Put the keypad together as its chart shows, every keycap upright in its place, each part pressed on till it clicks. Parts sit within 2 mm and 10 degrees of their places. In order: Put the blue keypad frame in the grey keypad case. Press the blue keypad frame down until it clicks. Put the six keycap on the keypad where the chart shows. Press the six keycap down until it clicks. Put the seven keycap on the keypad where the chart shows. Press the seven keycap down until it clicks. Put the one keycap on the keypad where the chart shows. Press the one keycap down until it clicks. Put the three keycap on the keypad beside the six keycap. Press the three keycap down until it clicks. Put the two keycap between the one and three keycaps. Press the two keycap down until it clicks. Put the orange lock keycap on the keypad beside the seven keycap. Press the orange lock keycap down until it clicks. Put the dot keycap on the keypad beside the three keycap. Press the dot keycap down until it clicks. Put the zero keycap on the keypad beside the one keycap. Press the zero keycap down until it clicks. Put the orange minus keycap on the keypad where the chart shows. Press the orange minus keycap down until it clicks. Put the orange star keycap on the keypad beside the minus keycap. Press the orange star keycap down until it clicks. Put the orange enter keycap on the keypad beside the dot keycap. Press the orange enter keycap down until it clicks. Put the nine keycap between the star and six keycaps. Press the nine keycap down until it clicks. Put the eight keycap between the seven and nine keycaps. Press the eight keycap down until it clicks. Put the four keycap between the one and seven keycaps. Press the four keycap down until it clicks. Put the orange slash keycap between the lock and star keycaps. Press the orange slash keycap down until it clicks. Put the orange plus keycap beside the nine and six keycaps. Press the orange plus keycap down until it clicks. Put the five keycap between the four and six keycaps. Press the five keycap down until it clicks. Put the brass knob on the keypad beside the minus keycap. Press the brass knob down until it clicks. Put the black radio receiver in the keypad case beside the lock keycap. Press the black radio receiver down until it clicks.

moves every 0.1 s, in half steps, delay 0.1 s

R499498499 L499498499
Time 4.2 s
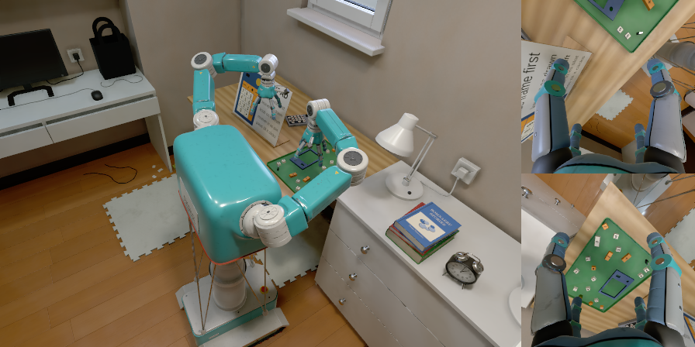C543 R563716508501600500455501589126t500427623i572500623m500572623r428500623e581672439 L519704571500600499545500410126t500573623i573500623m500427623r427500623e449663590

R502496484500494500500
R509494463500484500500
R516490437500470500500 L499496499
R522488411500458500500
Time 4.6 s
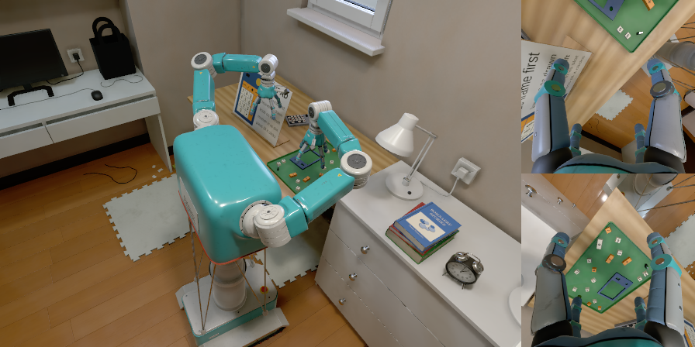C543 R565715501501600500445501583126t500427623i572500623m500572623r428500623e586672433 L519704571500600499544500410126t500573623i573500623m500427623r427500623e449663590

R527486396500450500500
R528486389501448501500
R530486387500448500500e534504392
R530486387499448501500e524500390
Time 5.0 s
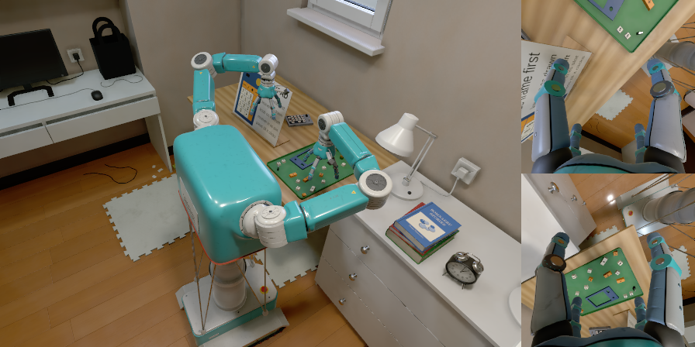C543 R572713478501600501418500557126t500427623i572500623m500572623r428500623e595674410 L519704571500600499544500410126t500573623i573500623m500427623r427500623e449663590

R528486389499448501500
R530488387500448500500e503492385
R530486390499448499500e493484381
R530486390499448499500e485494387
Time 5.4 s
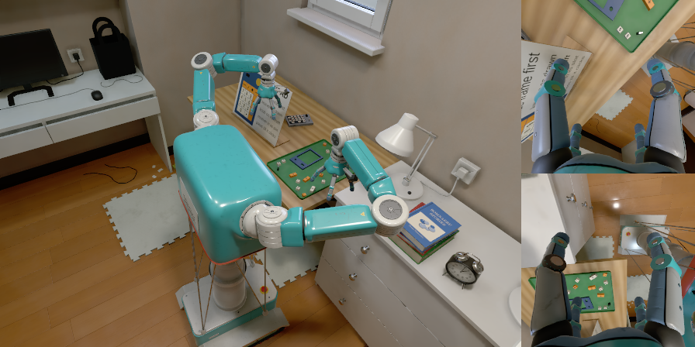C543 R578711454500600500402500521126t500427623i572500623m500572623r428500623e596672385 L519704571500600499545500410126t500573623i573500623m500427623r427500623e449663590

R528486389500446500500e476504384
R530486387500446500500e466506382
R530486387500446500500e455502388
R528486389499448499500e445498392
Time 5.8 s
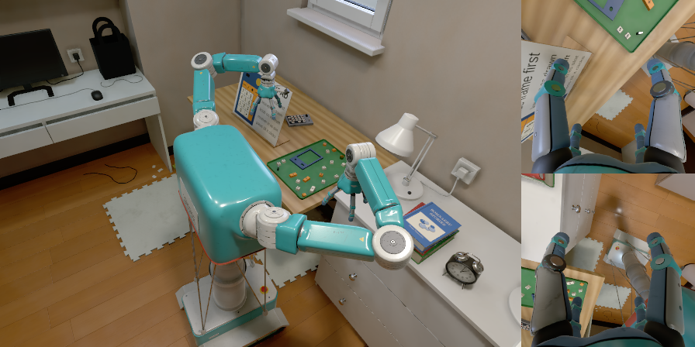C543 R585708430500600501402500482126t500427623i572500623m500572623r428500623e589673360 L519704571500600499545500410126t500573623i573500623m500427623r427500623e449663590

R528486389499448499500e433492397
R530486387499446499500e422486403
R530488390500448500500e416482414
R528486394500450500500e413474428
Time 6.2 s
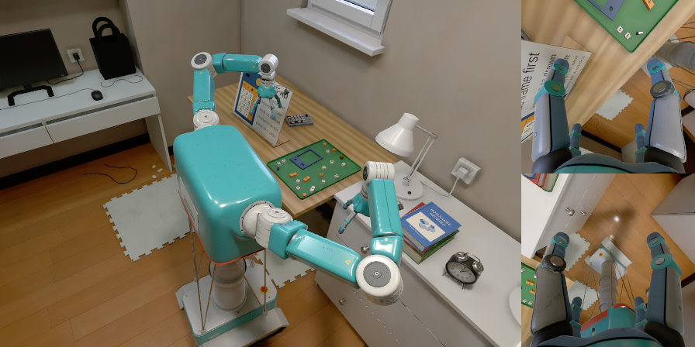C543 R591706406500600501416500446126t500427623i572500623m500572623r428500623e572670338 L518704571500600499545500410126t500573623i573500623m500427623r427500623e449663590

R524488413499458499500
R516492437499468499500
R509494463499480499500
R503496486
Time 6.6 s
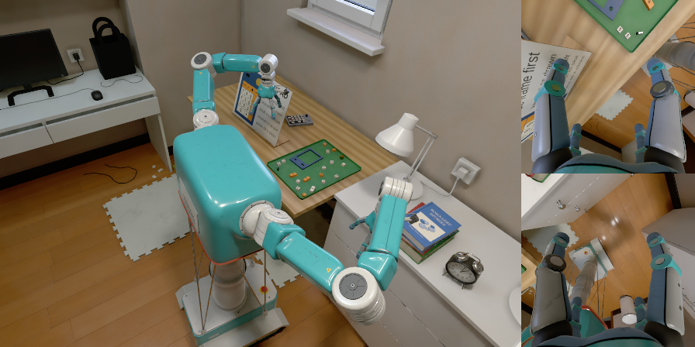C543 R595705392500600500431500428126t500427623i572500623m500572623r428500623e560665330 L518704571500600499545500410126t500573623i573500623m500427623r427500623e449663590

hold
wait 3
R497496500
hold
hold
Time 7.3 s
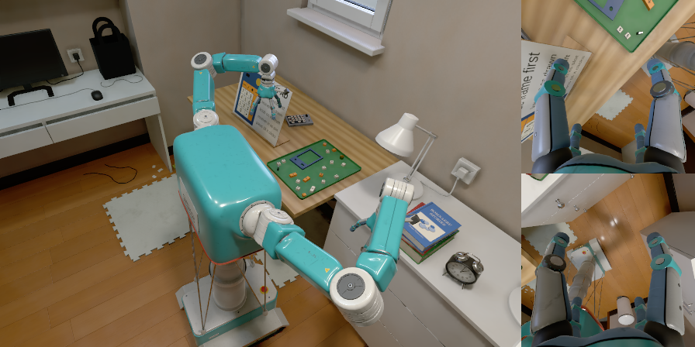C543 R595704392500600500431500427126t500427623i572500623m500572623r428500623e560665330 L518704571500600499545500410126t500573623i573500623m500427623r427500623e449663590

hold
R499494499 L499494499
R499486499e501492499 L499486499e503498503
R499474499e503482500 L499474499e504490504
R499464499e503470500 L499466501e503480503
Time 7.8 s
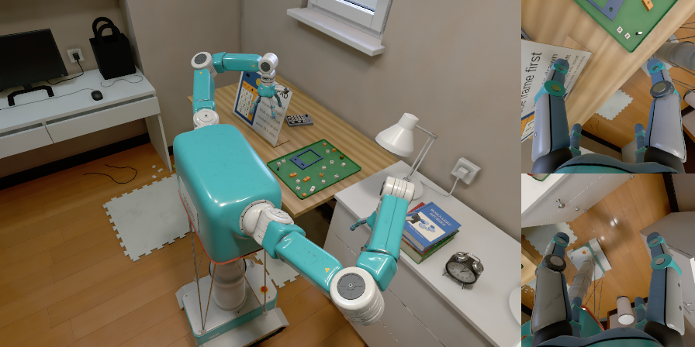C543 R595702392500600500431500427126t500427623i572500623m500572623r428500623e560664330 L518701571500600499545500410126t500573623i573500623m500427623r427500623e450662590

R499454499e503466500 L497456500e503474503
R499446501e507464502 L499446499e506470503
R499446501e507464502 L499444499e506466503
R500450500e504462501 L500448500e504464501
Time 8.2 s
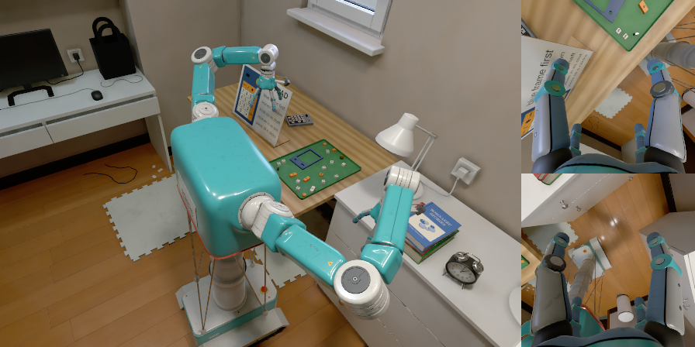C543 R595691392501600500431500427126t500427623i572500623m500572623r428500623e561656330 L518691571500600499544499410126t500573623i573500623m500427623r427500623e451656591

R499458499e501464499 L500456500e501466501
R499458499e503466500 L499458499e501468501
R499456499e503466500 L499458499e501468501
R500458500e503466500 L500458500e501468501
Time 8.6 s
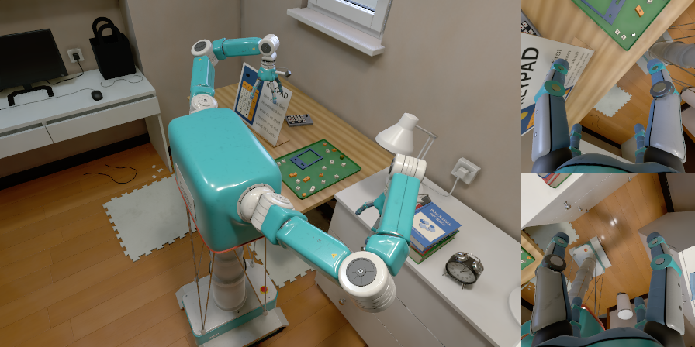C543 R595682392501600500431500427126t500427623i572500623m500572623r428500623e562648331 L518682571500600499544499410126t500573623i573500623m500427623r427500623e451648591

R500462500e503466500 L500462500e501468501
R499460499e503466500 L499458499e501468501
R499458499e501464499 L497458500e501468501
R497456500e503464500 L499456501e503466503
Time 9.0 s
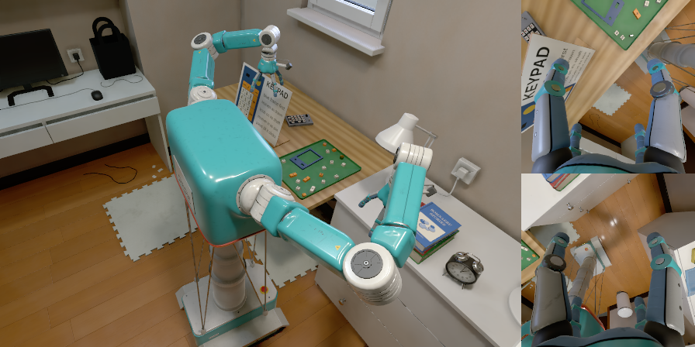C543 R595674392501600500431500427126t500427623i572500623m500572623r428500623e562641330 L518673571500600499545499410126t500573623i573500623m500427623r427500623e452641592

R499454501e503462500 L500456500e504464501
R500456500e503464500 L500454497e504464501
R499456499e503464500 L499456499e504466501
R499456499e503464500 L499456499e503466503
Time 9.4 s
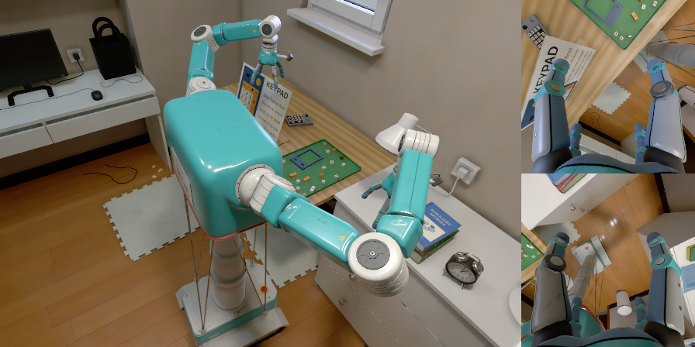C543 R595664392501600500431500427126t500427623i572500623m500572623r428500623e563633331 L519664571500600499544499410126t500573623i573500623m500427623r427500623e453633592

R497454500e504464501 L497456500e504466501
R500456500e504466501 L499458499e504468501
R500466500e503468500 L500464500e503472503
R499478499501500501500e501476499 L500476500e503480503
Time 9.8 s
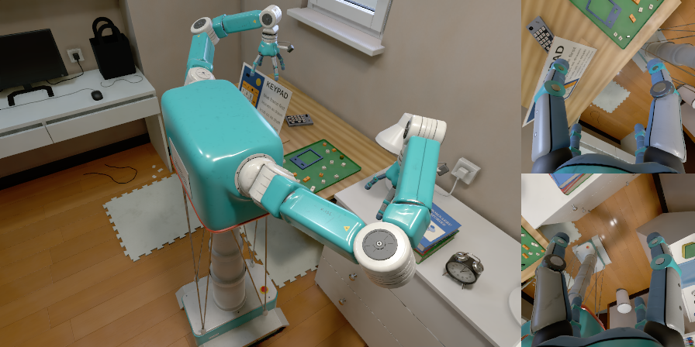C543 R595656392501600500431500427126t500427623i572500623m500572623r428500623e564625331 L519656571500600499544499410126t500573623i573500623m500427623r427500623e453627592

R499488499 L499488499e504492501
Le501504501
hold
hold
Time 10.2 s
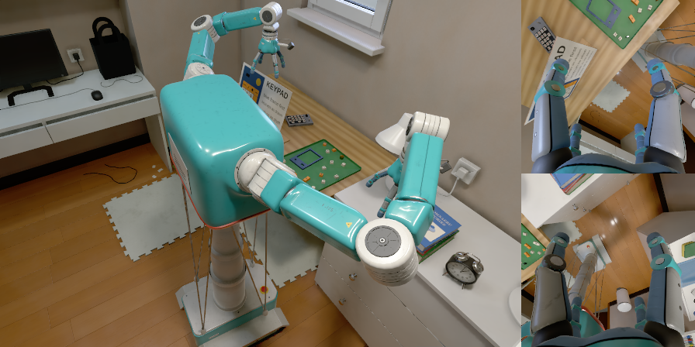C543 R595655392500600500431500427126t500427623i572500623m500572623r428500623e564624330 L519655571500600499545499410126t500573623i573500623m500427623r427500623e454626593

hold
hold
B497500500
B489500500
B480500500
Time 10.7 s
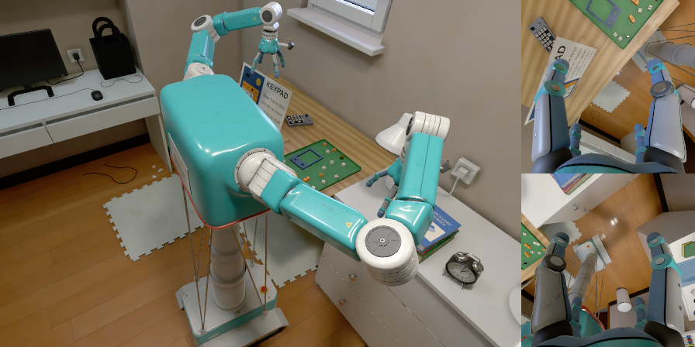C543 R595655391500600500431500427126t500427623i572500623m500572623r428500623e562624329 L518655571500600499544499410126t500573623i573500623m500427623r427500623e452626592

B472500500
B464500500
B456500500
B448500500
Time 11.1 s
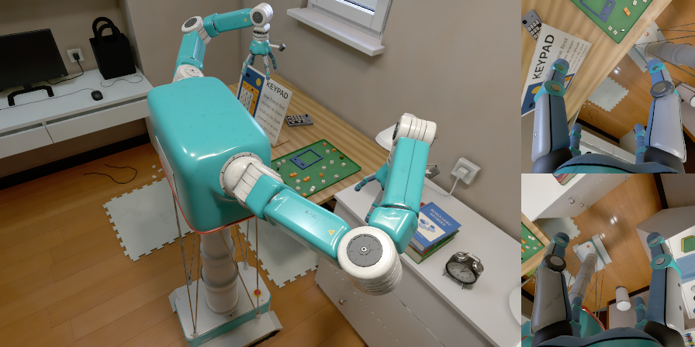C543 R582655385500600500431500427126t500427623i572500623m500572623r428500623e548624323 L506655565500600499544499410126t500573623i573500623m500427623r427500623e438626585

B442500499
B438500499
B434500499
B431500499
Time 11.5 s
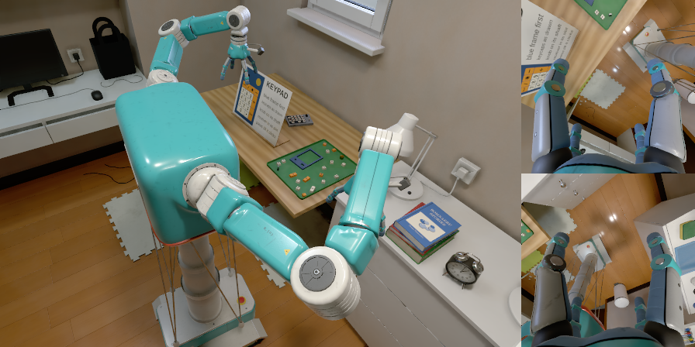C543 R559655374500600500431500427126t500427623i572500623m500572623r428500623e525624311 L483654553500600499544499410126t500573623i573500623m500427623r427500623e415626573

B429500499
B429500499
B431500499
B434500499
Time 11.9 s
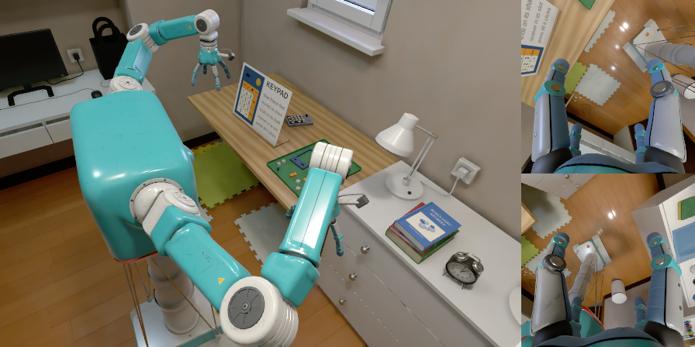C543 R532655360500600500431500427126t500427623i572500623m500572623r428500623e498624297 L456654539500600499544499410126t500573623i573500623m500427623r427500623e388626559

B437500499
B441500499
B447500499
B454501499
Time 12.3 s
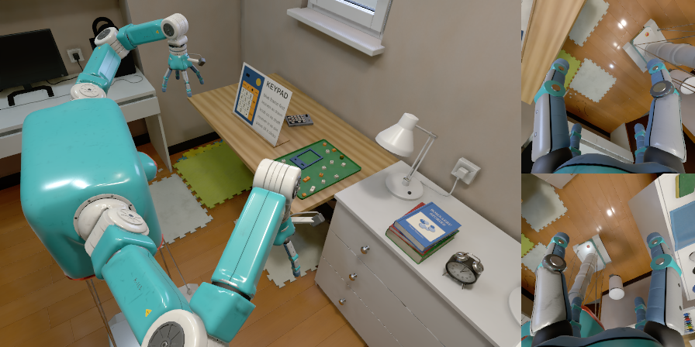C543 R509655348500600500431500427126t500427623i572500623m500572623r428500623e475624286 L432654527500600499544499410126t500573623i573500623m500427623r427500623e365626548

B462501499
B470501501
B479500502
B488500502
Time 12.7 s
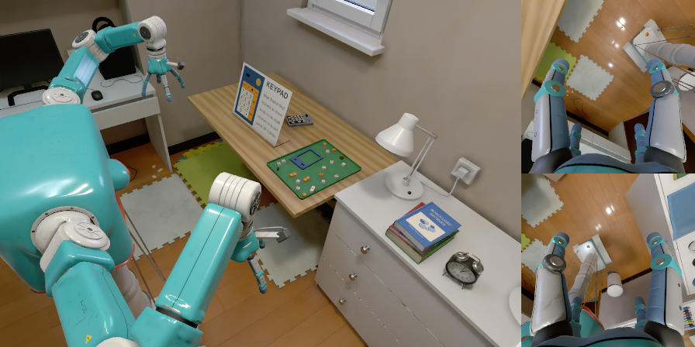C543 R495655340500600500431500428126t500427623i572500623m500572623r428500623e462624279 L419654520500600499544499410126t500573623i573500623m500427623r427500623e354626542

hold
hold
R501498501
hold
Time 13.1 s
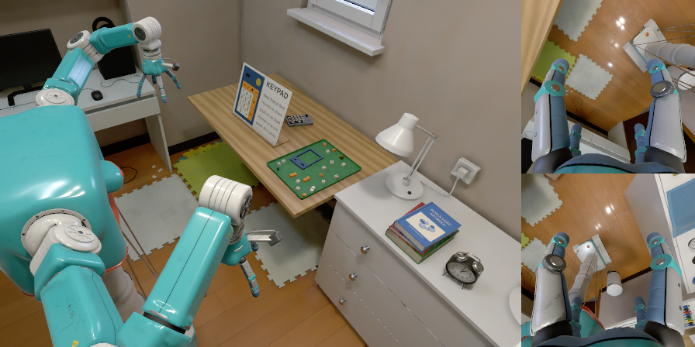C543 R493655340500600500431500428126t500427623i572500623m500572623r428500623e461624279 L418655520500600499544499410126t500573623i573500623m500427623r427500623e353626542

hold
hold
hold
B500500500
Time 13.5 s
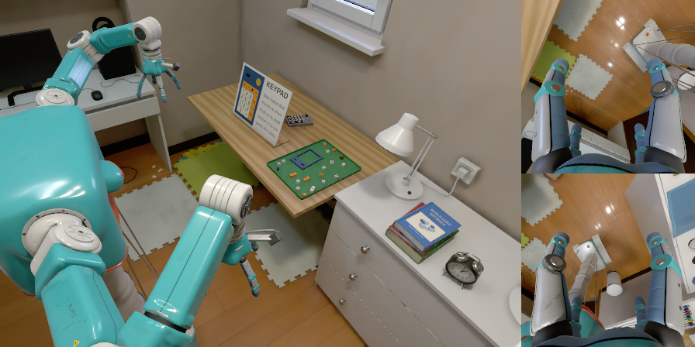C543 R493655340500600500431500428126t500427623i572500623m500572623r428500623e462624279 L417654520500600499544499410126t500573623i573500623m500427623r427500623e353626542

B500500503
B500500509
B500500516
B500501524
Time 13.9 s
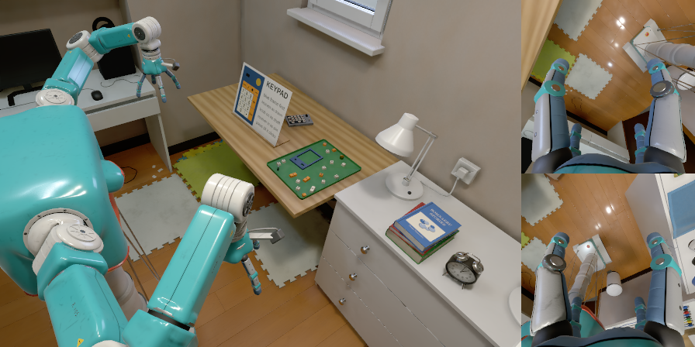C543 R495655342500600500432500426126t500427623i572500623m500572623r428500623e465624281 L416655520500600499546499411126t500573623i573500623m500427623r427500623e349626541

B500501531
R499498501 L497498500 B500502538
L498498501 B500503545
R501498502 L498498501 B500504552
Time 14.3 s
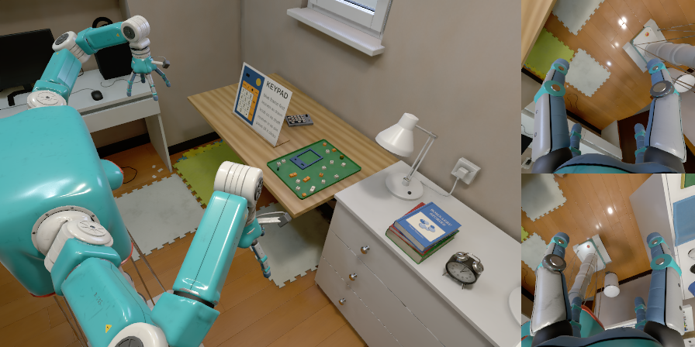C543 R500655353500600500440500420126t500427623i572500623m500572623r428500623e477624290 L404654523500600499554499416126t500573623i573500623m500427623r427500623e335626536

B500505557
B500507561
B500508567
R499498503 L498498501 B500510572
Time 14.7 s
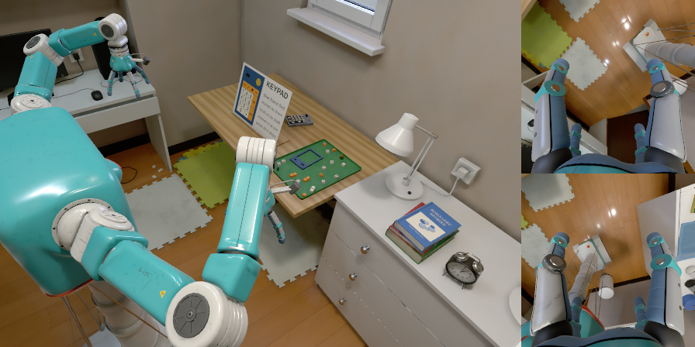C543 R507655373500600500454500411126t500427623i572500623m500572623r428500623e496624309 L383654525500600499567499426126t500573623i573500623m500427623r427500623e312626526

B500512576
B500514578
B501516581
B502518584
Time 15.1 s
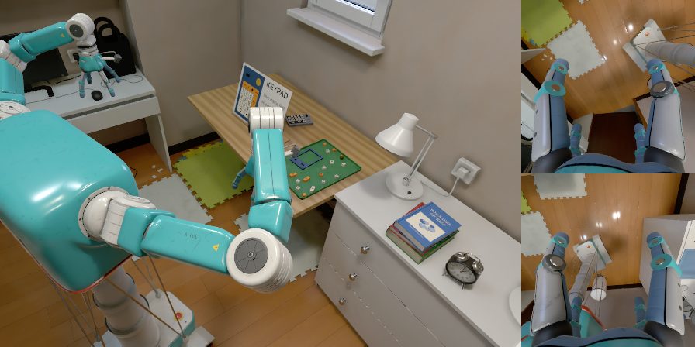C543 R510655401500600500475500403126t500427623i572500623m500572623r428500623e515625337 L357654521500600499582499443126t500573623i573500623m500427623r427500623e286626506

B503520584
B504522583
L498498500 B504524581
B504526577
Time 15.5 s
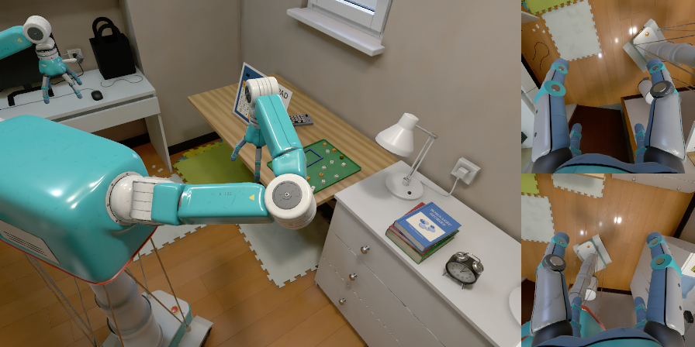C543 R506655435500600500501500400126t500427623i572500623m500572623r428500623e528625374 L327654511500600499594499466126t500573623i573500623m500427623r427500623e263626478

B504528574
L500498500 B504531566
B503533564
B502535562
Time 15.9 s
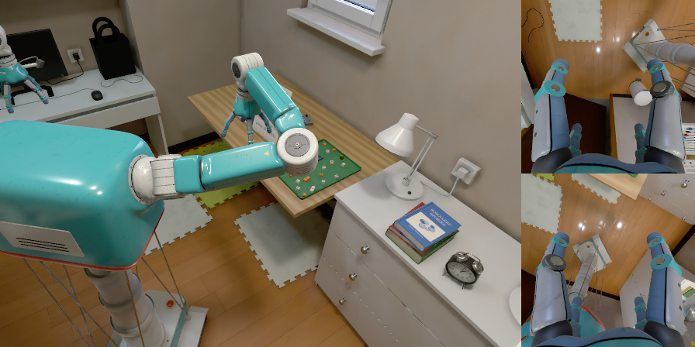C543 R495655466500600500525500403126t500427623i572500623m500572623r428500623e531625413 L302654496501600500600499490126t500573623i573500623m500427623r427500623e249626448

B502537555
B502539553
B501541548
R498498499 B501543537
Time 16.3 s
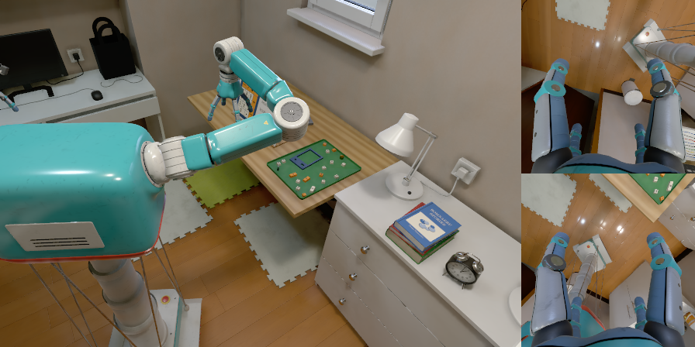C543 R480655491500600500545500411126t500427623i572500623m500572623r428500623e527625443 L285654479501600500599499511126t500573623i573500623m500427623r427500623e243626423

L502498501 B500544535
B500546529
B499547521
B498548517
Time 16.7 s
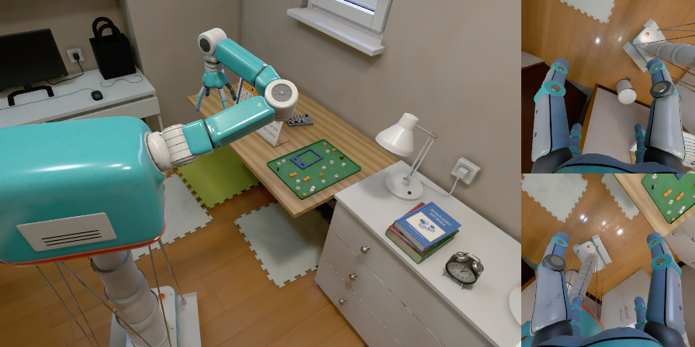C543 R468655504500600500556500417126t500427623i572500623m500572623r428500623e521625462 L277654468501600500597499524126t500573623i573500623m500427623r427500623e242626408

B498549513
R504496493 B497549514
L500496497 B497551503
hold
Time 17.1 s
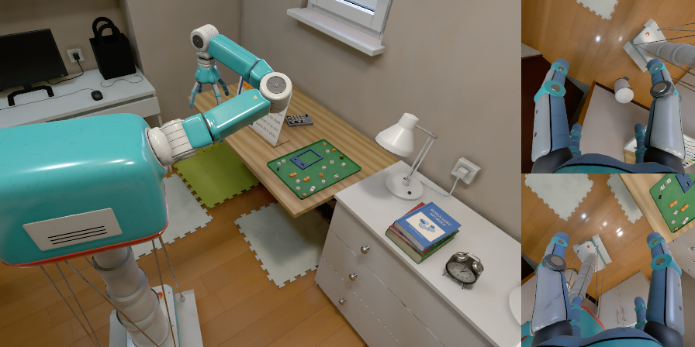C543 R465654508500600500560500420126t500427623i572500623m500572623r428500623e520624467 L274654464501600500596499528126t500573623i573500623m500427623r427500623e242626404

hold
hold
hold
L501498498
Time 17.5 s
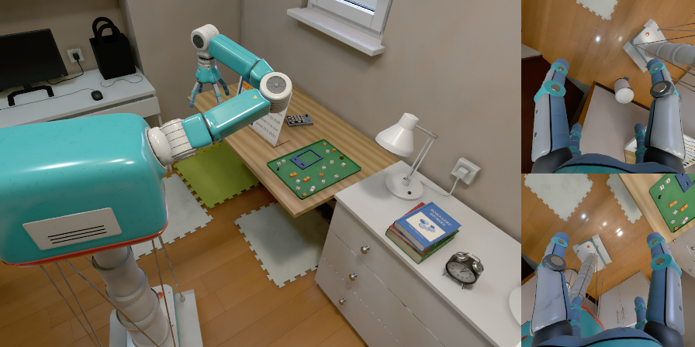C543 R465655508500600500559500420126t500427623i572500623m500572623r428500623e520624467 L275654465501600500596499528126t500573623i573500623m500427623r427500623e242626404

hold
hold
hold
B500500500
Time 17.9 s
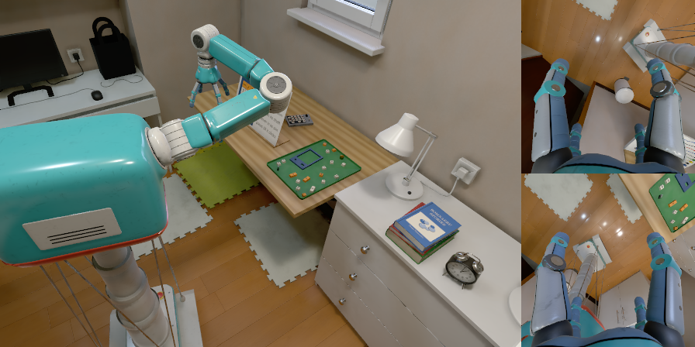C543 R465655508500600500559500420126t500427623i572500623m500572623r428500623e520624467 L275654465501600500596499528126t500573623i573500623m500427623r427500623e242626404

B501500498
B502500499
B505500494
B511500479
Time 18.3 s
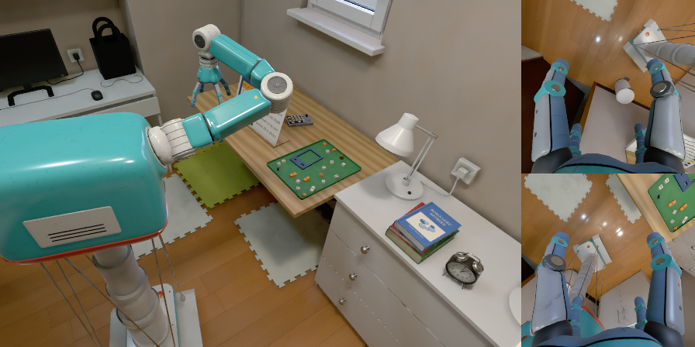C543 R465655510500600500559500419126t500427623i572500623m500572623r428500623e520624468 L275655468501600500596499527126t500573623i573500623m500427623r427500623e242626409

B516500465
R503500502 B520499454
L501500506 B525498445
L502498501 B531497439
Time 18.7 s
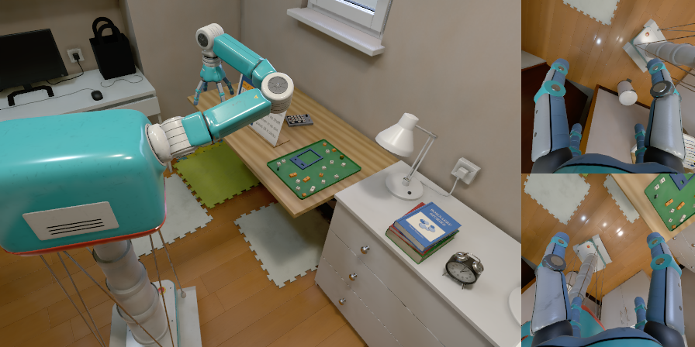C543 R471655510500600500552500415126t500427623i572500623m500572623r428500623e523624463 L278654484501600500598499519126t500573623i573500623m500427623r427500623e240626431

R500498500 B535495436
L502498505 B538494432
B542493430
B545491431
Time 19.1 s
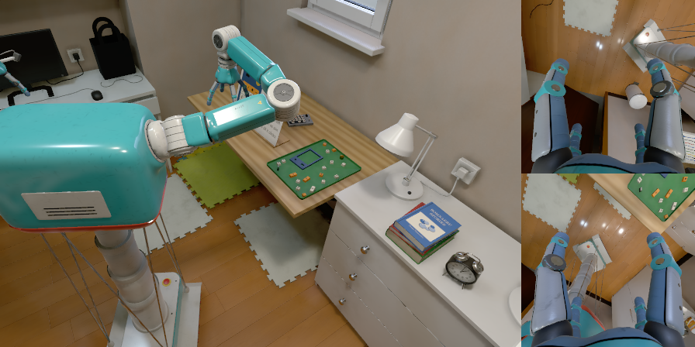C543 R486655507500600500535500406126t500427623i572500623m500572623r428500623e527624449 L291654518501600500600499500126t500573623i573500623m500427623r427500623e244626476

B548489435
B549488439
B551487439
B552485438
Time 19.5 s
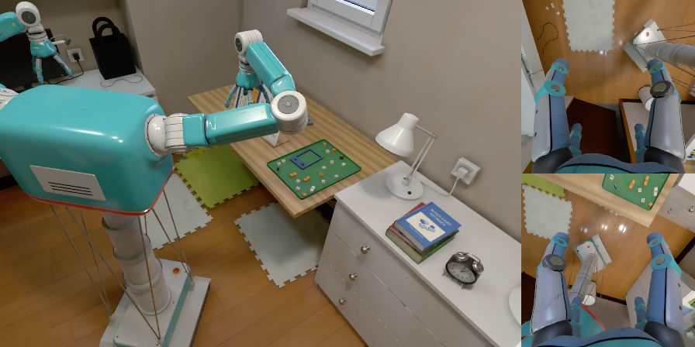C543 R502655500500600500511500401126t500427623i572500623m500572623r428500623e529624435 L316655559500600499597499476126t500573623i573500623m500427623r427500623e261626530

B554483437
B554482434
L504498500 B554481432
B553479435
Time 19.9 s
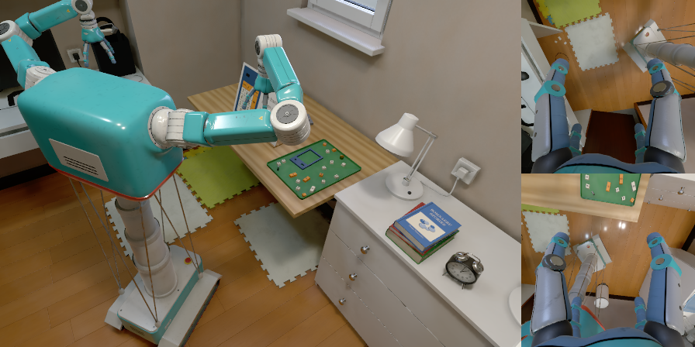C543 R518655492500600500486500401126t500427623i572500623m500572623r428500623e527624422 L352655594500600499588499453126t500573623i573500623m500427623r427500623e291626580

B553477439
B551476441
B548475443
B546473446
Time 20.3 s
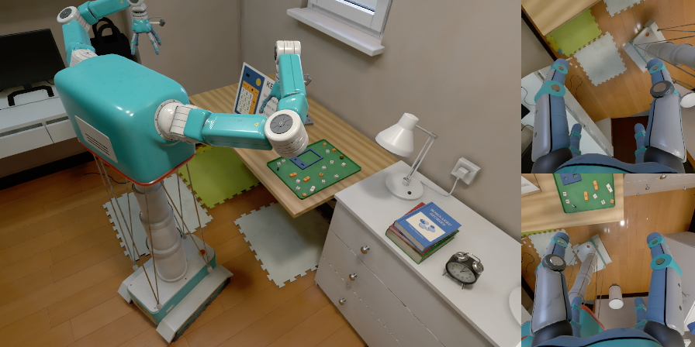C543 R530655482500600500463500407126t500427623i572500623m500572623r428500623e523624412 L394655621500600499574499433126t500573623i573500623m500427623r427500623e331626621

R498496496 B543471451
B540469455
B537468460
B533467466
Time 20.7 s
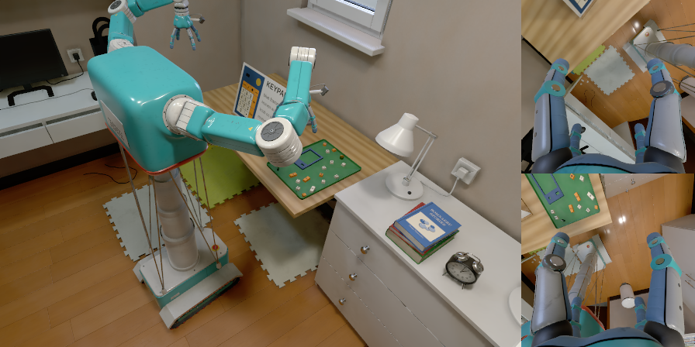C543 R539654471500600500445500416126t500427623i572500623m500572623r428500623e518624404 L433655634500600499559499420126t500573623i573500623m500427623r427500623e370626647

L496498498 B529465472
B525464479
R500498500 B520463485
L499496499 B516462492
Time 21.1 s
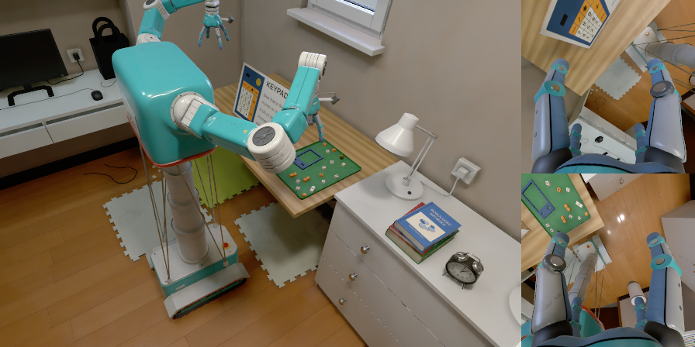C543 R544655463500600500434500425126t500427623i572500623m500572623r428500623e514624400 L461655639500600499548499412126t500573623i573500623m500427623r427500623e398626660

B513461499
L493496498 B509460507
R496496499 B505459514
hold
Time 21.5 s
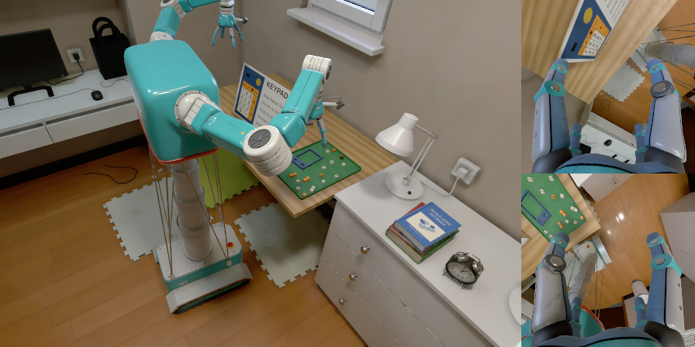C543 R546655460500600500431500428126t500427623i572500623m500572623r428500623e515624400 L471655641500600499543499410126t500573623i573500623m500427623r427500623e404626662

hold
hold
hold
hold
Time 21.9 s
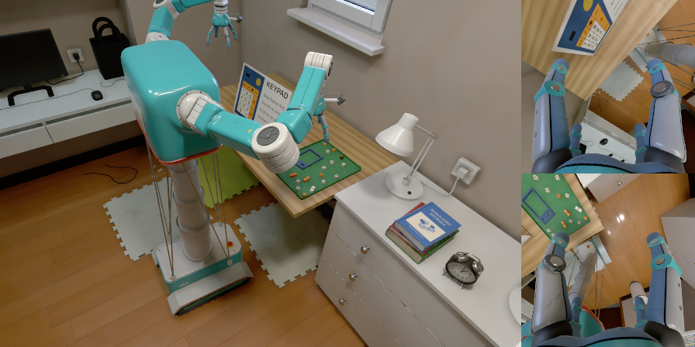C543 R547654463500600500433500426126t500427623i572500623m500572623r428500623e516624401 L467655641500600499546499411126t500573623i573500623m500427623r427500623e402626662

hold
hold
hold
hold
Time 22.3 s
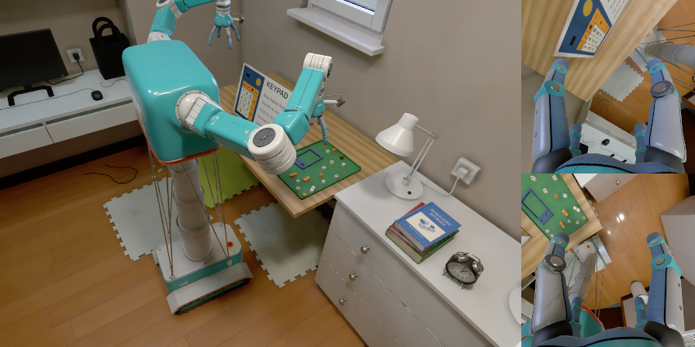C543 R546654462500600500432500427126t500427623i572500623m500572623r428500623e515624400 L468654641500600499545499411126t500573623i573500623m500427623r427500623e403626662

B500500500
B500500498
B502500496
B503499493
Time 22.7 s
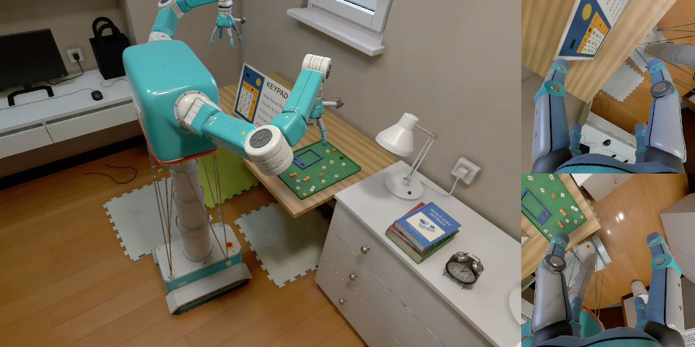C543 R544654460500600500431500428126t500427623i572500623m500572623r428500623e513624399 L469654640500600499544499410126t500573623i573500623m500427623r427500623e404626662

B502499483
B502499470
R494496494 L496496496 B501499462
B500497457
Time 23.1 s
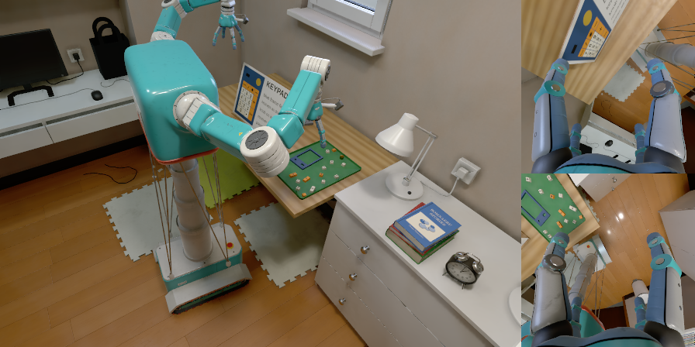C543 R542654455500600500427500431126t500427623i572500623m500572623r428500623e505624395 L476655639500600499539499408126t500573623i573500623m500427623r427500623e414626664

B500496451
B501495444
L503498500 B501494441
R498498499 L501498498 B500493438
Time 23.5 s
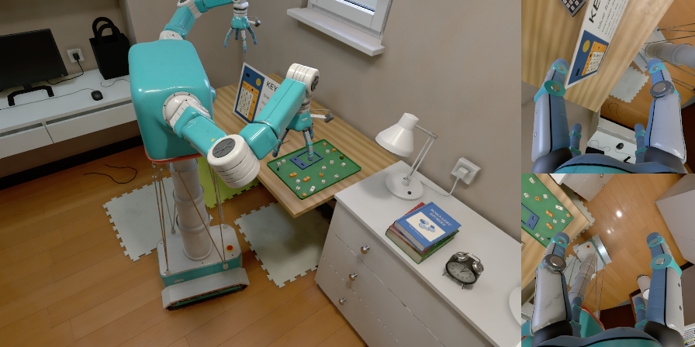C543 R531654440500600500418500443126t500427623i572500623m500572623r428500623e485624386 L493654631500600499525499403126t500573623i573500623m500427623r427500623e437626666

B500491434
B500489429
R499498497 B501487424
B502486419
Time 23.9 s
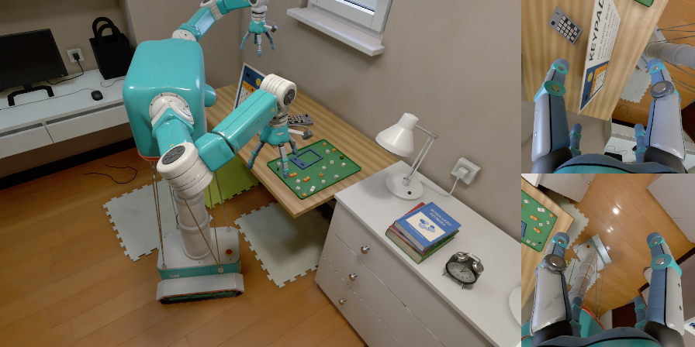C543 R513654424500600500409500459126t500427623i572500623m500572623r428500623e456624379 L512654619500600499507499400126t500573623i573500623m500427623r427500623e465626663

B503484417
B504481420
L500498498 B504480421
B503478423
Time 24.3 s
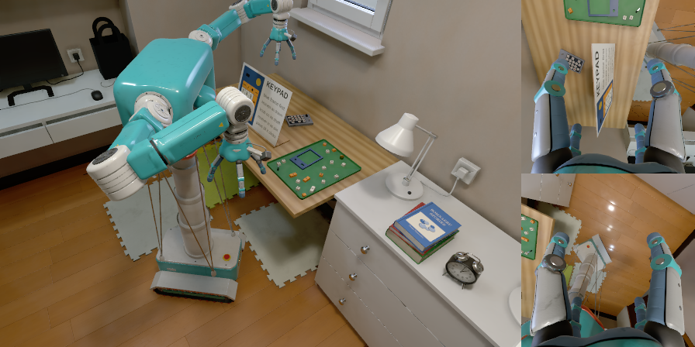C543 R486654407500600500401500484126t500427623i572500623m500572623r428500623e419624378 L535654596499600499481499402126t500573623i573500623m500427623r427500623e502626650

B503476424
B502473423
B502471424
R500500498 B502469424
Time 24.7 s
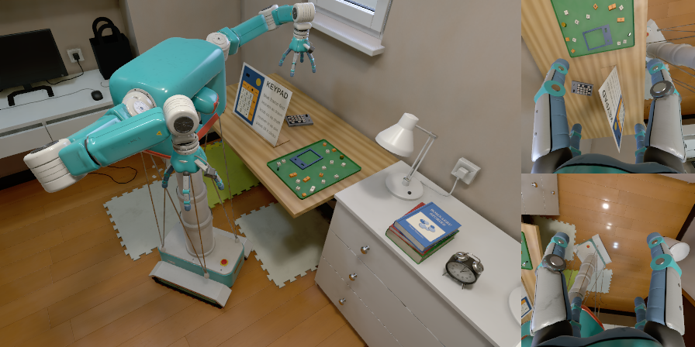C543 R459654398500600500400500508126t500427623i572500623m500572623r428500623e386624387 L552654569499600500458499409126t500573623i573500623m500427623r427500623e533626630

B502466428
R500498500 B501464438
B500461442
B500459443
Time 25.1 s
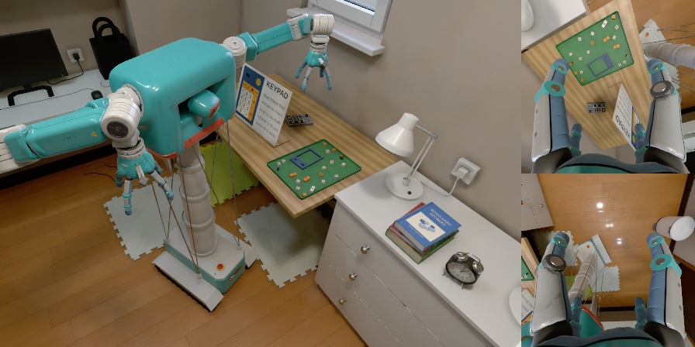C543 R430655395500600500406500533126t500427623i572500623m500572623r428500623e358624402 L563654538499600500436499423126t500573623i573500623m500427623r427500623e559626603

B500457446
B499455453
R502498499 B498453459
B498451462
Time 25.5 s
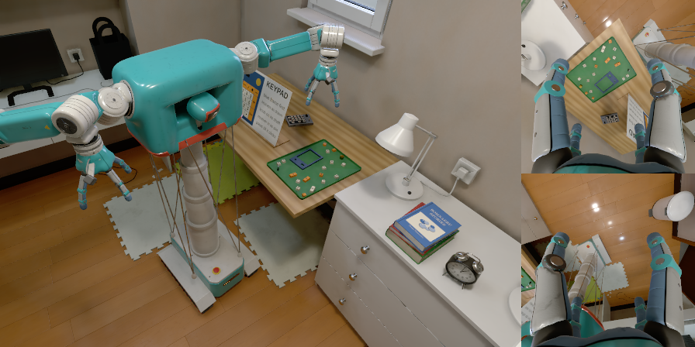C543 R407655398500600500414500551126t500427623i572500623m500572623r428500623e338624418 L566655511499600500422499437126t500573623i573500623m500427623r427500623e575626577

B498449466
L499498498 B497448474
B497447480
B496446476
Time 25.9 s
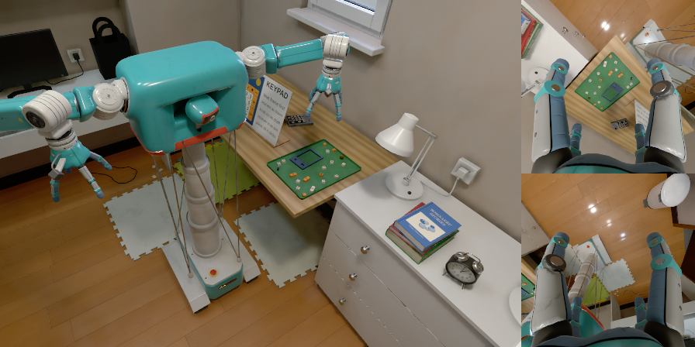C543 R394655401501600500421500561126t500427623i572500623m500572623r428500623e329624429 L565655495499600500415500447126t500573623i573500623m500427623r427500623e581626561

B497445476
L497496503 B497444477
B498444482
hold
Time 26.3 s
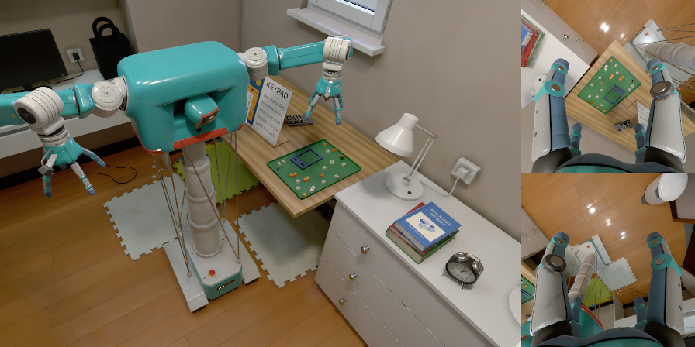C543 R389655404501600500424500564126t500427623i572500623m500572623r428500623e326624434 L564654491499600500413500451126t500573623i573500623m500427623r427500623e582626556

R500496503
hold
hold
hold
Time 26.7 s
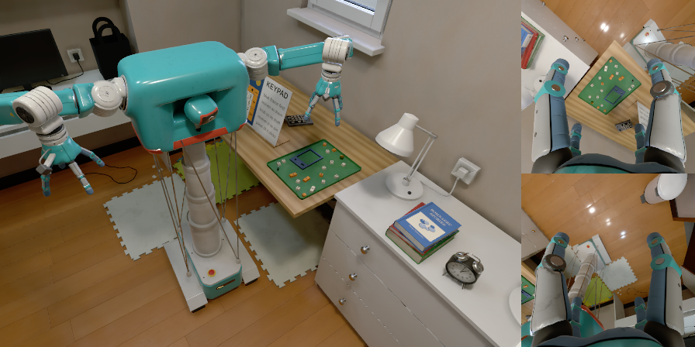C543 R387654406500600500424500565126t500427623i572500623m500572623r428500623e325624435 L563654490499600500413499452126t500573623i573500623m500427623r427500623e583626556

hold
hold
L497496506
hold
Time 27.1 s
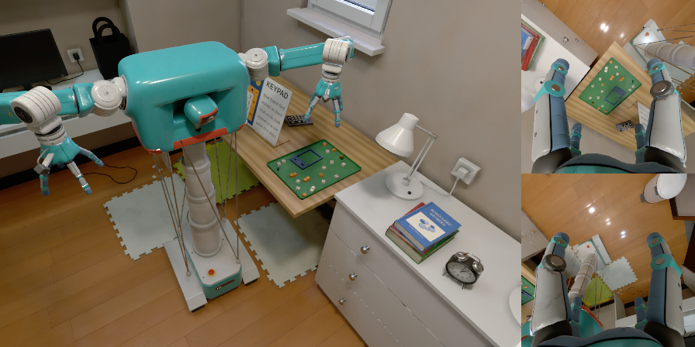C543 R386654406500600500425500566126t500427623i572500623m500572623r428500623e324624436 L563655489499600500412499453126t500573623i573500623m500427623r427500623e583626554

hold
B500500500 E502501
E518508
E547520
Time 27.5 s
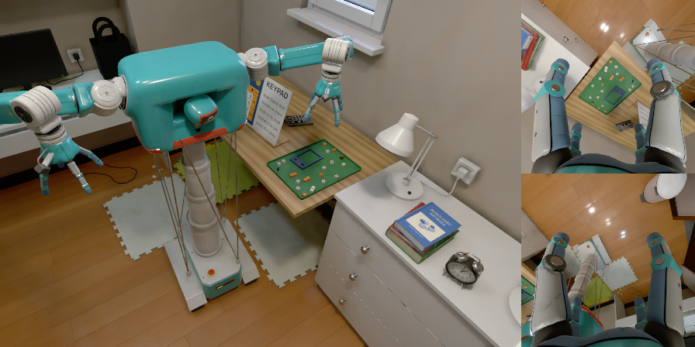C543 R384655408500600500427500568126t500427623i572500623m500572623r428500623e322624439 L562655486499600500411499455126t500573623i573500623m500427623r427500623e583626552

R507498499500498500500 L501496510500498500500 E581534
R512498493 L506500508500498500500 E608545
R503498498 L502498503 E619550
R490496507 L494494501 E611547
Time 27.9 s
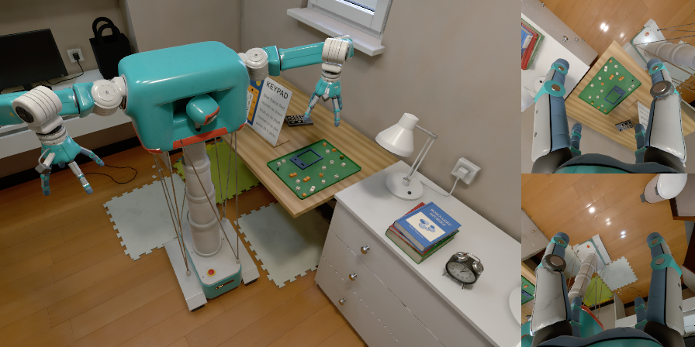C543 R388655405500600500425500566126t500427623i572500623m500572623r428500623e325625435 L564655490499600500412499452126t500573623i573500623m500427623r427500623e583626556

R488496508 L494496500500502500500 E586536
R495498503500502500500 L499498496
hold
R500498502 L500498498
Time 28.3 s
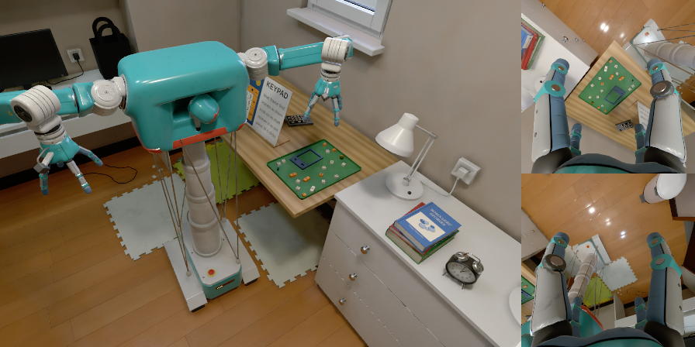C543 R387654406500600500425500566126t500427623i572500623m500572623r428500623e325624436 L563654489499600500412499452126t500573623i573500623m500427623r427500623e583626555

hold
hold
hold
hold
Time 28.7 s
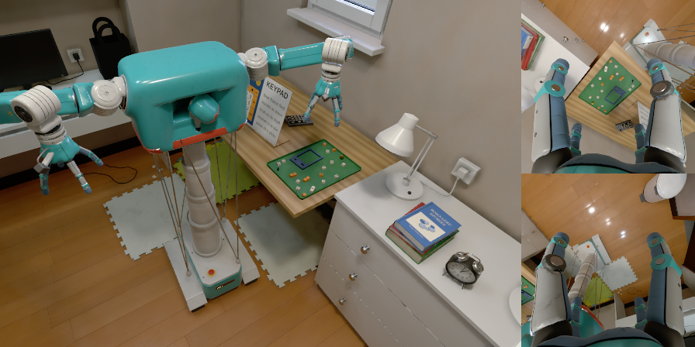C543 R386654407500600500425500566126t500427623i572500623m500572623r428500623e324624436 L563654489499600500412499452126t500573623i573500623m500427623r427500623e583626554

hold
Li505500498r495500498
Li512500494r488500494
Li516500491r484500491
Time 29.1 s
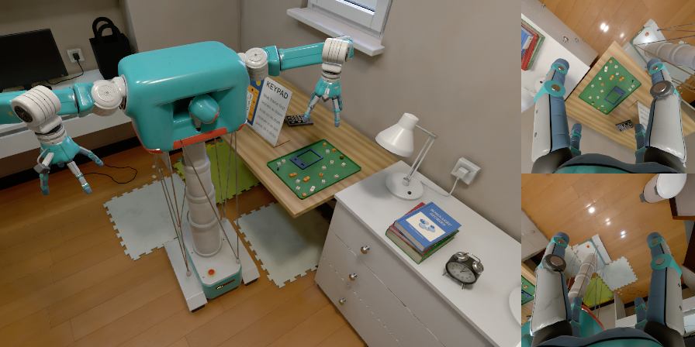C543 R386654406500600500425500566126t500427623i572500623m500572623r428500623e324624436 L563654489499600500412499452126t500573623i575500622m500427623r425500622e583626554

hold
Li511500492r489500492
Li510500492r490500492
hold
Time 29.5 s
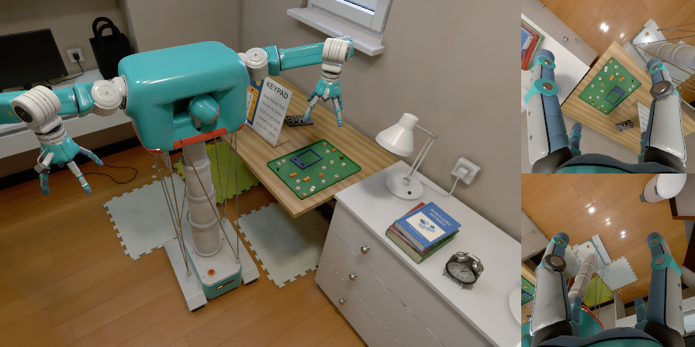C543 R386654406500600500425500566126t500427623i572500623m500572623r428500623e324624436 L563654489499600500412499452126t500573623i590500613m500427623r410500614e583626555

hold
L500516514500510500500t500494500m500506500e497492522
L501536530500520500500t500488500m500512500e493488548
L503560552500532500500t500488500m500512500e488488572
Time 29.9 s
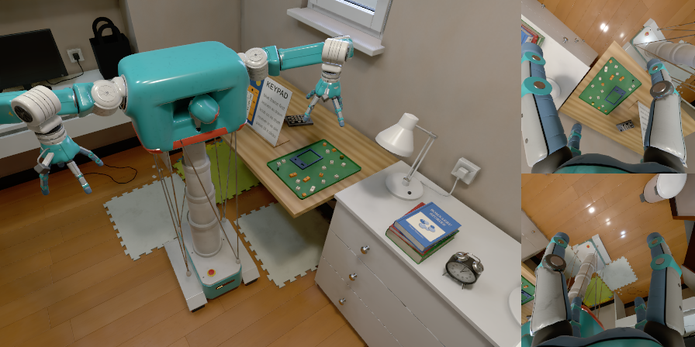C543 R387655406500600500425500566126t500427623i572500623m500572623r428500623e325624436 L563657491499600500410500457126t500570623i596500609m500430624r404500609e582625559

L506580566500542500500t500496501i500500501m500506502r500500501e482492586
L506596574500550500500t500484502i498500502m500525502r502500502e474488595
L506604578500554498500t500501499i501500500m500501499r499500500
L506604580500554498500t500501499m500499498
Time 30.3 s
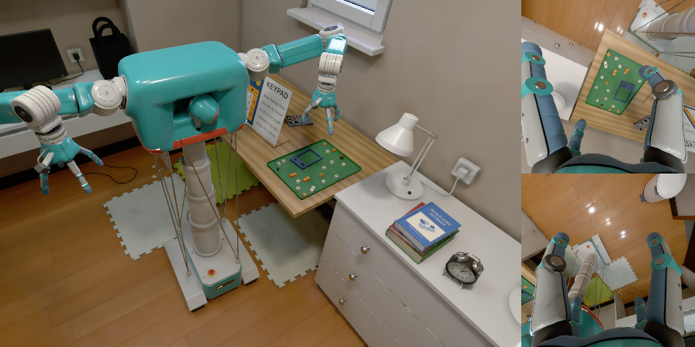C543 R387654406500600500425500566126t500427623i572500623m500572623r428500623e325624436 L565676505499600500401499488095t500556625i595500609m500447626r405500609e577621578

L506602582500552500500t500502499i501500500m500499499r499500500
L506602580500548500500t500502499m500494499
L508602578500546500500
L508600576500544500500m500495499
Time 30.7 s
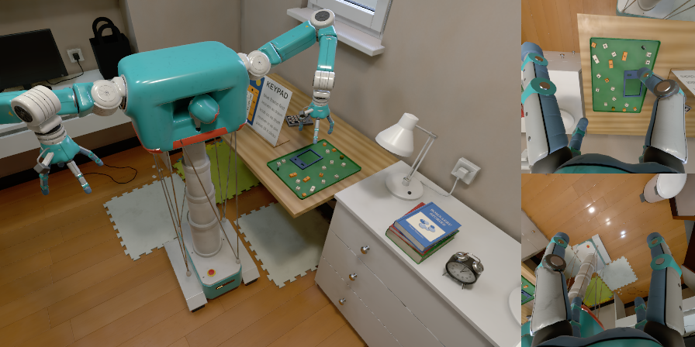C543 R386654406500600500425500566126t500427623i572500623m500572623r428500623e325624436 L566699522500600500403500524101t500558624i595500609m500444624r404500609e569613588

L506598576500542500500r498500498
L506596576500540500500r498500498
L506596576500538500500
L506596574500534500500
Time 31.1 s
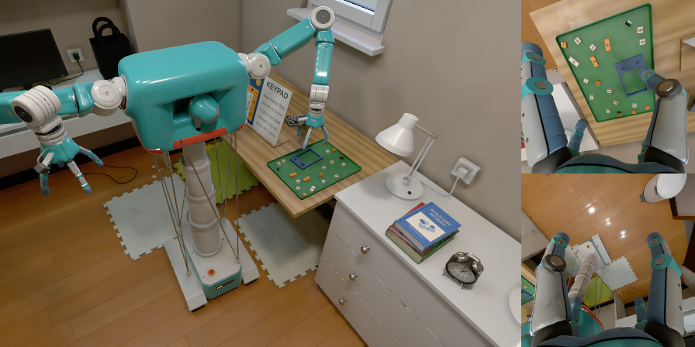C543 R386654406500600500425500566126t500427623i572500623m500572623r428500623e324624436 L567721538500600500415500553106t500560623i596500609m500440623r405500610e570615588

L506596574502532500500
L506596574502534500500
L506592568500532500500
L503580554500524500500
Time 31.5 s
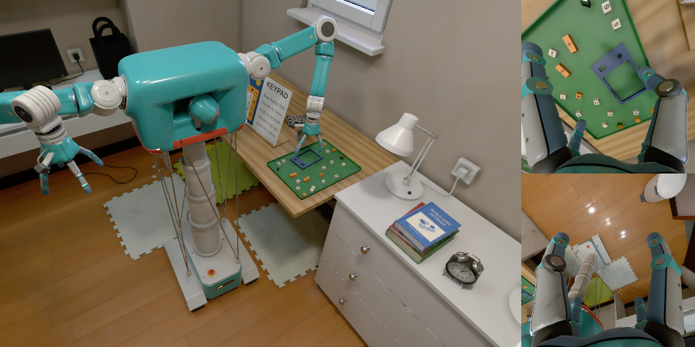C543 R386654406500600500425500566126t500427623i572500623m500572623r428500623e324624436 L569742553500600500431500572106t500560623i596500609m500440623r406500610e573626589

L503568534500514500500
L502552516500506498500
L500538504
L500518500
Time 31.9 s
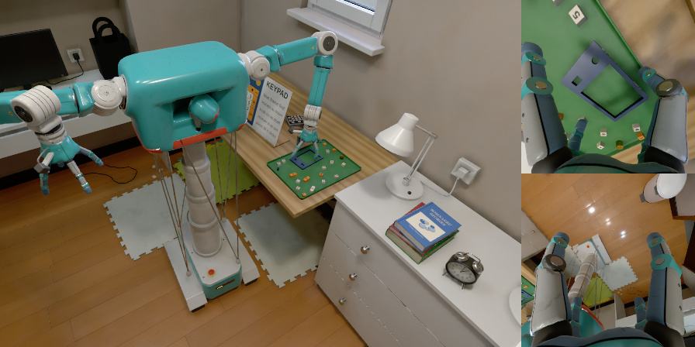C543 R386654406500600500425500566126t500427623i572500623m500572623r428500623e324624436 L569756560500600500438500578106t500560623i596500609m500440623r406500610e575637589

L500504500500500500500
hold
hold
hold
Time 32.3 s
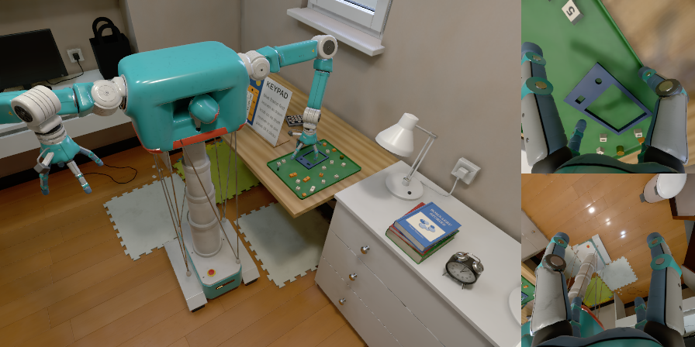C543 R386654406500600500425500566126t500427623i572500623m500572623r428500623e324624436 L569758560500600500438500578106t500560623i596500609m500440623r406500610e575638589

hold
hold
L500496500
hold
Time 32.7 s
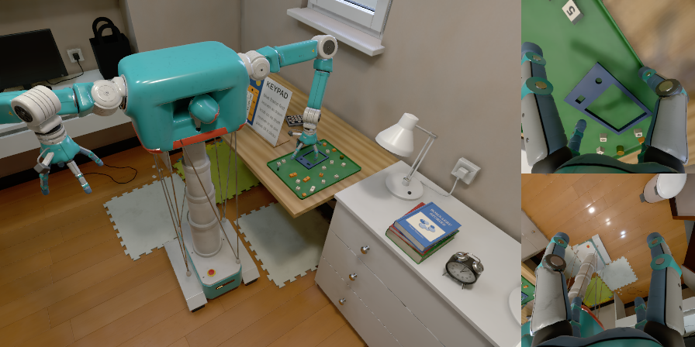C543 R386654406500600500425500566126t500427623i572500623m500572623r428500623e324624436 L569758560500600500438500578106t500560623i596500609m500440623r406500610e575638589

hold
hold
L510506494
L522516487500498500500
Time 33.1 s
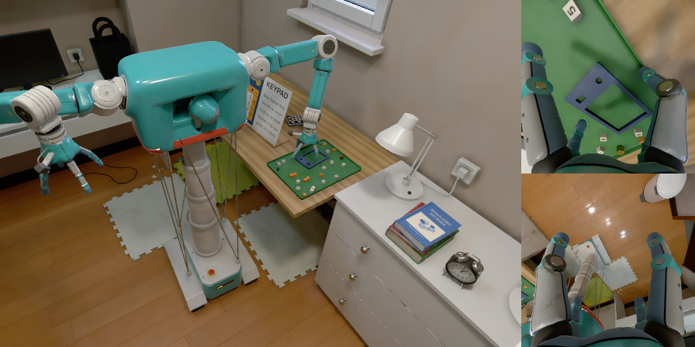C543 R386654406500600500425500566126t500427623i572500623m500572623r428500623e324624436 L569758559500600500438500578106t500560623i596500609m500440623r406500610e575638589

L524524485
L520526488500498500500
L512524494
L504520500e504520492
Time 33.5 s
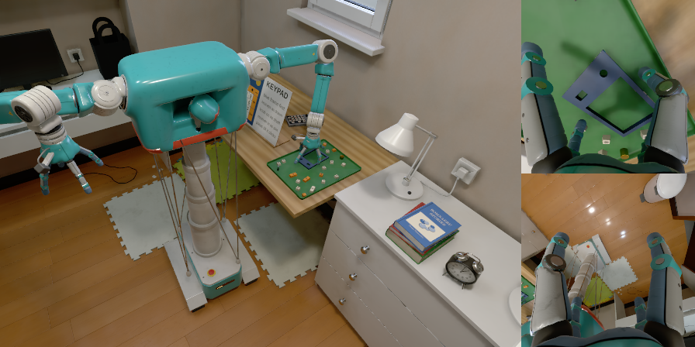C543 R387654406500600500425500566126t500427623i572500623m500572623r428500623e324624436 L574763556500600500437500577106t500560623i596500609m500440623r406500610e576644587

Le504508492
L500502500
hold
hold
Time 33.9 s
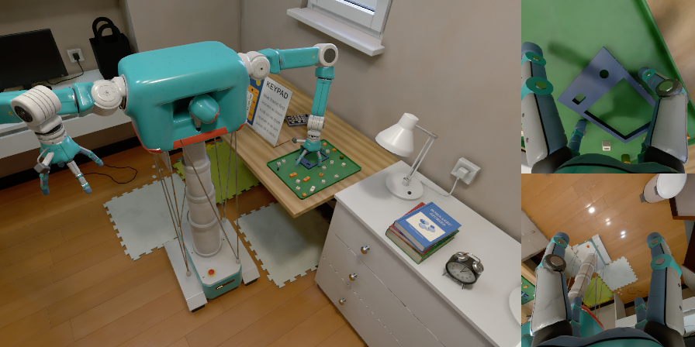C543 R386654406500600500425500566126t500427623i572500623m500572623r428500623e324624436 L574765556500600500437500578106t500560623i596500609m500440623r406500610e577645586

hold
hold
Lt500494500m500505500
hold
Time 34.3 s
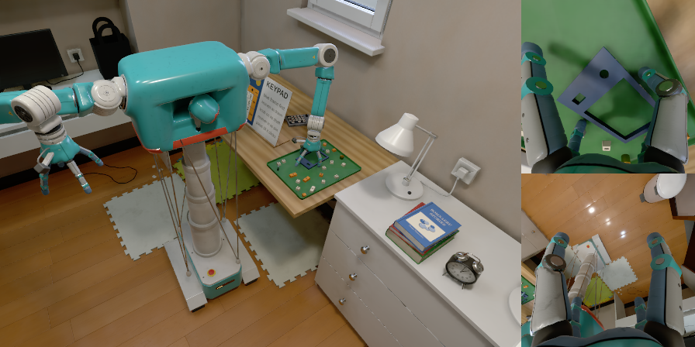C543 R386654406500600500425500566126t500427623i572500623m500572623r428500623e324624436 L574765556500600500437500577106t500560623i596500609m500440623r406500610e577645586

Lm500505500
Lm500505500
Lm500505500
Lt500499500m500506500
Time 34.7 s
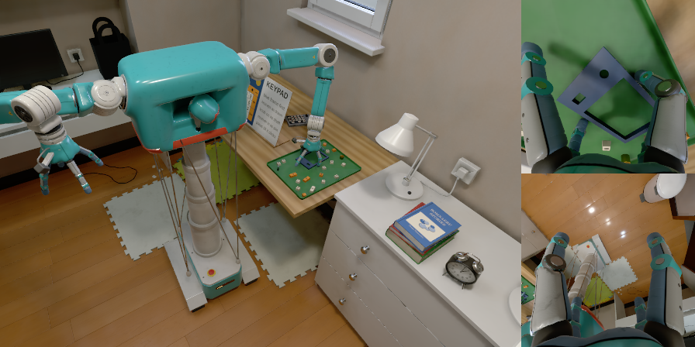C543 R386654406500600500425500566126t500427623i572500623m500572623r428500623e324624436 L574765556500600500437500577096t500554623i596500609m500445623r406500610e577645586

Lt500497500m500506500r498500498
Lt500496500m500506500
Lt500500501m500502500
Lt500495500i499500501m500510500r499500499
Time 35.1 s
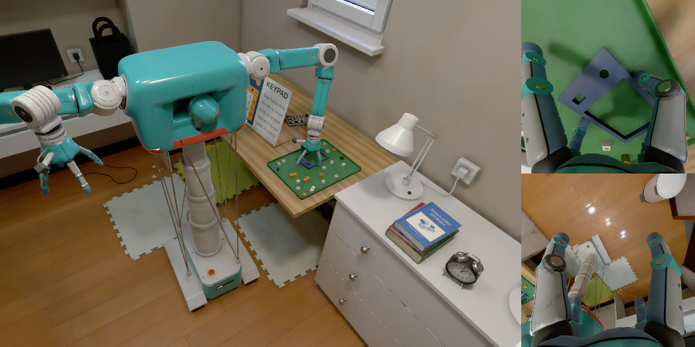C543 R386654406500600500425500566126t500427623i572500623m500572623r428500623e324624436 L574765556500600500437500577091t500553623i596500609m500448623r406500610e577645586

Lt500489500i495500504m500519499r501500501
Lt500484499m500524498r504500503
Li495500504r506500505
Lt500483499i495500504m500524497r506500505
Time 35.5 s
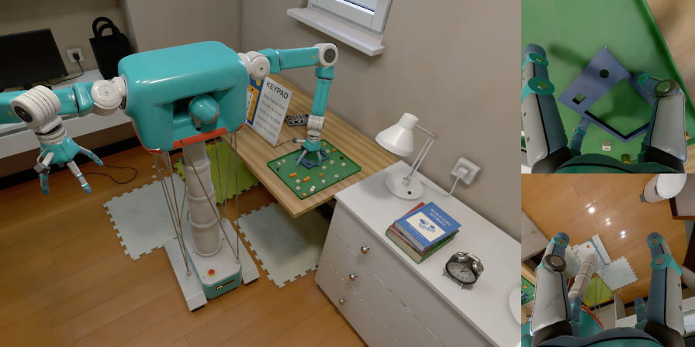C543 R386654406500600500425500566126t500427623i572500623m500572623r428500623e324624436 L574765556500600500437500577089t500553623i592500612m500450623r408500613e577645586

Li495500504r505500504
Li494500504
Li494500504
Li494500504r502500501e492510514
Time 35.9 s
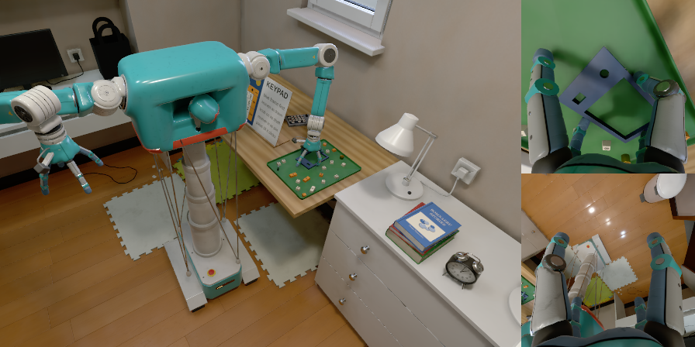C543 R386654406500600500425500566126t500427623i572500623m500572623r428500623e324624436 L574765556500600500437500577088t500552623i586500616m500450623r414500617e577645586

Li494500503e489516522
Li494500503e489514522
Lr503500502e488516520
Li495500502r504500503e485518526
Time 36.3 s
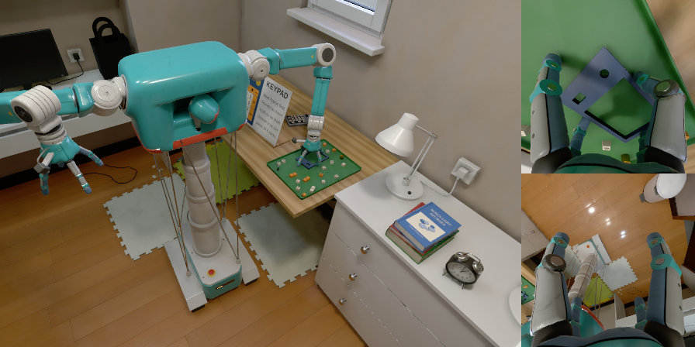C543 R386654407500600500425500566126t500427623i572500623m500572623r428500623e324624436 L574765556500600500437500577088t500552623i579500620m500451623r415500617e574647591

Le483520528
L500500500r502500501e483522526
Lr500500499e483524524
L498500498e477526533
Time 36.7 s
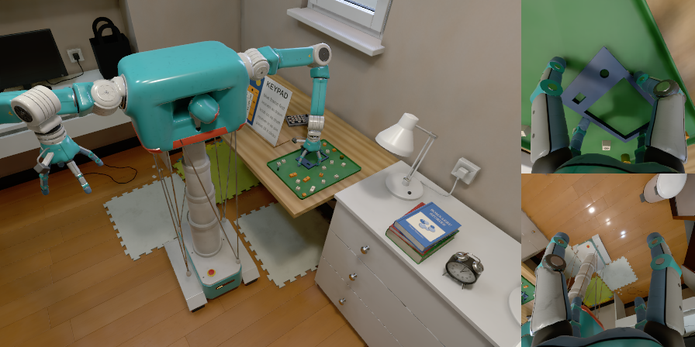C543 R386654406500600500425500566126t500427623i572500623m500572623r428500623e324624436 L574765556500600500437500577088t500552623i576500621m500451623r416500618e571651597

Le475528533
Le471534533
Le467540533
Le461546535
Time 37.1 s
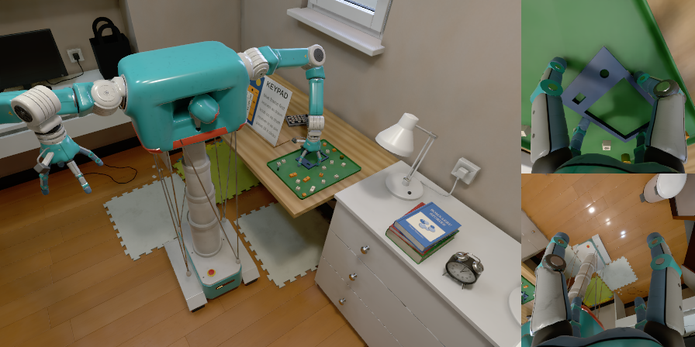C543 R386654406500600500425500566126t500427623i572500623m500572623r428500623e324624436 L574765556501600500436501577088t500552623i575500622m500451623r417500618e564658605

Le459546533
L498500500500502502500e457552527
Le453556525
L498502498e447560523
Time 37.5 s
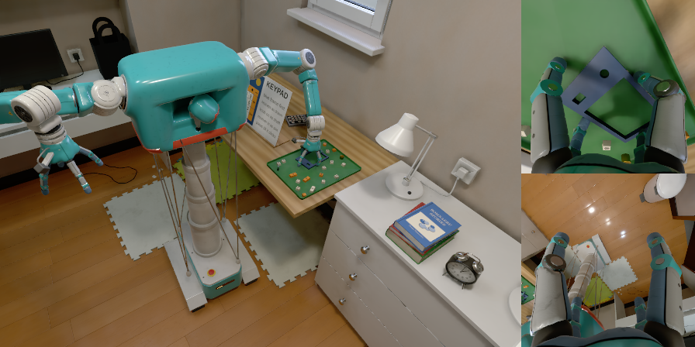C543 R386654406500600500425500566126t500427623i572500623m500572623r428500623e324624436 L575765556500600500437500578088t500552623i575500622m500451623r417500618e555668611

Le444562517
Le444564509
Le442564503
Le442564497
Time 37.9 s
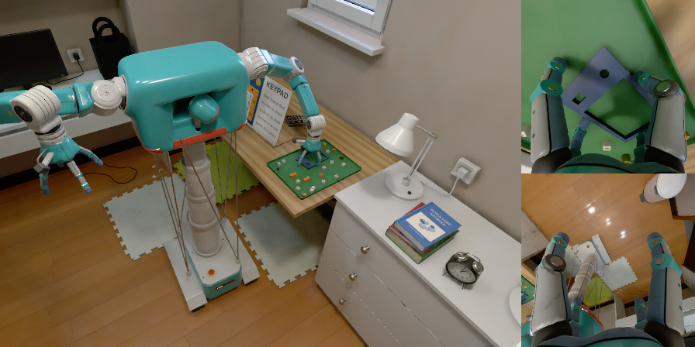C543 R386654406500600500425500566126t500427623i572500623m500572623r428500623e324624436 L575765556501600500437501578088t500552623i575500622m500451623r417500618e543680614

Le444564489
L496494502500498502500e458542493
L502498504500500500500
hold
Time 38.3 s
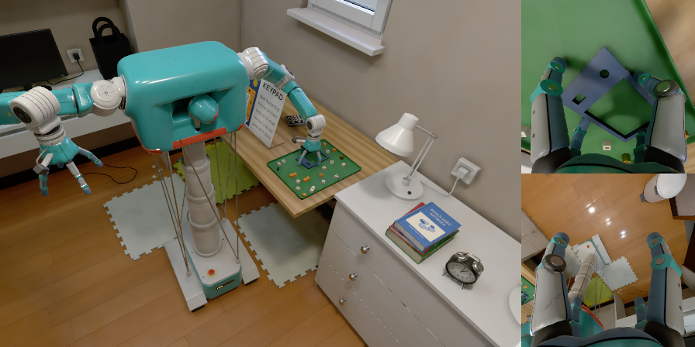C543 R386655406500600500425500566126t500427623i572500623m500572623r428500623e324624436 L575765557501600500437500578088t500552623i575500622m500451623r418500619e538685614

hold
hold
hold
L500498502500500500500
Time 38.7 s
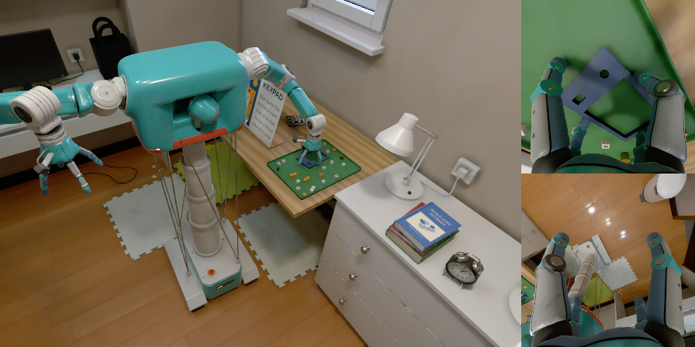C543 R386655406500600500425500566126t500427623i572500623m500572623r428500623e324624436 L575765557501600500437500578088t500552623i575500622m500451623r418500620e538685614

Le508492502
Le514486502
Le516482502
hold
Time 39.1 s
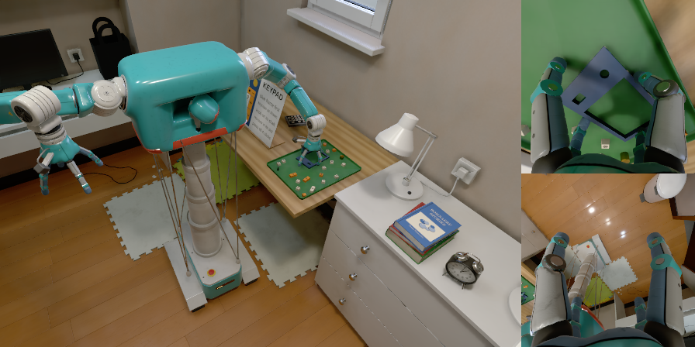C543 R386654407500600500425500566126t500427623i572500623m500572623r428500623e324624436 L575765557501600500437501578088t500552623i575500622m500451623r419500620e540683614

hold
hold
hold
hold
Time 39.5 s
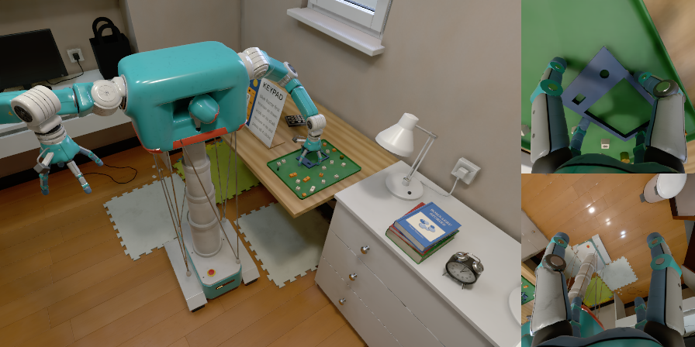C543 R386654407500600500425500566126t500427623i572500623m500572623r428500623e324624436 L575765557501600500437500578088t500552623i575500622m500451623r419500620e541682614

Le520480500
Le544454499
Le556442493
Le556440487
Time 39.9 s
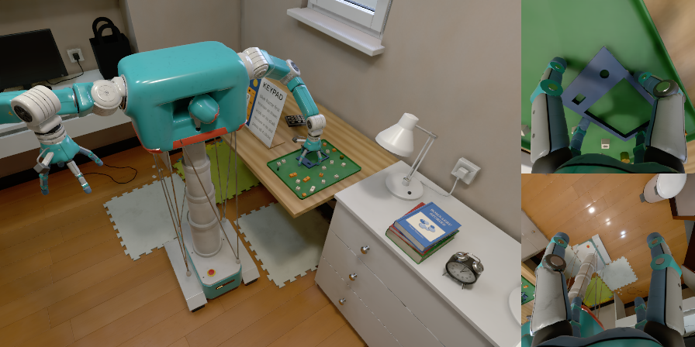C543 R386654407500600500425500566126t500427623i572500623m500572623r428500623e324624436 L575765557501600501437500578088t500552623i575500622m500451623r419500620e548675614

Le554442481
Le551444477
Le549446473
L502496500e545452469
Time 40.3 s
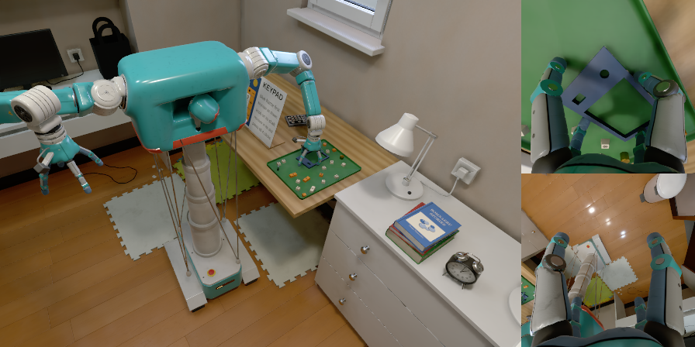C543 R386654407500600500425500566126t500427623i572500623m500572623r428500623e324624436 L575765557501600501437500578088t500552623i575500622m500451623r419500620e559663609

Le541454467
Le537460465
Le529468469
L500496502
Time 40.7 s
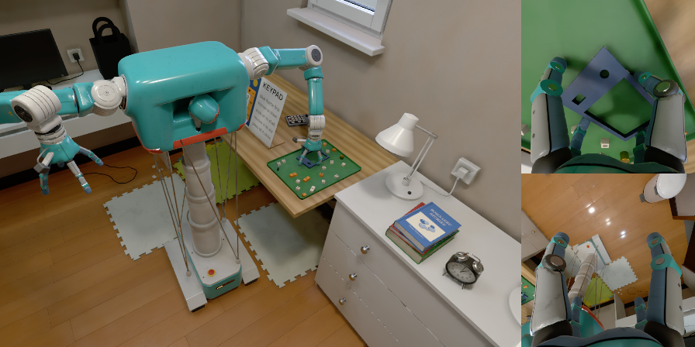C543 R386654406500600500425500566126t500427623i572500623m500572623r428500623e324624436 L576765557501600501437500578088t500552623i575500622m500451623r419500620e567654602

hold
hold
hold
hold
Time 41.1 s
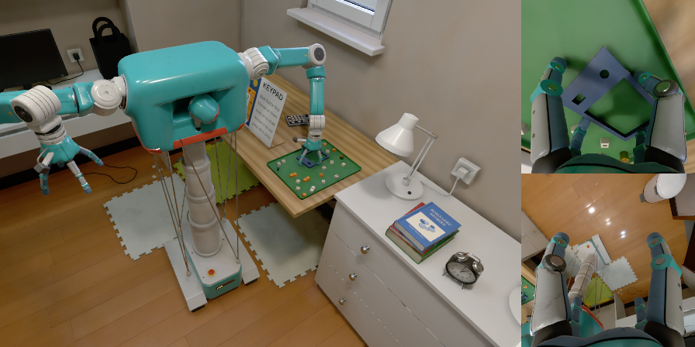C543 R386654407500600500425500566126t500427623i572500623m500572623r428500623e324624436 L575765557501600501437500578088t500552623i575500622m500451623r419500620e568654601

L500488500
L500474500
L500454500
L500438502
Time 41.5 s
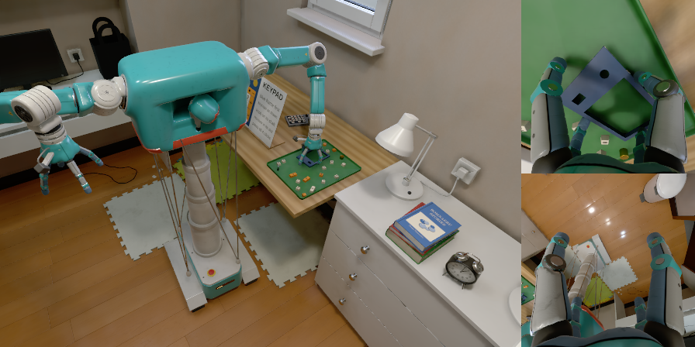C543 R386654407500600500425500566126t500427623i572500623m500572623r428500623e324624436 L576761557501600501437500578088t500552623i575500622m500451623r419500620e569648601

L502424500
L502420500
L500430500
L498448500
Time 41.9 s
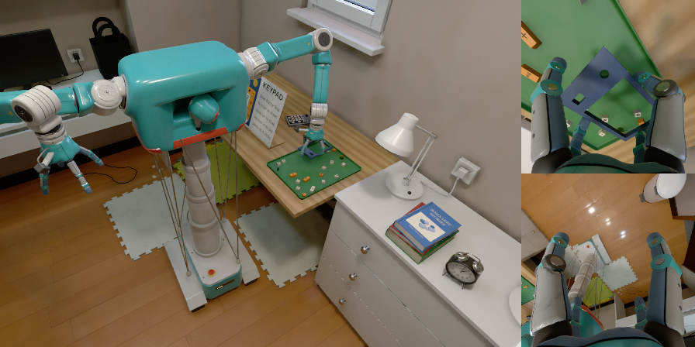C543 R386654407500600500425500566126t500427623i572500623m500572623r428500623e324624436 L576746558501600501437500578088t500552623i575500622m500451623r419500620e572627592

L498472500
L500490502
hold
hold
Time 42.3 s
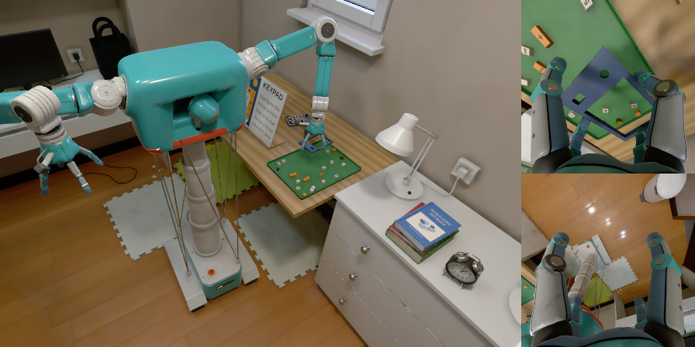C543 R386654406500600500425500566126t500427623i572500623m500572623r428500623e324624436 L576741558501600501437500578088t500552623i575500622m500451623r419500620e572621588

hold
hold
L500498502
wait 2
L500498502
L502498506500496500500
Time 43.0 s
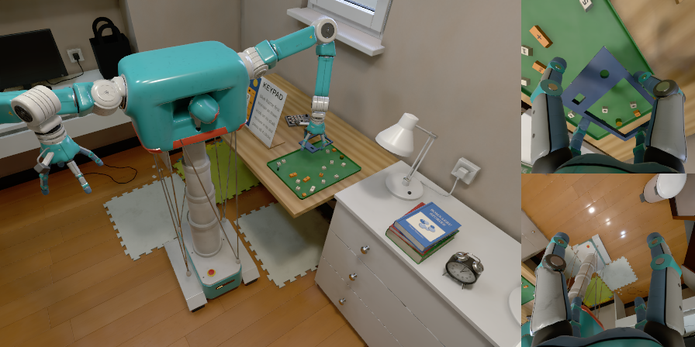C543 R386654406500600500425500566126t500427623i572500623m500572623r428500623e324624436 L576741558501600501437500578088t500552623i575500622m500451623r419500620e572621588

L502502512498488500500
L504506518498480500500
L507510526498470500500
L507512534498462500500
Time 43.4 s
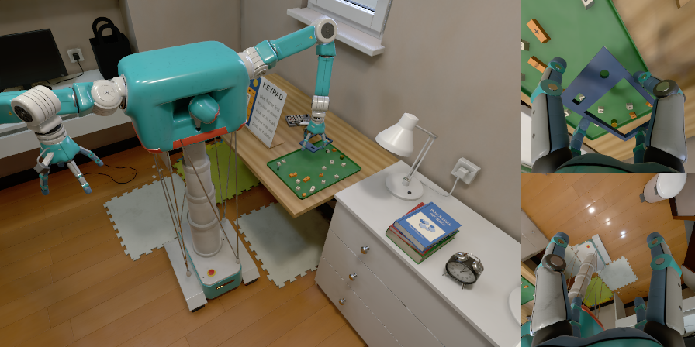C543 R386654406500600500425500566126t500427623i572500623m500572623r428500623e324624436 L577742561501600500429501570088t500552623i575500622m500451623r419500620e572621588

L507514542498456498500
L509514552498448498500
L509514560498442500500
L510514566498436500500
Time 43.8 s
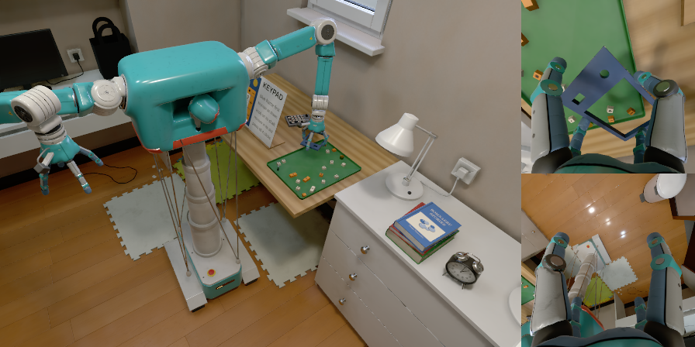C543 R386654406500600500425500566126t500427623i572500623m500572623r428500623e324624436 L579746570501600499409502541088t500552623i575500622m500451623r419500620e572622589

L508514574498432500500
L508510580496430498500
L506506584498426498500
L502502588498424498500
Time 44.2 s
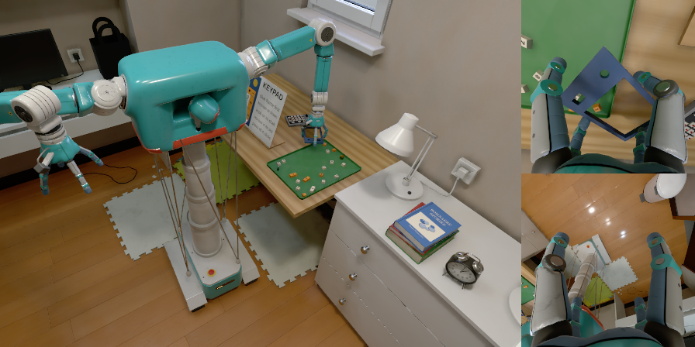C543 R386654406500600500425500566126t500427623i572500623m500572623r428500623e324624436 L580749587502600498400502491088t500552623i575500622m500451623r419500620e571623591

L500498590498424498500
L498492592498426500500
L494486592498426500500
L492482590498426500500
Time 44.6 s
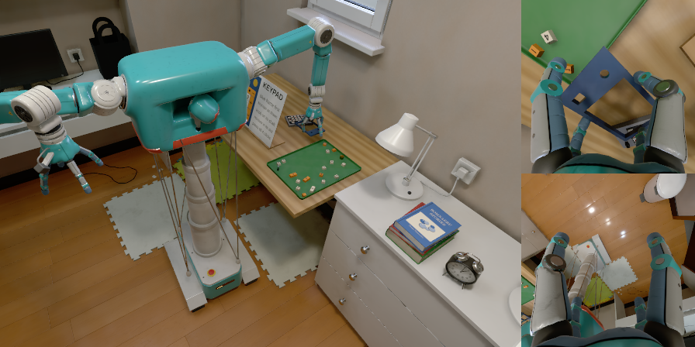C543 R386654407500600500425500566126t500427623i572500623m500572623r428500623e324624436 L580749606503600498421501439088t500552623i575500622m500451623r419500620e570624594

L490478588498430500500
L488474582498434502500e498504508
L488472576500436502500e500502504
L490470568500442502500e500504504
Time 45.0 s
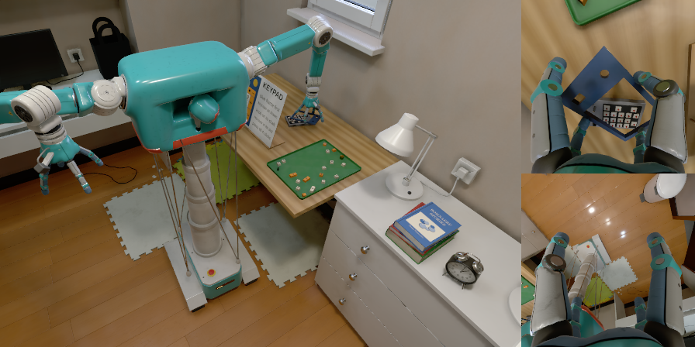C543 R386654407500600500425500566126t500427623i572500623m500572623r428500623e324624436 L578744624503600499461500408088t500552623i575500622m500451623r419500620e569625595

L487470562500448502500e500502504
L485470556500454502500
L487472548502460502500
L487474542502466502500
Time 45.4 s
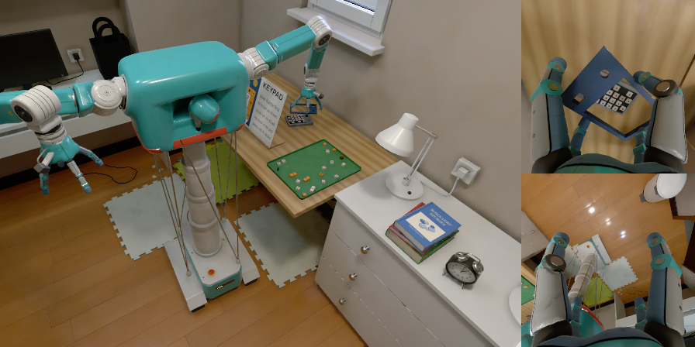C543 R386654407500600500425500566126t500427623i572500623m500572623r428500623e324624436 L576739637501600499498499400088t500552623i575500622m500451623r419500620e569625596

L489478530500472502500
L493484522500480502500
L494488514500488502500
L498494508500494500500
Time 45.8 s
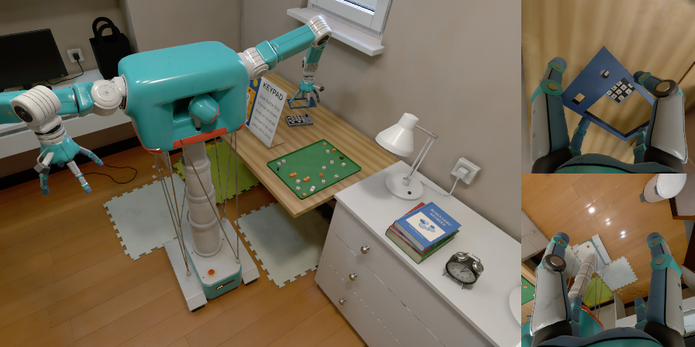C543 R386654407500600500425500566126t500427623i572500623m500572623r428500623e324624436 L574735643500600500516500401088t500552623i575500622m500451623r419500620e569625597

hold
L500498500
hold
hold
L500522500
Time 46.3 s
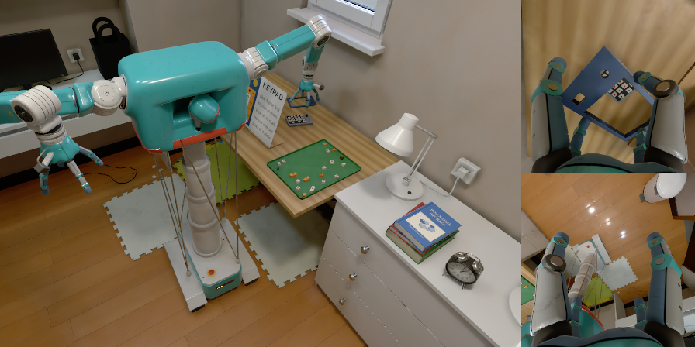C543 R386654407500600500425500566126t500427623i572500623m500572623r428500623e324624436 L573735644500600500518500402088t500552623i575500622m500451623r418500620e568625597

L500550500
L500572500
L500580502
L500568500
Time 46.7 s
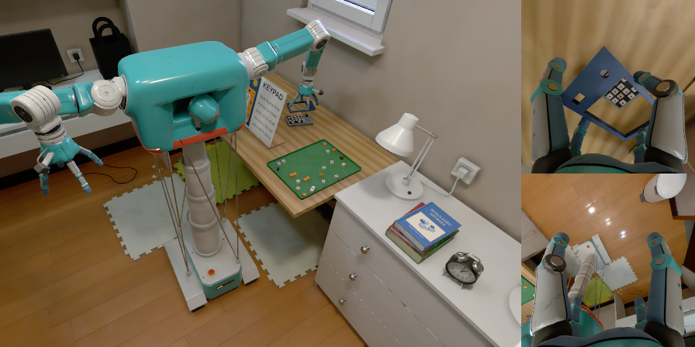C543 R386654407500600500425500566126t500427623i572500623m500572623r428500623e324624436 L573746644500600500518500402088t500552623i575500622m500451623r418500620e567635602

L500548500
L500522500
hold
hold
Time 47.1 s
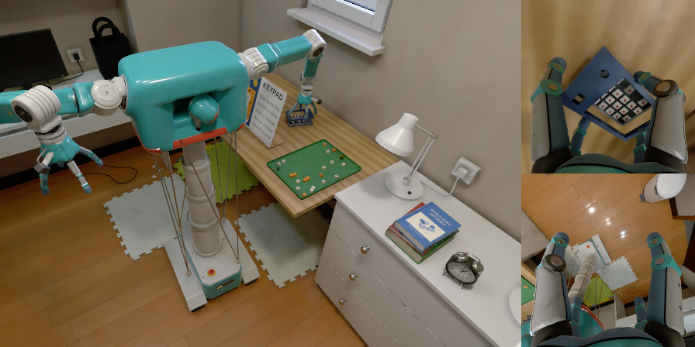C543 R386654407500600500425500566126t500427623i572500623m500572623r428500623e324624436 L573756643500600500518500402088t500552623i575500622m500451623r418500620e566641604

hold
L500506502500498502500
L502514504500498504500
L502516502500498506500
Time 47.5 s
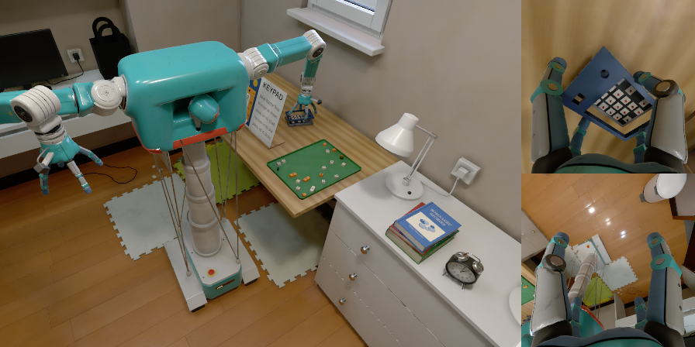C543 R386654407500600500425500566126t500427623i572500623m500572623r428500623e324624436 L573757644498600500519500402088t500552623i575500622m500451623r418500619e566643604

L502512504500498506500
L500508502
L500504502
hold
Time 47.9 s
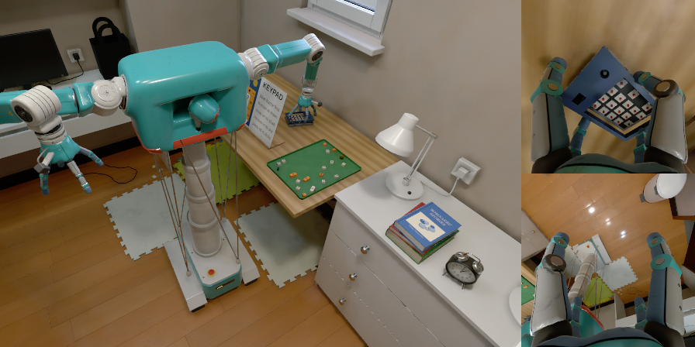C543 R386654407500600500425500566126t500427623i572500623m500572623r428500623e324624436 L574760644496600500520501402088t500552623i575500622m500451623r418500619e566646605

hold
hold
hold
L498500500498500502500
hold
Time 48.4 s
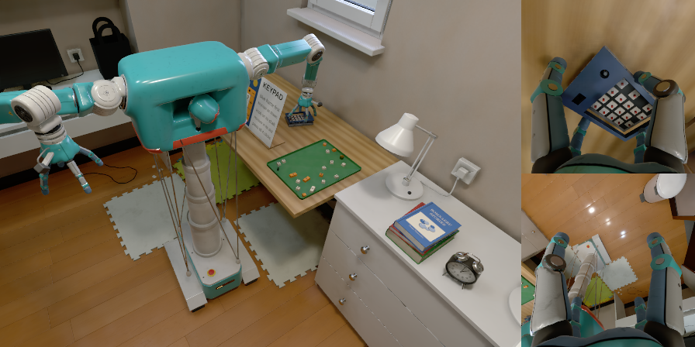C543 R386654407500600500425500566126t500427623i572500623m500572623r428500623e324624436 L574760644495600499520500402088t500552623i575500622m500451623r418500619e566646605

hold
hold
L500498498502500498500
L500502498504500498500
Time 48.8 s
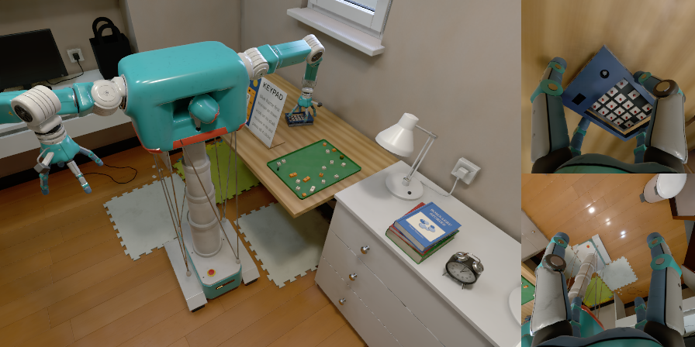C543 R386654407500600500425500566126t500427623i572500623m500572623r428500623e324624436 L573760644495600499520500402088t500552623i575500622m500451623r418500619e566646605

L500504498
L500504500
L500504500
L500504500
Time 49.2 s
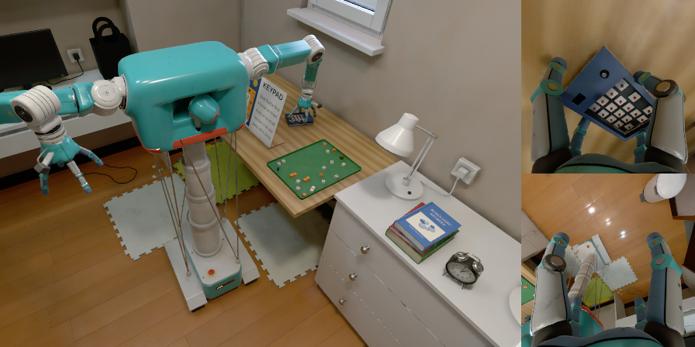C543 R386654407500600500425500566126t500427623i572500623m500572623r428500623e324624436 L573762644496600501520501402088t500552623i575500622m500451623r417500619e566647605

L500504500
L500504500
hold
hold
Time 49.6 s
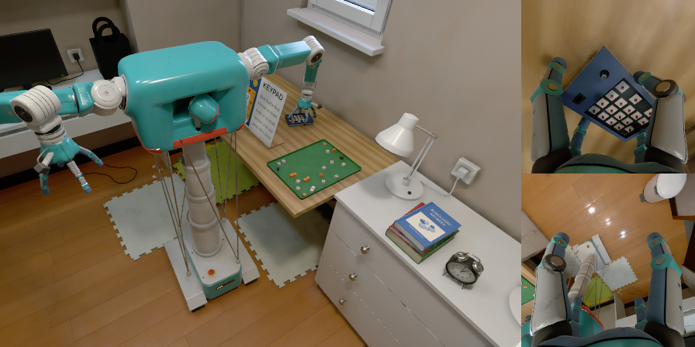C543 R386654406500600500425500566126t500427623i572500623m500572623r428500623e324624436 L574762644496600500520501402088t500552623i575500622m500451623r417500619e566648605

Lt500487499m500518498
Lt500496500m500506500r499500500
Lt500501500m500499500
Lt500502500m500498500
hold
Lr501500501
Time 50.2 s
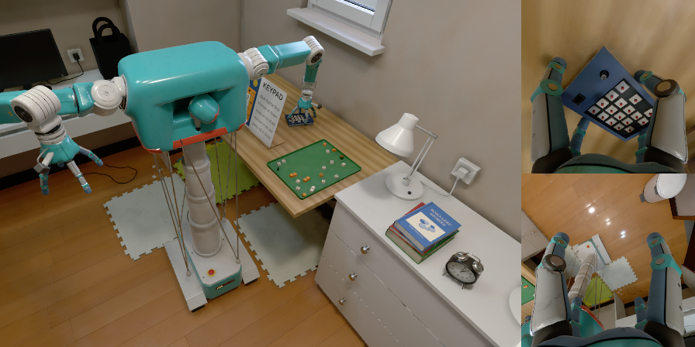C543 R386654407500600500425500566126t500427623i572500623m500572623r428500623e324624436 L574763644496600500520501402093t500555623i575500622m500448623r416500618e566648605

Lt500501500i501500499m500499500r501500501
hold
L500494500500500498500
L500486500500500494500t500498500i501500500r499500500
L498478500500500492500t500495500
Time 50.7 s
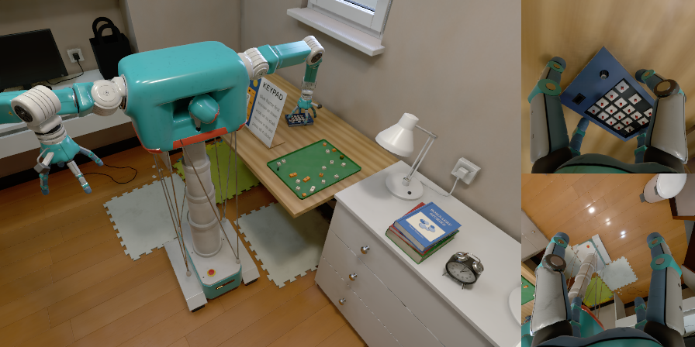C543 R386654407500600500425500566126t500427623i572500623m500572623r428500623e324624436 L574762644497600500520501402095t500555623i576500621m500447623r417500619e566647605

L498482500500500494500t500497500i509500496m500496500r494500496
L500492500t500501500i513500493r492500494
Lt500503500r493500495
Lt500504500i511500492r491500493
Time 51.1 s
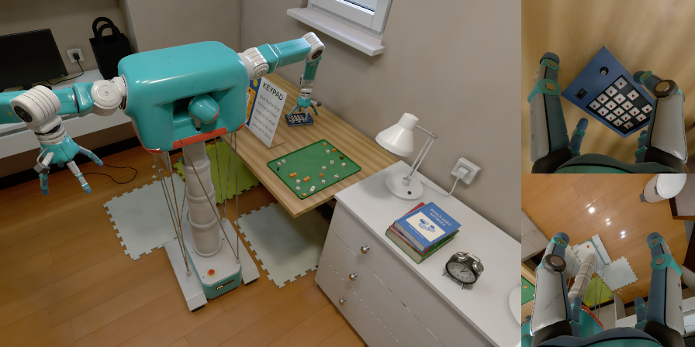C543 R386654407500600500425500566126t500427623i572500623m500572623r428500623e324624436 L574760644500600500520500402096t500554623i587500616m500444623r413500616e566644605

Lt500504500i509500493m500505500r491500492
L496498500t500495500m500512500
L494498498t500488500m500512500
L490496498t500487500m500505500
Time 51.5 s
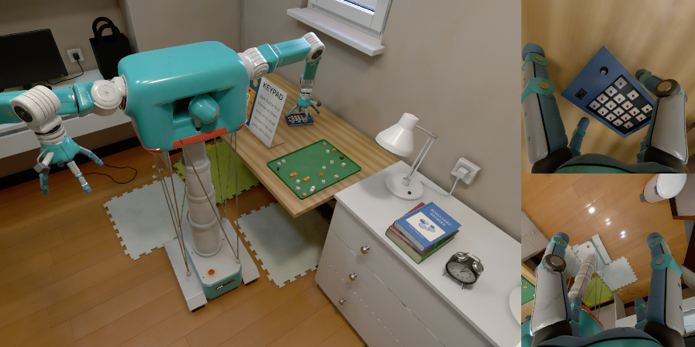C543 R386654407500600500425500566126t500427623i572500623m500572623r428500623e324624436 L573760644500600500520500402086t500552623i596500609m500453623r407500611e566644605

L486496498t500498500m500501500
L484496496t500496499i499500501m500515498r498500498
L486496496t500505500i500500499m500503500r497500497
L490496498t500499500m500501500
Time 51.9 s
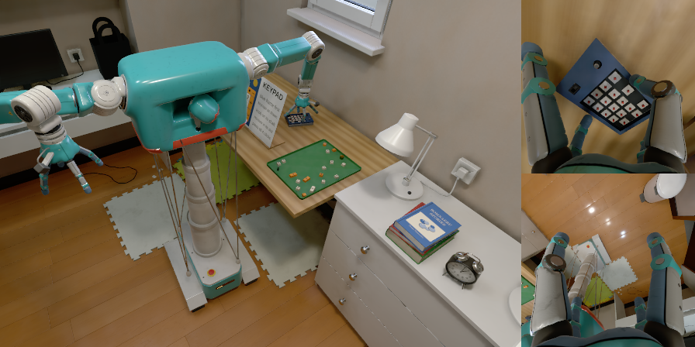C543 R386654407500600500425500566126t500427623i572500623m500572623r428500623e324624436 L570759643500600500520500402071t500546623i595500609m500461622r408500612e565643605

L494498498t500498500i501500499r496500496
hold
L498498500
hold
hold
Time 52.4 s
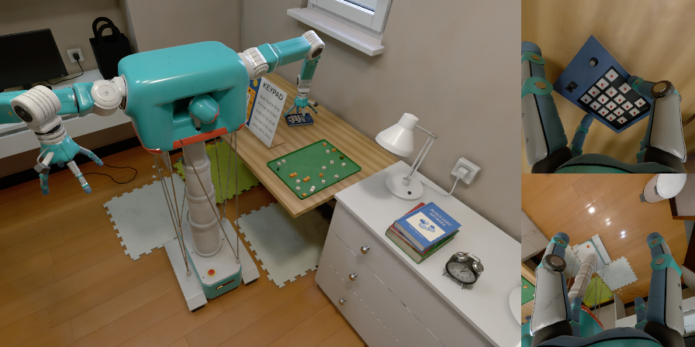C543 R386654407500600500425500566126t500427623i572500623m500572623r428500623e324624436 L569759643500600500520500402073t500544623i597500608m500457623r408500612e565643605

hold
L500504502
L500510502
L498514502
L498514500
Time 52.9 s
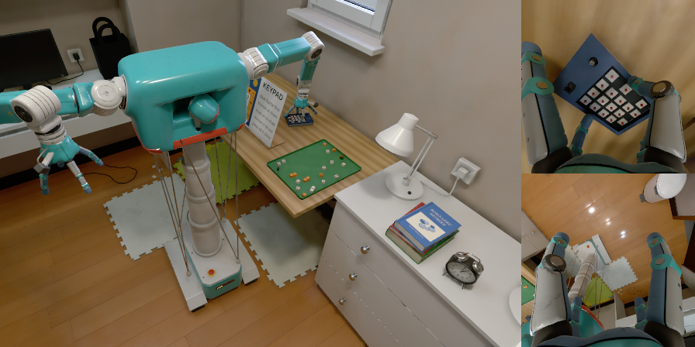C543 R386654406500600500425500566126t500427623i572500623m500572623r428500623e324624436 L569760643500600500520500402073t500544623i596500608m500457623r408500612e565644606

L500518500
L500522500
Lt500498501m500498502
L500518498
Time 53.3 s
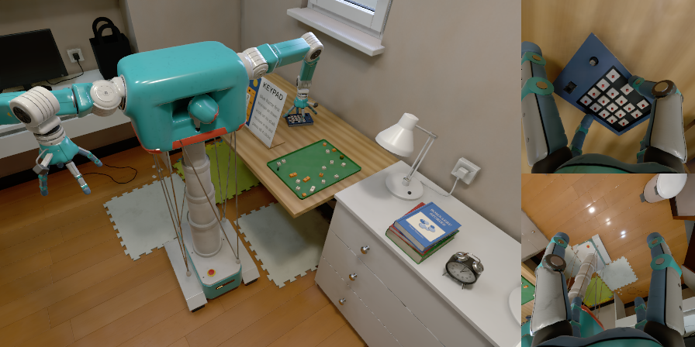C543 R386655406500600500425500566126t500427623i572500623m500572623r428500623e324624436 L569761643500600500520500402074t500545622i596500608m500458622r408500612e565645606

L500506496t500497501m500497502
L500494496t500497501
L498486498
L498478500
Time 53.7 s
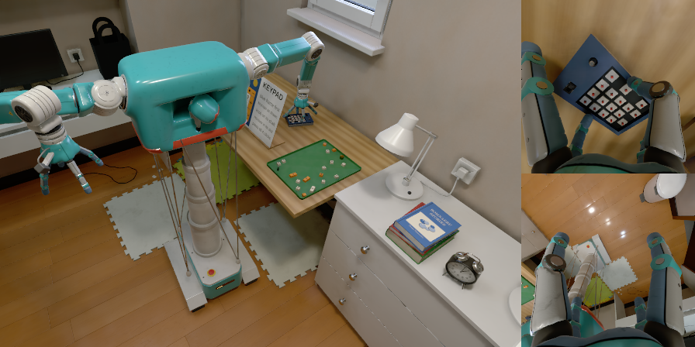C543 R387654407500600500425500566126t500427623i572500623m500572623r428500623e324624436 L569760643500600500520500402073t500542623i596500608m500455624r408500612e565643606

L500482500t500501500m500501500
Lm500501499
hold
L500498500
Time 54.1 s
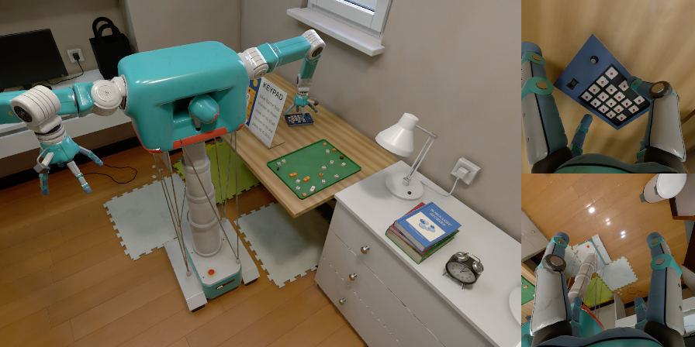C543 R386654407500600500425500566126t500427623i572500623m500572623r428500623e324624436 L569758643500600500520500402073t500543623i596500608m500456623r408500612e566642605

L498496500
R500490500e502500496 L500488500e502494496
R500474500e502492492 L500476500e502480496
R500458500e502480490 L500460500e502464498
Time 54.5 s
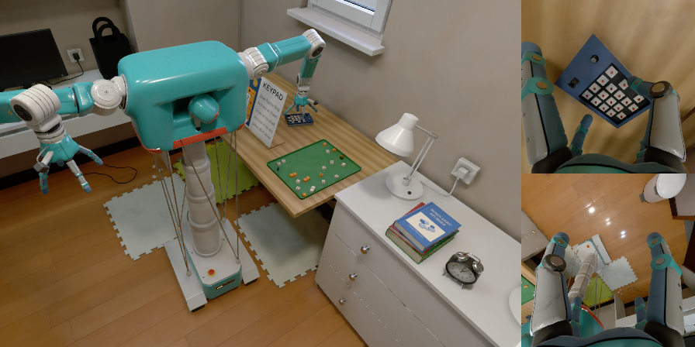C543 R386652407500600500425500566126t500427623i572500623m500572623r428500623e325624435 L569755643500600500520500402073t500543623i596500608m500456623r408500612e566639605

R498448500e504472490 L500448500e500452500
R500446500e508474488 L500444500e502448500
R500452500e506476490 L498452502e500456498
R500460500e504476494 L500462500e502464502
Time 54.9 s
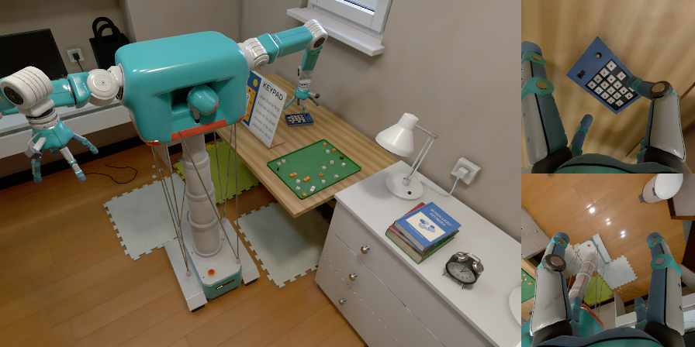C543 R386641406500600500425500566126t500427623i572500623m500572623r428500623e326618433 L569744643500600500520500402073t500543623i596500608m500456623r408500612e566629604

R500462500e502474494 L500462500e500466500
R500458502e504472492 L500456500e500460500
R500456502e504472494 L500456500e500458502
R500466500e504478494 L498466502e498468502
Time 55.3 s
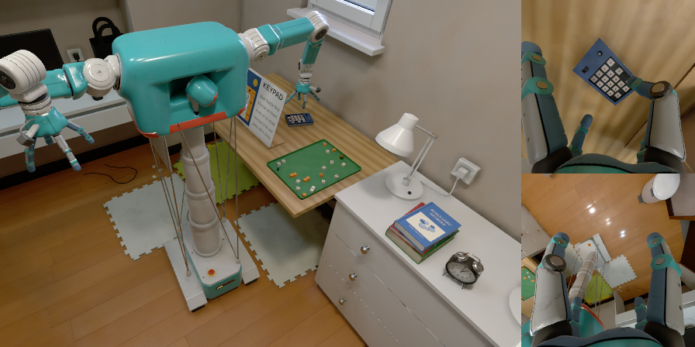C543 R386633407500600500425500566126t500427623i572500623m500572623r428500623e327612432 L569736643500600500520500402073t500543623i596500608m500456623r408500612e566620604

R500480500e500486496 L500480500e498482504
hold
hold
L498500500
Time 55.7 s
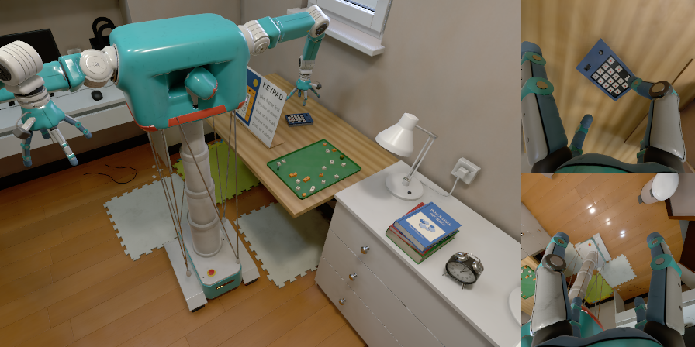C543 R386631406500600500425500566126t500427623i572500623m500572623r428500623e327610431 L569734643500600500520500402073t500543623i596500608m500456623r408500612e566618605

hold
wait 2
L502500494498498498500
L506502486496494496500
L511508476494488494500
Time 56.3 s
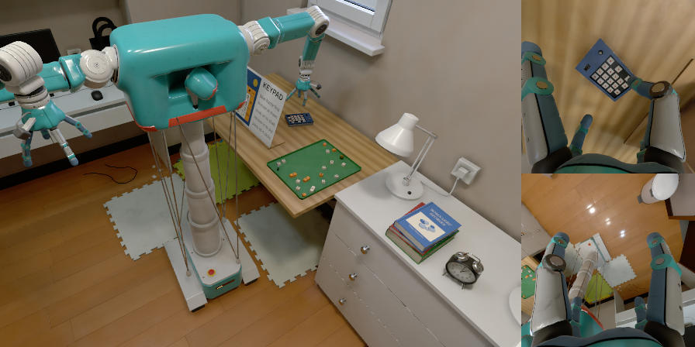C543 R386630406500600500425500566126t500427623i572500623m500572623r428500623e327610431 L569734642501600499521499402073t500543623i596500608m500456623r408500612e566618605

L515512468492482494500
L519514458490478492500e508510492
L523516449488474488500
L529516441486470486500
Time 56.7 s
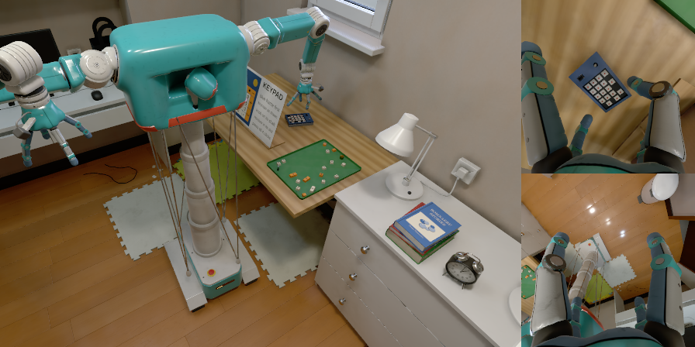C543 R386631407500600500425500566126t500427623i572500623m500572623r428500623e327610431 L573737634507600494534492406073t500543623i596500608m500456623r408500612e567619603

L530516435484466488500
Re500500500 L534518427480460488500e510512488
L536518423480456486500e512512482
L538514421480452486500e510510486
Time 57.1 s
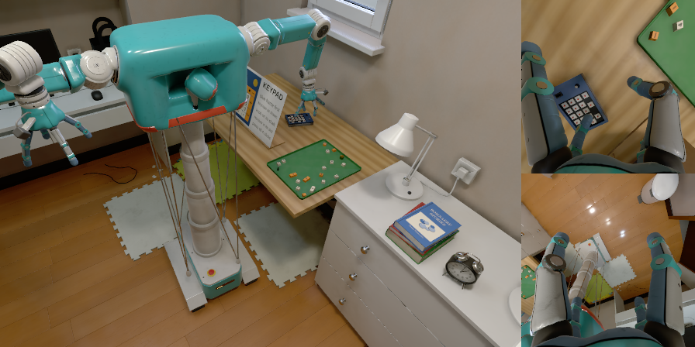C543 R386630407500600500425500566126t500427623i572500623m500572623r428500623e327610431 L580741619519597484557476421073t500543623i596500608m500456623r408500612e569621601

L538512419478450489500e508510488
L538510417476448491500e510510484
L536508415474444493500e512514482
L534504417476442495500e513510478
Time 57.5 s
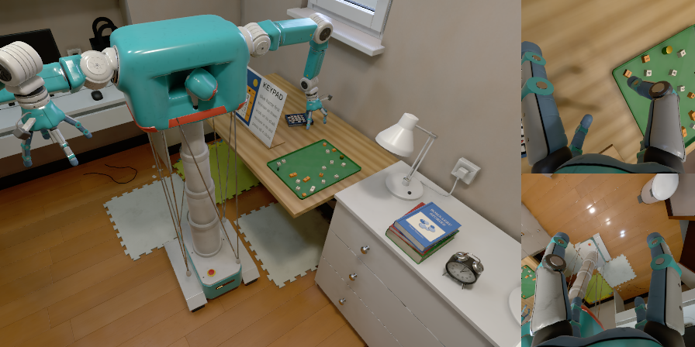C543 R386630406500600500425500566126t500427623i572500623m500572623r428500623e327610431 L589744601533592479579461453073t500543623i596500608m500456623r408500612e571623598

L530504419476440497500
L526500421476440499500
L518502424476438501500
L512500426476438505500e515508472
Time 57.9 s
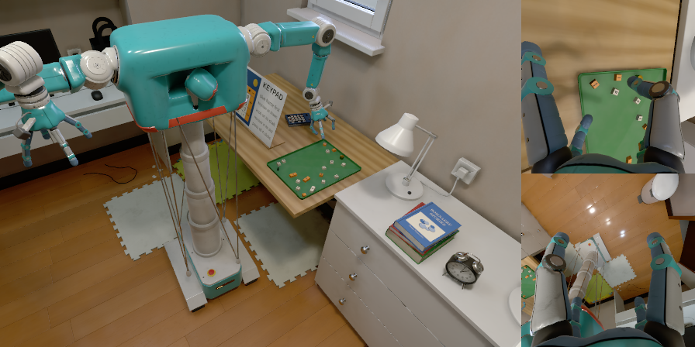C543 R387630406500600500425500566126t500427623i572500623m500572623r428500623e327610431 L595745584544588480589455499073t500543623i596500608m500456623r408500612e573625594

L504498428478440509500
L498496428480440510500
L488496432482442512500
L480496434482444516500
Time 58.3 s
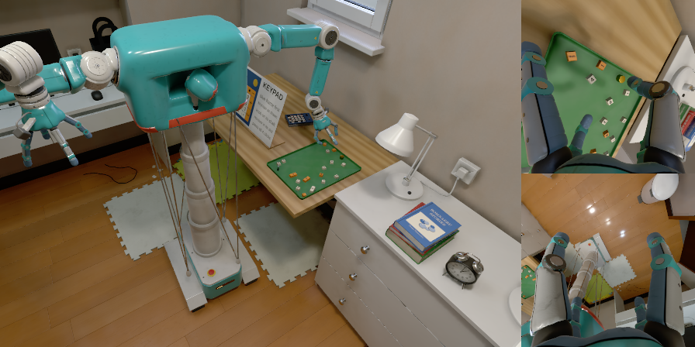C543 R387630406500600500425500566126t500427623i572500623m500572623r428500623e327611431 L596745568546588487582464545073t500543623i596500608m500456623r408500612e576626588

L473494439484446518500e511500474
L467492439486448520500e513496470
L463490441488452520500
L457488443491456522500
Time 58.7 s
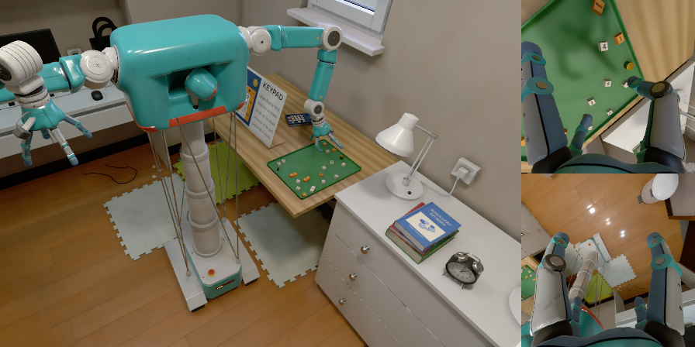C543 R387630406500600500425500566126t500427623i572500623m500572623r428500623e327610431 L589744555537593494561481577073t500543623i596500608m500456623r408500612e578626583

L455486447493460522500
L455484453495464522500
L455482455495466522500
L455482459497470522500e507496476
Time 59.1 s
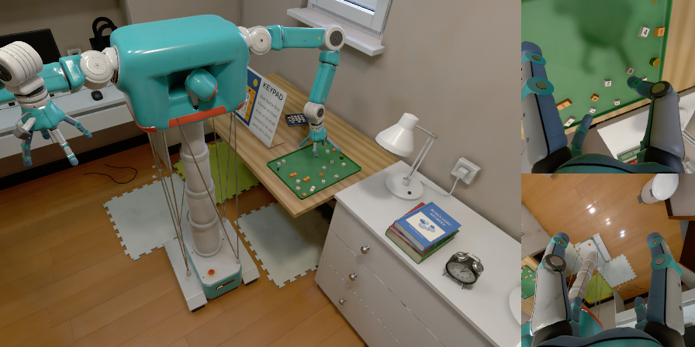C543 R386630406500600500425500566126t500427623i572500623m500572623r428500623e327610431 L579741544522598498538494592073t500543623i596500608m500456623r408500612e580625579

L455482465498474520500e507494478
L459482469498478518500e506494484
L465482473500482516500
L469484477500486514500
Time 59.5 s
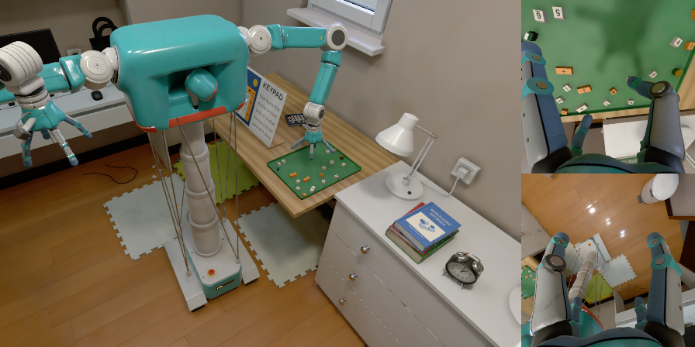C543 R387630406500600500425500566126t500427623i572500623m500572623r428500623e327610431 L570737536508600499521499598073t500543623i596500608m500456623r408500612e581624575

L476486483500488510500
L482490488500492508500
L488492492500494506500
hold
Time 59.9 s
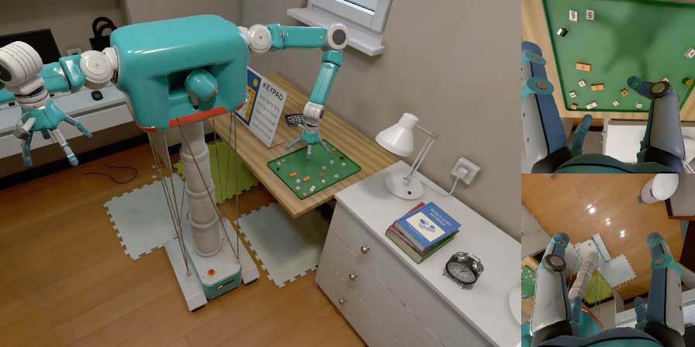C543 R387630406500600500425500566126t500427623i572500623m500572623r428500623e327610431 L565735533501600500513500599073t500543623i596500608m500456623r408500612e581623574

hold
hold
B504500503
L498498502 B516500512
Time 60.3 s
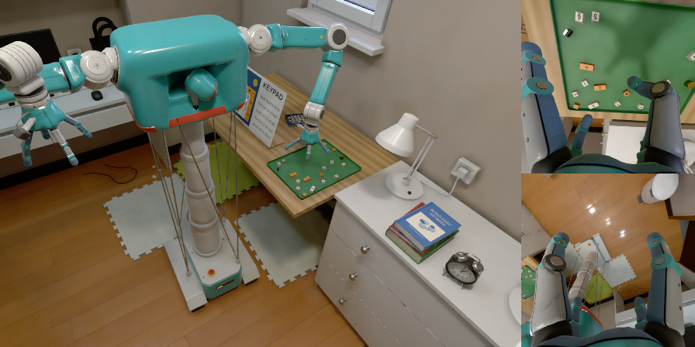C543 R387630406500600500425500566126t500427623i572500623m500572623r428500623e327610430 L565735532500600500512500599073t500543623i596500608m500456623r408500612e582623573

B530501525
B543502541
B551502550
R506498496 L504500498 B552502552
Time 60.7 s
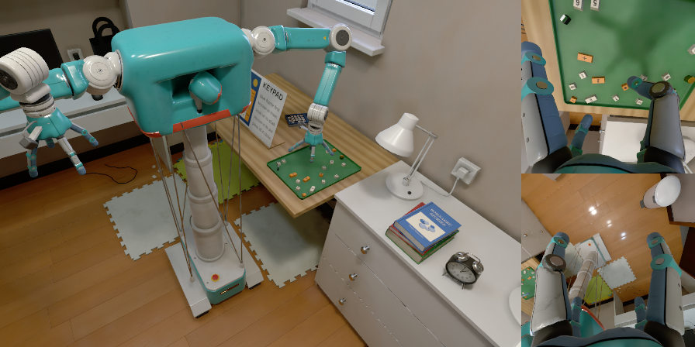C543 R401630391500600500422500562126t500427623i572500623m500572623r428500623e343610408 L572735526500600500507500600073t500543623i596500608m500456623r408500612e587623568

B548503550
B538505535
B524506517
L498498502 B510507503
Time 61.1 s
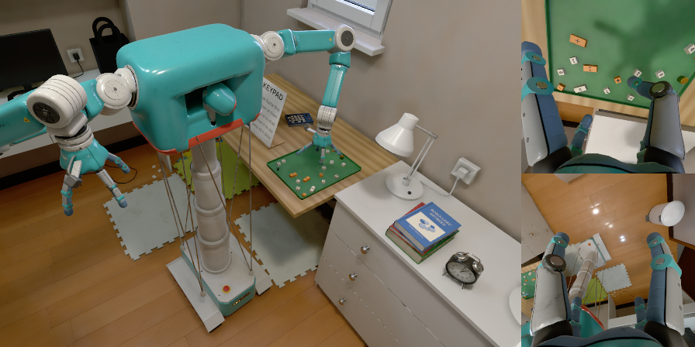C543 R428631369500600500414500551126t500427623i572500623m500572623r428500623e364610382 L578735527500600501493499600073t500543623i596500608m500456623r408500612e586623571

R490494509 B502508505
B501508525
L499498506 B500508547
R511500496 B499508561
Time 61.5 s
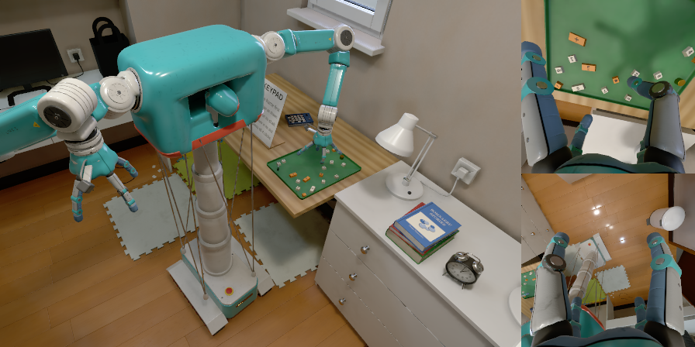C543 R432630368501600500412501547126t500427623i572500623m500572623r428500623e371610376 L576734531500600500489500599073t500543623i596500608m500456623r408500612e583623577

B499507570
L495496503 B500509572
B501512565
L500498500 B501514557
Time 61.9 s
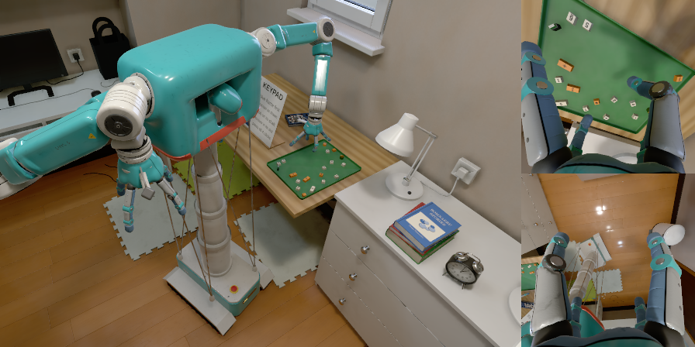C543 R456630364500600500405500530126t500427623i572500623m500572623r428500623e396610360 L567734552500600500471500596073t500543623i596500608m500456623r408500612e563623599

B501514546
B502514533
L496496500 B503516517
R497498498 L502498497
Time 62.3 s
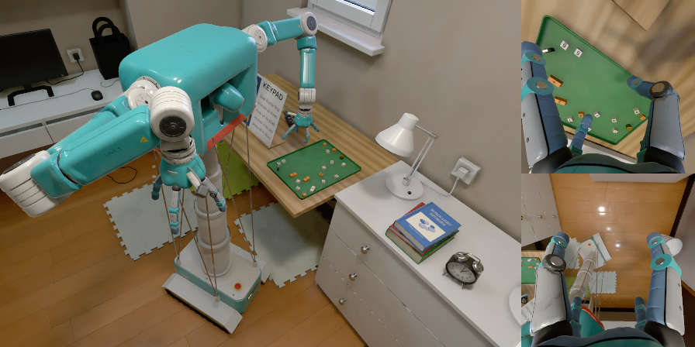C543 R472630365500600500402500518126t500427623i572500623m500572623r428500623e409610354 L559735564500600500460500591073t500543623i596500608m500456623r408500612e553623608

R500498500 L504498498
hold
hold
hold
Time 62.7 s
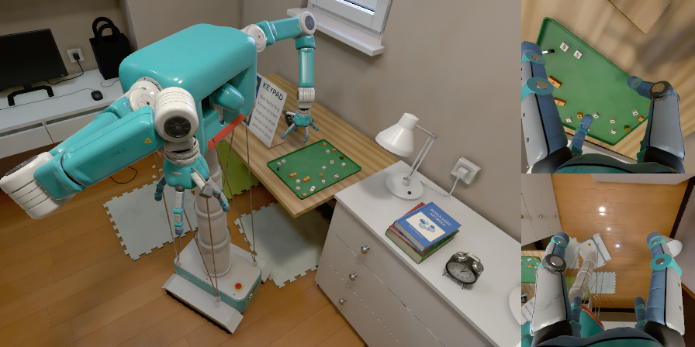C543 R472630364500600500402500518126t500427623i572500623m500572623r428500623e408610355 L560735564500600500459500591073t500543623i596500608m500456623r408500612e553623608

hold
hold
L490484494t500492500m500508500 B500500500
L478476485t500488500m500512500
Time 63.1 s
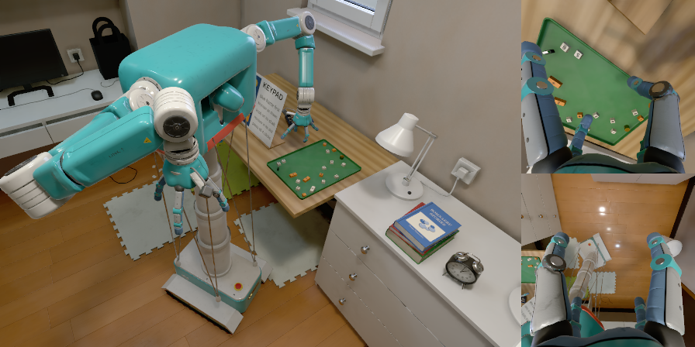C543 R472630364500600500402500518126t500427623i572500623m500572623r428500623e408610355 L560734564500600500459500591073t500543623i596500608m500456623r408500612e552623609

L464500479t500488500m500512500
L456536468t500487500m500512500
R503498499 L455556462t500487500m500512500
R500498500 L455558462t500491500m500512500
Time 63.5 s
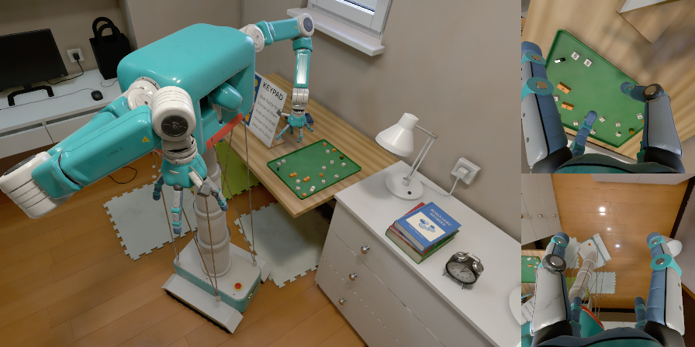C543 R472630365500600500402500518126t500427623i572500623m500572623r428500623e408610355 L551737559500600500459500591045t500528624i596500608m500470623r408500612e553632607

L449556464t500494500m500505500
L448556466t500497500m500505500
L452556468t500495498m500505498r496500497
L458554469498502499500t500489495i496500503m500514494r498500498
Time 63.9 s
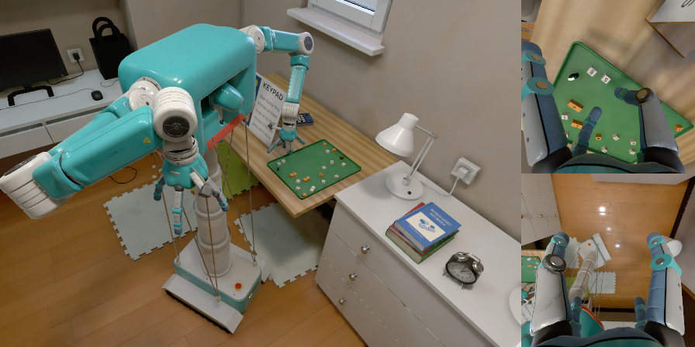C543 R472630365500600500402500518126t500427623i572500623m500572623r428500623e408610355 L541750551500600500459500591029t500520624i596500608m500478623r408500612e552648601

L468544479t500497499i499500500m500503499r497500497
L481534489500500500500t500503501i501500500m500499501r498500498
L493518496m500495503
L497504498i501500499
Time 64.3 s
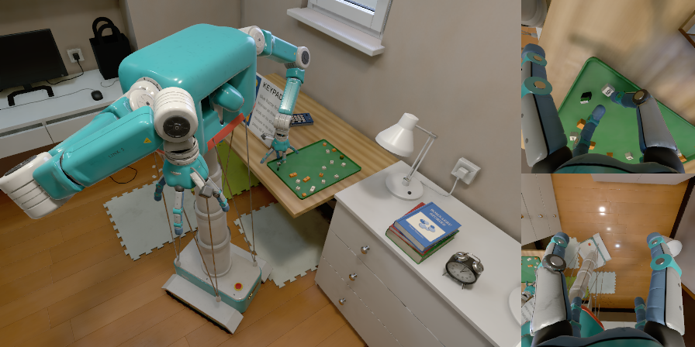C543 R472630364500600500402500518126t500427623i572500623m500572623r428500623e408610355 L536759547500600500460500591020t500517622i595500609m500483622r405500609e550656598

Li501500500
hold
L500498500498500499500
R500498500 L503500490490500497500
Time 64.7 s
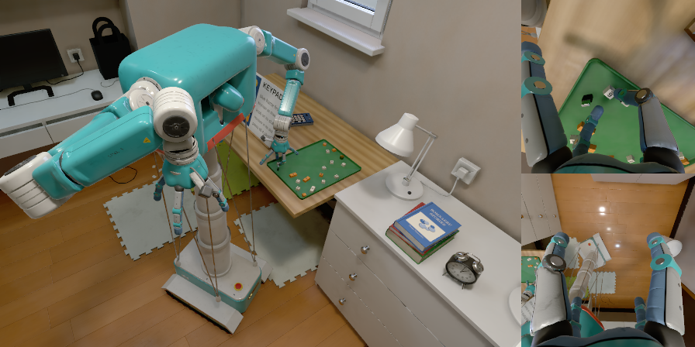C543 R472630364500600500402500518126t500427623i572500623m500572623r428500623e408610355 L536760546500600500460500592025t500519623i597500608m500481623r404500609e550656598

L507504479485500494500
L507506483490500494500
L502508492495500497500
L500508500
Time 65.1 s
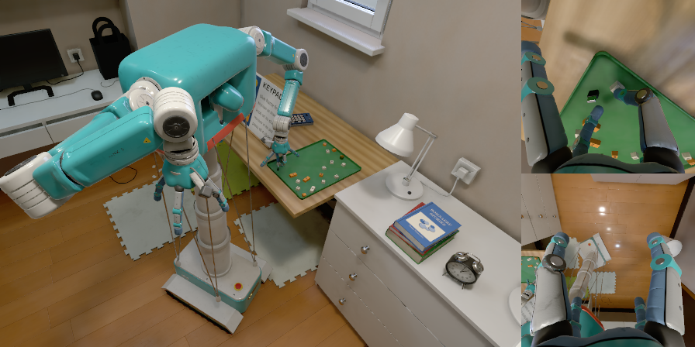C543 R472630364500600500402500518126t500427623i572500623m500572623r428500623e408610355 L537761543504600492460508591025t500519623i597500608m500481623r404500609e548658599

L500506500
L502502497
L506500490
L510500487e511502485
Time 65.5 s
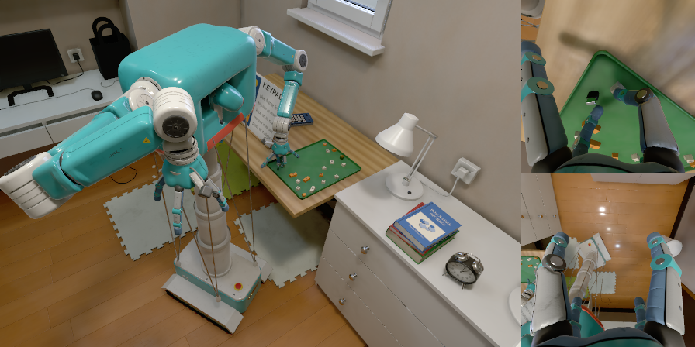C543 R472630364500600500402500518126t500427623i572500623m500572623r428500623e408610355 L537762542503600492460509591024t500519623i597500608m500481623r404500609e549658598

L510498487t500500501
L507492492
L502484501502500501500
L493484517510498503500
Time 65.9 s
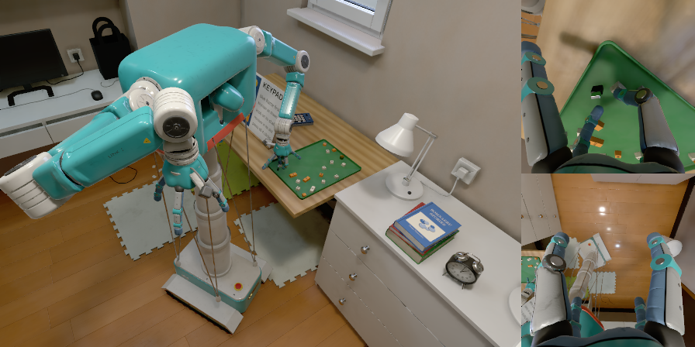C543 R472630364500600500402500518126t500427623i572500623m500572623r428500623e408610355 L539761540503600492460508591025t500519623i597500608m500481623r404500609e551657596

L487490527515496506500
L490496522510498506500
hold
L499498502
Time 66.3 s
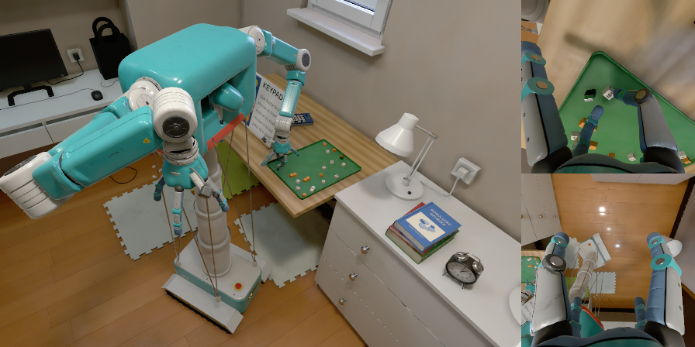C543 R472630364500600500402500518126t500427623i572500623m500572623r428500623e408610355 L537760545500600500458500591024t500519624i597500608m500481623r404500609e551656596

hold
hold
L499506497
L499514497
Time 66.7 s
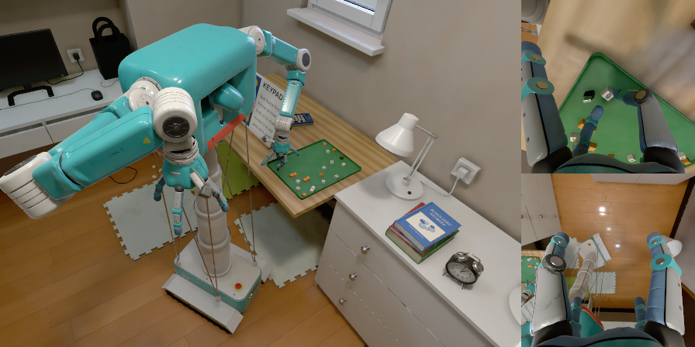C543 R472630364500600500402500518126t500427623i572500623m500572623r428500623e408610355 L537760545500600500458500591024t500519624i597500608m500481623r404500609e551657596

L500518500
L500518500
L500514500
hold
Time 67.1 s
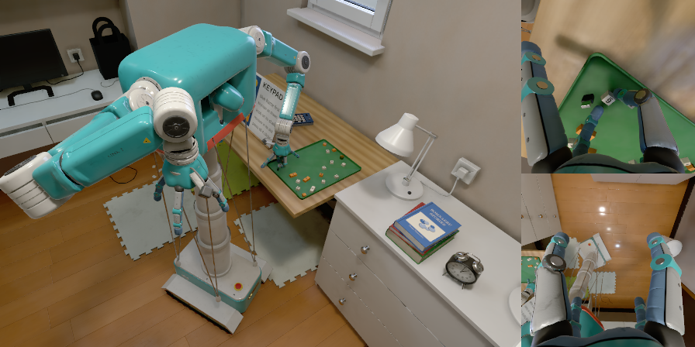C543 R472630364500600500402500518126t500427623i572500623m500572623r428500623e408610355 L537764544500600500458500591024t500519624i597500608m500481623r404500609e550659595

L499500502
hold
hold
hold
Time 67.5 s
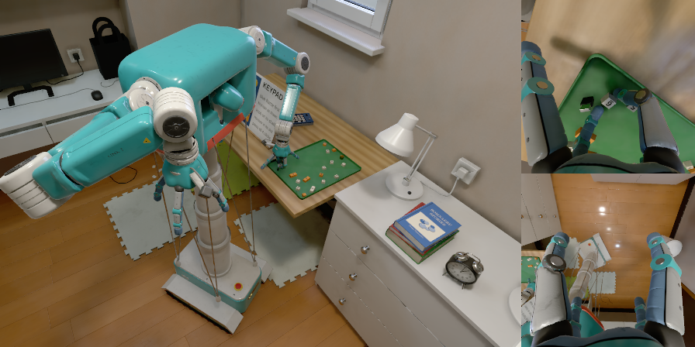C543 R472630364500600500402500518126t500427623i572500623m500572623r428500623e408610355 L537765544500600500458500591024t500519624i597500608m500481623r404500609e550660595

Lt500494499m500504500
hold
Lt500494500m500505500
Lm500505500
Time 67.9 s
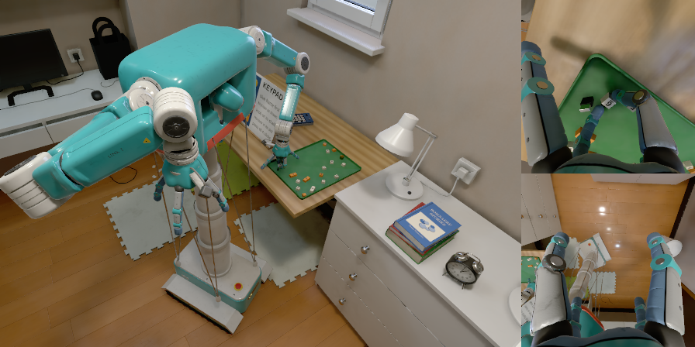C543 R472630364500600500402500518126t500427623i572500623m500572623r428500623e408610355 L537765544500600500458500591017t500514623i597500608m500484623r404500609e550660595

Lt500497499i499500501m500506498
Lt500486492i496500503m500521488r503500503
Lt500478484i495500504m500531476r505500504
Lt500480486i495500504m500527480
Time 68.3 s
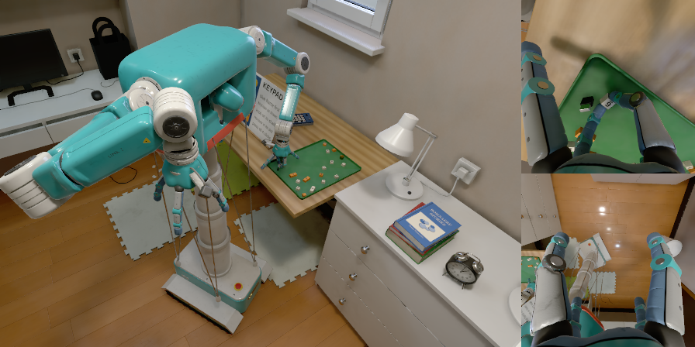C543 R472630364500600500402500518126t500427623i572500623m500572623r428500623e408610355 L537765544500600500458500591010t500511622i595500610m500488622r405500610e550660595

L505488503t500482488i495500504m500525483r505500504
L514470508t500483489i495500504r505500504
L535454520501492498500t500482488i495500504m500526482r506500504
L560448536500480500500i494500504
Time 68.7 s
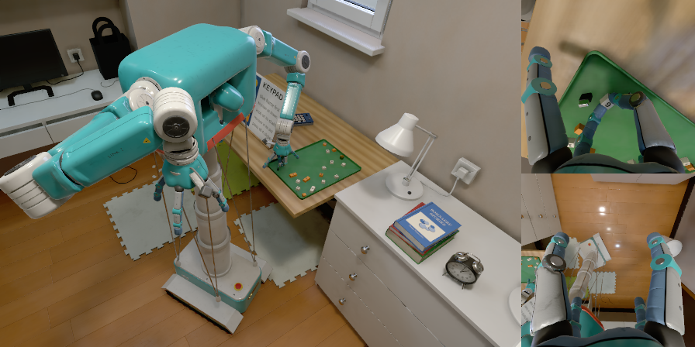C543 R472630364500600500402500518126t500427623i572500623m500572623r428500623e408610355 L539761546500600500458500591009t500511622i589500614m500488622r411500614e552654597

L579454547500470500500t500482489i494500504r506500504
L593470555500466500500i494500504m500525482r506500503
L596484562500466500500i494500503r506500503
L596492566500464500500e510460506
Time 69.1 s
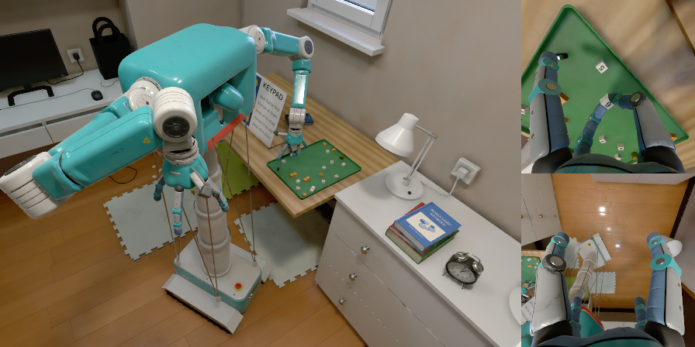C543 R472630364500600500402500518126t500427623i572500623m500572623r428500623e408610355 L557753556500600500439500579009t500511622i583500619m500488622r418500619e554642603

L582496579500460500500t500483490m500524484r505500502
L561498595500456500500t500484490i496500502r504500502
L534498609501454498500i496500502m500523485
L512496617501454498500t500485490m500522486
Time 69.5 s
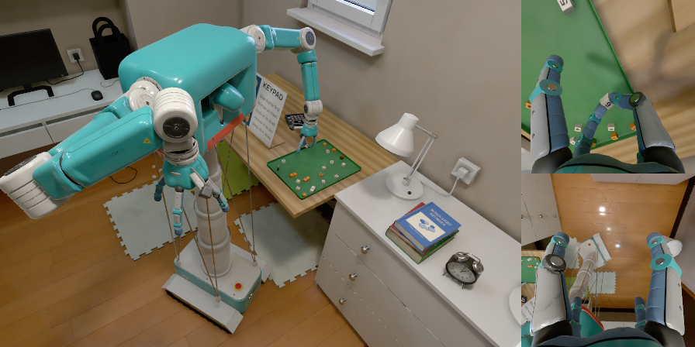C543 R472630364500600500402500518126t500427623i572500623m500572623r428500623e408610355 L573753574499600500418500557009t500511622i578500621m500488622r423500621e553635606

L497496618500454500500t500485491m500521487
L486496617498456499500t500486491m500520487
L480496615501458498500
L479496617500458500500
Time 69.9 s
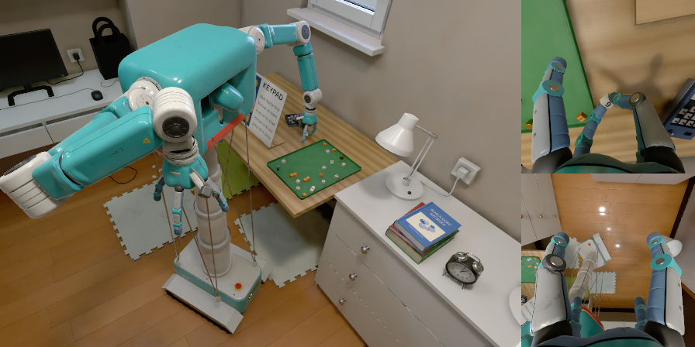C543 R472630364500600500402500518126t500427623i572500623m500572623r428500623e408610355 L572753599500600500404500526009t500511622i575500622m500488622r425500622e547631612

L479498614500458500500
L478498612500460500500
L478502603500464500500
L480504597500468500500
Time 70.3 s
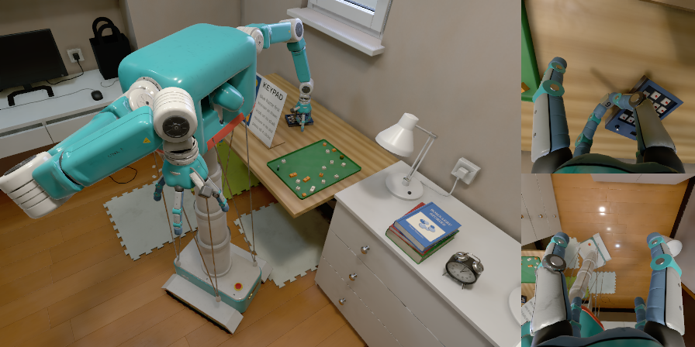C543 R472630364500600500402500518126t500427623i572500623m500572623r428500623e408610355 L568753624500600500400500496009t500511622i575500622m500488622r425500622e539633618

L483510578500476500500
L489518551500486500500
L494518527501494498500
hold
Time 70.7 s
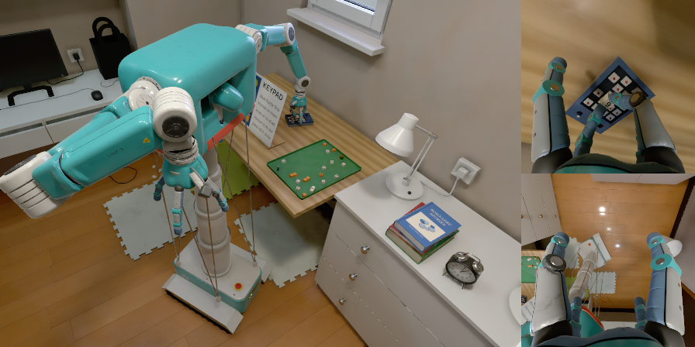C543 R472630364500600500402500518126t500427623i572500623m500572623r428500623e408610355 L565756638500600500402500481009t500511622i575500622m500488622r425500622e533640619

R500498500 L499500502
L500498500
hold
L503502499500498500500
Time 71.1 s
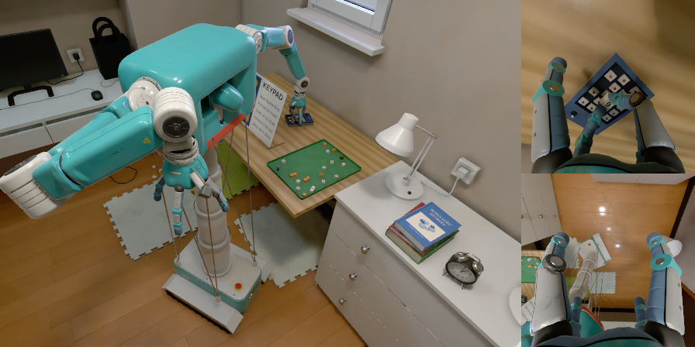C543 R472630364500600500402500518126t500427623i572500623m500572623r428500623e408610355 L565757639500600500402500481009t500511622i575500622m500488622r425500622e533641619

L507510499
L507514499
L504512500
L502508501
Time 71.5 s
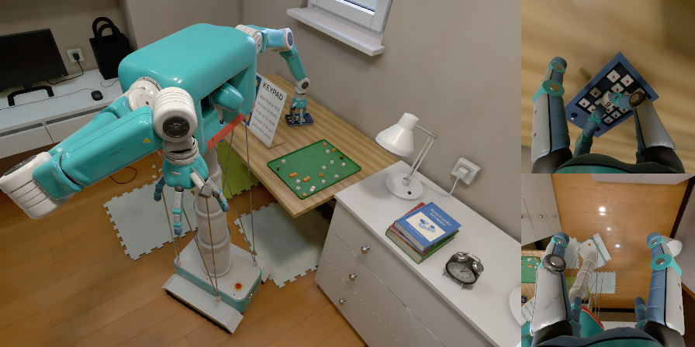C543 R472630364500600500402500518126t500427623i572500623m500572623r428500623e408610355 L566759639500600500402500480009t500511622i575500622m500488622r425500622e533644618

L500504500
L500502500
Lt500485491m500522486
hold
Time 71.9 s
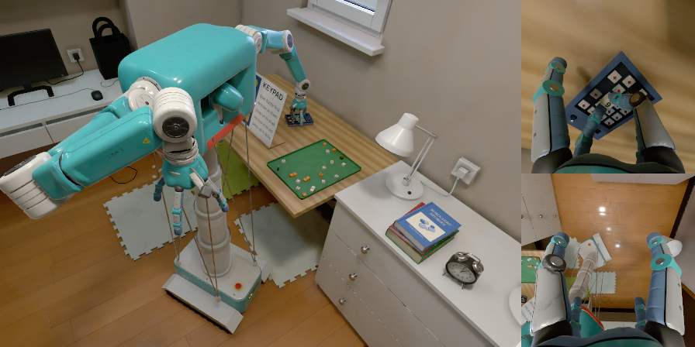C543 R472630364500600500402500518126t500427623i572500623m500572623r428500623e408610355 L567760639500600501402500480009t500511622i575500622m500488622r425500622e533645617

hold
L497502501
L496502500
hold
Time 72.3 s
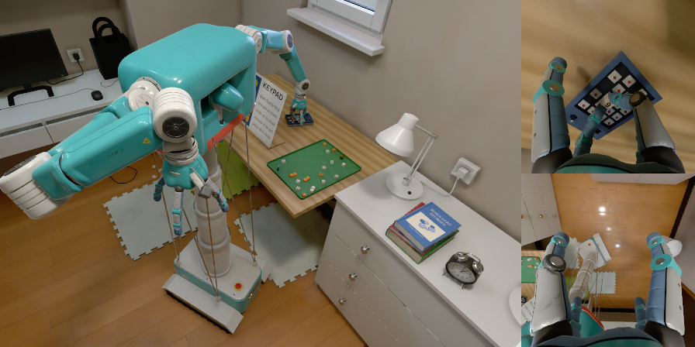C543 R472630364500600500402500518126t500427623i572500623m500572623r428500623e408610355 L566760639500600501402501480009t500511622i575500622m500488622r425500622e533645618

hold
L497502501499500502500t500488493m500518490
L497500501t500496498m500506497
Lt500501500m500499500
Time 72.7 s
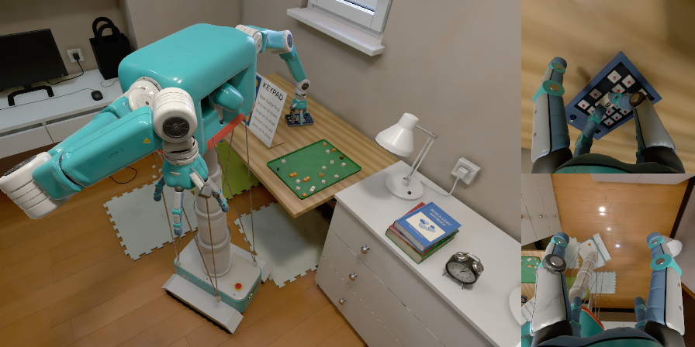C543 R472630364500600500402500518126t500427623i572500623m500572623r428500623e408610355 L566760639500600500402500480010t500511622i575500622m500488622r425500622e533645618

Lt500502500m500498500
Lt500503500m500497500
Lt500504500m500497499
L500498500t500503500
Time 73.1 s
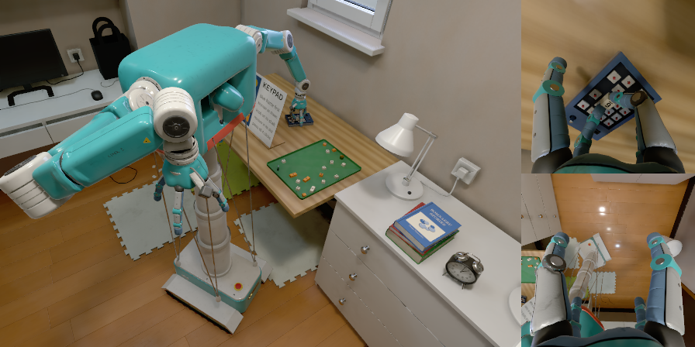C543 R472630364500600500402500518126t500427623i572500623m500572623r428500623e408610355 L566760639500600500402500480015t500514622i575500622m500485623r425500622e533646618

Lt500503500i507500497m500498500r493500497
L500494500t500503501i512500494m500498501r488500494
L500484500i512500493r488500493
L499474502i511500492r491500494
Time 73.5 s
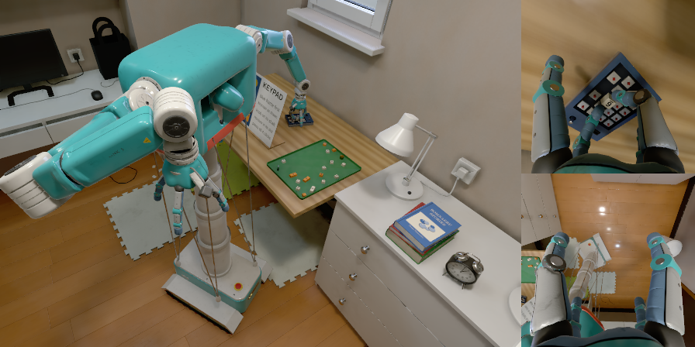C543 R472630364500600500402500518126t500427623i572500623m500572623r428500623e408610355 L566760639500600500402500480021t500517623i584500618m500482622r417500618e533644618

L497478501t500501500i507500494m500499500r493500495
L498490499t500501500i507500494r492500494
Lm500499500r493500495
hold
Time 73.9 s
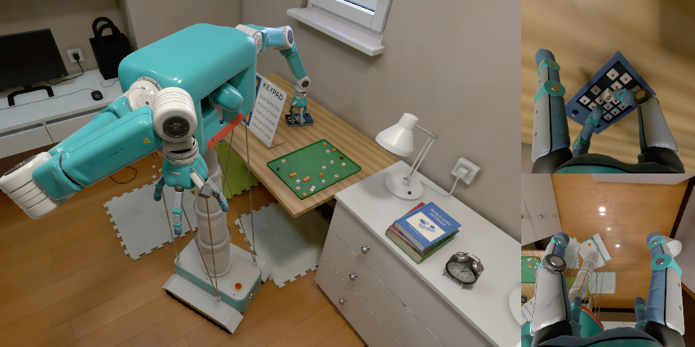C543 R472630364500600500402500518126t500427623i572500623m500572623r428500623e408610355 L566757639500600500402500480024t500519623i589500615m500482623r407500612e533641619

Lt500496500i507500494m500503500r497500498
L500500500t500495500m500504500
Lt500495500
Lt500495500m500504500
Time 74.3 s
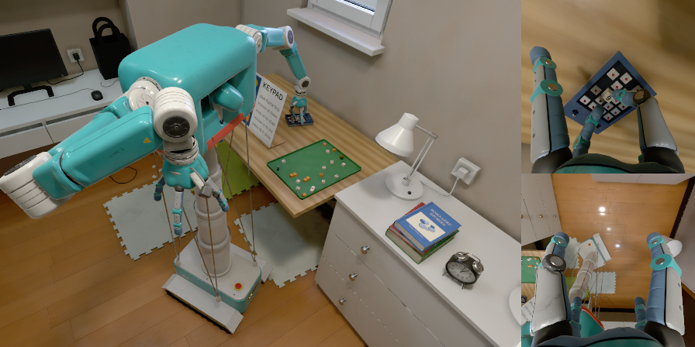C543 R472630364500600500402500518126t500427623i572500623m500572623r428500623e408610355 L566757639500600500402500480018t500515623i592500612m500484623r405500609e533642619

Lt500495500m500504500
Lt500495500m500504500
Lt500495500m500505500
Lt500495500m500505500
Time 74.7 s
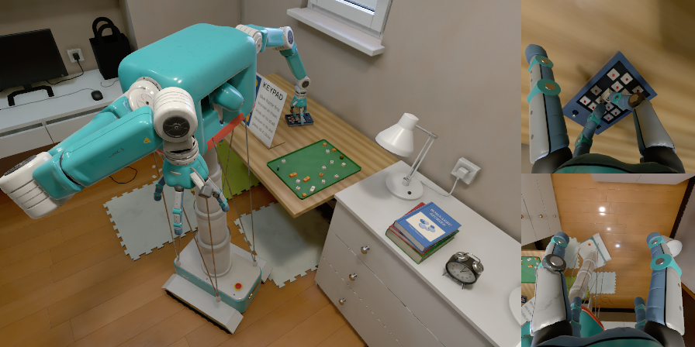C543 R472630364500600500402500518126t500427623i572500623m500572623r428500623e408610355 L566757639500600500402500480009t500510623i593500611m500488623r404500608e533641619

Lt500495500m500505500
L499500502t500495500m500505500
L499502502m500505500
L500504500t500499500
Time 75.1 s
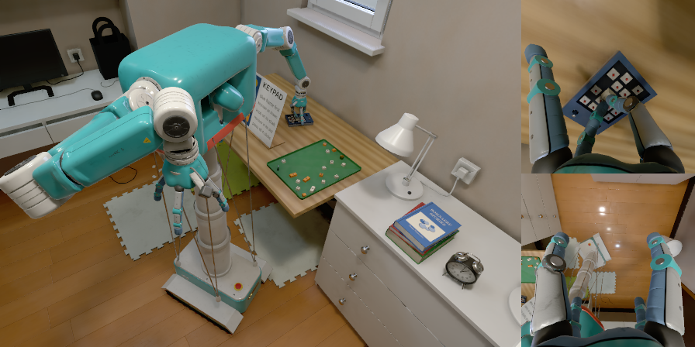C543 R472630364500600500402500518126t500427623i572500623m500572623r428500623e408610355 L566757639500600500402500480000t500504624i594500611m500492624r404500608e533642619

L500506500t500490494i502500499m500514492r502500502
L500512500t500485490i497500502m500520486r505500504
L498516499t500484490i494500504m500521485
L497516498t500475480m500534468r505500504
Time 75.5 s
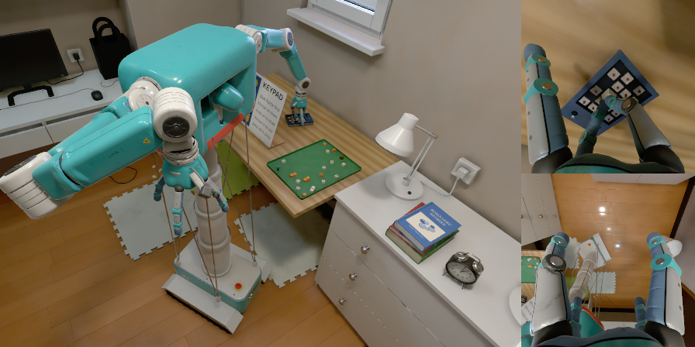C543 R472630364500600500402500518126t500427623i572500623m500572623r428500623e408610355 L567758639500600500402500480000t500503623i593500612m500495623r406500611e533644618

L497512498t500469470i495500504m500540453r505500504
L498500499i494500504r505500504
L497488498r506500504
L497486498i494500504r506500504
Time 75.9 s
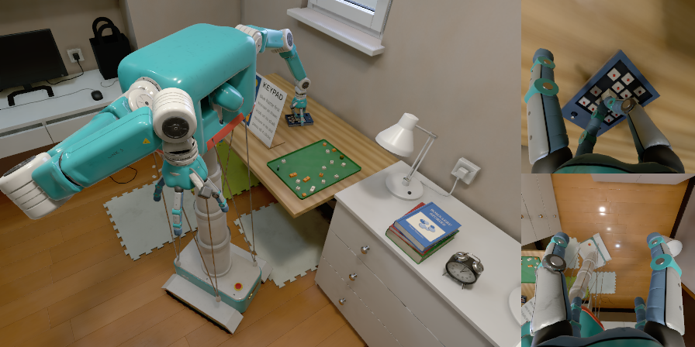C543 R472630364500600500402500518126t500427623i572500623m500572623r428500623e408610355 L566758639500600500402500480000t500501622i586500616m500495622r412500615e533643619

Li494500503r506500504
Li494500503r506500503
Lr505500503
L503496499t500471472i497500501m500540454r503500501
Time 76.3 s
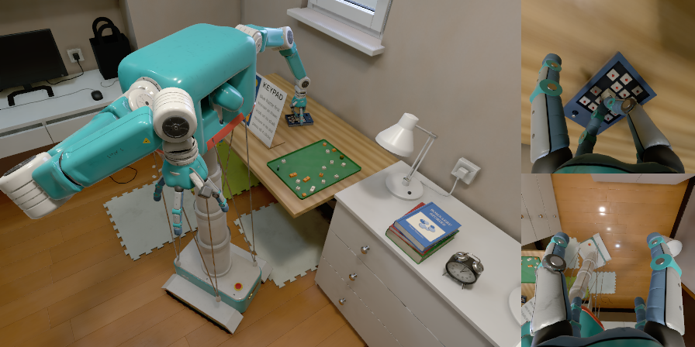C543 R472630364500600500402500518126t500427623i572500623m500572623r428500623e408610355 L566757639500600500402500480000t500501622i579500620m500495622r419500619e533642619

L506482485t500480482i503500498m500532470r496500498e514476499
L511470465500502500500t500501495i510500494m500508491r489500493
L520476437500506500500t500517501i516500490m500487500r486500490
L527488412500512500500t500518501i515500490m500483501r487500490
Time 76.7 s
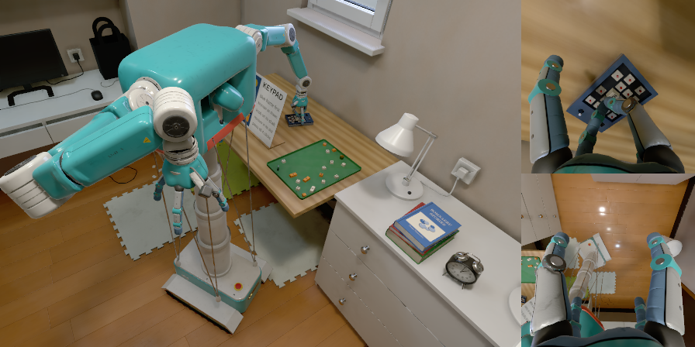C543 R472630364500600500402500518126t500427623i572500623m500572623r428500623e408610355 L568753634500600500402500481000t500504621i583500618m500496621r414500617e538635618

L533496397500522500500
L534498393500528500500i506500496m500490502
L532498392500530500500m500497501
L527498391500528500500e543498465
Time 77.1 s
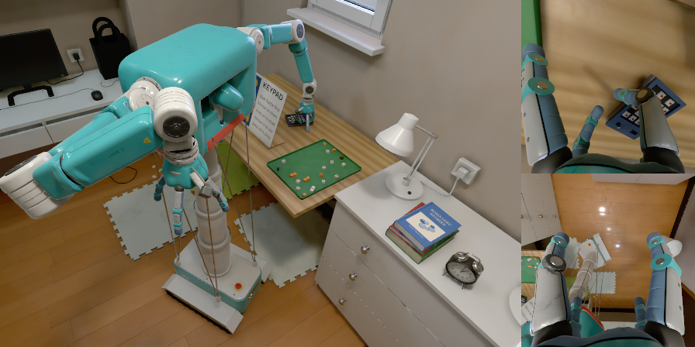C543 R472630364500600500402500518126t500427623i572500623m500572623r428500623e408610355 L575753612500600500400500498027t500520622i596500609m500480623r404500609e546632612

L524500389500522500500
L520500387500516500500t500499500i501500499
L515500389499512502500t500499501
L513498388498508499500m500501500
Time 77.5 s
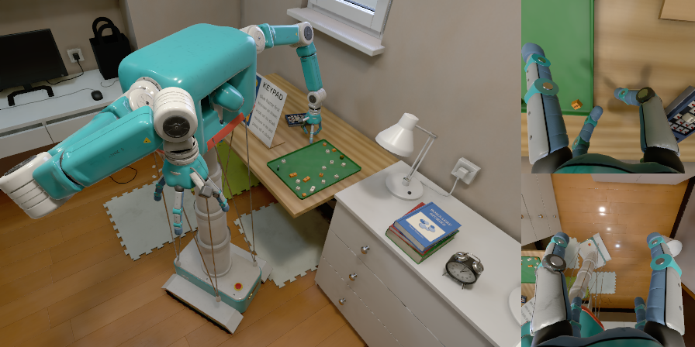C543 R472630364500600500402500518126t500427623i572500623m500572623r428500623e408610355 L580753587500600501401500514027t500520623i595500610m500480623r404500608e554634605

L512498387498506499500
L512498387
L511500389500502500500
L510500386500502500500
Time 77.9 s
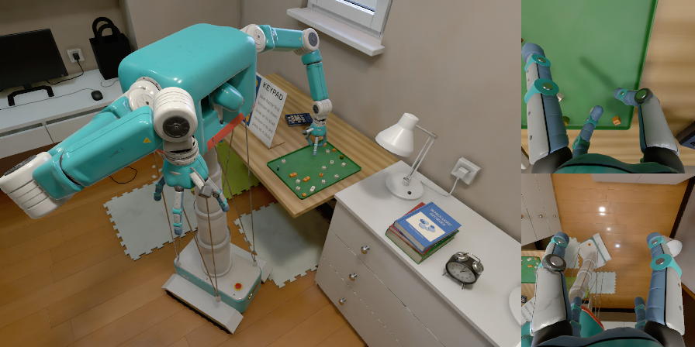C543 R472630364500600500402500518126t500427623i572500623m500572623r428500623e408610355 L582753563500600500402500518026t500520623i595500610m500480623r404500608e559640596

L509498388500502500500e530528439
L511498389500502500500
L510502393500504500500
L508506397500504500500
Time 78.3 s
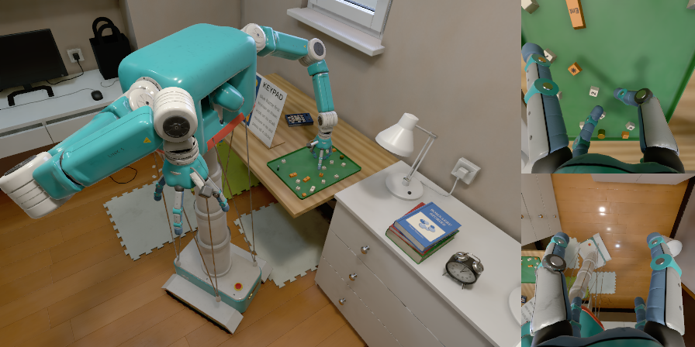C543 R472630364500600500402500518126t500427623i572500623m500572623r428500623e408610355 L584753539500600500402500520026t500520623i595500610m500481623r404500608e565646583

L508512405500504500500
L506518416500506500500
L503524442
L501524466498502499500
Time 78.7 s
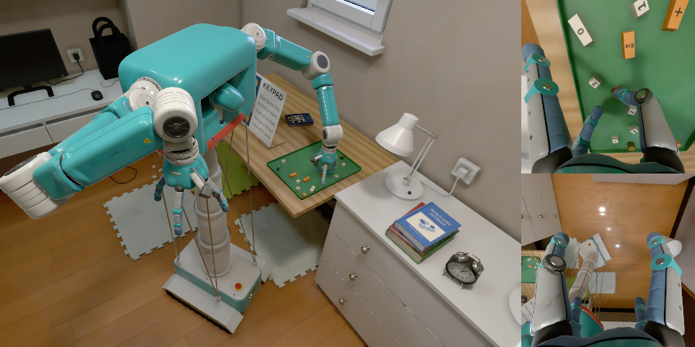C543 R472630364500600500402500518126t500427623i572500623m500572623r428500623e408610355 L586756520499600500403499523026t500520623i595500610m500481623r404500608e567654569

L500514488
L499504497
hold
hold
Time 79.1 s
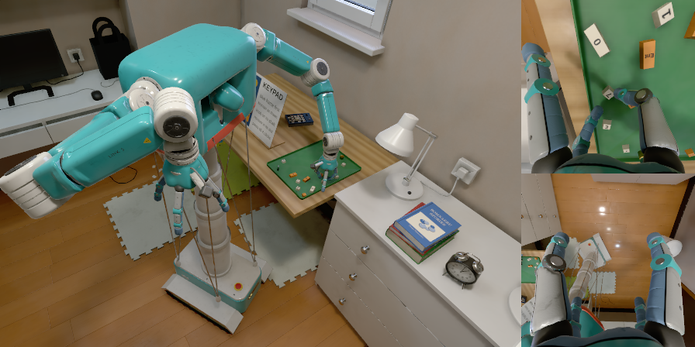C543 R472630364500600500402500518126t500427623i572500623m500572623r428500623e408610355 L586759517500600500403500524026t500520623i595500610m500481623r404500608e566656566

L499506502
L497516501500498500500
L497520501
L499518502
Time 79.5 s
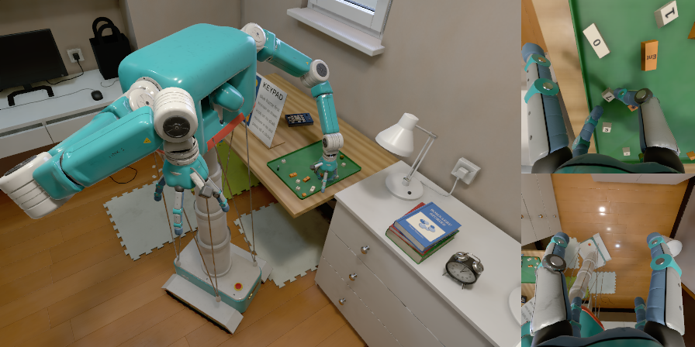C543 R472630364500600500402500518126t500427623i572500623m500572623r428500623e408610355 L586762517500600500403500523026t500520623i595500610m500481623r404500608e565658565

L499512502
L499506502
L498500499
hold
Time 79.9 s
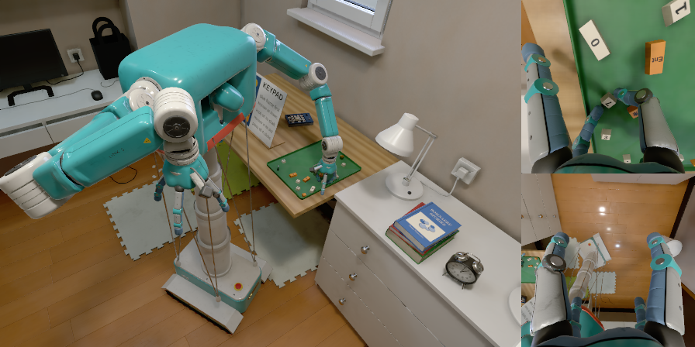C543 R472630364500600500402500518126t500427623i572500623m500572623r428500623e408610355 L586765517500600500403500523026t500520623i595500610m500481623r404500608e565660564

hold
hold
Lt500495500m500504500
Lt500494500m500505500
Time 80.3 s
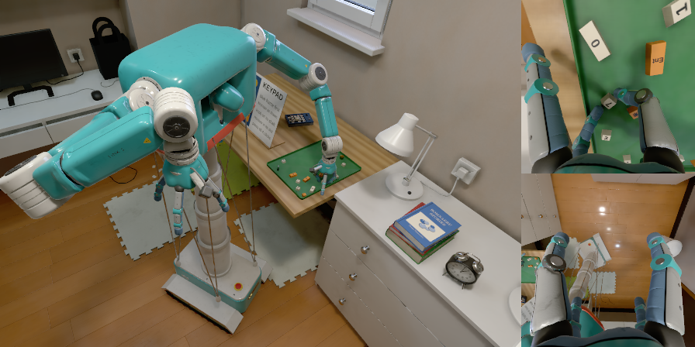C543 R472630364500600500402500518126t500427623i572500623m500572623r428500623e408610355 L586765517500600500403500523026t500520623i595500610m500481623r404500608e565660564

Lm500505500
Lt500496500m500505500
Lt500492496i500500499m500512494r501500501
Lt500498500i501500499m500503500r499500500
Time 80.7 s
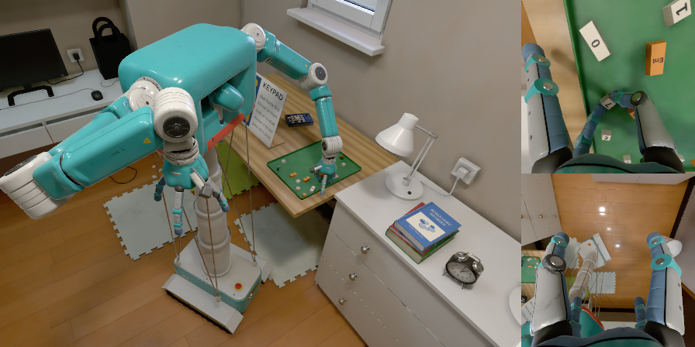C543 R472630364500600500402500518126t500427623i572500623m500572623r428500623e408610355 L586765517500600500403500523014t500513624i595500610m500486623r404500608e565660564

Lt500495497m500507496r501500501
Lt500489494i499500500m500514492r505500504
L499496502t500486492i496500503m500520488r507500506
L500480512i494500504m500518490r506500505e509480512
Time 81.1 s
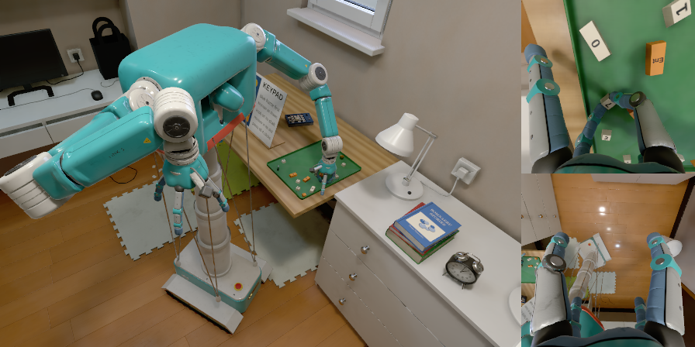C543 R472630364500600500402500518126t500427623i572500623m500572623r428500623e408610355 L586765517500600500403500523010t500512623i593500612m500488622r408500612e565660564

L503460527t500486492i495500503m500519488r504500503
L509448553500496500500i498500502r503500502
L511448578500492500500t500487492r503500502
L513460599500486500500i501500499m500518489
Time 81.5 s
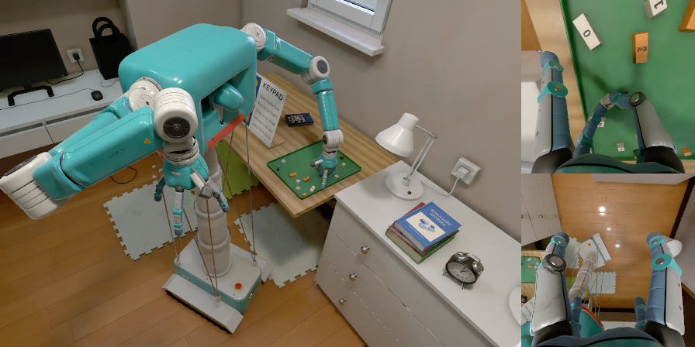C543 R472630364500600500402500518126t500427623i572500623m500572623r428500623e408610355 L587757525500600500402500521010t500511622i584500618m500488622r414500617e567650575

L514476609500480500500r503500502
L515488615500474500500i499500501m500519489
L514494616500472500500i497500502m500519488e483472555
L505498616500476500500e480472551
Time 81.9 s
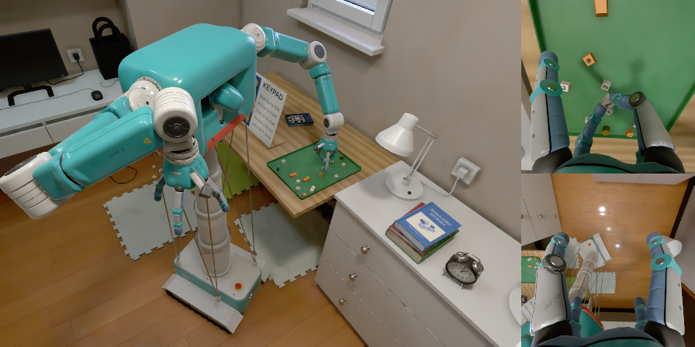C543 R472630364500600500402500518126t500427623i572500623m500572623r428500623e408610355 L591752548500600500400500505010t500511622i585500618m500488622r416500618e563643590

L496498615500480500500i499500501e472478553
L489496616500484500500e471480550
L483496615500488500500
L476496615500492500500i501500499
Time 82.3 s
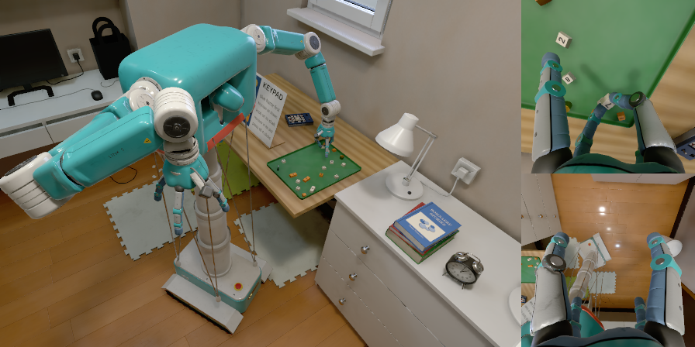C543 R472630364500600500402500518126t500427623i572500623m500572623r428500623e408610355 L590753573500600500400500491010t500511622i583500619m500488622r417500619e557638601

L473496611500496500500
L471498612500496500500
L468498613i498500501
L466496612500498500500
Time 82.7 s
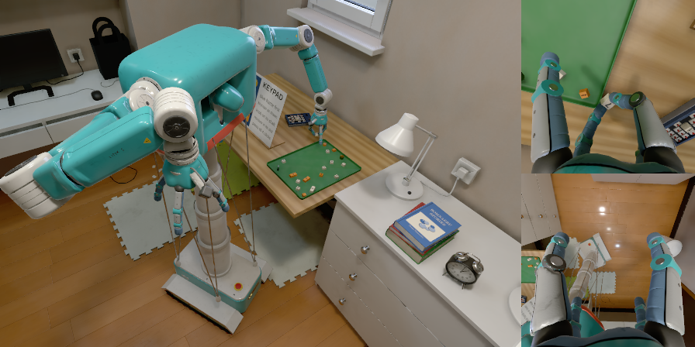C543 R472630364500600500402500518126t500427623i572500623m500572623r428500623e408610355 L584753597500600500401500487010t500511622i584500618m500488622r417500619e549635609

L464496611i496500502
L467496610500498500500
L467498610
L467498606502498501500i497500501
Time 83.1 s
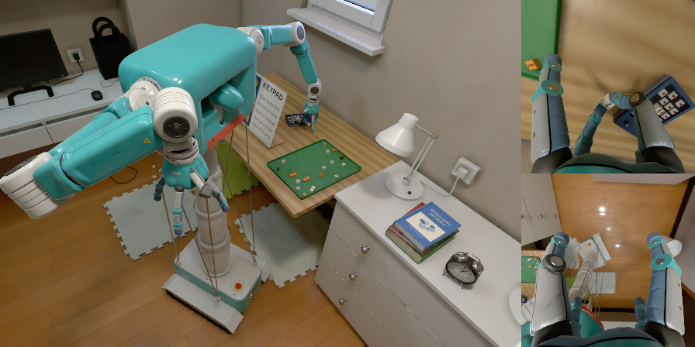C543 R472630364500600500402500518126t500427623i572500623m500572623r428500623e408610355 L578752621500600500401500485010t500511622i580500620m500488622r417500619e541636616

L468500601502498501500
L472504594500496500500i497500501
L475506585500496500500
L481514561
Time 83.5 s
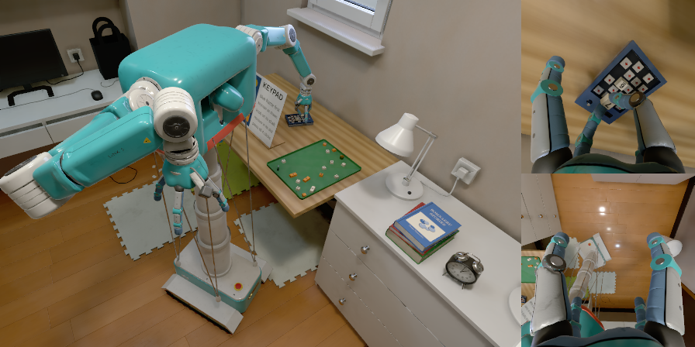C543 R472630364500600500402500518126t500427623i572500623m500572623r428500623e408610355 L571753643500600500402500482010t500511622i577500621m500488622r417500619e533644618

L488520537500498500500
L494514515
L498504503
hold
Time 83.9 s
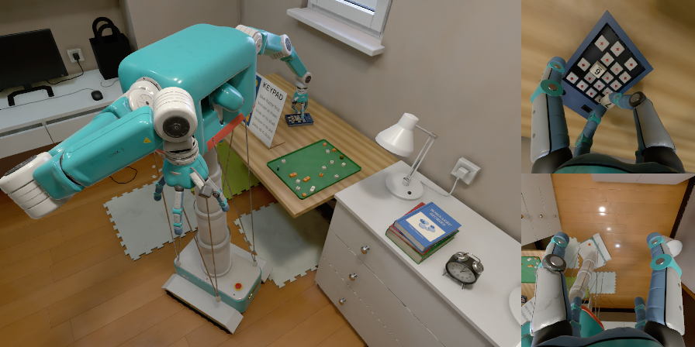C543 R472630364500600500402500518126t500427623i572500623m500572623r428500623e408610355 L569757650500600500402500481010t500511622i576500621m500488622r417500619e532650616

hold
L501508498
L500516496
L499516495
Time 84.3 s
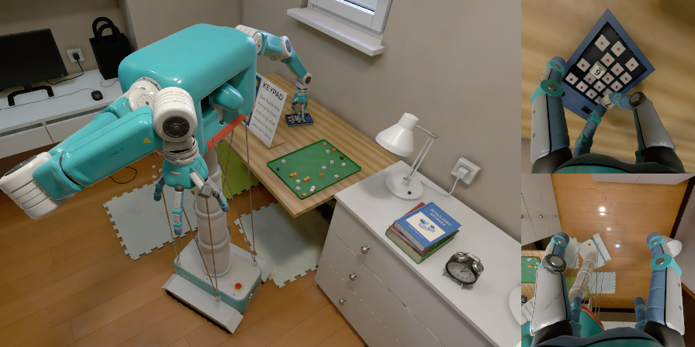C543 R472630364500600500402500518126t500427623i572500623m500572623r428500623e408610355 L569759649500600500402500481010t500511622i576500621m500488622r417500619e532653615

L498510499
L500504500
L500502500
hold
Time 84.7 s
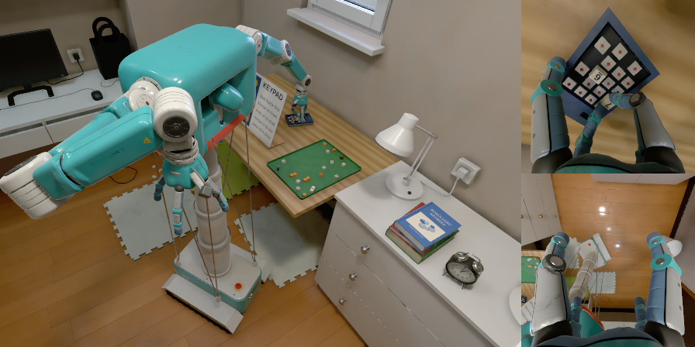C543 R472630364500600500402500518126t500427623i572500623m500572623r428500623e408610355 L569761649500600500402500481010t500511622i576500621m500488622r417500619e532656613

L500500500
hold
hold
Lt500490494i499500500m500515492
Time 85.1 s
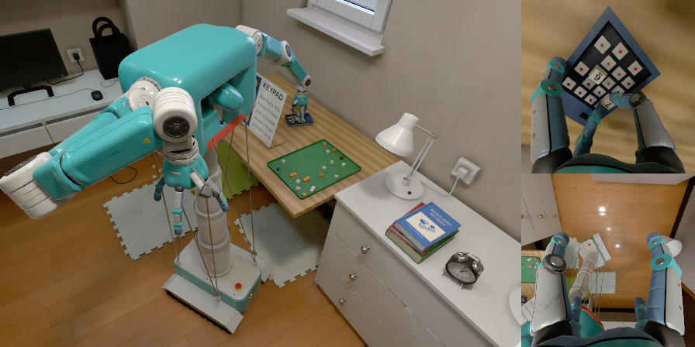C543 R472630364500600500402500518126t500427623i572500623m500572623r428500623e408610355 L569761649500600500402500481010t500511622i576500621m500488622r417500619e532656613

Lt500496498i499500500m500505497
L500496500t500501500i501500500m500499500
Lt500502500i501500500m500498500
Lt500503500m500497500
Lt500504500m500496500
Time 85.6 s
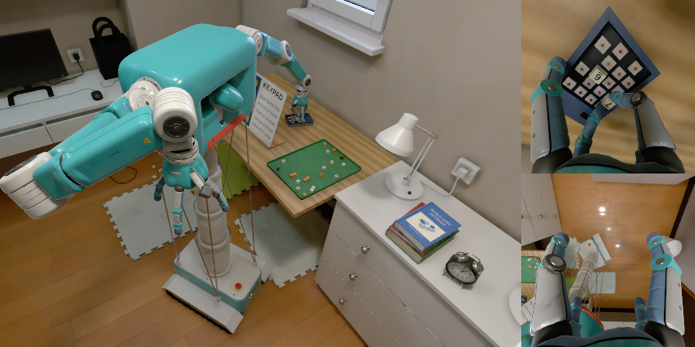C543 R472630364500600500402500518126t500427623i572500623m500572623r428500623e408610355 L569761649500600500402500481014t500514623i577500621m500486623r417500619e532656613

hold
Lt500503500i508500496r495500496
Lt500503500i510500494m500498500r493500495
Li509500495
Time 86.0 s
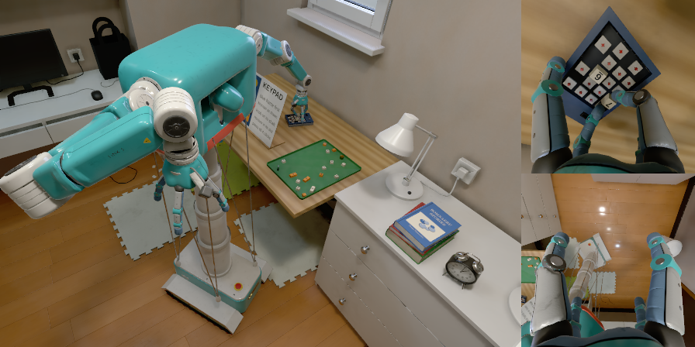C543 R472630364500600500402500518126t500427623i572500623m500572623r428500623e408610355 L569761649500600500402500481020t500516622i580500620m500483622r416500618e532656613

L498496499
L498484499t500503501
L499474502
L499478502t500501501i505500497r497500497
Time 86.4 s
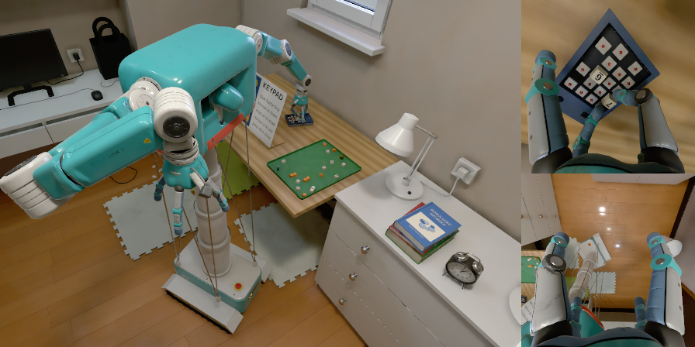C543 R472630364500600500402500518126t500427623i572500623m500572623r428500623e408610355 L569759649500600500402500481024t500519623i586500616m500482622r410500614e532652616

Li507500495r495500496
Li507500494m500499501r495500496
Li505500496r496500497
Lt500495500i504500496m500503501r498500498
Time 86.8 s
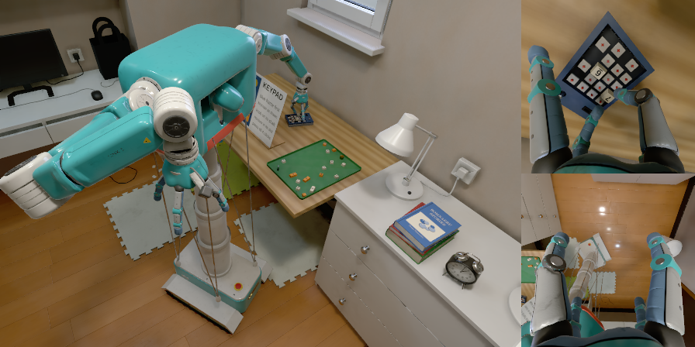C543 R472630364500600500402500518126t500427623i572500623m500572623r428500623e408610355 L569757649500600500402500481025t500520623i592500612m500481623r405500610e532650616

Lt500494500m500505500
L502500501t500494500m500506500
Lt500494500m500506500
Lt500494500m500506500
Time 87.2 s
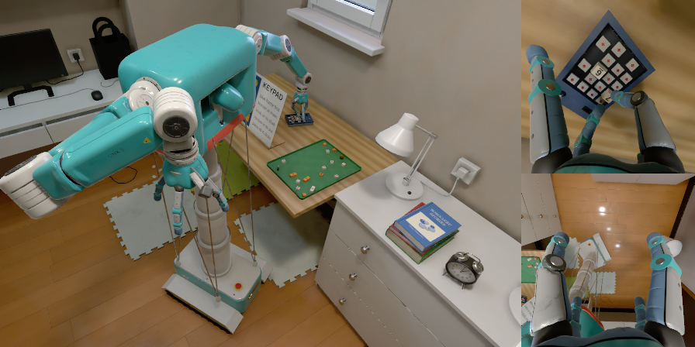C543 R472630364500600500402500518126t500427623i572500623m500572623r428500623e408610355 L569757649500600500402500481014t500513624i593500612m500486624r407500611e532651616

Lt500494500m500506500r497500497
Lt500494499m500506499
Lt500494499m500506499
Lm500506500
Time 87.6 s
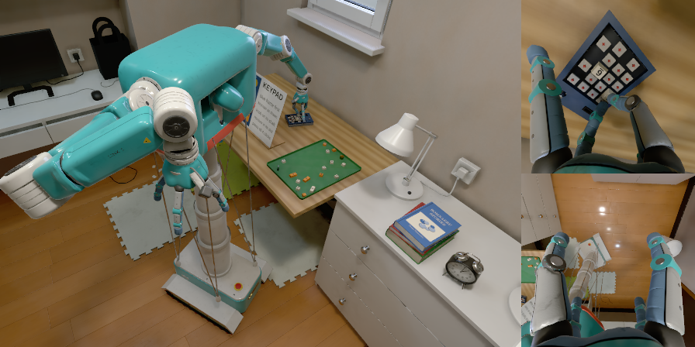C543 R472630364500600500402500518126t500427623i572500623m500572623r428500623e408610355 L569757649500600500402500481000t500506623i593500612m500493623r407500612e532651616

L500498500t500497498m500506497r497500497
L500500500t500486491i502500499m500522485r499500499
L500504500t500481486i497500502m500527478r503500502
L500506500t500487493i492500506m500517489r507500506
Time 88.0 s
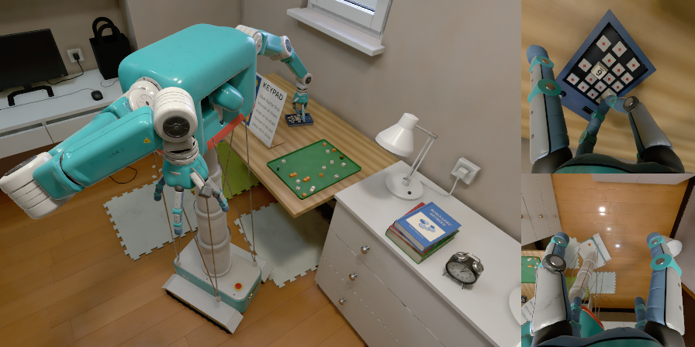C543 R472630364500600500402500518126t500427623i572500623m500572623r428500623e408610355 L570758649500600500402500481000t500504622i593500612m500496622r409500613e532652615

L498512499t500495498i495500504m500507496r509500506
L498514499t500498499i494500504m500503498r503500502
L498514499t500493495i498500501m500512492r498500499
L498510499t500480485i501500499m500528476r498500499
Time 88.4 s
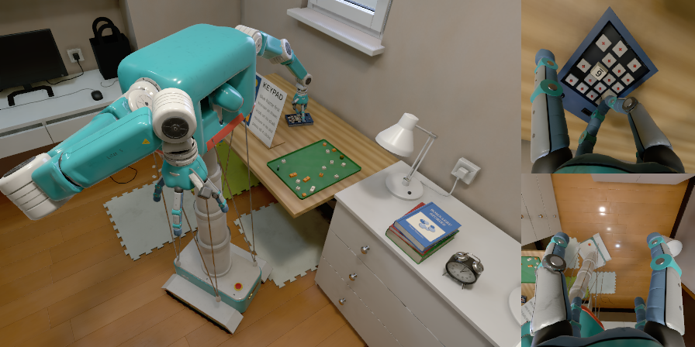C543 R472631364500600500402500518126t500427623i572500623m500572623r428500623e408610355 L570759649500600500402500481000t500504622i585500617m500495622r415500617e532655614

L498498499t500471473i499500501m500538457
L498486499t500469472i496500502m500540455r501500500
L498484499
Li498500501r501500500
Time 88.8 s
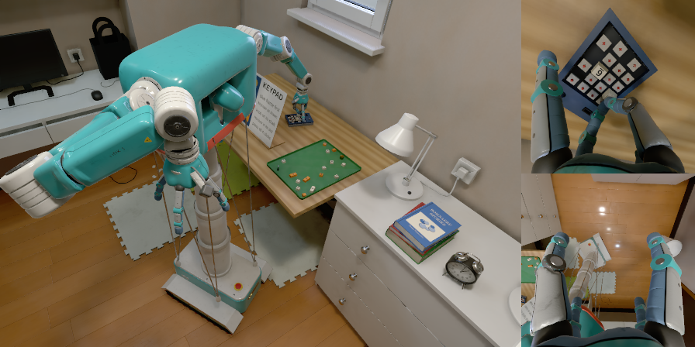C543 R472630364500600500402500518126t500427623i572500623m500572623r428500623e408610355 L569757649500600500402500481000t500501621i583500619m500495622r416500618e532651616

Lt500472473i496500502m500540454
Lt500473474i495500503m500541453
Li495500503m500542452r497500498
Li496500502
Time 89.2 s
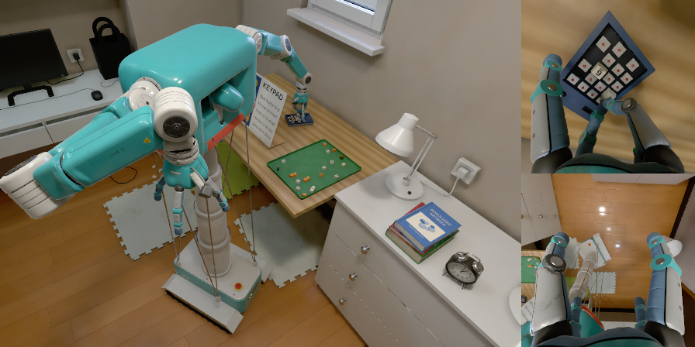C543 R472630364500600500402500518126t500427623i572500623m500572623r428500623e408610355 L569757649500600500402500481000t500499620i579500621m500494623r419500620e532651616

L500490491t500478478i500500499m500538458r498500499
L504476477t500494491i508500495m500521480r491500494e510452515
L503474454500504500500t500514500i513500492m500495497r487500490e517432514
L502482420500512500500t500521502i515500490m500484501r489500492
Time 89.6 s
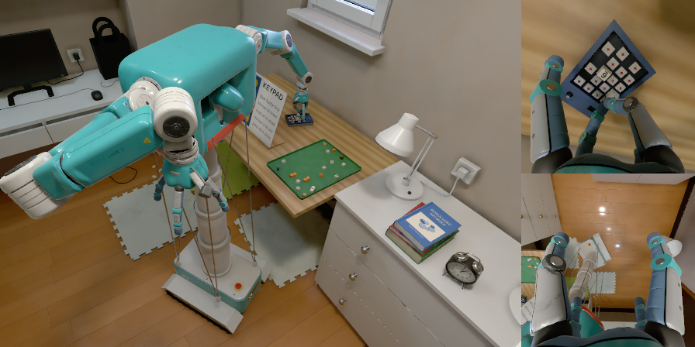C543 R472630364500600500402500518126t500427623i572500623m500572623r428500623e408610355 L570754644500600500402500482000t500504620i583500618m500496620r413500616e534642619

L500492399500524500500t500518503i513500491m500482504
L504496392500536500500t500511503i508500494m500486504r495500496
L502498391499542502500i505500496
L502498391499544502500m500498500r497500497
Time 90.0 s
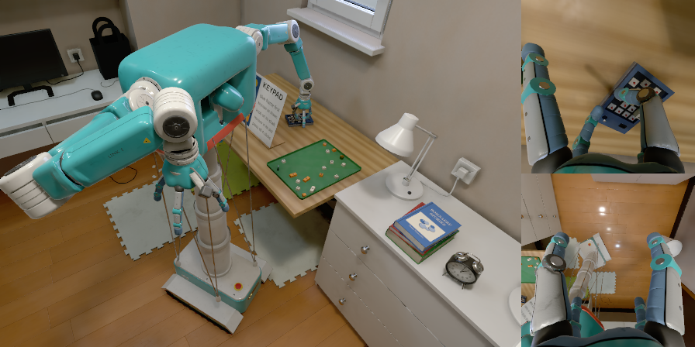C543 R472630364500600500402500518126t500427623i572500623m500572623r428500623e408610355 L570753621500600500400500506029t500521623i595500609m500479624r406500611e540633617

L499498389498540499500t500499500
L495500387498532499500m500501500r498500498
L490500388500524500500
L489500390500520500500t500499500r498500498
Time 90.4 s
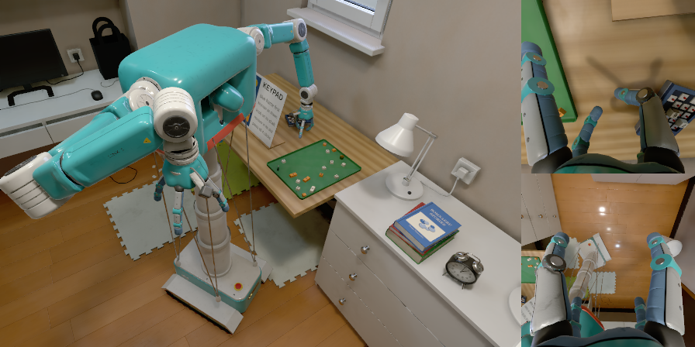C543 R472630364500600500402500518126t500427623i572500623m500572623r428500623e408610355 L569753597500600500405500531028t500521623i596500608m500479623r407500611e546632613

L486498391500514500500
L484500390500510500500m500501500r498500498e520524477
L484498390500506500500r498500498e520532472
L483498392500504500500r498500498e519536471
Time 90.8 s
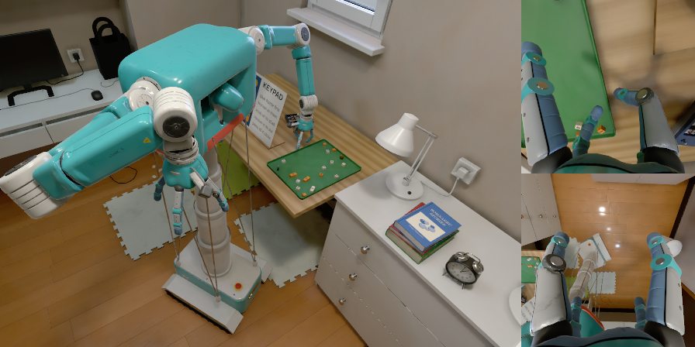C543 R472630364500600500402500518126t500427623i572500623m500572623r428500623e408610355 L566753573500600500408500539026t500520623i596500608m500480624r408500612e550637608

L482500391500504500500
L480500390500504500500r498500498
L482498391500504500500r498500498
L482498391500504500500
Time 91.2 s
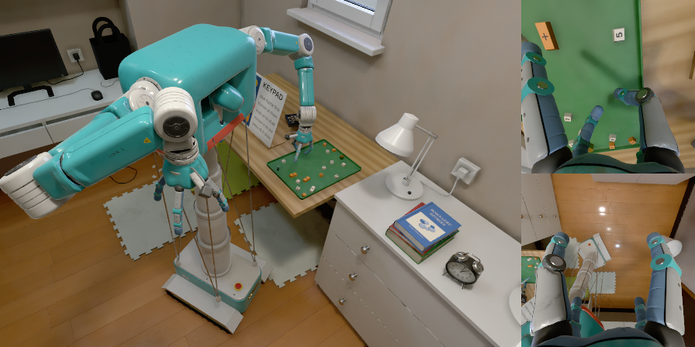C543 R472630364500600500402500518126t500427623i572500623m500572623r428500623e408610355 L562753550500600500409500542026t500520623i596500608m500480623r409500613e554647600

L483502393500504500500r497500497
L483504396500506500500
L482510407500506500500
L485516413498508499500e511542433
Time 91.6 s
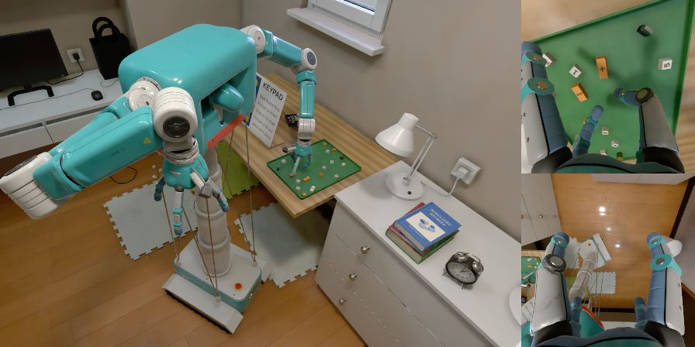C543 R472630364500600500402500518126t500427623i572500623m500572623r428500623e408610355 L558754528500600500411500545026t500520623i596500608m500480623r410500614e557658587

L489520431500508500500
L491524456500504500500
L494520478
hold
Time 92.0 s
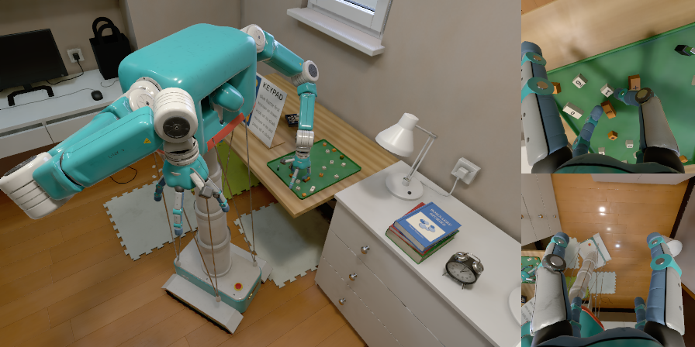C543 R472630364500600500402500518126t500427623i572500623m500572623r428500623e408610355 L557759517500600500412500548026t500520623i596500608m500480623r410500614e558664577

hold
L499498502
hold
L499504502
L499512502
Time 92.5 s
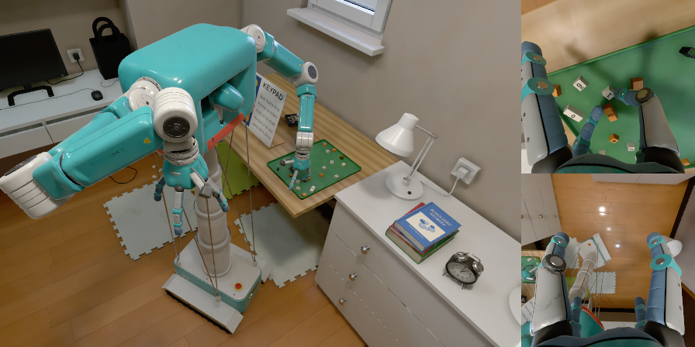C543 R472630364500600500402500518126t500427623i572500623m500572623r428500623e408610355 L557759517500600500412500548026t500520623i596500608m500480623r410500614e557664577

L499518502
L499520502500498500500
L497516501
L497508501
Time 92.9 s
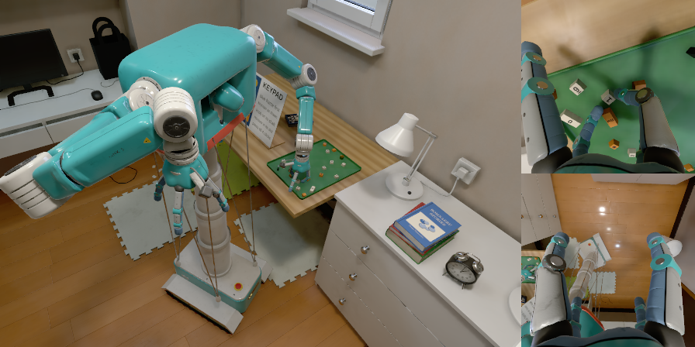C543 R472630364500600500402500518126t500427623i572500623m500572623r428500623e408610355 L556764517500600500412500547026t500520623i596500608m500480623r410500614e556667576

L499502502
hold
hold
hold
Lt500496501m500506500r494500494
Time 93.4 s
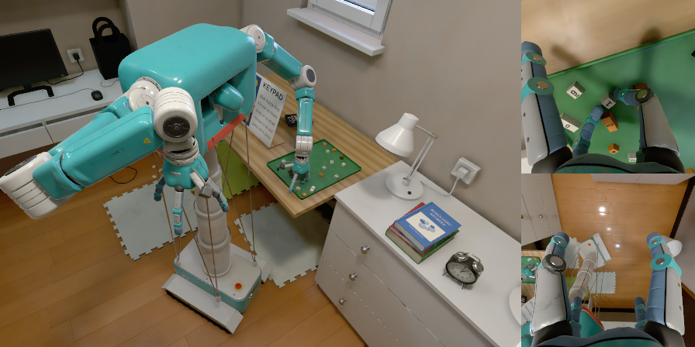C543 R472630364500600500402500518126t500427623i572500623m500572623r428500623e408610355 L556765517500600500412500547026t500520623i596500608m500481623r410500614e556667576

hold
Lt500495500
Lt500494500m500505500
Lt500491495i498500501m500513493r496500497
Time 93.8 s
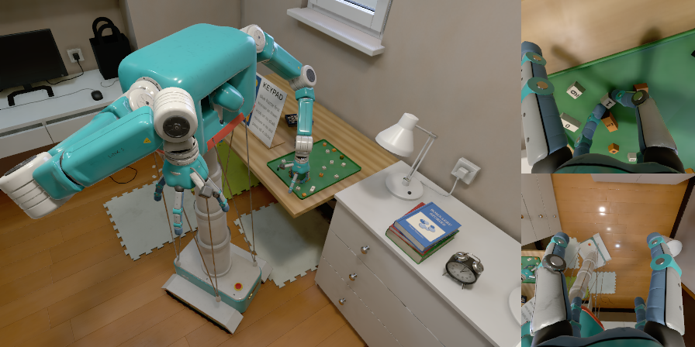C543 R472630364500600500402500518126t500427623i572500623m500572623r428500623e408610355 L556765517500600500412500547015t500515623i596500608m500486624r408500612e556667576

Lt500482489i495500504m500526483r499500499
L501488505t500488492i495500504m500519488r503500502
L507470516t500487493i495500504m500519489r506500505
L519454536500498500500t500484491i495500504m500524484
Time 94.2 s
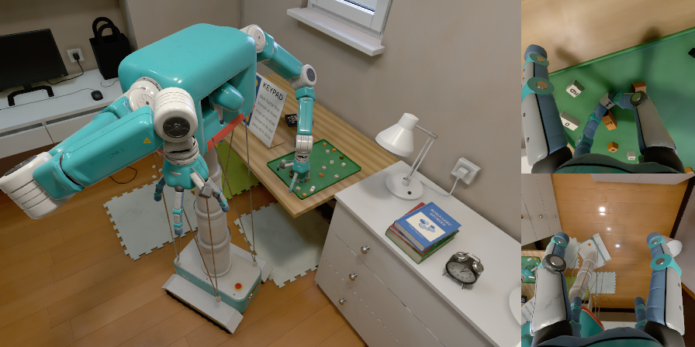C543 R472630364500600500402500518126t500427623i572500623m500572623r428500623e408610355 L557762519500600500412500547010t500512622i592500612m500489622r409500613e557665578

L529450558500492500500t500483490i495500504m500525483r506500504
L540456580500482500500i494500504
L548470594500472500500t500484490i494500504m500524484r503500502e498444564
L551484600500462500500i494500504m500523485r505500503e492448558
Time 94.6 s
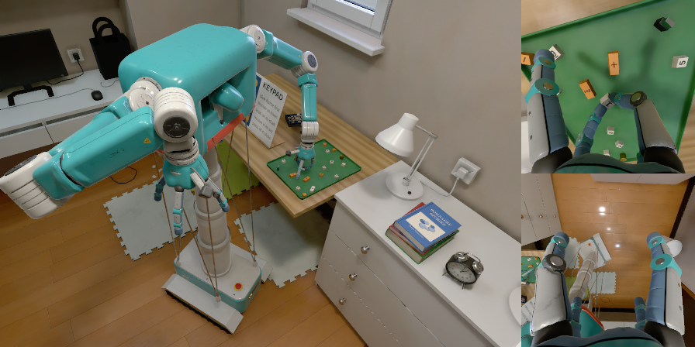C543 R472630364500600500402500518126t500427623i572500623m500572623r428500623e408610355 L566753534500600500407500536009t500512622i586500617m500489622r415500617e557654591

L551492605500458500500t500485491i494500503m500522485r505500503
L543496607500460500500i494500503m500522486r504500502
L533496611500464500500
L518498614500470500500i495500502r502500501
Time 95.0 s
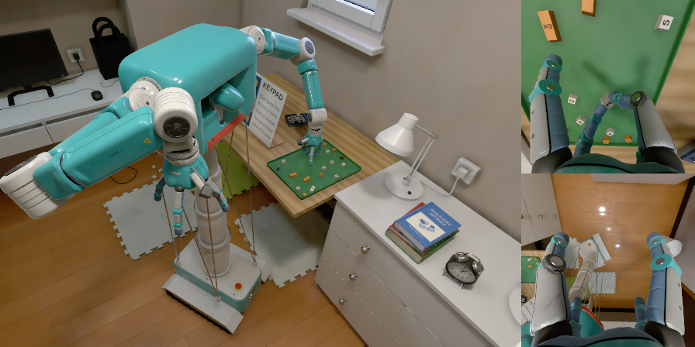C543 R472630364500600500402500518126t500427623i572500623m500572623r428500623e408610355 L575753557499600500400499507009t500512622i579500620m500489622r420500620e553645601

L505496616501476498500t500486491m500521486r503500501
L495496617501484498500t500486492
L487496615500488500500m500521487r503500501
L480498615500492500500m500521486r503500501
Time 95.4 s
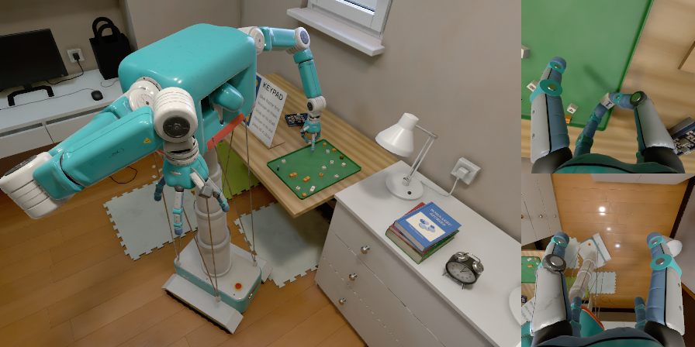C543 R472630364500600500402500518126t500427623i572500623m500572623r428500623e408610355 L575753582500600500400500493010t500512622i576500621m500489622r423500621e547638610

L475498612500494500500
L472498613
L472496613500498500500
L472496613500496500500
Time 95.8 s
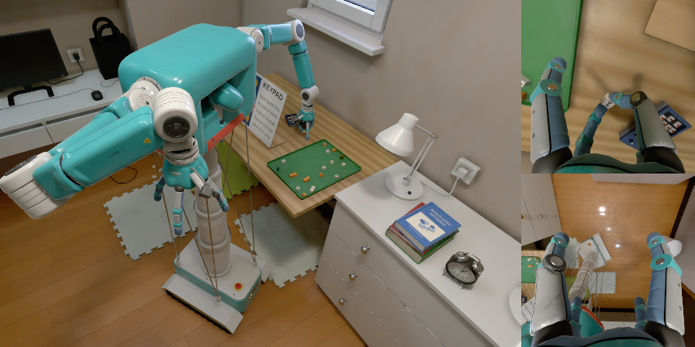C543 R472630364500600500402500518126t500427623i572500623m500572623r428500623e408610355 L570753606500600500401500489010t500512622i575500621m500489622r425500622e542632616

L472496613500496500500
L472498610500496500500
L472500606500496500500m500520488
L473502600500494500500
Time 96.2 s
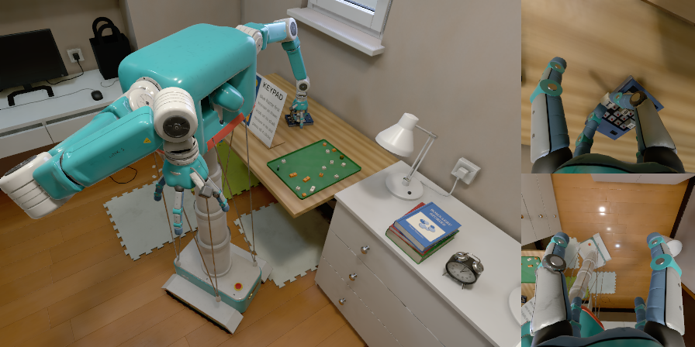C543 R472630364500600500402500518126t500427623i572500623m500572623r428500623e408610355 L564753630500600500401500486010t500512622i575500621m500489622r425500622e534634621

L477504593500492500500
L482512575500494500500
L488520549500496500500
L493518524
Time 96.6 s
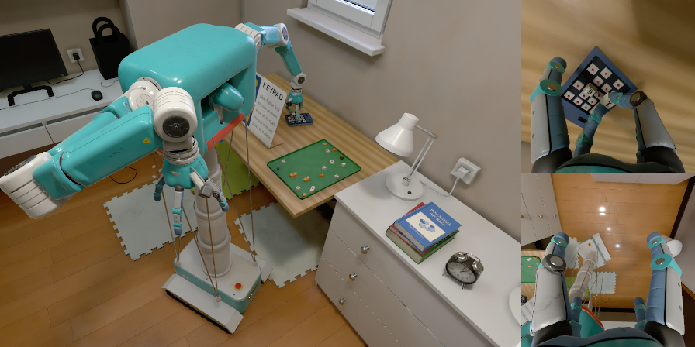C543 R472630364500600500402500518126t500427623i572500623m500572623r428500623e408610355 L560756646500600500402500481010t500512622i575500621m500489622r425500622e527643622

L498508508t500487493m500519488
hold
hold
Lt500488493m500519489
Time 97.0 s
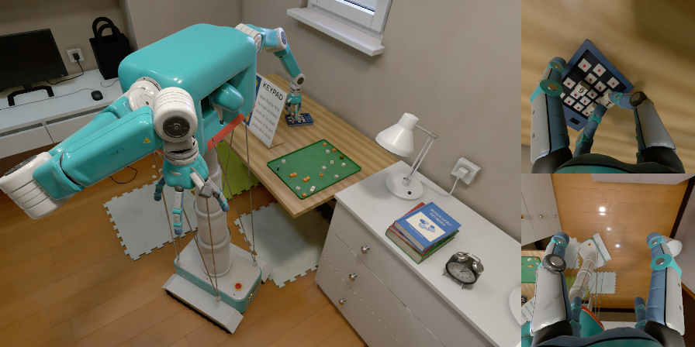C543 R472630364500600500402500518126t500427623i572500623m500572623r428500623e408610355 L560757647500600500402500481010t500512622i575500621m500489622r425500622e526645621

L500502500m500518489
L497508501m500517490
L497512501t500489493
L500510500
L500508500t500489494
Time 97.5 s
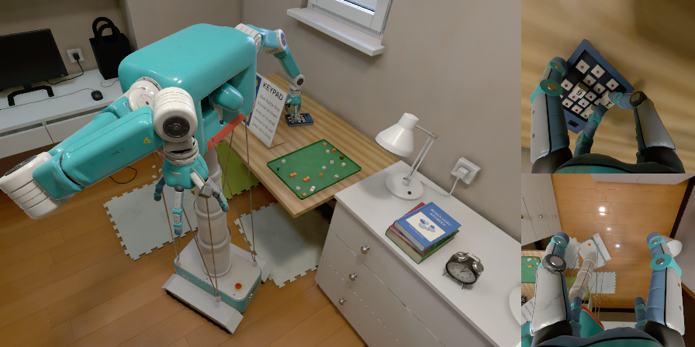C543 R472630364500600500402500518126t500427623i572500623m500572623r428500623e408610355 L560759647500600500402500481010t500512622i575500621m500489622r425500622e526648620

L500504500t500488493m500518489
L500502500t500486492m500520487
hold
hold
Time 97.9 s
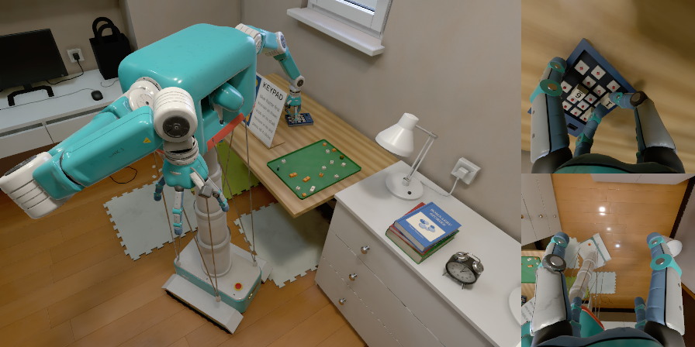C543 R472630364500600500402500518126t500427623i572500623m500572623r428500623e408610355 L560761648500600500402500481010t500512622i575500621m500489622r425500622e526649620

hold
hold
hold
L498498499
hold
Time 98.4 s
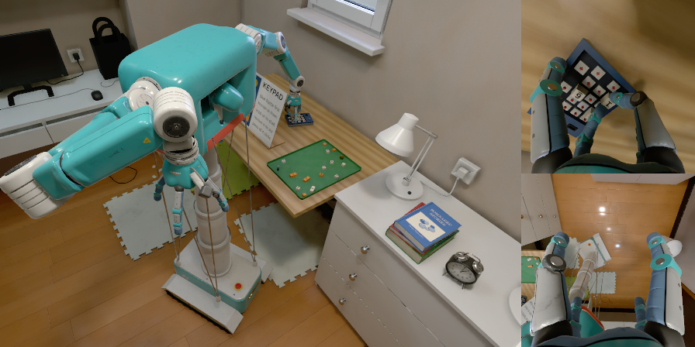C543 R472630364500600500402500518126t500427623i572500623m500572623r428500623e408610355 L560761647500600500402500481010t500512622i575500621m500489622r425500622e526649620

hold
Lt500489494m500516491
Lt500496498m500506497
Lt500501500m500499500
Lt500502500m500498500
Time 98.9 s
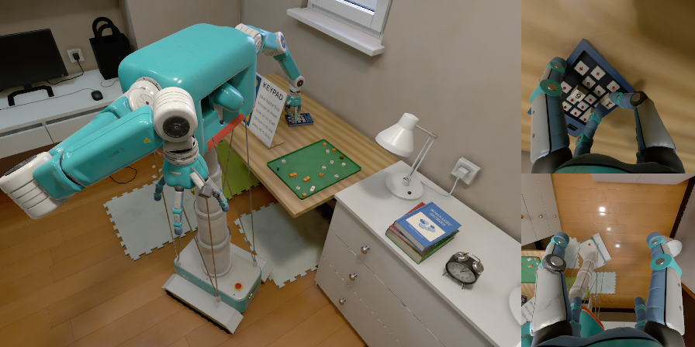C543 R472630364500600500402500518126t500427623i572500623m500572623r428500623e408610355 L560761647500600500402500481012t500513622i575500621m500488623r425500622e526649620

Lt500503500m500497500
Lt500504500m500497500
Lt500504500i503500499m500496500r497500499
Lt500502500
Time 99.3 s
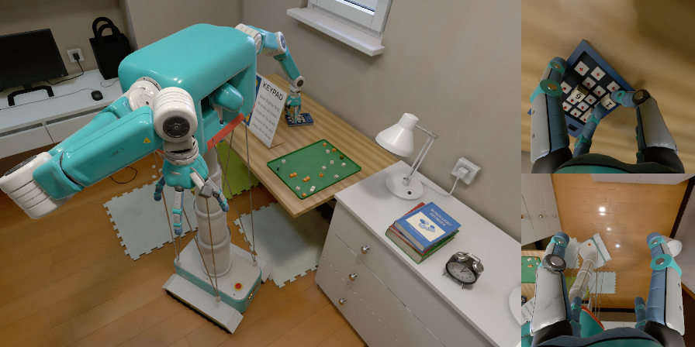C543 R472630364500600500402500518126t500427623i572500623m500572623r428500623e408610355 L560761647500600500402500481018t500517623i576500621m500485622r424500621e526649620

Lm500496500
hold
L500494500
L500482500m500497501
L499472502i505500497r495500497
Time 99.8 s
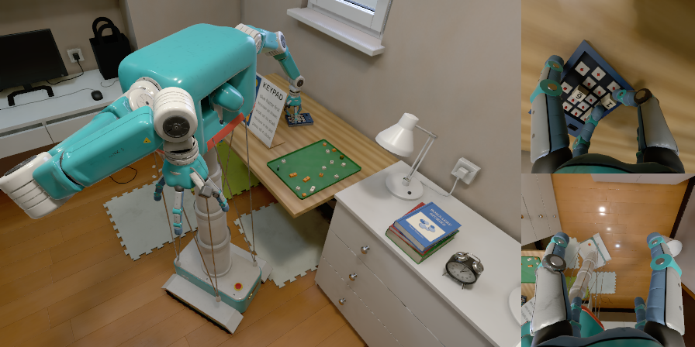C543 R472630364500600500402500518126t500427623i572500623m500572623r428500623e408610355 L560759647500600500402500481022t500518623i578500620m500482622r422500621e526647621

L500478500t500501500i511500493r489500493
Li511500493r489500493
L498498499i510500493r490500493
Li507500495r493500495
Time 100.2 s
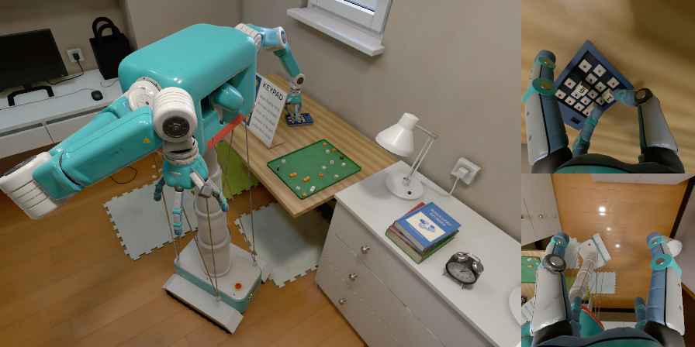C543 R472630364500600500402500518126t500427623i572500623m500572623r428500623e408610355 L560757647500600500402500481024t500518623i588500614m500481623r412500614e526644622

Lt500497500i508500494m500503500r492500494
L499498502m500504500
L501498503t500496500m500504500
L501500503t500496500m500504500
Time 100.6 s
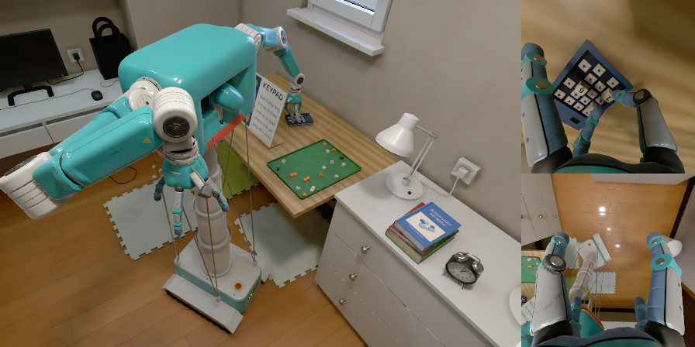C543 R472630364500600500402500518126t500427623i572500623m500572623r428500623e408610355 L560757648500600500402500481019t500516623i596500609m500484623r404500609e526644622

Lm500504500
Lt500496500m500505500
Lt500496500m500505500
Lm500505500
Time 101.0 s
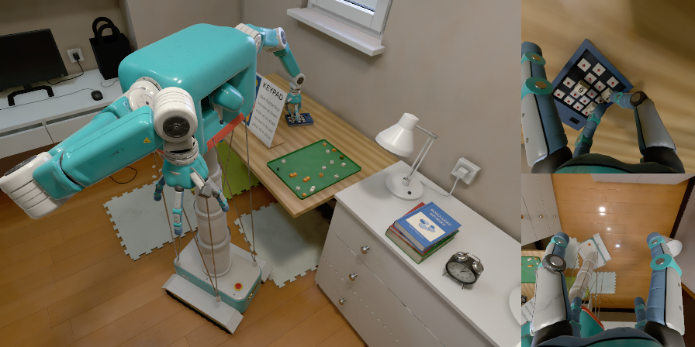C543 R472630364500600500402500518126t500427623i572500623m500572623r428500623e408610355 L560757648500600500402500481010t500511623i596500608m500488623r404500609e526644622

Lt500496501m500505500
Lt500496501m500505500
L500500500t500496500m500505500
L500504500t500495500m500505500
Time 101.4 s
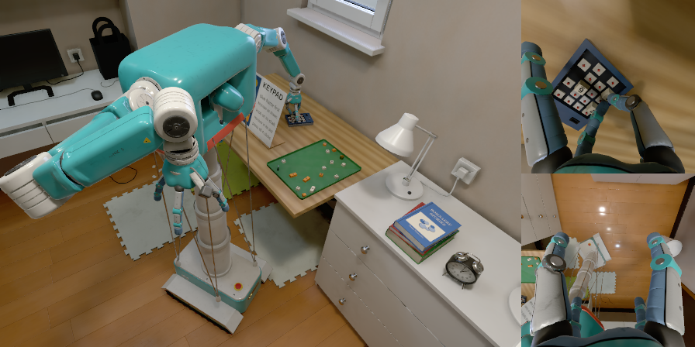C543 R472630364500600500402500518126t500427623i572500623m500572623r428500623e408610355 L560757648500600500402500481000t500507624i596500608m500493623r404500609e526645622

L498506499t500491495i498500501m500513492r501500501
L500510500t500479486i496500504m500529477r504500504
L498516499t500470473i495500504m500539457r505500504
L498514499t500469470i495500504m500540452r505500504
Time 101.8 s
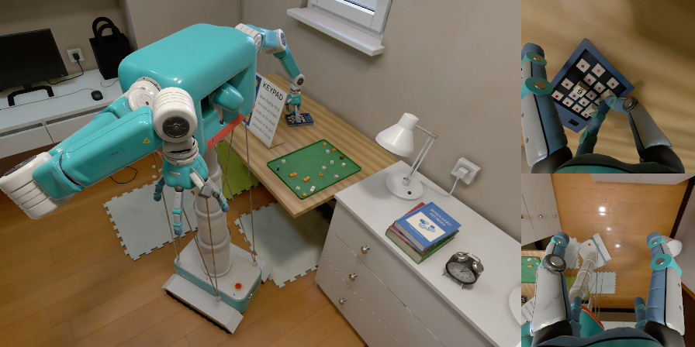C543 R472630364500600500402500518126t500427623i572500623m500572623r428500623e408610355 L560759648500600501402500481000t500503622i594500611m500496622r406500611e526647621

L498510499i495500504m500540453r505500504
L498498499i495500504r505500504
L498486499t500470472i494500504r506500504
L500484500i494500504r506500504
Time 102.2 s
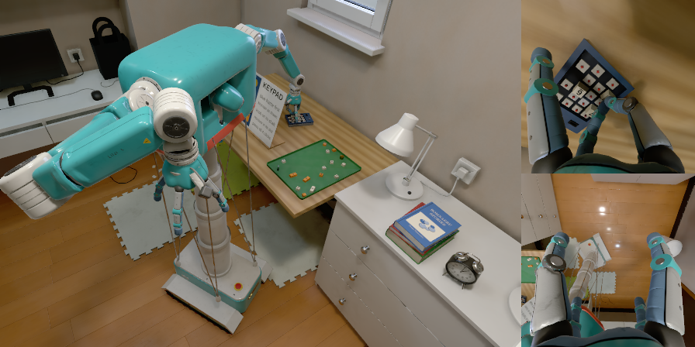C543 R472630365500600500402500518126t500427623i572500623m500572623r428500623e408610355 L560758648500600500402500481000t500502622i588500615m500496622r412500615e526645621

Li494500504r506500504
Li494500503r506500503
Li494500503r505500503
Li496500502
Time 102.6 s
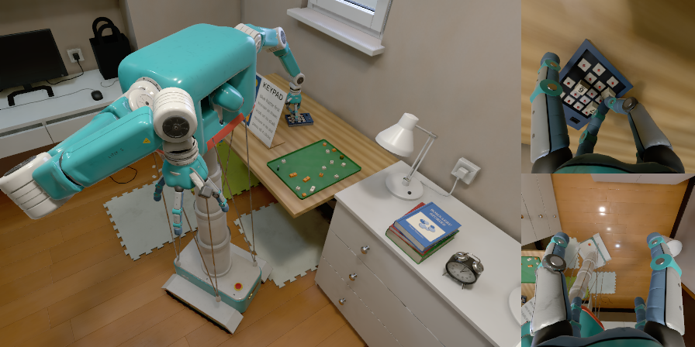C543 R472630364500600500402500518126t500427623i572500623m500572623r428500623e408610355 L560757648500600500402500481000t500502622i580500620m500496622r419500620e526644622

Li496500502r503500502
L503490490t500475476i499500501m500537459r501500500e512486500
L509476475t500490489i507500496m500520481r493500496
L519472451500508500500t500511499i513500492m500493498r490500493
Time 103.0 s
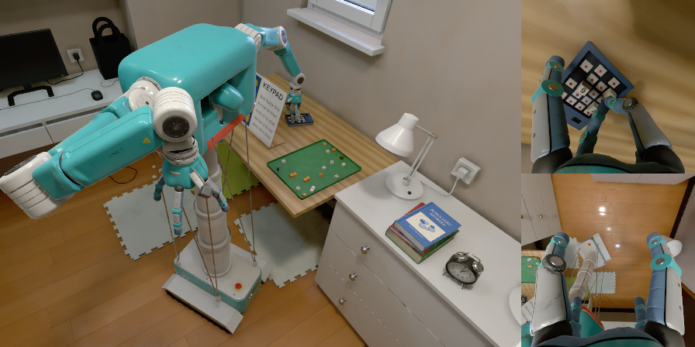C543 R472630364500600500402500518126t500427623i572500623m500572623r428500623e408610355 L561755645500600500402500481000t500503621i579500621m500496622r420500620e528640622

L527482421500522500500t500519501i513500492m500482501r485500490
L533492401500532500500t500517502i511500492m500481503r488500491
L537496395499538502500i508500493m500485504r491500493
L538498393499542502500t500503501m500494501
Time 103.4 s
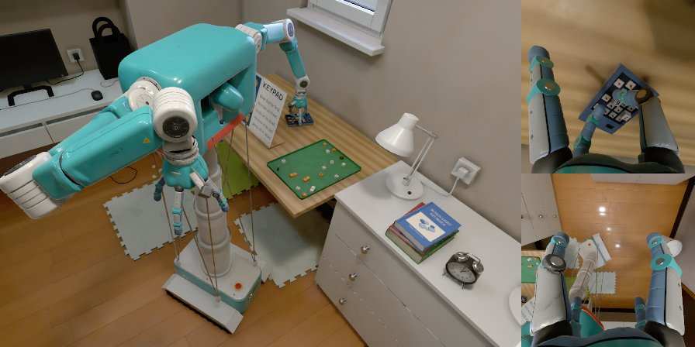C543 R472630364500600500402500518126t500427623i572500623m500572623r428500623e408610355 L567753626500600500400500502027t500521622i592500612m500481623r405500610e536633620

L538500393500542500500i502500498
L537500390500540500500
L536498392500540500500t500499500m500501500
L536498392500540500500i502500498e539516467
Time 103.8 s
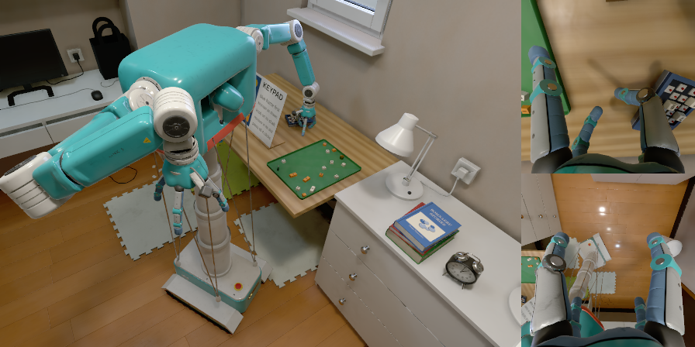C543 R472630364500600500402500518126t500427623i572500623m500572623r428500623e408610355 L575753602500600500405500532028t500521623i591500613m500479623r404500609e543635614

L538500393500540500500e536522465
L539500391499540502500e532528463
L538498393499538502500t500499500m500501500
L538498393500538500500
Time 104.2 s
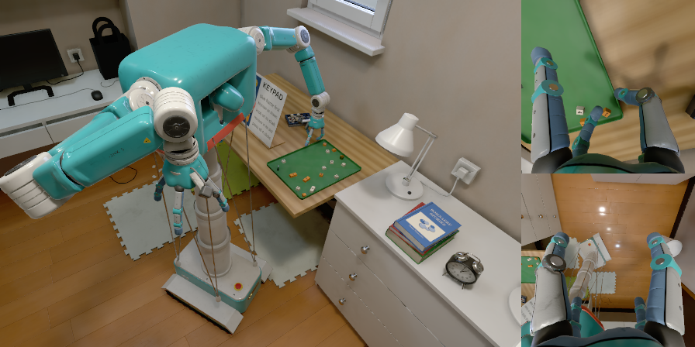C543 R472630364500600500402500518126t500427623i572500623m500572623r428500623e408610355 L584753579500600500419500559027t500520623i590500614m500480623r404500609e551640606

L537498390500540500500
L536498392500540500500
L538498393500538500500
L537500395500536500500
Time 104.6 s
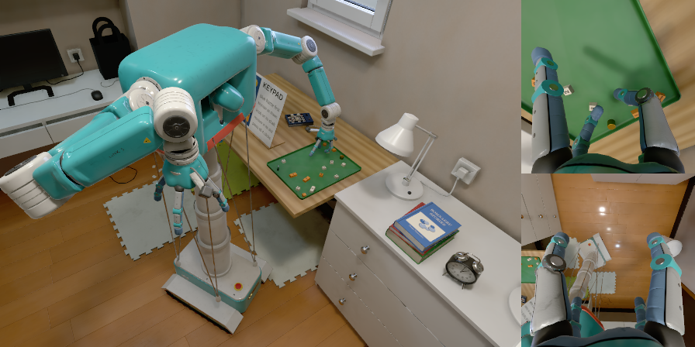C543 R472630364500600500402500518126t500427623i572500623m500572623r428500623e408610355 L592753555500600500440500580025t500520623i590500614m500481623r404500609e558647594

L535504398500534500500
L533510406500530500500
L531514414500526500500
L523520431500518500500
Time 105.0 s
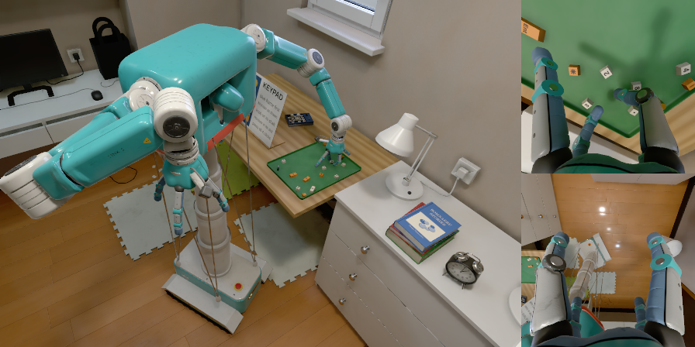C543 R472630364500600500402500518126t500427623i572500623m500572623r428500623e408610355 L599755534499600500460500592025t500519623i590500614m500481623r404500609e564655578

L514524455501510498500
L506520478
L501510494
hold
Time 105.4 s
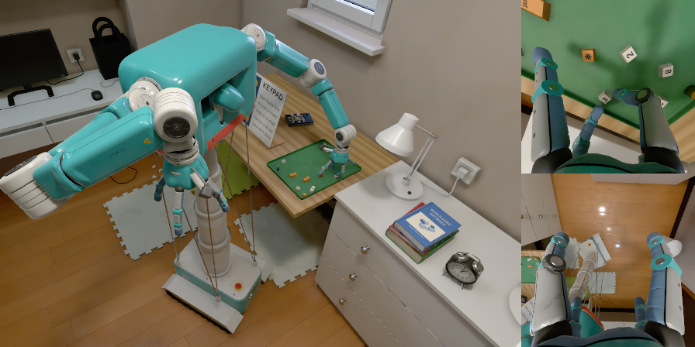C543 R472630364500600500402500518126t500427623i572500623m500572623r428500623e408610355 L601759528500600500464500593025t500519623i590500614m500481623r404500609e564659570

hold
hold
hold
hold
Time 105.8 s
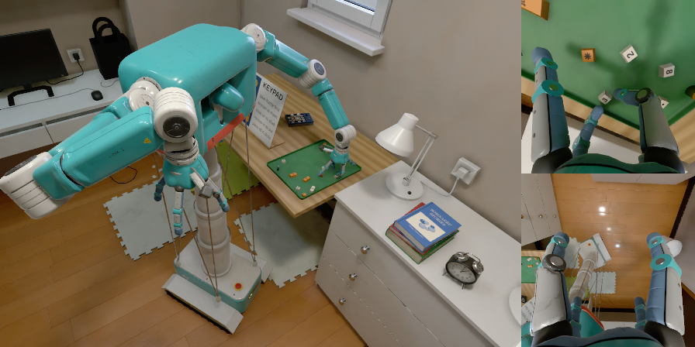C543 R472630364500600500402500518126t500427623i572500623m500572623r428500623e408610355 L601759528500600500464500593025t500519623i590500614m500481623r404500609e564659570

L499496502
hold
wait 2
L499502506507500504500
L499506513515500506500
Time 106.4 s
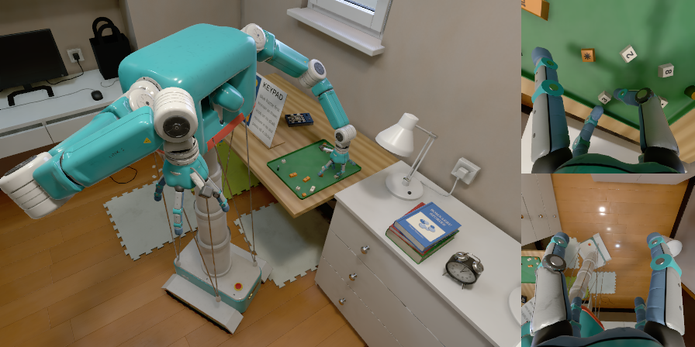C543 R472630364500600500402500518126t500427623i572500623m500572623r428500623e408610355 L601760529499600502464498593025t500519623i590500614m500481623r404500609e564659569

L500508509513500505500
L501508503
L499508502
L496504502
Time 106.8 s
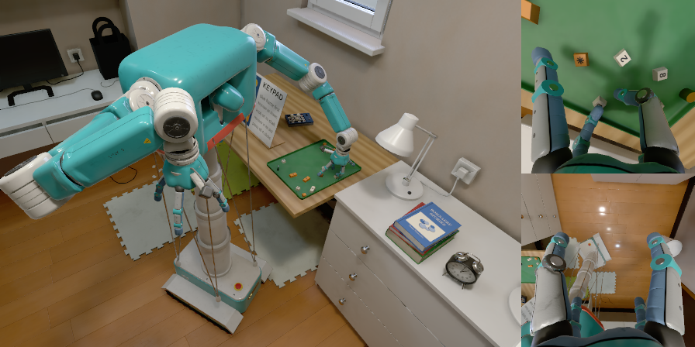C543 R472630364500600500402500518126t500427623i572500623m500572623r428500623e408610355 L601762530497600508464491593025t500519623i590500614m500481623r404500609e564661565

L492500507
L489500515e502492513
L487500518
L487498518
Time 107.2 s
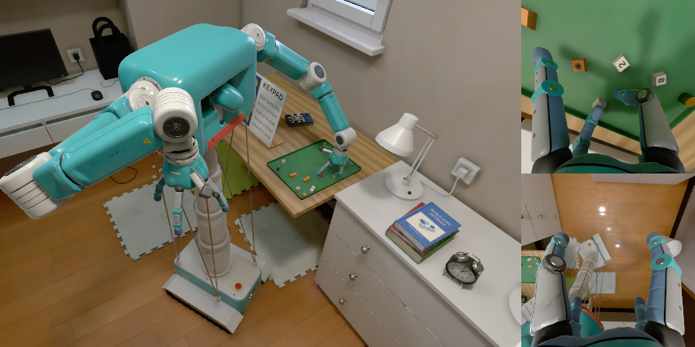C543 R472630364500600500402500518126t500427623i572500623m500572623r428500623e408610355 L600762532497600508464492593025t500519623i590500614m500481623r404500609e564660567

L490490510m500499501
L497484501498500499500
L507484483490500497500
L510490471485498494500
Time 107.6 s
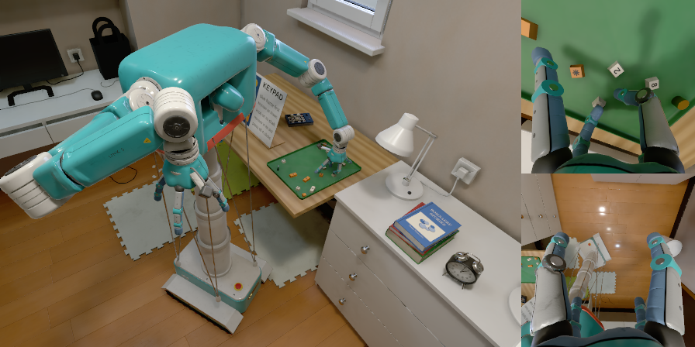C543 R472630364500600500402500518126t500427623i572500623m500572623r428500623e408610355 L599760532498600505464495593026t500520623i590500614m500480624r404500609e564658570

L507494479489498496500
hold
hold
hold
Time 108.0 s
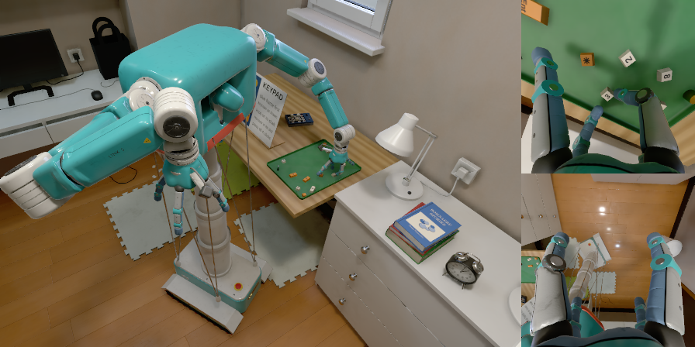C543 R472630364500600500402500518126t500427623i572500623m500572623r428500623e408610355 L600760529500600500463500593026t500520623i590500614m500480624r404500609e564658571

L499506497
L500516496
L500520496
L501518498
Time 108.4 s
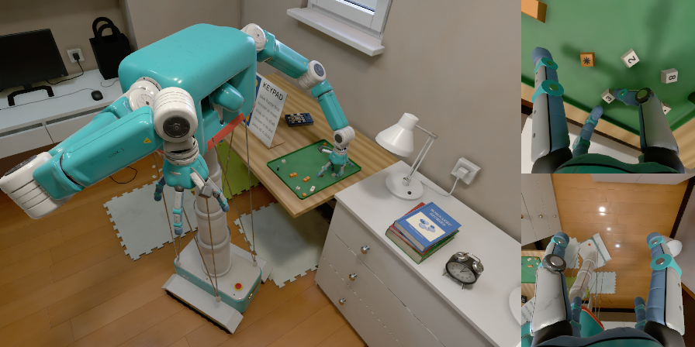C543 R472630364500600500402500518126t500427623i572500623m500572623r428500623e408610355 L600763528500600500463500593026t500520623i590500614m500480624r404500609e563661568

L500512500
L499506502
hold
hold
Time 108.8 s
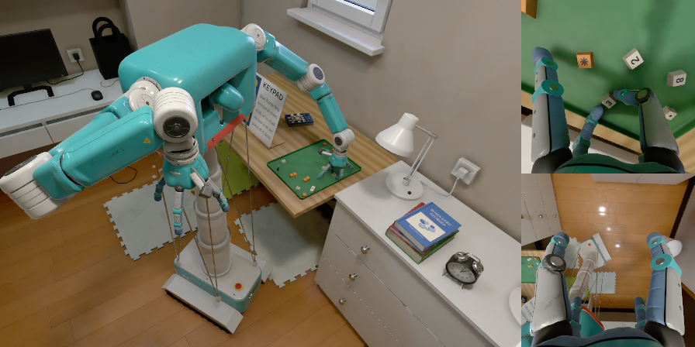C543 R472630364500600500402500518126t500427623i572500623m500572623r428500623e408610355 L601765528500600500463500593026t500520623i590500614m500481623r404500609e563662567

Lt500497501i506500495m500505500
Lt500496501m500506500
Li506500495
Lt500494500m500505500
Lt500495498m500507497
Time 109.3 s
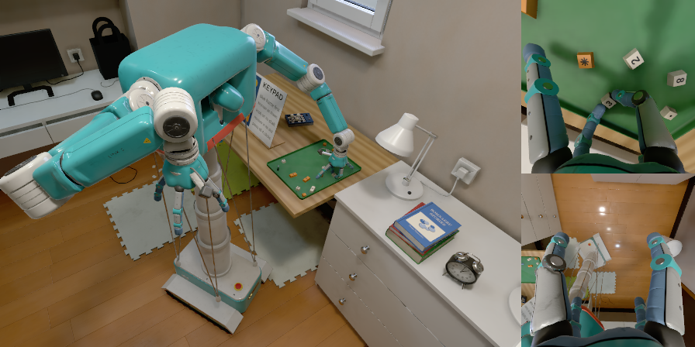C543 R472630364500600500402500518126t500427623i572500623m500572623r428500623e408610355 L601765528500600500463500593016t500515624i595500609m500486623r404500609e563662567

Lt500487493i498500501m500519490r502500502
L499496502t500484490i495500504m500523485r505500504
L494480510t500486492i495500505m500520487r507500506
L491460525500496500500i495500504m500520487
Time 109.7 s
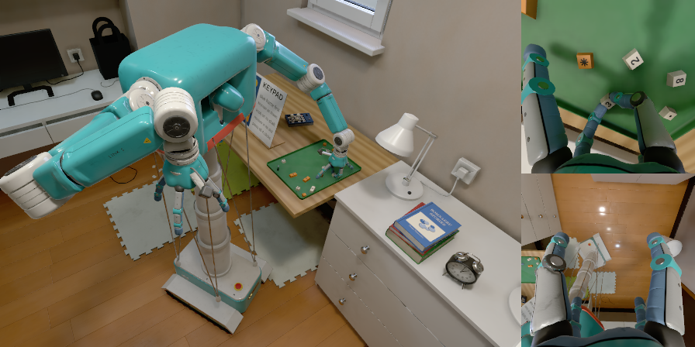C543 R472630364500600500402500518126t500427623i572500623m500572623r428500623e408610355 L600764529500600500463500593010t500512622i592500612m500489622r408500612e563661568

L483450550500478500500t500486492i495500504r505500504
L474450570498460499500t500485491i494500505m500521486r505500504
L466460589498452499500i497500502
L461474600500450500500r503500502
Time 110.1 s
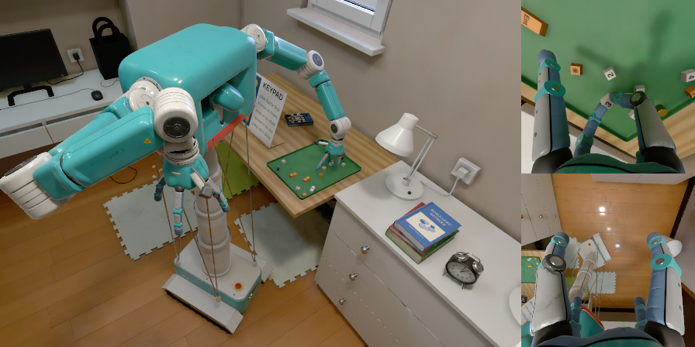C543 R472630364500600500402500518126t500427623i572500623m500572623r428500623e408610355 L595754543500600500442500581010t500512622i586500617m500489622r413500616e561652586

L460488606500448500500e472462574
L462494603500446500500i498500501
L464498595500442500500i497500502r501500501
L469498586500438500500
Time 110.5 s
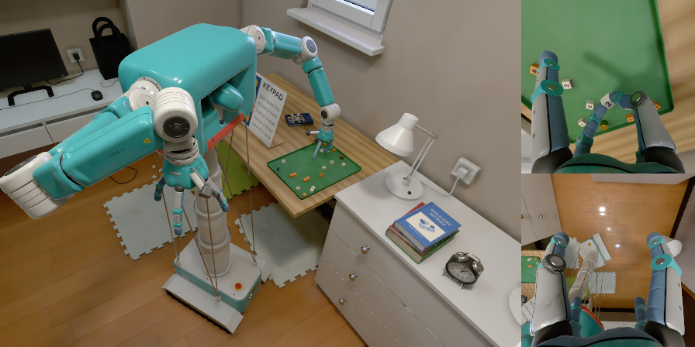C543 R472630364500600500402500518126t500427623i572500623m500572623r428500623e408610355 L588753565500600500414500551010t500512622i584500618m500489622r415500618e555644600

L472498578500438500500i497500502
L475496573498436499500i499500501
L475496568498436499500
L474498566500438500500
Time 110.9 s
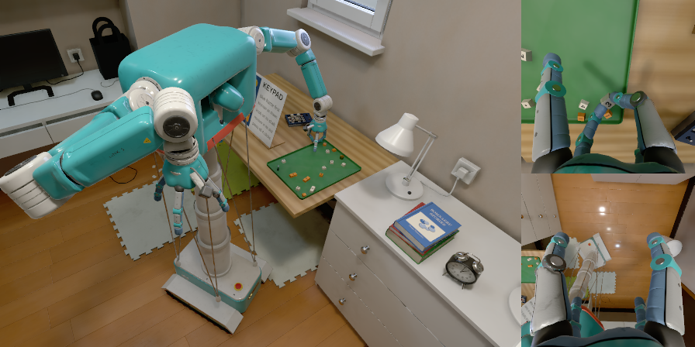C543 R472630364500600500402500518126t500427623i572500623m500572623r428500623e408610355 L582753581500600500400500506010t500512622i582500619m500489622r416500618e548640608

L475498564500438500500i502500498
L478498563501436498500
L478498563501436498500
L478496563501436498500
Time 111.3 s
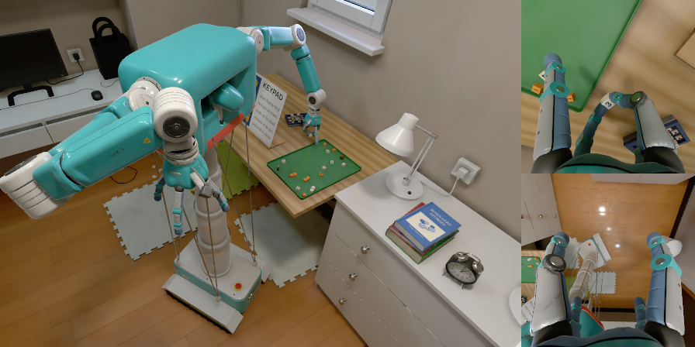C543 R472630364500600500402500518126t500427623i572500623m500572623r428500623e408610355 L577753595500600500409500459010t500512622i581500620m500489622r416500618e544637613

L477496561498436499500
L477498561500436500500e489488512
L477498561500436500500
L478496559501438498500
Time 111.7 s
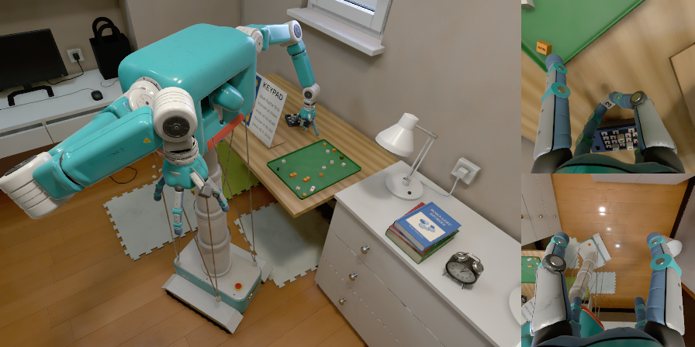C543 R472630364500600500402500518126t500427623i572500623m500572623r428500623e408610355 L572753608500600500438500421010t500512622i580500620m500489622r416500618e540634617

L477496561501438498500
L476498562498436499500
L476500567498438499500
L476502571500438500500
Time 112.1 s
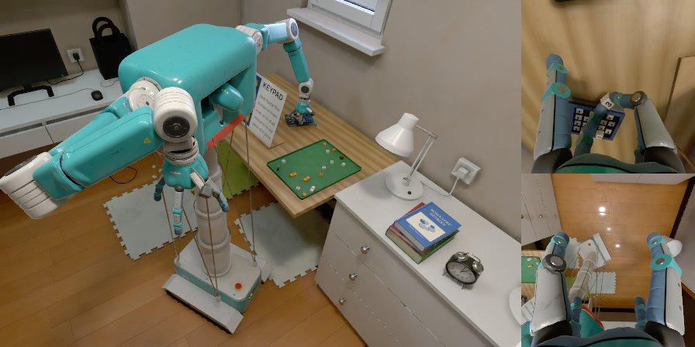C543 R472630364500600500402500518126t500427623i572500623m500572623r428500623e408610355 L567753621500600500481500402010t500512622i580500620m500489622r416500618e536633620

L474504575500442500500
L471506575501450498500
L476514558501468498500
L485520535500484500500
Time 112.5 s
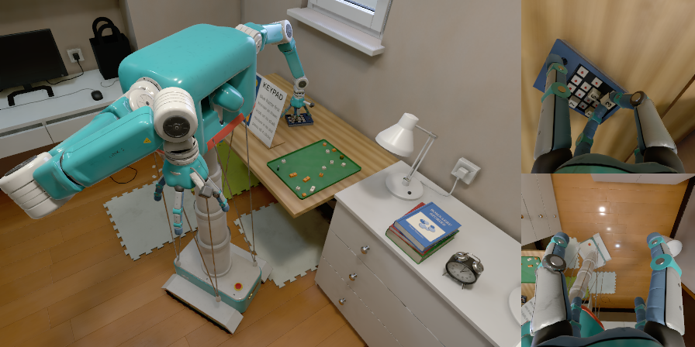C543 R472630364500600500402500518126t500427623i572500623m500572623r428500623e408610355 L562755636500600500517500401010t500512622i580500620m500489622r416500618e530638622

L494514515500494500500
hold
L500498500
hold
L499500502
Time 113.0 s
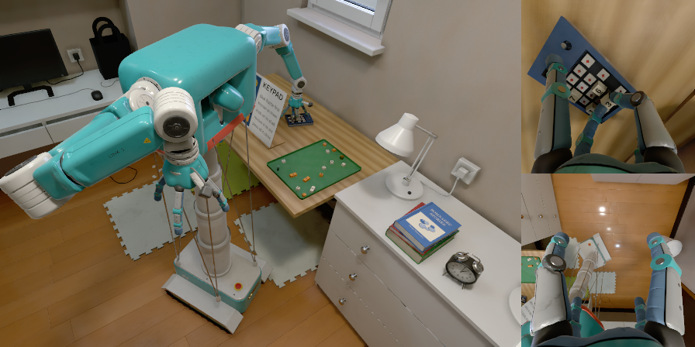C543 R472630364500600500402500518126t500427623i572500623m500572623r428500623e408610355 L561757638500600500520500402010t500512622i580500620m500489622r416500618e529640622

L499506502
L500512500
L502512501
L502508501
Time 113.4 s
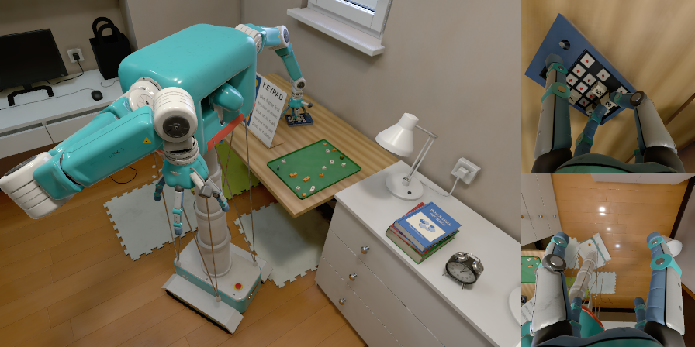C543 R472630364500600500402500518126t500427623i572500623m500572623r428500623e408610355 L561759638500600500519500402010t500512622i580500620m500489622r416500618e529643621

L500506500
L499504502
hold
hold
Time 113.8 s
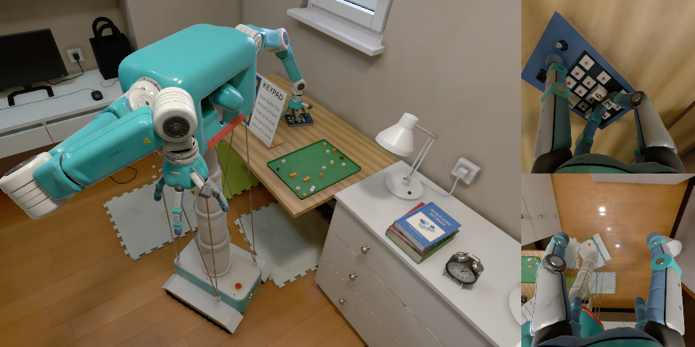C543 R472630364500600500402500518126t500427623i572500623m500572623r428500623e408610355 L562761638500600500519500402010t500512622i580500620m500489622r416500618e528645620

Lt500489494i504500498m500517490
L500498500t500496498i501500499m500506497
Lt500501500i499500500m500499500
Lt500502500i499500501m500498500
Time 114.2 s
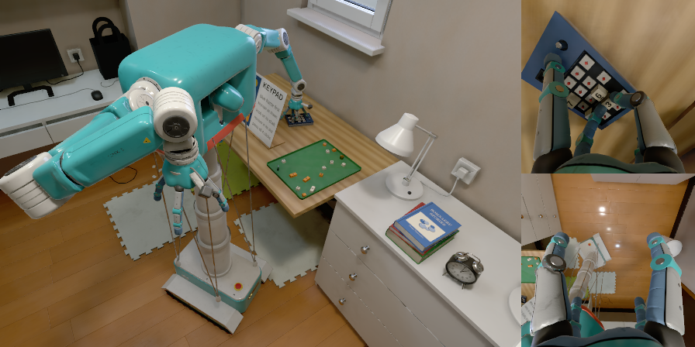C543 R472630364500600500402500518126t500427623i572500623m500572623r428500623e408610355 L562761638500600500519500402011t500513623i581500620m500488622r416500618e528645620

Lt500503500i497500502m500497500
Lt500504500i499500501m500497500
Li502500499m500496500r498500498
Lt500502500i504500498
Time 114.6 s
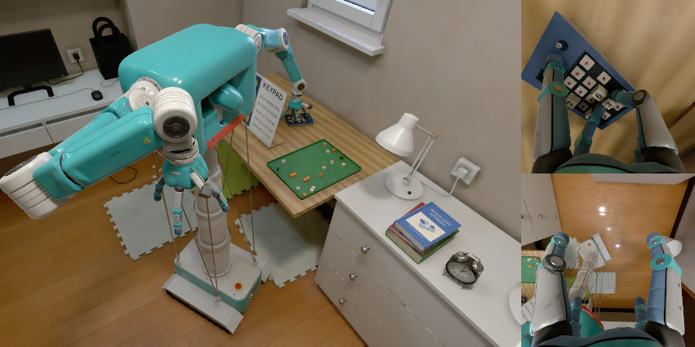C543 R472630364500600500402500518126t500427623i572500623m500572623r428500623e408610355 L562761638500600500519500402017t500516623i580500621m500486622r416500618e528645620

Lm500496500
hold
L498494499m500497501
L498482499m500497501
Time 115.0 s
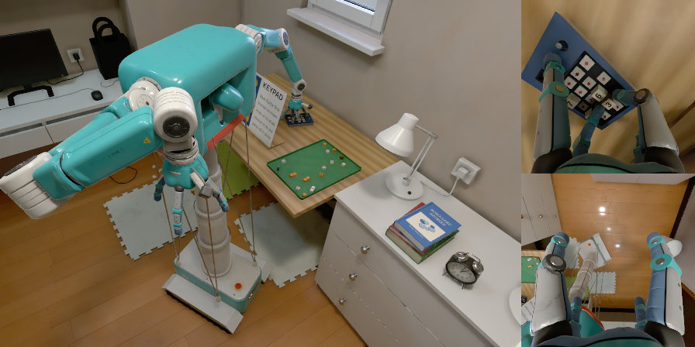C543 R472630364500600500402500518126t500427623i572500623m500572623r428500623e408610355 L562760638500600500519500402022t500518623i582500620m500483622r418500619e528644621

L499472502i506500496m500499501
L499478502t500501500i505500497r491500494
Li509500493
Li506500496r487500490
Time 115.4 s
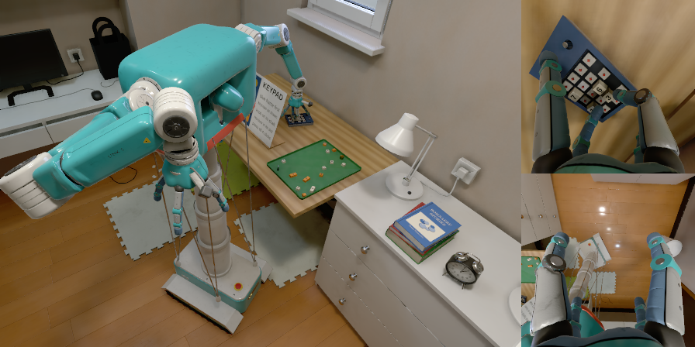C543 R472630364500600500402500518126t500427623i572500623m500572623r428500623e408610355 L561757638500600500519500402024t500518623i586500617m500481623r414500617e529640622

Li509500493r492500494
Li507500494r494500495
L500498500m500499500
Lr497500497
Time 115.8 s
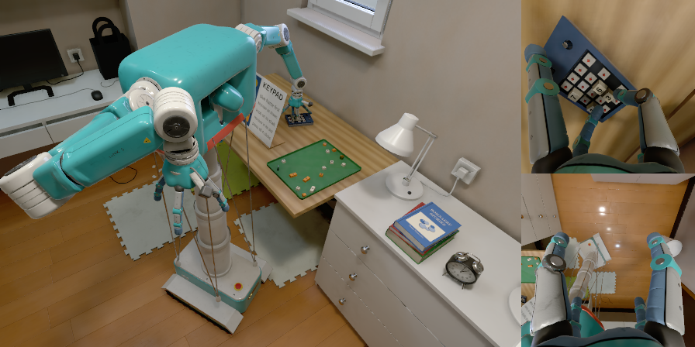C543 R472630364500600500402500518126t500427623i572500623m500572623r428500623e408610355 L561757638500600500519500402024t500519623i594500611m500481623r406500610e529640622

L503498499i503500497
Li503500497
Lr497500498
hold
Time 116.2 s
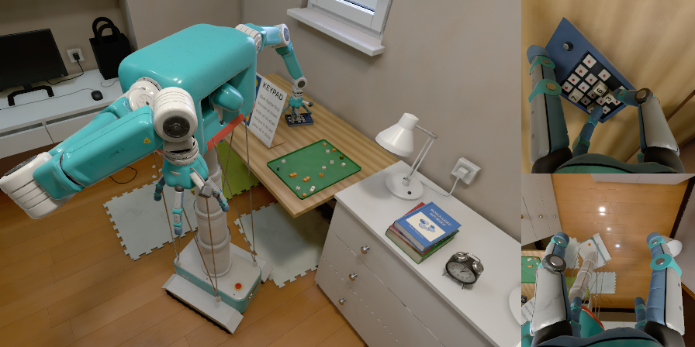C543 R472630364500600500402500518126t500427623i572500623m500572623r428500623e408610355 L562757638500600500519500402025t500519623i592500612m500481623r406500610e529640622

hold
L497498501t500496501m500505500r499500499
L496500500i504500496
Lt500496500m500505500
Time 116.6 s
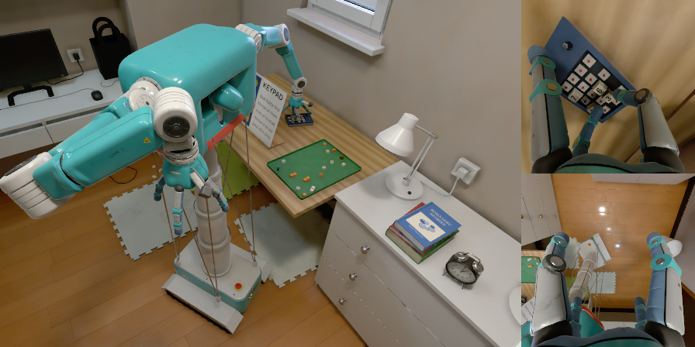C543 R472630364500600500402500518126t500427623i572500623m500572623r428500623e408610355 L562757638500600500519500402020t500516623i592500612m500483623r403500608e529640622

Lt500494500m500505500
L499498502t500494500m500505500
Lm500505500
Lt500495500m500506500
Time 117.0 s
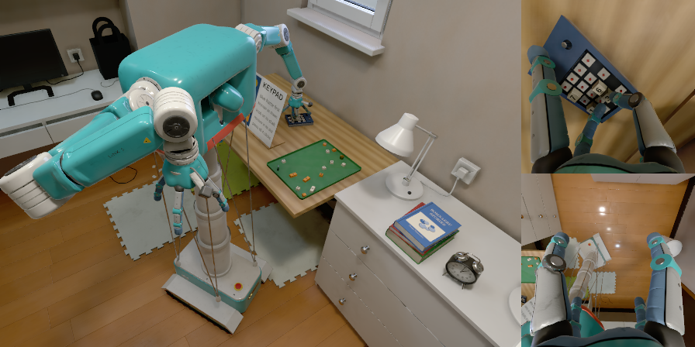C543 R472630364500600500402500518126t500427623i572500623m500572623r428500623e408610355 L561757638500600500519500402008t500510623i592500612m500488623r403500608e529640622

Lt500494500m500506500
Lm500506500
L500500500t500496500m500506500
L500504500t500491494i503500497m500514492r502500502
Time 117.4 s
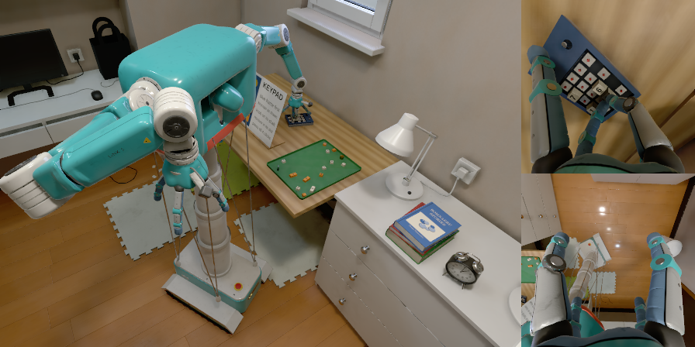C543 R472630364500600500402500518126t500427623i572500623m500572623r428500623e408610355 L561757638500600500519500402000t500505624i592500612m500493624r403500608e529641622

L500506500t500479485i501500499m500529477r505500504
L500510500t500478484i497500502m500530475
L501514498t500482488i493500505m500526481r505500504
L499514497t500481487i493500505m500527479r505500504
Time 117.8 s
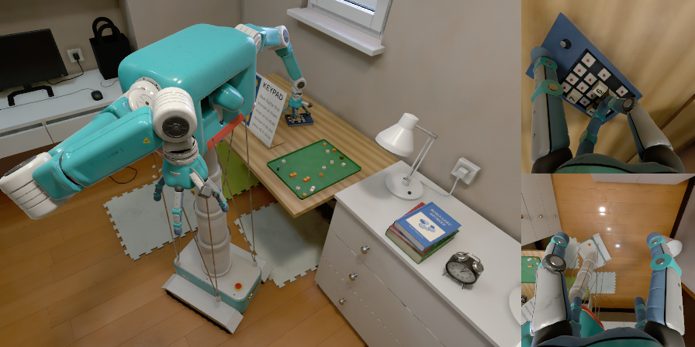C543 R472630364500600500402500518126t500427623i572500623m500572623r428500623e408610355 L561758639500600500519500402000t500503623i587500616m500496623r408500612e528642621

L499512497t500471475i498500501m500538460r505500504
L499500497t500468470i501500499m500540452r506500504
L499488497r506500504
L500486500i503500498r506500504
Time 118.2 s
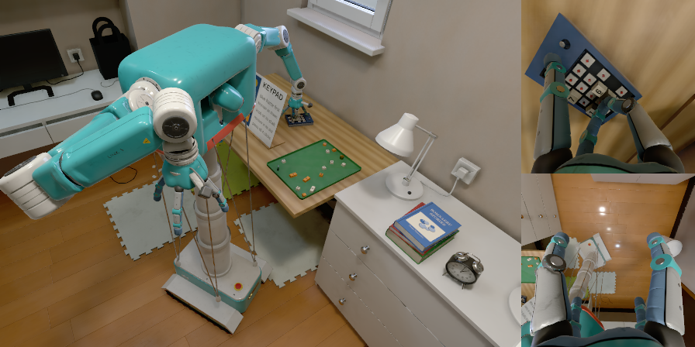C543 R472630365500600500402500518126t500427623i572500623m500572623r428500623e408610355 L561758638500600500519500402000t500502622i581500620m500496623r414500617e529641622

Lr506500503
Lr505500503
hold
Lr504500502
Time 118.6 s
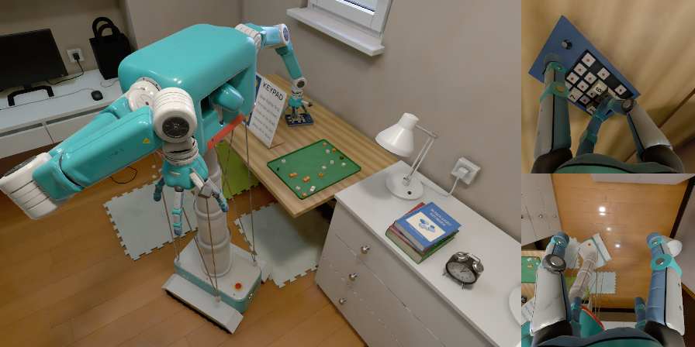C543 R472630364500600500402500518126t500427623i572500623m500572623r428500623e408610355 L561757638500600500519500402000t500502622i582500620m500496623r420500620e529640622

Lr503500501
L501490489t500474474i504500498m500537458r500500499
L508476474500504500500t500490489i507500495m500520481r491500495
L514474455500520500500t500511498i511500492m500494497r486500491
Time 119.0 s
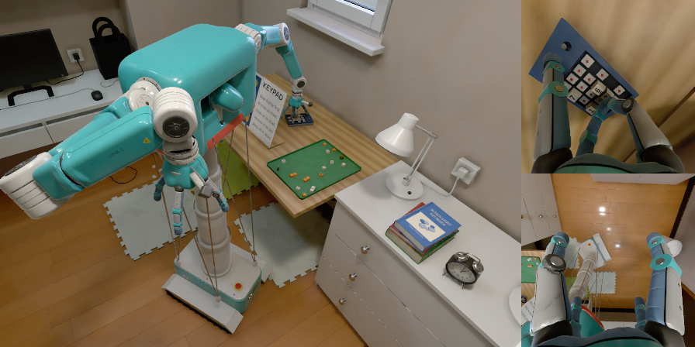C543 R472630364500600500402500518126t500427623i572500623m500572623r428500623e408610355 L562755636500600500518500402000t500502621i584500618m500495623r421500620e530637622

L519482439500542500500t500520502m500483501r486500491
L519492435499558502500t500518502i507500495m500482503r489500492
L519496439501564503500t500512503i505500496e526494487
L516500444501566503500m500494501r495500496e524496486
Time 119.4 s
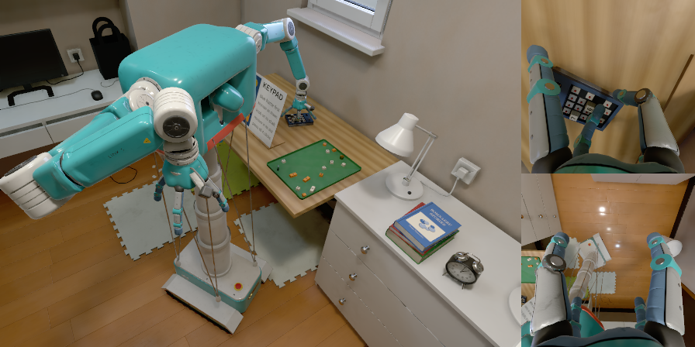C543 R472630364500600500402500518126t500427623i572500623m500572623r428500623e408610355 L566753623500600500480500402027t500521623i593500611m500481623r406500611e535633620

L515498449500566500500t500500501i503500497
L512498454500564500500t500499500
L512498454500566500500m500501500
L513500452499566502500t500499500
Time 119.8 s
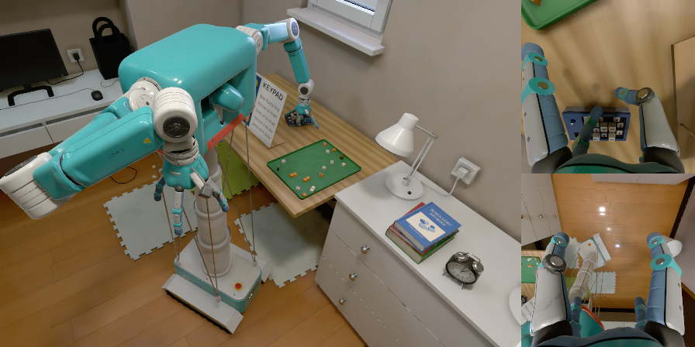C543 R472630364500600500402500518126t500427623i572500623m500572623r428500623e408610355 L569753612500600500436501423028t500521623i596500609m500479623r404500609e538633618

L512498454499564502500t500499500
L513498452499564502500
L512498454500566500500t500499500m500501500
L513500452500566500500
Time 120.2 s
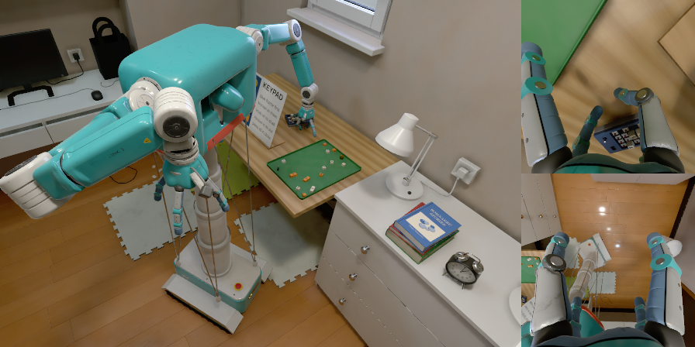C543 R472630364500600500402500518126t500427623i572500623m500572623r428500623e408610355 L572753602500600500407500463027t500520623i596500608m500480623r404500608e541635616

L513498452502564501500
L514498451499564502500
L515498449499564502500
L516498447500564500500e524510479
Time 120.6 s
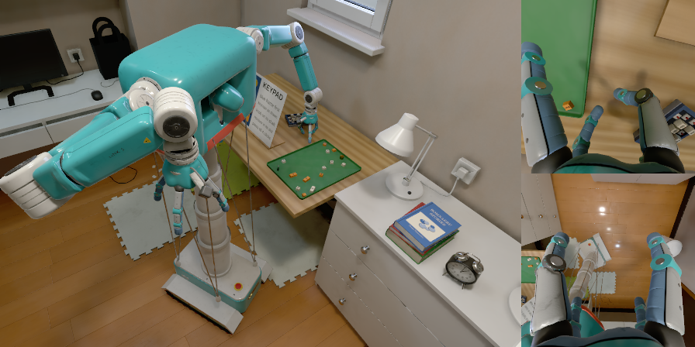C543 R472630364500600500402500518126t500427623i572500623m500572623r428500623e408610355 L575753591500600500401500510025t500520623i596500608m500481623r404500608e544637613

L516498444500564500500
L519498439500564500500
L520500433502564501500
L523498423502562501500
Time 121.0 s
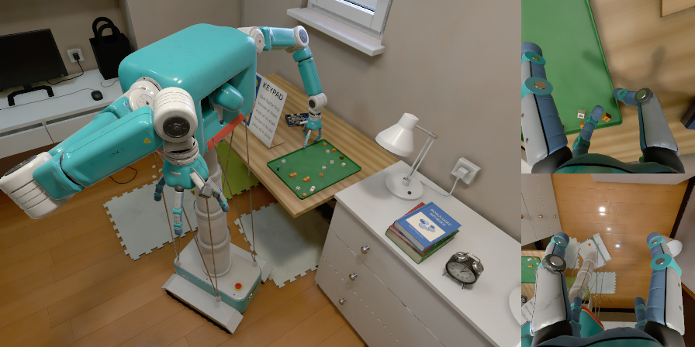C543 R472630364500600500402500518126t500427623i572500623m500572623r428500623e408610355 L579753578500600500417500556025t500519623i596500608m500481623r404500608e549640608

L526498409500558500500
L530500399500552500500
L531504398500548500500
L529508401500548500500
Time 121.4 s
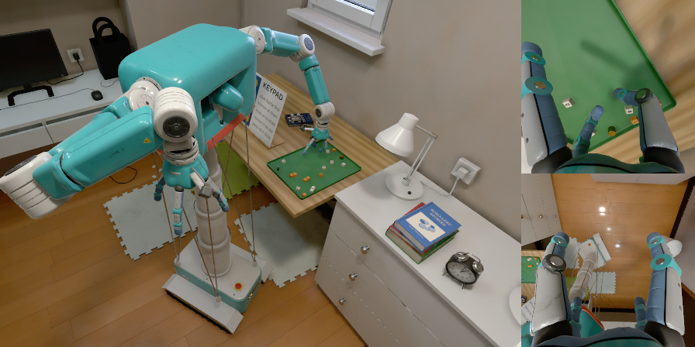C543 R472630364500600500402500518126t500427623i572500623m500572623r428500623e408610355 L585753557500600500446500584025t500519623i596500608m500481623r404500608e556647598

L526514409500550500500
L520520429500544500500
L512524454500528500500
L507520476500512500500
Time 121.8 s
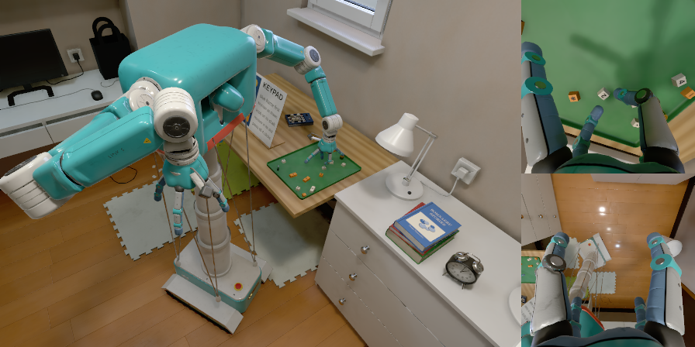C543 R472630364500600500402500518126t500427623i572500623m500572623r428500623e408610355 L590758542500600500474500597025t500519623i596500608m500481623r404500608e560654586

L502510492
L500500500500500500500
hold
hold
hold
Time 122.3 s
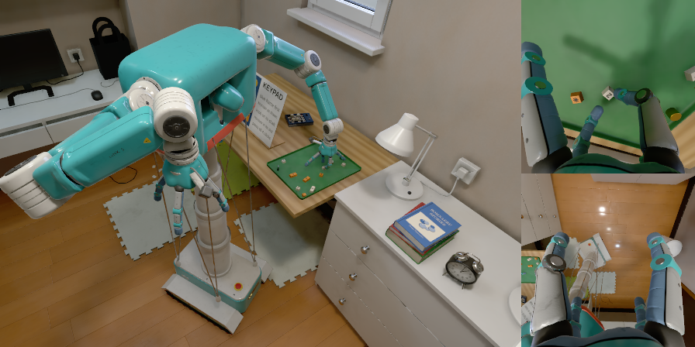C543 R472630364500600500402500518126t500427623i572500623m500572623r428500623e408610355 L590759541500600500475500597025t500519623i596500608m500481623r404500608e560655584

L500508500500498500500
L500518500500496500500
L497522501500496500500
L499518502
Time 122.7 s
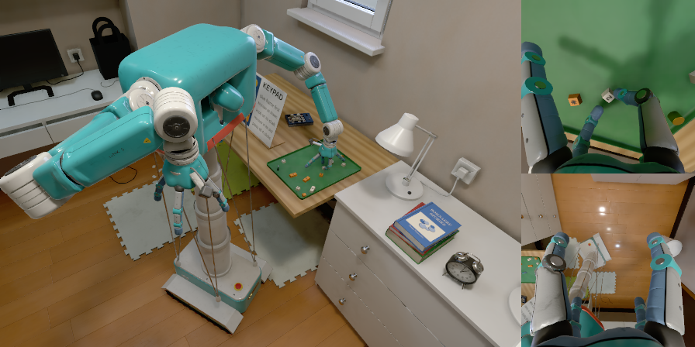C543 R472630364500600500402500518126t500427623i572500623m500572623r428500623e408610355 L590763541500600500473500596025t500519623i596500608m500481623r404500608e560658582

L499512502
L500506500
hold
hold
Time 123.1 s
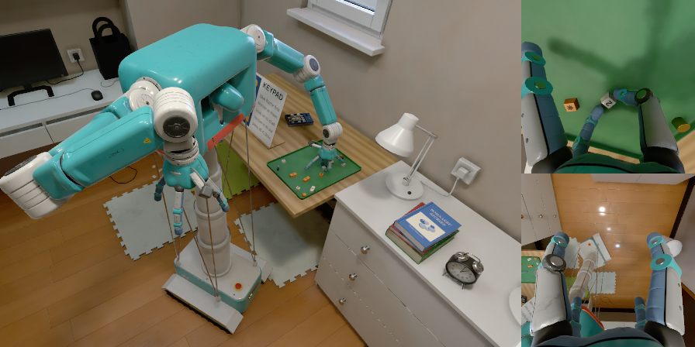C543 R472630364500600500402500518126t500427623i572500623m500572623r428500623e408610355 L590765541500600500473500596025t500519623i596500608m500481623r404500608e559659581

hold
Lt500495500m500505500
hold
Lt500495500m500505500
Lt500498499m500502499
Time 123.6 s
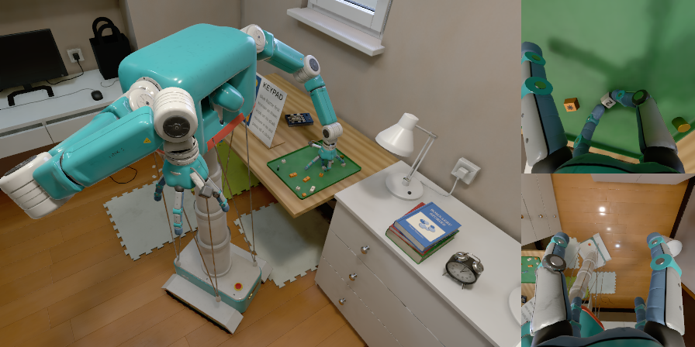C543 R472630364500600500402500518126t500427623i572500623m500572623r428500623e408610355 L590765541500600500473500596017t500515623i596500608m500485623r404500608e559659581

Lt500491495i498500502m500513493r502500502
Lt500497500i501500500m500503500r500500499
Lt500492496i499500501m500513494r502500501
Lt500481488i496500503m500527481r503500503
Lt500474480i494500505m500536468r504500504
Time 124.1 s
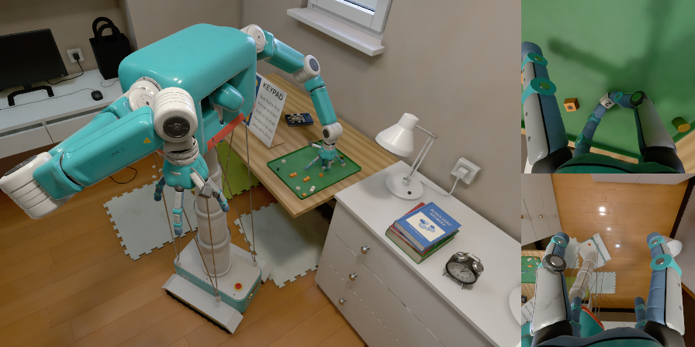C543 R472630364500600500402500518126t500427623i572500623m500572623r428500623e408610355 L590765541500600500473500596011t500512622i595500609m500488623r407500611e559659581

Lt500478484i494500505m500531474r505500504
L496488507t500480486i496500503m500529477r505500504
L493470517t500481487i497500502m500528478r505500503
L488456537500492500500m500528479r503500502
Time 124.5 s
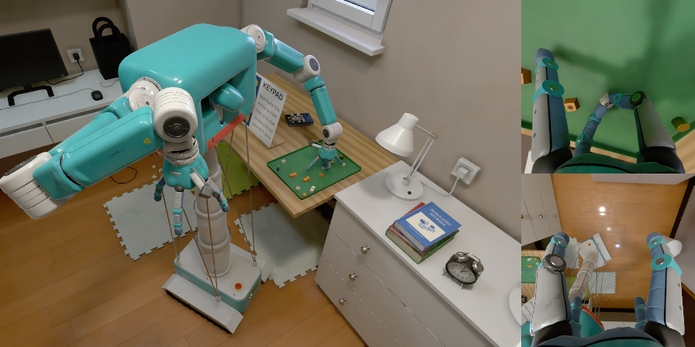C543 R472630364500600500402500518126t500427623i572500623m500572623r428500623e408610355 L590763542500600500473500596008t500511621i587500616m500489622r412500615e559657584

L481448561500480500500i498500501e492448562
L473454584500466500500i497500502r504500502e484444569
L470468598498452499500
L469484602498442499500t500481488i496500502r504500502
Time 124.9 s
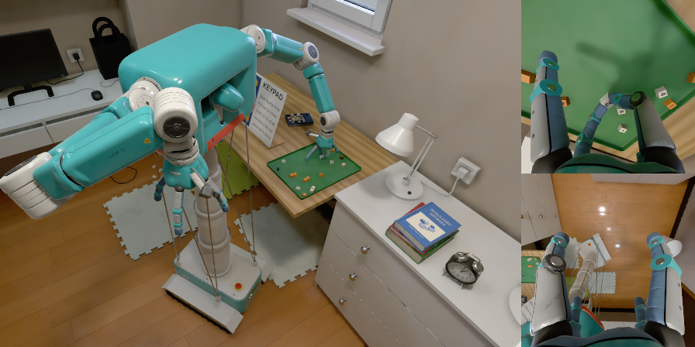C543 R472630364500600500402500518126t500427623i572500623m500572623r428500623e408610355 L586754556500600500456500590008t500511621i584500618m500489622r416500618e556646598

L469492602500438500500i498500501m500527480r504500502
L469496600500438500500r505500502
L469496602500438500500i497500501
L469496602500438500500t500482488r504500502
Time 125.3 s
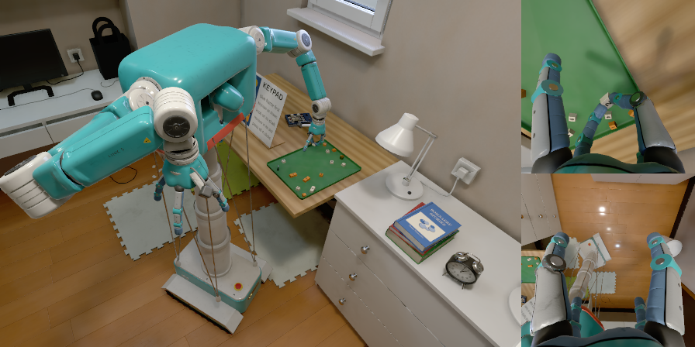C543 R472630364500600500402500518126t500427623i572500623m500572623r428500623e408610355 L579753578500600500420500560009t500511622i582500619m500489622r421500620e548639609

L467496606500438500500m500526481
L466498607498442499500t500482489i496500502m500526482
L468498608498450499500m500525482
L467496610500460500500t500483489
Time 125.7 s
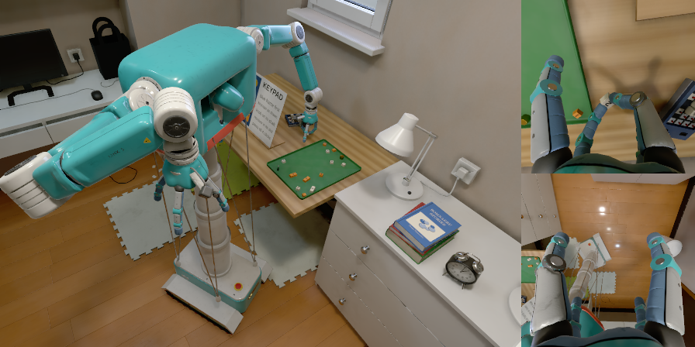C543 R472630364500600500402500518126t500427623i572500623m500572623r428500623e408610355 L573753601500600500402500520009t500511622i577500621m500489622r424500622e541634616

L467496610501470498500
L467498606500476500500m500524483
L469500602500478500500
L472502594500478500500
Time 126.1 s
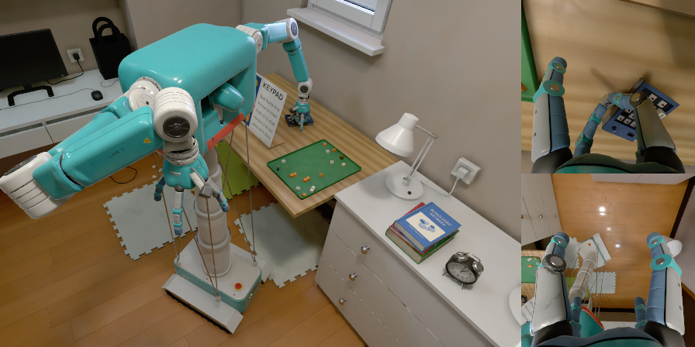C543 R472630364500600500402500518126t500427623i572500623m500572623r428500623e408610355 L566753624500600500400500497009t500511622i575500622m500489622r424500622e534634621

L473504588500476500500t500484490m500524484
L478510570500480500500
L485520547500488500500
L491518525m500523484
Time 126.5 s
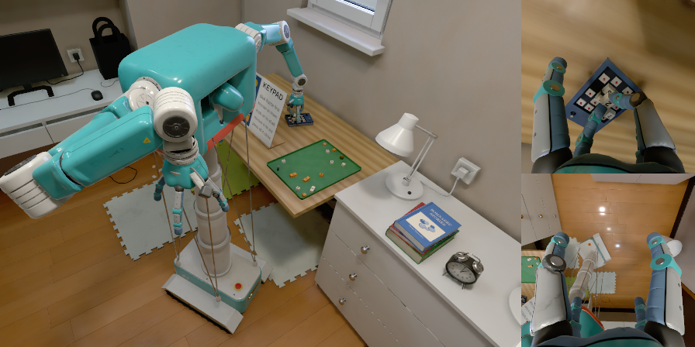C543 R472630364500600500402500518126t500427623i572500623m500572623r428500623e408610355 L561755641500600500402500482009t500511622i575500622m500489622r424500622e527641622

hold
L499500502
hold
hold
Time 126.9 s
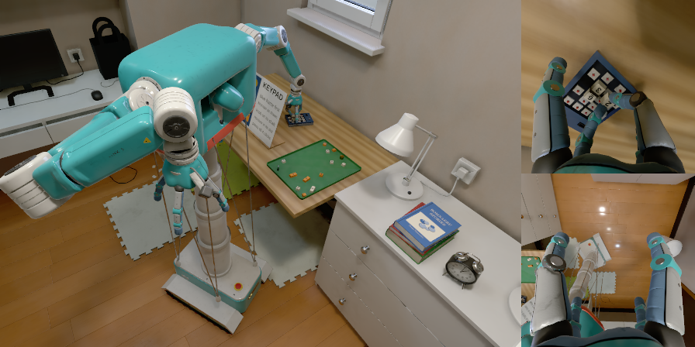C543 R472630364500600500402500518126t500427623i572500623m500572623r428500623e408610355 L560757643500600500402500481009t500511622i575500622m500489622r424500622e527643622

L501506498500498500500
L501514498
L501514498
L502510501
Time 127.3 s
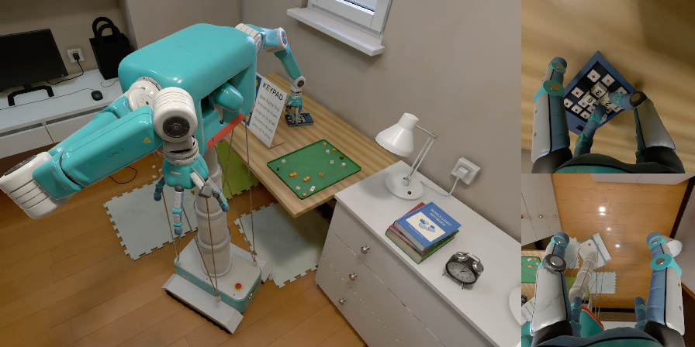C543 R472630364500600500402500518126t500427623i572500623m500572623r428500623e408610355 L561760643500600500402500480009t500511622i575500622m500489622r424500622e527645621

hold
L500502500
L500502500
hold
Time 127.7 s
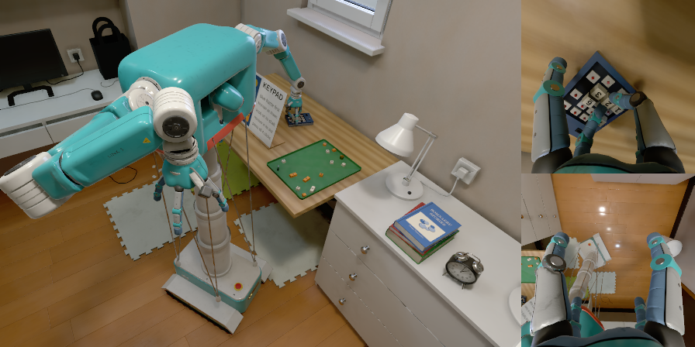C543 R472630364500600500402500518126t500427623i572500623m500572623r428500623e408610355 L561761643500600500402500480009t500511622i575500622m500489622r424500622e526647620

hold
Lt500488493m500518489
Lt500496498m500506497
L500498500t500501500m500499500
Lt500502500m500498500
Lt500503500m500497500
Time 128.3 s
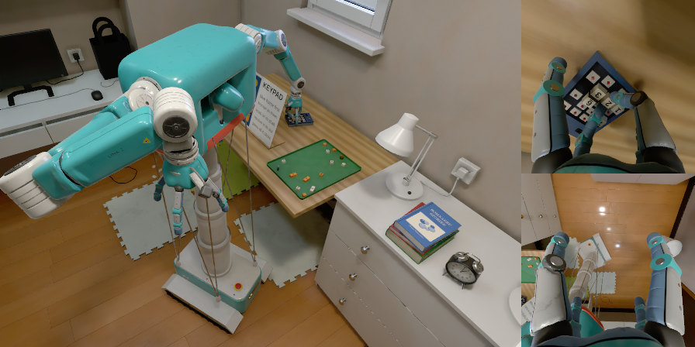C543 R472630364500600500402500518126t500427623i572500623m500572623r428500623e408610355 L561760643500600500402500480013t500514622i575500622m500487622r424500622e526647620

Lt500503500m500496500
Lt500503500
Li506500497m500497500r494500497
Li509500495r491500495
Lt500501500i509500495m500498500
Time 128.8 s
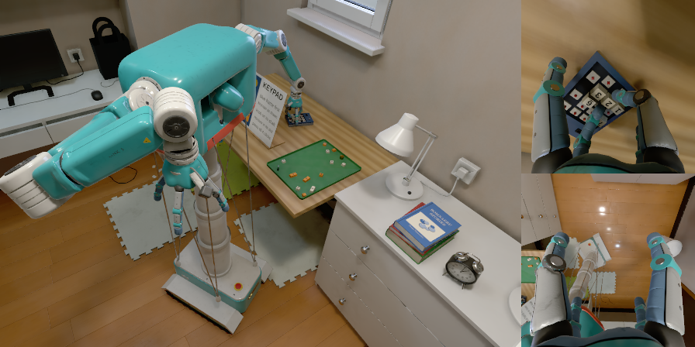C543 R472630364500600500402500518126t500427623i572500623m500572623r428500623e408610355 L561761643500600500402500480019t500517622i578500621m500484622r422500621e526647620

L500496500
L500484500
L500472500i504500498m500499501r496500498
L500476500t500501501i507500495m500499501r493500495
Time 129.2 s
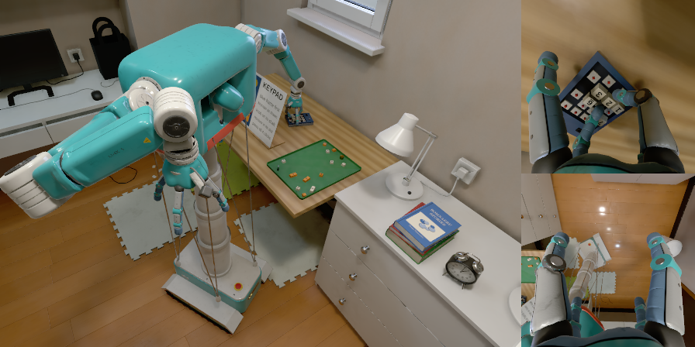C543 R472630364500600500402500518126t500427623i572500623m500572623r428500623e408610355 L561759643500600500402500480022t500518622i585500617m500482622r416500617e527643622

Li508500494m500499501r491500494
Li507500494r492500494
Lt500501500i506500495m500499500r494500495
Lt500495500i504500496m500504500r497500497
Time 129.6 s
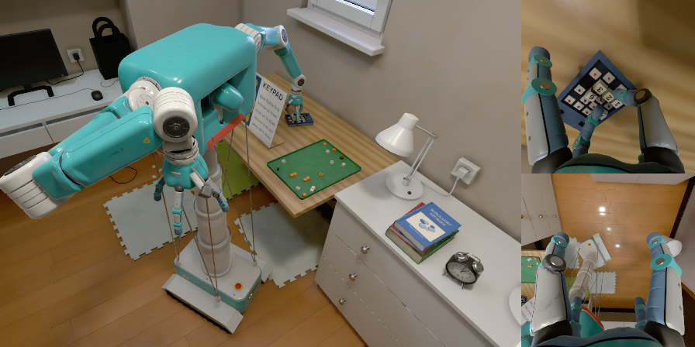C543 R472630364500600500402500518126t500427623i572500623m500572623r428500623e408610355 L561757643500600500402500480024t500519623i593500611m500481623r406500611e527642622

L499500502i503500498m500505500
Lt500495500
L499500502t500494500m500505500
Lt500495500m500505500
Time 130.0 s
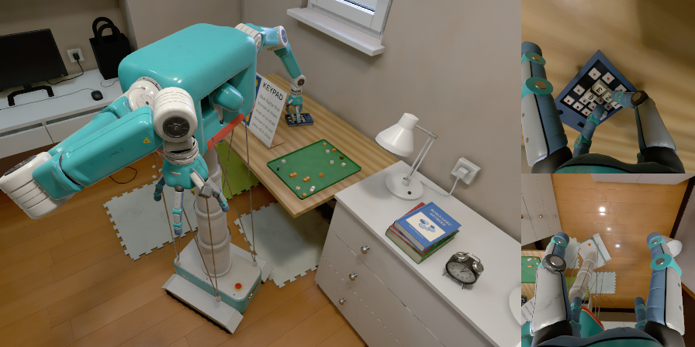C543 R472630364500600500402500518126t500427623i572500623m500572623r428500623e408610355 L561757643500600500402500480015t500514623i597500608m500485623r407500612e527643622

Lt500495500m500505500
Lt500494500m500505500
Lt500495500m500506500
Lt500494500m500506500
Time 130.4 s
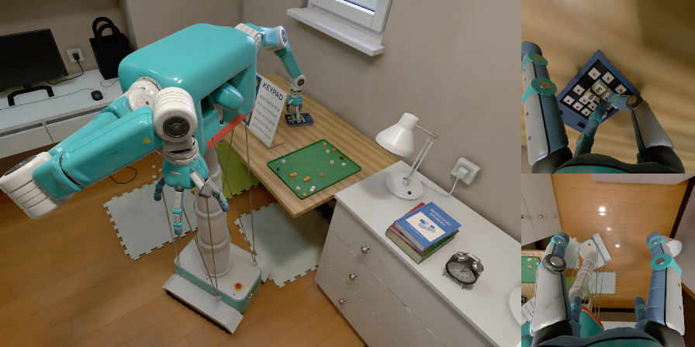C543 R472630364500600500402500518126t500427623i572500623m500572623r428500623e408610355 L561757643500600500402500480003t500507624i596500608m500490624r407500612e527643622

L500500500m500506500
Lt500491494i499500501m500513492r497500498
L498504499t500482488i497500503m500525482r499500499
L500506500t500489493i493500505m500516490r505500504
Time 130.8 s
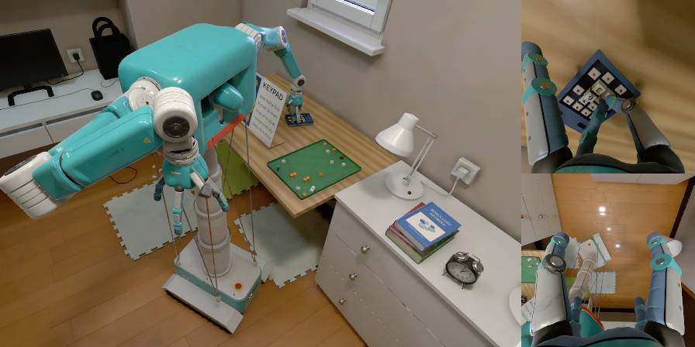C543 R472630364500600500402500518126t500427623i572500623m500572623r428500623e408610355 L561757643500600500402500480000t500503623i596500609m500495624r407500611e526644622

L500510500t500491495i493500505m500514492
L498516499t500490494i495500504m500515491
L498516499t500478484i494500504m500531474r504500503
L498512499t500469470i494500504m500541453
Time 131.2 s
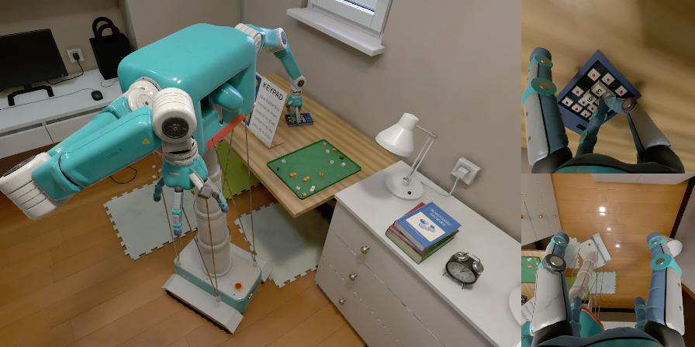C543 R472631364500600500402500518126t500427623i572500623m500572623r428500623e408610355 L561758643500600500402500480000t500503623i589500614m500495623r411500615e526645621

L498502499t500468469m500541451r502500502
L498490499i494500503m500541452r502500501e507482504
L498488499t500469470i494500503r502500501
Li494500503
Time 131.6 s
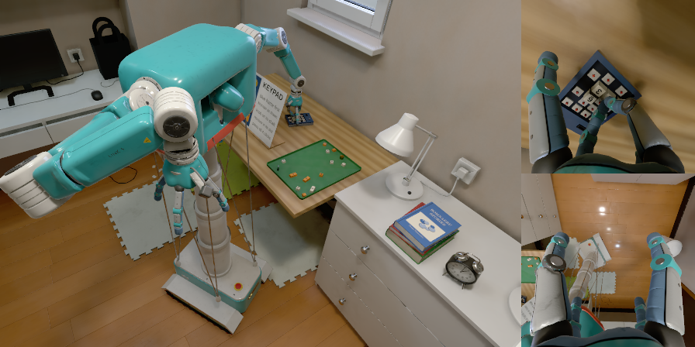C543 R472630365500600500402500518126t500427623i572500623m500572623r428500623e408610355 L561758643500600500402500480000t500502622i582500618m500496623r415500618e527643622

Lt500470471i495500503r499500499
L499496502i496500502m500541451
hold
L501494498t500471472m500541452
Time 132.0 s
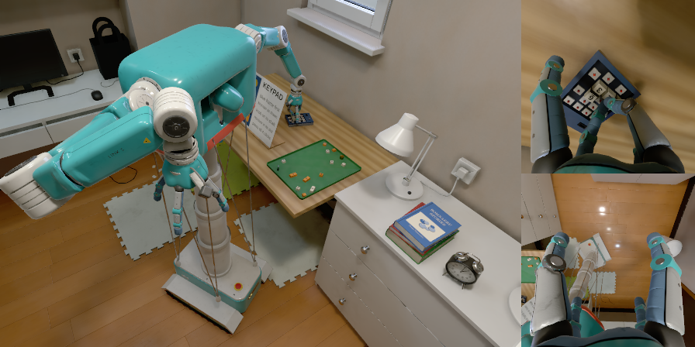C543 R472630364500600500402500518126t500427623i572500623m500572623r428500623e408610355 L561757643500600500402500480000t500501622i577500621m500495623r419500620e527642622

L511482485t500481482i504500498m500532468
L523472467500504500500t500502495i514500492m500508490r491500494
L541476440500514500500t500518501i515500491m500486500r487500491
L554488418500526500500t500519501i515500490m500482501
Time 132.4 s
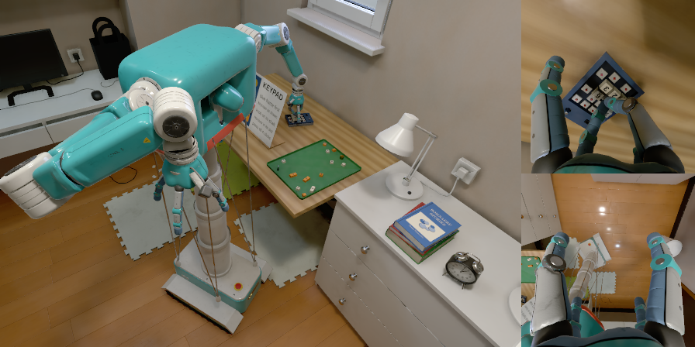C543 R472630364500600500402500518126t500427623i572500623m500572623r428500623e408610355 L564753638500600500402500482000t500505621i583500618m500496621r417500619e531637621

L563496405500534500500i510500492m500483504
L565498401500538500500t500507501
L565498401500540500500t500501501m500497501r497500497
L565500401500538500500r497500497e543518465
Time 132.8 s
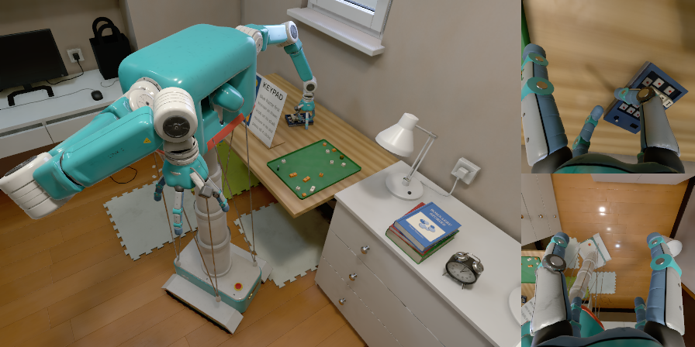C543 R472630364500600500402500518126t500427623i572500623m500572623r428500623e408610355 L578753617500600500400500509028t500521622i595500609m500480623r407500612e540637616

L562502407500534500500r497500497e543522460
L561504408500530500500t500499500r498500498
L556512417502526501500m500501500
L551518428500520500500
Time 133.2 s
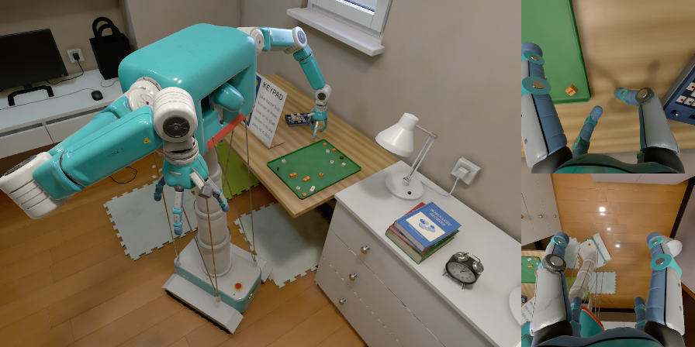C543 R472630364500600500402500518126t500427623i572500623m500572623r428500623e408610355 L591754597500600500406500533028t500520623i596500608m500479624r408500612e549643607

L535524446500514500500t500499500r498500498
L521524468r498500498
L508516486500502500500r498500498
hold
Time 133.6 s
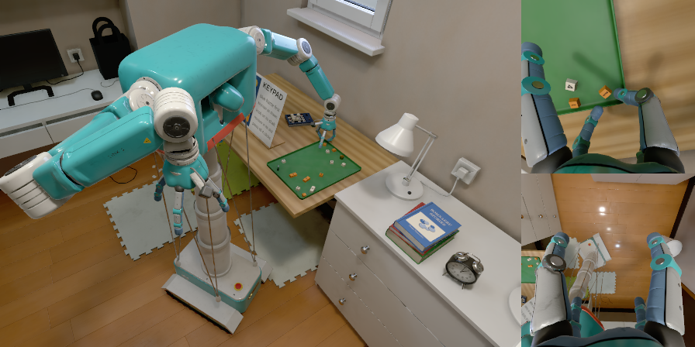C543 R472630364500600500402500518126t500427623i572500623m500572623r428500623e408610355 L598759587500600500409500541026t500519623i596500608m500480624r409500613e552651600

hold
Lr496500497
hold
L500498500
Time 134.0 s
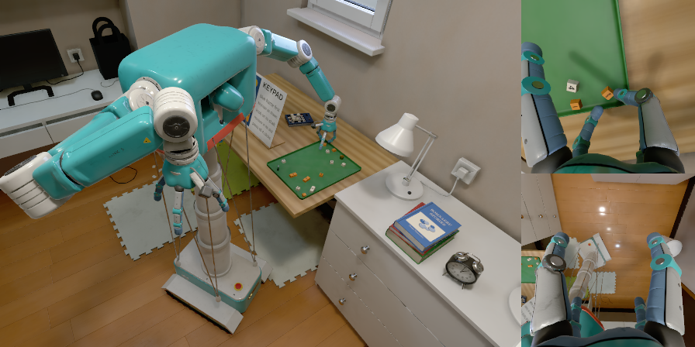C543 R472630364500600500402500518126t500427623i572500623m500572623r428500623e408610355 L598759587500600500409500541026t500519623i596500608m500480624r408500613e552651600

L500504500r497500497
L503516499500498500500r497500497
L502522501r497500497
L500522500r498500498
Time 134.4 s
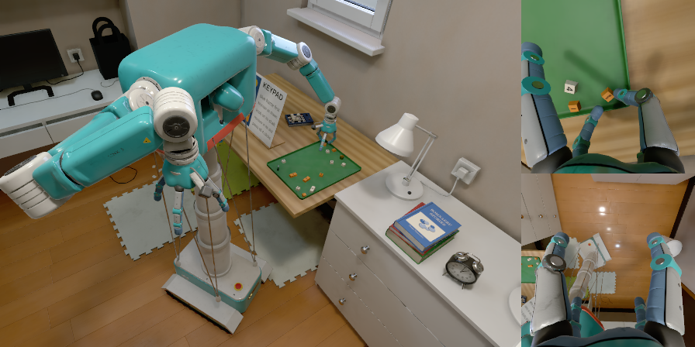C543 R472630364500600500402500518126t500427623i572500623m500572623r428500623e408610355 L599762587500600500408500540026t500519623i596500608m500480624r407500612e552654598

L500516500
L500510500
Lr498500498
Lr498500498
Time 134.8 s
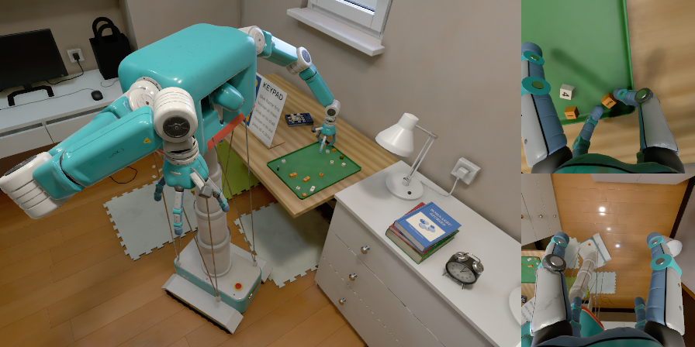C543 R472630364500600500402500518126t500427623i572500623m500572623r428500623e408610355 L599765587500600500408500540026t500519623i596500608m500480624r409500613e552657596

Lr498500498
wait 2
Lt500495500m500506500r494500495
hold
Lt500495500m500506499r494500495
Lt500497500m500503499
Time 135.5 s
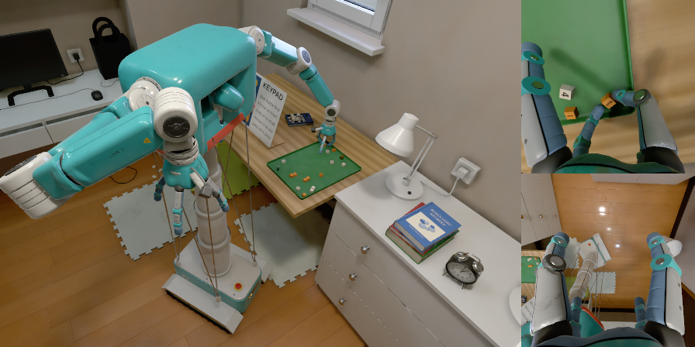C543 R472630364500600500402500518126t500427623i572500623m500572623r428500623e408610355 L599765587500600500408500540018t500515623i596500608m500484624r406500611e552657596

Lt500492496i500500501m500513494r499500499
Lt500498500m500502500r499500499
Lt500493496i499500501m500511494r501500500
Lt500485491i495500504m500521486r503500502
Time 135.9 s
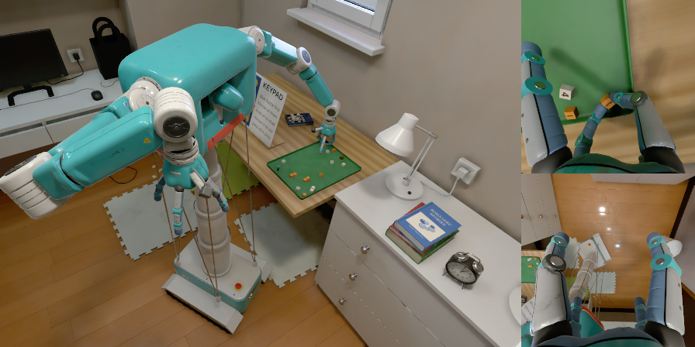C543 R472630364500600500402500518126t500427623i572500623m500572623r428500623e408610355 L599765587500600500408500540012t500513623i596500608m500487623r404500609e552657596

L497488505t500481487i495500504m500527480r505500504
L492472514t500483489i495500504m500525483r505500504
L486458533500506500500t500482488i495500504m500526481r505500504
L477448556500516500500t500481487i495500504m500528479r505500504
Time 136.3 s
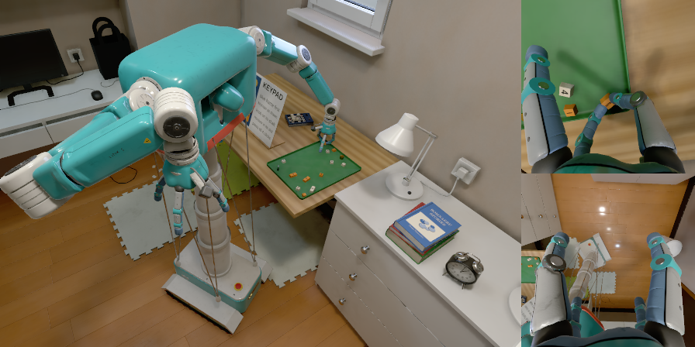C543 R472630364500600500402500518126t500427623i572500623m500572623r428500623e408610355 L598761589500600500409500541009t500511622i591500613m500489622r409500613e551651601

L469452574500530500500t500480487i494500504r506500504
L464464588499544502500i494500504m500528478r506500504
L461480597499552502500i494500504r506500504
L460490602499554502500i494500503r506500503
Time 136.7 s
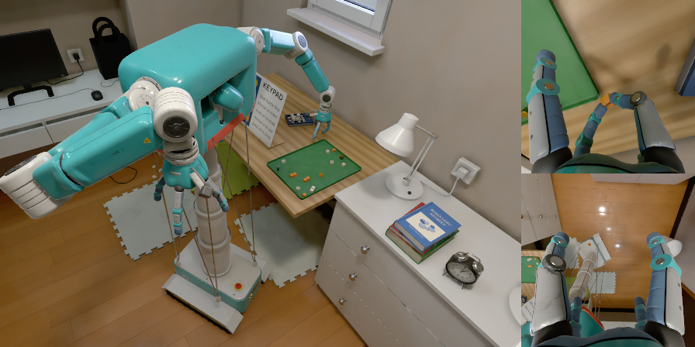C543 R472630364500600500402500518126t500427623i572500623m500572623r428500623e408610355 L591753606500600500422500562009t500511622i585500617m500489622r415500617e544643611

L459496601499554502500i494500503m500528479r506500503
L459498601500554500500
L460498599500550500500i495500502r505500502
L462500596500546500500
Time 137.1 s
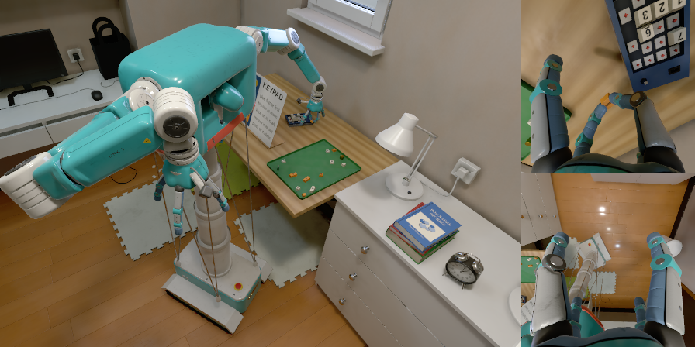C543 R472630364500600500402500518126t500427623i572500623m500572623r428500623e408610355 L583753628500600500452500587009t500511622i579500620m500489622r421500620e536644616

L466502589502540501500
L468506581502534501500
L474512566500524500500
L482520543500514500500
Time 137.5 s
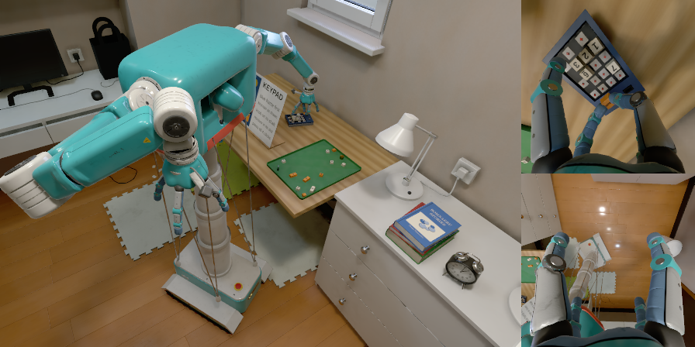C543 R472630364500600500402500518126t500427623i572500623m500572623r428500623e408610355 L576754646500600500477500597009t500511622i576500621m500489622r425500621e532653615

L491518520
L496508507
hold
hold
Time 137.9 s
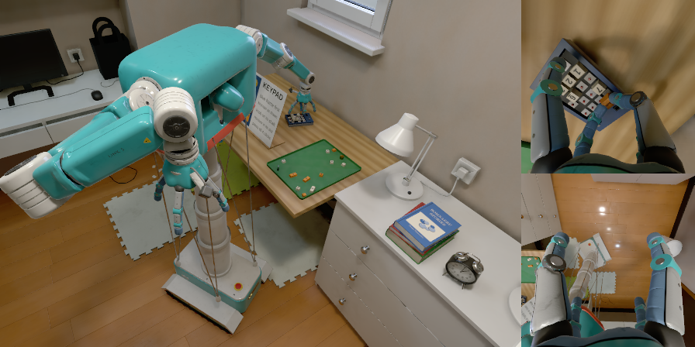C543 R472630364500600500402500518126t500427623i572500623m500572623r428500623e408610355 L574757650500600500481500598009t500511622i576500621m500489622r425500621e533659610

hold
L500506500
L498512499
L496510495
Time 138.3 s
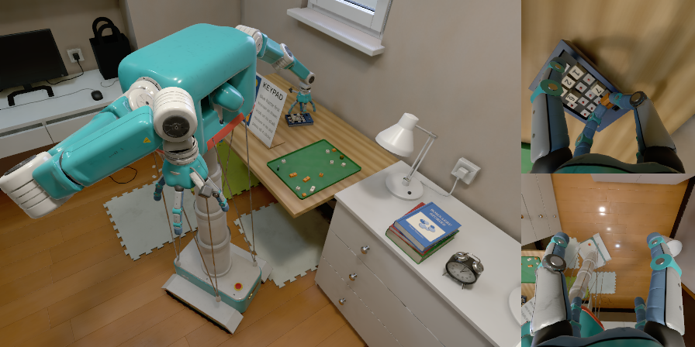C543 R472630364500600500402500518126t500427623i572500623m500572623r428500623e408610355 L574758650500600500481500598009t500511622i576500621m500489622r425500621e535662607

L497504498
hold
L498500499
hold
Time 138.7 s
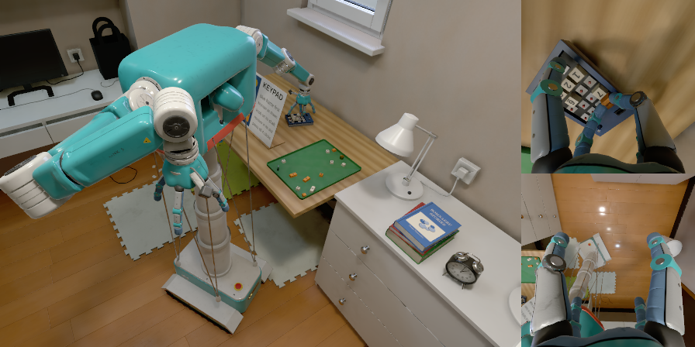C543 R472630364500600500402500518126t500427623i572500623m500572623r428500623e408610355 L573760650500600500481500598009t500511622i576500621m500489622r425500621e535663606

hold
L501488503
L500478500
L498480499
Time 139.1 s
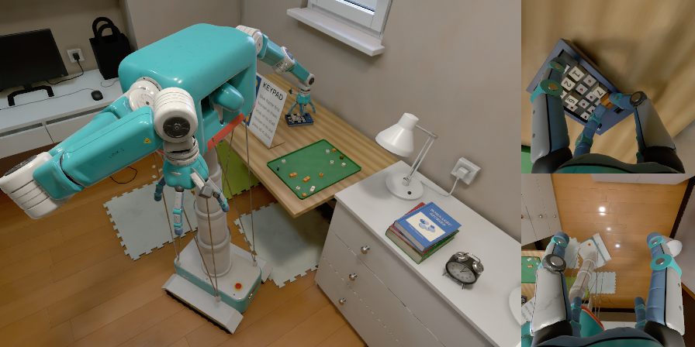C543 R472630364500600500402500518126t500427623i572500623m500572623r428500623e408610355 L574758650500600500481500598009t500511622i576500621m500489622r425500621e533659611

L497490498
hold
hold
hold
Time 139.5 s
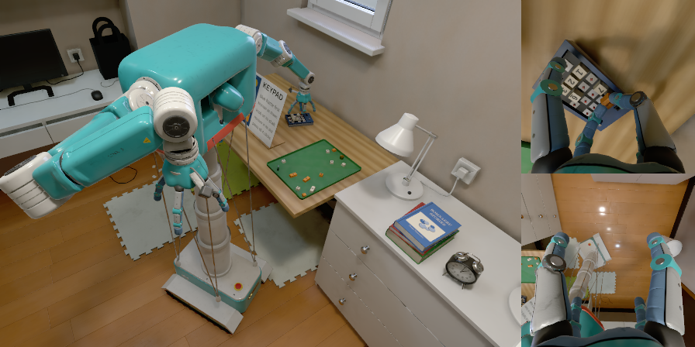C543 R472630364500600500402500518126t500427623i572500623m500572623r428500623e408610355 L573757650500600500481500598009t500511622i576500621m500489622r425500621e532657613

R499504502e500506500 Le503494506
R499514502e500516500 L500496500e500488516
R500522500e500524500 Le496488523
R498524499e500528500 Le493492524
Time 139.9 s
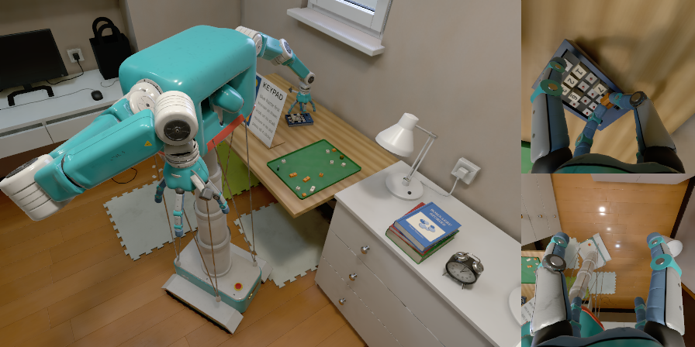C543 R472634364500600500402500518126t500427623i572500623m500572623r428500623e408613355 L574757650500600500480500598009t500511622i576500621m500489622r425500621e532655616

R497522501e500526500 L498498499e494494519
R499516502e500520500 L498500499e498498512
Le499498506
hold
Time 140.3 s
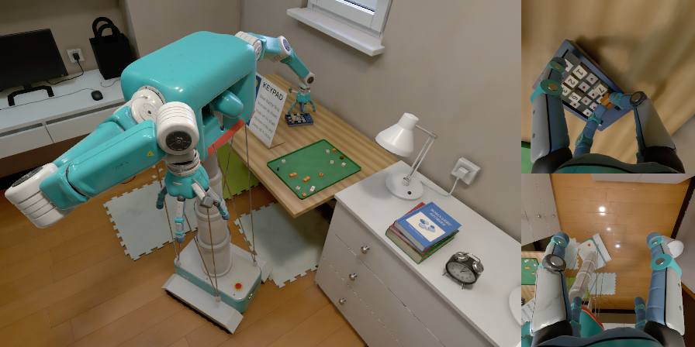C543 R472637364500600500402500518126t500427623i572500623m500572623r428500623e408617354 L573757650500600500480500598009t500511622i576500621m500489622r425500621e531653619

hold
L499498502
hold
hold
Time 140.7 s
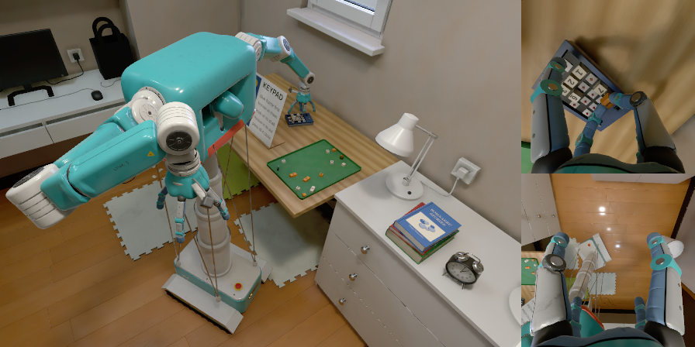C543 R472637364500600500402500518126t500427623i572500623m500572623r428500623e409617354 L573757650500600500480500598009t500511622i576500621m500489622r425500621e531653619

L502506501
L502514501500502500500
L500516500
L499510502
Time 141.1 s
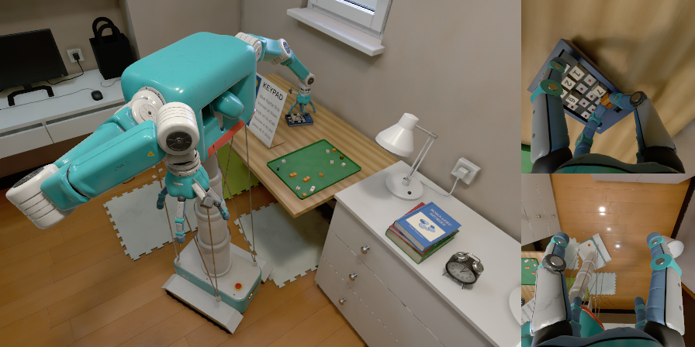C543 R472637364500600500402500518126t500427623i572500623m500572623r428500623e409617354 L574760650500600500481500598009t500511622i576500621m500489622r425500621e531657617

L499506502
hold
hold
L500498500
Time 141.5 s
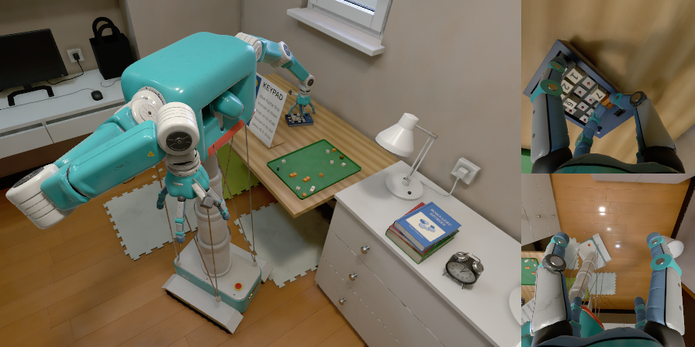C543 R472637364500600500402500518126t500427623i572500623m500572623r428500623e409617354 L574761650500600500481500598009t500511622i576500621m500489622r425500621e531659616

hold
hold
Lt500485491m500522485
Lt500495497m500508496
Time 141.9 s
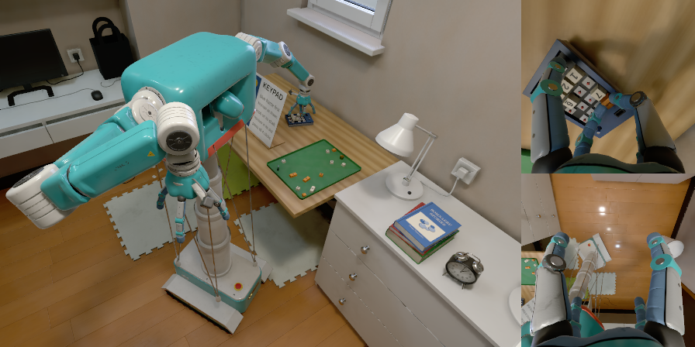C543 R472637364500600500402500518126t500427623i572500623m500572623r428500623e409617354 L574761650500600500481500598009t500511622i576500621m500489622r425500621e531659616

Lt500501500m500499500
Lt500502500m500498500
Lt500503500m500497500
Lt500503500m500497500
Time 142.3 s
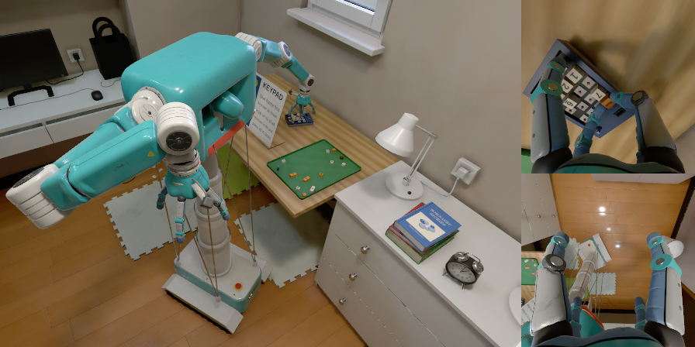C543 R472637364500600500402500518126t500427623i572500623m500572623r428500623e409617354 L574761650500600500481500598014t500514622i576500621m500486622r425500621e531659616

Li501500499m500497500r499500499
Lt500502500i506500497m500497500r494500497
L500494500
L500482500i506500497r494500497
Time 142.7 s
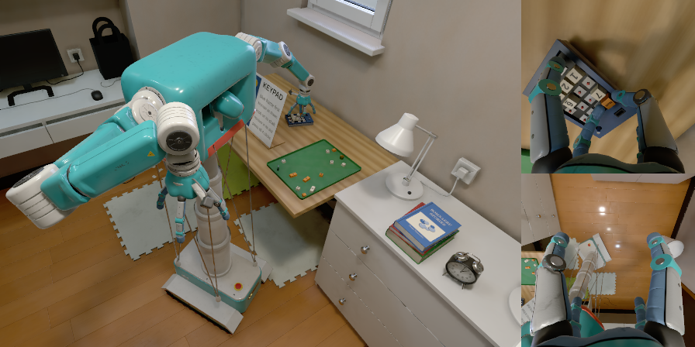C543 R472637364500600500402500518126t500427623i572500623m500572623r428500623e409617354 L574760650500600500481500598020t500516622i579500620m500484622r421500620e531658616

L499472502i507500496r493500496
L498478499t500502501i509500495m500498501r489500494
Li509500495r489500493
Li508500494r491500493
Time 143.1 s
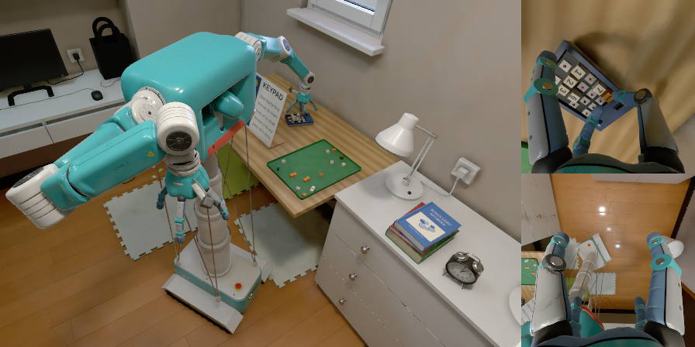C543 R472637364500600500402500518126t500427623i572500623m500572623r428500623e409617354 L574757650500600500481500598022t500518623i589500615m500482623r410500613e530654619

L500498500i507500494r495500496
Lt500496500m500503500r495500496
L500498500i505500496m500504500
L500500500t500495500m500504500
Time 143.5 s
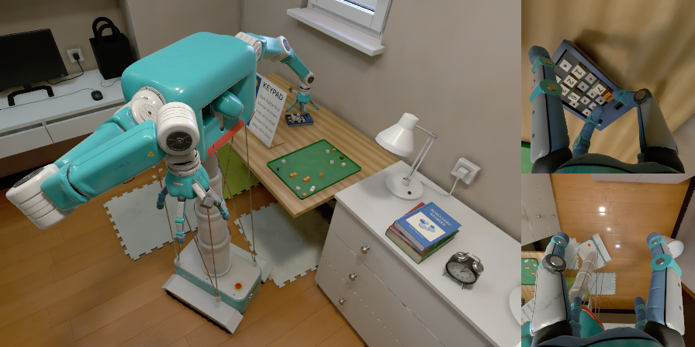C543 R472637364500600500402500518126t500427623i572500623m500572623r428500623e409617354 L574757650500600500481500598019t500516623i592500612m500483623r405500610e531654619

Lt500495500m500505500
Lt500496500m500505500
L499498502t500495500m500505500
Lt500495500m500505500
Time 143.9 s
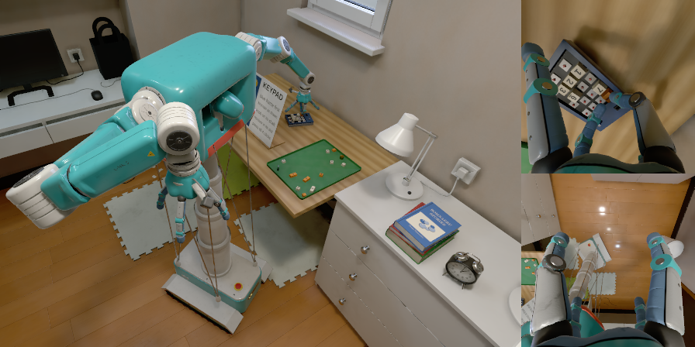C543 R472637364500600500402500518126t500427623i572500623m500572623r428500623e409617354 L574757650500600500481500598009t500511623i596500609m500488623r404500609e531654618

Lt500495500m500505500
Lt500495500m500505500
L500500500t500495500m500505500
Lt500498500
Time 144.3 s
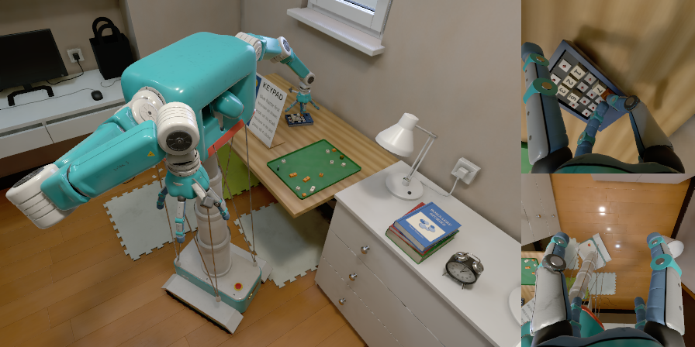C543 R472637364500600500402500518126t500427623i572500623m500572623r428500623e409617354 L574757650500600500481500598000t500505623i596500609m500493624r404500609e531654618

L498504499t500491495i499500500m500514492r501500500
L500506500t500479485i497500502m500530476r503500502
L500510500t500476480i494500505m500534469r506500505
L499514502t500482487i492500506m500526480r508500506
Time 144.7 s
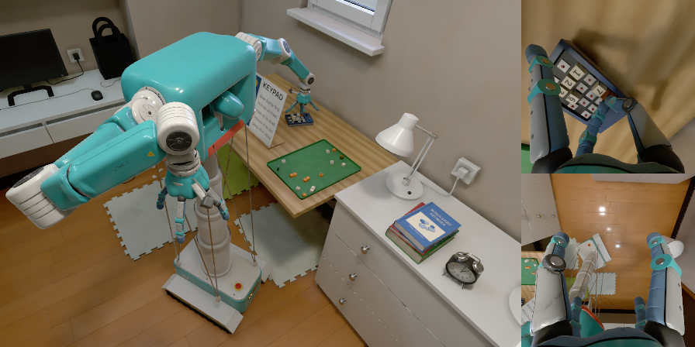C543 R472637364500600500402500518126t500427623i572500623m500572623r428500623e409617354 L574758650500600500481500598000t500503622i591500613m500496622r409500613e531656617

L497514501t500474478m500535465
L497510501t500470471m500540454
L497498501
L497486501i501500499r499500499
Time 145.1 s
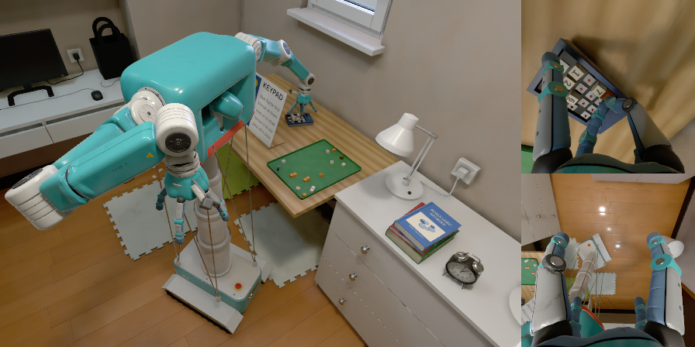C543 R472638364500600500402500518126t500427623i572500623m500572623r428500623e408617354 L574759650500600500481500598000t500502622i583500619m500496622r417500619e531656617

hold
L498490499
Lt500471472m500540453
hold
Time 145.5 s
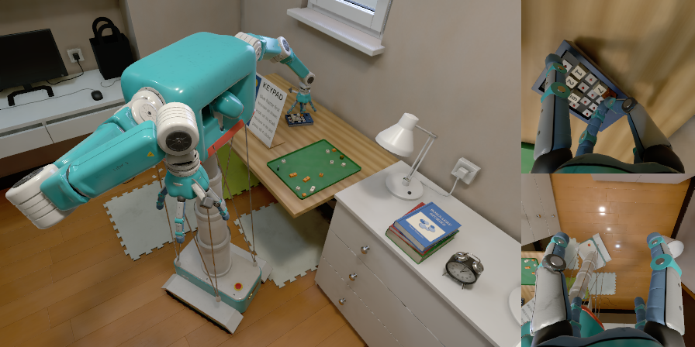C543 R472637364500600500402500518126t500427623i572500623m500572623r428500623e409617354 L574757650500600500481500598000t500501621i580500620m500495623r419500620e530654618

L501496498t500472473m500540454
L506482485t500480482i506500496m500532469r494500496
R498498499 L514472467500498500500t500501496i511500492m500508491r489500492
L525476440500494500500t500517501i516500488m500487500r484500488
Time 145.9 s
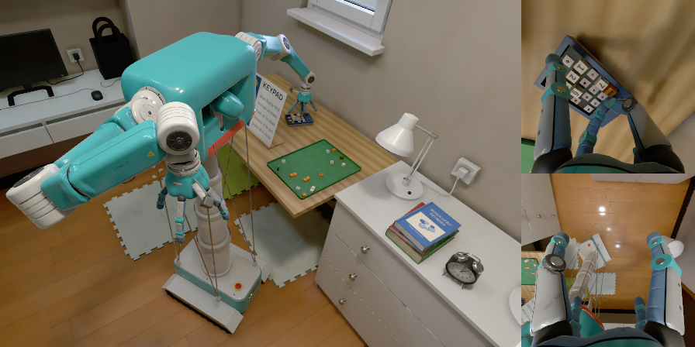C543 R472637364500600500402500518126t500427623i572500623m500572623r428500623e409617354 L575754647500600500481500598000t500503621i582500619m500496622r418500619e531649620

L534488416500492500500t500518502m500483502
L540496401500492500500e535476488
L543498396500494500500m500490502e539484481
L543498396498494499500t500502500e537496480
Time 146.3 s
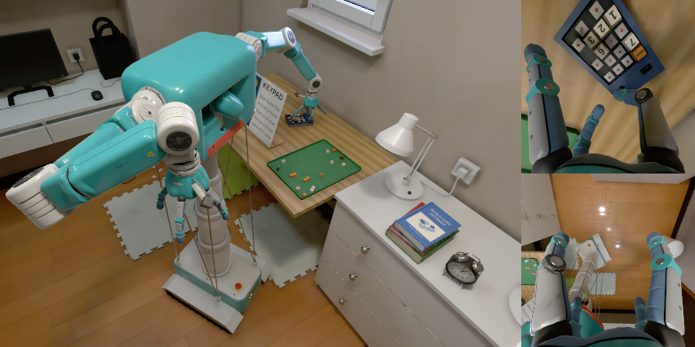C543 R472637364500600500402500518126t500427623i572500623m500572623r428500623e408617354 L583753626500600500476500597026t500520623i595500610m500481623r405500610e537643618

L542498397m500499500e533502478
L542500397500496500500t500499500e536510472
L543498396500494500500
L543498396500490500500m500501500
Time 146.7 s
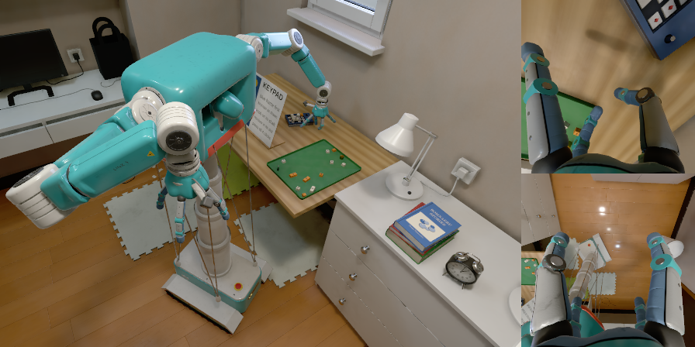C543 R472637364500600500402500518126t500427623i572500623m500572623r428500623e408617355 L593753604500600500472500596027t500520623i596500609m500480623r404500609e545644612

L542498397500486500500t500499500
L542500397500482500500
L542500397500478500500
L542498397498470499500
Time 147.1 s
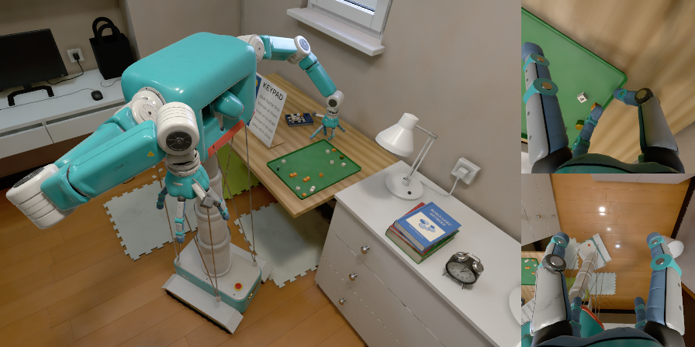C543 R472637364500600500402500518126t500427623i572500623m500572623r428500623e409617354 L602753582500600500460500592025t500519623i596500609m500480623r404500609e552650603

L542498397498466499500
L540502401501466498500
L537506406501472498500e536528429
L535512414500480500500
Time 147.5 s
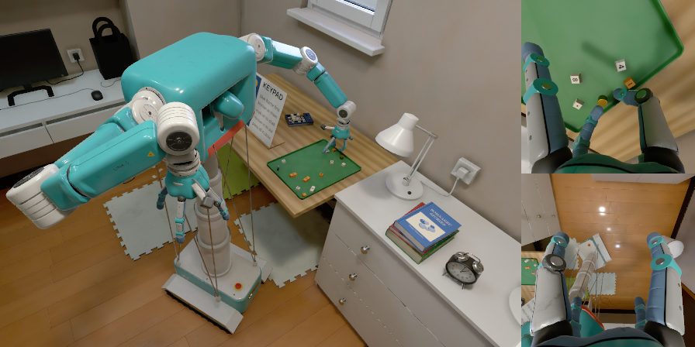C543 R472637364500600500402500518126t500427623i572500623m500572623r428500623e408617354 L611754560500600500440500580025t500519623i596500609m500480623r404500609e560657590

L532518424500486500500
L520524445
L511524469
L504514489
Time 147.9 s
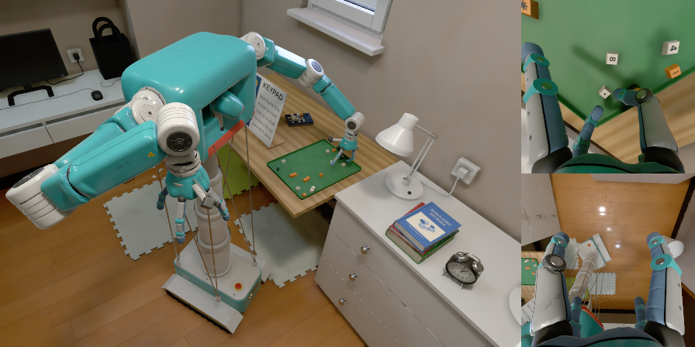C543 R472637364500600500402500518126t500427623i572500623m500572623r428500623e408617355 L616759548499600500435499576025t500519623i596500609m500480623r404500609e563663576

hold
hold
hold
L500508500498496499500
L500518500
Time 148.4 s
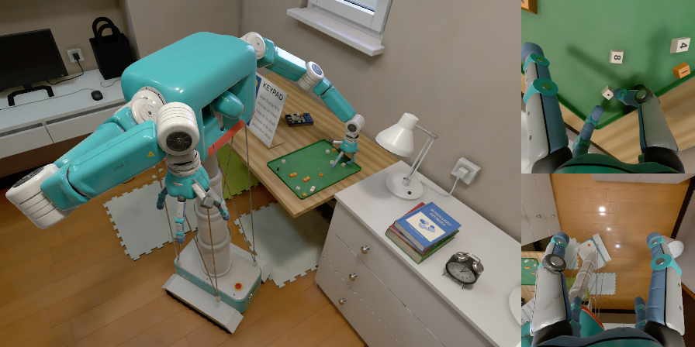C543 R472637364500600500402500518126t500427623i572500623m500572623r428500623e408617354 L616759547500600500435500576025t500519623i596500609m500480623r404500609e563664575

L500522500500498500500
L499518502
L500512500
L498506499
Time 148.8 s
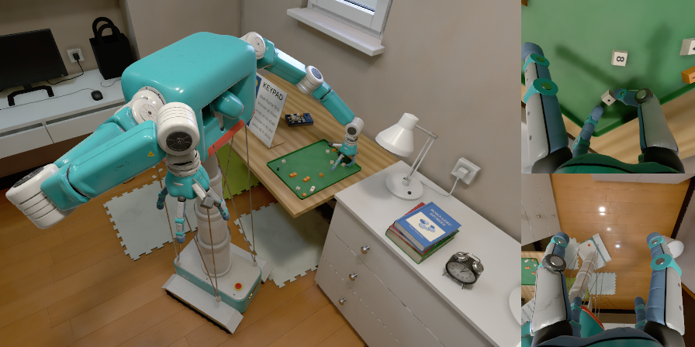C543 R472637364500600500402500518126t500427623i572500623m500572623r428500623e408617355 L616764547500600500434500575025t500519623i596500609m500480623r404500609e562668571

hold
L499498502
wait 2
Lt500496500m500505500
Lt500495500
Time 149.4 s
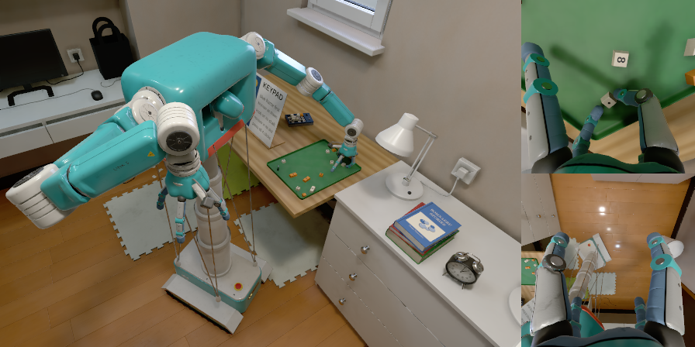C543 R472637364500600500402500518126t500427623i572500623m500572623r428500623e408617355 L616765547500600500434500575025t500519623i596500609m500481623r404500609e562668570

Lm500506500
Lt500495500m500505500
Lt500492496i499500500m500513493r501500500
Lt500482489i497500502m500526482r503500502
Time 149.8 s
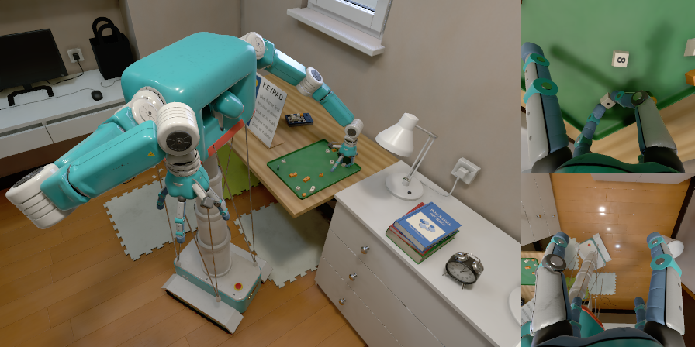C543 R472637364500600500402500518126t500427623i572500623m500572623r428500623e408617355 L616765547500600500434500575014t500513623i596500609m500486624r404500609e562668570

L499494502t500484490i494500505m500524484r506500505
L492480509t500484490i495500504r506500504
L482462520t500481488i496500503m500527481r504500503
L464450539500504500500t500480487i497500502m500528480r503500502
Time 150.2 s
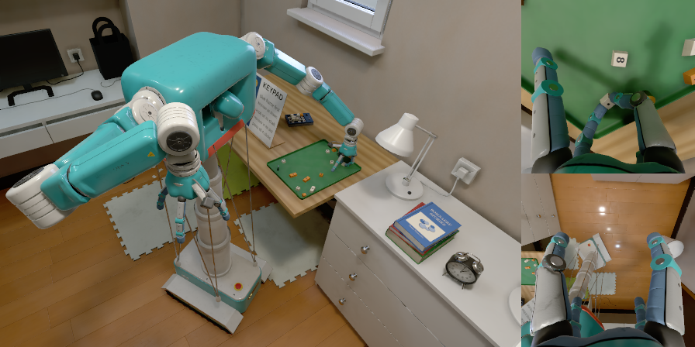C543 R472637364500600500402500518126t500427623i572500623m500572623r428500623e408617355 L615762548500600500434500575009t500512622i588500615m500489622r413500616e562665577

L446448554500510500500
L433460570500524500500i499500501m500527480
L426476577499536502500e467444587
L426488582499540502500t500482488m500526482r499500499
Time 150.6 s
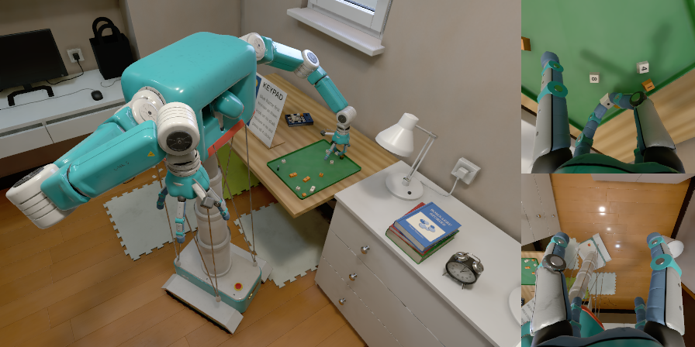C543 R472637364500600500402500518126t500427623i572500623m500572623r428500623e408617354 L603754561501600500444500583009t500511622i584500618m500489622r417500619e556653597

L426494585499538502500
L431496589499532502500
L435496594499522502500t500483489m500525483
L440498597499514502500
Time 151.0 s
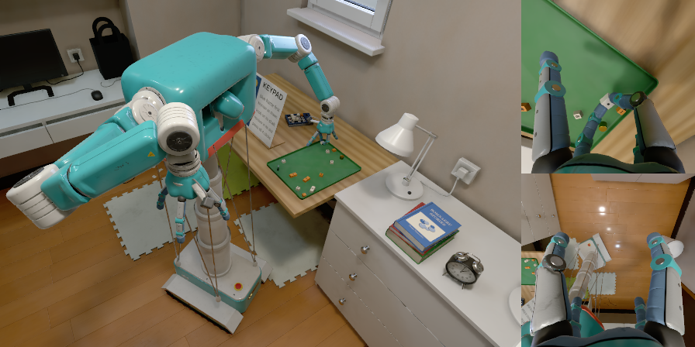C543 R472637364500600500402500518126t500427623i572500623m500572623r428500623e409617354 L588753580500600500466500594009t500511622i585500618m500489622r420500620e548643610

L442498598500510500500
L444496599502508501500
L445496597
L446498598500504500500m500524483
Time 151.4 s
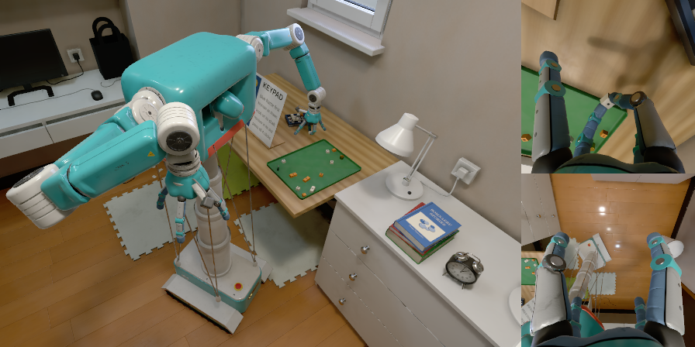C543 R472637364500600500402500518126t500427623i572500623m500572623r428500623e409617354 L576753601500600500473500596009t500511622i585500618m500489622r420500620e541636617

L446498598m500524484
L450498596500504500500
L450500591500506500500
L454502584500508500500
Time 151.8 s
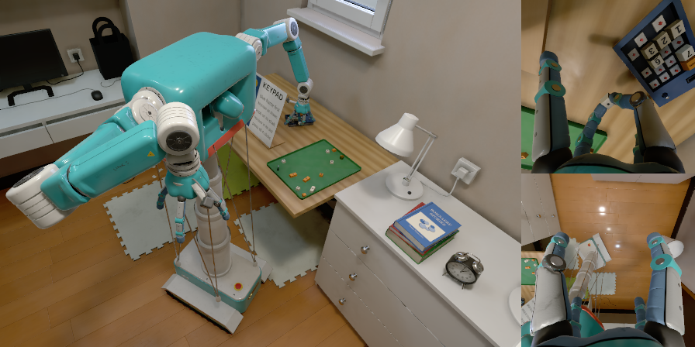C543 R472637364500600500402500518126t500427623i572500623m500572623r428500623e409617354 L565753622500600500475500597009t500511622i585500618m500489622r420500620e535632621

L456506576500508500500
L469514554499506502500
L481520533
L492514514500502500500
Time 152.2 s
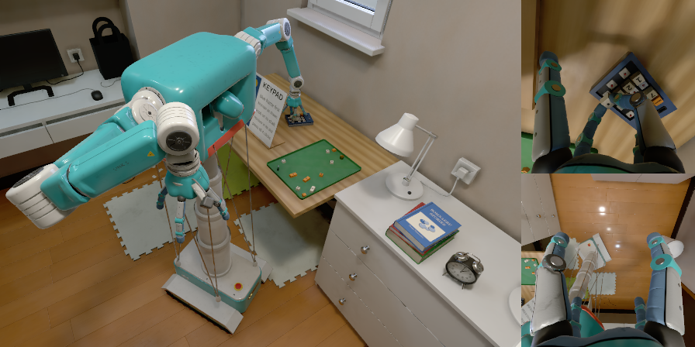C543 R472637364500600500402500518126t500427623i572500623m500572623r428500623e409617354 L557755636500600500480500598009t500511622i585500618m500489622r420500620e528637624

hold
hold
hold
L500506500
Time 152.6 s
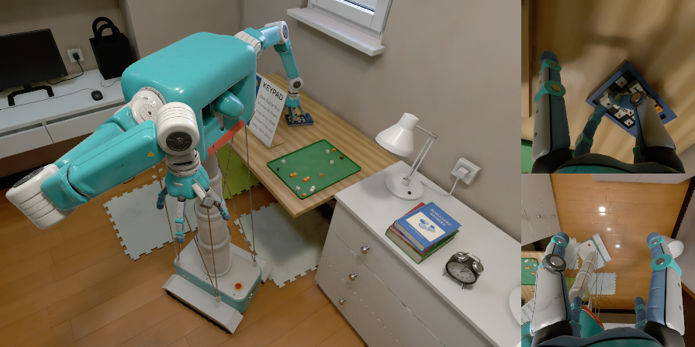C543 R472637364500600500402500518126t500427623i572500623m500572623r428500623e408617354 L557757637500600500480500598009t500511622i585500618m500489622r420500620e528638624

L501516503500502500500
L499516502
L500510500
L500504500
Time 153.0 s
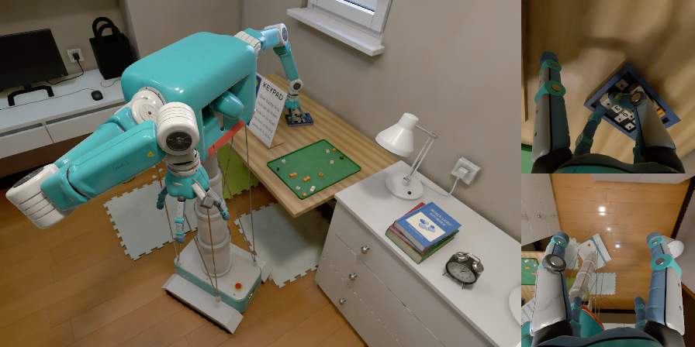C543 R472637364500600500402500518126t500427623i572500623m500572623r428500623e408617354 L557760637500600500481500598009t500511622i585500618m500489622r420500620e527641624

L500502500
L500500500
hold
hold
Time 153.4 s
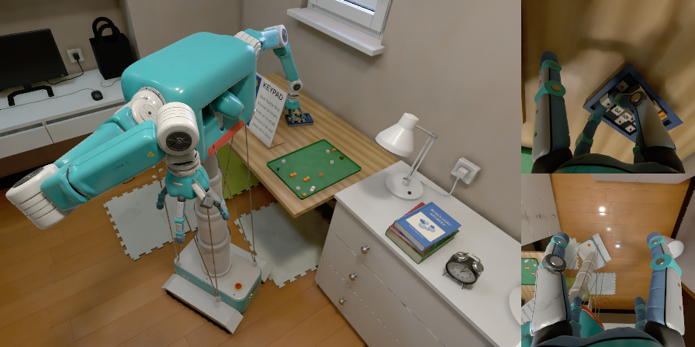C543 R472637364500600500402500518126t500427623i572500623m500572623r428500623e408617354 L557761637500600500481500598009t500511622i585500618m500489622r420500620e527642624

Lt500491495m500513493r498500499
Lt500499500m500501500r499500500
Lt500502500m500499500
Lt500503500m500498500
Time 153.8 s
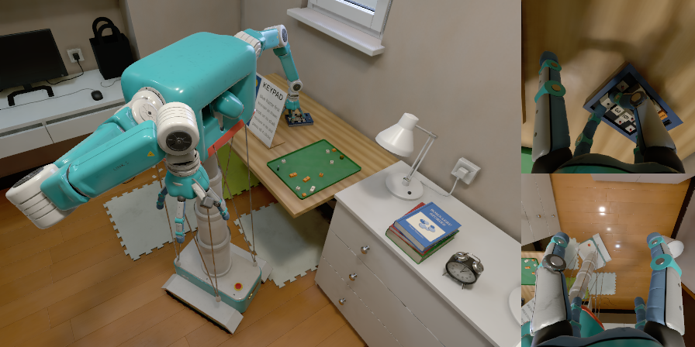C543 R472637364500600500402500518126t500427623i572500623m500572623r428500623e408617354 L557760637500600500481500598012t500513623i585500618m500487623r420500620e527642624

Lt500503499m500497499
Lt500503500i501500499m500496500
Li502500499m500496500r498500499
Lt500502501i507500495r491500494
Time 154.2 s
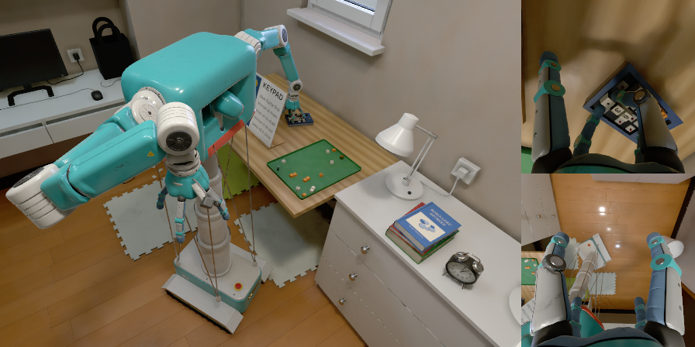C543 R472637364500600500402500518126t500427623i572500623m500572623r428500623e408617354 L557761637500600500481500598019t500516622i585500617m500484622r419500620e527642624

L500490500t500502501i508500494m500497501r489500492
L500476500t500502501r492500495
L500474500i504500496r492500493
L497484501t500501500i505500495m500499500
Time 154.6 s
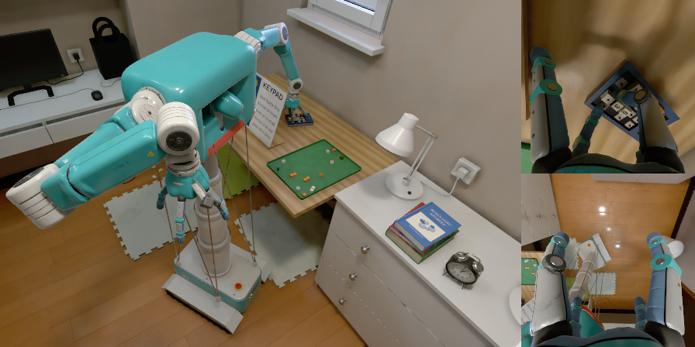C543 R472637364500600500402500518126t500427623i572500623m500572623r428500623e408617354 L557757637500600500481500598023t500518623i591500613m500481623r410500614e527638624

Lt500501500i506500495r494500495
Li505500496
Li504500496r498500498
Lt500495500m500505500
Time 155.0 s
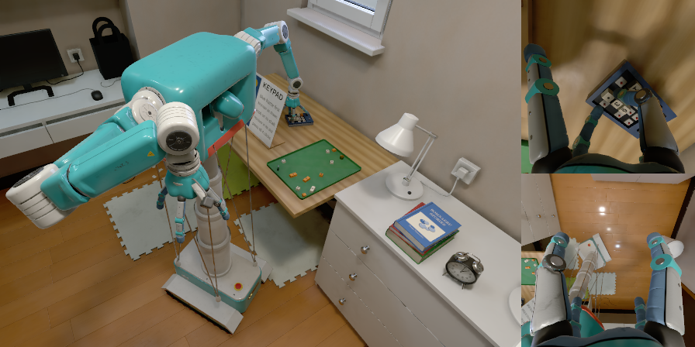C543 R472637364500600500402500518126t500427623i572500623m500572623r428500623e408617354 L557757637500600500481500598025t500519623i595500610m500481623r404500609e527638624

L500500500
Lt500495500m500505500
Lt500495500m500505500
Lt500495500m500505500
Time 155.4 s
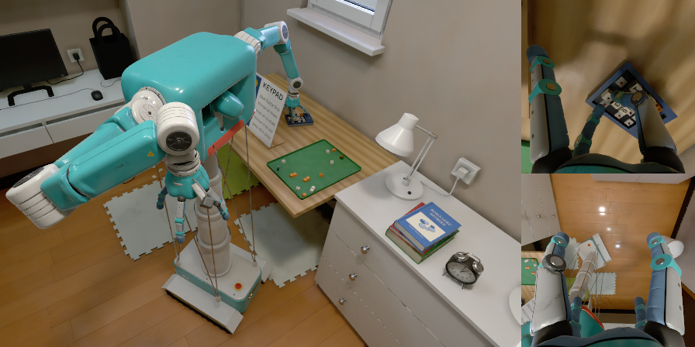C543 R472637364500600500402500518126t500427623i572500623m500572623r428500623e408617354 L557757637500600500481500598014t500513623i593500612m500486623r404500608e527638624

Lt500495500m500505500
L500498500t500495500m500506500
Lt500495500m500506500
Lt500495500m500506500
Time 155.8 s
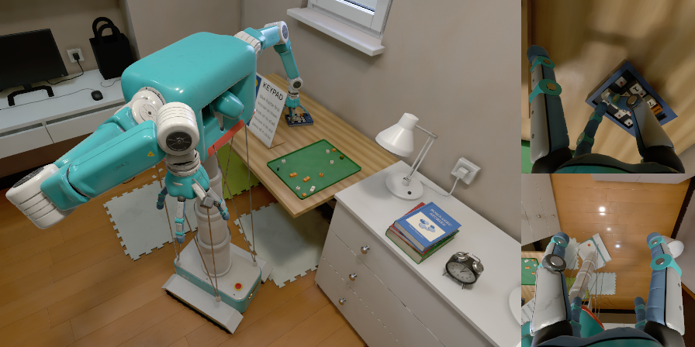C543 R472637364500600500402500518126t500427623i572500623m500572623r428500623e408617354 L557757637500600500481500598002t500507623i592500612m500492624r404500608e527638624

L500500500t500497499m500503499
L500502500t500490494i503500498m500515491r501500501
L500504500t500479485i501500499m500530476r502500502
L498508499t500476481i496500503m500534469r505500504
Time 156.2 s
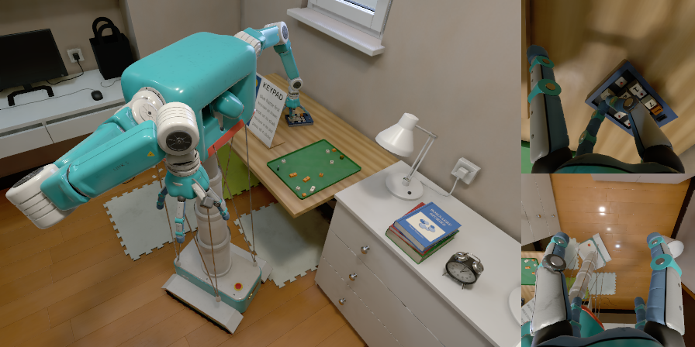C543 R472637364500600500402500518126t500427623i572500623m500572623r428500623e408617354 L557758637500600500481500598000t500504622i594500611m500496623r405500609e527639624

L498514499t500482488i494500504m500526480r505500504
L497514501t500490493i495500504m500516489r505500504
Lt500480484i494500504m500529474r505500504
L497506501t500471472i494500504m500538455r506500504
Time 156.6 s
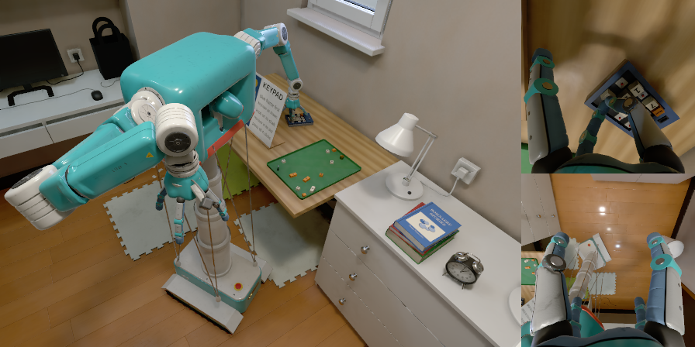C543 R472638364500600500402500518126t500427623i572500623m500572623r428500623e408617354 L557759637500600500481500598000t500503622i588500615m500496622r410500613e527640624

L497492501m500539455r506500504e510490499
L497486501t500470472i494500503r506500504e510482499
L500486500i495500503r506500503e504488500
Li495500503r506500503e499500502
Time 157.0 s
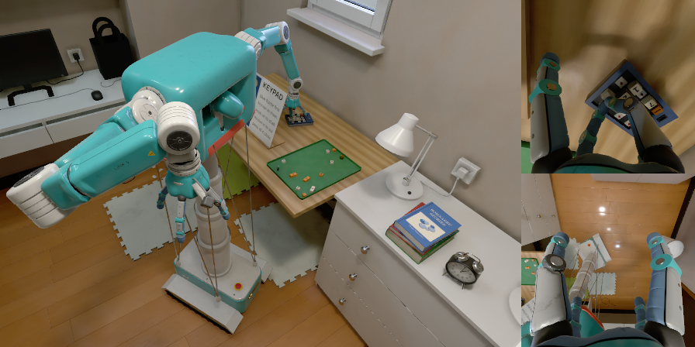C543 R472637364500600500402500518126t500427623i572500623m500572623r428500623e409617354 L557757637500600500481500598000t500502621i581500619m500496622r417500618e528638624

Li495500502m500540454r506500503
Lt500472473i497500501
L505492491t500475477i501500500m500538459r501500501
L516478477500498500500t500491491i509500495m500522481r493500496
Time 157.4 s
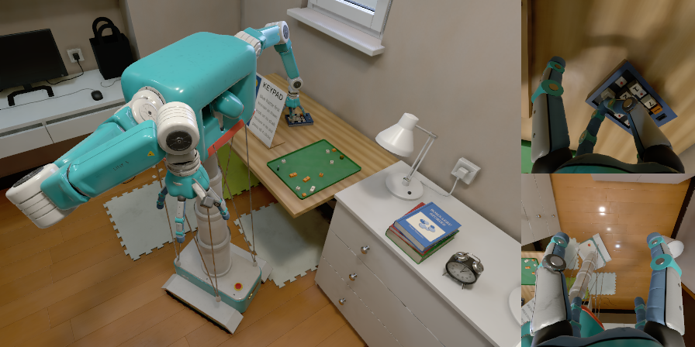C543 R472637365500600500402500518126t500427623i572500623m500572623r428500623e408617355 L557757637500600500481500598000t500501621i577500621m500495623r422500620e529637624

L530474455500494500500t500511500i514500491m500496497r488500493
L545482429501488498500t500519502i515500489m500484501r485500490
L555494412501486498500i511500492r487500491
L561498406500486500500i507500494r492500494
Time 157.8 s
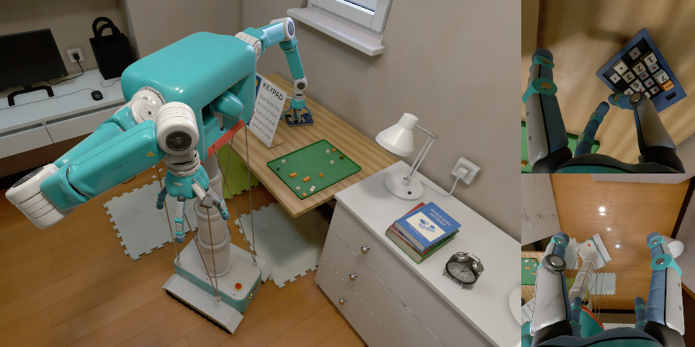C543 R472637364500600500402500518126t500427623i572500623m500572623r428500623e408617354 L566753623500600500475500597017t500516622i592500612m500486622r408500612e536633621

L560498403500488500500i504500497m500494501
L556498401500488500500r499500499
L547500398500486500500r499500499
L536500392500482500500t500499500
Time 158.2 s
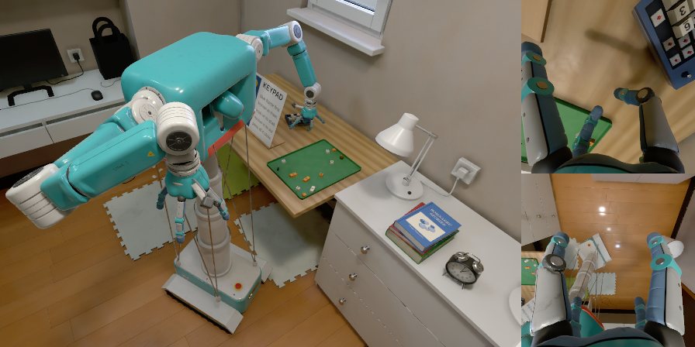C543 R472637364500600500402500518126t500427623i572500623m500572623r428500623e408617355 L578753601500600500466500594027t500520623i596500608m500480623r404500609e543637616

L525498388498478499500m500501500e533526470
L514498386498476499500
L504500385500474500500
L495500384500472500500
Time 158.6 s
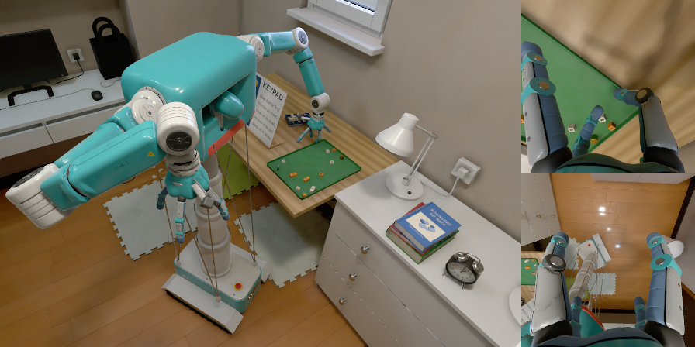C543 R472637364500600500402500518126t500427623i572500623m500572623r428500623e408617355 L581753576500600500451500587025t500519623i596500609m500481623r404500608e549643609

L489498386501472498500
L486498386499472497500
L485498385498470499500
L483498384500470500500
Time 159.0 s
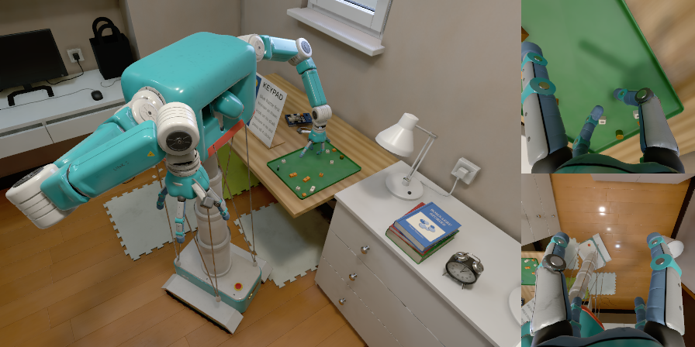C543 R472637364500600500402500518126t500427623i572500623m500572623r428500623e408617355 L579753552500600500434500575025t500519623i596500609m500481623r404500608e553653602

L483500384500470500500
L483500384498470499500
L483500389498472499500
L484502394500476500500e517544427
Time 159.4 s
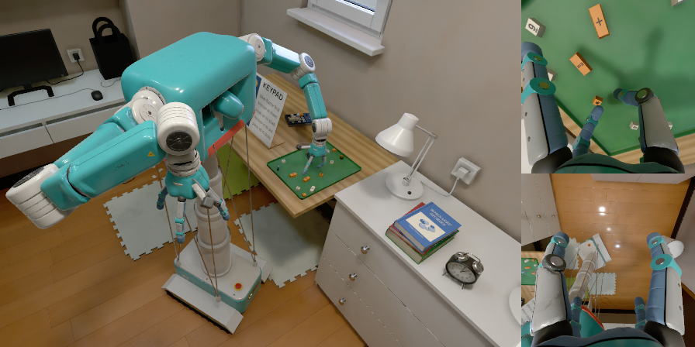C543 R472637364500600500402500518126t500427623i572500623m500572623r428500623e408617355 L575753527500600500419500559025t500519623i596500609m500481623r404500608e556664588

L486508400500478500500e514542423
L486516407500482500500e507542423
L489522427500488500500
L493524452
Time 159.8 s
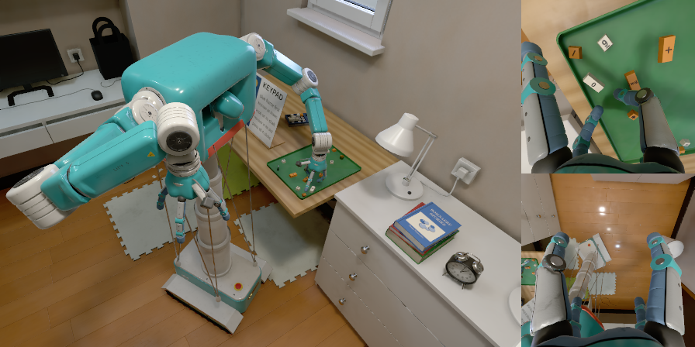C543 R472637364500600500402500518126t500427623i572500623m500572623r428500623e409617354 L572757508500600500412499548025t500519623i596500609m500481623r404500608e558673572

L495520476
hold
L498500499
hold
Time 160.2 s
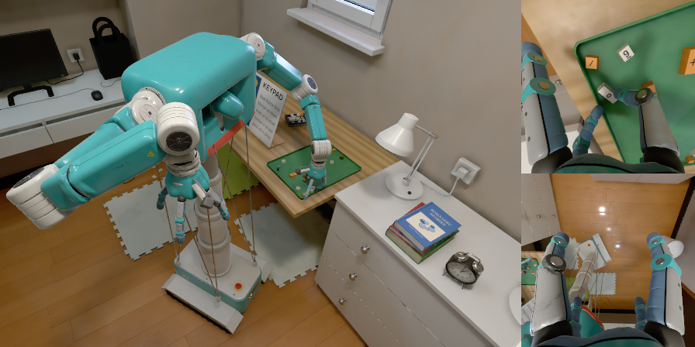C543 R472637364500600500402500518126t500427623i572500623m500572623r428500623e409617354 L572760504500600500412500547025t500519623i596500609m500481623r404500608e558675569

hold
L483500509504498509500
L470502515507498516500
L477506512506500510500
L493508505
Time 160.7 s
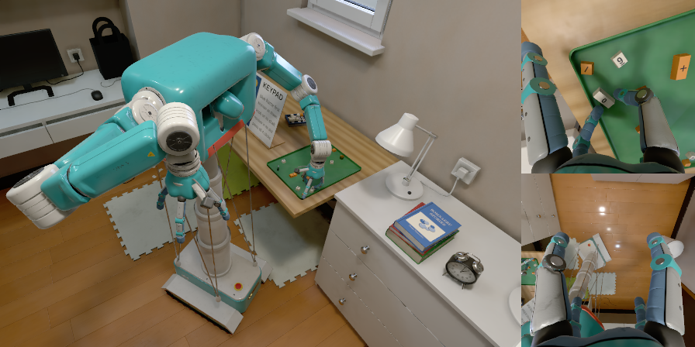C543 R472637364500600500402500518126t500427623i572500623m500572623r428500623e409617354 L568760506493600503412492546025t500519623i596500609m500481623r404500608e557676569

L499508502502500501500
L499504502
L492502502
L484500504
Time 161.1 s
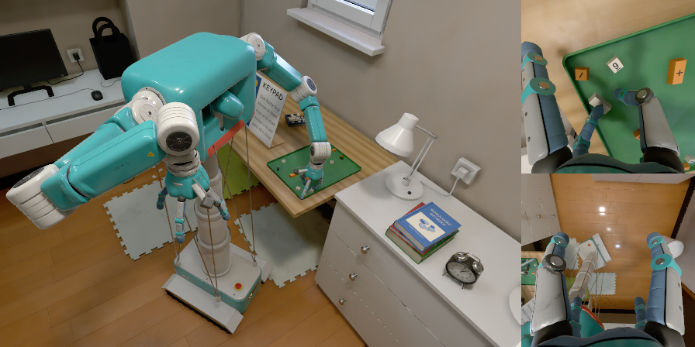C543 R472637364500600500402500518126t500427623i572500623m500572623r428500623e409617354 L568762506493600504412491547024t500519623i596500609m500482623r404500608e557676568

L478500506
L478500506m500498501
L480500507
L480500507
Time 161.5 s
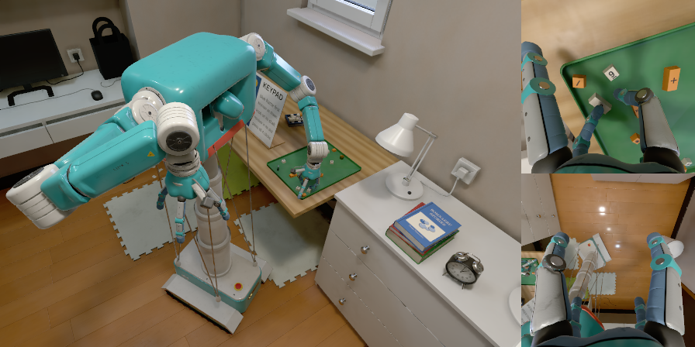C543 R472637364500600500402500518126t500427623i572500623m500572623r428500623e409617354 L564762507493600504412492546025t500519623i596500609m500481623r404500608e556677570

L485492505
L495486501500500500500
L516486493495500493500
L527490485490498485500m500501500
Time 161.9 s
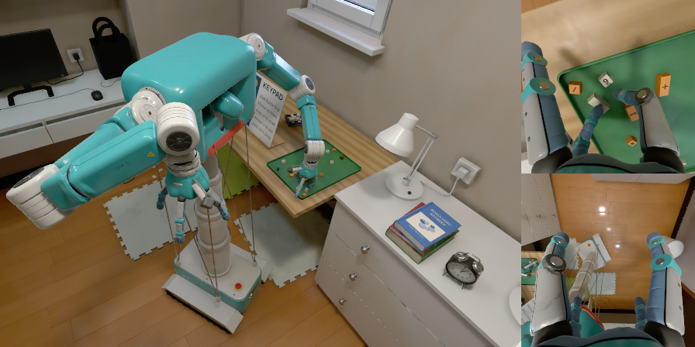C543 R472637364500600500402500518126t500427623i572500623m500572623r428500623e409617354 L562760508493600504412492546026t500519623i596500609m500480624r404500608e556676571

L520494489494498487500
hold
hold
hold
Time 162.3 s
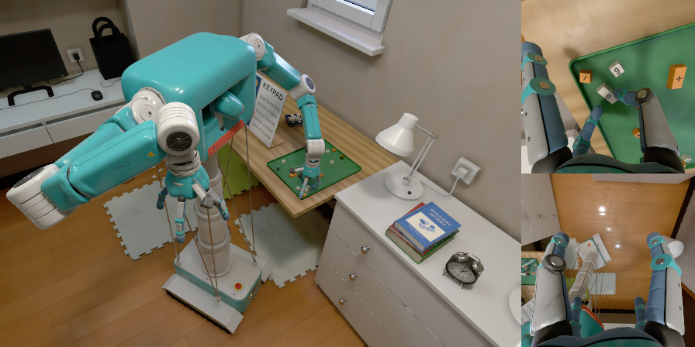C543 R472637364500600500402500518126t500427623i572500623m500572623r428500623e409617354 L566760506500600500411500546025t500519623i596500609m500481624r404500608e556676572

L500504500
L501512498
L500518500500502500500
L500518500
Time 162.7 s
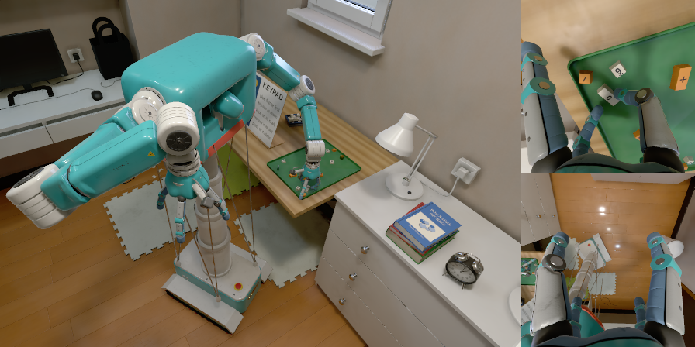C543 R472637364500600500402500518126t500427623i572500623m500572623r428500623e409617354 L566762505500600500411500546025t500519623i596500609m500481623r404500608e555678571

L499512502
L499506502
hold
hold
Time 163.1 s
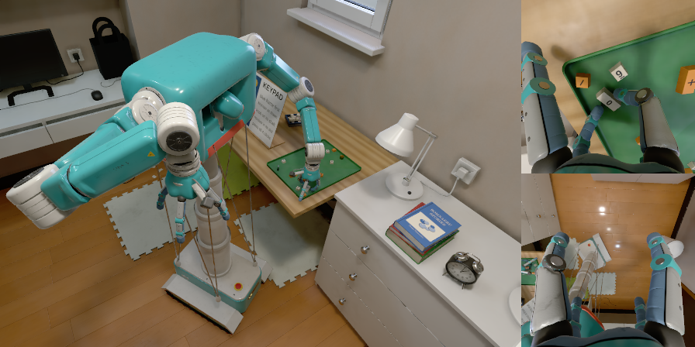C543 R472637364500600500402500518126t500427623i572500623m500572623r428500623e409617354 L566764505500600500411500546025t500519623i596500609m500481623r404500608e554678570

hold
hold
hold
L497496501
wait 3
L500500500
hold
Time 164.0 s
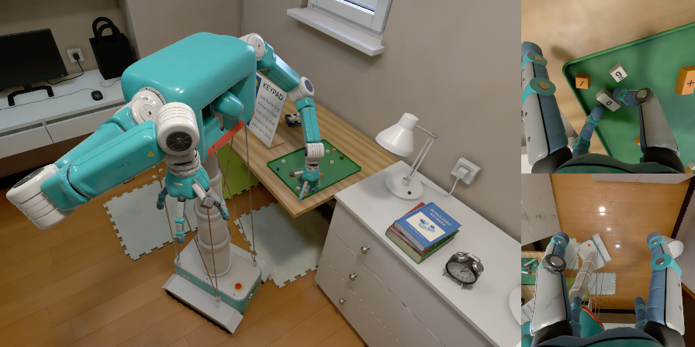C543 R472637364500600500402500518126t500427623i572500623m500572623r428500623e409617354 L566764506500600500411500546025t500519623i596500609m500481623r404500608e554678570

hold
hold
Lt500496501m500506500
hold
Lt500496500
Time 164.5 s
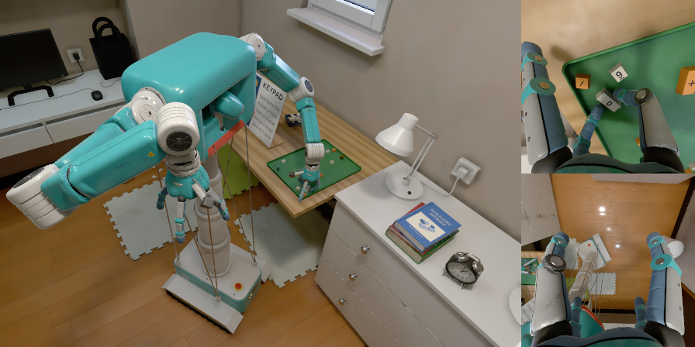C543 R472637364500600500402500518126t500427623i572500623m500572623r428500623e409617354 L566764505500600500411500546019t500517624i596500609m500484624r404500608e554678570

Lm500502499
Lt500492496i499500501m500512494r502500502
Lt500485492i497500503m500522487r505500504
Lt500478486i495500505m500530478
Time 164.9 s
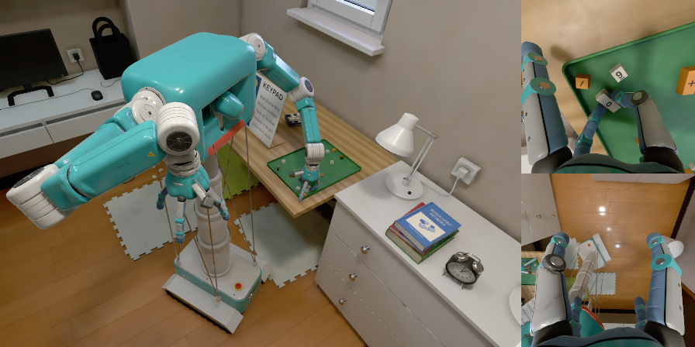C543 R472637364500600500402500518126t500427623i572500623m500572623r428500623e409617354 L566764505500600500411500546011t500513622i596500609m500489622r405500610e554679570

Lt500478485i494500505m500530477r505500504
L499488506t500479486i493500505m500528479r505500504
L500470516t500480487i494500504m500526480r505500504
L504456537500496500500m500526481r506500504
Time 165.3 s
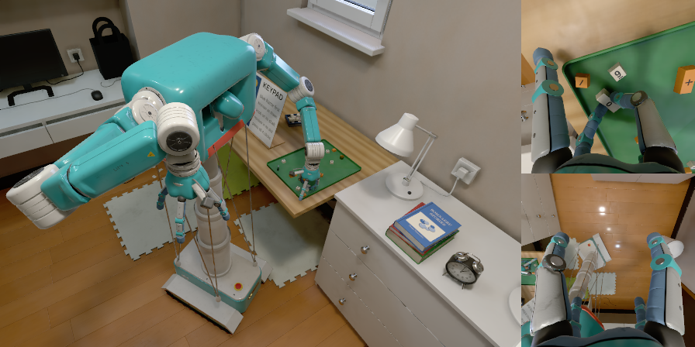C543 R472637364500600500402500518126t500427623i572500623m500572623r428500623e409617354 L566762507500600500411500547009t500512622i586500617m500490622r411500614e555677572

L504450562500492500500t500481488i499500501r506500504e507458564
L504456585500490500500r506500504
L507470601500486500500r506500503
L508482608500480500500m500525482r505500503
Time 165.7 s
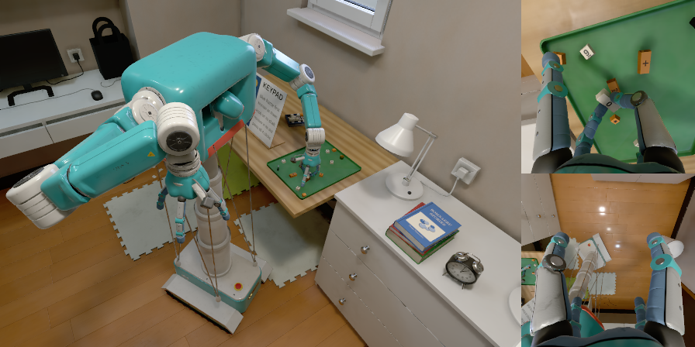C543 R472637364500600500402500518126t500427623i572500623m500572623r428500623e409617354 L568754524500600500408500539009t500512622i584500618m500490622r418500619e554668588

L508490608500478500500
L507496610500478500500r504500502
L507498612500478500500r502500501
L508498611500478500500
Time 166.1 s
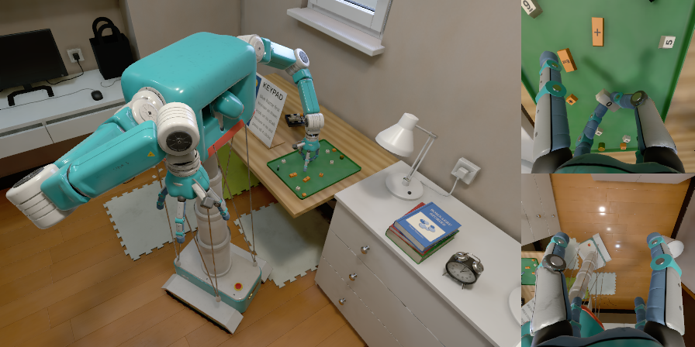C543 R472637364500600500402500518126t500427623i572500623m500572623r428500623e409617354 L570753547500600500403500524009t500512622i585500618m500490622r422500621e548658604

L508498611500478500500
L507496612500480500500r501500500
L503496612500480500500
L501496611500480500500
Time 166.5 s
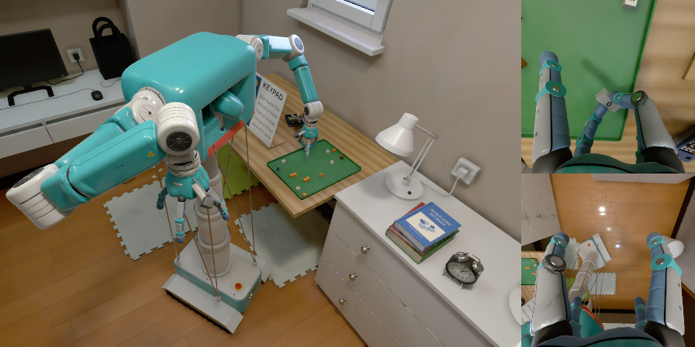C543 R472637364500600500402500518126t500427623i572500623m500572623r428500623e409617354 L571753571500600500400500508009t500512622i585500618m500490622r423500621e543647613

L497498611500482500500r502500501
L492498611500484500500e487458518
L486496609500486500500
L483496607500488500500
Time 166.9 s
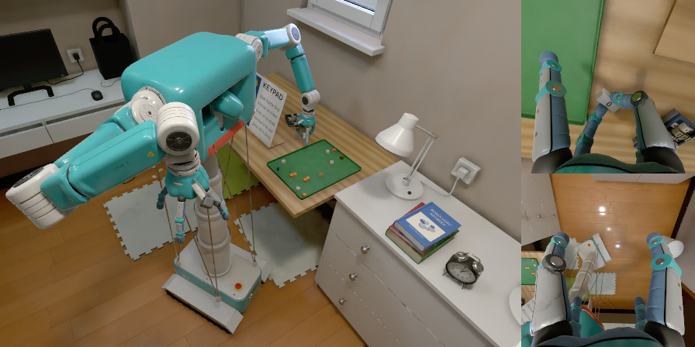C543 R472637364500600500402500518126t500427623i572500623m500572623r428500623e408617354 L570753595500600500400500495009t500512622i585500618m500490622r425500622e539637618

L474498607500490500500
L469496607500492500500
L465496606500494500500
L465498602500494500500
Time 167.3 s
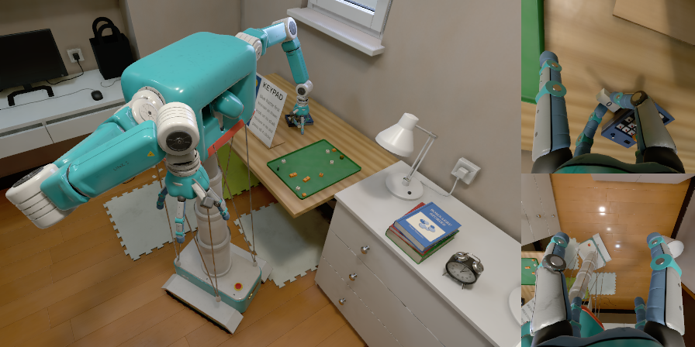C543 R472637364500600500402500518126t500427623i572500623m500572623r428500623e408617354 L564753618500600500401500489009t500512622i585500618m500490622r425500622e534632621

L468500597500492500500
L468502592500492500500
L470506584500492500500
L475512568
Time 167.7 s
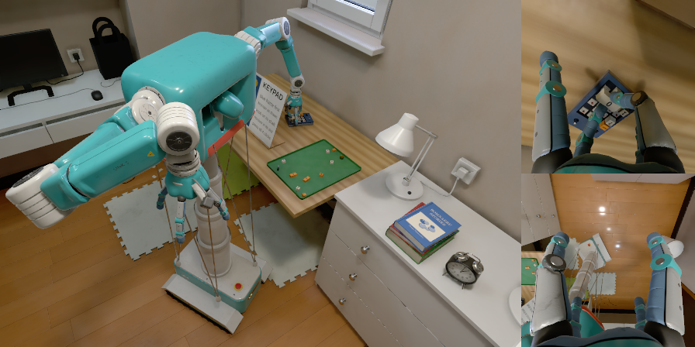C543 R472637364500600500402500518126t500427623i572500623m500572623r428500623e408617354 L557754638500600500402500482009t500512622i585500618m500490622r425500622e527635625

L484518544500498500500
L492518523502498501500
hold
hold
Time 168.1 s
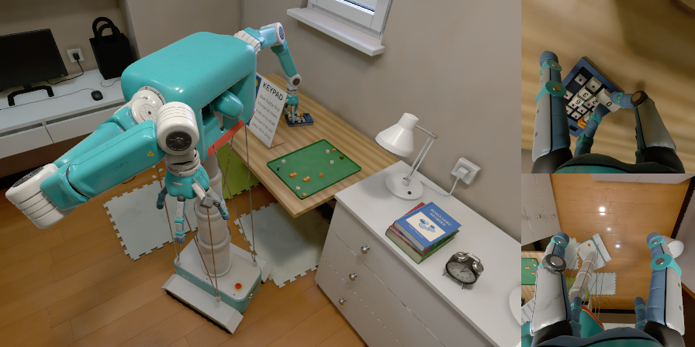C543 R472637364500600500402500518126t500427623i572500623m500572623r428500623e408617354 L555757644500600500402500481009t500512622i585500618m500490622r425500622e524641625

hold
hold
L502502501
L504506500
L503508499
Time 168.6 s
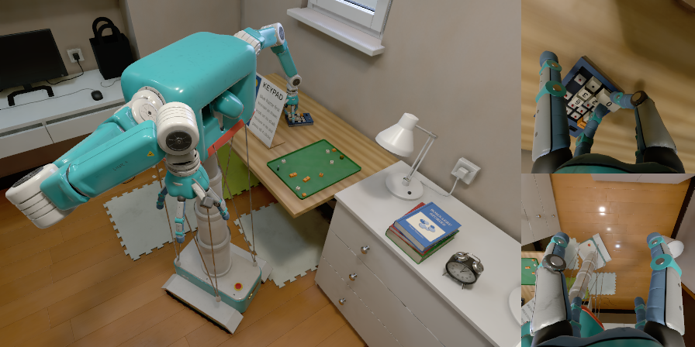C543 R472637364500600500402500518126t500427623i572500623m500572623r428500623e408617355 L555758644500600500402500481009t500512622i585500618m500490622r425500622e524642625

L500506500
hold
hold
L500498500
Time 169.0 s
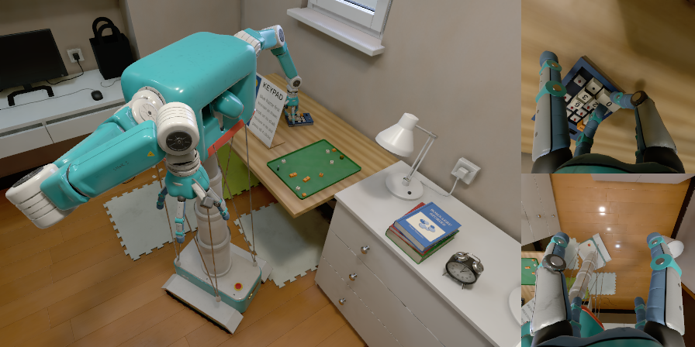C543 R472637364500600500402500518126t500427623i572500623m500572623r428500623e408617355 L556759644500600500402500481009t500512622i585500618m500490622r425500622e524643625

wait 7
L501498498
hold
L502498501498500499500
hold
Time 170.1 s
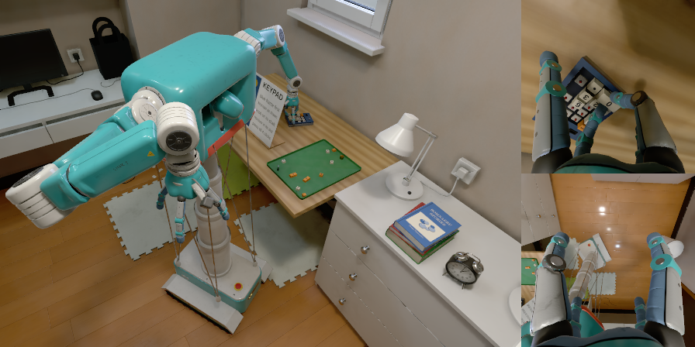C543 R472637364500600500402500518126t500427623i572500623m500572623r428500623e408617355 L556759644500600500402500481009t500512622i585500618m500490622r425500622e524643625

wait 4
L500500500
hold
hold
Lt500490495m500513493
Lt500501500m500501500
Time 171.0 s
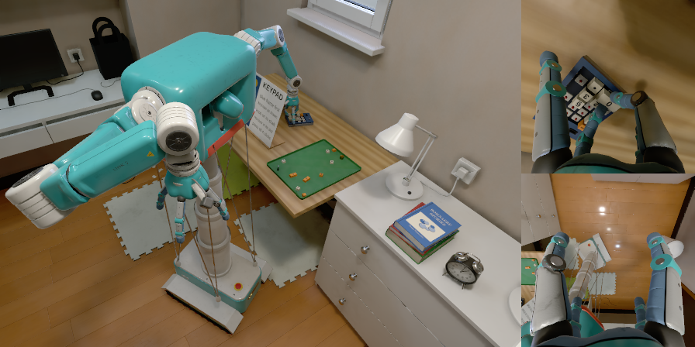C543 R472637364500600500402500518126t500427623i572500623m500572623r428500623e408617355 L556759644500600500402500481009t500513622i585500618m500490622r425500622e523643625

L500498500t500501500m500499500
Lt500502499m500497500
Lt500502499m500495500
hold
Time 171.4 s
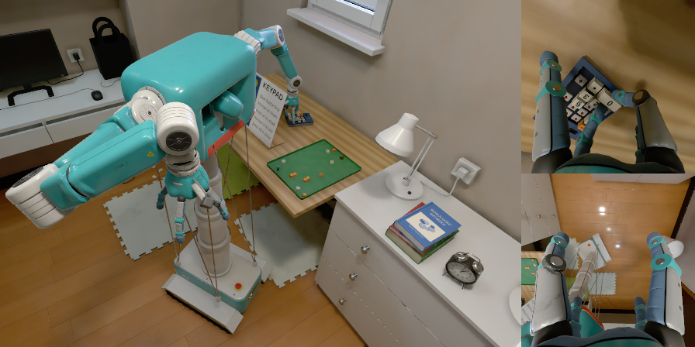C543 R472637364500600500402500518126t500427623i572500623m500572623r428500623e408617355 L556759644500600500402500481014t500516622i585500618m500489621r425500622e523643625

Lt500502500
Lt500500499m500496501
L500494500t500499500m500496501
L500486500
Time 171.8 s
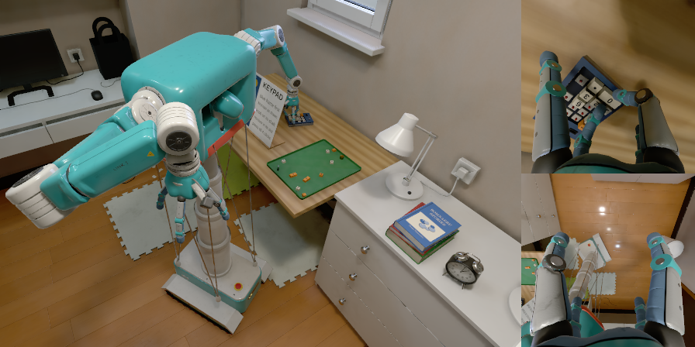C543 R472637364500600500402500518126t500427623i572500623m500572623r428500623e408617355 L556759644500600500402500481018t500517622i585500618m500485621r425500622e523643625

L500484500t500500501i503500498m500497501r494500497
Lt500501501i507500495m500498501r488500494
Lt500502501i507500494m500498501r488500493
Li505500496m500498501r489500493
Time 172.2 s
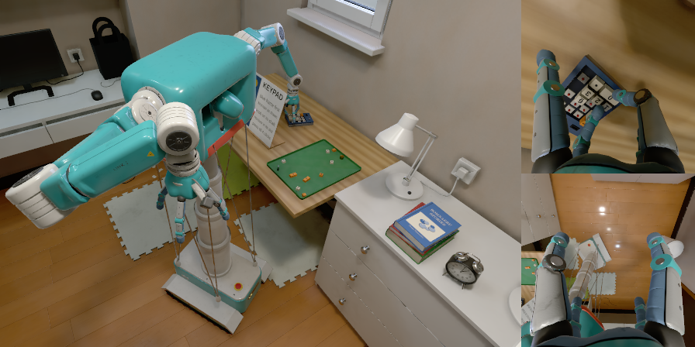C543 R472637364500600500402500518126t500427623i572500623m500572623r428500623e408617355 L556757644500600500402500481022t500518623i589500615m500483622r415500617e524641625

Li503500497r494500495
L497498501t500495500i507500494m500504500r490500492
L496500502t500495500
L496500502t500495500m500505500
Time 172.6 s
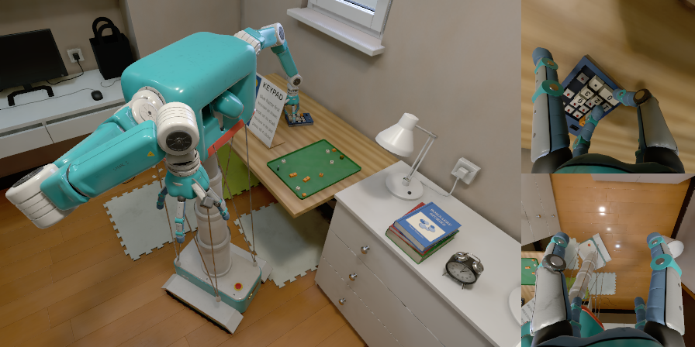C543 R472637364500600500402500518126t500427623i572500623m500572623r428500623e408617355 L556757644500600500402500481018t500515623i592500612m500484623r408500612e523641625

Lt500495500m500505500
Lt500495500m500504500
Lt500495500m500505500
Lt500495500m500505500
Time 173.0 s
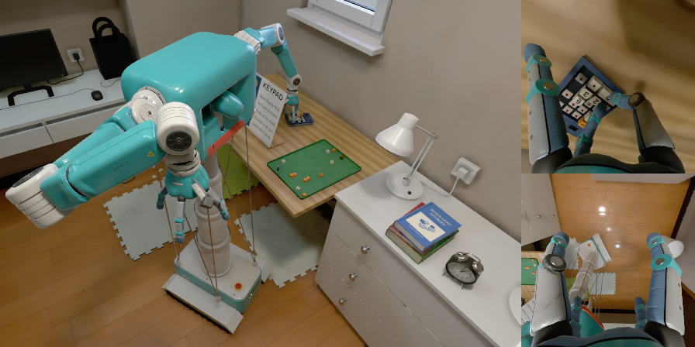C543 R472637364500600500402500518126t500427623i572500623m500572623r428500623e408617355 L556757645500600500402500481007t500509623i595500610m500489623r404500609e523641626

Lt500495500m500505500
Lt500495500m500505500
L500500500t500496500m500505500
L500502500t500496498m500506497
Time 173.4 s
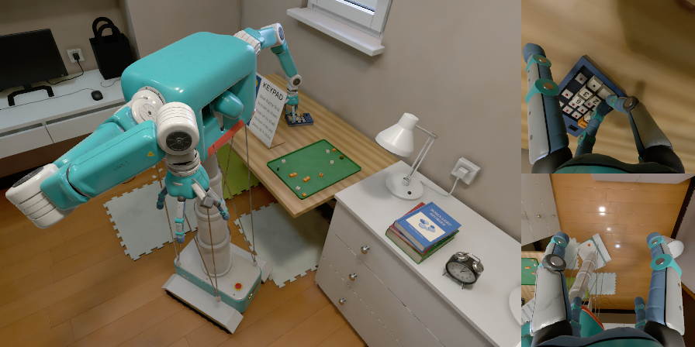C543 R472637364500600500402500518126t500427623i572500623m500572623r428500623e408617355 L556757645500600500402500481000t500505624i595500610m500493624r404500609e523641625

L497504501t500485490i499500500m500522485r502500502
L497508501t500480486i495500504m500528478r506500505
L498514499t500487492i492500506m500518488r507500506
L498514499t500487492i493500505m500519488r506500505
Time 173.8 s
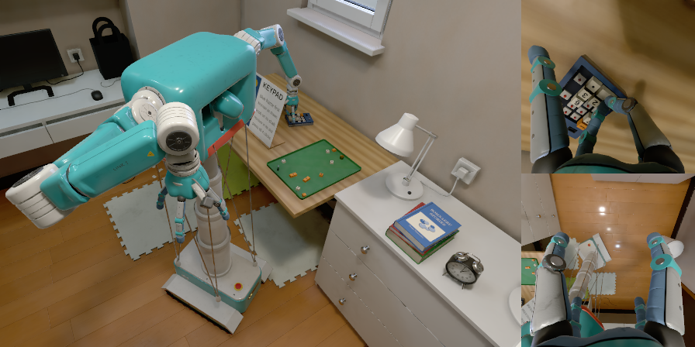C543 R472637364500600500402500518126t500427623i572500623m500572623r428500623e408617355 L556758645500600500402500481000t500503622i589500615m500495623r408500612e523643625

L498514499t500476481i497500502m500533470r505500504
L498506499t500469470m500540453r504500503
L498494499r504500503
L498486499i502500498
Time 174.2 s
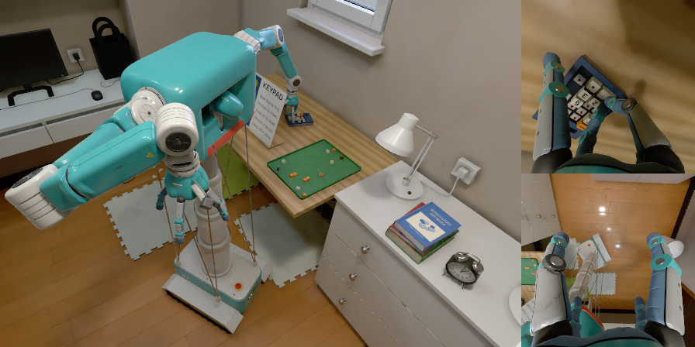C543 R472637365500600500402500518126t500427623i572500623m500572623r428500623e408617354 L555758645500600500402500481000t500502622i583500619m500495622r413500616e523642625

Lt500470471
Lr501500501
Li503500498
hold
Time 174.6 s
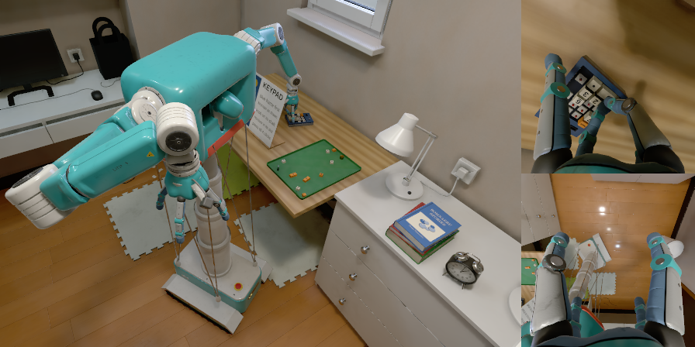C543 R472637364500600500402500518126t500427623i572500623m500572623r428500623e408617354 L555757645500600500402500481000t500501622i581500620m500495622r415500618e523641626

L507490492t500474476i505500497m500537460r499500499
L517474478500502500500t500489489i506500496m500521481r495500496
L534470457500514500500t500510499i510500492m500495497r492500494
L552482433500534500500t500519501i508500494m500484501r492500494
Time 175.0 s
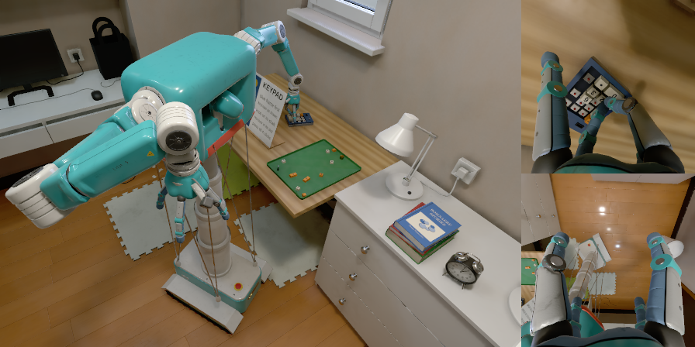C543 R472637364500600500402500518126t500427623i572500623m500572623r428500623e408617354 L559753640500600500401500485000t500504621i585500617m500496621r412500615e526636625

L563494418500550500500i507500495r492500493
L566498416500560500500
L563498421502564501500t500504501
L561498422502566501500i503500497m500498501
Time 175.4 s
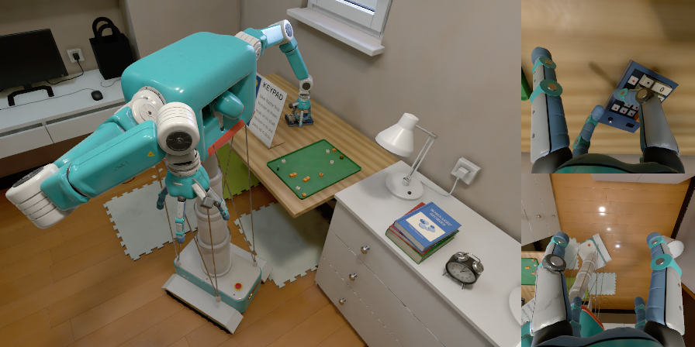C543 R472637364500600500402500518126t500427623i572500623m500572623r428500623e408617355 L573753622500600500404500527027t500520623i591500613m500480623r405500609e534638621

L563498418499566502500i503500497e532522477
L565500415499564502500t500499500i503500497e537528471
L569500411500558500500i505500495m500501499
L570498409500548500500
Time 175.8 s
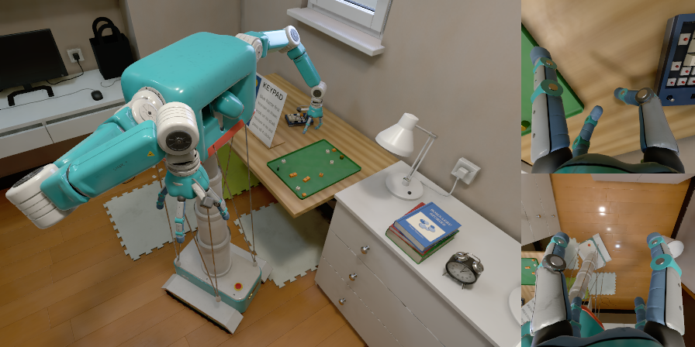C543 R472637364500600500402500518126t500427623i572500623m500572623r428500623e408617355 L587753604500600500427500568027t500520623i591500613m500480624r404500608e541644615

L569500411500538500500t500499500
L567502414500528500500
L562508420500522500500
L559516425500524500500
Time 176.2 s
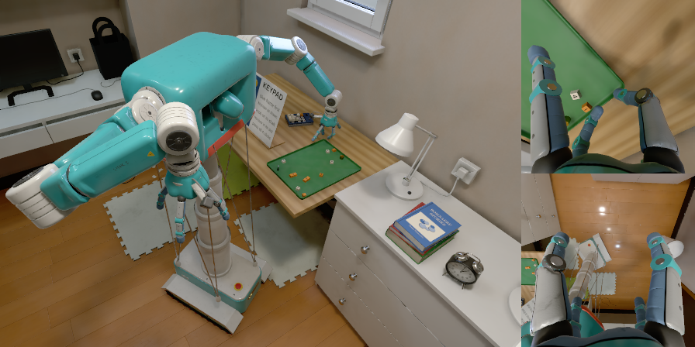C543 R472637364500600500402500518126t500427623i572500623m500572623r428500623e408617354 L602754585500600500445500583025t500519623i592500612m500481623r404500608e550653605

L546522439500522500500
L529526461500514500500
L514520480
L504508493
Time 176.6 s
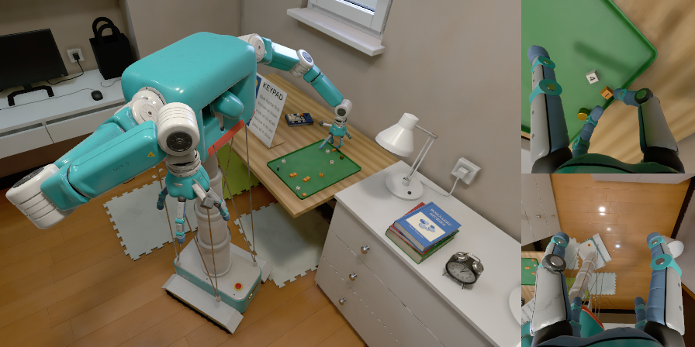C543 R472637364500600500402500518126t500427623i572500623m500572623r428500623e408617355 L609759575499600500455500589025t500519623i592500612m500481623r404500608e554661595

L500500500501500498500
hold
hold
L499508502
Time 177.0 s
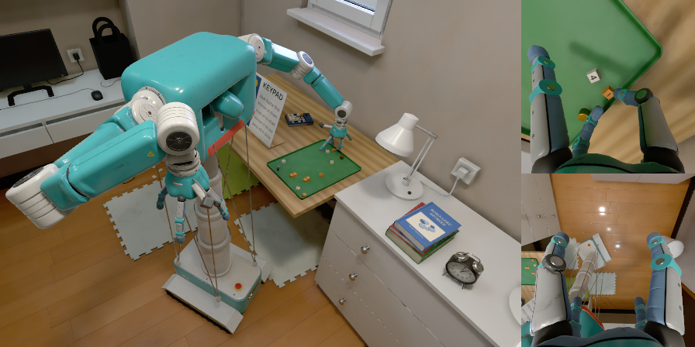C543 R472637364500600500402500518126t500427623i572500623m500572623r428500623e408617354 L609759575500600500455500589025t500519623i592500612m500481623r404500608e555661594

L499518502
L500522500
L500520500
L500514500
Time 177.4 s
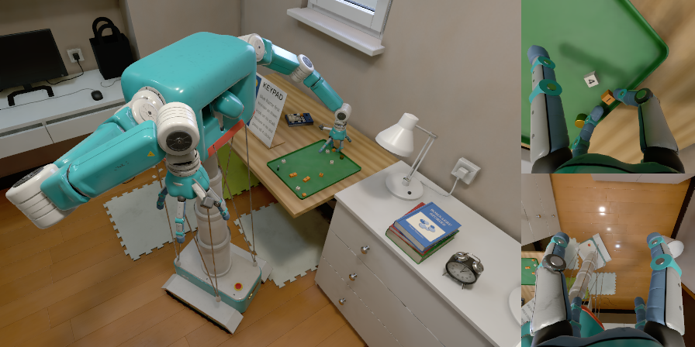C543 R472637364500600500402500518126t500427623i572500623m500572623r428500623e408617355 L609764575500600500455500589025t500519623i592500612m500481623r404500608e554665591

L499506502
hold
hold
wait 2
Lt500496500m500503500
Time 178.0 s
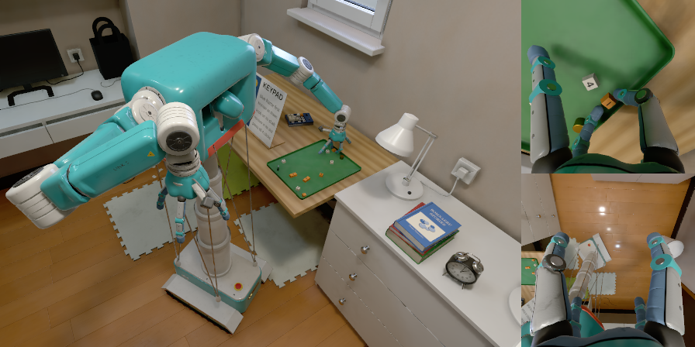C543 R472637364500600500402500518126t500427623i572500623m500572623r428500623e408617355 L609765576500600500455500589025t500519623i592500612m500481623r404500608e554665590

Lm500504500
Lt500495500
Lt500495500m500504500
L500498500m500504500
Lt500499500m500501500
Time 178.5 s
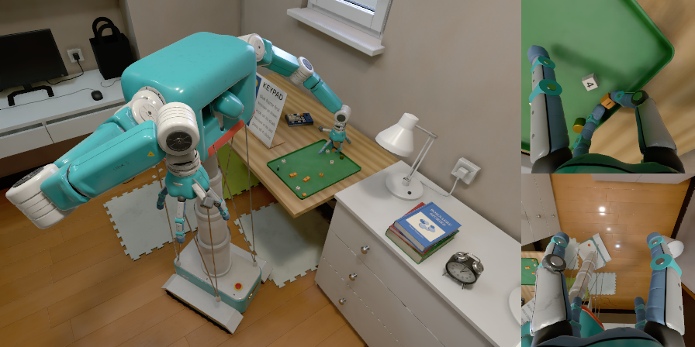C543 R472637364500600500402500518126t500427623i572500623m500572623r428500623e408617355 L609765576500600500455500589015t500513623i592500612m500485623r404500608e554665590

Lt500492496i503500497m500512494r501500501
Lt500484490i501500499m500523485r502500502
L497494501t500479486i498500502m500529479r504500504
L490478506i496500503m500526481r505500504
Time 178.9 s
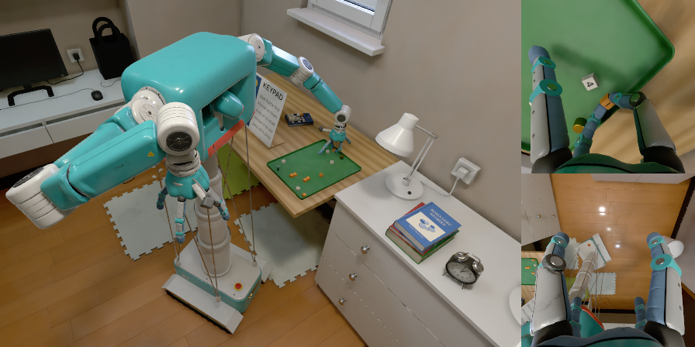C543 R472637364500600500402500518126t500427623i572500623m500572623r428500623e408617355 L609765575500600500455500589009t500511622i591500613m500488621r405500610e554665591

L478462515i496500503m500526482r505500504
L455450530500504500500i496500503m500526481r505500504e482440568
L432446542500510500500i496500503r505500504
L416458554499520502500r506500504
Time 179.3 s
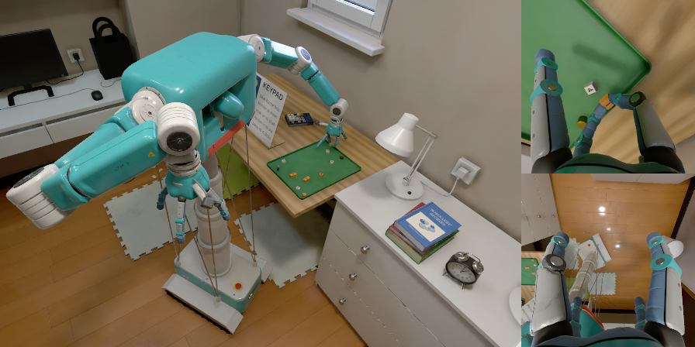C543 R472637364500600500402500518126t500427623i572500623m500572623r428500623e409617354 L600756581500600501458499591009t500510622i587500616m500488621r411500614e550654604

L413474563499528502500
L427488580499526502500i499500500m500527481r506500504
L446496598499520502500r506500503
L463498610
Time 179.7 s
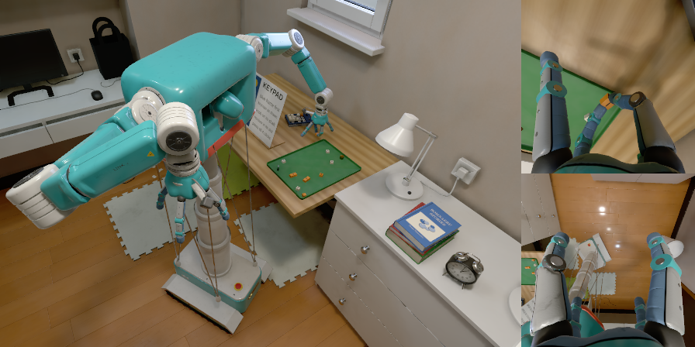C543 R472637364500600500402500518126t500427623i572500623m500572623r428500623e409617354 L585753598500600500474500597009t500511622i583500619m500488621r417500618e542642615

L473498611500504500500r505500502
L477498609500504500500r505500502
L477498604500504500500
L480502597500506500500
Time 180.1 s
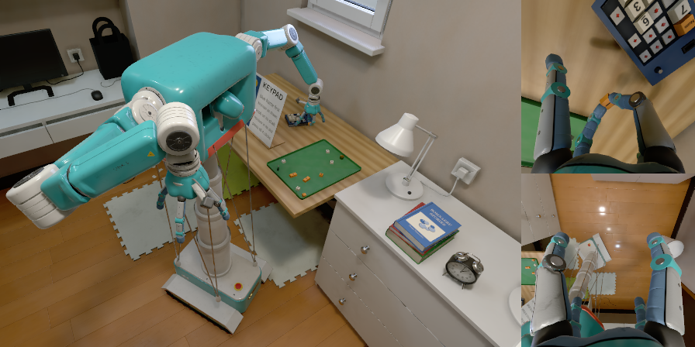C543 R472637364500600500402500518126t500427623i572500623m500572623r428500623e409617354 L580753622500600500477500597009t500511622i580500620m500488621r423500621e536641619

L482506589500508500500
L487514564
L491520536m500526482
L496514516
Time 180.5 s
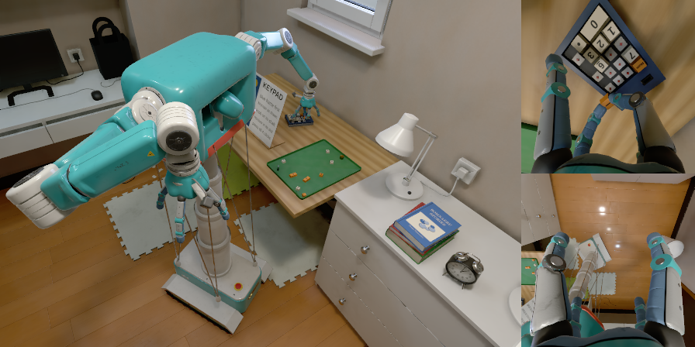C543 R472637364500600500402500518126t500427623i572500623m500572623r428500623e409617354 L577756636500600500480500598009t500511622i580500620m500488621r424500621e532647620

L499504506
hold
hold
L499506497500502500500
L498514496500504500500
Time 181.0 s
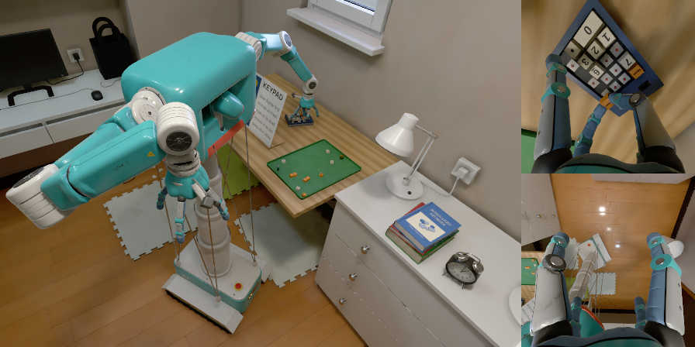C543 R472637364500600500402500518126t500427623i572500623m500572623r428500623e409617354 L577757637500600500480500598009t500510622i580500620m500488621r424500621e532649620

L498514496
L498510499
L500506500
hold
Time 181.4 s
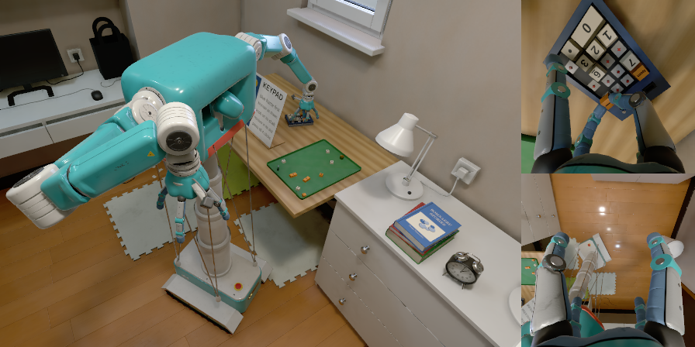C543 R472637364500600500402500518126t500427623i572500623m500572623r428500623e409617354 L576760636500600500482500598009t500511622i580500620m500488621r424500621e532652619

L498500499
hold
hold
Lt500485491i503500498m500520488
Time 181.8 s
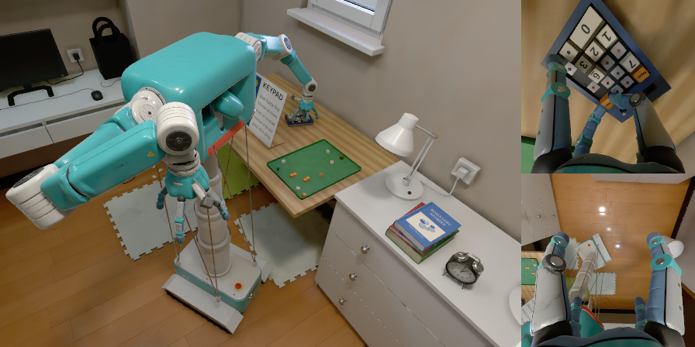C543 R472637364500600500402500518126t500427623i572500623m500572623r428500623e409617354 L576760636500600500482500598009t500511622i580500620m500488621r424500621e532652619

Lt500495497i501500499m500507496
Lt500501500i501500500m500499500
L501498498t500502500m500498500
Lt500503500i502500499m500497500
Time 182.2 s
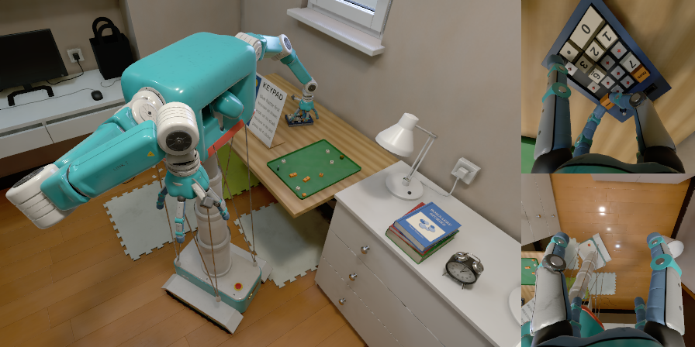C543 R472637364500600500402500518126t500427623i572500623m500572623r428500623e409617354 L576760636500600500482500598012t500512622i579500621m500487622r424500621e532652619

L500498500t500503500m500497500
Lt500503500i503500498m500497500r496500498
Lt500503500
L499496502m500499500
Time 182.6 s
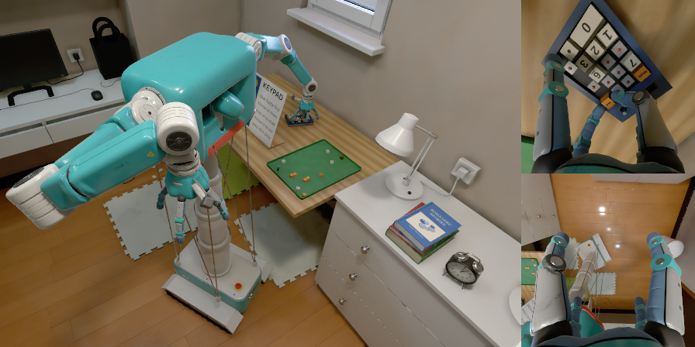C543 R472637364500600500402500518126t500427623i572500623m500572623r428500623e409617354 L576760636500600500482500598019t500516623i581500620m500484622r423500621e532652619

L499484502i508500495m500499501r492500496
L500472500m500499501r492500496
L500478500t500501501i507500495m500498501r491500494
Li508500494r491500493
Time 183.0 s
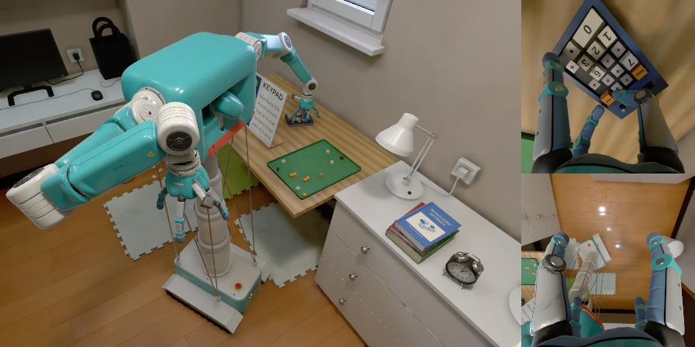C543 R472637364500600500402500518126t500427623i572500623m500572623r428500623e409617354 L576757636500600500482500598022t500518622i586500617m500483623r415500617e532648620

Lr491500494
Lt500501500r492500494
Lt500495500i508500493m500503501r495500496
Lm500504501
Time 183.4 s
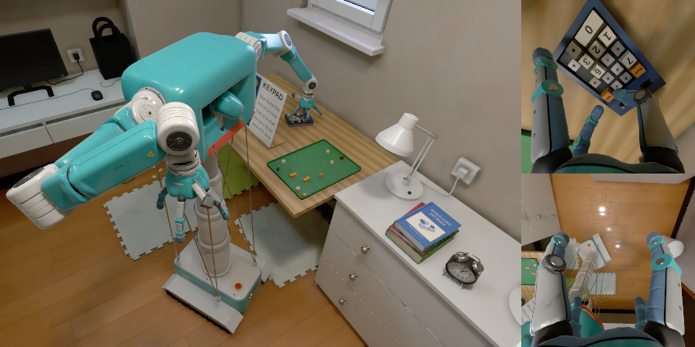C543 R472637364500600500402500518126t500427623i572500623m500572623r428500623e409617354 L576757636500600500482500598024t500519623i590500614m500482623r405500610e532648620

L499498502t500495500m500505500
Lt500494500m500506500
Lt500495500m500506500
Lt500495500m500506500
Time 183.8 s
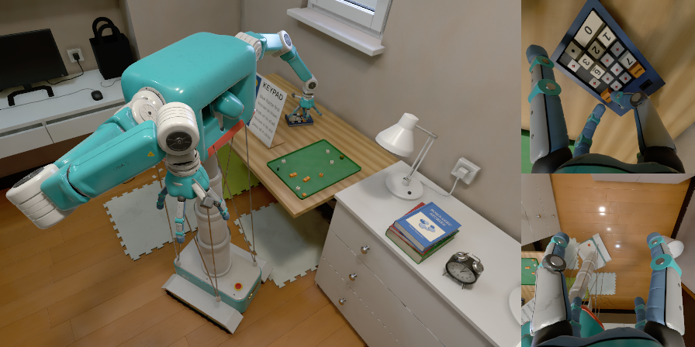C543 R472637364500600500402500518126t500427623i572500623m500572623r428500623e409617354 L576757636500600500482500598012t500512623i593500611m500487624r408500612e532648620

Lt500494499m500506499
Lt500494500m500507499
Lt500495500m500506500
Lt500496498i503500497m500507497
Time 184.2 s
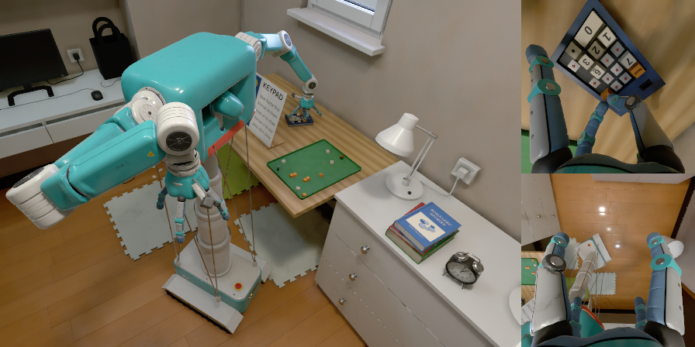C543 R472637364500600500402500518126t500427623i572500623m500572623r428500623e409617354 L576757636500600500482500598000t500505623i593500611m500493623r408500612e532648620

Lt500485490i501500499m500523484r498500499
Lt500480486i497500503m500529477r502500502
Lt500487492i492500506m500519487r508500506
Lt500495497i492500506m500508495r506500505
Lt500498499i495500503m500504498r506500504
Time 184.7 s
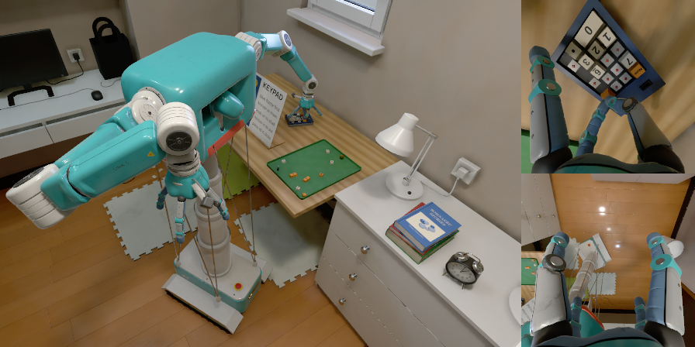C543 R472637364500600500402500518126t500427623i572500623m500572623r428500623e409617354 L576757636500600500482500598000t500503623i589500615m500496623r411500614e532648620

L500500500t500498498i499500500r501500500
L500502500i503500498r498500498
L498504499r495500496
L498506499t500497498i506500495r494500495
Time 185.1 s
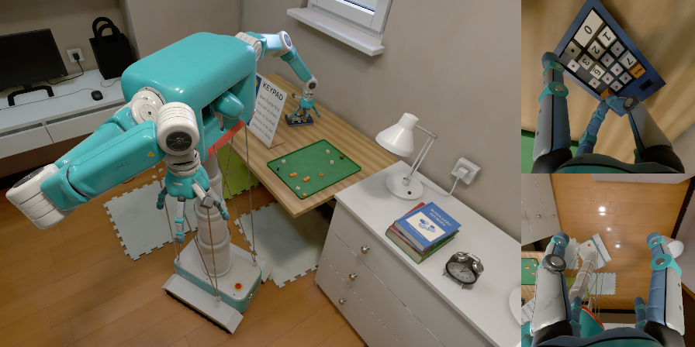C543 R472637364500600500402500518126t500427623i572500623m500572623r428500623e409617354 L576757636500600500482500598000t500505623i584500618m500495623r416500618e532649620

L499510502
L499514502t500497498i503500498m500504497r494500496
L499514502t500491495i504500497m500512492
L499510502t500479485i504500497m500528476
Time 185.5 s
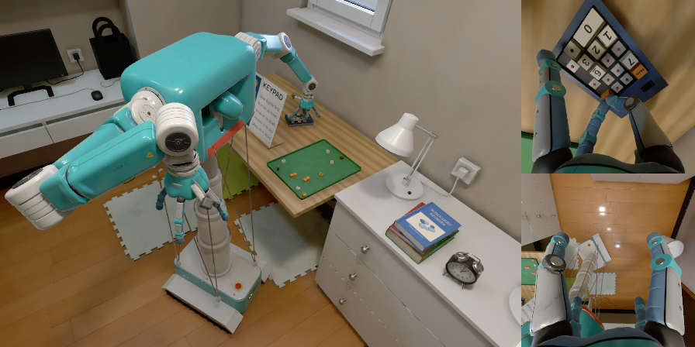C543 R472638364500600500402500518126t500427623i572500623m500572623r428500623e408617354 L576759636500600500482500598000t500505622i587500616m500495622r413500616e532651619

L499498502t500470473i501500499m500539457r499500499
L498486499t500470471i498500501m500539454r502500501
L501484498t500470472i497500502m500539455r503500502
Li498500501r502500501
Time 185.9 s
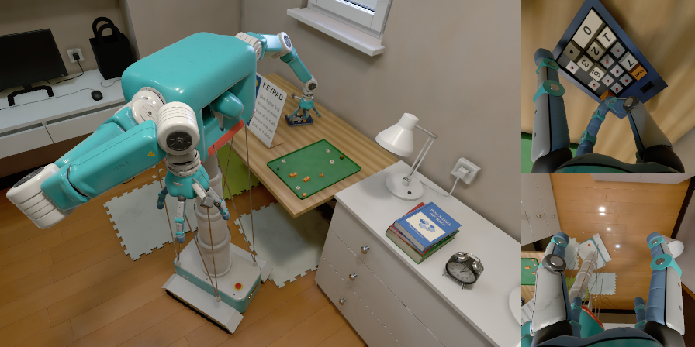C543 R472637365500600500402500518126t500427623i572500623m500572623r428500623e409617354 L576757636500600500482500598000t500503621i586500617m500497621r414500617e531648620

hold
Lt500470472i501500499m500540455r499500499
L501496498t500471473i504500498m500540455r496500498
L504484484t500480483m500532470
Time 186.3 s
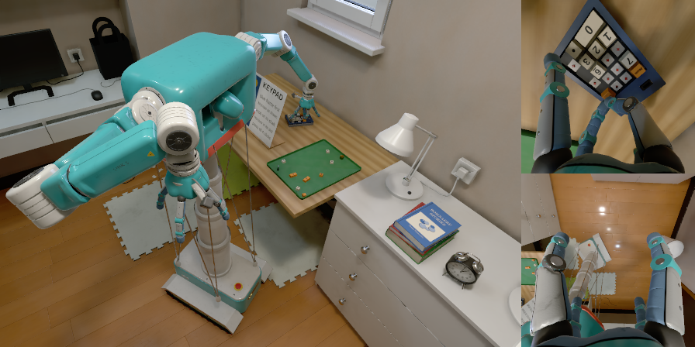C543 R472637364500600500402500518126t500427623i572500623m500572623r428500623e409617354 L576757636500600500482500598000t500501621i581500620m500495622r418500620e532648620

L508472466500496500500t500502496i508500494m500508491r492500494e515460502
L518478436500486500500t500518502i511500492m500487500r490500492
L527488412500476500500t500519502m500483502r490500493
L531496398500468500500t500515503i508500493m500483504r492500493
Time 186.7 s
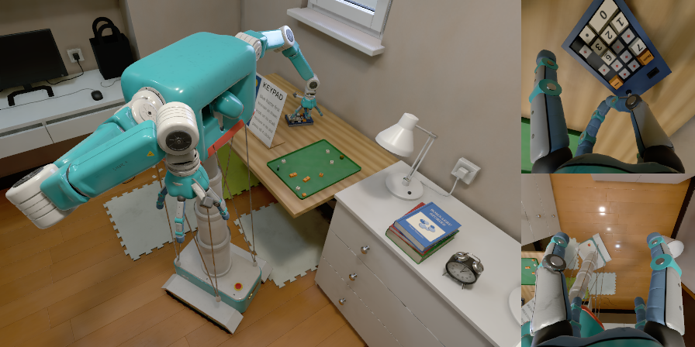C543 R472637364500600500402500518126t500427623i572500623m500572623r428500623e408617354 L579753626500600500475500597004t500510621i590500614m500493620r410500614e536641619

L533498394500460500500t500507501m500490502
L531500393498456499500t500501500
L531498393498456499500m500499500r497500497
L532498392500456500500r497500497
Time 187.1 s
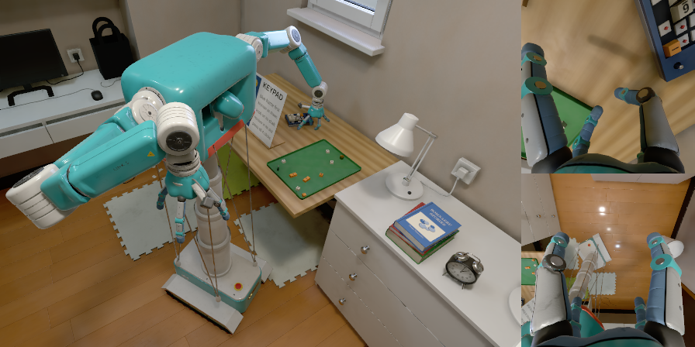C543 R472637364500600500402500518126t500427623i572500623m500572623r428500623e408617354 L586753603500600500449500586028t500521623i595500609m500480623r407500611e543643614

L530498391500456500500t500499500
L524500389501458498500m500501500
L517500390501462498500
L510498390498466499500
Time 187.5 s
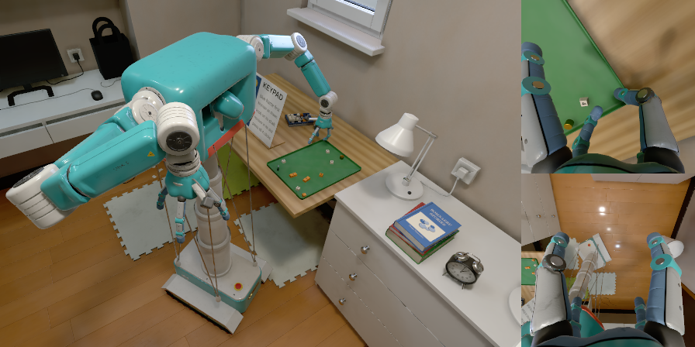C543 R472637364500600500402500518126t500427623i572500623m500572623r428500623e408617355 L592753579500600501425500567027t500520623i596500608m500480624r407500612e549649607

L501498390498472499500e527528460
L492500389500478500500
L482500391500484500500
L477502395500486500500
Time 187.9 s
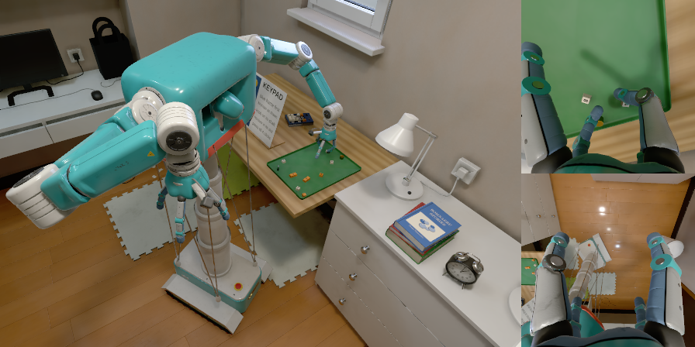C543 R472637364500600500402500518126t500427623i572500623m500572623r428500623e408617354 L592753555500600500414500551026t500520623i596500608m500480623r407500612e554656598

L478506402498486499500
L478512409498486499500
L481518420500486500500
L486522444500490500500
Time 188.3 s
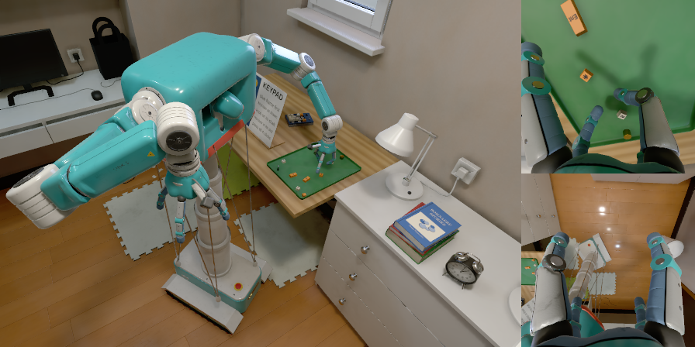C543 R472637364500600500402500518126t500427623i572500623m500572623r428500623e409617354 L587755535500600500409500542026t500520623i596500608m500480623r407500612e556665588

L492524466500494500500
L496514486
L498504496
hold
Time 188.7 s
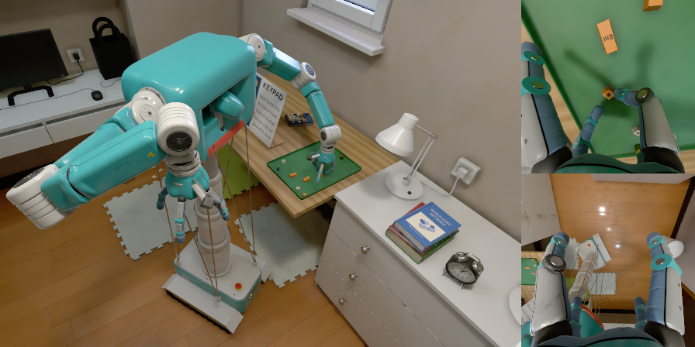C543 R472637364500600500402500518126t500427623i572500623m500572623r428500623e409617354 L585759528500600500408500539026t500520623i596500608m500480623r407500612e556668584

hold
L497506501
L497516501500498500500
L496520502
L499518502
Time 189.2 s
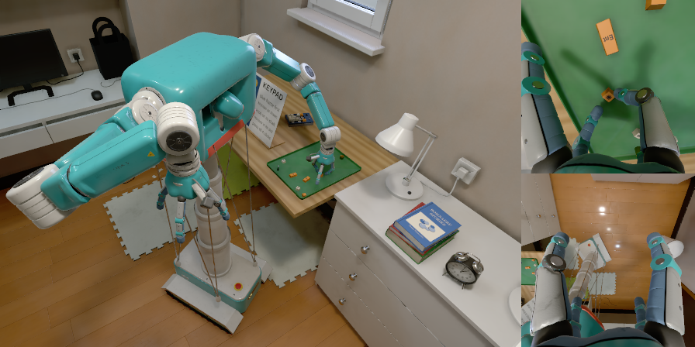C543 R472637364500600500402500518126t500427623i572500623m500572623r428500623e409617354 L585762528499600500407499538026t500520623i596500608m500480623r407500612e556670583

L499514502
hold
L499500502
L500498500
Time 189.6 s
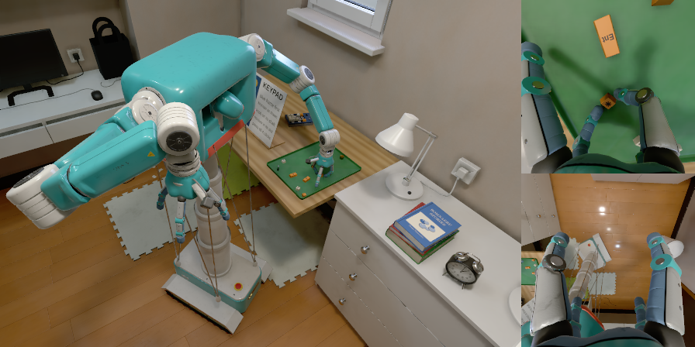C543 R472637364500600500402500518126t500427623i572500623m500572623r428500623e409617354 L585765528500600500407500538026t500520623i596500608m500481623r407500612e555671582

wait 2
Lt500496501m500506500
hold
Lt500496500
Lt500494500m500505500
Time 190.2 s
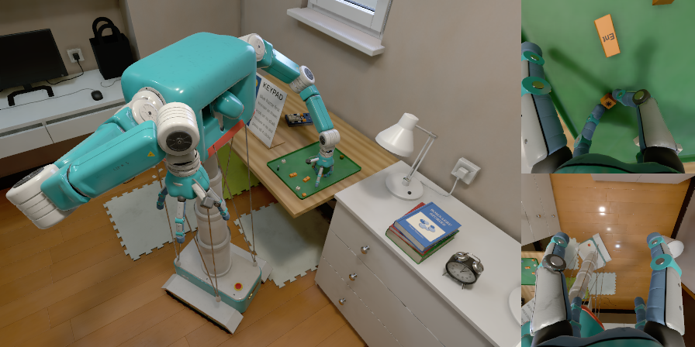C543 R472637364500600500402500518126t500427623i572500623m500572623r428500623e409617354 L585765528500600500407500538017t500516624i596500608m500485623r407500612e555671582

Lt500491496i500500501m500512494r497500498
Lt500482490i498500502m500524484r499500500
Li495500504m500523485r503500502
Lt500487492i495500504m500520488r506500505
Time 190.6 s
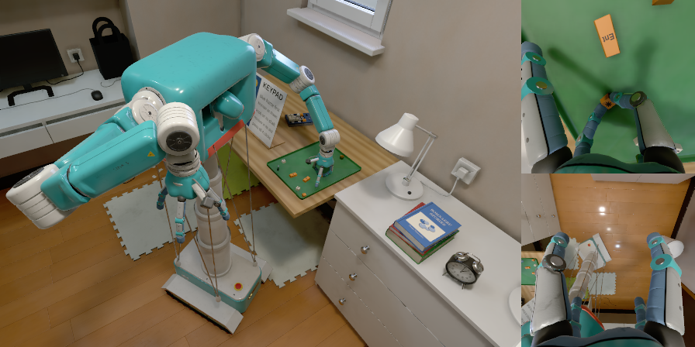C543 R472637364500600500402500518126t500427623i572500623m500572623r428500623e409617354 L585765528500600500407500538010t500512622i594500610m500489622r407500612e555671582

L499488506t500486492i495500504m500521487r506500505
L495468518i495500504m500522486r504500503
L491454541500498500500i495500504e500460548
L486448568498492499500i494500504e494446568
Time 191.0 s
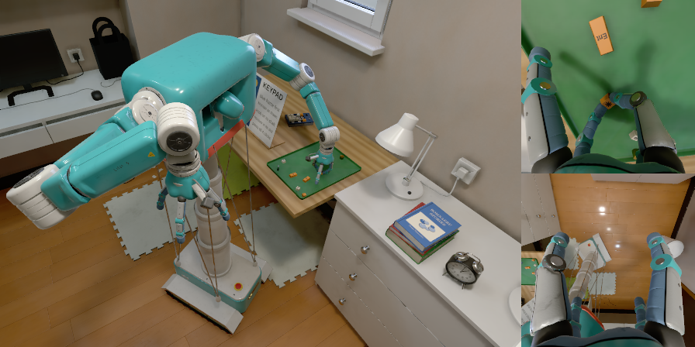C543 R472637364500600500402500518126t500427623i572500623m500572623r428500623e409617354 L584759533500600500407500537010t500512622i589500614m500489622r414500617e555667587

L482456591498490499500i494500504m500521487
L479470605500492500500i494500504r501500501
L478484612500494500500i494500503m500520488
L479492614500496500500i494500503
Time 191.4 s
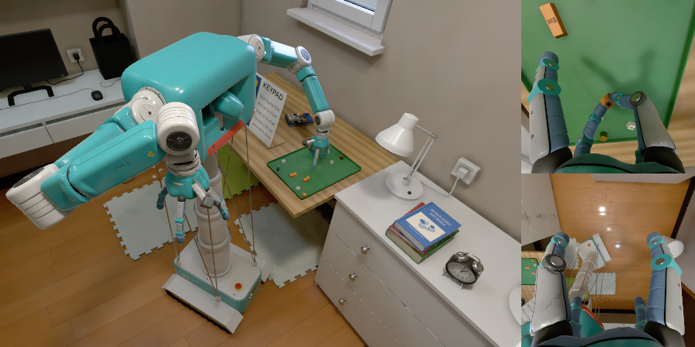C543 R472637364500600500402500518126t500427623i572500623m500572623r428500623e409617354 L580753554500600500405500531010t500512622i582500619m500489622r415500618e550655604

L479496614500496500500t500487492
L479496617500496500500i495500502m500519488
L478498619499494502500t500487493m500519489
L481498618501490503500
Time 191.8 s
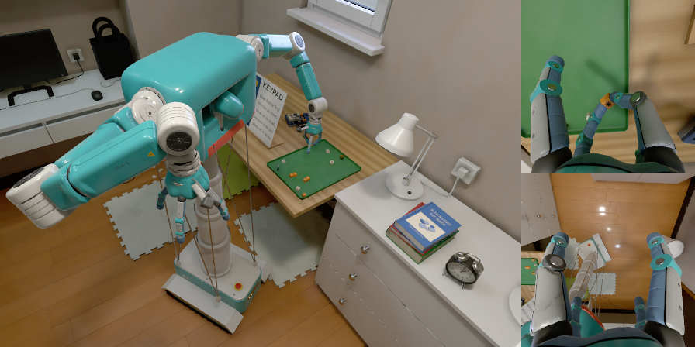C543 R472637364500600500402500518126t500427623i572500623m500572623r428500623e409617354 L576753579500600500404500528010t500512622i576500621m500489622r415500618e543644614

L485496618502484501500
L488496618500480500500
L494496616500474500500t500488493m500517489
L498496616501466498500t500489494m500516491
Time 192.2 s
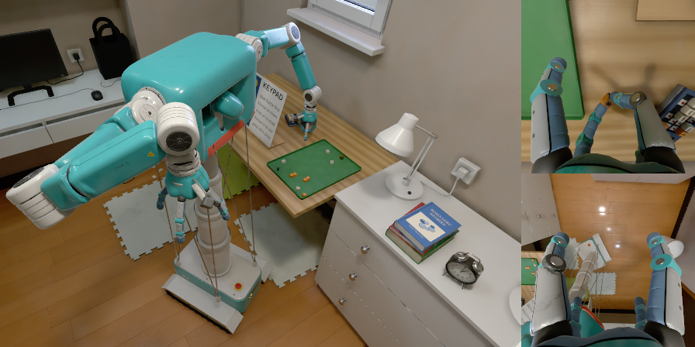C543 R472637364500600500402500518126t500427623i572500623m500572623r428500623e409617354 L574753604499600500401499513010t500512623i575500621m500489623r415500618e538637619

L502498614501462498500
L504500610500464500500t500490494m500515491
L504502606500470500500m500515492
L504504599500478500500t500490495
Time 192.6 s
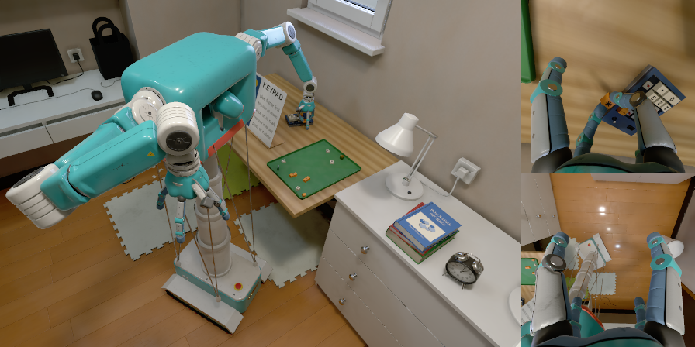C543 R472637364500600500402500518126t500427623i572500623m500572623r428500623e408617354 L575753628500600500401500487010t500512623i575500622m500489623r415500618e534640621

L501510579500486500500
L501518551
L501518526
L501508510
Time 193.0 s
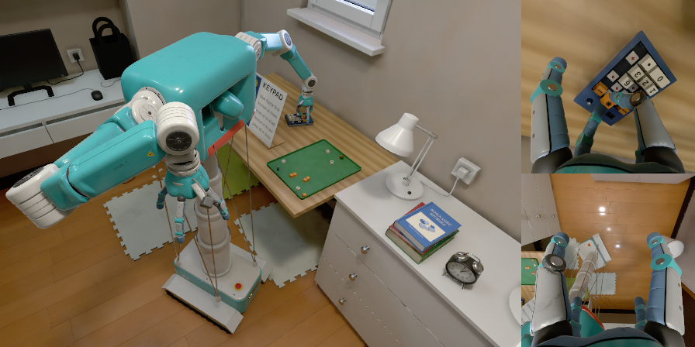C543 R472637364500600500402500518126t500427623i572500623m500572623r428500623e408617354 L575757641500600500402500481010t500512623i575500622m500489623r415500618e532649620

Lt500491495m500513493
Lm500512493
Lt500492496m500511494
L501502498
L503510499500498500500
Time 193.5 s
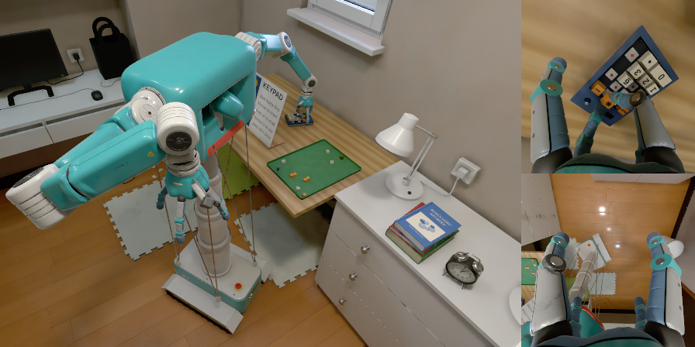C543 R472637364500600500402500518126t500427623i572500623m500572623r428500623e408617354 L575757641500600500402500481010t500512623i575500622m500489623r415500618e532650619

L501514498m500512494
L500510500
L500506500
L500504500
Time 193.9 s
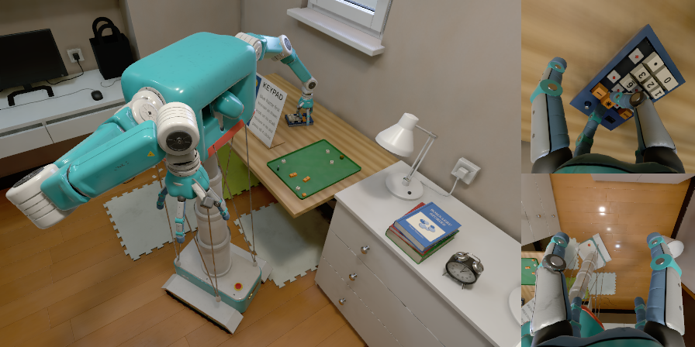C543 R472637364500600500402500518126t500427623i572500623m500572623r428500623e408617354 L576760641500600500402500480011t500512623i575500622m500489623r415500618e532653618

L500502500
hold
Lm500510495
hold
Lt500493496
Lt500496498m500505498
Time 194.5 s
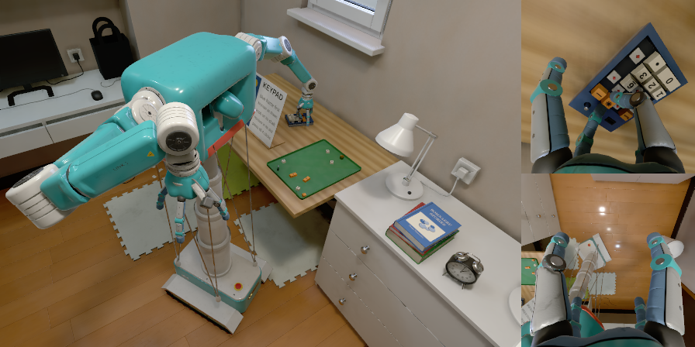C543 R472637364500600500402500518126t500427623i572500623m500572623r428500623e408617354 L576760641500600500402500480010t500513623i575500622m500489623r415500618e532653618

Lt500499500m500501500
L498498499t500501500m500498500
Lt500502500m500497500
Lt500504499m500496500
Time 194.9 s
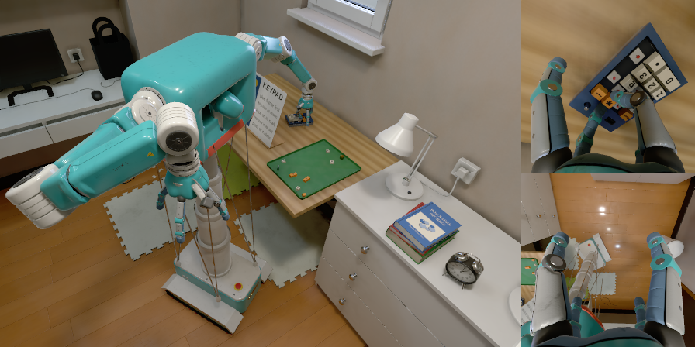C543 R472637364500600500402500518126t500427623i572500623m500572623r428500623e408617354 L576760641500600500402500480013t500514624i575500622m500488623r415500618e532653618

Lt500505499i506500497m500493500r497500498
Lt500504500i513500493m500493501r494500496
hold
Lt500503501i514500491m500498500r496500497
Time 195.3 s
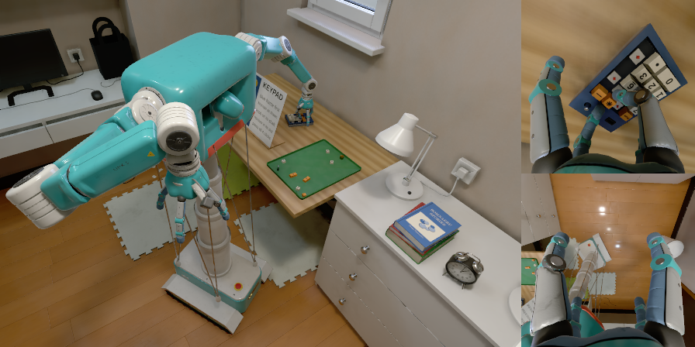C543 R472637364500600500402500518126t500427623i572500623m500572623r428500623e408617354 L576760641500600500402500480022t500518622i583500618m500482623r412500616e532653618

Li510500493m500498500r497500497
L499492502t500504501r497500497
L499478502i505500496m500499500r497500497
L500474500t500501501r496500497
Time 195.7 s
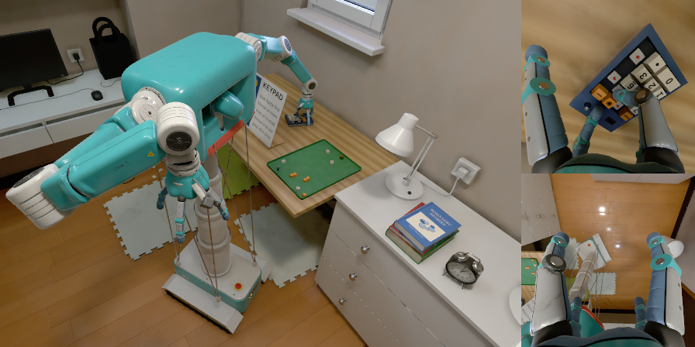C543 R472637364500600500402500518126t500427623i572500623m500572623r428500623e408617354 L576759641500600500402500480026t500520623i594500610m500480623r411500615e532651619

Lt500499500
Lt500498500
L500498500r497500497
Lr497500497
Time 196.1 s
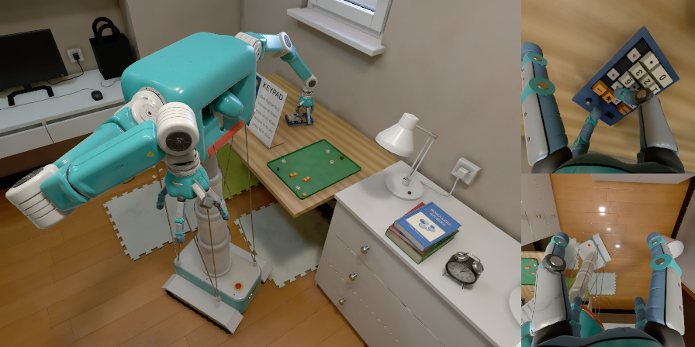C543 R472637364500600500402500518126t500427623i572500623m500572623r428500623e408617354 L576757641500600500402500480026t500520623i596500609m500480623r408500612e532649620

Lt500495500m500504500r496500496
L499498502t500495500
L501498503t500495500m500504500
Lt500495500m500505500
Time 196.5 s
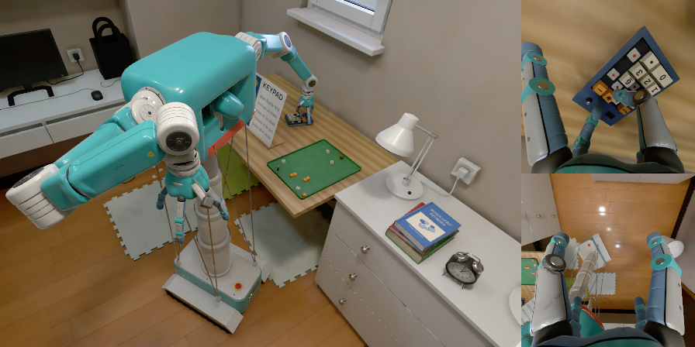C543 R472637364500600500402500518126t500427623i572500623m500572623r428500623e408617354 L576757641500600500402500480019t500515623i596500609m500483623r408500612e532649619

Lt500495500m500505500
Lt500495500
Lt500495500m500505500
Lt500495500m500505500
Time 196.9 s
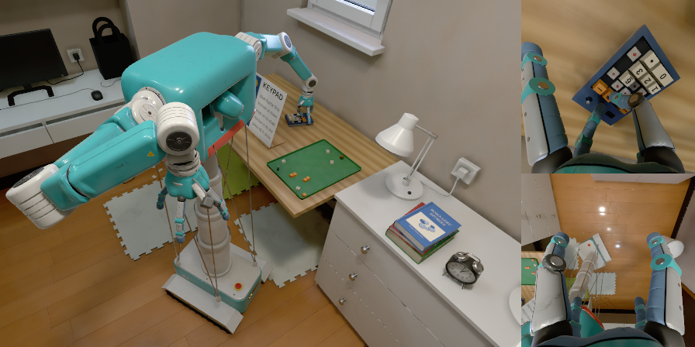C543 R472637364500600500402500518126t500427623i572500623m500572623r428500623e408617354 L576757641500600500402500480009t500510623i596500609m500488623r408500612e532650619

Lt500495500m500505500
Lt500495500m500505500
Lm500505500
Lt500499499m500503499
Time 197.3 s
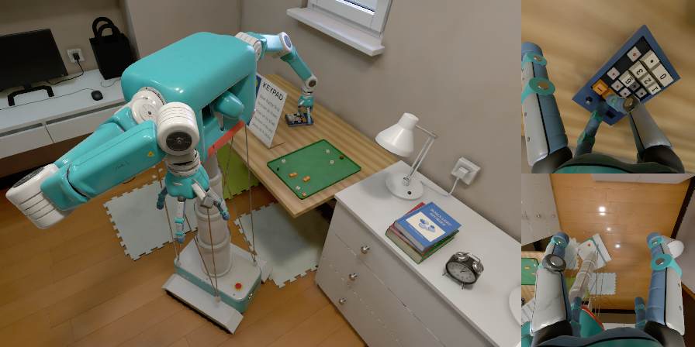C543 R472637364500600500402500518126t500427623i572500623m500572623r428500623e408617354 L576757641500600500402500480000t500504624i596500609m500492624r408500612e532650619

Lt500489493i498500501m500515491r497500498
Lt500485490i495500504m500521486r501500501
Lt500492496i495500504m500510494r507500505
Lt500496498i495500504m500506497r506500505
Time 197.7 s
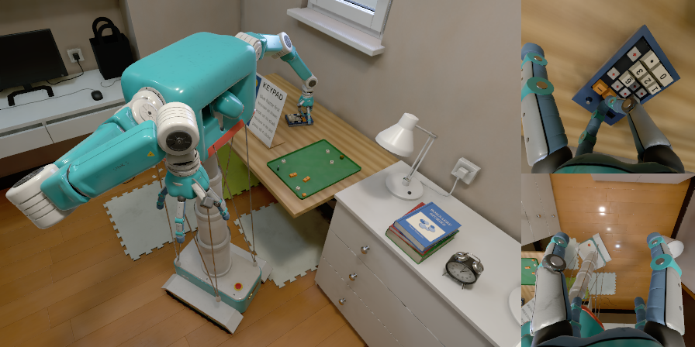C543 R472637364500600500402500518126t500427623i572500623m500572623r428500623e408617354 L576757641500600500402500480000t500503623i593500611m500494623r407500611e532650619

Lt500497498i495500504m500505497r503500503
L500500500t500497498i495500504m500505497r501500501
L500504500i495500503m500505497r499500499
L498506499t500497498i497500502r498500498
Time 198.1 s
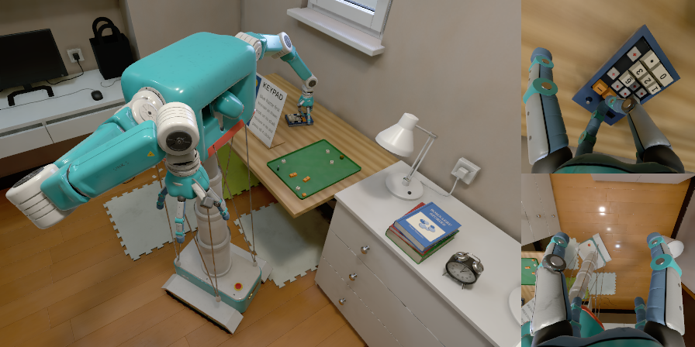C543 R472637364500600500402500518126t500427623i572500623m500572623r428500623e408617354 L576757641500600500402500480000t500504623i588500615m500494623r412500616e532650619

L499508502
L499512502
L497514501t500491495i501500499m500512493r496500497
Lt500479484m500529476
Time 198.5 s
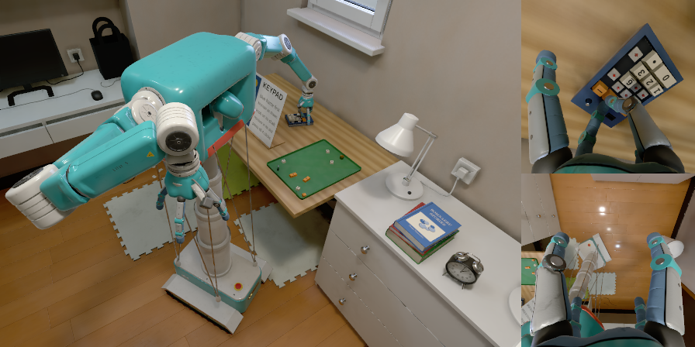C543 R472637364500600500402500518126t500427623i572500623m500572623r428500623e408617354 L576758641500600500402500480000t500503623i586500616m500494623r414500616e532652618

L497504501t500470472i497500501m500539456r498500498
L498492499t500470470i495500503m500540454r501500500
L498484499t500470471r502500501
Lt500470472i496500502m500540455r501500501
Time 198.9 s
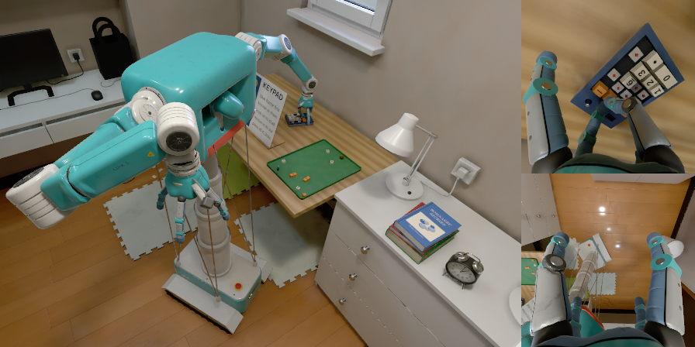C543 R472637365500600500402500518126t500427623i572500623m500572623r428500623e408617354 L576758641500600500402500480000t500501621i583500618m500495622r415500617e532650619

Li495500503
Lt500471473i495500503
L499498502m500541453r499500499
L504490493t500478478i499500500m500539459r499500499
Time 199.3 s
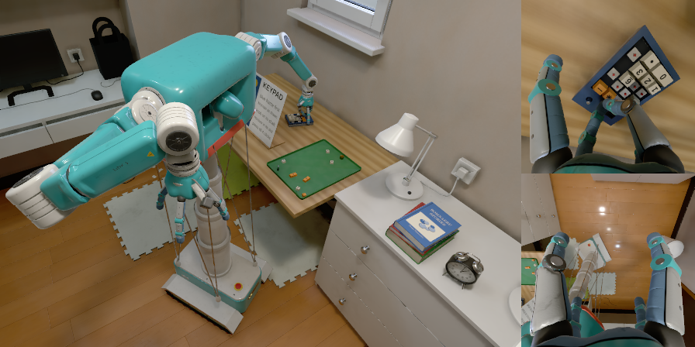C543 R472637364500600500402500518126t500427623i572500623m500572623r428500623e408617354 L576757641500600500402500480000t500498620i578500621m500493624r415500618e532650620

L512476479500498500500t500498493i508500495m500520482r495500497
L528474459500496500500t500519501i517500490m500489498r490500492e521466496
L545484433501490498500t500529503i515500491m500476501r489500491e537480487
L556492417500484500500t500527503i511500493m500474504r492500494
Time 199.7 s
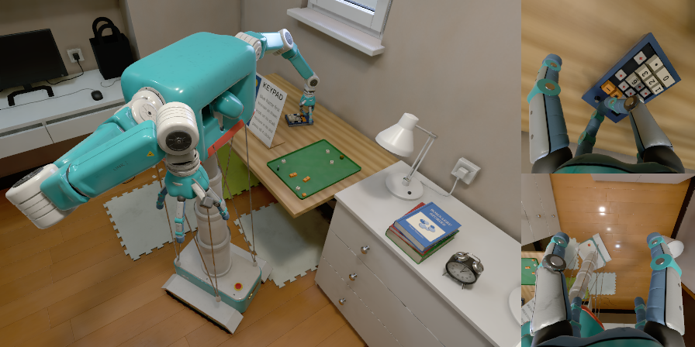C543 R472637364500600500402500518126t500427623i572500623m500572623r428500623e408617354 L580753634500600500402500478001t500508619i587500615m500493620r410500614e536644619

L560496410500476500500t500518502i506500495m500481503r495500496
L560498407500472500500
L555500407500470500500t500501501i502500498
L547500402498470499500i503500497m500499500
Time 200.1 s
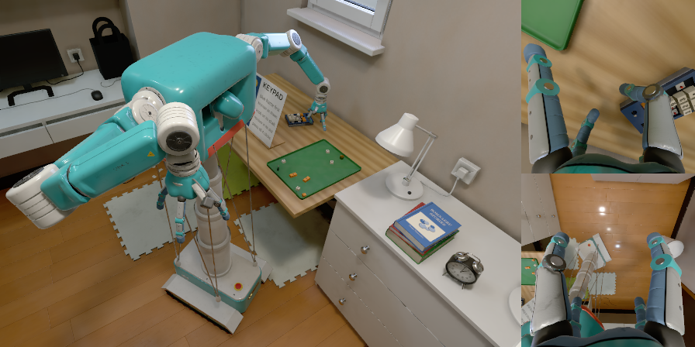C543 R472637364500600500402500518126t500427623i572500623m500572623r428500623e408617355 L593753615500600500408500461047t500530622i594500611m500471624r403500608e544647612

L534498395499474497500
L514498395501478498500t500499500m500501500
L495498391500482500500
L479498391500488500500e523498481
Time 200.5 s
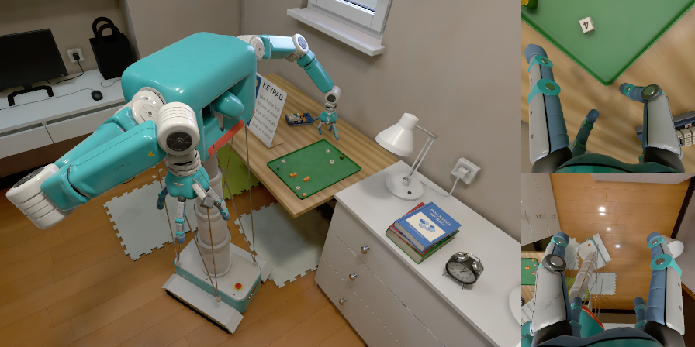C543 R472637364500600500402500518126t500427623i572500623m500572623r428500623e408617354 L599753592500600500416500445046t500530623i594500611m500470624r403500608e550648607

L470498395500492500500t500499500
L462498398498492499500
L453500397
L451500401500496500500
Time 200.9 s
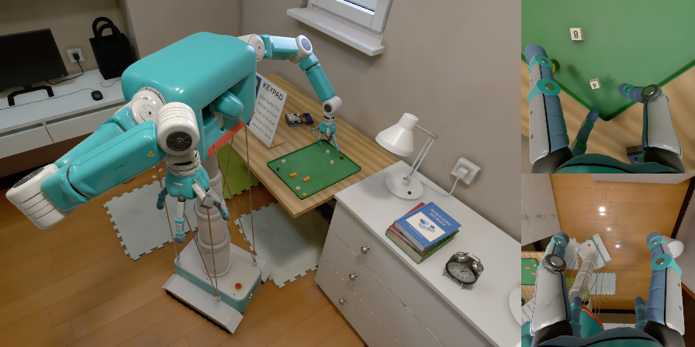C543 R472637364500600500402500518126t500427623i572500623m500572623r428500623e408617354 L591753569500600500420500440044t500529623i594500611m500471624r403500608e553649604

L451498401500496500500
L451498401
L450500402500496500500
L450502402e514536460
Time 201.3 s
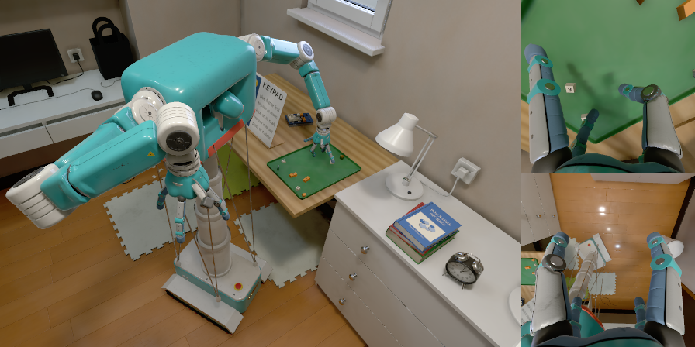C543 R472637364500600500402500518126t500427623i572500623m500572623r428500623e408617354 L581753548500600500421500439044t500529623i594500611m500471624r403500608e555655598

L452504406498496499500
L457508413498494499500
L459514422500494500500
L467520437500494500500
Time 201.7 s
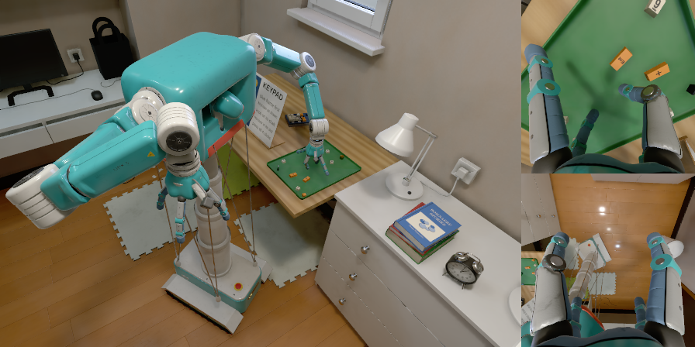C543 R472637364500600500402500518126t500427623i572500623m500572623r428500623e408617355 L571755528500600500423500436044t500529623i594500611m500471624r403500608e556665588

L479526460
L489522480
hold
hold
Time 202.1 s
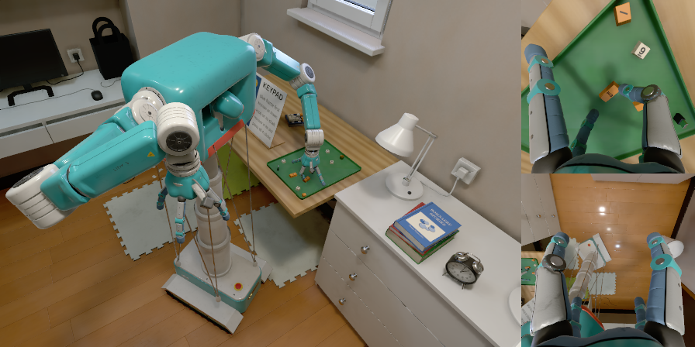C543 R472637364500600500402500518126t500427623i572500623m500572623r428500623e408617355 L567759520500600500425500434044t500529623i594500611m500471624r404500608e556670583

hold
hold
L499506502500498500500
L498514503
L496520502
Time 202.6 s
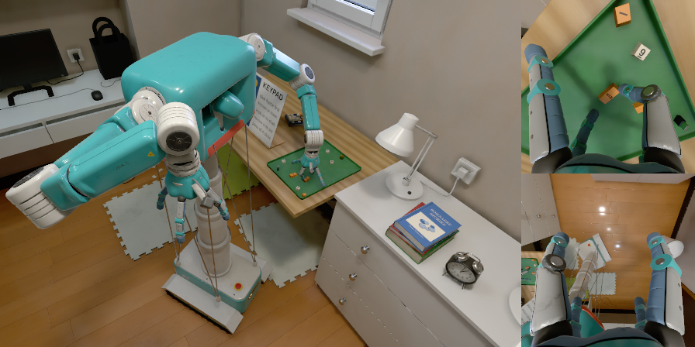C543 R472637364500600500402500518126t500427623i572500623m500572623r428500623e408617355 L567761521500600500425500434044t500529623i594500611m500471624r404500608e555671583

L497520501
L498512499
L500504500
hold
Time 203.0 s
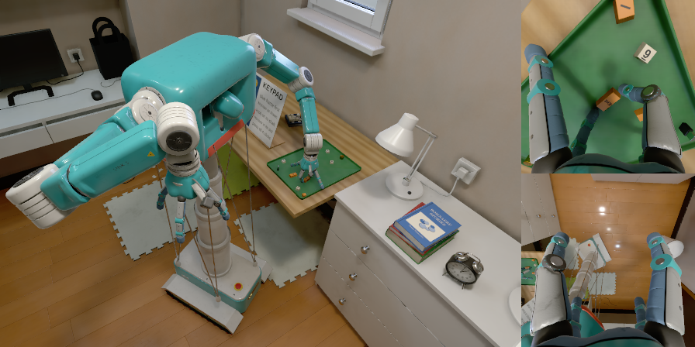C543 R472637364500600500402500518126t500427623i572500623m500572623r428500623e408617355 L567764521500600500425500434044t500529623i594500611m500471624r403500608e554672582

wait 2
L500498500
Lt500495500i503500498m500505500
Lm500506500
Lt500495500m500506500
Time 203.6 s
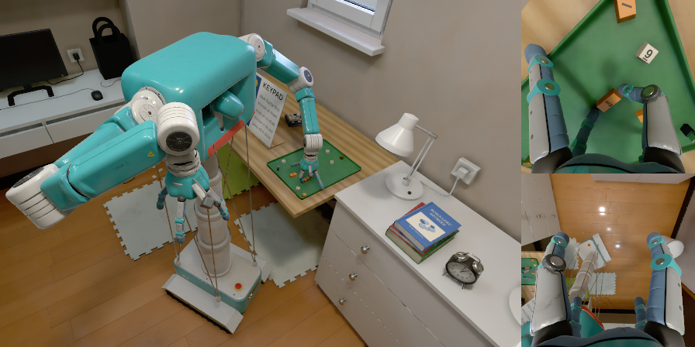C543 R472637364500600500402500518126t500427623i572500623m500572623r428500623e408617355 L567765521500600500425500434041t500526623i595500610m500473624r403500608e554673582

Lt500496499m500506498
Lt500486494i497500502m500520491r502500502
Lt500496499i499500500m500506498r501500500
Lt500491497i497500503m500513495r502500502
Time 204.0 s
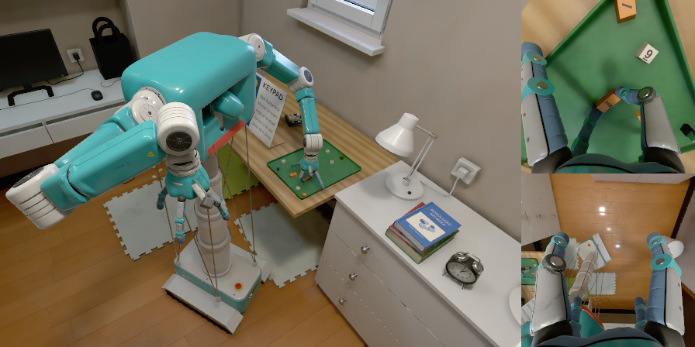C543 R472637364500600500402500518126t500427623i572500623m500572623r428500623e408617355 L567764521500600500425500434030t500522623i594500610m500479622r404500609e554673582

Lt500485493i496500503m500521490r504500503
L498496503t500483492i495500504m500524488r505500504
L500480512t500485492i495500504m500522489r506500505e507482511
L502464524t500486494i494500504m500519491r505500504
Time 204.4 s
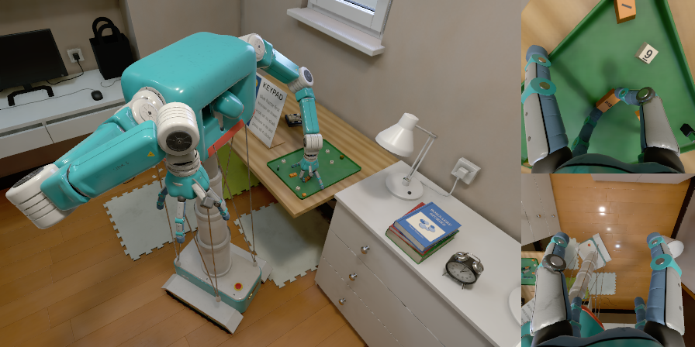C543 R472637364500600500402500518126t500427623i572500623m500572623r428500623e408617355 L567764521500600500425500434028t500521623i590500613m500479622r409500613e555671583

L506454547500504500500t500487494i494500504m500517492r506500504
L508452571499508502500t500488495r504500503
L513460590499512502500t500489495i494500503m500516493
L513476602500516500500i494500503m500515493r503500502
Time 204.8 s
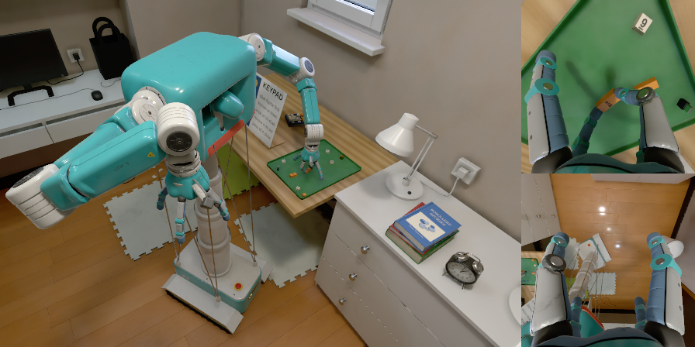C543 R472637364500600500402500518126t500427623i572500623m500572623r428500623e408617355 L569755533500600500423500437029t500521623i585500617m500479623r415500617e555660595

L513488606500520500500i494500503m500514494r501500500
L513494606502522501500t500490496
L514496609502522501500i496500502r501500500
L512496608499522502500m500514494r504500502e487446534
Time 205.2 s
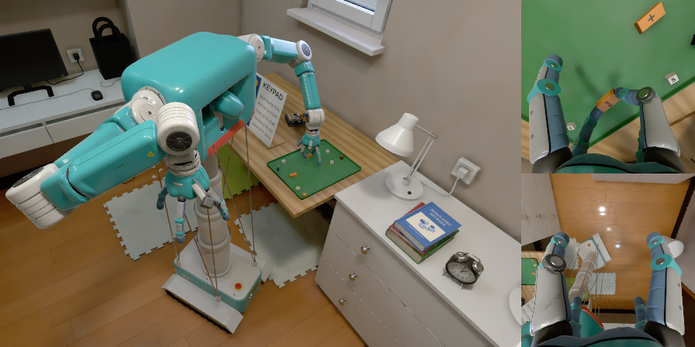C543 R472637364500600500402500518126t500427623i572500623m500572623r428500623e408617354 L572753556500600500414500449029t500522623i579500620m500479623r417500618e550648606

L511496610500520500500i497500502m500513495r506500503
L509496609500520500500t500491496
L502498609502518501500m500512495r504500502
L498498609502518501500r504500502
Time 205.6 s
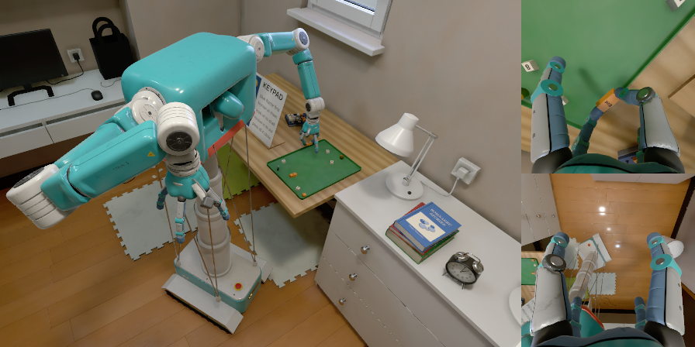C543 R472637364500600500402500518126t500427623i572500623m500572623r428500623e409617354 L574753579500600500407500462029t500522623i576500622m500479623r422500621e547638612

L490496607500516500500t500492497m500511496r503500501
L481496606500512500500
L472496606500510500500
L465498602500508500500t500493497
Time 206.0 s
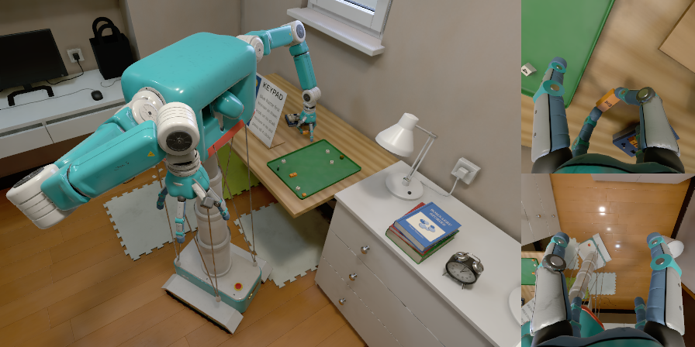C543 R472637364500600500402500518126t500427623i572500623m500572623r428500623e409617354 L571753602500600500404500472030t500521623i575500622m500478623r425500622e542633616

L463500597500508500500m500510496
L464500592500508500500t500494497m500509496r499500500
L468502585500508500500i501500499
L471506575500508500500t500494498r498500499
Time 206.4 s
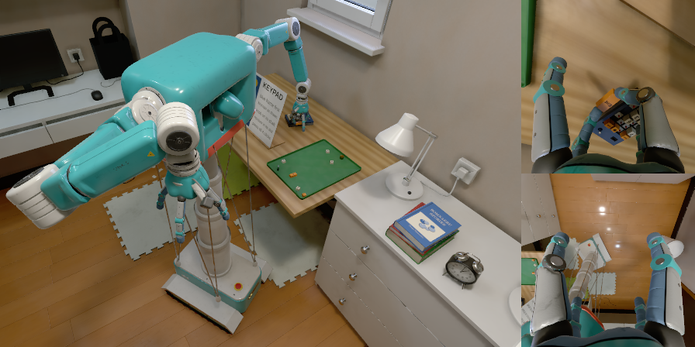C543 R472637364500600500402500518126t500427623i572500623m500572623r428500623e409617354 L564753623500600500403500477030t500522623i575500622m500478623r424500622e536632620

L479514553t500492497m500511496
L487518532500504500500t500489495m500515493
L495514513r501500500
Li499500501m500515494
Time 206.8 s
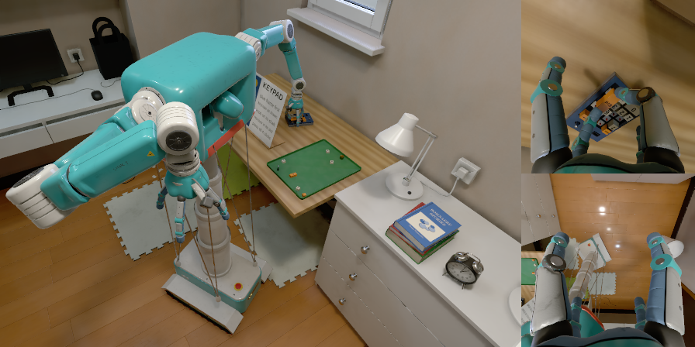C543 R472637364500600500402500518126t500427623i572500623m500572623r428500623e409617354 L560757633500600500402500480029t500521623i576500621m500479623r423500621e532637622

Lt500490496r501500501
Lm500516493
hold
L498504499
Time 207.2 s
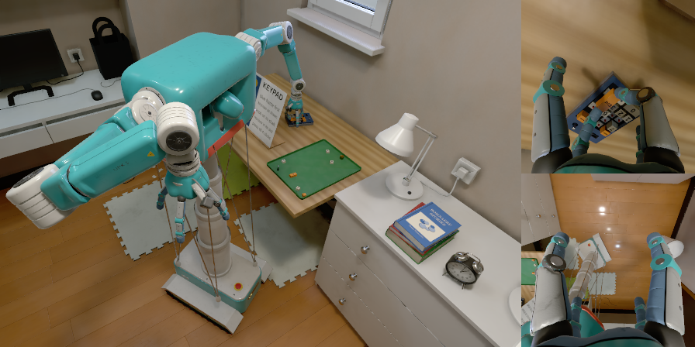C543 R472637364500600500402500518126t500427623i572500623m500572623r428500623e409617354 L560757633501600500402501481029t500521623i575500622m500479623r424500622e532637622

L497510498m500514494
L498512499t500491496m500513494
L500508500m500513495
L498506499m500512495
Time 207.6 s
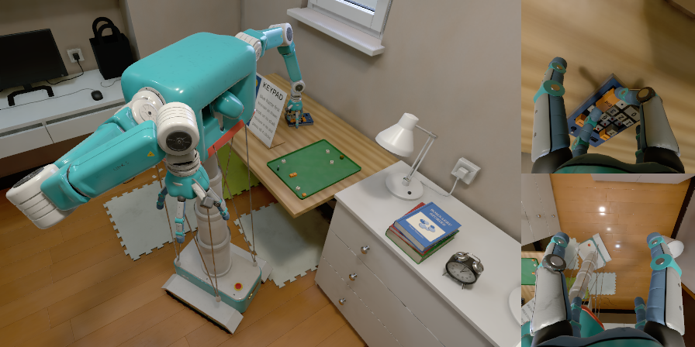C543 R472637364500600500402500518126t500427623i572500623m500572623r428500623e409617354 L560759633501600500402501481029t500521623i575500622m500479623r424500622e532639622

hold
L499500502500498500500
Lt500492497
hold
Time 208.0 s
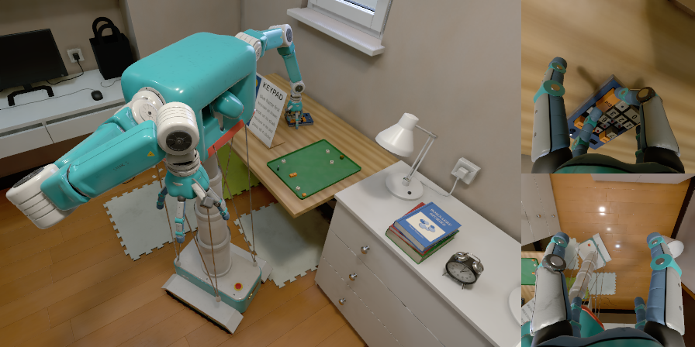C543 R472637364500600500402500518126t500427623i572500623m500572623r428500623e409617354 L560760633500600500402500480029t500521623i575500622m500479623r424500622e532640622

hold
Lt500496499m500506498
Lt500499500m500500501
Lt500501500m500498500
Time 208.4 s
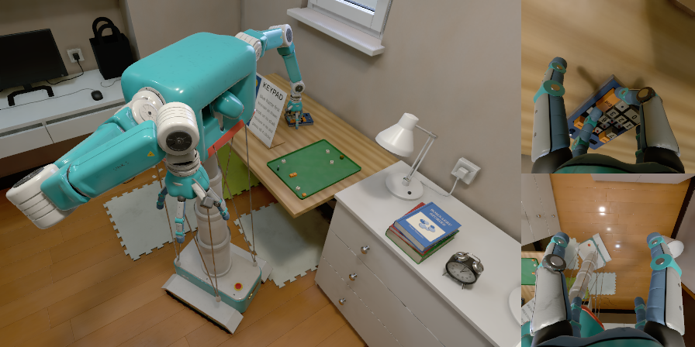C543 R472637364500600500402500518126t500427623i572500623m500572623r428500623e409617354 L560760633500600500402500480031t500522623i575500622m500478623r424500622e532640622

Lt500503500m500497500
Lt500504499m500497499
Lt500506500i506500497m500495500r494500497
Lt500504500i512500494r488500493
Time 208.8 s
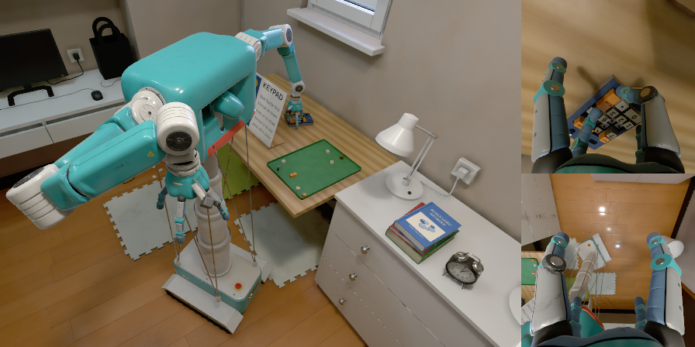C543 R472637364500600500402500518126t500427623i572500623m500572623r428500623e409617354 L560760633500600500402500480038t500526623i576500622m500475623r424500622e532640622

Li513500492m500497500r484500490
Li511500493r486500490
Lr490500493
L500490500i505500496r494500495
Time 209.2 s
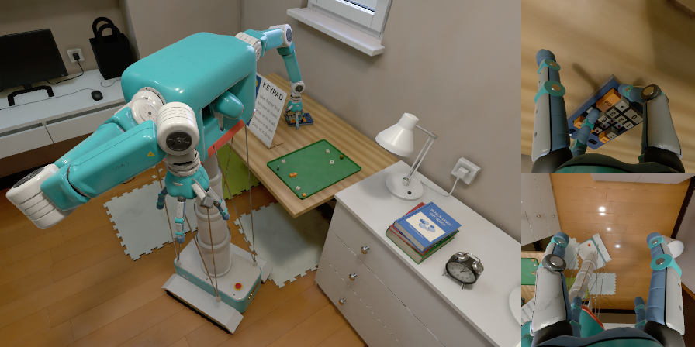C543 R472637364500600500402500518126t500427623i572500623m500572623r428500623e409617354 L560760633500600500402500480043t500528623i588500616m500472623r408500612e532640622

L500476500i505500496r496500497
L500474500
Lr498500498
Li503500497
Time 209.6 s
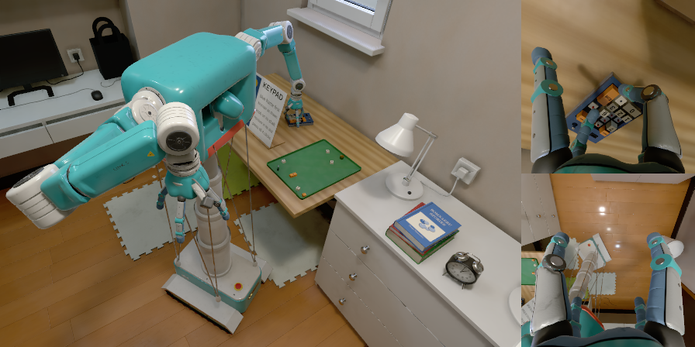C543 R472637364500600500402500518126t500427623i572500623m500572623r428500623e409617354 L560756633500600500402500480043t500528623i590500614m500472623r405500609e532636622

Li503500497r499500499
Lr498500498
Lt500495500i506500495m500505500r499500499
hold
Lm500505500
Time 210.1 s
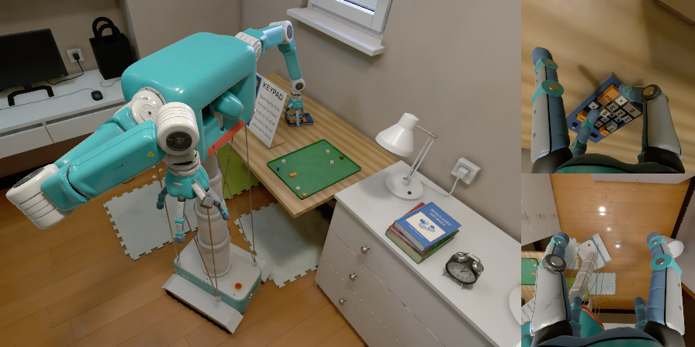C543 R472637364500600500402500518126t500427623i572500623m500572623r428500623e409617354 L560757633500600500402500480040t500526623i592500613m500473623r405500610e532636622

Lt500495500m500506500r498500498
Lt500495500m500506500
Lm500506500
Lt500495500m500506500
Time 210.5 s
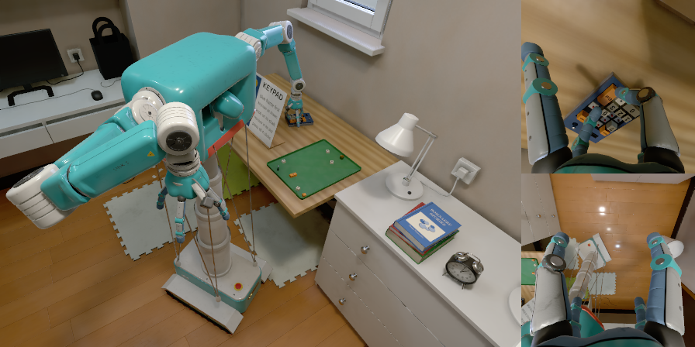C543 R472637364500600500402500518126t500427623i572500623m500572623r428500623e409617354 L560757633500600500402500480027t500520623i596500609m500480624r406500610e532636622

Lt500495500m500506500
Lt500495500m500506500
L500498500t500495500m500506499
Lt500495500m500506499
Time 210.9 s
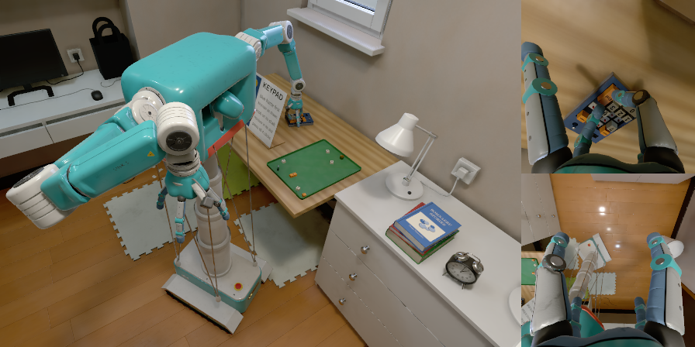C543 R472637364500600500402500518126t500427623i572500623m500572623r428500623e409617354 L560757633500600500402500480015t500515623i596500609m500486624r406500610e532636622

Lt500495500m500506500
Lt500495500m500505500
Lt500495500m500505500
Lt500495500m500506500
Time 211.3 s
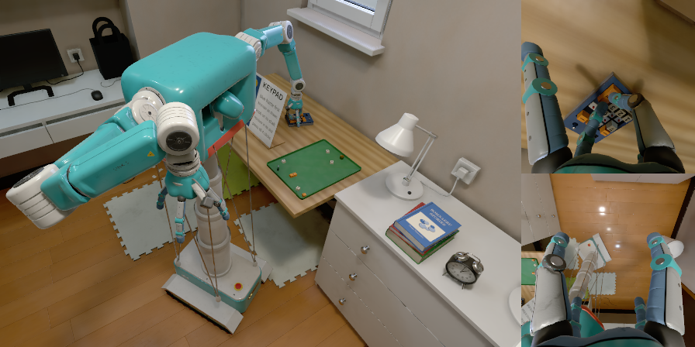C543 R472637364500600500402500518126t500427623i572500623m500572623r428500623e409617354 L560757633500600500402500480004t500509623i596500609m500492623r406500610e532636622

Lt500495500
Lt500496498m500506497r498500498
Lt500484490i498500501m500523484r500500499
Lt500489494i493500506m500516490r506500505
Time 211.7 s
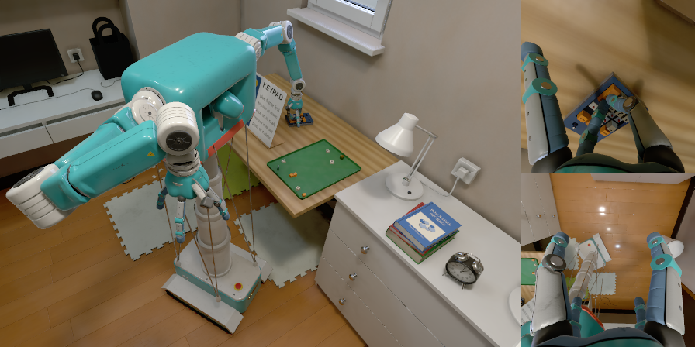C543 R472637364500600500402500518126t500427623i572500623m500572623r428500623e409617354 L560757633500600500402500480000t500505623i596500609m500495624r406500611e532636622

Lt500496498i495500505m500507497r507500506
Li495500504m500506497r504500503
Lt500497498m500506497r501500500
Li499500500r498500498
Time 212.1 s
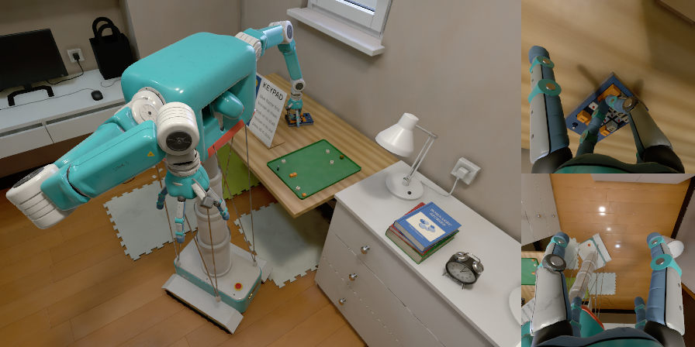C543 R472637364500600500402500518126t500427623i572500623m500572623r428500623e409617354 L560757633500600500402500480000t500505623i589500615m500495624r413500616e532636622

Lt500497498r499500499
Li504500497r502500501
hold
Lm500505497r502500501
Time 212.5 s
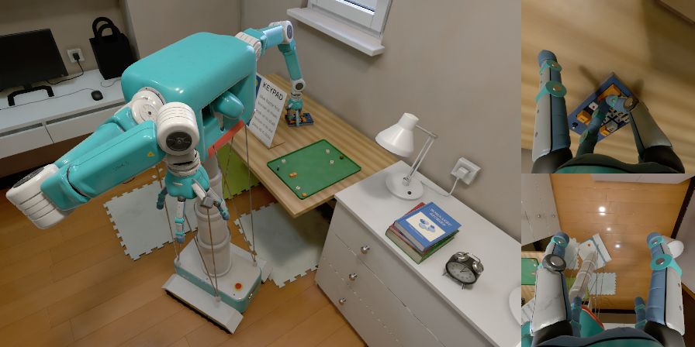C543 R472637364500600500402500518126t500427623i572500623m500572623r428500623e409617354 L560757633500600500402500480000t500505623i587500616m500496624r413500616e532636622

hold
Lt500497498
L500500500m500505497
L500502500
L500506500
L499508502t500497498
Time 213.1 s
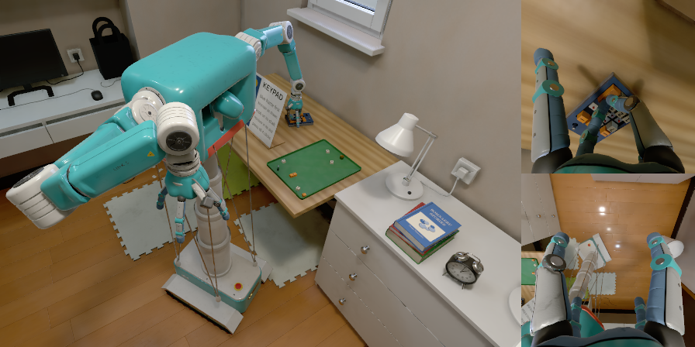C543 R472637364500600500402500518126t500427623i572500623m500572623r428500623e409617354 L560757633500600500402500480000t500506623i589500615m500496623r414500616e532637622

L499512502m500504497
L497514501t500491495m500512492r499500500
Lt500479484m500529475
L497504501499500502500t500470472i500500499m500539455r503500502
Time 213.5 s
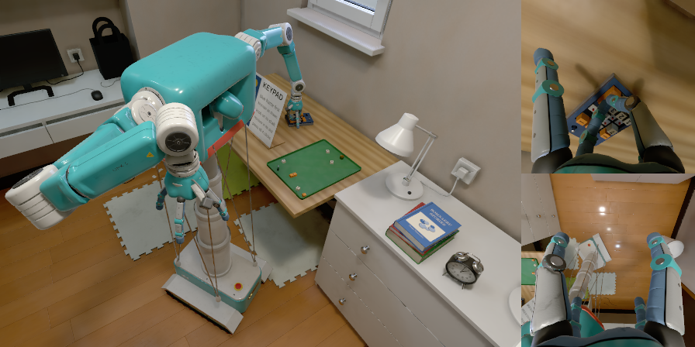C543 R472638364500600500402500518126t500427623i572500623m500572623r428500623e409617354 L560758633501600500402501480000t500505622i589500615m500496622r413500616e532639622

L500490500t500469471i498500501m500539453r505500503
L498482499t500470472i498500502m500539454r505500503
Li499500501r506500503
Lt500471473r506500503
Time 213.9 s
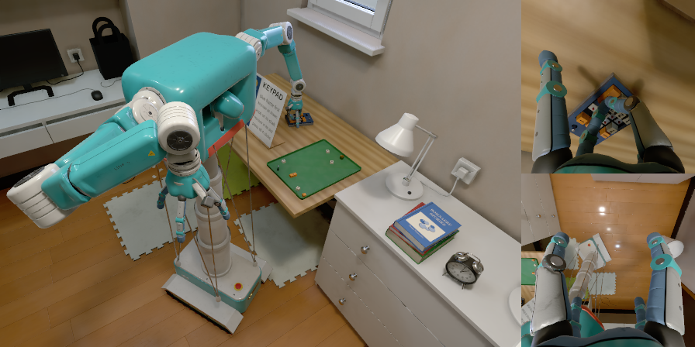C543 R472637364500600500402500518126t500427623i572500623m500572623r428500623e409617354 L560757633500600500402500480000t500503621i585500618m500497622r417500618e532636622

Lt500471473m500541453
Li499500500r504500502
L503490490t500475478i500500499m500538459r501500501
L506476473500502500500t500491491i505500496m500523480r492500496
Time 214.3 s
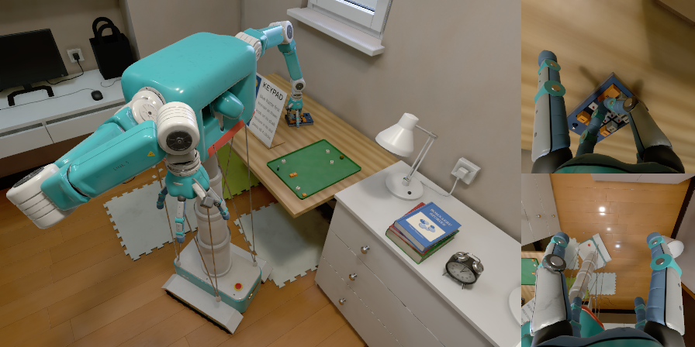C543 R472637364500600500402500518126t500427623i572500623m500572623r428500623e409617354 L560757633500600500402500480000t500500620i585500618m500495624r423500621e533636622

L515474446500508500500t500512501i509500493m500496496r486500491
L523484419500518500500t500520503i510500492m500484500r485500490
L528494399500532500500i508500494r487500490
L529498388500548500500e536502477
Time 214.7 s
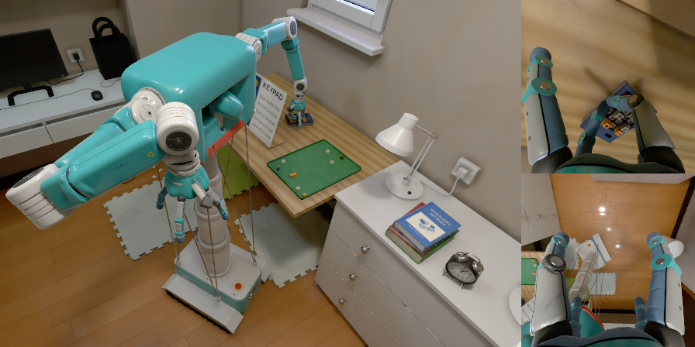C543 R472637364500600500402500518126t500427623i572500623m500572623r428500623e409617354 L564753619500600500401500490011t500513621i592500611m500489621r410500613e539631619

L528500387500554500500m500494501
L524500385500552500500t500501500
L515500384500546500500
L506498384500536500500t500499500
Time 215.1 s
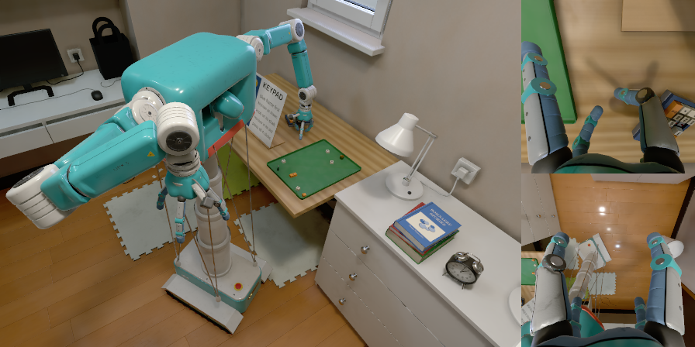C543 R472637364500600500402500518126t500427623i572500623m500572623r428500623e409617354 L569753594500600500404500527027t500520623i596500608m500480623r404500608e545635615

L496498382500526500500
L488498383500518500500m500501500
L486500384500512500500
L482500386500510500500
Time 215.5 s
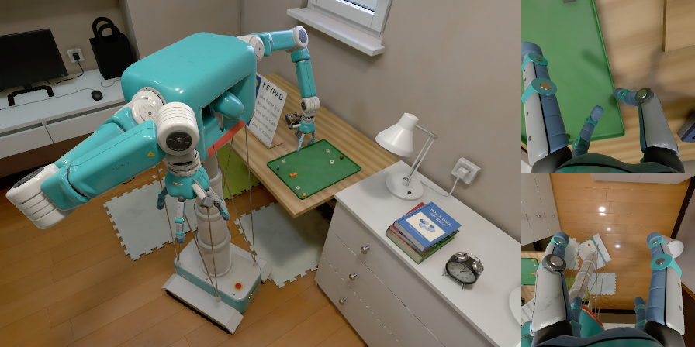C543 R472637364500600500402500518126t500427623i572500623m500572623r428500623e409617354 L568753569500600500410500545026t500520623i596500609m500480623r404500608e549643609

L479498384
L476498385500504500500e527552449
L476500385500504500500
L476500385500506500500
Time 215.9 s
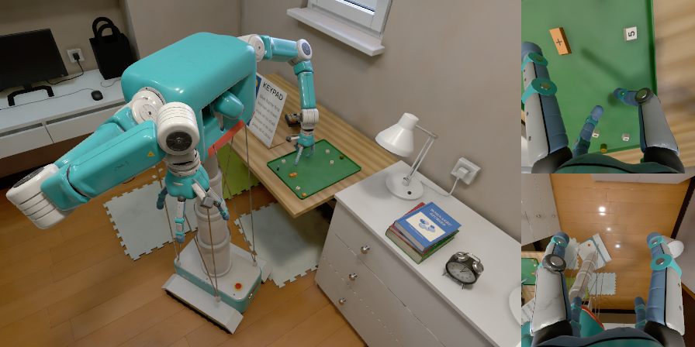C543 R472637364500600500402500518126t500427623i572500623m500572623r428500623e408617354 L563753544500600500413500549025t500520623i596500609m500481623r404500608e555655598

L477500388500506500500
L479502391500506500500
L481508400500508500500
L482516407500510500500
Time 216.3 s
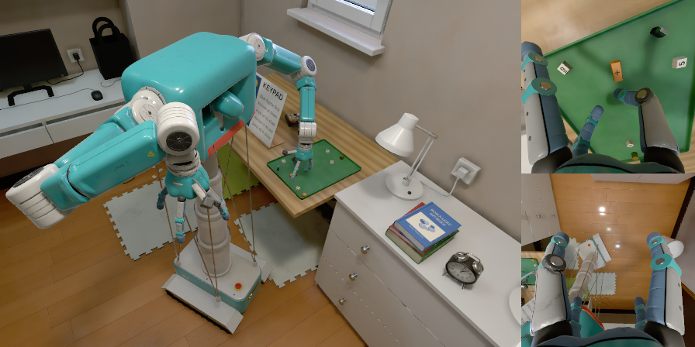C543 R472637364500600500402500518126t500427623i572500623m500572623r428500623e408617354 L559753520500600500415500553025t500520623i596500609m500481623r404500608e558667582

L484522424498508499500e505536431
L488526452498506499500
L493520475
hold
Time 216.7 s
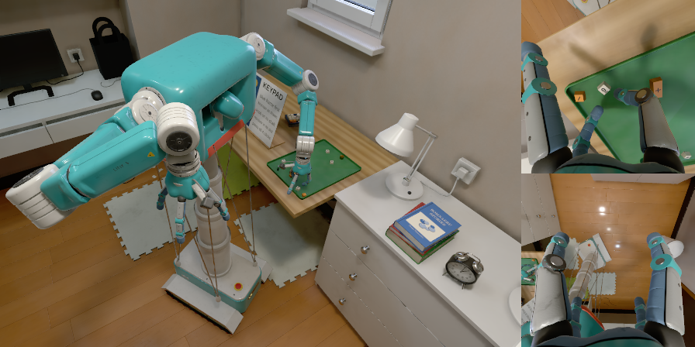C543 R472637364500600500402500518126t500427623i572500623m500572623r428500623e408617354 L556759506500600500418500557025t500520623i596500609m500481623r404500608e558673571

L500500500
hold
hold
L497506501500498500500
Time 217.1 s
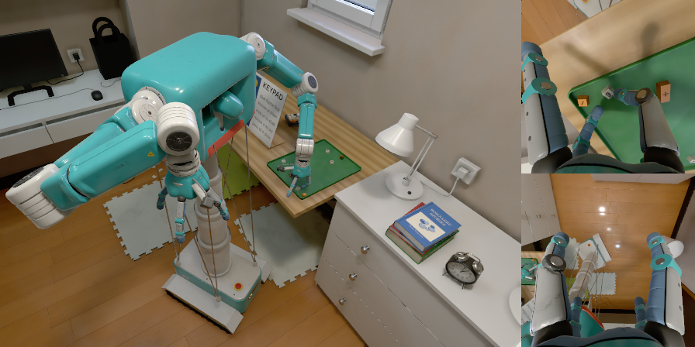C543 R472637364500600500402500518126t500427623i572500623m500572623r428500623e408617354 L556759505500600500418500557025t500520623i596500609m500481623r404500608e558673571

L496514500500496500500
L496520500
L497520501
L499514502
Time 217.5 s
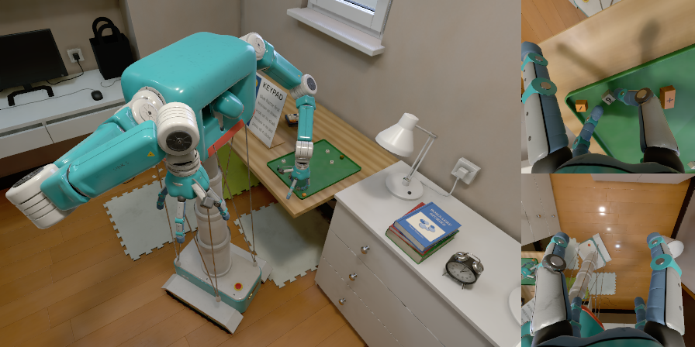C543 R472637364500600500402500518126t500427623i572500623m500572623r428500623e408617355 L555764505500600500417500556025t500520623i596500609m500481623r404500608e557676570

hold
L500500500
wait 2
Lt500496500m500504500
Lm500505500
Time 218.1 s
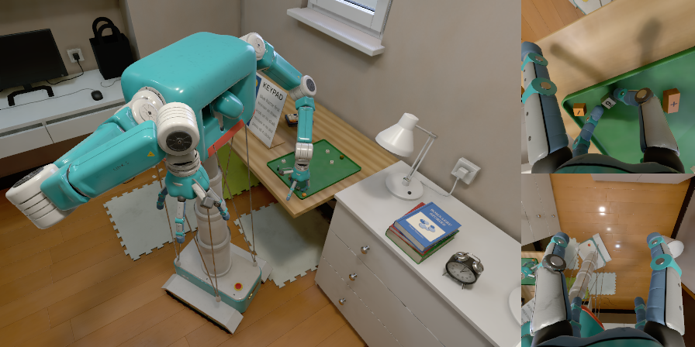C543 R472637364500600500402500518126t500427623i572500623m500572623r428500623e408617355 L555765505500600500417500556025t500519623i596500609m500481623r404500608e556676570

Lt500496500m500505500
Lt500496500m500505500
Lt500497499m500505498
Lt500487493i498500502m500520489r503500503
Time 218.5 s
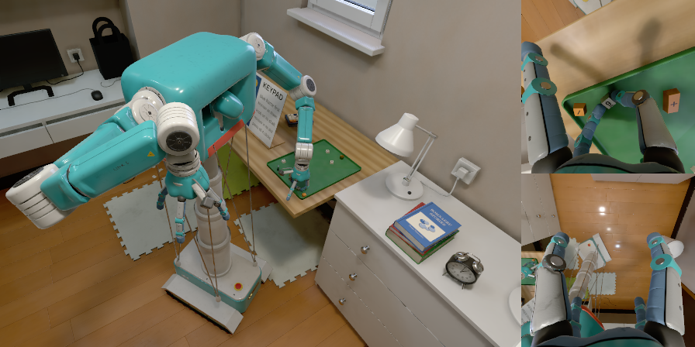C543 R472637364500600500402500518126t500427623i572500623m500572623r428500623e408617355 L555765505500600500417500556015t500514623i596500609m500486623r404500608e556676570

Lt500478486i495500504m500531477r505500504
Lt500477484i493500505m500531475
L498494503t500478485i494500505m500529477r505500504
L500478512t500479486i495500504m500528478r505500504
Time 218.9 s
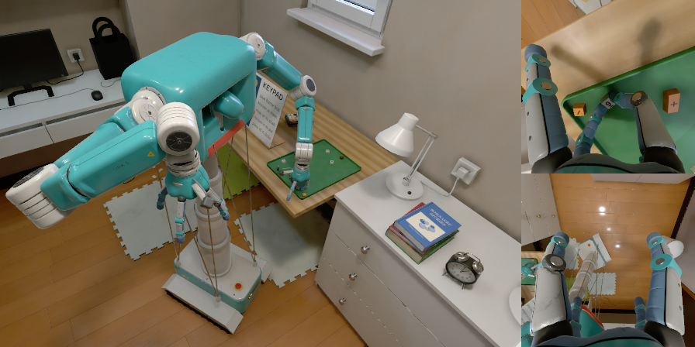C543 R472637364500600500402500518126t500427623i572500623m500572623r428500623e408617355 L555765505500600500417500556009t500512622i591500613m500490622r408500612e556676570

L506460526500496500500t500480487i494500504m500528479r505500504
L516450553500484500500r506500504
L521452576500468500500i495500503m500527479r506500504
L526464595500454500500i494500503m500527480r506500504
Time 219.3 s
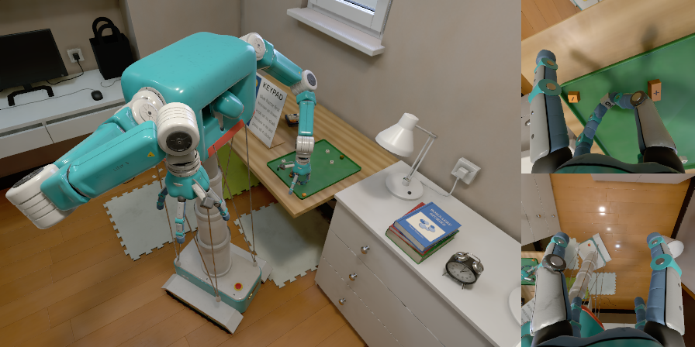C543 R472637364500600500402500518126t500427623i572500623m500572623r428500623e408617354 L558756514500600500413500549009t500512622i585500617m500490622r414500616e557669581

L528478608500444500500t500481487i494500503r506500503e481452586
L530488614500440500500r505500503e477450581
L531494612500440500500i495500503e472452574
L531498612500440500500i496500502r504500502e470454566
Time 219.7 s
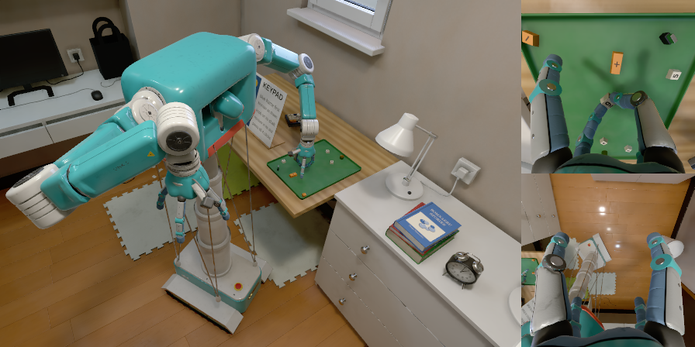C543 R472637364500600500402500518126t500427623i572500623m500572623r428500623e408617354 L564753537500600500400500509009t500512622i579500620m500490622r420500620e552659599

L531498612500440500500r502500501e472452558
L530496614500438500500
L530496614499438497500r501500500
L525496613499440497500
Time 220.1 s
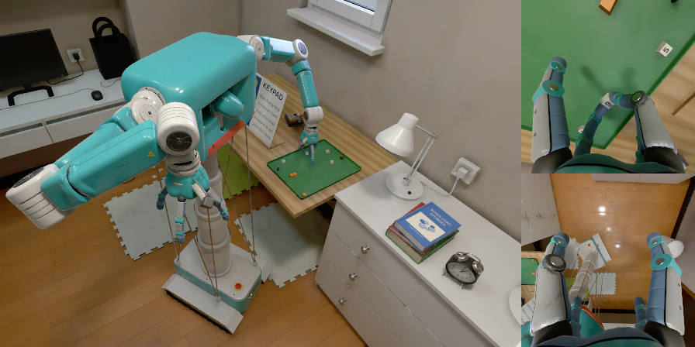C543 R472637364500600500402500518126t500427623i572500623m500572623r428500623e408617354 L571753561500600500407500464009t500512622i575500622m500490622r422500621e546649610

L521498616501438498500
L517498616500438500500r501500501
L512496617500438500500
L503496617501438498500
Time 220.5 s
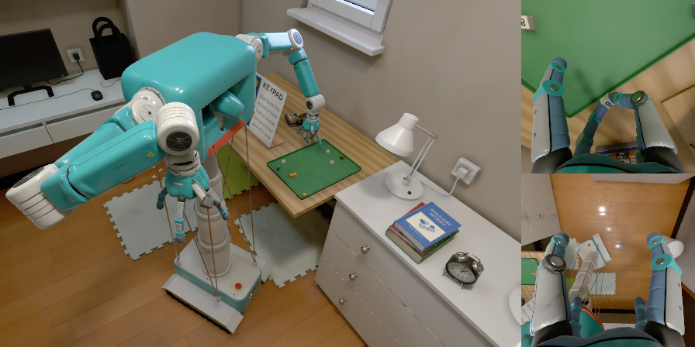C543 R472637364500600500402500518126t500427623i572500623m500572623r428500623e408617354 L576753585500600500433500426009t500512622i575500622m500490622r423500622e541641616

L495498617501438498500
L489498616500438500500t500480487r499500499
L486496614500438500500
L483498610501442498500
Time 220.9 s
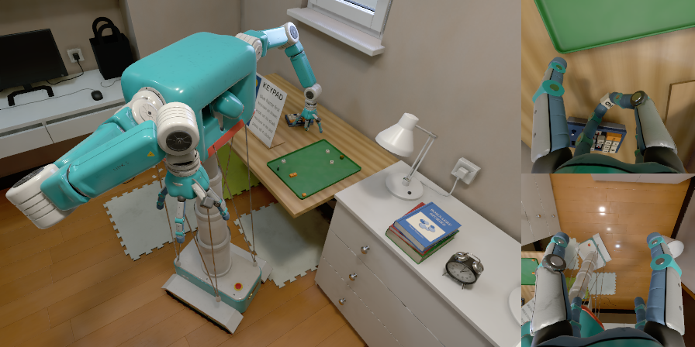C543 R472637364500600500402500518126t500427623i572500623m500572623r428500623e408617354 L575753610500600500474500404009t500512622i575500622m500490622r424500622e536638620

L485500607501448498500r501500500
L486502598500456500500
L484506588500462500500
L488514565500476500500
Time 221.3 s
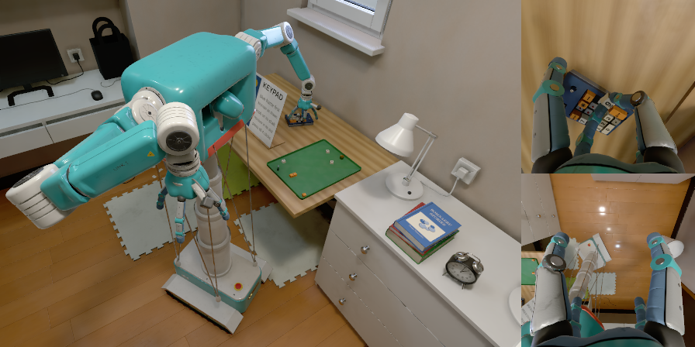C543 R472637364500600500402500518126t500427623i572500623m500572623r428500623e408617354 L572753633500600500511500401009t500512622i575500622m500490622r425500622e531641622

L493520537500488500500
L498514515
L500504504
hold
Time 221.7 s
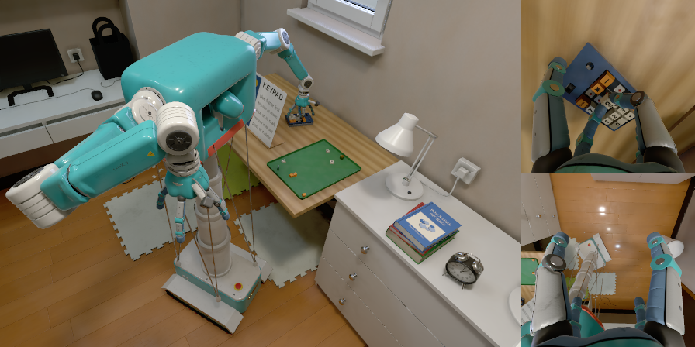C543 R472637364500600500402500518126t500427623i572500623m500572623r428500623e408617354 L571757640500600500520500402009t500512622i575500622m500490622r425500622e529646622

hold
L499508502
L501516503
L502516501
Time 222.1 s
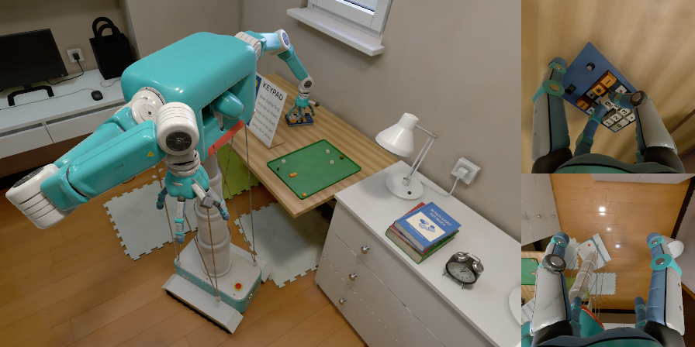C543 R472637364500600500402500518126t500427623i572500623m500572623r428500623e408617354 L571759640500600500519500402009t500512622i575500622m500490622r425500622e529649621

L502508501
L500504500
L499502502
hold
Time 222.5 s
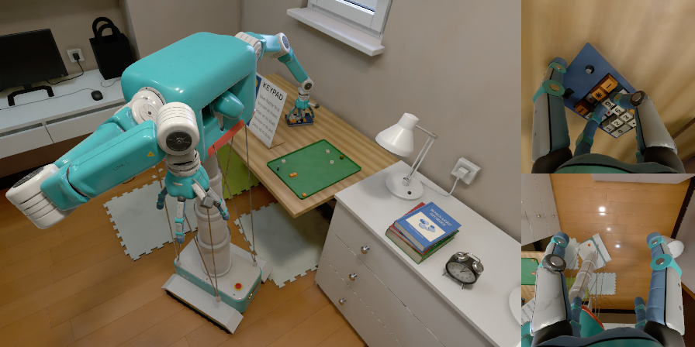C543 R472637364500600500402500518126t500427623i572500623m500572623r428500623e408617354 L571761640500600500519500402009t500512622i575500622m500490622r425500622e529651620

hold
hold
Lt500490495m500515492
Lt500501500m500501500
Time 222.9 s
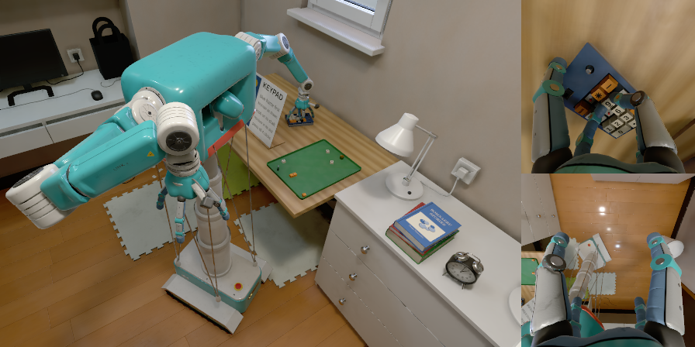C543 R472637364500600500402500518126t500427623i572500623m500572623r428500623e408617354 L571761640500600500519500402009t500512622i575500622m500489622r425500622e529651620

Lt500501500m500499500
L500498500t500502500m500497500
Lt500503499m500497499
hold
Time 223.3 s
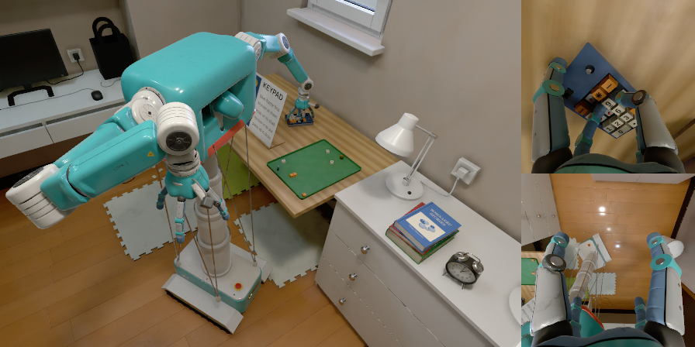C543 R472637364500600500402500518126t500427623i572500623m500572623r428500623e408617354 L571761640500600500519500402015t500515622i575500622m500487622r425500622e529651620

hold
Lt500501501i510500495m500496501r490500495
L498490499t500502501i514500492m500496501r488500494
L498476499i516500490r485500491
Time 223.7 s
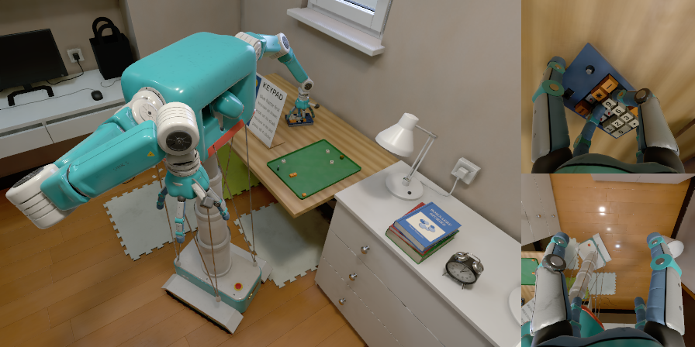C543 R472637364500600500402500518126t500427623i572500623m500572623r428500623e408617354 L571760640500600500519500402020t500517622i582500619m500484622r418500619e529650620

L499472502t500502501r489500492
Li509500493m500498501r491500493
Lr493500495
hold
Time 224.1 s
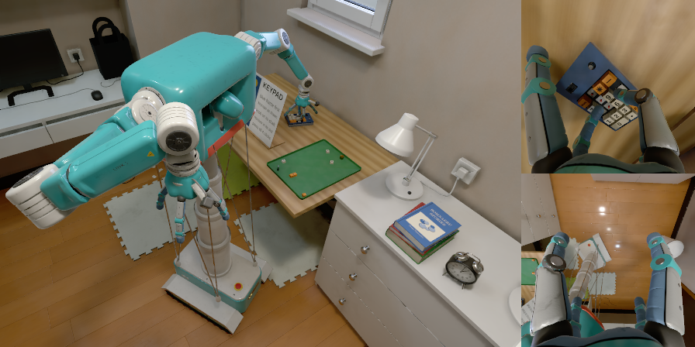C543 R472637364500600500402500518126t500427623i572500623m500572623r428500623e408617354 L571757640500600500519500402025t500519623i594500610m500481623r406500611e529646622

Li502500498
Lt500495500m500505500r499500499
L500498500i501500499
L502498501t500495500m500506500
Lt500495500m500506500
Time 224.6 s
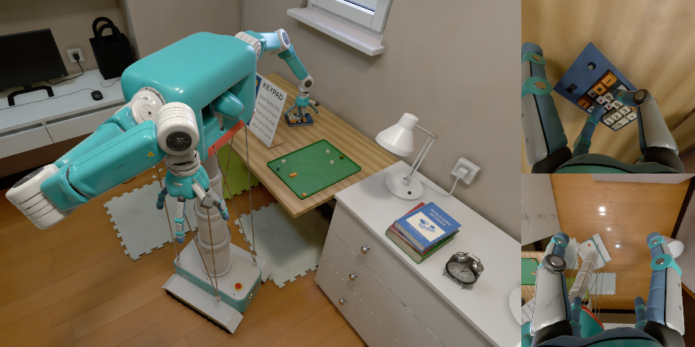C543 R472637364500600500402500518126t500427623i572500623m500572623r428500623e408617354 L571757640500600500519500402018t500515623i596500609m500484624r404500609e529647622

Lt500495500m500506500
Lt500495500m500506500
Lt500495500m500506500
Lt500495500m500506499
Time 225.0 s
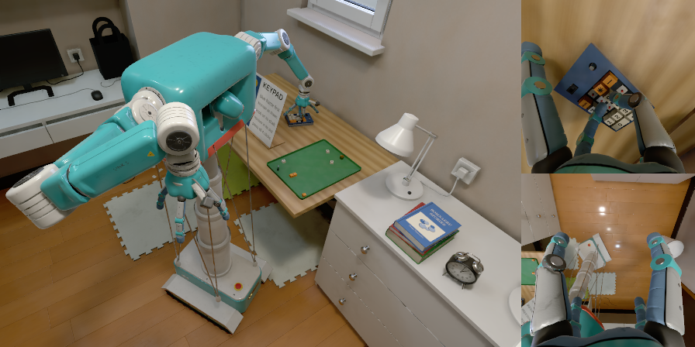C543 R472637364500600500402500518126t500427623i572500623m500572623r428500623e408617354 L571757640500600500519500402006t500510623i596500608m500490624r404500608e529647622

Lt500495500m500506499
Lm500503499
Lt500491494i498500502m500515491r502500502
Lt500479485i496500503m500530476r505500504
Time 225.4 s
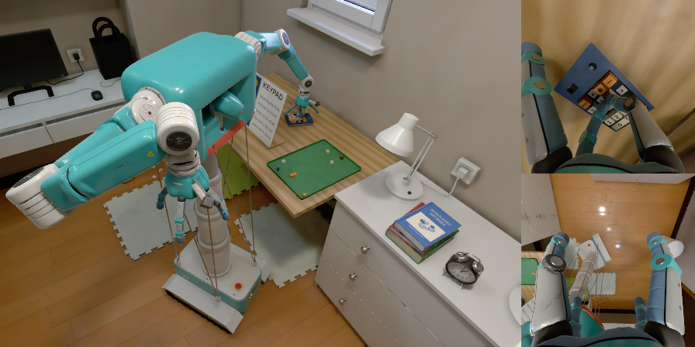C543 R472637364500600500402500518126t500427623i572500623m500572623r428500623e408617354 L571757640500600500519500402000t500505623i596500608m500495623r404500609e529647622

Lt500476481i495500504m500534469
Lt500483488i495500504m500526480r505500504
Lt500490493i495500504m500516489r505500504
Lt500497497i495500504m500506496r505500504
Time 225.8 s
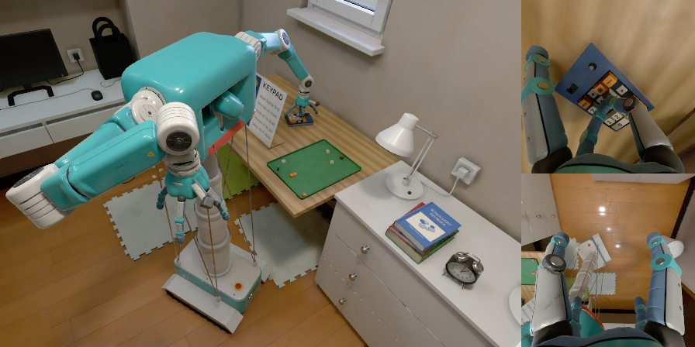C543 R472637364500600500402500518126t500427623i572500623m500572623r428500623e408617354 L571757640500600500519500402000t500504622i591500613m500497622r409500613e529647622

Lt500500499i494500504m500503498r506500504
L500500500i494500504m500502498r506500504
L500502500i495500503r503500502
L498506499t500498498i498500501r502500501
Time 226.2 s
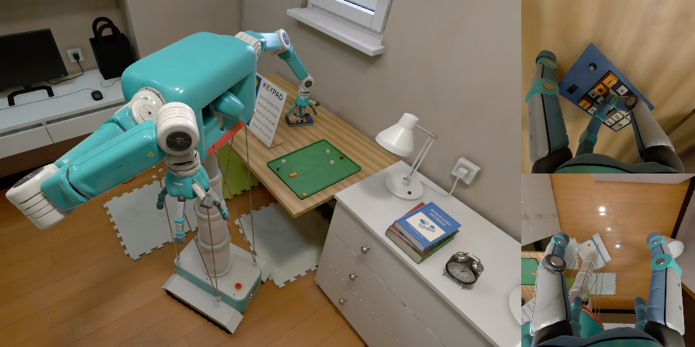C543 R472637364500600500402500518126t500427623i572500623m500572623r428500623e408617354 L571757640500600500519500402000t500506623i584500617m500496622r416500617e529647621

L498508499i501500500r500500499
L500514500i502500499r499500499
L500514500t500492496i503500498m500511493r497500498
Lt500480486i501500499m500527477r498500499
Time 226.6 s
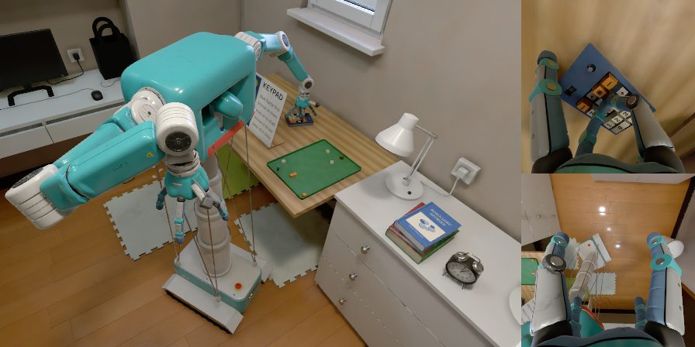C543 R472638364500600500402500518126t500427623i572500623m500572623r428500623e408617354 L571759640500600500519500402000t500506621i585500617m500496622r415500617e529649621

L500504500t500471475i498500501m500538458r502500501
L499490502t500471473i495500503m500538455r505500503
L498482503i494500503m500538456r506500503
Lt500471473i494500503r505500503
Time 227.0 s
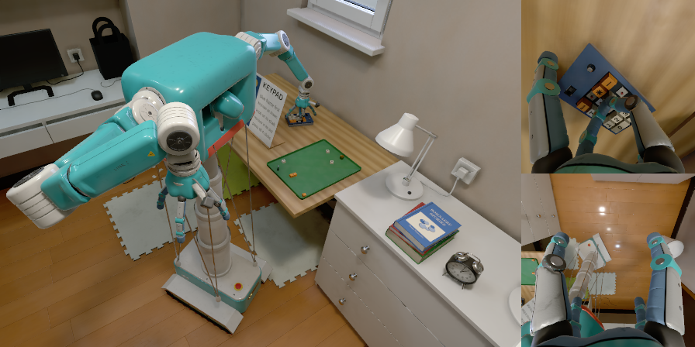C543 R472637365500600500402500518126t500427623i572500623m500572623r428500623e408617354 L571757640500600500519500402000t500504621i582500618m500498621r418500618e529647622

Li494500503r505500503
Lt500470473m500538456r504500502
Li496500502m500539456r504500502
L504490493t500474478i500500501m500536462r501500500
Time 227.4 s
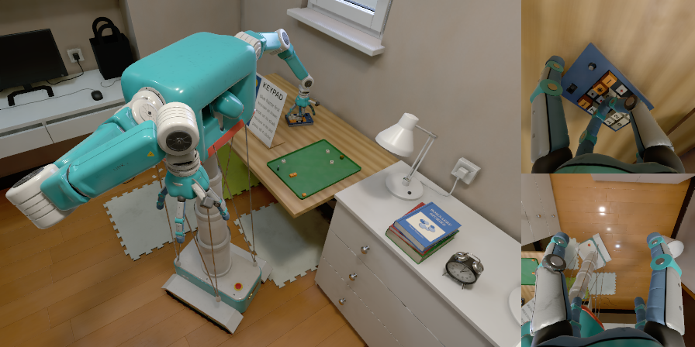C543 R472637364500600500402500518126t500427623i572500623m500572623r428500623e408617354 L571757640500600500519500402000t500502620i577500621m500496622r423500621e529647622

L508478477t500491491i509500495m500520482r491500495e513470501
L517474454500502500500t500512501i514500492m500494498r484500490e522464498
L524482429500506500500t500520503i513500492m500483501e527470493
L531492409500508500500i511500492r489500493
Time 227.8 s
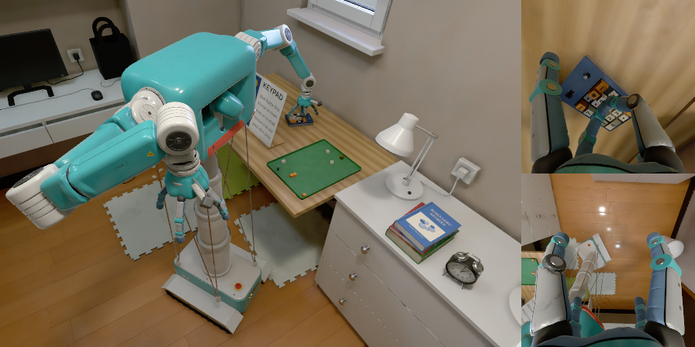C543 R472637364500600500402500518126t500427623i572500623m500572623r428500623e408617354 L574753631500600500517500401004t500510621i588500615m500493620r411500614e533640621

L533498401500506500500t500511502i507500494r493500495
L534498400m500494501r495500496
L536498401500502500500t500500501i505500495
L536498401498504499500t500499500i506500495
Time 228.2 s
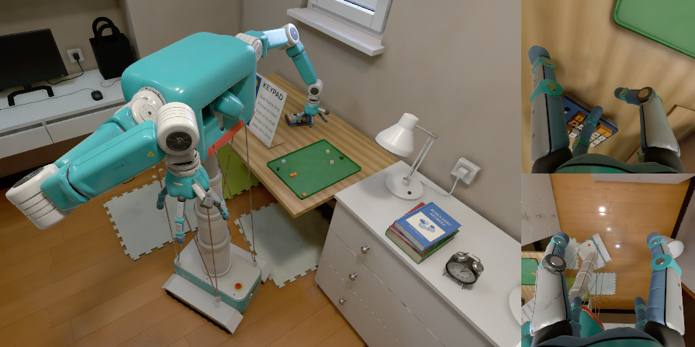C543 R472637364500600500402500518126t500427623i572500623m500572623r428500623e408617355 L582753609500600500514500401028t500521623i592500613m500479623r405500609e540640617

L535500398498504499500
L535500398500508500500t500499500i503500497m500501500r498500498
L535500398500512500500
L534498400500518500500i501500499
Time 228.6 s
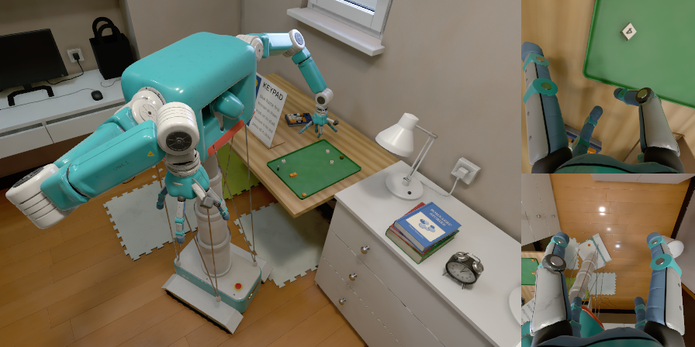C543 R472637364500600500402500518126t500427623i572500623m500572623r428500623e408617355 L590753587500600500508500400027t500520623i594500610m500480623r405500610e546646611

L534498400500524500500t500499500i502500498m500501500
L532500403500528500500i502500498e537530452
L532504408500526500500i503500497
L531510414500518500500
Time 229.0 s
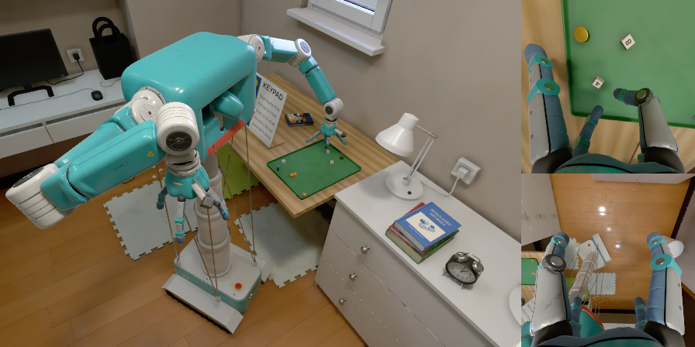C543 R472637364500600500402500518126t500427623i572500623m500572623r428500623e408617355 L597753566500600500489500401025t500519623i593500611m500481623r405500610e553653601

L527516421500512500500
L521518438500508500500
L513522461
L506520481
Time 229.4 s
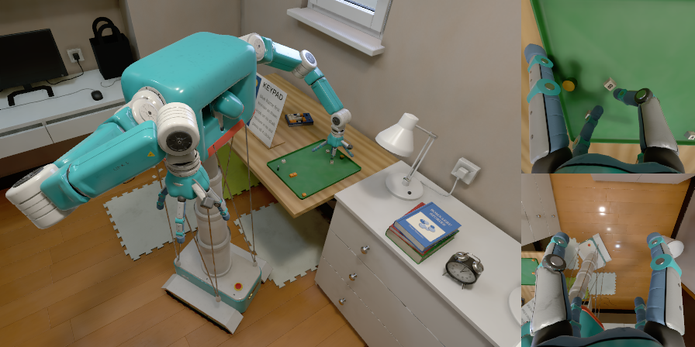C543 R472637364500600500402500518126t500427623i572500623m500572623r428500623e408617355 L602758553500600500482500402025t500519623i594500611m500481623r405500610e557660591

hold
hold
hold
hold
L499508502
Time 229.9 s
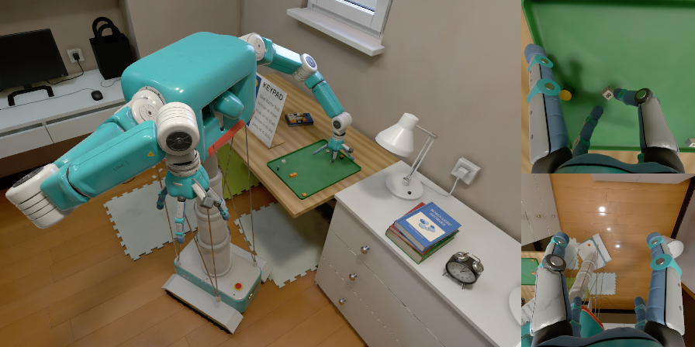C543 R472637364500600500402500518126t500427623i572500623m500572623r428500623e408617354 L602759552500600500482500402025t500519623i594500611m500481623r405500610e558661589

L499518502
L497522501
L498520499
L499512502
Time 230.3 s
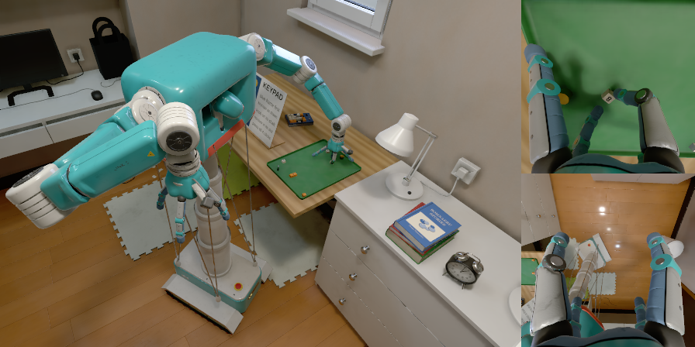C543 R472637364500600500402500518126t500427623i572500623m500572623r428500623e408617354 L602763552500600500483500402025t500519623i594500611m500481623r405500610e557665587

L499506502
hold
hold
hold
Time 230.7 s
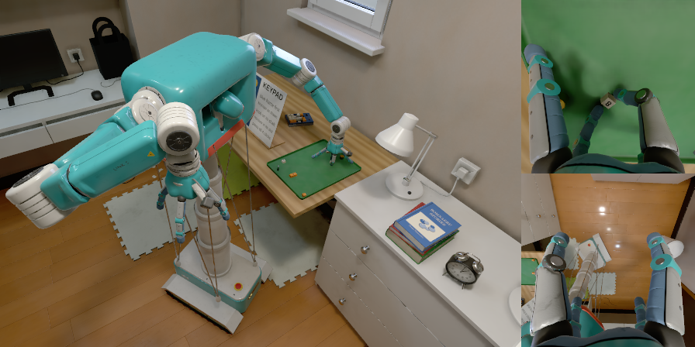C543 R472637364500600500402500518126t500427623i572500623m500572623r428500623e408617354 L602765552500600500482500402025t500519623i594500611m500481623r405500610e557665586

hold
Lt500496500i502500498m500505500
Lt500495500
Lt500495500m500506500
Lt500497500m500503499r498500498
Lt500492496i502500498m500513493r499500499
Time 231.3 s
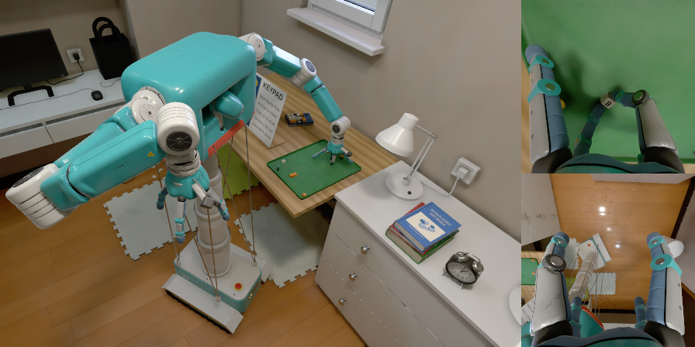C543 R472637364500600500402500518126t500427623i572500623m500572623r428500623e408617354 L602765552500600500483500402015t500514623i593500611m500485624r405500610e557665587

Lt500498500i503500497m500502500
Lt500493496i502500498m500511495r499500499
Lt500485491i500500499m500521487r501500501
L499494502t500479485i497500502m500530477r504500503
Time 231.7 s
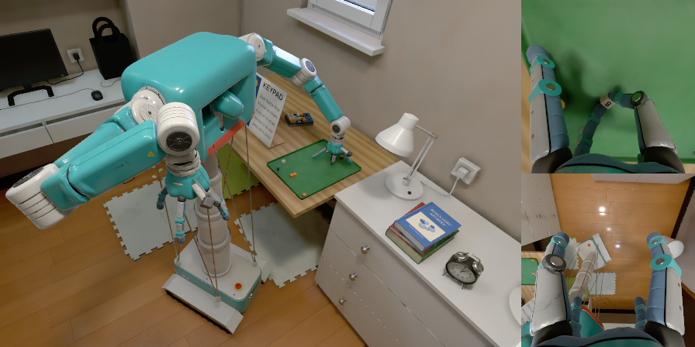C543 R472637364500600500402500518126t500427623i572500623m500572623r428500623e408617354 L602765552500600500483500402011t500512623i592500612m500488623r406500611e557665587

L494478510t500482489i496500503m500527481r506500505
L487460523500502500500i496500503m500526482r506500505
L477450549500512500500m500526481r505500504
L466450572500524500500t500482489i499500500e484436569
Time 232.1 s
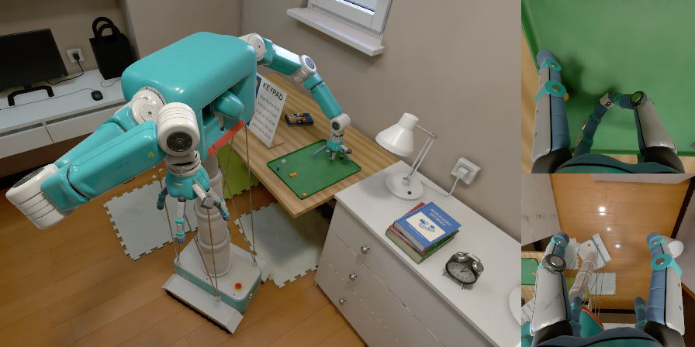C543 R472637364500600500402500518126t500427623i572500623m500572623r428500623e408617354 L600759555500600500481500402009t500511622i585500617m500489622r412500615e555659594

L456462590499538502500m500526482r503500502
L451476601499550502500
L450488605499558502500t500483489i502500499m500525482
L450494605502562501500
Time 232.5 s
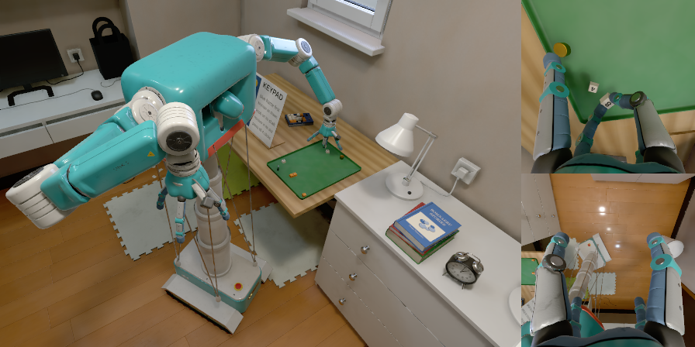C543 R472637364500600500402500518126t500427623i572500623m500572623r428500623e408617354 L591753575500600500452500412009t500511622i582500620m500489622r415500618e549646608

L451498606501562503500t500484490m500524483r501500501
L453498607501560503500
L456496609499554502500
L459496608500548500500m500524484r500500499
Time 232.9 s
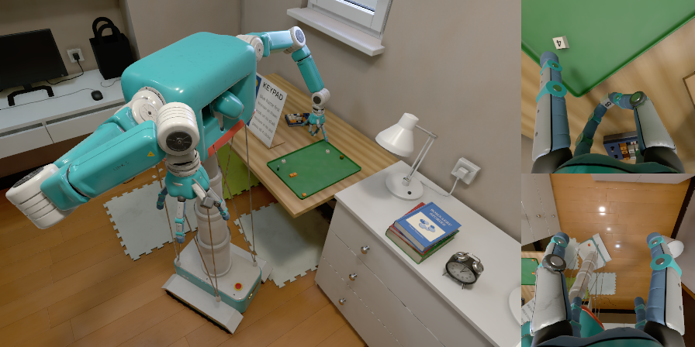C543 R472637364500600500402500518126t500427623i572500623m500572623r428500623e408617354 L581753598500600500419500442009t500511622i585500618m500489622r416500618e542638616

L466496612500540500500
L471498612499530502500
L477498609500524500500
L478502603500522500500
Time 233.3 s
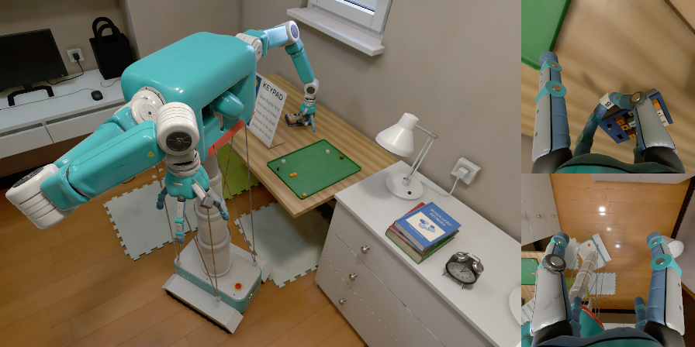C543 R472637364500600500402500518126t500427623i572500623m500572623r428500623e408617354 L574753622500600500407500464009t500511622i585500618m500489622r419500620e536637620

L481504598502522501500
L483508587502522501500
L489514563500516500500
L493520537500508500500
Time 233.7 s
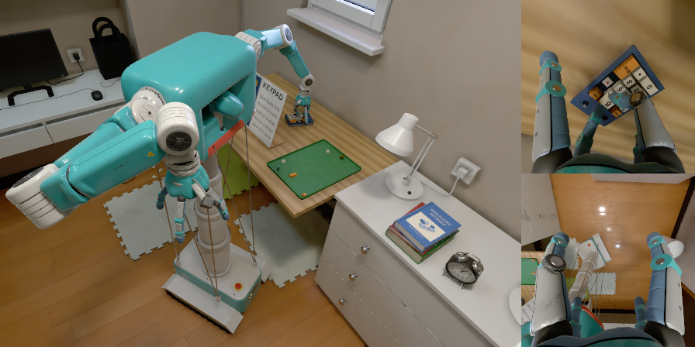C543 R472637364500600500402500518126t500427623i572500623m500572623r428500623e408617354 L570755642500600500402500479009t500511622i585500618m500489622r419500620e530645622

L496514516
L500504504
hold
hold
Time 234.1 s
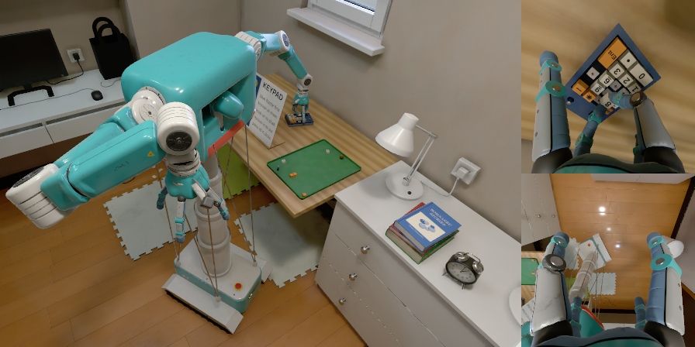C543 R472637364500600500402500518126t500427623i572500623m500572623r428500623e408617355 L570757645500600500402500481009t500511622i585500618m500489622r419500620e529648621

L499506497
L500512496
L500514496
L500508500
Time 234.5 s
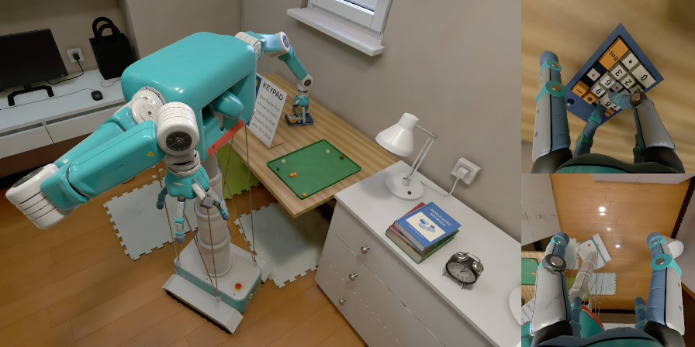C543 R472637364500600500402500518126t500427623i572500623m500572623r428500623e408617354 L570759645500600500402500481009t500511622i585500618m500489622r419500620e529651620

L499504502
L500504500
hold
hold
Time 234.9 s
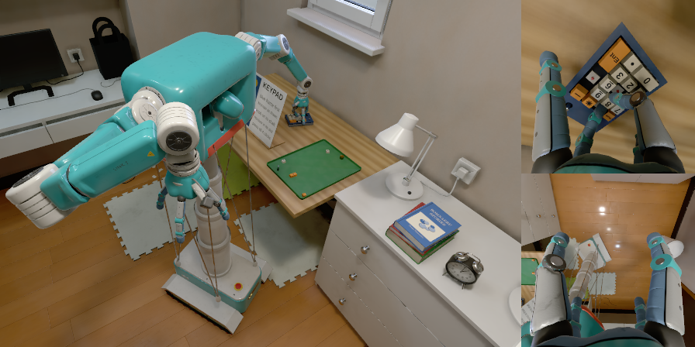C543 R472637364500600500402500518126t500427623i572500623m500572623r428500623e408617354 L570761645500600500402500481009t500511622i585500618m500489622r419500620e529652620

hold
Lt500492496m500513493r498500499
Lt500499500m500501500r499500500
L500496500t500501500m500499500
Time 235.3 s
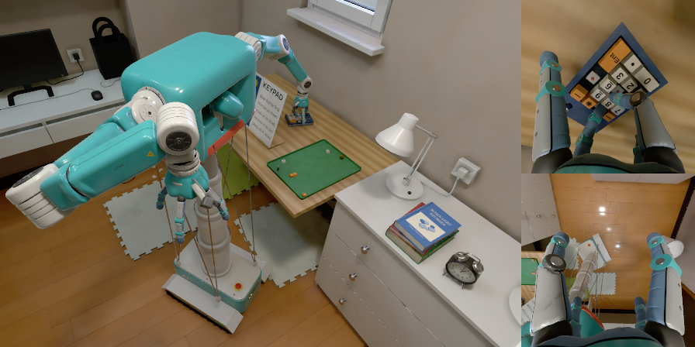C543 R472637364500600500402500518126t500427623i572500623m500572623r428500623e408617354 L570761645500600500402500481011t500512623i585500618m500488622r419500620e530652620

Lt500502500m500497500
Lt500503499m500496499
Lt500503499m500496499
Lt500503499i502500499m500496500r498500499
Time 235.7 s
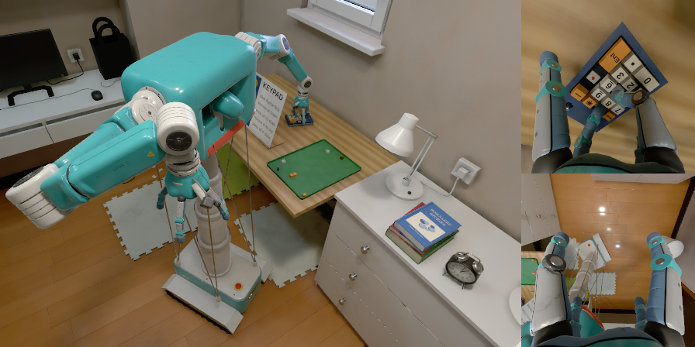C543 R472637364500600500402500518126t500427623i572500623m500572623r428500623e408617355 L570760645500600500402500481017t500516622i585500618m500485622r419500620e529652620

Lt500502501i506500496m500497501r492500495
L500490500t500502501i505500497m500498501r489500492
L500476500i509500493m500498501r492500494
L500474500
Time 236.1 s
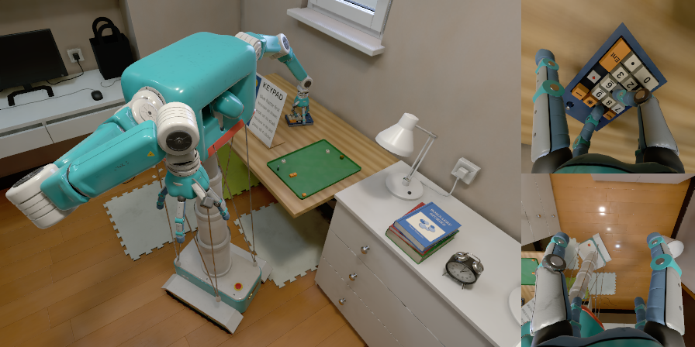C543 R472637364500600500402500518126t500427623i572500623m500572623r428500623e408617354 L570758645500600500402500481023t500518623i589500615m500482623r412500615e529649621

L497484501t500501500
Li504500496r496500497
Lr492500493
hold
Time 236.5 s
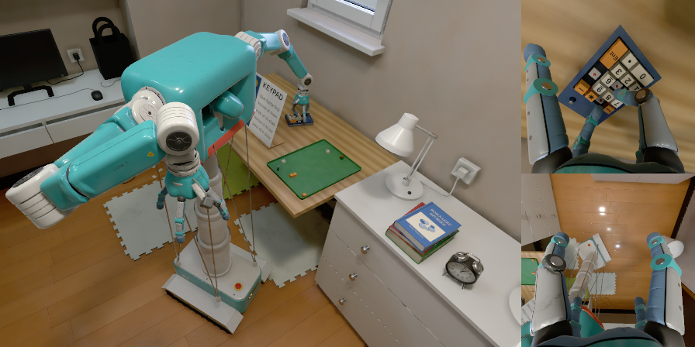C543 R472637364500600500402500518126t500427623i572500623m500572623r428500623e408617355 L570757645500600500402500481024t500519623i595500610m500481623r409500614e529647621

L500500500t500496500m500505500
L502500501
L502500501t500496500
Lt500496500m500505500
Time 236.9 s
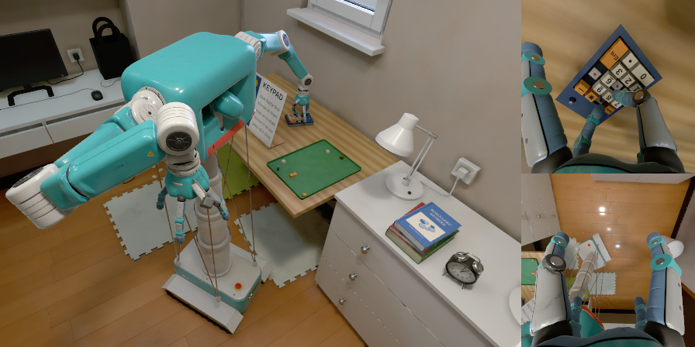C543 R472637364500600500402500518126t500427623i572500623m500572623r428500623e408617355 L570757645500600500402500481017t500515623i596500608m500485623r407500611e529648621

Lt500496500m500505500
Lt500496500m500505500
Lt500496500m500505500
Lt500496500m500505500
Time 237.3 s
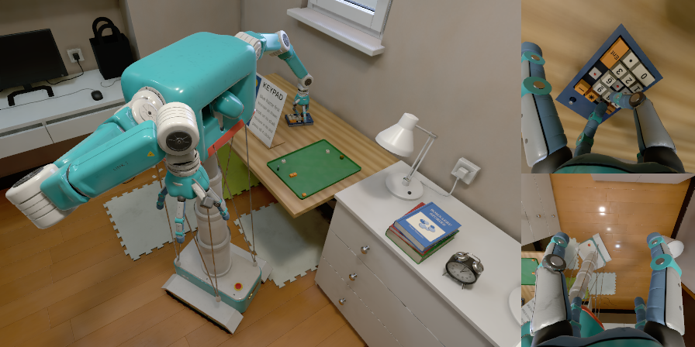C543 R472637364500600500402500518126t500427623i572500623m500572623r428500623e408617355 L570757645500600500402500481007t500511623i596500608m500490623r407500611e529648621

Lt500496500m500505500
L500500500t500496500m500506499
L500502500t500495500
L498504499
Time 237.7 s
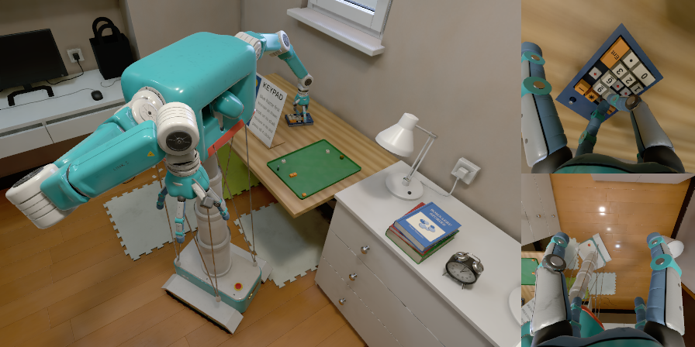C543 R472637364500600500402500518126t500427623i572500623m500572623r428500623e408617355 L571757645500600500402500481000t500506623i596500608m500495623r407500611e529649621

L498508499t500492495i499500501m500513492r498500498
L500514500t500487492i496500504m500521487r502500502
L498516499t500487491i495500504m500522486r505500504
Lt500476481i495500504m500534468
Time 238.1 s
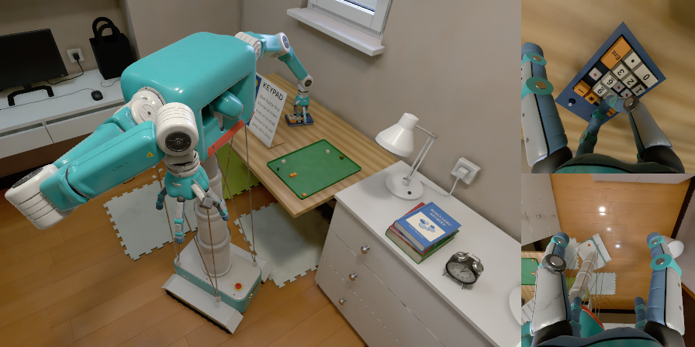C543 R472638364500600500402500518126t500427623i572500623m500572623r428500623e408617354 L571759645500600501402501481000t500505623i594500611m500497623r409500613e530651620

L496506500t500469471i495500504m500540452r504500503
L496492500i495500504r503500502
L496486500i494500504r503500502
L500486500t500471472i494500504m500540452r503500502
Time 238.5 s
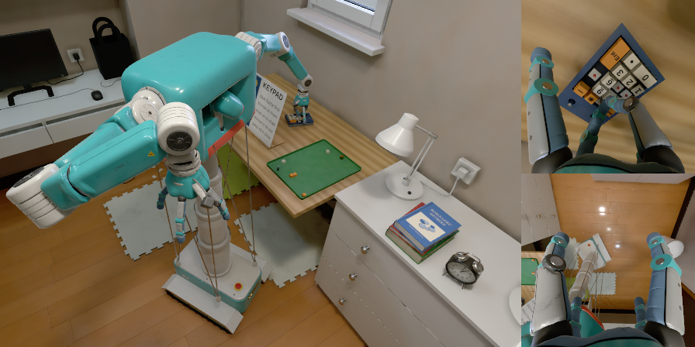C543 R472637365500600500402500518126t500427623i572500623m500572623r428500623e408617354 L570757645500600500402500481000t500503622i588500615m500497623r413500616e529648621

Li494500504r504500502
Li494500503r504500502
Li494500503r504500502
L504490493t500475477i498500501m500538458r500500501
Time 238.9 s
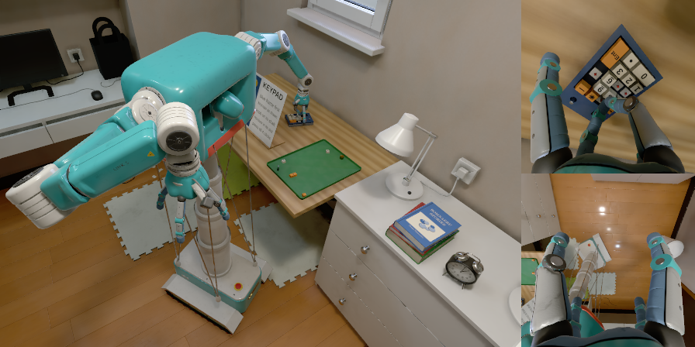C543 R472637364500600500402500518126t500427623i572500623m500572623r428500623e408617354 L571757645500600500402500481000t500503621i580500620m500497623r418500619e529648621

L509476475t500489490i507500496m500521480r494500496
L520474449500502500500t500510500i511500493m500494497r489500492e523458499
L530484423500506500500t500517502i511500493m500483501r491500493e533466491
L541492404500508500500t500516502i511500492m500482502r490500492e537480484
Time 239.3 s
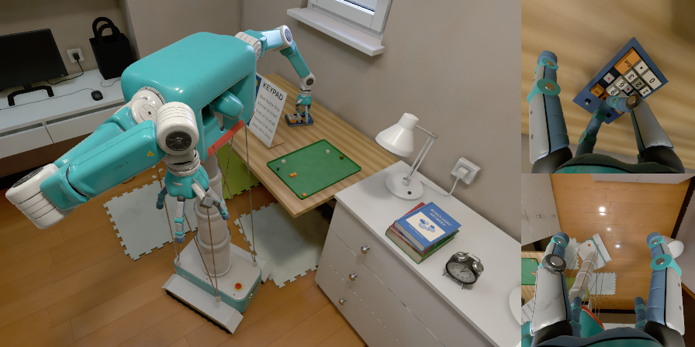C543 R472637364500600500402500518126t500427623i572500623m500572623r428500623e408617354 L575753634500600500402500483003t500510621i589500615m500494620r410500613e534641621

L543496396500512500500t500511502i508500494m500486503e536494481
L543498393500512500500e535504479
L543498393500508500500t500501500e534512476
L544500394t500499500e535516471
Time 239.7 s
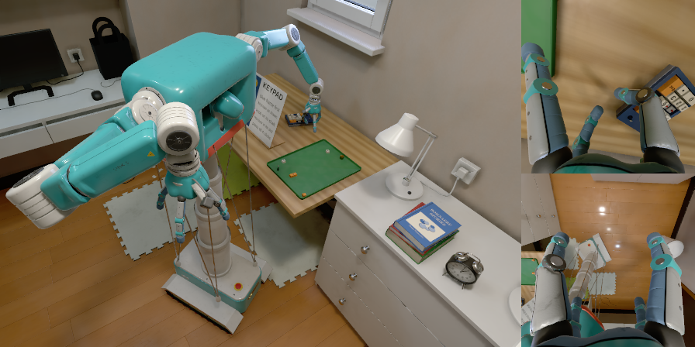C543 R472637364500600500402500518126t500427623i572500623m500572623r428500623e408617354 L584753611500600501400500490027t500521623i595500609m500480623r404500609e541640616

L544500394e537522468
L544500394m500501500
L541504399498502499500
L539508407
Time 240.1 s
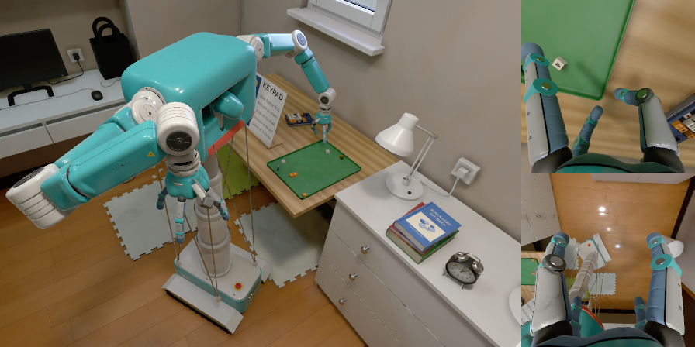C543 R472637364500600500402500518126t500427623i572500623m500572623r428500623e408617355 L594753589500600500400500491026t500520623i596500609m500480623r404500608e548646609

L535516414500502500500
L528520431
L517526454500502500500
L508522477
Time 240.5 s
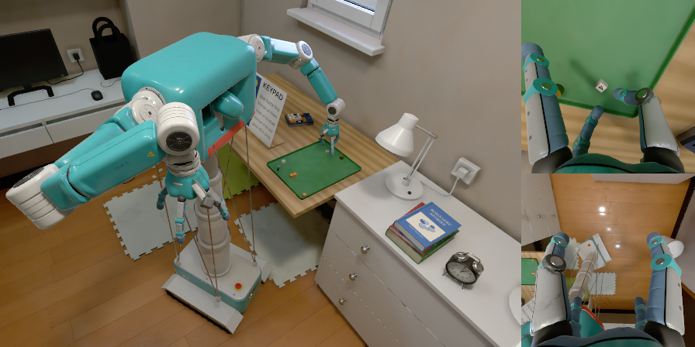C543 R472637364500600500402500518126t500427623i572500623m500572623r428500623e408617355 L600758574500600500400500493025t500520623i596500609m500481623r404500608e553654600

hold
hold
hold
hold
L500508500500498500500
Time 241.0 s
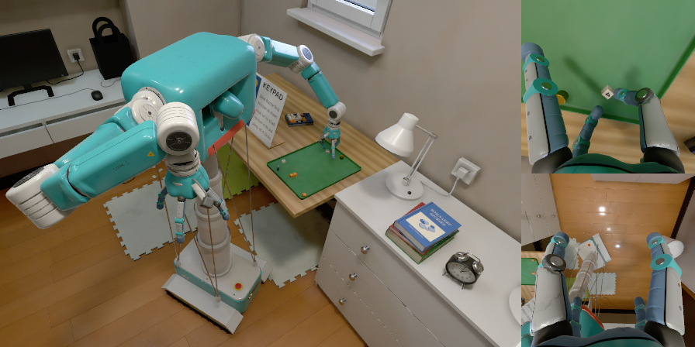C543 R472637364500600500402500518126t500427623i572500623m500572623r428500623e408617354 L600759573500600500400500493025t500520623i596500609m500481623r404500608e554656599

L499518497
L499522497
L499520502
L499514502
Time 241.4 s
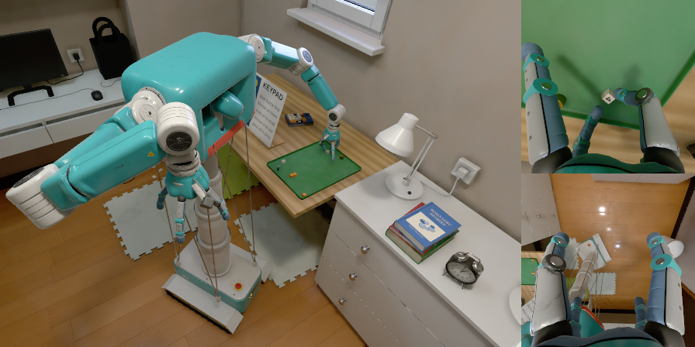C543 R472637364500600500402500518126t500427623i572500623m500572623r428500623e408617354 L600763572500600500400500492025t500520623i596500609m500481623r404500608e554660597

L500506500
hold
hold
hold
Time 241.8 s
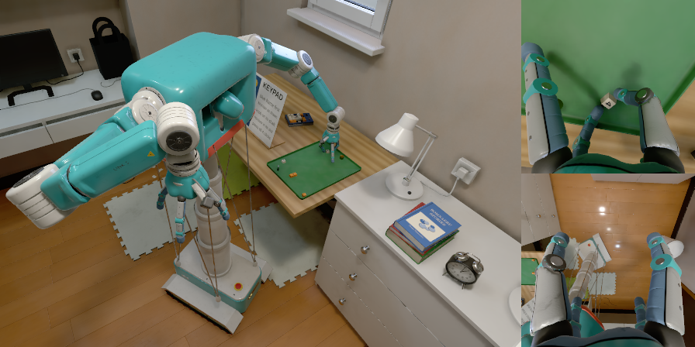C543 R472637364500600500402500518126t500427623i572500623m500572623r428500623e408617354 L600765572500600500400500492025t500520623i596500609m500481623r404500608e554661596

hold
Lt500497500m500504500
Lt500496500m500505500
Lt500496500
Lt500496500m500505500
Lt500496500
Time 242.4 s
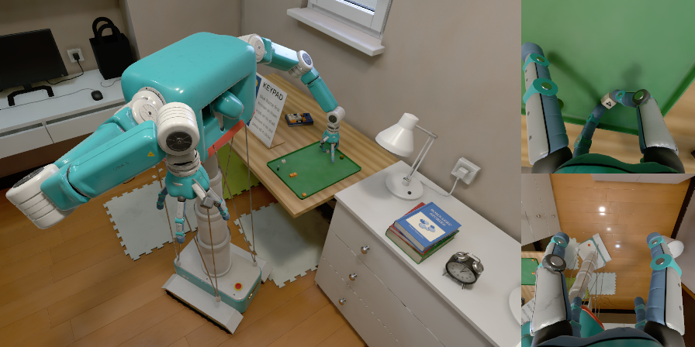C543 R472637364500600500402500518126t500427623i572500623m500572623r428500623e408617354 L600765572500600500400500492017t500515623i596500609m500485623r404500608e554660596

Lt500496498m500507497r500500501
Lt500487493i498500501m500520488r503500503
Lt500480487i495500504m500529479r505500504
L498494503i493500505r507500505
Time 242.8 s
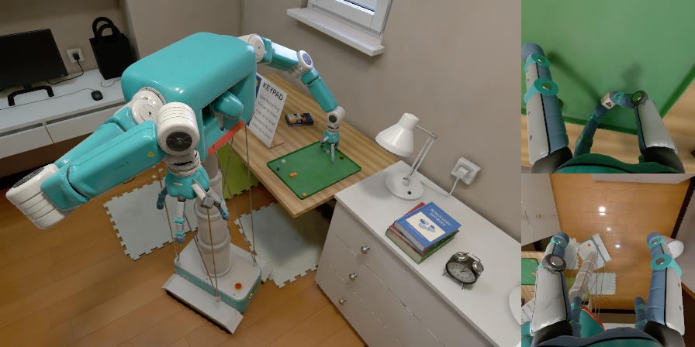C543 R472637364500600500402500518126t500427623i572500623m500572623r428500623e408617354 L600765572500600500400500492010t500512622i593500612m500489622r406500611e554660596

L492478509i494500504r507500505
L484462521500502500500i497500502m500526482r505500503
L467450541500516500500i499500501m500525482
L456448558499534502500
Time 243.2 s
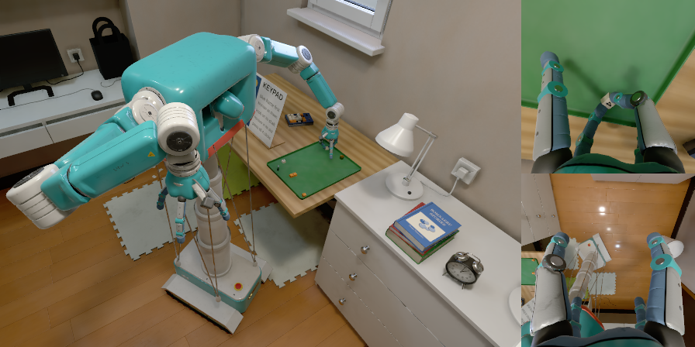C543 R472637364500600500402500518126t500427623i572500623m500572623r428500623e408617354 L597758577500600500400500497009t500512622i583500618m500490622r417500619e551653603

L457462556499548502500t500482489r498500499e480442544
L463476545499560502500
L470488536500564500500
L474494534499564502500t500483489m500524483
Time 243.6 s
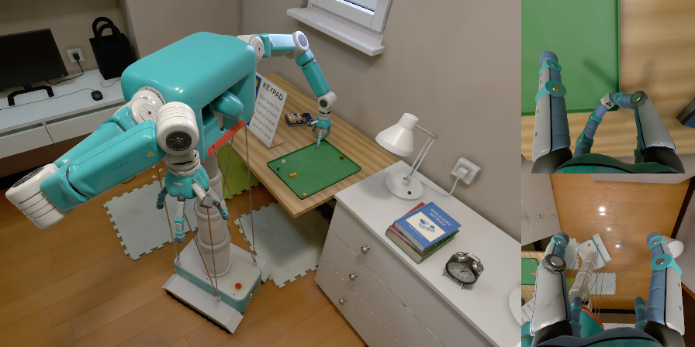C543 R472637364500600500402500518126t500427623i572500623m500572623r428500623e408617355 L589753588500600500407500537009t500512622i585500618m500490622r416500618e547643611

L476496535501564503500
L475496539502566501500i499500500
L469498554500564500500
L463498573499560502500
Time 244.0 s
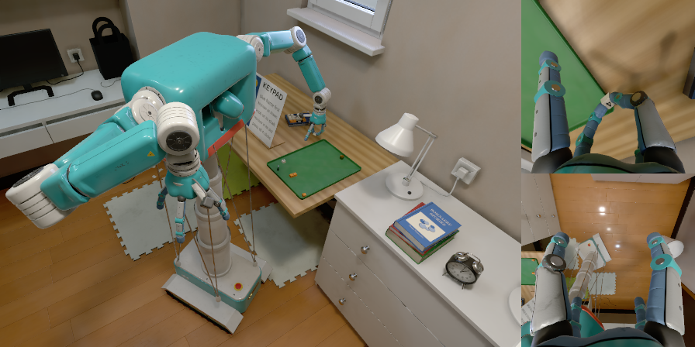C543 R472637364500600500402500518126t500427623i572500623m500572623r428500623e408617354 L583753596500600500435500576009t500512622i584500618m500490622r415500618e544640614

L461496593499550502500i497500502
L460496602500536500500i495500503m500524484
L461498609500522500500
L463498610502514501500i498500501
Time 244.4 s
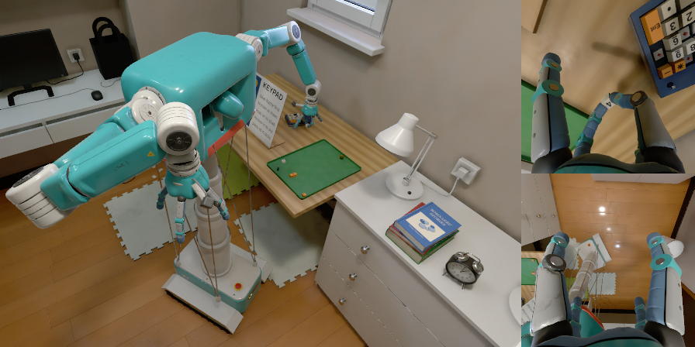C543 R472637364500600500402500518126t500427623i572500623m500572623r428500623e408617355 L575753618500600500458500591009t500512622i580500620m500489622r415500618e538636619

L464498604500514500500
L465500598500518500500i499500500
L468504592500526500500
L471508583500528500500
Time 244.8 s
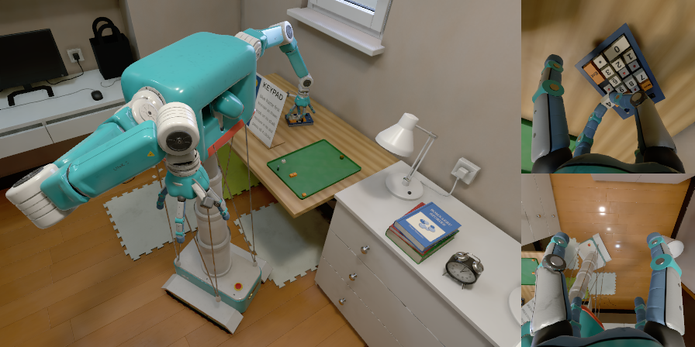C543 R472637364500600500402500518126t500427623i572500623m500572623r428500623e408617354 L568753639500600500470500596009t500512622i579500621m500489622r415500618e530639623

L477516561500522500500t500484490i497500501m500523484
L487522534502512501500
L496514516
L500504504500502500500
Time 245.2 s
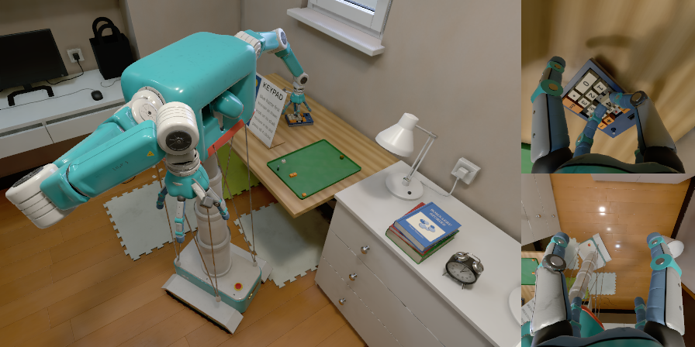C543 R472637364500600500402500518126t500427623i572500623m500572623r428500623e408617354 L565757648500600500480500598009t500512622i576500621m500489622r415500618e527647623

hold
hold
L497504501
L496510500
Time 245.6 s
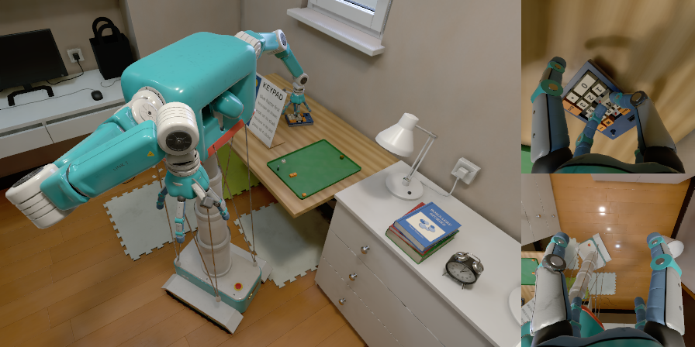C543 R472637364500600500402500518126t500427623i572500623m500572623r428500623e408617354 L564758649500600500481500598009t500512622i576500621m500489622r415500618e526648623

L497512498
L498508499
L500506500
hold
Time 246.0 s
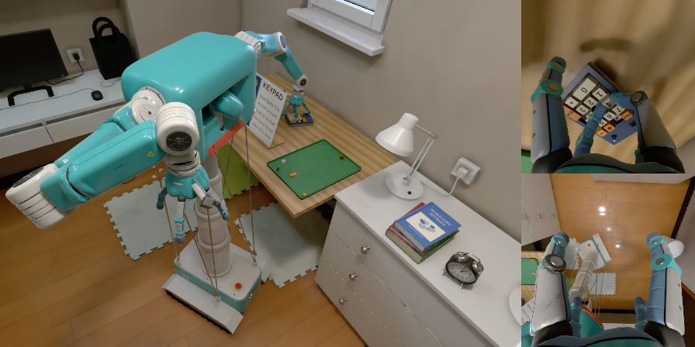C543 R472637364500600500402500518126t500427623i572500623m500572623r428500623e408617355 L564760648500600500481500598009t500512622i576500621m500489622r415500618e526650622

hold
hold
Lt500491495m500513493
Lt500499500m500501500
Lt500502500m500499500
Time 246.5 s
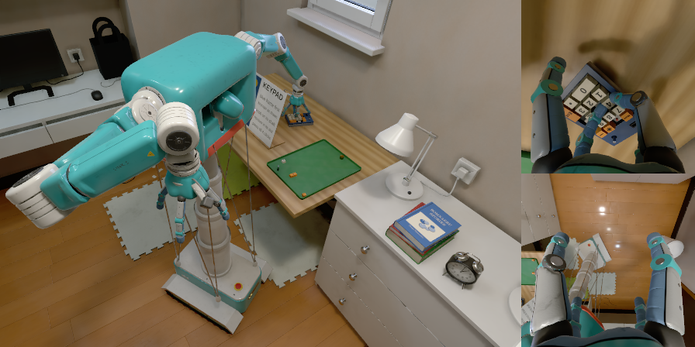C543 R472637364500600500402500518126t500427623i572500623m500572623r428500623e408617355 L564760648500600500481500598010t500512622i576500621m500489622r415500618e526651622

Lt500503500m500497500
Lt500503499m500497499
Lt500503499m500497499
Lt500502500i504500498m500496500r498500499
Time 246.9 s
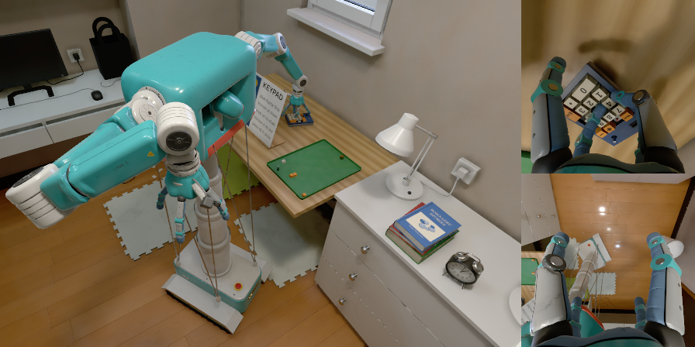C543 R472637364500600500402500518126t500427623i572500623m500572623r428500623e408617354 L564760648500600500481500598016t500516622i576500621m500486622r415500618e526651622

Lt500502501i511500494m500496501r495500496
L500490500i512500493
L500476500t500501501i511500493m500497501r491500493
L500472500t500501501i509500494r491500493
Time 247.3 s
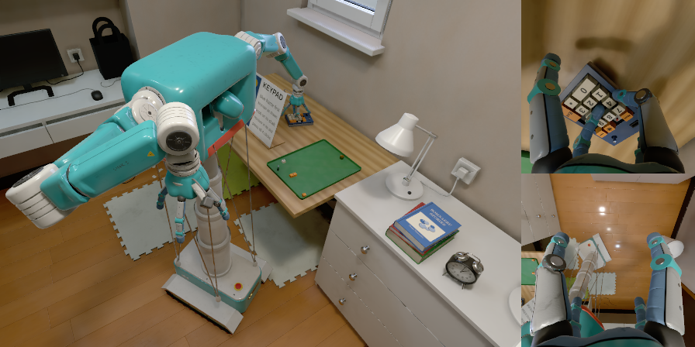C543 R472637364500600500402500518126t500427623i572500623m500572623r428500623e408617354 L564759648500600500481500598022t500518623i585500616m500482623r414500617e526648623

Li507500495
Li506500496r497500497
Li505500496r497500497
hold
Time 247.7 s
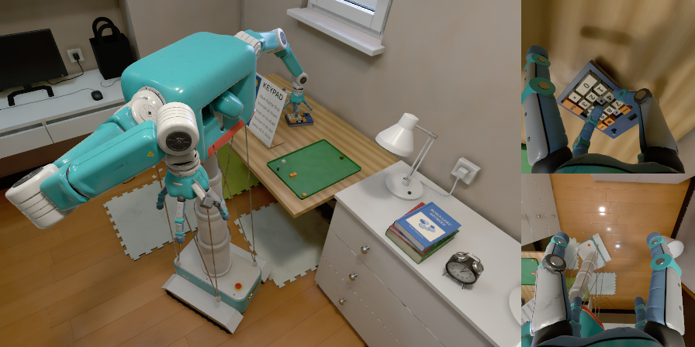C543 R472637364500600500402500518126t500427623i572500623m500572623r428500623e408617354 L564757648500600500481500598024t500519623i594500610m500481623r407500611e526646623

Lt500494500m500505500
L502498501
L502500501t500494500m500505500r499500499
Lt500494500m500506500
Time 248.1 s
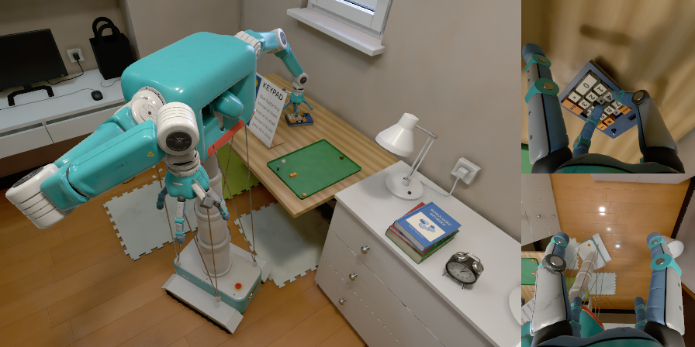C543 R472637364500600500402500518126t500427623i572500623m500572623r428500623e408617354 L564757648500600500481500598016t500514624i595500610m500484623r404500609e526647623

Lt500494500m500505500
Lt500494500m500506500
Lt500494500m500506500
Lt500495500m500506500
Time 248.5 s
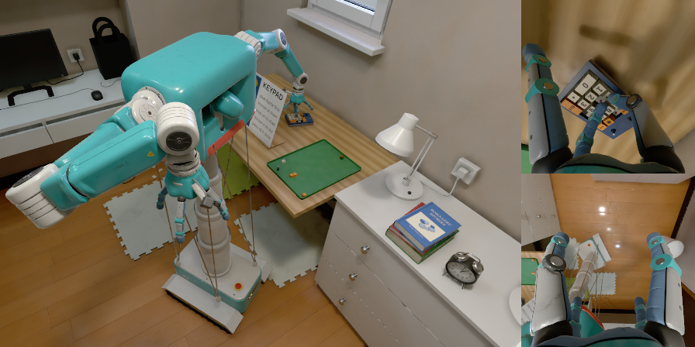C543 R472637364500600500402500518126t500427623i572500623m500572623r428500623e408617354 L564757648500600500481500598004t500507624i595500610m500490624r404500608e526647623

Lm500506499
L499500502t500495497m500507496r500500501
L499502502t500484489i499500500m500523484r503500502
L500504500t500480485i495500504m500528478r505500504
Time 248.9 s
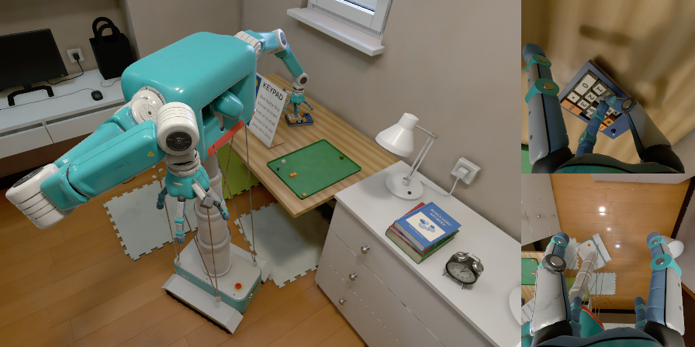C543 R472637364500600500402500518126t500427623i572500623m500572623r428500623e408617354 L564757648500600500481500598000t500504623i595500610m500494623r403500608e526647623

L500508500t500487492i492500506m500518488r507500506
L498514499t500495497i492500506m500508496r508500506
L498514499t500498499i497500502m500504498
Lt500486490i502500498m500521485r501500500
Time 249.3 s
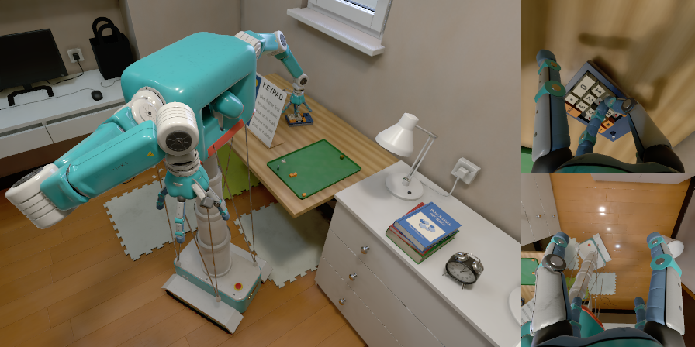C543 R472637364500600500402500518126t500427623i572500623m500572623r428500623e408617355 L565759648500600500481500598000t500503623i584500618m500495623r413500616e526649622

L498504499t500474478i504500497m500534466e505498499
L498492499t500469470i503500498m500540454r497500498
L498484499i502500499r498500498
Lr498500499
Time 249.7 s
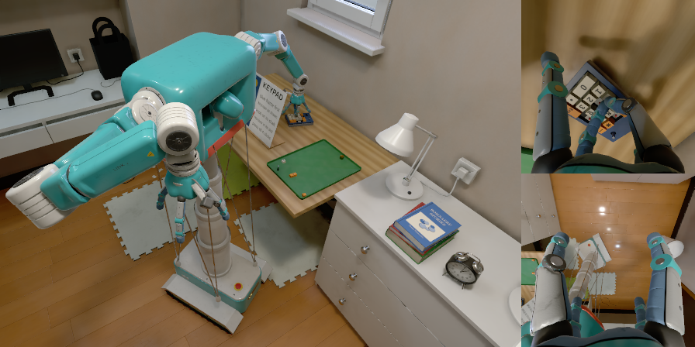C543 R472637365500600500402500518126t500427623i572500623m500572623r428500623e409617354 L564758648500600500481500598000t500502622i584500618m500495622r416500618e527647623

Lt500470471r499500499
Li499500500r499500499
Li499500500
L502490492t500474475i501500499m500537460r496500498
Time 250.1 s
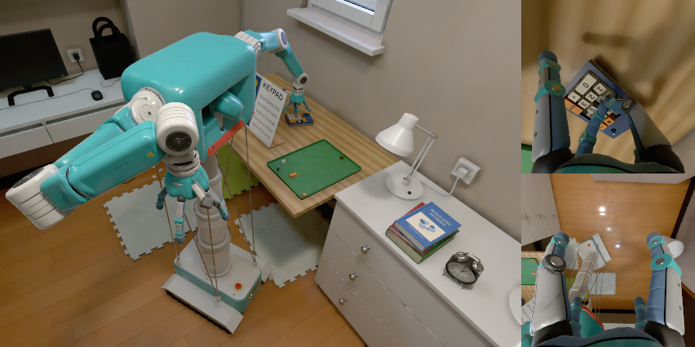C543 R472637364500600500402500518126t500427623i572500623m500572623r428500623e408617354 L564757648500600500481500598000t500501622i584500618m500495622r418500619e527646623

L506476473t500489490i506500496m500521482r494500496
L512472447t500511500i511500492m500495498r489500492
L520484417t500519501m500484501r492500494
L525494395i507500494r494500495
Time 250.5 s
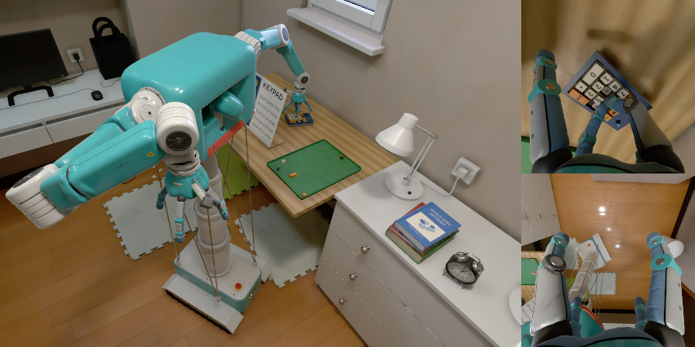C543 R472637364500600500402500518126t500427623i572500623m500572623r428500623e408617354 L566753640500600500481500598000t500506621i591500613m500495620r412500615e531638623

L527498389t500511502r493500494
L527498389
L526498386m500498501
L521498386i501500499
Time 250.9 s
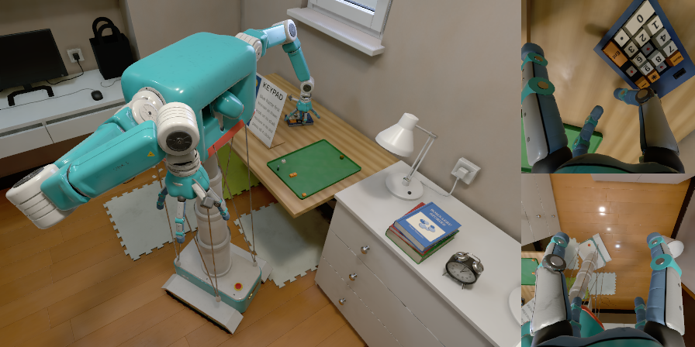C543 R472637364500600500402500518126t500427623i572500623m500572623r428500623e408617354 L572753616500600500481500598027t500520623i595500609m500480623r405500609e538635619

L513500383t500499500e531510478
L507500382m500501500e529518477
L503498382e521528480
L496498385501500498500e515534481
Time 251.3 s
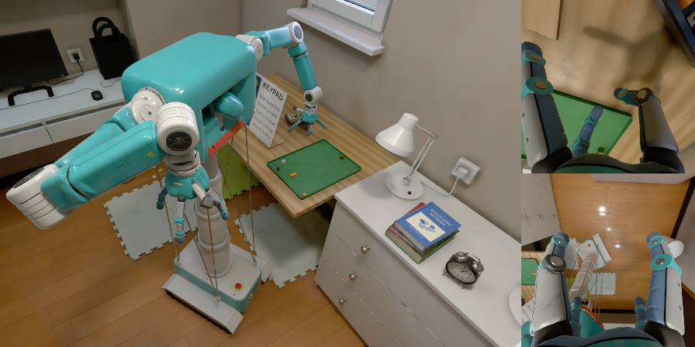C543 R472637364500600500402500518126t500427623i572500623m500572623r428500623e408617354 L575753591499600500482500598027t500520623i596500608m500480624r404500608e544639615

L490500384e518540476
L487500382498500499500
L484498383
L483498384
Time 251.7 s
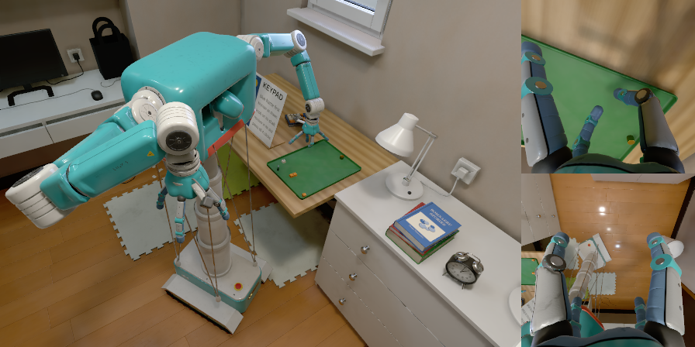C543 R472637364500600500402500518126t500427623i572500623m500572623r428500623e408617355 L572753566500600500482500598026t500519623i596500608m500480624r404500608e548648609

L482500386
L481500383
L481498383
L483498384
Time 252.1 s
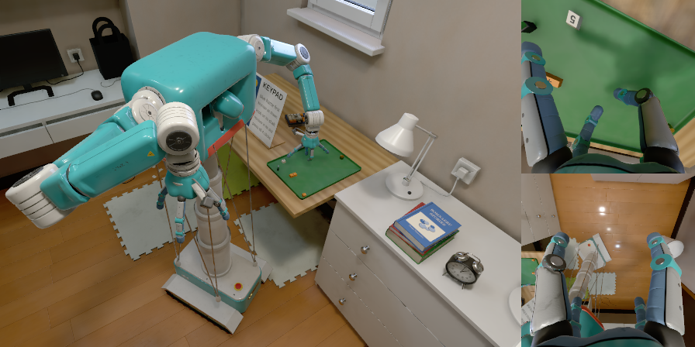C543 R472637364500600500402500518126t500427623i572500623m500572623r428500623e408617355 L569753541500600500482500598026t500519623i596500608m500480624r404500608e552660597

L483498384500502500500
L482500386
L482504391
L484510399
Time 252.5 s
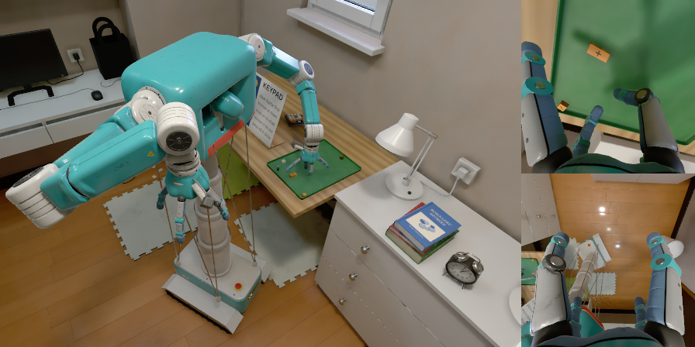C543 R472637364500600500402500518126t500427623i572500623m500572623r428500623e408617355 L565753516500600500483500599026t500519623i596500608m500480624r404500608e556672580

L485514406
L487520426
L491524451
L495520476
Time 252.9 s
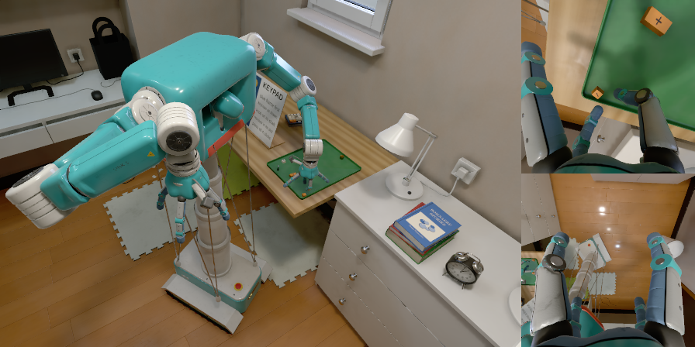C543 R472637364500600500402500518126t500427623i572500623m500572623r428500623e408617355 L562757498499600500483499599026t500519623i596500608m500480624r404500608e556678565

L498510492
hold
hold
hold
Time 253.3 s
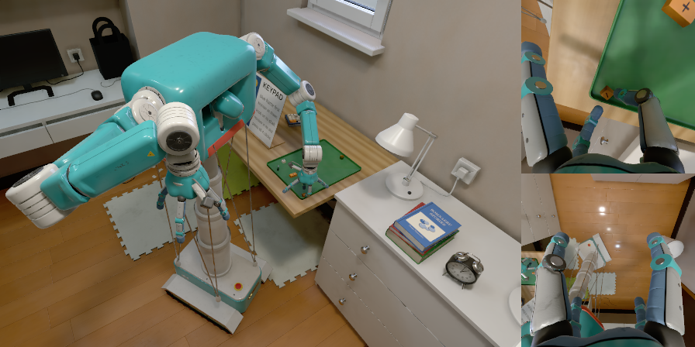C543 R472637364500600500402500518126t500427623i572500623m500572623r428500623e408617354 L562759496500600500483500599026t500519623i596500608m500480624r404500608e555679563

L493500517509500500500e506494497
L490502529517500503500e508494493
L493504521512500502500
L496508507506500501500
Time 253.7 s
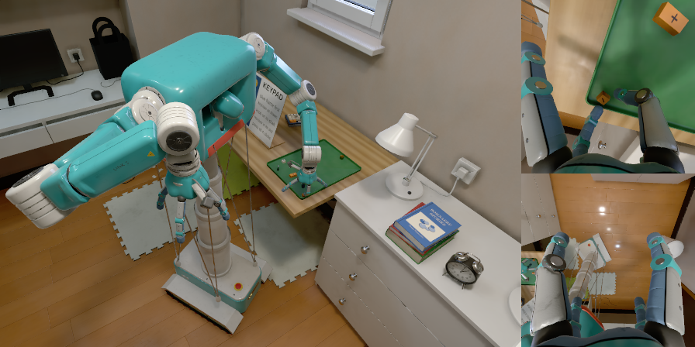C543 R472637364500600500402500518126t500427623i572500623m500572623r428500623e408617355 L560760499499600508483492598026t500519623i596500608m500480624r404500608e556679563

L499508502
L499504502
L492502509
L487500518
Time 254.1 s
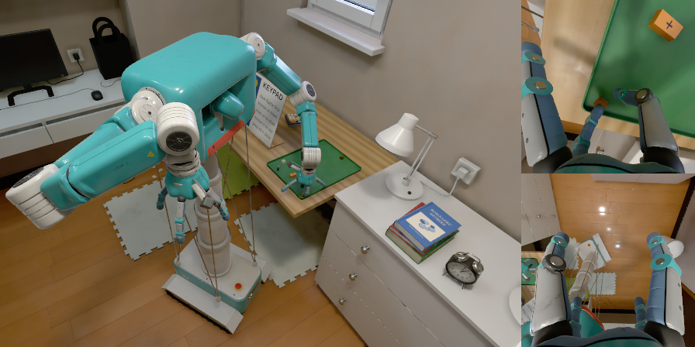C543 R472637364500600500402500518126t500427623i572500623m500572623r428500623e408617354 L560762500498600509483491598025t500519623i596500608m500481623r404500608e556679562

L484500523
L483500522
L483500522
L484498521
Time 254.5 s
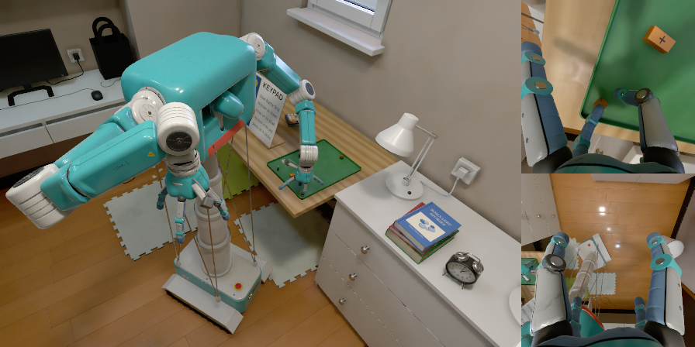C543 R472637364500600500402500518126t500427623i572500623m500572623r428500623e408617354 L557762504498600509483491598025t500519623i596500608m500481623r404500608e555679567

L490492513
L496486502498500499500
L503484483489498499500
L503490470483496497500
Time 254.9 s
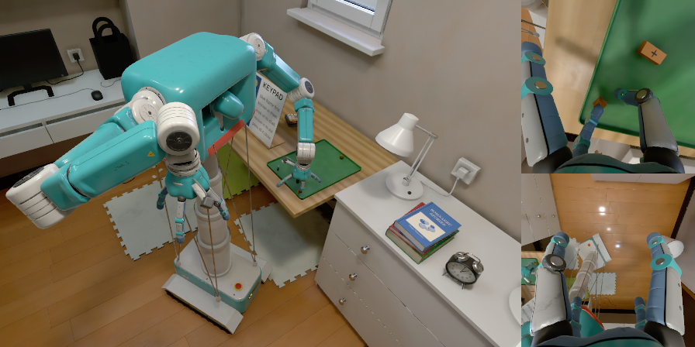C543 R472637364500600500402500518126t500427623i572500623m500572623r428500623e408617354 L556760505499600507483493598025t500519623i596500608m500481623r404500608e555678569

L504496477488496498500
hold
hold
hold
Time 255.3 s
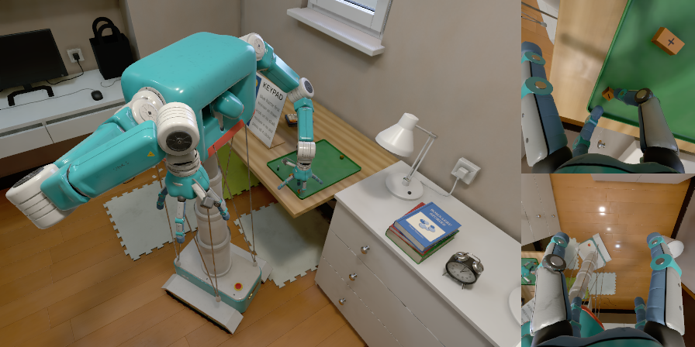C543 R472637364500600500402500518126t500427623i572500623m500572623r428500623e408617354 L556759501500600500481500598025t500519623i596500608m500481623r404500608e554679569

L500504500
L500514500
L500520500
L500518500
L499512502
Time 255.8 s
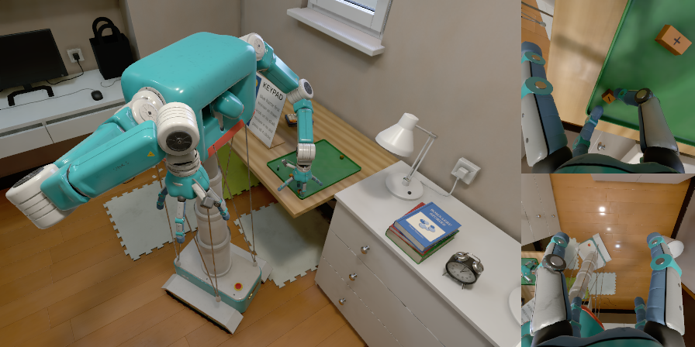C543 R472637364500600500402500518126t500427623i572500623m500572623r428500623e408617354 L557763501500600500481500598025t500519623i596500608m500481623r404500608e553680568

L497506501
hold
hold
Lt500496500m500504500
Lt500495500m500505500
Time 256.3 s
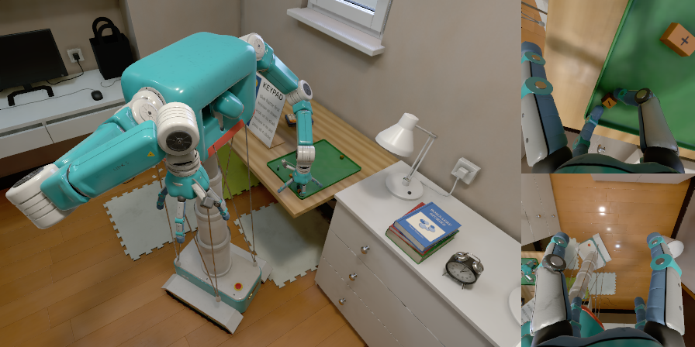C543 R472637364500600500402500518126t500427623i572500623m500572623r428500623e408617354 L557764501500600500481500598025t500519623i596500608m500481623r404500608e553681568

Lt500495500m500505500
Lt500495500m500505500
Lt500492496i498500501m500512494r502500501
Lt500482489i496500504m500526483r505500504
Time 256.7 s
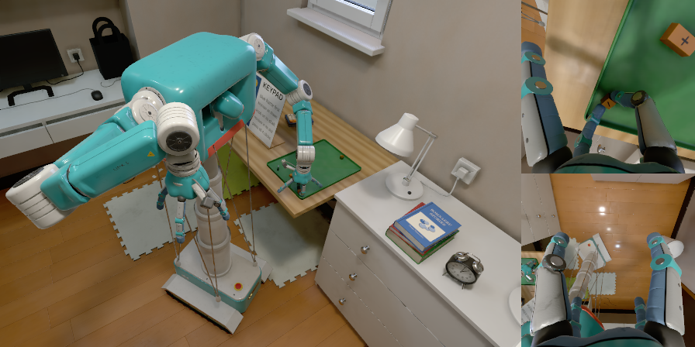C543 R472637364500600500402500518126t500427623i572500623m500572623r428500623e408617354 L556764501500600500481500598014t500514623i596500608m500486623r404500608e553681568

L501494503i495500504r505500504
L506478510i495500504r505500504
L513460521t500482488i495500504m500526481r505500504
L527450545i495500504m500527480r505500504
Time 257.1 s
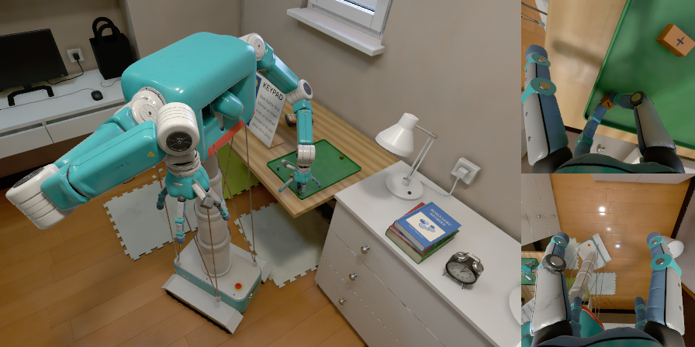C543 R472637364500600500402500518126t500427623i572500623m500572623r428500623e408617354 L557762503500600500481500598009t500511622i591500613m500489622r409500613e554678571

L540450571i494500504r506500504
L551464589t500481488m500528480r506500504
L555478598i494500504m500528479r506500504
L558488600t500481487i494500503r506500503
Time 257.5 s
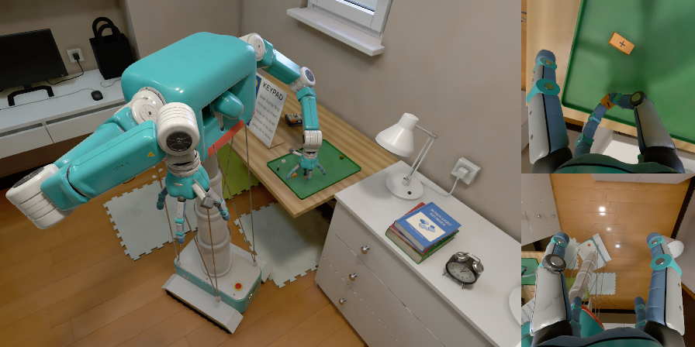C543 R472637364500600500402500518126t500427623i572500623m500572623r428500623e408617354 L567753518500600500481500598009t500511622i585500617m500489622r415500617e556668586

L555494601i494500503r506500503
L551496605
L541498611t500481488i495500502m500527480r505500502
L530498614500502500500
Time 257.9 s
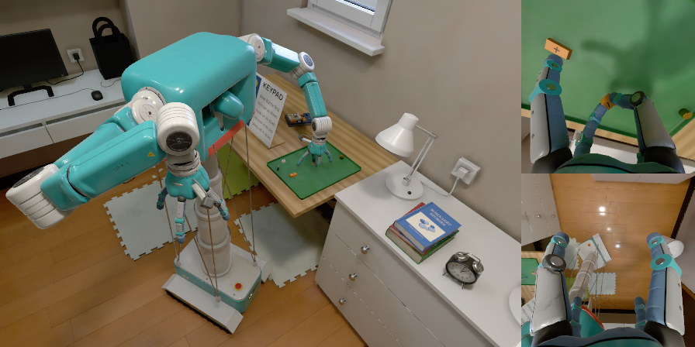C543 R472637364500600500402500518126t500427623i572500623m500572623r428500623e408617354 L579753540500600500481500598009t500511622i579500620m500489622r421500620e553658598

L520496615
L510496616
L502498618
L493498618
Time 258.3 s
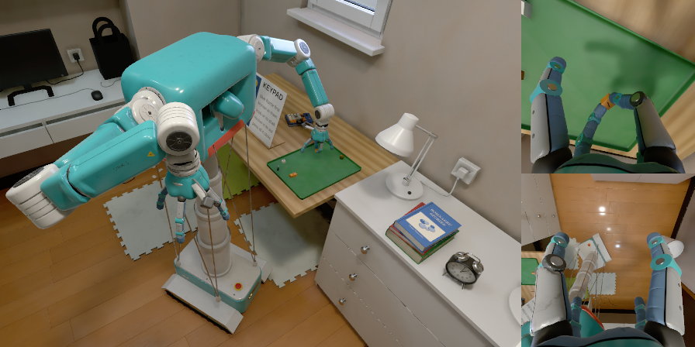C543 R472637364500600500402500518126t500427623i572500623m500572623r428500623e408617354 L582753565500600500481500598009t500511622i576500621m500489622r425500621e548648608

L488496618t500482488m500526481
L486496617
L486496617
L486496617
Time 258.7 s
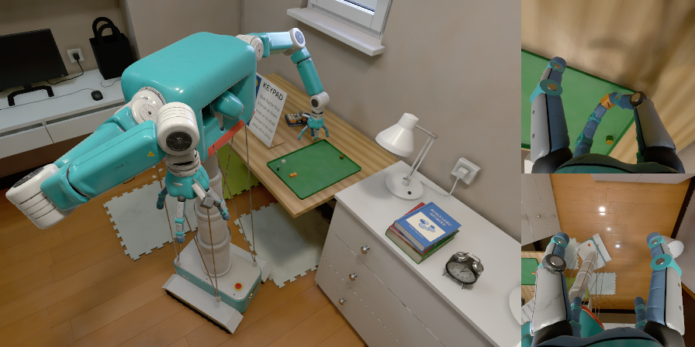C543 R472637364500600500402500518126t500427623i572500623m500572623r428500623e408617354 L580753590500600500481500598009t500511622i576500621m500489622r425500621e543640615

L486496617502500501500
L485498618
L485498616
L484498613
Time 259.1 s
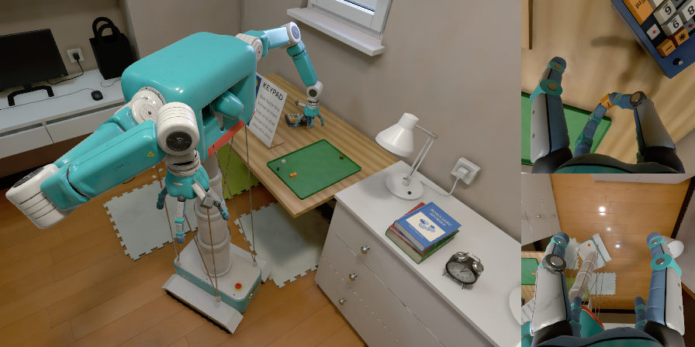C543 R472637364500600500402500518126t500427623i572500623m500572623r428500623e408617354 L578753616500600500481500598009t500511622i576500621m500489622r425500621e537638619

L486500605
L487502599
L488506590500502500500
L491514564
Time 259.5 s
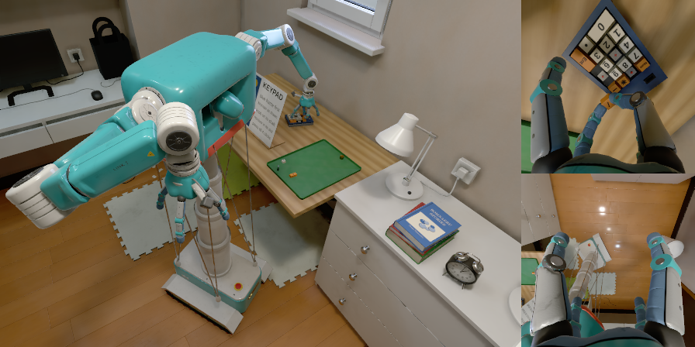C543 R472637364500600500402500518126t500427623i572500623m500572623r428500623e408617354 L575753638500600500481500598009t500511622i576500621m500489622r425500621e532644621

L494520538
L499514518
hold
hold
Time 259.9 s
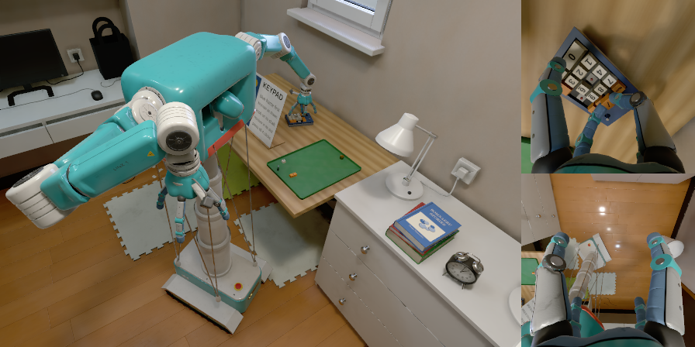C543 R472637364500600500402500518126t500427623i572500623m500572623r428500623e408617354 L574757645500600500481500598009t500511622i576500621m500489622r425500621e531651619

hold
L499504502
L499508502
L498508499
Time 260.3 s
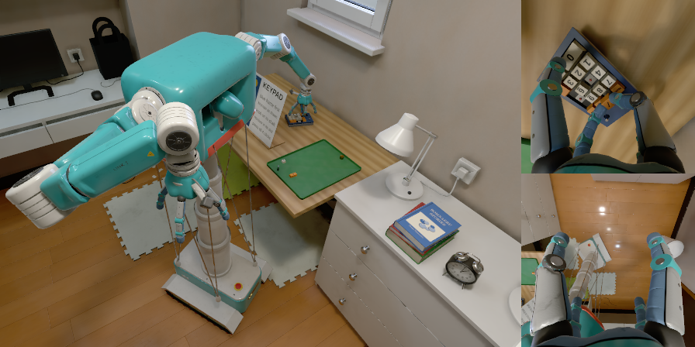C543 R472637364500600500402500518126t500427623i572500623m500572623r428500623e408617355 L574758646500600500481500598009t500511622i576500621m500489622r425500621e531652619

L500506500
L500502500
hold
hold
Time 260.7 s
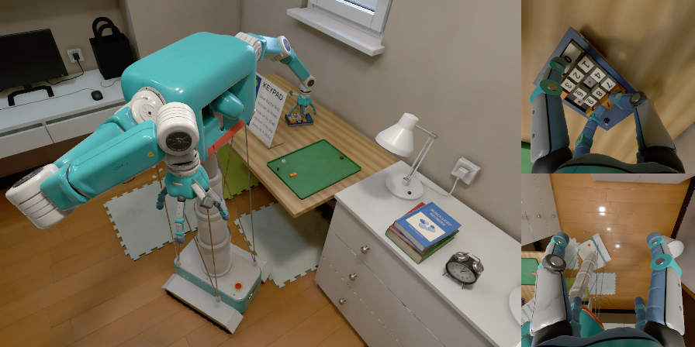C543 R472637364500600500402500518126t500427623i572500623m500572623r428500623e408617355 L574759645500600500482500598009t500511622i576500621m500489622r425500621e531653619

hold
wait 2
L502500501
hold
hold
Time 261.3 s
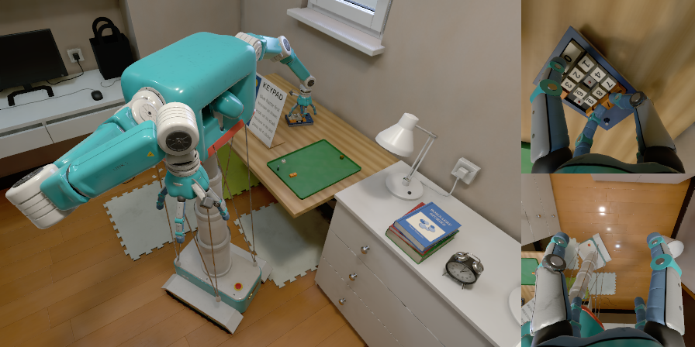C543 R472637364500600500402500518126t500427623i572500623m500572623r428500623e408617355 L574759645500600500481500598009t500511622i576500621m500489622r425500621e531653618

hold
L499498502t500491495m500515492
Lt500500501m500501500
Lt500502500m500499500
Lt500503500m500497500
Lt500503499m500497499
Lt500503500i501500499m500496500r499500499
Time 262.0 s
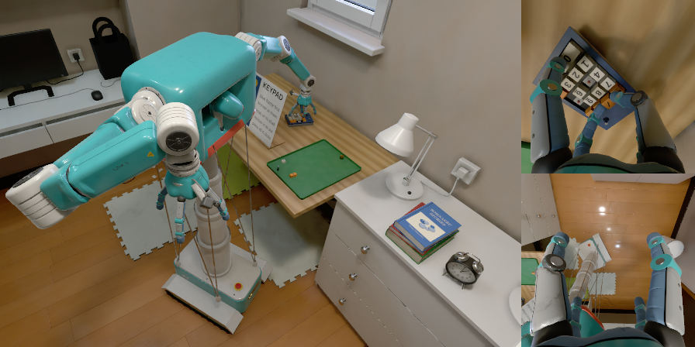C543 R472637364500600500402500518126t500427623i572500623m500572623r428500623e408617354 L574759646500600500481500598014t500514622i576500621m500487622r425500621e531653618

Lt500503500i503500499m500496500r497500499
Lm500495501
L500494500t500502500
L500486500m500496501
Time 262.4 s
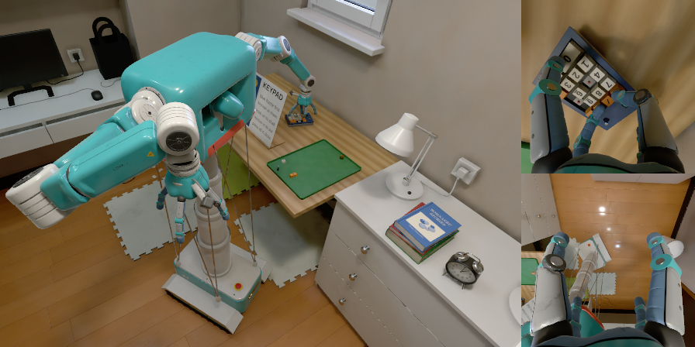C543 R472637364500600500402500518126t500427623i572500623m500572623r428500623e408617354 L574759646500600500482500598019t500516622i578500620m500484621r422500620e531653619

L500484500i503500498m500498501r497500498
Lt500501501i510500494r490500494
L498496499499500502500i513500492r487500492
Lt500501501i513500492r487500492
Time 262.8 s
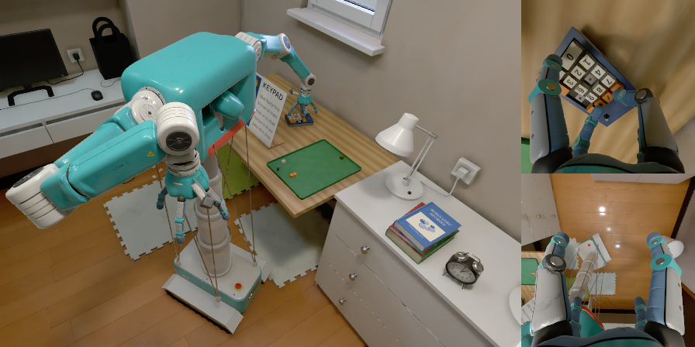C543 R472637364500600500402500518126t500427623i572500623m500572623r428500623e408617354 L574757645500600500481500598023t500518622i584500617m500481623r417500618e531651619

Lt500501501i509500494r491500493
L500500500t500496500i506500495m500504500r494500495
Lt500496500
L500500500t500495500m500504500
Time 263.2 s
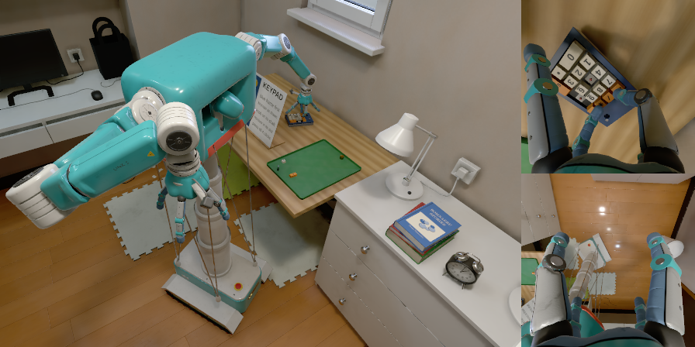C543 R472637364500600500402500518126t500427623i572500623m500572623r428500623e408617354 L574757645500600500481500598021t500517623i595500610m500482623r407500611e531651619

Lt500496500m500504500
Lt500496500m500504500
Lt500495500m500504500
Lt500495500m500505500
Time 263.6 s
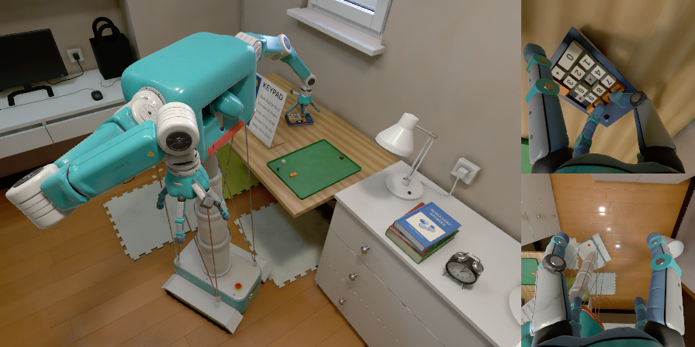C543 R472637364500600500402500518126t500427623i572500623m500572623r428500623e408617354 L574757645500600500481500598012t500512623i594500610m500487623r407500611e531652619

Lt500495500m500505500
L500498500t500495500m500505500
L500500500t500495500m500505500
L500502500m500505500
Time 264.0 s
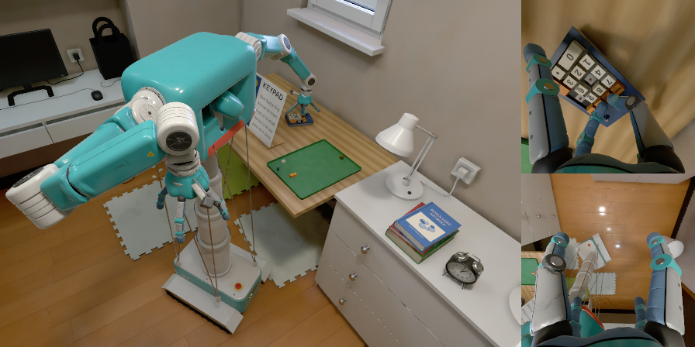C543 R472637364500600500402500518126t500427623i572500623m500572623r428500623e408617354 L575757645500600500481500598001t500506623i594500610m500492623r407500611e531652619

L500504500t500499500
L499508502t500491494i501500499m500514491r498500498
L499514502t500479485i499500501m500530476r501500500
L497516501t500470473i496500503m500540456r502500502
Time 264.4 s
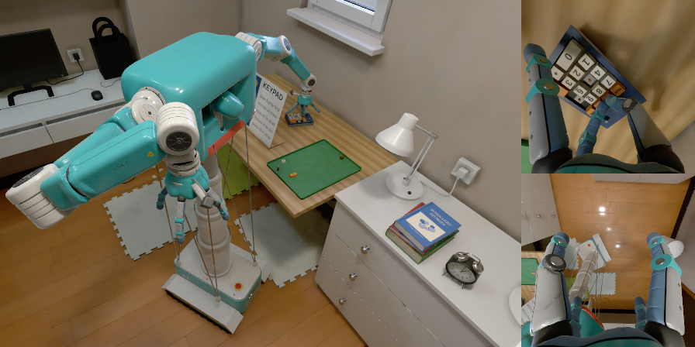C543 R472637364500600500402500518126t500427623i572500623m500572623r428500623e408617355 L575758645500600500481500598000t500503622i594500611m500494624r407500611e531654618

Lt500470471i495500504m500541452r504500503
L497504505t500471472i494500505r504500503
L497490505i495500504m500541453r504500503e501480505
L498484503t500473474i495500504r504500503
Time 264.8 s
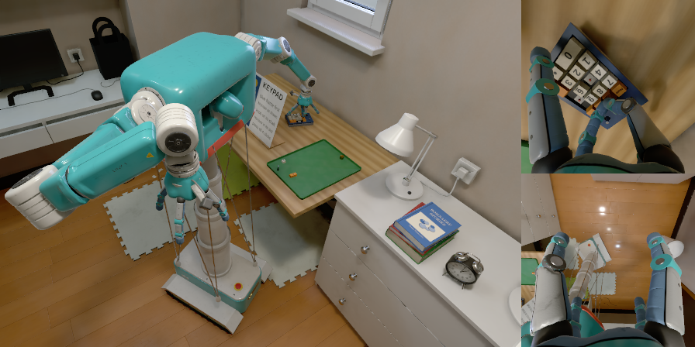C543 R472638364500600500402500518126t500427623i572500623m500572623r428500623e408617354 L575759645500600500482500598000t500499620i589500615m500493623r412500615e532653618

Lm500542451
Lr502500501
hold
hold
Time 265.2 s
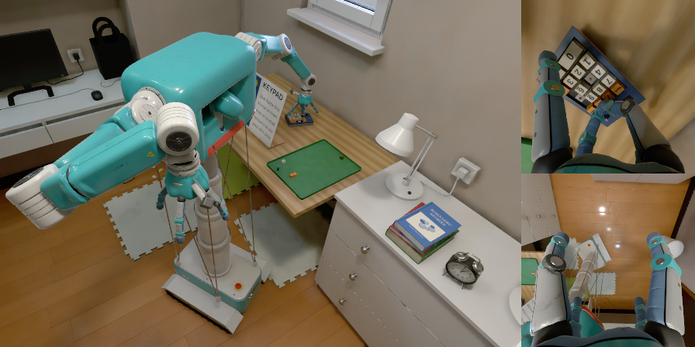C543 R472637364500600500402500518126t500427623i572500623m500572623r428500623e408617354 L575757645500600500481500598000t500497619i585500618m500493624r416500618e532651619

L505480487t500480479i501500499m500539457r498500498
L510462466t500496492i505500496m500523479r493500496
L518450441501496498500t500516502i506500496m500497497r487500490
L524454417500492500500t500523504i508500494m500485501r488500491
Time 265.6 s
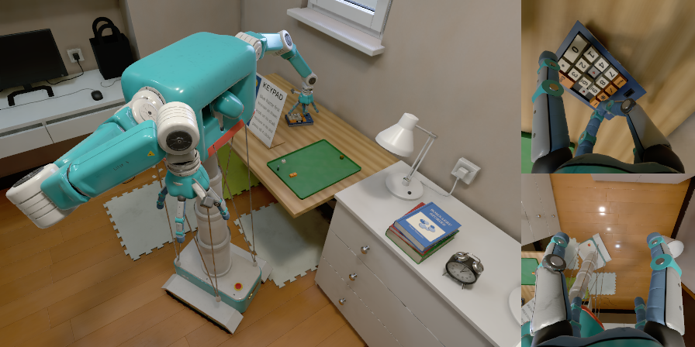C543 R472637364500600500402500518126t500427623i572500623m500572623r428500623e408617354 L576752641500600500481500598000t500501619i587500616m500494622r417500619e533641621

L530466402500488500500t500519503i508500493m500483503
L533482394500484500500t500512502m500486503
L529492388498482499500i504500496m500494501r496500497
L523496387498482499500t500500501m500499500
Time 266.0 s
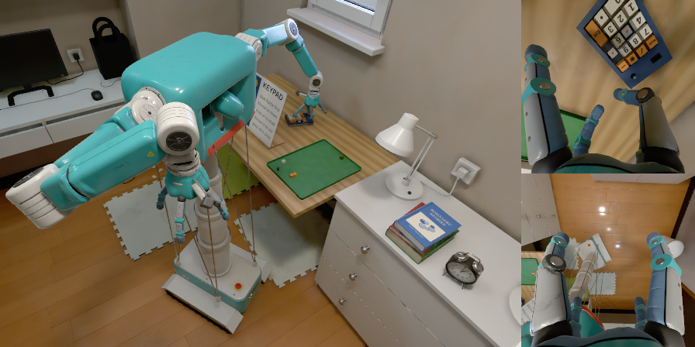C543 R472637364500600500402500518126t500427623i572500623m500572623r428500623e408617355 L583746619500600500472500596028t500521622i594500610m500480624r410500614e539634618

L507498387500484500500r496500497
L492500385500488500500r497500497e523502483
L478500386500490500500t500499500r497500497
L467500389498492499500m500501500r497500497
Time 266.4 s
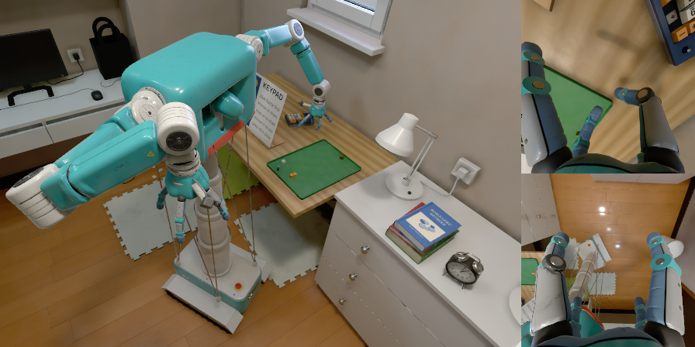C543 R472637364500600500402500518126t500427623i572500623m500572623r428500623e408617354 L583746594500600500463500593028t500521623i596500608m500479624r407500612e544635615

L457500393r498500498
L452498394500496500500t500499500r496500496
L450498393
L449500395
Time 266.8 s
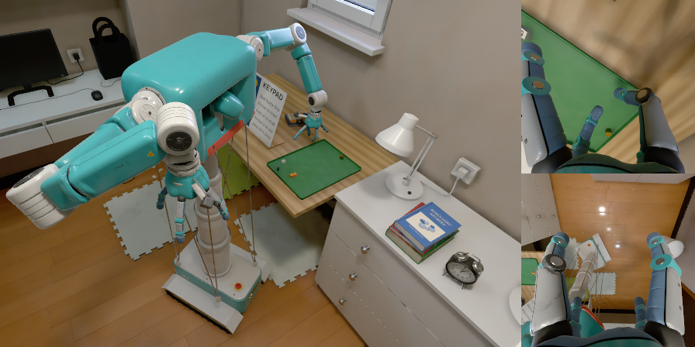C543 R472637364500600500402500518126t500427623i572500623m500572623r428500623e409617354 L574746571500600501460500592026t500520623i596500608m500480624r408500612e546641612

L447500396498498499500
L447498399
L448498401500498500500
L452500403500496500500
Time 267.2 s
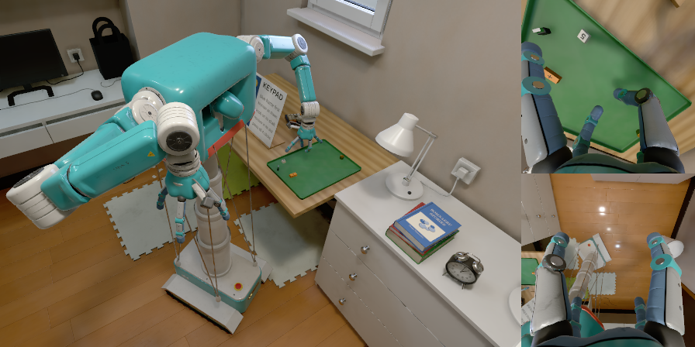C543 R472637364500600500402500518126t500427623i572500623m500572623r428500623e409617354 L562746549501600500459500591026t500519623i596500608m500480624r408500612e548653606

L455500410499496502500
L458502421499496502500
L470510444
L480518466e503530470
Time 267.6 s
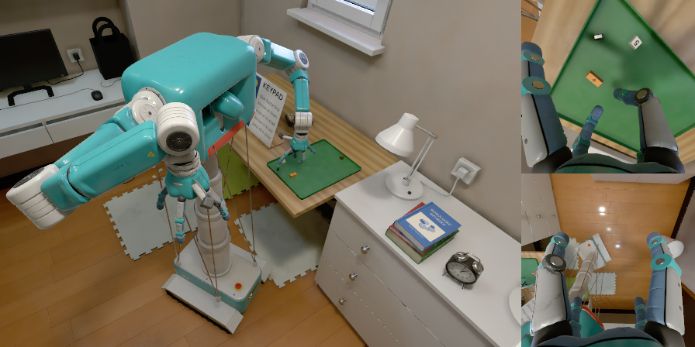C543 R472637364500600500402500518126t500427623i572500623m500572623r428500623e409617354 L553747531500600500456500590026t500519623i596500608m500480624r408500612e550665597

L490512485
hold
L500498500
hold
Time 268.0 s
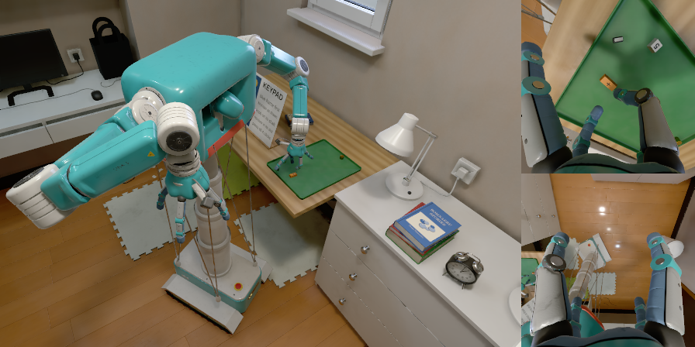C543 R472637364500600500402500518126t500427623i572500623m500572623r428500623e408617354 L552749527500600500456500590026t500519623i596500608m500480624r408500612e550667595

hold
Le512490495
Le524478491
Le529472486
Le524476486
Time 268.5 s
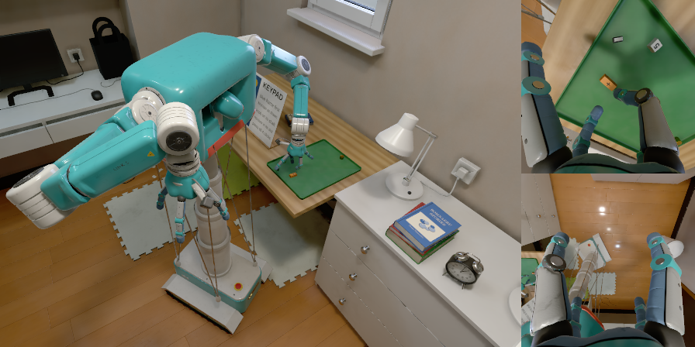C543 R472637364500600500402500518126t500427623i572500623m500572623r428500623e408617354 L552749527500600500456500590026t500519623i596500608m500480624r408500612e554663593

hold
hold
hold
L499520502
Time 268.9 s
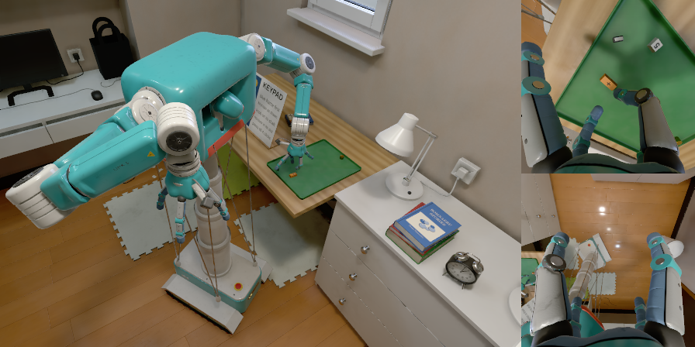C543 R472637364500600500402500518126t500427623i572500623m500572623r428500623e408617354 L552749527500600500456500590026t500519623i596500608m500480624r408500612e556662592

L499540502
L500546500
L500538500
L500522500
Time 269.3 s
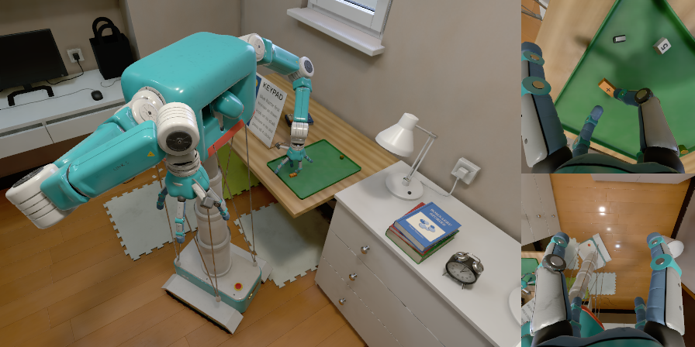C543 R472637364500600500402500518126t500427623i572500623m500572623r428500623e408617354 L552757527500600500456500590026t500519623i596500608m500480624r408500612e554667590

hold
hold
L499498502
L499500502
L497508501500498500500
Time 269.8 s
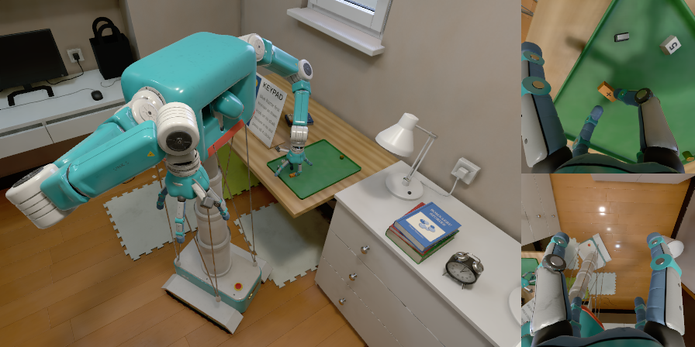C543 R472637364500600500402500518126t500427623i572500623m500572623r428500623e408617355 L552759527500600500456500590026t500519623i596500608m500480624r408500612e554667590

L495516501
L496520502
L499518502
L500512500
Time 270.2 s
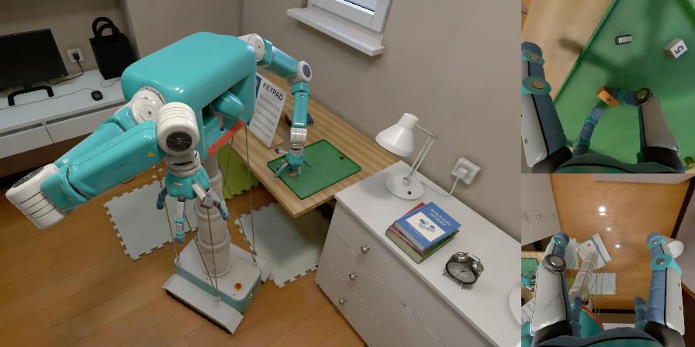C543 R472637364500600500402500518126t500427623i572500623m500572623r428500623e408617355 L551763528500600500455500589026t500519623i596500608m500480624r408500612e552670589

L498506499
hold
hold
L499498502t500496500m500505499
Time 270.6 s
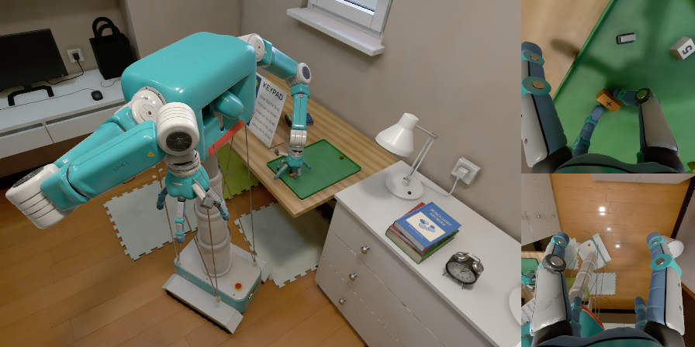C543 R472637364500600500402500518126t500427623i572500623m500572623r428500623e408617355 L551765527500600500455500590025t500519623i596500608m500480624r408500612e552670588

Lm500506499
Lt500495500m500506500
Lt500495500m500505500
Lt500496498m500505497
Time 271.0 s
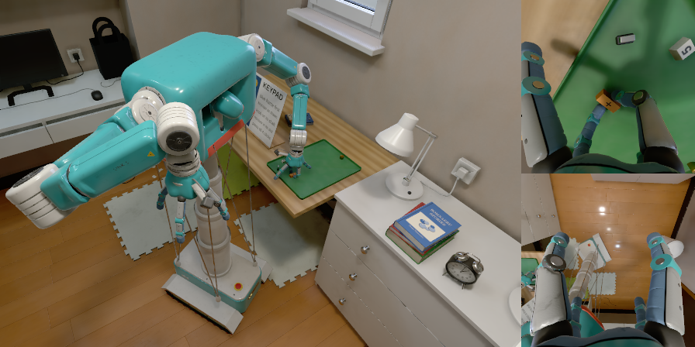C543 R472637364500600500402500518126t500427623i572500623m500572623r428500623e408617355 L551765528500600500455500590015t500514623i596500608m500486623r408500612e552670588

Lt500486492i499500502m500520488r498500498
L501494503t500481488i496500503m500527481r501500501
L503480511t500480487i495500504m500528480r504500503
L509462524t500477484i495500504m500532475r504500503
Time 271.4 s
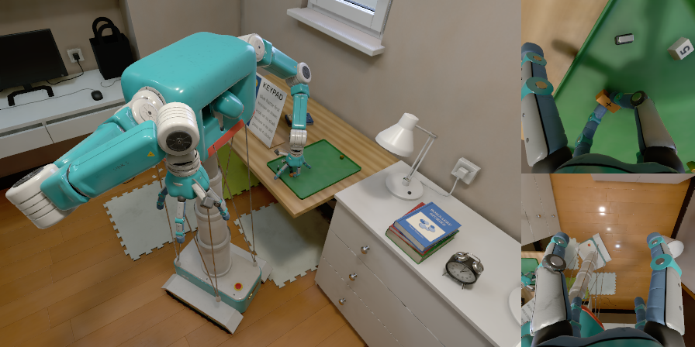C543 R472637364500600500402500518126t500427623i572500623m500572623r428500623e408617354 L552763528500600500455500590009t500512622i593500611m500489621r410500614e552669589

L520450550i495500504m500531475r504500503
L527450573500504500500i495500504m500530476r504500503e506426554
L534462593500508500500i494500504r504500503e501422556
L538476602500510500500t500478485i494500504m500529478r502500501e494426552
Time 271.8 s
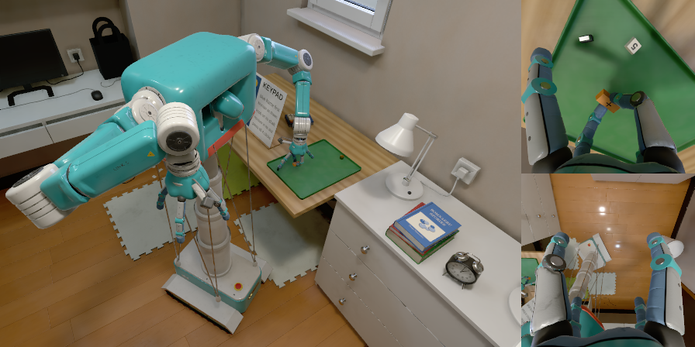C543 R472637364500600500402500518126t500427623i572500623m500572623r428500623e408617354 L558754543500600500458500591009t500511622i588500615m500489621r414500617e553655600

L538488607500512500500i494500504
L542494609500512500500t500479485i494500503
L539498610500512500500t500479486i494500503
L539498610500512500500t500480486i494500503m500528479r497500498
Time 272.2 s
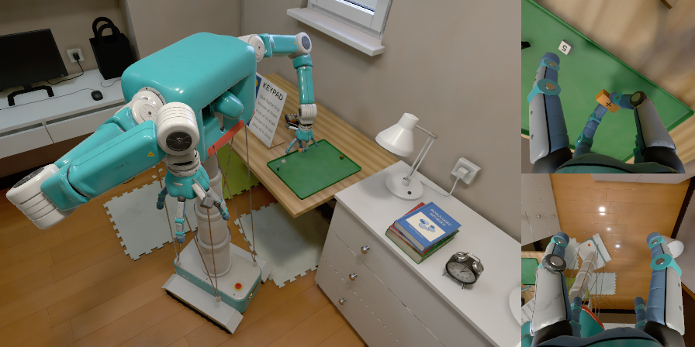C543 R472637364500600500402500518126t500427623i572500623m500572623r428500623e409617354 L566753566500600500466500594009t500511622i580500619m500489622r419500620e550642609

L534496609500512500500
L529496611502512501500t500480487i496500502m500527480
L521496613502510501500
L513496615500508500500
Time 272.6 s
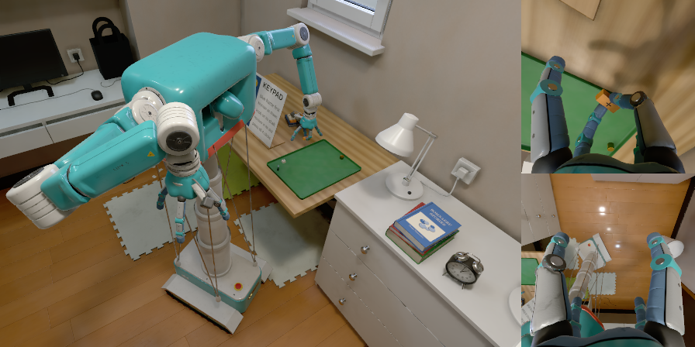C543 R472637364500600500402500518126t500427623i572500623m500572623r428500623e409617354 L573753590500600500474500596009t500511622i576500621m500489622r418500620e548635612

L501496616500506500500
L490498614500506500500
L486498609500506500500
L485500607
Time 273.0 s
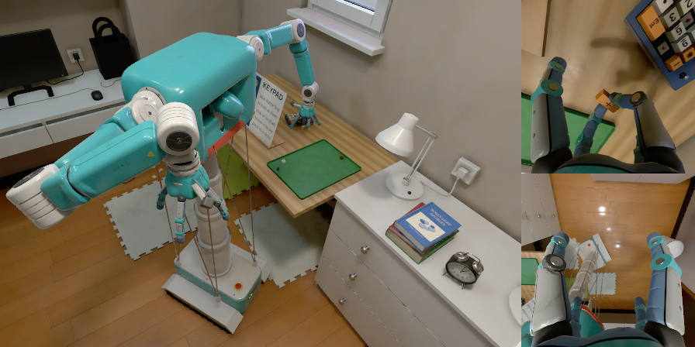C543 R472637364500600500402500518126t500427623i572500623m500572623r428500623e409617354 L572753614500600500477500597009t500511622i576500622m500489622r418500619e543632616

L486502598500504500500
L485506586500506500500t500481487m500526481
L489514563
L494518538
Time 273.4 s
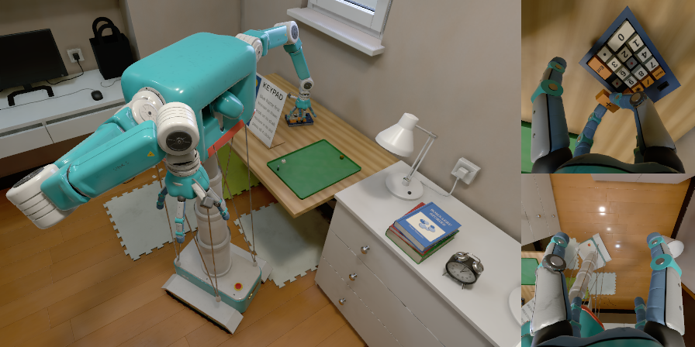C543 R472637364500600500402500518126t500427623i572500623m500572623r428500623e409617354 L570755633500600500480500598009t500511622i576500622m500489622r418500619e537637620

L496514516
hold
hold
hold
hold
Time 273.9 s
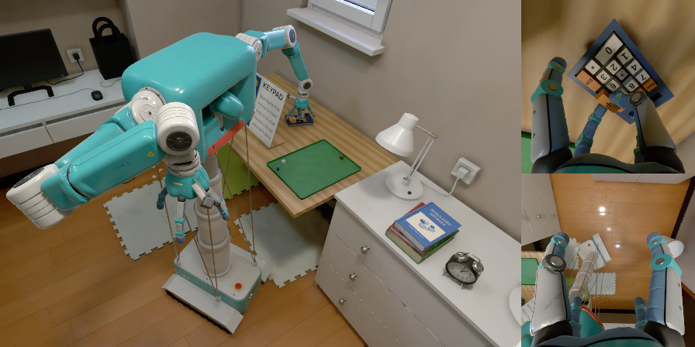C543 R472637364500600500402500518126t500427623i572500623m500572623r428500623e409617354 L569757635500600500480500598009t500511622i576500622m500489622r418500619e536640620

L500502500500502500500
L500506500
L498508499500502500500
L500506500
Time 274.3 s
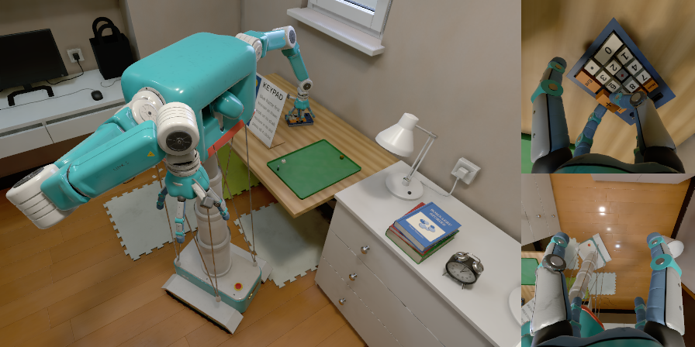C543 R472637364500600500402500518126t500427623i572500623m500572623r428500623e409617354 L569758635500600500481500598009t500511622i576500622m500489622r417500619e536642619

L500502500
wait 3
L497498501
hold
hold
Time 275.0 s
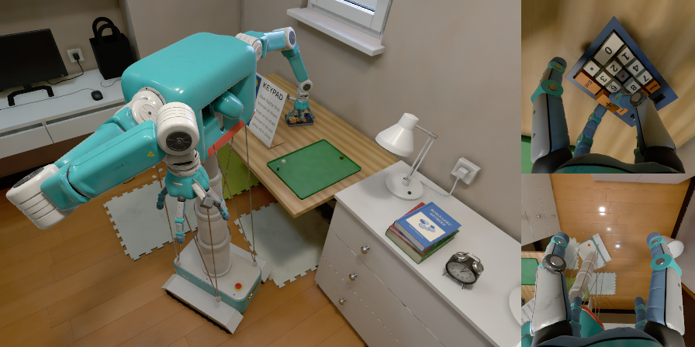C543 R472637364500600500402500518126t500427623i572500623m500572623r428500623e409617354 L569759635500600500482500598009t500511622i576500622m500489622r417500619e536642619

hold
Lt500489494m500515492r499500499
Lt500501500m500501500r499500500
Lt500502500m500499500
Lt500503500m500498499r499500499
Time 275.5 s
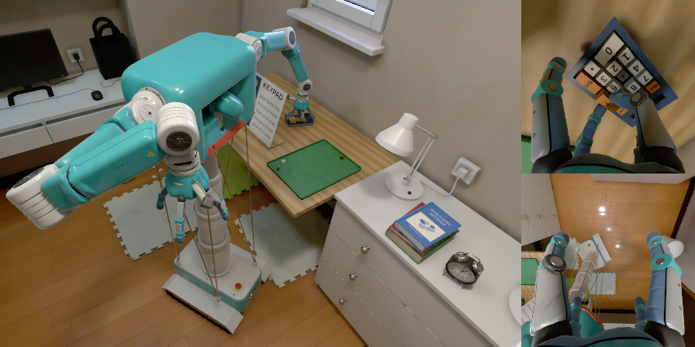C543 R472637364500600500402500518126t500427623i572500623m500572623r428500623e409617354 L569759634500600500481500598012t500512622i576500622m500487623r418500619e536642619

Lt500504500m500498499
Li501500499m500498499
Lt500504501r501500501
hold
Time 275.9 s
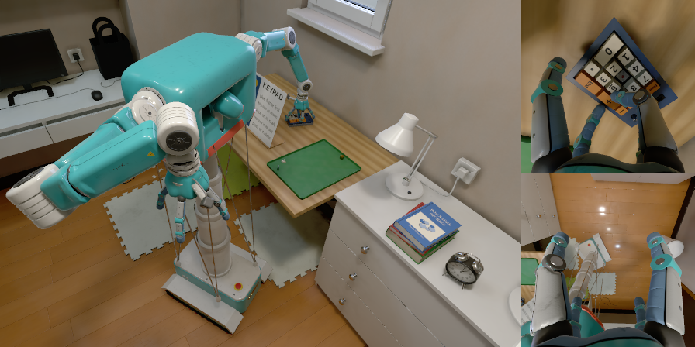C543 R472637364500600500402500518126t500427623i572500623m500572623r428500623e409617354 L569759635500600500482500598017t500515621i576500621m500485622r417500619e536642619

L500494500t500503501i501500500
L500486500r499500499
L500484500i506500497m500499501r494500496
Li510500494m500498501r491500494
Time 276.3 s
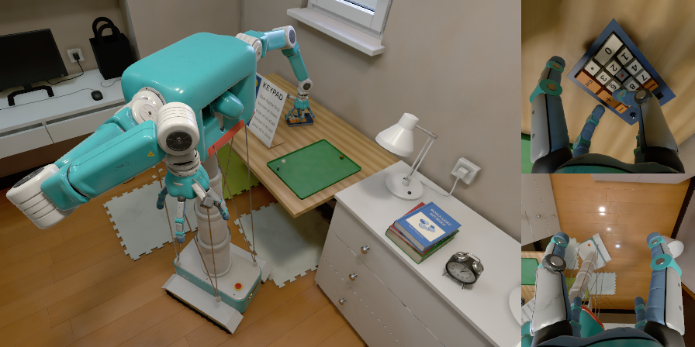C543 R472637364500600500402500518126t500427623i572500623m500572623r428500623e409617354 L569757635500600500481500598021t500518622i578500621m500484622r418500619e536640620

Lt500501501i511500493m500497501r493500495
Li514500491r491500493
hold
Lt500495500i509500494m500504500r491500493
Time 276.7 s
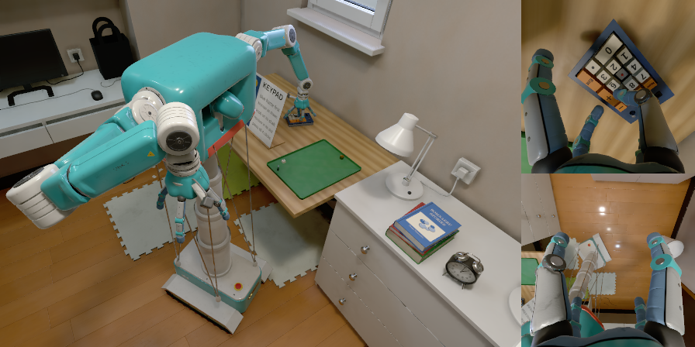C543 R472637364500600500402500518126t500427623i572500623m500572623r428500623e409617354 L569757635500600500481500598024t500519623i592500612m500481623r410500614e536640620

L500500500
Lt500495500
Lt500495500m500505500
Lt500495500m500505500
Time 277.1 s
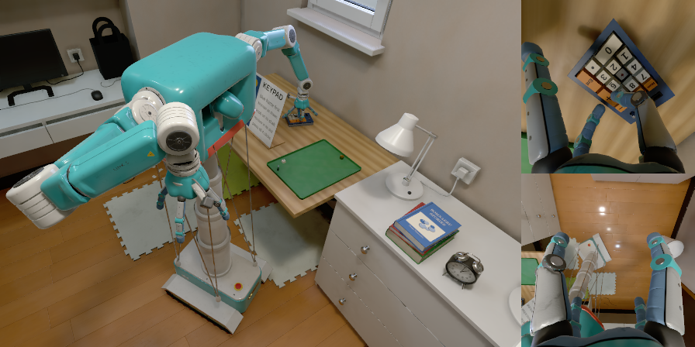C543 R472637364500600500402500518126t500427623i572500623m500572623r428500623e409617354 L569757635500600500481500598014t500513623i596500609m500486623r404500609e536640620

Lt500495500
Lt500495500m500505500
L500498500t500495500m500505500
Lt500495500m500505500
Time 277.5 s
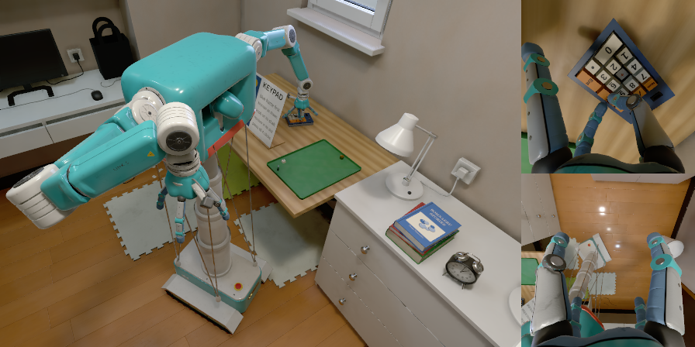C543 R472637364500600500402500518126t500427623i572500623m500572623r428500623e409617354 L569757635500600500482500598003t500507623i595500609m500491623r404500608e536640620

L500500500t500496500m500505500
L500502500t500499499m500502499
L500504500t500490494i499500500m500515491r502500501
L500508500t500478484i497500502m500530475r504500503
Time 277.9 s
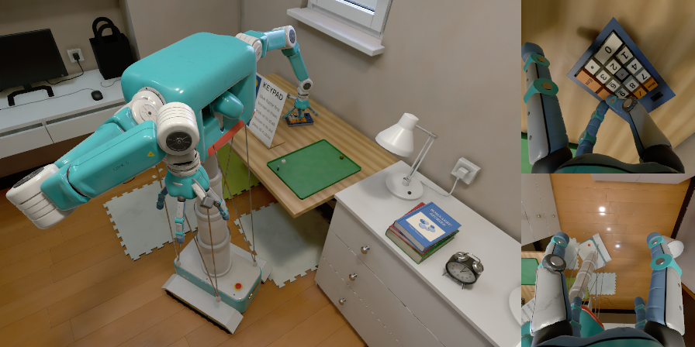C543 R472637364500600500402500518126t500427623i572500623m500572623r428500623e409617354 L569758635500600500482500598000t500504623i595500610m500494623r404500609e536641620

L498514499t500475481i494500505m500534470r505500504
L497514501t500476480i493500505m500533469r505500504
Lt500470471m500540454r505500504
L498504499i497500502r505500504
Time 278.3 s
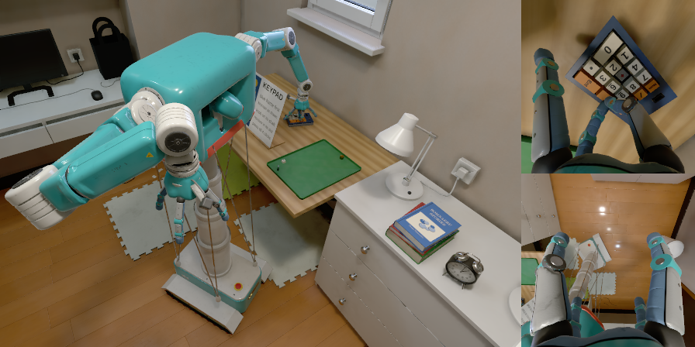C543 R472638364500600500402500518126t500427623i572500623m500572623r428500623e408617354 L569759635501600500482500598000t500502622i585500617m500495622r410500613e535643619

L498492499r506500504
L497484501m500539455r506500504
Li502500499r506500504
Lr506500503
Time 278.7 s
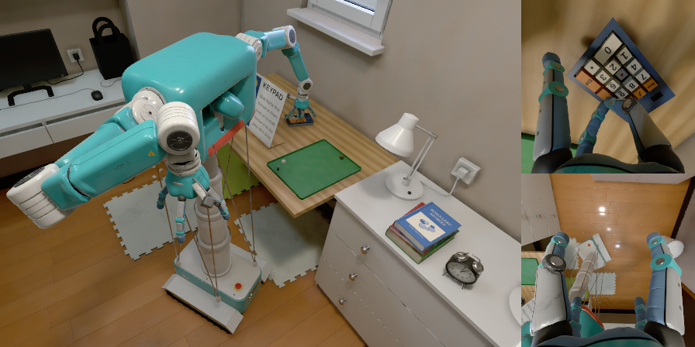C543 R472637364500600500402500518126t500427623i572500623m500572623r428500623e409617354 L569757635500600500481500598000t500502622i583500619m500496622r416500617e535640620

Lr506500503
Lr505500503
L502488492t500474476i501500499m500537461r501500501
L505470480t500489489i504500497m500521482r493500496
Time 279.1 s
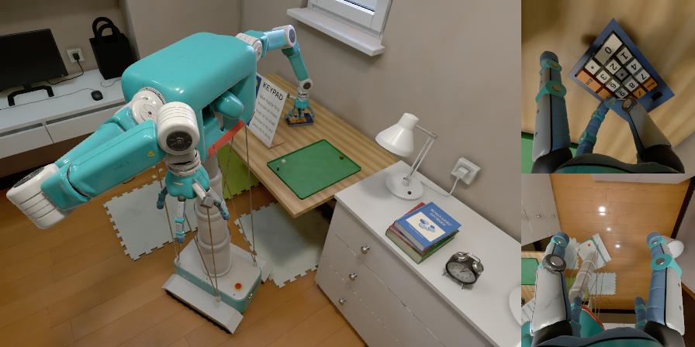C543 R472637364500600500402500518126t500427623i572500623m500572623r428500623e409617354 L569756634500600500482500598000t500502622i585500618m500496622r421500621e536639620

L509454459500508500500t500510499i509500493m500495498r489500493
L516444435500520500500t500518501m500484501r489500493
L521448415500524500500t500516502i507500494r489500492e529442486
L524464401500520500500i506500495r491500493
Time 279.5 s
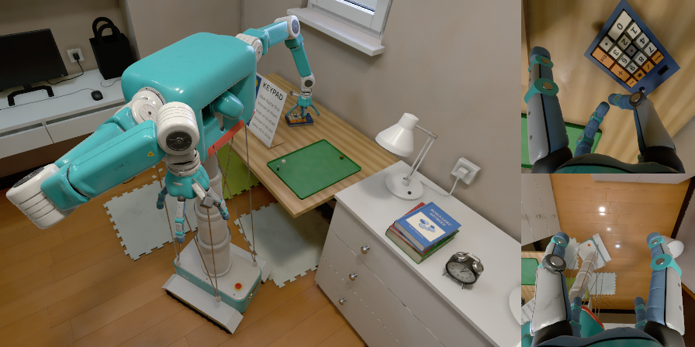C543 R472637364500600500402500518126t500427623i572500623m500572623r428500623e408617354 L572746621500600500493500600017t500516622i592500612m500486622r410500614e540627618

L526480393499514502500
L526492390499510502500m500498501
L524498389500510500500
L519500389500512500500t500499500
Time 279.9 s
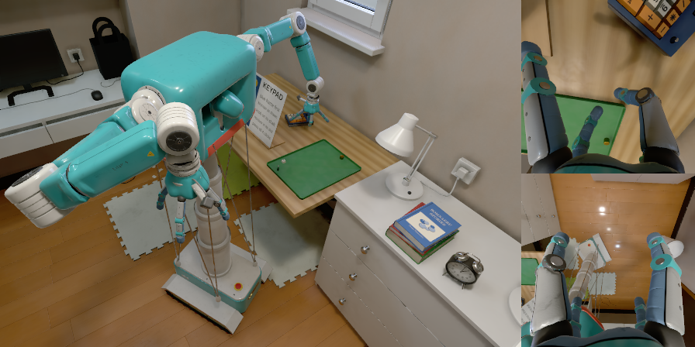C543 R472637364500600500402500518126t500427623i572500623m500572623r428500623e408617355 L578744598500600500503500600027t500520623i597500608m500480623r404500609e545627615

L509500388500520500500m500501500
L493498388500532500500
L470498400500546500500
L448498417500556500500
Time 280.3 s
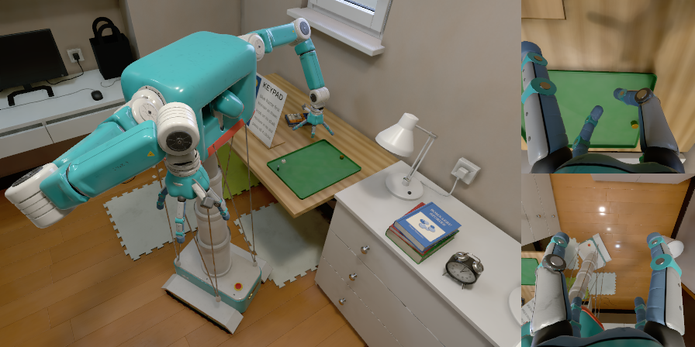C543 R472637364500600500402500518126t500427623i572500623m500572623r428500623e408617355 L576743574500600500526500597026t500519623i597500608m500481623r404500609e550632611

L434500437499562502500
L429498450499564502500
L424498456500564500500
L416500457500562500500
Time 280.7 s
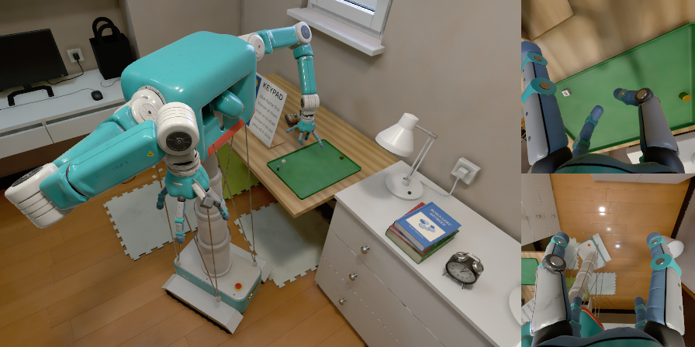C543 R472637364500600500402500518126t500427623i572500623m500572623r428500623e408617355 L561743562500600500567500574025t500519623i597500608m500481623r404500609e550636610

L417500455499554502500
L419500456499542502500
L433504464500528500500e505536487
L456516477500514500500
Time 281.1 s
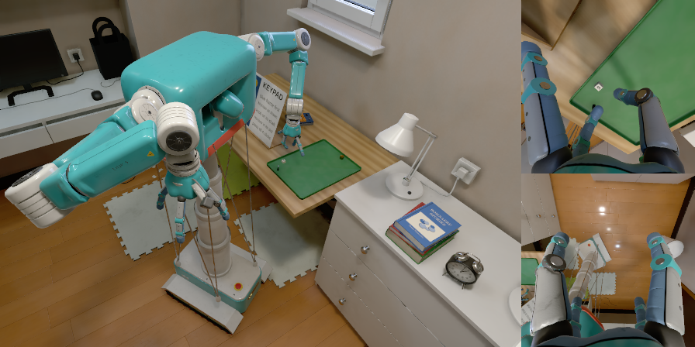C543 R472637364500600500402500518126t500427623i572500623m500572623r428500623e408617355 L545744554500600500587500549025t500519623i597500608m500481623r404500609e550642608

L477516487500506500500
L490508497
hold
hold
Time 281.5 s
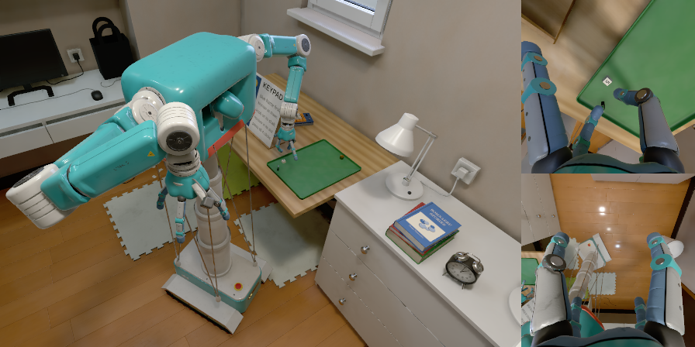C543 R472637364500600500402500518126t500427623i572500623m500572623r428500623e408617354 L542747552500600500589500546025t500519623i597500608m500481623r404500609e551646607

L500498500
Le507496495
Le518490485
Le525484480
Le529480477
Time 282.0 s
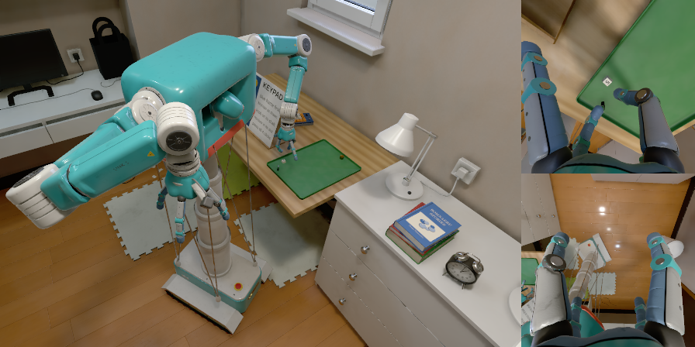C543 R472637364500600500402500518126t500427623i572500623m500572623r428500623e408617354 L542747552500600500589500547025t500519623i597500608m500481623r404500609e554644604

Le527482476
Le526484475
L498498499e525488473
Le527486469
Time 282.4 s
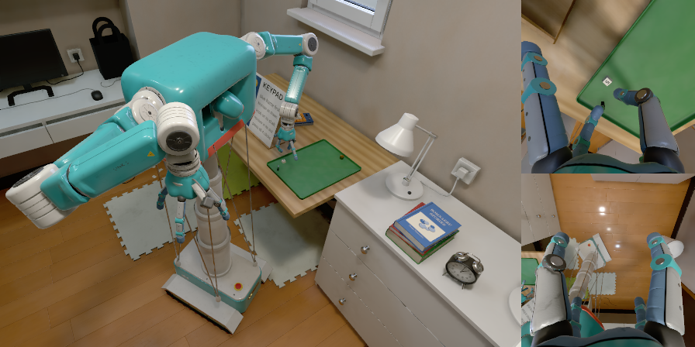C543 R472637364500600500402500518126t500427623i572500623m500572623r428500623e408617354 L542747552500600500589500546025t500519623i597500608m500481623r404500609e559640599

hold
hold
hold
hold
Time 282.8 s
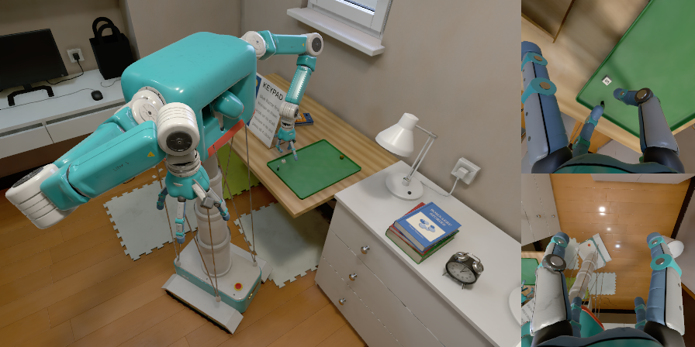C543 R472637364500600500402500518126t500427623i572500623m500572623r428500623e408617355 L542747552500600500589500546025t500519623i597500608m500481623r404500609e561639597

hold
L500512500
L499530502
L499542502
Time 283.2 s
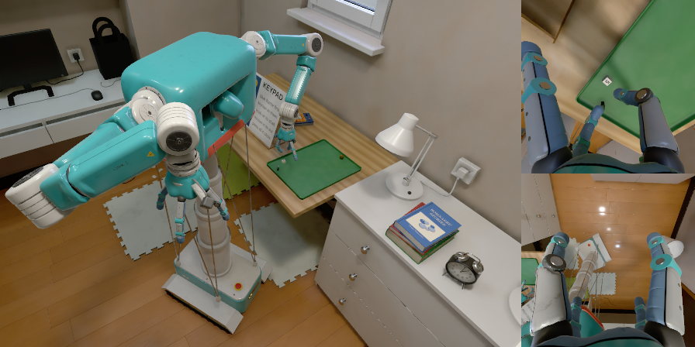C543 R472637364500600500402500518126t500427623i572500623m500572623r428500623e408617355 L542749552500600500589500546025t500519623i597500608m500481623r404500609e561642596

L500544500
L500538500
L500530500
L500516500
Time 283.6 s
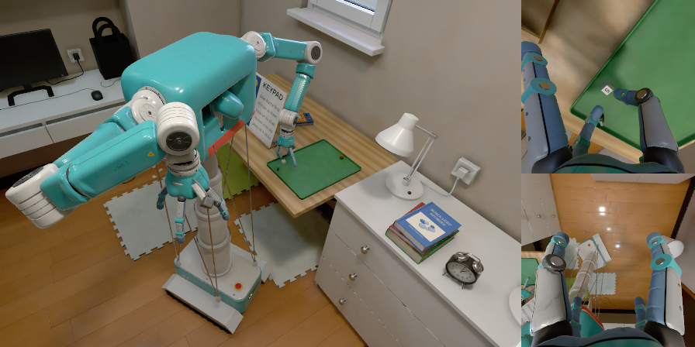C543 R472637364500600500402500518126t500427623i572500623m500572623r428500623e408617355 L542758552500600500589500547025t500519623i597500608m500481623r404500609e561648593

hold
hold
hold
hold
L497506505
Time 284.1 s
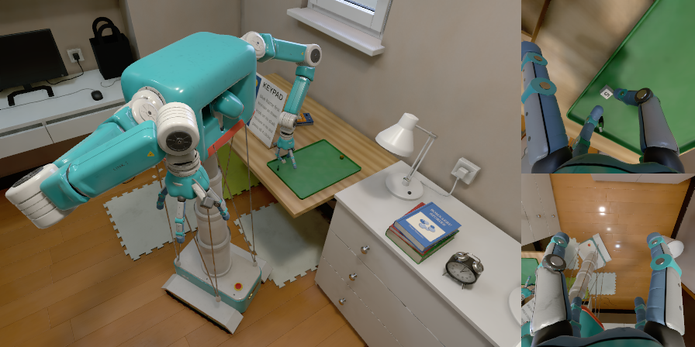C543 R472637364500600500402500518126t500427623i572500623m500572623r428500623e408617355 L542759552500600500589500547025t500519623i597500608m500481623r404500609e561649593

L494516506
L495522504
L497520501e501516489
L500512500
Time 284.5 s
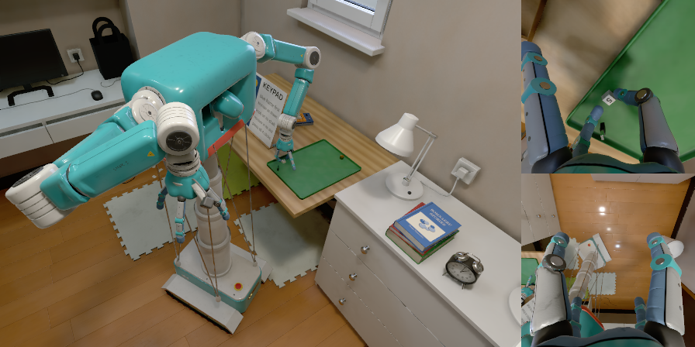C543 R472637364500600500402500518126t500427623i572500623m500572623r428500623e408617354 L541764553500600500588500547025t500519623i597500608m500481623r404500609e561652592

L500504500
hold
L499500502
hold
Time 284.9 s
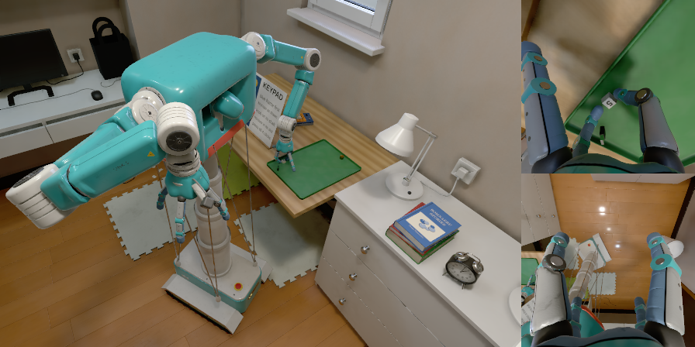C543 R472637364500600500402500518126t500427623i572500623m500572623r428500623e408617354 L541765553500600500588500547025t500519623i597500608m500481623r404500609e561653592

hold
Lt500496500m500505500
hold
Lt500495500m500506500
Lt500495500m500505500
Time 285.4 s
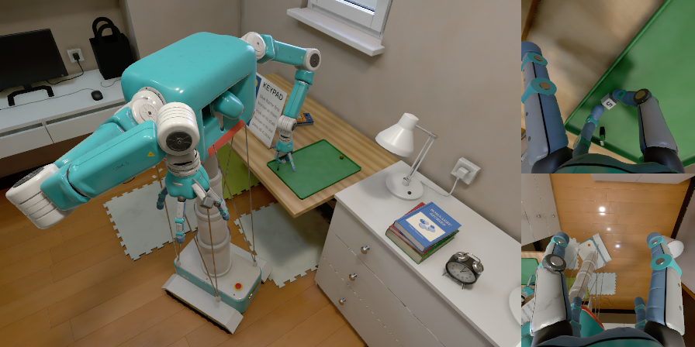C543 R472637364500600500402500518126t500427623i572500623m500572623r428500623e408617355 L541765553500600500588500547019t500516623i597500608m500484623r404500609e561653592

Lt500497498i499500501m500506497
Lt500487493i497500502m500520488r503500502
L500494500t500484490i494500505m500525483r505500504
L509480505t500482489m500526482r505500504
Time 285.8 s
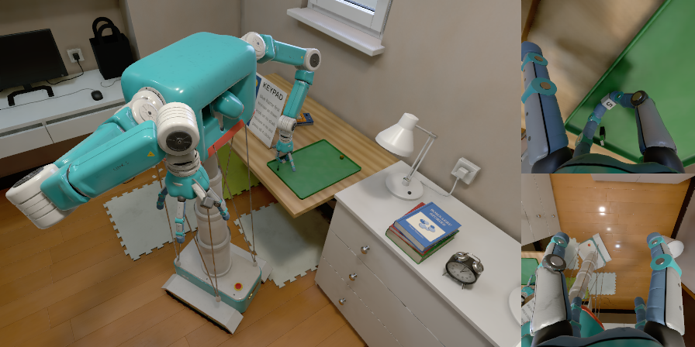C543 R472637364500600500402500518126t500427623i572500623m500572623r428500623e408617354 L541765553500600500588500547010t500513622i595500610m500489622r405500610e561652592

L521464512500498500500t500478486i495500504m500529478r505500504
L542452526500488500500i495500504r505500504
L561450539500474500500t500479486i495500504m500528479r505500504
L573460546500458500500t500480487i494500504r506500504
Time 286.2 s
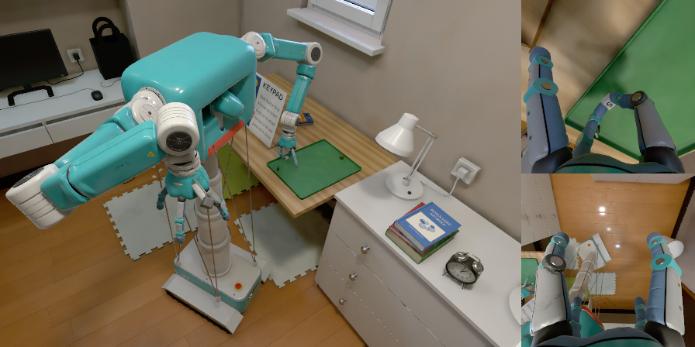C543 R472637364500600500402500518126t500427623i572500623m500572623r428500623e408617354 L548757557500600500585500552009t500512622i589500614m500489622r411500614e561641596

L574476547500446500500t500481487i494500504m500527480r506500504
L574488547498438499500t500482488i497500502m500526481r506500504
L569494544498436499500i496500502r506500503
L564496550500438500500
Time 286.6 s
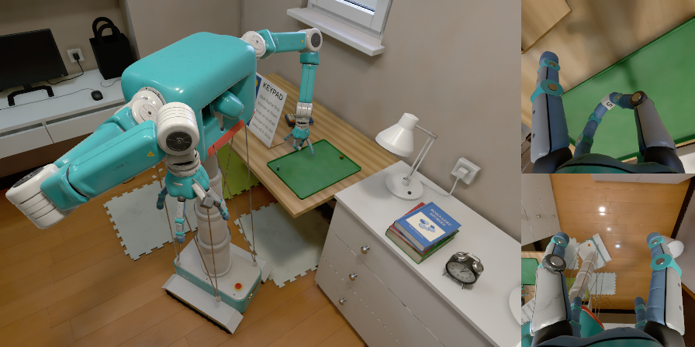C543 R472637364500600500402500518126t500427623i572500623m500572623r428500623e408617354 L564753566500600500558500582009t500512622i584500618m500489622r417500619e560634600

L558496560500440500500
L544498580501444498500i497500502m500525482r503500501
L529498599501450498500i496500502r504500502
L509496609500462500500
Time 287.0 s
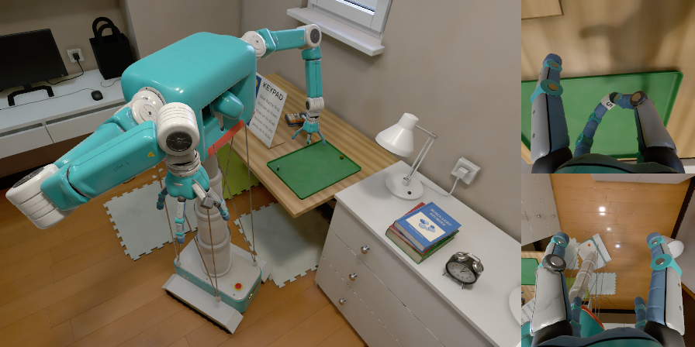C543 R472637364500600500402500518126t500427623i572500623m500572623r428500623e408617354 L575753581500600500518500598009t500512622i580500620m500489622r422500621e558631603

L493496613500474500500i499500500r502500501
L482496609500486500500i499500500
L476496611500490500500
L474496610500492500500i498500501m500525483
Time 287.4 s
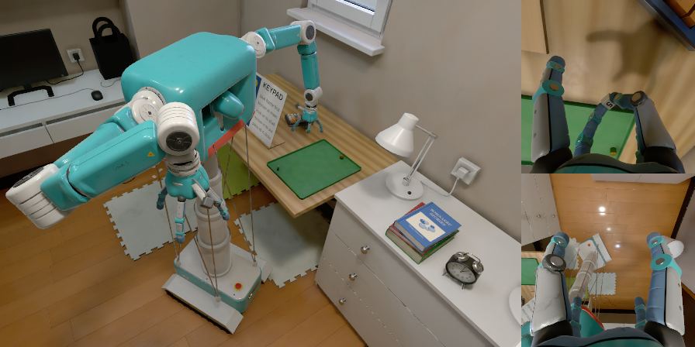C543 R472637364500600500402500518126t500427623i572500623m500572623r428500623e408617354 L574753605500600500500500600009t500512622i577500621m500489622r425500622e551630610

L473498609500494500500
L474498602500492500500
L475500596500488500500
L476502590500484500500
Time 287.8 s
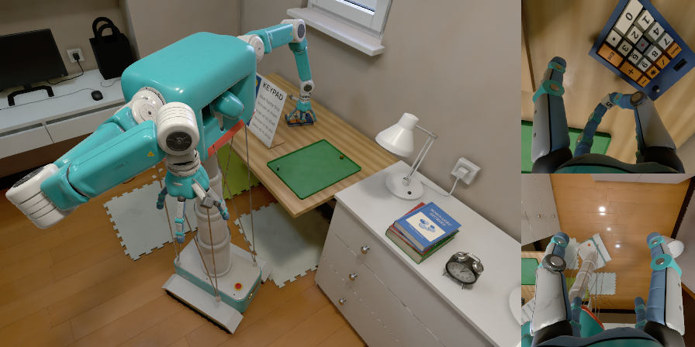C543 R472637364500600500402500518126t500427623i572500623m500572623r428500623e408617354 L569753628500600500493500600009t500511622i576500622m500489622r425500622e541633617

L478506579500480500500t500483489m500525483
L483514557500484500500e469540514
L489520535500492500500e472540509
L493514517
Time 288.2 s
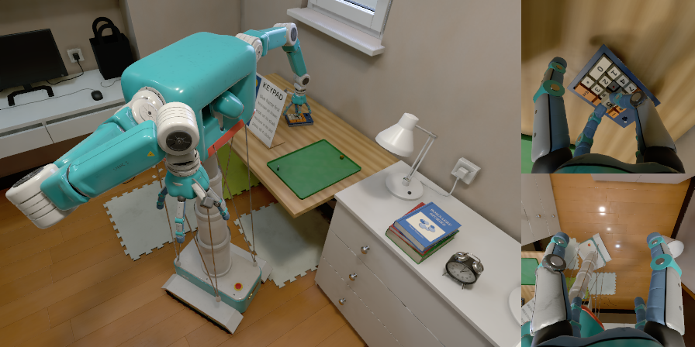C543 R472637364500600500402500518126t500427623i572500623m500572623r428500623e408617354 L565756642500600500481500598009t500511622i576500622m500489622r425500622e534640620

L500504504
hold
hold
L501502498
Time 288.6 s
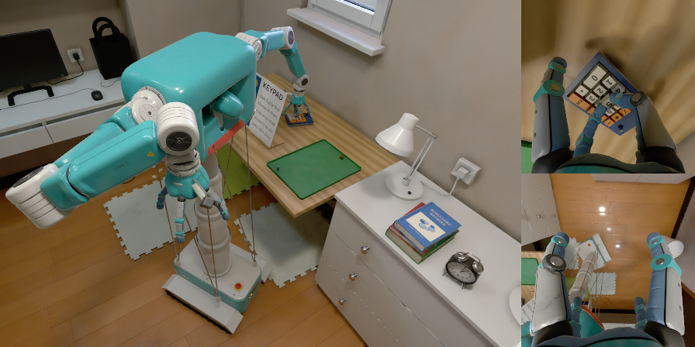C543 R472637364500600500402500518126t500427623i572500623m500572623r428500623e408617354 L565757644500600500481500598009t500511622i576500622m500489622r425500622e534641620

L503506499
L502508501500498500500
L500506500t500484490m500524484e492514502
hold
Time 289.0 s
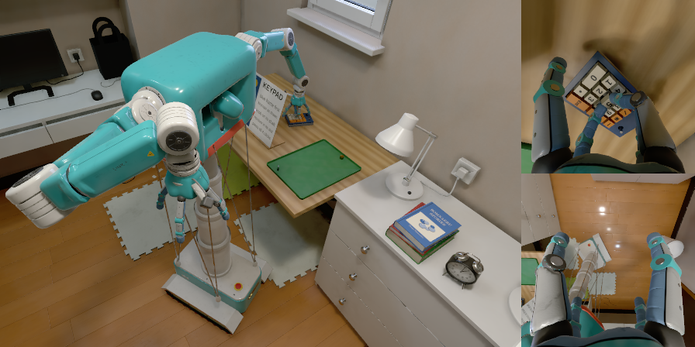C543 R472637364500600500402500518126t500427623i572500623m500572623r428500623e408617355 L565759644500600500480500598009t500511622i576500622m500489622r425500622e533644620

hold
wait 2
Lt500491495m500513493
Lt500499500m500501500
Lt500501500m500499500
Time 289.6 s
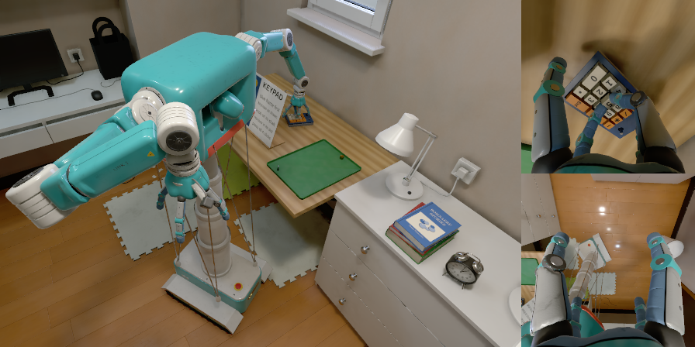C543 R472637364500600500402500518126t500427623i572500623m500572623r428500623e408617355 L565759643500600500480500598010t500512622i576500622m500489622r425500622e533644620

L500498500t500503500m500497500
Lt500503500m500496500
Lt500503499m500496500
Lm500496500
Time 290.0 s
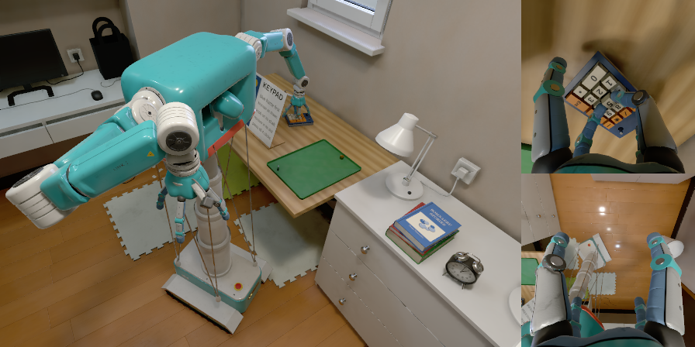C543 R472637364500600500402500518126t500427623i572500623m500572623r428500623e408617355 L565759643500600500480500598015t500515622i576500622m500487622r425500622e533644620

hold
Lt500499500m500496501
Lt500499500
L500494500
L500486500
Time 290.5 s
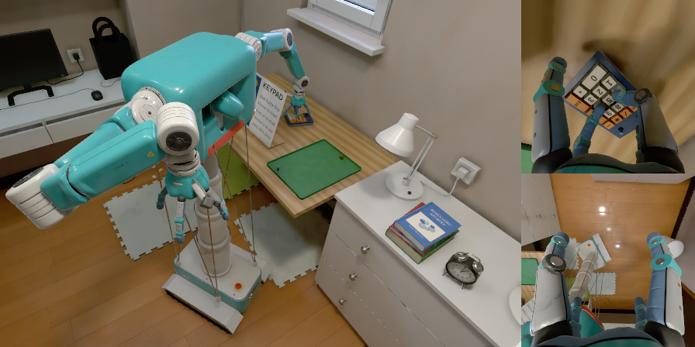C543 R472637364500600500402500518126t500427623i572500623m500572623r428500623e408617354 L565759643500600500480500598019t500516622i576500622m500484622r425500622e533644620

L499484502t500501501i506500497r494500497
Lt500502501i512500494r487500493
Li513500492r486500492
Lt500502501i511500493r487500492
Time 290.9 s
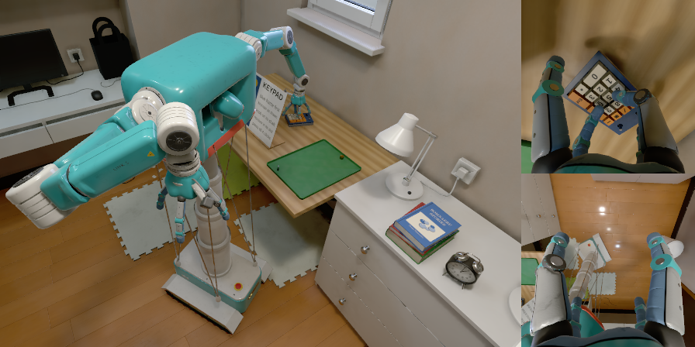C543 R472637364500600500402500518126t500427623i572500623m500572623r428500623e408617354 L565757644500600500480500598022t500517622i583500619m500482623r417500618e533642621

Lm500499501r490500493
Lt500496501i509500493m500504501r492500494
L501498498
Lt500495500m500506500
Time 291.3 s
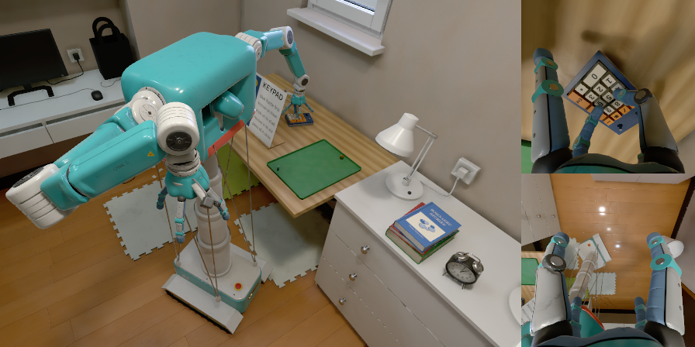C543 R472637364500600500402500518126t500427623i572500623m500572623r428500623e408617354 L565757644500600500480500598021t500517623i591500613m500483624r406500610e533642621

L500500500t500494499m500506499
Lt500494500m500506500
L500498500t500495500m500506500
Lt500495500m500505500
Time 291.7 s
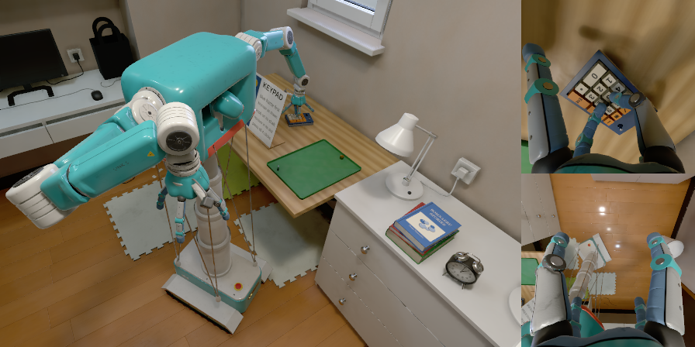C543 R472637364500600500402500518126t500427623i572500623m500572623r428500623e408617354 L565757643500600500480500598008t500510623i595500610m500489624r404500609e533642621

Lt500495500m500506500
Lt500495500m500506500
L500500500t500491495i500500499m500514492r501500501
L500502500t500479485i498500501m500530476r503500503
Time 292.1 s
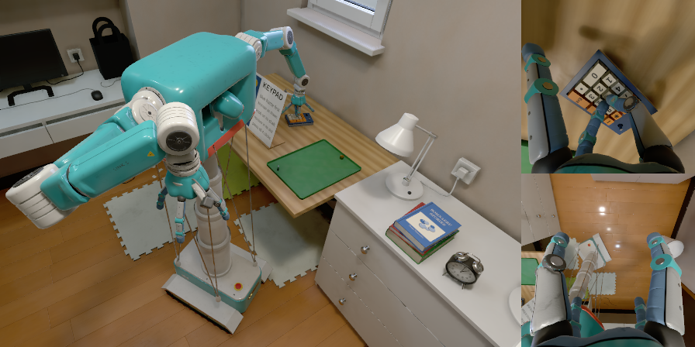C543 R472637364500600500402500518126t500427623i572500623m500572623r428500623e408617354 L565757643500600500480500598000t500505624i595500610m500494625r404500609e533642621

L499504502t500477482i494500505m500533471r505500504
L499508502t500482488i492500506m500526480r506500505
L498514499t500490493i492500506m500517489r506500504
L498514499t500497498i493500505m500506496r505500504
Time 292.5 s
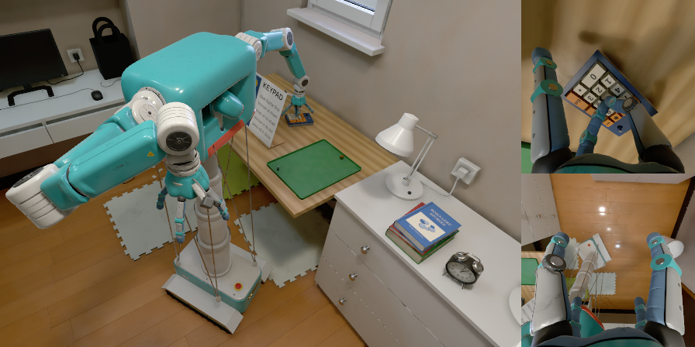C543 R472637364500600500402500518126t500427623i572500623m500572623r428500623e408617355 L565758643500600500480500598000t500503622i588500616m500496623r409500613e533644620

Lt500493495i498500501m500513492r506500504
L498504499t500480485i502500498m500529476r506500504
L498490499t500470473m500539456r503500502
L498484499t500469471i503500498m500540453r504500502
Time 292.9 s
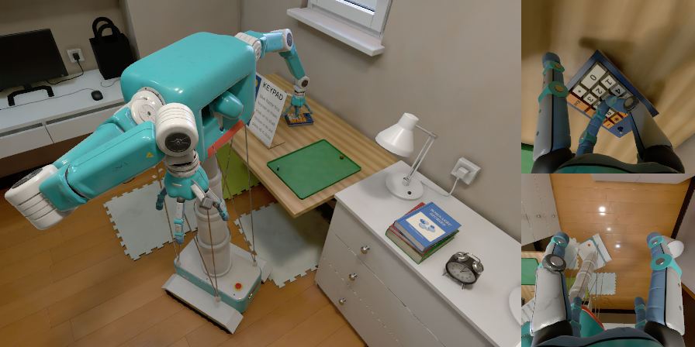C543 R472637364500600500402500518126t500427623i572500623m500572623r428500623e408617354 L565759643500600500480500598000t500504622i582500619m500497622r415500617e533643621

Lr504500502
Lt500470472
Li502500498r504500502
Lt500470472r505500502
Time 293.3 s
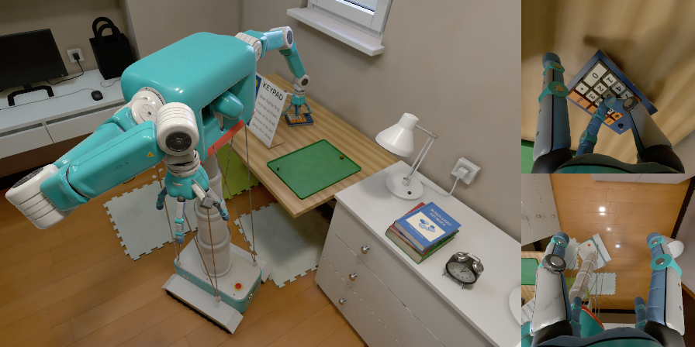C543 R472637364500600500402500518126t500427623i572500623m500572623r428500623e408617354 L565757643500600500480500598000t500502621i583500619m500496623r419500619e533642621

L506490494t500474476i504500497m500538458r502500501
L512476479t500490490i510500493m500521481r493500496
L526472459t500512500i513500490m500494497r488500493
L539482435t500520502i513500490m500483501r486500491
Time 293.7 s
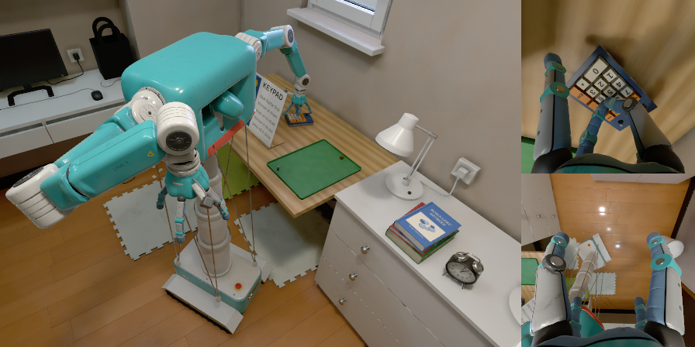C543 R472637364500600500402500518126t500427623i572500623m500572623r428500623e408617354 L567754640500600500480500598000t500503621i585500617m500496622r419500619e535637620

L552492417i508500494m500482502r488500491
L557498408i506500495r491500493e544496472
L558498406e546502468
L556498405t500501500m500498500e541504468
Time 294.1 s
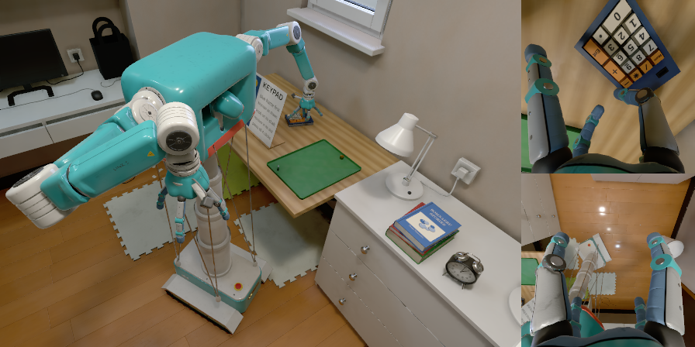C543 R472637364500600500402500518126t500427623i572500623m500572623r428500623e408617354 L578753622500600500480500598028t500521623i595500610m500480623r405500610e544636615

L555500407t500499500
L557500408
L558498406
L558498406501498498500t500499500m500501500
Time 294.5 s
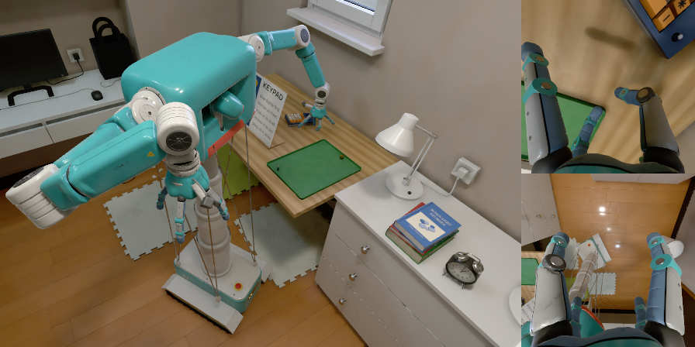C543 R472637364500600500402500518126t500427623i572500623m500572623r428500623e408617354 L591753602499600500481500598029t500521623i596500609m500479623r403500608e552639608

L557498408
L557498408e539524448
L556500410e540526442
L554504413498500499500
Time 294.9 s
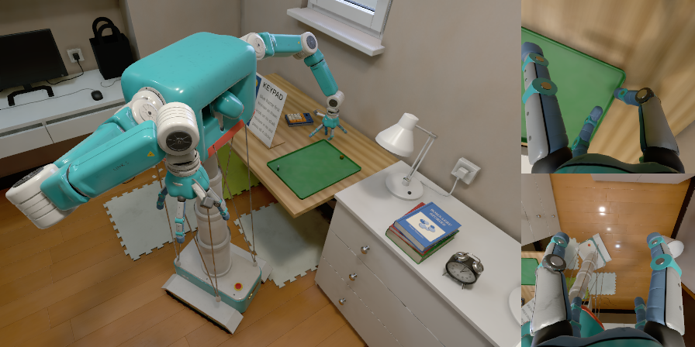C543 R472637364500600500402500518126t500427623i572500623m500572623r428500623e408617355 L603753582500600500480499598027t500520623i596500609m500480623r403500608e560644597

L549508418
L544510426
L535516442
L524522463
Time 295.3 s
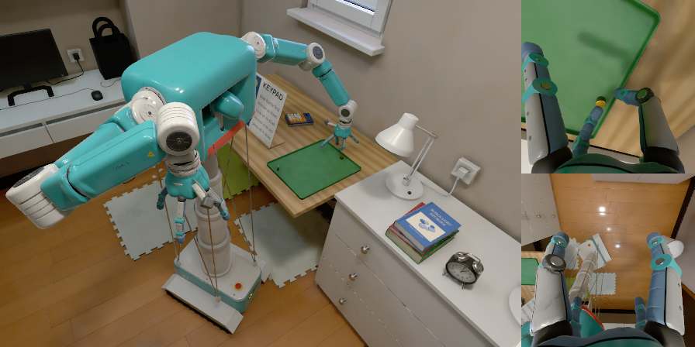C543 R472637364500600500402500518126t500427623i572500623m500572623r428500623e408617355 L613755565500600500480500598027t500520623i596500609m500480623r403500608e565652584

L511518481
L503508495
L500500500
hold
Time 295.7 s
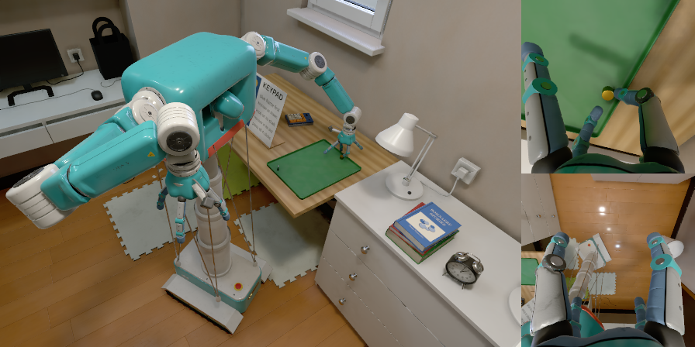C543 R472637364500600500402500518126t500427623i572500623m500572623r428500623e408617354 L616758561500600500480500598027t500520623i596500609m500480623r403500608e566655581

hold
L498508499
L498518499
L497522498
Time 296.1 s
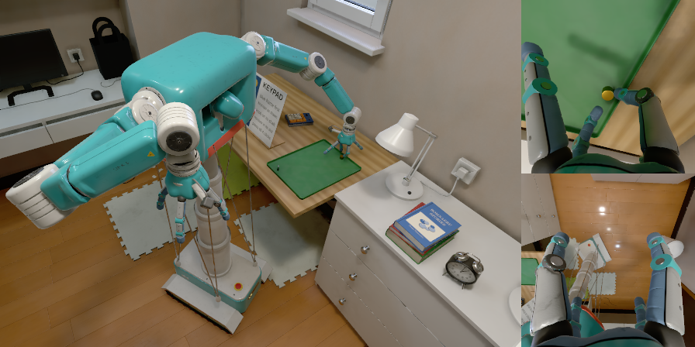C543 R472637364500600500402500518126t500427623i572500623m500572623r428500623e408617355 L616760561500600500480500598027t500520623i596500609m500480623r403500608e565657579

L498518499
L500512500
L501506503
hold
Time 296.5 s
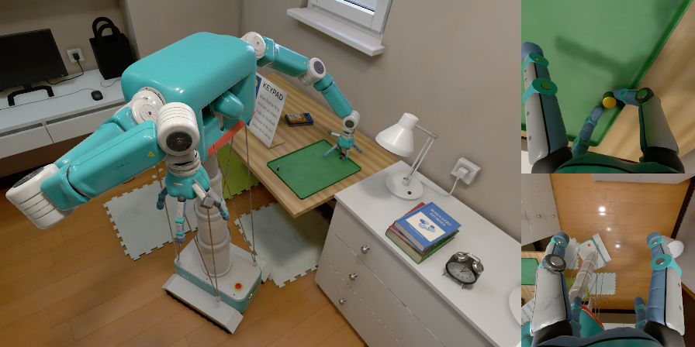C543 R472637364500600500402500518126t500427623i572500623m500572623r428500623e408617354 L616764561500600500480500598027t500520623i596500609m500480623r403500608e565661577

hold
hold
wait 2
L498496499
hold
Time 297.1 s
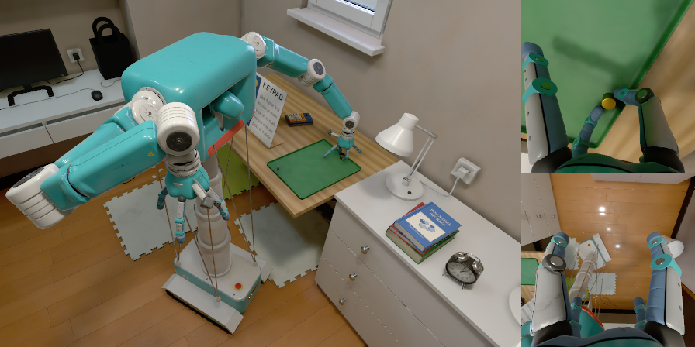C543 R472637364500600500402500518126t500427623i572500623m500572623r428500623e408617354 L616764561500600500480500598027t500520623i596500609m500480623r403500608e565661577

hold
hold
Lt500495500m500504500
hold
Lt500495500m500505500
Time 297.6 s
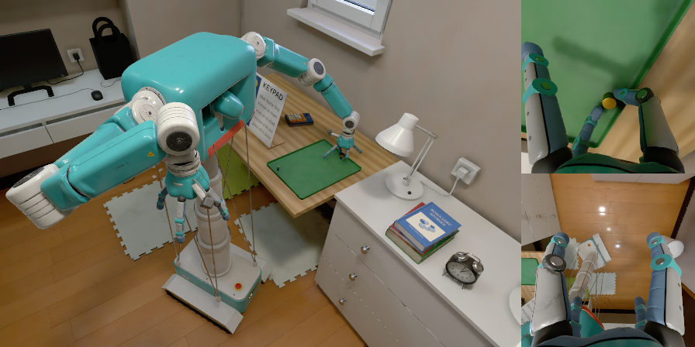C543 R472637364500600500402500518126t500427623i572500623m500572623r428500623e408617355 L616764561500600500480500598024t500518623i596500609m500481623r403500608e565661577

Lt500496500m500505500
Lt500497498m500505498r501500501
Lt500485491i498500501m500521487r503500502
Lt500477484i495500504m500532475r505500504
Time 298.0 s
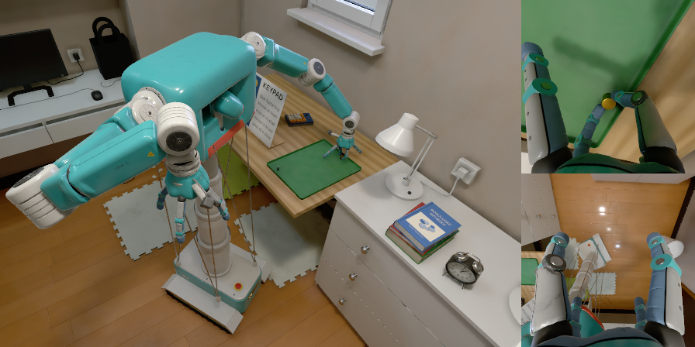C543 R472637364500600500402500518126t500427623i572500623m500572623r428500623e408617355 L616764561500600500480500598017t500515623i596500609m500485623r404500608e565661577

Li495500504m500531477r505500504
L496486507t500476483i495500504m500533474r505500504
L493468517t500474481i495500504m500535471r505500504
L485454538500494500500t500473480i495500504m500536469r505500504
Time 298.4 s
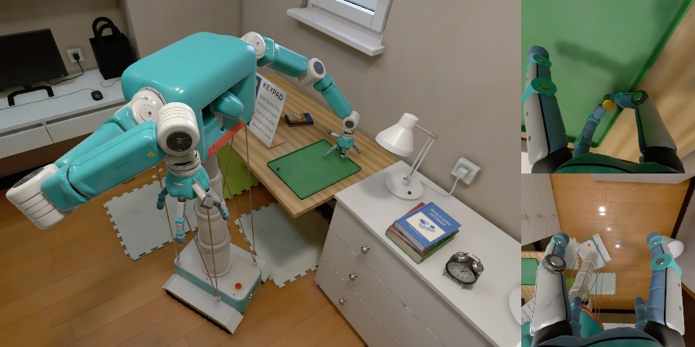C543 R472637364500600500402500518126t500427623i572500623m500572623r428500623e408617354 L615762562500600500480500598013t500513622i590500613m500487621r409500613e565658580

L473446560500488500500t500473479i494500504m500536468r506500504e494438568
L462452582500486500500i494500504m500537467r506500504e483440573
L459466596500486500500e472452569
L455482603499488502500i496500503m500537466r506500503e468466560
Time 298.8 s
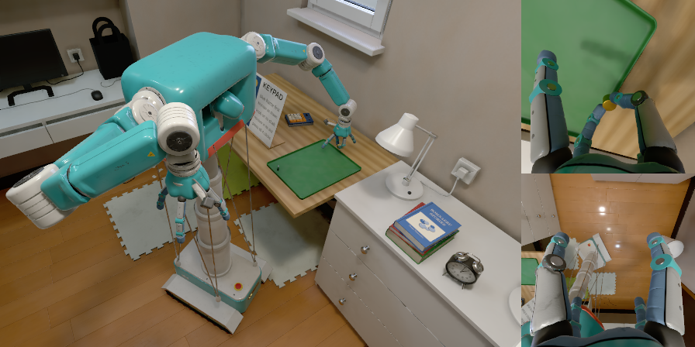C543 R472637364500600500402500518126t500427623i572500623m500572623r428500623e408617354 L609753576500600500472500596012t500512621i584500618m500487621r416500617e561645595

L455492608500492500500t500480484i497500502m500529473
L453496607500490500500t500483487i498500501m500523480r504500502
L454496605500482500500t500508506i514500489m500490508r484500489
L455496603500470500500t500500501i513500490m500501501r486500491
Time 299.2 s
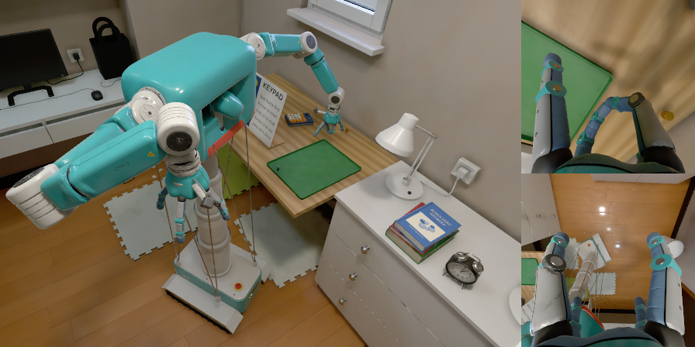C543 R472637364500600500402500518126t500427623i572500623m500572623r428500623e408617354 L600751599500600500464500593000t500505618i581500620m500498616r420500620e553641606

L459498601500454500500t500507504i511500492m500490507r489500492
L469498574498458499500i507500495m500492504r494500495
L485498535500478500500
hold
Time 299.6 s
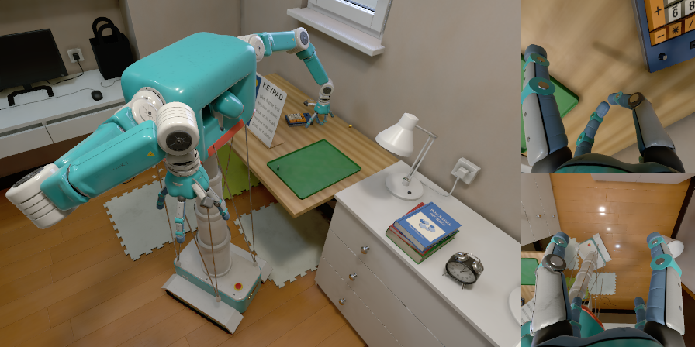C543 R472637364500600500402500518126t500427623i572500623m500572623r428500623e408617354 L592752617500600500440500580008t500511623i595500610m500490622r406500611e548640611

hold
hold
Li502500498
L498492496t500506500m500494500
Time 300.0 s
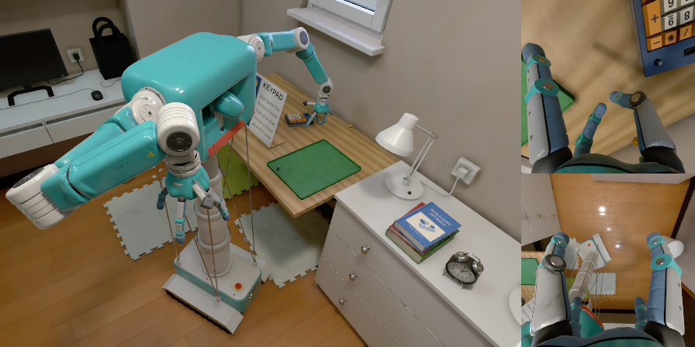C543 R472637364500600500402500518126t500427623i572500623m500572623r428500623e408617354 L593751617500600500439500579011t500512623i595500610m500488623r404500609e548640611

L492476482
L483464461500504500500
L470464432500512500500
L461472411500516500500t500501500
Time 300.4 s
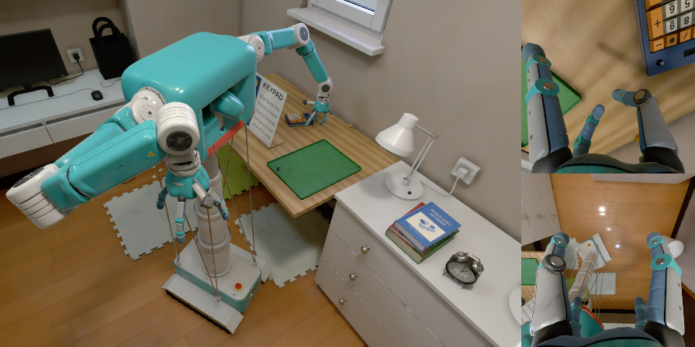C543 R472637364500600500402500518126t500427623i572500623m500572623r428500623e408617355 L590746611500600501441499581022t500518623i595500610m500482623r404500609e548632612

L456484399498514499500
L455492394498508499500
L454498391500506500500
L455500394499508502500
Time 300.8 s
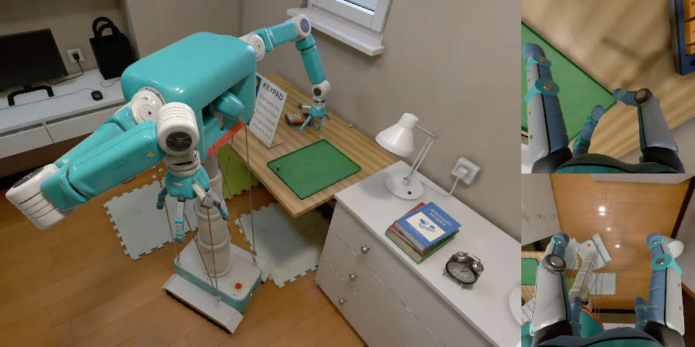C543 R472637364500600500402500518126t500427623i572500623m500572623r428500623e408617354 L581743589501600500449500586023t500519623i595500610m500482623r404500609e550628611

L451500396499510502500
L447498399500516500500e521522480
L440498404500524500500e518528480
L430498409500536500500e515534481
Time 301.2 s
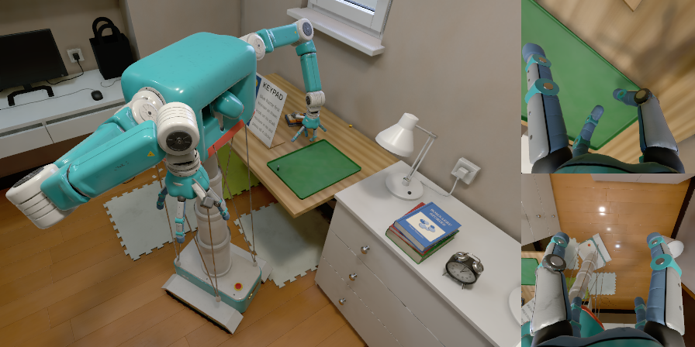C543 R472637364500600500402500518126t500427623i572500623m500572623r428500623e409617354 L569744567500600500458500591023t500519623i595500610m500482623r404500609e553633607

L421500420500548500500e514538480
L416500429500556500500
L412498436499556502500
L414500442499548502500
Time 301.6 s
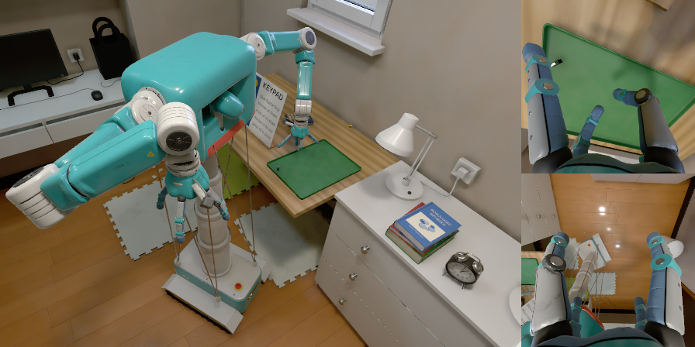C543 R472637364500600500402500518126t500427623i572500623m500572623r428500623e408617354 L552743550500600500493500600023t500519623i595500610m500482623r404500609e556642603

L419500445500536500500
L432504454500522500500
L453514469500512500500
L471518481
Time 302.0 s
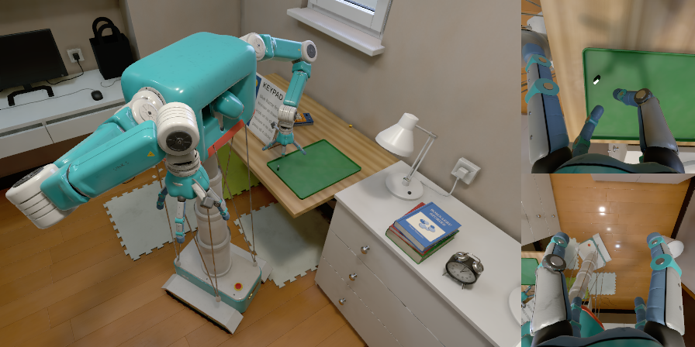C543 R472637364500600500402500518126t500427623i572500623m500572623r428500623e408617354 L536744539500600500517500599023t500519623i595500610m500482623r404500609e557653597

hold
hold
hold
hold
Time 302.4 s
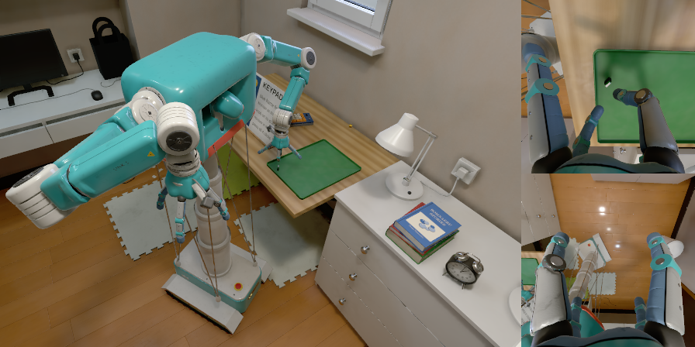C543 R472637364500600500402500518126t500427623i572500623m500572623r428500623e408617354 L534746538500600500517500598023t500519623i595500610m500482623r404500609e556655596

Le508494493
Le515490486
Le520486481
hold
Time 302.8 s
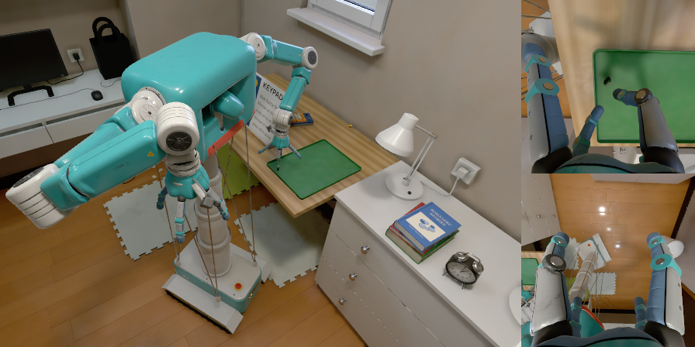C543 R472637364500600500402500518126t500427623i572500623m500572623r428500623e408617354 L534746538500600500518500598023t500519623i595500610m500482623r404500609e559653594

Le511492488
hold
hold
hold
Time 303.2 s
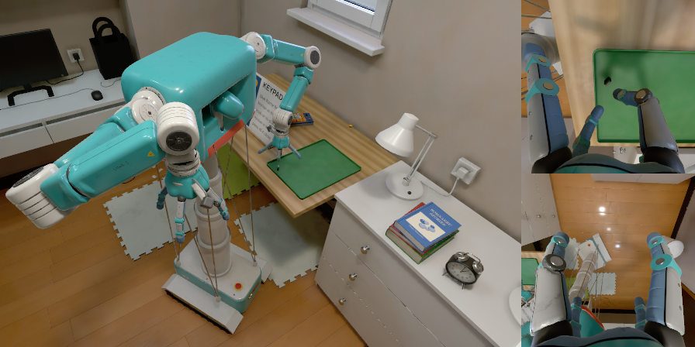C543 R472637364500600500402500518126t500427623i572500623m500572623r428500623e408617354 L534746538500600500518500598023t500519623i595500610m500482623r404500609e561652592

L499518502
L499538502
L499544502
L499538502
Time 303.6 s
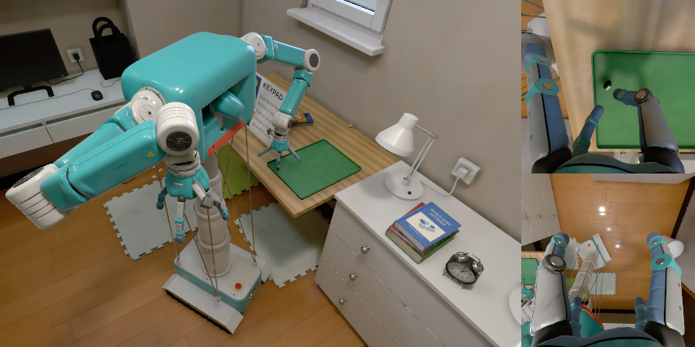C543 R472637364500600500402500518126t500427623i572500623m500572623r428500623e408617354 L534753538500600500517500598023t500519623i595500610m500482623r404500609e560656591

L499522502
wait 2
L500498500
L500500500
L497508501
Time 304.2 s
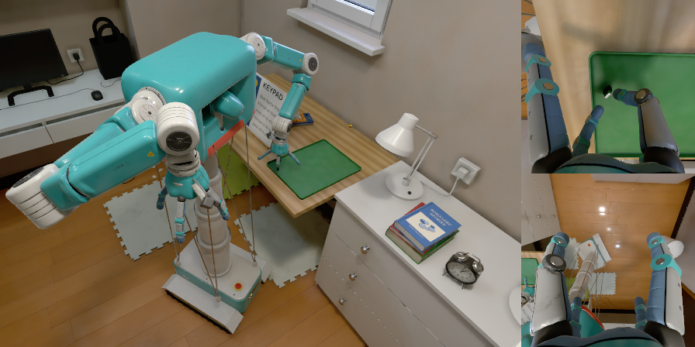C543 R472637364500600500402500518126t500427623i572500623m500572623r428500623e408617354 L534756538500600500517500598023t500519623i595500610m500482623r404500609e559658590

L496518500
L496524500
L497524501
L499518502
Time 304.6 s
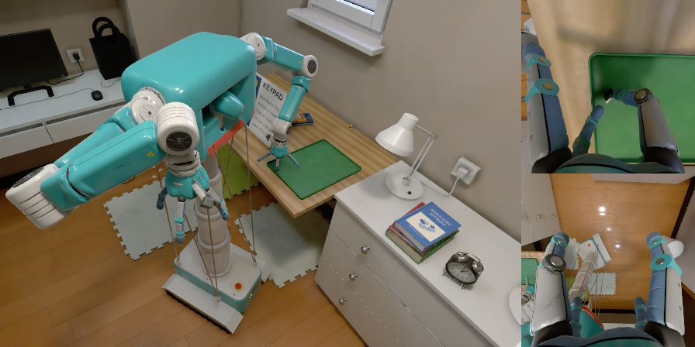C543 R472637364500600500402500518126t500427623i572500623m500572623r428500623e408617354 L534761538500600500517500598023t500519623i595500610m500482623r404500609e558662589

L500510500
hold
hold
hold
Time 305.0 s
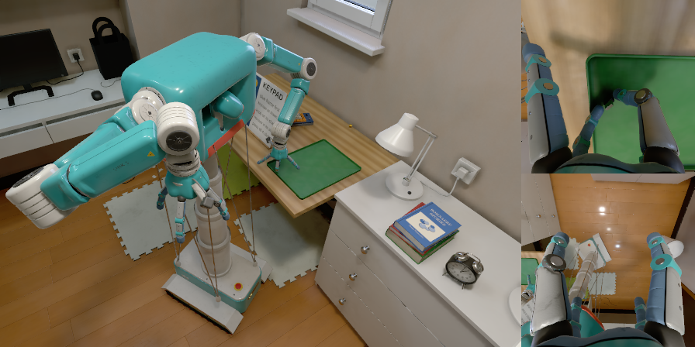C543 R472637364500600500402500518126t500427623i572500623m500572623r428500623e408617354 L534763538500600500517500598023t500519623i595500610m500482623r404500609e557663589

R503500506500516500500e496488502 L499498502t500495500i501500499m500505500
R507502511500532500500e490472506
R509504517500548500500e491462508
R511506520500558500500e498462508 L500494500t500497499m500505498
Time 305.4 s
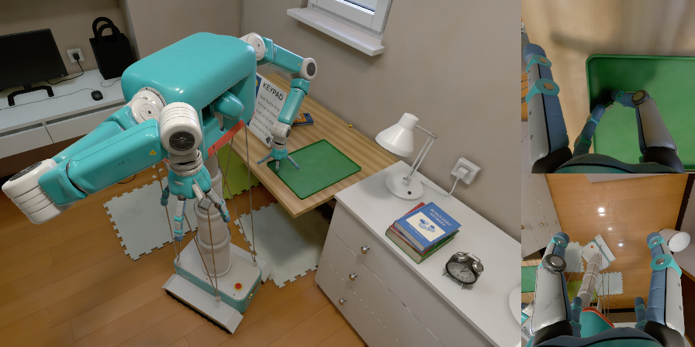C543 R474638366500600500408500539126t500427623i572500623m500572623r428500623e407612355 L534763538500600500517500598015t500514623i594500610m500485623r404500609e557663589

R513508521500562500500e508480502 L500478500t500488493i499500500m500518490r502500502
R514508520500562500500e514498496 L504458498t500480487i497500502m500528480r505500504
R516508521500564500500e520506493 L522442490t500479486i495500504m500529479
R516508521500564500500e520506493 L548434481t500479486i496500503m500528479r505500504
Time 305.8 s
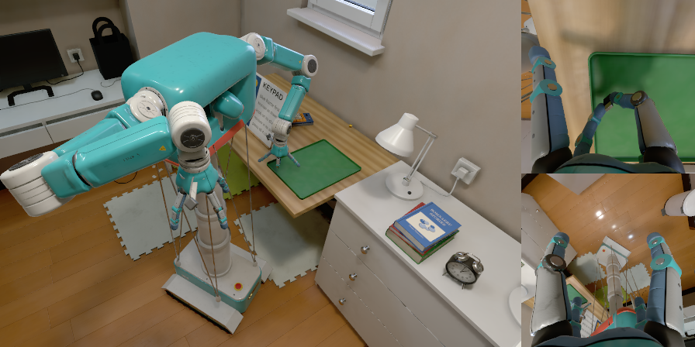C543 R477640371500600500435500576126t500427623i572500623m500572623r428500623e410610355 L536755537500600500517500598010t500512622i589500614m500489621r408500612e560657590

R515508522500564500500 L571434472t500479486i497500502m500529478r505500504
R513508521500564500500 L587438464i498500501r505500504
R513508521500564500500 L593438461r506500504
R513508521502562501500 L591434462
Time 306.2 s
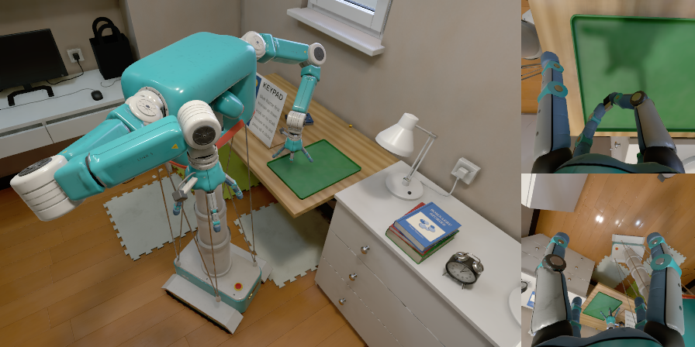C543 R480643375500600500477500597126t500427623i572500623m500572623r428500623e414611354 L553742530500600500518500598010t500512622i583500619m500489621r413500616e566645587

R513506521502562501500 L581426459
R513508521500564500500 L572416454i503500498m500528479r504500503
R513508521500564500500 L554408450r505500503
R513508521500564500500 L540402447
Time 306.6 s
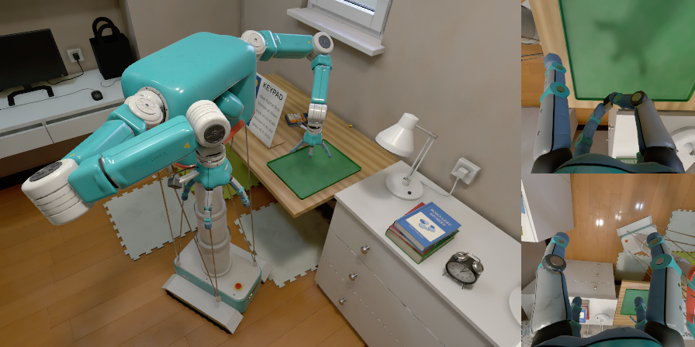C543 R483645380500600500524500597126t500427623i572500623m500572623r428500623e419613353 L569725520500600500518500598010t500512622i582500620m500489621r417500619e570634583

R513508521500564500500 L524398447r500500499e517450470
R513508521500564500500 L510394446r500500499
R513508521500564500500 L501392445500498500500r501500500
R513508521500564500500 L496392447r505500502
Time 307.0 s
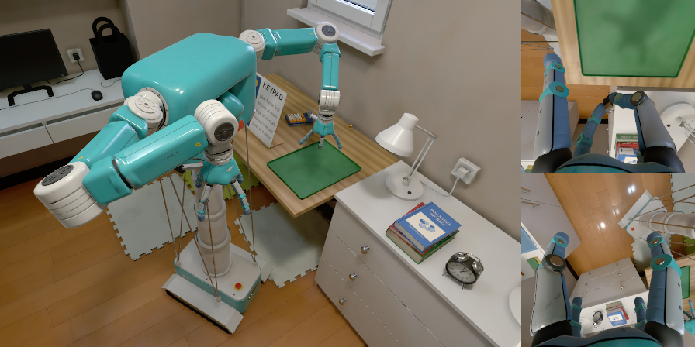C543 R486647384500600500566500575126t500427623i572500623m500572623r428500623e425614352 L572702509500600500518500598010t500512622i582500619m500489621r420500619e574623577

R513506521500562500500 L493394448
R511506520500560500500 L493392448
R509506517500550500500 L494398450e507452460
R506504513500536500500 L493410455
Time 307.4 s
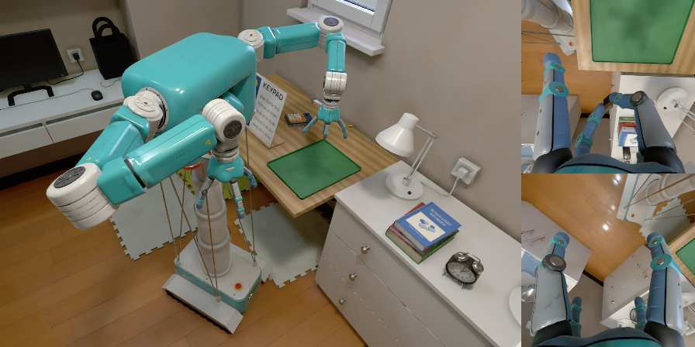C543 R489649388500600500591501542126t500427623i572500623m500572623r428500623e429614352 L571680498500600500518500598010t500512622i582500619m500489621r424500621e575614569

R503500506501520498500 L496430466
L496454479
L499474490
hold
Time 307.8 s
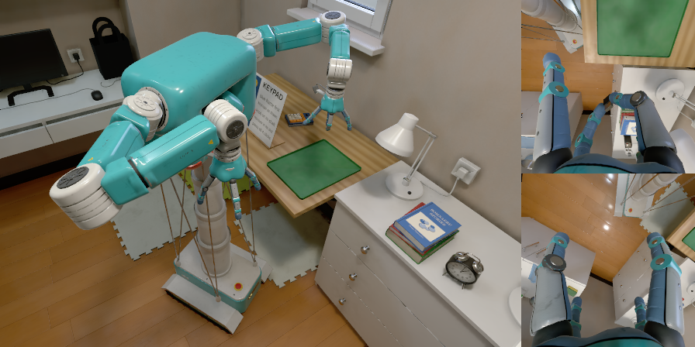C543 R490650389500600500594500533126t500427623i572500623m500572623r428500623e430614352 L570670492500600501518499598010t500512622i582500619m500489621r424500621e576609564

hold
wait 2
L497498501
B500500502
B500500506
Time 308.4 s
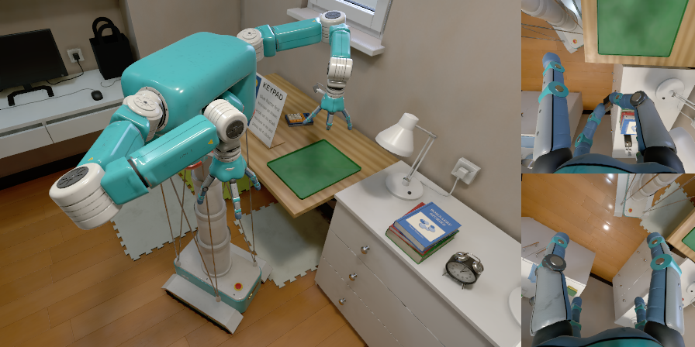C543 R490650389500600500594500533126t500427623i572500623m500572623r428500623e430614352 L570670492500600501518499598010t500512622i583500619m500489621r424500621e576609564

B500500511
B500500516
B499501521
R498496503 B499501524
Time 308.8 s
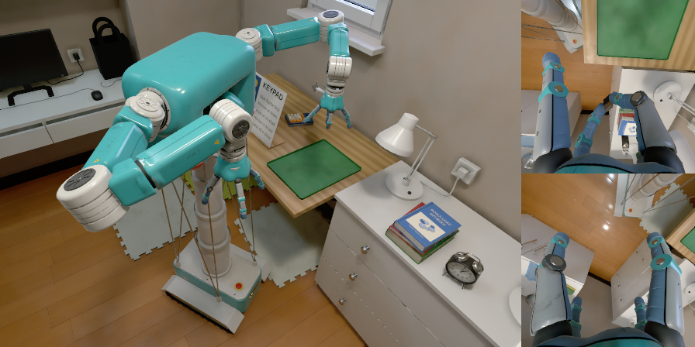C543 R494650389500600500593500537126t500427623i572500623m500572623r428500623e435614350 L570670496500600501514499599010t500512622i583500619m500489621r424500621e573609569

L498498503 B499502528
B499503532
B499504536
B499505540
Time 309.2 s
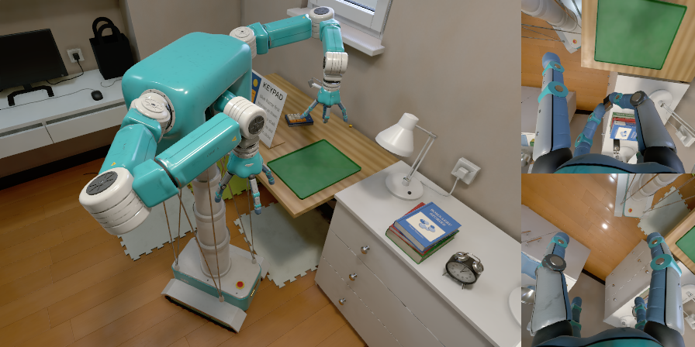C543 R502649393500600500589500545126t500427623i572500623m500572623r428500623e447614348 L568670506500600500505499600010t500512622i583500619m500489621r424500621e565609578

B499506544
B499508547
L499496502 B499509551
R501498501 B500511555
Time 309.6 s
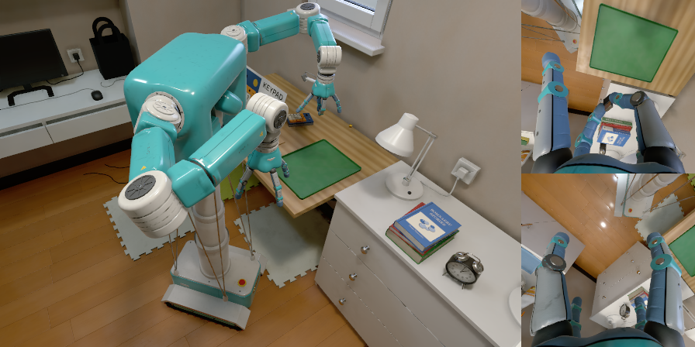C543 R514649398500600500582500557126t500427623i572500623m500572623r428500623e466614347 L565670519500600501492499600010t500512622i583500619m500489621r424500621e552609591

B500512560
B499514560
B499515563
B499517567
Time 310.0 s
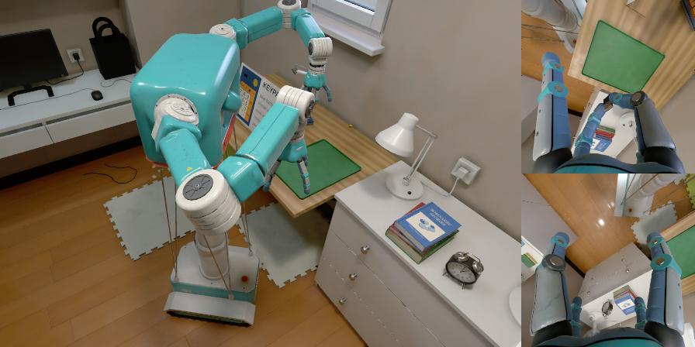C543 R530650409500600500571500571126t500427623i572500623m500572623r428500623e492614350 L558670537500600501474499596010t500512622i583500619m500489621r424500621e532609605

R500498503 L500498503 B499520567
B498521569
B498523572
B498526573
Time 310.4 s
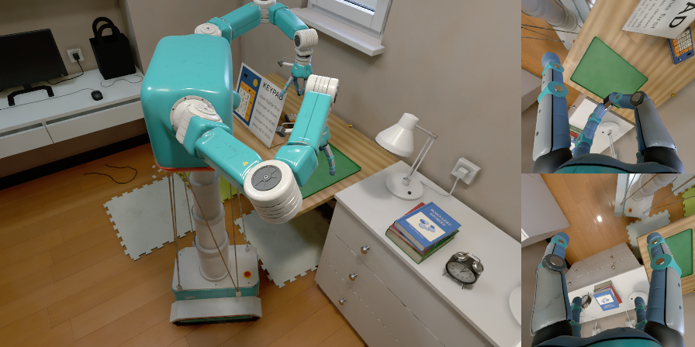C543 R546650425500600500554500584126t500427623i572500623m500572623r428500623e522614359 L546670556500600500454499589010t500512622i583500619m500489621r424500621e507609616

B498528573
R501498502 B497531571
B497534573
L498498498 B497536580
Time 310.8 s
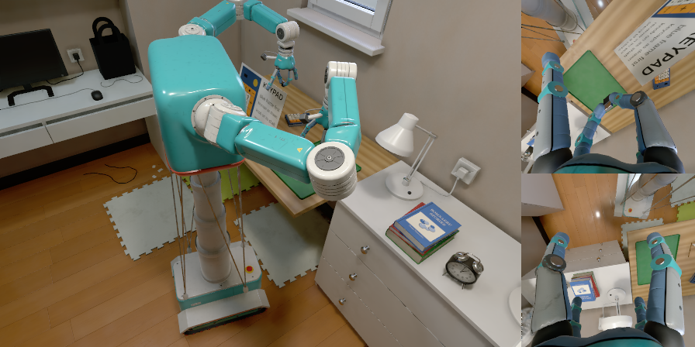C543 R561650446500600500533500594126t500427623i572500623m500572623r428500623e552614376 L530670573500600500434499575010t500512622i583500619m500489621r424500621e477609623

R498498502500498500500 B497539578
R500498504 B497542571
B496544572
L498496498 B496547572
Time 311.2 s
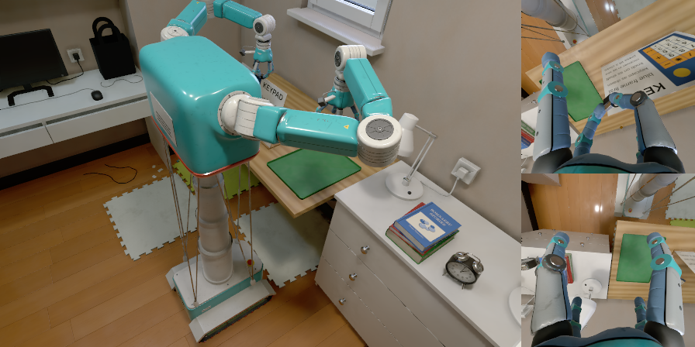C543 R571650474500600500506500600126t500427623i572500623m500572623r428500623e581614404 L507670588499600500416499555010t500512622i583500619m500489621r424500621e443609622

B496551571
B497553576
B497556586
B500558592
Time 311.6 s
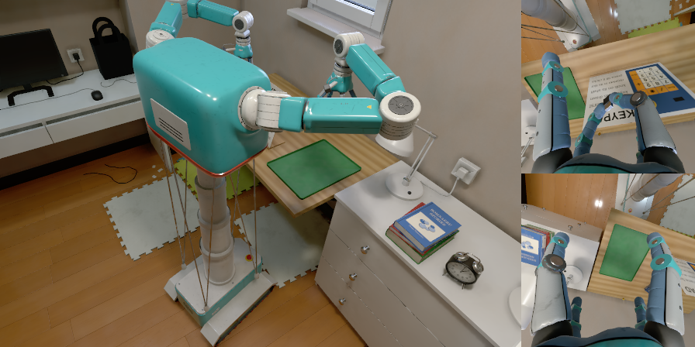C543 R572650496500600500484500599126t500427623i572500623m500572623r428500623e598614430 L486670594499600500407499536010t500512622i583500619m500489621r424500621e416609613

R498496499 L498498499 B503561597
B506562589
B508564569
B507563563
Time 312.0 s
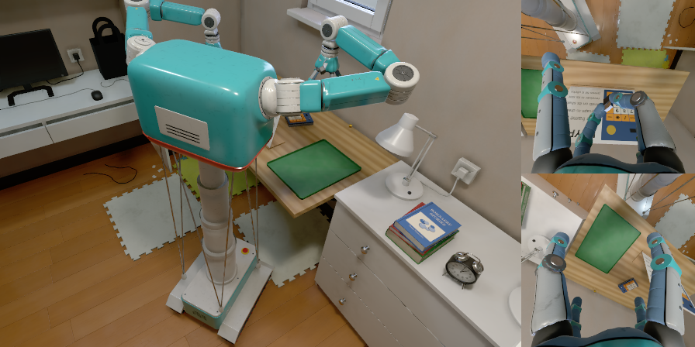C543 R565649531500600500455500590126t500427623i572500623m500572623r428500623e609614475 L452670598500600500400500506010t500512622i583500619m500489621r424500621e380609595

R501498496 L502496497 B508559565
B507556566
B506553565
B505548558
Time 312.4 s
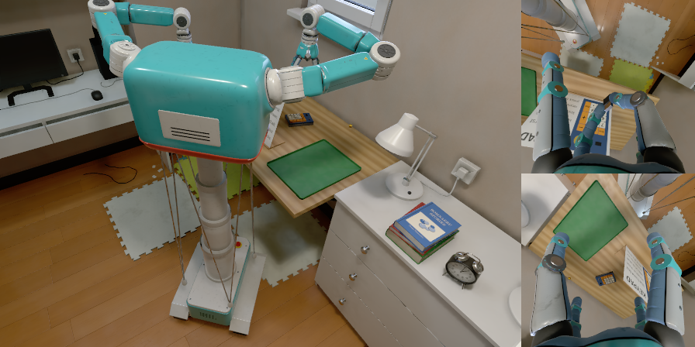C543 R548649556500600500435500576126t500427623i572500623m500572623r428500623e604614515 L423669595500600500402500482010t500512622i583500619m500489621r424500621e355609576

B504545557
B504541557
R504506524 L504506524 B502537549
L502502512499500498500 B501533547
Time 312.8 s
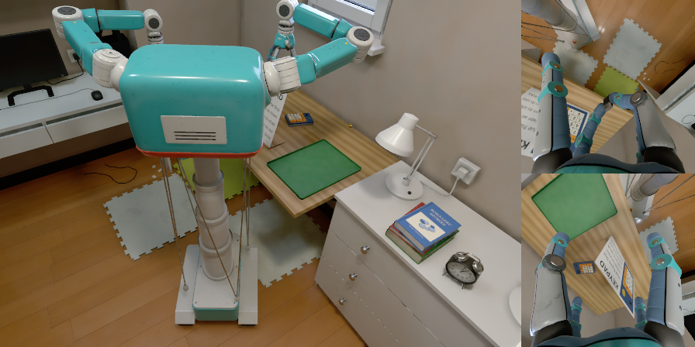C543 R529650577500600500421500561126t500427623i572500623m500572623r428500623e592616549 L398670589500600499408499462010t500512622i583500619m500489621r424500621e337610555

L505492493502500499500 B500531554
L502486472 B500529557
B502531557
B502529549
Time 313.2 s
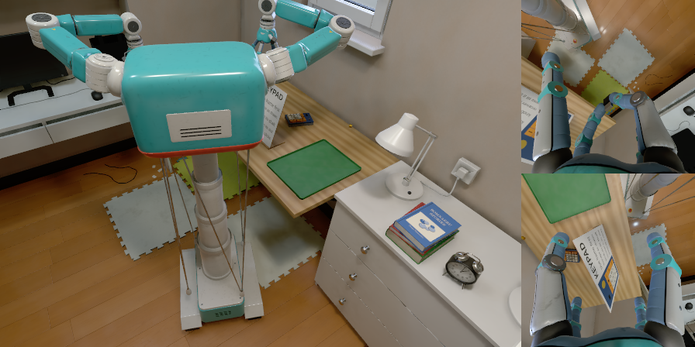C543 R510648585500600502410499544126t500427623i572500623m500572623r428500623e579614572 L380668571500600501417501444010t500512622i583500619m500489621r424500621e325609530

B501526539
B499523534
L493506524 B497521539
R499494496 B497520542
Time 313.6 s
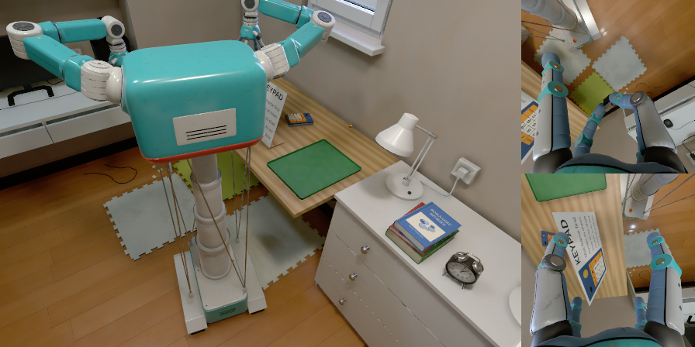C543 R494650597500600499406501533126t500427623i572500623m500572623r428500623e564616588 L367671568501600499424500435010t500512622i583500619m500489621r424500621e319610516

B496518544
B496517538
R529500491500502502500 B496517536
B497517534
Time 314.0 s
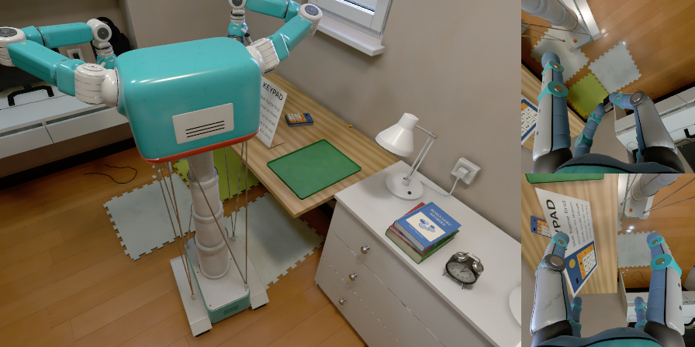C543 R484649597499600501402499522126t500427623i572500623m500572623r428500623e555614597 L361668553499600501432500426010t500512622i583500619m500489621r424500621e317609499

B497515522
B497514519
B496514517
R512498496 L512498498 B496513514
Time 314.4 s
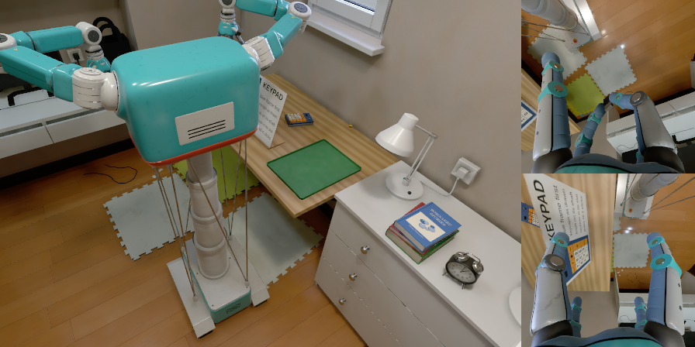C543 R474650602501600499402501517126t500427623i572500623m500572623r428500623e549614602 L353670552501600499436500423010t500512622i583500619m500489621r424500621e317609493

R526496484 B497513513
hold
hold
L490506516
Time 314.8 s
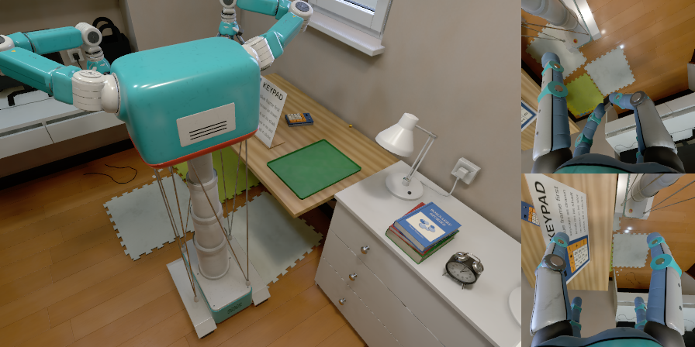C543 R477649599500600500401500516126t500427623i572500623m500572623r428500623e550614602 L357669547499600501437500422010t500512622i583500619m500489621r424500621e317609491

hold
hold
hold
hold
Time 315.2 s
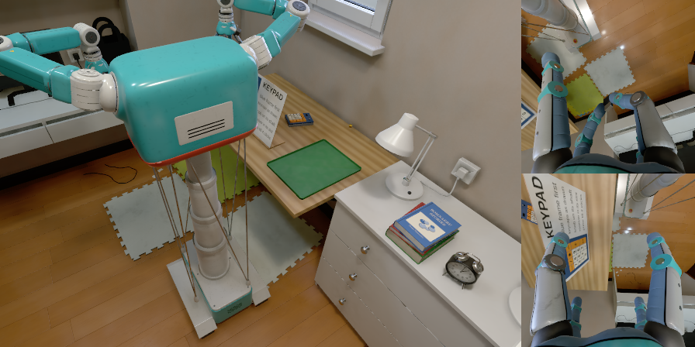C543 R475649599500600500401500515126t500427623i572500623m500572623r428500623e549614602 L355669547500600500438500422010t500512622i583500619m500489621r424500621e317609490

hold
hold
hold
R504502502500500500500 L502500502 B500500500
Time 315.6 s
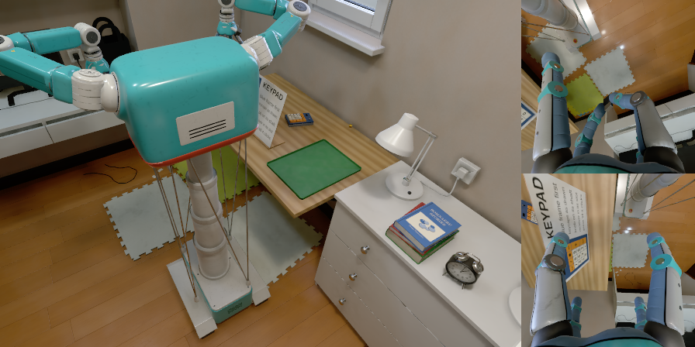C543 R475649600500600500401500515126t500427623i572500623m500572623r428500623e549614602 L355669547500600500438500422010t500512622i583500619m500489621r424500621e317609489

Lm500527480
B504500493
B511500479
L498504510 B519499459
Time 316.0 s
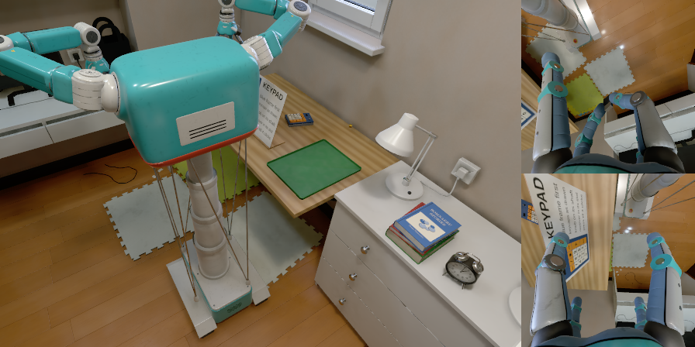C543 R476649600500600501401500516126t500427623i572500623m500572623r428500623e549614604 L355669549500600501437500422010t500511622i583500619m500488622r424500621e316609493

R502506512 B526499441
L506504514 B532500429
B535501419
L504502504 B536501409
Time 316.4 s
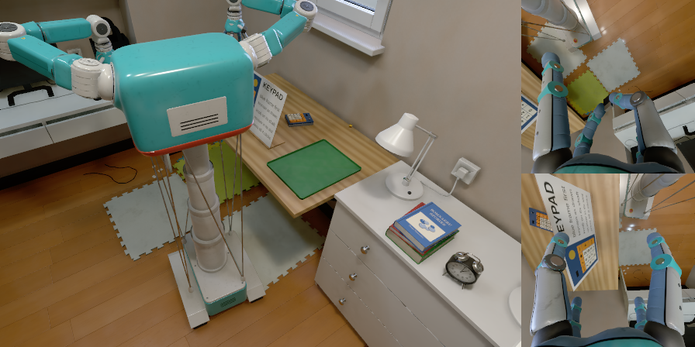C543 R485649610500600500404500529126t500427623i572500623m500572623r428500623e560613601 L359669575500600500427500431010t500511622i583500619m500488622r424500621e314609525

R510504503 B535502406
L514500508 B531503409
B525504415
B518506428
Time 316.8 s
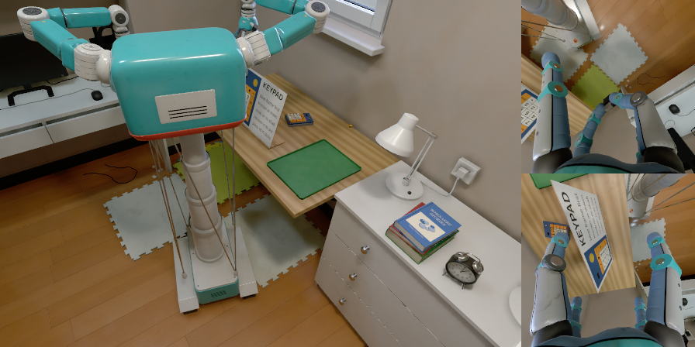C543 R502649616500600500411500546126t500427623i572500623m500572623r428500623e574613592 L371669605500600500416500446010t500511622i583500619m500488622r424500621e317609564

L498500494 B511508449
R491502503 B498510468
L492504501 B484511497
R490494487 L490496487 B477511535
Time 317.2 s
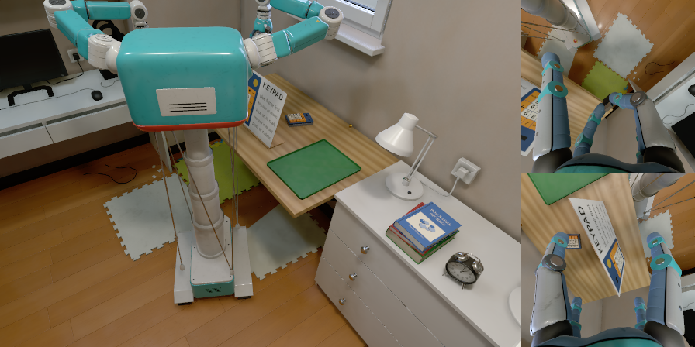C543 R516651614499600499418500557126t500427623i572500623m500572623r428500623e579614581 L385670618499600499410499457010t500511622i583500619m500488622r424500621e321609578

R472482471 L472494471 B474508566
R475486487 L475498482 B469508579
B464507590
R508510529 L508502525 B462503595
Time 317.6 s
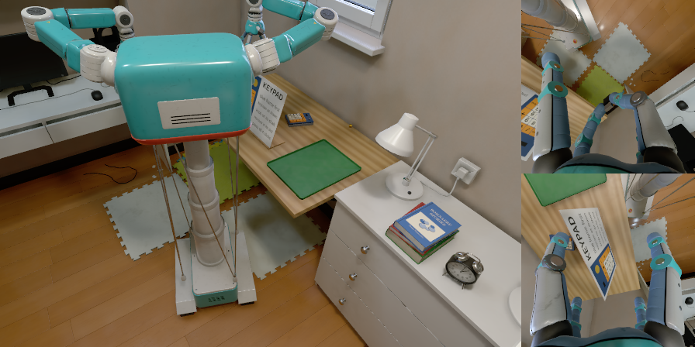C543 R500648603500600501410500544126t500427623i572500623m500572623r428500623e568614589 L369669588500600501417501444010t500511622i583500619m500488622r424500621e314609544

B462499592
B464496583
L496500499 B468493563
R508496499 L508496499 B474490535
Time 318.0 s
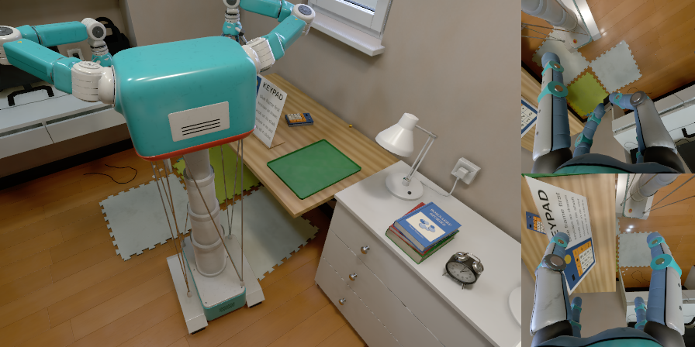C543 R475649600501600500402501521126t500427623i572500623m500572623r428500623e546614601 L352670553501600500434500425010t500511622i583500619m500488622r424500621e311609495

R518498499 L516492501 B484488511
R512500504 L510494508
hold
R494500506
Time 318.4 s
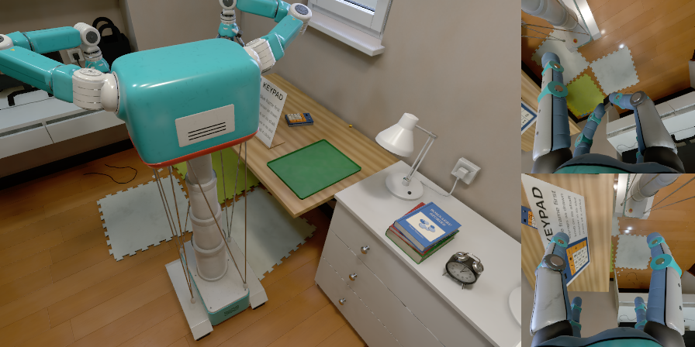C543 R476650597500600500402500519126t500427623i572500623m500572623r428500623e546614599 L355669548500600500435500424010t500511622i583500619m500488622r424500621e313609489

hold
hold
hold
hold
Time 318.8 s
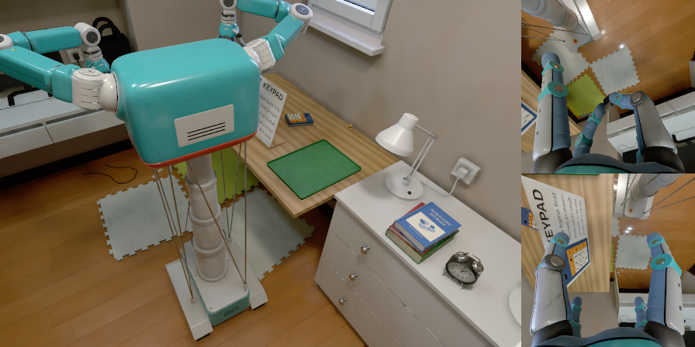C543 R478649596500600500402500519126t500427623i572500623m500572623r428500623e547614598 L356669548500600500435500424010t500511622i583500619m500488622r424500621e313609489

hold
hold
hold
B500500500
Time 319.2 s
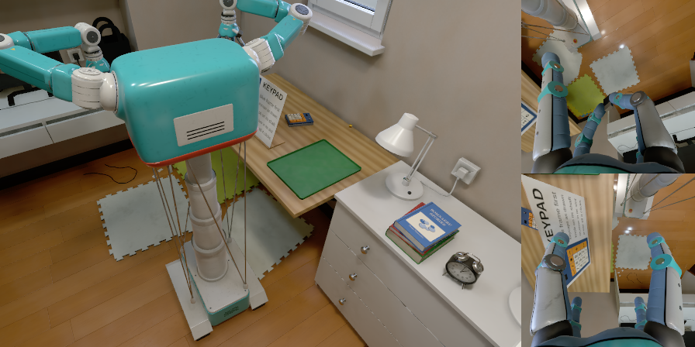C543 R477649596500600500402500519126t500427623i572500623m500572623r428500623e548614598 L355669548500600500435500424010t500511622i583500619m500488622r424500621e313609489

hold
hold
hold
hold
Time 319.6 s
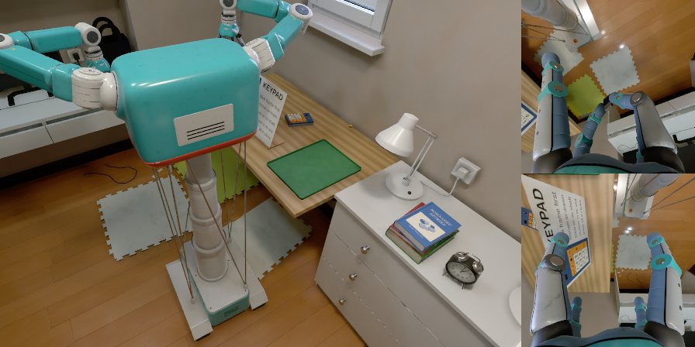C543 R477649596500600500402500519126t500427623i572500623m500572623r428500623e548614597 L355669548500600500435500424010t500511622i583500619m500488622r424500621e313609489

hold
hold
hold
hold
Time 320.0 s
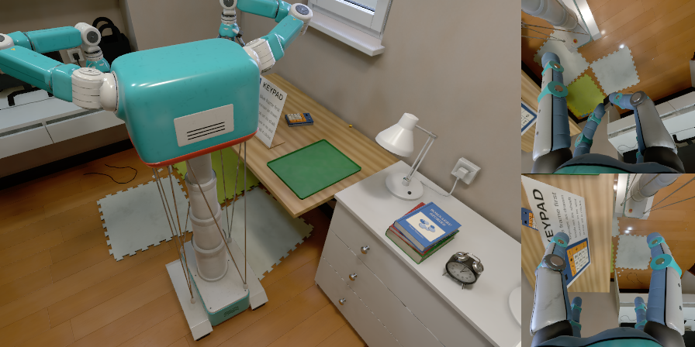C543 R477649596500600500402500519126t500427623i572500623m500572623r428500623e548614597 L355669548500600500435500424010t500511622i583500619m500488622r424500621e313609489

hold
hold
hold
hold
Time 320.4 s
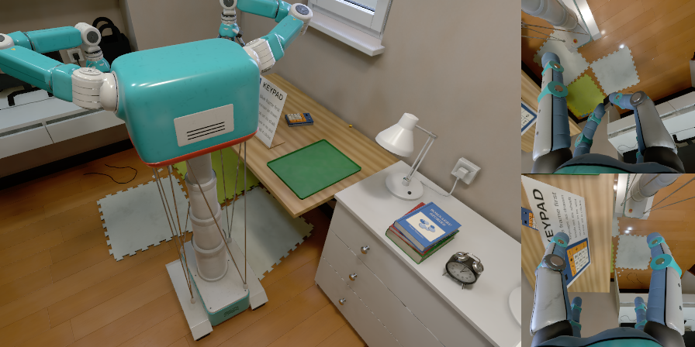C543 R477649596500600500402500519126t500427623i572500623m500572623r428500623e548614597 L355669548500600500435500424010t500511622i583500619m500488622r424500621e313609489

hold
hold
hold
hold
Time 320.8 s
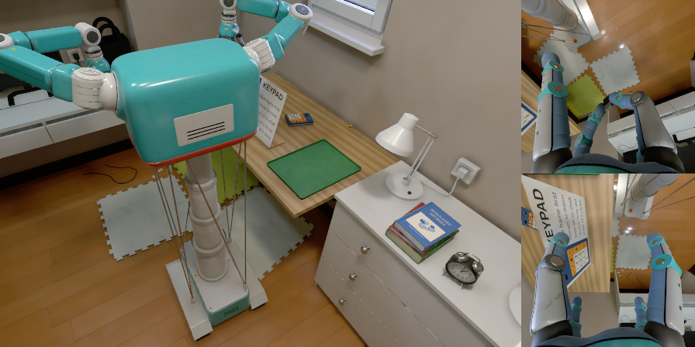C543 R477649596500600500402500519126t500427623i572500623m500572623r428500623e548614597 L355669548500600500435500424010t500511622i583500619m500488622r424500621e313609489

hold
hold
hold
B497500500
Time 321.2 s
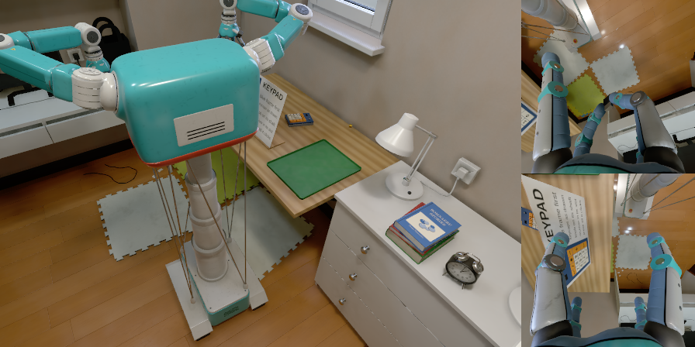C543 R477649596500600500402500519126t500427623i572500623m500572623r428500623e548614597 L355669548500600500435500424010t500511622i583500619m500488622r424500621e313609489

B489500500
B479500500
B468500498
B457501496
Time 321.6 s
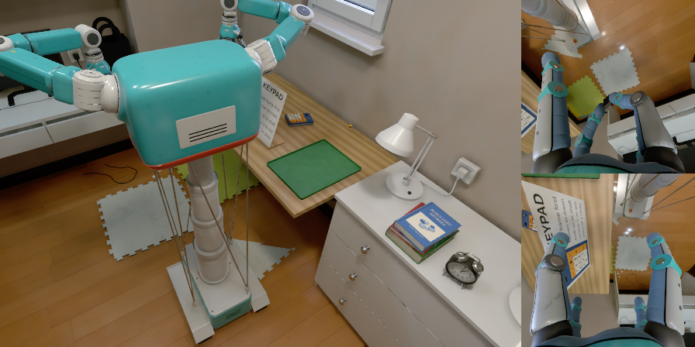C543 R480650590500600500402500518126t500427623i572500623m500572623r428500623e551614591 L359670541500600500435500424010t500511622i583500619m500488622r424500621e318609480

B449501495
B442501495
B437501496
B434501496
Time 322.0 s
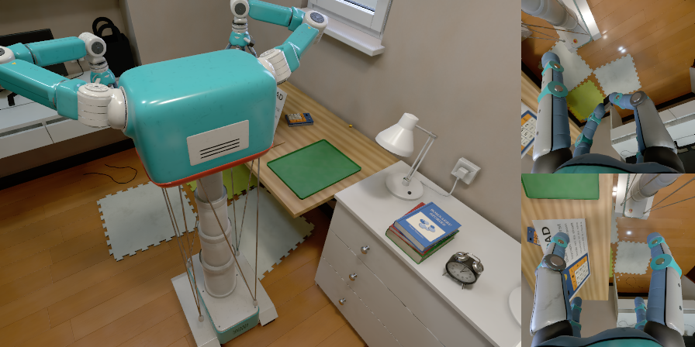C543 R493650569500600500402500519126t500427623i572500623m500572623r428500623e563614569 L371670520500600500435500424010t500511622i583500619m500488622r424500621e329609460

B433501496
B435502497
B440502497
B446501499
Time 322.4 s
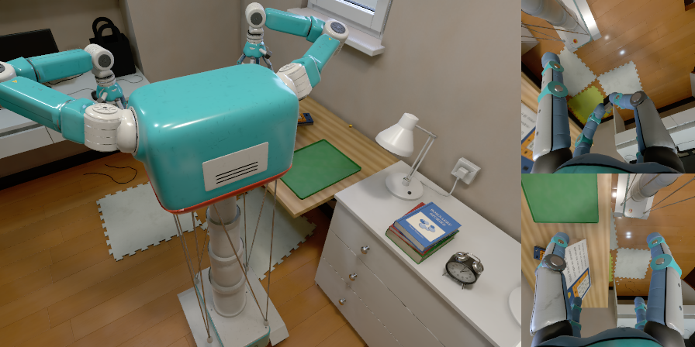C543 R507649543500600500402500520126t500427623i572500623m500572623r428500623e577614544 L385669496500600500434500424010t500511622i583500619m500488622r424500621e343609437

B453501500
B463501500
B474501501
B485501501
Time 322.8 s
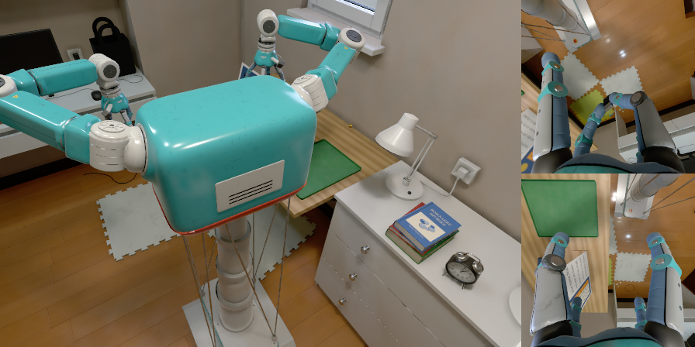C543 R516649529500600500402500520126t500427623i572500623m500572623r428500623e585614530 L393669481500600500434500425010t500511622i583500619m500488622r424500621e350609423

B492501497
B488501484
B479501465
R509494488 L510492490 B470501452
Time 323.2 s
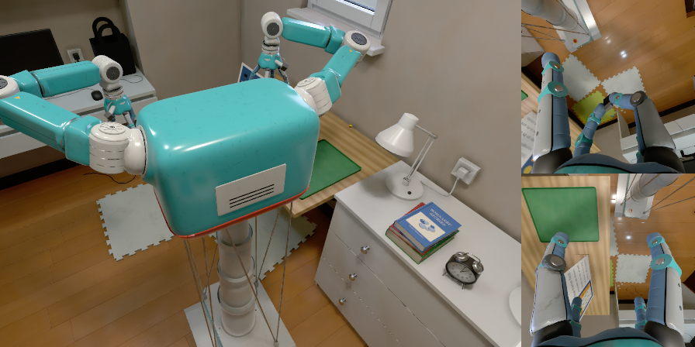C543 R522650523500600499403501525126t500427623i572500623m500572623r428500623e593614519 L397670483500600499430500428010t500511622i583500619m500488622r424500621e353609424

R511494485 B464499443
B463498437
B467497434
B473498440
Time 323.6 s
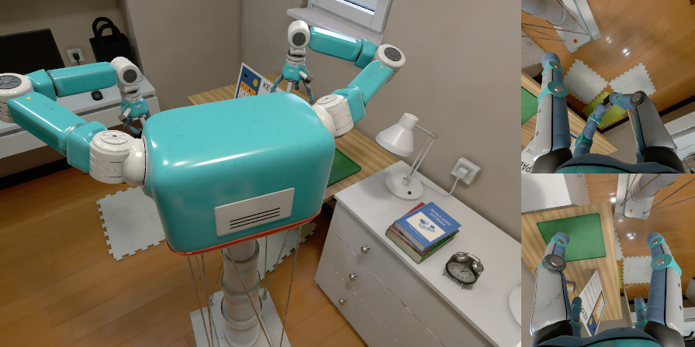C543 R542649502500600500407500537126t500427623i572500623m500572623r428500623e611614490 L413669478500600500422500438010t500511622i583500619m500488622r424500621e360609428

B483497454
hold
R497498505 L497500503
R496500509 L497502505
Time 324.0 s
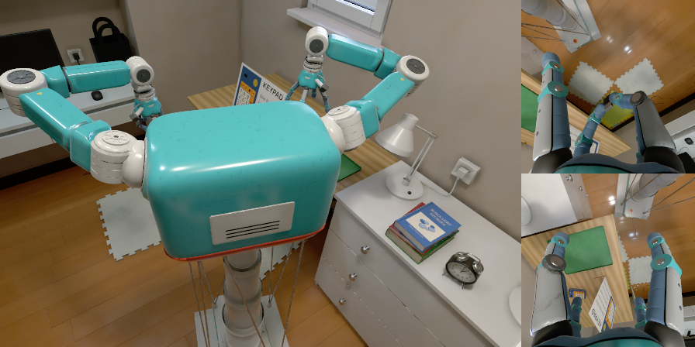C543 R550650495500600500410500544126t500427623i572500623m500572623r428500623e618614477 L420669480500600500417500444010t500511622i583500619m500488622r424500621e364609434

hold
hold
hold
hold
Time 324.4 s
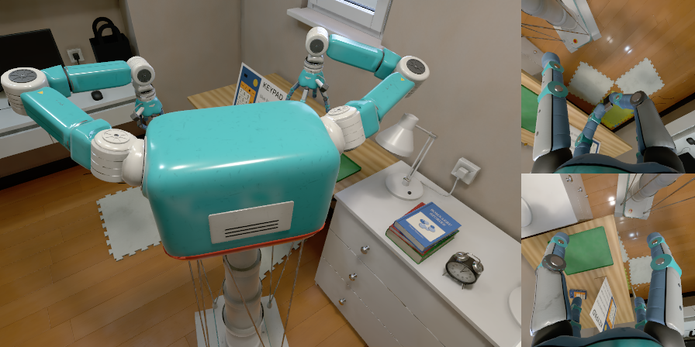C543 R551649494500600500410500545126t500427623i572500623m500572623r428500623e618614476 L420669480500600500417500444010t500511622i583500619m500488622r424500621e364609434

L499498504
hold
hold
B502500500
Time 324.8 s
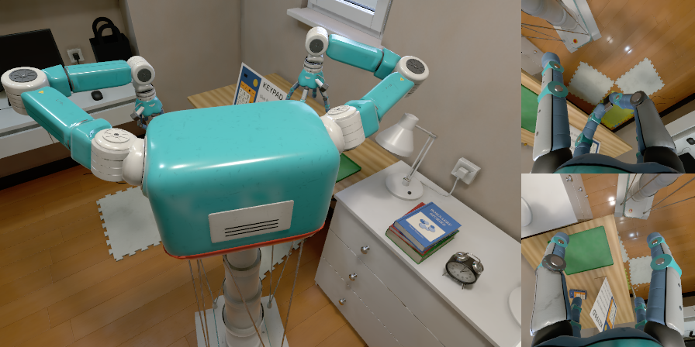C543 R550650494500600500411500545126t500427623i572500623m500572623r428500623e618614476 L420669480500600500417500444010t500511622i583500619m500488622r424500621e364609434

B507500500
B517500500
B526500503
B534501508
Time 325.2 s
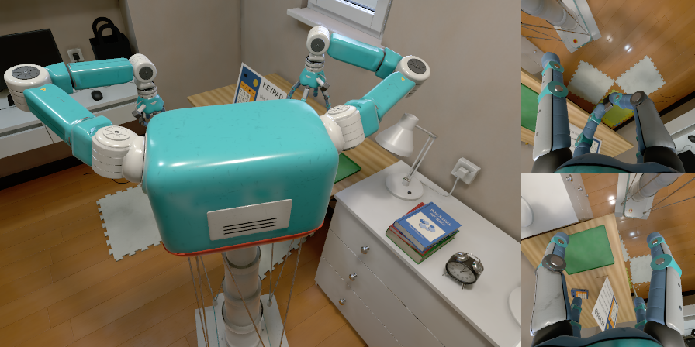C543 R551649499500600500411500546126t500427623i572500623m500572623r428500623e618614481 L420669487500600500416500446010t500511622i583500619m500488622r424500621e363609442

B542501509
B549502509
B555502509
B560502507
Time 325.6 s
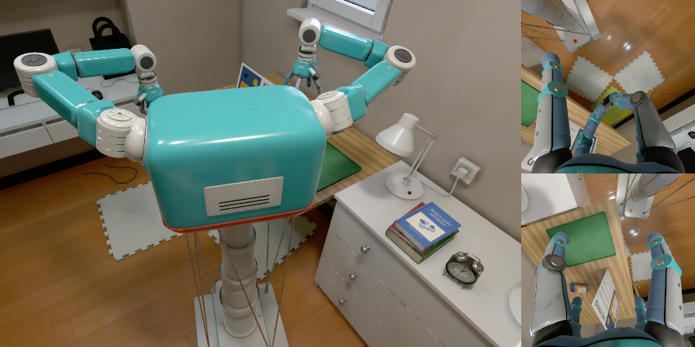C543 R546650519500600500411500546126t500427623i572500623m500572623r428500623e613614501 L415669507500600500416500445010t500511622i583500619m500488622r424500621e358609462

B565503506
B569503505
B571503501
B571503500
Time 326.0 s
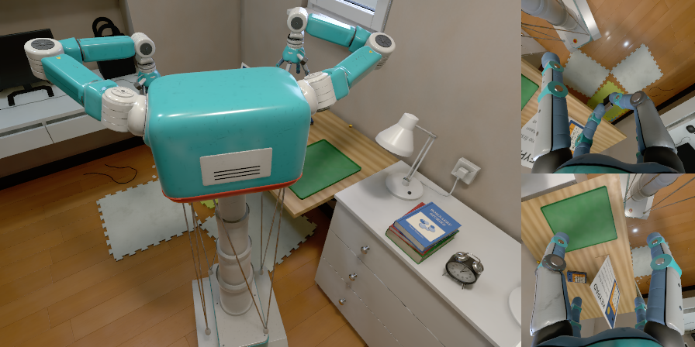C543 R539649545500600501411500545126t500427623i572500623m500572623r428500623e606614531 L408668532500600501417501445010t500511622i583500619m500488622r424500621e352609489

B571503500
B570502496
L496504514 B566502495
B561502495
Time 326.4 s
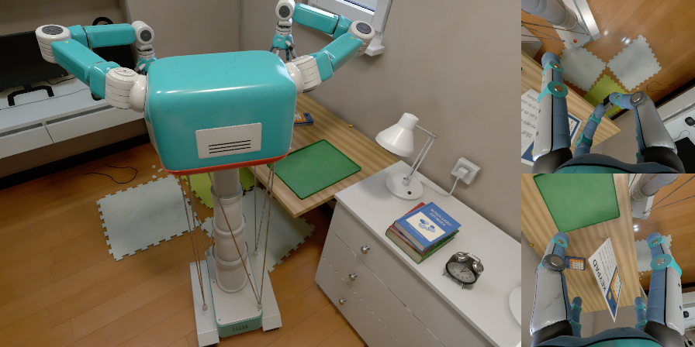C543 R528650580501600499410501544126t500427623i572500623m500572623r428500623e598614560 L398671566501600499417500444010t500511622i583500619m500488622r424500621e345610517

B557502496
B550501494
B543501494
B536501494
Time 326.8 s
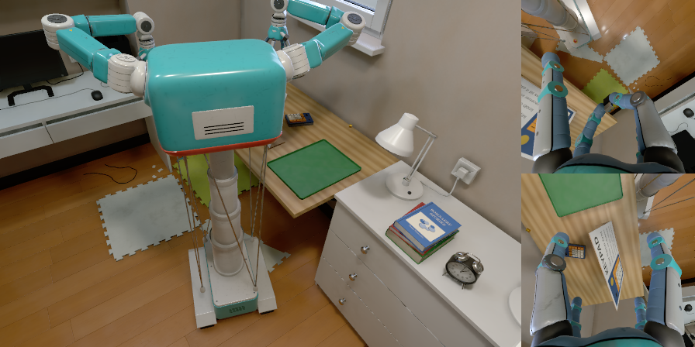C543 R527650598499600500410499544126t500427623i572500623m500572623r428500623e594614581 L397669583499600501417500444010t500511622i583500619m500488622r424500621e339609538

B527501493
B518501493
B509501493
hold
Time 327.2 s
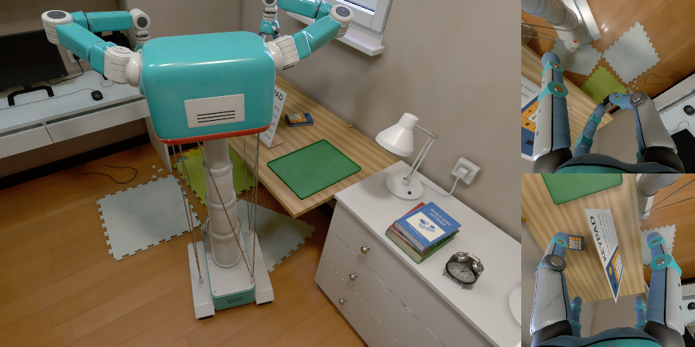C543 R521649608501600499410501544126t500427623i572500623m500572623r428500623e594613586 L391670594501600500417500444010t500511622i583500619m500488622r424500621e338609548

hold
hold
hold
hold
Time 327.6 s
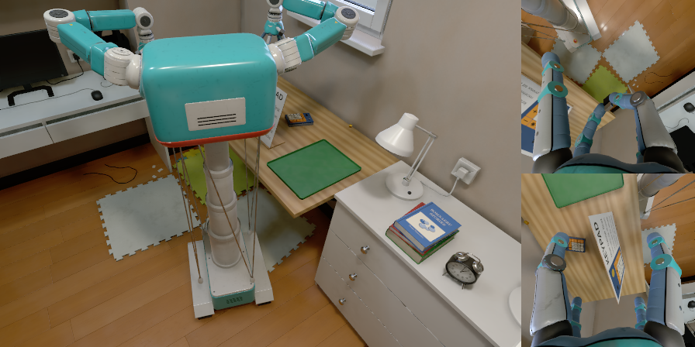C543 R523649606500600500411500545126t500427623i572500623m500572623r428500623e595614585 L393669592500600500417500445010t500511622i583500619m500488622r424500621e339609550

hold
hold
hold
hold
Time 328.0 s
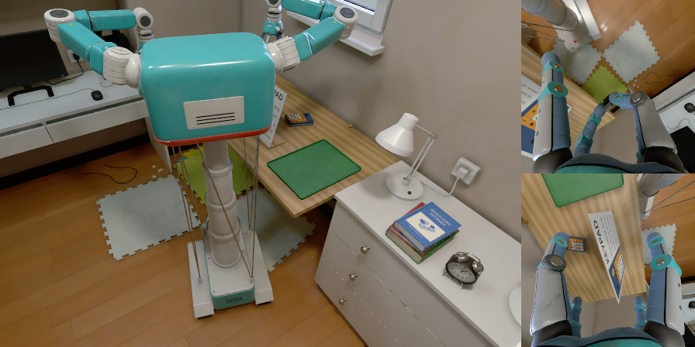C543 R524649605500600500411500545126t500427623i572500623m500572623r428500623e595613584 L393669592500600500417500445010t500511622i583500619m500488622r424500621e339609550

R504504505500500500500 L502502506 B500500500
E493500
E475498
E449496
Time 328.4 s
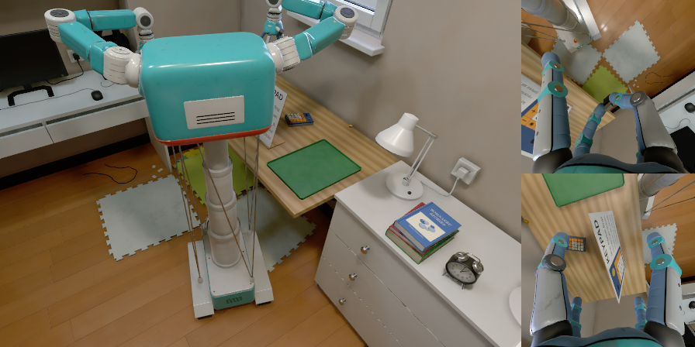C543 R523649606501600500411500545126t500427623i572500623m500572623r428500623e595613584 L393669593500600500417500445010t500511622i583500619m500488622r424500621e339609550

E421493
E394491
E370488
L503502501 E351487
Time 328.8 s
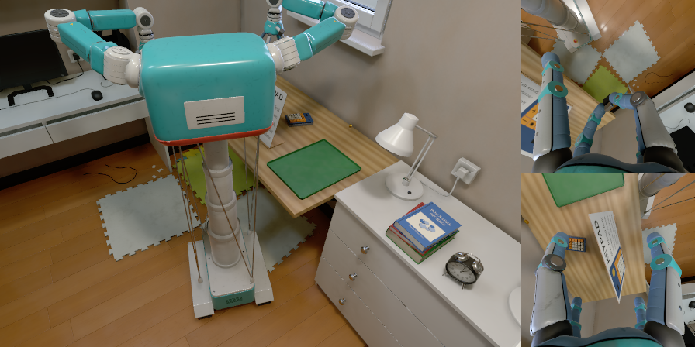C543 R524649606501600500411500545126t500427623i572500623m500572623r428500623e595613584 L393669593500600500417500445010t500511622i583500619m500488622r424500621e339609550

E338486
E329485
E328485
E332485
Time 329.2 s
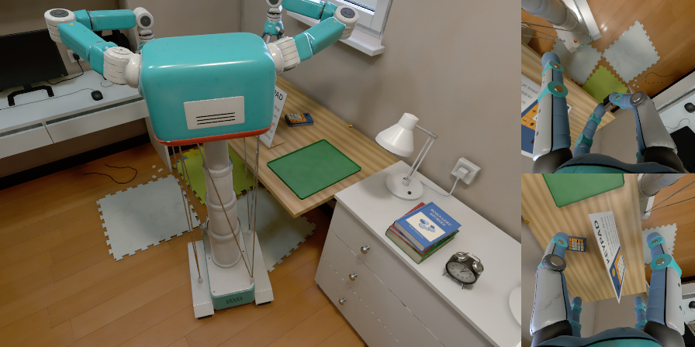C543 R524649606501600501411500545126t500427623i572500623m500572623r428500623e595613584 L393669592500600500417500445010t500511622i583500619m500488622r424500621e339609550

E343486
E359488
E381490
E408492
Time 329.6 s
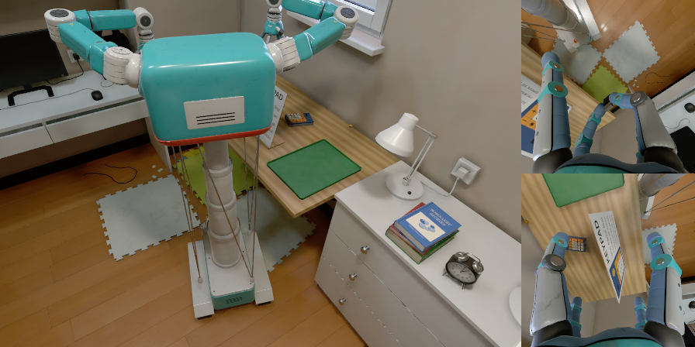C543 R524649606501600501411500545126t500427623i572500623m500572623r428500623e595613584 L393669592500600500417500445010t500511622i583500619m500488622r424500621e339609550

E437495
hold
hold
Lt500479485m500527481
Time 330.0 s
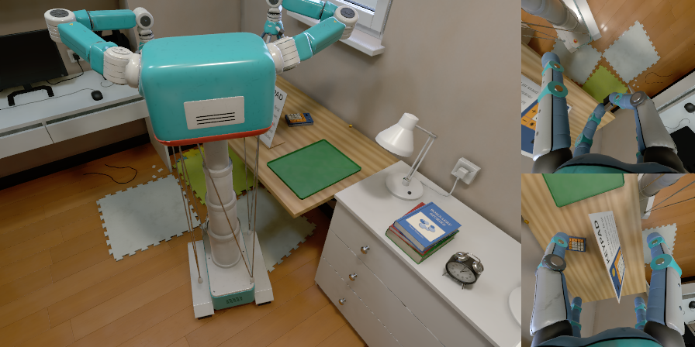C543 R524649606501600501411500545126t500427623i572500623m500572623r428500623e595613584 L393669592500600500417500445010t500511622i583500619m500488622r424500621e339609550

hold
hold
hold
hold
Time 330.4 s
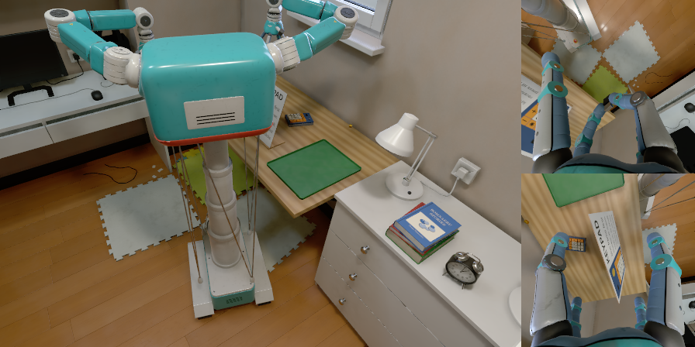C543 R524649606501600501411500545126t500427623i572500623m500572623r428500623e595613584 L393669592500600500417500445010t500511621i583500619m500488622r424500621e339609550

R524506497
R547512490500504500500
R575518482500506500500
R595522474499506501500
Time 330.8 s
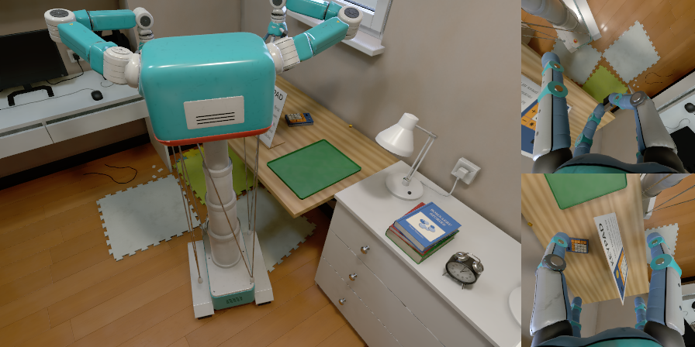C543 R532651604501600501412501547126t500427623i572500623m500572623r428500623e601610574 L393669593500600500417500445010t500511621i583500619m500488622r424500621e339609550

R608524471499508501500
R612528469499508501500
R614534471500508500500
R608540473500508500500e484434407
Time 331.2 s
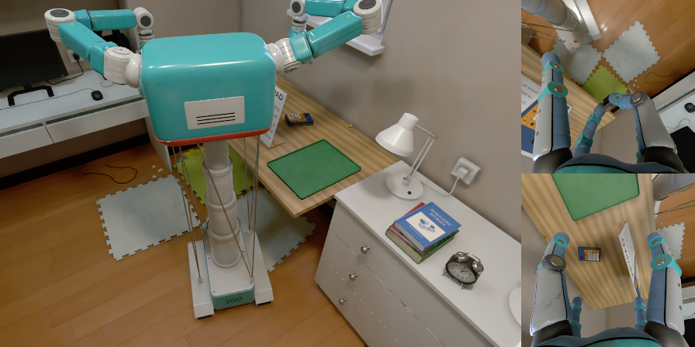C543 R555656597500600500415500553126t500427623i572500623m500572623r428500623e606591545 L393669592500600500417500445010t500511621i583500619m500488622r424500621e339609550

R600550477500506500500e485458435 Lt500480487m500528480
R596560481500506500500e487474458
R589572482499508499500
R583580485499508499500
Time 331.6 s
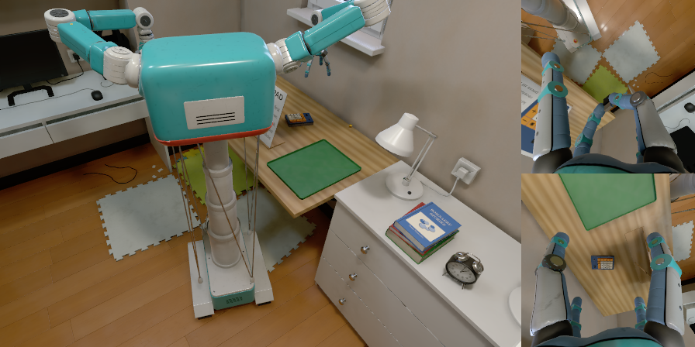C543 R575668593500600500418500557126t500427623i572500623m500572623r428500623e603584534 L393669592500600500417500445010t500511621i583500619m500488622r424500621e339609550

R573584489500508500500
R564588491500508500500 Lt500481487m500527481
R560592492500508500500
R557594495500508500500 Lt500482488m500526482
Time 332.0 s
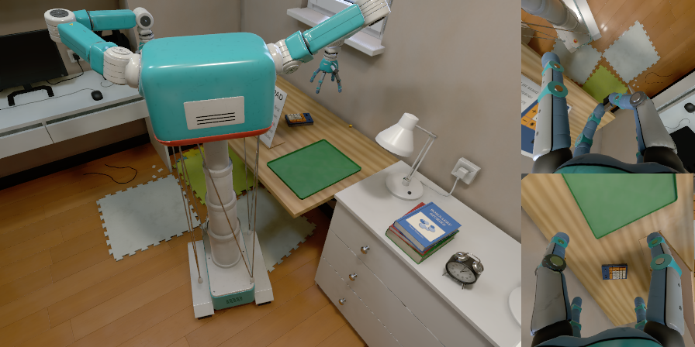C543 R588687590500600500421500562126t500427623i572500623m500572623r428500623e604587539 L393669592500600500417500445010t500511621i583500619m500488622r424500621e339609550

R554590495500508500500
R551584494500506500500
R540564497500504500500
R528544499
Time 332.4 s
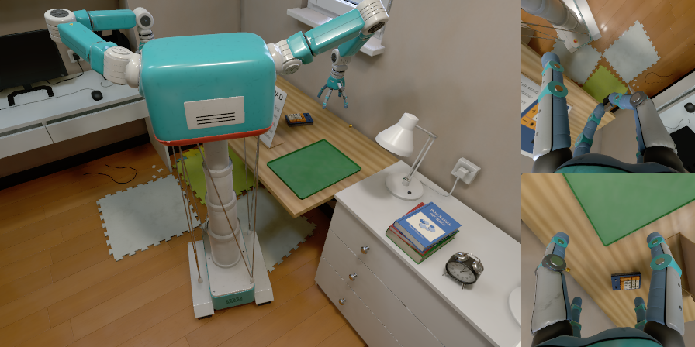C543 R598704589500600500424499565126t500427623i572500623m500572623r428500623e608596546 L393669592500600500417500445010t500511621i583500619m500488622r424500621e339609550

R517522498499502499500
hold
R504502502
hold
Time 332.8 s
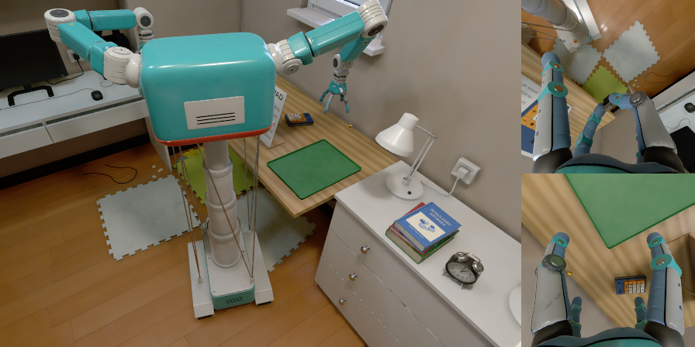C543 R599706589500600500425500566126t500427623i572500623m500572623r428500623e608598547 L393669592500600500417500445010t500511621i583500619m500488622r424500621e339609550

hold
R506510500e496494493 L504508502e480520478
R506522500e495506494 L504522502e480544478
R504534502e495518497 L501536501e479562479
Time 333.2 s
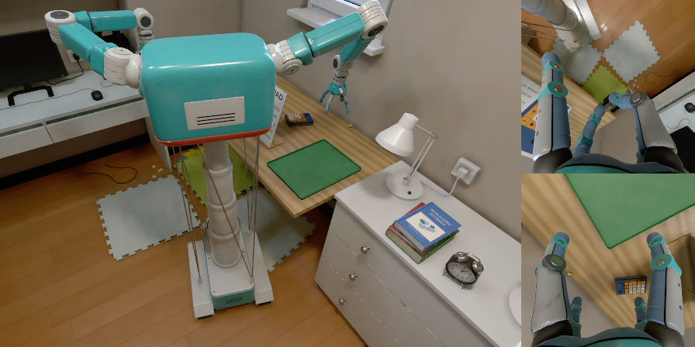C543 R599709589500600500425500566126t500427623i572500623m500572623r428500623e608599547 L393671592500600500417500445010t500511621i583500619m500488622r424500621e339613550

R505544503e496526498 L503544503e479568479
R505554503e497534503 L503552503e480568478
R504550502e496532498 L504548502e480562478
R504546502e496530496 L504546502e482560476
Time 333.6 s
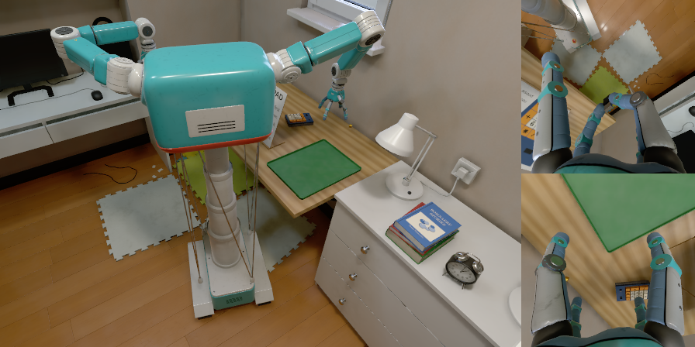C543 R599719589500600500425500566126t500427623i572500623m500572623r428500623e608609549 L393681593500600500417500445010t500511621i583500619m500488622r424500621e338627551

R504544502e496528496 L504544502e483556478
R506544500e495526497 L503544500e483556478
R507542502e495526497 L503540500e482554476
R505542503e495526497 L504542502e483554478
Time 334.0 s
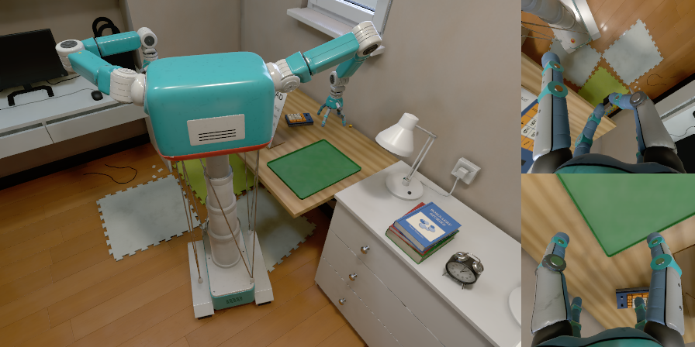C543 R599728589500600500425501566126t500427623i572500623m500572623r428500623e608617549 L393690592500600500417500445010t500511621i583500619m500488622r424500621e338639551

R504540502e493524495 L503540503e483550478
R504542502e493526495 L503542503t500483489e483554478
R504546502e495528497 L503544500e483560478
R504544502e493526498 L503544500e484560479
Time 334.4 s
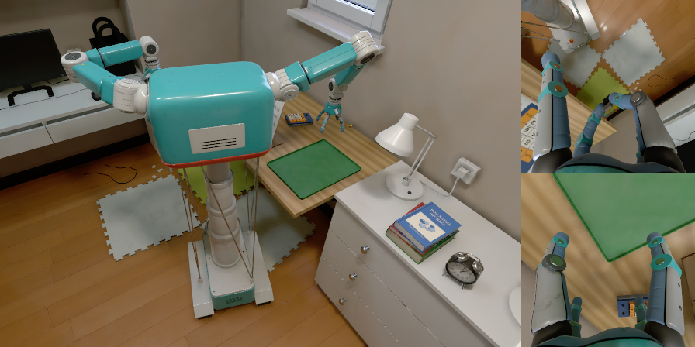C543 R599737589501600500425501566126t500427623i572500623m500572623r428500623e608626549 L393699593500600500417500445010t500511621i583500619m500488622r424500621e338650551

R504536502e490520495 L503536500e484554479
R506522500e489506494 L504522502e486542481
Le483522478
hold
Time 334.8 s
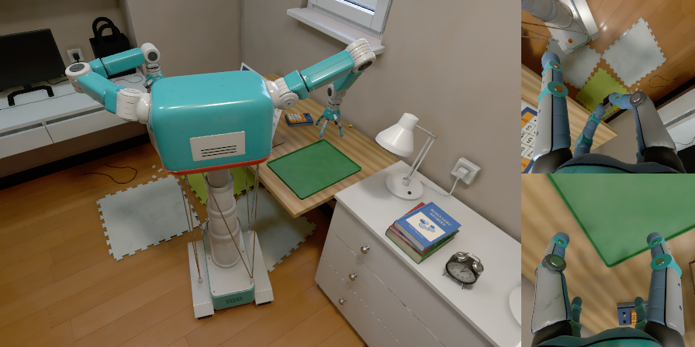C543 R599741589500600500425500566126t500427623i572500623m500572623r428500623e607631549 L393704592500600500417500445010t500511621i583500619m500488622r424500621e338659551

hold
R504506502
hold
R509504508
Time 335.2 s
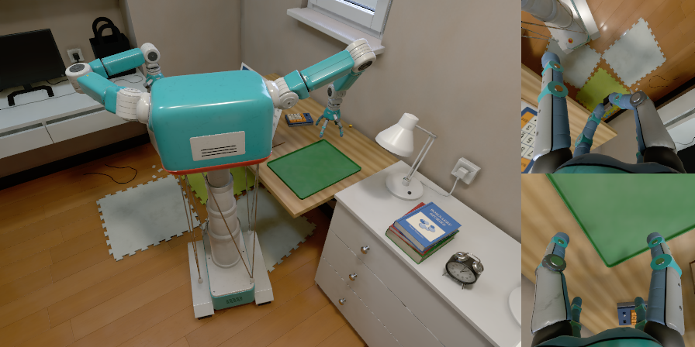C543 R599742589500600500425500566126t500427623i572500623m500572623r428500623e607631549 L393704592500600500417500445010t500511621i583500619m500488622r424500621e338659551

R524510521
R540516542
R557524561
R568528573
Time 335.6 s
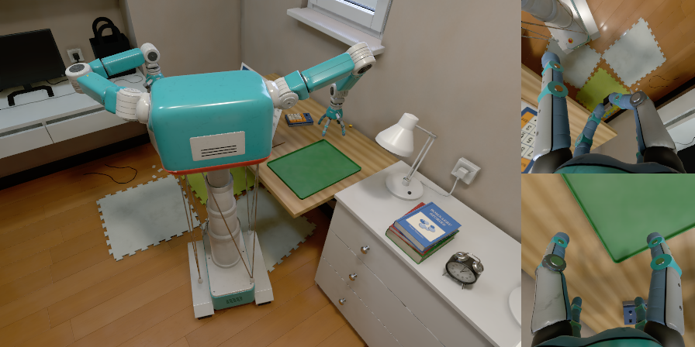C543 R606744597500600500425500566126t500427623i572500623m500572623r428500623e609638552 L393704592500600500417500445010t500511621i583500619m500488622r424500621e338659551

R568530573
R563528567
R558524559
R550520547
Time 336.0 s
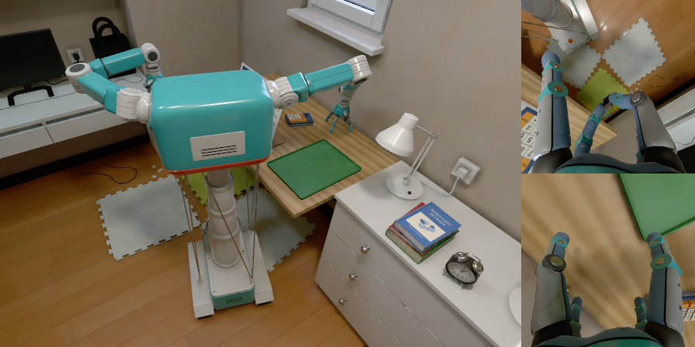C543 R619749611500600500425500566126t500427623i572500623m500572623r428500623e610652558 L393704592500600500417500445010t500511621i583500619m500488622r424500621e338659551

R539518538
R531516529
R519510515 Lm500527481
hold
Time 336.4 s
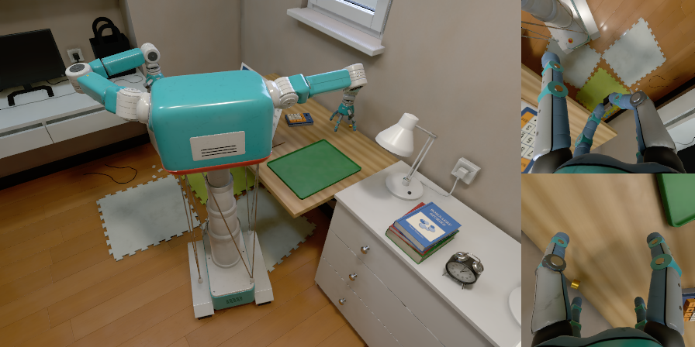C543 R624752617500600500425500566126t500427623i572500623m500572623r428500623e610660561 L393704593500600500417500445010t500511621i583500619m500488622r424500621e338659551

R505502503
hold
R510506505
R519516510
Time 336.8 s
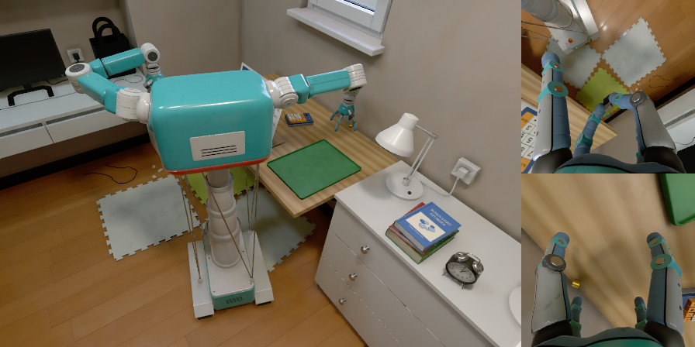C543 R625752617500600500425500566126t500427623i572500623m500572623r428500623e610660562 L393704592500600500417500445010t500511621i583500619m500488622r424500621e338659551

R526524514
R526530517
R523532514
R519528510
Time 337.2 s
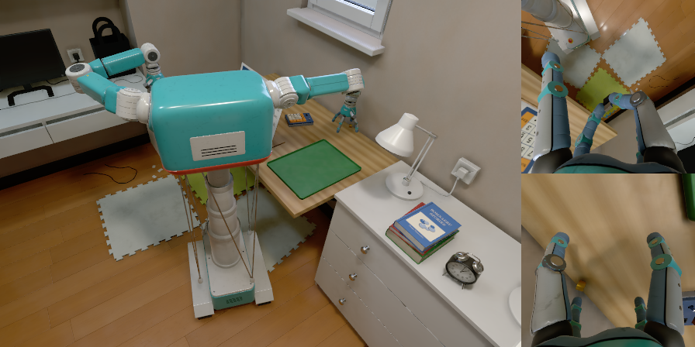C543 R629757620500600500425500566126t500427623i572500623m500572623r428500623e608667564 L393704593500600500417500445010t500511621i583500619m500488622r424500621e338659551

R514520506
hold
hold
hold
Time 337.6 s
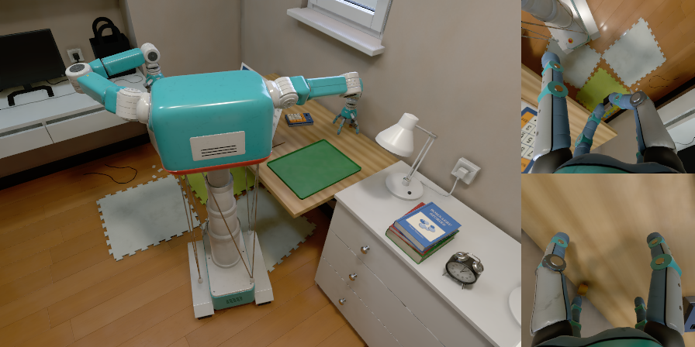C543 R630759620500600500425500566126t500427623i572500623m500572623r428500623e608670565 L393704592500600500417500445010t500511621i583500619m500488622r424500621e338659551

hold
hold
R508506503
R510510505
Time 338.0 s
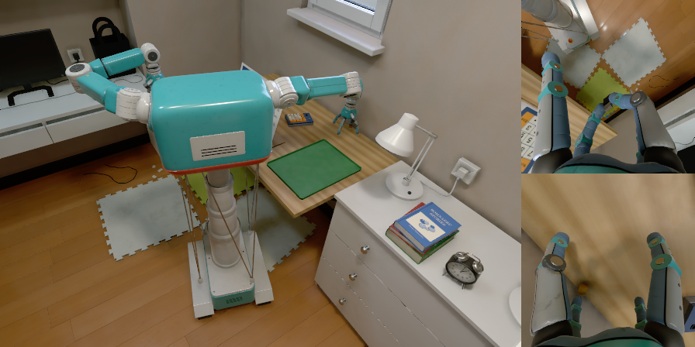C543 R630759620500600500425500566126t500427623i572500623m500572623r428500623e608670565 L393704592500600500417500445010t500511621i583500619m500488622r424500621e338659551

R508510506
hold
hold
hold
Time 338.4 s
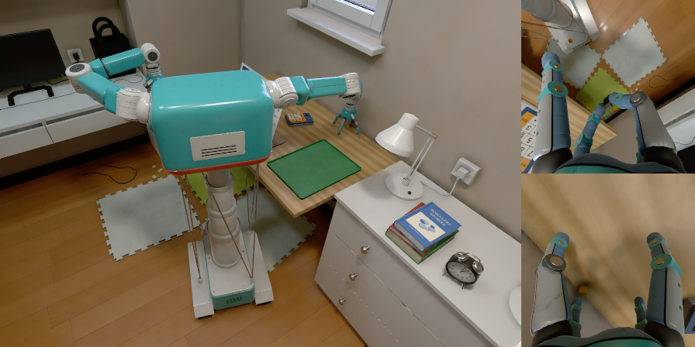C543 R630760620500600500425500566126t500427623i572500623m500572623r428500623e607671566 L393704592500600500417500445010t500511621i583500619m500488622r424500621e338659551

R505508503
R505512503
R505514503
R504512504
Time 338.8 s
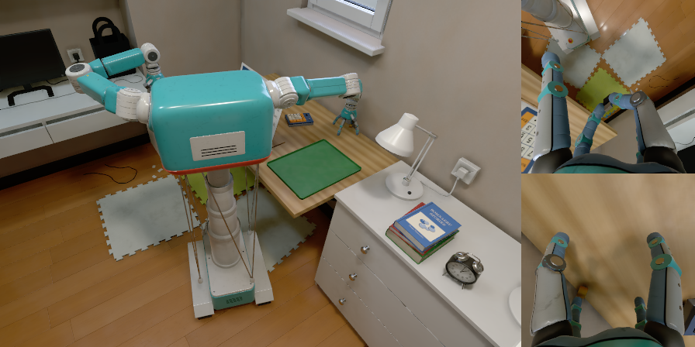C543 R630761620500600500425500566126t500427623i572500623m500572623r428500623e607672566 L393704592500600500417500445010t500511621i583500619m500488622r424500621e338659551

R500508506 Lt500484490m500527480
R494506508
R488506511
R485506513
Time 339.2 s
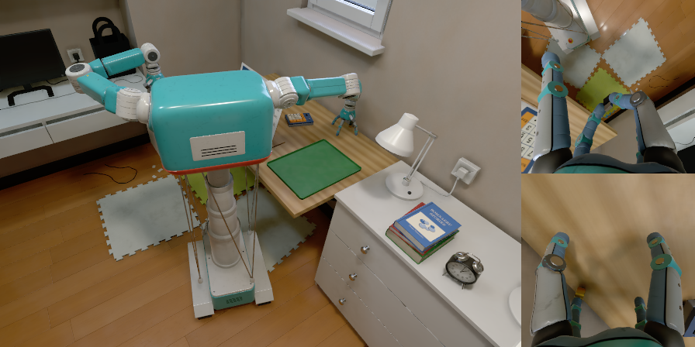C543 R628761621500600500425500566126t500427623i572500623m500572623r426500623e607671566 L393704592500600500417500445010t500511622i583500619m500488622r424500621e338659551

R482506513
R481504514
R479504516r502500501
R479504516
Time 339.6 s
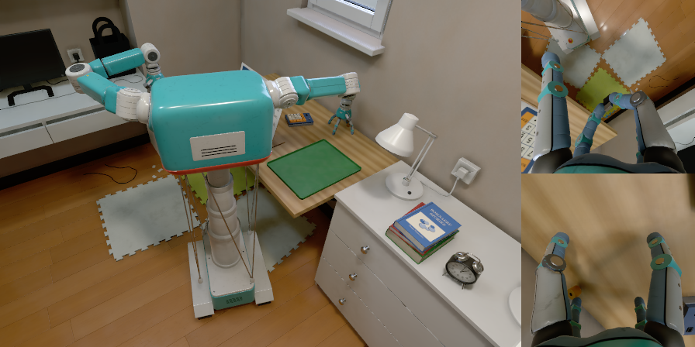C543 R623761623500600500425500566126t500427623i572500623m500572623r427500623e607671567 L393704592500600500417500445010t500511622i583500619m500488622r424500621e338659551

R479504513
R481504514r499500500
R484504515r499500500
R487502512
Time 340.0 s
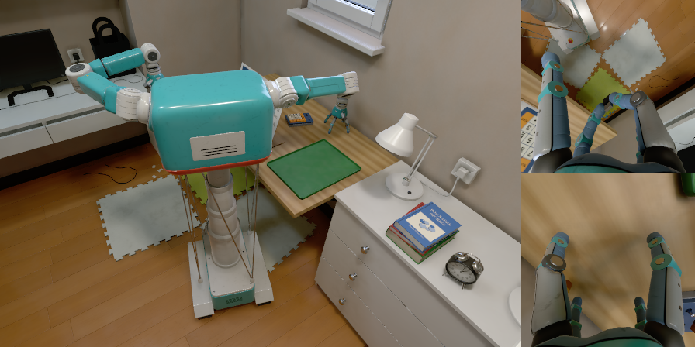C543 R618761626500600500425500566126t500427623i572500623m500572623r427500623e606670568 L393704592500600500417500445010t500511622i583500619m500488622r424500621e338659551

R494494505
R501484504r501500500
R505478503 L503500500
R504478504
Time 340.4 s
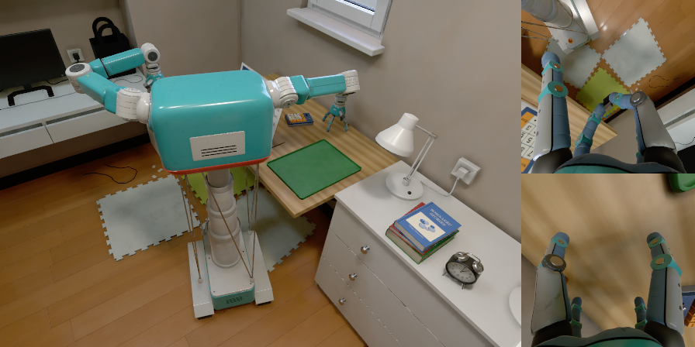C543 R616758626501600500425500566126t500427623i572500623m500572623r428500623e607668567 L393704592500600500417500445010t500511622i583500619m500488622r424500621e338659551

R503488503
hold
hold
hold
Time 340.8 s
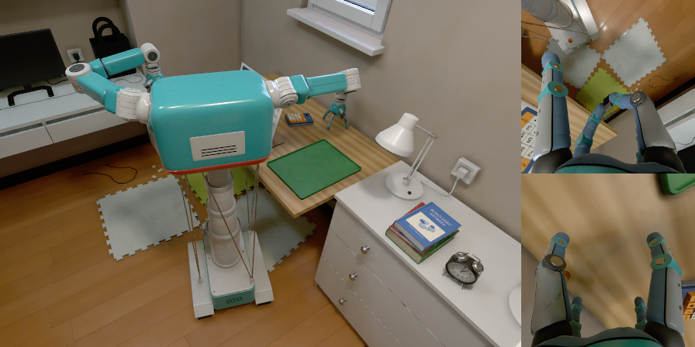C543 R616756626500600500425500566126t500427623i572500623m500572623r428500623e607666567 L393704592500600500417500445010t500511622i583500619m500488622r424500621e338659551

R517508492
R529512482
R534514478
R532516479
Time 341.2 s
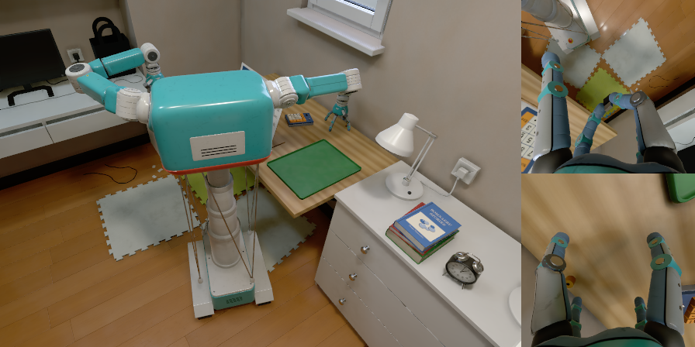C543 R620757623500600500425500566126t500427623i572500623m500572623r428500623e608666565 L393704592500600500417500445010t500511622i583500619m500488622r424500621e338659551

R525514486
R516510494
hold
hold
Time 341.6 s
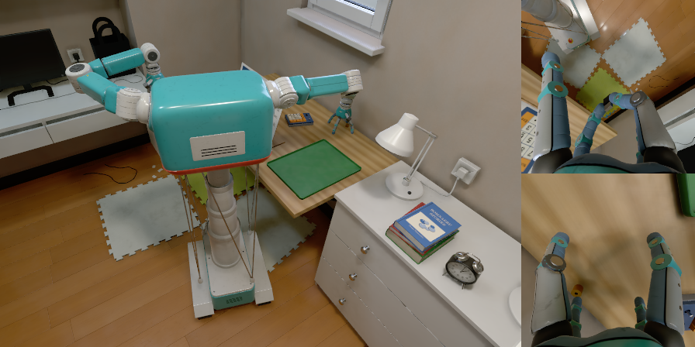C543 R623759620500600500425500566126t500427623i572500623m500572623r428500623e608667564 L393704592500600500417500445010t500511622i583500619m500488622r424500621e338659551

hold
R502504511499514501500e498476504
R498504518499526501500
R496504522500530503500
R497504521498532504500
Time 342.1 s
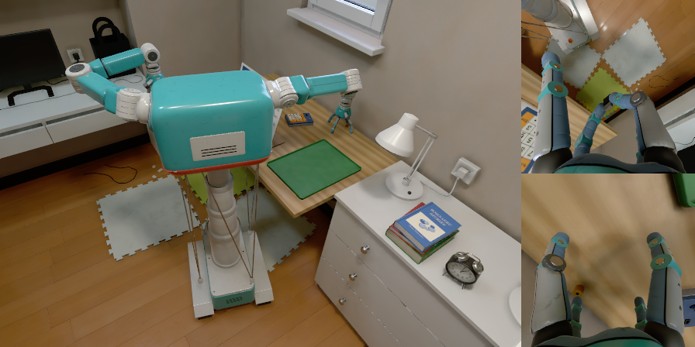C543 R622759622500600499433500574126t500427623i572500623m500572623r428500623e607667567 L393704592500600500417500445010t500511622i583500619m500488622r424500621e338659551

R496504522497532503500
R497506521499530501500
R499514514499518501500
R504522507
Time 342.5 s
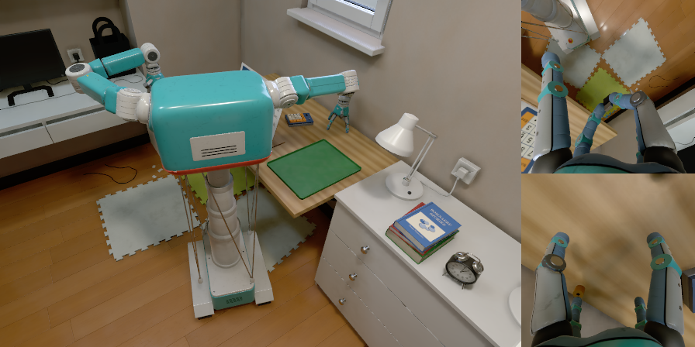C543 R620759626497600499451500587126t500427623i572500623m500572623r428500623e606670569 L393704592500600500417500445010t500511622i583500619m500488622r424500621e338659551

R505522503
R505516503
hold
hold
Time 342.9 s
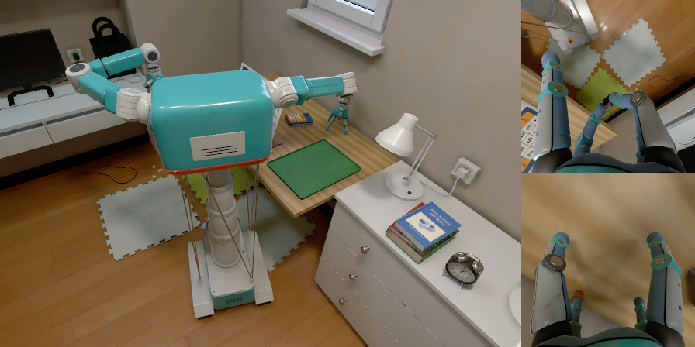C543 R620762626497600498452500588126t500427623i572500623m500572623r427500623e605672570 L393704592500600500417500445010t500511622i583500619m500488622r424500621e338659551

R501506501
R500506500
R499506499
R496506498
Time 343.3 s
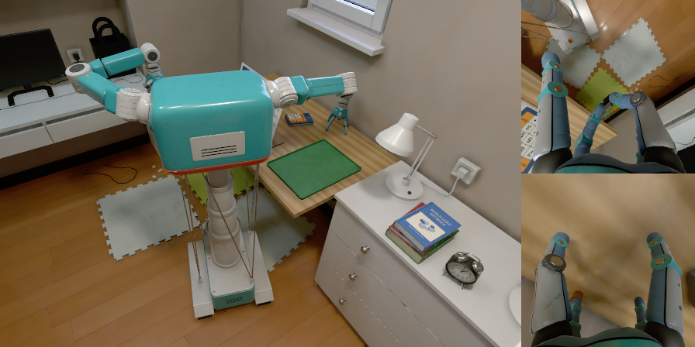C543 R620762625497600498452500588126t500427623i572500623m500572623r426500623e605672569 L393704592500600500417500445010t500511622i583500619m500488622r424500621e338659551

R496506498
R497508497r503500501
R497508497
R496510498r505500502
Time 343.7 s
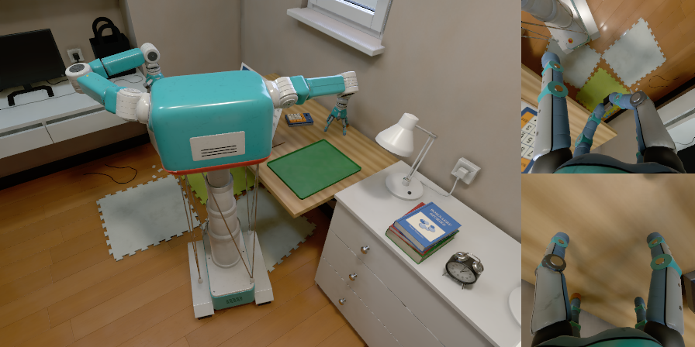C543 R618762624498600499452500588126t500427623i572500623m500572623r424500622e606670568 L393704592500600500417500445010t500511622i583500619m500488622r424500621e338659551

R497512500
R497514500r506500503
R497516500r507500503
R496516498r507500503
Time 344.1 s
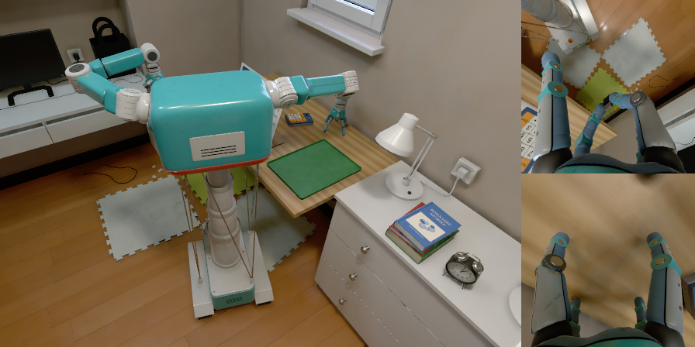C543 R616763623499600499452500588126t500427623i572500623m500572623r425500622e606670568 L393704592500600500417500445010t500511622i583500619m500488622r424500621e338659551

R490512495r504500502
R485496492r499500499
R491478492r497500499
R503466500
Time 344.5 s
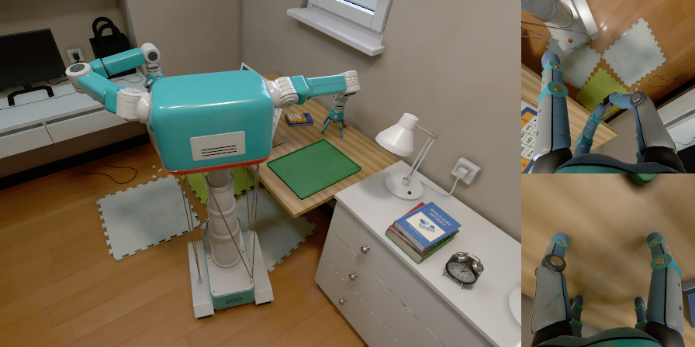C543 R613763621497600498452500588126t500427623i572500623m500572623r430500624e607667566 L393704592500600500417500445010t500511622i583500619m500488622r424500621e338659551

R519470512
R529480520
R522492515
R512500508
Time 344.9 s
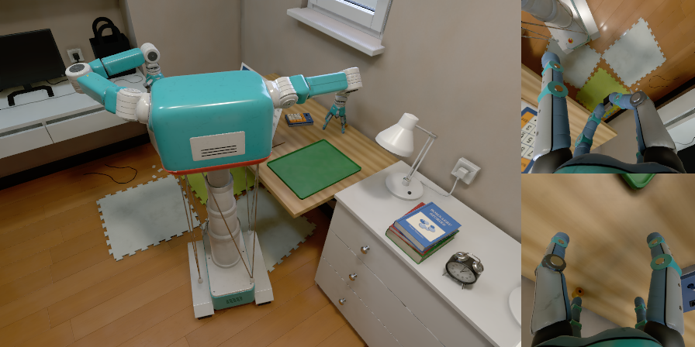C543 R616756623497600498452500588126t500427623i572500623m500572623r427500623e607665567 L393704592500600500417500445010t500511622i583500619m500488622r424500621e338659551

hold
hold
R507508507
R511514512
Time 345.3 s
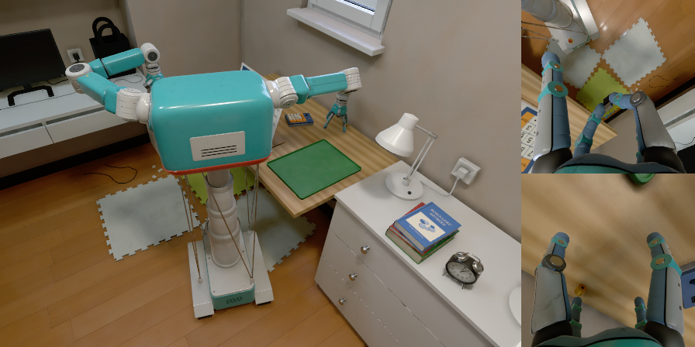C543 R617756624497600498452500588126t500427623i572500623m500572623r427500623e607666567 L393704592500600500417500445010t500511622i583500619m500488622r424500621e338659551

R509520510
R507524505
R505522503
R505516503
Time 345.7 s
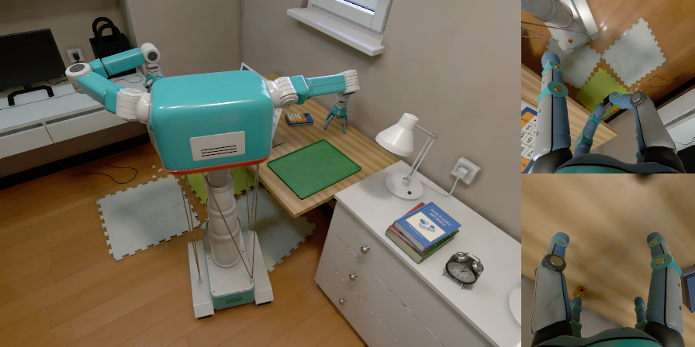C543 R617760625497600498452500588126t500427623i572500623m500572623r427500623e606670568 L393704592500600500417500445010t500511622i583500619m500488622r424500621e338659551

hold
R504506502
R500506500
R497506497
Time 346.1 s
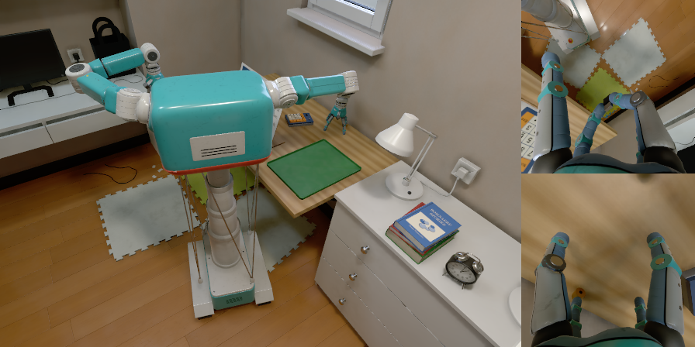C543 R617761625497600498452500588126t500427623i572500623m500572623r427500623e606670568 L393704592500600500417500445010t500511622i583500619m500488622r424500621e338659551

R496506496r501500500
R495506497
R495508497
R495508497
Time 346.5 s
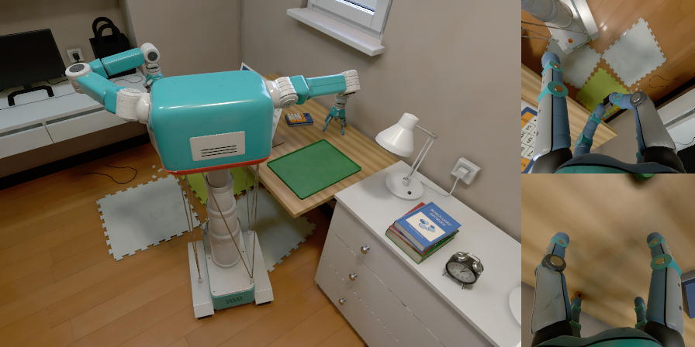C543 R615761623497600498452500588126t500427623i572500623m500572623r427500623e607669567 L393704592500600500417500445010t500511622i583500619m500488622r424500621e338659551

R495508497
R496510496
R497512497
R497514497
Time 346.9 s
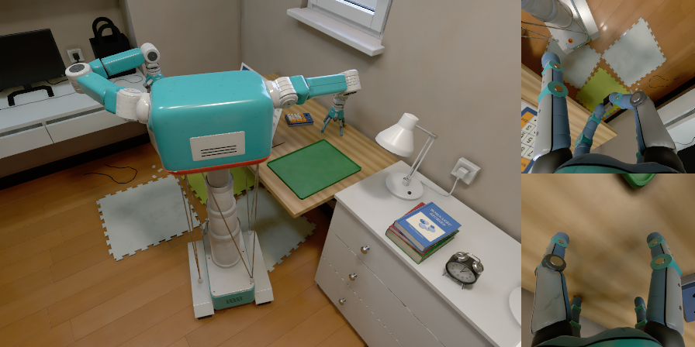C543 R613762622497600498452500588126t500427623i572500623m500572623r427500623e607668566 L393704592500600500417500445010t500511622i583500619m500488622r424500621e338659551

R499514499
R497512497
R489506494
R485498489
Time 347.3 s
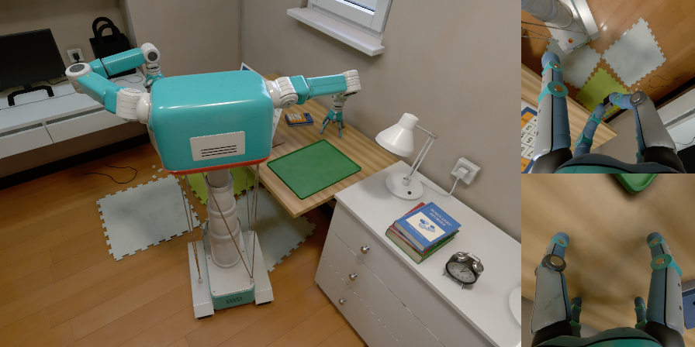C543 R611764620497600498452500588126t500427623i572500623m500572623r428500623e607668566 L393704592500600500417500445010t500511622i583500619m500488622r424500621e338659551

R492480494
R501466501
R519468515
R531482523
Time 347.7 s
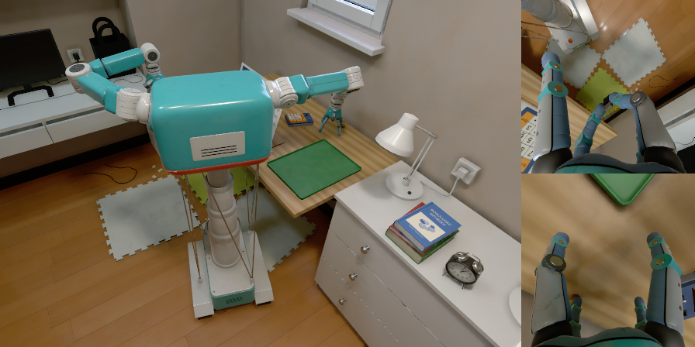C543 R611758620497600498452500588126t500427623i572500623m500572623r428500623e608663564 L393704592500600500417500445010t500511622i583500619m500488622r424500621e338659551

R527494519
R514500509
hold
hold
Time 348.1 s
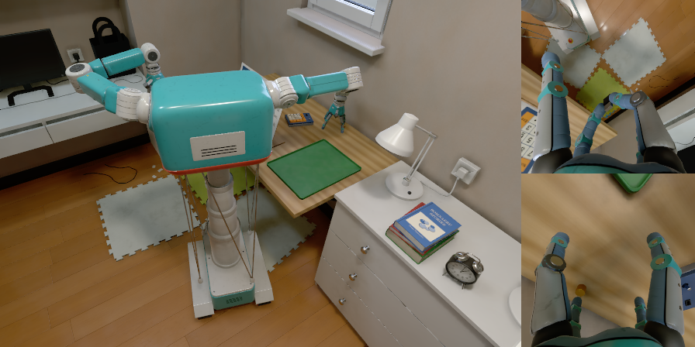C543 R614756622497600498452500588126t500427623i572500623m500572623r428500623e608664565 L393704592500600500417500445010t500511622i583500619m500488622r424500621e338659551

R519508515
R532512527
R535518530
R532522527
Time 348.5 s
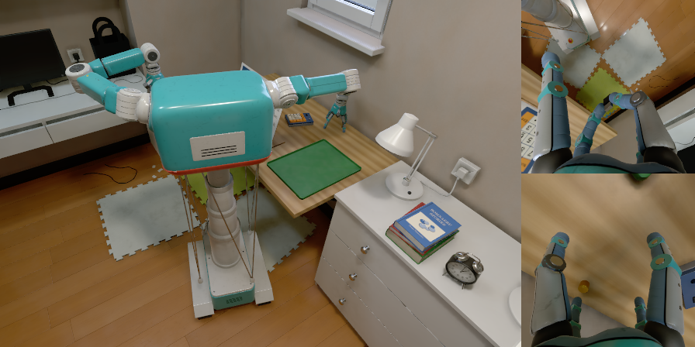C543 R618758626497600498452500588126t500427623i572500623m500572623r428500623e606669568 L393704592500600500417500445010t500511622i583500619m500488622r424500621e338659551

R522528518e492506515
R512532511
R507530505
R505524503
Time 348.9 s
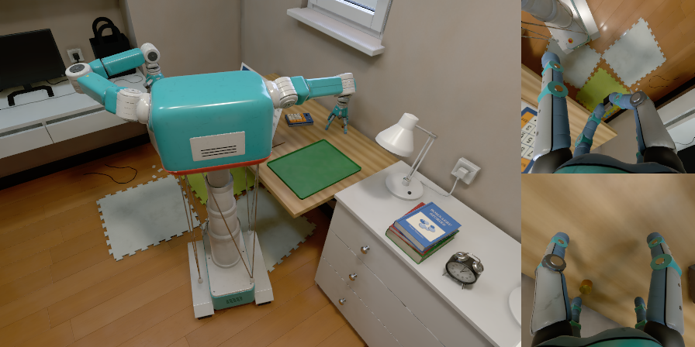C543 R620763628497600498452500588126t500427623i572500623m500572623r428500623e603675572 L393704592500600500417500445010t500511622i583500619m500488622r424500621e338659551

R501514501
R499508499
R495504494
R491504492
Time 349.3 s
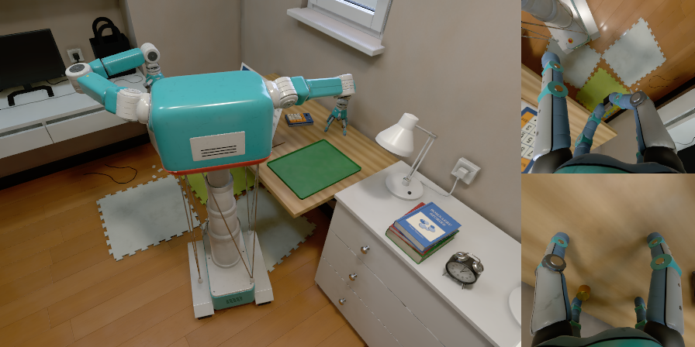C543 R619764627497600498452500588126t500427623i572500623m500572623r428500623e604674571 L393704592500600500417500445010t500511622i583500619m500488622r424500621e338659551

R488504492
R486504491
R484504491
R486504491
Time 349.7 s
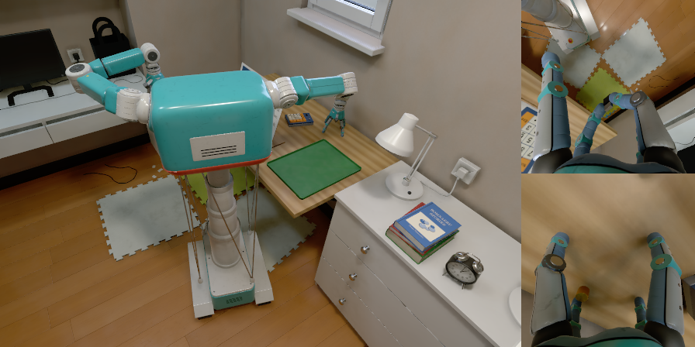C543 R615764624497600498452500588126t500427623i572500623m500572623r428500623e606671569 L393704592500600500417500445010t500511622i583500619m500488622r424500621e338659551

R486504491
R486504491
R489502494
R493500495
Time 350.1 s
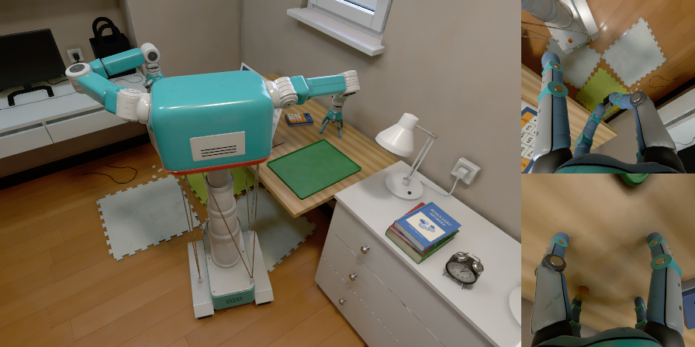C543 R611764622497600498452500588126t500427623i572500623m500572623r428500623e607669567 L393704592500600500417500445010t500511622i583500619m500488622r424500621e338659551

R500486500
R501470501
R485462492
R470466481
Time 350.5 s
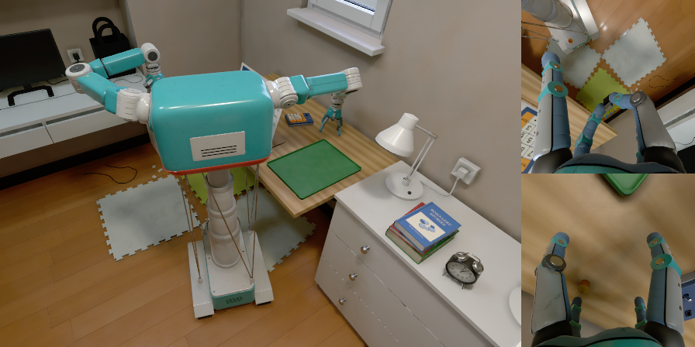C543 R609758620497600498452500588126t500427623i572500623m500572623r428500623e608663565 L393704592500600500417500445010t500511622i583500619m500488622r424500621e338659551

R478480485
hold
hold
hold
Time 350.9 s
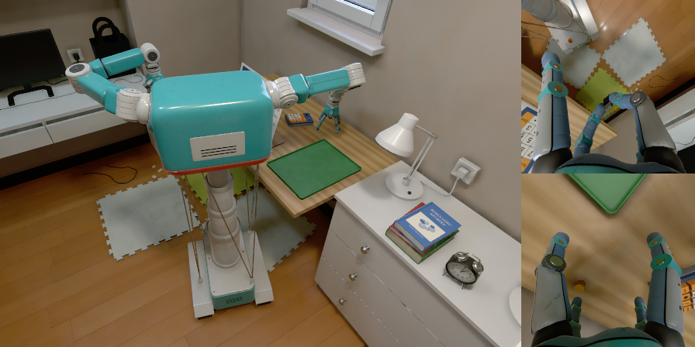C543 R606755618497600498452500588126t500427623i572500623m500572623r428500623e609659563 L393704592500600500417500445010t500511622i583500619m500488622r424500621e338659551

hold
hold
R504504502i502500499r498500499
Ri508500496r492500497
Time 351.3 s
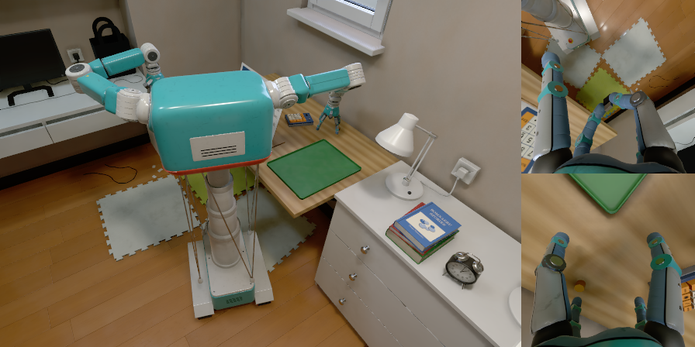C543 R606755618497600498452500588126t500427623i573500623m500572623r427500623e609659563 L393704592500600500417500445010t500511622i583500619m500488622r424500621e338659551

Ri516500491r486500493
Ri516500491r484500490
Ri514500491r485500490
Ri510500493r487500491
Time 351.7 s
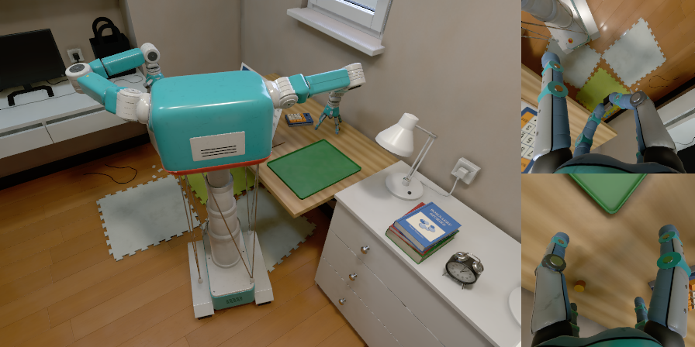C543 R606755618497600498452500588126t500427623i588500615m500572623r412500615e609659563 L393704592500600500417500445010t500511622i583500619m500488622r424500621e338659551

Ri508500494r492500494
hold
hold
R511488506500496500500t500508500m500492500r499500499
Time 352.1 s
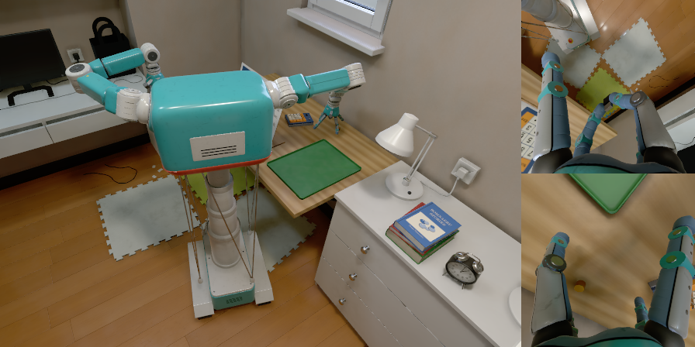C543 R606755618497600498452500588126t500427623i596500609m500572623r404500609e609659563 L393704592500600500417500445010t500511622i583500619m500488622r424500621e338659551

R521474511500488500500t500512500m500488500
R534482518501468499500t500512500m500489500
R541504522501450499500t500509499m500490499
R545518524501444499500t500507500m500489500
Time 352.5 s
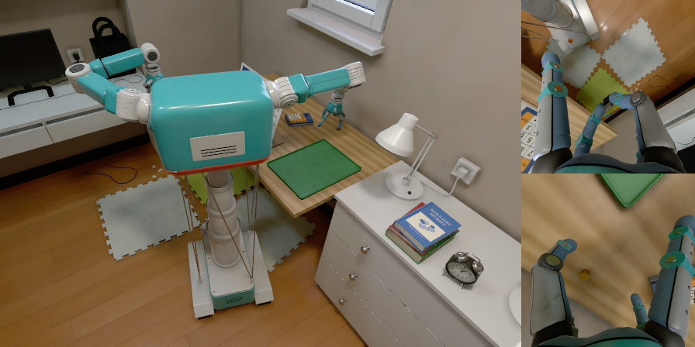C543 R611752621498600499434500575106t500441623i596500608m500560624r405500610e609660564 L393704592500600500417500445010t500511622i583500619m500488622r424500621e338659551

R548518524501442499500t500505500m500489500
R547518525501442499500t500505500m500488500
R544522522501444499500t500506500m500489500
R536526519501460499500t500507500m500489500
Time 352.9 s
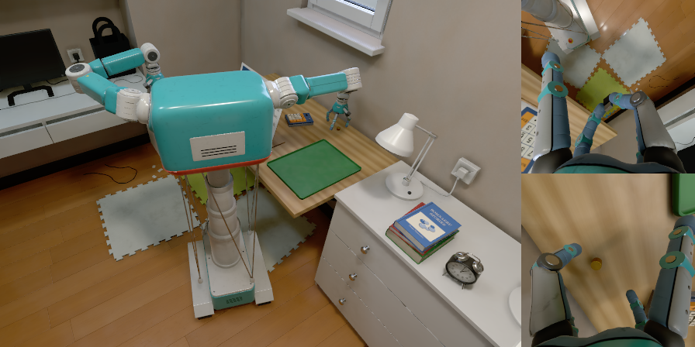C543 R620755626499600500409499542086t500447623i596500608m500547623r405500610e607667567 L393704592500600500417500445010t500511622i583500619m500488622r424500621e338659551

R525530513500476497500t500508500m500488500
R514522509t500508500m500488500
Rt500508500m500488500
R505504503500500500500t500509500m500487500
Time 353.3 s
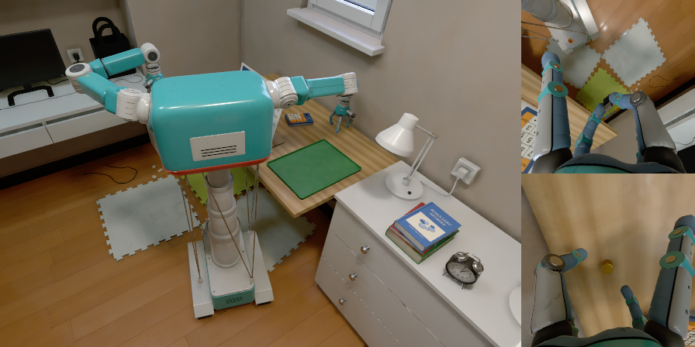C543 R623759627500600500405500532064t500457623i596500608m500534623r405500610e606672569 L393704592500600500417500445010t500511622i583500619m500488622r424500621e338659551

Rt500512500m500487500
Rt500512500m500494500
Rt500512500m500494500
Rt500513500
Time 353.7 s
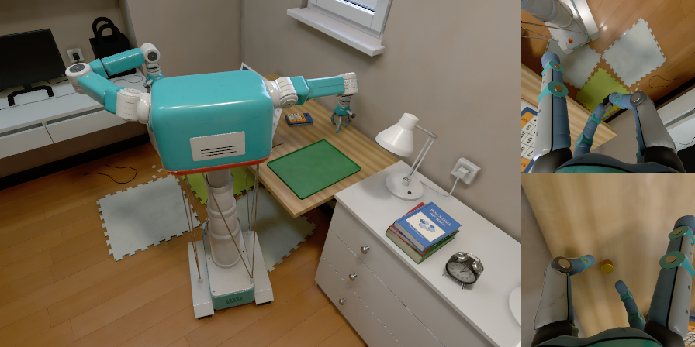C543 R623759627500600500405500532040t500470623i596500608m500524624r405500610e606672569 L393704592500600500417500445010t500511622i583500619m500488622r424500621e338659551

Rt500503499m500493498r499500499
Rt500512494i498500502m500479490r501500501
Rt500502499i499500500m500498499r499500499
Rt500511497i499500501m500489495r500500499
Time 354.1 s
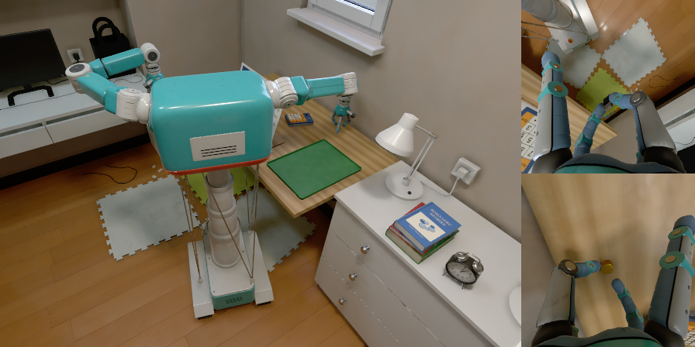C543 R623759627500600500405500532016t500481620i595500609m500510619r406500610e606672569 L393704592500600500417500445010t500511622i583500619m500488622r424500621e338659551

Rt500514494i497500503m500485491r502500502
Rt500517491i495500504m500479486r505500504
Rt500493504i503500498m500513506r497500497
Rt500488507r496500497
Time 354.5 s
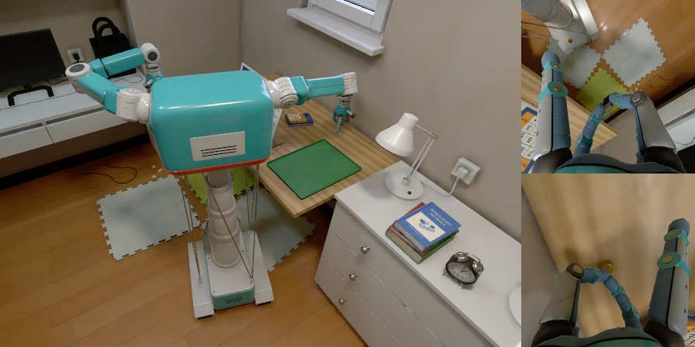C543 R623759627500600500405500532000t500491617i591500613m500501614r409500613e606672569 L393704592500600500417500445010t500511622i583500619m500488622r424500621e338659551

Rm500519509r494500495
R507506505r497500497
R507514505
R505522506
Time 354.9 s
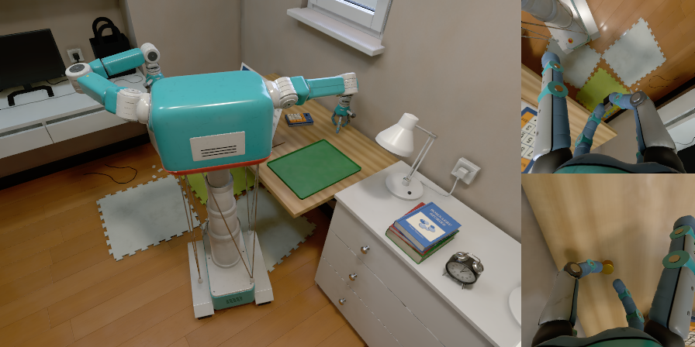C543 R623760627500600500405500532026t500480624i596500609m500520623r404500609e605672569 L393704592500600500417500445010t500511622i583500619m500488622r424500621e338659551

R507528505e500492503
R507526505
R507518505
R505514503
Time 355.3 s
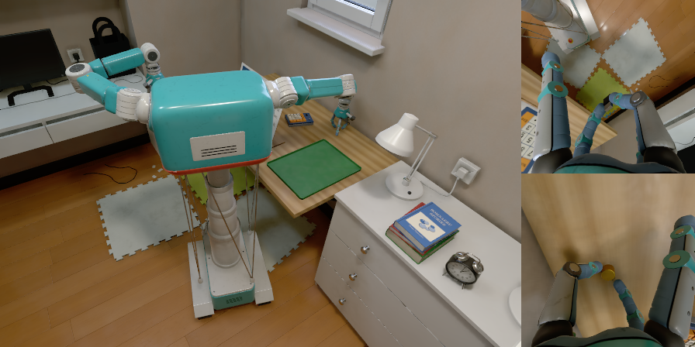C543 R623764627500600500405500532027t500480623i596500608m500520623r404500608e604675571 L393704592500600500417500445010t500511622i583500619m500488622r424500621e338659551

hold
hold
Rt500501500m500499500
Rt500505500m500495500
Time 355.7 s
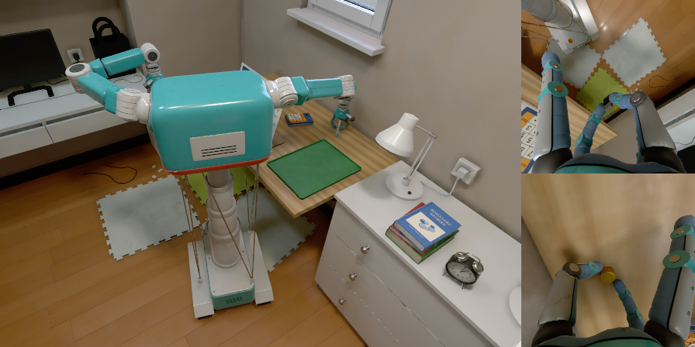C543 R623764627500600500405500532027t500480623i596500608m500520623r404500608e604676571 L393704592500600500417500445010t500511622i583500619m500488622r424500621e338659551

hold
Rt500505500m500495500
Rt500501499m500499499
R505504506t500511494i498500502m500485492r501500501
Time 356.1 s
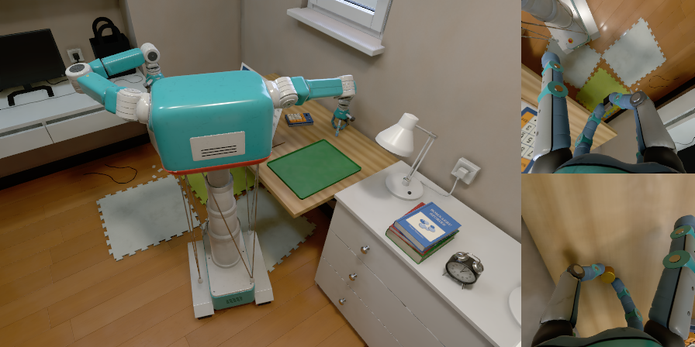C543 R623764627500600500405500532018t500484623i596500608m500516623r404500608e604675571 L393704592500600500417500445010t500511622i583500619m500488622r424500621e338659551

Rt500521487i495500504m500471480r503500503
Rt500528480m500463469r505500504
Rt500529478i495500504m500462465r505500504
R501492504t500528478i495500504m500463466r505500504
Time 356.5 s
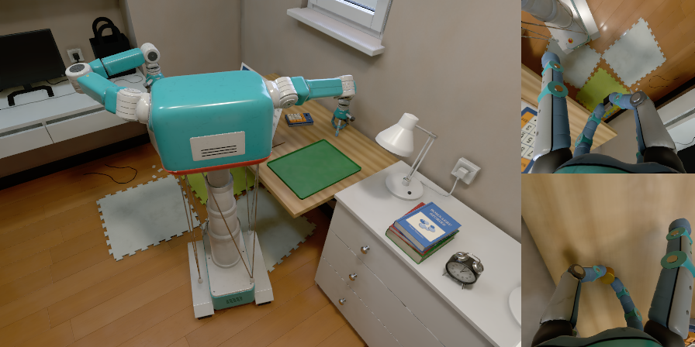C543 R623764627500600500405500532013t500487622i592500612m500513622r408500612e604676571 L393704592500600500417500445010t500511622i583500619m500488622r424500621e338659551

R493474507t500527479i495500504m500463467r505500504
R477456513500502500500t500526480i494500504m500464469r506500504
R456444520500506500500i494500504r506500504
R435450526501512501500i494500504r506500504
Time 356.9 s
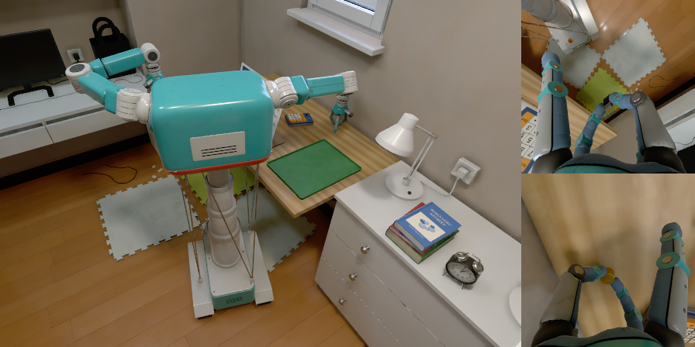C543 R617755629501600500406501534012t500488622i586500617m500514622r414500616e606668569 L393704592500600500417500445010t500511622i583500619m500488622r424500621e338659551

R418468531500520503500t500525481i494500503r506500503
R406486533499524501500i495500503r506500503
R405498534500524500500r506500503
R412506533500520500500i496500502r505500502
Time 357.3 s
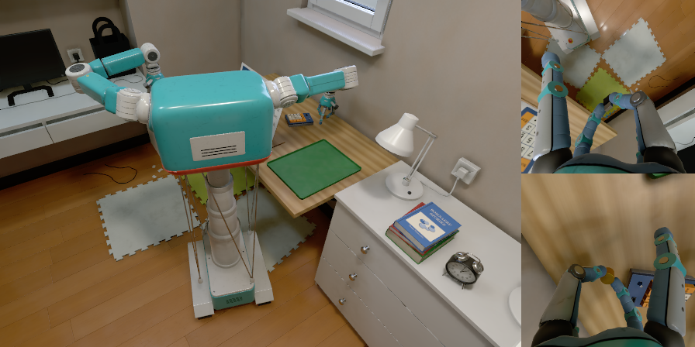C543 R597750635501600500412500548013t500488622i580500620m500514622r420500620e604665572 L393704592500600500417500445010t500511622i583500619m500488622r424500621e338659551

R419510529500516503500
R438518523500512503500
R462526515500506500500e486508520
R483524508e491500514
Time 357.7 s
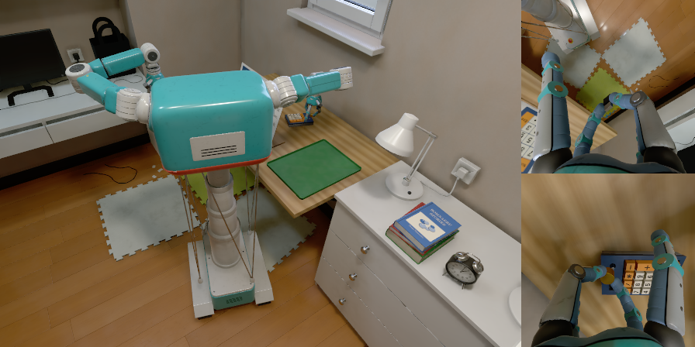C543 R583753640500600500417500556013t500488622i577500621m500514622r424500621e601669578 L393704592500600500417500445010t500511622i583500619m500488622r424500621e338659551

hold
hold
hold
R504506502
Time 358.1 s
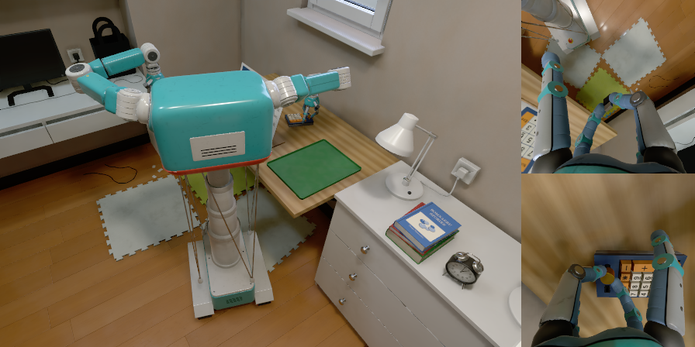C543 R582754640500600500417500556013t500488622i577500621m500514622r424500621e600669578 L393704592500600500417500445010t500511622i583500619m500488622r424500621e338659551

R504508502
R503510500
R503508500
R503506500
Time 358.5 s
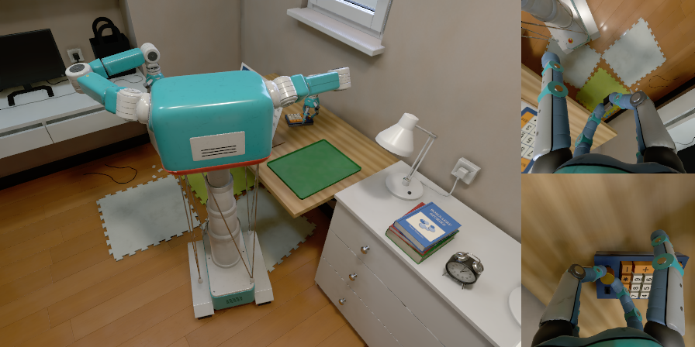C543 R583755640500600500417500556013t500488622i577500621m500514622r424500621e600670578 L393704592500600500417500445010t500511622i583500619m500488622r424500621e338659551

hold
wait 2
R504502502
hold
hold
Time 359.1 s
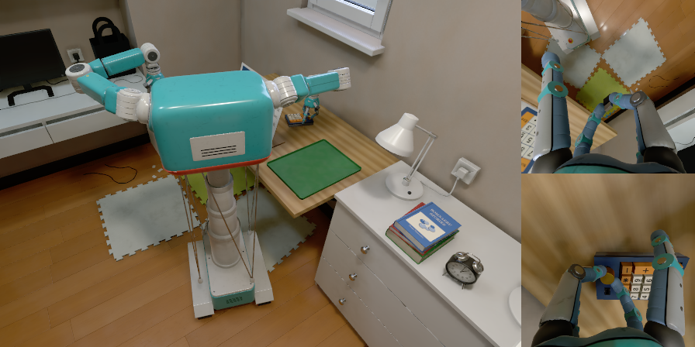C543 R583755640500600500417500556013t500488622i577500621m500514622r424500621e600670578 L393704592500600500417500445010t500511622i583500619m500488622r424500621e338659551

R503504500
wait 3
R504506502
R504508502
R503510500
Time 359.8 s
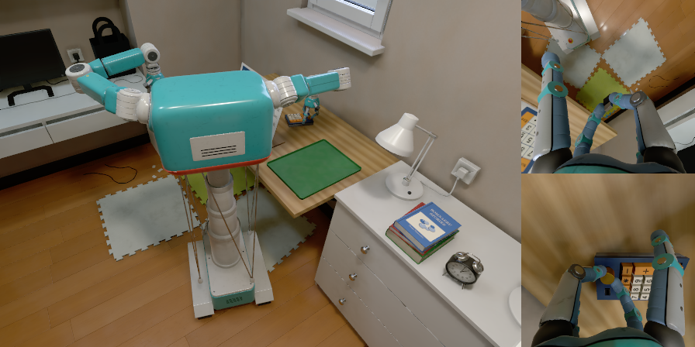C543 R583756640500600500417500556013t500488622i577500621m500514622r424500621e600670578 L393704592500600500417500445010t500511622i583500619m500488622r424500621e338659551

R503512500
R501512501
R503510503
R504508502
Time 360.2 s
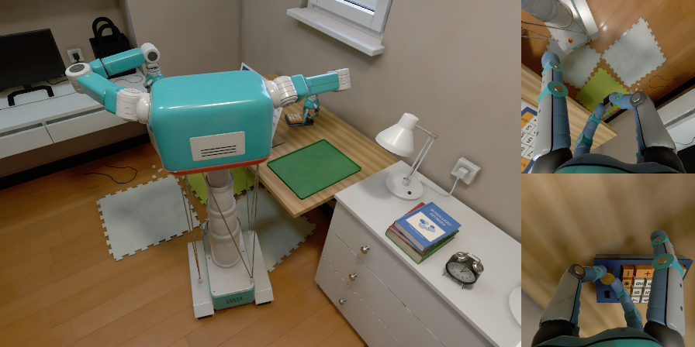C543 R583757640500600500417500556012t500488622i577500621m500514622r424500621e600671578 L393704592500600500417500445010t500511622i583500619m500488622r424500621e338659551

hold
hold
Rt500514492i499500500m500479487
Rt500499500i499500500m500499500
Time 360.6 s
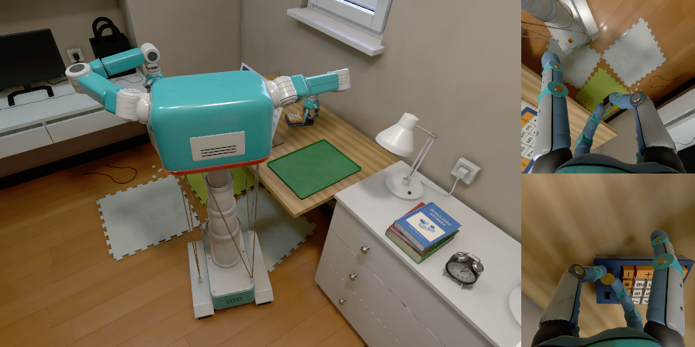C543 R583758640500600500417500556012t500488621i577500621m500514622r424500621e600671578 L393704592500600500417500445010t500511622i583500619m500488622r424500621e338659551

Rt500498500i501500500m500501500
Rt500497500i501500500m500502500
Rm500502500
Rt500498500i501500499r499500499
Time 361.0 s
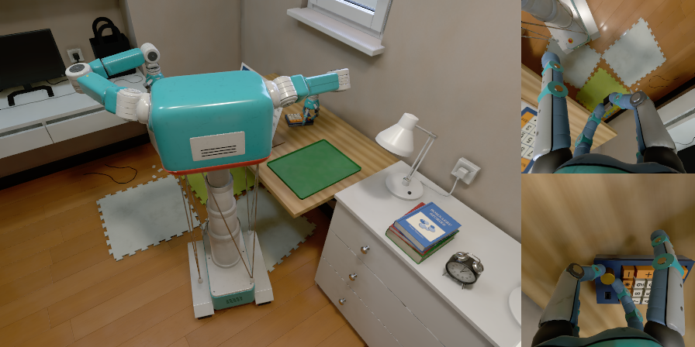C543 R583758640500600500417500556018t500485622i577500621m500517622r424500621e600671578 L393704592500600500417500445010t500511622i583500619m500488622r424500621e338659551

Ri503500498r496500498
hold
R501494501r497500499
R501478501
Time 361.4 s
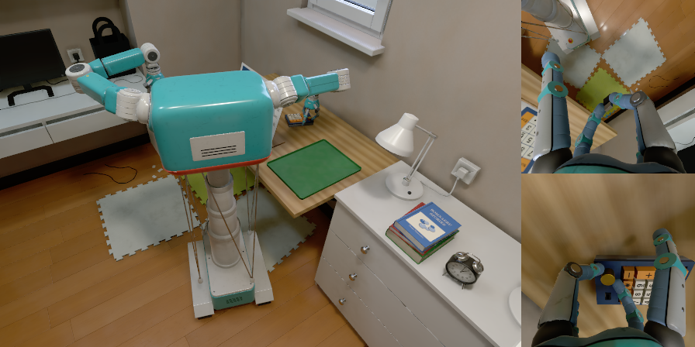C543 R583757639500600500417500556021t500483622i579500620m500518623r421500619e600671578 L393704593500600500417500445010t500511622i583500619m500488622r424500621e338659551

R503476503t500499500i503500499r497500499
R503488503t500498501i508500495m500501500r492500496
R503500503t500497501i512500492m500502500r491500494
Ri511500492r490500493
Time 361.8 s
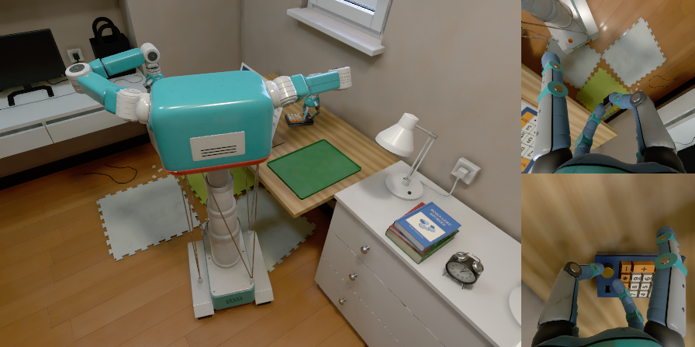C543 R583754639500600500417500556023t500482622i586500616m500518623r415500617e601669578 L393704592500600500417500445010t500511622i583500619m500488622r424500621e338659551

Ri509500494r491500494
R503504503t500504501i507500495m500496501r491500494
R501504504t500504500
R501504507t500505500
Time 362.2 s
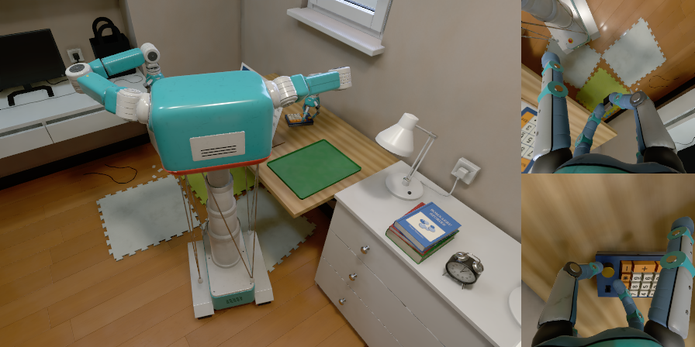C543 R583754640500600500417500556021t500483623i596500609m500517624r404500609e601669578 L393704592500600500417500445010t500511622i583500619m500488622r424500621e338659551

Rt500506500m500494500
Rm500494499
R501502501t500505500m500494499
Rt500505500m500494500
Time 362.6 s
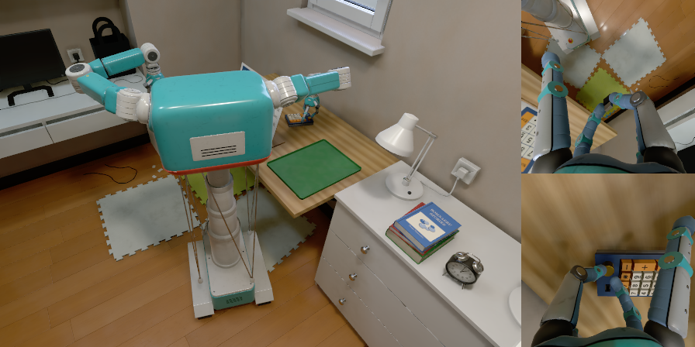C543 R583754640500600500417500556009t500489623i596500609m500511623r405500609e600669578 L393704592500600500417500445010t500511622i583500619m500488622r424500621e338659551

Rt500505500m500495500
R504504502t500505500m500495500
R504506502t500505500m500494500
R504508502t500505497m500493496r499500499
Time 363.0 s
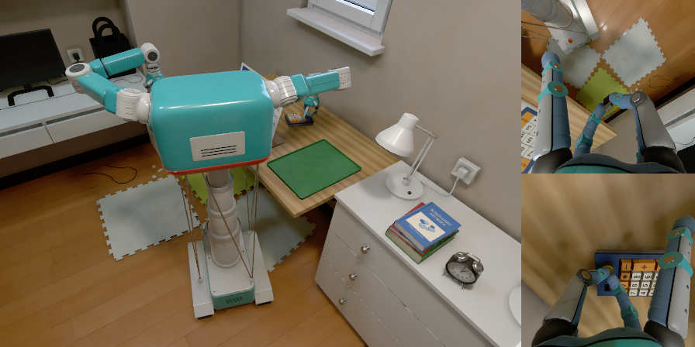C543 R583754640500600500417500556000t500494624i596500609m500506624r405500609e600669578 L393704592500600500417500445010t500511622i583500619m500488622r424500621e338659551

R501510501t500516490i498500501m500477484r501500501
R501514501t500520485i494500505m500471477r505500504
R504518502t500513492i492500506m500481488r507500506
R504520502t500514491i492500506m500480486
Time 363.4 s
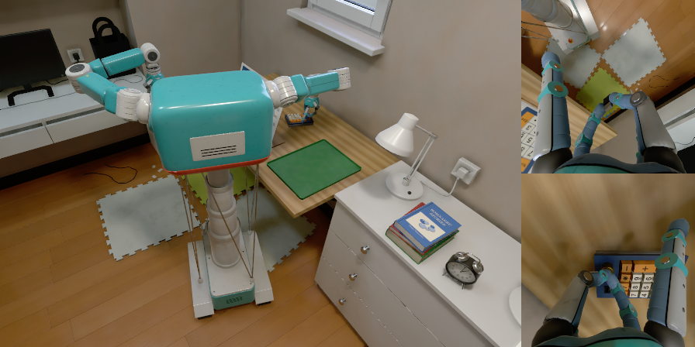C543 R582755640500600501417500556000t500497622i589500614m500504622r408500613e600670578 L393704592500600500417500445010t500511622i583500619m500488622r424500621e338659551

R504522502t500524480i497500502m500466468r505500504
Rt500531471m500460453r504500503
R504522502i501500499
R506512500i501500499r502500502
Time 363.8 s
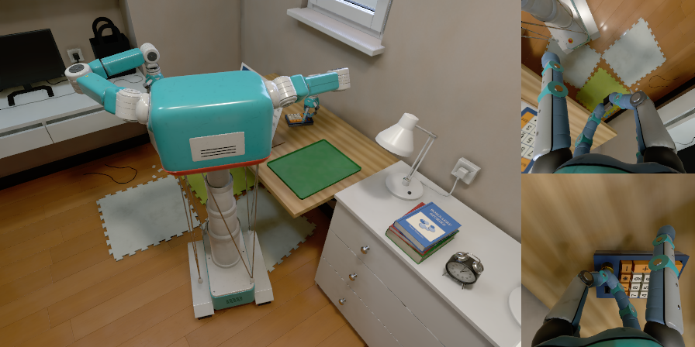C543 R582755640500600501417500556000t500497622i583500619m500503622r414500617e600671579 L393704592500600500417500445010t500511622i583500619m500488622r424500621e338659551

R506496500
R506488500
R501488501500502500500r501500501
Rr502500501
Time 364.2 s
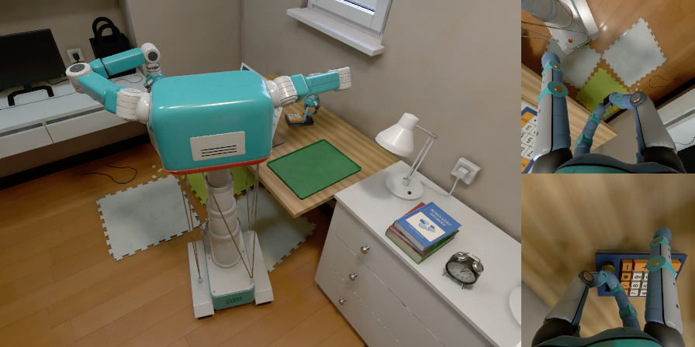C543 R583753640500600500417500556000t500497622i581500620m500504622r415500617e600669578 L393704593500600500417500445010t500511622i583500619m500488622r424500621e338659552

hold
Rr501500500
Rr502500501
Rr503500502
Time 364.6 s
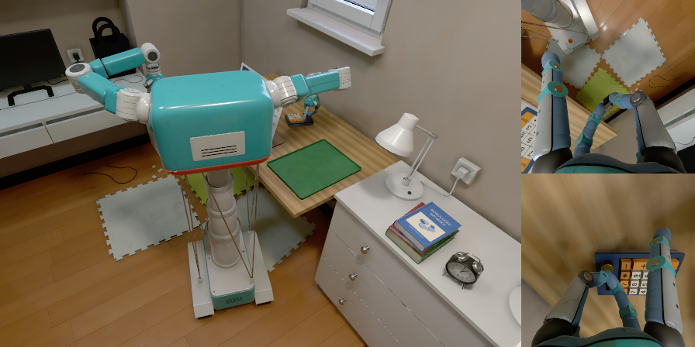C543 R583753640500600500417500556000t500497622i581500620m500504622r417500619e600669578 L393704593500600500417500445010t500511622i583500619m500488622r424500621e338659551

Rt500528474i502500498m500462458r506500503
Rt500523480i499500500m500468468r506500503
Rt500517486i499500501m500474478r506500503
Rt500510492i499500501m500483487r506500503
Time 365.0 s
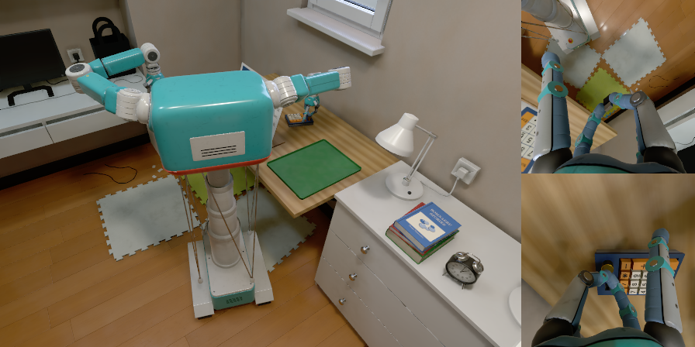C543 R583753640500600500417500556000t500497622i578500622m500504622r423500622e600669578 L393704592500600500417500445010t500511622i583500619m500488622r424500621e338659551

Rt500503496m500492494r506500503
R503502503t500499499i504500498m500499499r501500500
R503494503i508500495m500500499r496500497e501490499 L504492502e484502479
R501478501i510500494r492500495e503484492 L504476502e486494478
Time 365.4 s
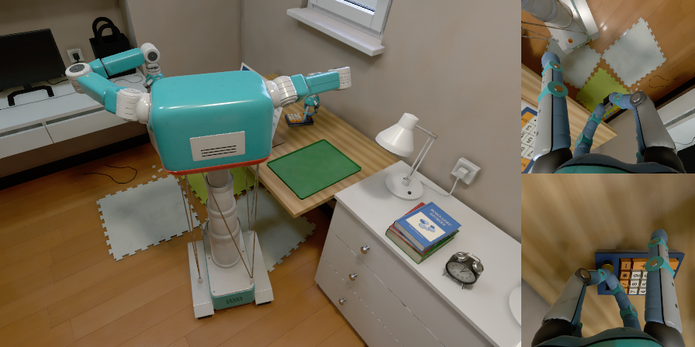C543 R582752640500600500417500556000t500494622i579500621m500505622r427500623e601669578 L393703593500600500417500445010t500511622i583500619m500488622r424500621e338659552

R503464500t500501499i509500494r490500495e503474489 L503460500e486478478
R504454502t500496501i514500489m500503502r479500487e505466490 L503450500e486468478
R504456502t500498501m500502502e505468490 L503454500e486470478
R501460501t500498501e503468492 L504458502e486470478
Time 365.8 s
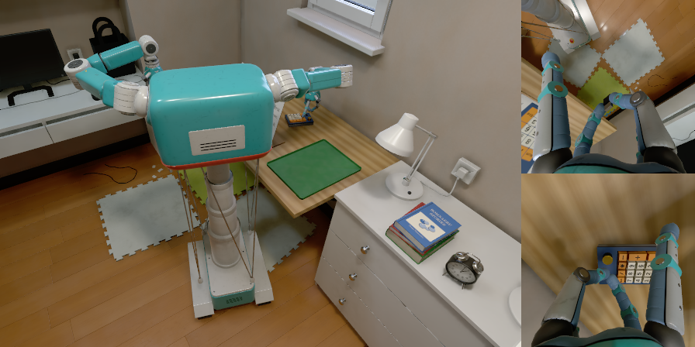C543 R583742640500600500417500556002t500492622i590500614m500507623r409500613e601664576 L393693592500600500417500445010t500511622i583500619m500488622r424500621e339653552

R501460501m500499501e500464494 L504458502e484466476
R504460502t500501500m500498500e500464494 L503458500e484466476
R504464502t500502500e500468494 L503462500e484468476
R504476502t500506496i503500497m500487492r501500500e499478496 L504474502e484476476
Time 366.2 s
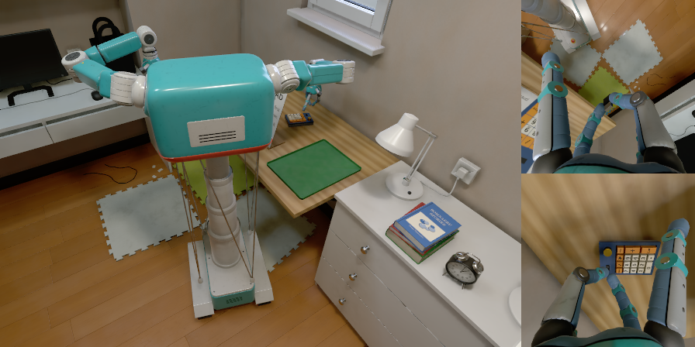C543 R582733640500600500417500556000t500492623i593500612m500506624r404500609e601658574 L393684592500600500417500445010t500511622i583500619m500488622r424500621e339645552

Rt500518486i501500499m500471475r503500502e499494496 Le483492475
Rt500527475i498500501m500462456r505500504
R501504501t500521483i493500505m500469469r505500504
Rt500514489i491500506m500477479r505500504
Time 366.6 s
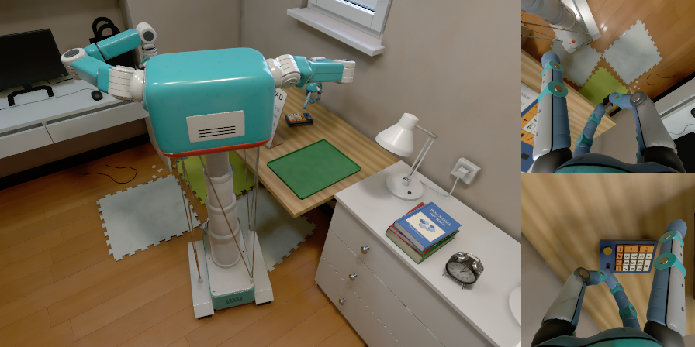C543 R582732640500600500417500556000t500496620i588500615m500502621r408500612e601658574 L393683593500600500417500445010t500511622i583500619m500488622r424500621e339644552

Rt500507494i492500505m500485488r505500504 L503498500
R500498503500498503500t500503496m500489491r504500503 L504498502499498499500
R489484502499496511500t500499498i502500499m500497496r501500500 L514496506499494490500e482492476
R472466501502494520500t500492501i510500494m500509501r495500496 L525492513498488480500e480488475
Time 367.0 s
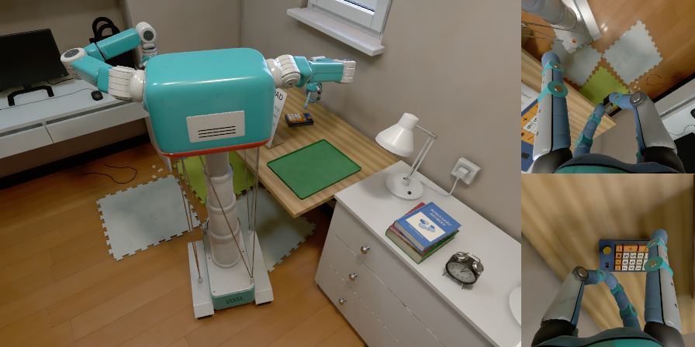C543 R581730640497600500417497555000t500493619i577500622m500502620r413500615e601658573 L394682593503600500418503443010t500511622i583500619m500488622r424500621e339644552

R453444502504490534500t500487503i516500489m500517504r491500493 L536486519496478469500e479496473
R439426501505486544500i513500491m500517504r493500495 L545482524494472460500
R429416499506484548500t500494502i508500494m500511503r495500496 L554480527491470454500
R424412499508484551500t500499501m500504501 L556478530489470451500e492542483
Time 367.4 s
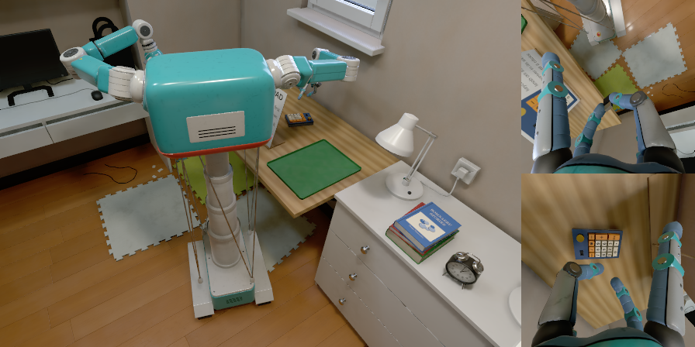C543 R567715640469595502416471546023t500481622i591500613m500518623r405500610e604653570 L404678597530595498433520429010t500511622i583500619m500488622r424500621e340645552

R420418494508486551500t500501501i503500497 L558480532484470450500e497552484
R414424491510488550500t500502501i503500497m500499500 L559482530481472452500
R410430489511490549500t500502500i503500497 L563484532479474452500
R409436485510492547500i505500496m500498500 L569484535479474452500
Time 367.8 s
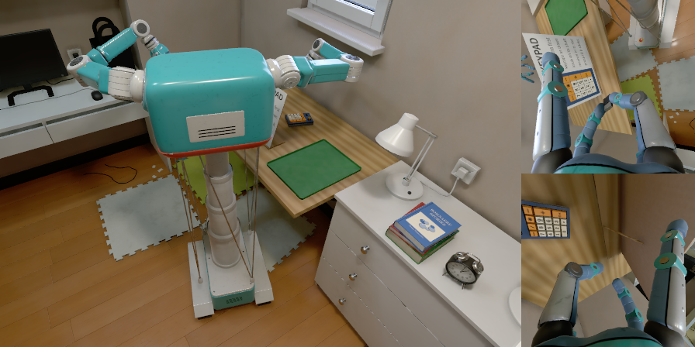C543 R547697638436577504429439535022t500483623i591500613m500518624r404500608e606654567 L417673604563578496459528413010t500511622i583500619m500488622r424500621e343654554

R406440482510492547500 L574486538476476452500
R402444480509494546500t500501500e493530501 L581488540473478452500
R402446480509496546500e488536505 L588492545470482452500
R402448480510496544500e483546508 L594494548469484453500
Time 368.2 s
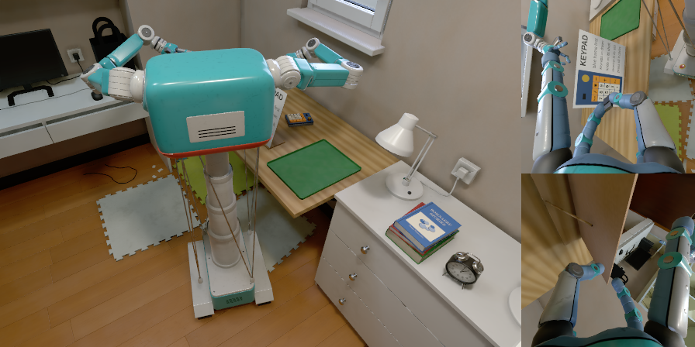C543 R525683633414551505452417528019t500484623i595500609m500516624r404500608e605661565 L434670612587550494483520403010t500511622i583500619m500488622r424500621e353665559

R403450479510496544500t500501500m500499499e475554511 L599496548470486454500
R403452479509498543500e466558517 L602496548469488456500
R406456482511498539500e459556523 L598496547470492457500
R410464486509498535500e453552531 L590498543473494460500
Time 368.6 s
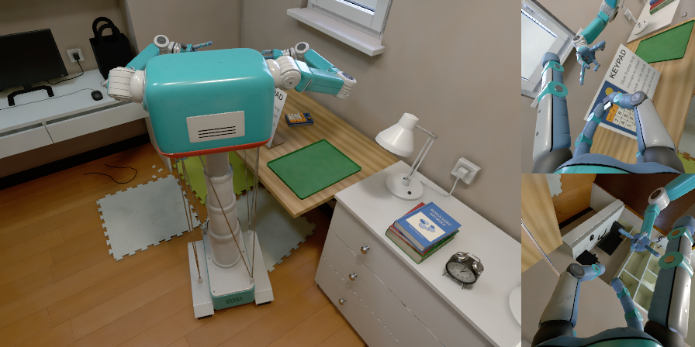C543 R503671628403522506479404520017t500485623i596500609m500515623r404500608e599674566 L455667623598517494494500400010t500511622i583500619m500488622r424500621e371674566

R415478492508498527500e450546537 L570498534478496469500
R422488497507500520500e450538540 L547500522486498481500
R428494500506500516500e450528540 L523500511493498490500
R438500502505500512500 L508500503
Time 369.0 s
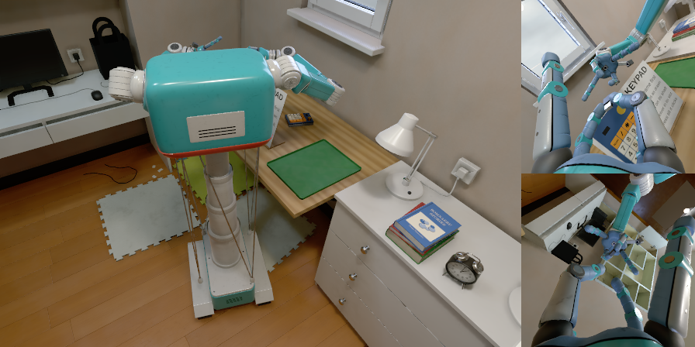C543 R486667627400505505496401515017t500485623i596500609m500515623r404500608e589683572 L465666628600500494494488401010t500512622i583500619m500488622r424500621e383678568

R447504504505500509500
R460506503
R481504503503500503500
R497504503501500501500
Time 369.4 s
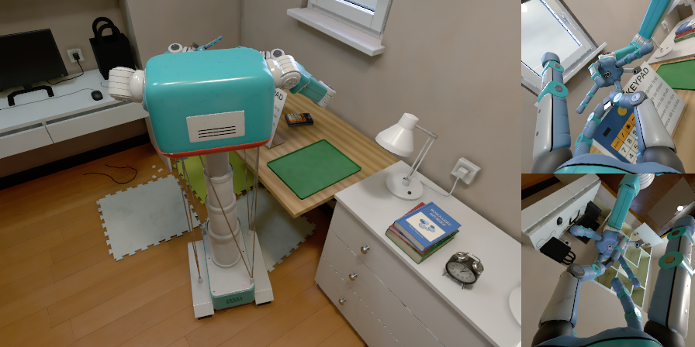C543 R476667627400500505500401512017t500485623i596500609m500515623r404500608e583687575 L465666628600500495495488401010t500512622i583500619m500488622r424500621e383678568

hold
hold
hold
hold
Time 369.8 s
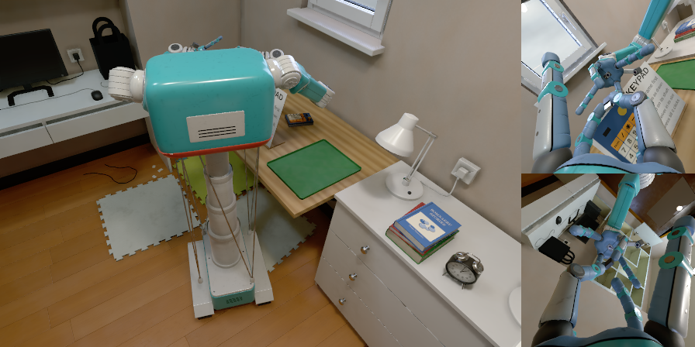C543 R476667628400500505501401512017t500485623i596500609m500515623r404500608e582687575 L465666628600500495495488401010t500511622i583500619m500488622r424500621e383678568

L505504503
R506504500 L507506505
hold
hold
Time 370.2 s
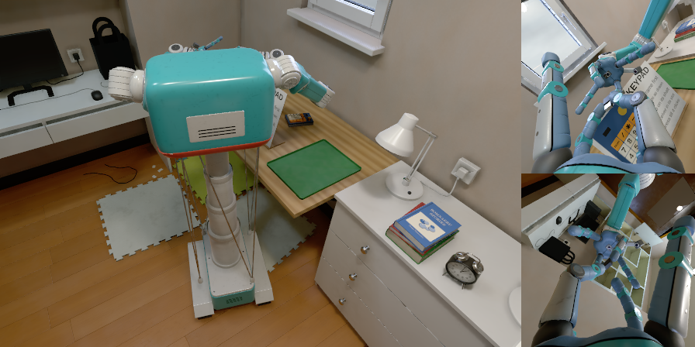C543 R476667628400500506501401512017t500485623i596500609m500515623r404500608e583687575 L466667628600500495495488401010t500512622i583500619m500488622r424500621e384678568

hold
R496502501500498500500
R487504501
R484504501499496501500
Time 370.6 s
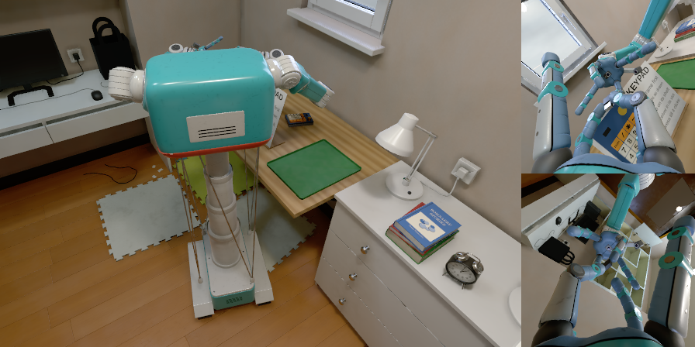C543 R475667627400500505501401511017t500485623i596500609m500515623r404500608e582688576 L466667628600500495495488401010t500512622i583500619m500488622r424500621e384678568

R484504501499496501500
R484502501500496500500
R484502501500498500500
R489504502
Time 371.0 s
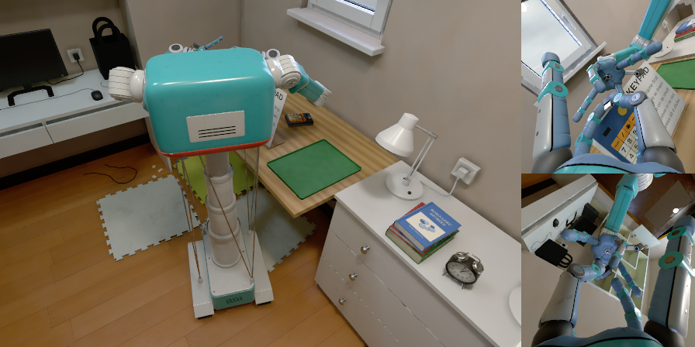C543 R471667627400499502501401512017t500485623i596500609m500515623r404500608e578688578 L466667628600500495495488401010t500512622i583500619m500488622r424500621e384678568

R491504502
hold
R500502500
hold
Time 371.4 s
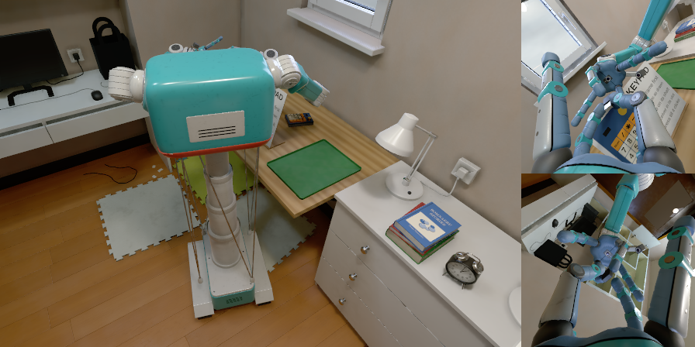C543 R469667627400499502501401512017t500485623i596500609m500515623r404500608e577688579 L466667628600500495495488401010t500512622i583500619m500488622r424500621e384678568

hold
hold
Rt500504500m500496500
hold
Rt500504500
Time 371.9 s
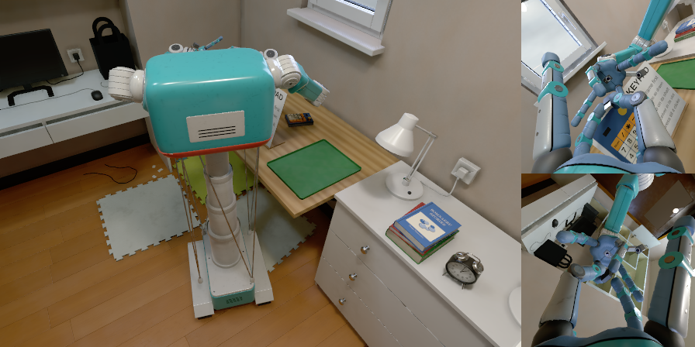C543 R469667627400499502501401512013t500487623i596500609m500513623r404500608e577688579 L466667628600500495495488401010t500512622i583500619m500488622r424500621e384678568

Rt500505500m500496500
Rm500496500
Rt500505500m500496500
Rt500499500m500495500
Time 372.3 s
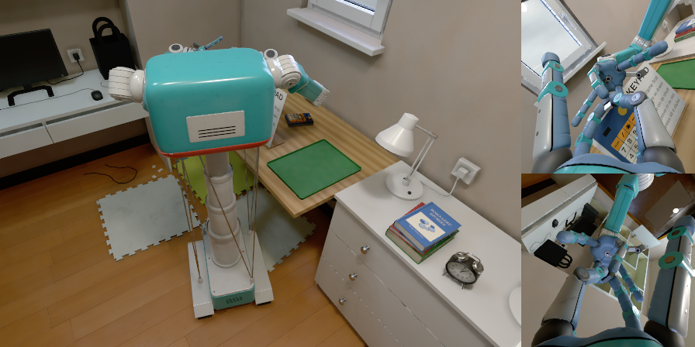C543 R469667627400499502501401512006t500491624i596500609m500510623r404500608e577688579 L466667628600500495495488401010t500511622i583500619m500488622r424500621e384678568

Rt500507496m500490495r501500501
Rt500520486i498500502m500473479r504500504
Rt500531474i495500504m500463461r505500504
Rt500532471i493500506m500462457r505500504
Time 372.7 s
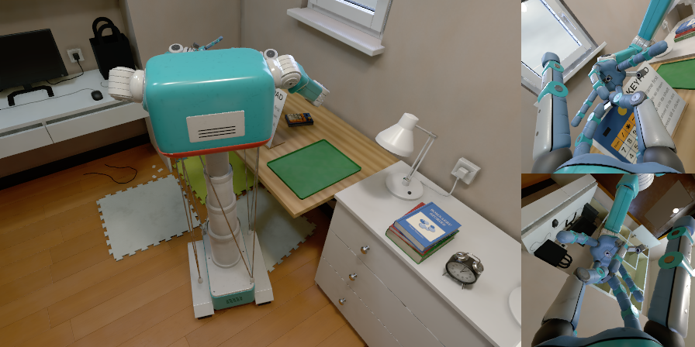C543 R469667627400499502501401512001t500492623i594500610m500507622r406500611e577688579 L466667628600500495495488401010t500512622i583500619m500488622r424500621e384678568

Ri494500505r505500504
Ri495500504m500462458r505500504
Ri495500503r506500504
Ri496500503r506500504
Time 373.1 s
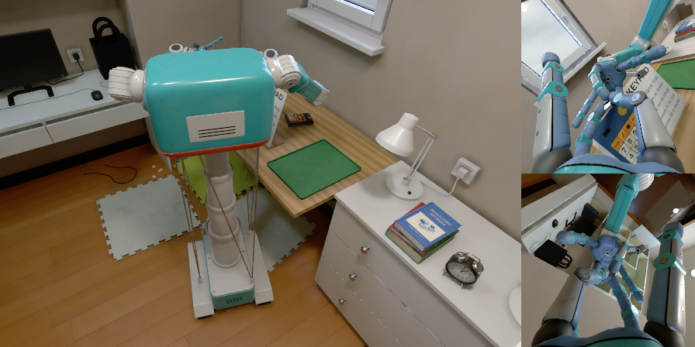C543 R469667627400499502501401512001t500493622i587500616m500507622r412500615e577688579 L466667628600500495495488401010t500512622i583500619m500488622r424500621e384678568

Rr506500504
Ri496500502r506500503
Ri498500501r505500503 Lt500491495i501500500m500515491
Lt500501500m500501500
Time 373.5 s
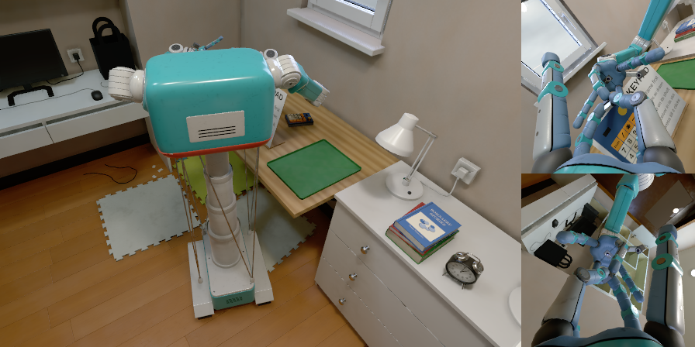C543 R469667627400499502501401512001t500493622i583500619m500507622r419500620e577688579 L466667628600500495495488401010t500512622i583500619m500488622r424500621e384678568

Ri497500501r504500502 Lt500501500m500499500
Lt500502500m500497500
Lt500503500i499500501m500497500
Rt500531473i495500502 Lt500506500i503500498m500494500r494500497
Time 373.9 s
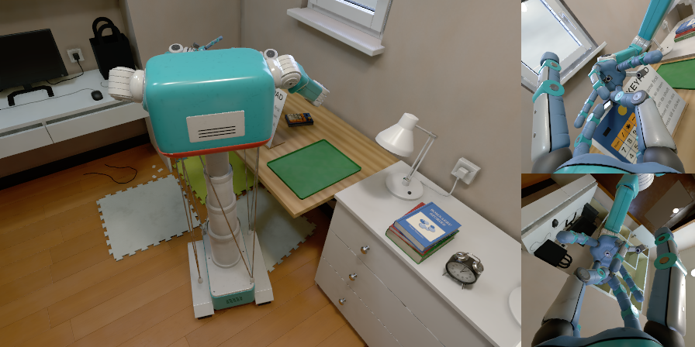C543 R469667627400499502501401512001t500493622i580500620m500507622r423500621e577688579 L466667628600500495495488401016t500515622i584500618m500485622r424500621e384678568

Lt500506500i508500494m500494500r489500494
Li506500496m500494501r485500491
Lt500503501i510500492r487500492
Lr489500493
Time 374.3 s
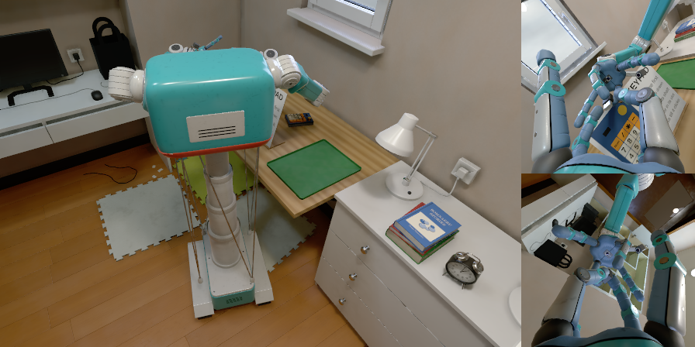C543 R469667627400499502501401512001t500493622i576500621m500507622r423500621e577688579 L466667628600500495495488401028t500521623i589500615m500479623r411500614e384678568

L491502502
L470500503i504500496r496500497
L448502501499500501500
L431502500498502504500r498500498
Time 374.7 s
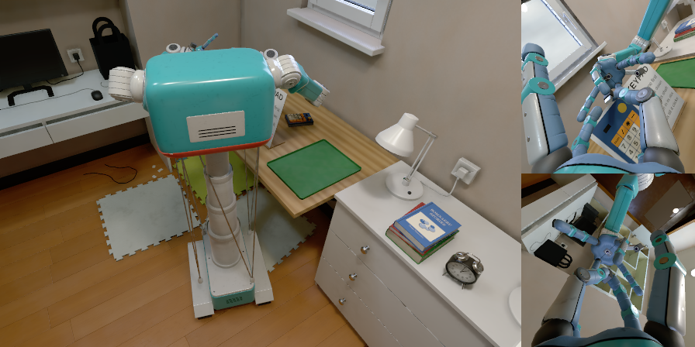C543 R469667627400499502501401512001t500493622i576500621m500507622r423500621e577688579 L459667629600500495495488401030t500522623i595500609m500479623r405500610e380678567

R514502501 L422506494501500516500
R535502501500500497500 L422508481502500533500e404474473
R558504499500500492500 L428512468503500546500e397458471
R577506496501500489500 L437512460503502554500
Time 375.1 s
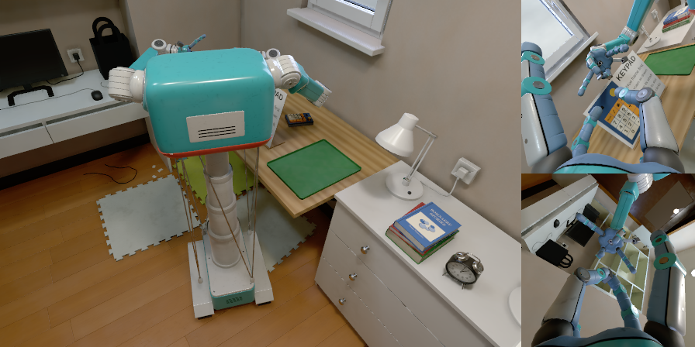C543 R475667627400502502498401512001t500493622i576500621m500507622r423500621e582687577 L442669625598521495497489401030t500522623i596500608m500479623r404500608e365672564

R595512493501500480500e559450482 L446514457502502557500
R610518488503498470500e572432476 L447514459502500560500
R618522485506498465500e573422470 L447516459502500560500
R620524484506498462500 L447516459502500560500
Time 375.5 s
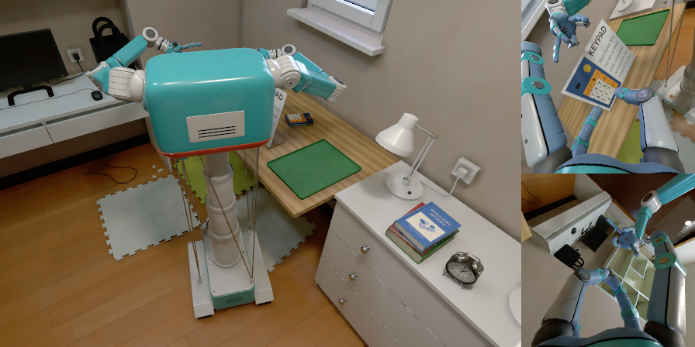C543 R497671625402522502479403509001t500493622i576500621m500507622r423500621e597675568 L430673616580560496502491400030t500522623i596500608m500479623r404500608e351658561

R621524483505498461500 L449516457502500560500
R620524481505496461500 L449514457502500557500
R619526483505496461500e540416464 L449516457502502557500
R620524484505496461500e533416465 L448518460501502558500
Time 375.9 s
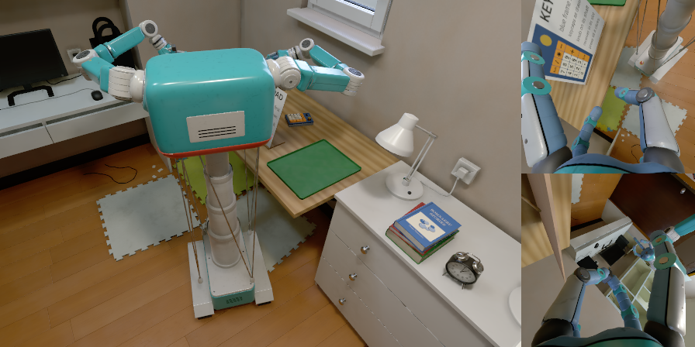C543 R522676621413549502451413505001t500493622i576500621m500507622r423500621e609659558 L417677606547588498505495400030t500522623i596500608m500479623r404500608e346646559

R618526485505496461500e526420466 L450516462501500558500
R617530487505494461500 L454516461501500555500
R612536494502494460500 L464514468503500546500
R607546506504494459500 L473512479501500534500
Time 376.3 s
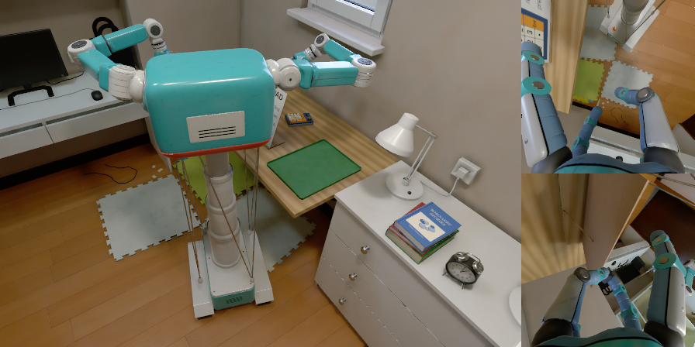C543 R547683618430572502428430500001t500493622i576500621m500507622r423500621e613646550 L406681598509600500506499400030t500522623i596500608m500479623r404500608e345637559

R597562521504492459500e499460514 L484508488500500521500
R582574534504492462500
R565580546503494465500
R551586554502494469500
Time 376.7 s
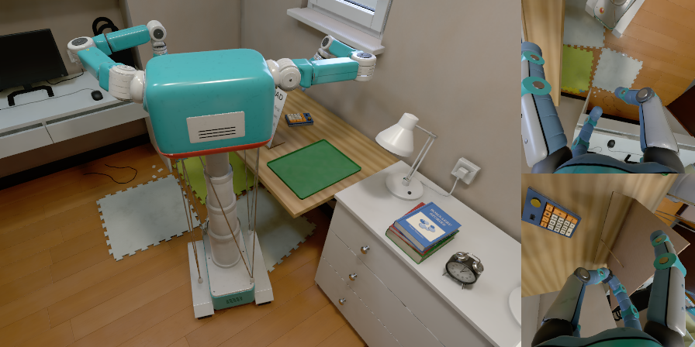C543 R565698624453588501412453494001t500493622i576500621m500507622r423500621e612645555 L403682596500600500506500400030t500522623i596500608m500479623r404500608e346636559

R539590559502494472500
R532592563503494473500
R529592563503492473500
R529592563503492473500
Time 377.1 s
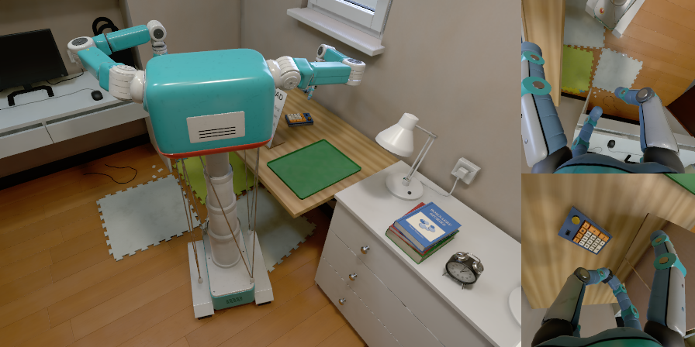C543 R573717637471596500405471488001t500493622i576500621m500507622r423500621e605658567 L403682597500600500506500400030t500522623i596500608m500479623r404500608e346636559

R531592561501494475500
R529590560501494475500
R524586551501494477500
R518578538501496480500
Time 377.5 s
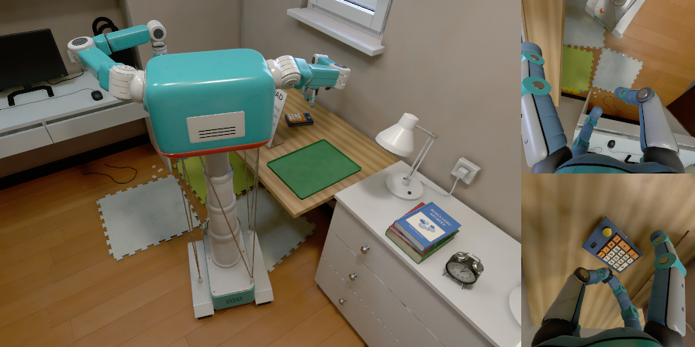C543 R579735649489599500402489483001t500493622i576500621m500507622r423500621e593668579 L403682597500600500506500400030t500522623i596500608m500479623r404500608e346636559

R513570526502496485500
R508560515501498489500
R504550507500498492500
R503546503500498494500
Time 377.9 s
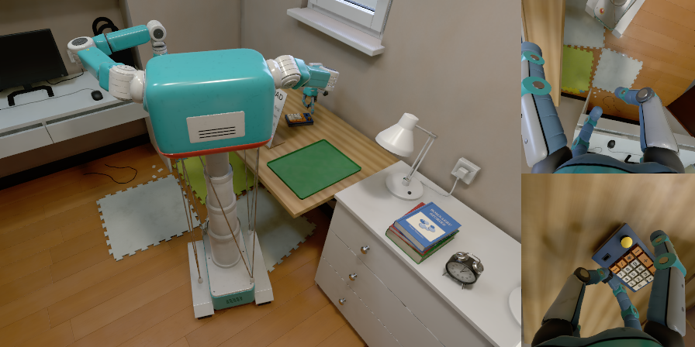C543 R580747652498600500402498481001t500493622i576500621m500507622r423500621e586674584 L403682597500600500506500400030t500522623i596500608m500479623r404500608e346636559

R503534503500500494500
R503518503500500497500
hold
hold
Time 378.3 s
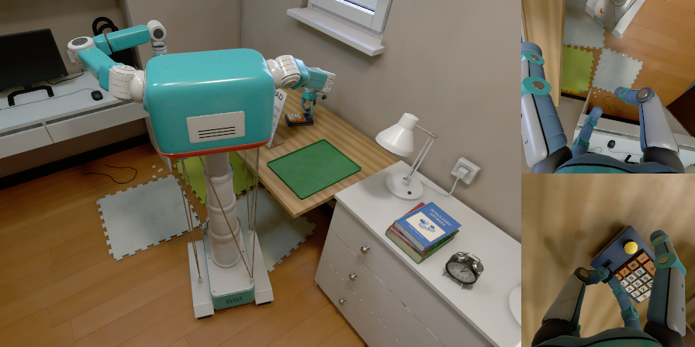C543 R580751652500600500402500481001t500493622i576500621m500507622r423500621e584675585 L403682597500600500506500400030t500522623i596500608m500479623r404500608e346636559

hold
hold
hold
hold
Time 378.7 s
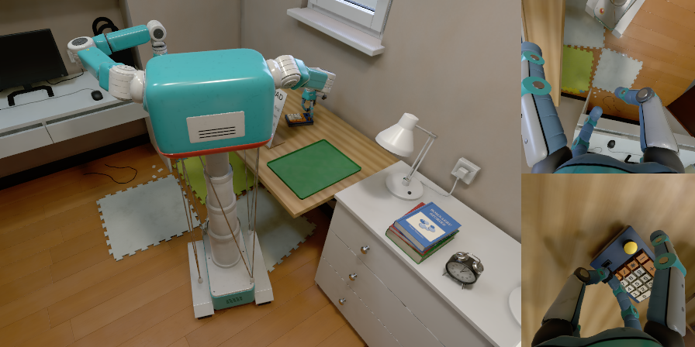C543 R580751652500600500402500481001t500493622i576500621m500507622r423500621e584675585 L403682597500600500506500400030t500522623i596500608m500479623r404500608e346636559

R501504504
hold
hold
hold
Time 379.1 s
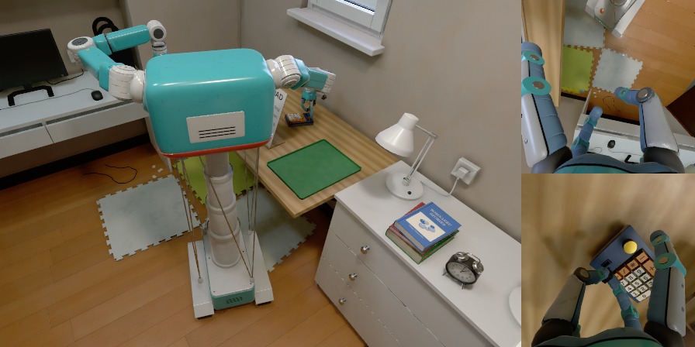C543 R580751652500600500402500481001t500493622i576500621m500507622r423500621e584675585 L403682597500600500506500400030t500522623i596500608m500479623r404500608e346636559

R507510502508500512500
R510514502516500524500
R513518499518500529500
R511516501518500529500
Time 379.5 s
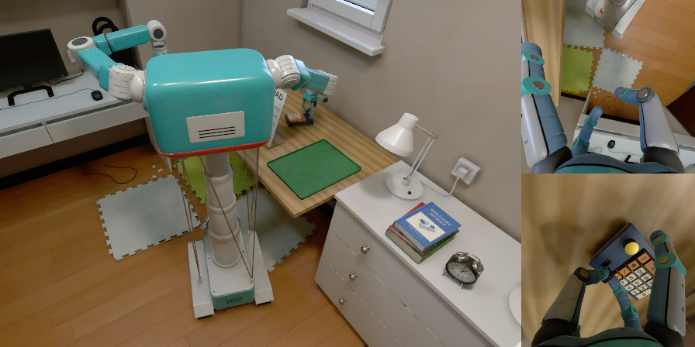C543 R581753652486599509403488480001t500493622i576500621m500507622r423500621e587677580 L403682597500600500506500400030t500522623i596500608m500479623r404500608e346636559

R510514502516500524500
R510512505512500516500
R508512506
R507512505503500503500
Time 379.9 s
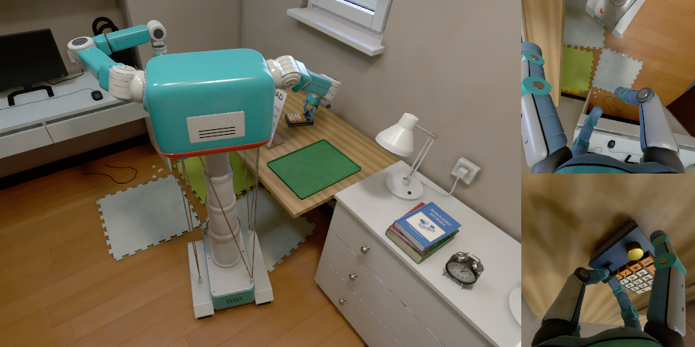C543 R581755652474595517405478479001t500493622i576500621m500507622r423500621e588680577 L403682597500600500506500400030t500522623i596500608m500479623r404500608e346636559

R504512504
R505512503
R507510502
R511510501
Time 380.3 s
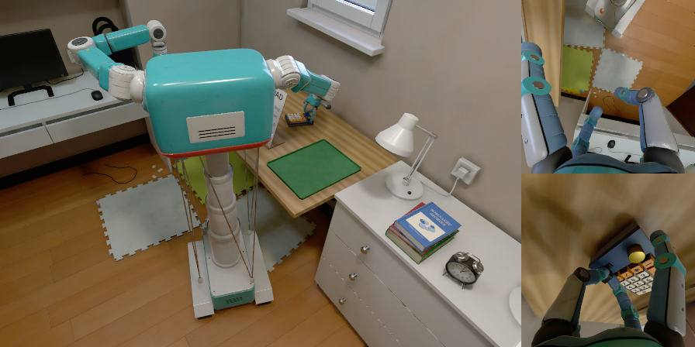C543 R581755652473595518405478478001t500493622i576500621m500507622r423500621e588680577 L403682596500600500506500400030t500522623i596500608m500479623r404500608e346636559

R513510499
R511510498499500499500
R507510499498500491500
R503506503495502486500
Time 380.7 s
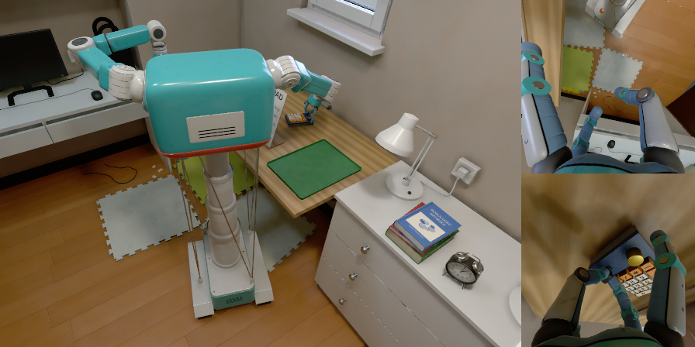C543 R582756651475595518405479478001t500493622i576500621m500507622r423500621e589680576 L403682597500600500506500400030t500522623i596500608m500479623r404500608e346636559

R500506506490502480500
R498506507486500478500
R497506511483500478500
R495506512481500479500
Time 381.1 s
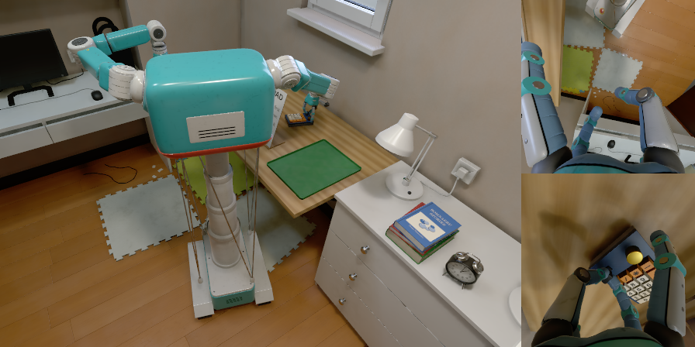C543 R581756652491599509402493480001t500493622i576500621m500507622r423500621e586678580 L403682597500600500506500400030t500522623i596500608m500479623r404500608e346636559

R496508514483500483500
R499506514485500492500
R501506510490500498500
hold
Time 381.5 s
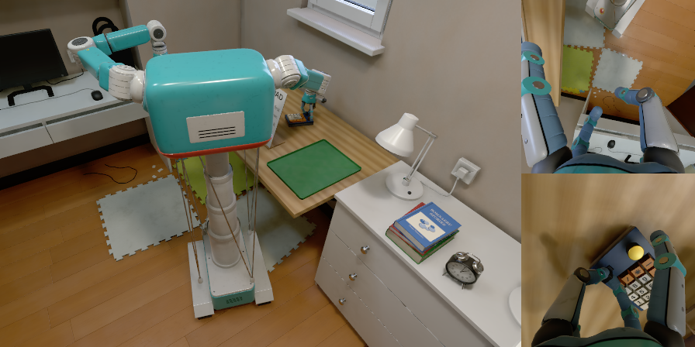C543 R580757653499600498402498481001t500493622i576500621m500507622r423500621e578678588 L403682597500600500506500400030t500522623i596500608m500479623r404500608e346636559

hold
hold
Rt500517489m500476482r501500500
Rt500501500m500499500r501500500
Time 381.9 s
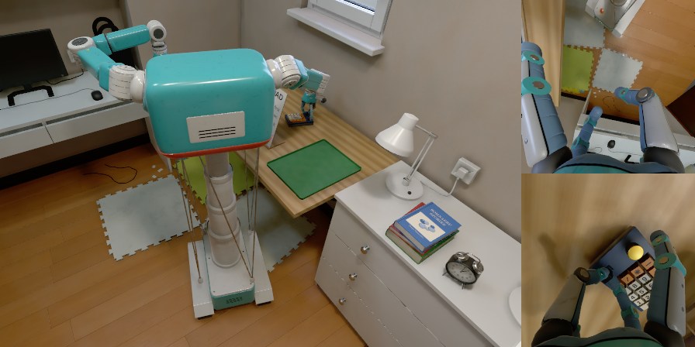C543 R580757653499600498402498481001t500493622i576500621m500507622r423500622e578678588 L403682597500600500506500400030t500522623i596500608m500479623r404500608e346636559

Rt500499500m500501500r499500500
Rt500498500m500502500r499500500
Rt500497499m500503499
Rt500494499i506500497m500506499r495500497
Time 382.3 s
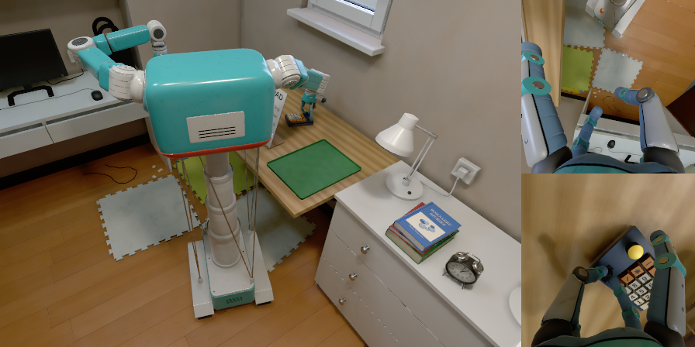C543 R580757653499600498402498481007t500489623i576500621m500510623r423500621e578678588 L403682597500600500506500400030t500522623i596500608m500479623r404500608e346636559

Rt500493499i511500494m500507500r490500494
Rt500495500i515500491r489500493
Rt500498501i513500492r489500493
Ri510500493r490500492
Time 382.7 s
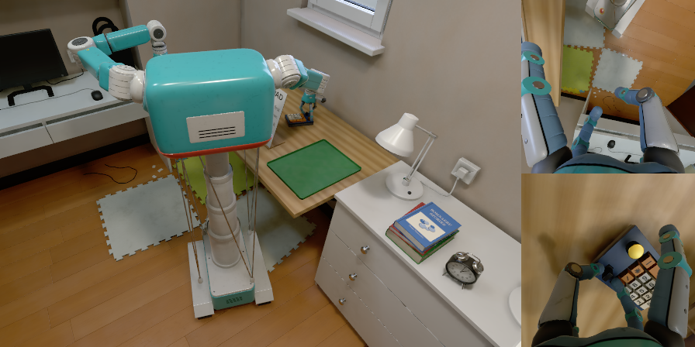C543 R580757653498600498402498481020t500483623i589500614m500516622r412500615e578678588 L403682597500600500506500400030t500522623i596500608m500479623r404500608e346636559

Ri507500495r492500494
R504502504
R504498504501500499500r497500497
R507492505i501500499r499500499
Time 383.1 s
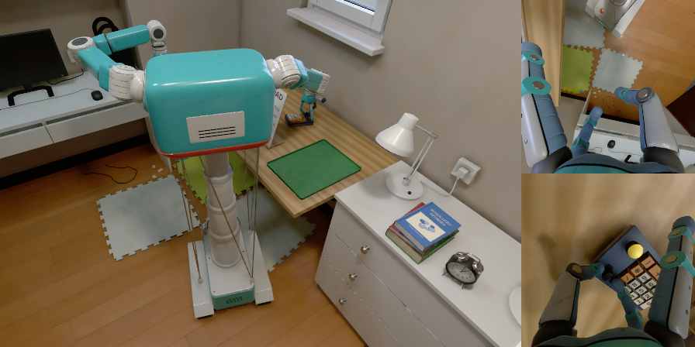C543 R580756653499600499402499481020t500483623i596500609m500517623r405500609e579678587 L403682597500600500506500400030t500522623i596500608m500479623r404500608e346636559

R507488505501500499500
R504490504501500499500
R504492504501518499500
R504494504501550499500
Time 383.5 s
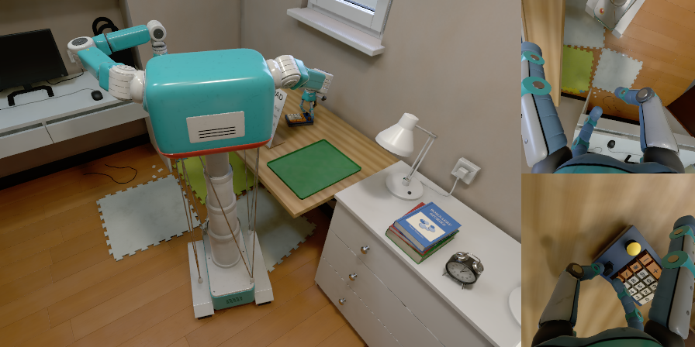C543 R580753653500600500401500486020t500483623i596500609m500517623r404500608e582676586 L403682597500600500506500400030t500522623i596500608m500479623r404500608e346636559

R504494504500572500500e513490494
R504494504500580500500
R504494504500582500500
R503496503500582500500
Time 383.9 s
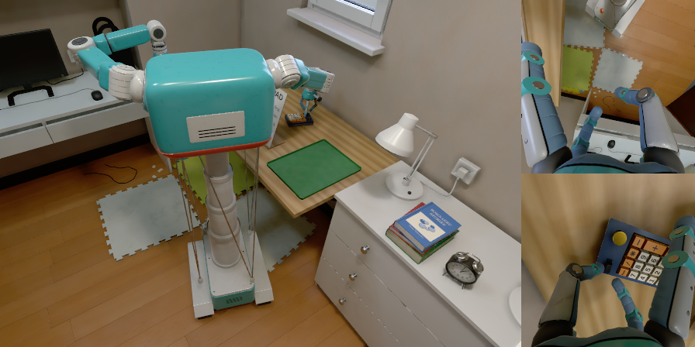C543 R581751653501600500409501541020t500483623i596500609m500517623r404500608e583676585 L403682597500600500506500400030t500522623i596500608m500479623r404500608e346636559

R504494504501582501500
R504494504500582500500
R504496504500564500500
R501500504500532500500
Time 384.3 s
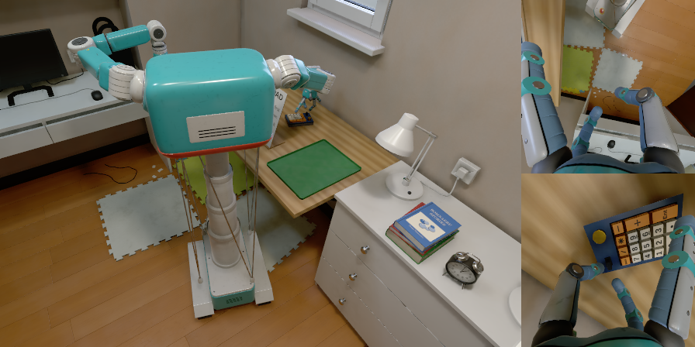C543 R580749653500600500445500583020t500483623i596500609m500517623r404500608e584676584 L403682597500600500506500400030t500522623i596500608m500479623r404500608e346636559

hold
hold
R504508504t500505500m500497501
R504512504m500496501
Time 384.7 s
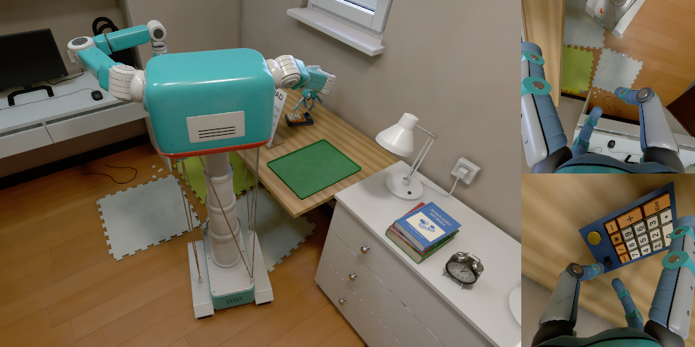C543 R580749653500600500448500585019t500484623i596500609m500516623r404500608e583676584 L403682597500600500506500400030t500522623i596500608m500479623r404500608e346636559

R503516503t500505500
R503518503t500506500m500494500
R504518504t500505500m500494500
R503516506t500505500m500494500
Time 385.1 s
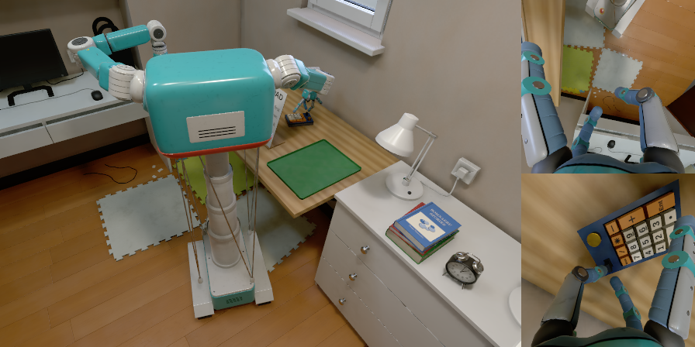C543 R580751653500600500448500585007t500491624i596500609m500511624r404500608e582677585 L403682597500600500506500400030t500522623i596500608m500479623r404500608e346636559

R504514504t500506499m500493499
R504512504t500505500m500493499
R504512504t500508495i499500501m500486492r501500501
R504512504t500520486i496500504m500471477r505500504
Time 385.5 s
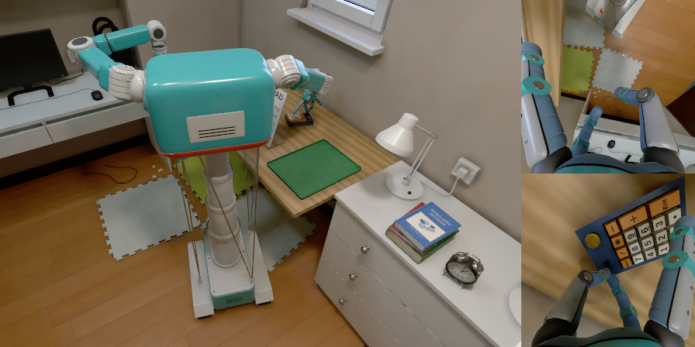C543 R580753653500600500448500585000t500496624i596500609m500506624r404500609e581678585 L403682597500600500506500400030t500522623i596500608m500479623r404500608e346636559

R503516506t500516489i495500504m500477483
R503518506t500508496i495500504m500487493r505500504
R503520503t500509495i493500506m500486492r505500504
R504522504t500521484m500470475r505500504
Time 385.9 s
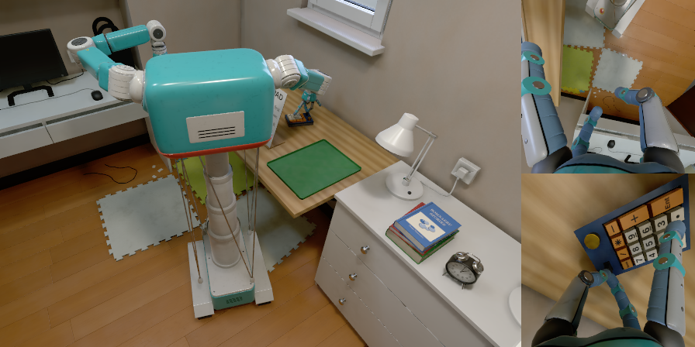C543 R580754653500600501448500585000t500496623i588500615m500504623r409500613e580678586 L403682596500600500506500400030t500522623i596500608m500479623r404500608e346636559

R504524504t500531471m500461454r506500504
R503520503t500531470i499500501m500460453r506500504
R503512503i498500501r506500504
R503506503r506500503
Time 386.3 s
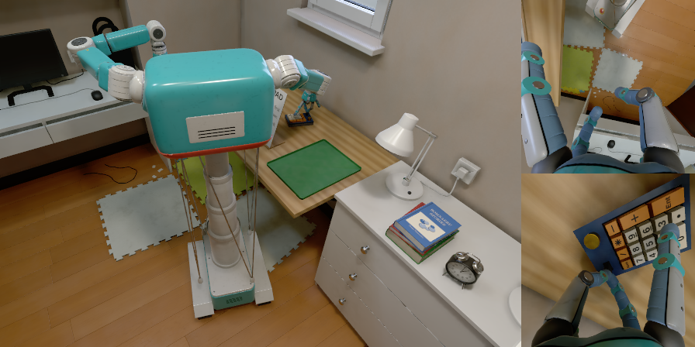C543 R580754653500600501448500585000t500497622i586500617m500503622r416500618e580678586 L403682596500600500506500400030t500522623i596500608m500479623r404500608e346636559

R503504503t500530471r505500503
Rr504500502
Rr504500502
hold
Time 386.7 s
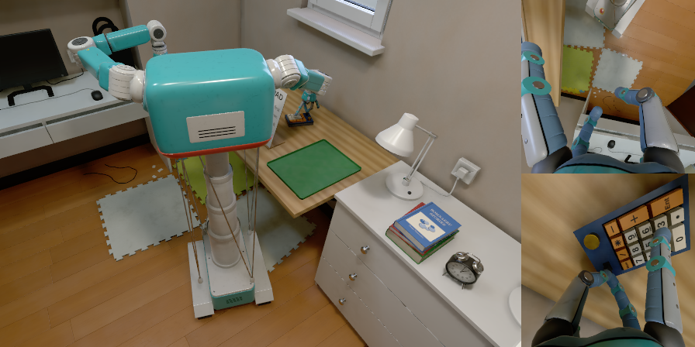C543 R580754653500600500448500585000t500498622i580500620m500504622r421500620e580678586 L403682597500600500506500400030t500522623i596500608m500479623r404500608e346636559

Rt500530472m500461454
R504500504t500521482i506500496m500468469r496500498
R504494504t500502495i512500492m500491491r488500493
R504488504t500487501i516500488m500511500r486500491
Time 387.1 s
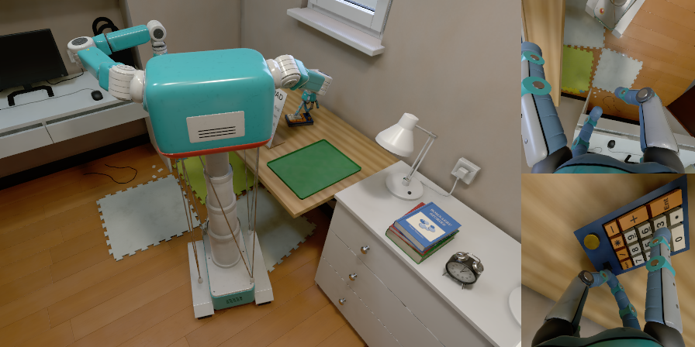C543 R580753653500600500448500585000t500496622i583500619m500504622r419500619e581678585 L403682597500600500506500400030t500522623i596500608m500479623r404500608e346636559

R505484503t500486501m500514501r487500492
R505484503t500488502i508500493m500514503r490500492
R505486503i503500497
R503494503i503500497m500504501
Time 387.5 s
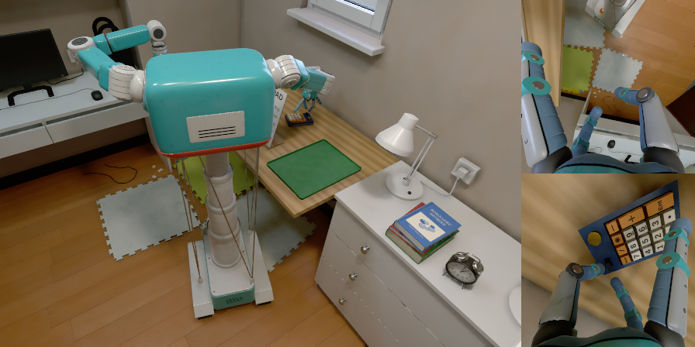C543 R581749653500600500448500585020t500483623i593500611m500516623r406500610e583676584 L403682597500600500506500400030t500522623i596500608m500479623r404500608e346636559

R503500503i502500498m500501500r498500498
Ri502500498
Rt500501500m500499500
R504504502500496500500t500504500i504500497m500496500
R506500489500482500500t500505500m500495500
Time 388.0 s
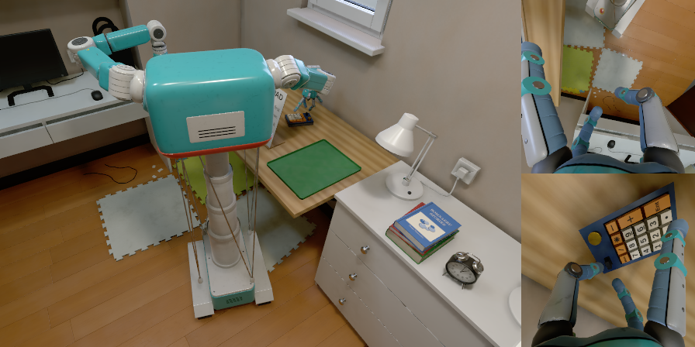C543 R580748653500600500448500585021t500482623i591500613m500517623r404500608e584676584 L403682597500600500506500400030t500522623i596500608m500479623r404500608e346636559

R509498471500468500500t500505500m500495500
R512506460499458501500t500505500m500495500
R511518458500456503500t500504498m500494497e539488463
R509524465500462503500t500513493i499500500m500480488r501500502
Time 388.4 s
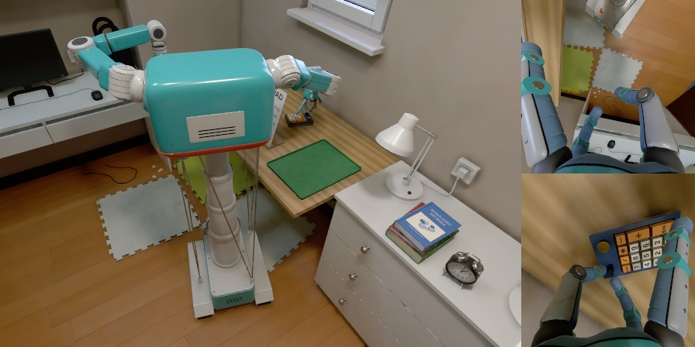C543 R582749646500600500428500570010t500489623i595500610m500512623r404500608e591675577 L403682596500600500506500400030t500522623i596500608m500479623r404500608e346636559

R509526474500470500500t500504498i501500499m500493497r500500501
R505518488500484500500t500510495i499500500m500486492r502500502
Rt500510494i497500502m500486491r505500504
Rt500497503i504500497m500506504r500500499
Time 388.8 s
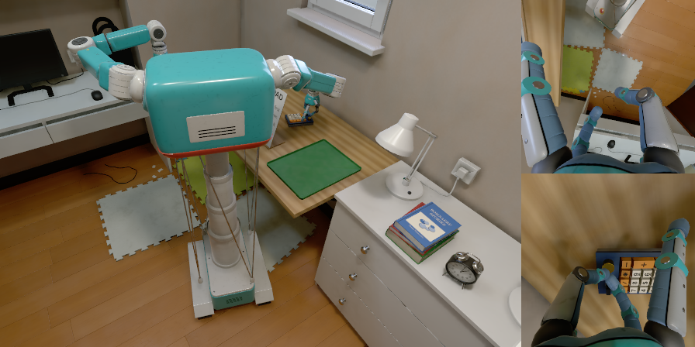C543 R583752641500600500417500556000t500494620i592500612m500503619r405500610e593675574 L403682597500600500506500400030t500522623i596500608m500479623r404500608e346636559

Rt500495503m500508504r498500498
Rt500499502m500504504r494500495
R504508502t500503501m500499502
R504510502
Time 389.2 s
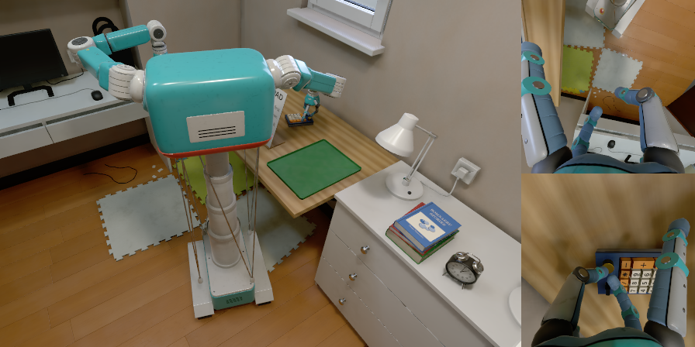C543 R583752641500600500417500556004t500491623i594500611m500508623r407500611e593675574 L403682597500600500506500400030t500522623i596500608m500479623r404500608e346636559

R504510502t500505500m500495500r498500498
R503510503t500505497m500492496
R503510503t500516490i499500500m500477484r502500502
R503512503t500520486i495500504m500471477r505500504
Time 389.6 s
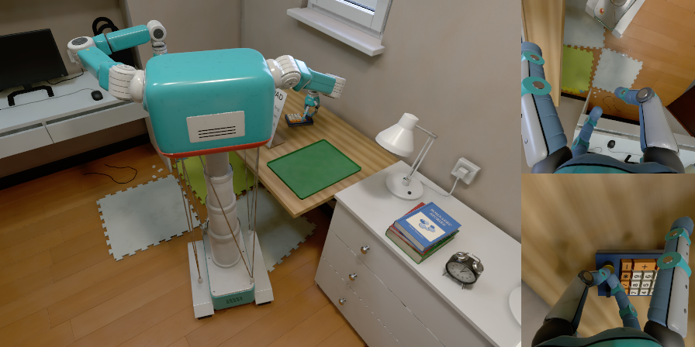C543 R583754641500600500417500556000t500495623i595500610m500505624r404500609e593676574 L403682597500600500506500400030t500522623i596500608m500479623r404500608e346636559

R503516503t500513492i492500506m500480487
R503520503t500504497i492500506m500491495r505500504
R504520502t500501499i496500503m500496498r505500504
R504524502t500514490i502500498m500480484r505500504
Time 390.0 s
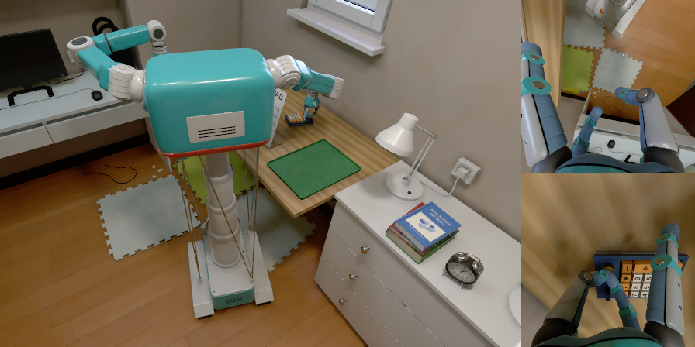C543 R582755641500600501417500556000t500496623i584500618m500504623r409500613e592677575 L403682596500600500506500400030t500522623i596500608m500479623r404500608e346636559

Rt500525479m500466466r505500504
R504520502t500531471i502500498m500461453
R504504502i501500499m500461454
R504486502
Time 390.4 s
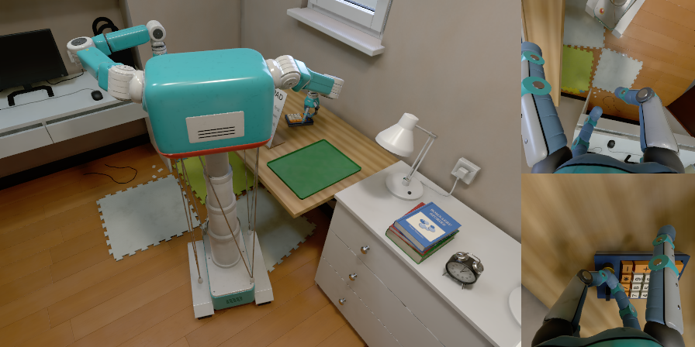C543 R582755641500600501417500556000t500497621i583500619m500503622r414500617e592677574 L403682596500600500506500400030t500522623i596500608m500479623r404500608e346636559

R504484502m500460454
R503492500t500529473i503500498m500460454 L501500499
Rt500529473i503500498
Rm500459452r501500500
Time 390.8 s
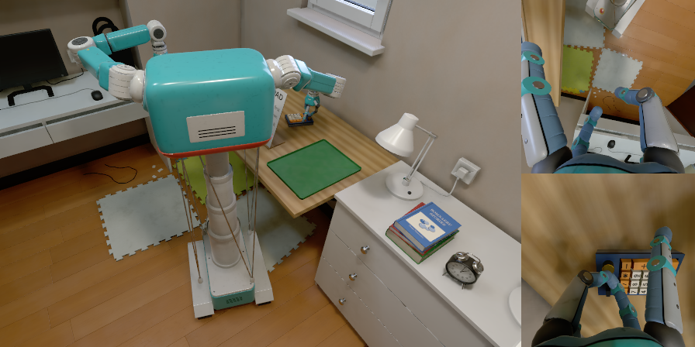C543 R583752640500600500417500556000t500499621i582500620m500505623r415500617e593675574 L403682596500600500506500400030t500522623i596500608m500479623r404500608e346636559

hold
Rt500527474
R503492503t500523478m500462458r498500499
R503472503t500506492i510500493m500480481r494500496
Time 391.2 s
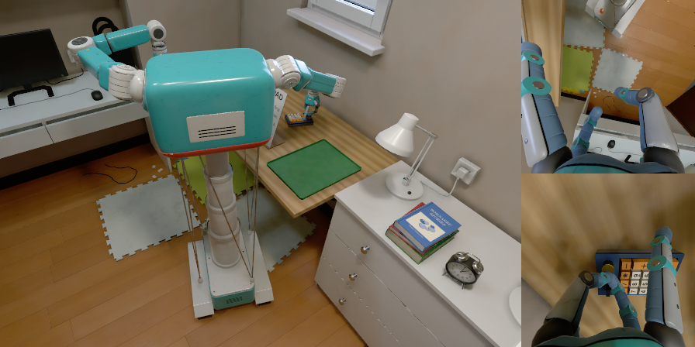C543 R583752641500600500417500556000t500500620i582500620m500505623r416500618e594675574 L403682597500600500506500400030t500522623i596500608m500479623r404500608e346636559

R503448503t500485500i513500490m500507497r490500492
R500428500t500477502i513500490m500520501r494500495
R493416493i508500494r494500495
R485410484i506500495m500516504
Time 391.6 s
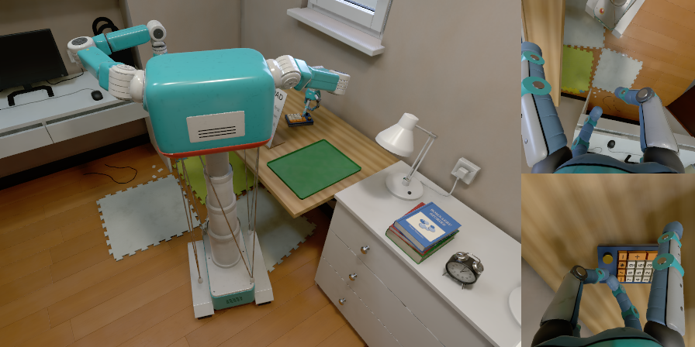C543 R582739640500600500417500556016t500484621i591500613m500513621r411500614e599667571 L403682597500600500506500400030t500522623i596500608m500479623r404500608e346636559

R475408474t500496501i503500497
R467410466t500500501i502500498m500502500r497500497
R463410461r497500497
R463412461m500499500
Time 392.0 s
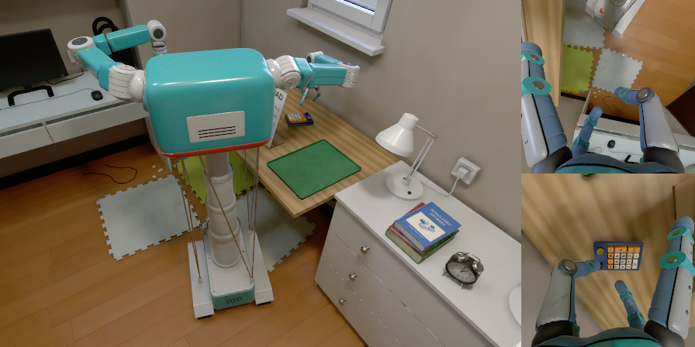C543 R576719633501600500417500556034t500476623i595500610m500523624r409500613e606655567 L403682597500600500506500400030t500522623i596500608m500479623r404500608e346636559

R464412460t500501500i501500499m500499500r496500497
R463410458
R463412461
R467416463t500501500m500499500r497500497
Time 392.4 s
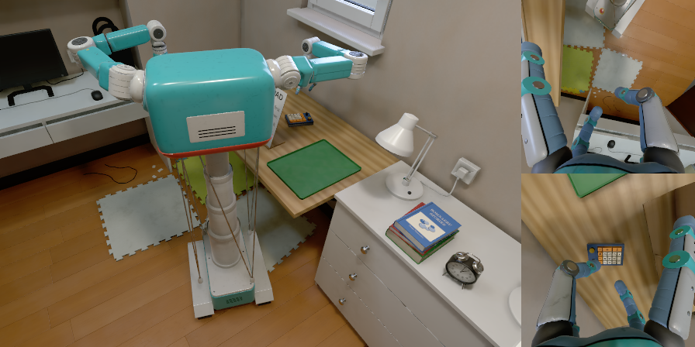C543 R567699624501600500417501556032t500477623i596500609m500523624r407500612e609643563 L403682597500600500506500400030t500522623i596500608m500479623r404500608e346636559

R472432469r497500497
R480452475
R491472484
hold
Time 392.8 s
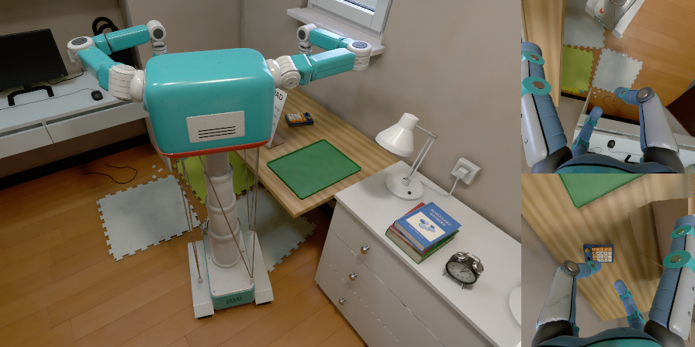C543 R561685618501600500417501556030t500478623i596500608m500522623r407500611e609635561 L403682596500600500506500400030t500522623i596500608m500479623r404500608e346636559

hold
R504504502
hold
hold
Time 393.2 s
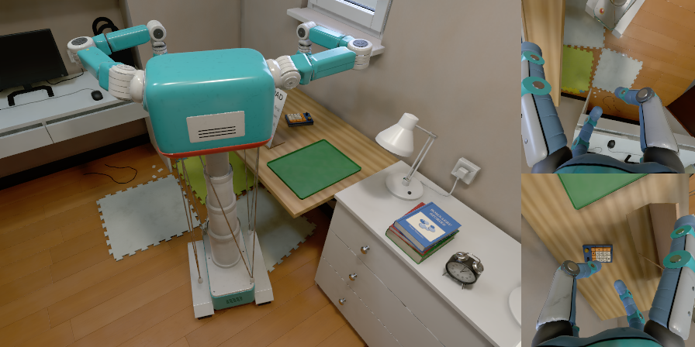C543 R561685618501600500417501556030t500478623i596500608m500522623r407500611e609635562 L403682596500600500506500400030t500522623i596500608m500479623r404500608e346636559

hold
hold
R506502497
hold
hold
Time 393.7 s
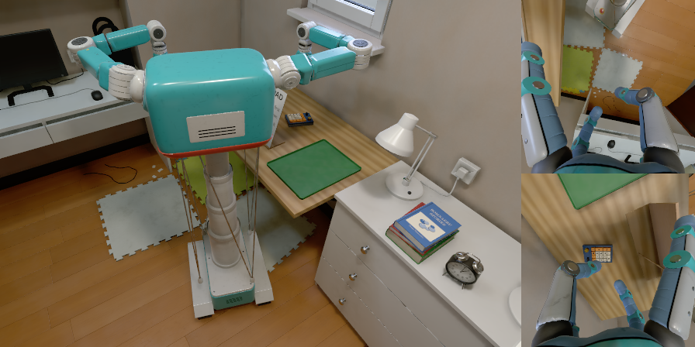C543 R561684618501600500417501556030t500478623i596500608m500522623r407500611e609635561 L403682596500600500506500400030t500522623i596500608m500479623r404500608e346636559

hold
R504504499e495486510
Re492464509
Re493458507
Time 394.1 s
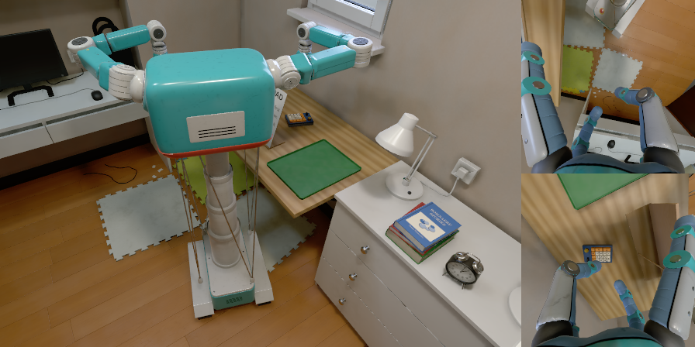C543 R561685617501600500417501556030t500478623i596500608m500522623r407500611e609630561 L403682597500600500506500400030t500522623i596500608m500479623r404500608e346636559

R503502500e492470509
R503502500e494478508
Re492480509
Re494482508
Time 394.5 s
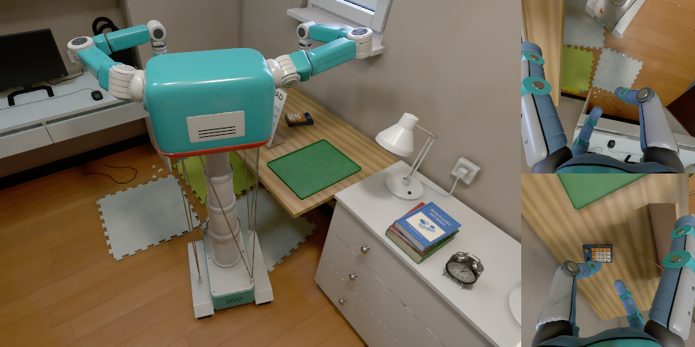C543 R561685617501600500417500556030t500478623i596500608m500522623r407500611e608623561 L403682596500600500506500400030t500522623i596500608m500479623r404500608e346636559

hold
Re494490511
R503504500500498500500
Re494490511
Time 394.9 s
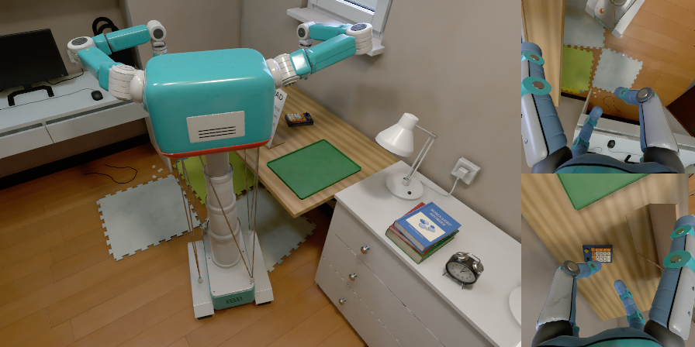C543 R561684617500600500417500556030t500478623i596500608m500522623r407500611e607619561 L403682596500600500506500400030t500522623i596500608m500479623r404500608e346636559

hold
R504502502e494490511
Re492490512
hold
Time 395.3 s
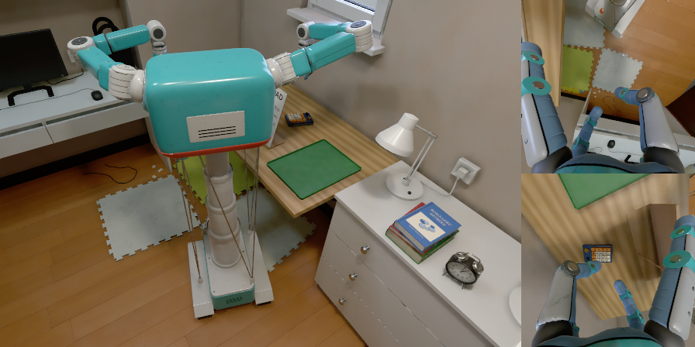C543 R561684617500600500417500556030t500478623i596500608m500522623r407500611e606617561 L403682596500600500506500400030t500522623i596500608m500479623r404500608e346636559

Re492492512
hold
Re492488509
hold
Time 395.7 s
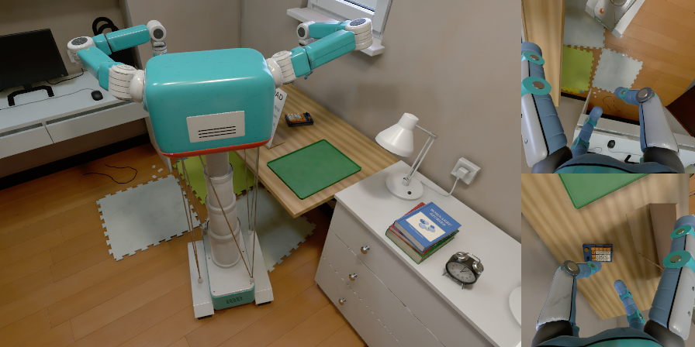C543 R561685617500600500417500556030t500478623i596500608m500522623r407500611e606615561 L403682596500600500506500400030t500522623i596500608m500479623r404500608e346636559

Re491486511
hold
Re491484511
hold
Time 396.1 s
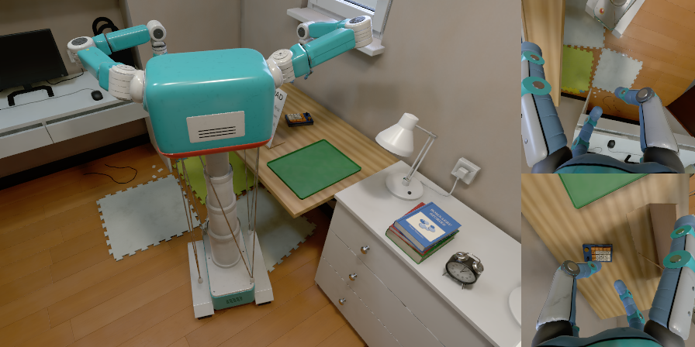C543 R561685617500600500417500556030t500478623i596500608m500522623r407500611e605613561 L403682596500600500506500400030t500522623i596500608m500479623r404500608e346636559

Re489482512
hold
Re488478511
hold
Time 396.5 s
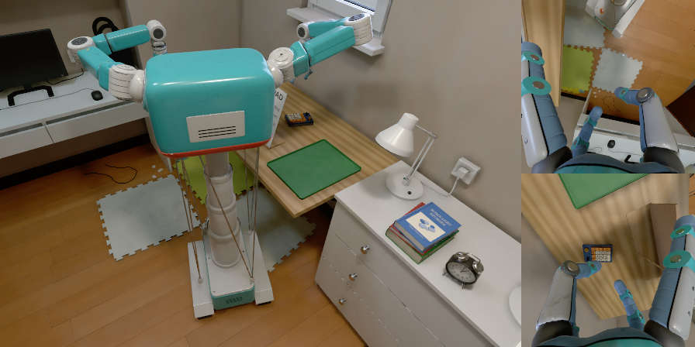C543 R561685617500600500417500556030t500478623i596500608m500522623r407500611e604611562 L403682596500600500506500400030t500522623i596500608m500479623r404500608e346636559

Re488478511
hold
hold
hold
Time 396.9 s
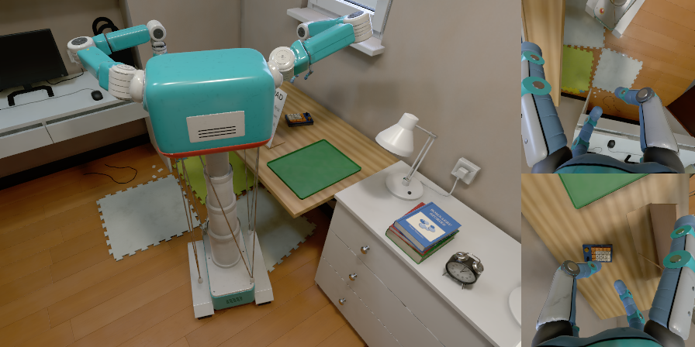C543 R561685617500600500417500556030t500478623i596500608m500522623r407500611e603609562 L403682596500600500506500400030t500522623i596500608m500479623r404500608e346636559

R504502502
hold
B497500500
B489500500
B480500500
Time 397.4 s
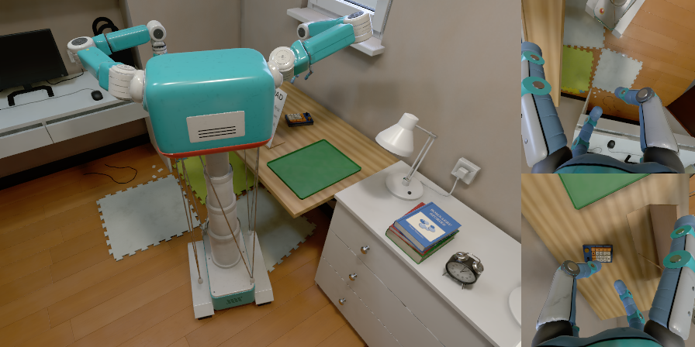C543 R561685616500600500417500556030t500478623i596500608m500522623r407500611e604609560 L403682595500600500506500400030t500522623i596500608m500479623r404500608e346636557

B471500500
B462500500
B453500500
B445500499
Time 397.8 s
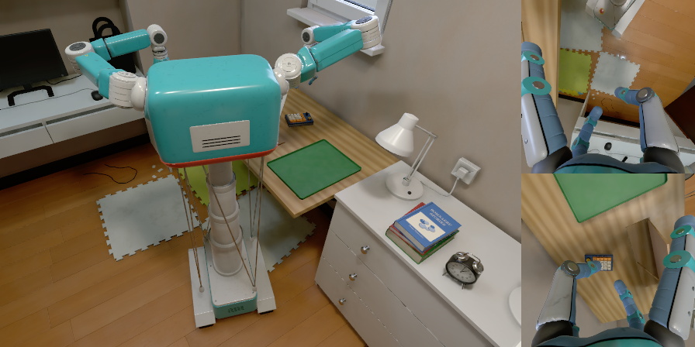C543 R565685599500600500417500555030t500478623i596500608m500522623r407500611e607609546 L407682578500600500506500400030t500522623i596500608m500479623r404500608e349636541

B440500499
B435500499
B432500499
B430500499
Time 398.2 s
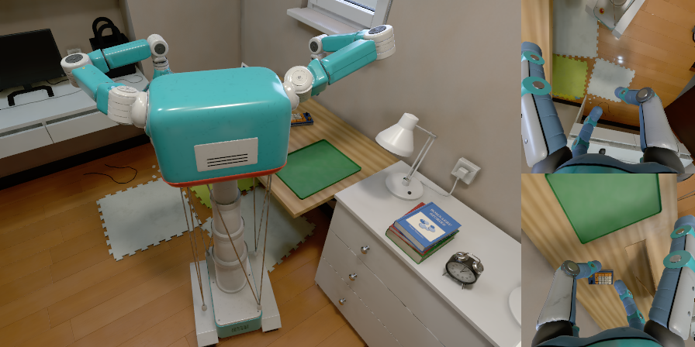C543 R573686574499600500417500556030t500478623i596500608m500522623r407500611e613609519 L415682553500600500506500400030t500522623i596500608m500479623r404500608e354636513

B430500499
B432500499
B434500499
B439500500
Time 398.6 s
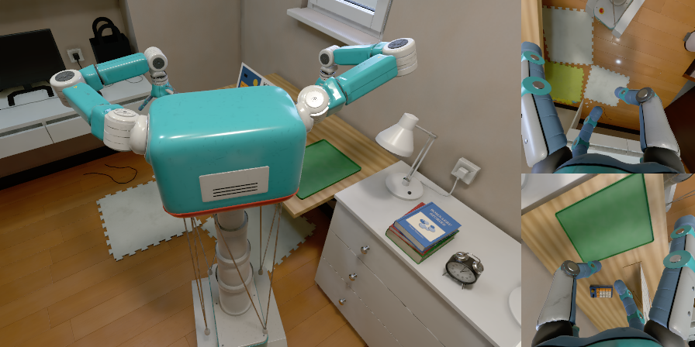C543 R578685546500600500417500555030t500478623i596500608m500522623r407500611e619608491 L420683525500600500506500400030t500522623i596500608m500479623r404500608e360636484

B445500500
B451500500
B458500500
B467500500
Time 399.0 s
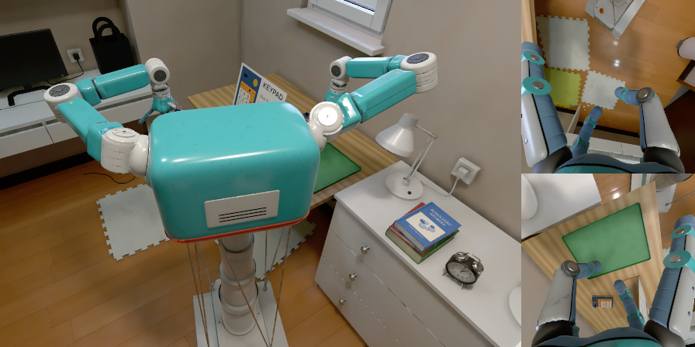C543 R583685523500600500417500556030t500478623i596500608m500522623r407500611e625608469 L425682502500600500506500400030t500522623i596500608m500479623r404500608e365636463

B476500500
B486500500
hold
hold
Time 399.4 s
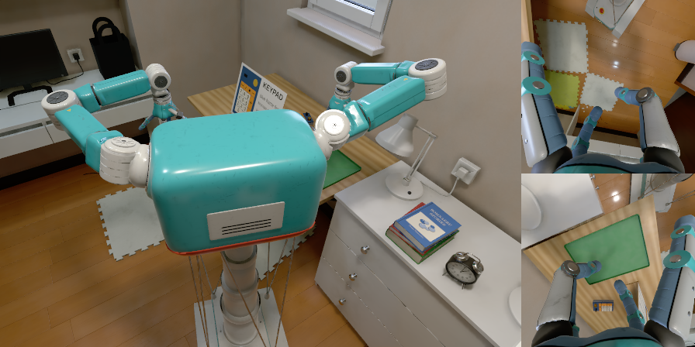C543 R585685517500600500417500556030t500478623i596500608m500522623r407500611e626608463 L427682496500600500506500400030t500522623i596500608m500479623r404500608e367636456

hold
hold
hold
hold
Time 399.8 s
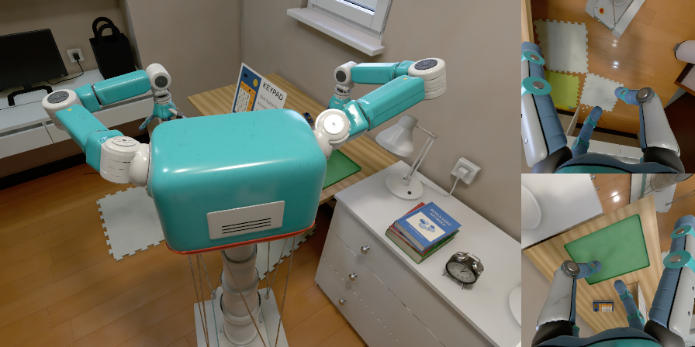C543 R585685517500600500417500556030t500478623i596500608m500522623r407500611e626608463 L427682496500600500506500400030t500522623i596500608m500479623r404500608e367636456

hold
hold
hold
hold
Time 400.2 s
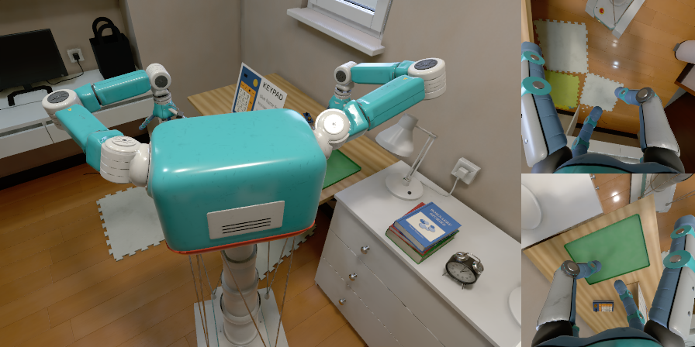C543 R585685518500600500417500556030t500478623i596500608m500522623r407500611e626608463 L427682497500600500506500400030t500522623i596500608m500479623r404500608e367636456

B500500502
B500500508
B500500520
B500500533
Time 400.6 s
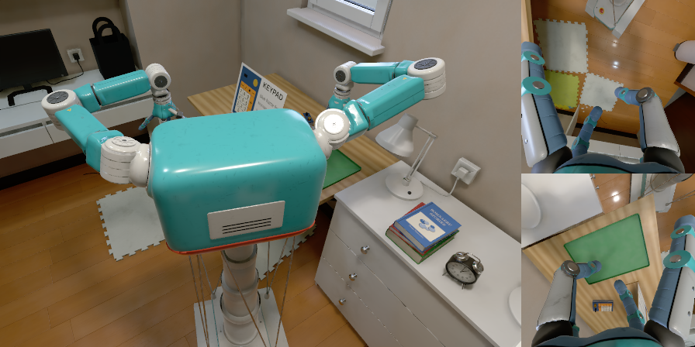C543 R583685520500600500416500554030t500478623i596500608m500522623r407500611e625608466 L425682496500600500508500400030t500522623i596500608m500479623r404500608e366636454

R499496498 L499498496 B500501544
L497498497 B500502552
R497498502 B500503561
B500505569
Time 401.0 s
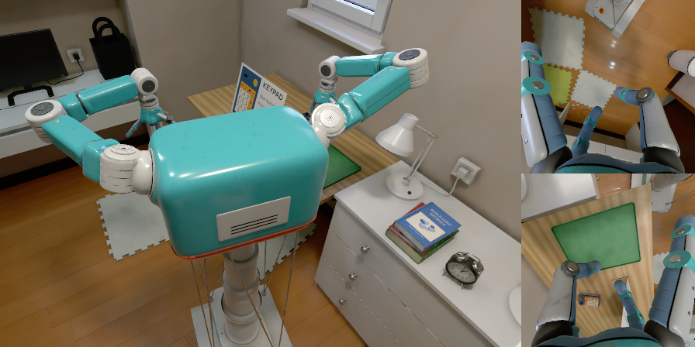C543 R567685532500600500409500541030t500478623i596500608m500522623r407500611e617608485 L415682485500600500523500403030t500522623i596500608m500479623r404500608e362636435

R499498498 B500507573
B500509576
B500511578
L499498498 B500513579
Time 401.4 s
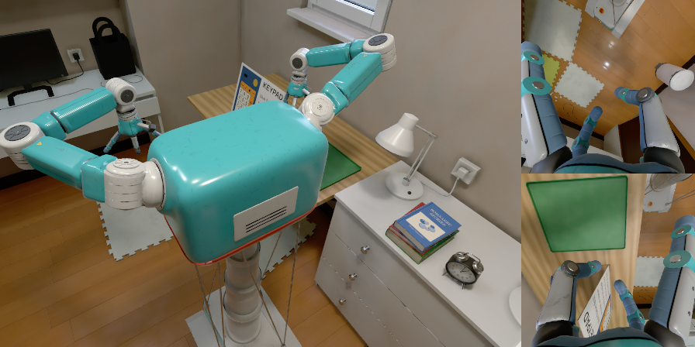C543 R539685547500600500402500520030t500478623i596500608m500522623r407500611e598608512 L401682467500600500544500410030t500522623i596500608m500479623r404500608e361636406

B500516575
B499519570
L500498500 B499521565
B500523563
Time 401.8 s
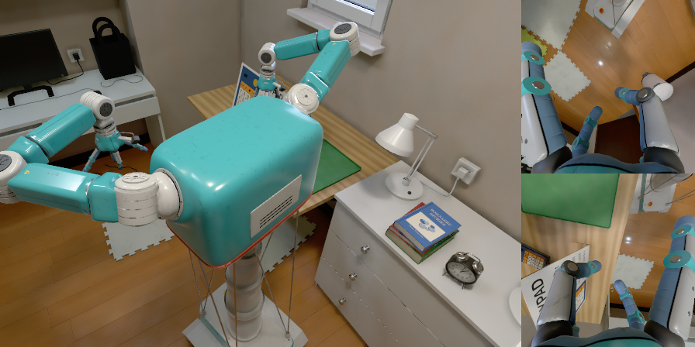C543 R511685555500600500400500499030t500478623i596500608m500522623r407500611e576608533 L393682447500600500562500421030t500522623i596500608m500479623r404500608e367636380

B501525557
B502527548
B504528539
B505529524
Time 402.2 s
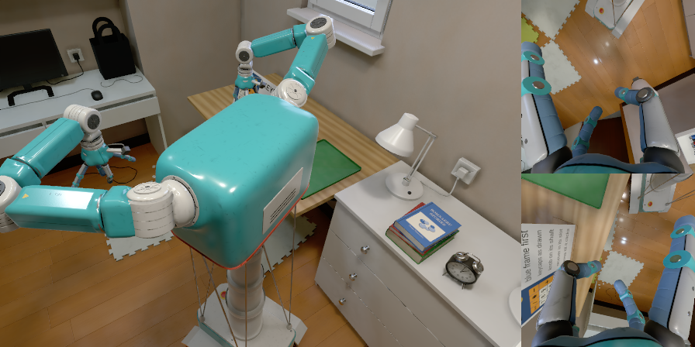C543 R490685556500600500401500483030t500478623i596500608m500522623r407500611e557608545 L390682432500600500573500432030t500522623i596500608m500479623r404500608e374636361

R500498500 L498498502 B504530506
R506498498 B506531498
R510496496 L508494500 B512531499
B519531490
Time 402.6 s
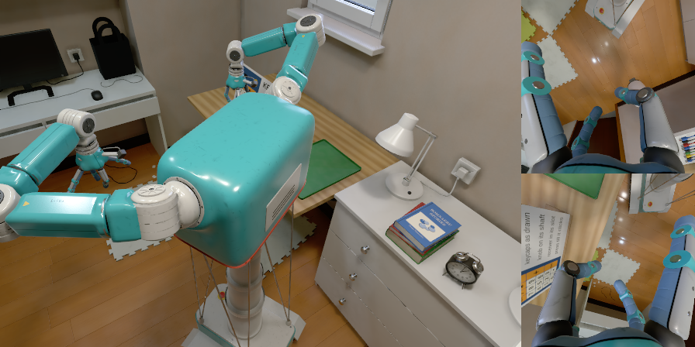C543 R484685557500600500402500479030t500478623i596500608m500522623r407500611e551608549 L389682429500600500576501435030t500522623i596500608m500479623r404500608e374636358

B527531482
B535530479
B543529479
B550528478
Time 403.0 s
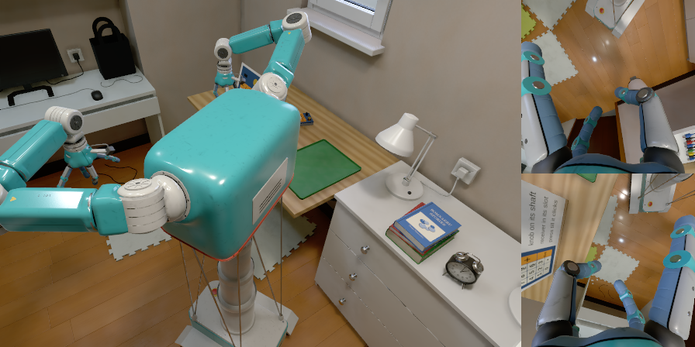C543 R470685564500600500402500478030t500478623i596500608m500522623r407500611e538608556 L376682436500600500576500435030t500522623i596500608m500479623r404500608e363636364

B555527478
R498500502 B561526478
B566525478
B570524478
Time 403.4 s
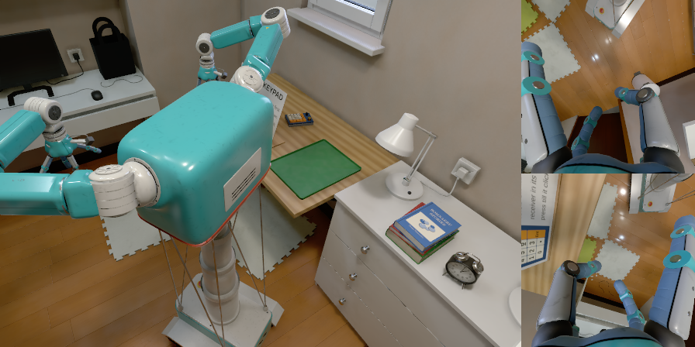C543 R449685576500600500402500478030t500478623i596500608m500522623r407500611e517608568 L355682448500600500576500436030t500522623i596500608m500479623r404500608e342636376

B574523478
B575521478
B576520478
L502498500 B576519478
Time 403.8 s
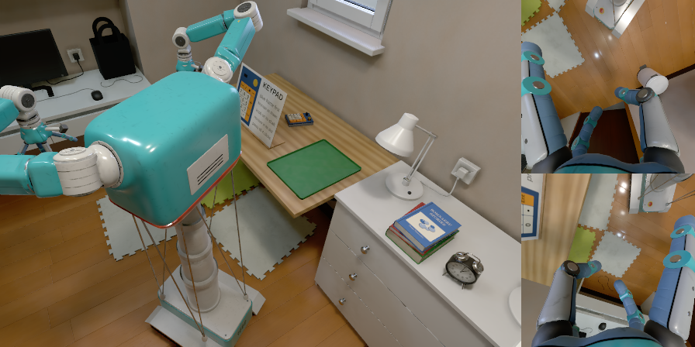C543 R423685592500600500402500478030t500478623i596500608m500522623r407500611e491608584 L329682463500600500577500436030t500522623i596500608m500479623r404500608e316636391

B575518478
B572517478
R504496498 B569516478
B565515477
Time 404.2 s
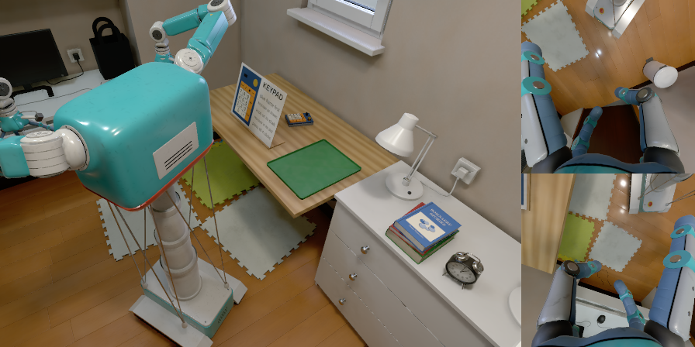C543 R397685606500600500402500478030t500478623i596500608m500522623r407500611e466608599 L303683478500600500577500436030t500522623i596500608m500479623r404500608e291636406

B560514477
B554513477
B548512477
B541512477
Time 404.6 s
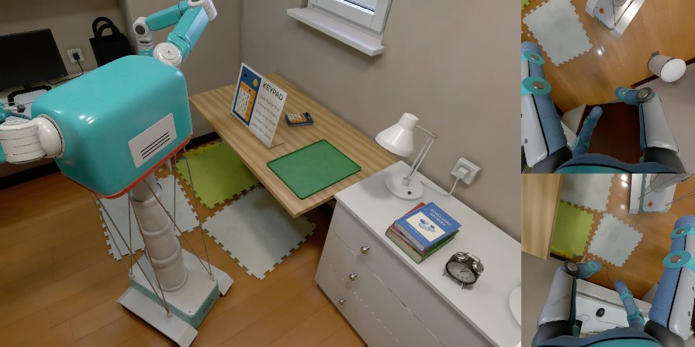C543 R379685617500600500402500478030t500478623i596500608m500522623r407500611e447608610 L284683489500600500577500436030t500522623i596500608m500479623r404500608e273636417

B533512477
B525511477
B516511477
B509511476
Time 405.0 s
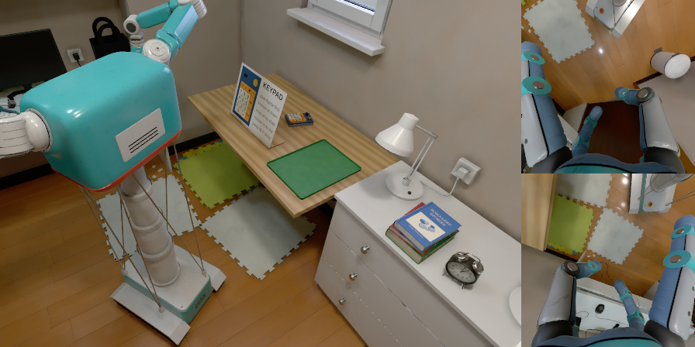C543 R372685622500600500402500480030t500478623i596500608m500522623r407500611e441608613 L276683495500600500576500435030t500522623i596500608m500479623r404500608e264636423

B505510482
B503509486
R500498500 B503509484
B503508480
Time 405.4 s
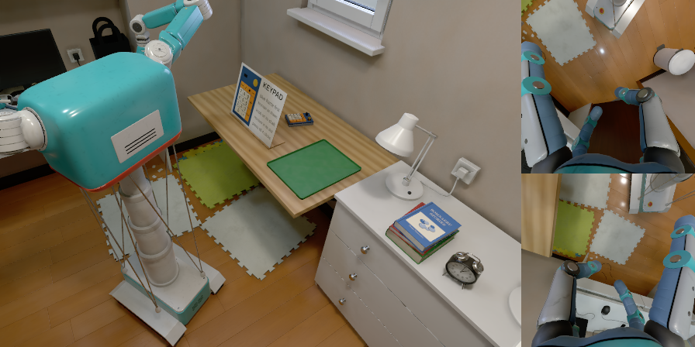C543 R379685622500600500401500484030t500478623i596500608m500522623r407500611e447608610 L277682499500600500572500431030t500522623i596500608m500479623r404500608e260636429

B503508474
L504496500 B503507470
B503506465
B503505459
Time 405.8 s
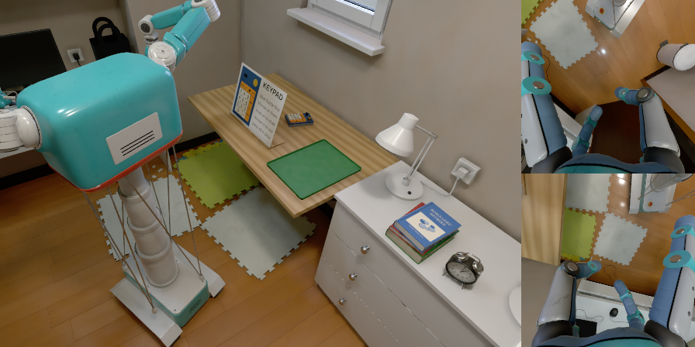C543 R391685621500600500400500493030t500478623i596500608m500522623r407500611e457608603 L279682508500600500566500425030t500522623i596500608m500479623r404500608e256636439

R500498500 B503504454
R502498500 B503503448
L502498500 B502502444
B502500440
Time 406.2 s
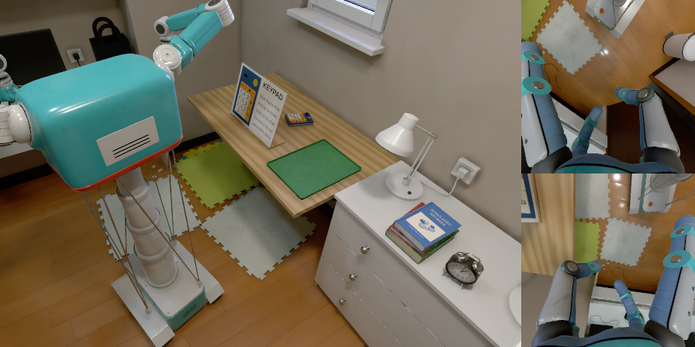C543 R411685618500600500400500508030t500478623i596500608m500522623r407500611e474609590 L283682522500600500554500416030t500522623i596500608m500479623r404500608e250636458

R502498500 B502498438
B502497432
B501495429
B501493426
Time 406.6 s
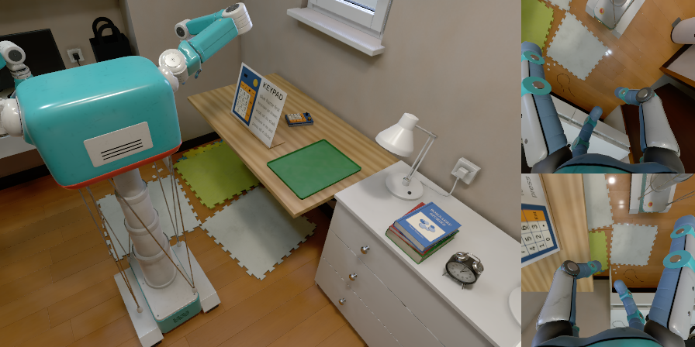C543 R435685609500600500404500527030t500478623i596500608m500522623r407500611e492609570 L292682540500600500537500407030t500522623i596500608m500479623r404500608e247636483

B501491424
L501498502 B501488422
R502498499 B501486421
B501484420
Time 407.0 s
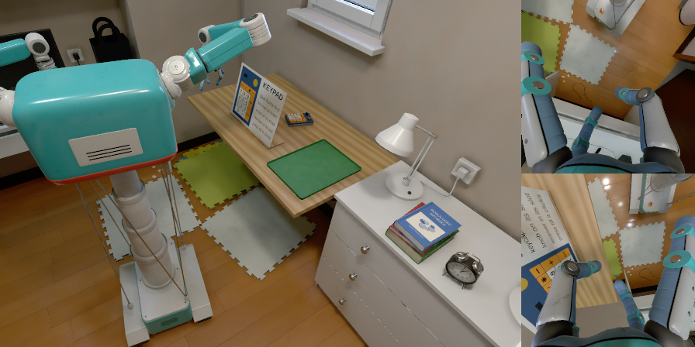C543 R462685593500600500413500549030t500478623i596500608m500522623r407500611e508609541 L306683560500600500514500401030t500522623i596500608m500479623r404500608e250636515

B501481420
R500496500 B502478419
L501498499 B502476416
B503474416
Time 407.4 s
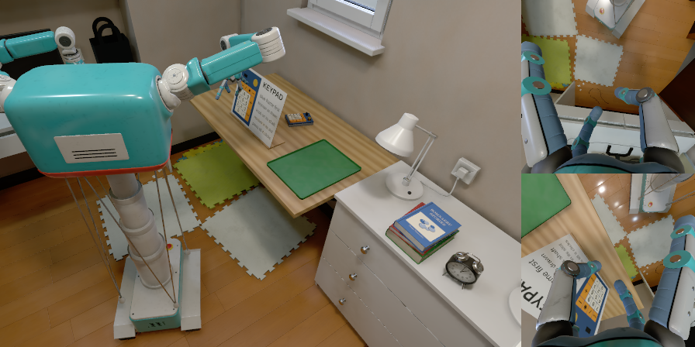C543 R485685569500600500427500569030t500478623i596500608m500522623r407500611e517609508 L326682575500600500490500401030t500522623i596500608m500479623r404500608e260636545

B505471416
B506469419
B505467431
B504465434
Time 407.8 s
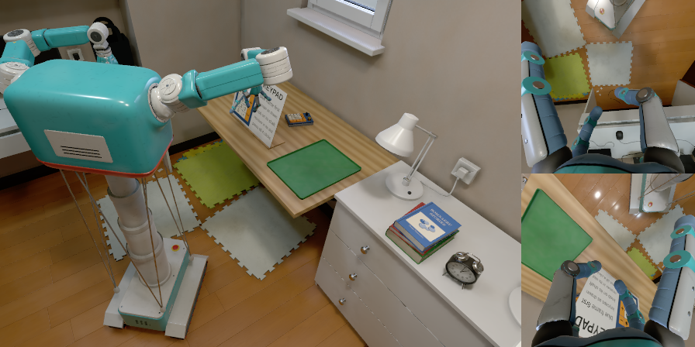C543 R504685539500600500449500586030t500478623i596500608m500522623r407500611e518609471 L353683588500600500463500407030t500522623i596500608m500479623r404500608e281636578

B504462432
B504459436
B503457440
B503455443
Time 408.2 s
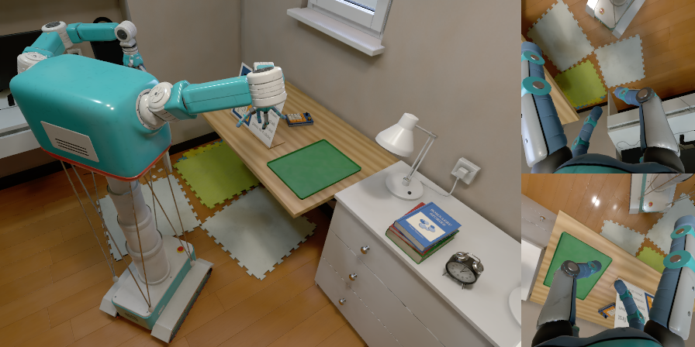C543 R513685508500600500472500596030t500478623i596500608m500522623r407500611e510609440 L379683594500600500441500419030t500522623i596500608m500479623r404500608e306636601

L496496497 B503453447
R500498500 B502450450
B501448452
B501446454
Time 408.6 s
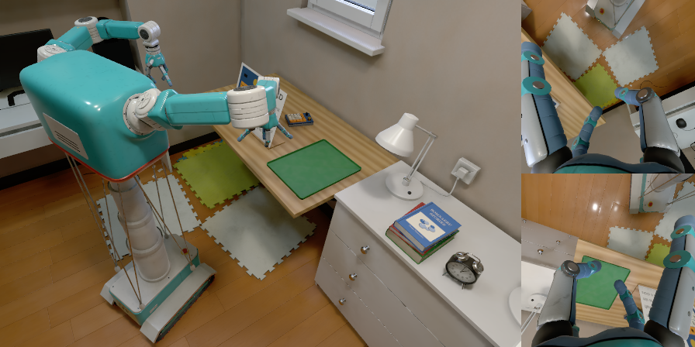C543 R515685483500600500492500600030t500478623i596500608m500522623r407500611e497609416 L401682594500600500426500433030t500522623i596500608m500479623r404500608e332636617

B501444459
B500442465
B499440469
R500498500 B499438473
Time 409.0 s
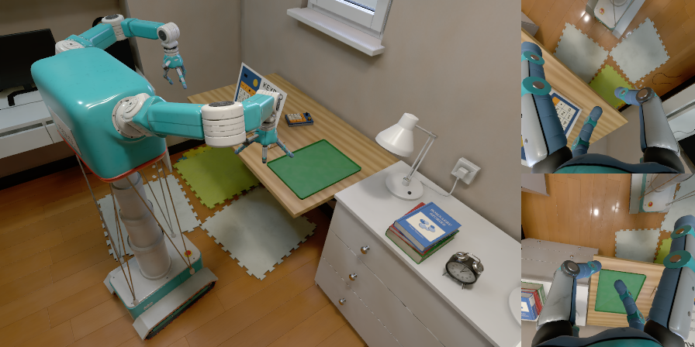C543 R513685462500600500509500600030t500478623i596500608m500522623r407500611e484609400 L420682591500600500415500447030t500522623i596500608m500479623r404500608e355636625

B499437478
B498435483
B497434489
B497433494
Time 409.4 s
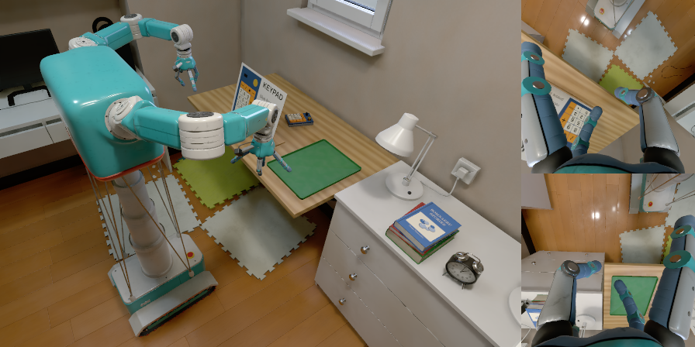C543 R510685450500600500519500598030t500478623i596500608m500522623r407500611e475609391 L431682588500600500410500456030t500522623i596500608m500479623r404500608e370636629

B496432493
B496431496
B496431496
hold
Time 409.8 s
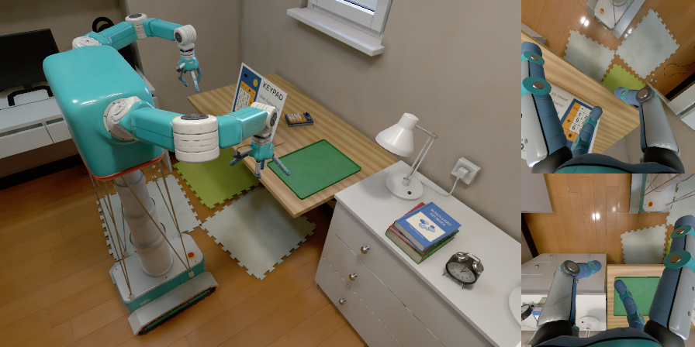C543 R510685448500600500521500598030t500478623i596500608m500522623r407500611e474609390 L433682588500600500409500458030t500522623i596500608m500479623r404500608e373636629

hold
L497498499
hold
hold
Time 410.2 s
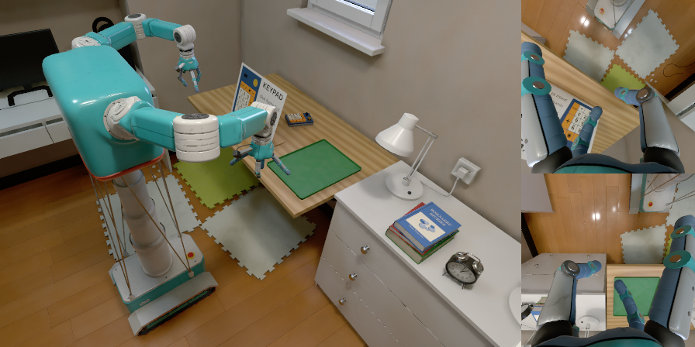C543 R509685448500600500521500598030t500478623i596500608m500522623r407500611e473609389 L433682587500600500409500458030t500522623i596500608m500479623r404500608e373636629

hold
hold
hold
B500500500
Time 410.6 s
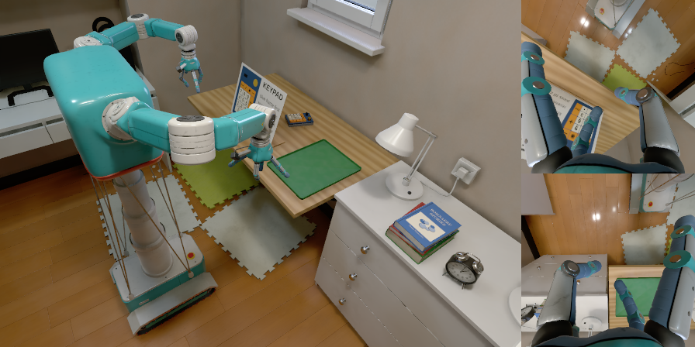C543 R509685447500600500522500597030t500478623i596500608m500522623r407500611e472609389 L434682587500600500409500459030t500522623i596500608m500479623r404500608e375636629

E510504
R499498498 L501498497 E532514
R495498491500502500500 L505498496500502500500 E563527
E596542
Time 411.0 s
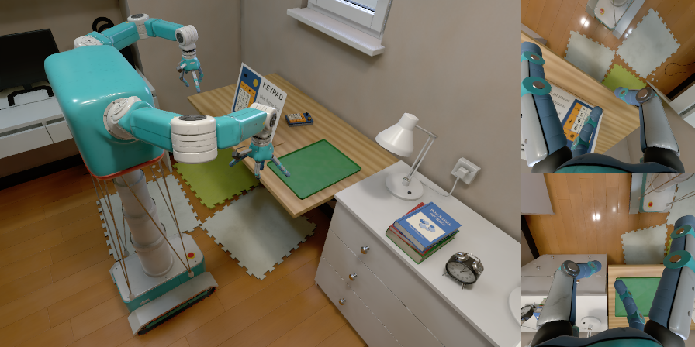C543 R509685446500600500523500597030t500478623i596500608m500522623r407500611e471609388 L435683587500600500408500460030t500522623i596500608m500479623r404500608e376636629

R498496499500500500500 L496496499500500500500 E623554
R503498506500498500500 L494498503500498500500 E643563
E653567
R500498502 L498498502 E652567
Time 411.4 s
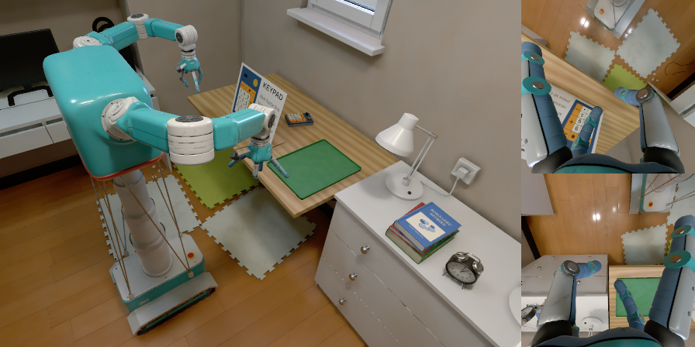C543 R509685446500600500523500597030t500478623i596500608m500522623r407500611e471609388 L434683587500600500409500459030t500522623i596500608m500479623r404500608e375636629

L496496499 E640562
E618552
E587538
E552523
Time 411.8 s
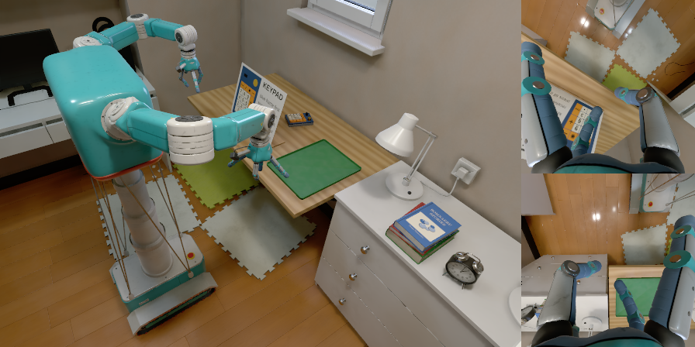C543 R508685446500600500523500597030t500478623i596500608m500522623r407500611e471609388 L434683587500600500409500459030t500522623i596500608m500479623r404500608e375636629

hold
hold
hold
hold
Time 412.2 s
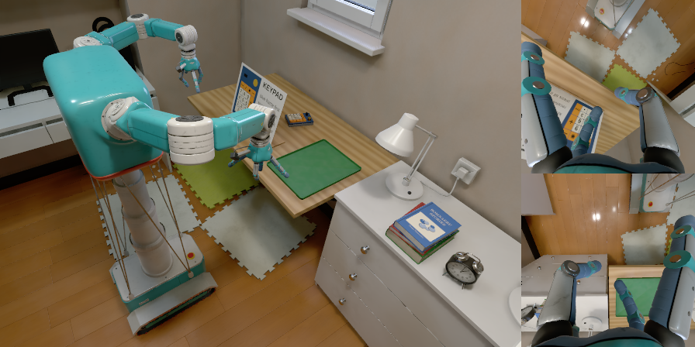C543 R508685446500600500523500597030t500478623i596500608m500522623r407500611e471609388 L434682587500600500409500460030t500522623i596500608m500479623r404500608e375636629

hold
hold
R494518499 L489516505500494500500
R490542500 L478538511500488500500
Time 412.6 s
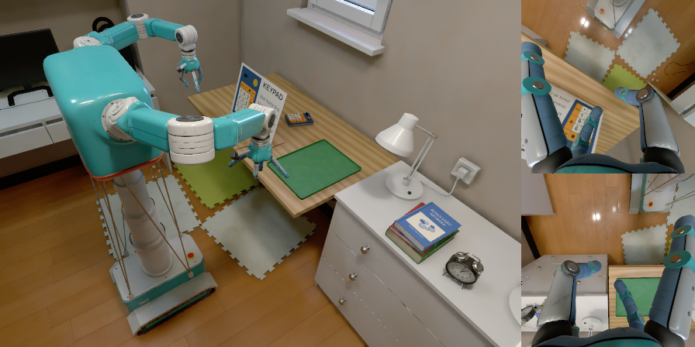C543 R508687446500600500523500597030t500478623i596500608m500522623r407500611e472609388 L434684587500600500409500458030t500522623i596500608m500479623r404500608e375637630

R486564501e517516510 L467562519500480500500
R484576502e522526509 L461580524500474500500
R483584500e526526515 L455590526500472500500
R483584500e529524519 L452592525502472499500
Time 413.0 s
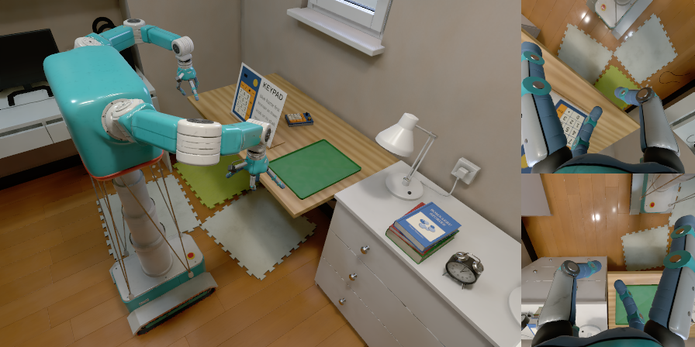C543 R505703446500600500523500597030t500478623i596500608m500522623r407500611e476613391 L426700592500600500418500443030t500522623i596500608m500479623r404500608e365645633

R483584500e530530520 L453592527502472499500
R483584500 L453594527500470500500
R483584500 L451594528500470500500
R483582500 L451594528500472500500
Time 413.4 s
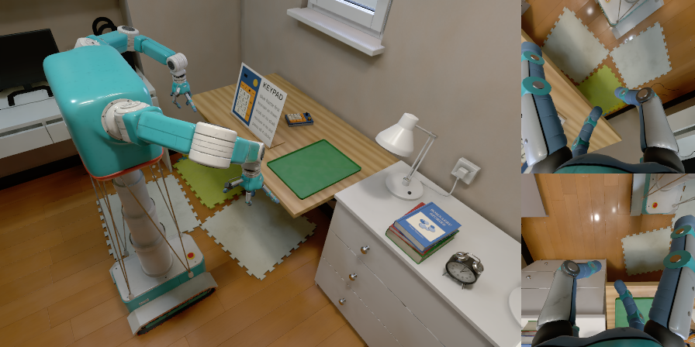C543 R502722447500600500523500597030t500478623i596500608m500522623r407500611e483619397 L416721598500600500433500426030t500522623i596500608m500479623r404500608e354654634

R483584500 L451592528500472500500
R483584500 L452592525500470500500
R483582500 L453592527502470499500
R483582500 L453594527502470499500
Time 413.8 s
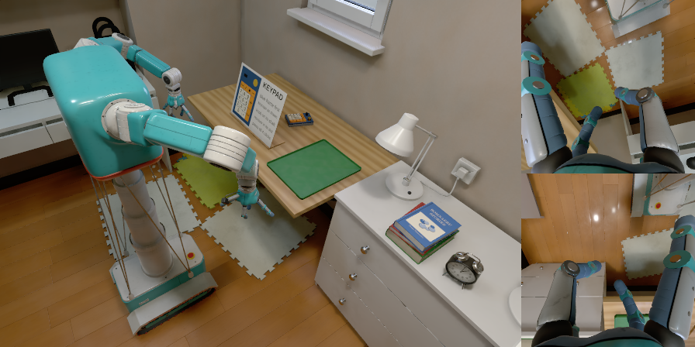C543 R499740447500600500523500597030t500478623i596500608m500522623r407500611e490629404 L406742604500600500450500413030t500522623i596500608m500479623r404500608e344663632

R484582502 L451594528500472500500e469534488
R484580502 L453592527500472500500
R486564501e512546526 L455588526502472499500
R490544500 L459580522502474499500
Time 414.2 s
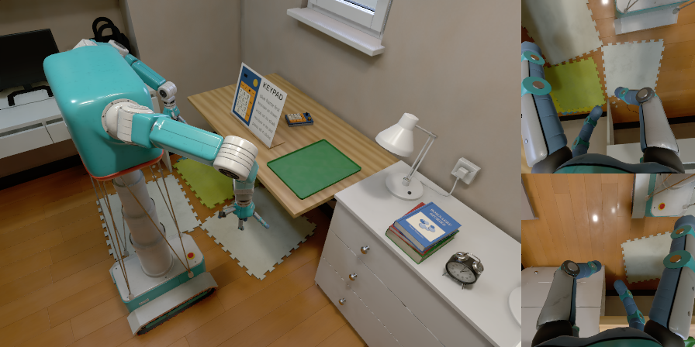C543 R496757447500600500524500597030t500478623i596500608m500522623r407500611e494641411 L396762610500600500471500404030t500522623i596500608m500479623r404500608e337670629

R494520499 L469560518500482500500
L477540512500488500500
R499498498 L489520505
hold
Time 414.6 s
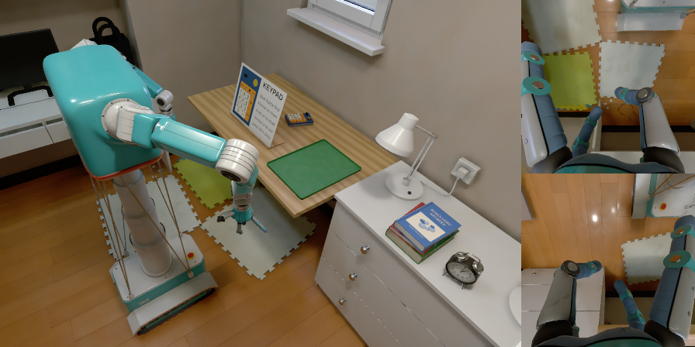C543 R495760447500600500524500597030t500478623i596500608m500522623r407500611e494644412 L392773613500600500480500402030t500522623i596500608m500479623r404500608e335675627

L500498500500498500500
hold
hold
hold
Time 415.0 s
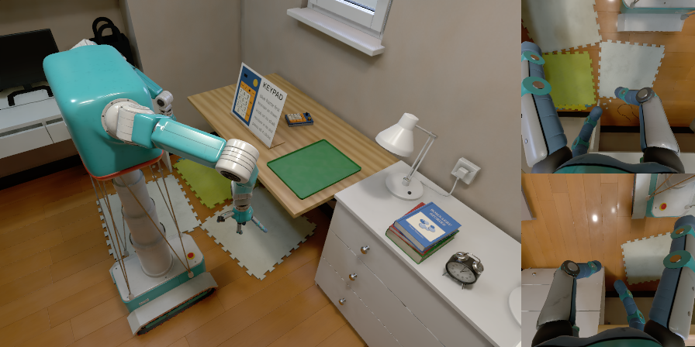C543 R495760447500600500524500597030t500478623i596500608m500522623r407500611e494644412 L392773613500600500481500402030t500522623i596500608m500479623r404500608e335675626

hold
R500496500 L497496500
R500494503 L496494501
R500494503 L496494501
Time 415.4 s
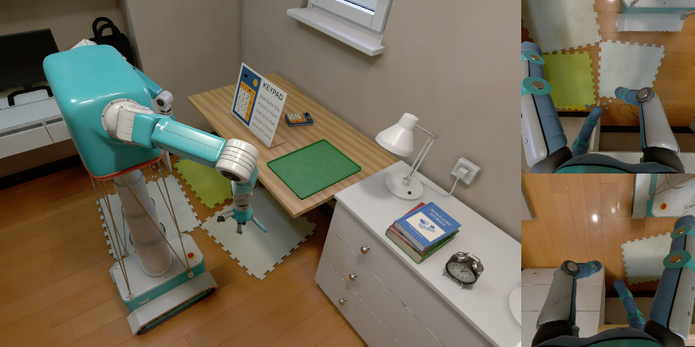C543 R495760447500600500524500597030t500478623i596500608m500522623r407500611e494644412 L391772613500600500481500402030t500522623i596500608m500479623r404500608e335675627

hold
hold
hold
R499500498 L499500498
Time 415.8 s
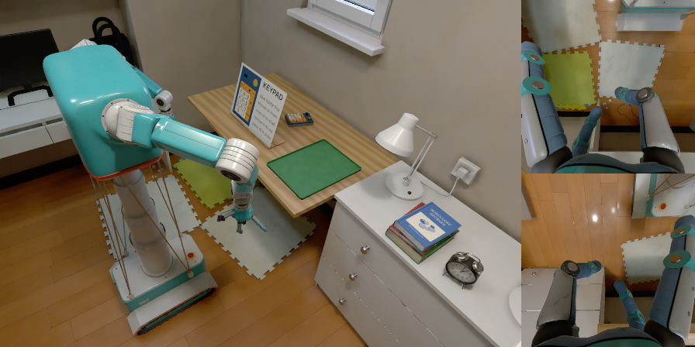C543 R495760448500600500524500597030t500478623i596500608m500522623r407500611e494643412 L391772613500600500481500402030t500522623i596500608m500479623r404500608e334675627

R499506498e497512492 L499506498e496514498
R497514500e493524488 L499514498e492526496
R497520500e495532486 L499520498e491534494
R500526500e495536489 L500526500e492540496
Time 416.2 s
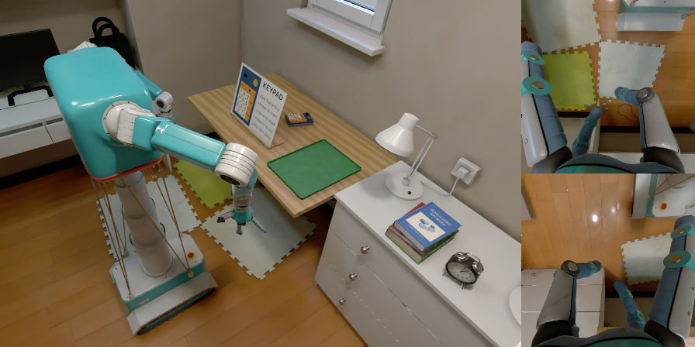C543 R495763448500600500523500597030t500478623i596500608m500522623r407500611e493648410 L391775613500600500481500402030t500522623i596500608m500479623r404500608e333679626

R499534498e495544489 L500534500e494546495
R500540500e495548489 L500540500e492550493
R499546498e495554494 L499546498e494554492
R499550498e496556495 L499550498e496556491
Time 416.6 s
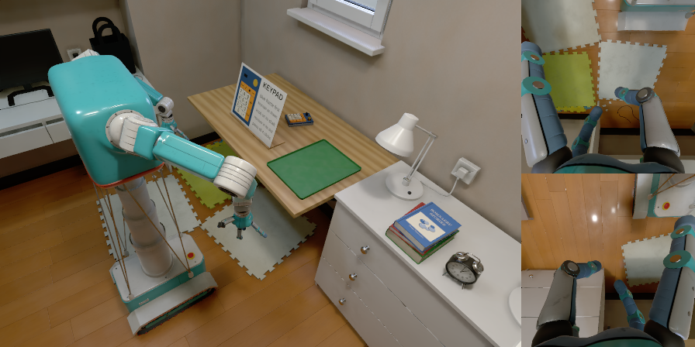C543 R495772448500600500523500597030t500478623i596500608m500522623r407500611e492658408 L391784613500600500481500402030t500522623i596500608m500479623r404500608e332690624

R500544500e496550495 L500544500e495550494
R500536500e498544494 L500538500e495546496
R500538500e497546492 L499540498e496546498
R497542500e498548494 L499540498e496548498
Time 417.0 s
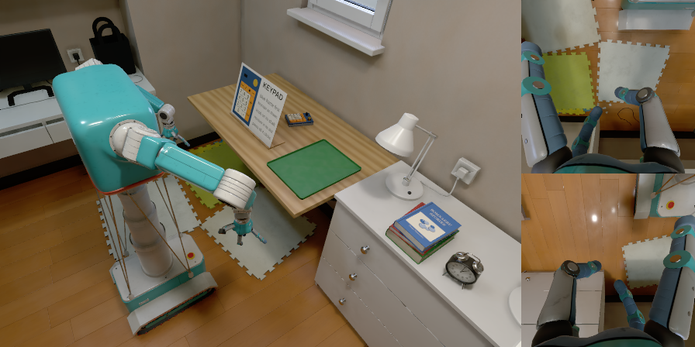C543 R495782448500600500523500597030t500478623i596500608m500522623r407500611e491669407 L391794613500600500481500402030t500522623i596500608m500479623r404500608e331701623

R499540498e498548494 L498540501e495548496
R499536498e498544494 L498538501e496546498
R499538498e498546494 L499538498e496546498
R500542500e499548496 L499540498e498548497
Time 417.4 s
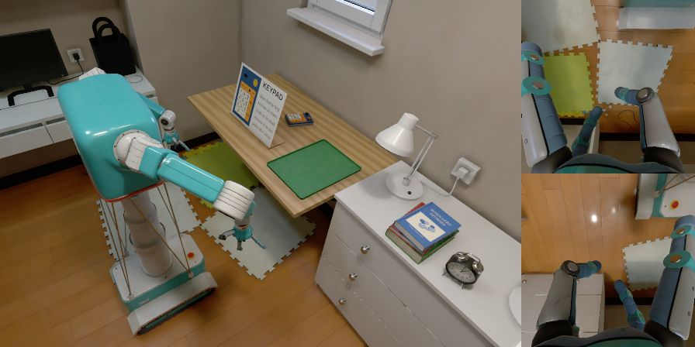C543 R495791448500600500523500597030t500478623i596500608m500522623r407500611e491679406 L391803613500600500481500402030t500522623i596500608m500479623r404500608e330711623

R500542500e499548496 L499542498e498548497
R500540500e499548496 L500542500e498548497
R499540498e499546496 L500540500e498548497
R499538498e499544496 L497538500e496546498
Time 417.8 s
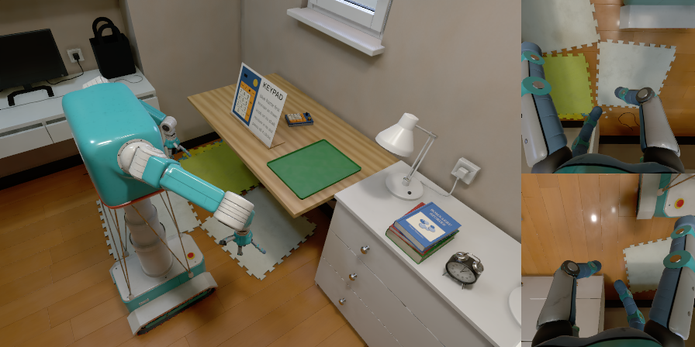C543 R495800447500600500523500597030t500478623i596500608m500522623r407500611e491689405 L391813613500600500482500402030t500522623i596500608m500479623r404500608e330721622

R498540501e499546496 L499540498e498546497
R497538500e499544496 L500536500e499544498
R499540498e500544497 L500538500e499544498
R500538500e499544496 L499540498e499544498
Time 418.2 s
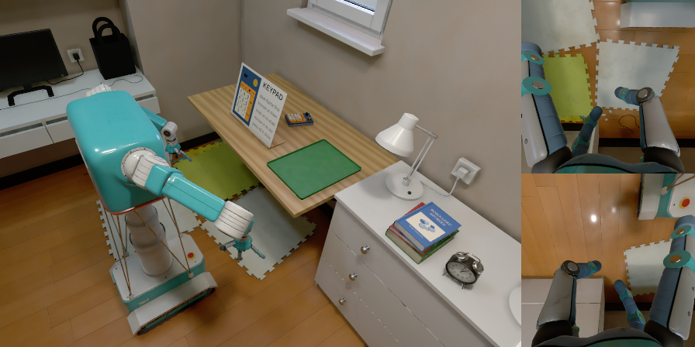C543 R495809447500600500523500597030t500478623i596500608m500522623r407500611e491698404 L391821613500600500481500402030t500522623i596500608m500479623r404500608e329731622

R500538500e499544496 L499540498e499546498
R499536498e499542496 L499536498e497544500
R499538498e500546497 L499538498e497546500
R499542498e500548497 L500542500e499548498
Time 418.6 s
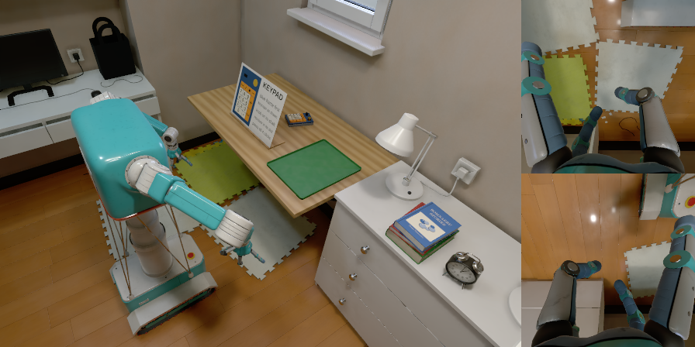C543 R495818448500600500523500597030t500478623i596500608m500522623r407500611e490708403 L391830613500600500482500402030t500522623i596500608m500479623r404500608e328740622

R499544498e500550497 L500542500e498550497
R500542500e500548497 L498540501e498548497
R500536500e499544496 L499538498e497544500
R500534500e499542496 L499536498e498544501
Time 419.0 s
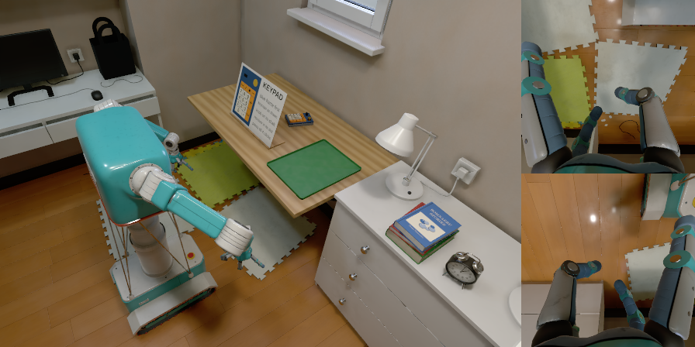C543 R495827447500600500523500597030t500478623i596500608m500522623r407500611e490717402 L391840613500600500481500402030t500522623i596500608m500479623r404500608e328750622

R497538500500500503500e500546497 L500538500e497546500
R497542500e500548497 L500540500e499548498
R500540500500500500500e500546497 L499540498e499548498
R500538500e499546496 L499540498e498548497
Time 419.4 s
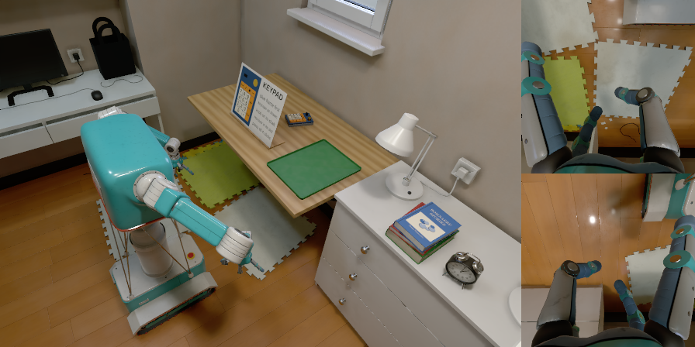C543 R495836447499600500523501597030t500478623i596500608m500522623r407500611e491727402 L391849613500600500482500402030t500522623i596500608m500479623r404500608e327760621

R500538500e499544496 L500538500e498548497
R499540498e499546496 L500538500500502500500e498548497
R500536500e499544496 L500536500e499546498
R500532500e500540493 L500532500e497544500
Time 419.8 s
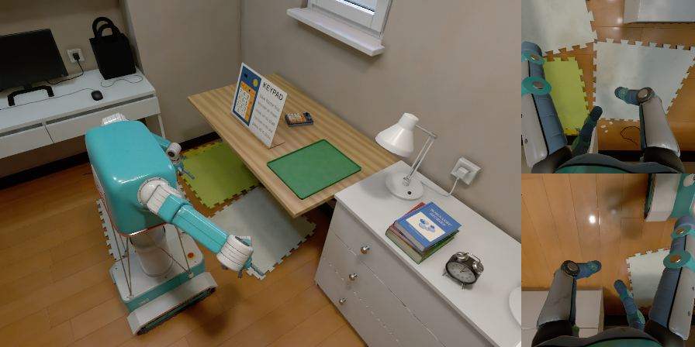C543 R495845448499600500523501597030t500478623i596500608m500522623r407500611e490737400 L391857613500600499481499402030t500522623i596500608m500479623r404500608e327770621

R500524500e500534493 L500524500e496540501
R500518500e498526494 L500518500e494532499
R500510500502500499500e496518495 L501510502e496522495
Re496510495 Le497514492
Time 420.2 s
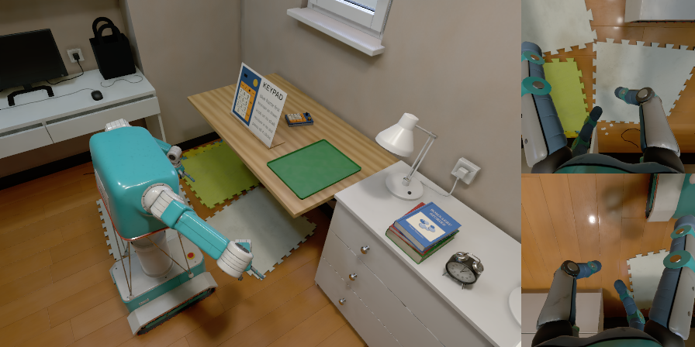C543 R495849448500600500523500597030t500478623i596500608m500522623r407500611e490742399 L391862613500600500481500402030t500522623i596500608m500479623r404500608e326777621

R500500500
hold
hold
hold
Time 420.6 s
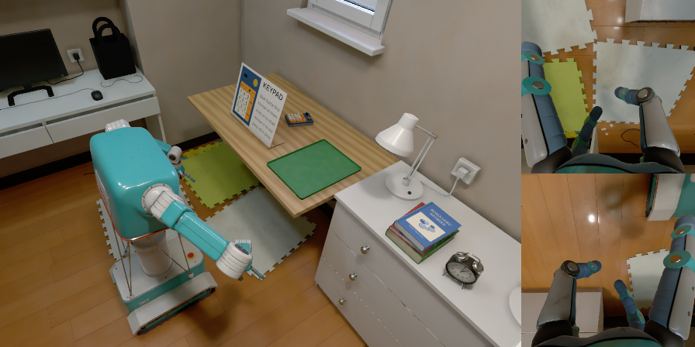C543 R495849448500600500523500597030t500478623i596500608m500522623r407500611e490743399 L391862613500600500481500402030t500522623i596500608m500479623r404500608e325778620

hold
R499504498 L499504498
R499514498e495522494 L499514498e497522492
R498524497e494536492 L496526498e493540490
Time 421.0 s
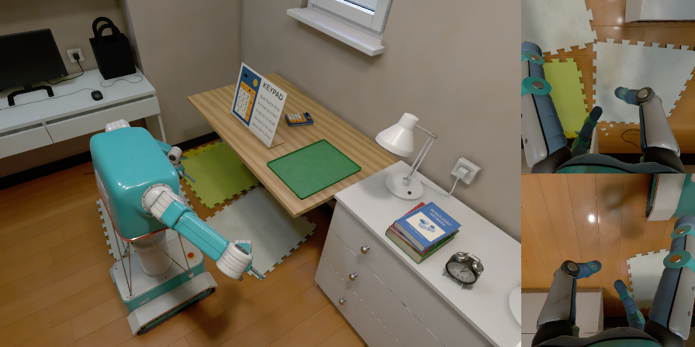C543 R495851448500600500523500597030t500478623i596500608m500522623r407500611e489745398 L391864613500600500481500402030t500522623i596500608m500479623r404500608e325779619

R496534498498500501500e497546492 L496534498e493550490
R499542498e499550496 L499540498500500500500e496554491
R499552498e499558498 L499552498e499558488
R499550498e499554498 L500550500e500554490
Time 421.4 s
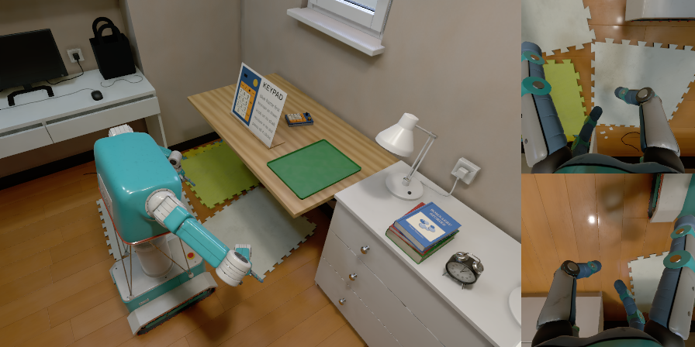C543 R494861447499600500523501597030t500478623i596500608m500522623r407500611e489755397 L390873613499600499481499402030t500522623i596500608m500479623r404500608e324791617

R499542498e502546499 L500542500e501548494
R499538498e503542500 L499538498500500500500e499546496
R500536500500500500500e504542499 L499538498e499544498
R498538501e503544500 L499538498e499546498
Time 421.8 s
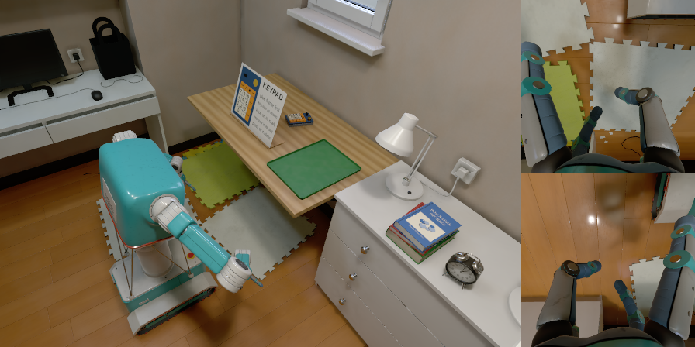C543 R494870447499600499523501597030t500478623i596500608m500522623r407500611e489765397 L390883613499600499481499402030t500522623i596500608m500479623r404500608e324801616

R497542500e503546500 L500540500e499548498
R499542498e504546499 L499542498e499550496
R500540500e504544499 L499542498e499548496
R500538500e504542499 L499538498e499546498
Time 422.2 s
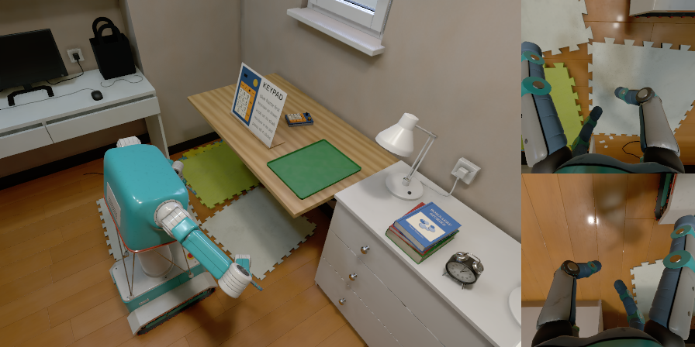C543 R494880447499600499523501597030t500478623i596500608m500522623r407500611e490774397 L390892612499600499481499402030t500522623i596500608m500479623r404500608e323811616

R499540498e504544499 L500540500500500500500e500548497
R499542498e504544499 L498542501e499548496
R500540500e506542501 L500540500e499546496
R500538500e506542501 L502538499e499546496
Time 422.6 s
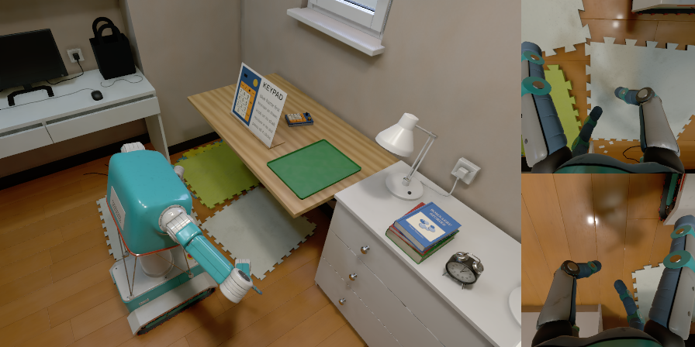C543 R494889447499600499523501597030t500478623i596500608m500522623r407500611e491783397 L390901613499600499481499402030t500522623i596500608m500479623r404500608e323821615

R500538500e504542499 L502538499e499546496
R500536500e504540499 L500536500e498544497
R503538500e506542501 L500538500e498546494
R503536500e504540499 L501536502e497548492
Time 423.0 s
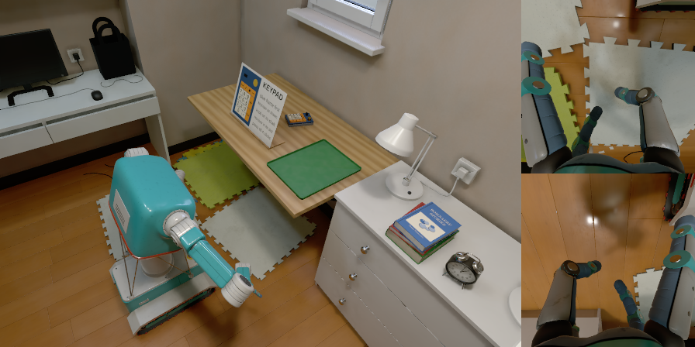C543 R494897447499600499523501597030t500478623i596500608m500522623r407500611e492792397 L390910613499600499481499402030t500522623i596500608m500479623r404500608e323831614

R500528500e504532499 L503528500502500499500e496546495
R501516502500500497500e504522499 L504516502e495536494
Re500512497 L502506503e496522491
R501500502 Le499508491
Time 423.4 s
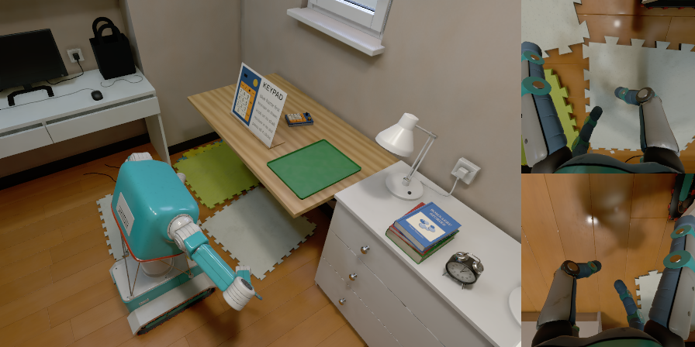C543 R495902448500600500523500597030t500478623i596500608m500522623r407500611e493797397 L391914613500600500481500402030t500522623i596500608m500479623r404500608e322839613

R500500500
L499500498500500500500
hold
L500500500
L508518514501498504500
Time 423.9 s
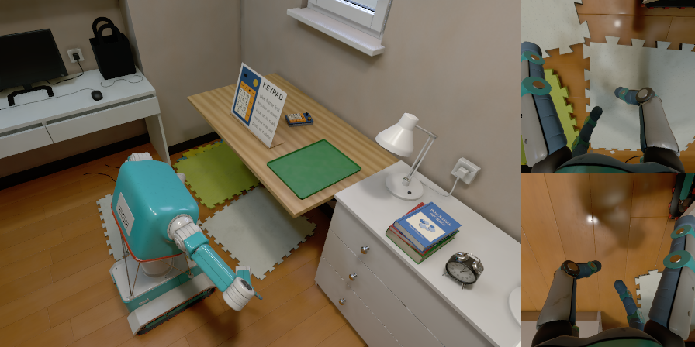C543 R495902448500600500523500597030t500478623i596500608m500522623r407500611e493797396 L391914613500600500481500402030t500522623i596500608m500479623r404500608e322839612

L522544533502498513500
L530560545503496518500
L533562548504496519500
L533562548505496516500
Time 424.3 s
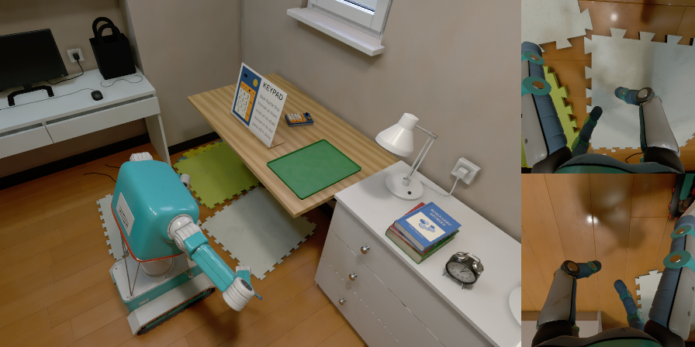C543 R495902448500600500523500597030t500478623i596500608m500522623r407500611e493797396 L396925620490599501483499401030t500522623i596500608m500479623r404500608e336846614

L533562548503496518500
L533562548503496518500
L534564550503496518500
L524562537502498513500
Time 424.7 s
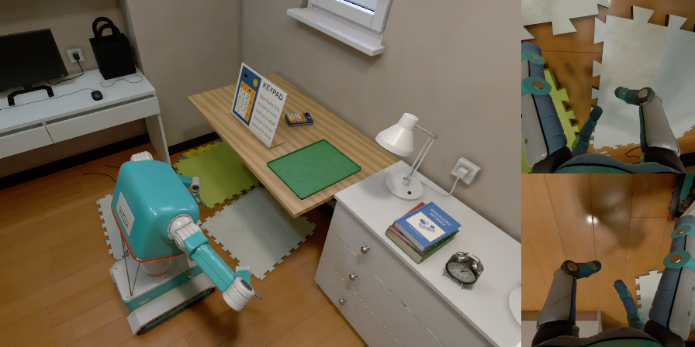C543 R495902448500600500523500597030t500478623i596500608m500522623r407500611e493797396 L403939631477597503486499401030t500522623i596500608m500479623r404500608e357851613

L514560519502500506500
L507562512
L505560511
L502540506
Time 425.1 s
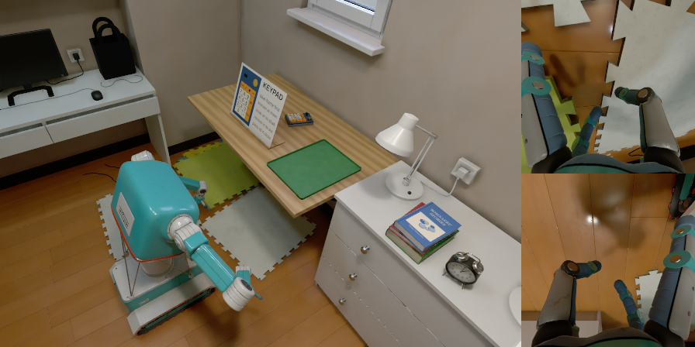C543 R495902448500600500523500597030t500478623i596500608m500522623r407500611e493797396 L406953635472596503486499401030t500522623i596500608m500479623r404500608e375852609

hold
L498500501
hold
hold
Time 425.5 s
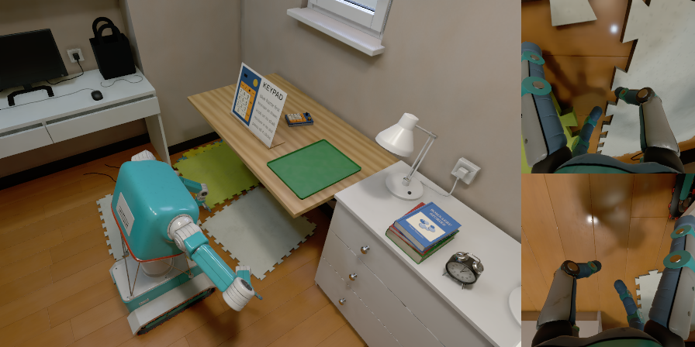C543 R495902448500600500523500597030t500478623i596500608m500522623r407500611e493797396 L407957636473596504486500401030t500522623i596500608m500479623r404500608e379852607

L486502488501500502500
L472508476502500506500
L467512472501500509500
L471512474500500507500
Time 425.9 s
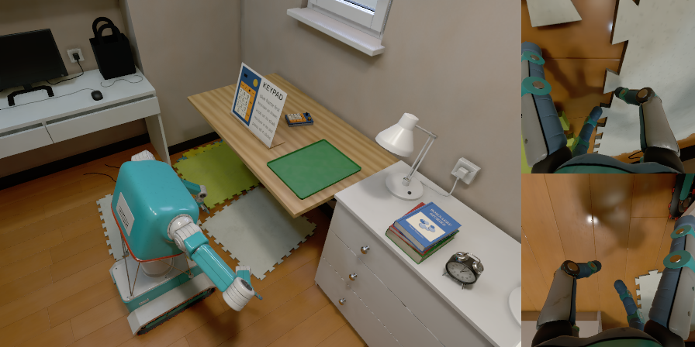C543 R495902448500600500523500597030t500478623i596500608m500522623r407500611e493797396 L402959632469595504486500401030t500522623i596500608m500479623r404500608e376854606

L481520481501500504500
L496526488
L513516481
L524504468500498500500i499500501
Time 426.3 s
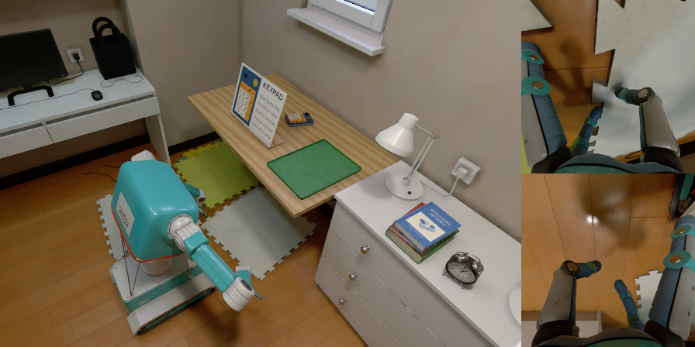C543 R495902448500600500523500597030t500478623i596500608m500522623r407500611e493797396 L401962629468595505487501401030t500522623i595500609m500479623r404500608e381854602

L527506453i500500501
L531506445498500504500
L529504442
L529504442i504500496
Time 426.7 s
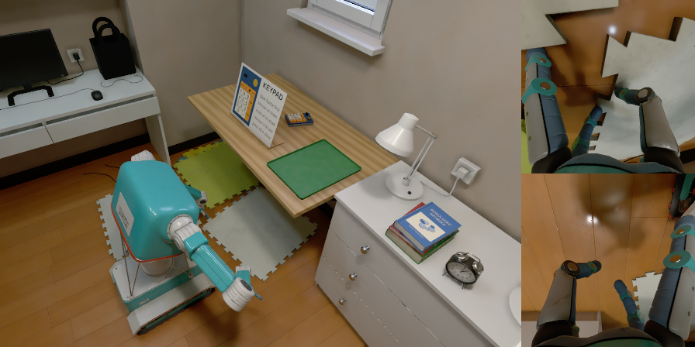C543 R495902448500600500523500597030t500478623i596500608m500522623r407500611e493797396 L407963622471596504490501400030t500522623i592500612m500479623r404500608e381855600

L527504443497504510500i503500497
L527502443497502510500i504500496
L529502442i506500495
L525502447e554494468
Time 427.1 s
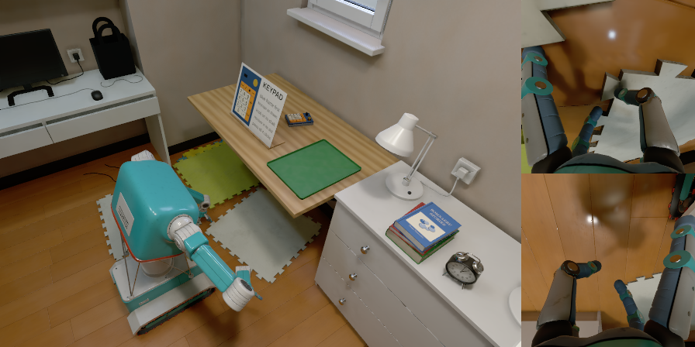C543 R495902448500600500523500597030t500478623i596500608m500522623r407500611e493797396 L413963614470595503492501400028t500520623i595500609m500479623r404500608e385856596

L516500461
L505498476499504508500t500503501
hold
hold
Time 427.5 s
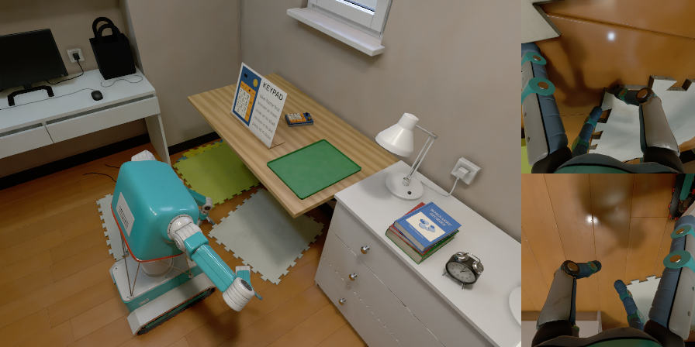C543 R495902448500600500523500597030t500478623i596500608m500522623r407500611e493797396 L415963610470595504492502400029t500521623i597500608m500479623r404500608e387856595

L489486485497510510500
L479472488497514510500t500502500
L471462501500512507500t500500499i502500498
L477462499501512504500t500499500i499500501
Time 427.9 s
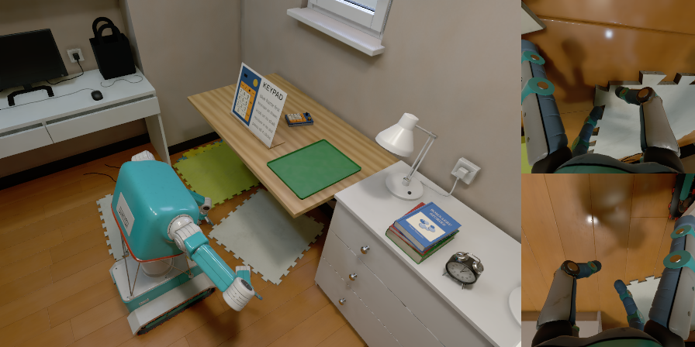C543 R495902448500600500523500597030t500478623i596500608m500522623r407500611e493797396 L411959609468594505486500401031t500523623i599500606m500479623r404500608e377858598

L483476477500522503500t500499500i498500502
L495488456500532503500
L500496446500538503500i498500502
L505496442500538500500
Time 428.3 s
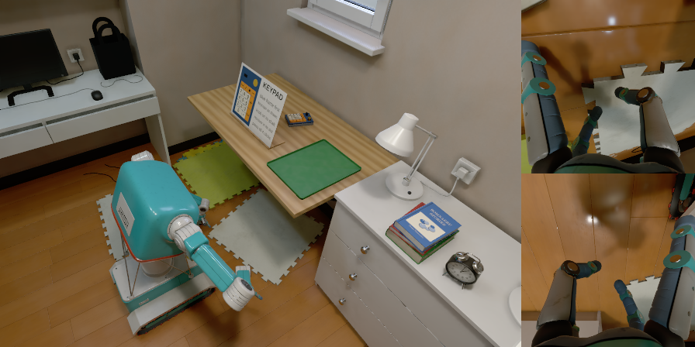C543 R495902448500600500523500597030t500478623i596500608m500522623r407500611e493797396 L410955602468594512466500406030t500522623i597500608m500479623r404500608e371859597

L505496442500538500500
L507498445500534500500
L506510464498524501500
L503522483500512500500
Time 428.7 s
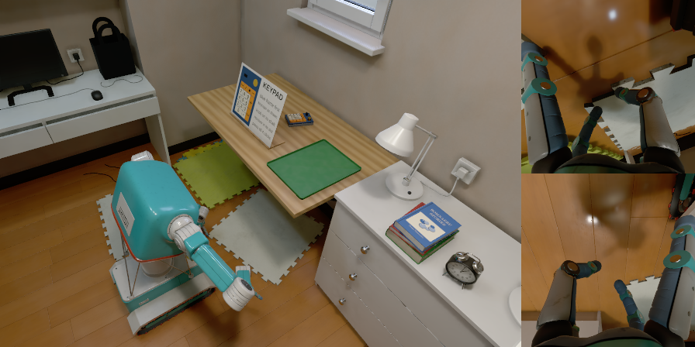C543 R495902448500600500523500597030t500478623i596500608m500522623r407500611e493797396 L411956591471594519444500417030t500522623i596500608m500479623r404500608e370860592

L504526492500506500500
L505524494
L509514506500498500500
L513504521500494500500
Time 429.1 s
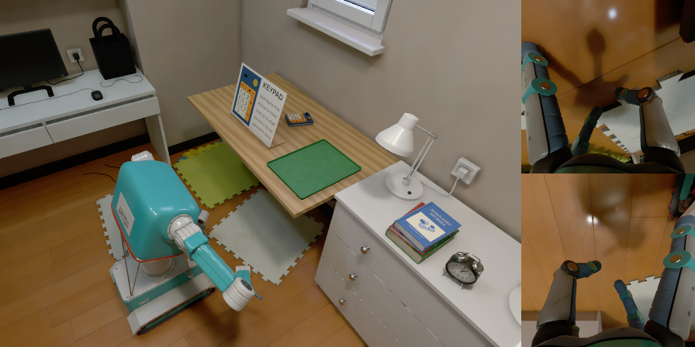C543 R495902448500600500523500597030t500478623i596500608m500522623r407500611e493797396 L412961591472594520442500418030t500522623i597500608m500479623r404500608e375861589

L514498532500490500500
L507498537500488500500
L504496539502488499500
L503496538502488499500
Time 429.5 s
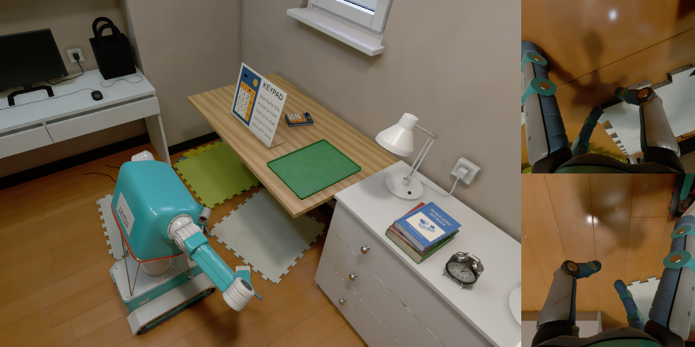C543 R495902448500600500523500597030t500478623i596500608m500522623r407500611e493797396 L414961598471594517448500414030t500522623i597500608m500479623r404500608e378859591

L503498538500490500500
L502498540501490502500
L503496538501488502500
L502498536500488500500
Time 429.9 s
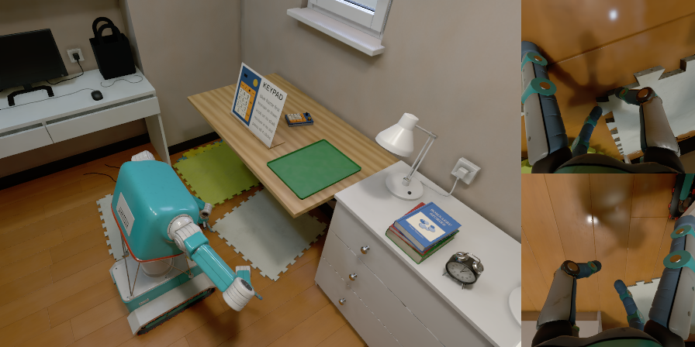C543 R495902448500600500523500597030t500478623i596500608m500522623r407500611e493797396 L415961606469594515455500411030t500522623i597500608m500479623r404500608e382858593

L504498539502488499500i499500500
L503496535502490499500
L503496520500494500500i499500501
L500498507i498500501
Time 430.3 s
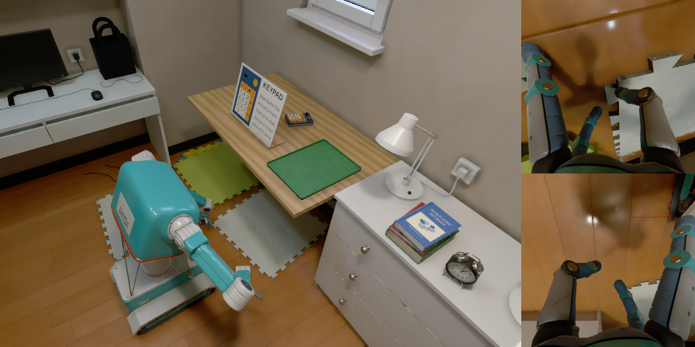C543 R495902448500600500523500597030t500478623i596500608m500522623r407500611e493797396 L416961613469594513461500408030t500522623i595500610m500479623r404500608e386856595

L500498500i498500501
Li500500499
Li502500497
Li500500499 B501500500
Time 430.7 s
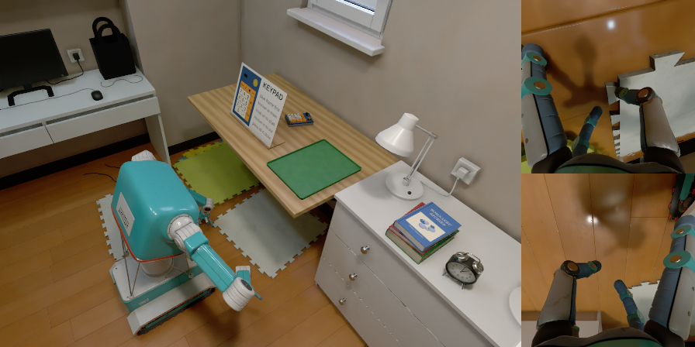C543 R495902448500600500523500597030t500478623i596500608m500522623r407500611e493797396 L416962613469594513461500408030t500522623i595500609m500479623r404500608e386856595

Li501500498 B503500500
Li502500498 B505500500
B506500500
Li505500497 B508500500
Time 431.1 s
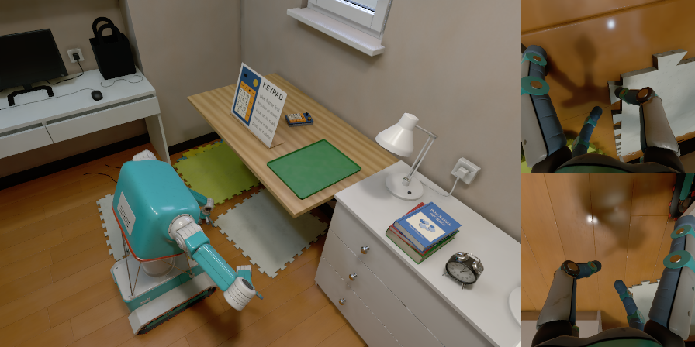C543 R497902449500600500523500597030t500478623i596500608m500522623r407500611e494797398 L417962614469594513461500408030t500522623i593500610m500479623r404500608e387856596

B509500500
B510500500
Li501500499 B510500501
Li502500498 B510500501
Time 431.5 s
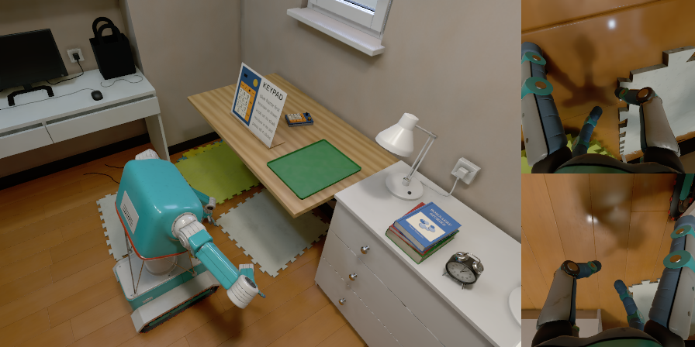C543 R500902451500600500523500597030t500478623i596500608m500522623r407500611e498797400 L421962616469594513461500408030t500522623i596500609m500479623r404500608e391856598

B509500501
Li502500499 B508500501
B506500501
B504500501
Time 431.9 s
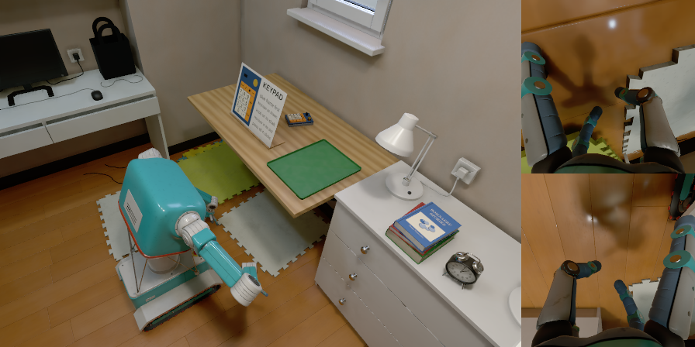C543 R503902453500600500523500597030t500478623i596500608m500522623r407500611e500797401 L423962618469594513461500408030t500522623i596500608m500479623r404500608e394856600

Li502500498
hold
hold
L489474488501490502500t500495500i501500499m500505500 B500500500
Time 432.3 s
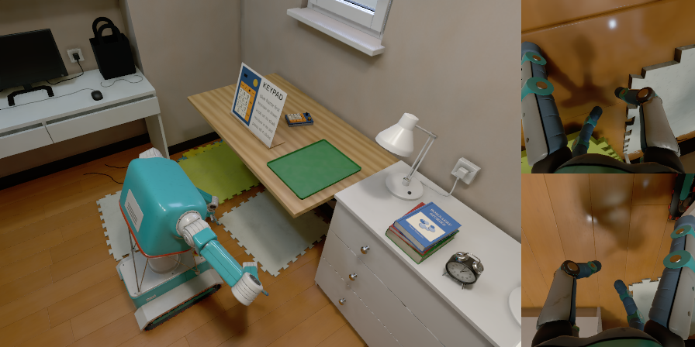C543 R503902453500600500523500597030t500478623i596500608m500522623r407500611e501797402 L424962618469594513461500408030t500522623i597500608m500479623r404500608e394856600

L477452479502478503500
L470448480502472503500t500495500i499500501m500505500
L475466486501470502500t500497500m500503500
L478484494501468502500t500492497i498500502m500511495r502500501
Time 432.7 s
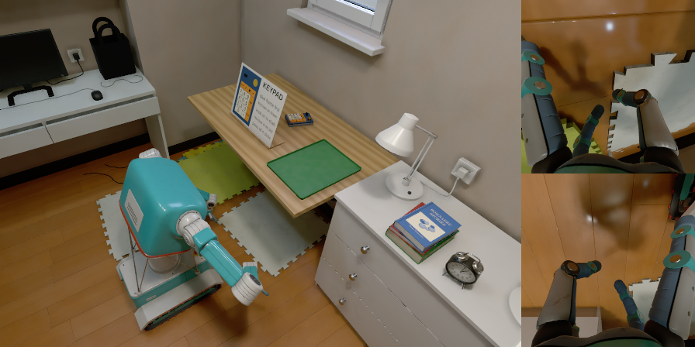C543 R503902453500600500523500597030t500478623i596500608m500522623r407500611e501797402 L419953614465593508478500402020t500516623i597500608m500483623r404500608e380858604

L480490497500468503500t500498500i500500501m500502500r500500501
L485490496500468503500t500494497i499500501m500510495r501500501
L486490498501468502500t500501501i500500499m500498502r499500499
L486490498500468500500t500496498i499500501m500506497r500500501
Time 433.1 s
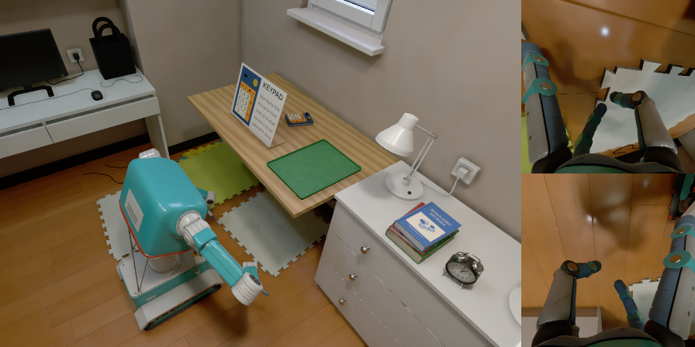C543 R503902453500600500523500597030t500478623i596500608m500522623r407500611e501797402 L415951614463593499502500400007t500511621i595500610m500491620r405500609e377858604

L489490498500468500500t500503502i501500499m500496503r499500499
L490490497501468502500i503500497
L490490497501470502500t500503502i502500498
L492490499498470501500i503500497
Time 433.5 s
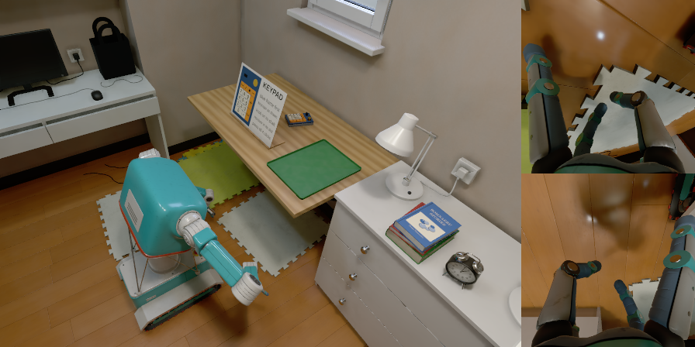C543 R503902453500600500523500597030t500478623i596500608m500522623r407500611e501797402 L413950613463592491526500403013t500514623i594500610m500488623r404500608e375859604

L494490499498468501500
L496490501500468500500m500499500
L497490500500468500500
L498492501500474500500
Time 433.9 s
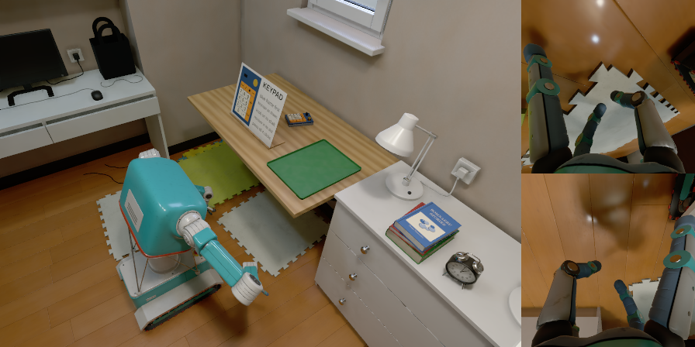C543 R503902453500600500523500597030t500478623i596500608m500522623r407500611e501797402 L412948613466592481548500412014t500514623i594500610m500487623r404500608e372859603

L500494500500486500500
hold
hold
hold
B506500500
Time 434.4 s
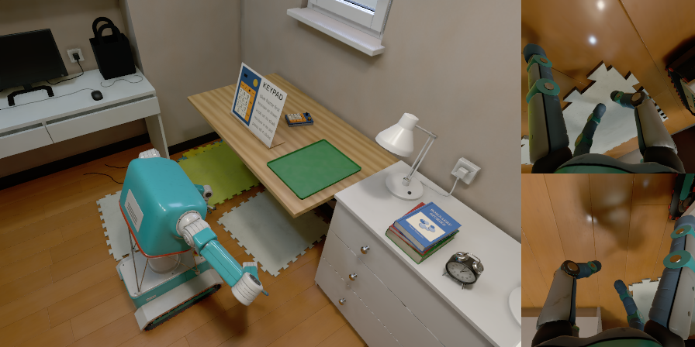C543 R503902453500600500523500597030t500478623i596500608m500522623r407500611e501797402 L412948613467592479553500415014t500514623i594500610m500486623r404500608e372859603

B519500500
B533500500
B544500501
B553500501
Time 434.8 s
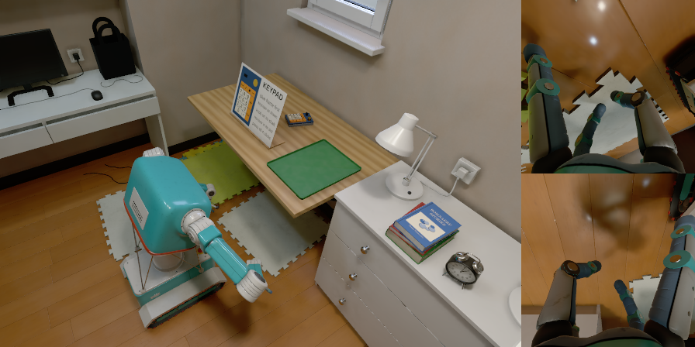C543 R512902459500600500523500597030t500478623i596500608m500522623r407500611e512797409 L421948619467592479553500415014t500514623i594500610m500486623r404500608e383859611

B558500502
B557500502
B552500502
B543500502
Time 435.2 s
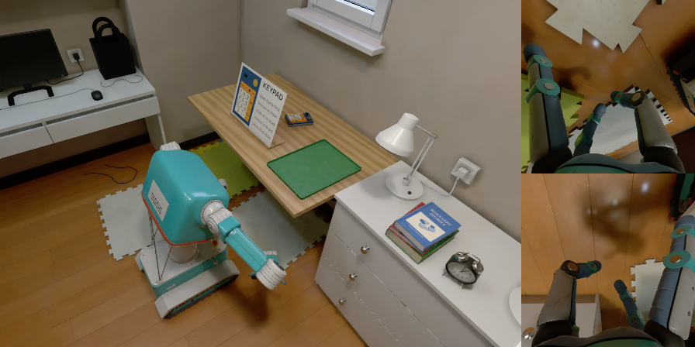C543 R531902472500600500523500597030t500478623i596500608m500522623r407500611e531797422 L441948632467592479553500415014t500514623i594500610m500486623r404500608e403859624

B530500503
B514500502
hold
hold
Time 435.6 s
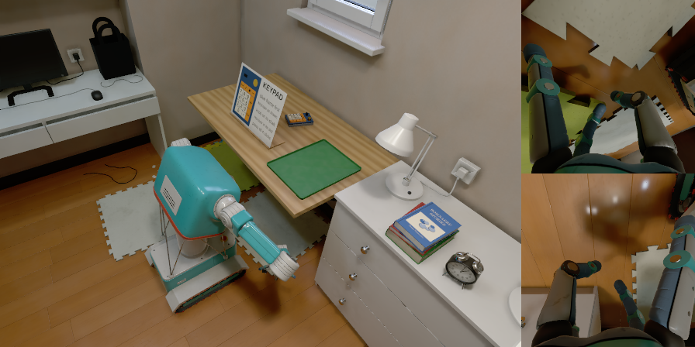C543 R540902478500600500523500597030t500478623i596500608m500522623r407500611e538797427 L449948637467592479553500416014t500514623i594500610m500486623r404500608e409859628

hold
hold
hold
L509518513502504499500 B500500500
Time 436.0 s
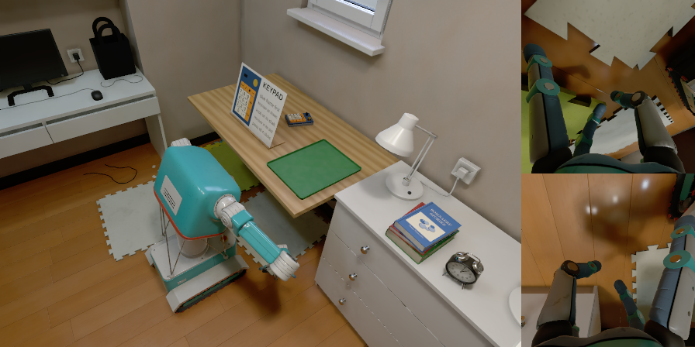C543 R540902478500600500523500597030t500478623i596500608m500522623r407500611e538797427 L449948638467592479553500415014t500514623i594500610m500486623r404500608e409859628

L518538524504506495500
L522546531504506495500
L520544530504506495500
L516538518504506495500
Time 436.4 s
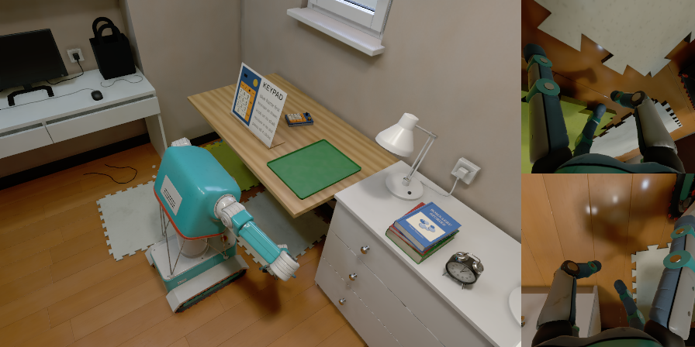C543 R540902478500600500523500597030t500478623i596500608m500522623r407500611e538797427 L453956643469593482550500414014t500514623i594500610m500486623r404500608e423857629

L507530507
L506516495500504497500
L512502489500506497500
L511498485502506499500i502500499
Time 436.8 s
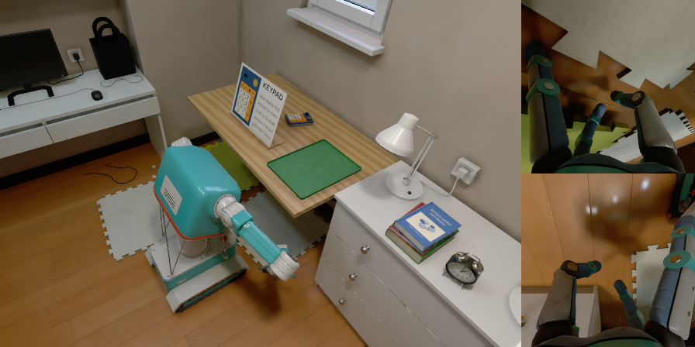C543 R540902478500600500523500597030t500478623i596500608m500522623r407500611e538797427 L455962643471594484547500412014t500514623i595500610m500486623r404500608e432855628

L514498482500508500500i502500498
L514498478500512500500
L514496472500514500500
L512498469500516500500i501500499
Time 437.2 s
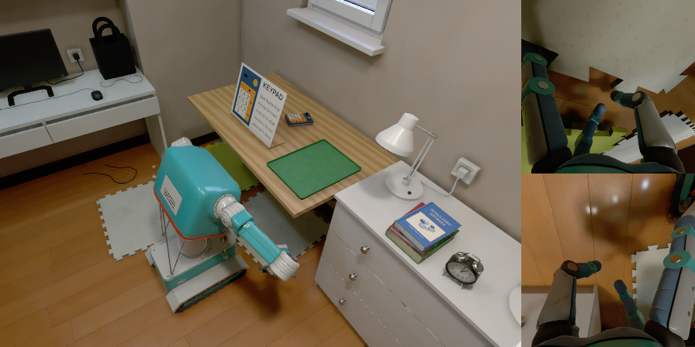C543 R540902478500600500523500597030t500478623i596500608m500522623r407500611e538797427 L458962639470594487541500409014t500514623i596500608m500486623r404500608e432856625

L515496469500518500500
L515496469500518500500
L514498472500518500500
L516498471500518500500
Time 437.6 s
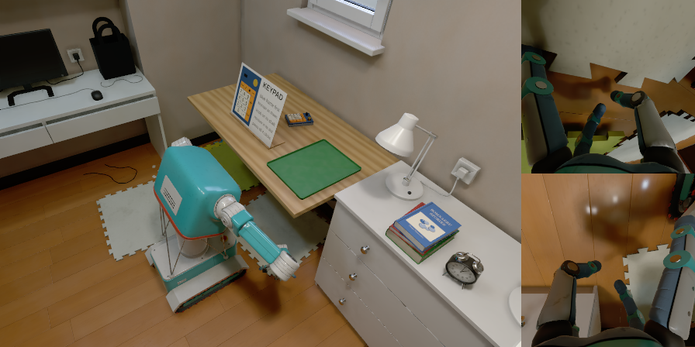C543 R540902478500600500523500597030t500478623i596500608m500522623r407500611e538797427 L461962633469595491529500404014t500514623i596500608m500486623r404500608e433856621

L516498471500518500500
L518498470500518500500
L517498473500518500500
L519496471498518501500
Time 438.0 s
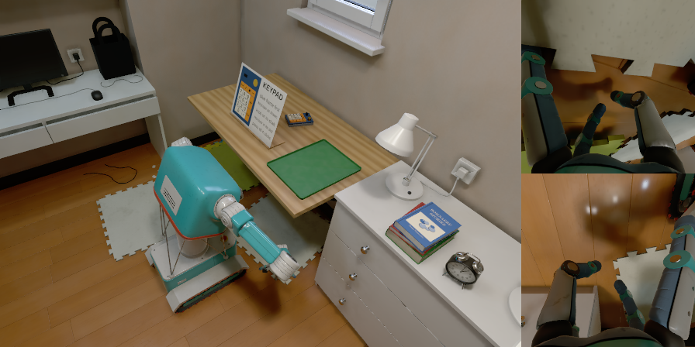C543 R540902478500600500523500597030t500478623i596500608m500522623r407500611e538797427 L465962627468595495517501401014t500514623i597500608m500486623r404500608e436856618

L517496473498516501500
L510496483500510500500
hold
L500498500
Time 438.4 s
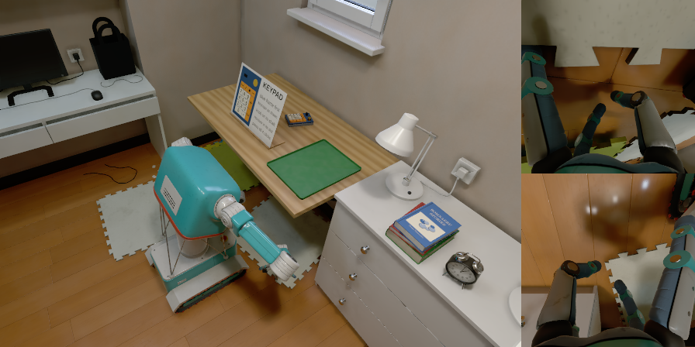C543 R540902478500600500523500597030t500478623i596500608m500522623r407500611e538797427 L467962623468595498508500400014t500514623i596500608m500486623r404500608e438856615

hold
hold
R499514516t500504500m500495500 L495486506500508500500
R499534536m500494500 L488474514498514501500
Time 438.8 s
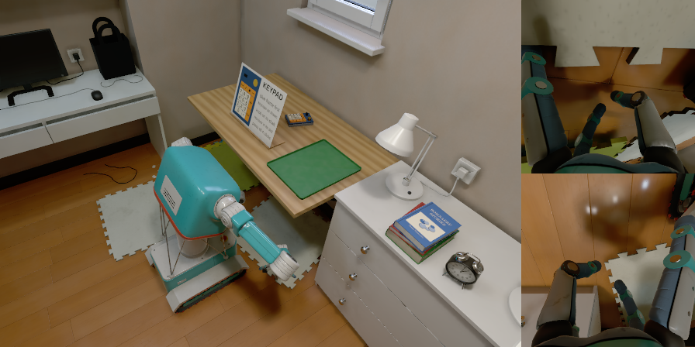C543 R540902478500600499523501597030t500478623i596500608m500522623r407500611e538799427 L467962623468595498507500400014t500514623i596500609m500486623r404500608e436857616

R501558559t500505500 L483470517500516503500
R501574573t500505500m500495499 L482470516501518502500
R501582583t500501500m500498499 L476482505501524502500
R502586588t500507497i498500502m500487494r498500498 L468492494498528501500
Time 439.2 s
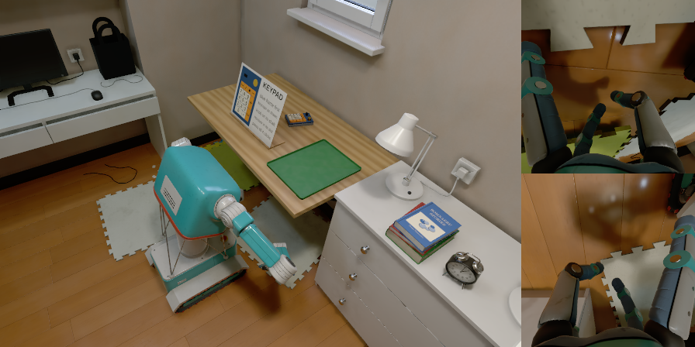C543 R541916492500600500523500597018t500484623i596500608m500516623r407500611e538821437 L464956626467594502494500400014t500514623i597500608m500486623r404500608e424860619

R500588589t500502500i501500500m500498500r497500497 L467498485498530501500
R500586589t500508497i498500502m500490495r498500498 L467498485500530500500e460506507
R499586587t500513493i496500504m500483490r501500500 L468498484500532500500
R501584583t500498501i500500499m500504502r498500498 L472498486500528500500
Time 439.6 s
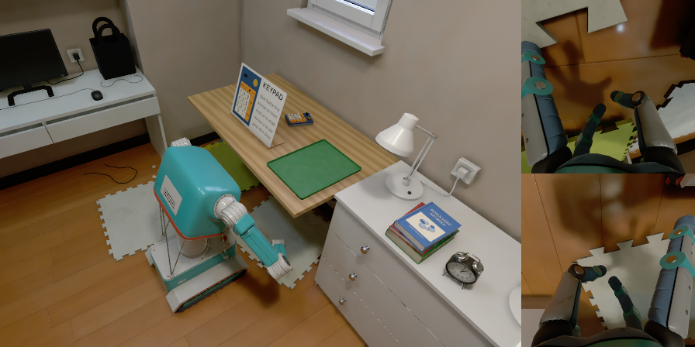C543 R541936511500600500523500597005t500490621i595500609m500508620r408500612e534840456 L457956624468594509472500404014t500514623i597500608m500486623r404500608e415861620

R504582574i502500498r498500498 L483508487500518500500
R506576562t500493504 L497520492
R506568545 L503524493
R506556528 L504522492
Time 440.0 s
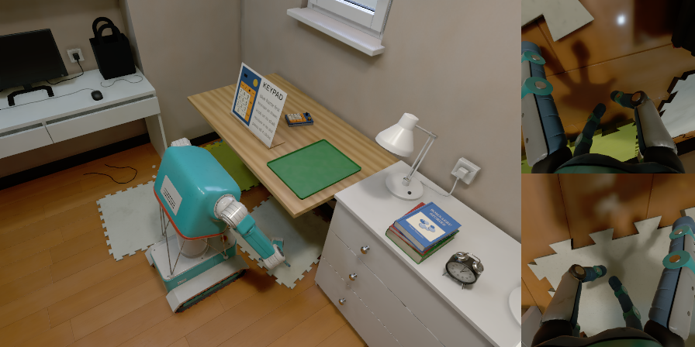C543 R542953526500600500522500597012t500487623i596500609m500512623r410500614e528851477 L454959621469594513461500408014t500514623i597500608m500486623r404500608e416861618

R505542514 L502512496
R502530506 L500502497500500500500
R500524500 Li500500501
R500518500
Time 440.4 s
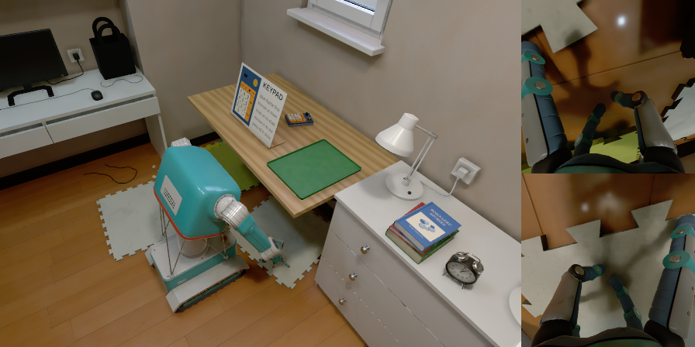C543 R543962529500600500523500597013t500486623i596500608m500513623r410500614e524854487 L455962620469594513461500408014t500514623i597500608m500486623r404500608e418861617

R499514498
hold
Rt500502499i499500501m500497499r494500495 Li501500499
Rt500507497i496500504m500490495r496500497 Li501500499
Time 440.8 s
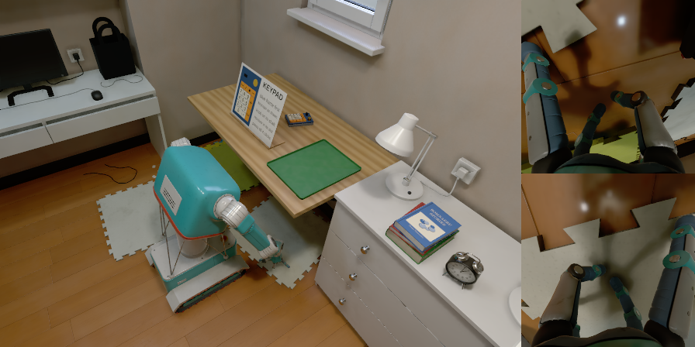C543 R543963530500600499523501597013t500486622i596500608m500513622r410500614e524854488 L455962620470594513461500408014t500514623i596500609m500486623r404500608e418861617

Rt500512494i495500504m500483491r500500499
Rt500517490i495500504m500477485r504500503
Rt500514493i495500504r505500504
Rt500510495i495500504m500490493r505500504 L500498503
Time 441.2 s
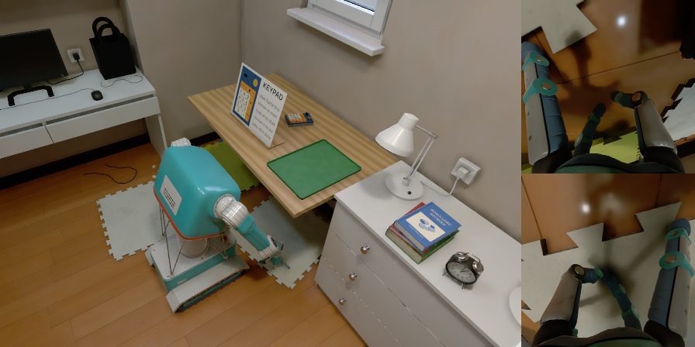C543 R543964528500600498523502597000t500493618i591500613m500501616r409500613e524854488 L455962620470594513461500408014t500514623i596500608m500486623r404500608e418861617

Rt500507497i495500504m500493496r506500504
Rt500506498i494500504m500495497
Rt500493505i507500494m500513507r491500493
Rt500492506i507500495r490500493
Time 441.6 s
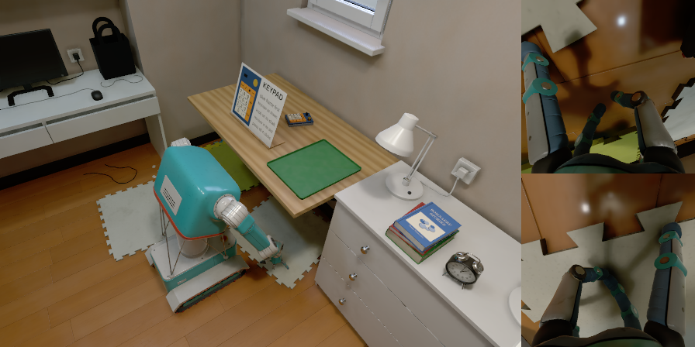C543 R543964528500600498523502597000t500492619i586500617m500501616r415500617e524854487 L455962621470594513461500408014t500514623i597500608m500486623r404500608e418861617

Rt500491506i509500493r491500493 Li500500499
R501508504503500500500t500492506i505500495m500508504r495500496
Rt500492505i503500497m500508504 Li499500500
Rm500509504 Li500500499
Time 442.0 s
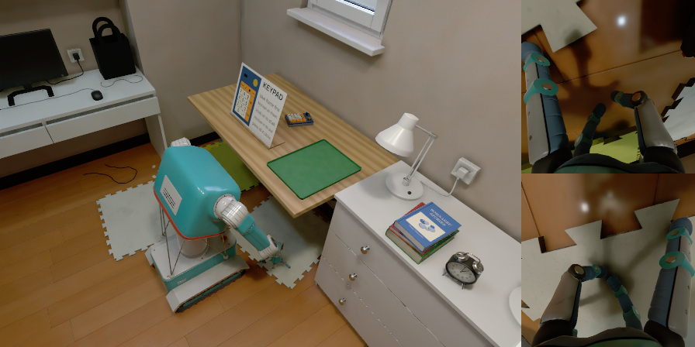C543 R543963529500600499523501597006t500489621i594500610m500509621r405500610e524854488 L455962621470594513461500408014t500514623i596500609m500486623r404500608e418861617

R499510498m500509504 L500498500
Rm500510505 Li501500498
Rm500511505 Li501500498
R500498500500500500500t500493505 L500498500500500500500i501500497
Rm500512506 Li502500497
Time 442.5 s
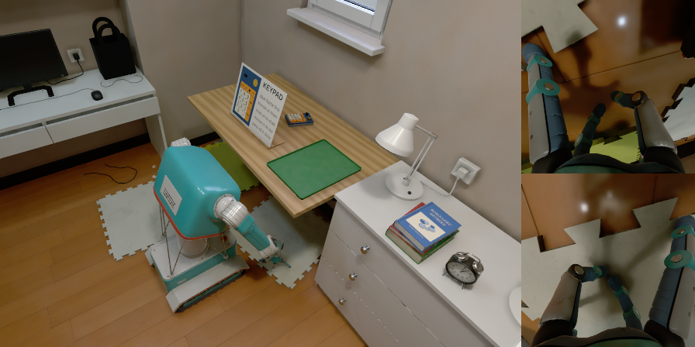C543 R543963530500600499523501597008t500488622i596500609m500510621r404500608e524854488 L455962621470595513461500408014t500514623i595500610m500486623r404500608e418861617

Rt500493504m500512505 Li502500496
Li503500495
Li504500494
R498504494t500494502 L504498502500498500500i505500494
R496506491502500499500m500511503 L514500505500494500500i505500493
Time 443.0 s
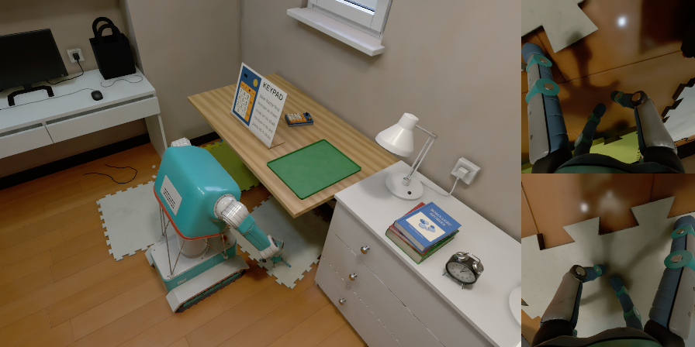C543 R543962530500600499523501597013t500487624i596500609m500513623r404500608e524854487 L455962621470595512461500408014t500514623i596500609m500486623r404500608e418861617

R497508490 L523500511500490500500i506500492
Rt500494502 L529498513500486500500i506500492
R497506492 L531498512500486500500i505500493
Rm500509504 L537496517502486499500i506500492
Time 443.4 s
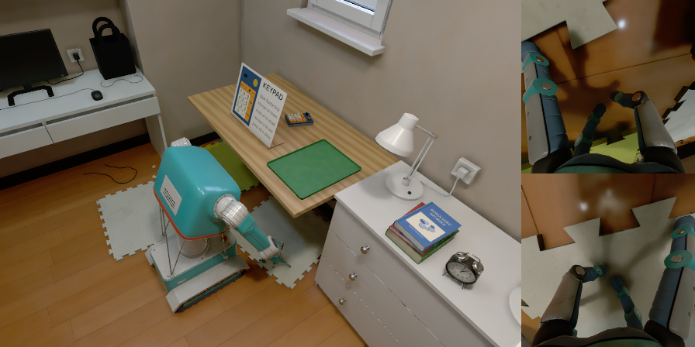C543 R543963530500600500522500597014t500488623i596500609m500515623r404500608e524854487 L459962622469595509468499405014t500514623i596500609m500486623r404500608e424860617

L537496517503484500500i509500489
L542498521506480501500i511500487
L541498515504480499500i510500487
R500498500500500500500m500506503 L500498500500500500500i513500484
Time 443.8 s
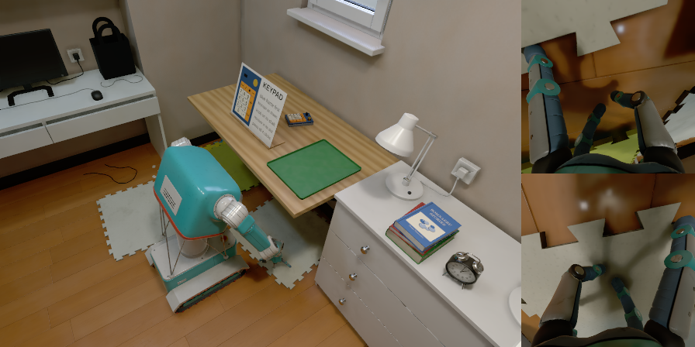C543 R543962530501600501523499597017t500486623i596500609m500516623r404500608e524854486 L464962623469595506474497403014t500514623i591500613m500486623r404500608e430858617

L490500497501500504500i516500482
Rt500497501m500504503 Li511500485
Rt500499500m500503502 Li511500485
Rt500501500 Li509500486
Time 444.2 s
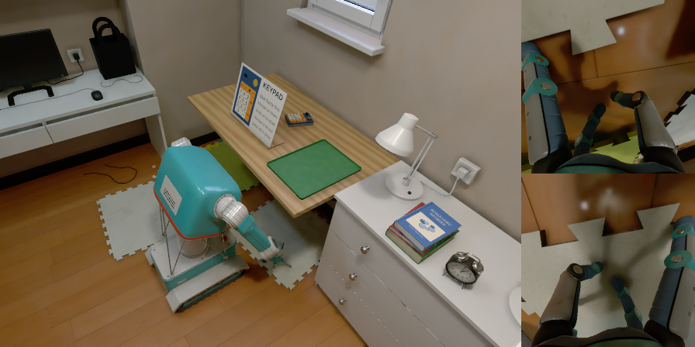C543 R544962530501600500523499597022t500481625i596500609m500517625r404500608e525853486 L463962624469595506474498403014t500514623i597500608m500486623r404500608e430859617

Rt500502499m500502501 Li509500486
R496490495t500503499 Li509500486
R496472491t500504498 Li509500486
R499446478t500504499m500498499 L504496502502500499500i508500488
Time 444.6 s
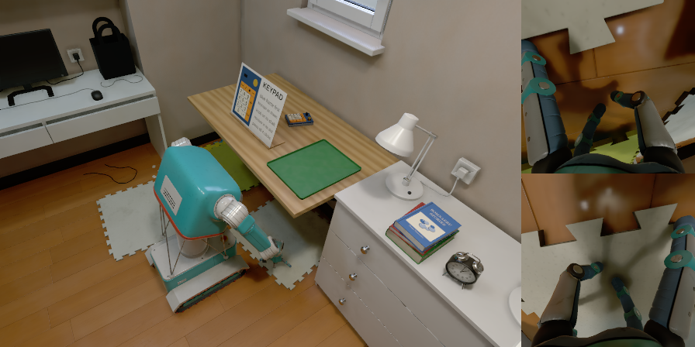C543 R543961529501600501522499597021t500483624i596500609m500518626r404500608e526853482 L464962623468595506474497403014t500514623i601500604m500486623r404500608e430859617

R499428464m500496498 L506496508504496499500i505500490
R498422447 L508494511504494499500i504500492
R497422435 L509496513502494499500i504500492
R497422428 L506498515502494499500i504500493
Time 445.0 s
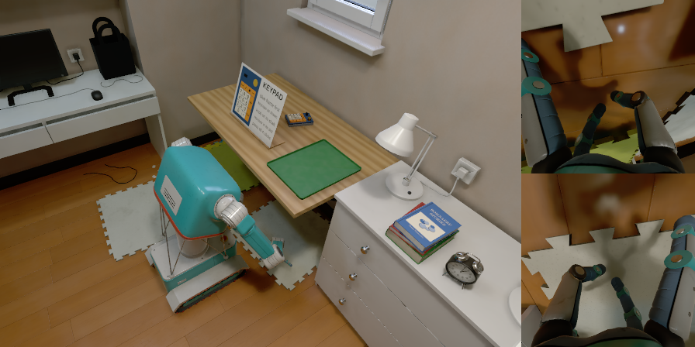C543 R543946521501600501522499597015t500486623i596500609m500515624r404500608e532845463 L465962625468594507477500403014t500514623i603500601m500486623r404500608e433858617

R498422425m500499499 L507496517500494500500i503500493
R496424424 L506496515500494500500i503500494
R496424424e516428424 L509498516499494498500i502500494
R497430431 L504488509499494498500i502500495
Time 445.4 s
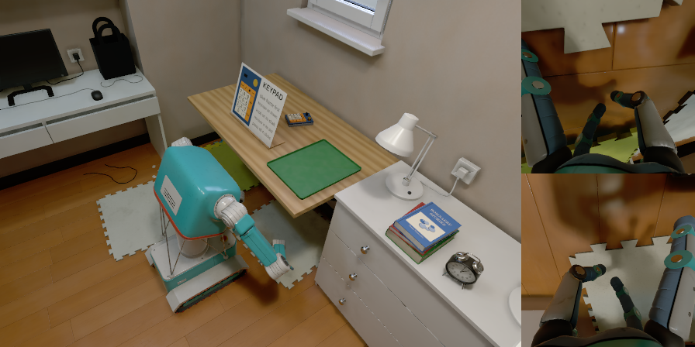C543 R542930504501600500523499597014t500486623i596500609m500514623r404500608e535831444 L467962629467594506481500402014t500514623i604500601m500486623r404500608e438855617

R497438438 L498470504i502500495
R496444444 L489460498502500499500i499500499
R498442442 L468458511500508500500i495500505
R498438440 L446460527501518502500i494500507
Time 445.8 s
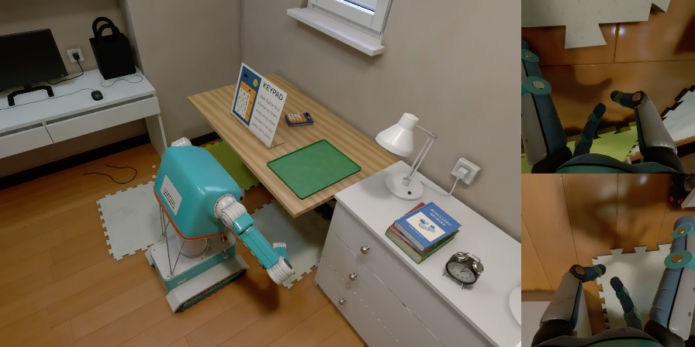C543 R541917491501600500522499597014t500486623i596500609m500513623r404500608e536816433 L466956629468595506482500402014t500514623i602500602m500486623r404500608e424859622

R498446450 L434462538501524502500
R499462464 L433462537500526500500
R498478480 L434464538498526501500e417486543
L437464536500524503500e429480542
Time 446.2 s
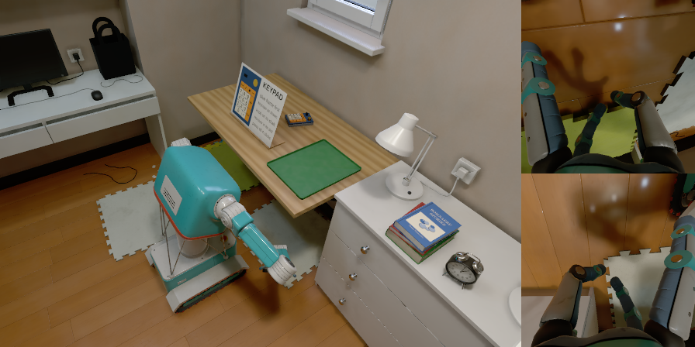C543 R541907481500600500523500597014t500486623i596500609m500513623r404500608e537805427 L452948638469594512465500406014t500514623i597500608m500486623r404500608e404858630

L459474525501516502500
L483488510500506500500
hold
hold
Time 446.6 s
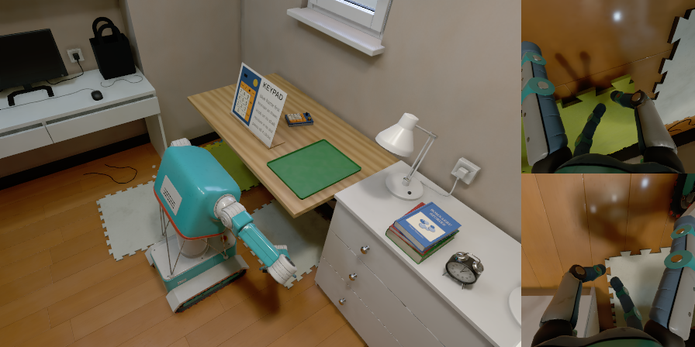C543 R541907481500600500523500597014t500486623i596500609m500513623r404500608e537804427 L445944642470594515456500410014t500514623i597500608m500486623r404500608e398856634

B498500500
B491500500
B480500500
R499496498500500500500 B468500500
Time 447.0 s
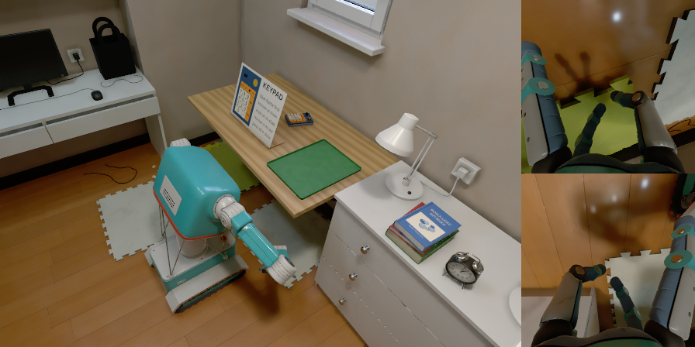C543 R538907479500600500523500597014t500486623i596500609m500513623r404500608e533804425 L442944641470594514457500410014t500514623i597500608m500486623r404500608e395856631

B458500500
B449500500
R500498500 B442500500
B437500500
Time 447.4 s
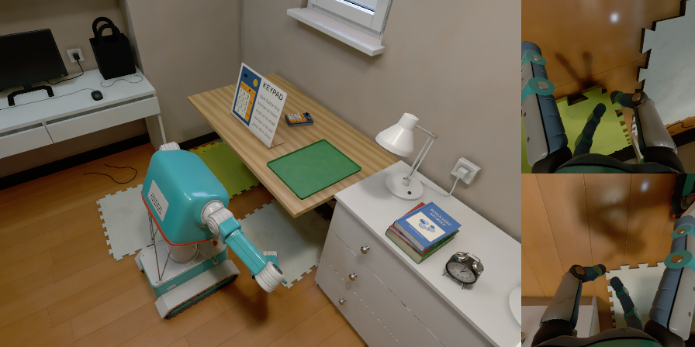C543 R522907468500600500523500597014t500486623i596500609m500513623r404500608e516804413 L426944630470594515457500410014t500514623i597500608m500486623r404500608e377856620

B434500500
B435500500
B438500500
B443500500
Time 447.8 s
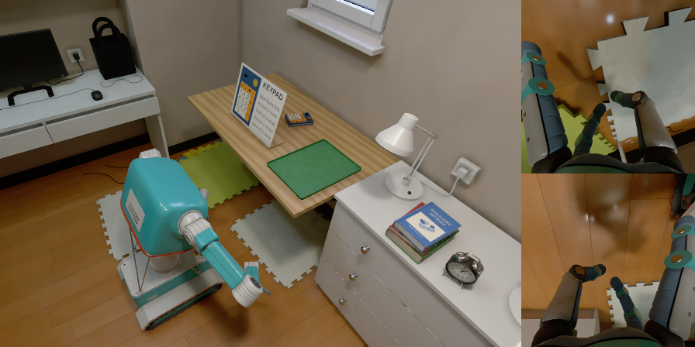C543 R500907453500600500523500597014t500486623i596500609m500513623r404500608e493804398 L404944615470594515457500410014t500514623i597500608m500486623r404500608e354856604

B451500500
B461500500
B472500500
B485500500
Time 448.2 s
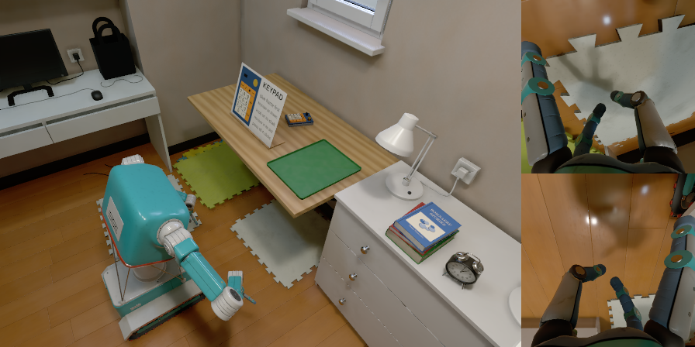C543 R484907442500600500523500597014t500486623i596500609m500513623r404500608e479804388 L388944604470594515457500410014t500514623i597500608m500486623r404500608e340856595

hold
hold
hold
hold
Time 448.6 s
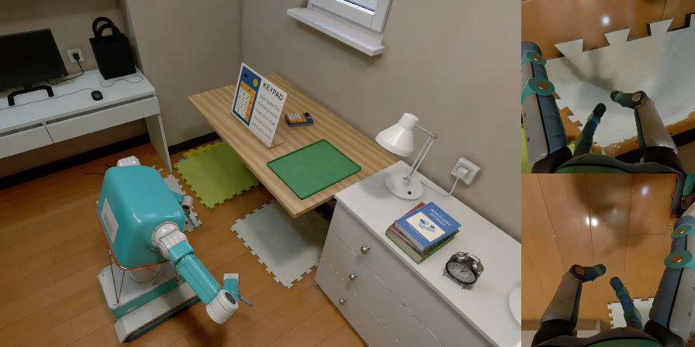C543 R482907441500600500523500597014t500486623i596500609m500513623r404500608e478804387 L386944602470594515457500410014t500514623i597500608m500486623r404500608e339856594

hold
L471516494 B500500500
L442534488501500502500
L429542485
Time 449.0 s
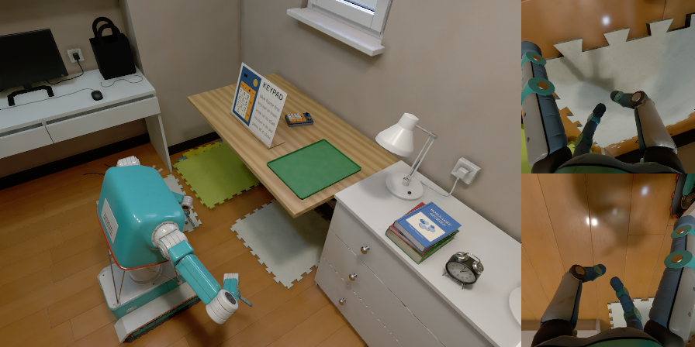C543 R481907441500600500523500597014t500486623i596500609m500513623r404500608e477804387 L381947601470594515457500410014t500514623i597500608m500486623r404500608e336856593

L436542487501500502500
L459538491
L486534498
L498532501
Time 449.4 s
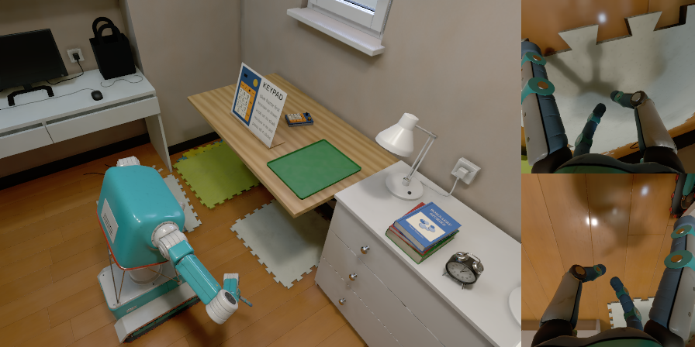C543 R482907441500600500523500597014t500486623i596500609m500513623r404500608e478804388 L371956599469594515457500410014t500514623i597500608m500486623r404500608e334857589

L502528503
L509516506
L517504510
L522498514
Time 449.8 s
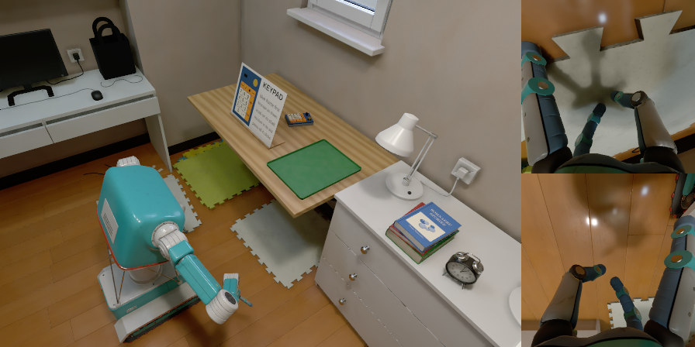C543 R482907441500600500523500597014t500486623i596500609m500513623r404500608e478804387 L372961600468594515457500410014t500514623i597500608m500486623r404500608e339858588

L523496515
L526496516
L532498516500498500500
L535498517
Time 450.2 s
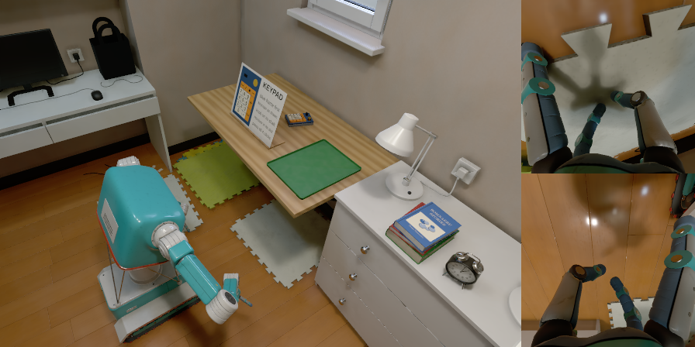C543 R482907441500600500523500597014t500486623i596500609m500513623r404500608e478804387 L377961603468594515457500410014t500514623i596500609m500486623r404500608e345859589

L535496517500498500500
L533496518
L533496518500498500500
L532498516i502500498
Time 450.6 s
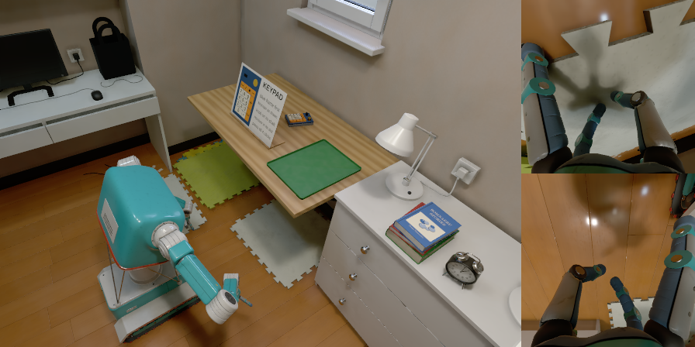C543 R482907441500600500523500597014t500486623i596500609m500513623r404500608e478804387 L384961607468594515458500409014t500514623i595500609m500486623r404500608e353858589

L535498517502496499500
L535496517
L532496516500498500500i503500497
L520498510
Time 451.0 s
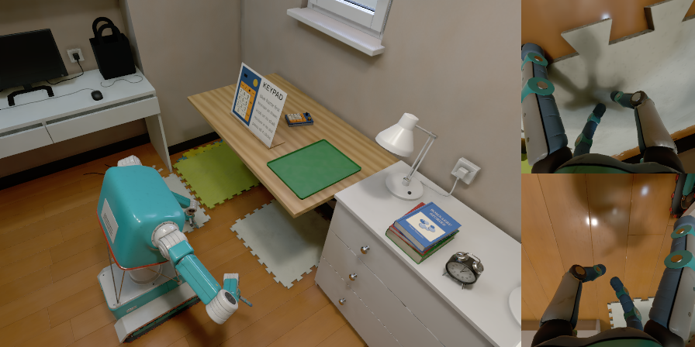C543 R482907441500600500523500597014t500486623i596500609m500513623r404500608e478804387 L391961611468594514459500409014t500514623i595500610m500486623r404500608e363857589

hold
Li502500498
L499496498i502500499
hold
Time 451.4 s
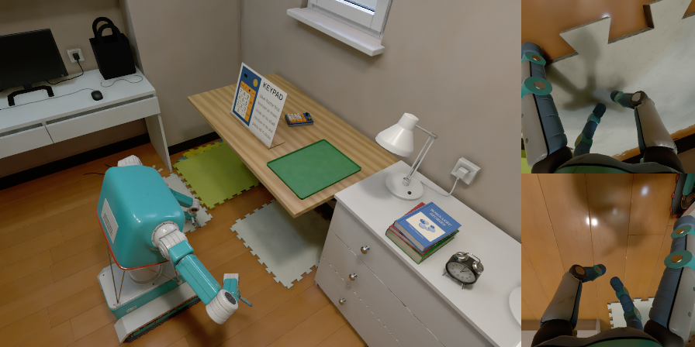C543 R482907441500600500523500597014t500486623i596500609m500513623r404500608e478804388 L393961612468594514460500409014t500514623i596500609m500486623r404500608e364857589

hold
Rt500496500m500504500 L497484500t500504500i502500498m500496500
Rt500488500m500513500 L496470498t500512500m500488500
Rt500480499m500521500 L493464498500500497500t500520500m500480500
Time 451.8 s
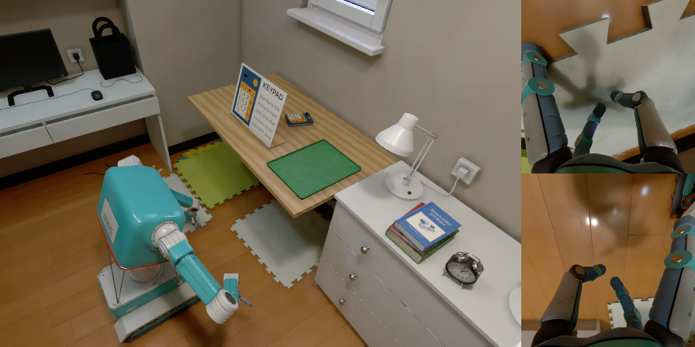C543 R482907441500600500523500597017t500485623i596500609m500515623r404500608e478804388 L393959611468594514459500409017t500516623i597500608m500485623r404500608e360857590

Rt500481499m500520500 L492460499499498496500t500519500i500500501m500480500e449496525
Rt500487500 L486446498496496491500
L480428493493494483500
L476420490490494480500
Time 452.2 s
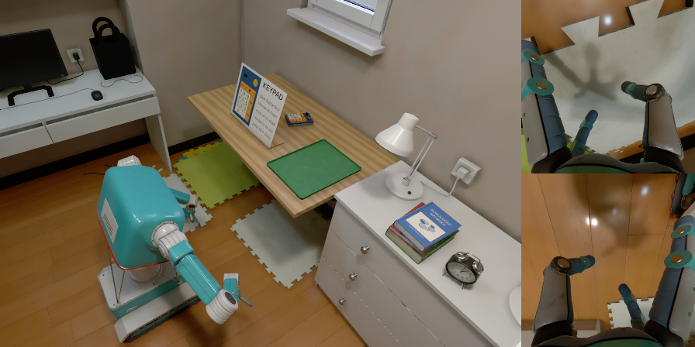C543 R482907441500600500523500597057t500465623i596500609m500535623r404500608e478804388 L391949611473595512461500408057t500536624i597500608m500465623r404500608e343855596

Rt500499500 L477418492491494477500
L480418492491492477500
L479418491492492479500
L479418491492492479500
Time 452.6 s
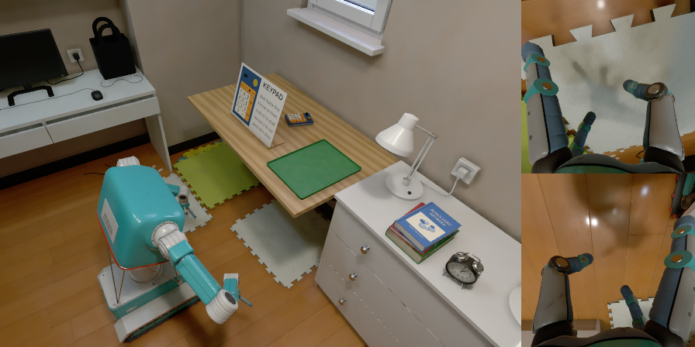C543 R482907441500600500523500597060t500463623i596500609m500536623r404500608e478805388 L386932609488599505466500406060t500537623i595500609m500463623r404500608e324849600

L481424491492494479500
L489452495495496486500
hold
hold
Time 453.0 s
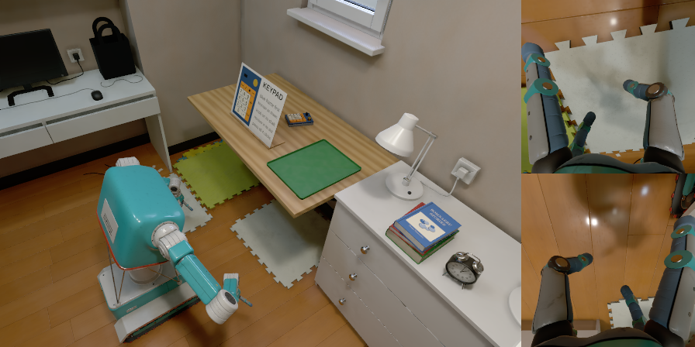C543 R482907441500600500523500597060t500463623i596500609m500536623r404500608e478805388 L383919607500600500470500405060t500537623i595500609m500463623r404500608e314845600

hold
hold
hold
hold
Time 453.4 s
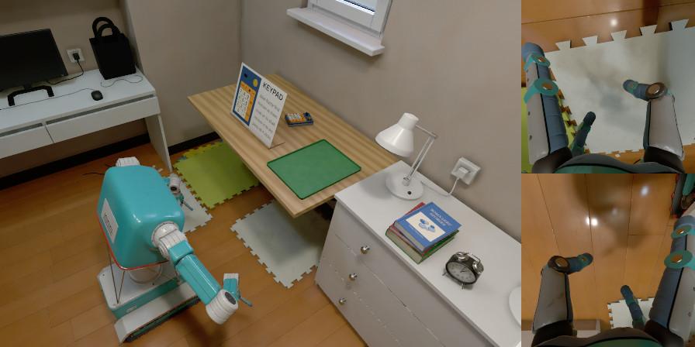C543 R482907441500600500523500597060t500463623i596500609m500536623r404500608e478804388 L383920608500600500470500405060t500537623i595500609m500463623r404500608e314845600

hold
hold
hold
hold
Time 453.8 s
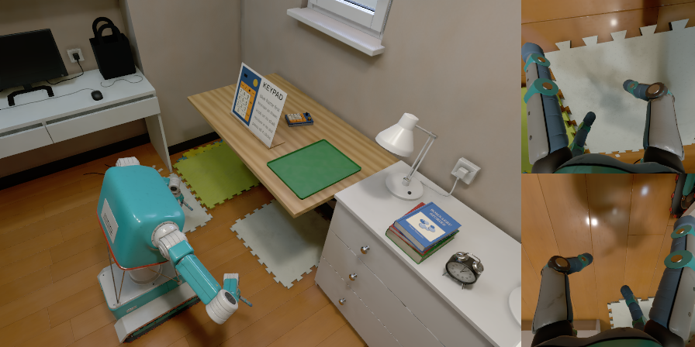C543 R482907441500600500523500597060t500463623i596500609m500536623r404500608e478804388 L383920608500600500470500405060t500537623i595500609m500463623r404500608e314845600

done
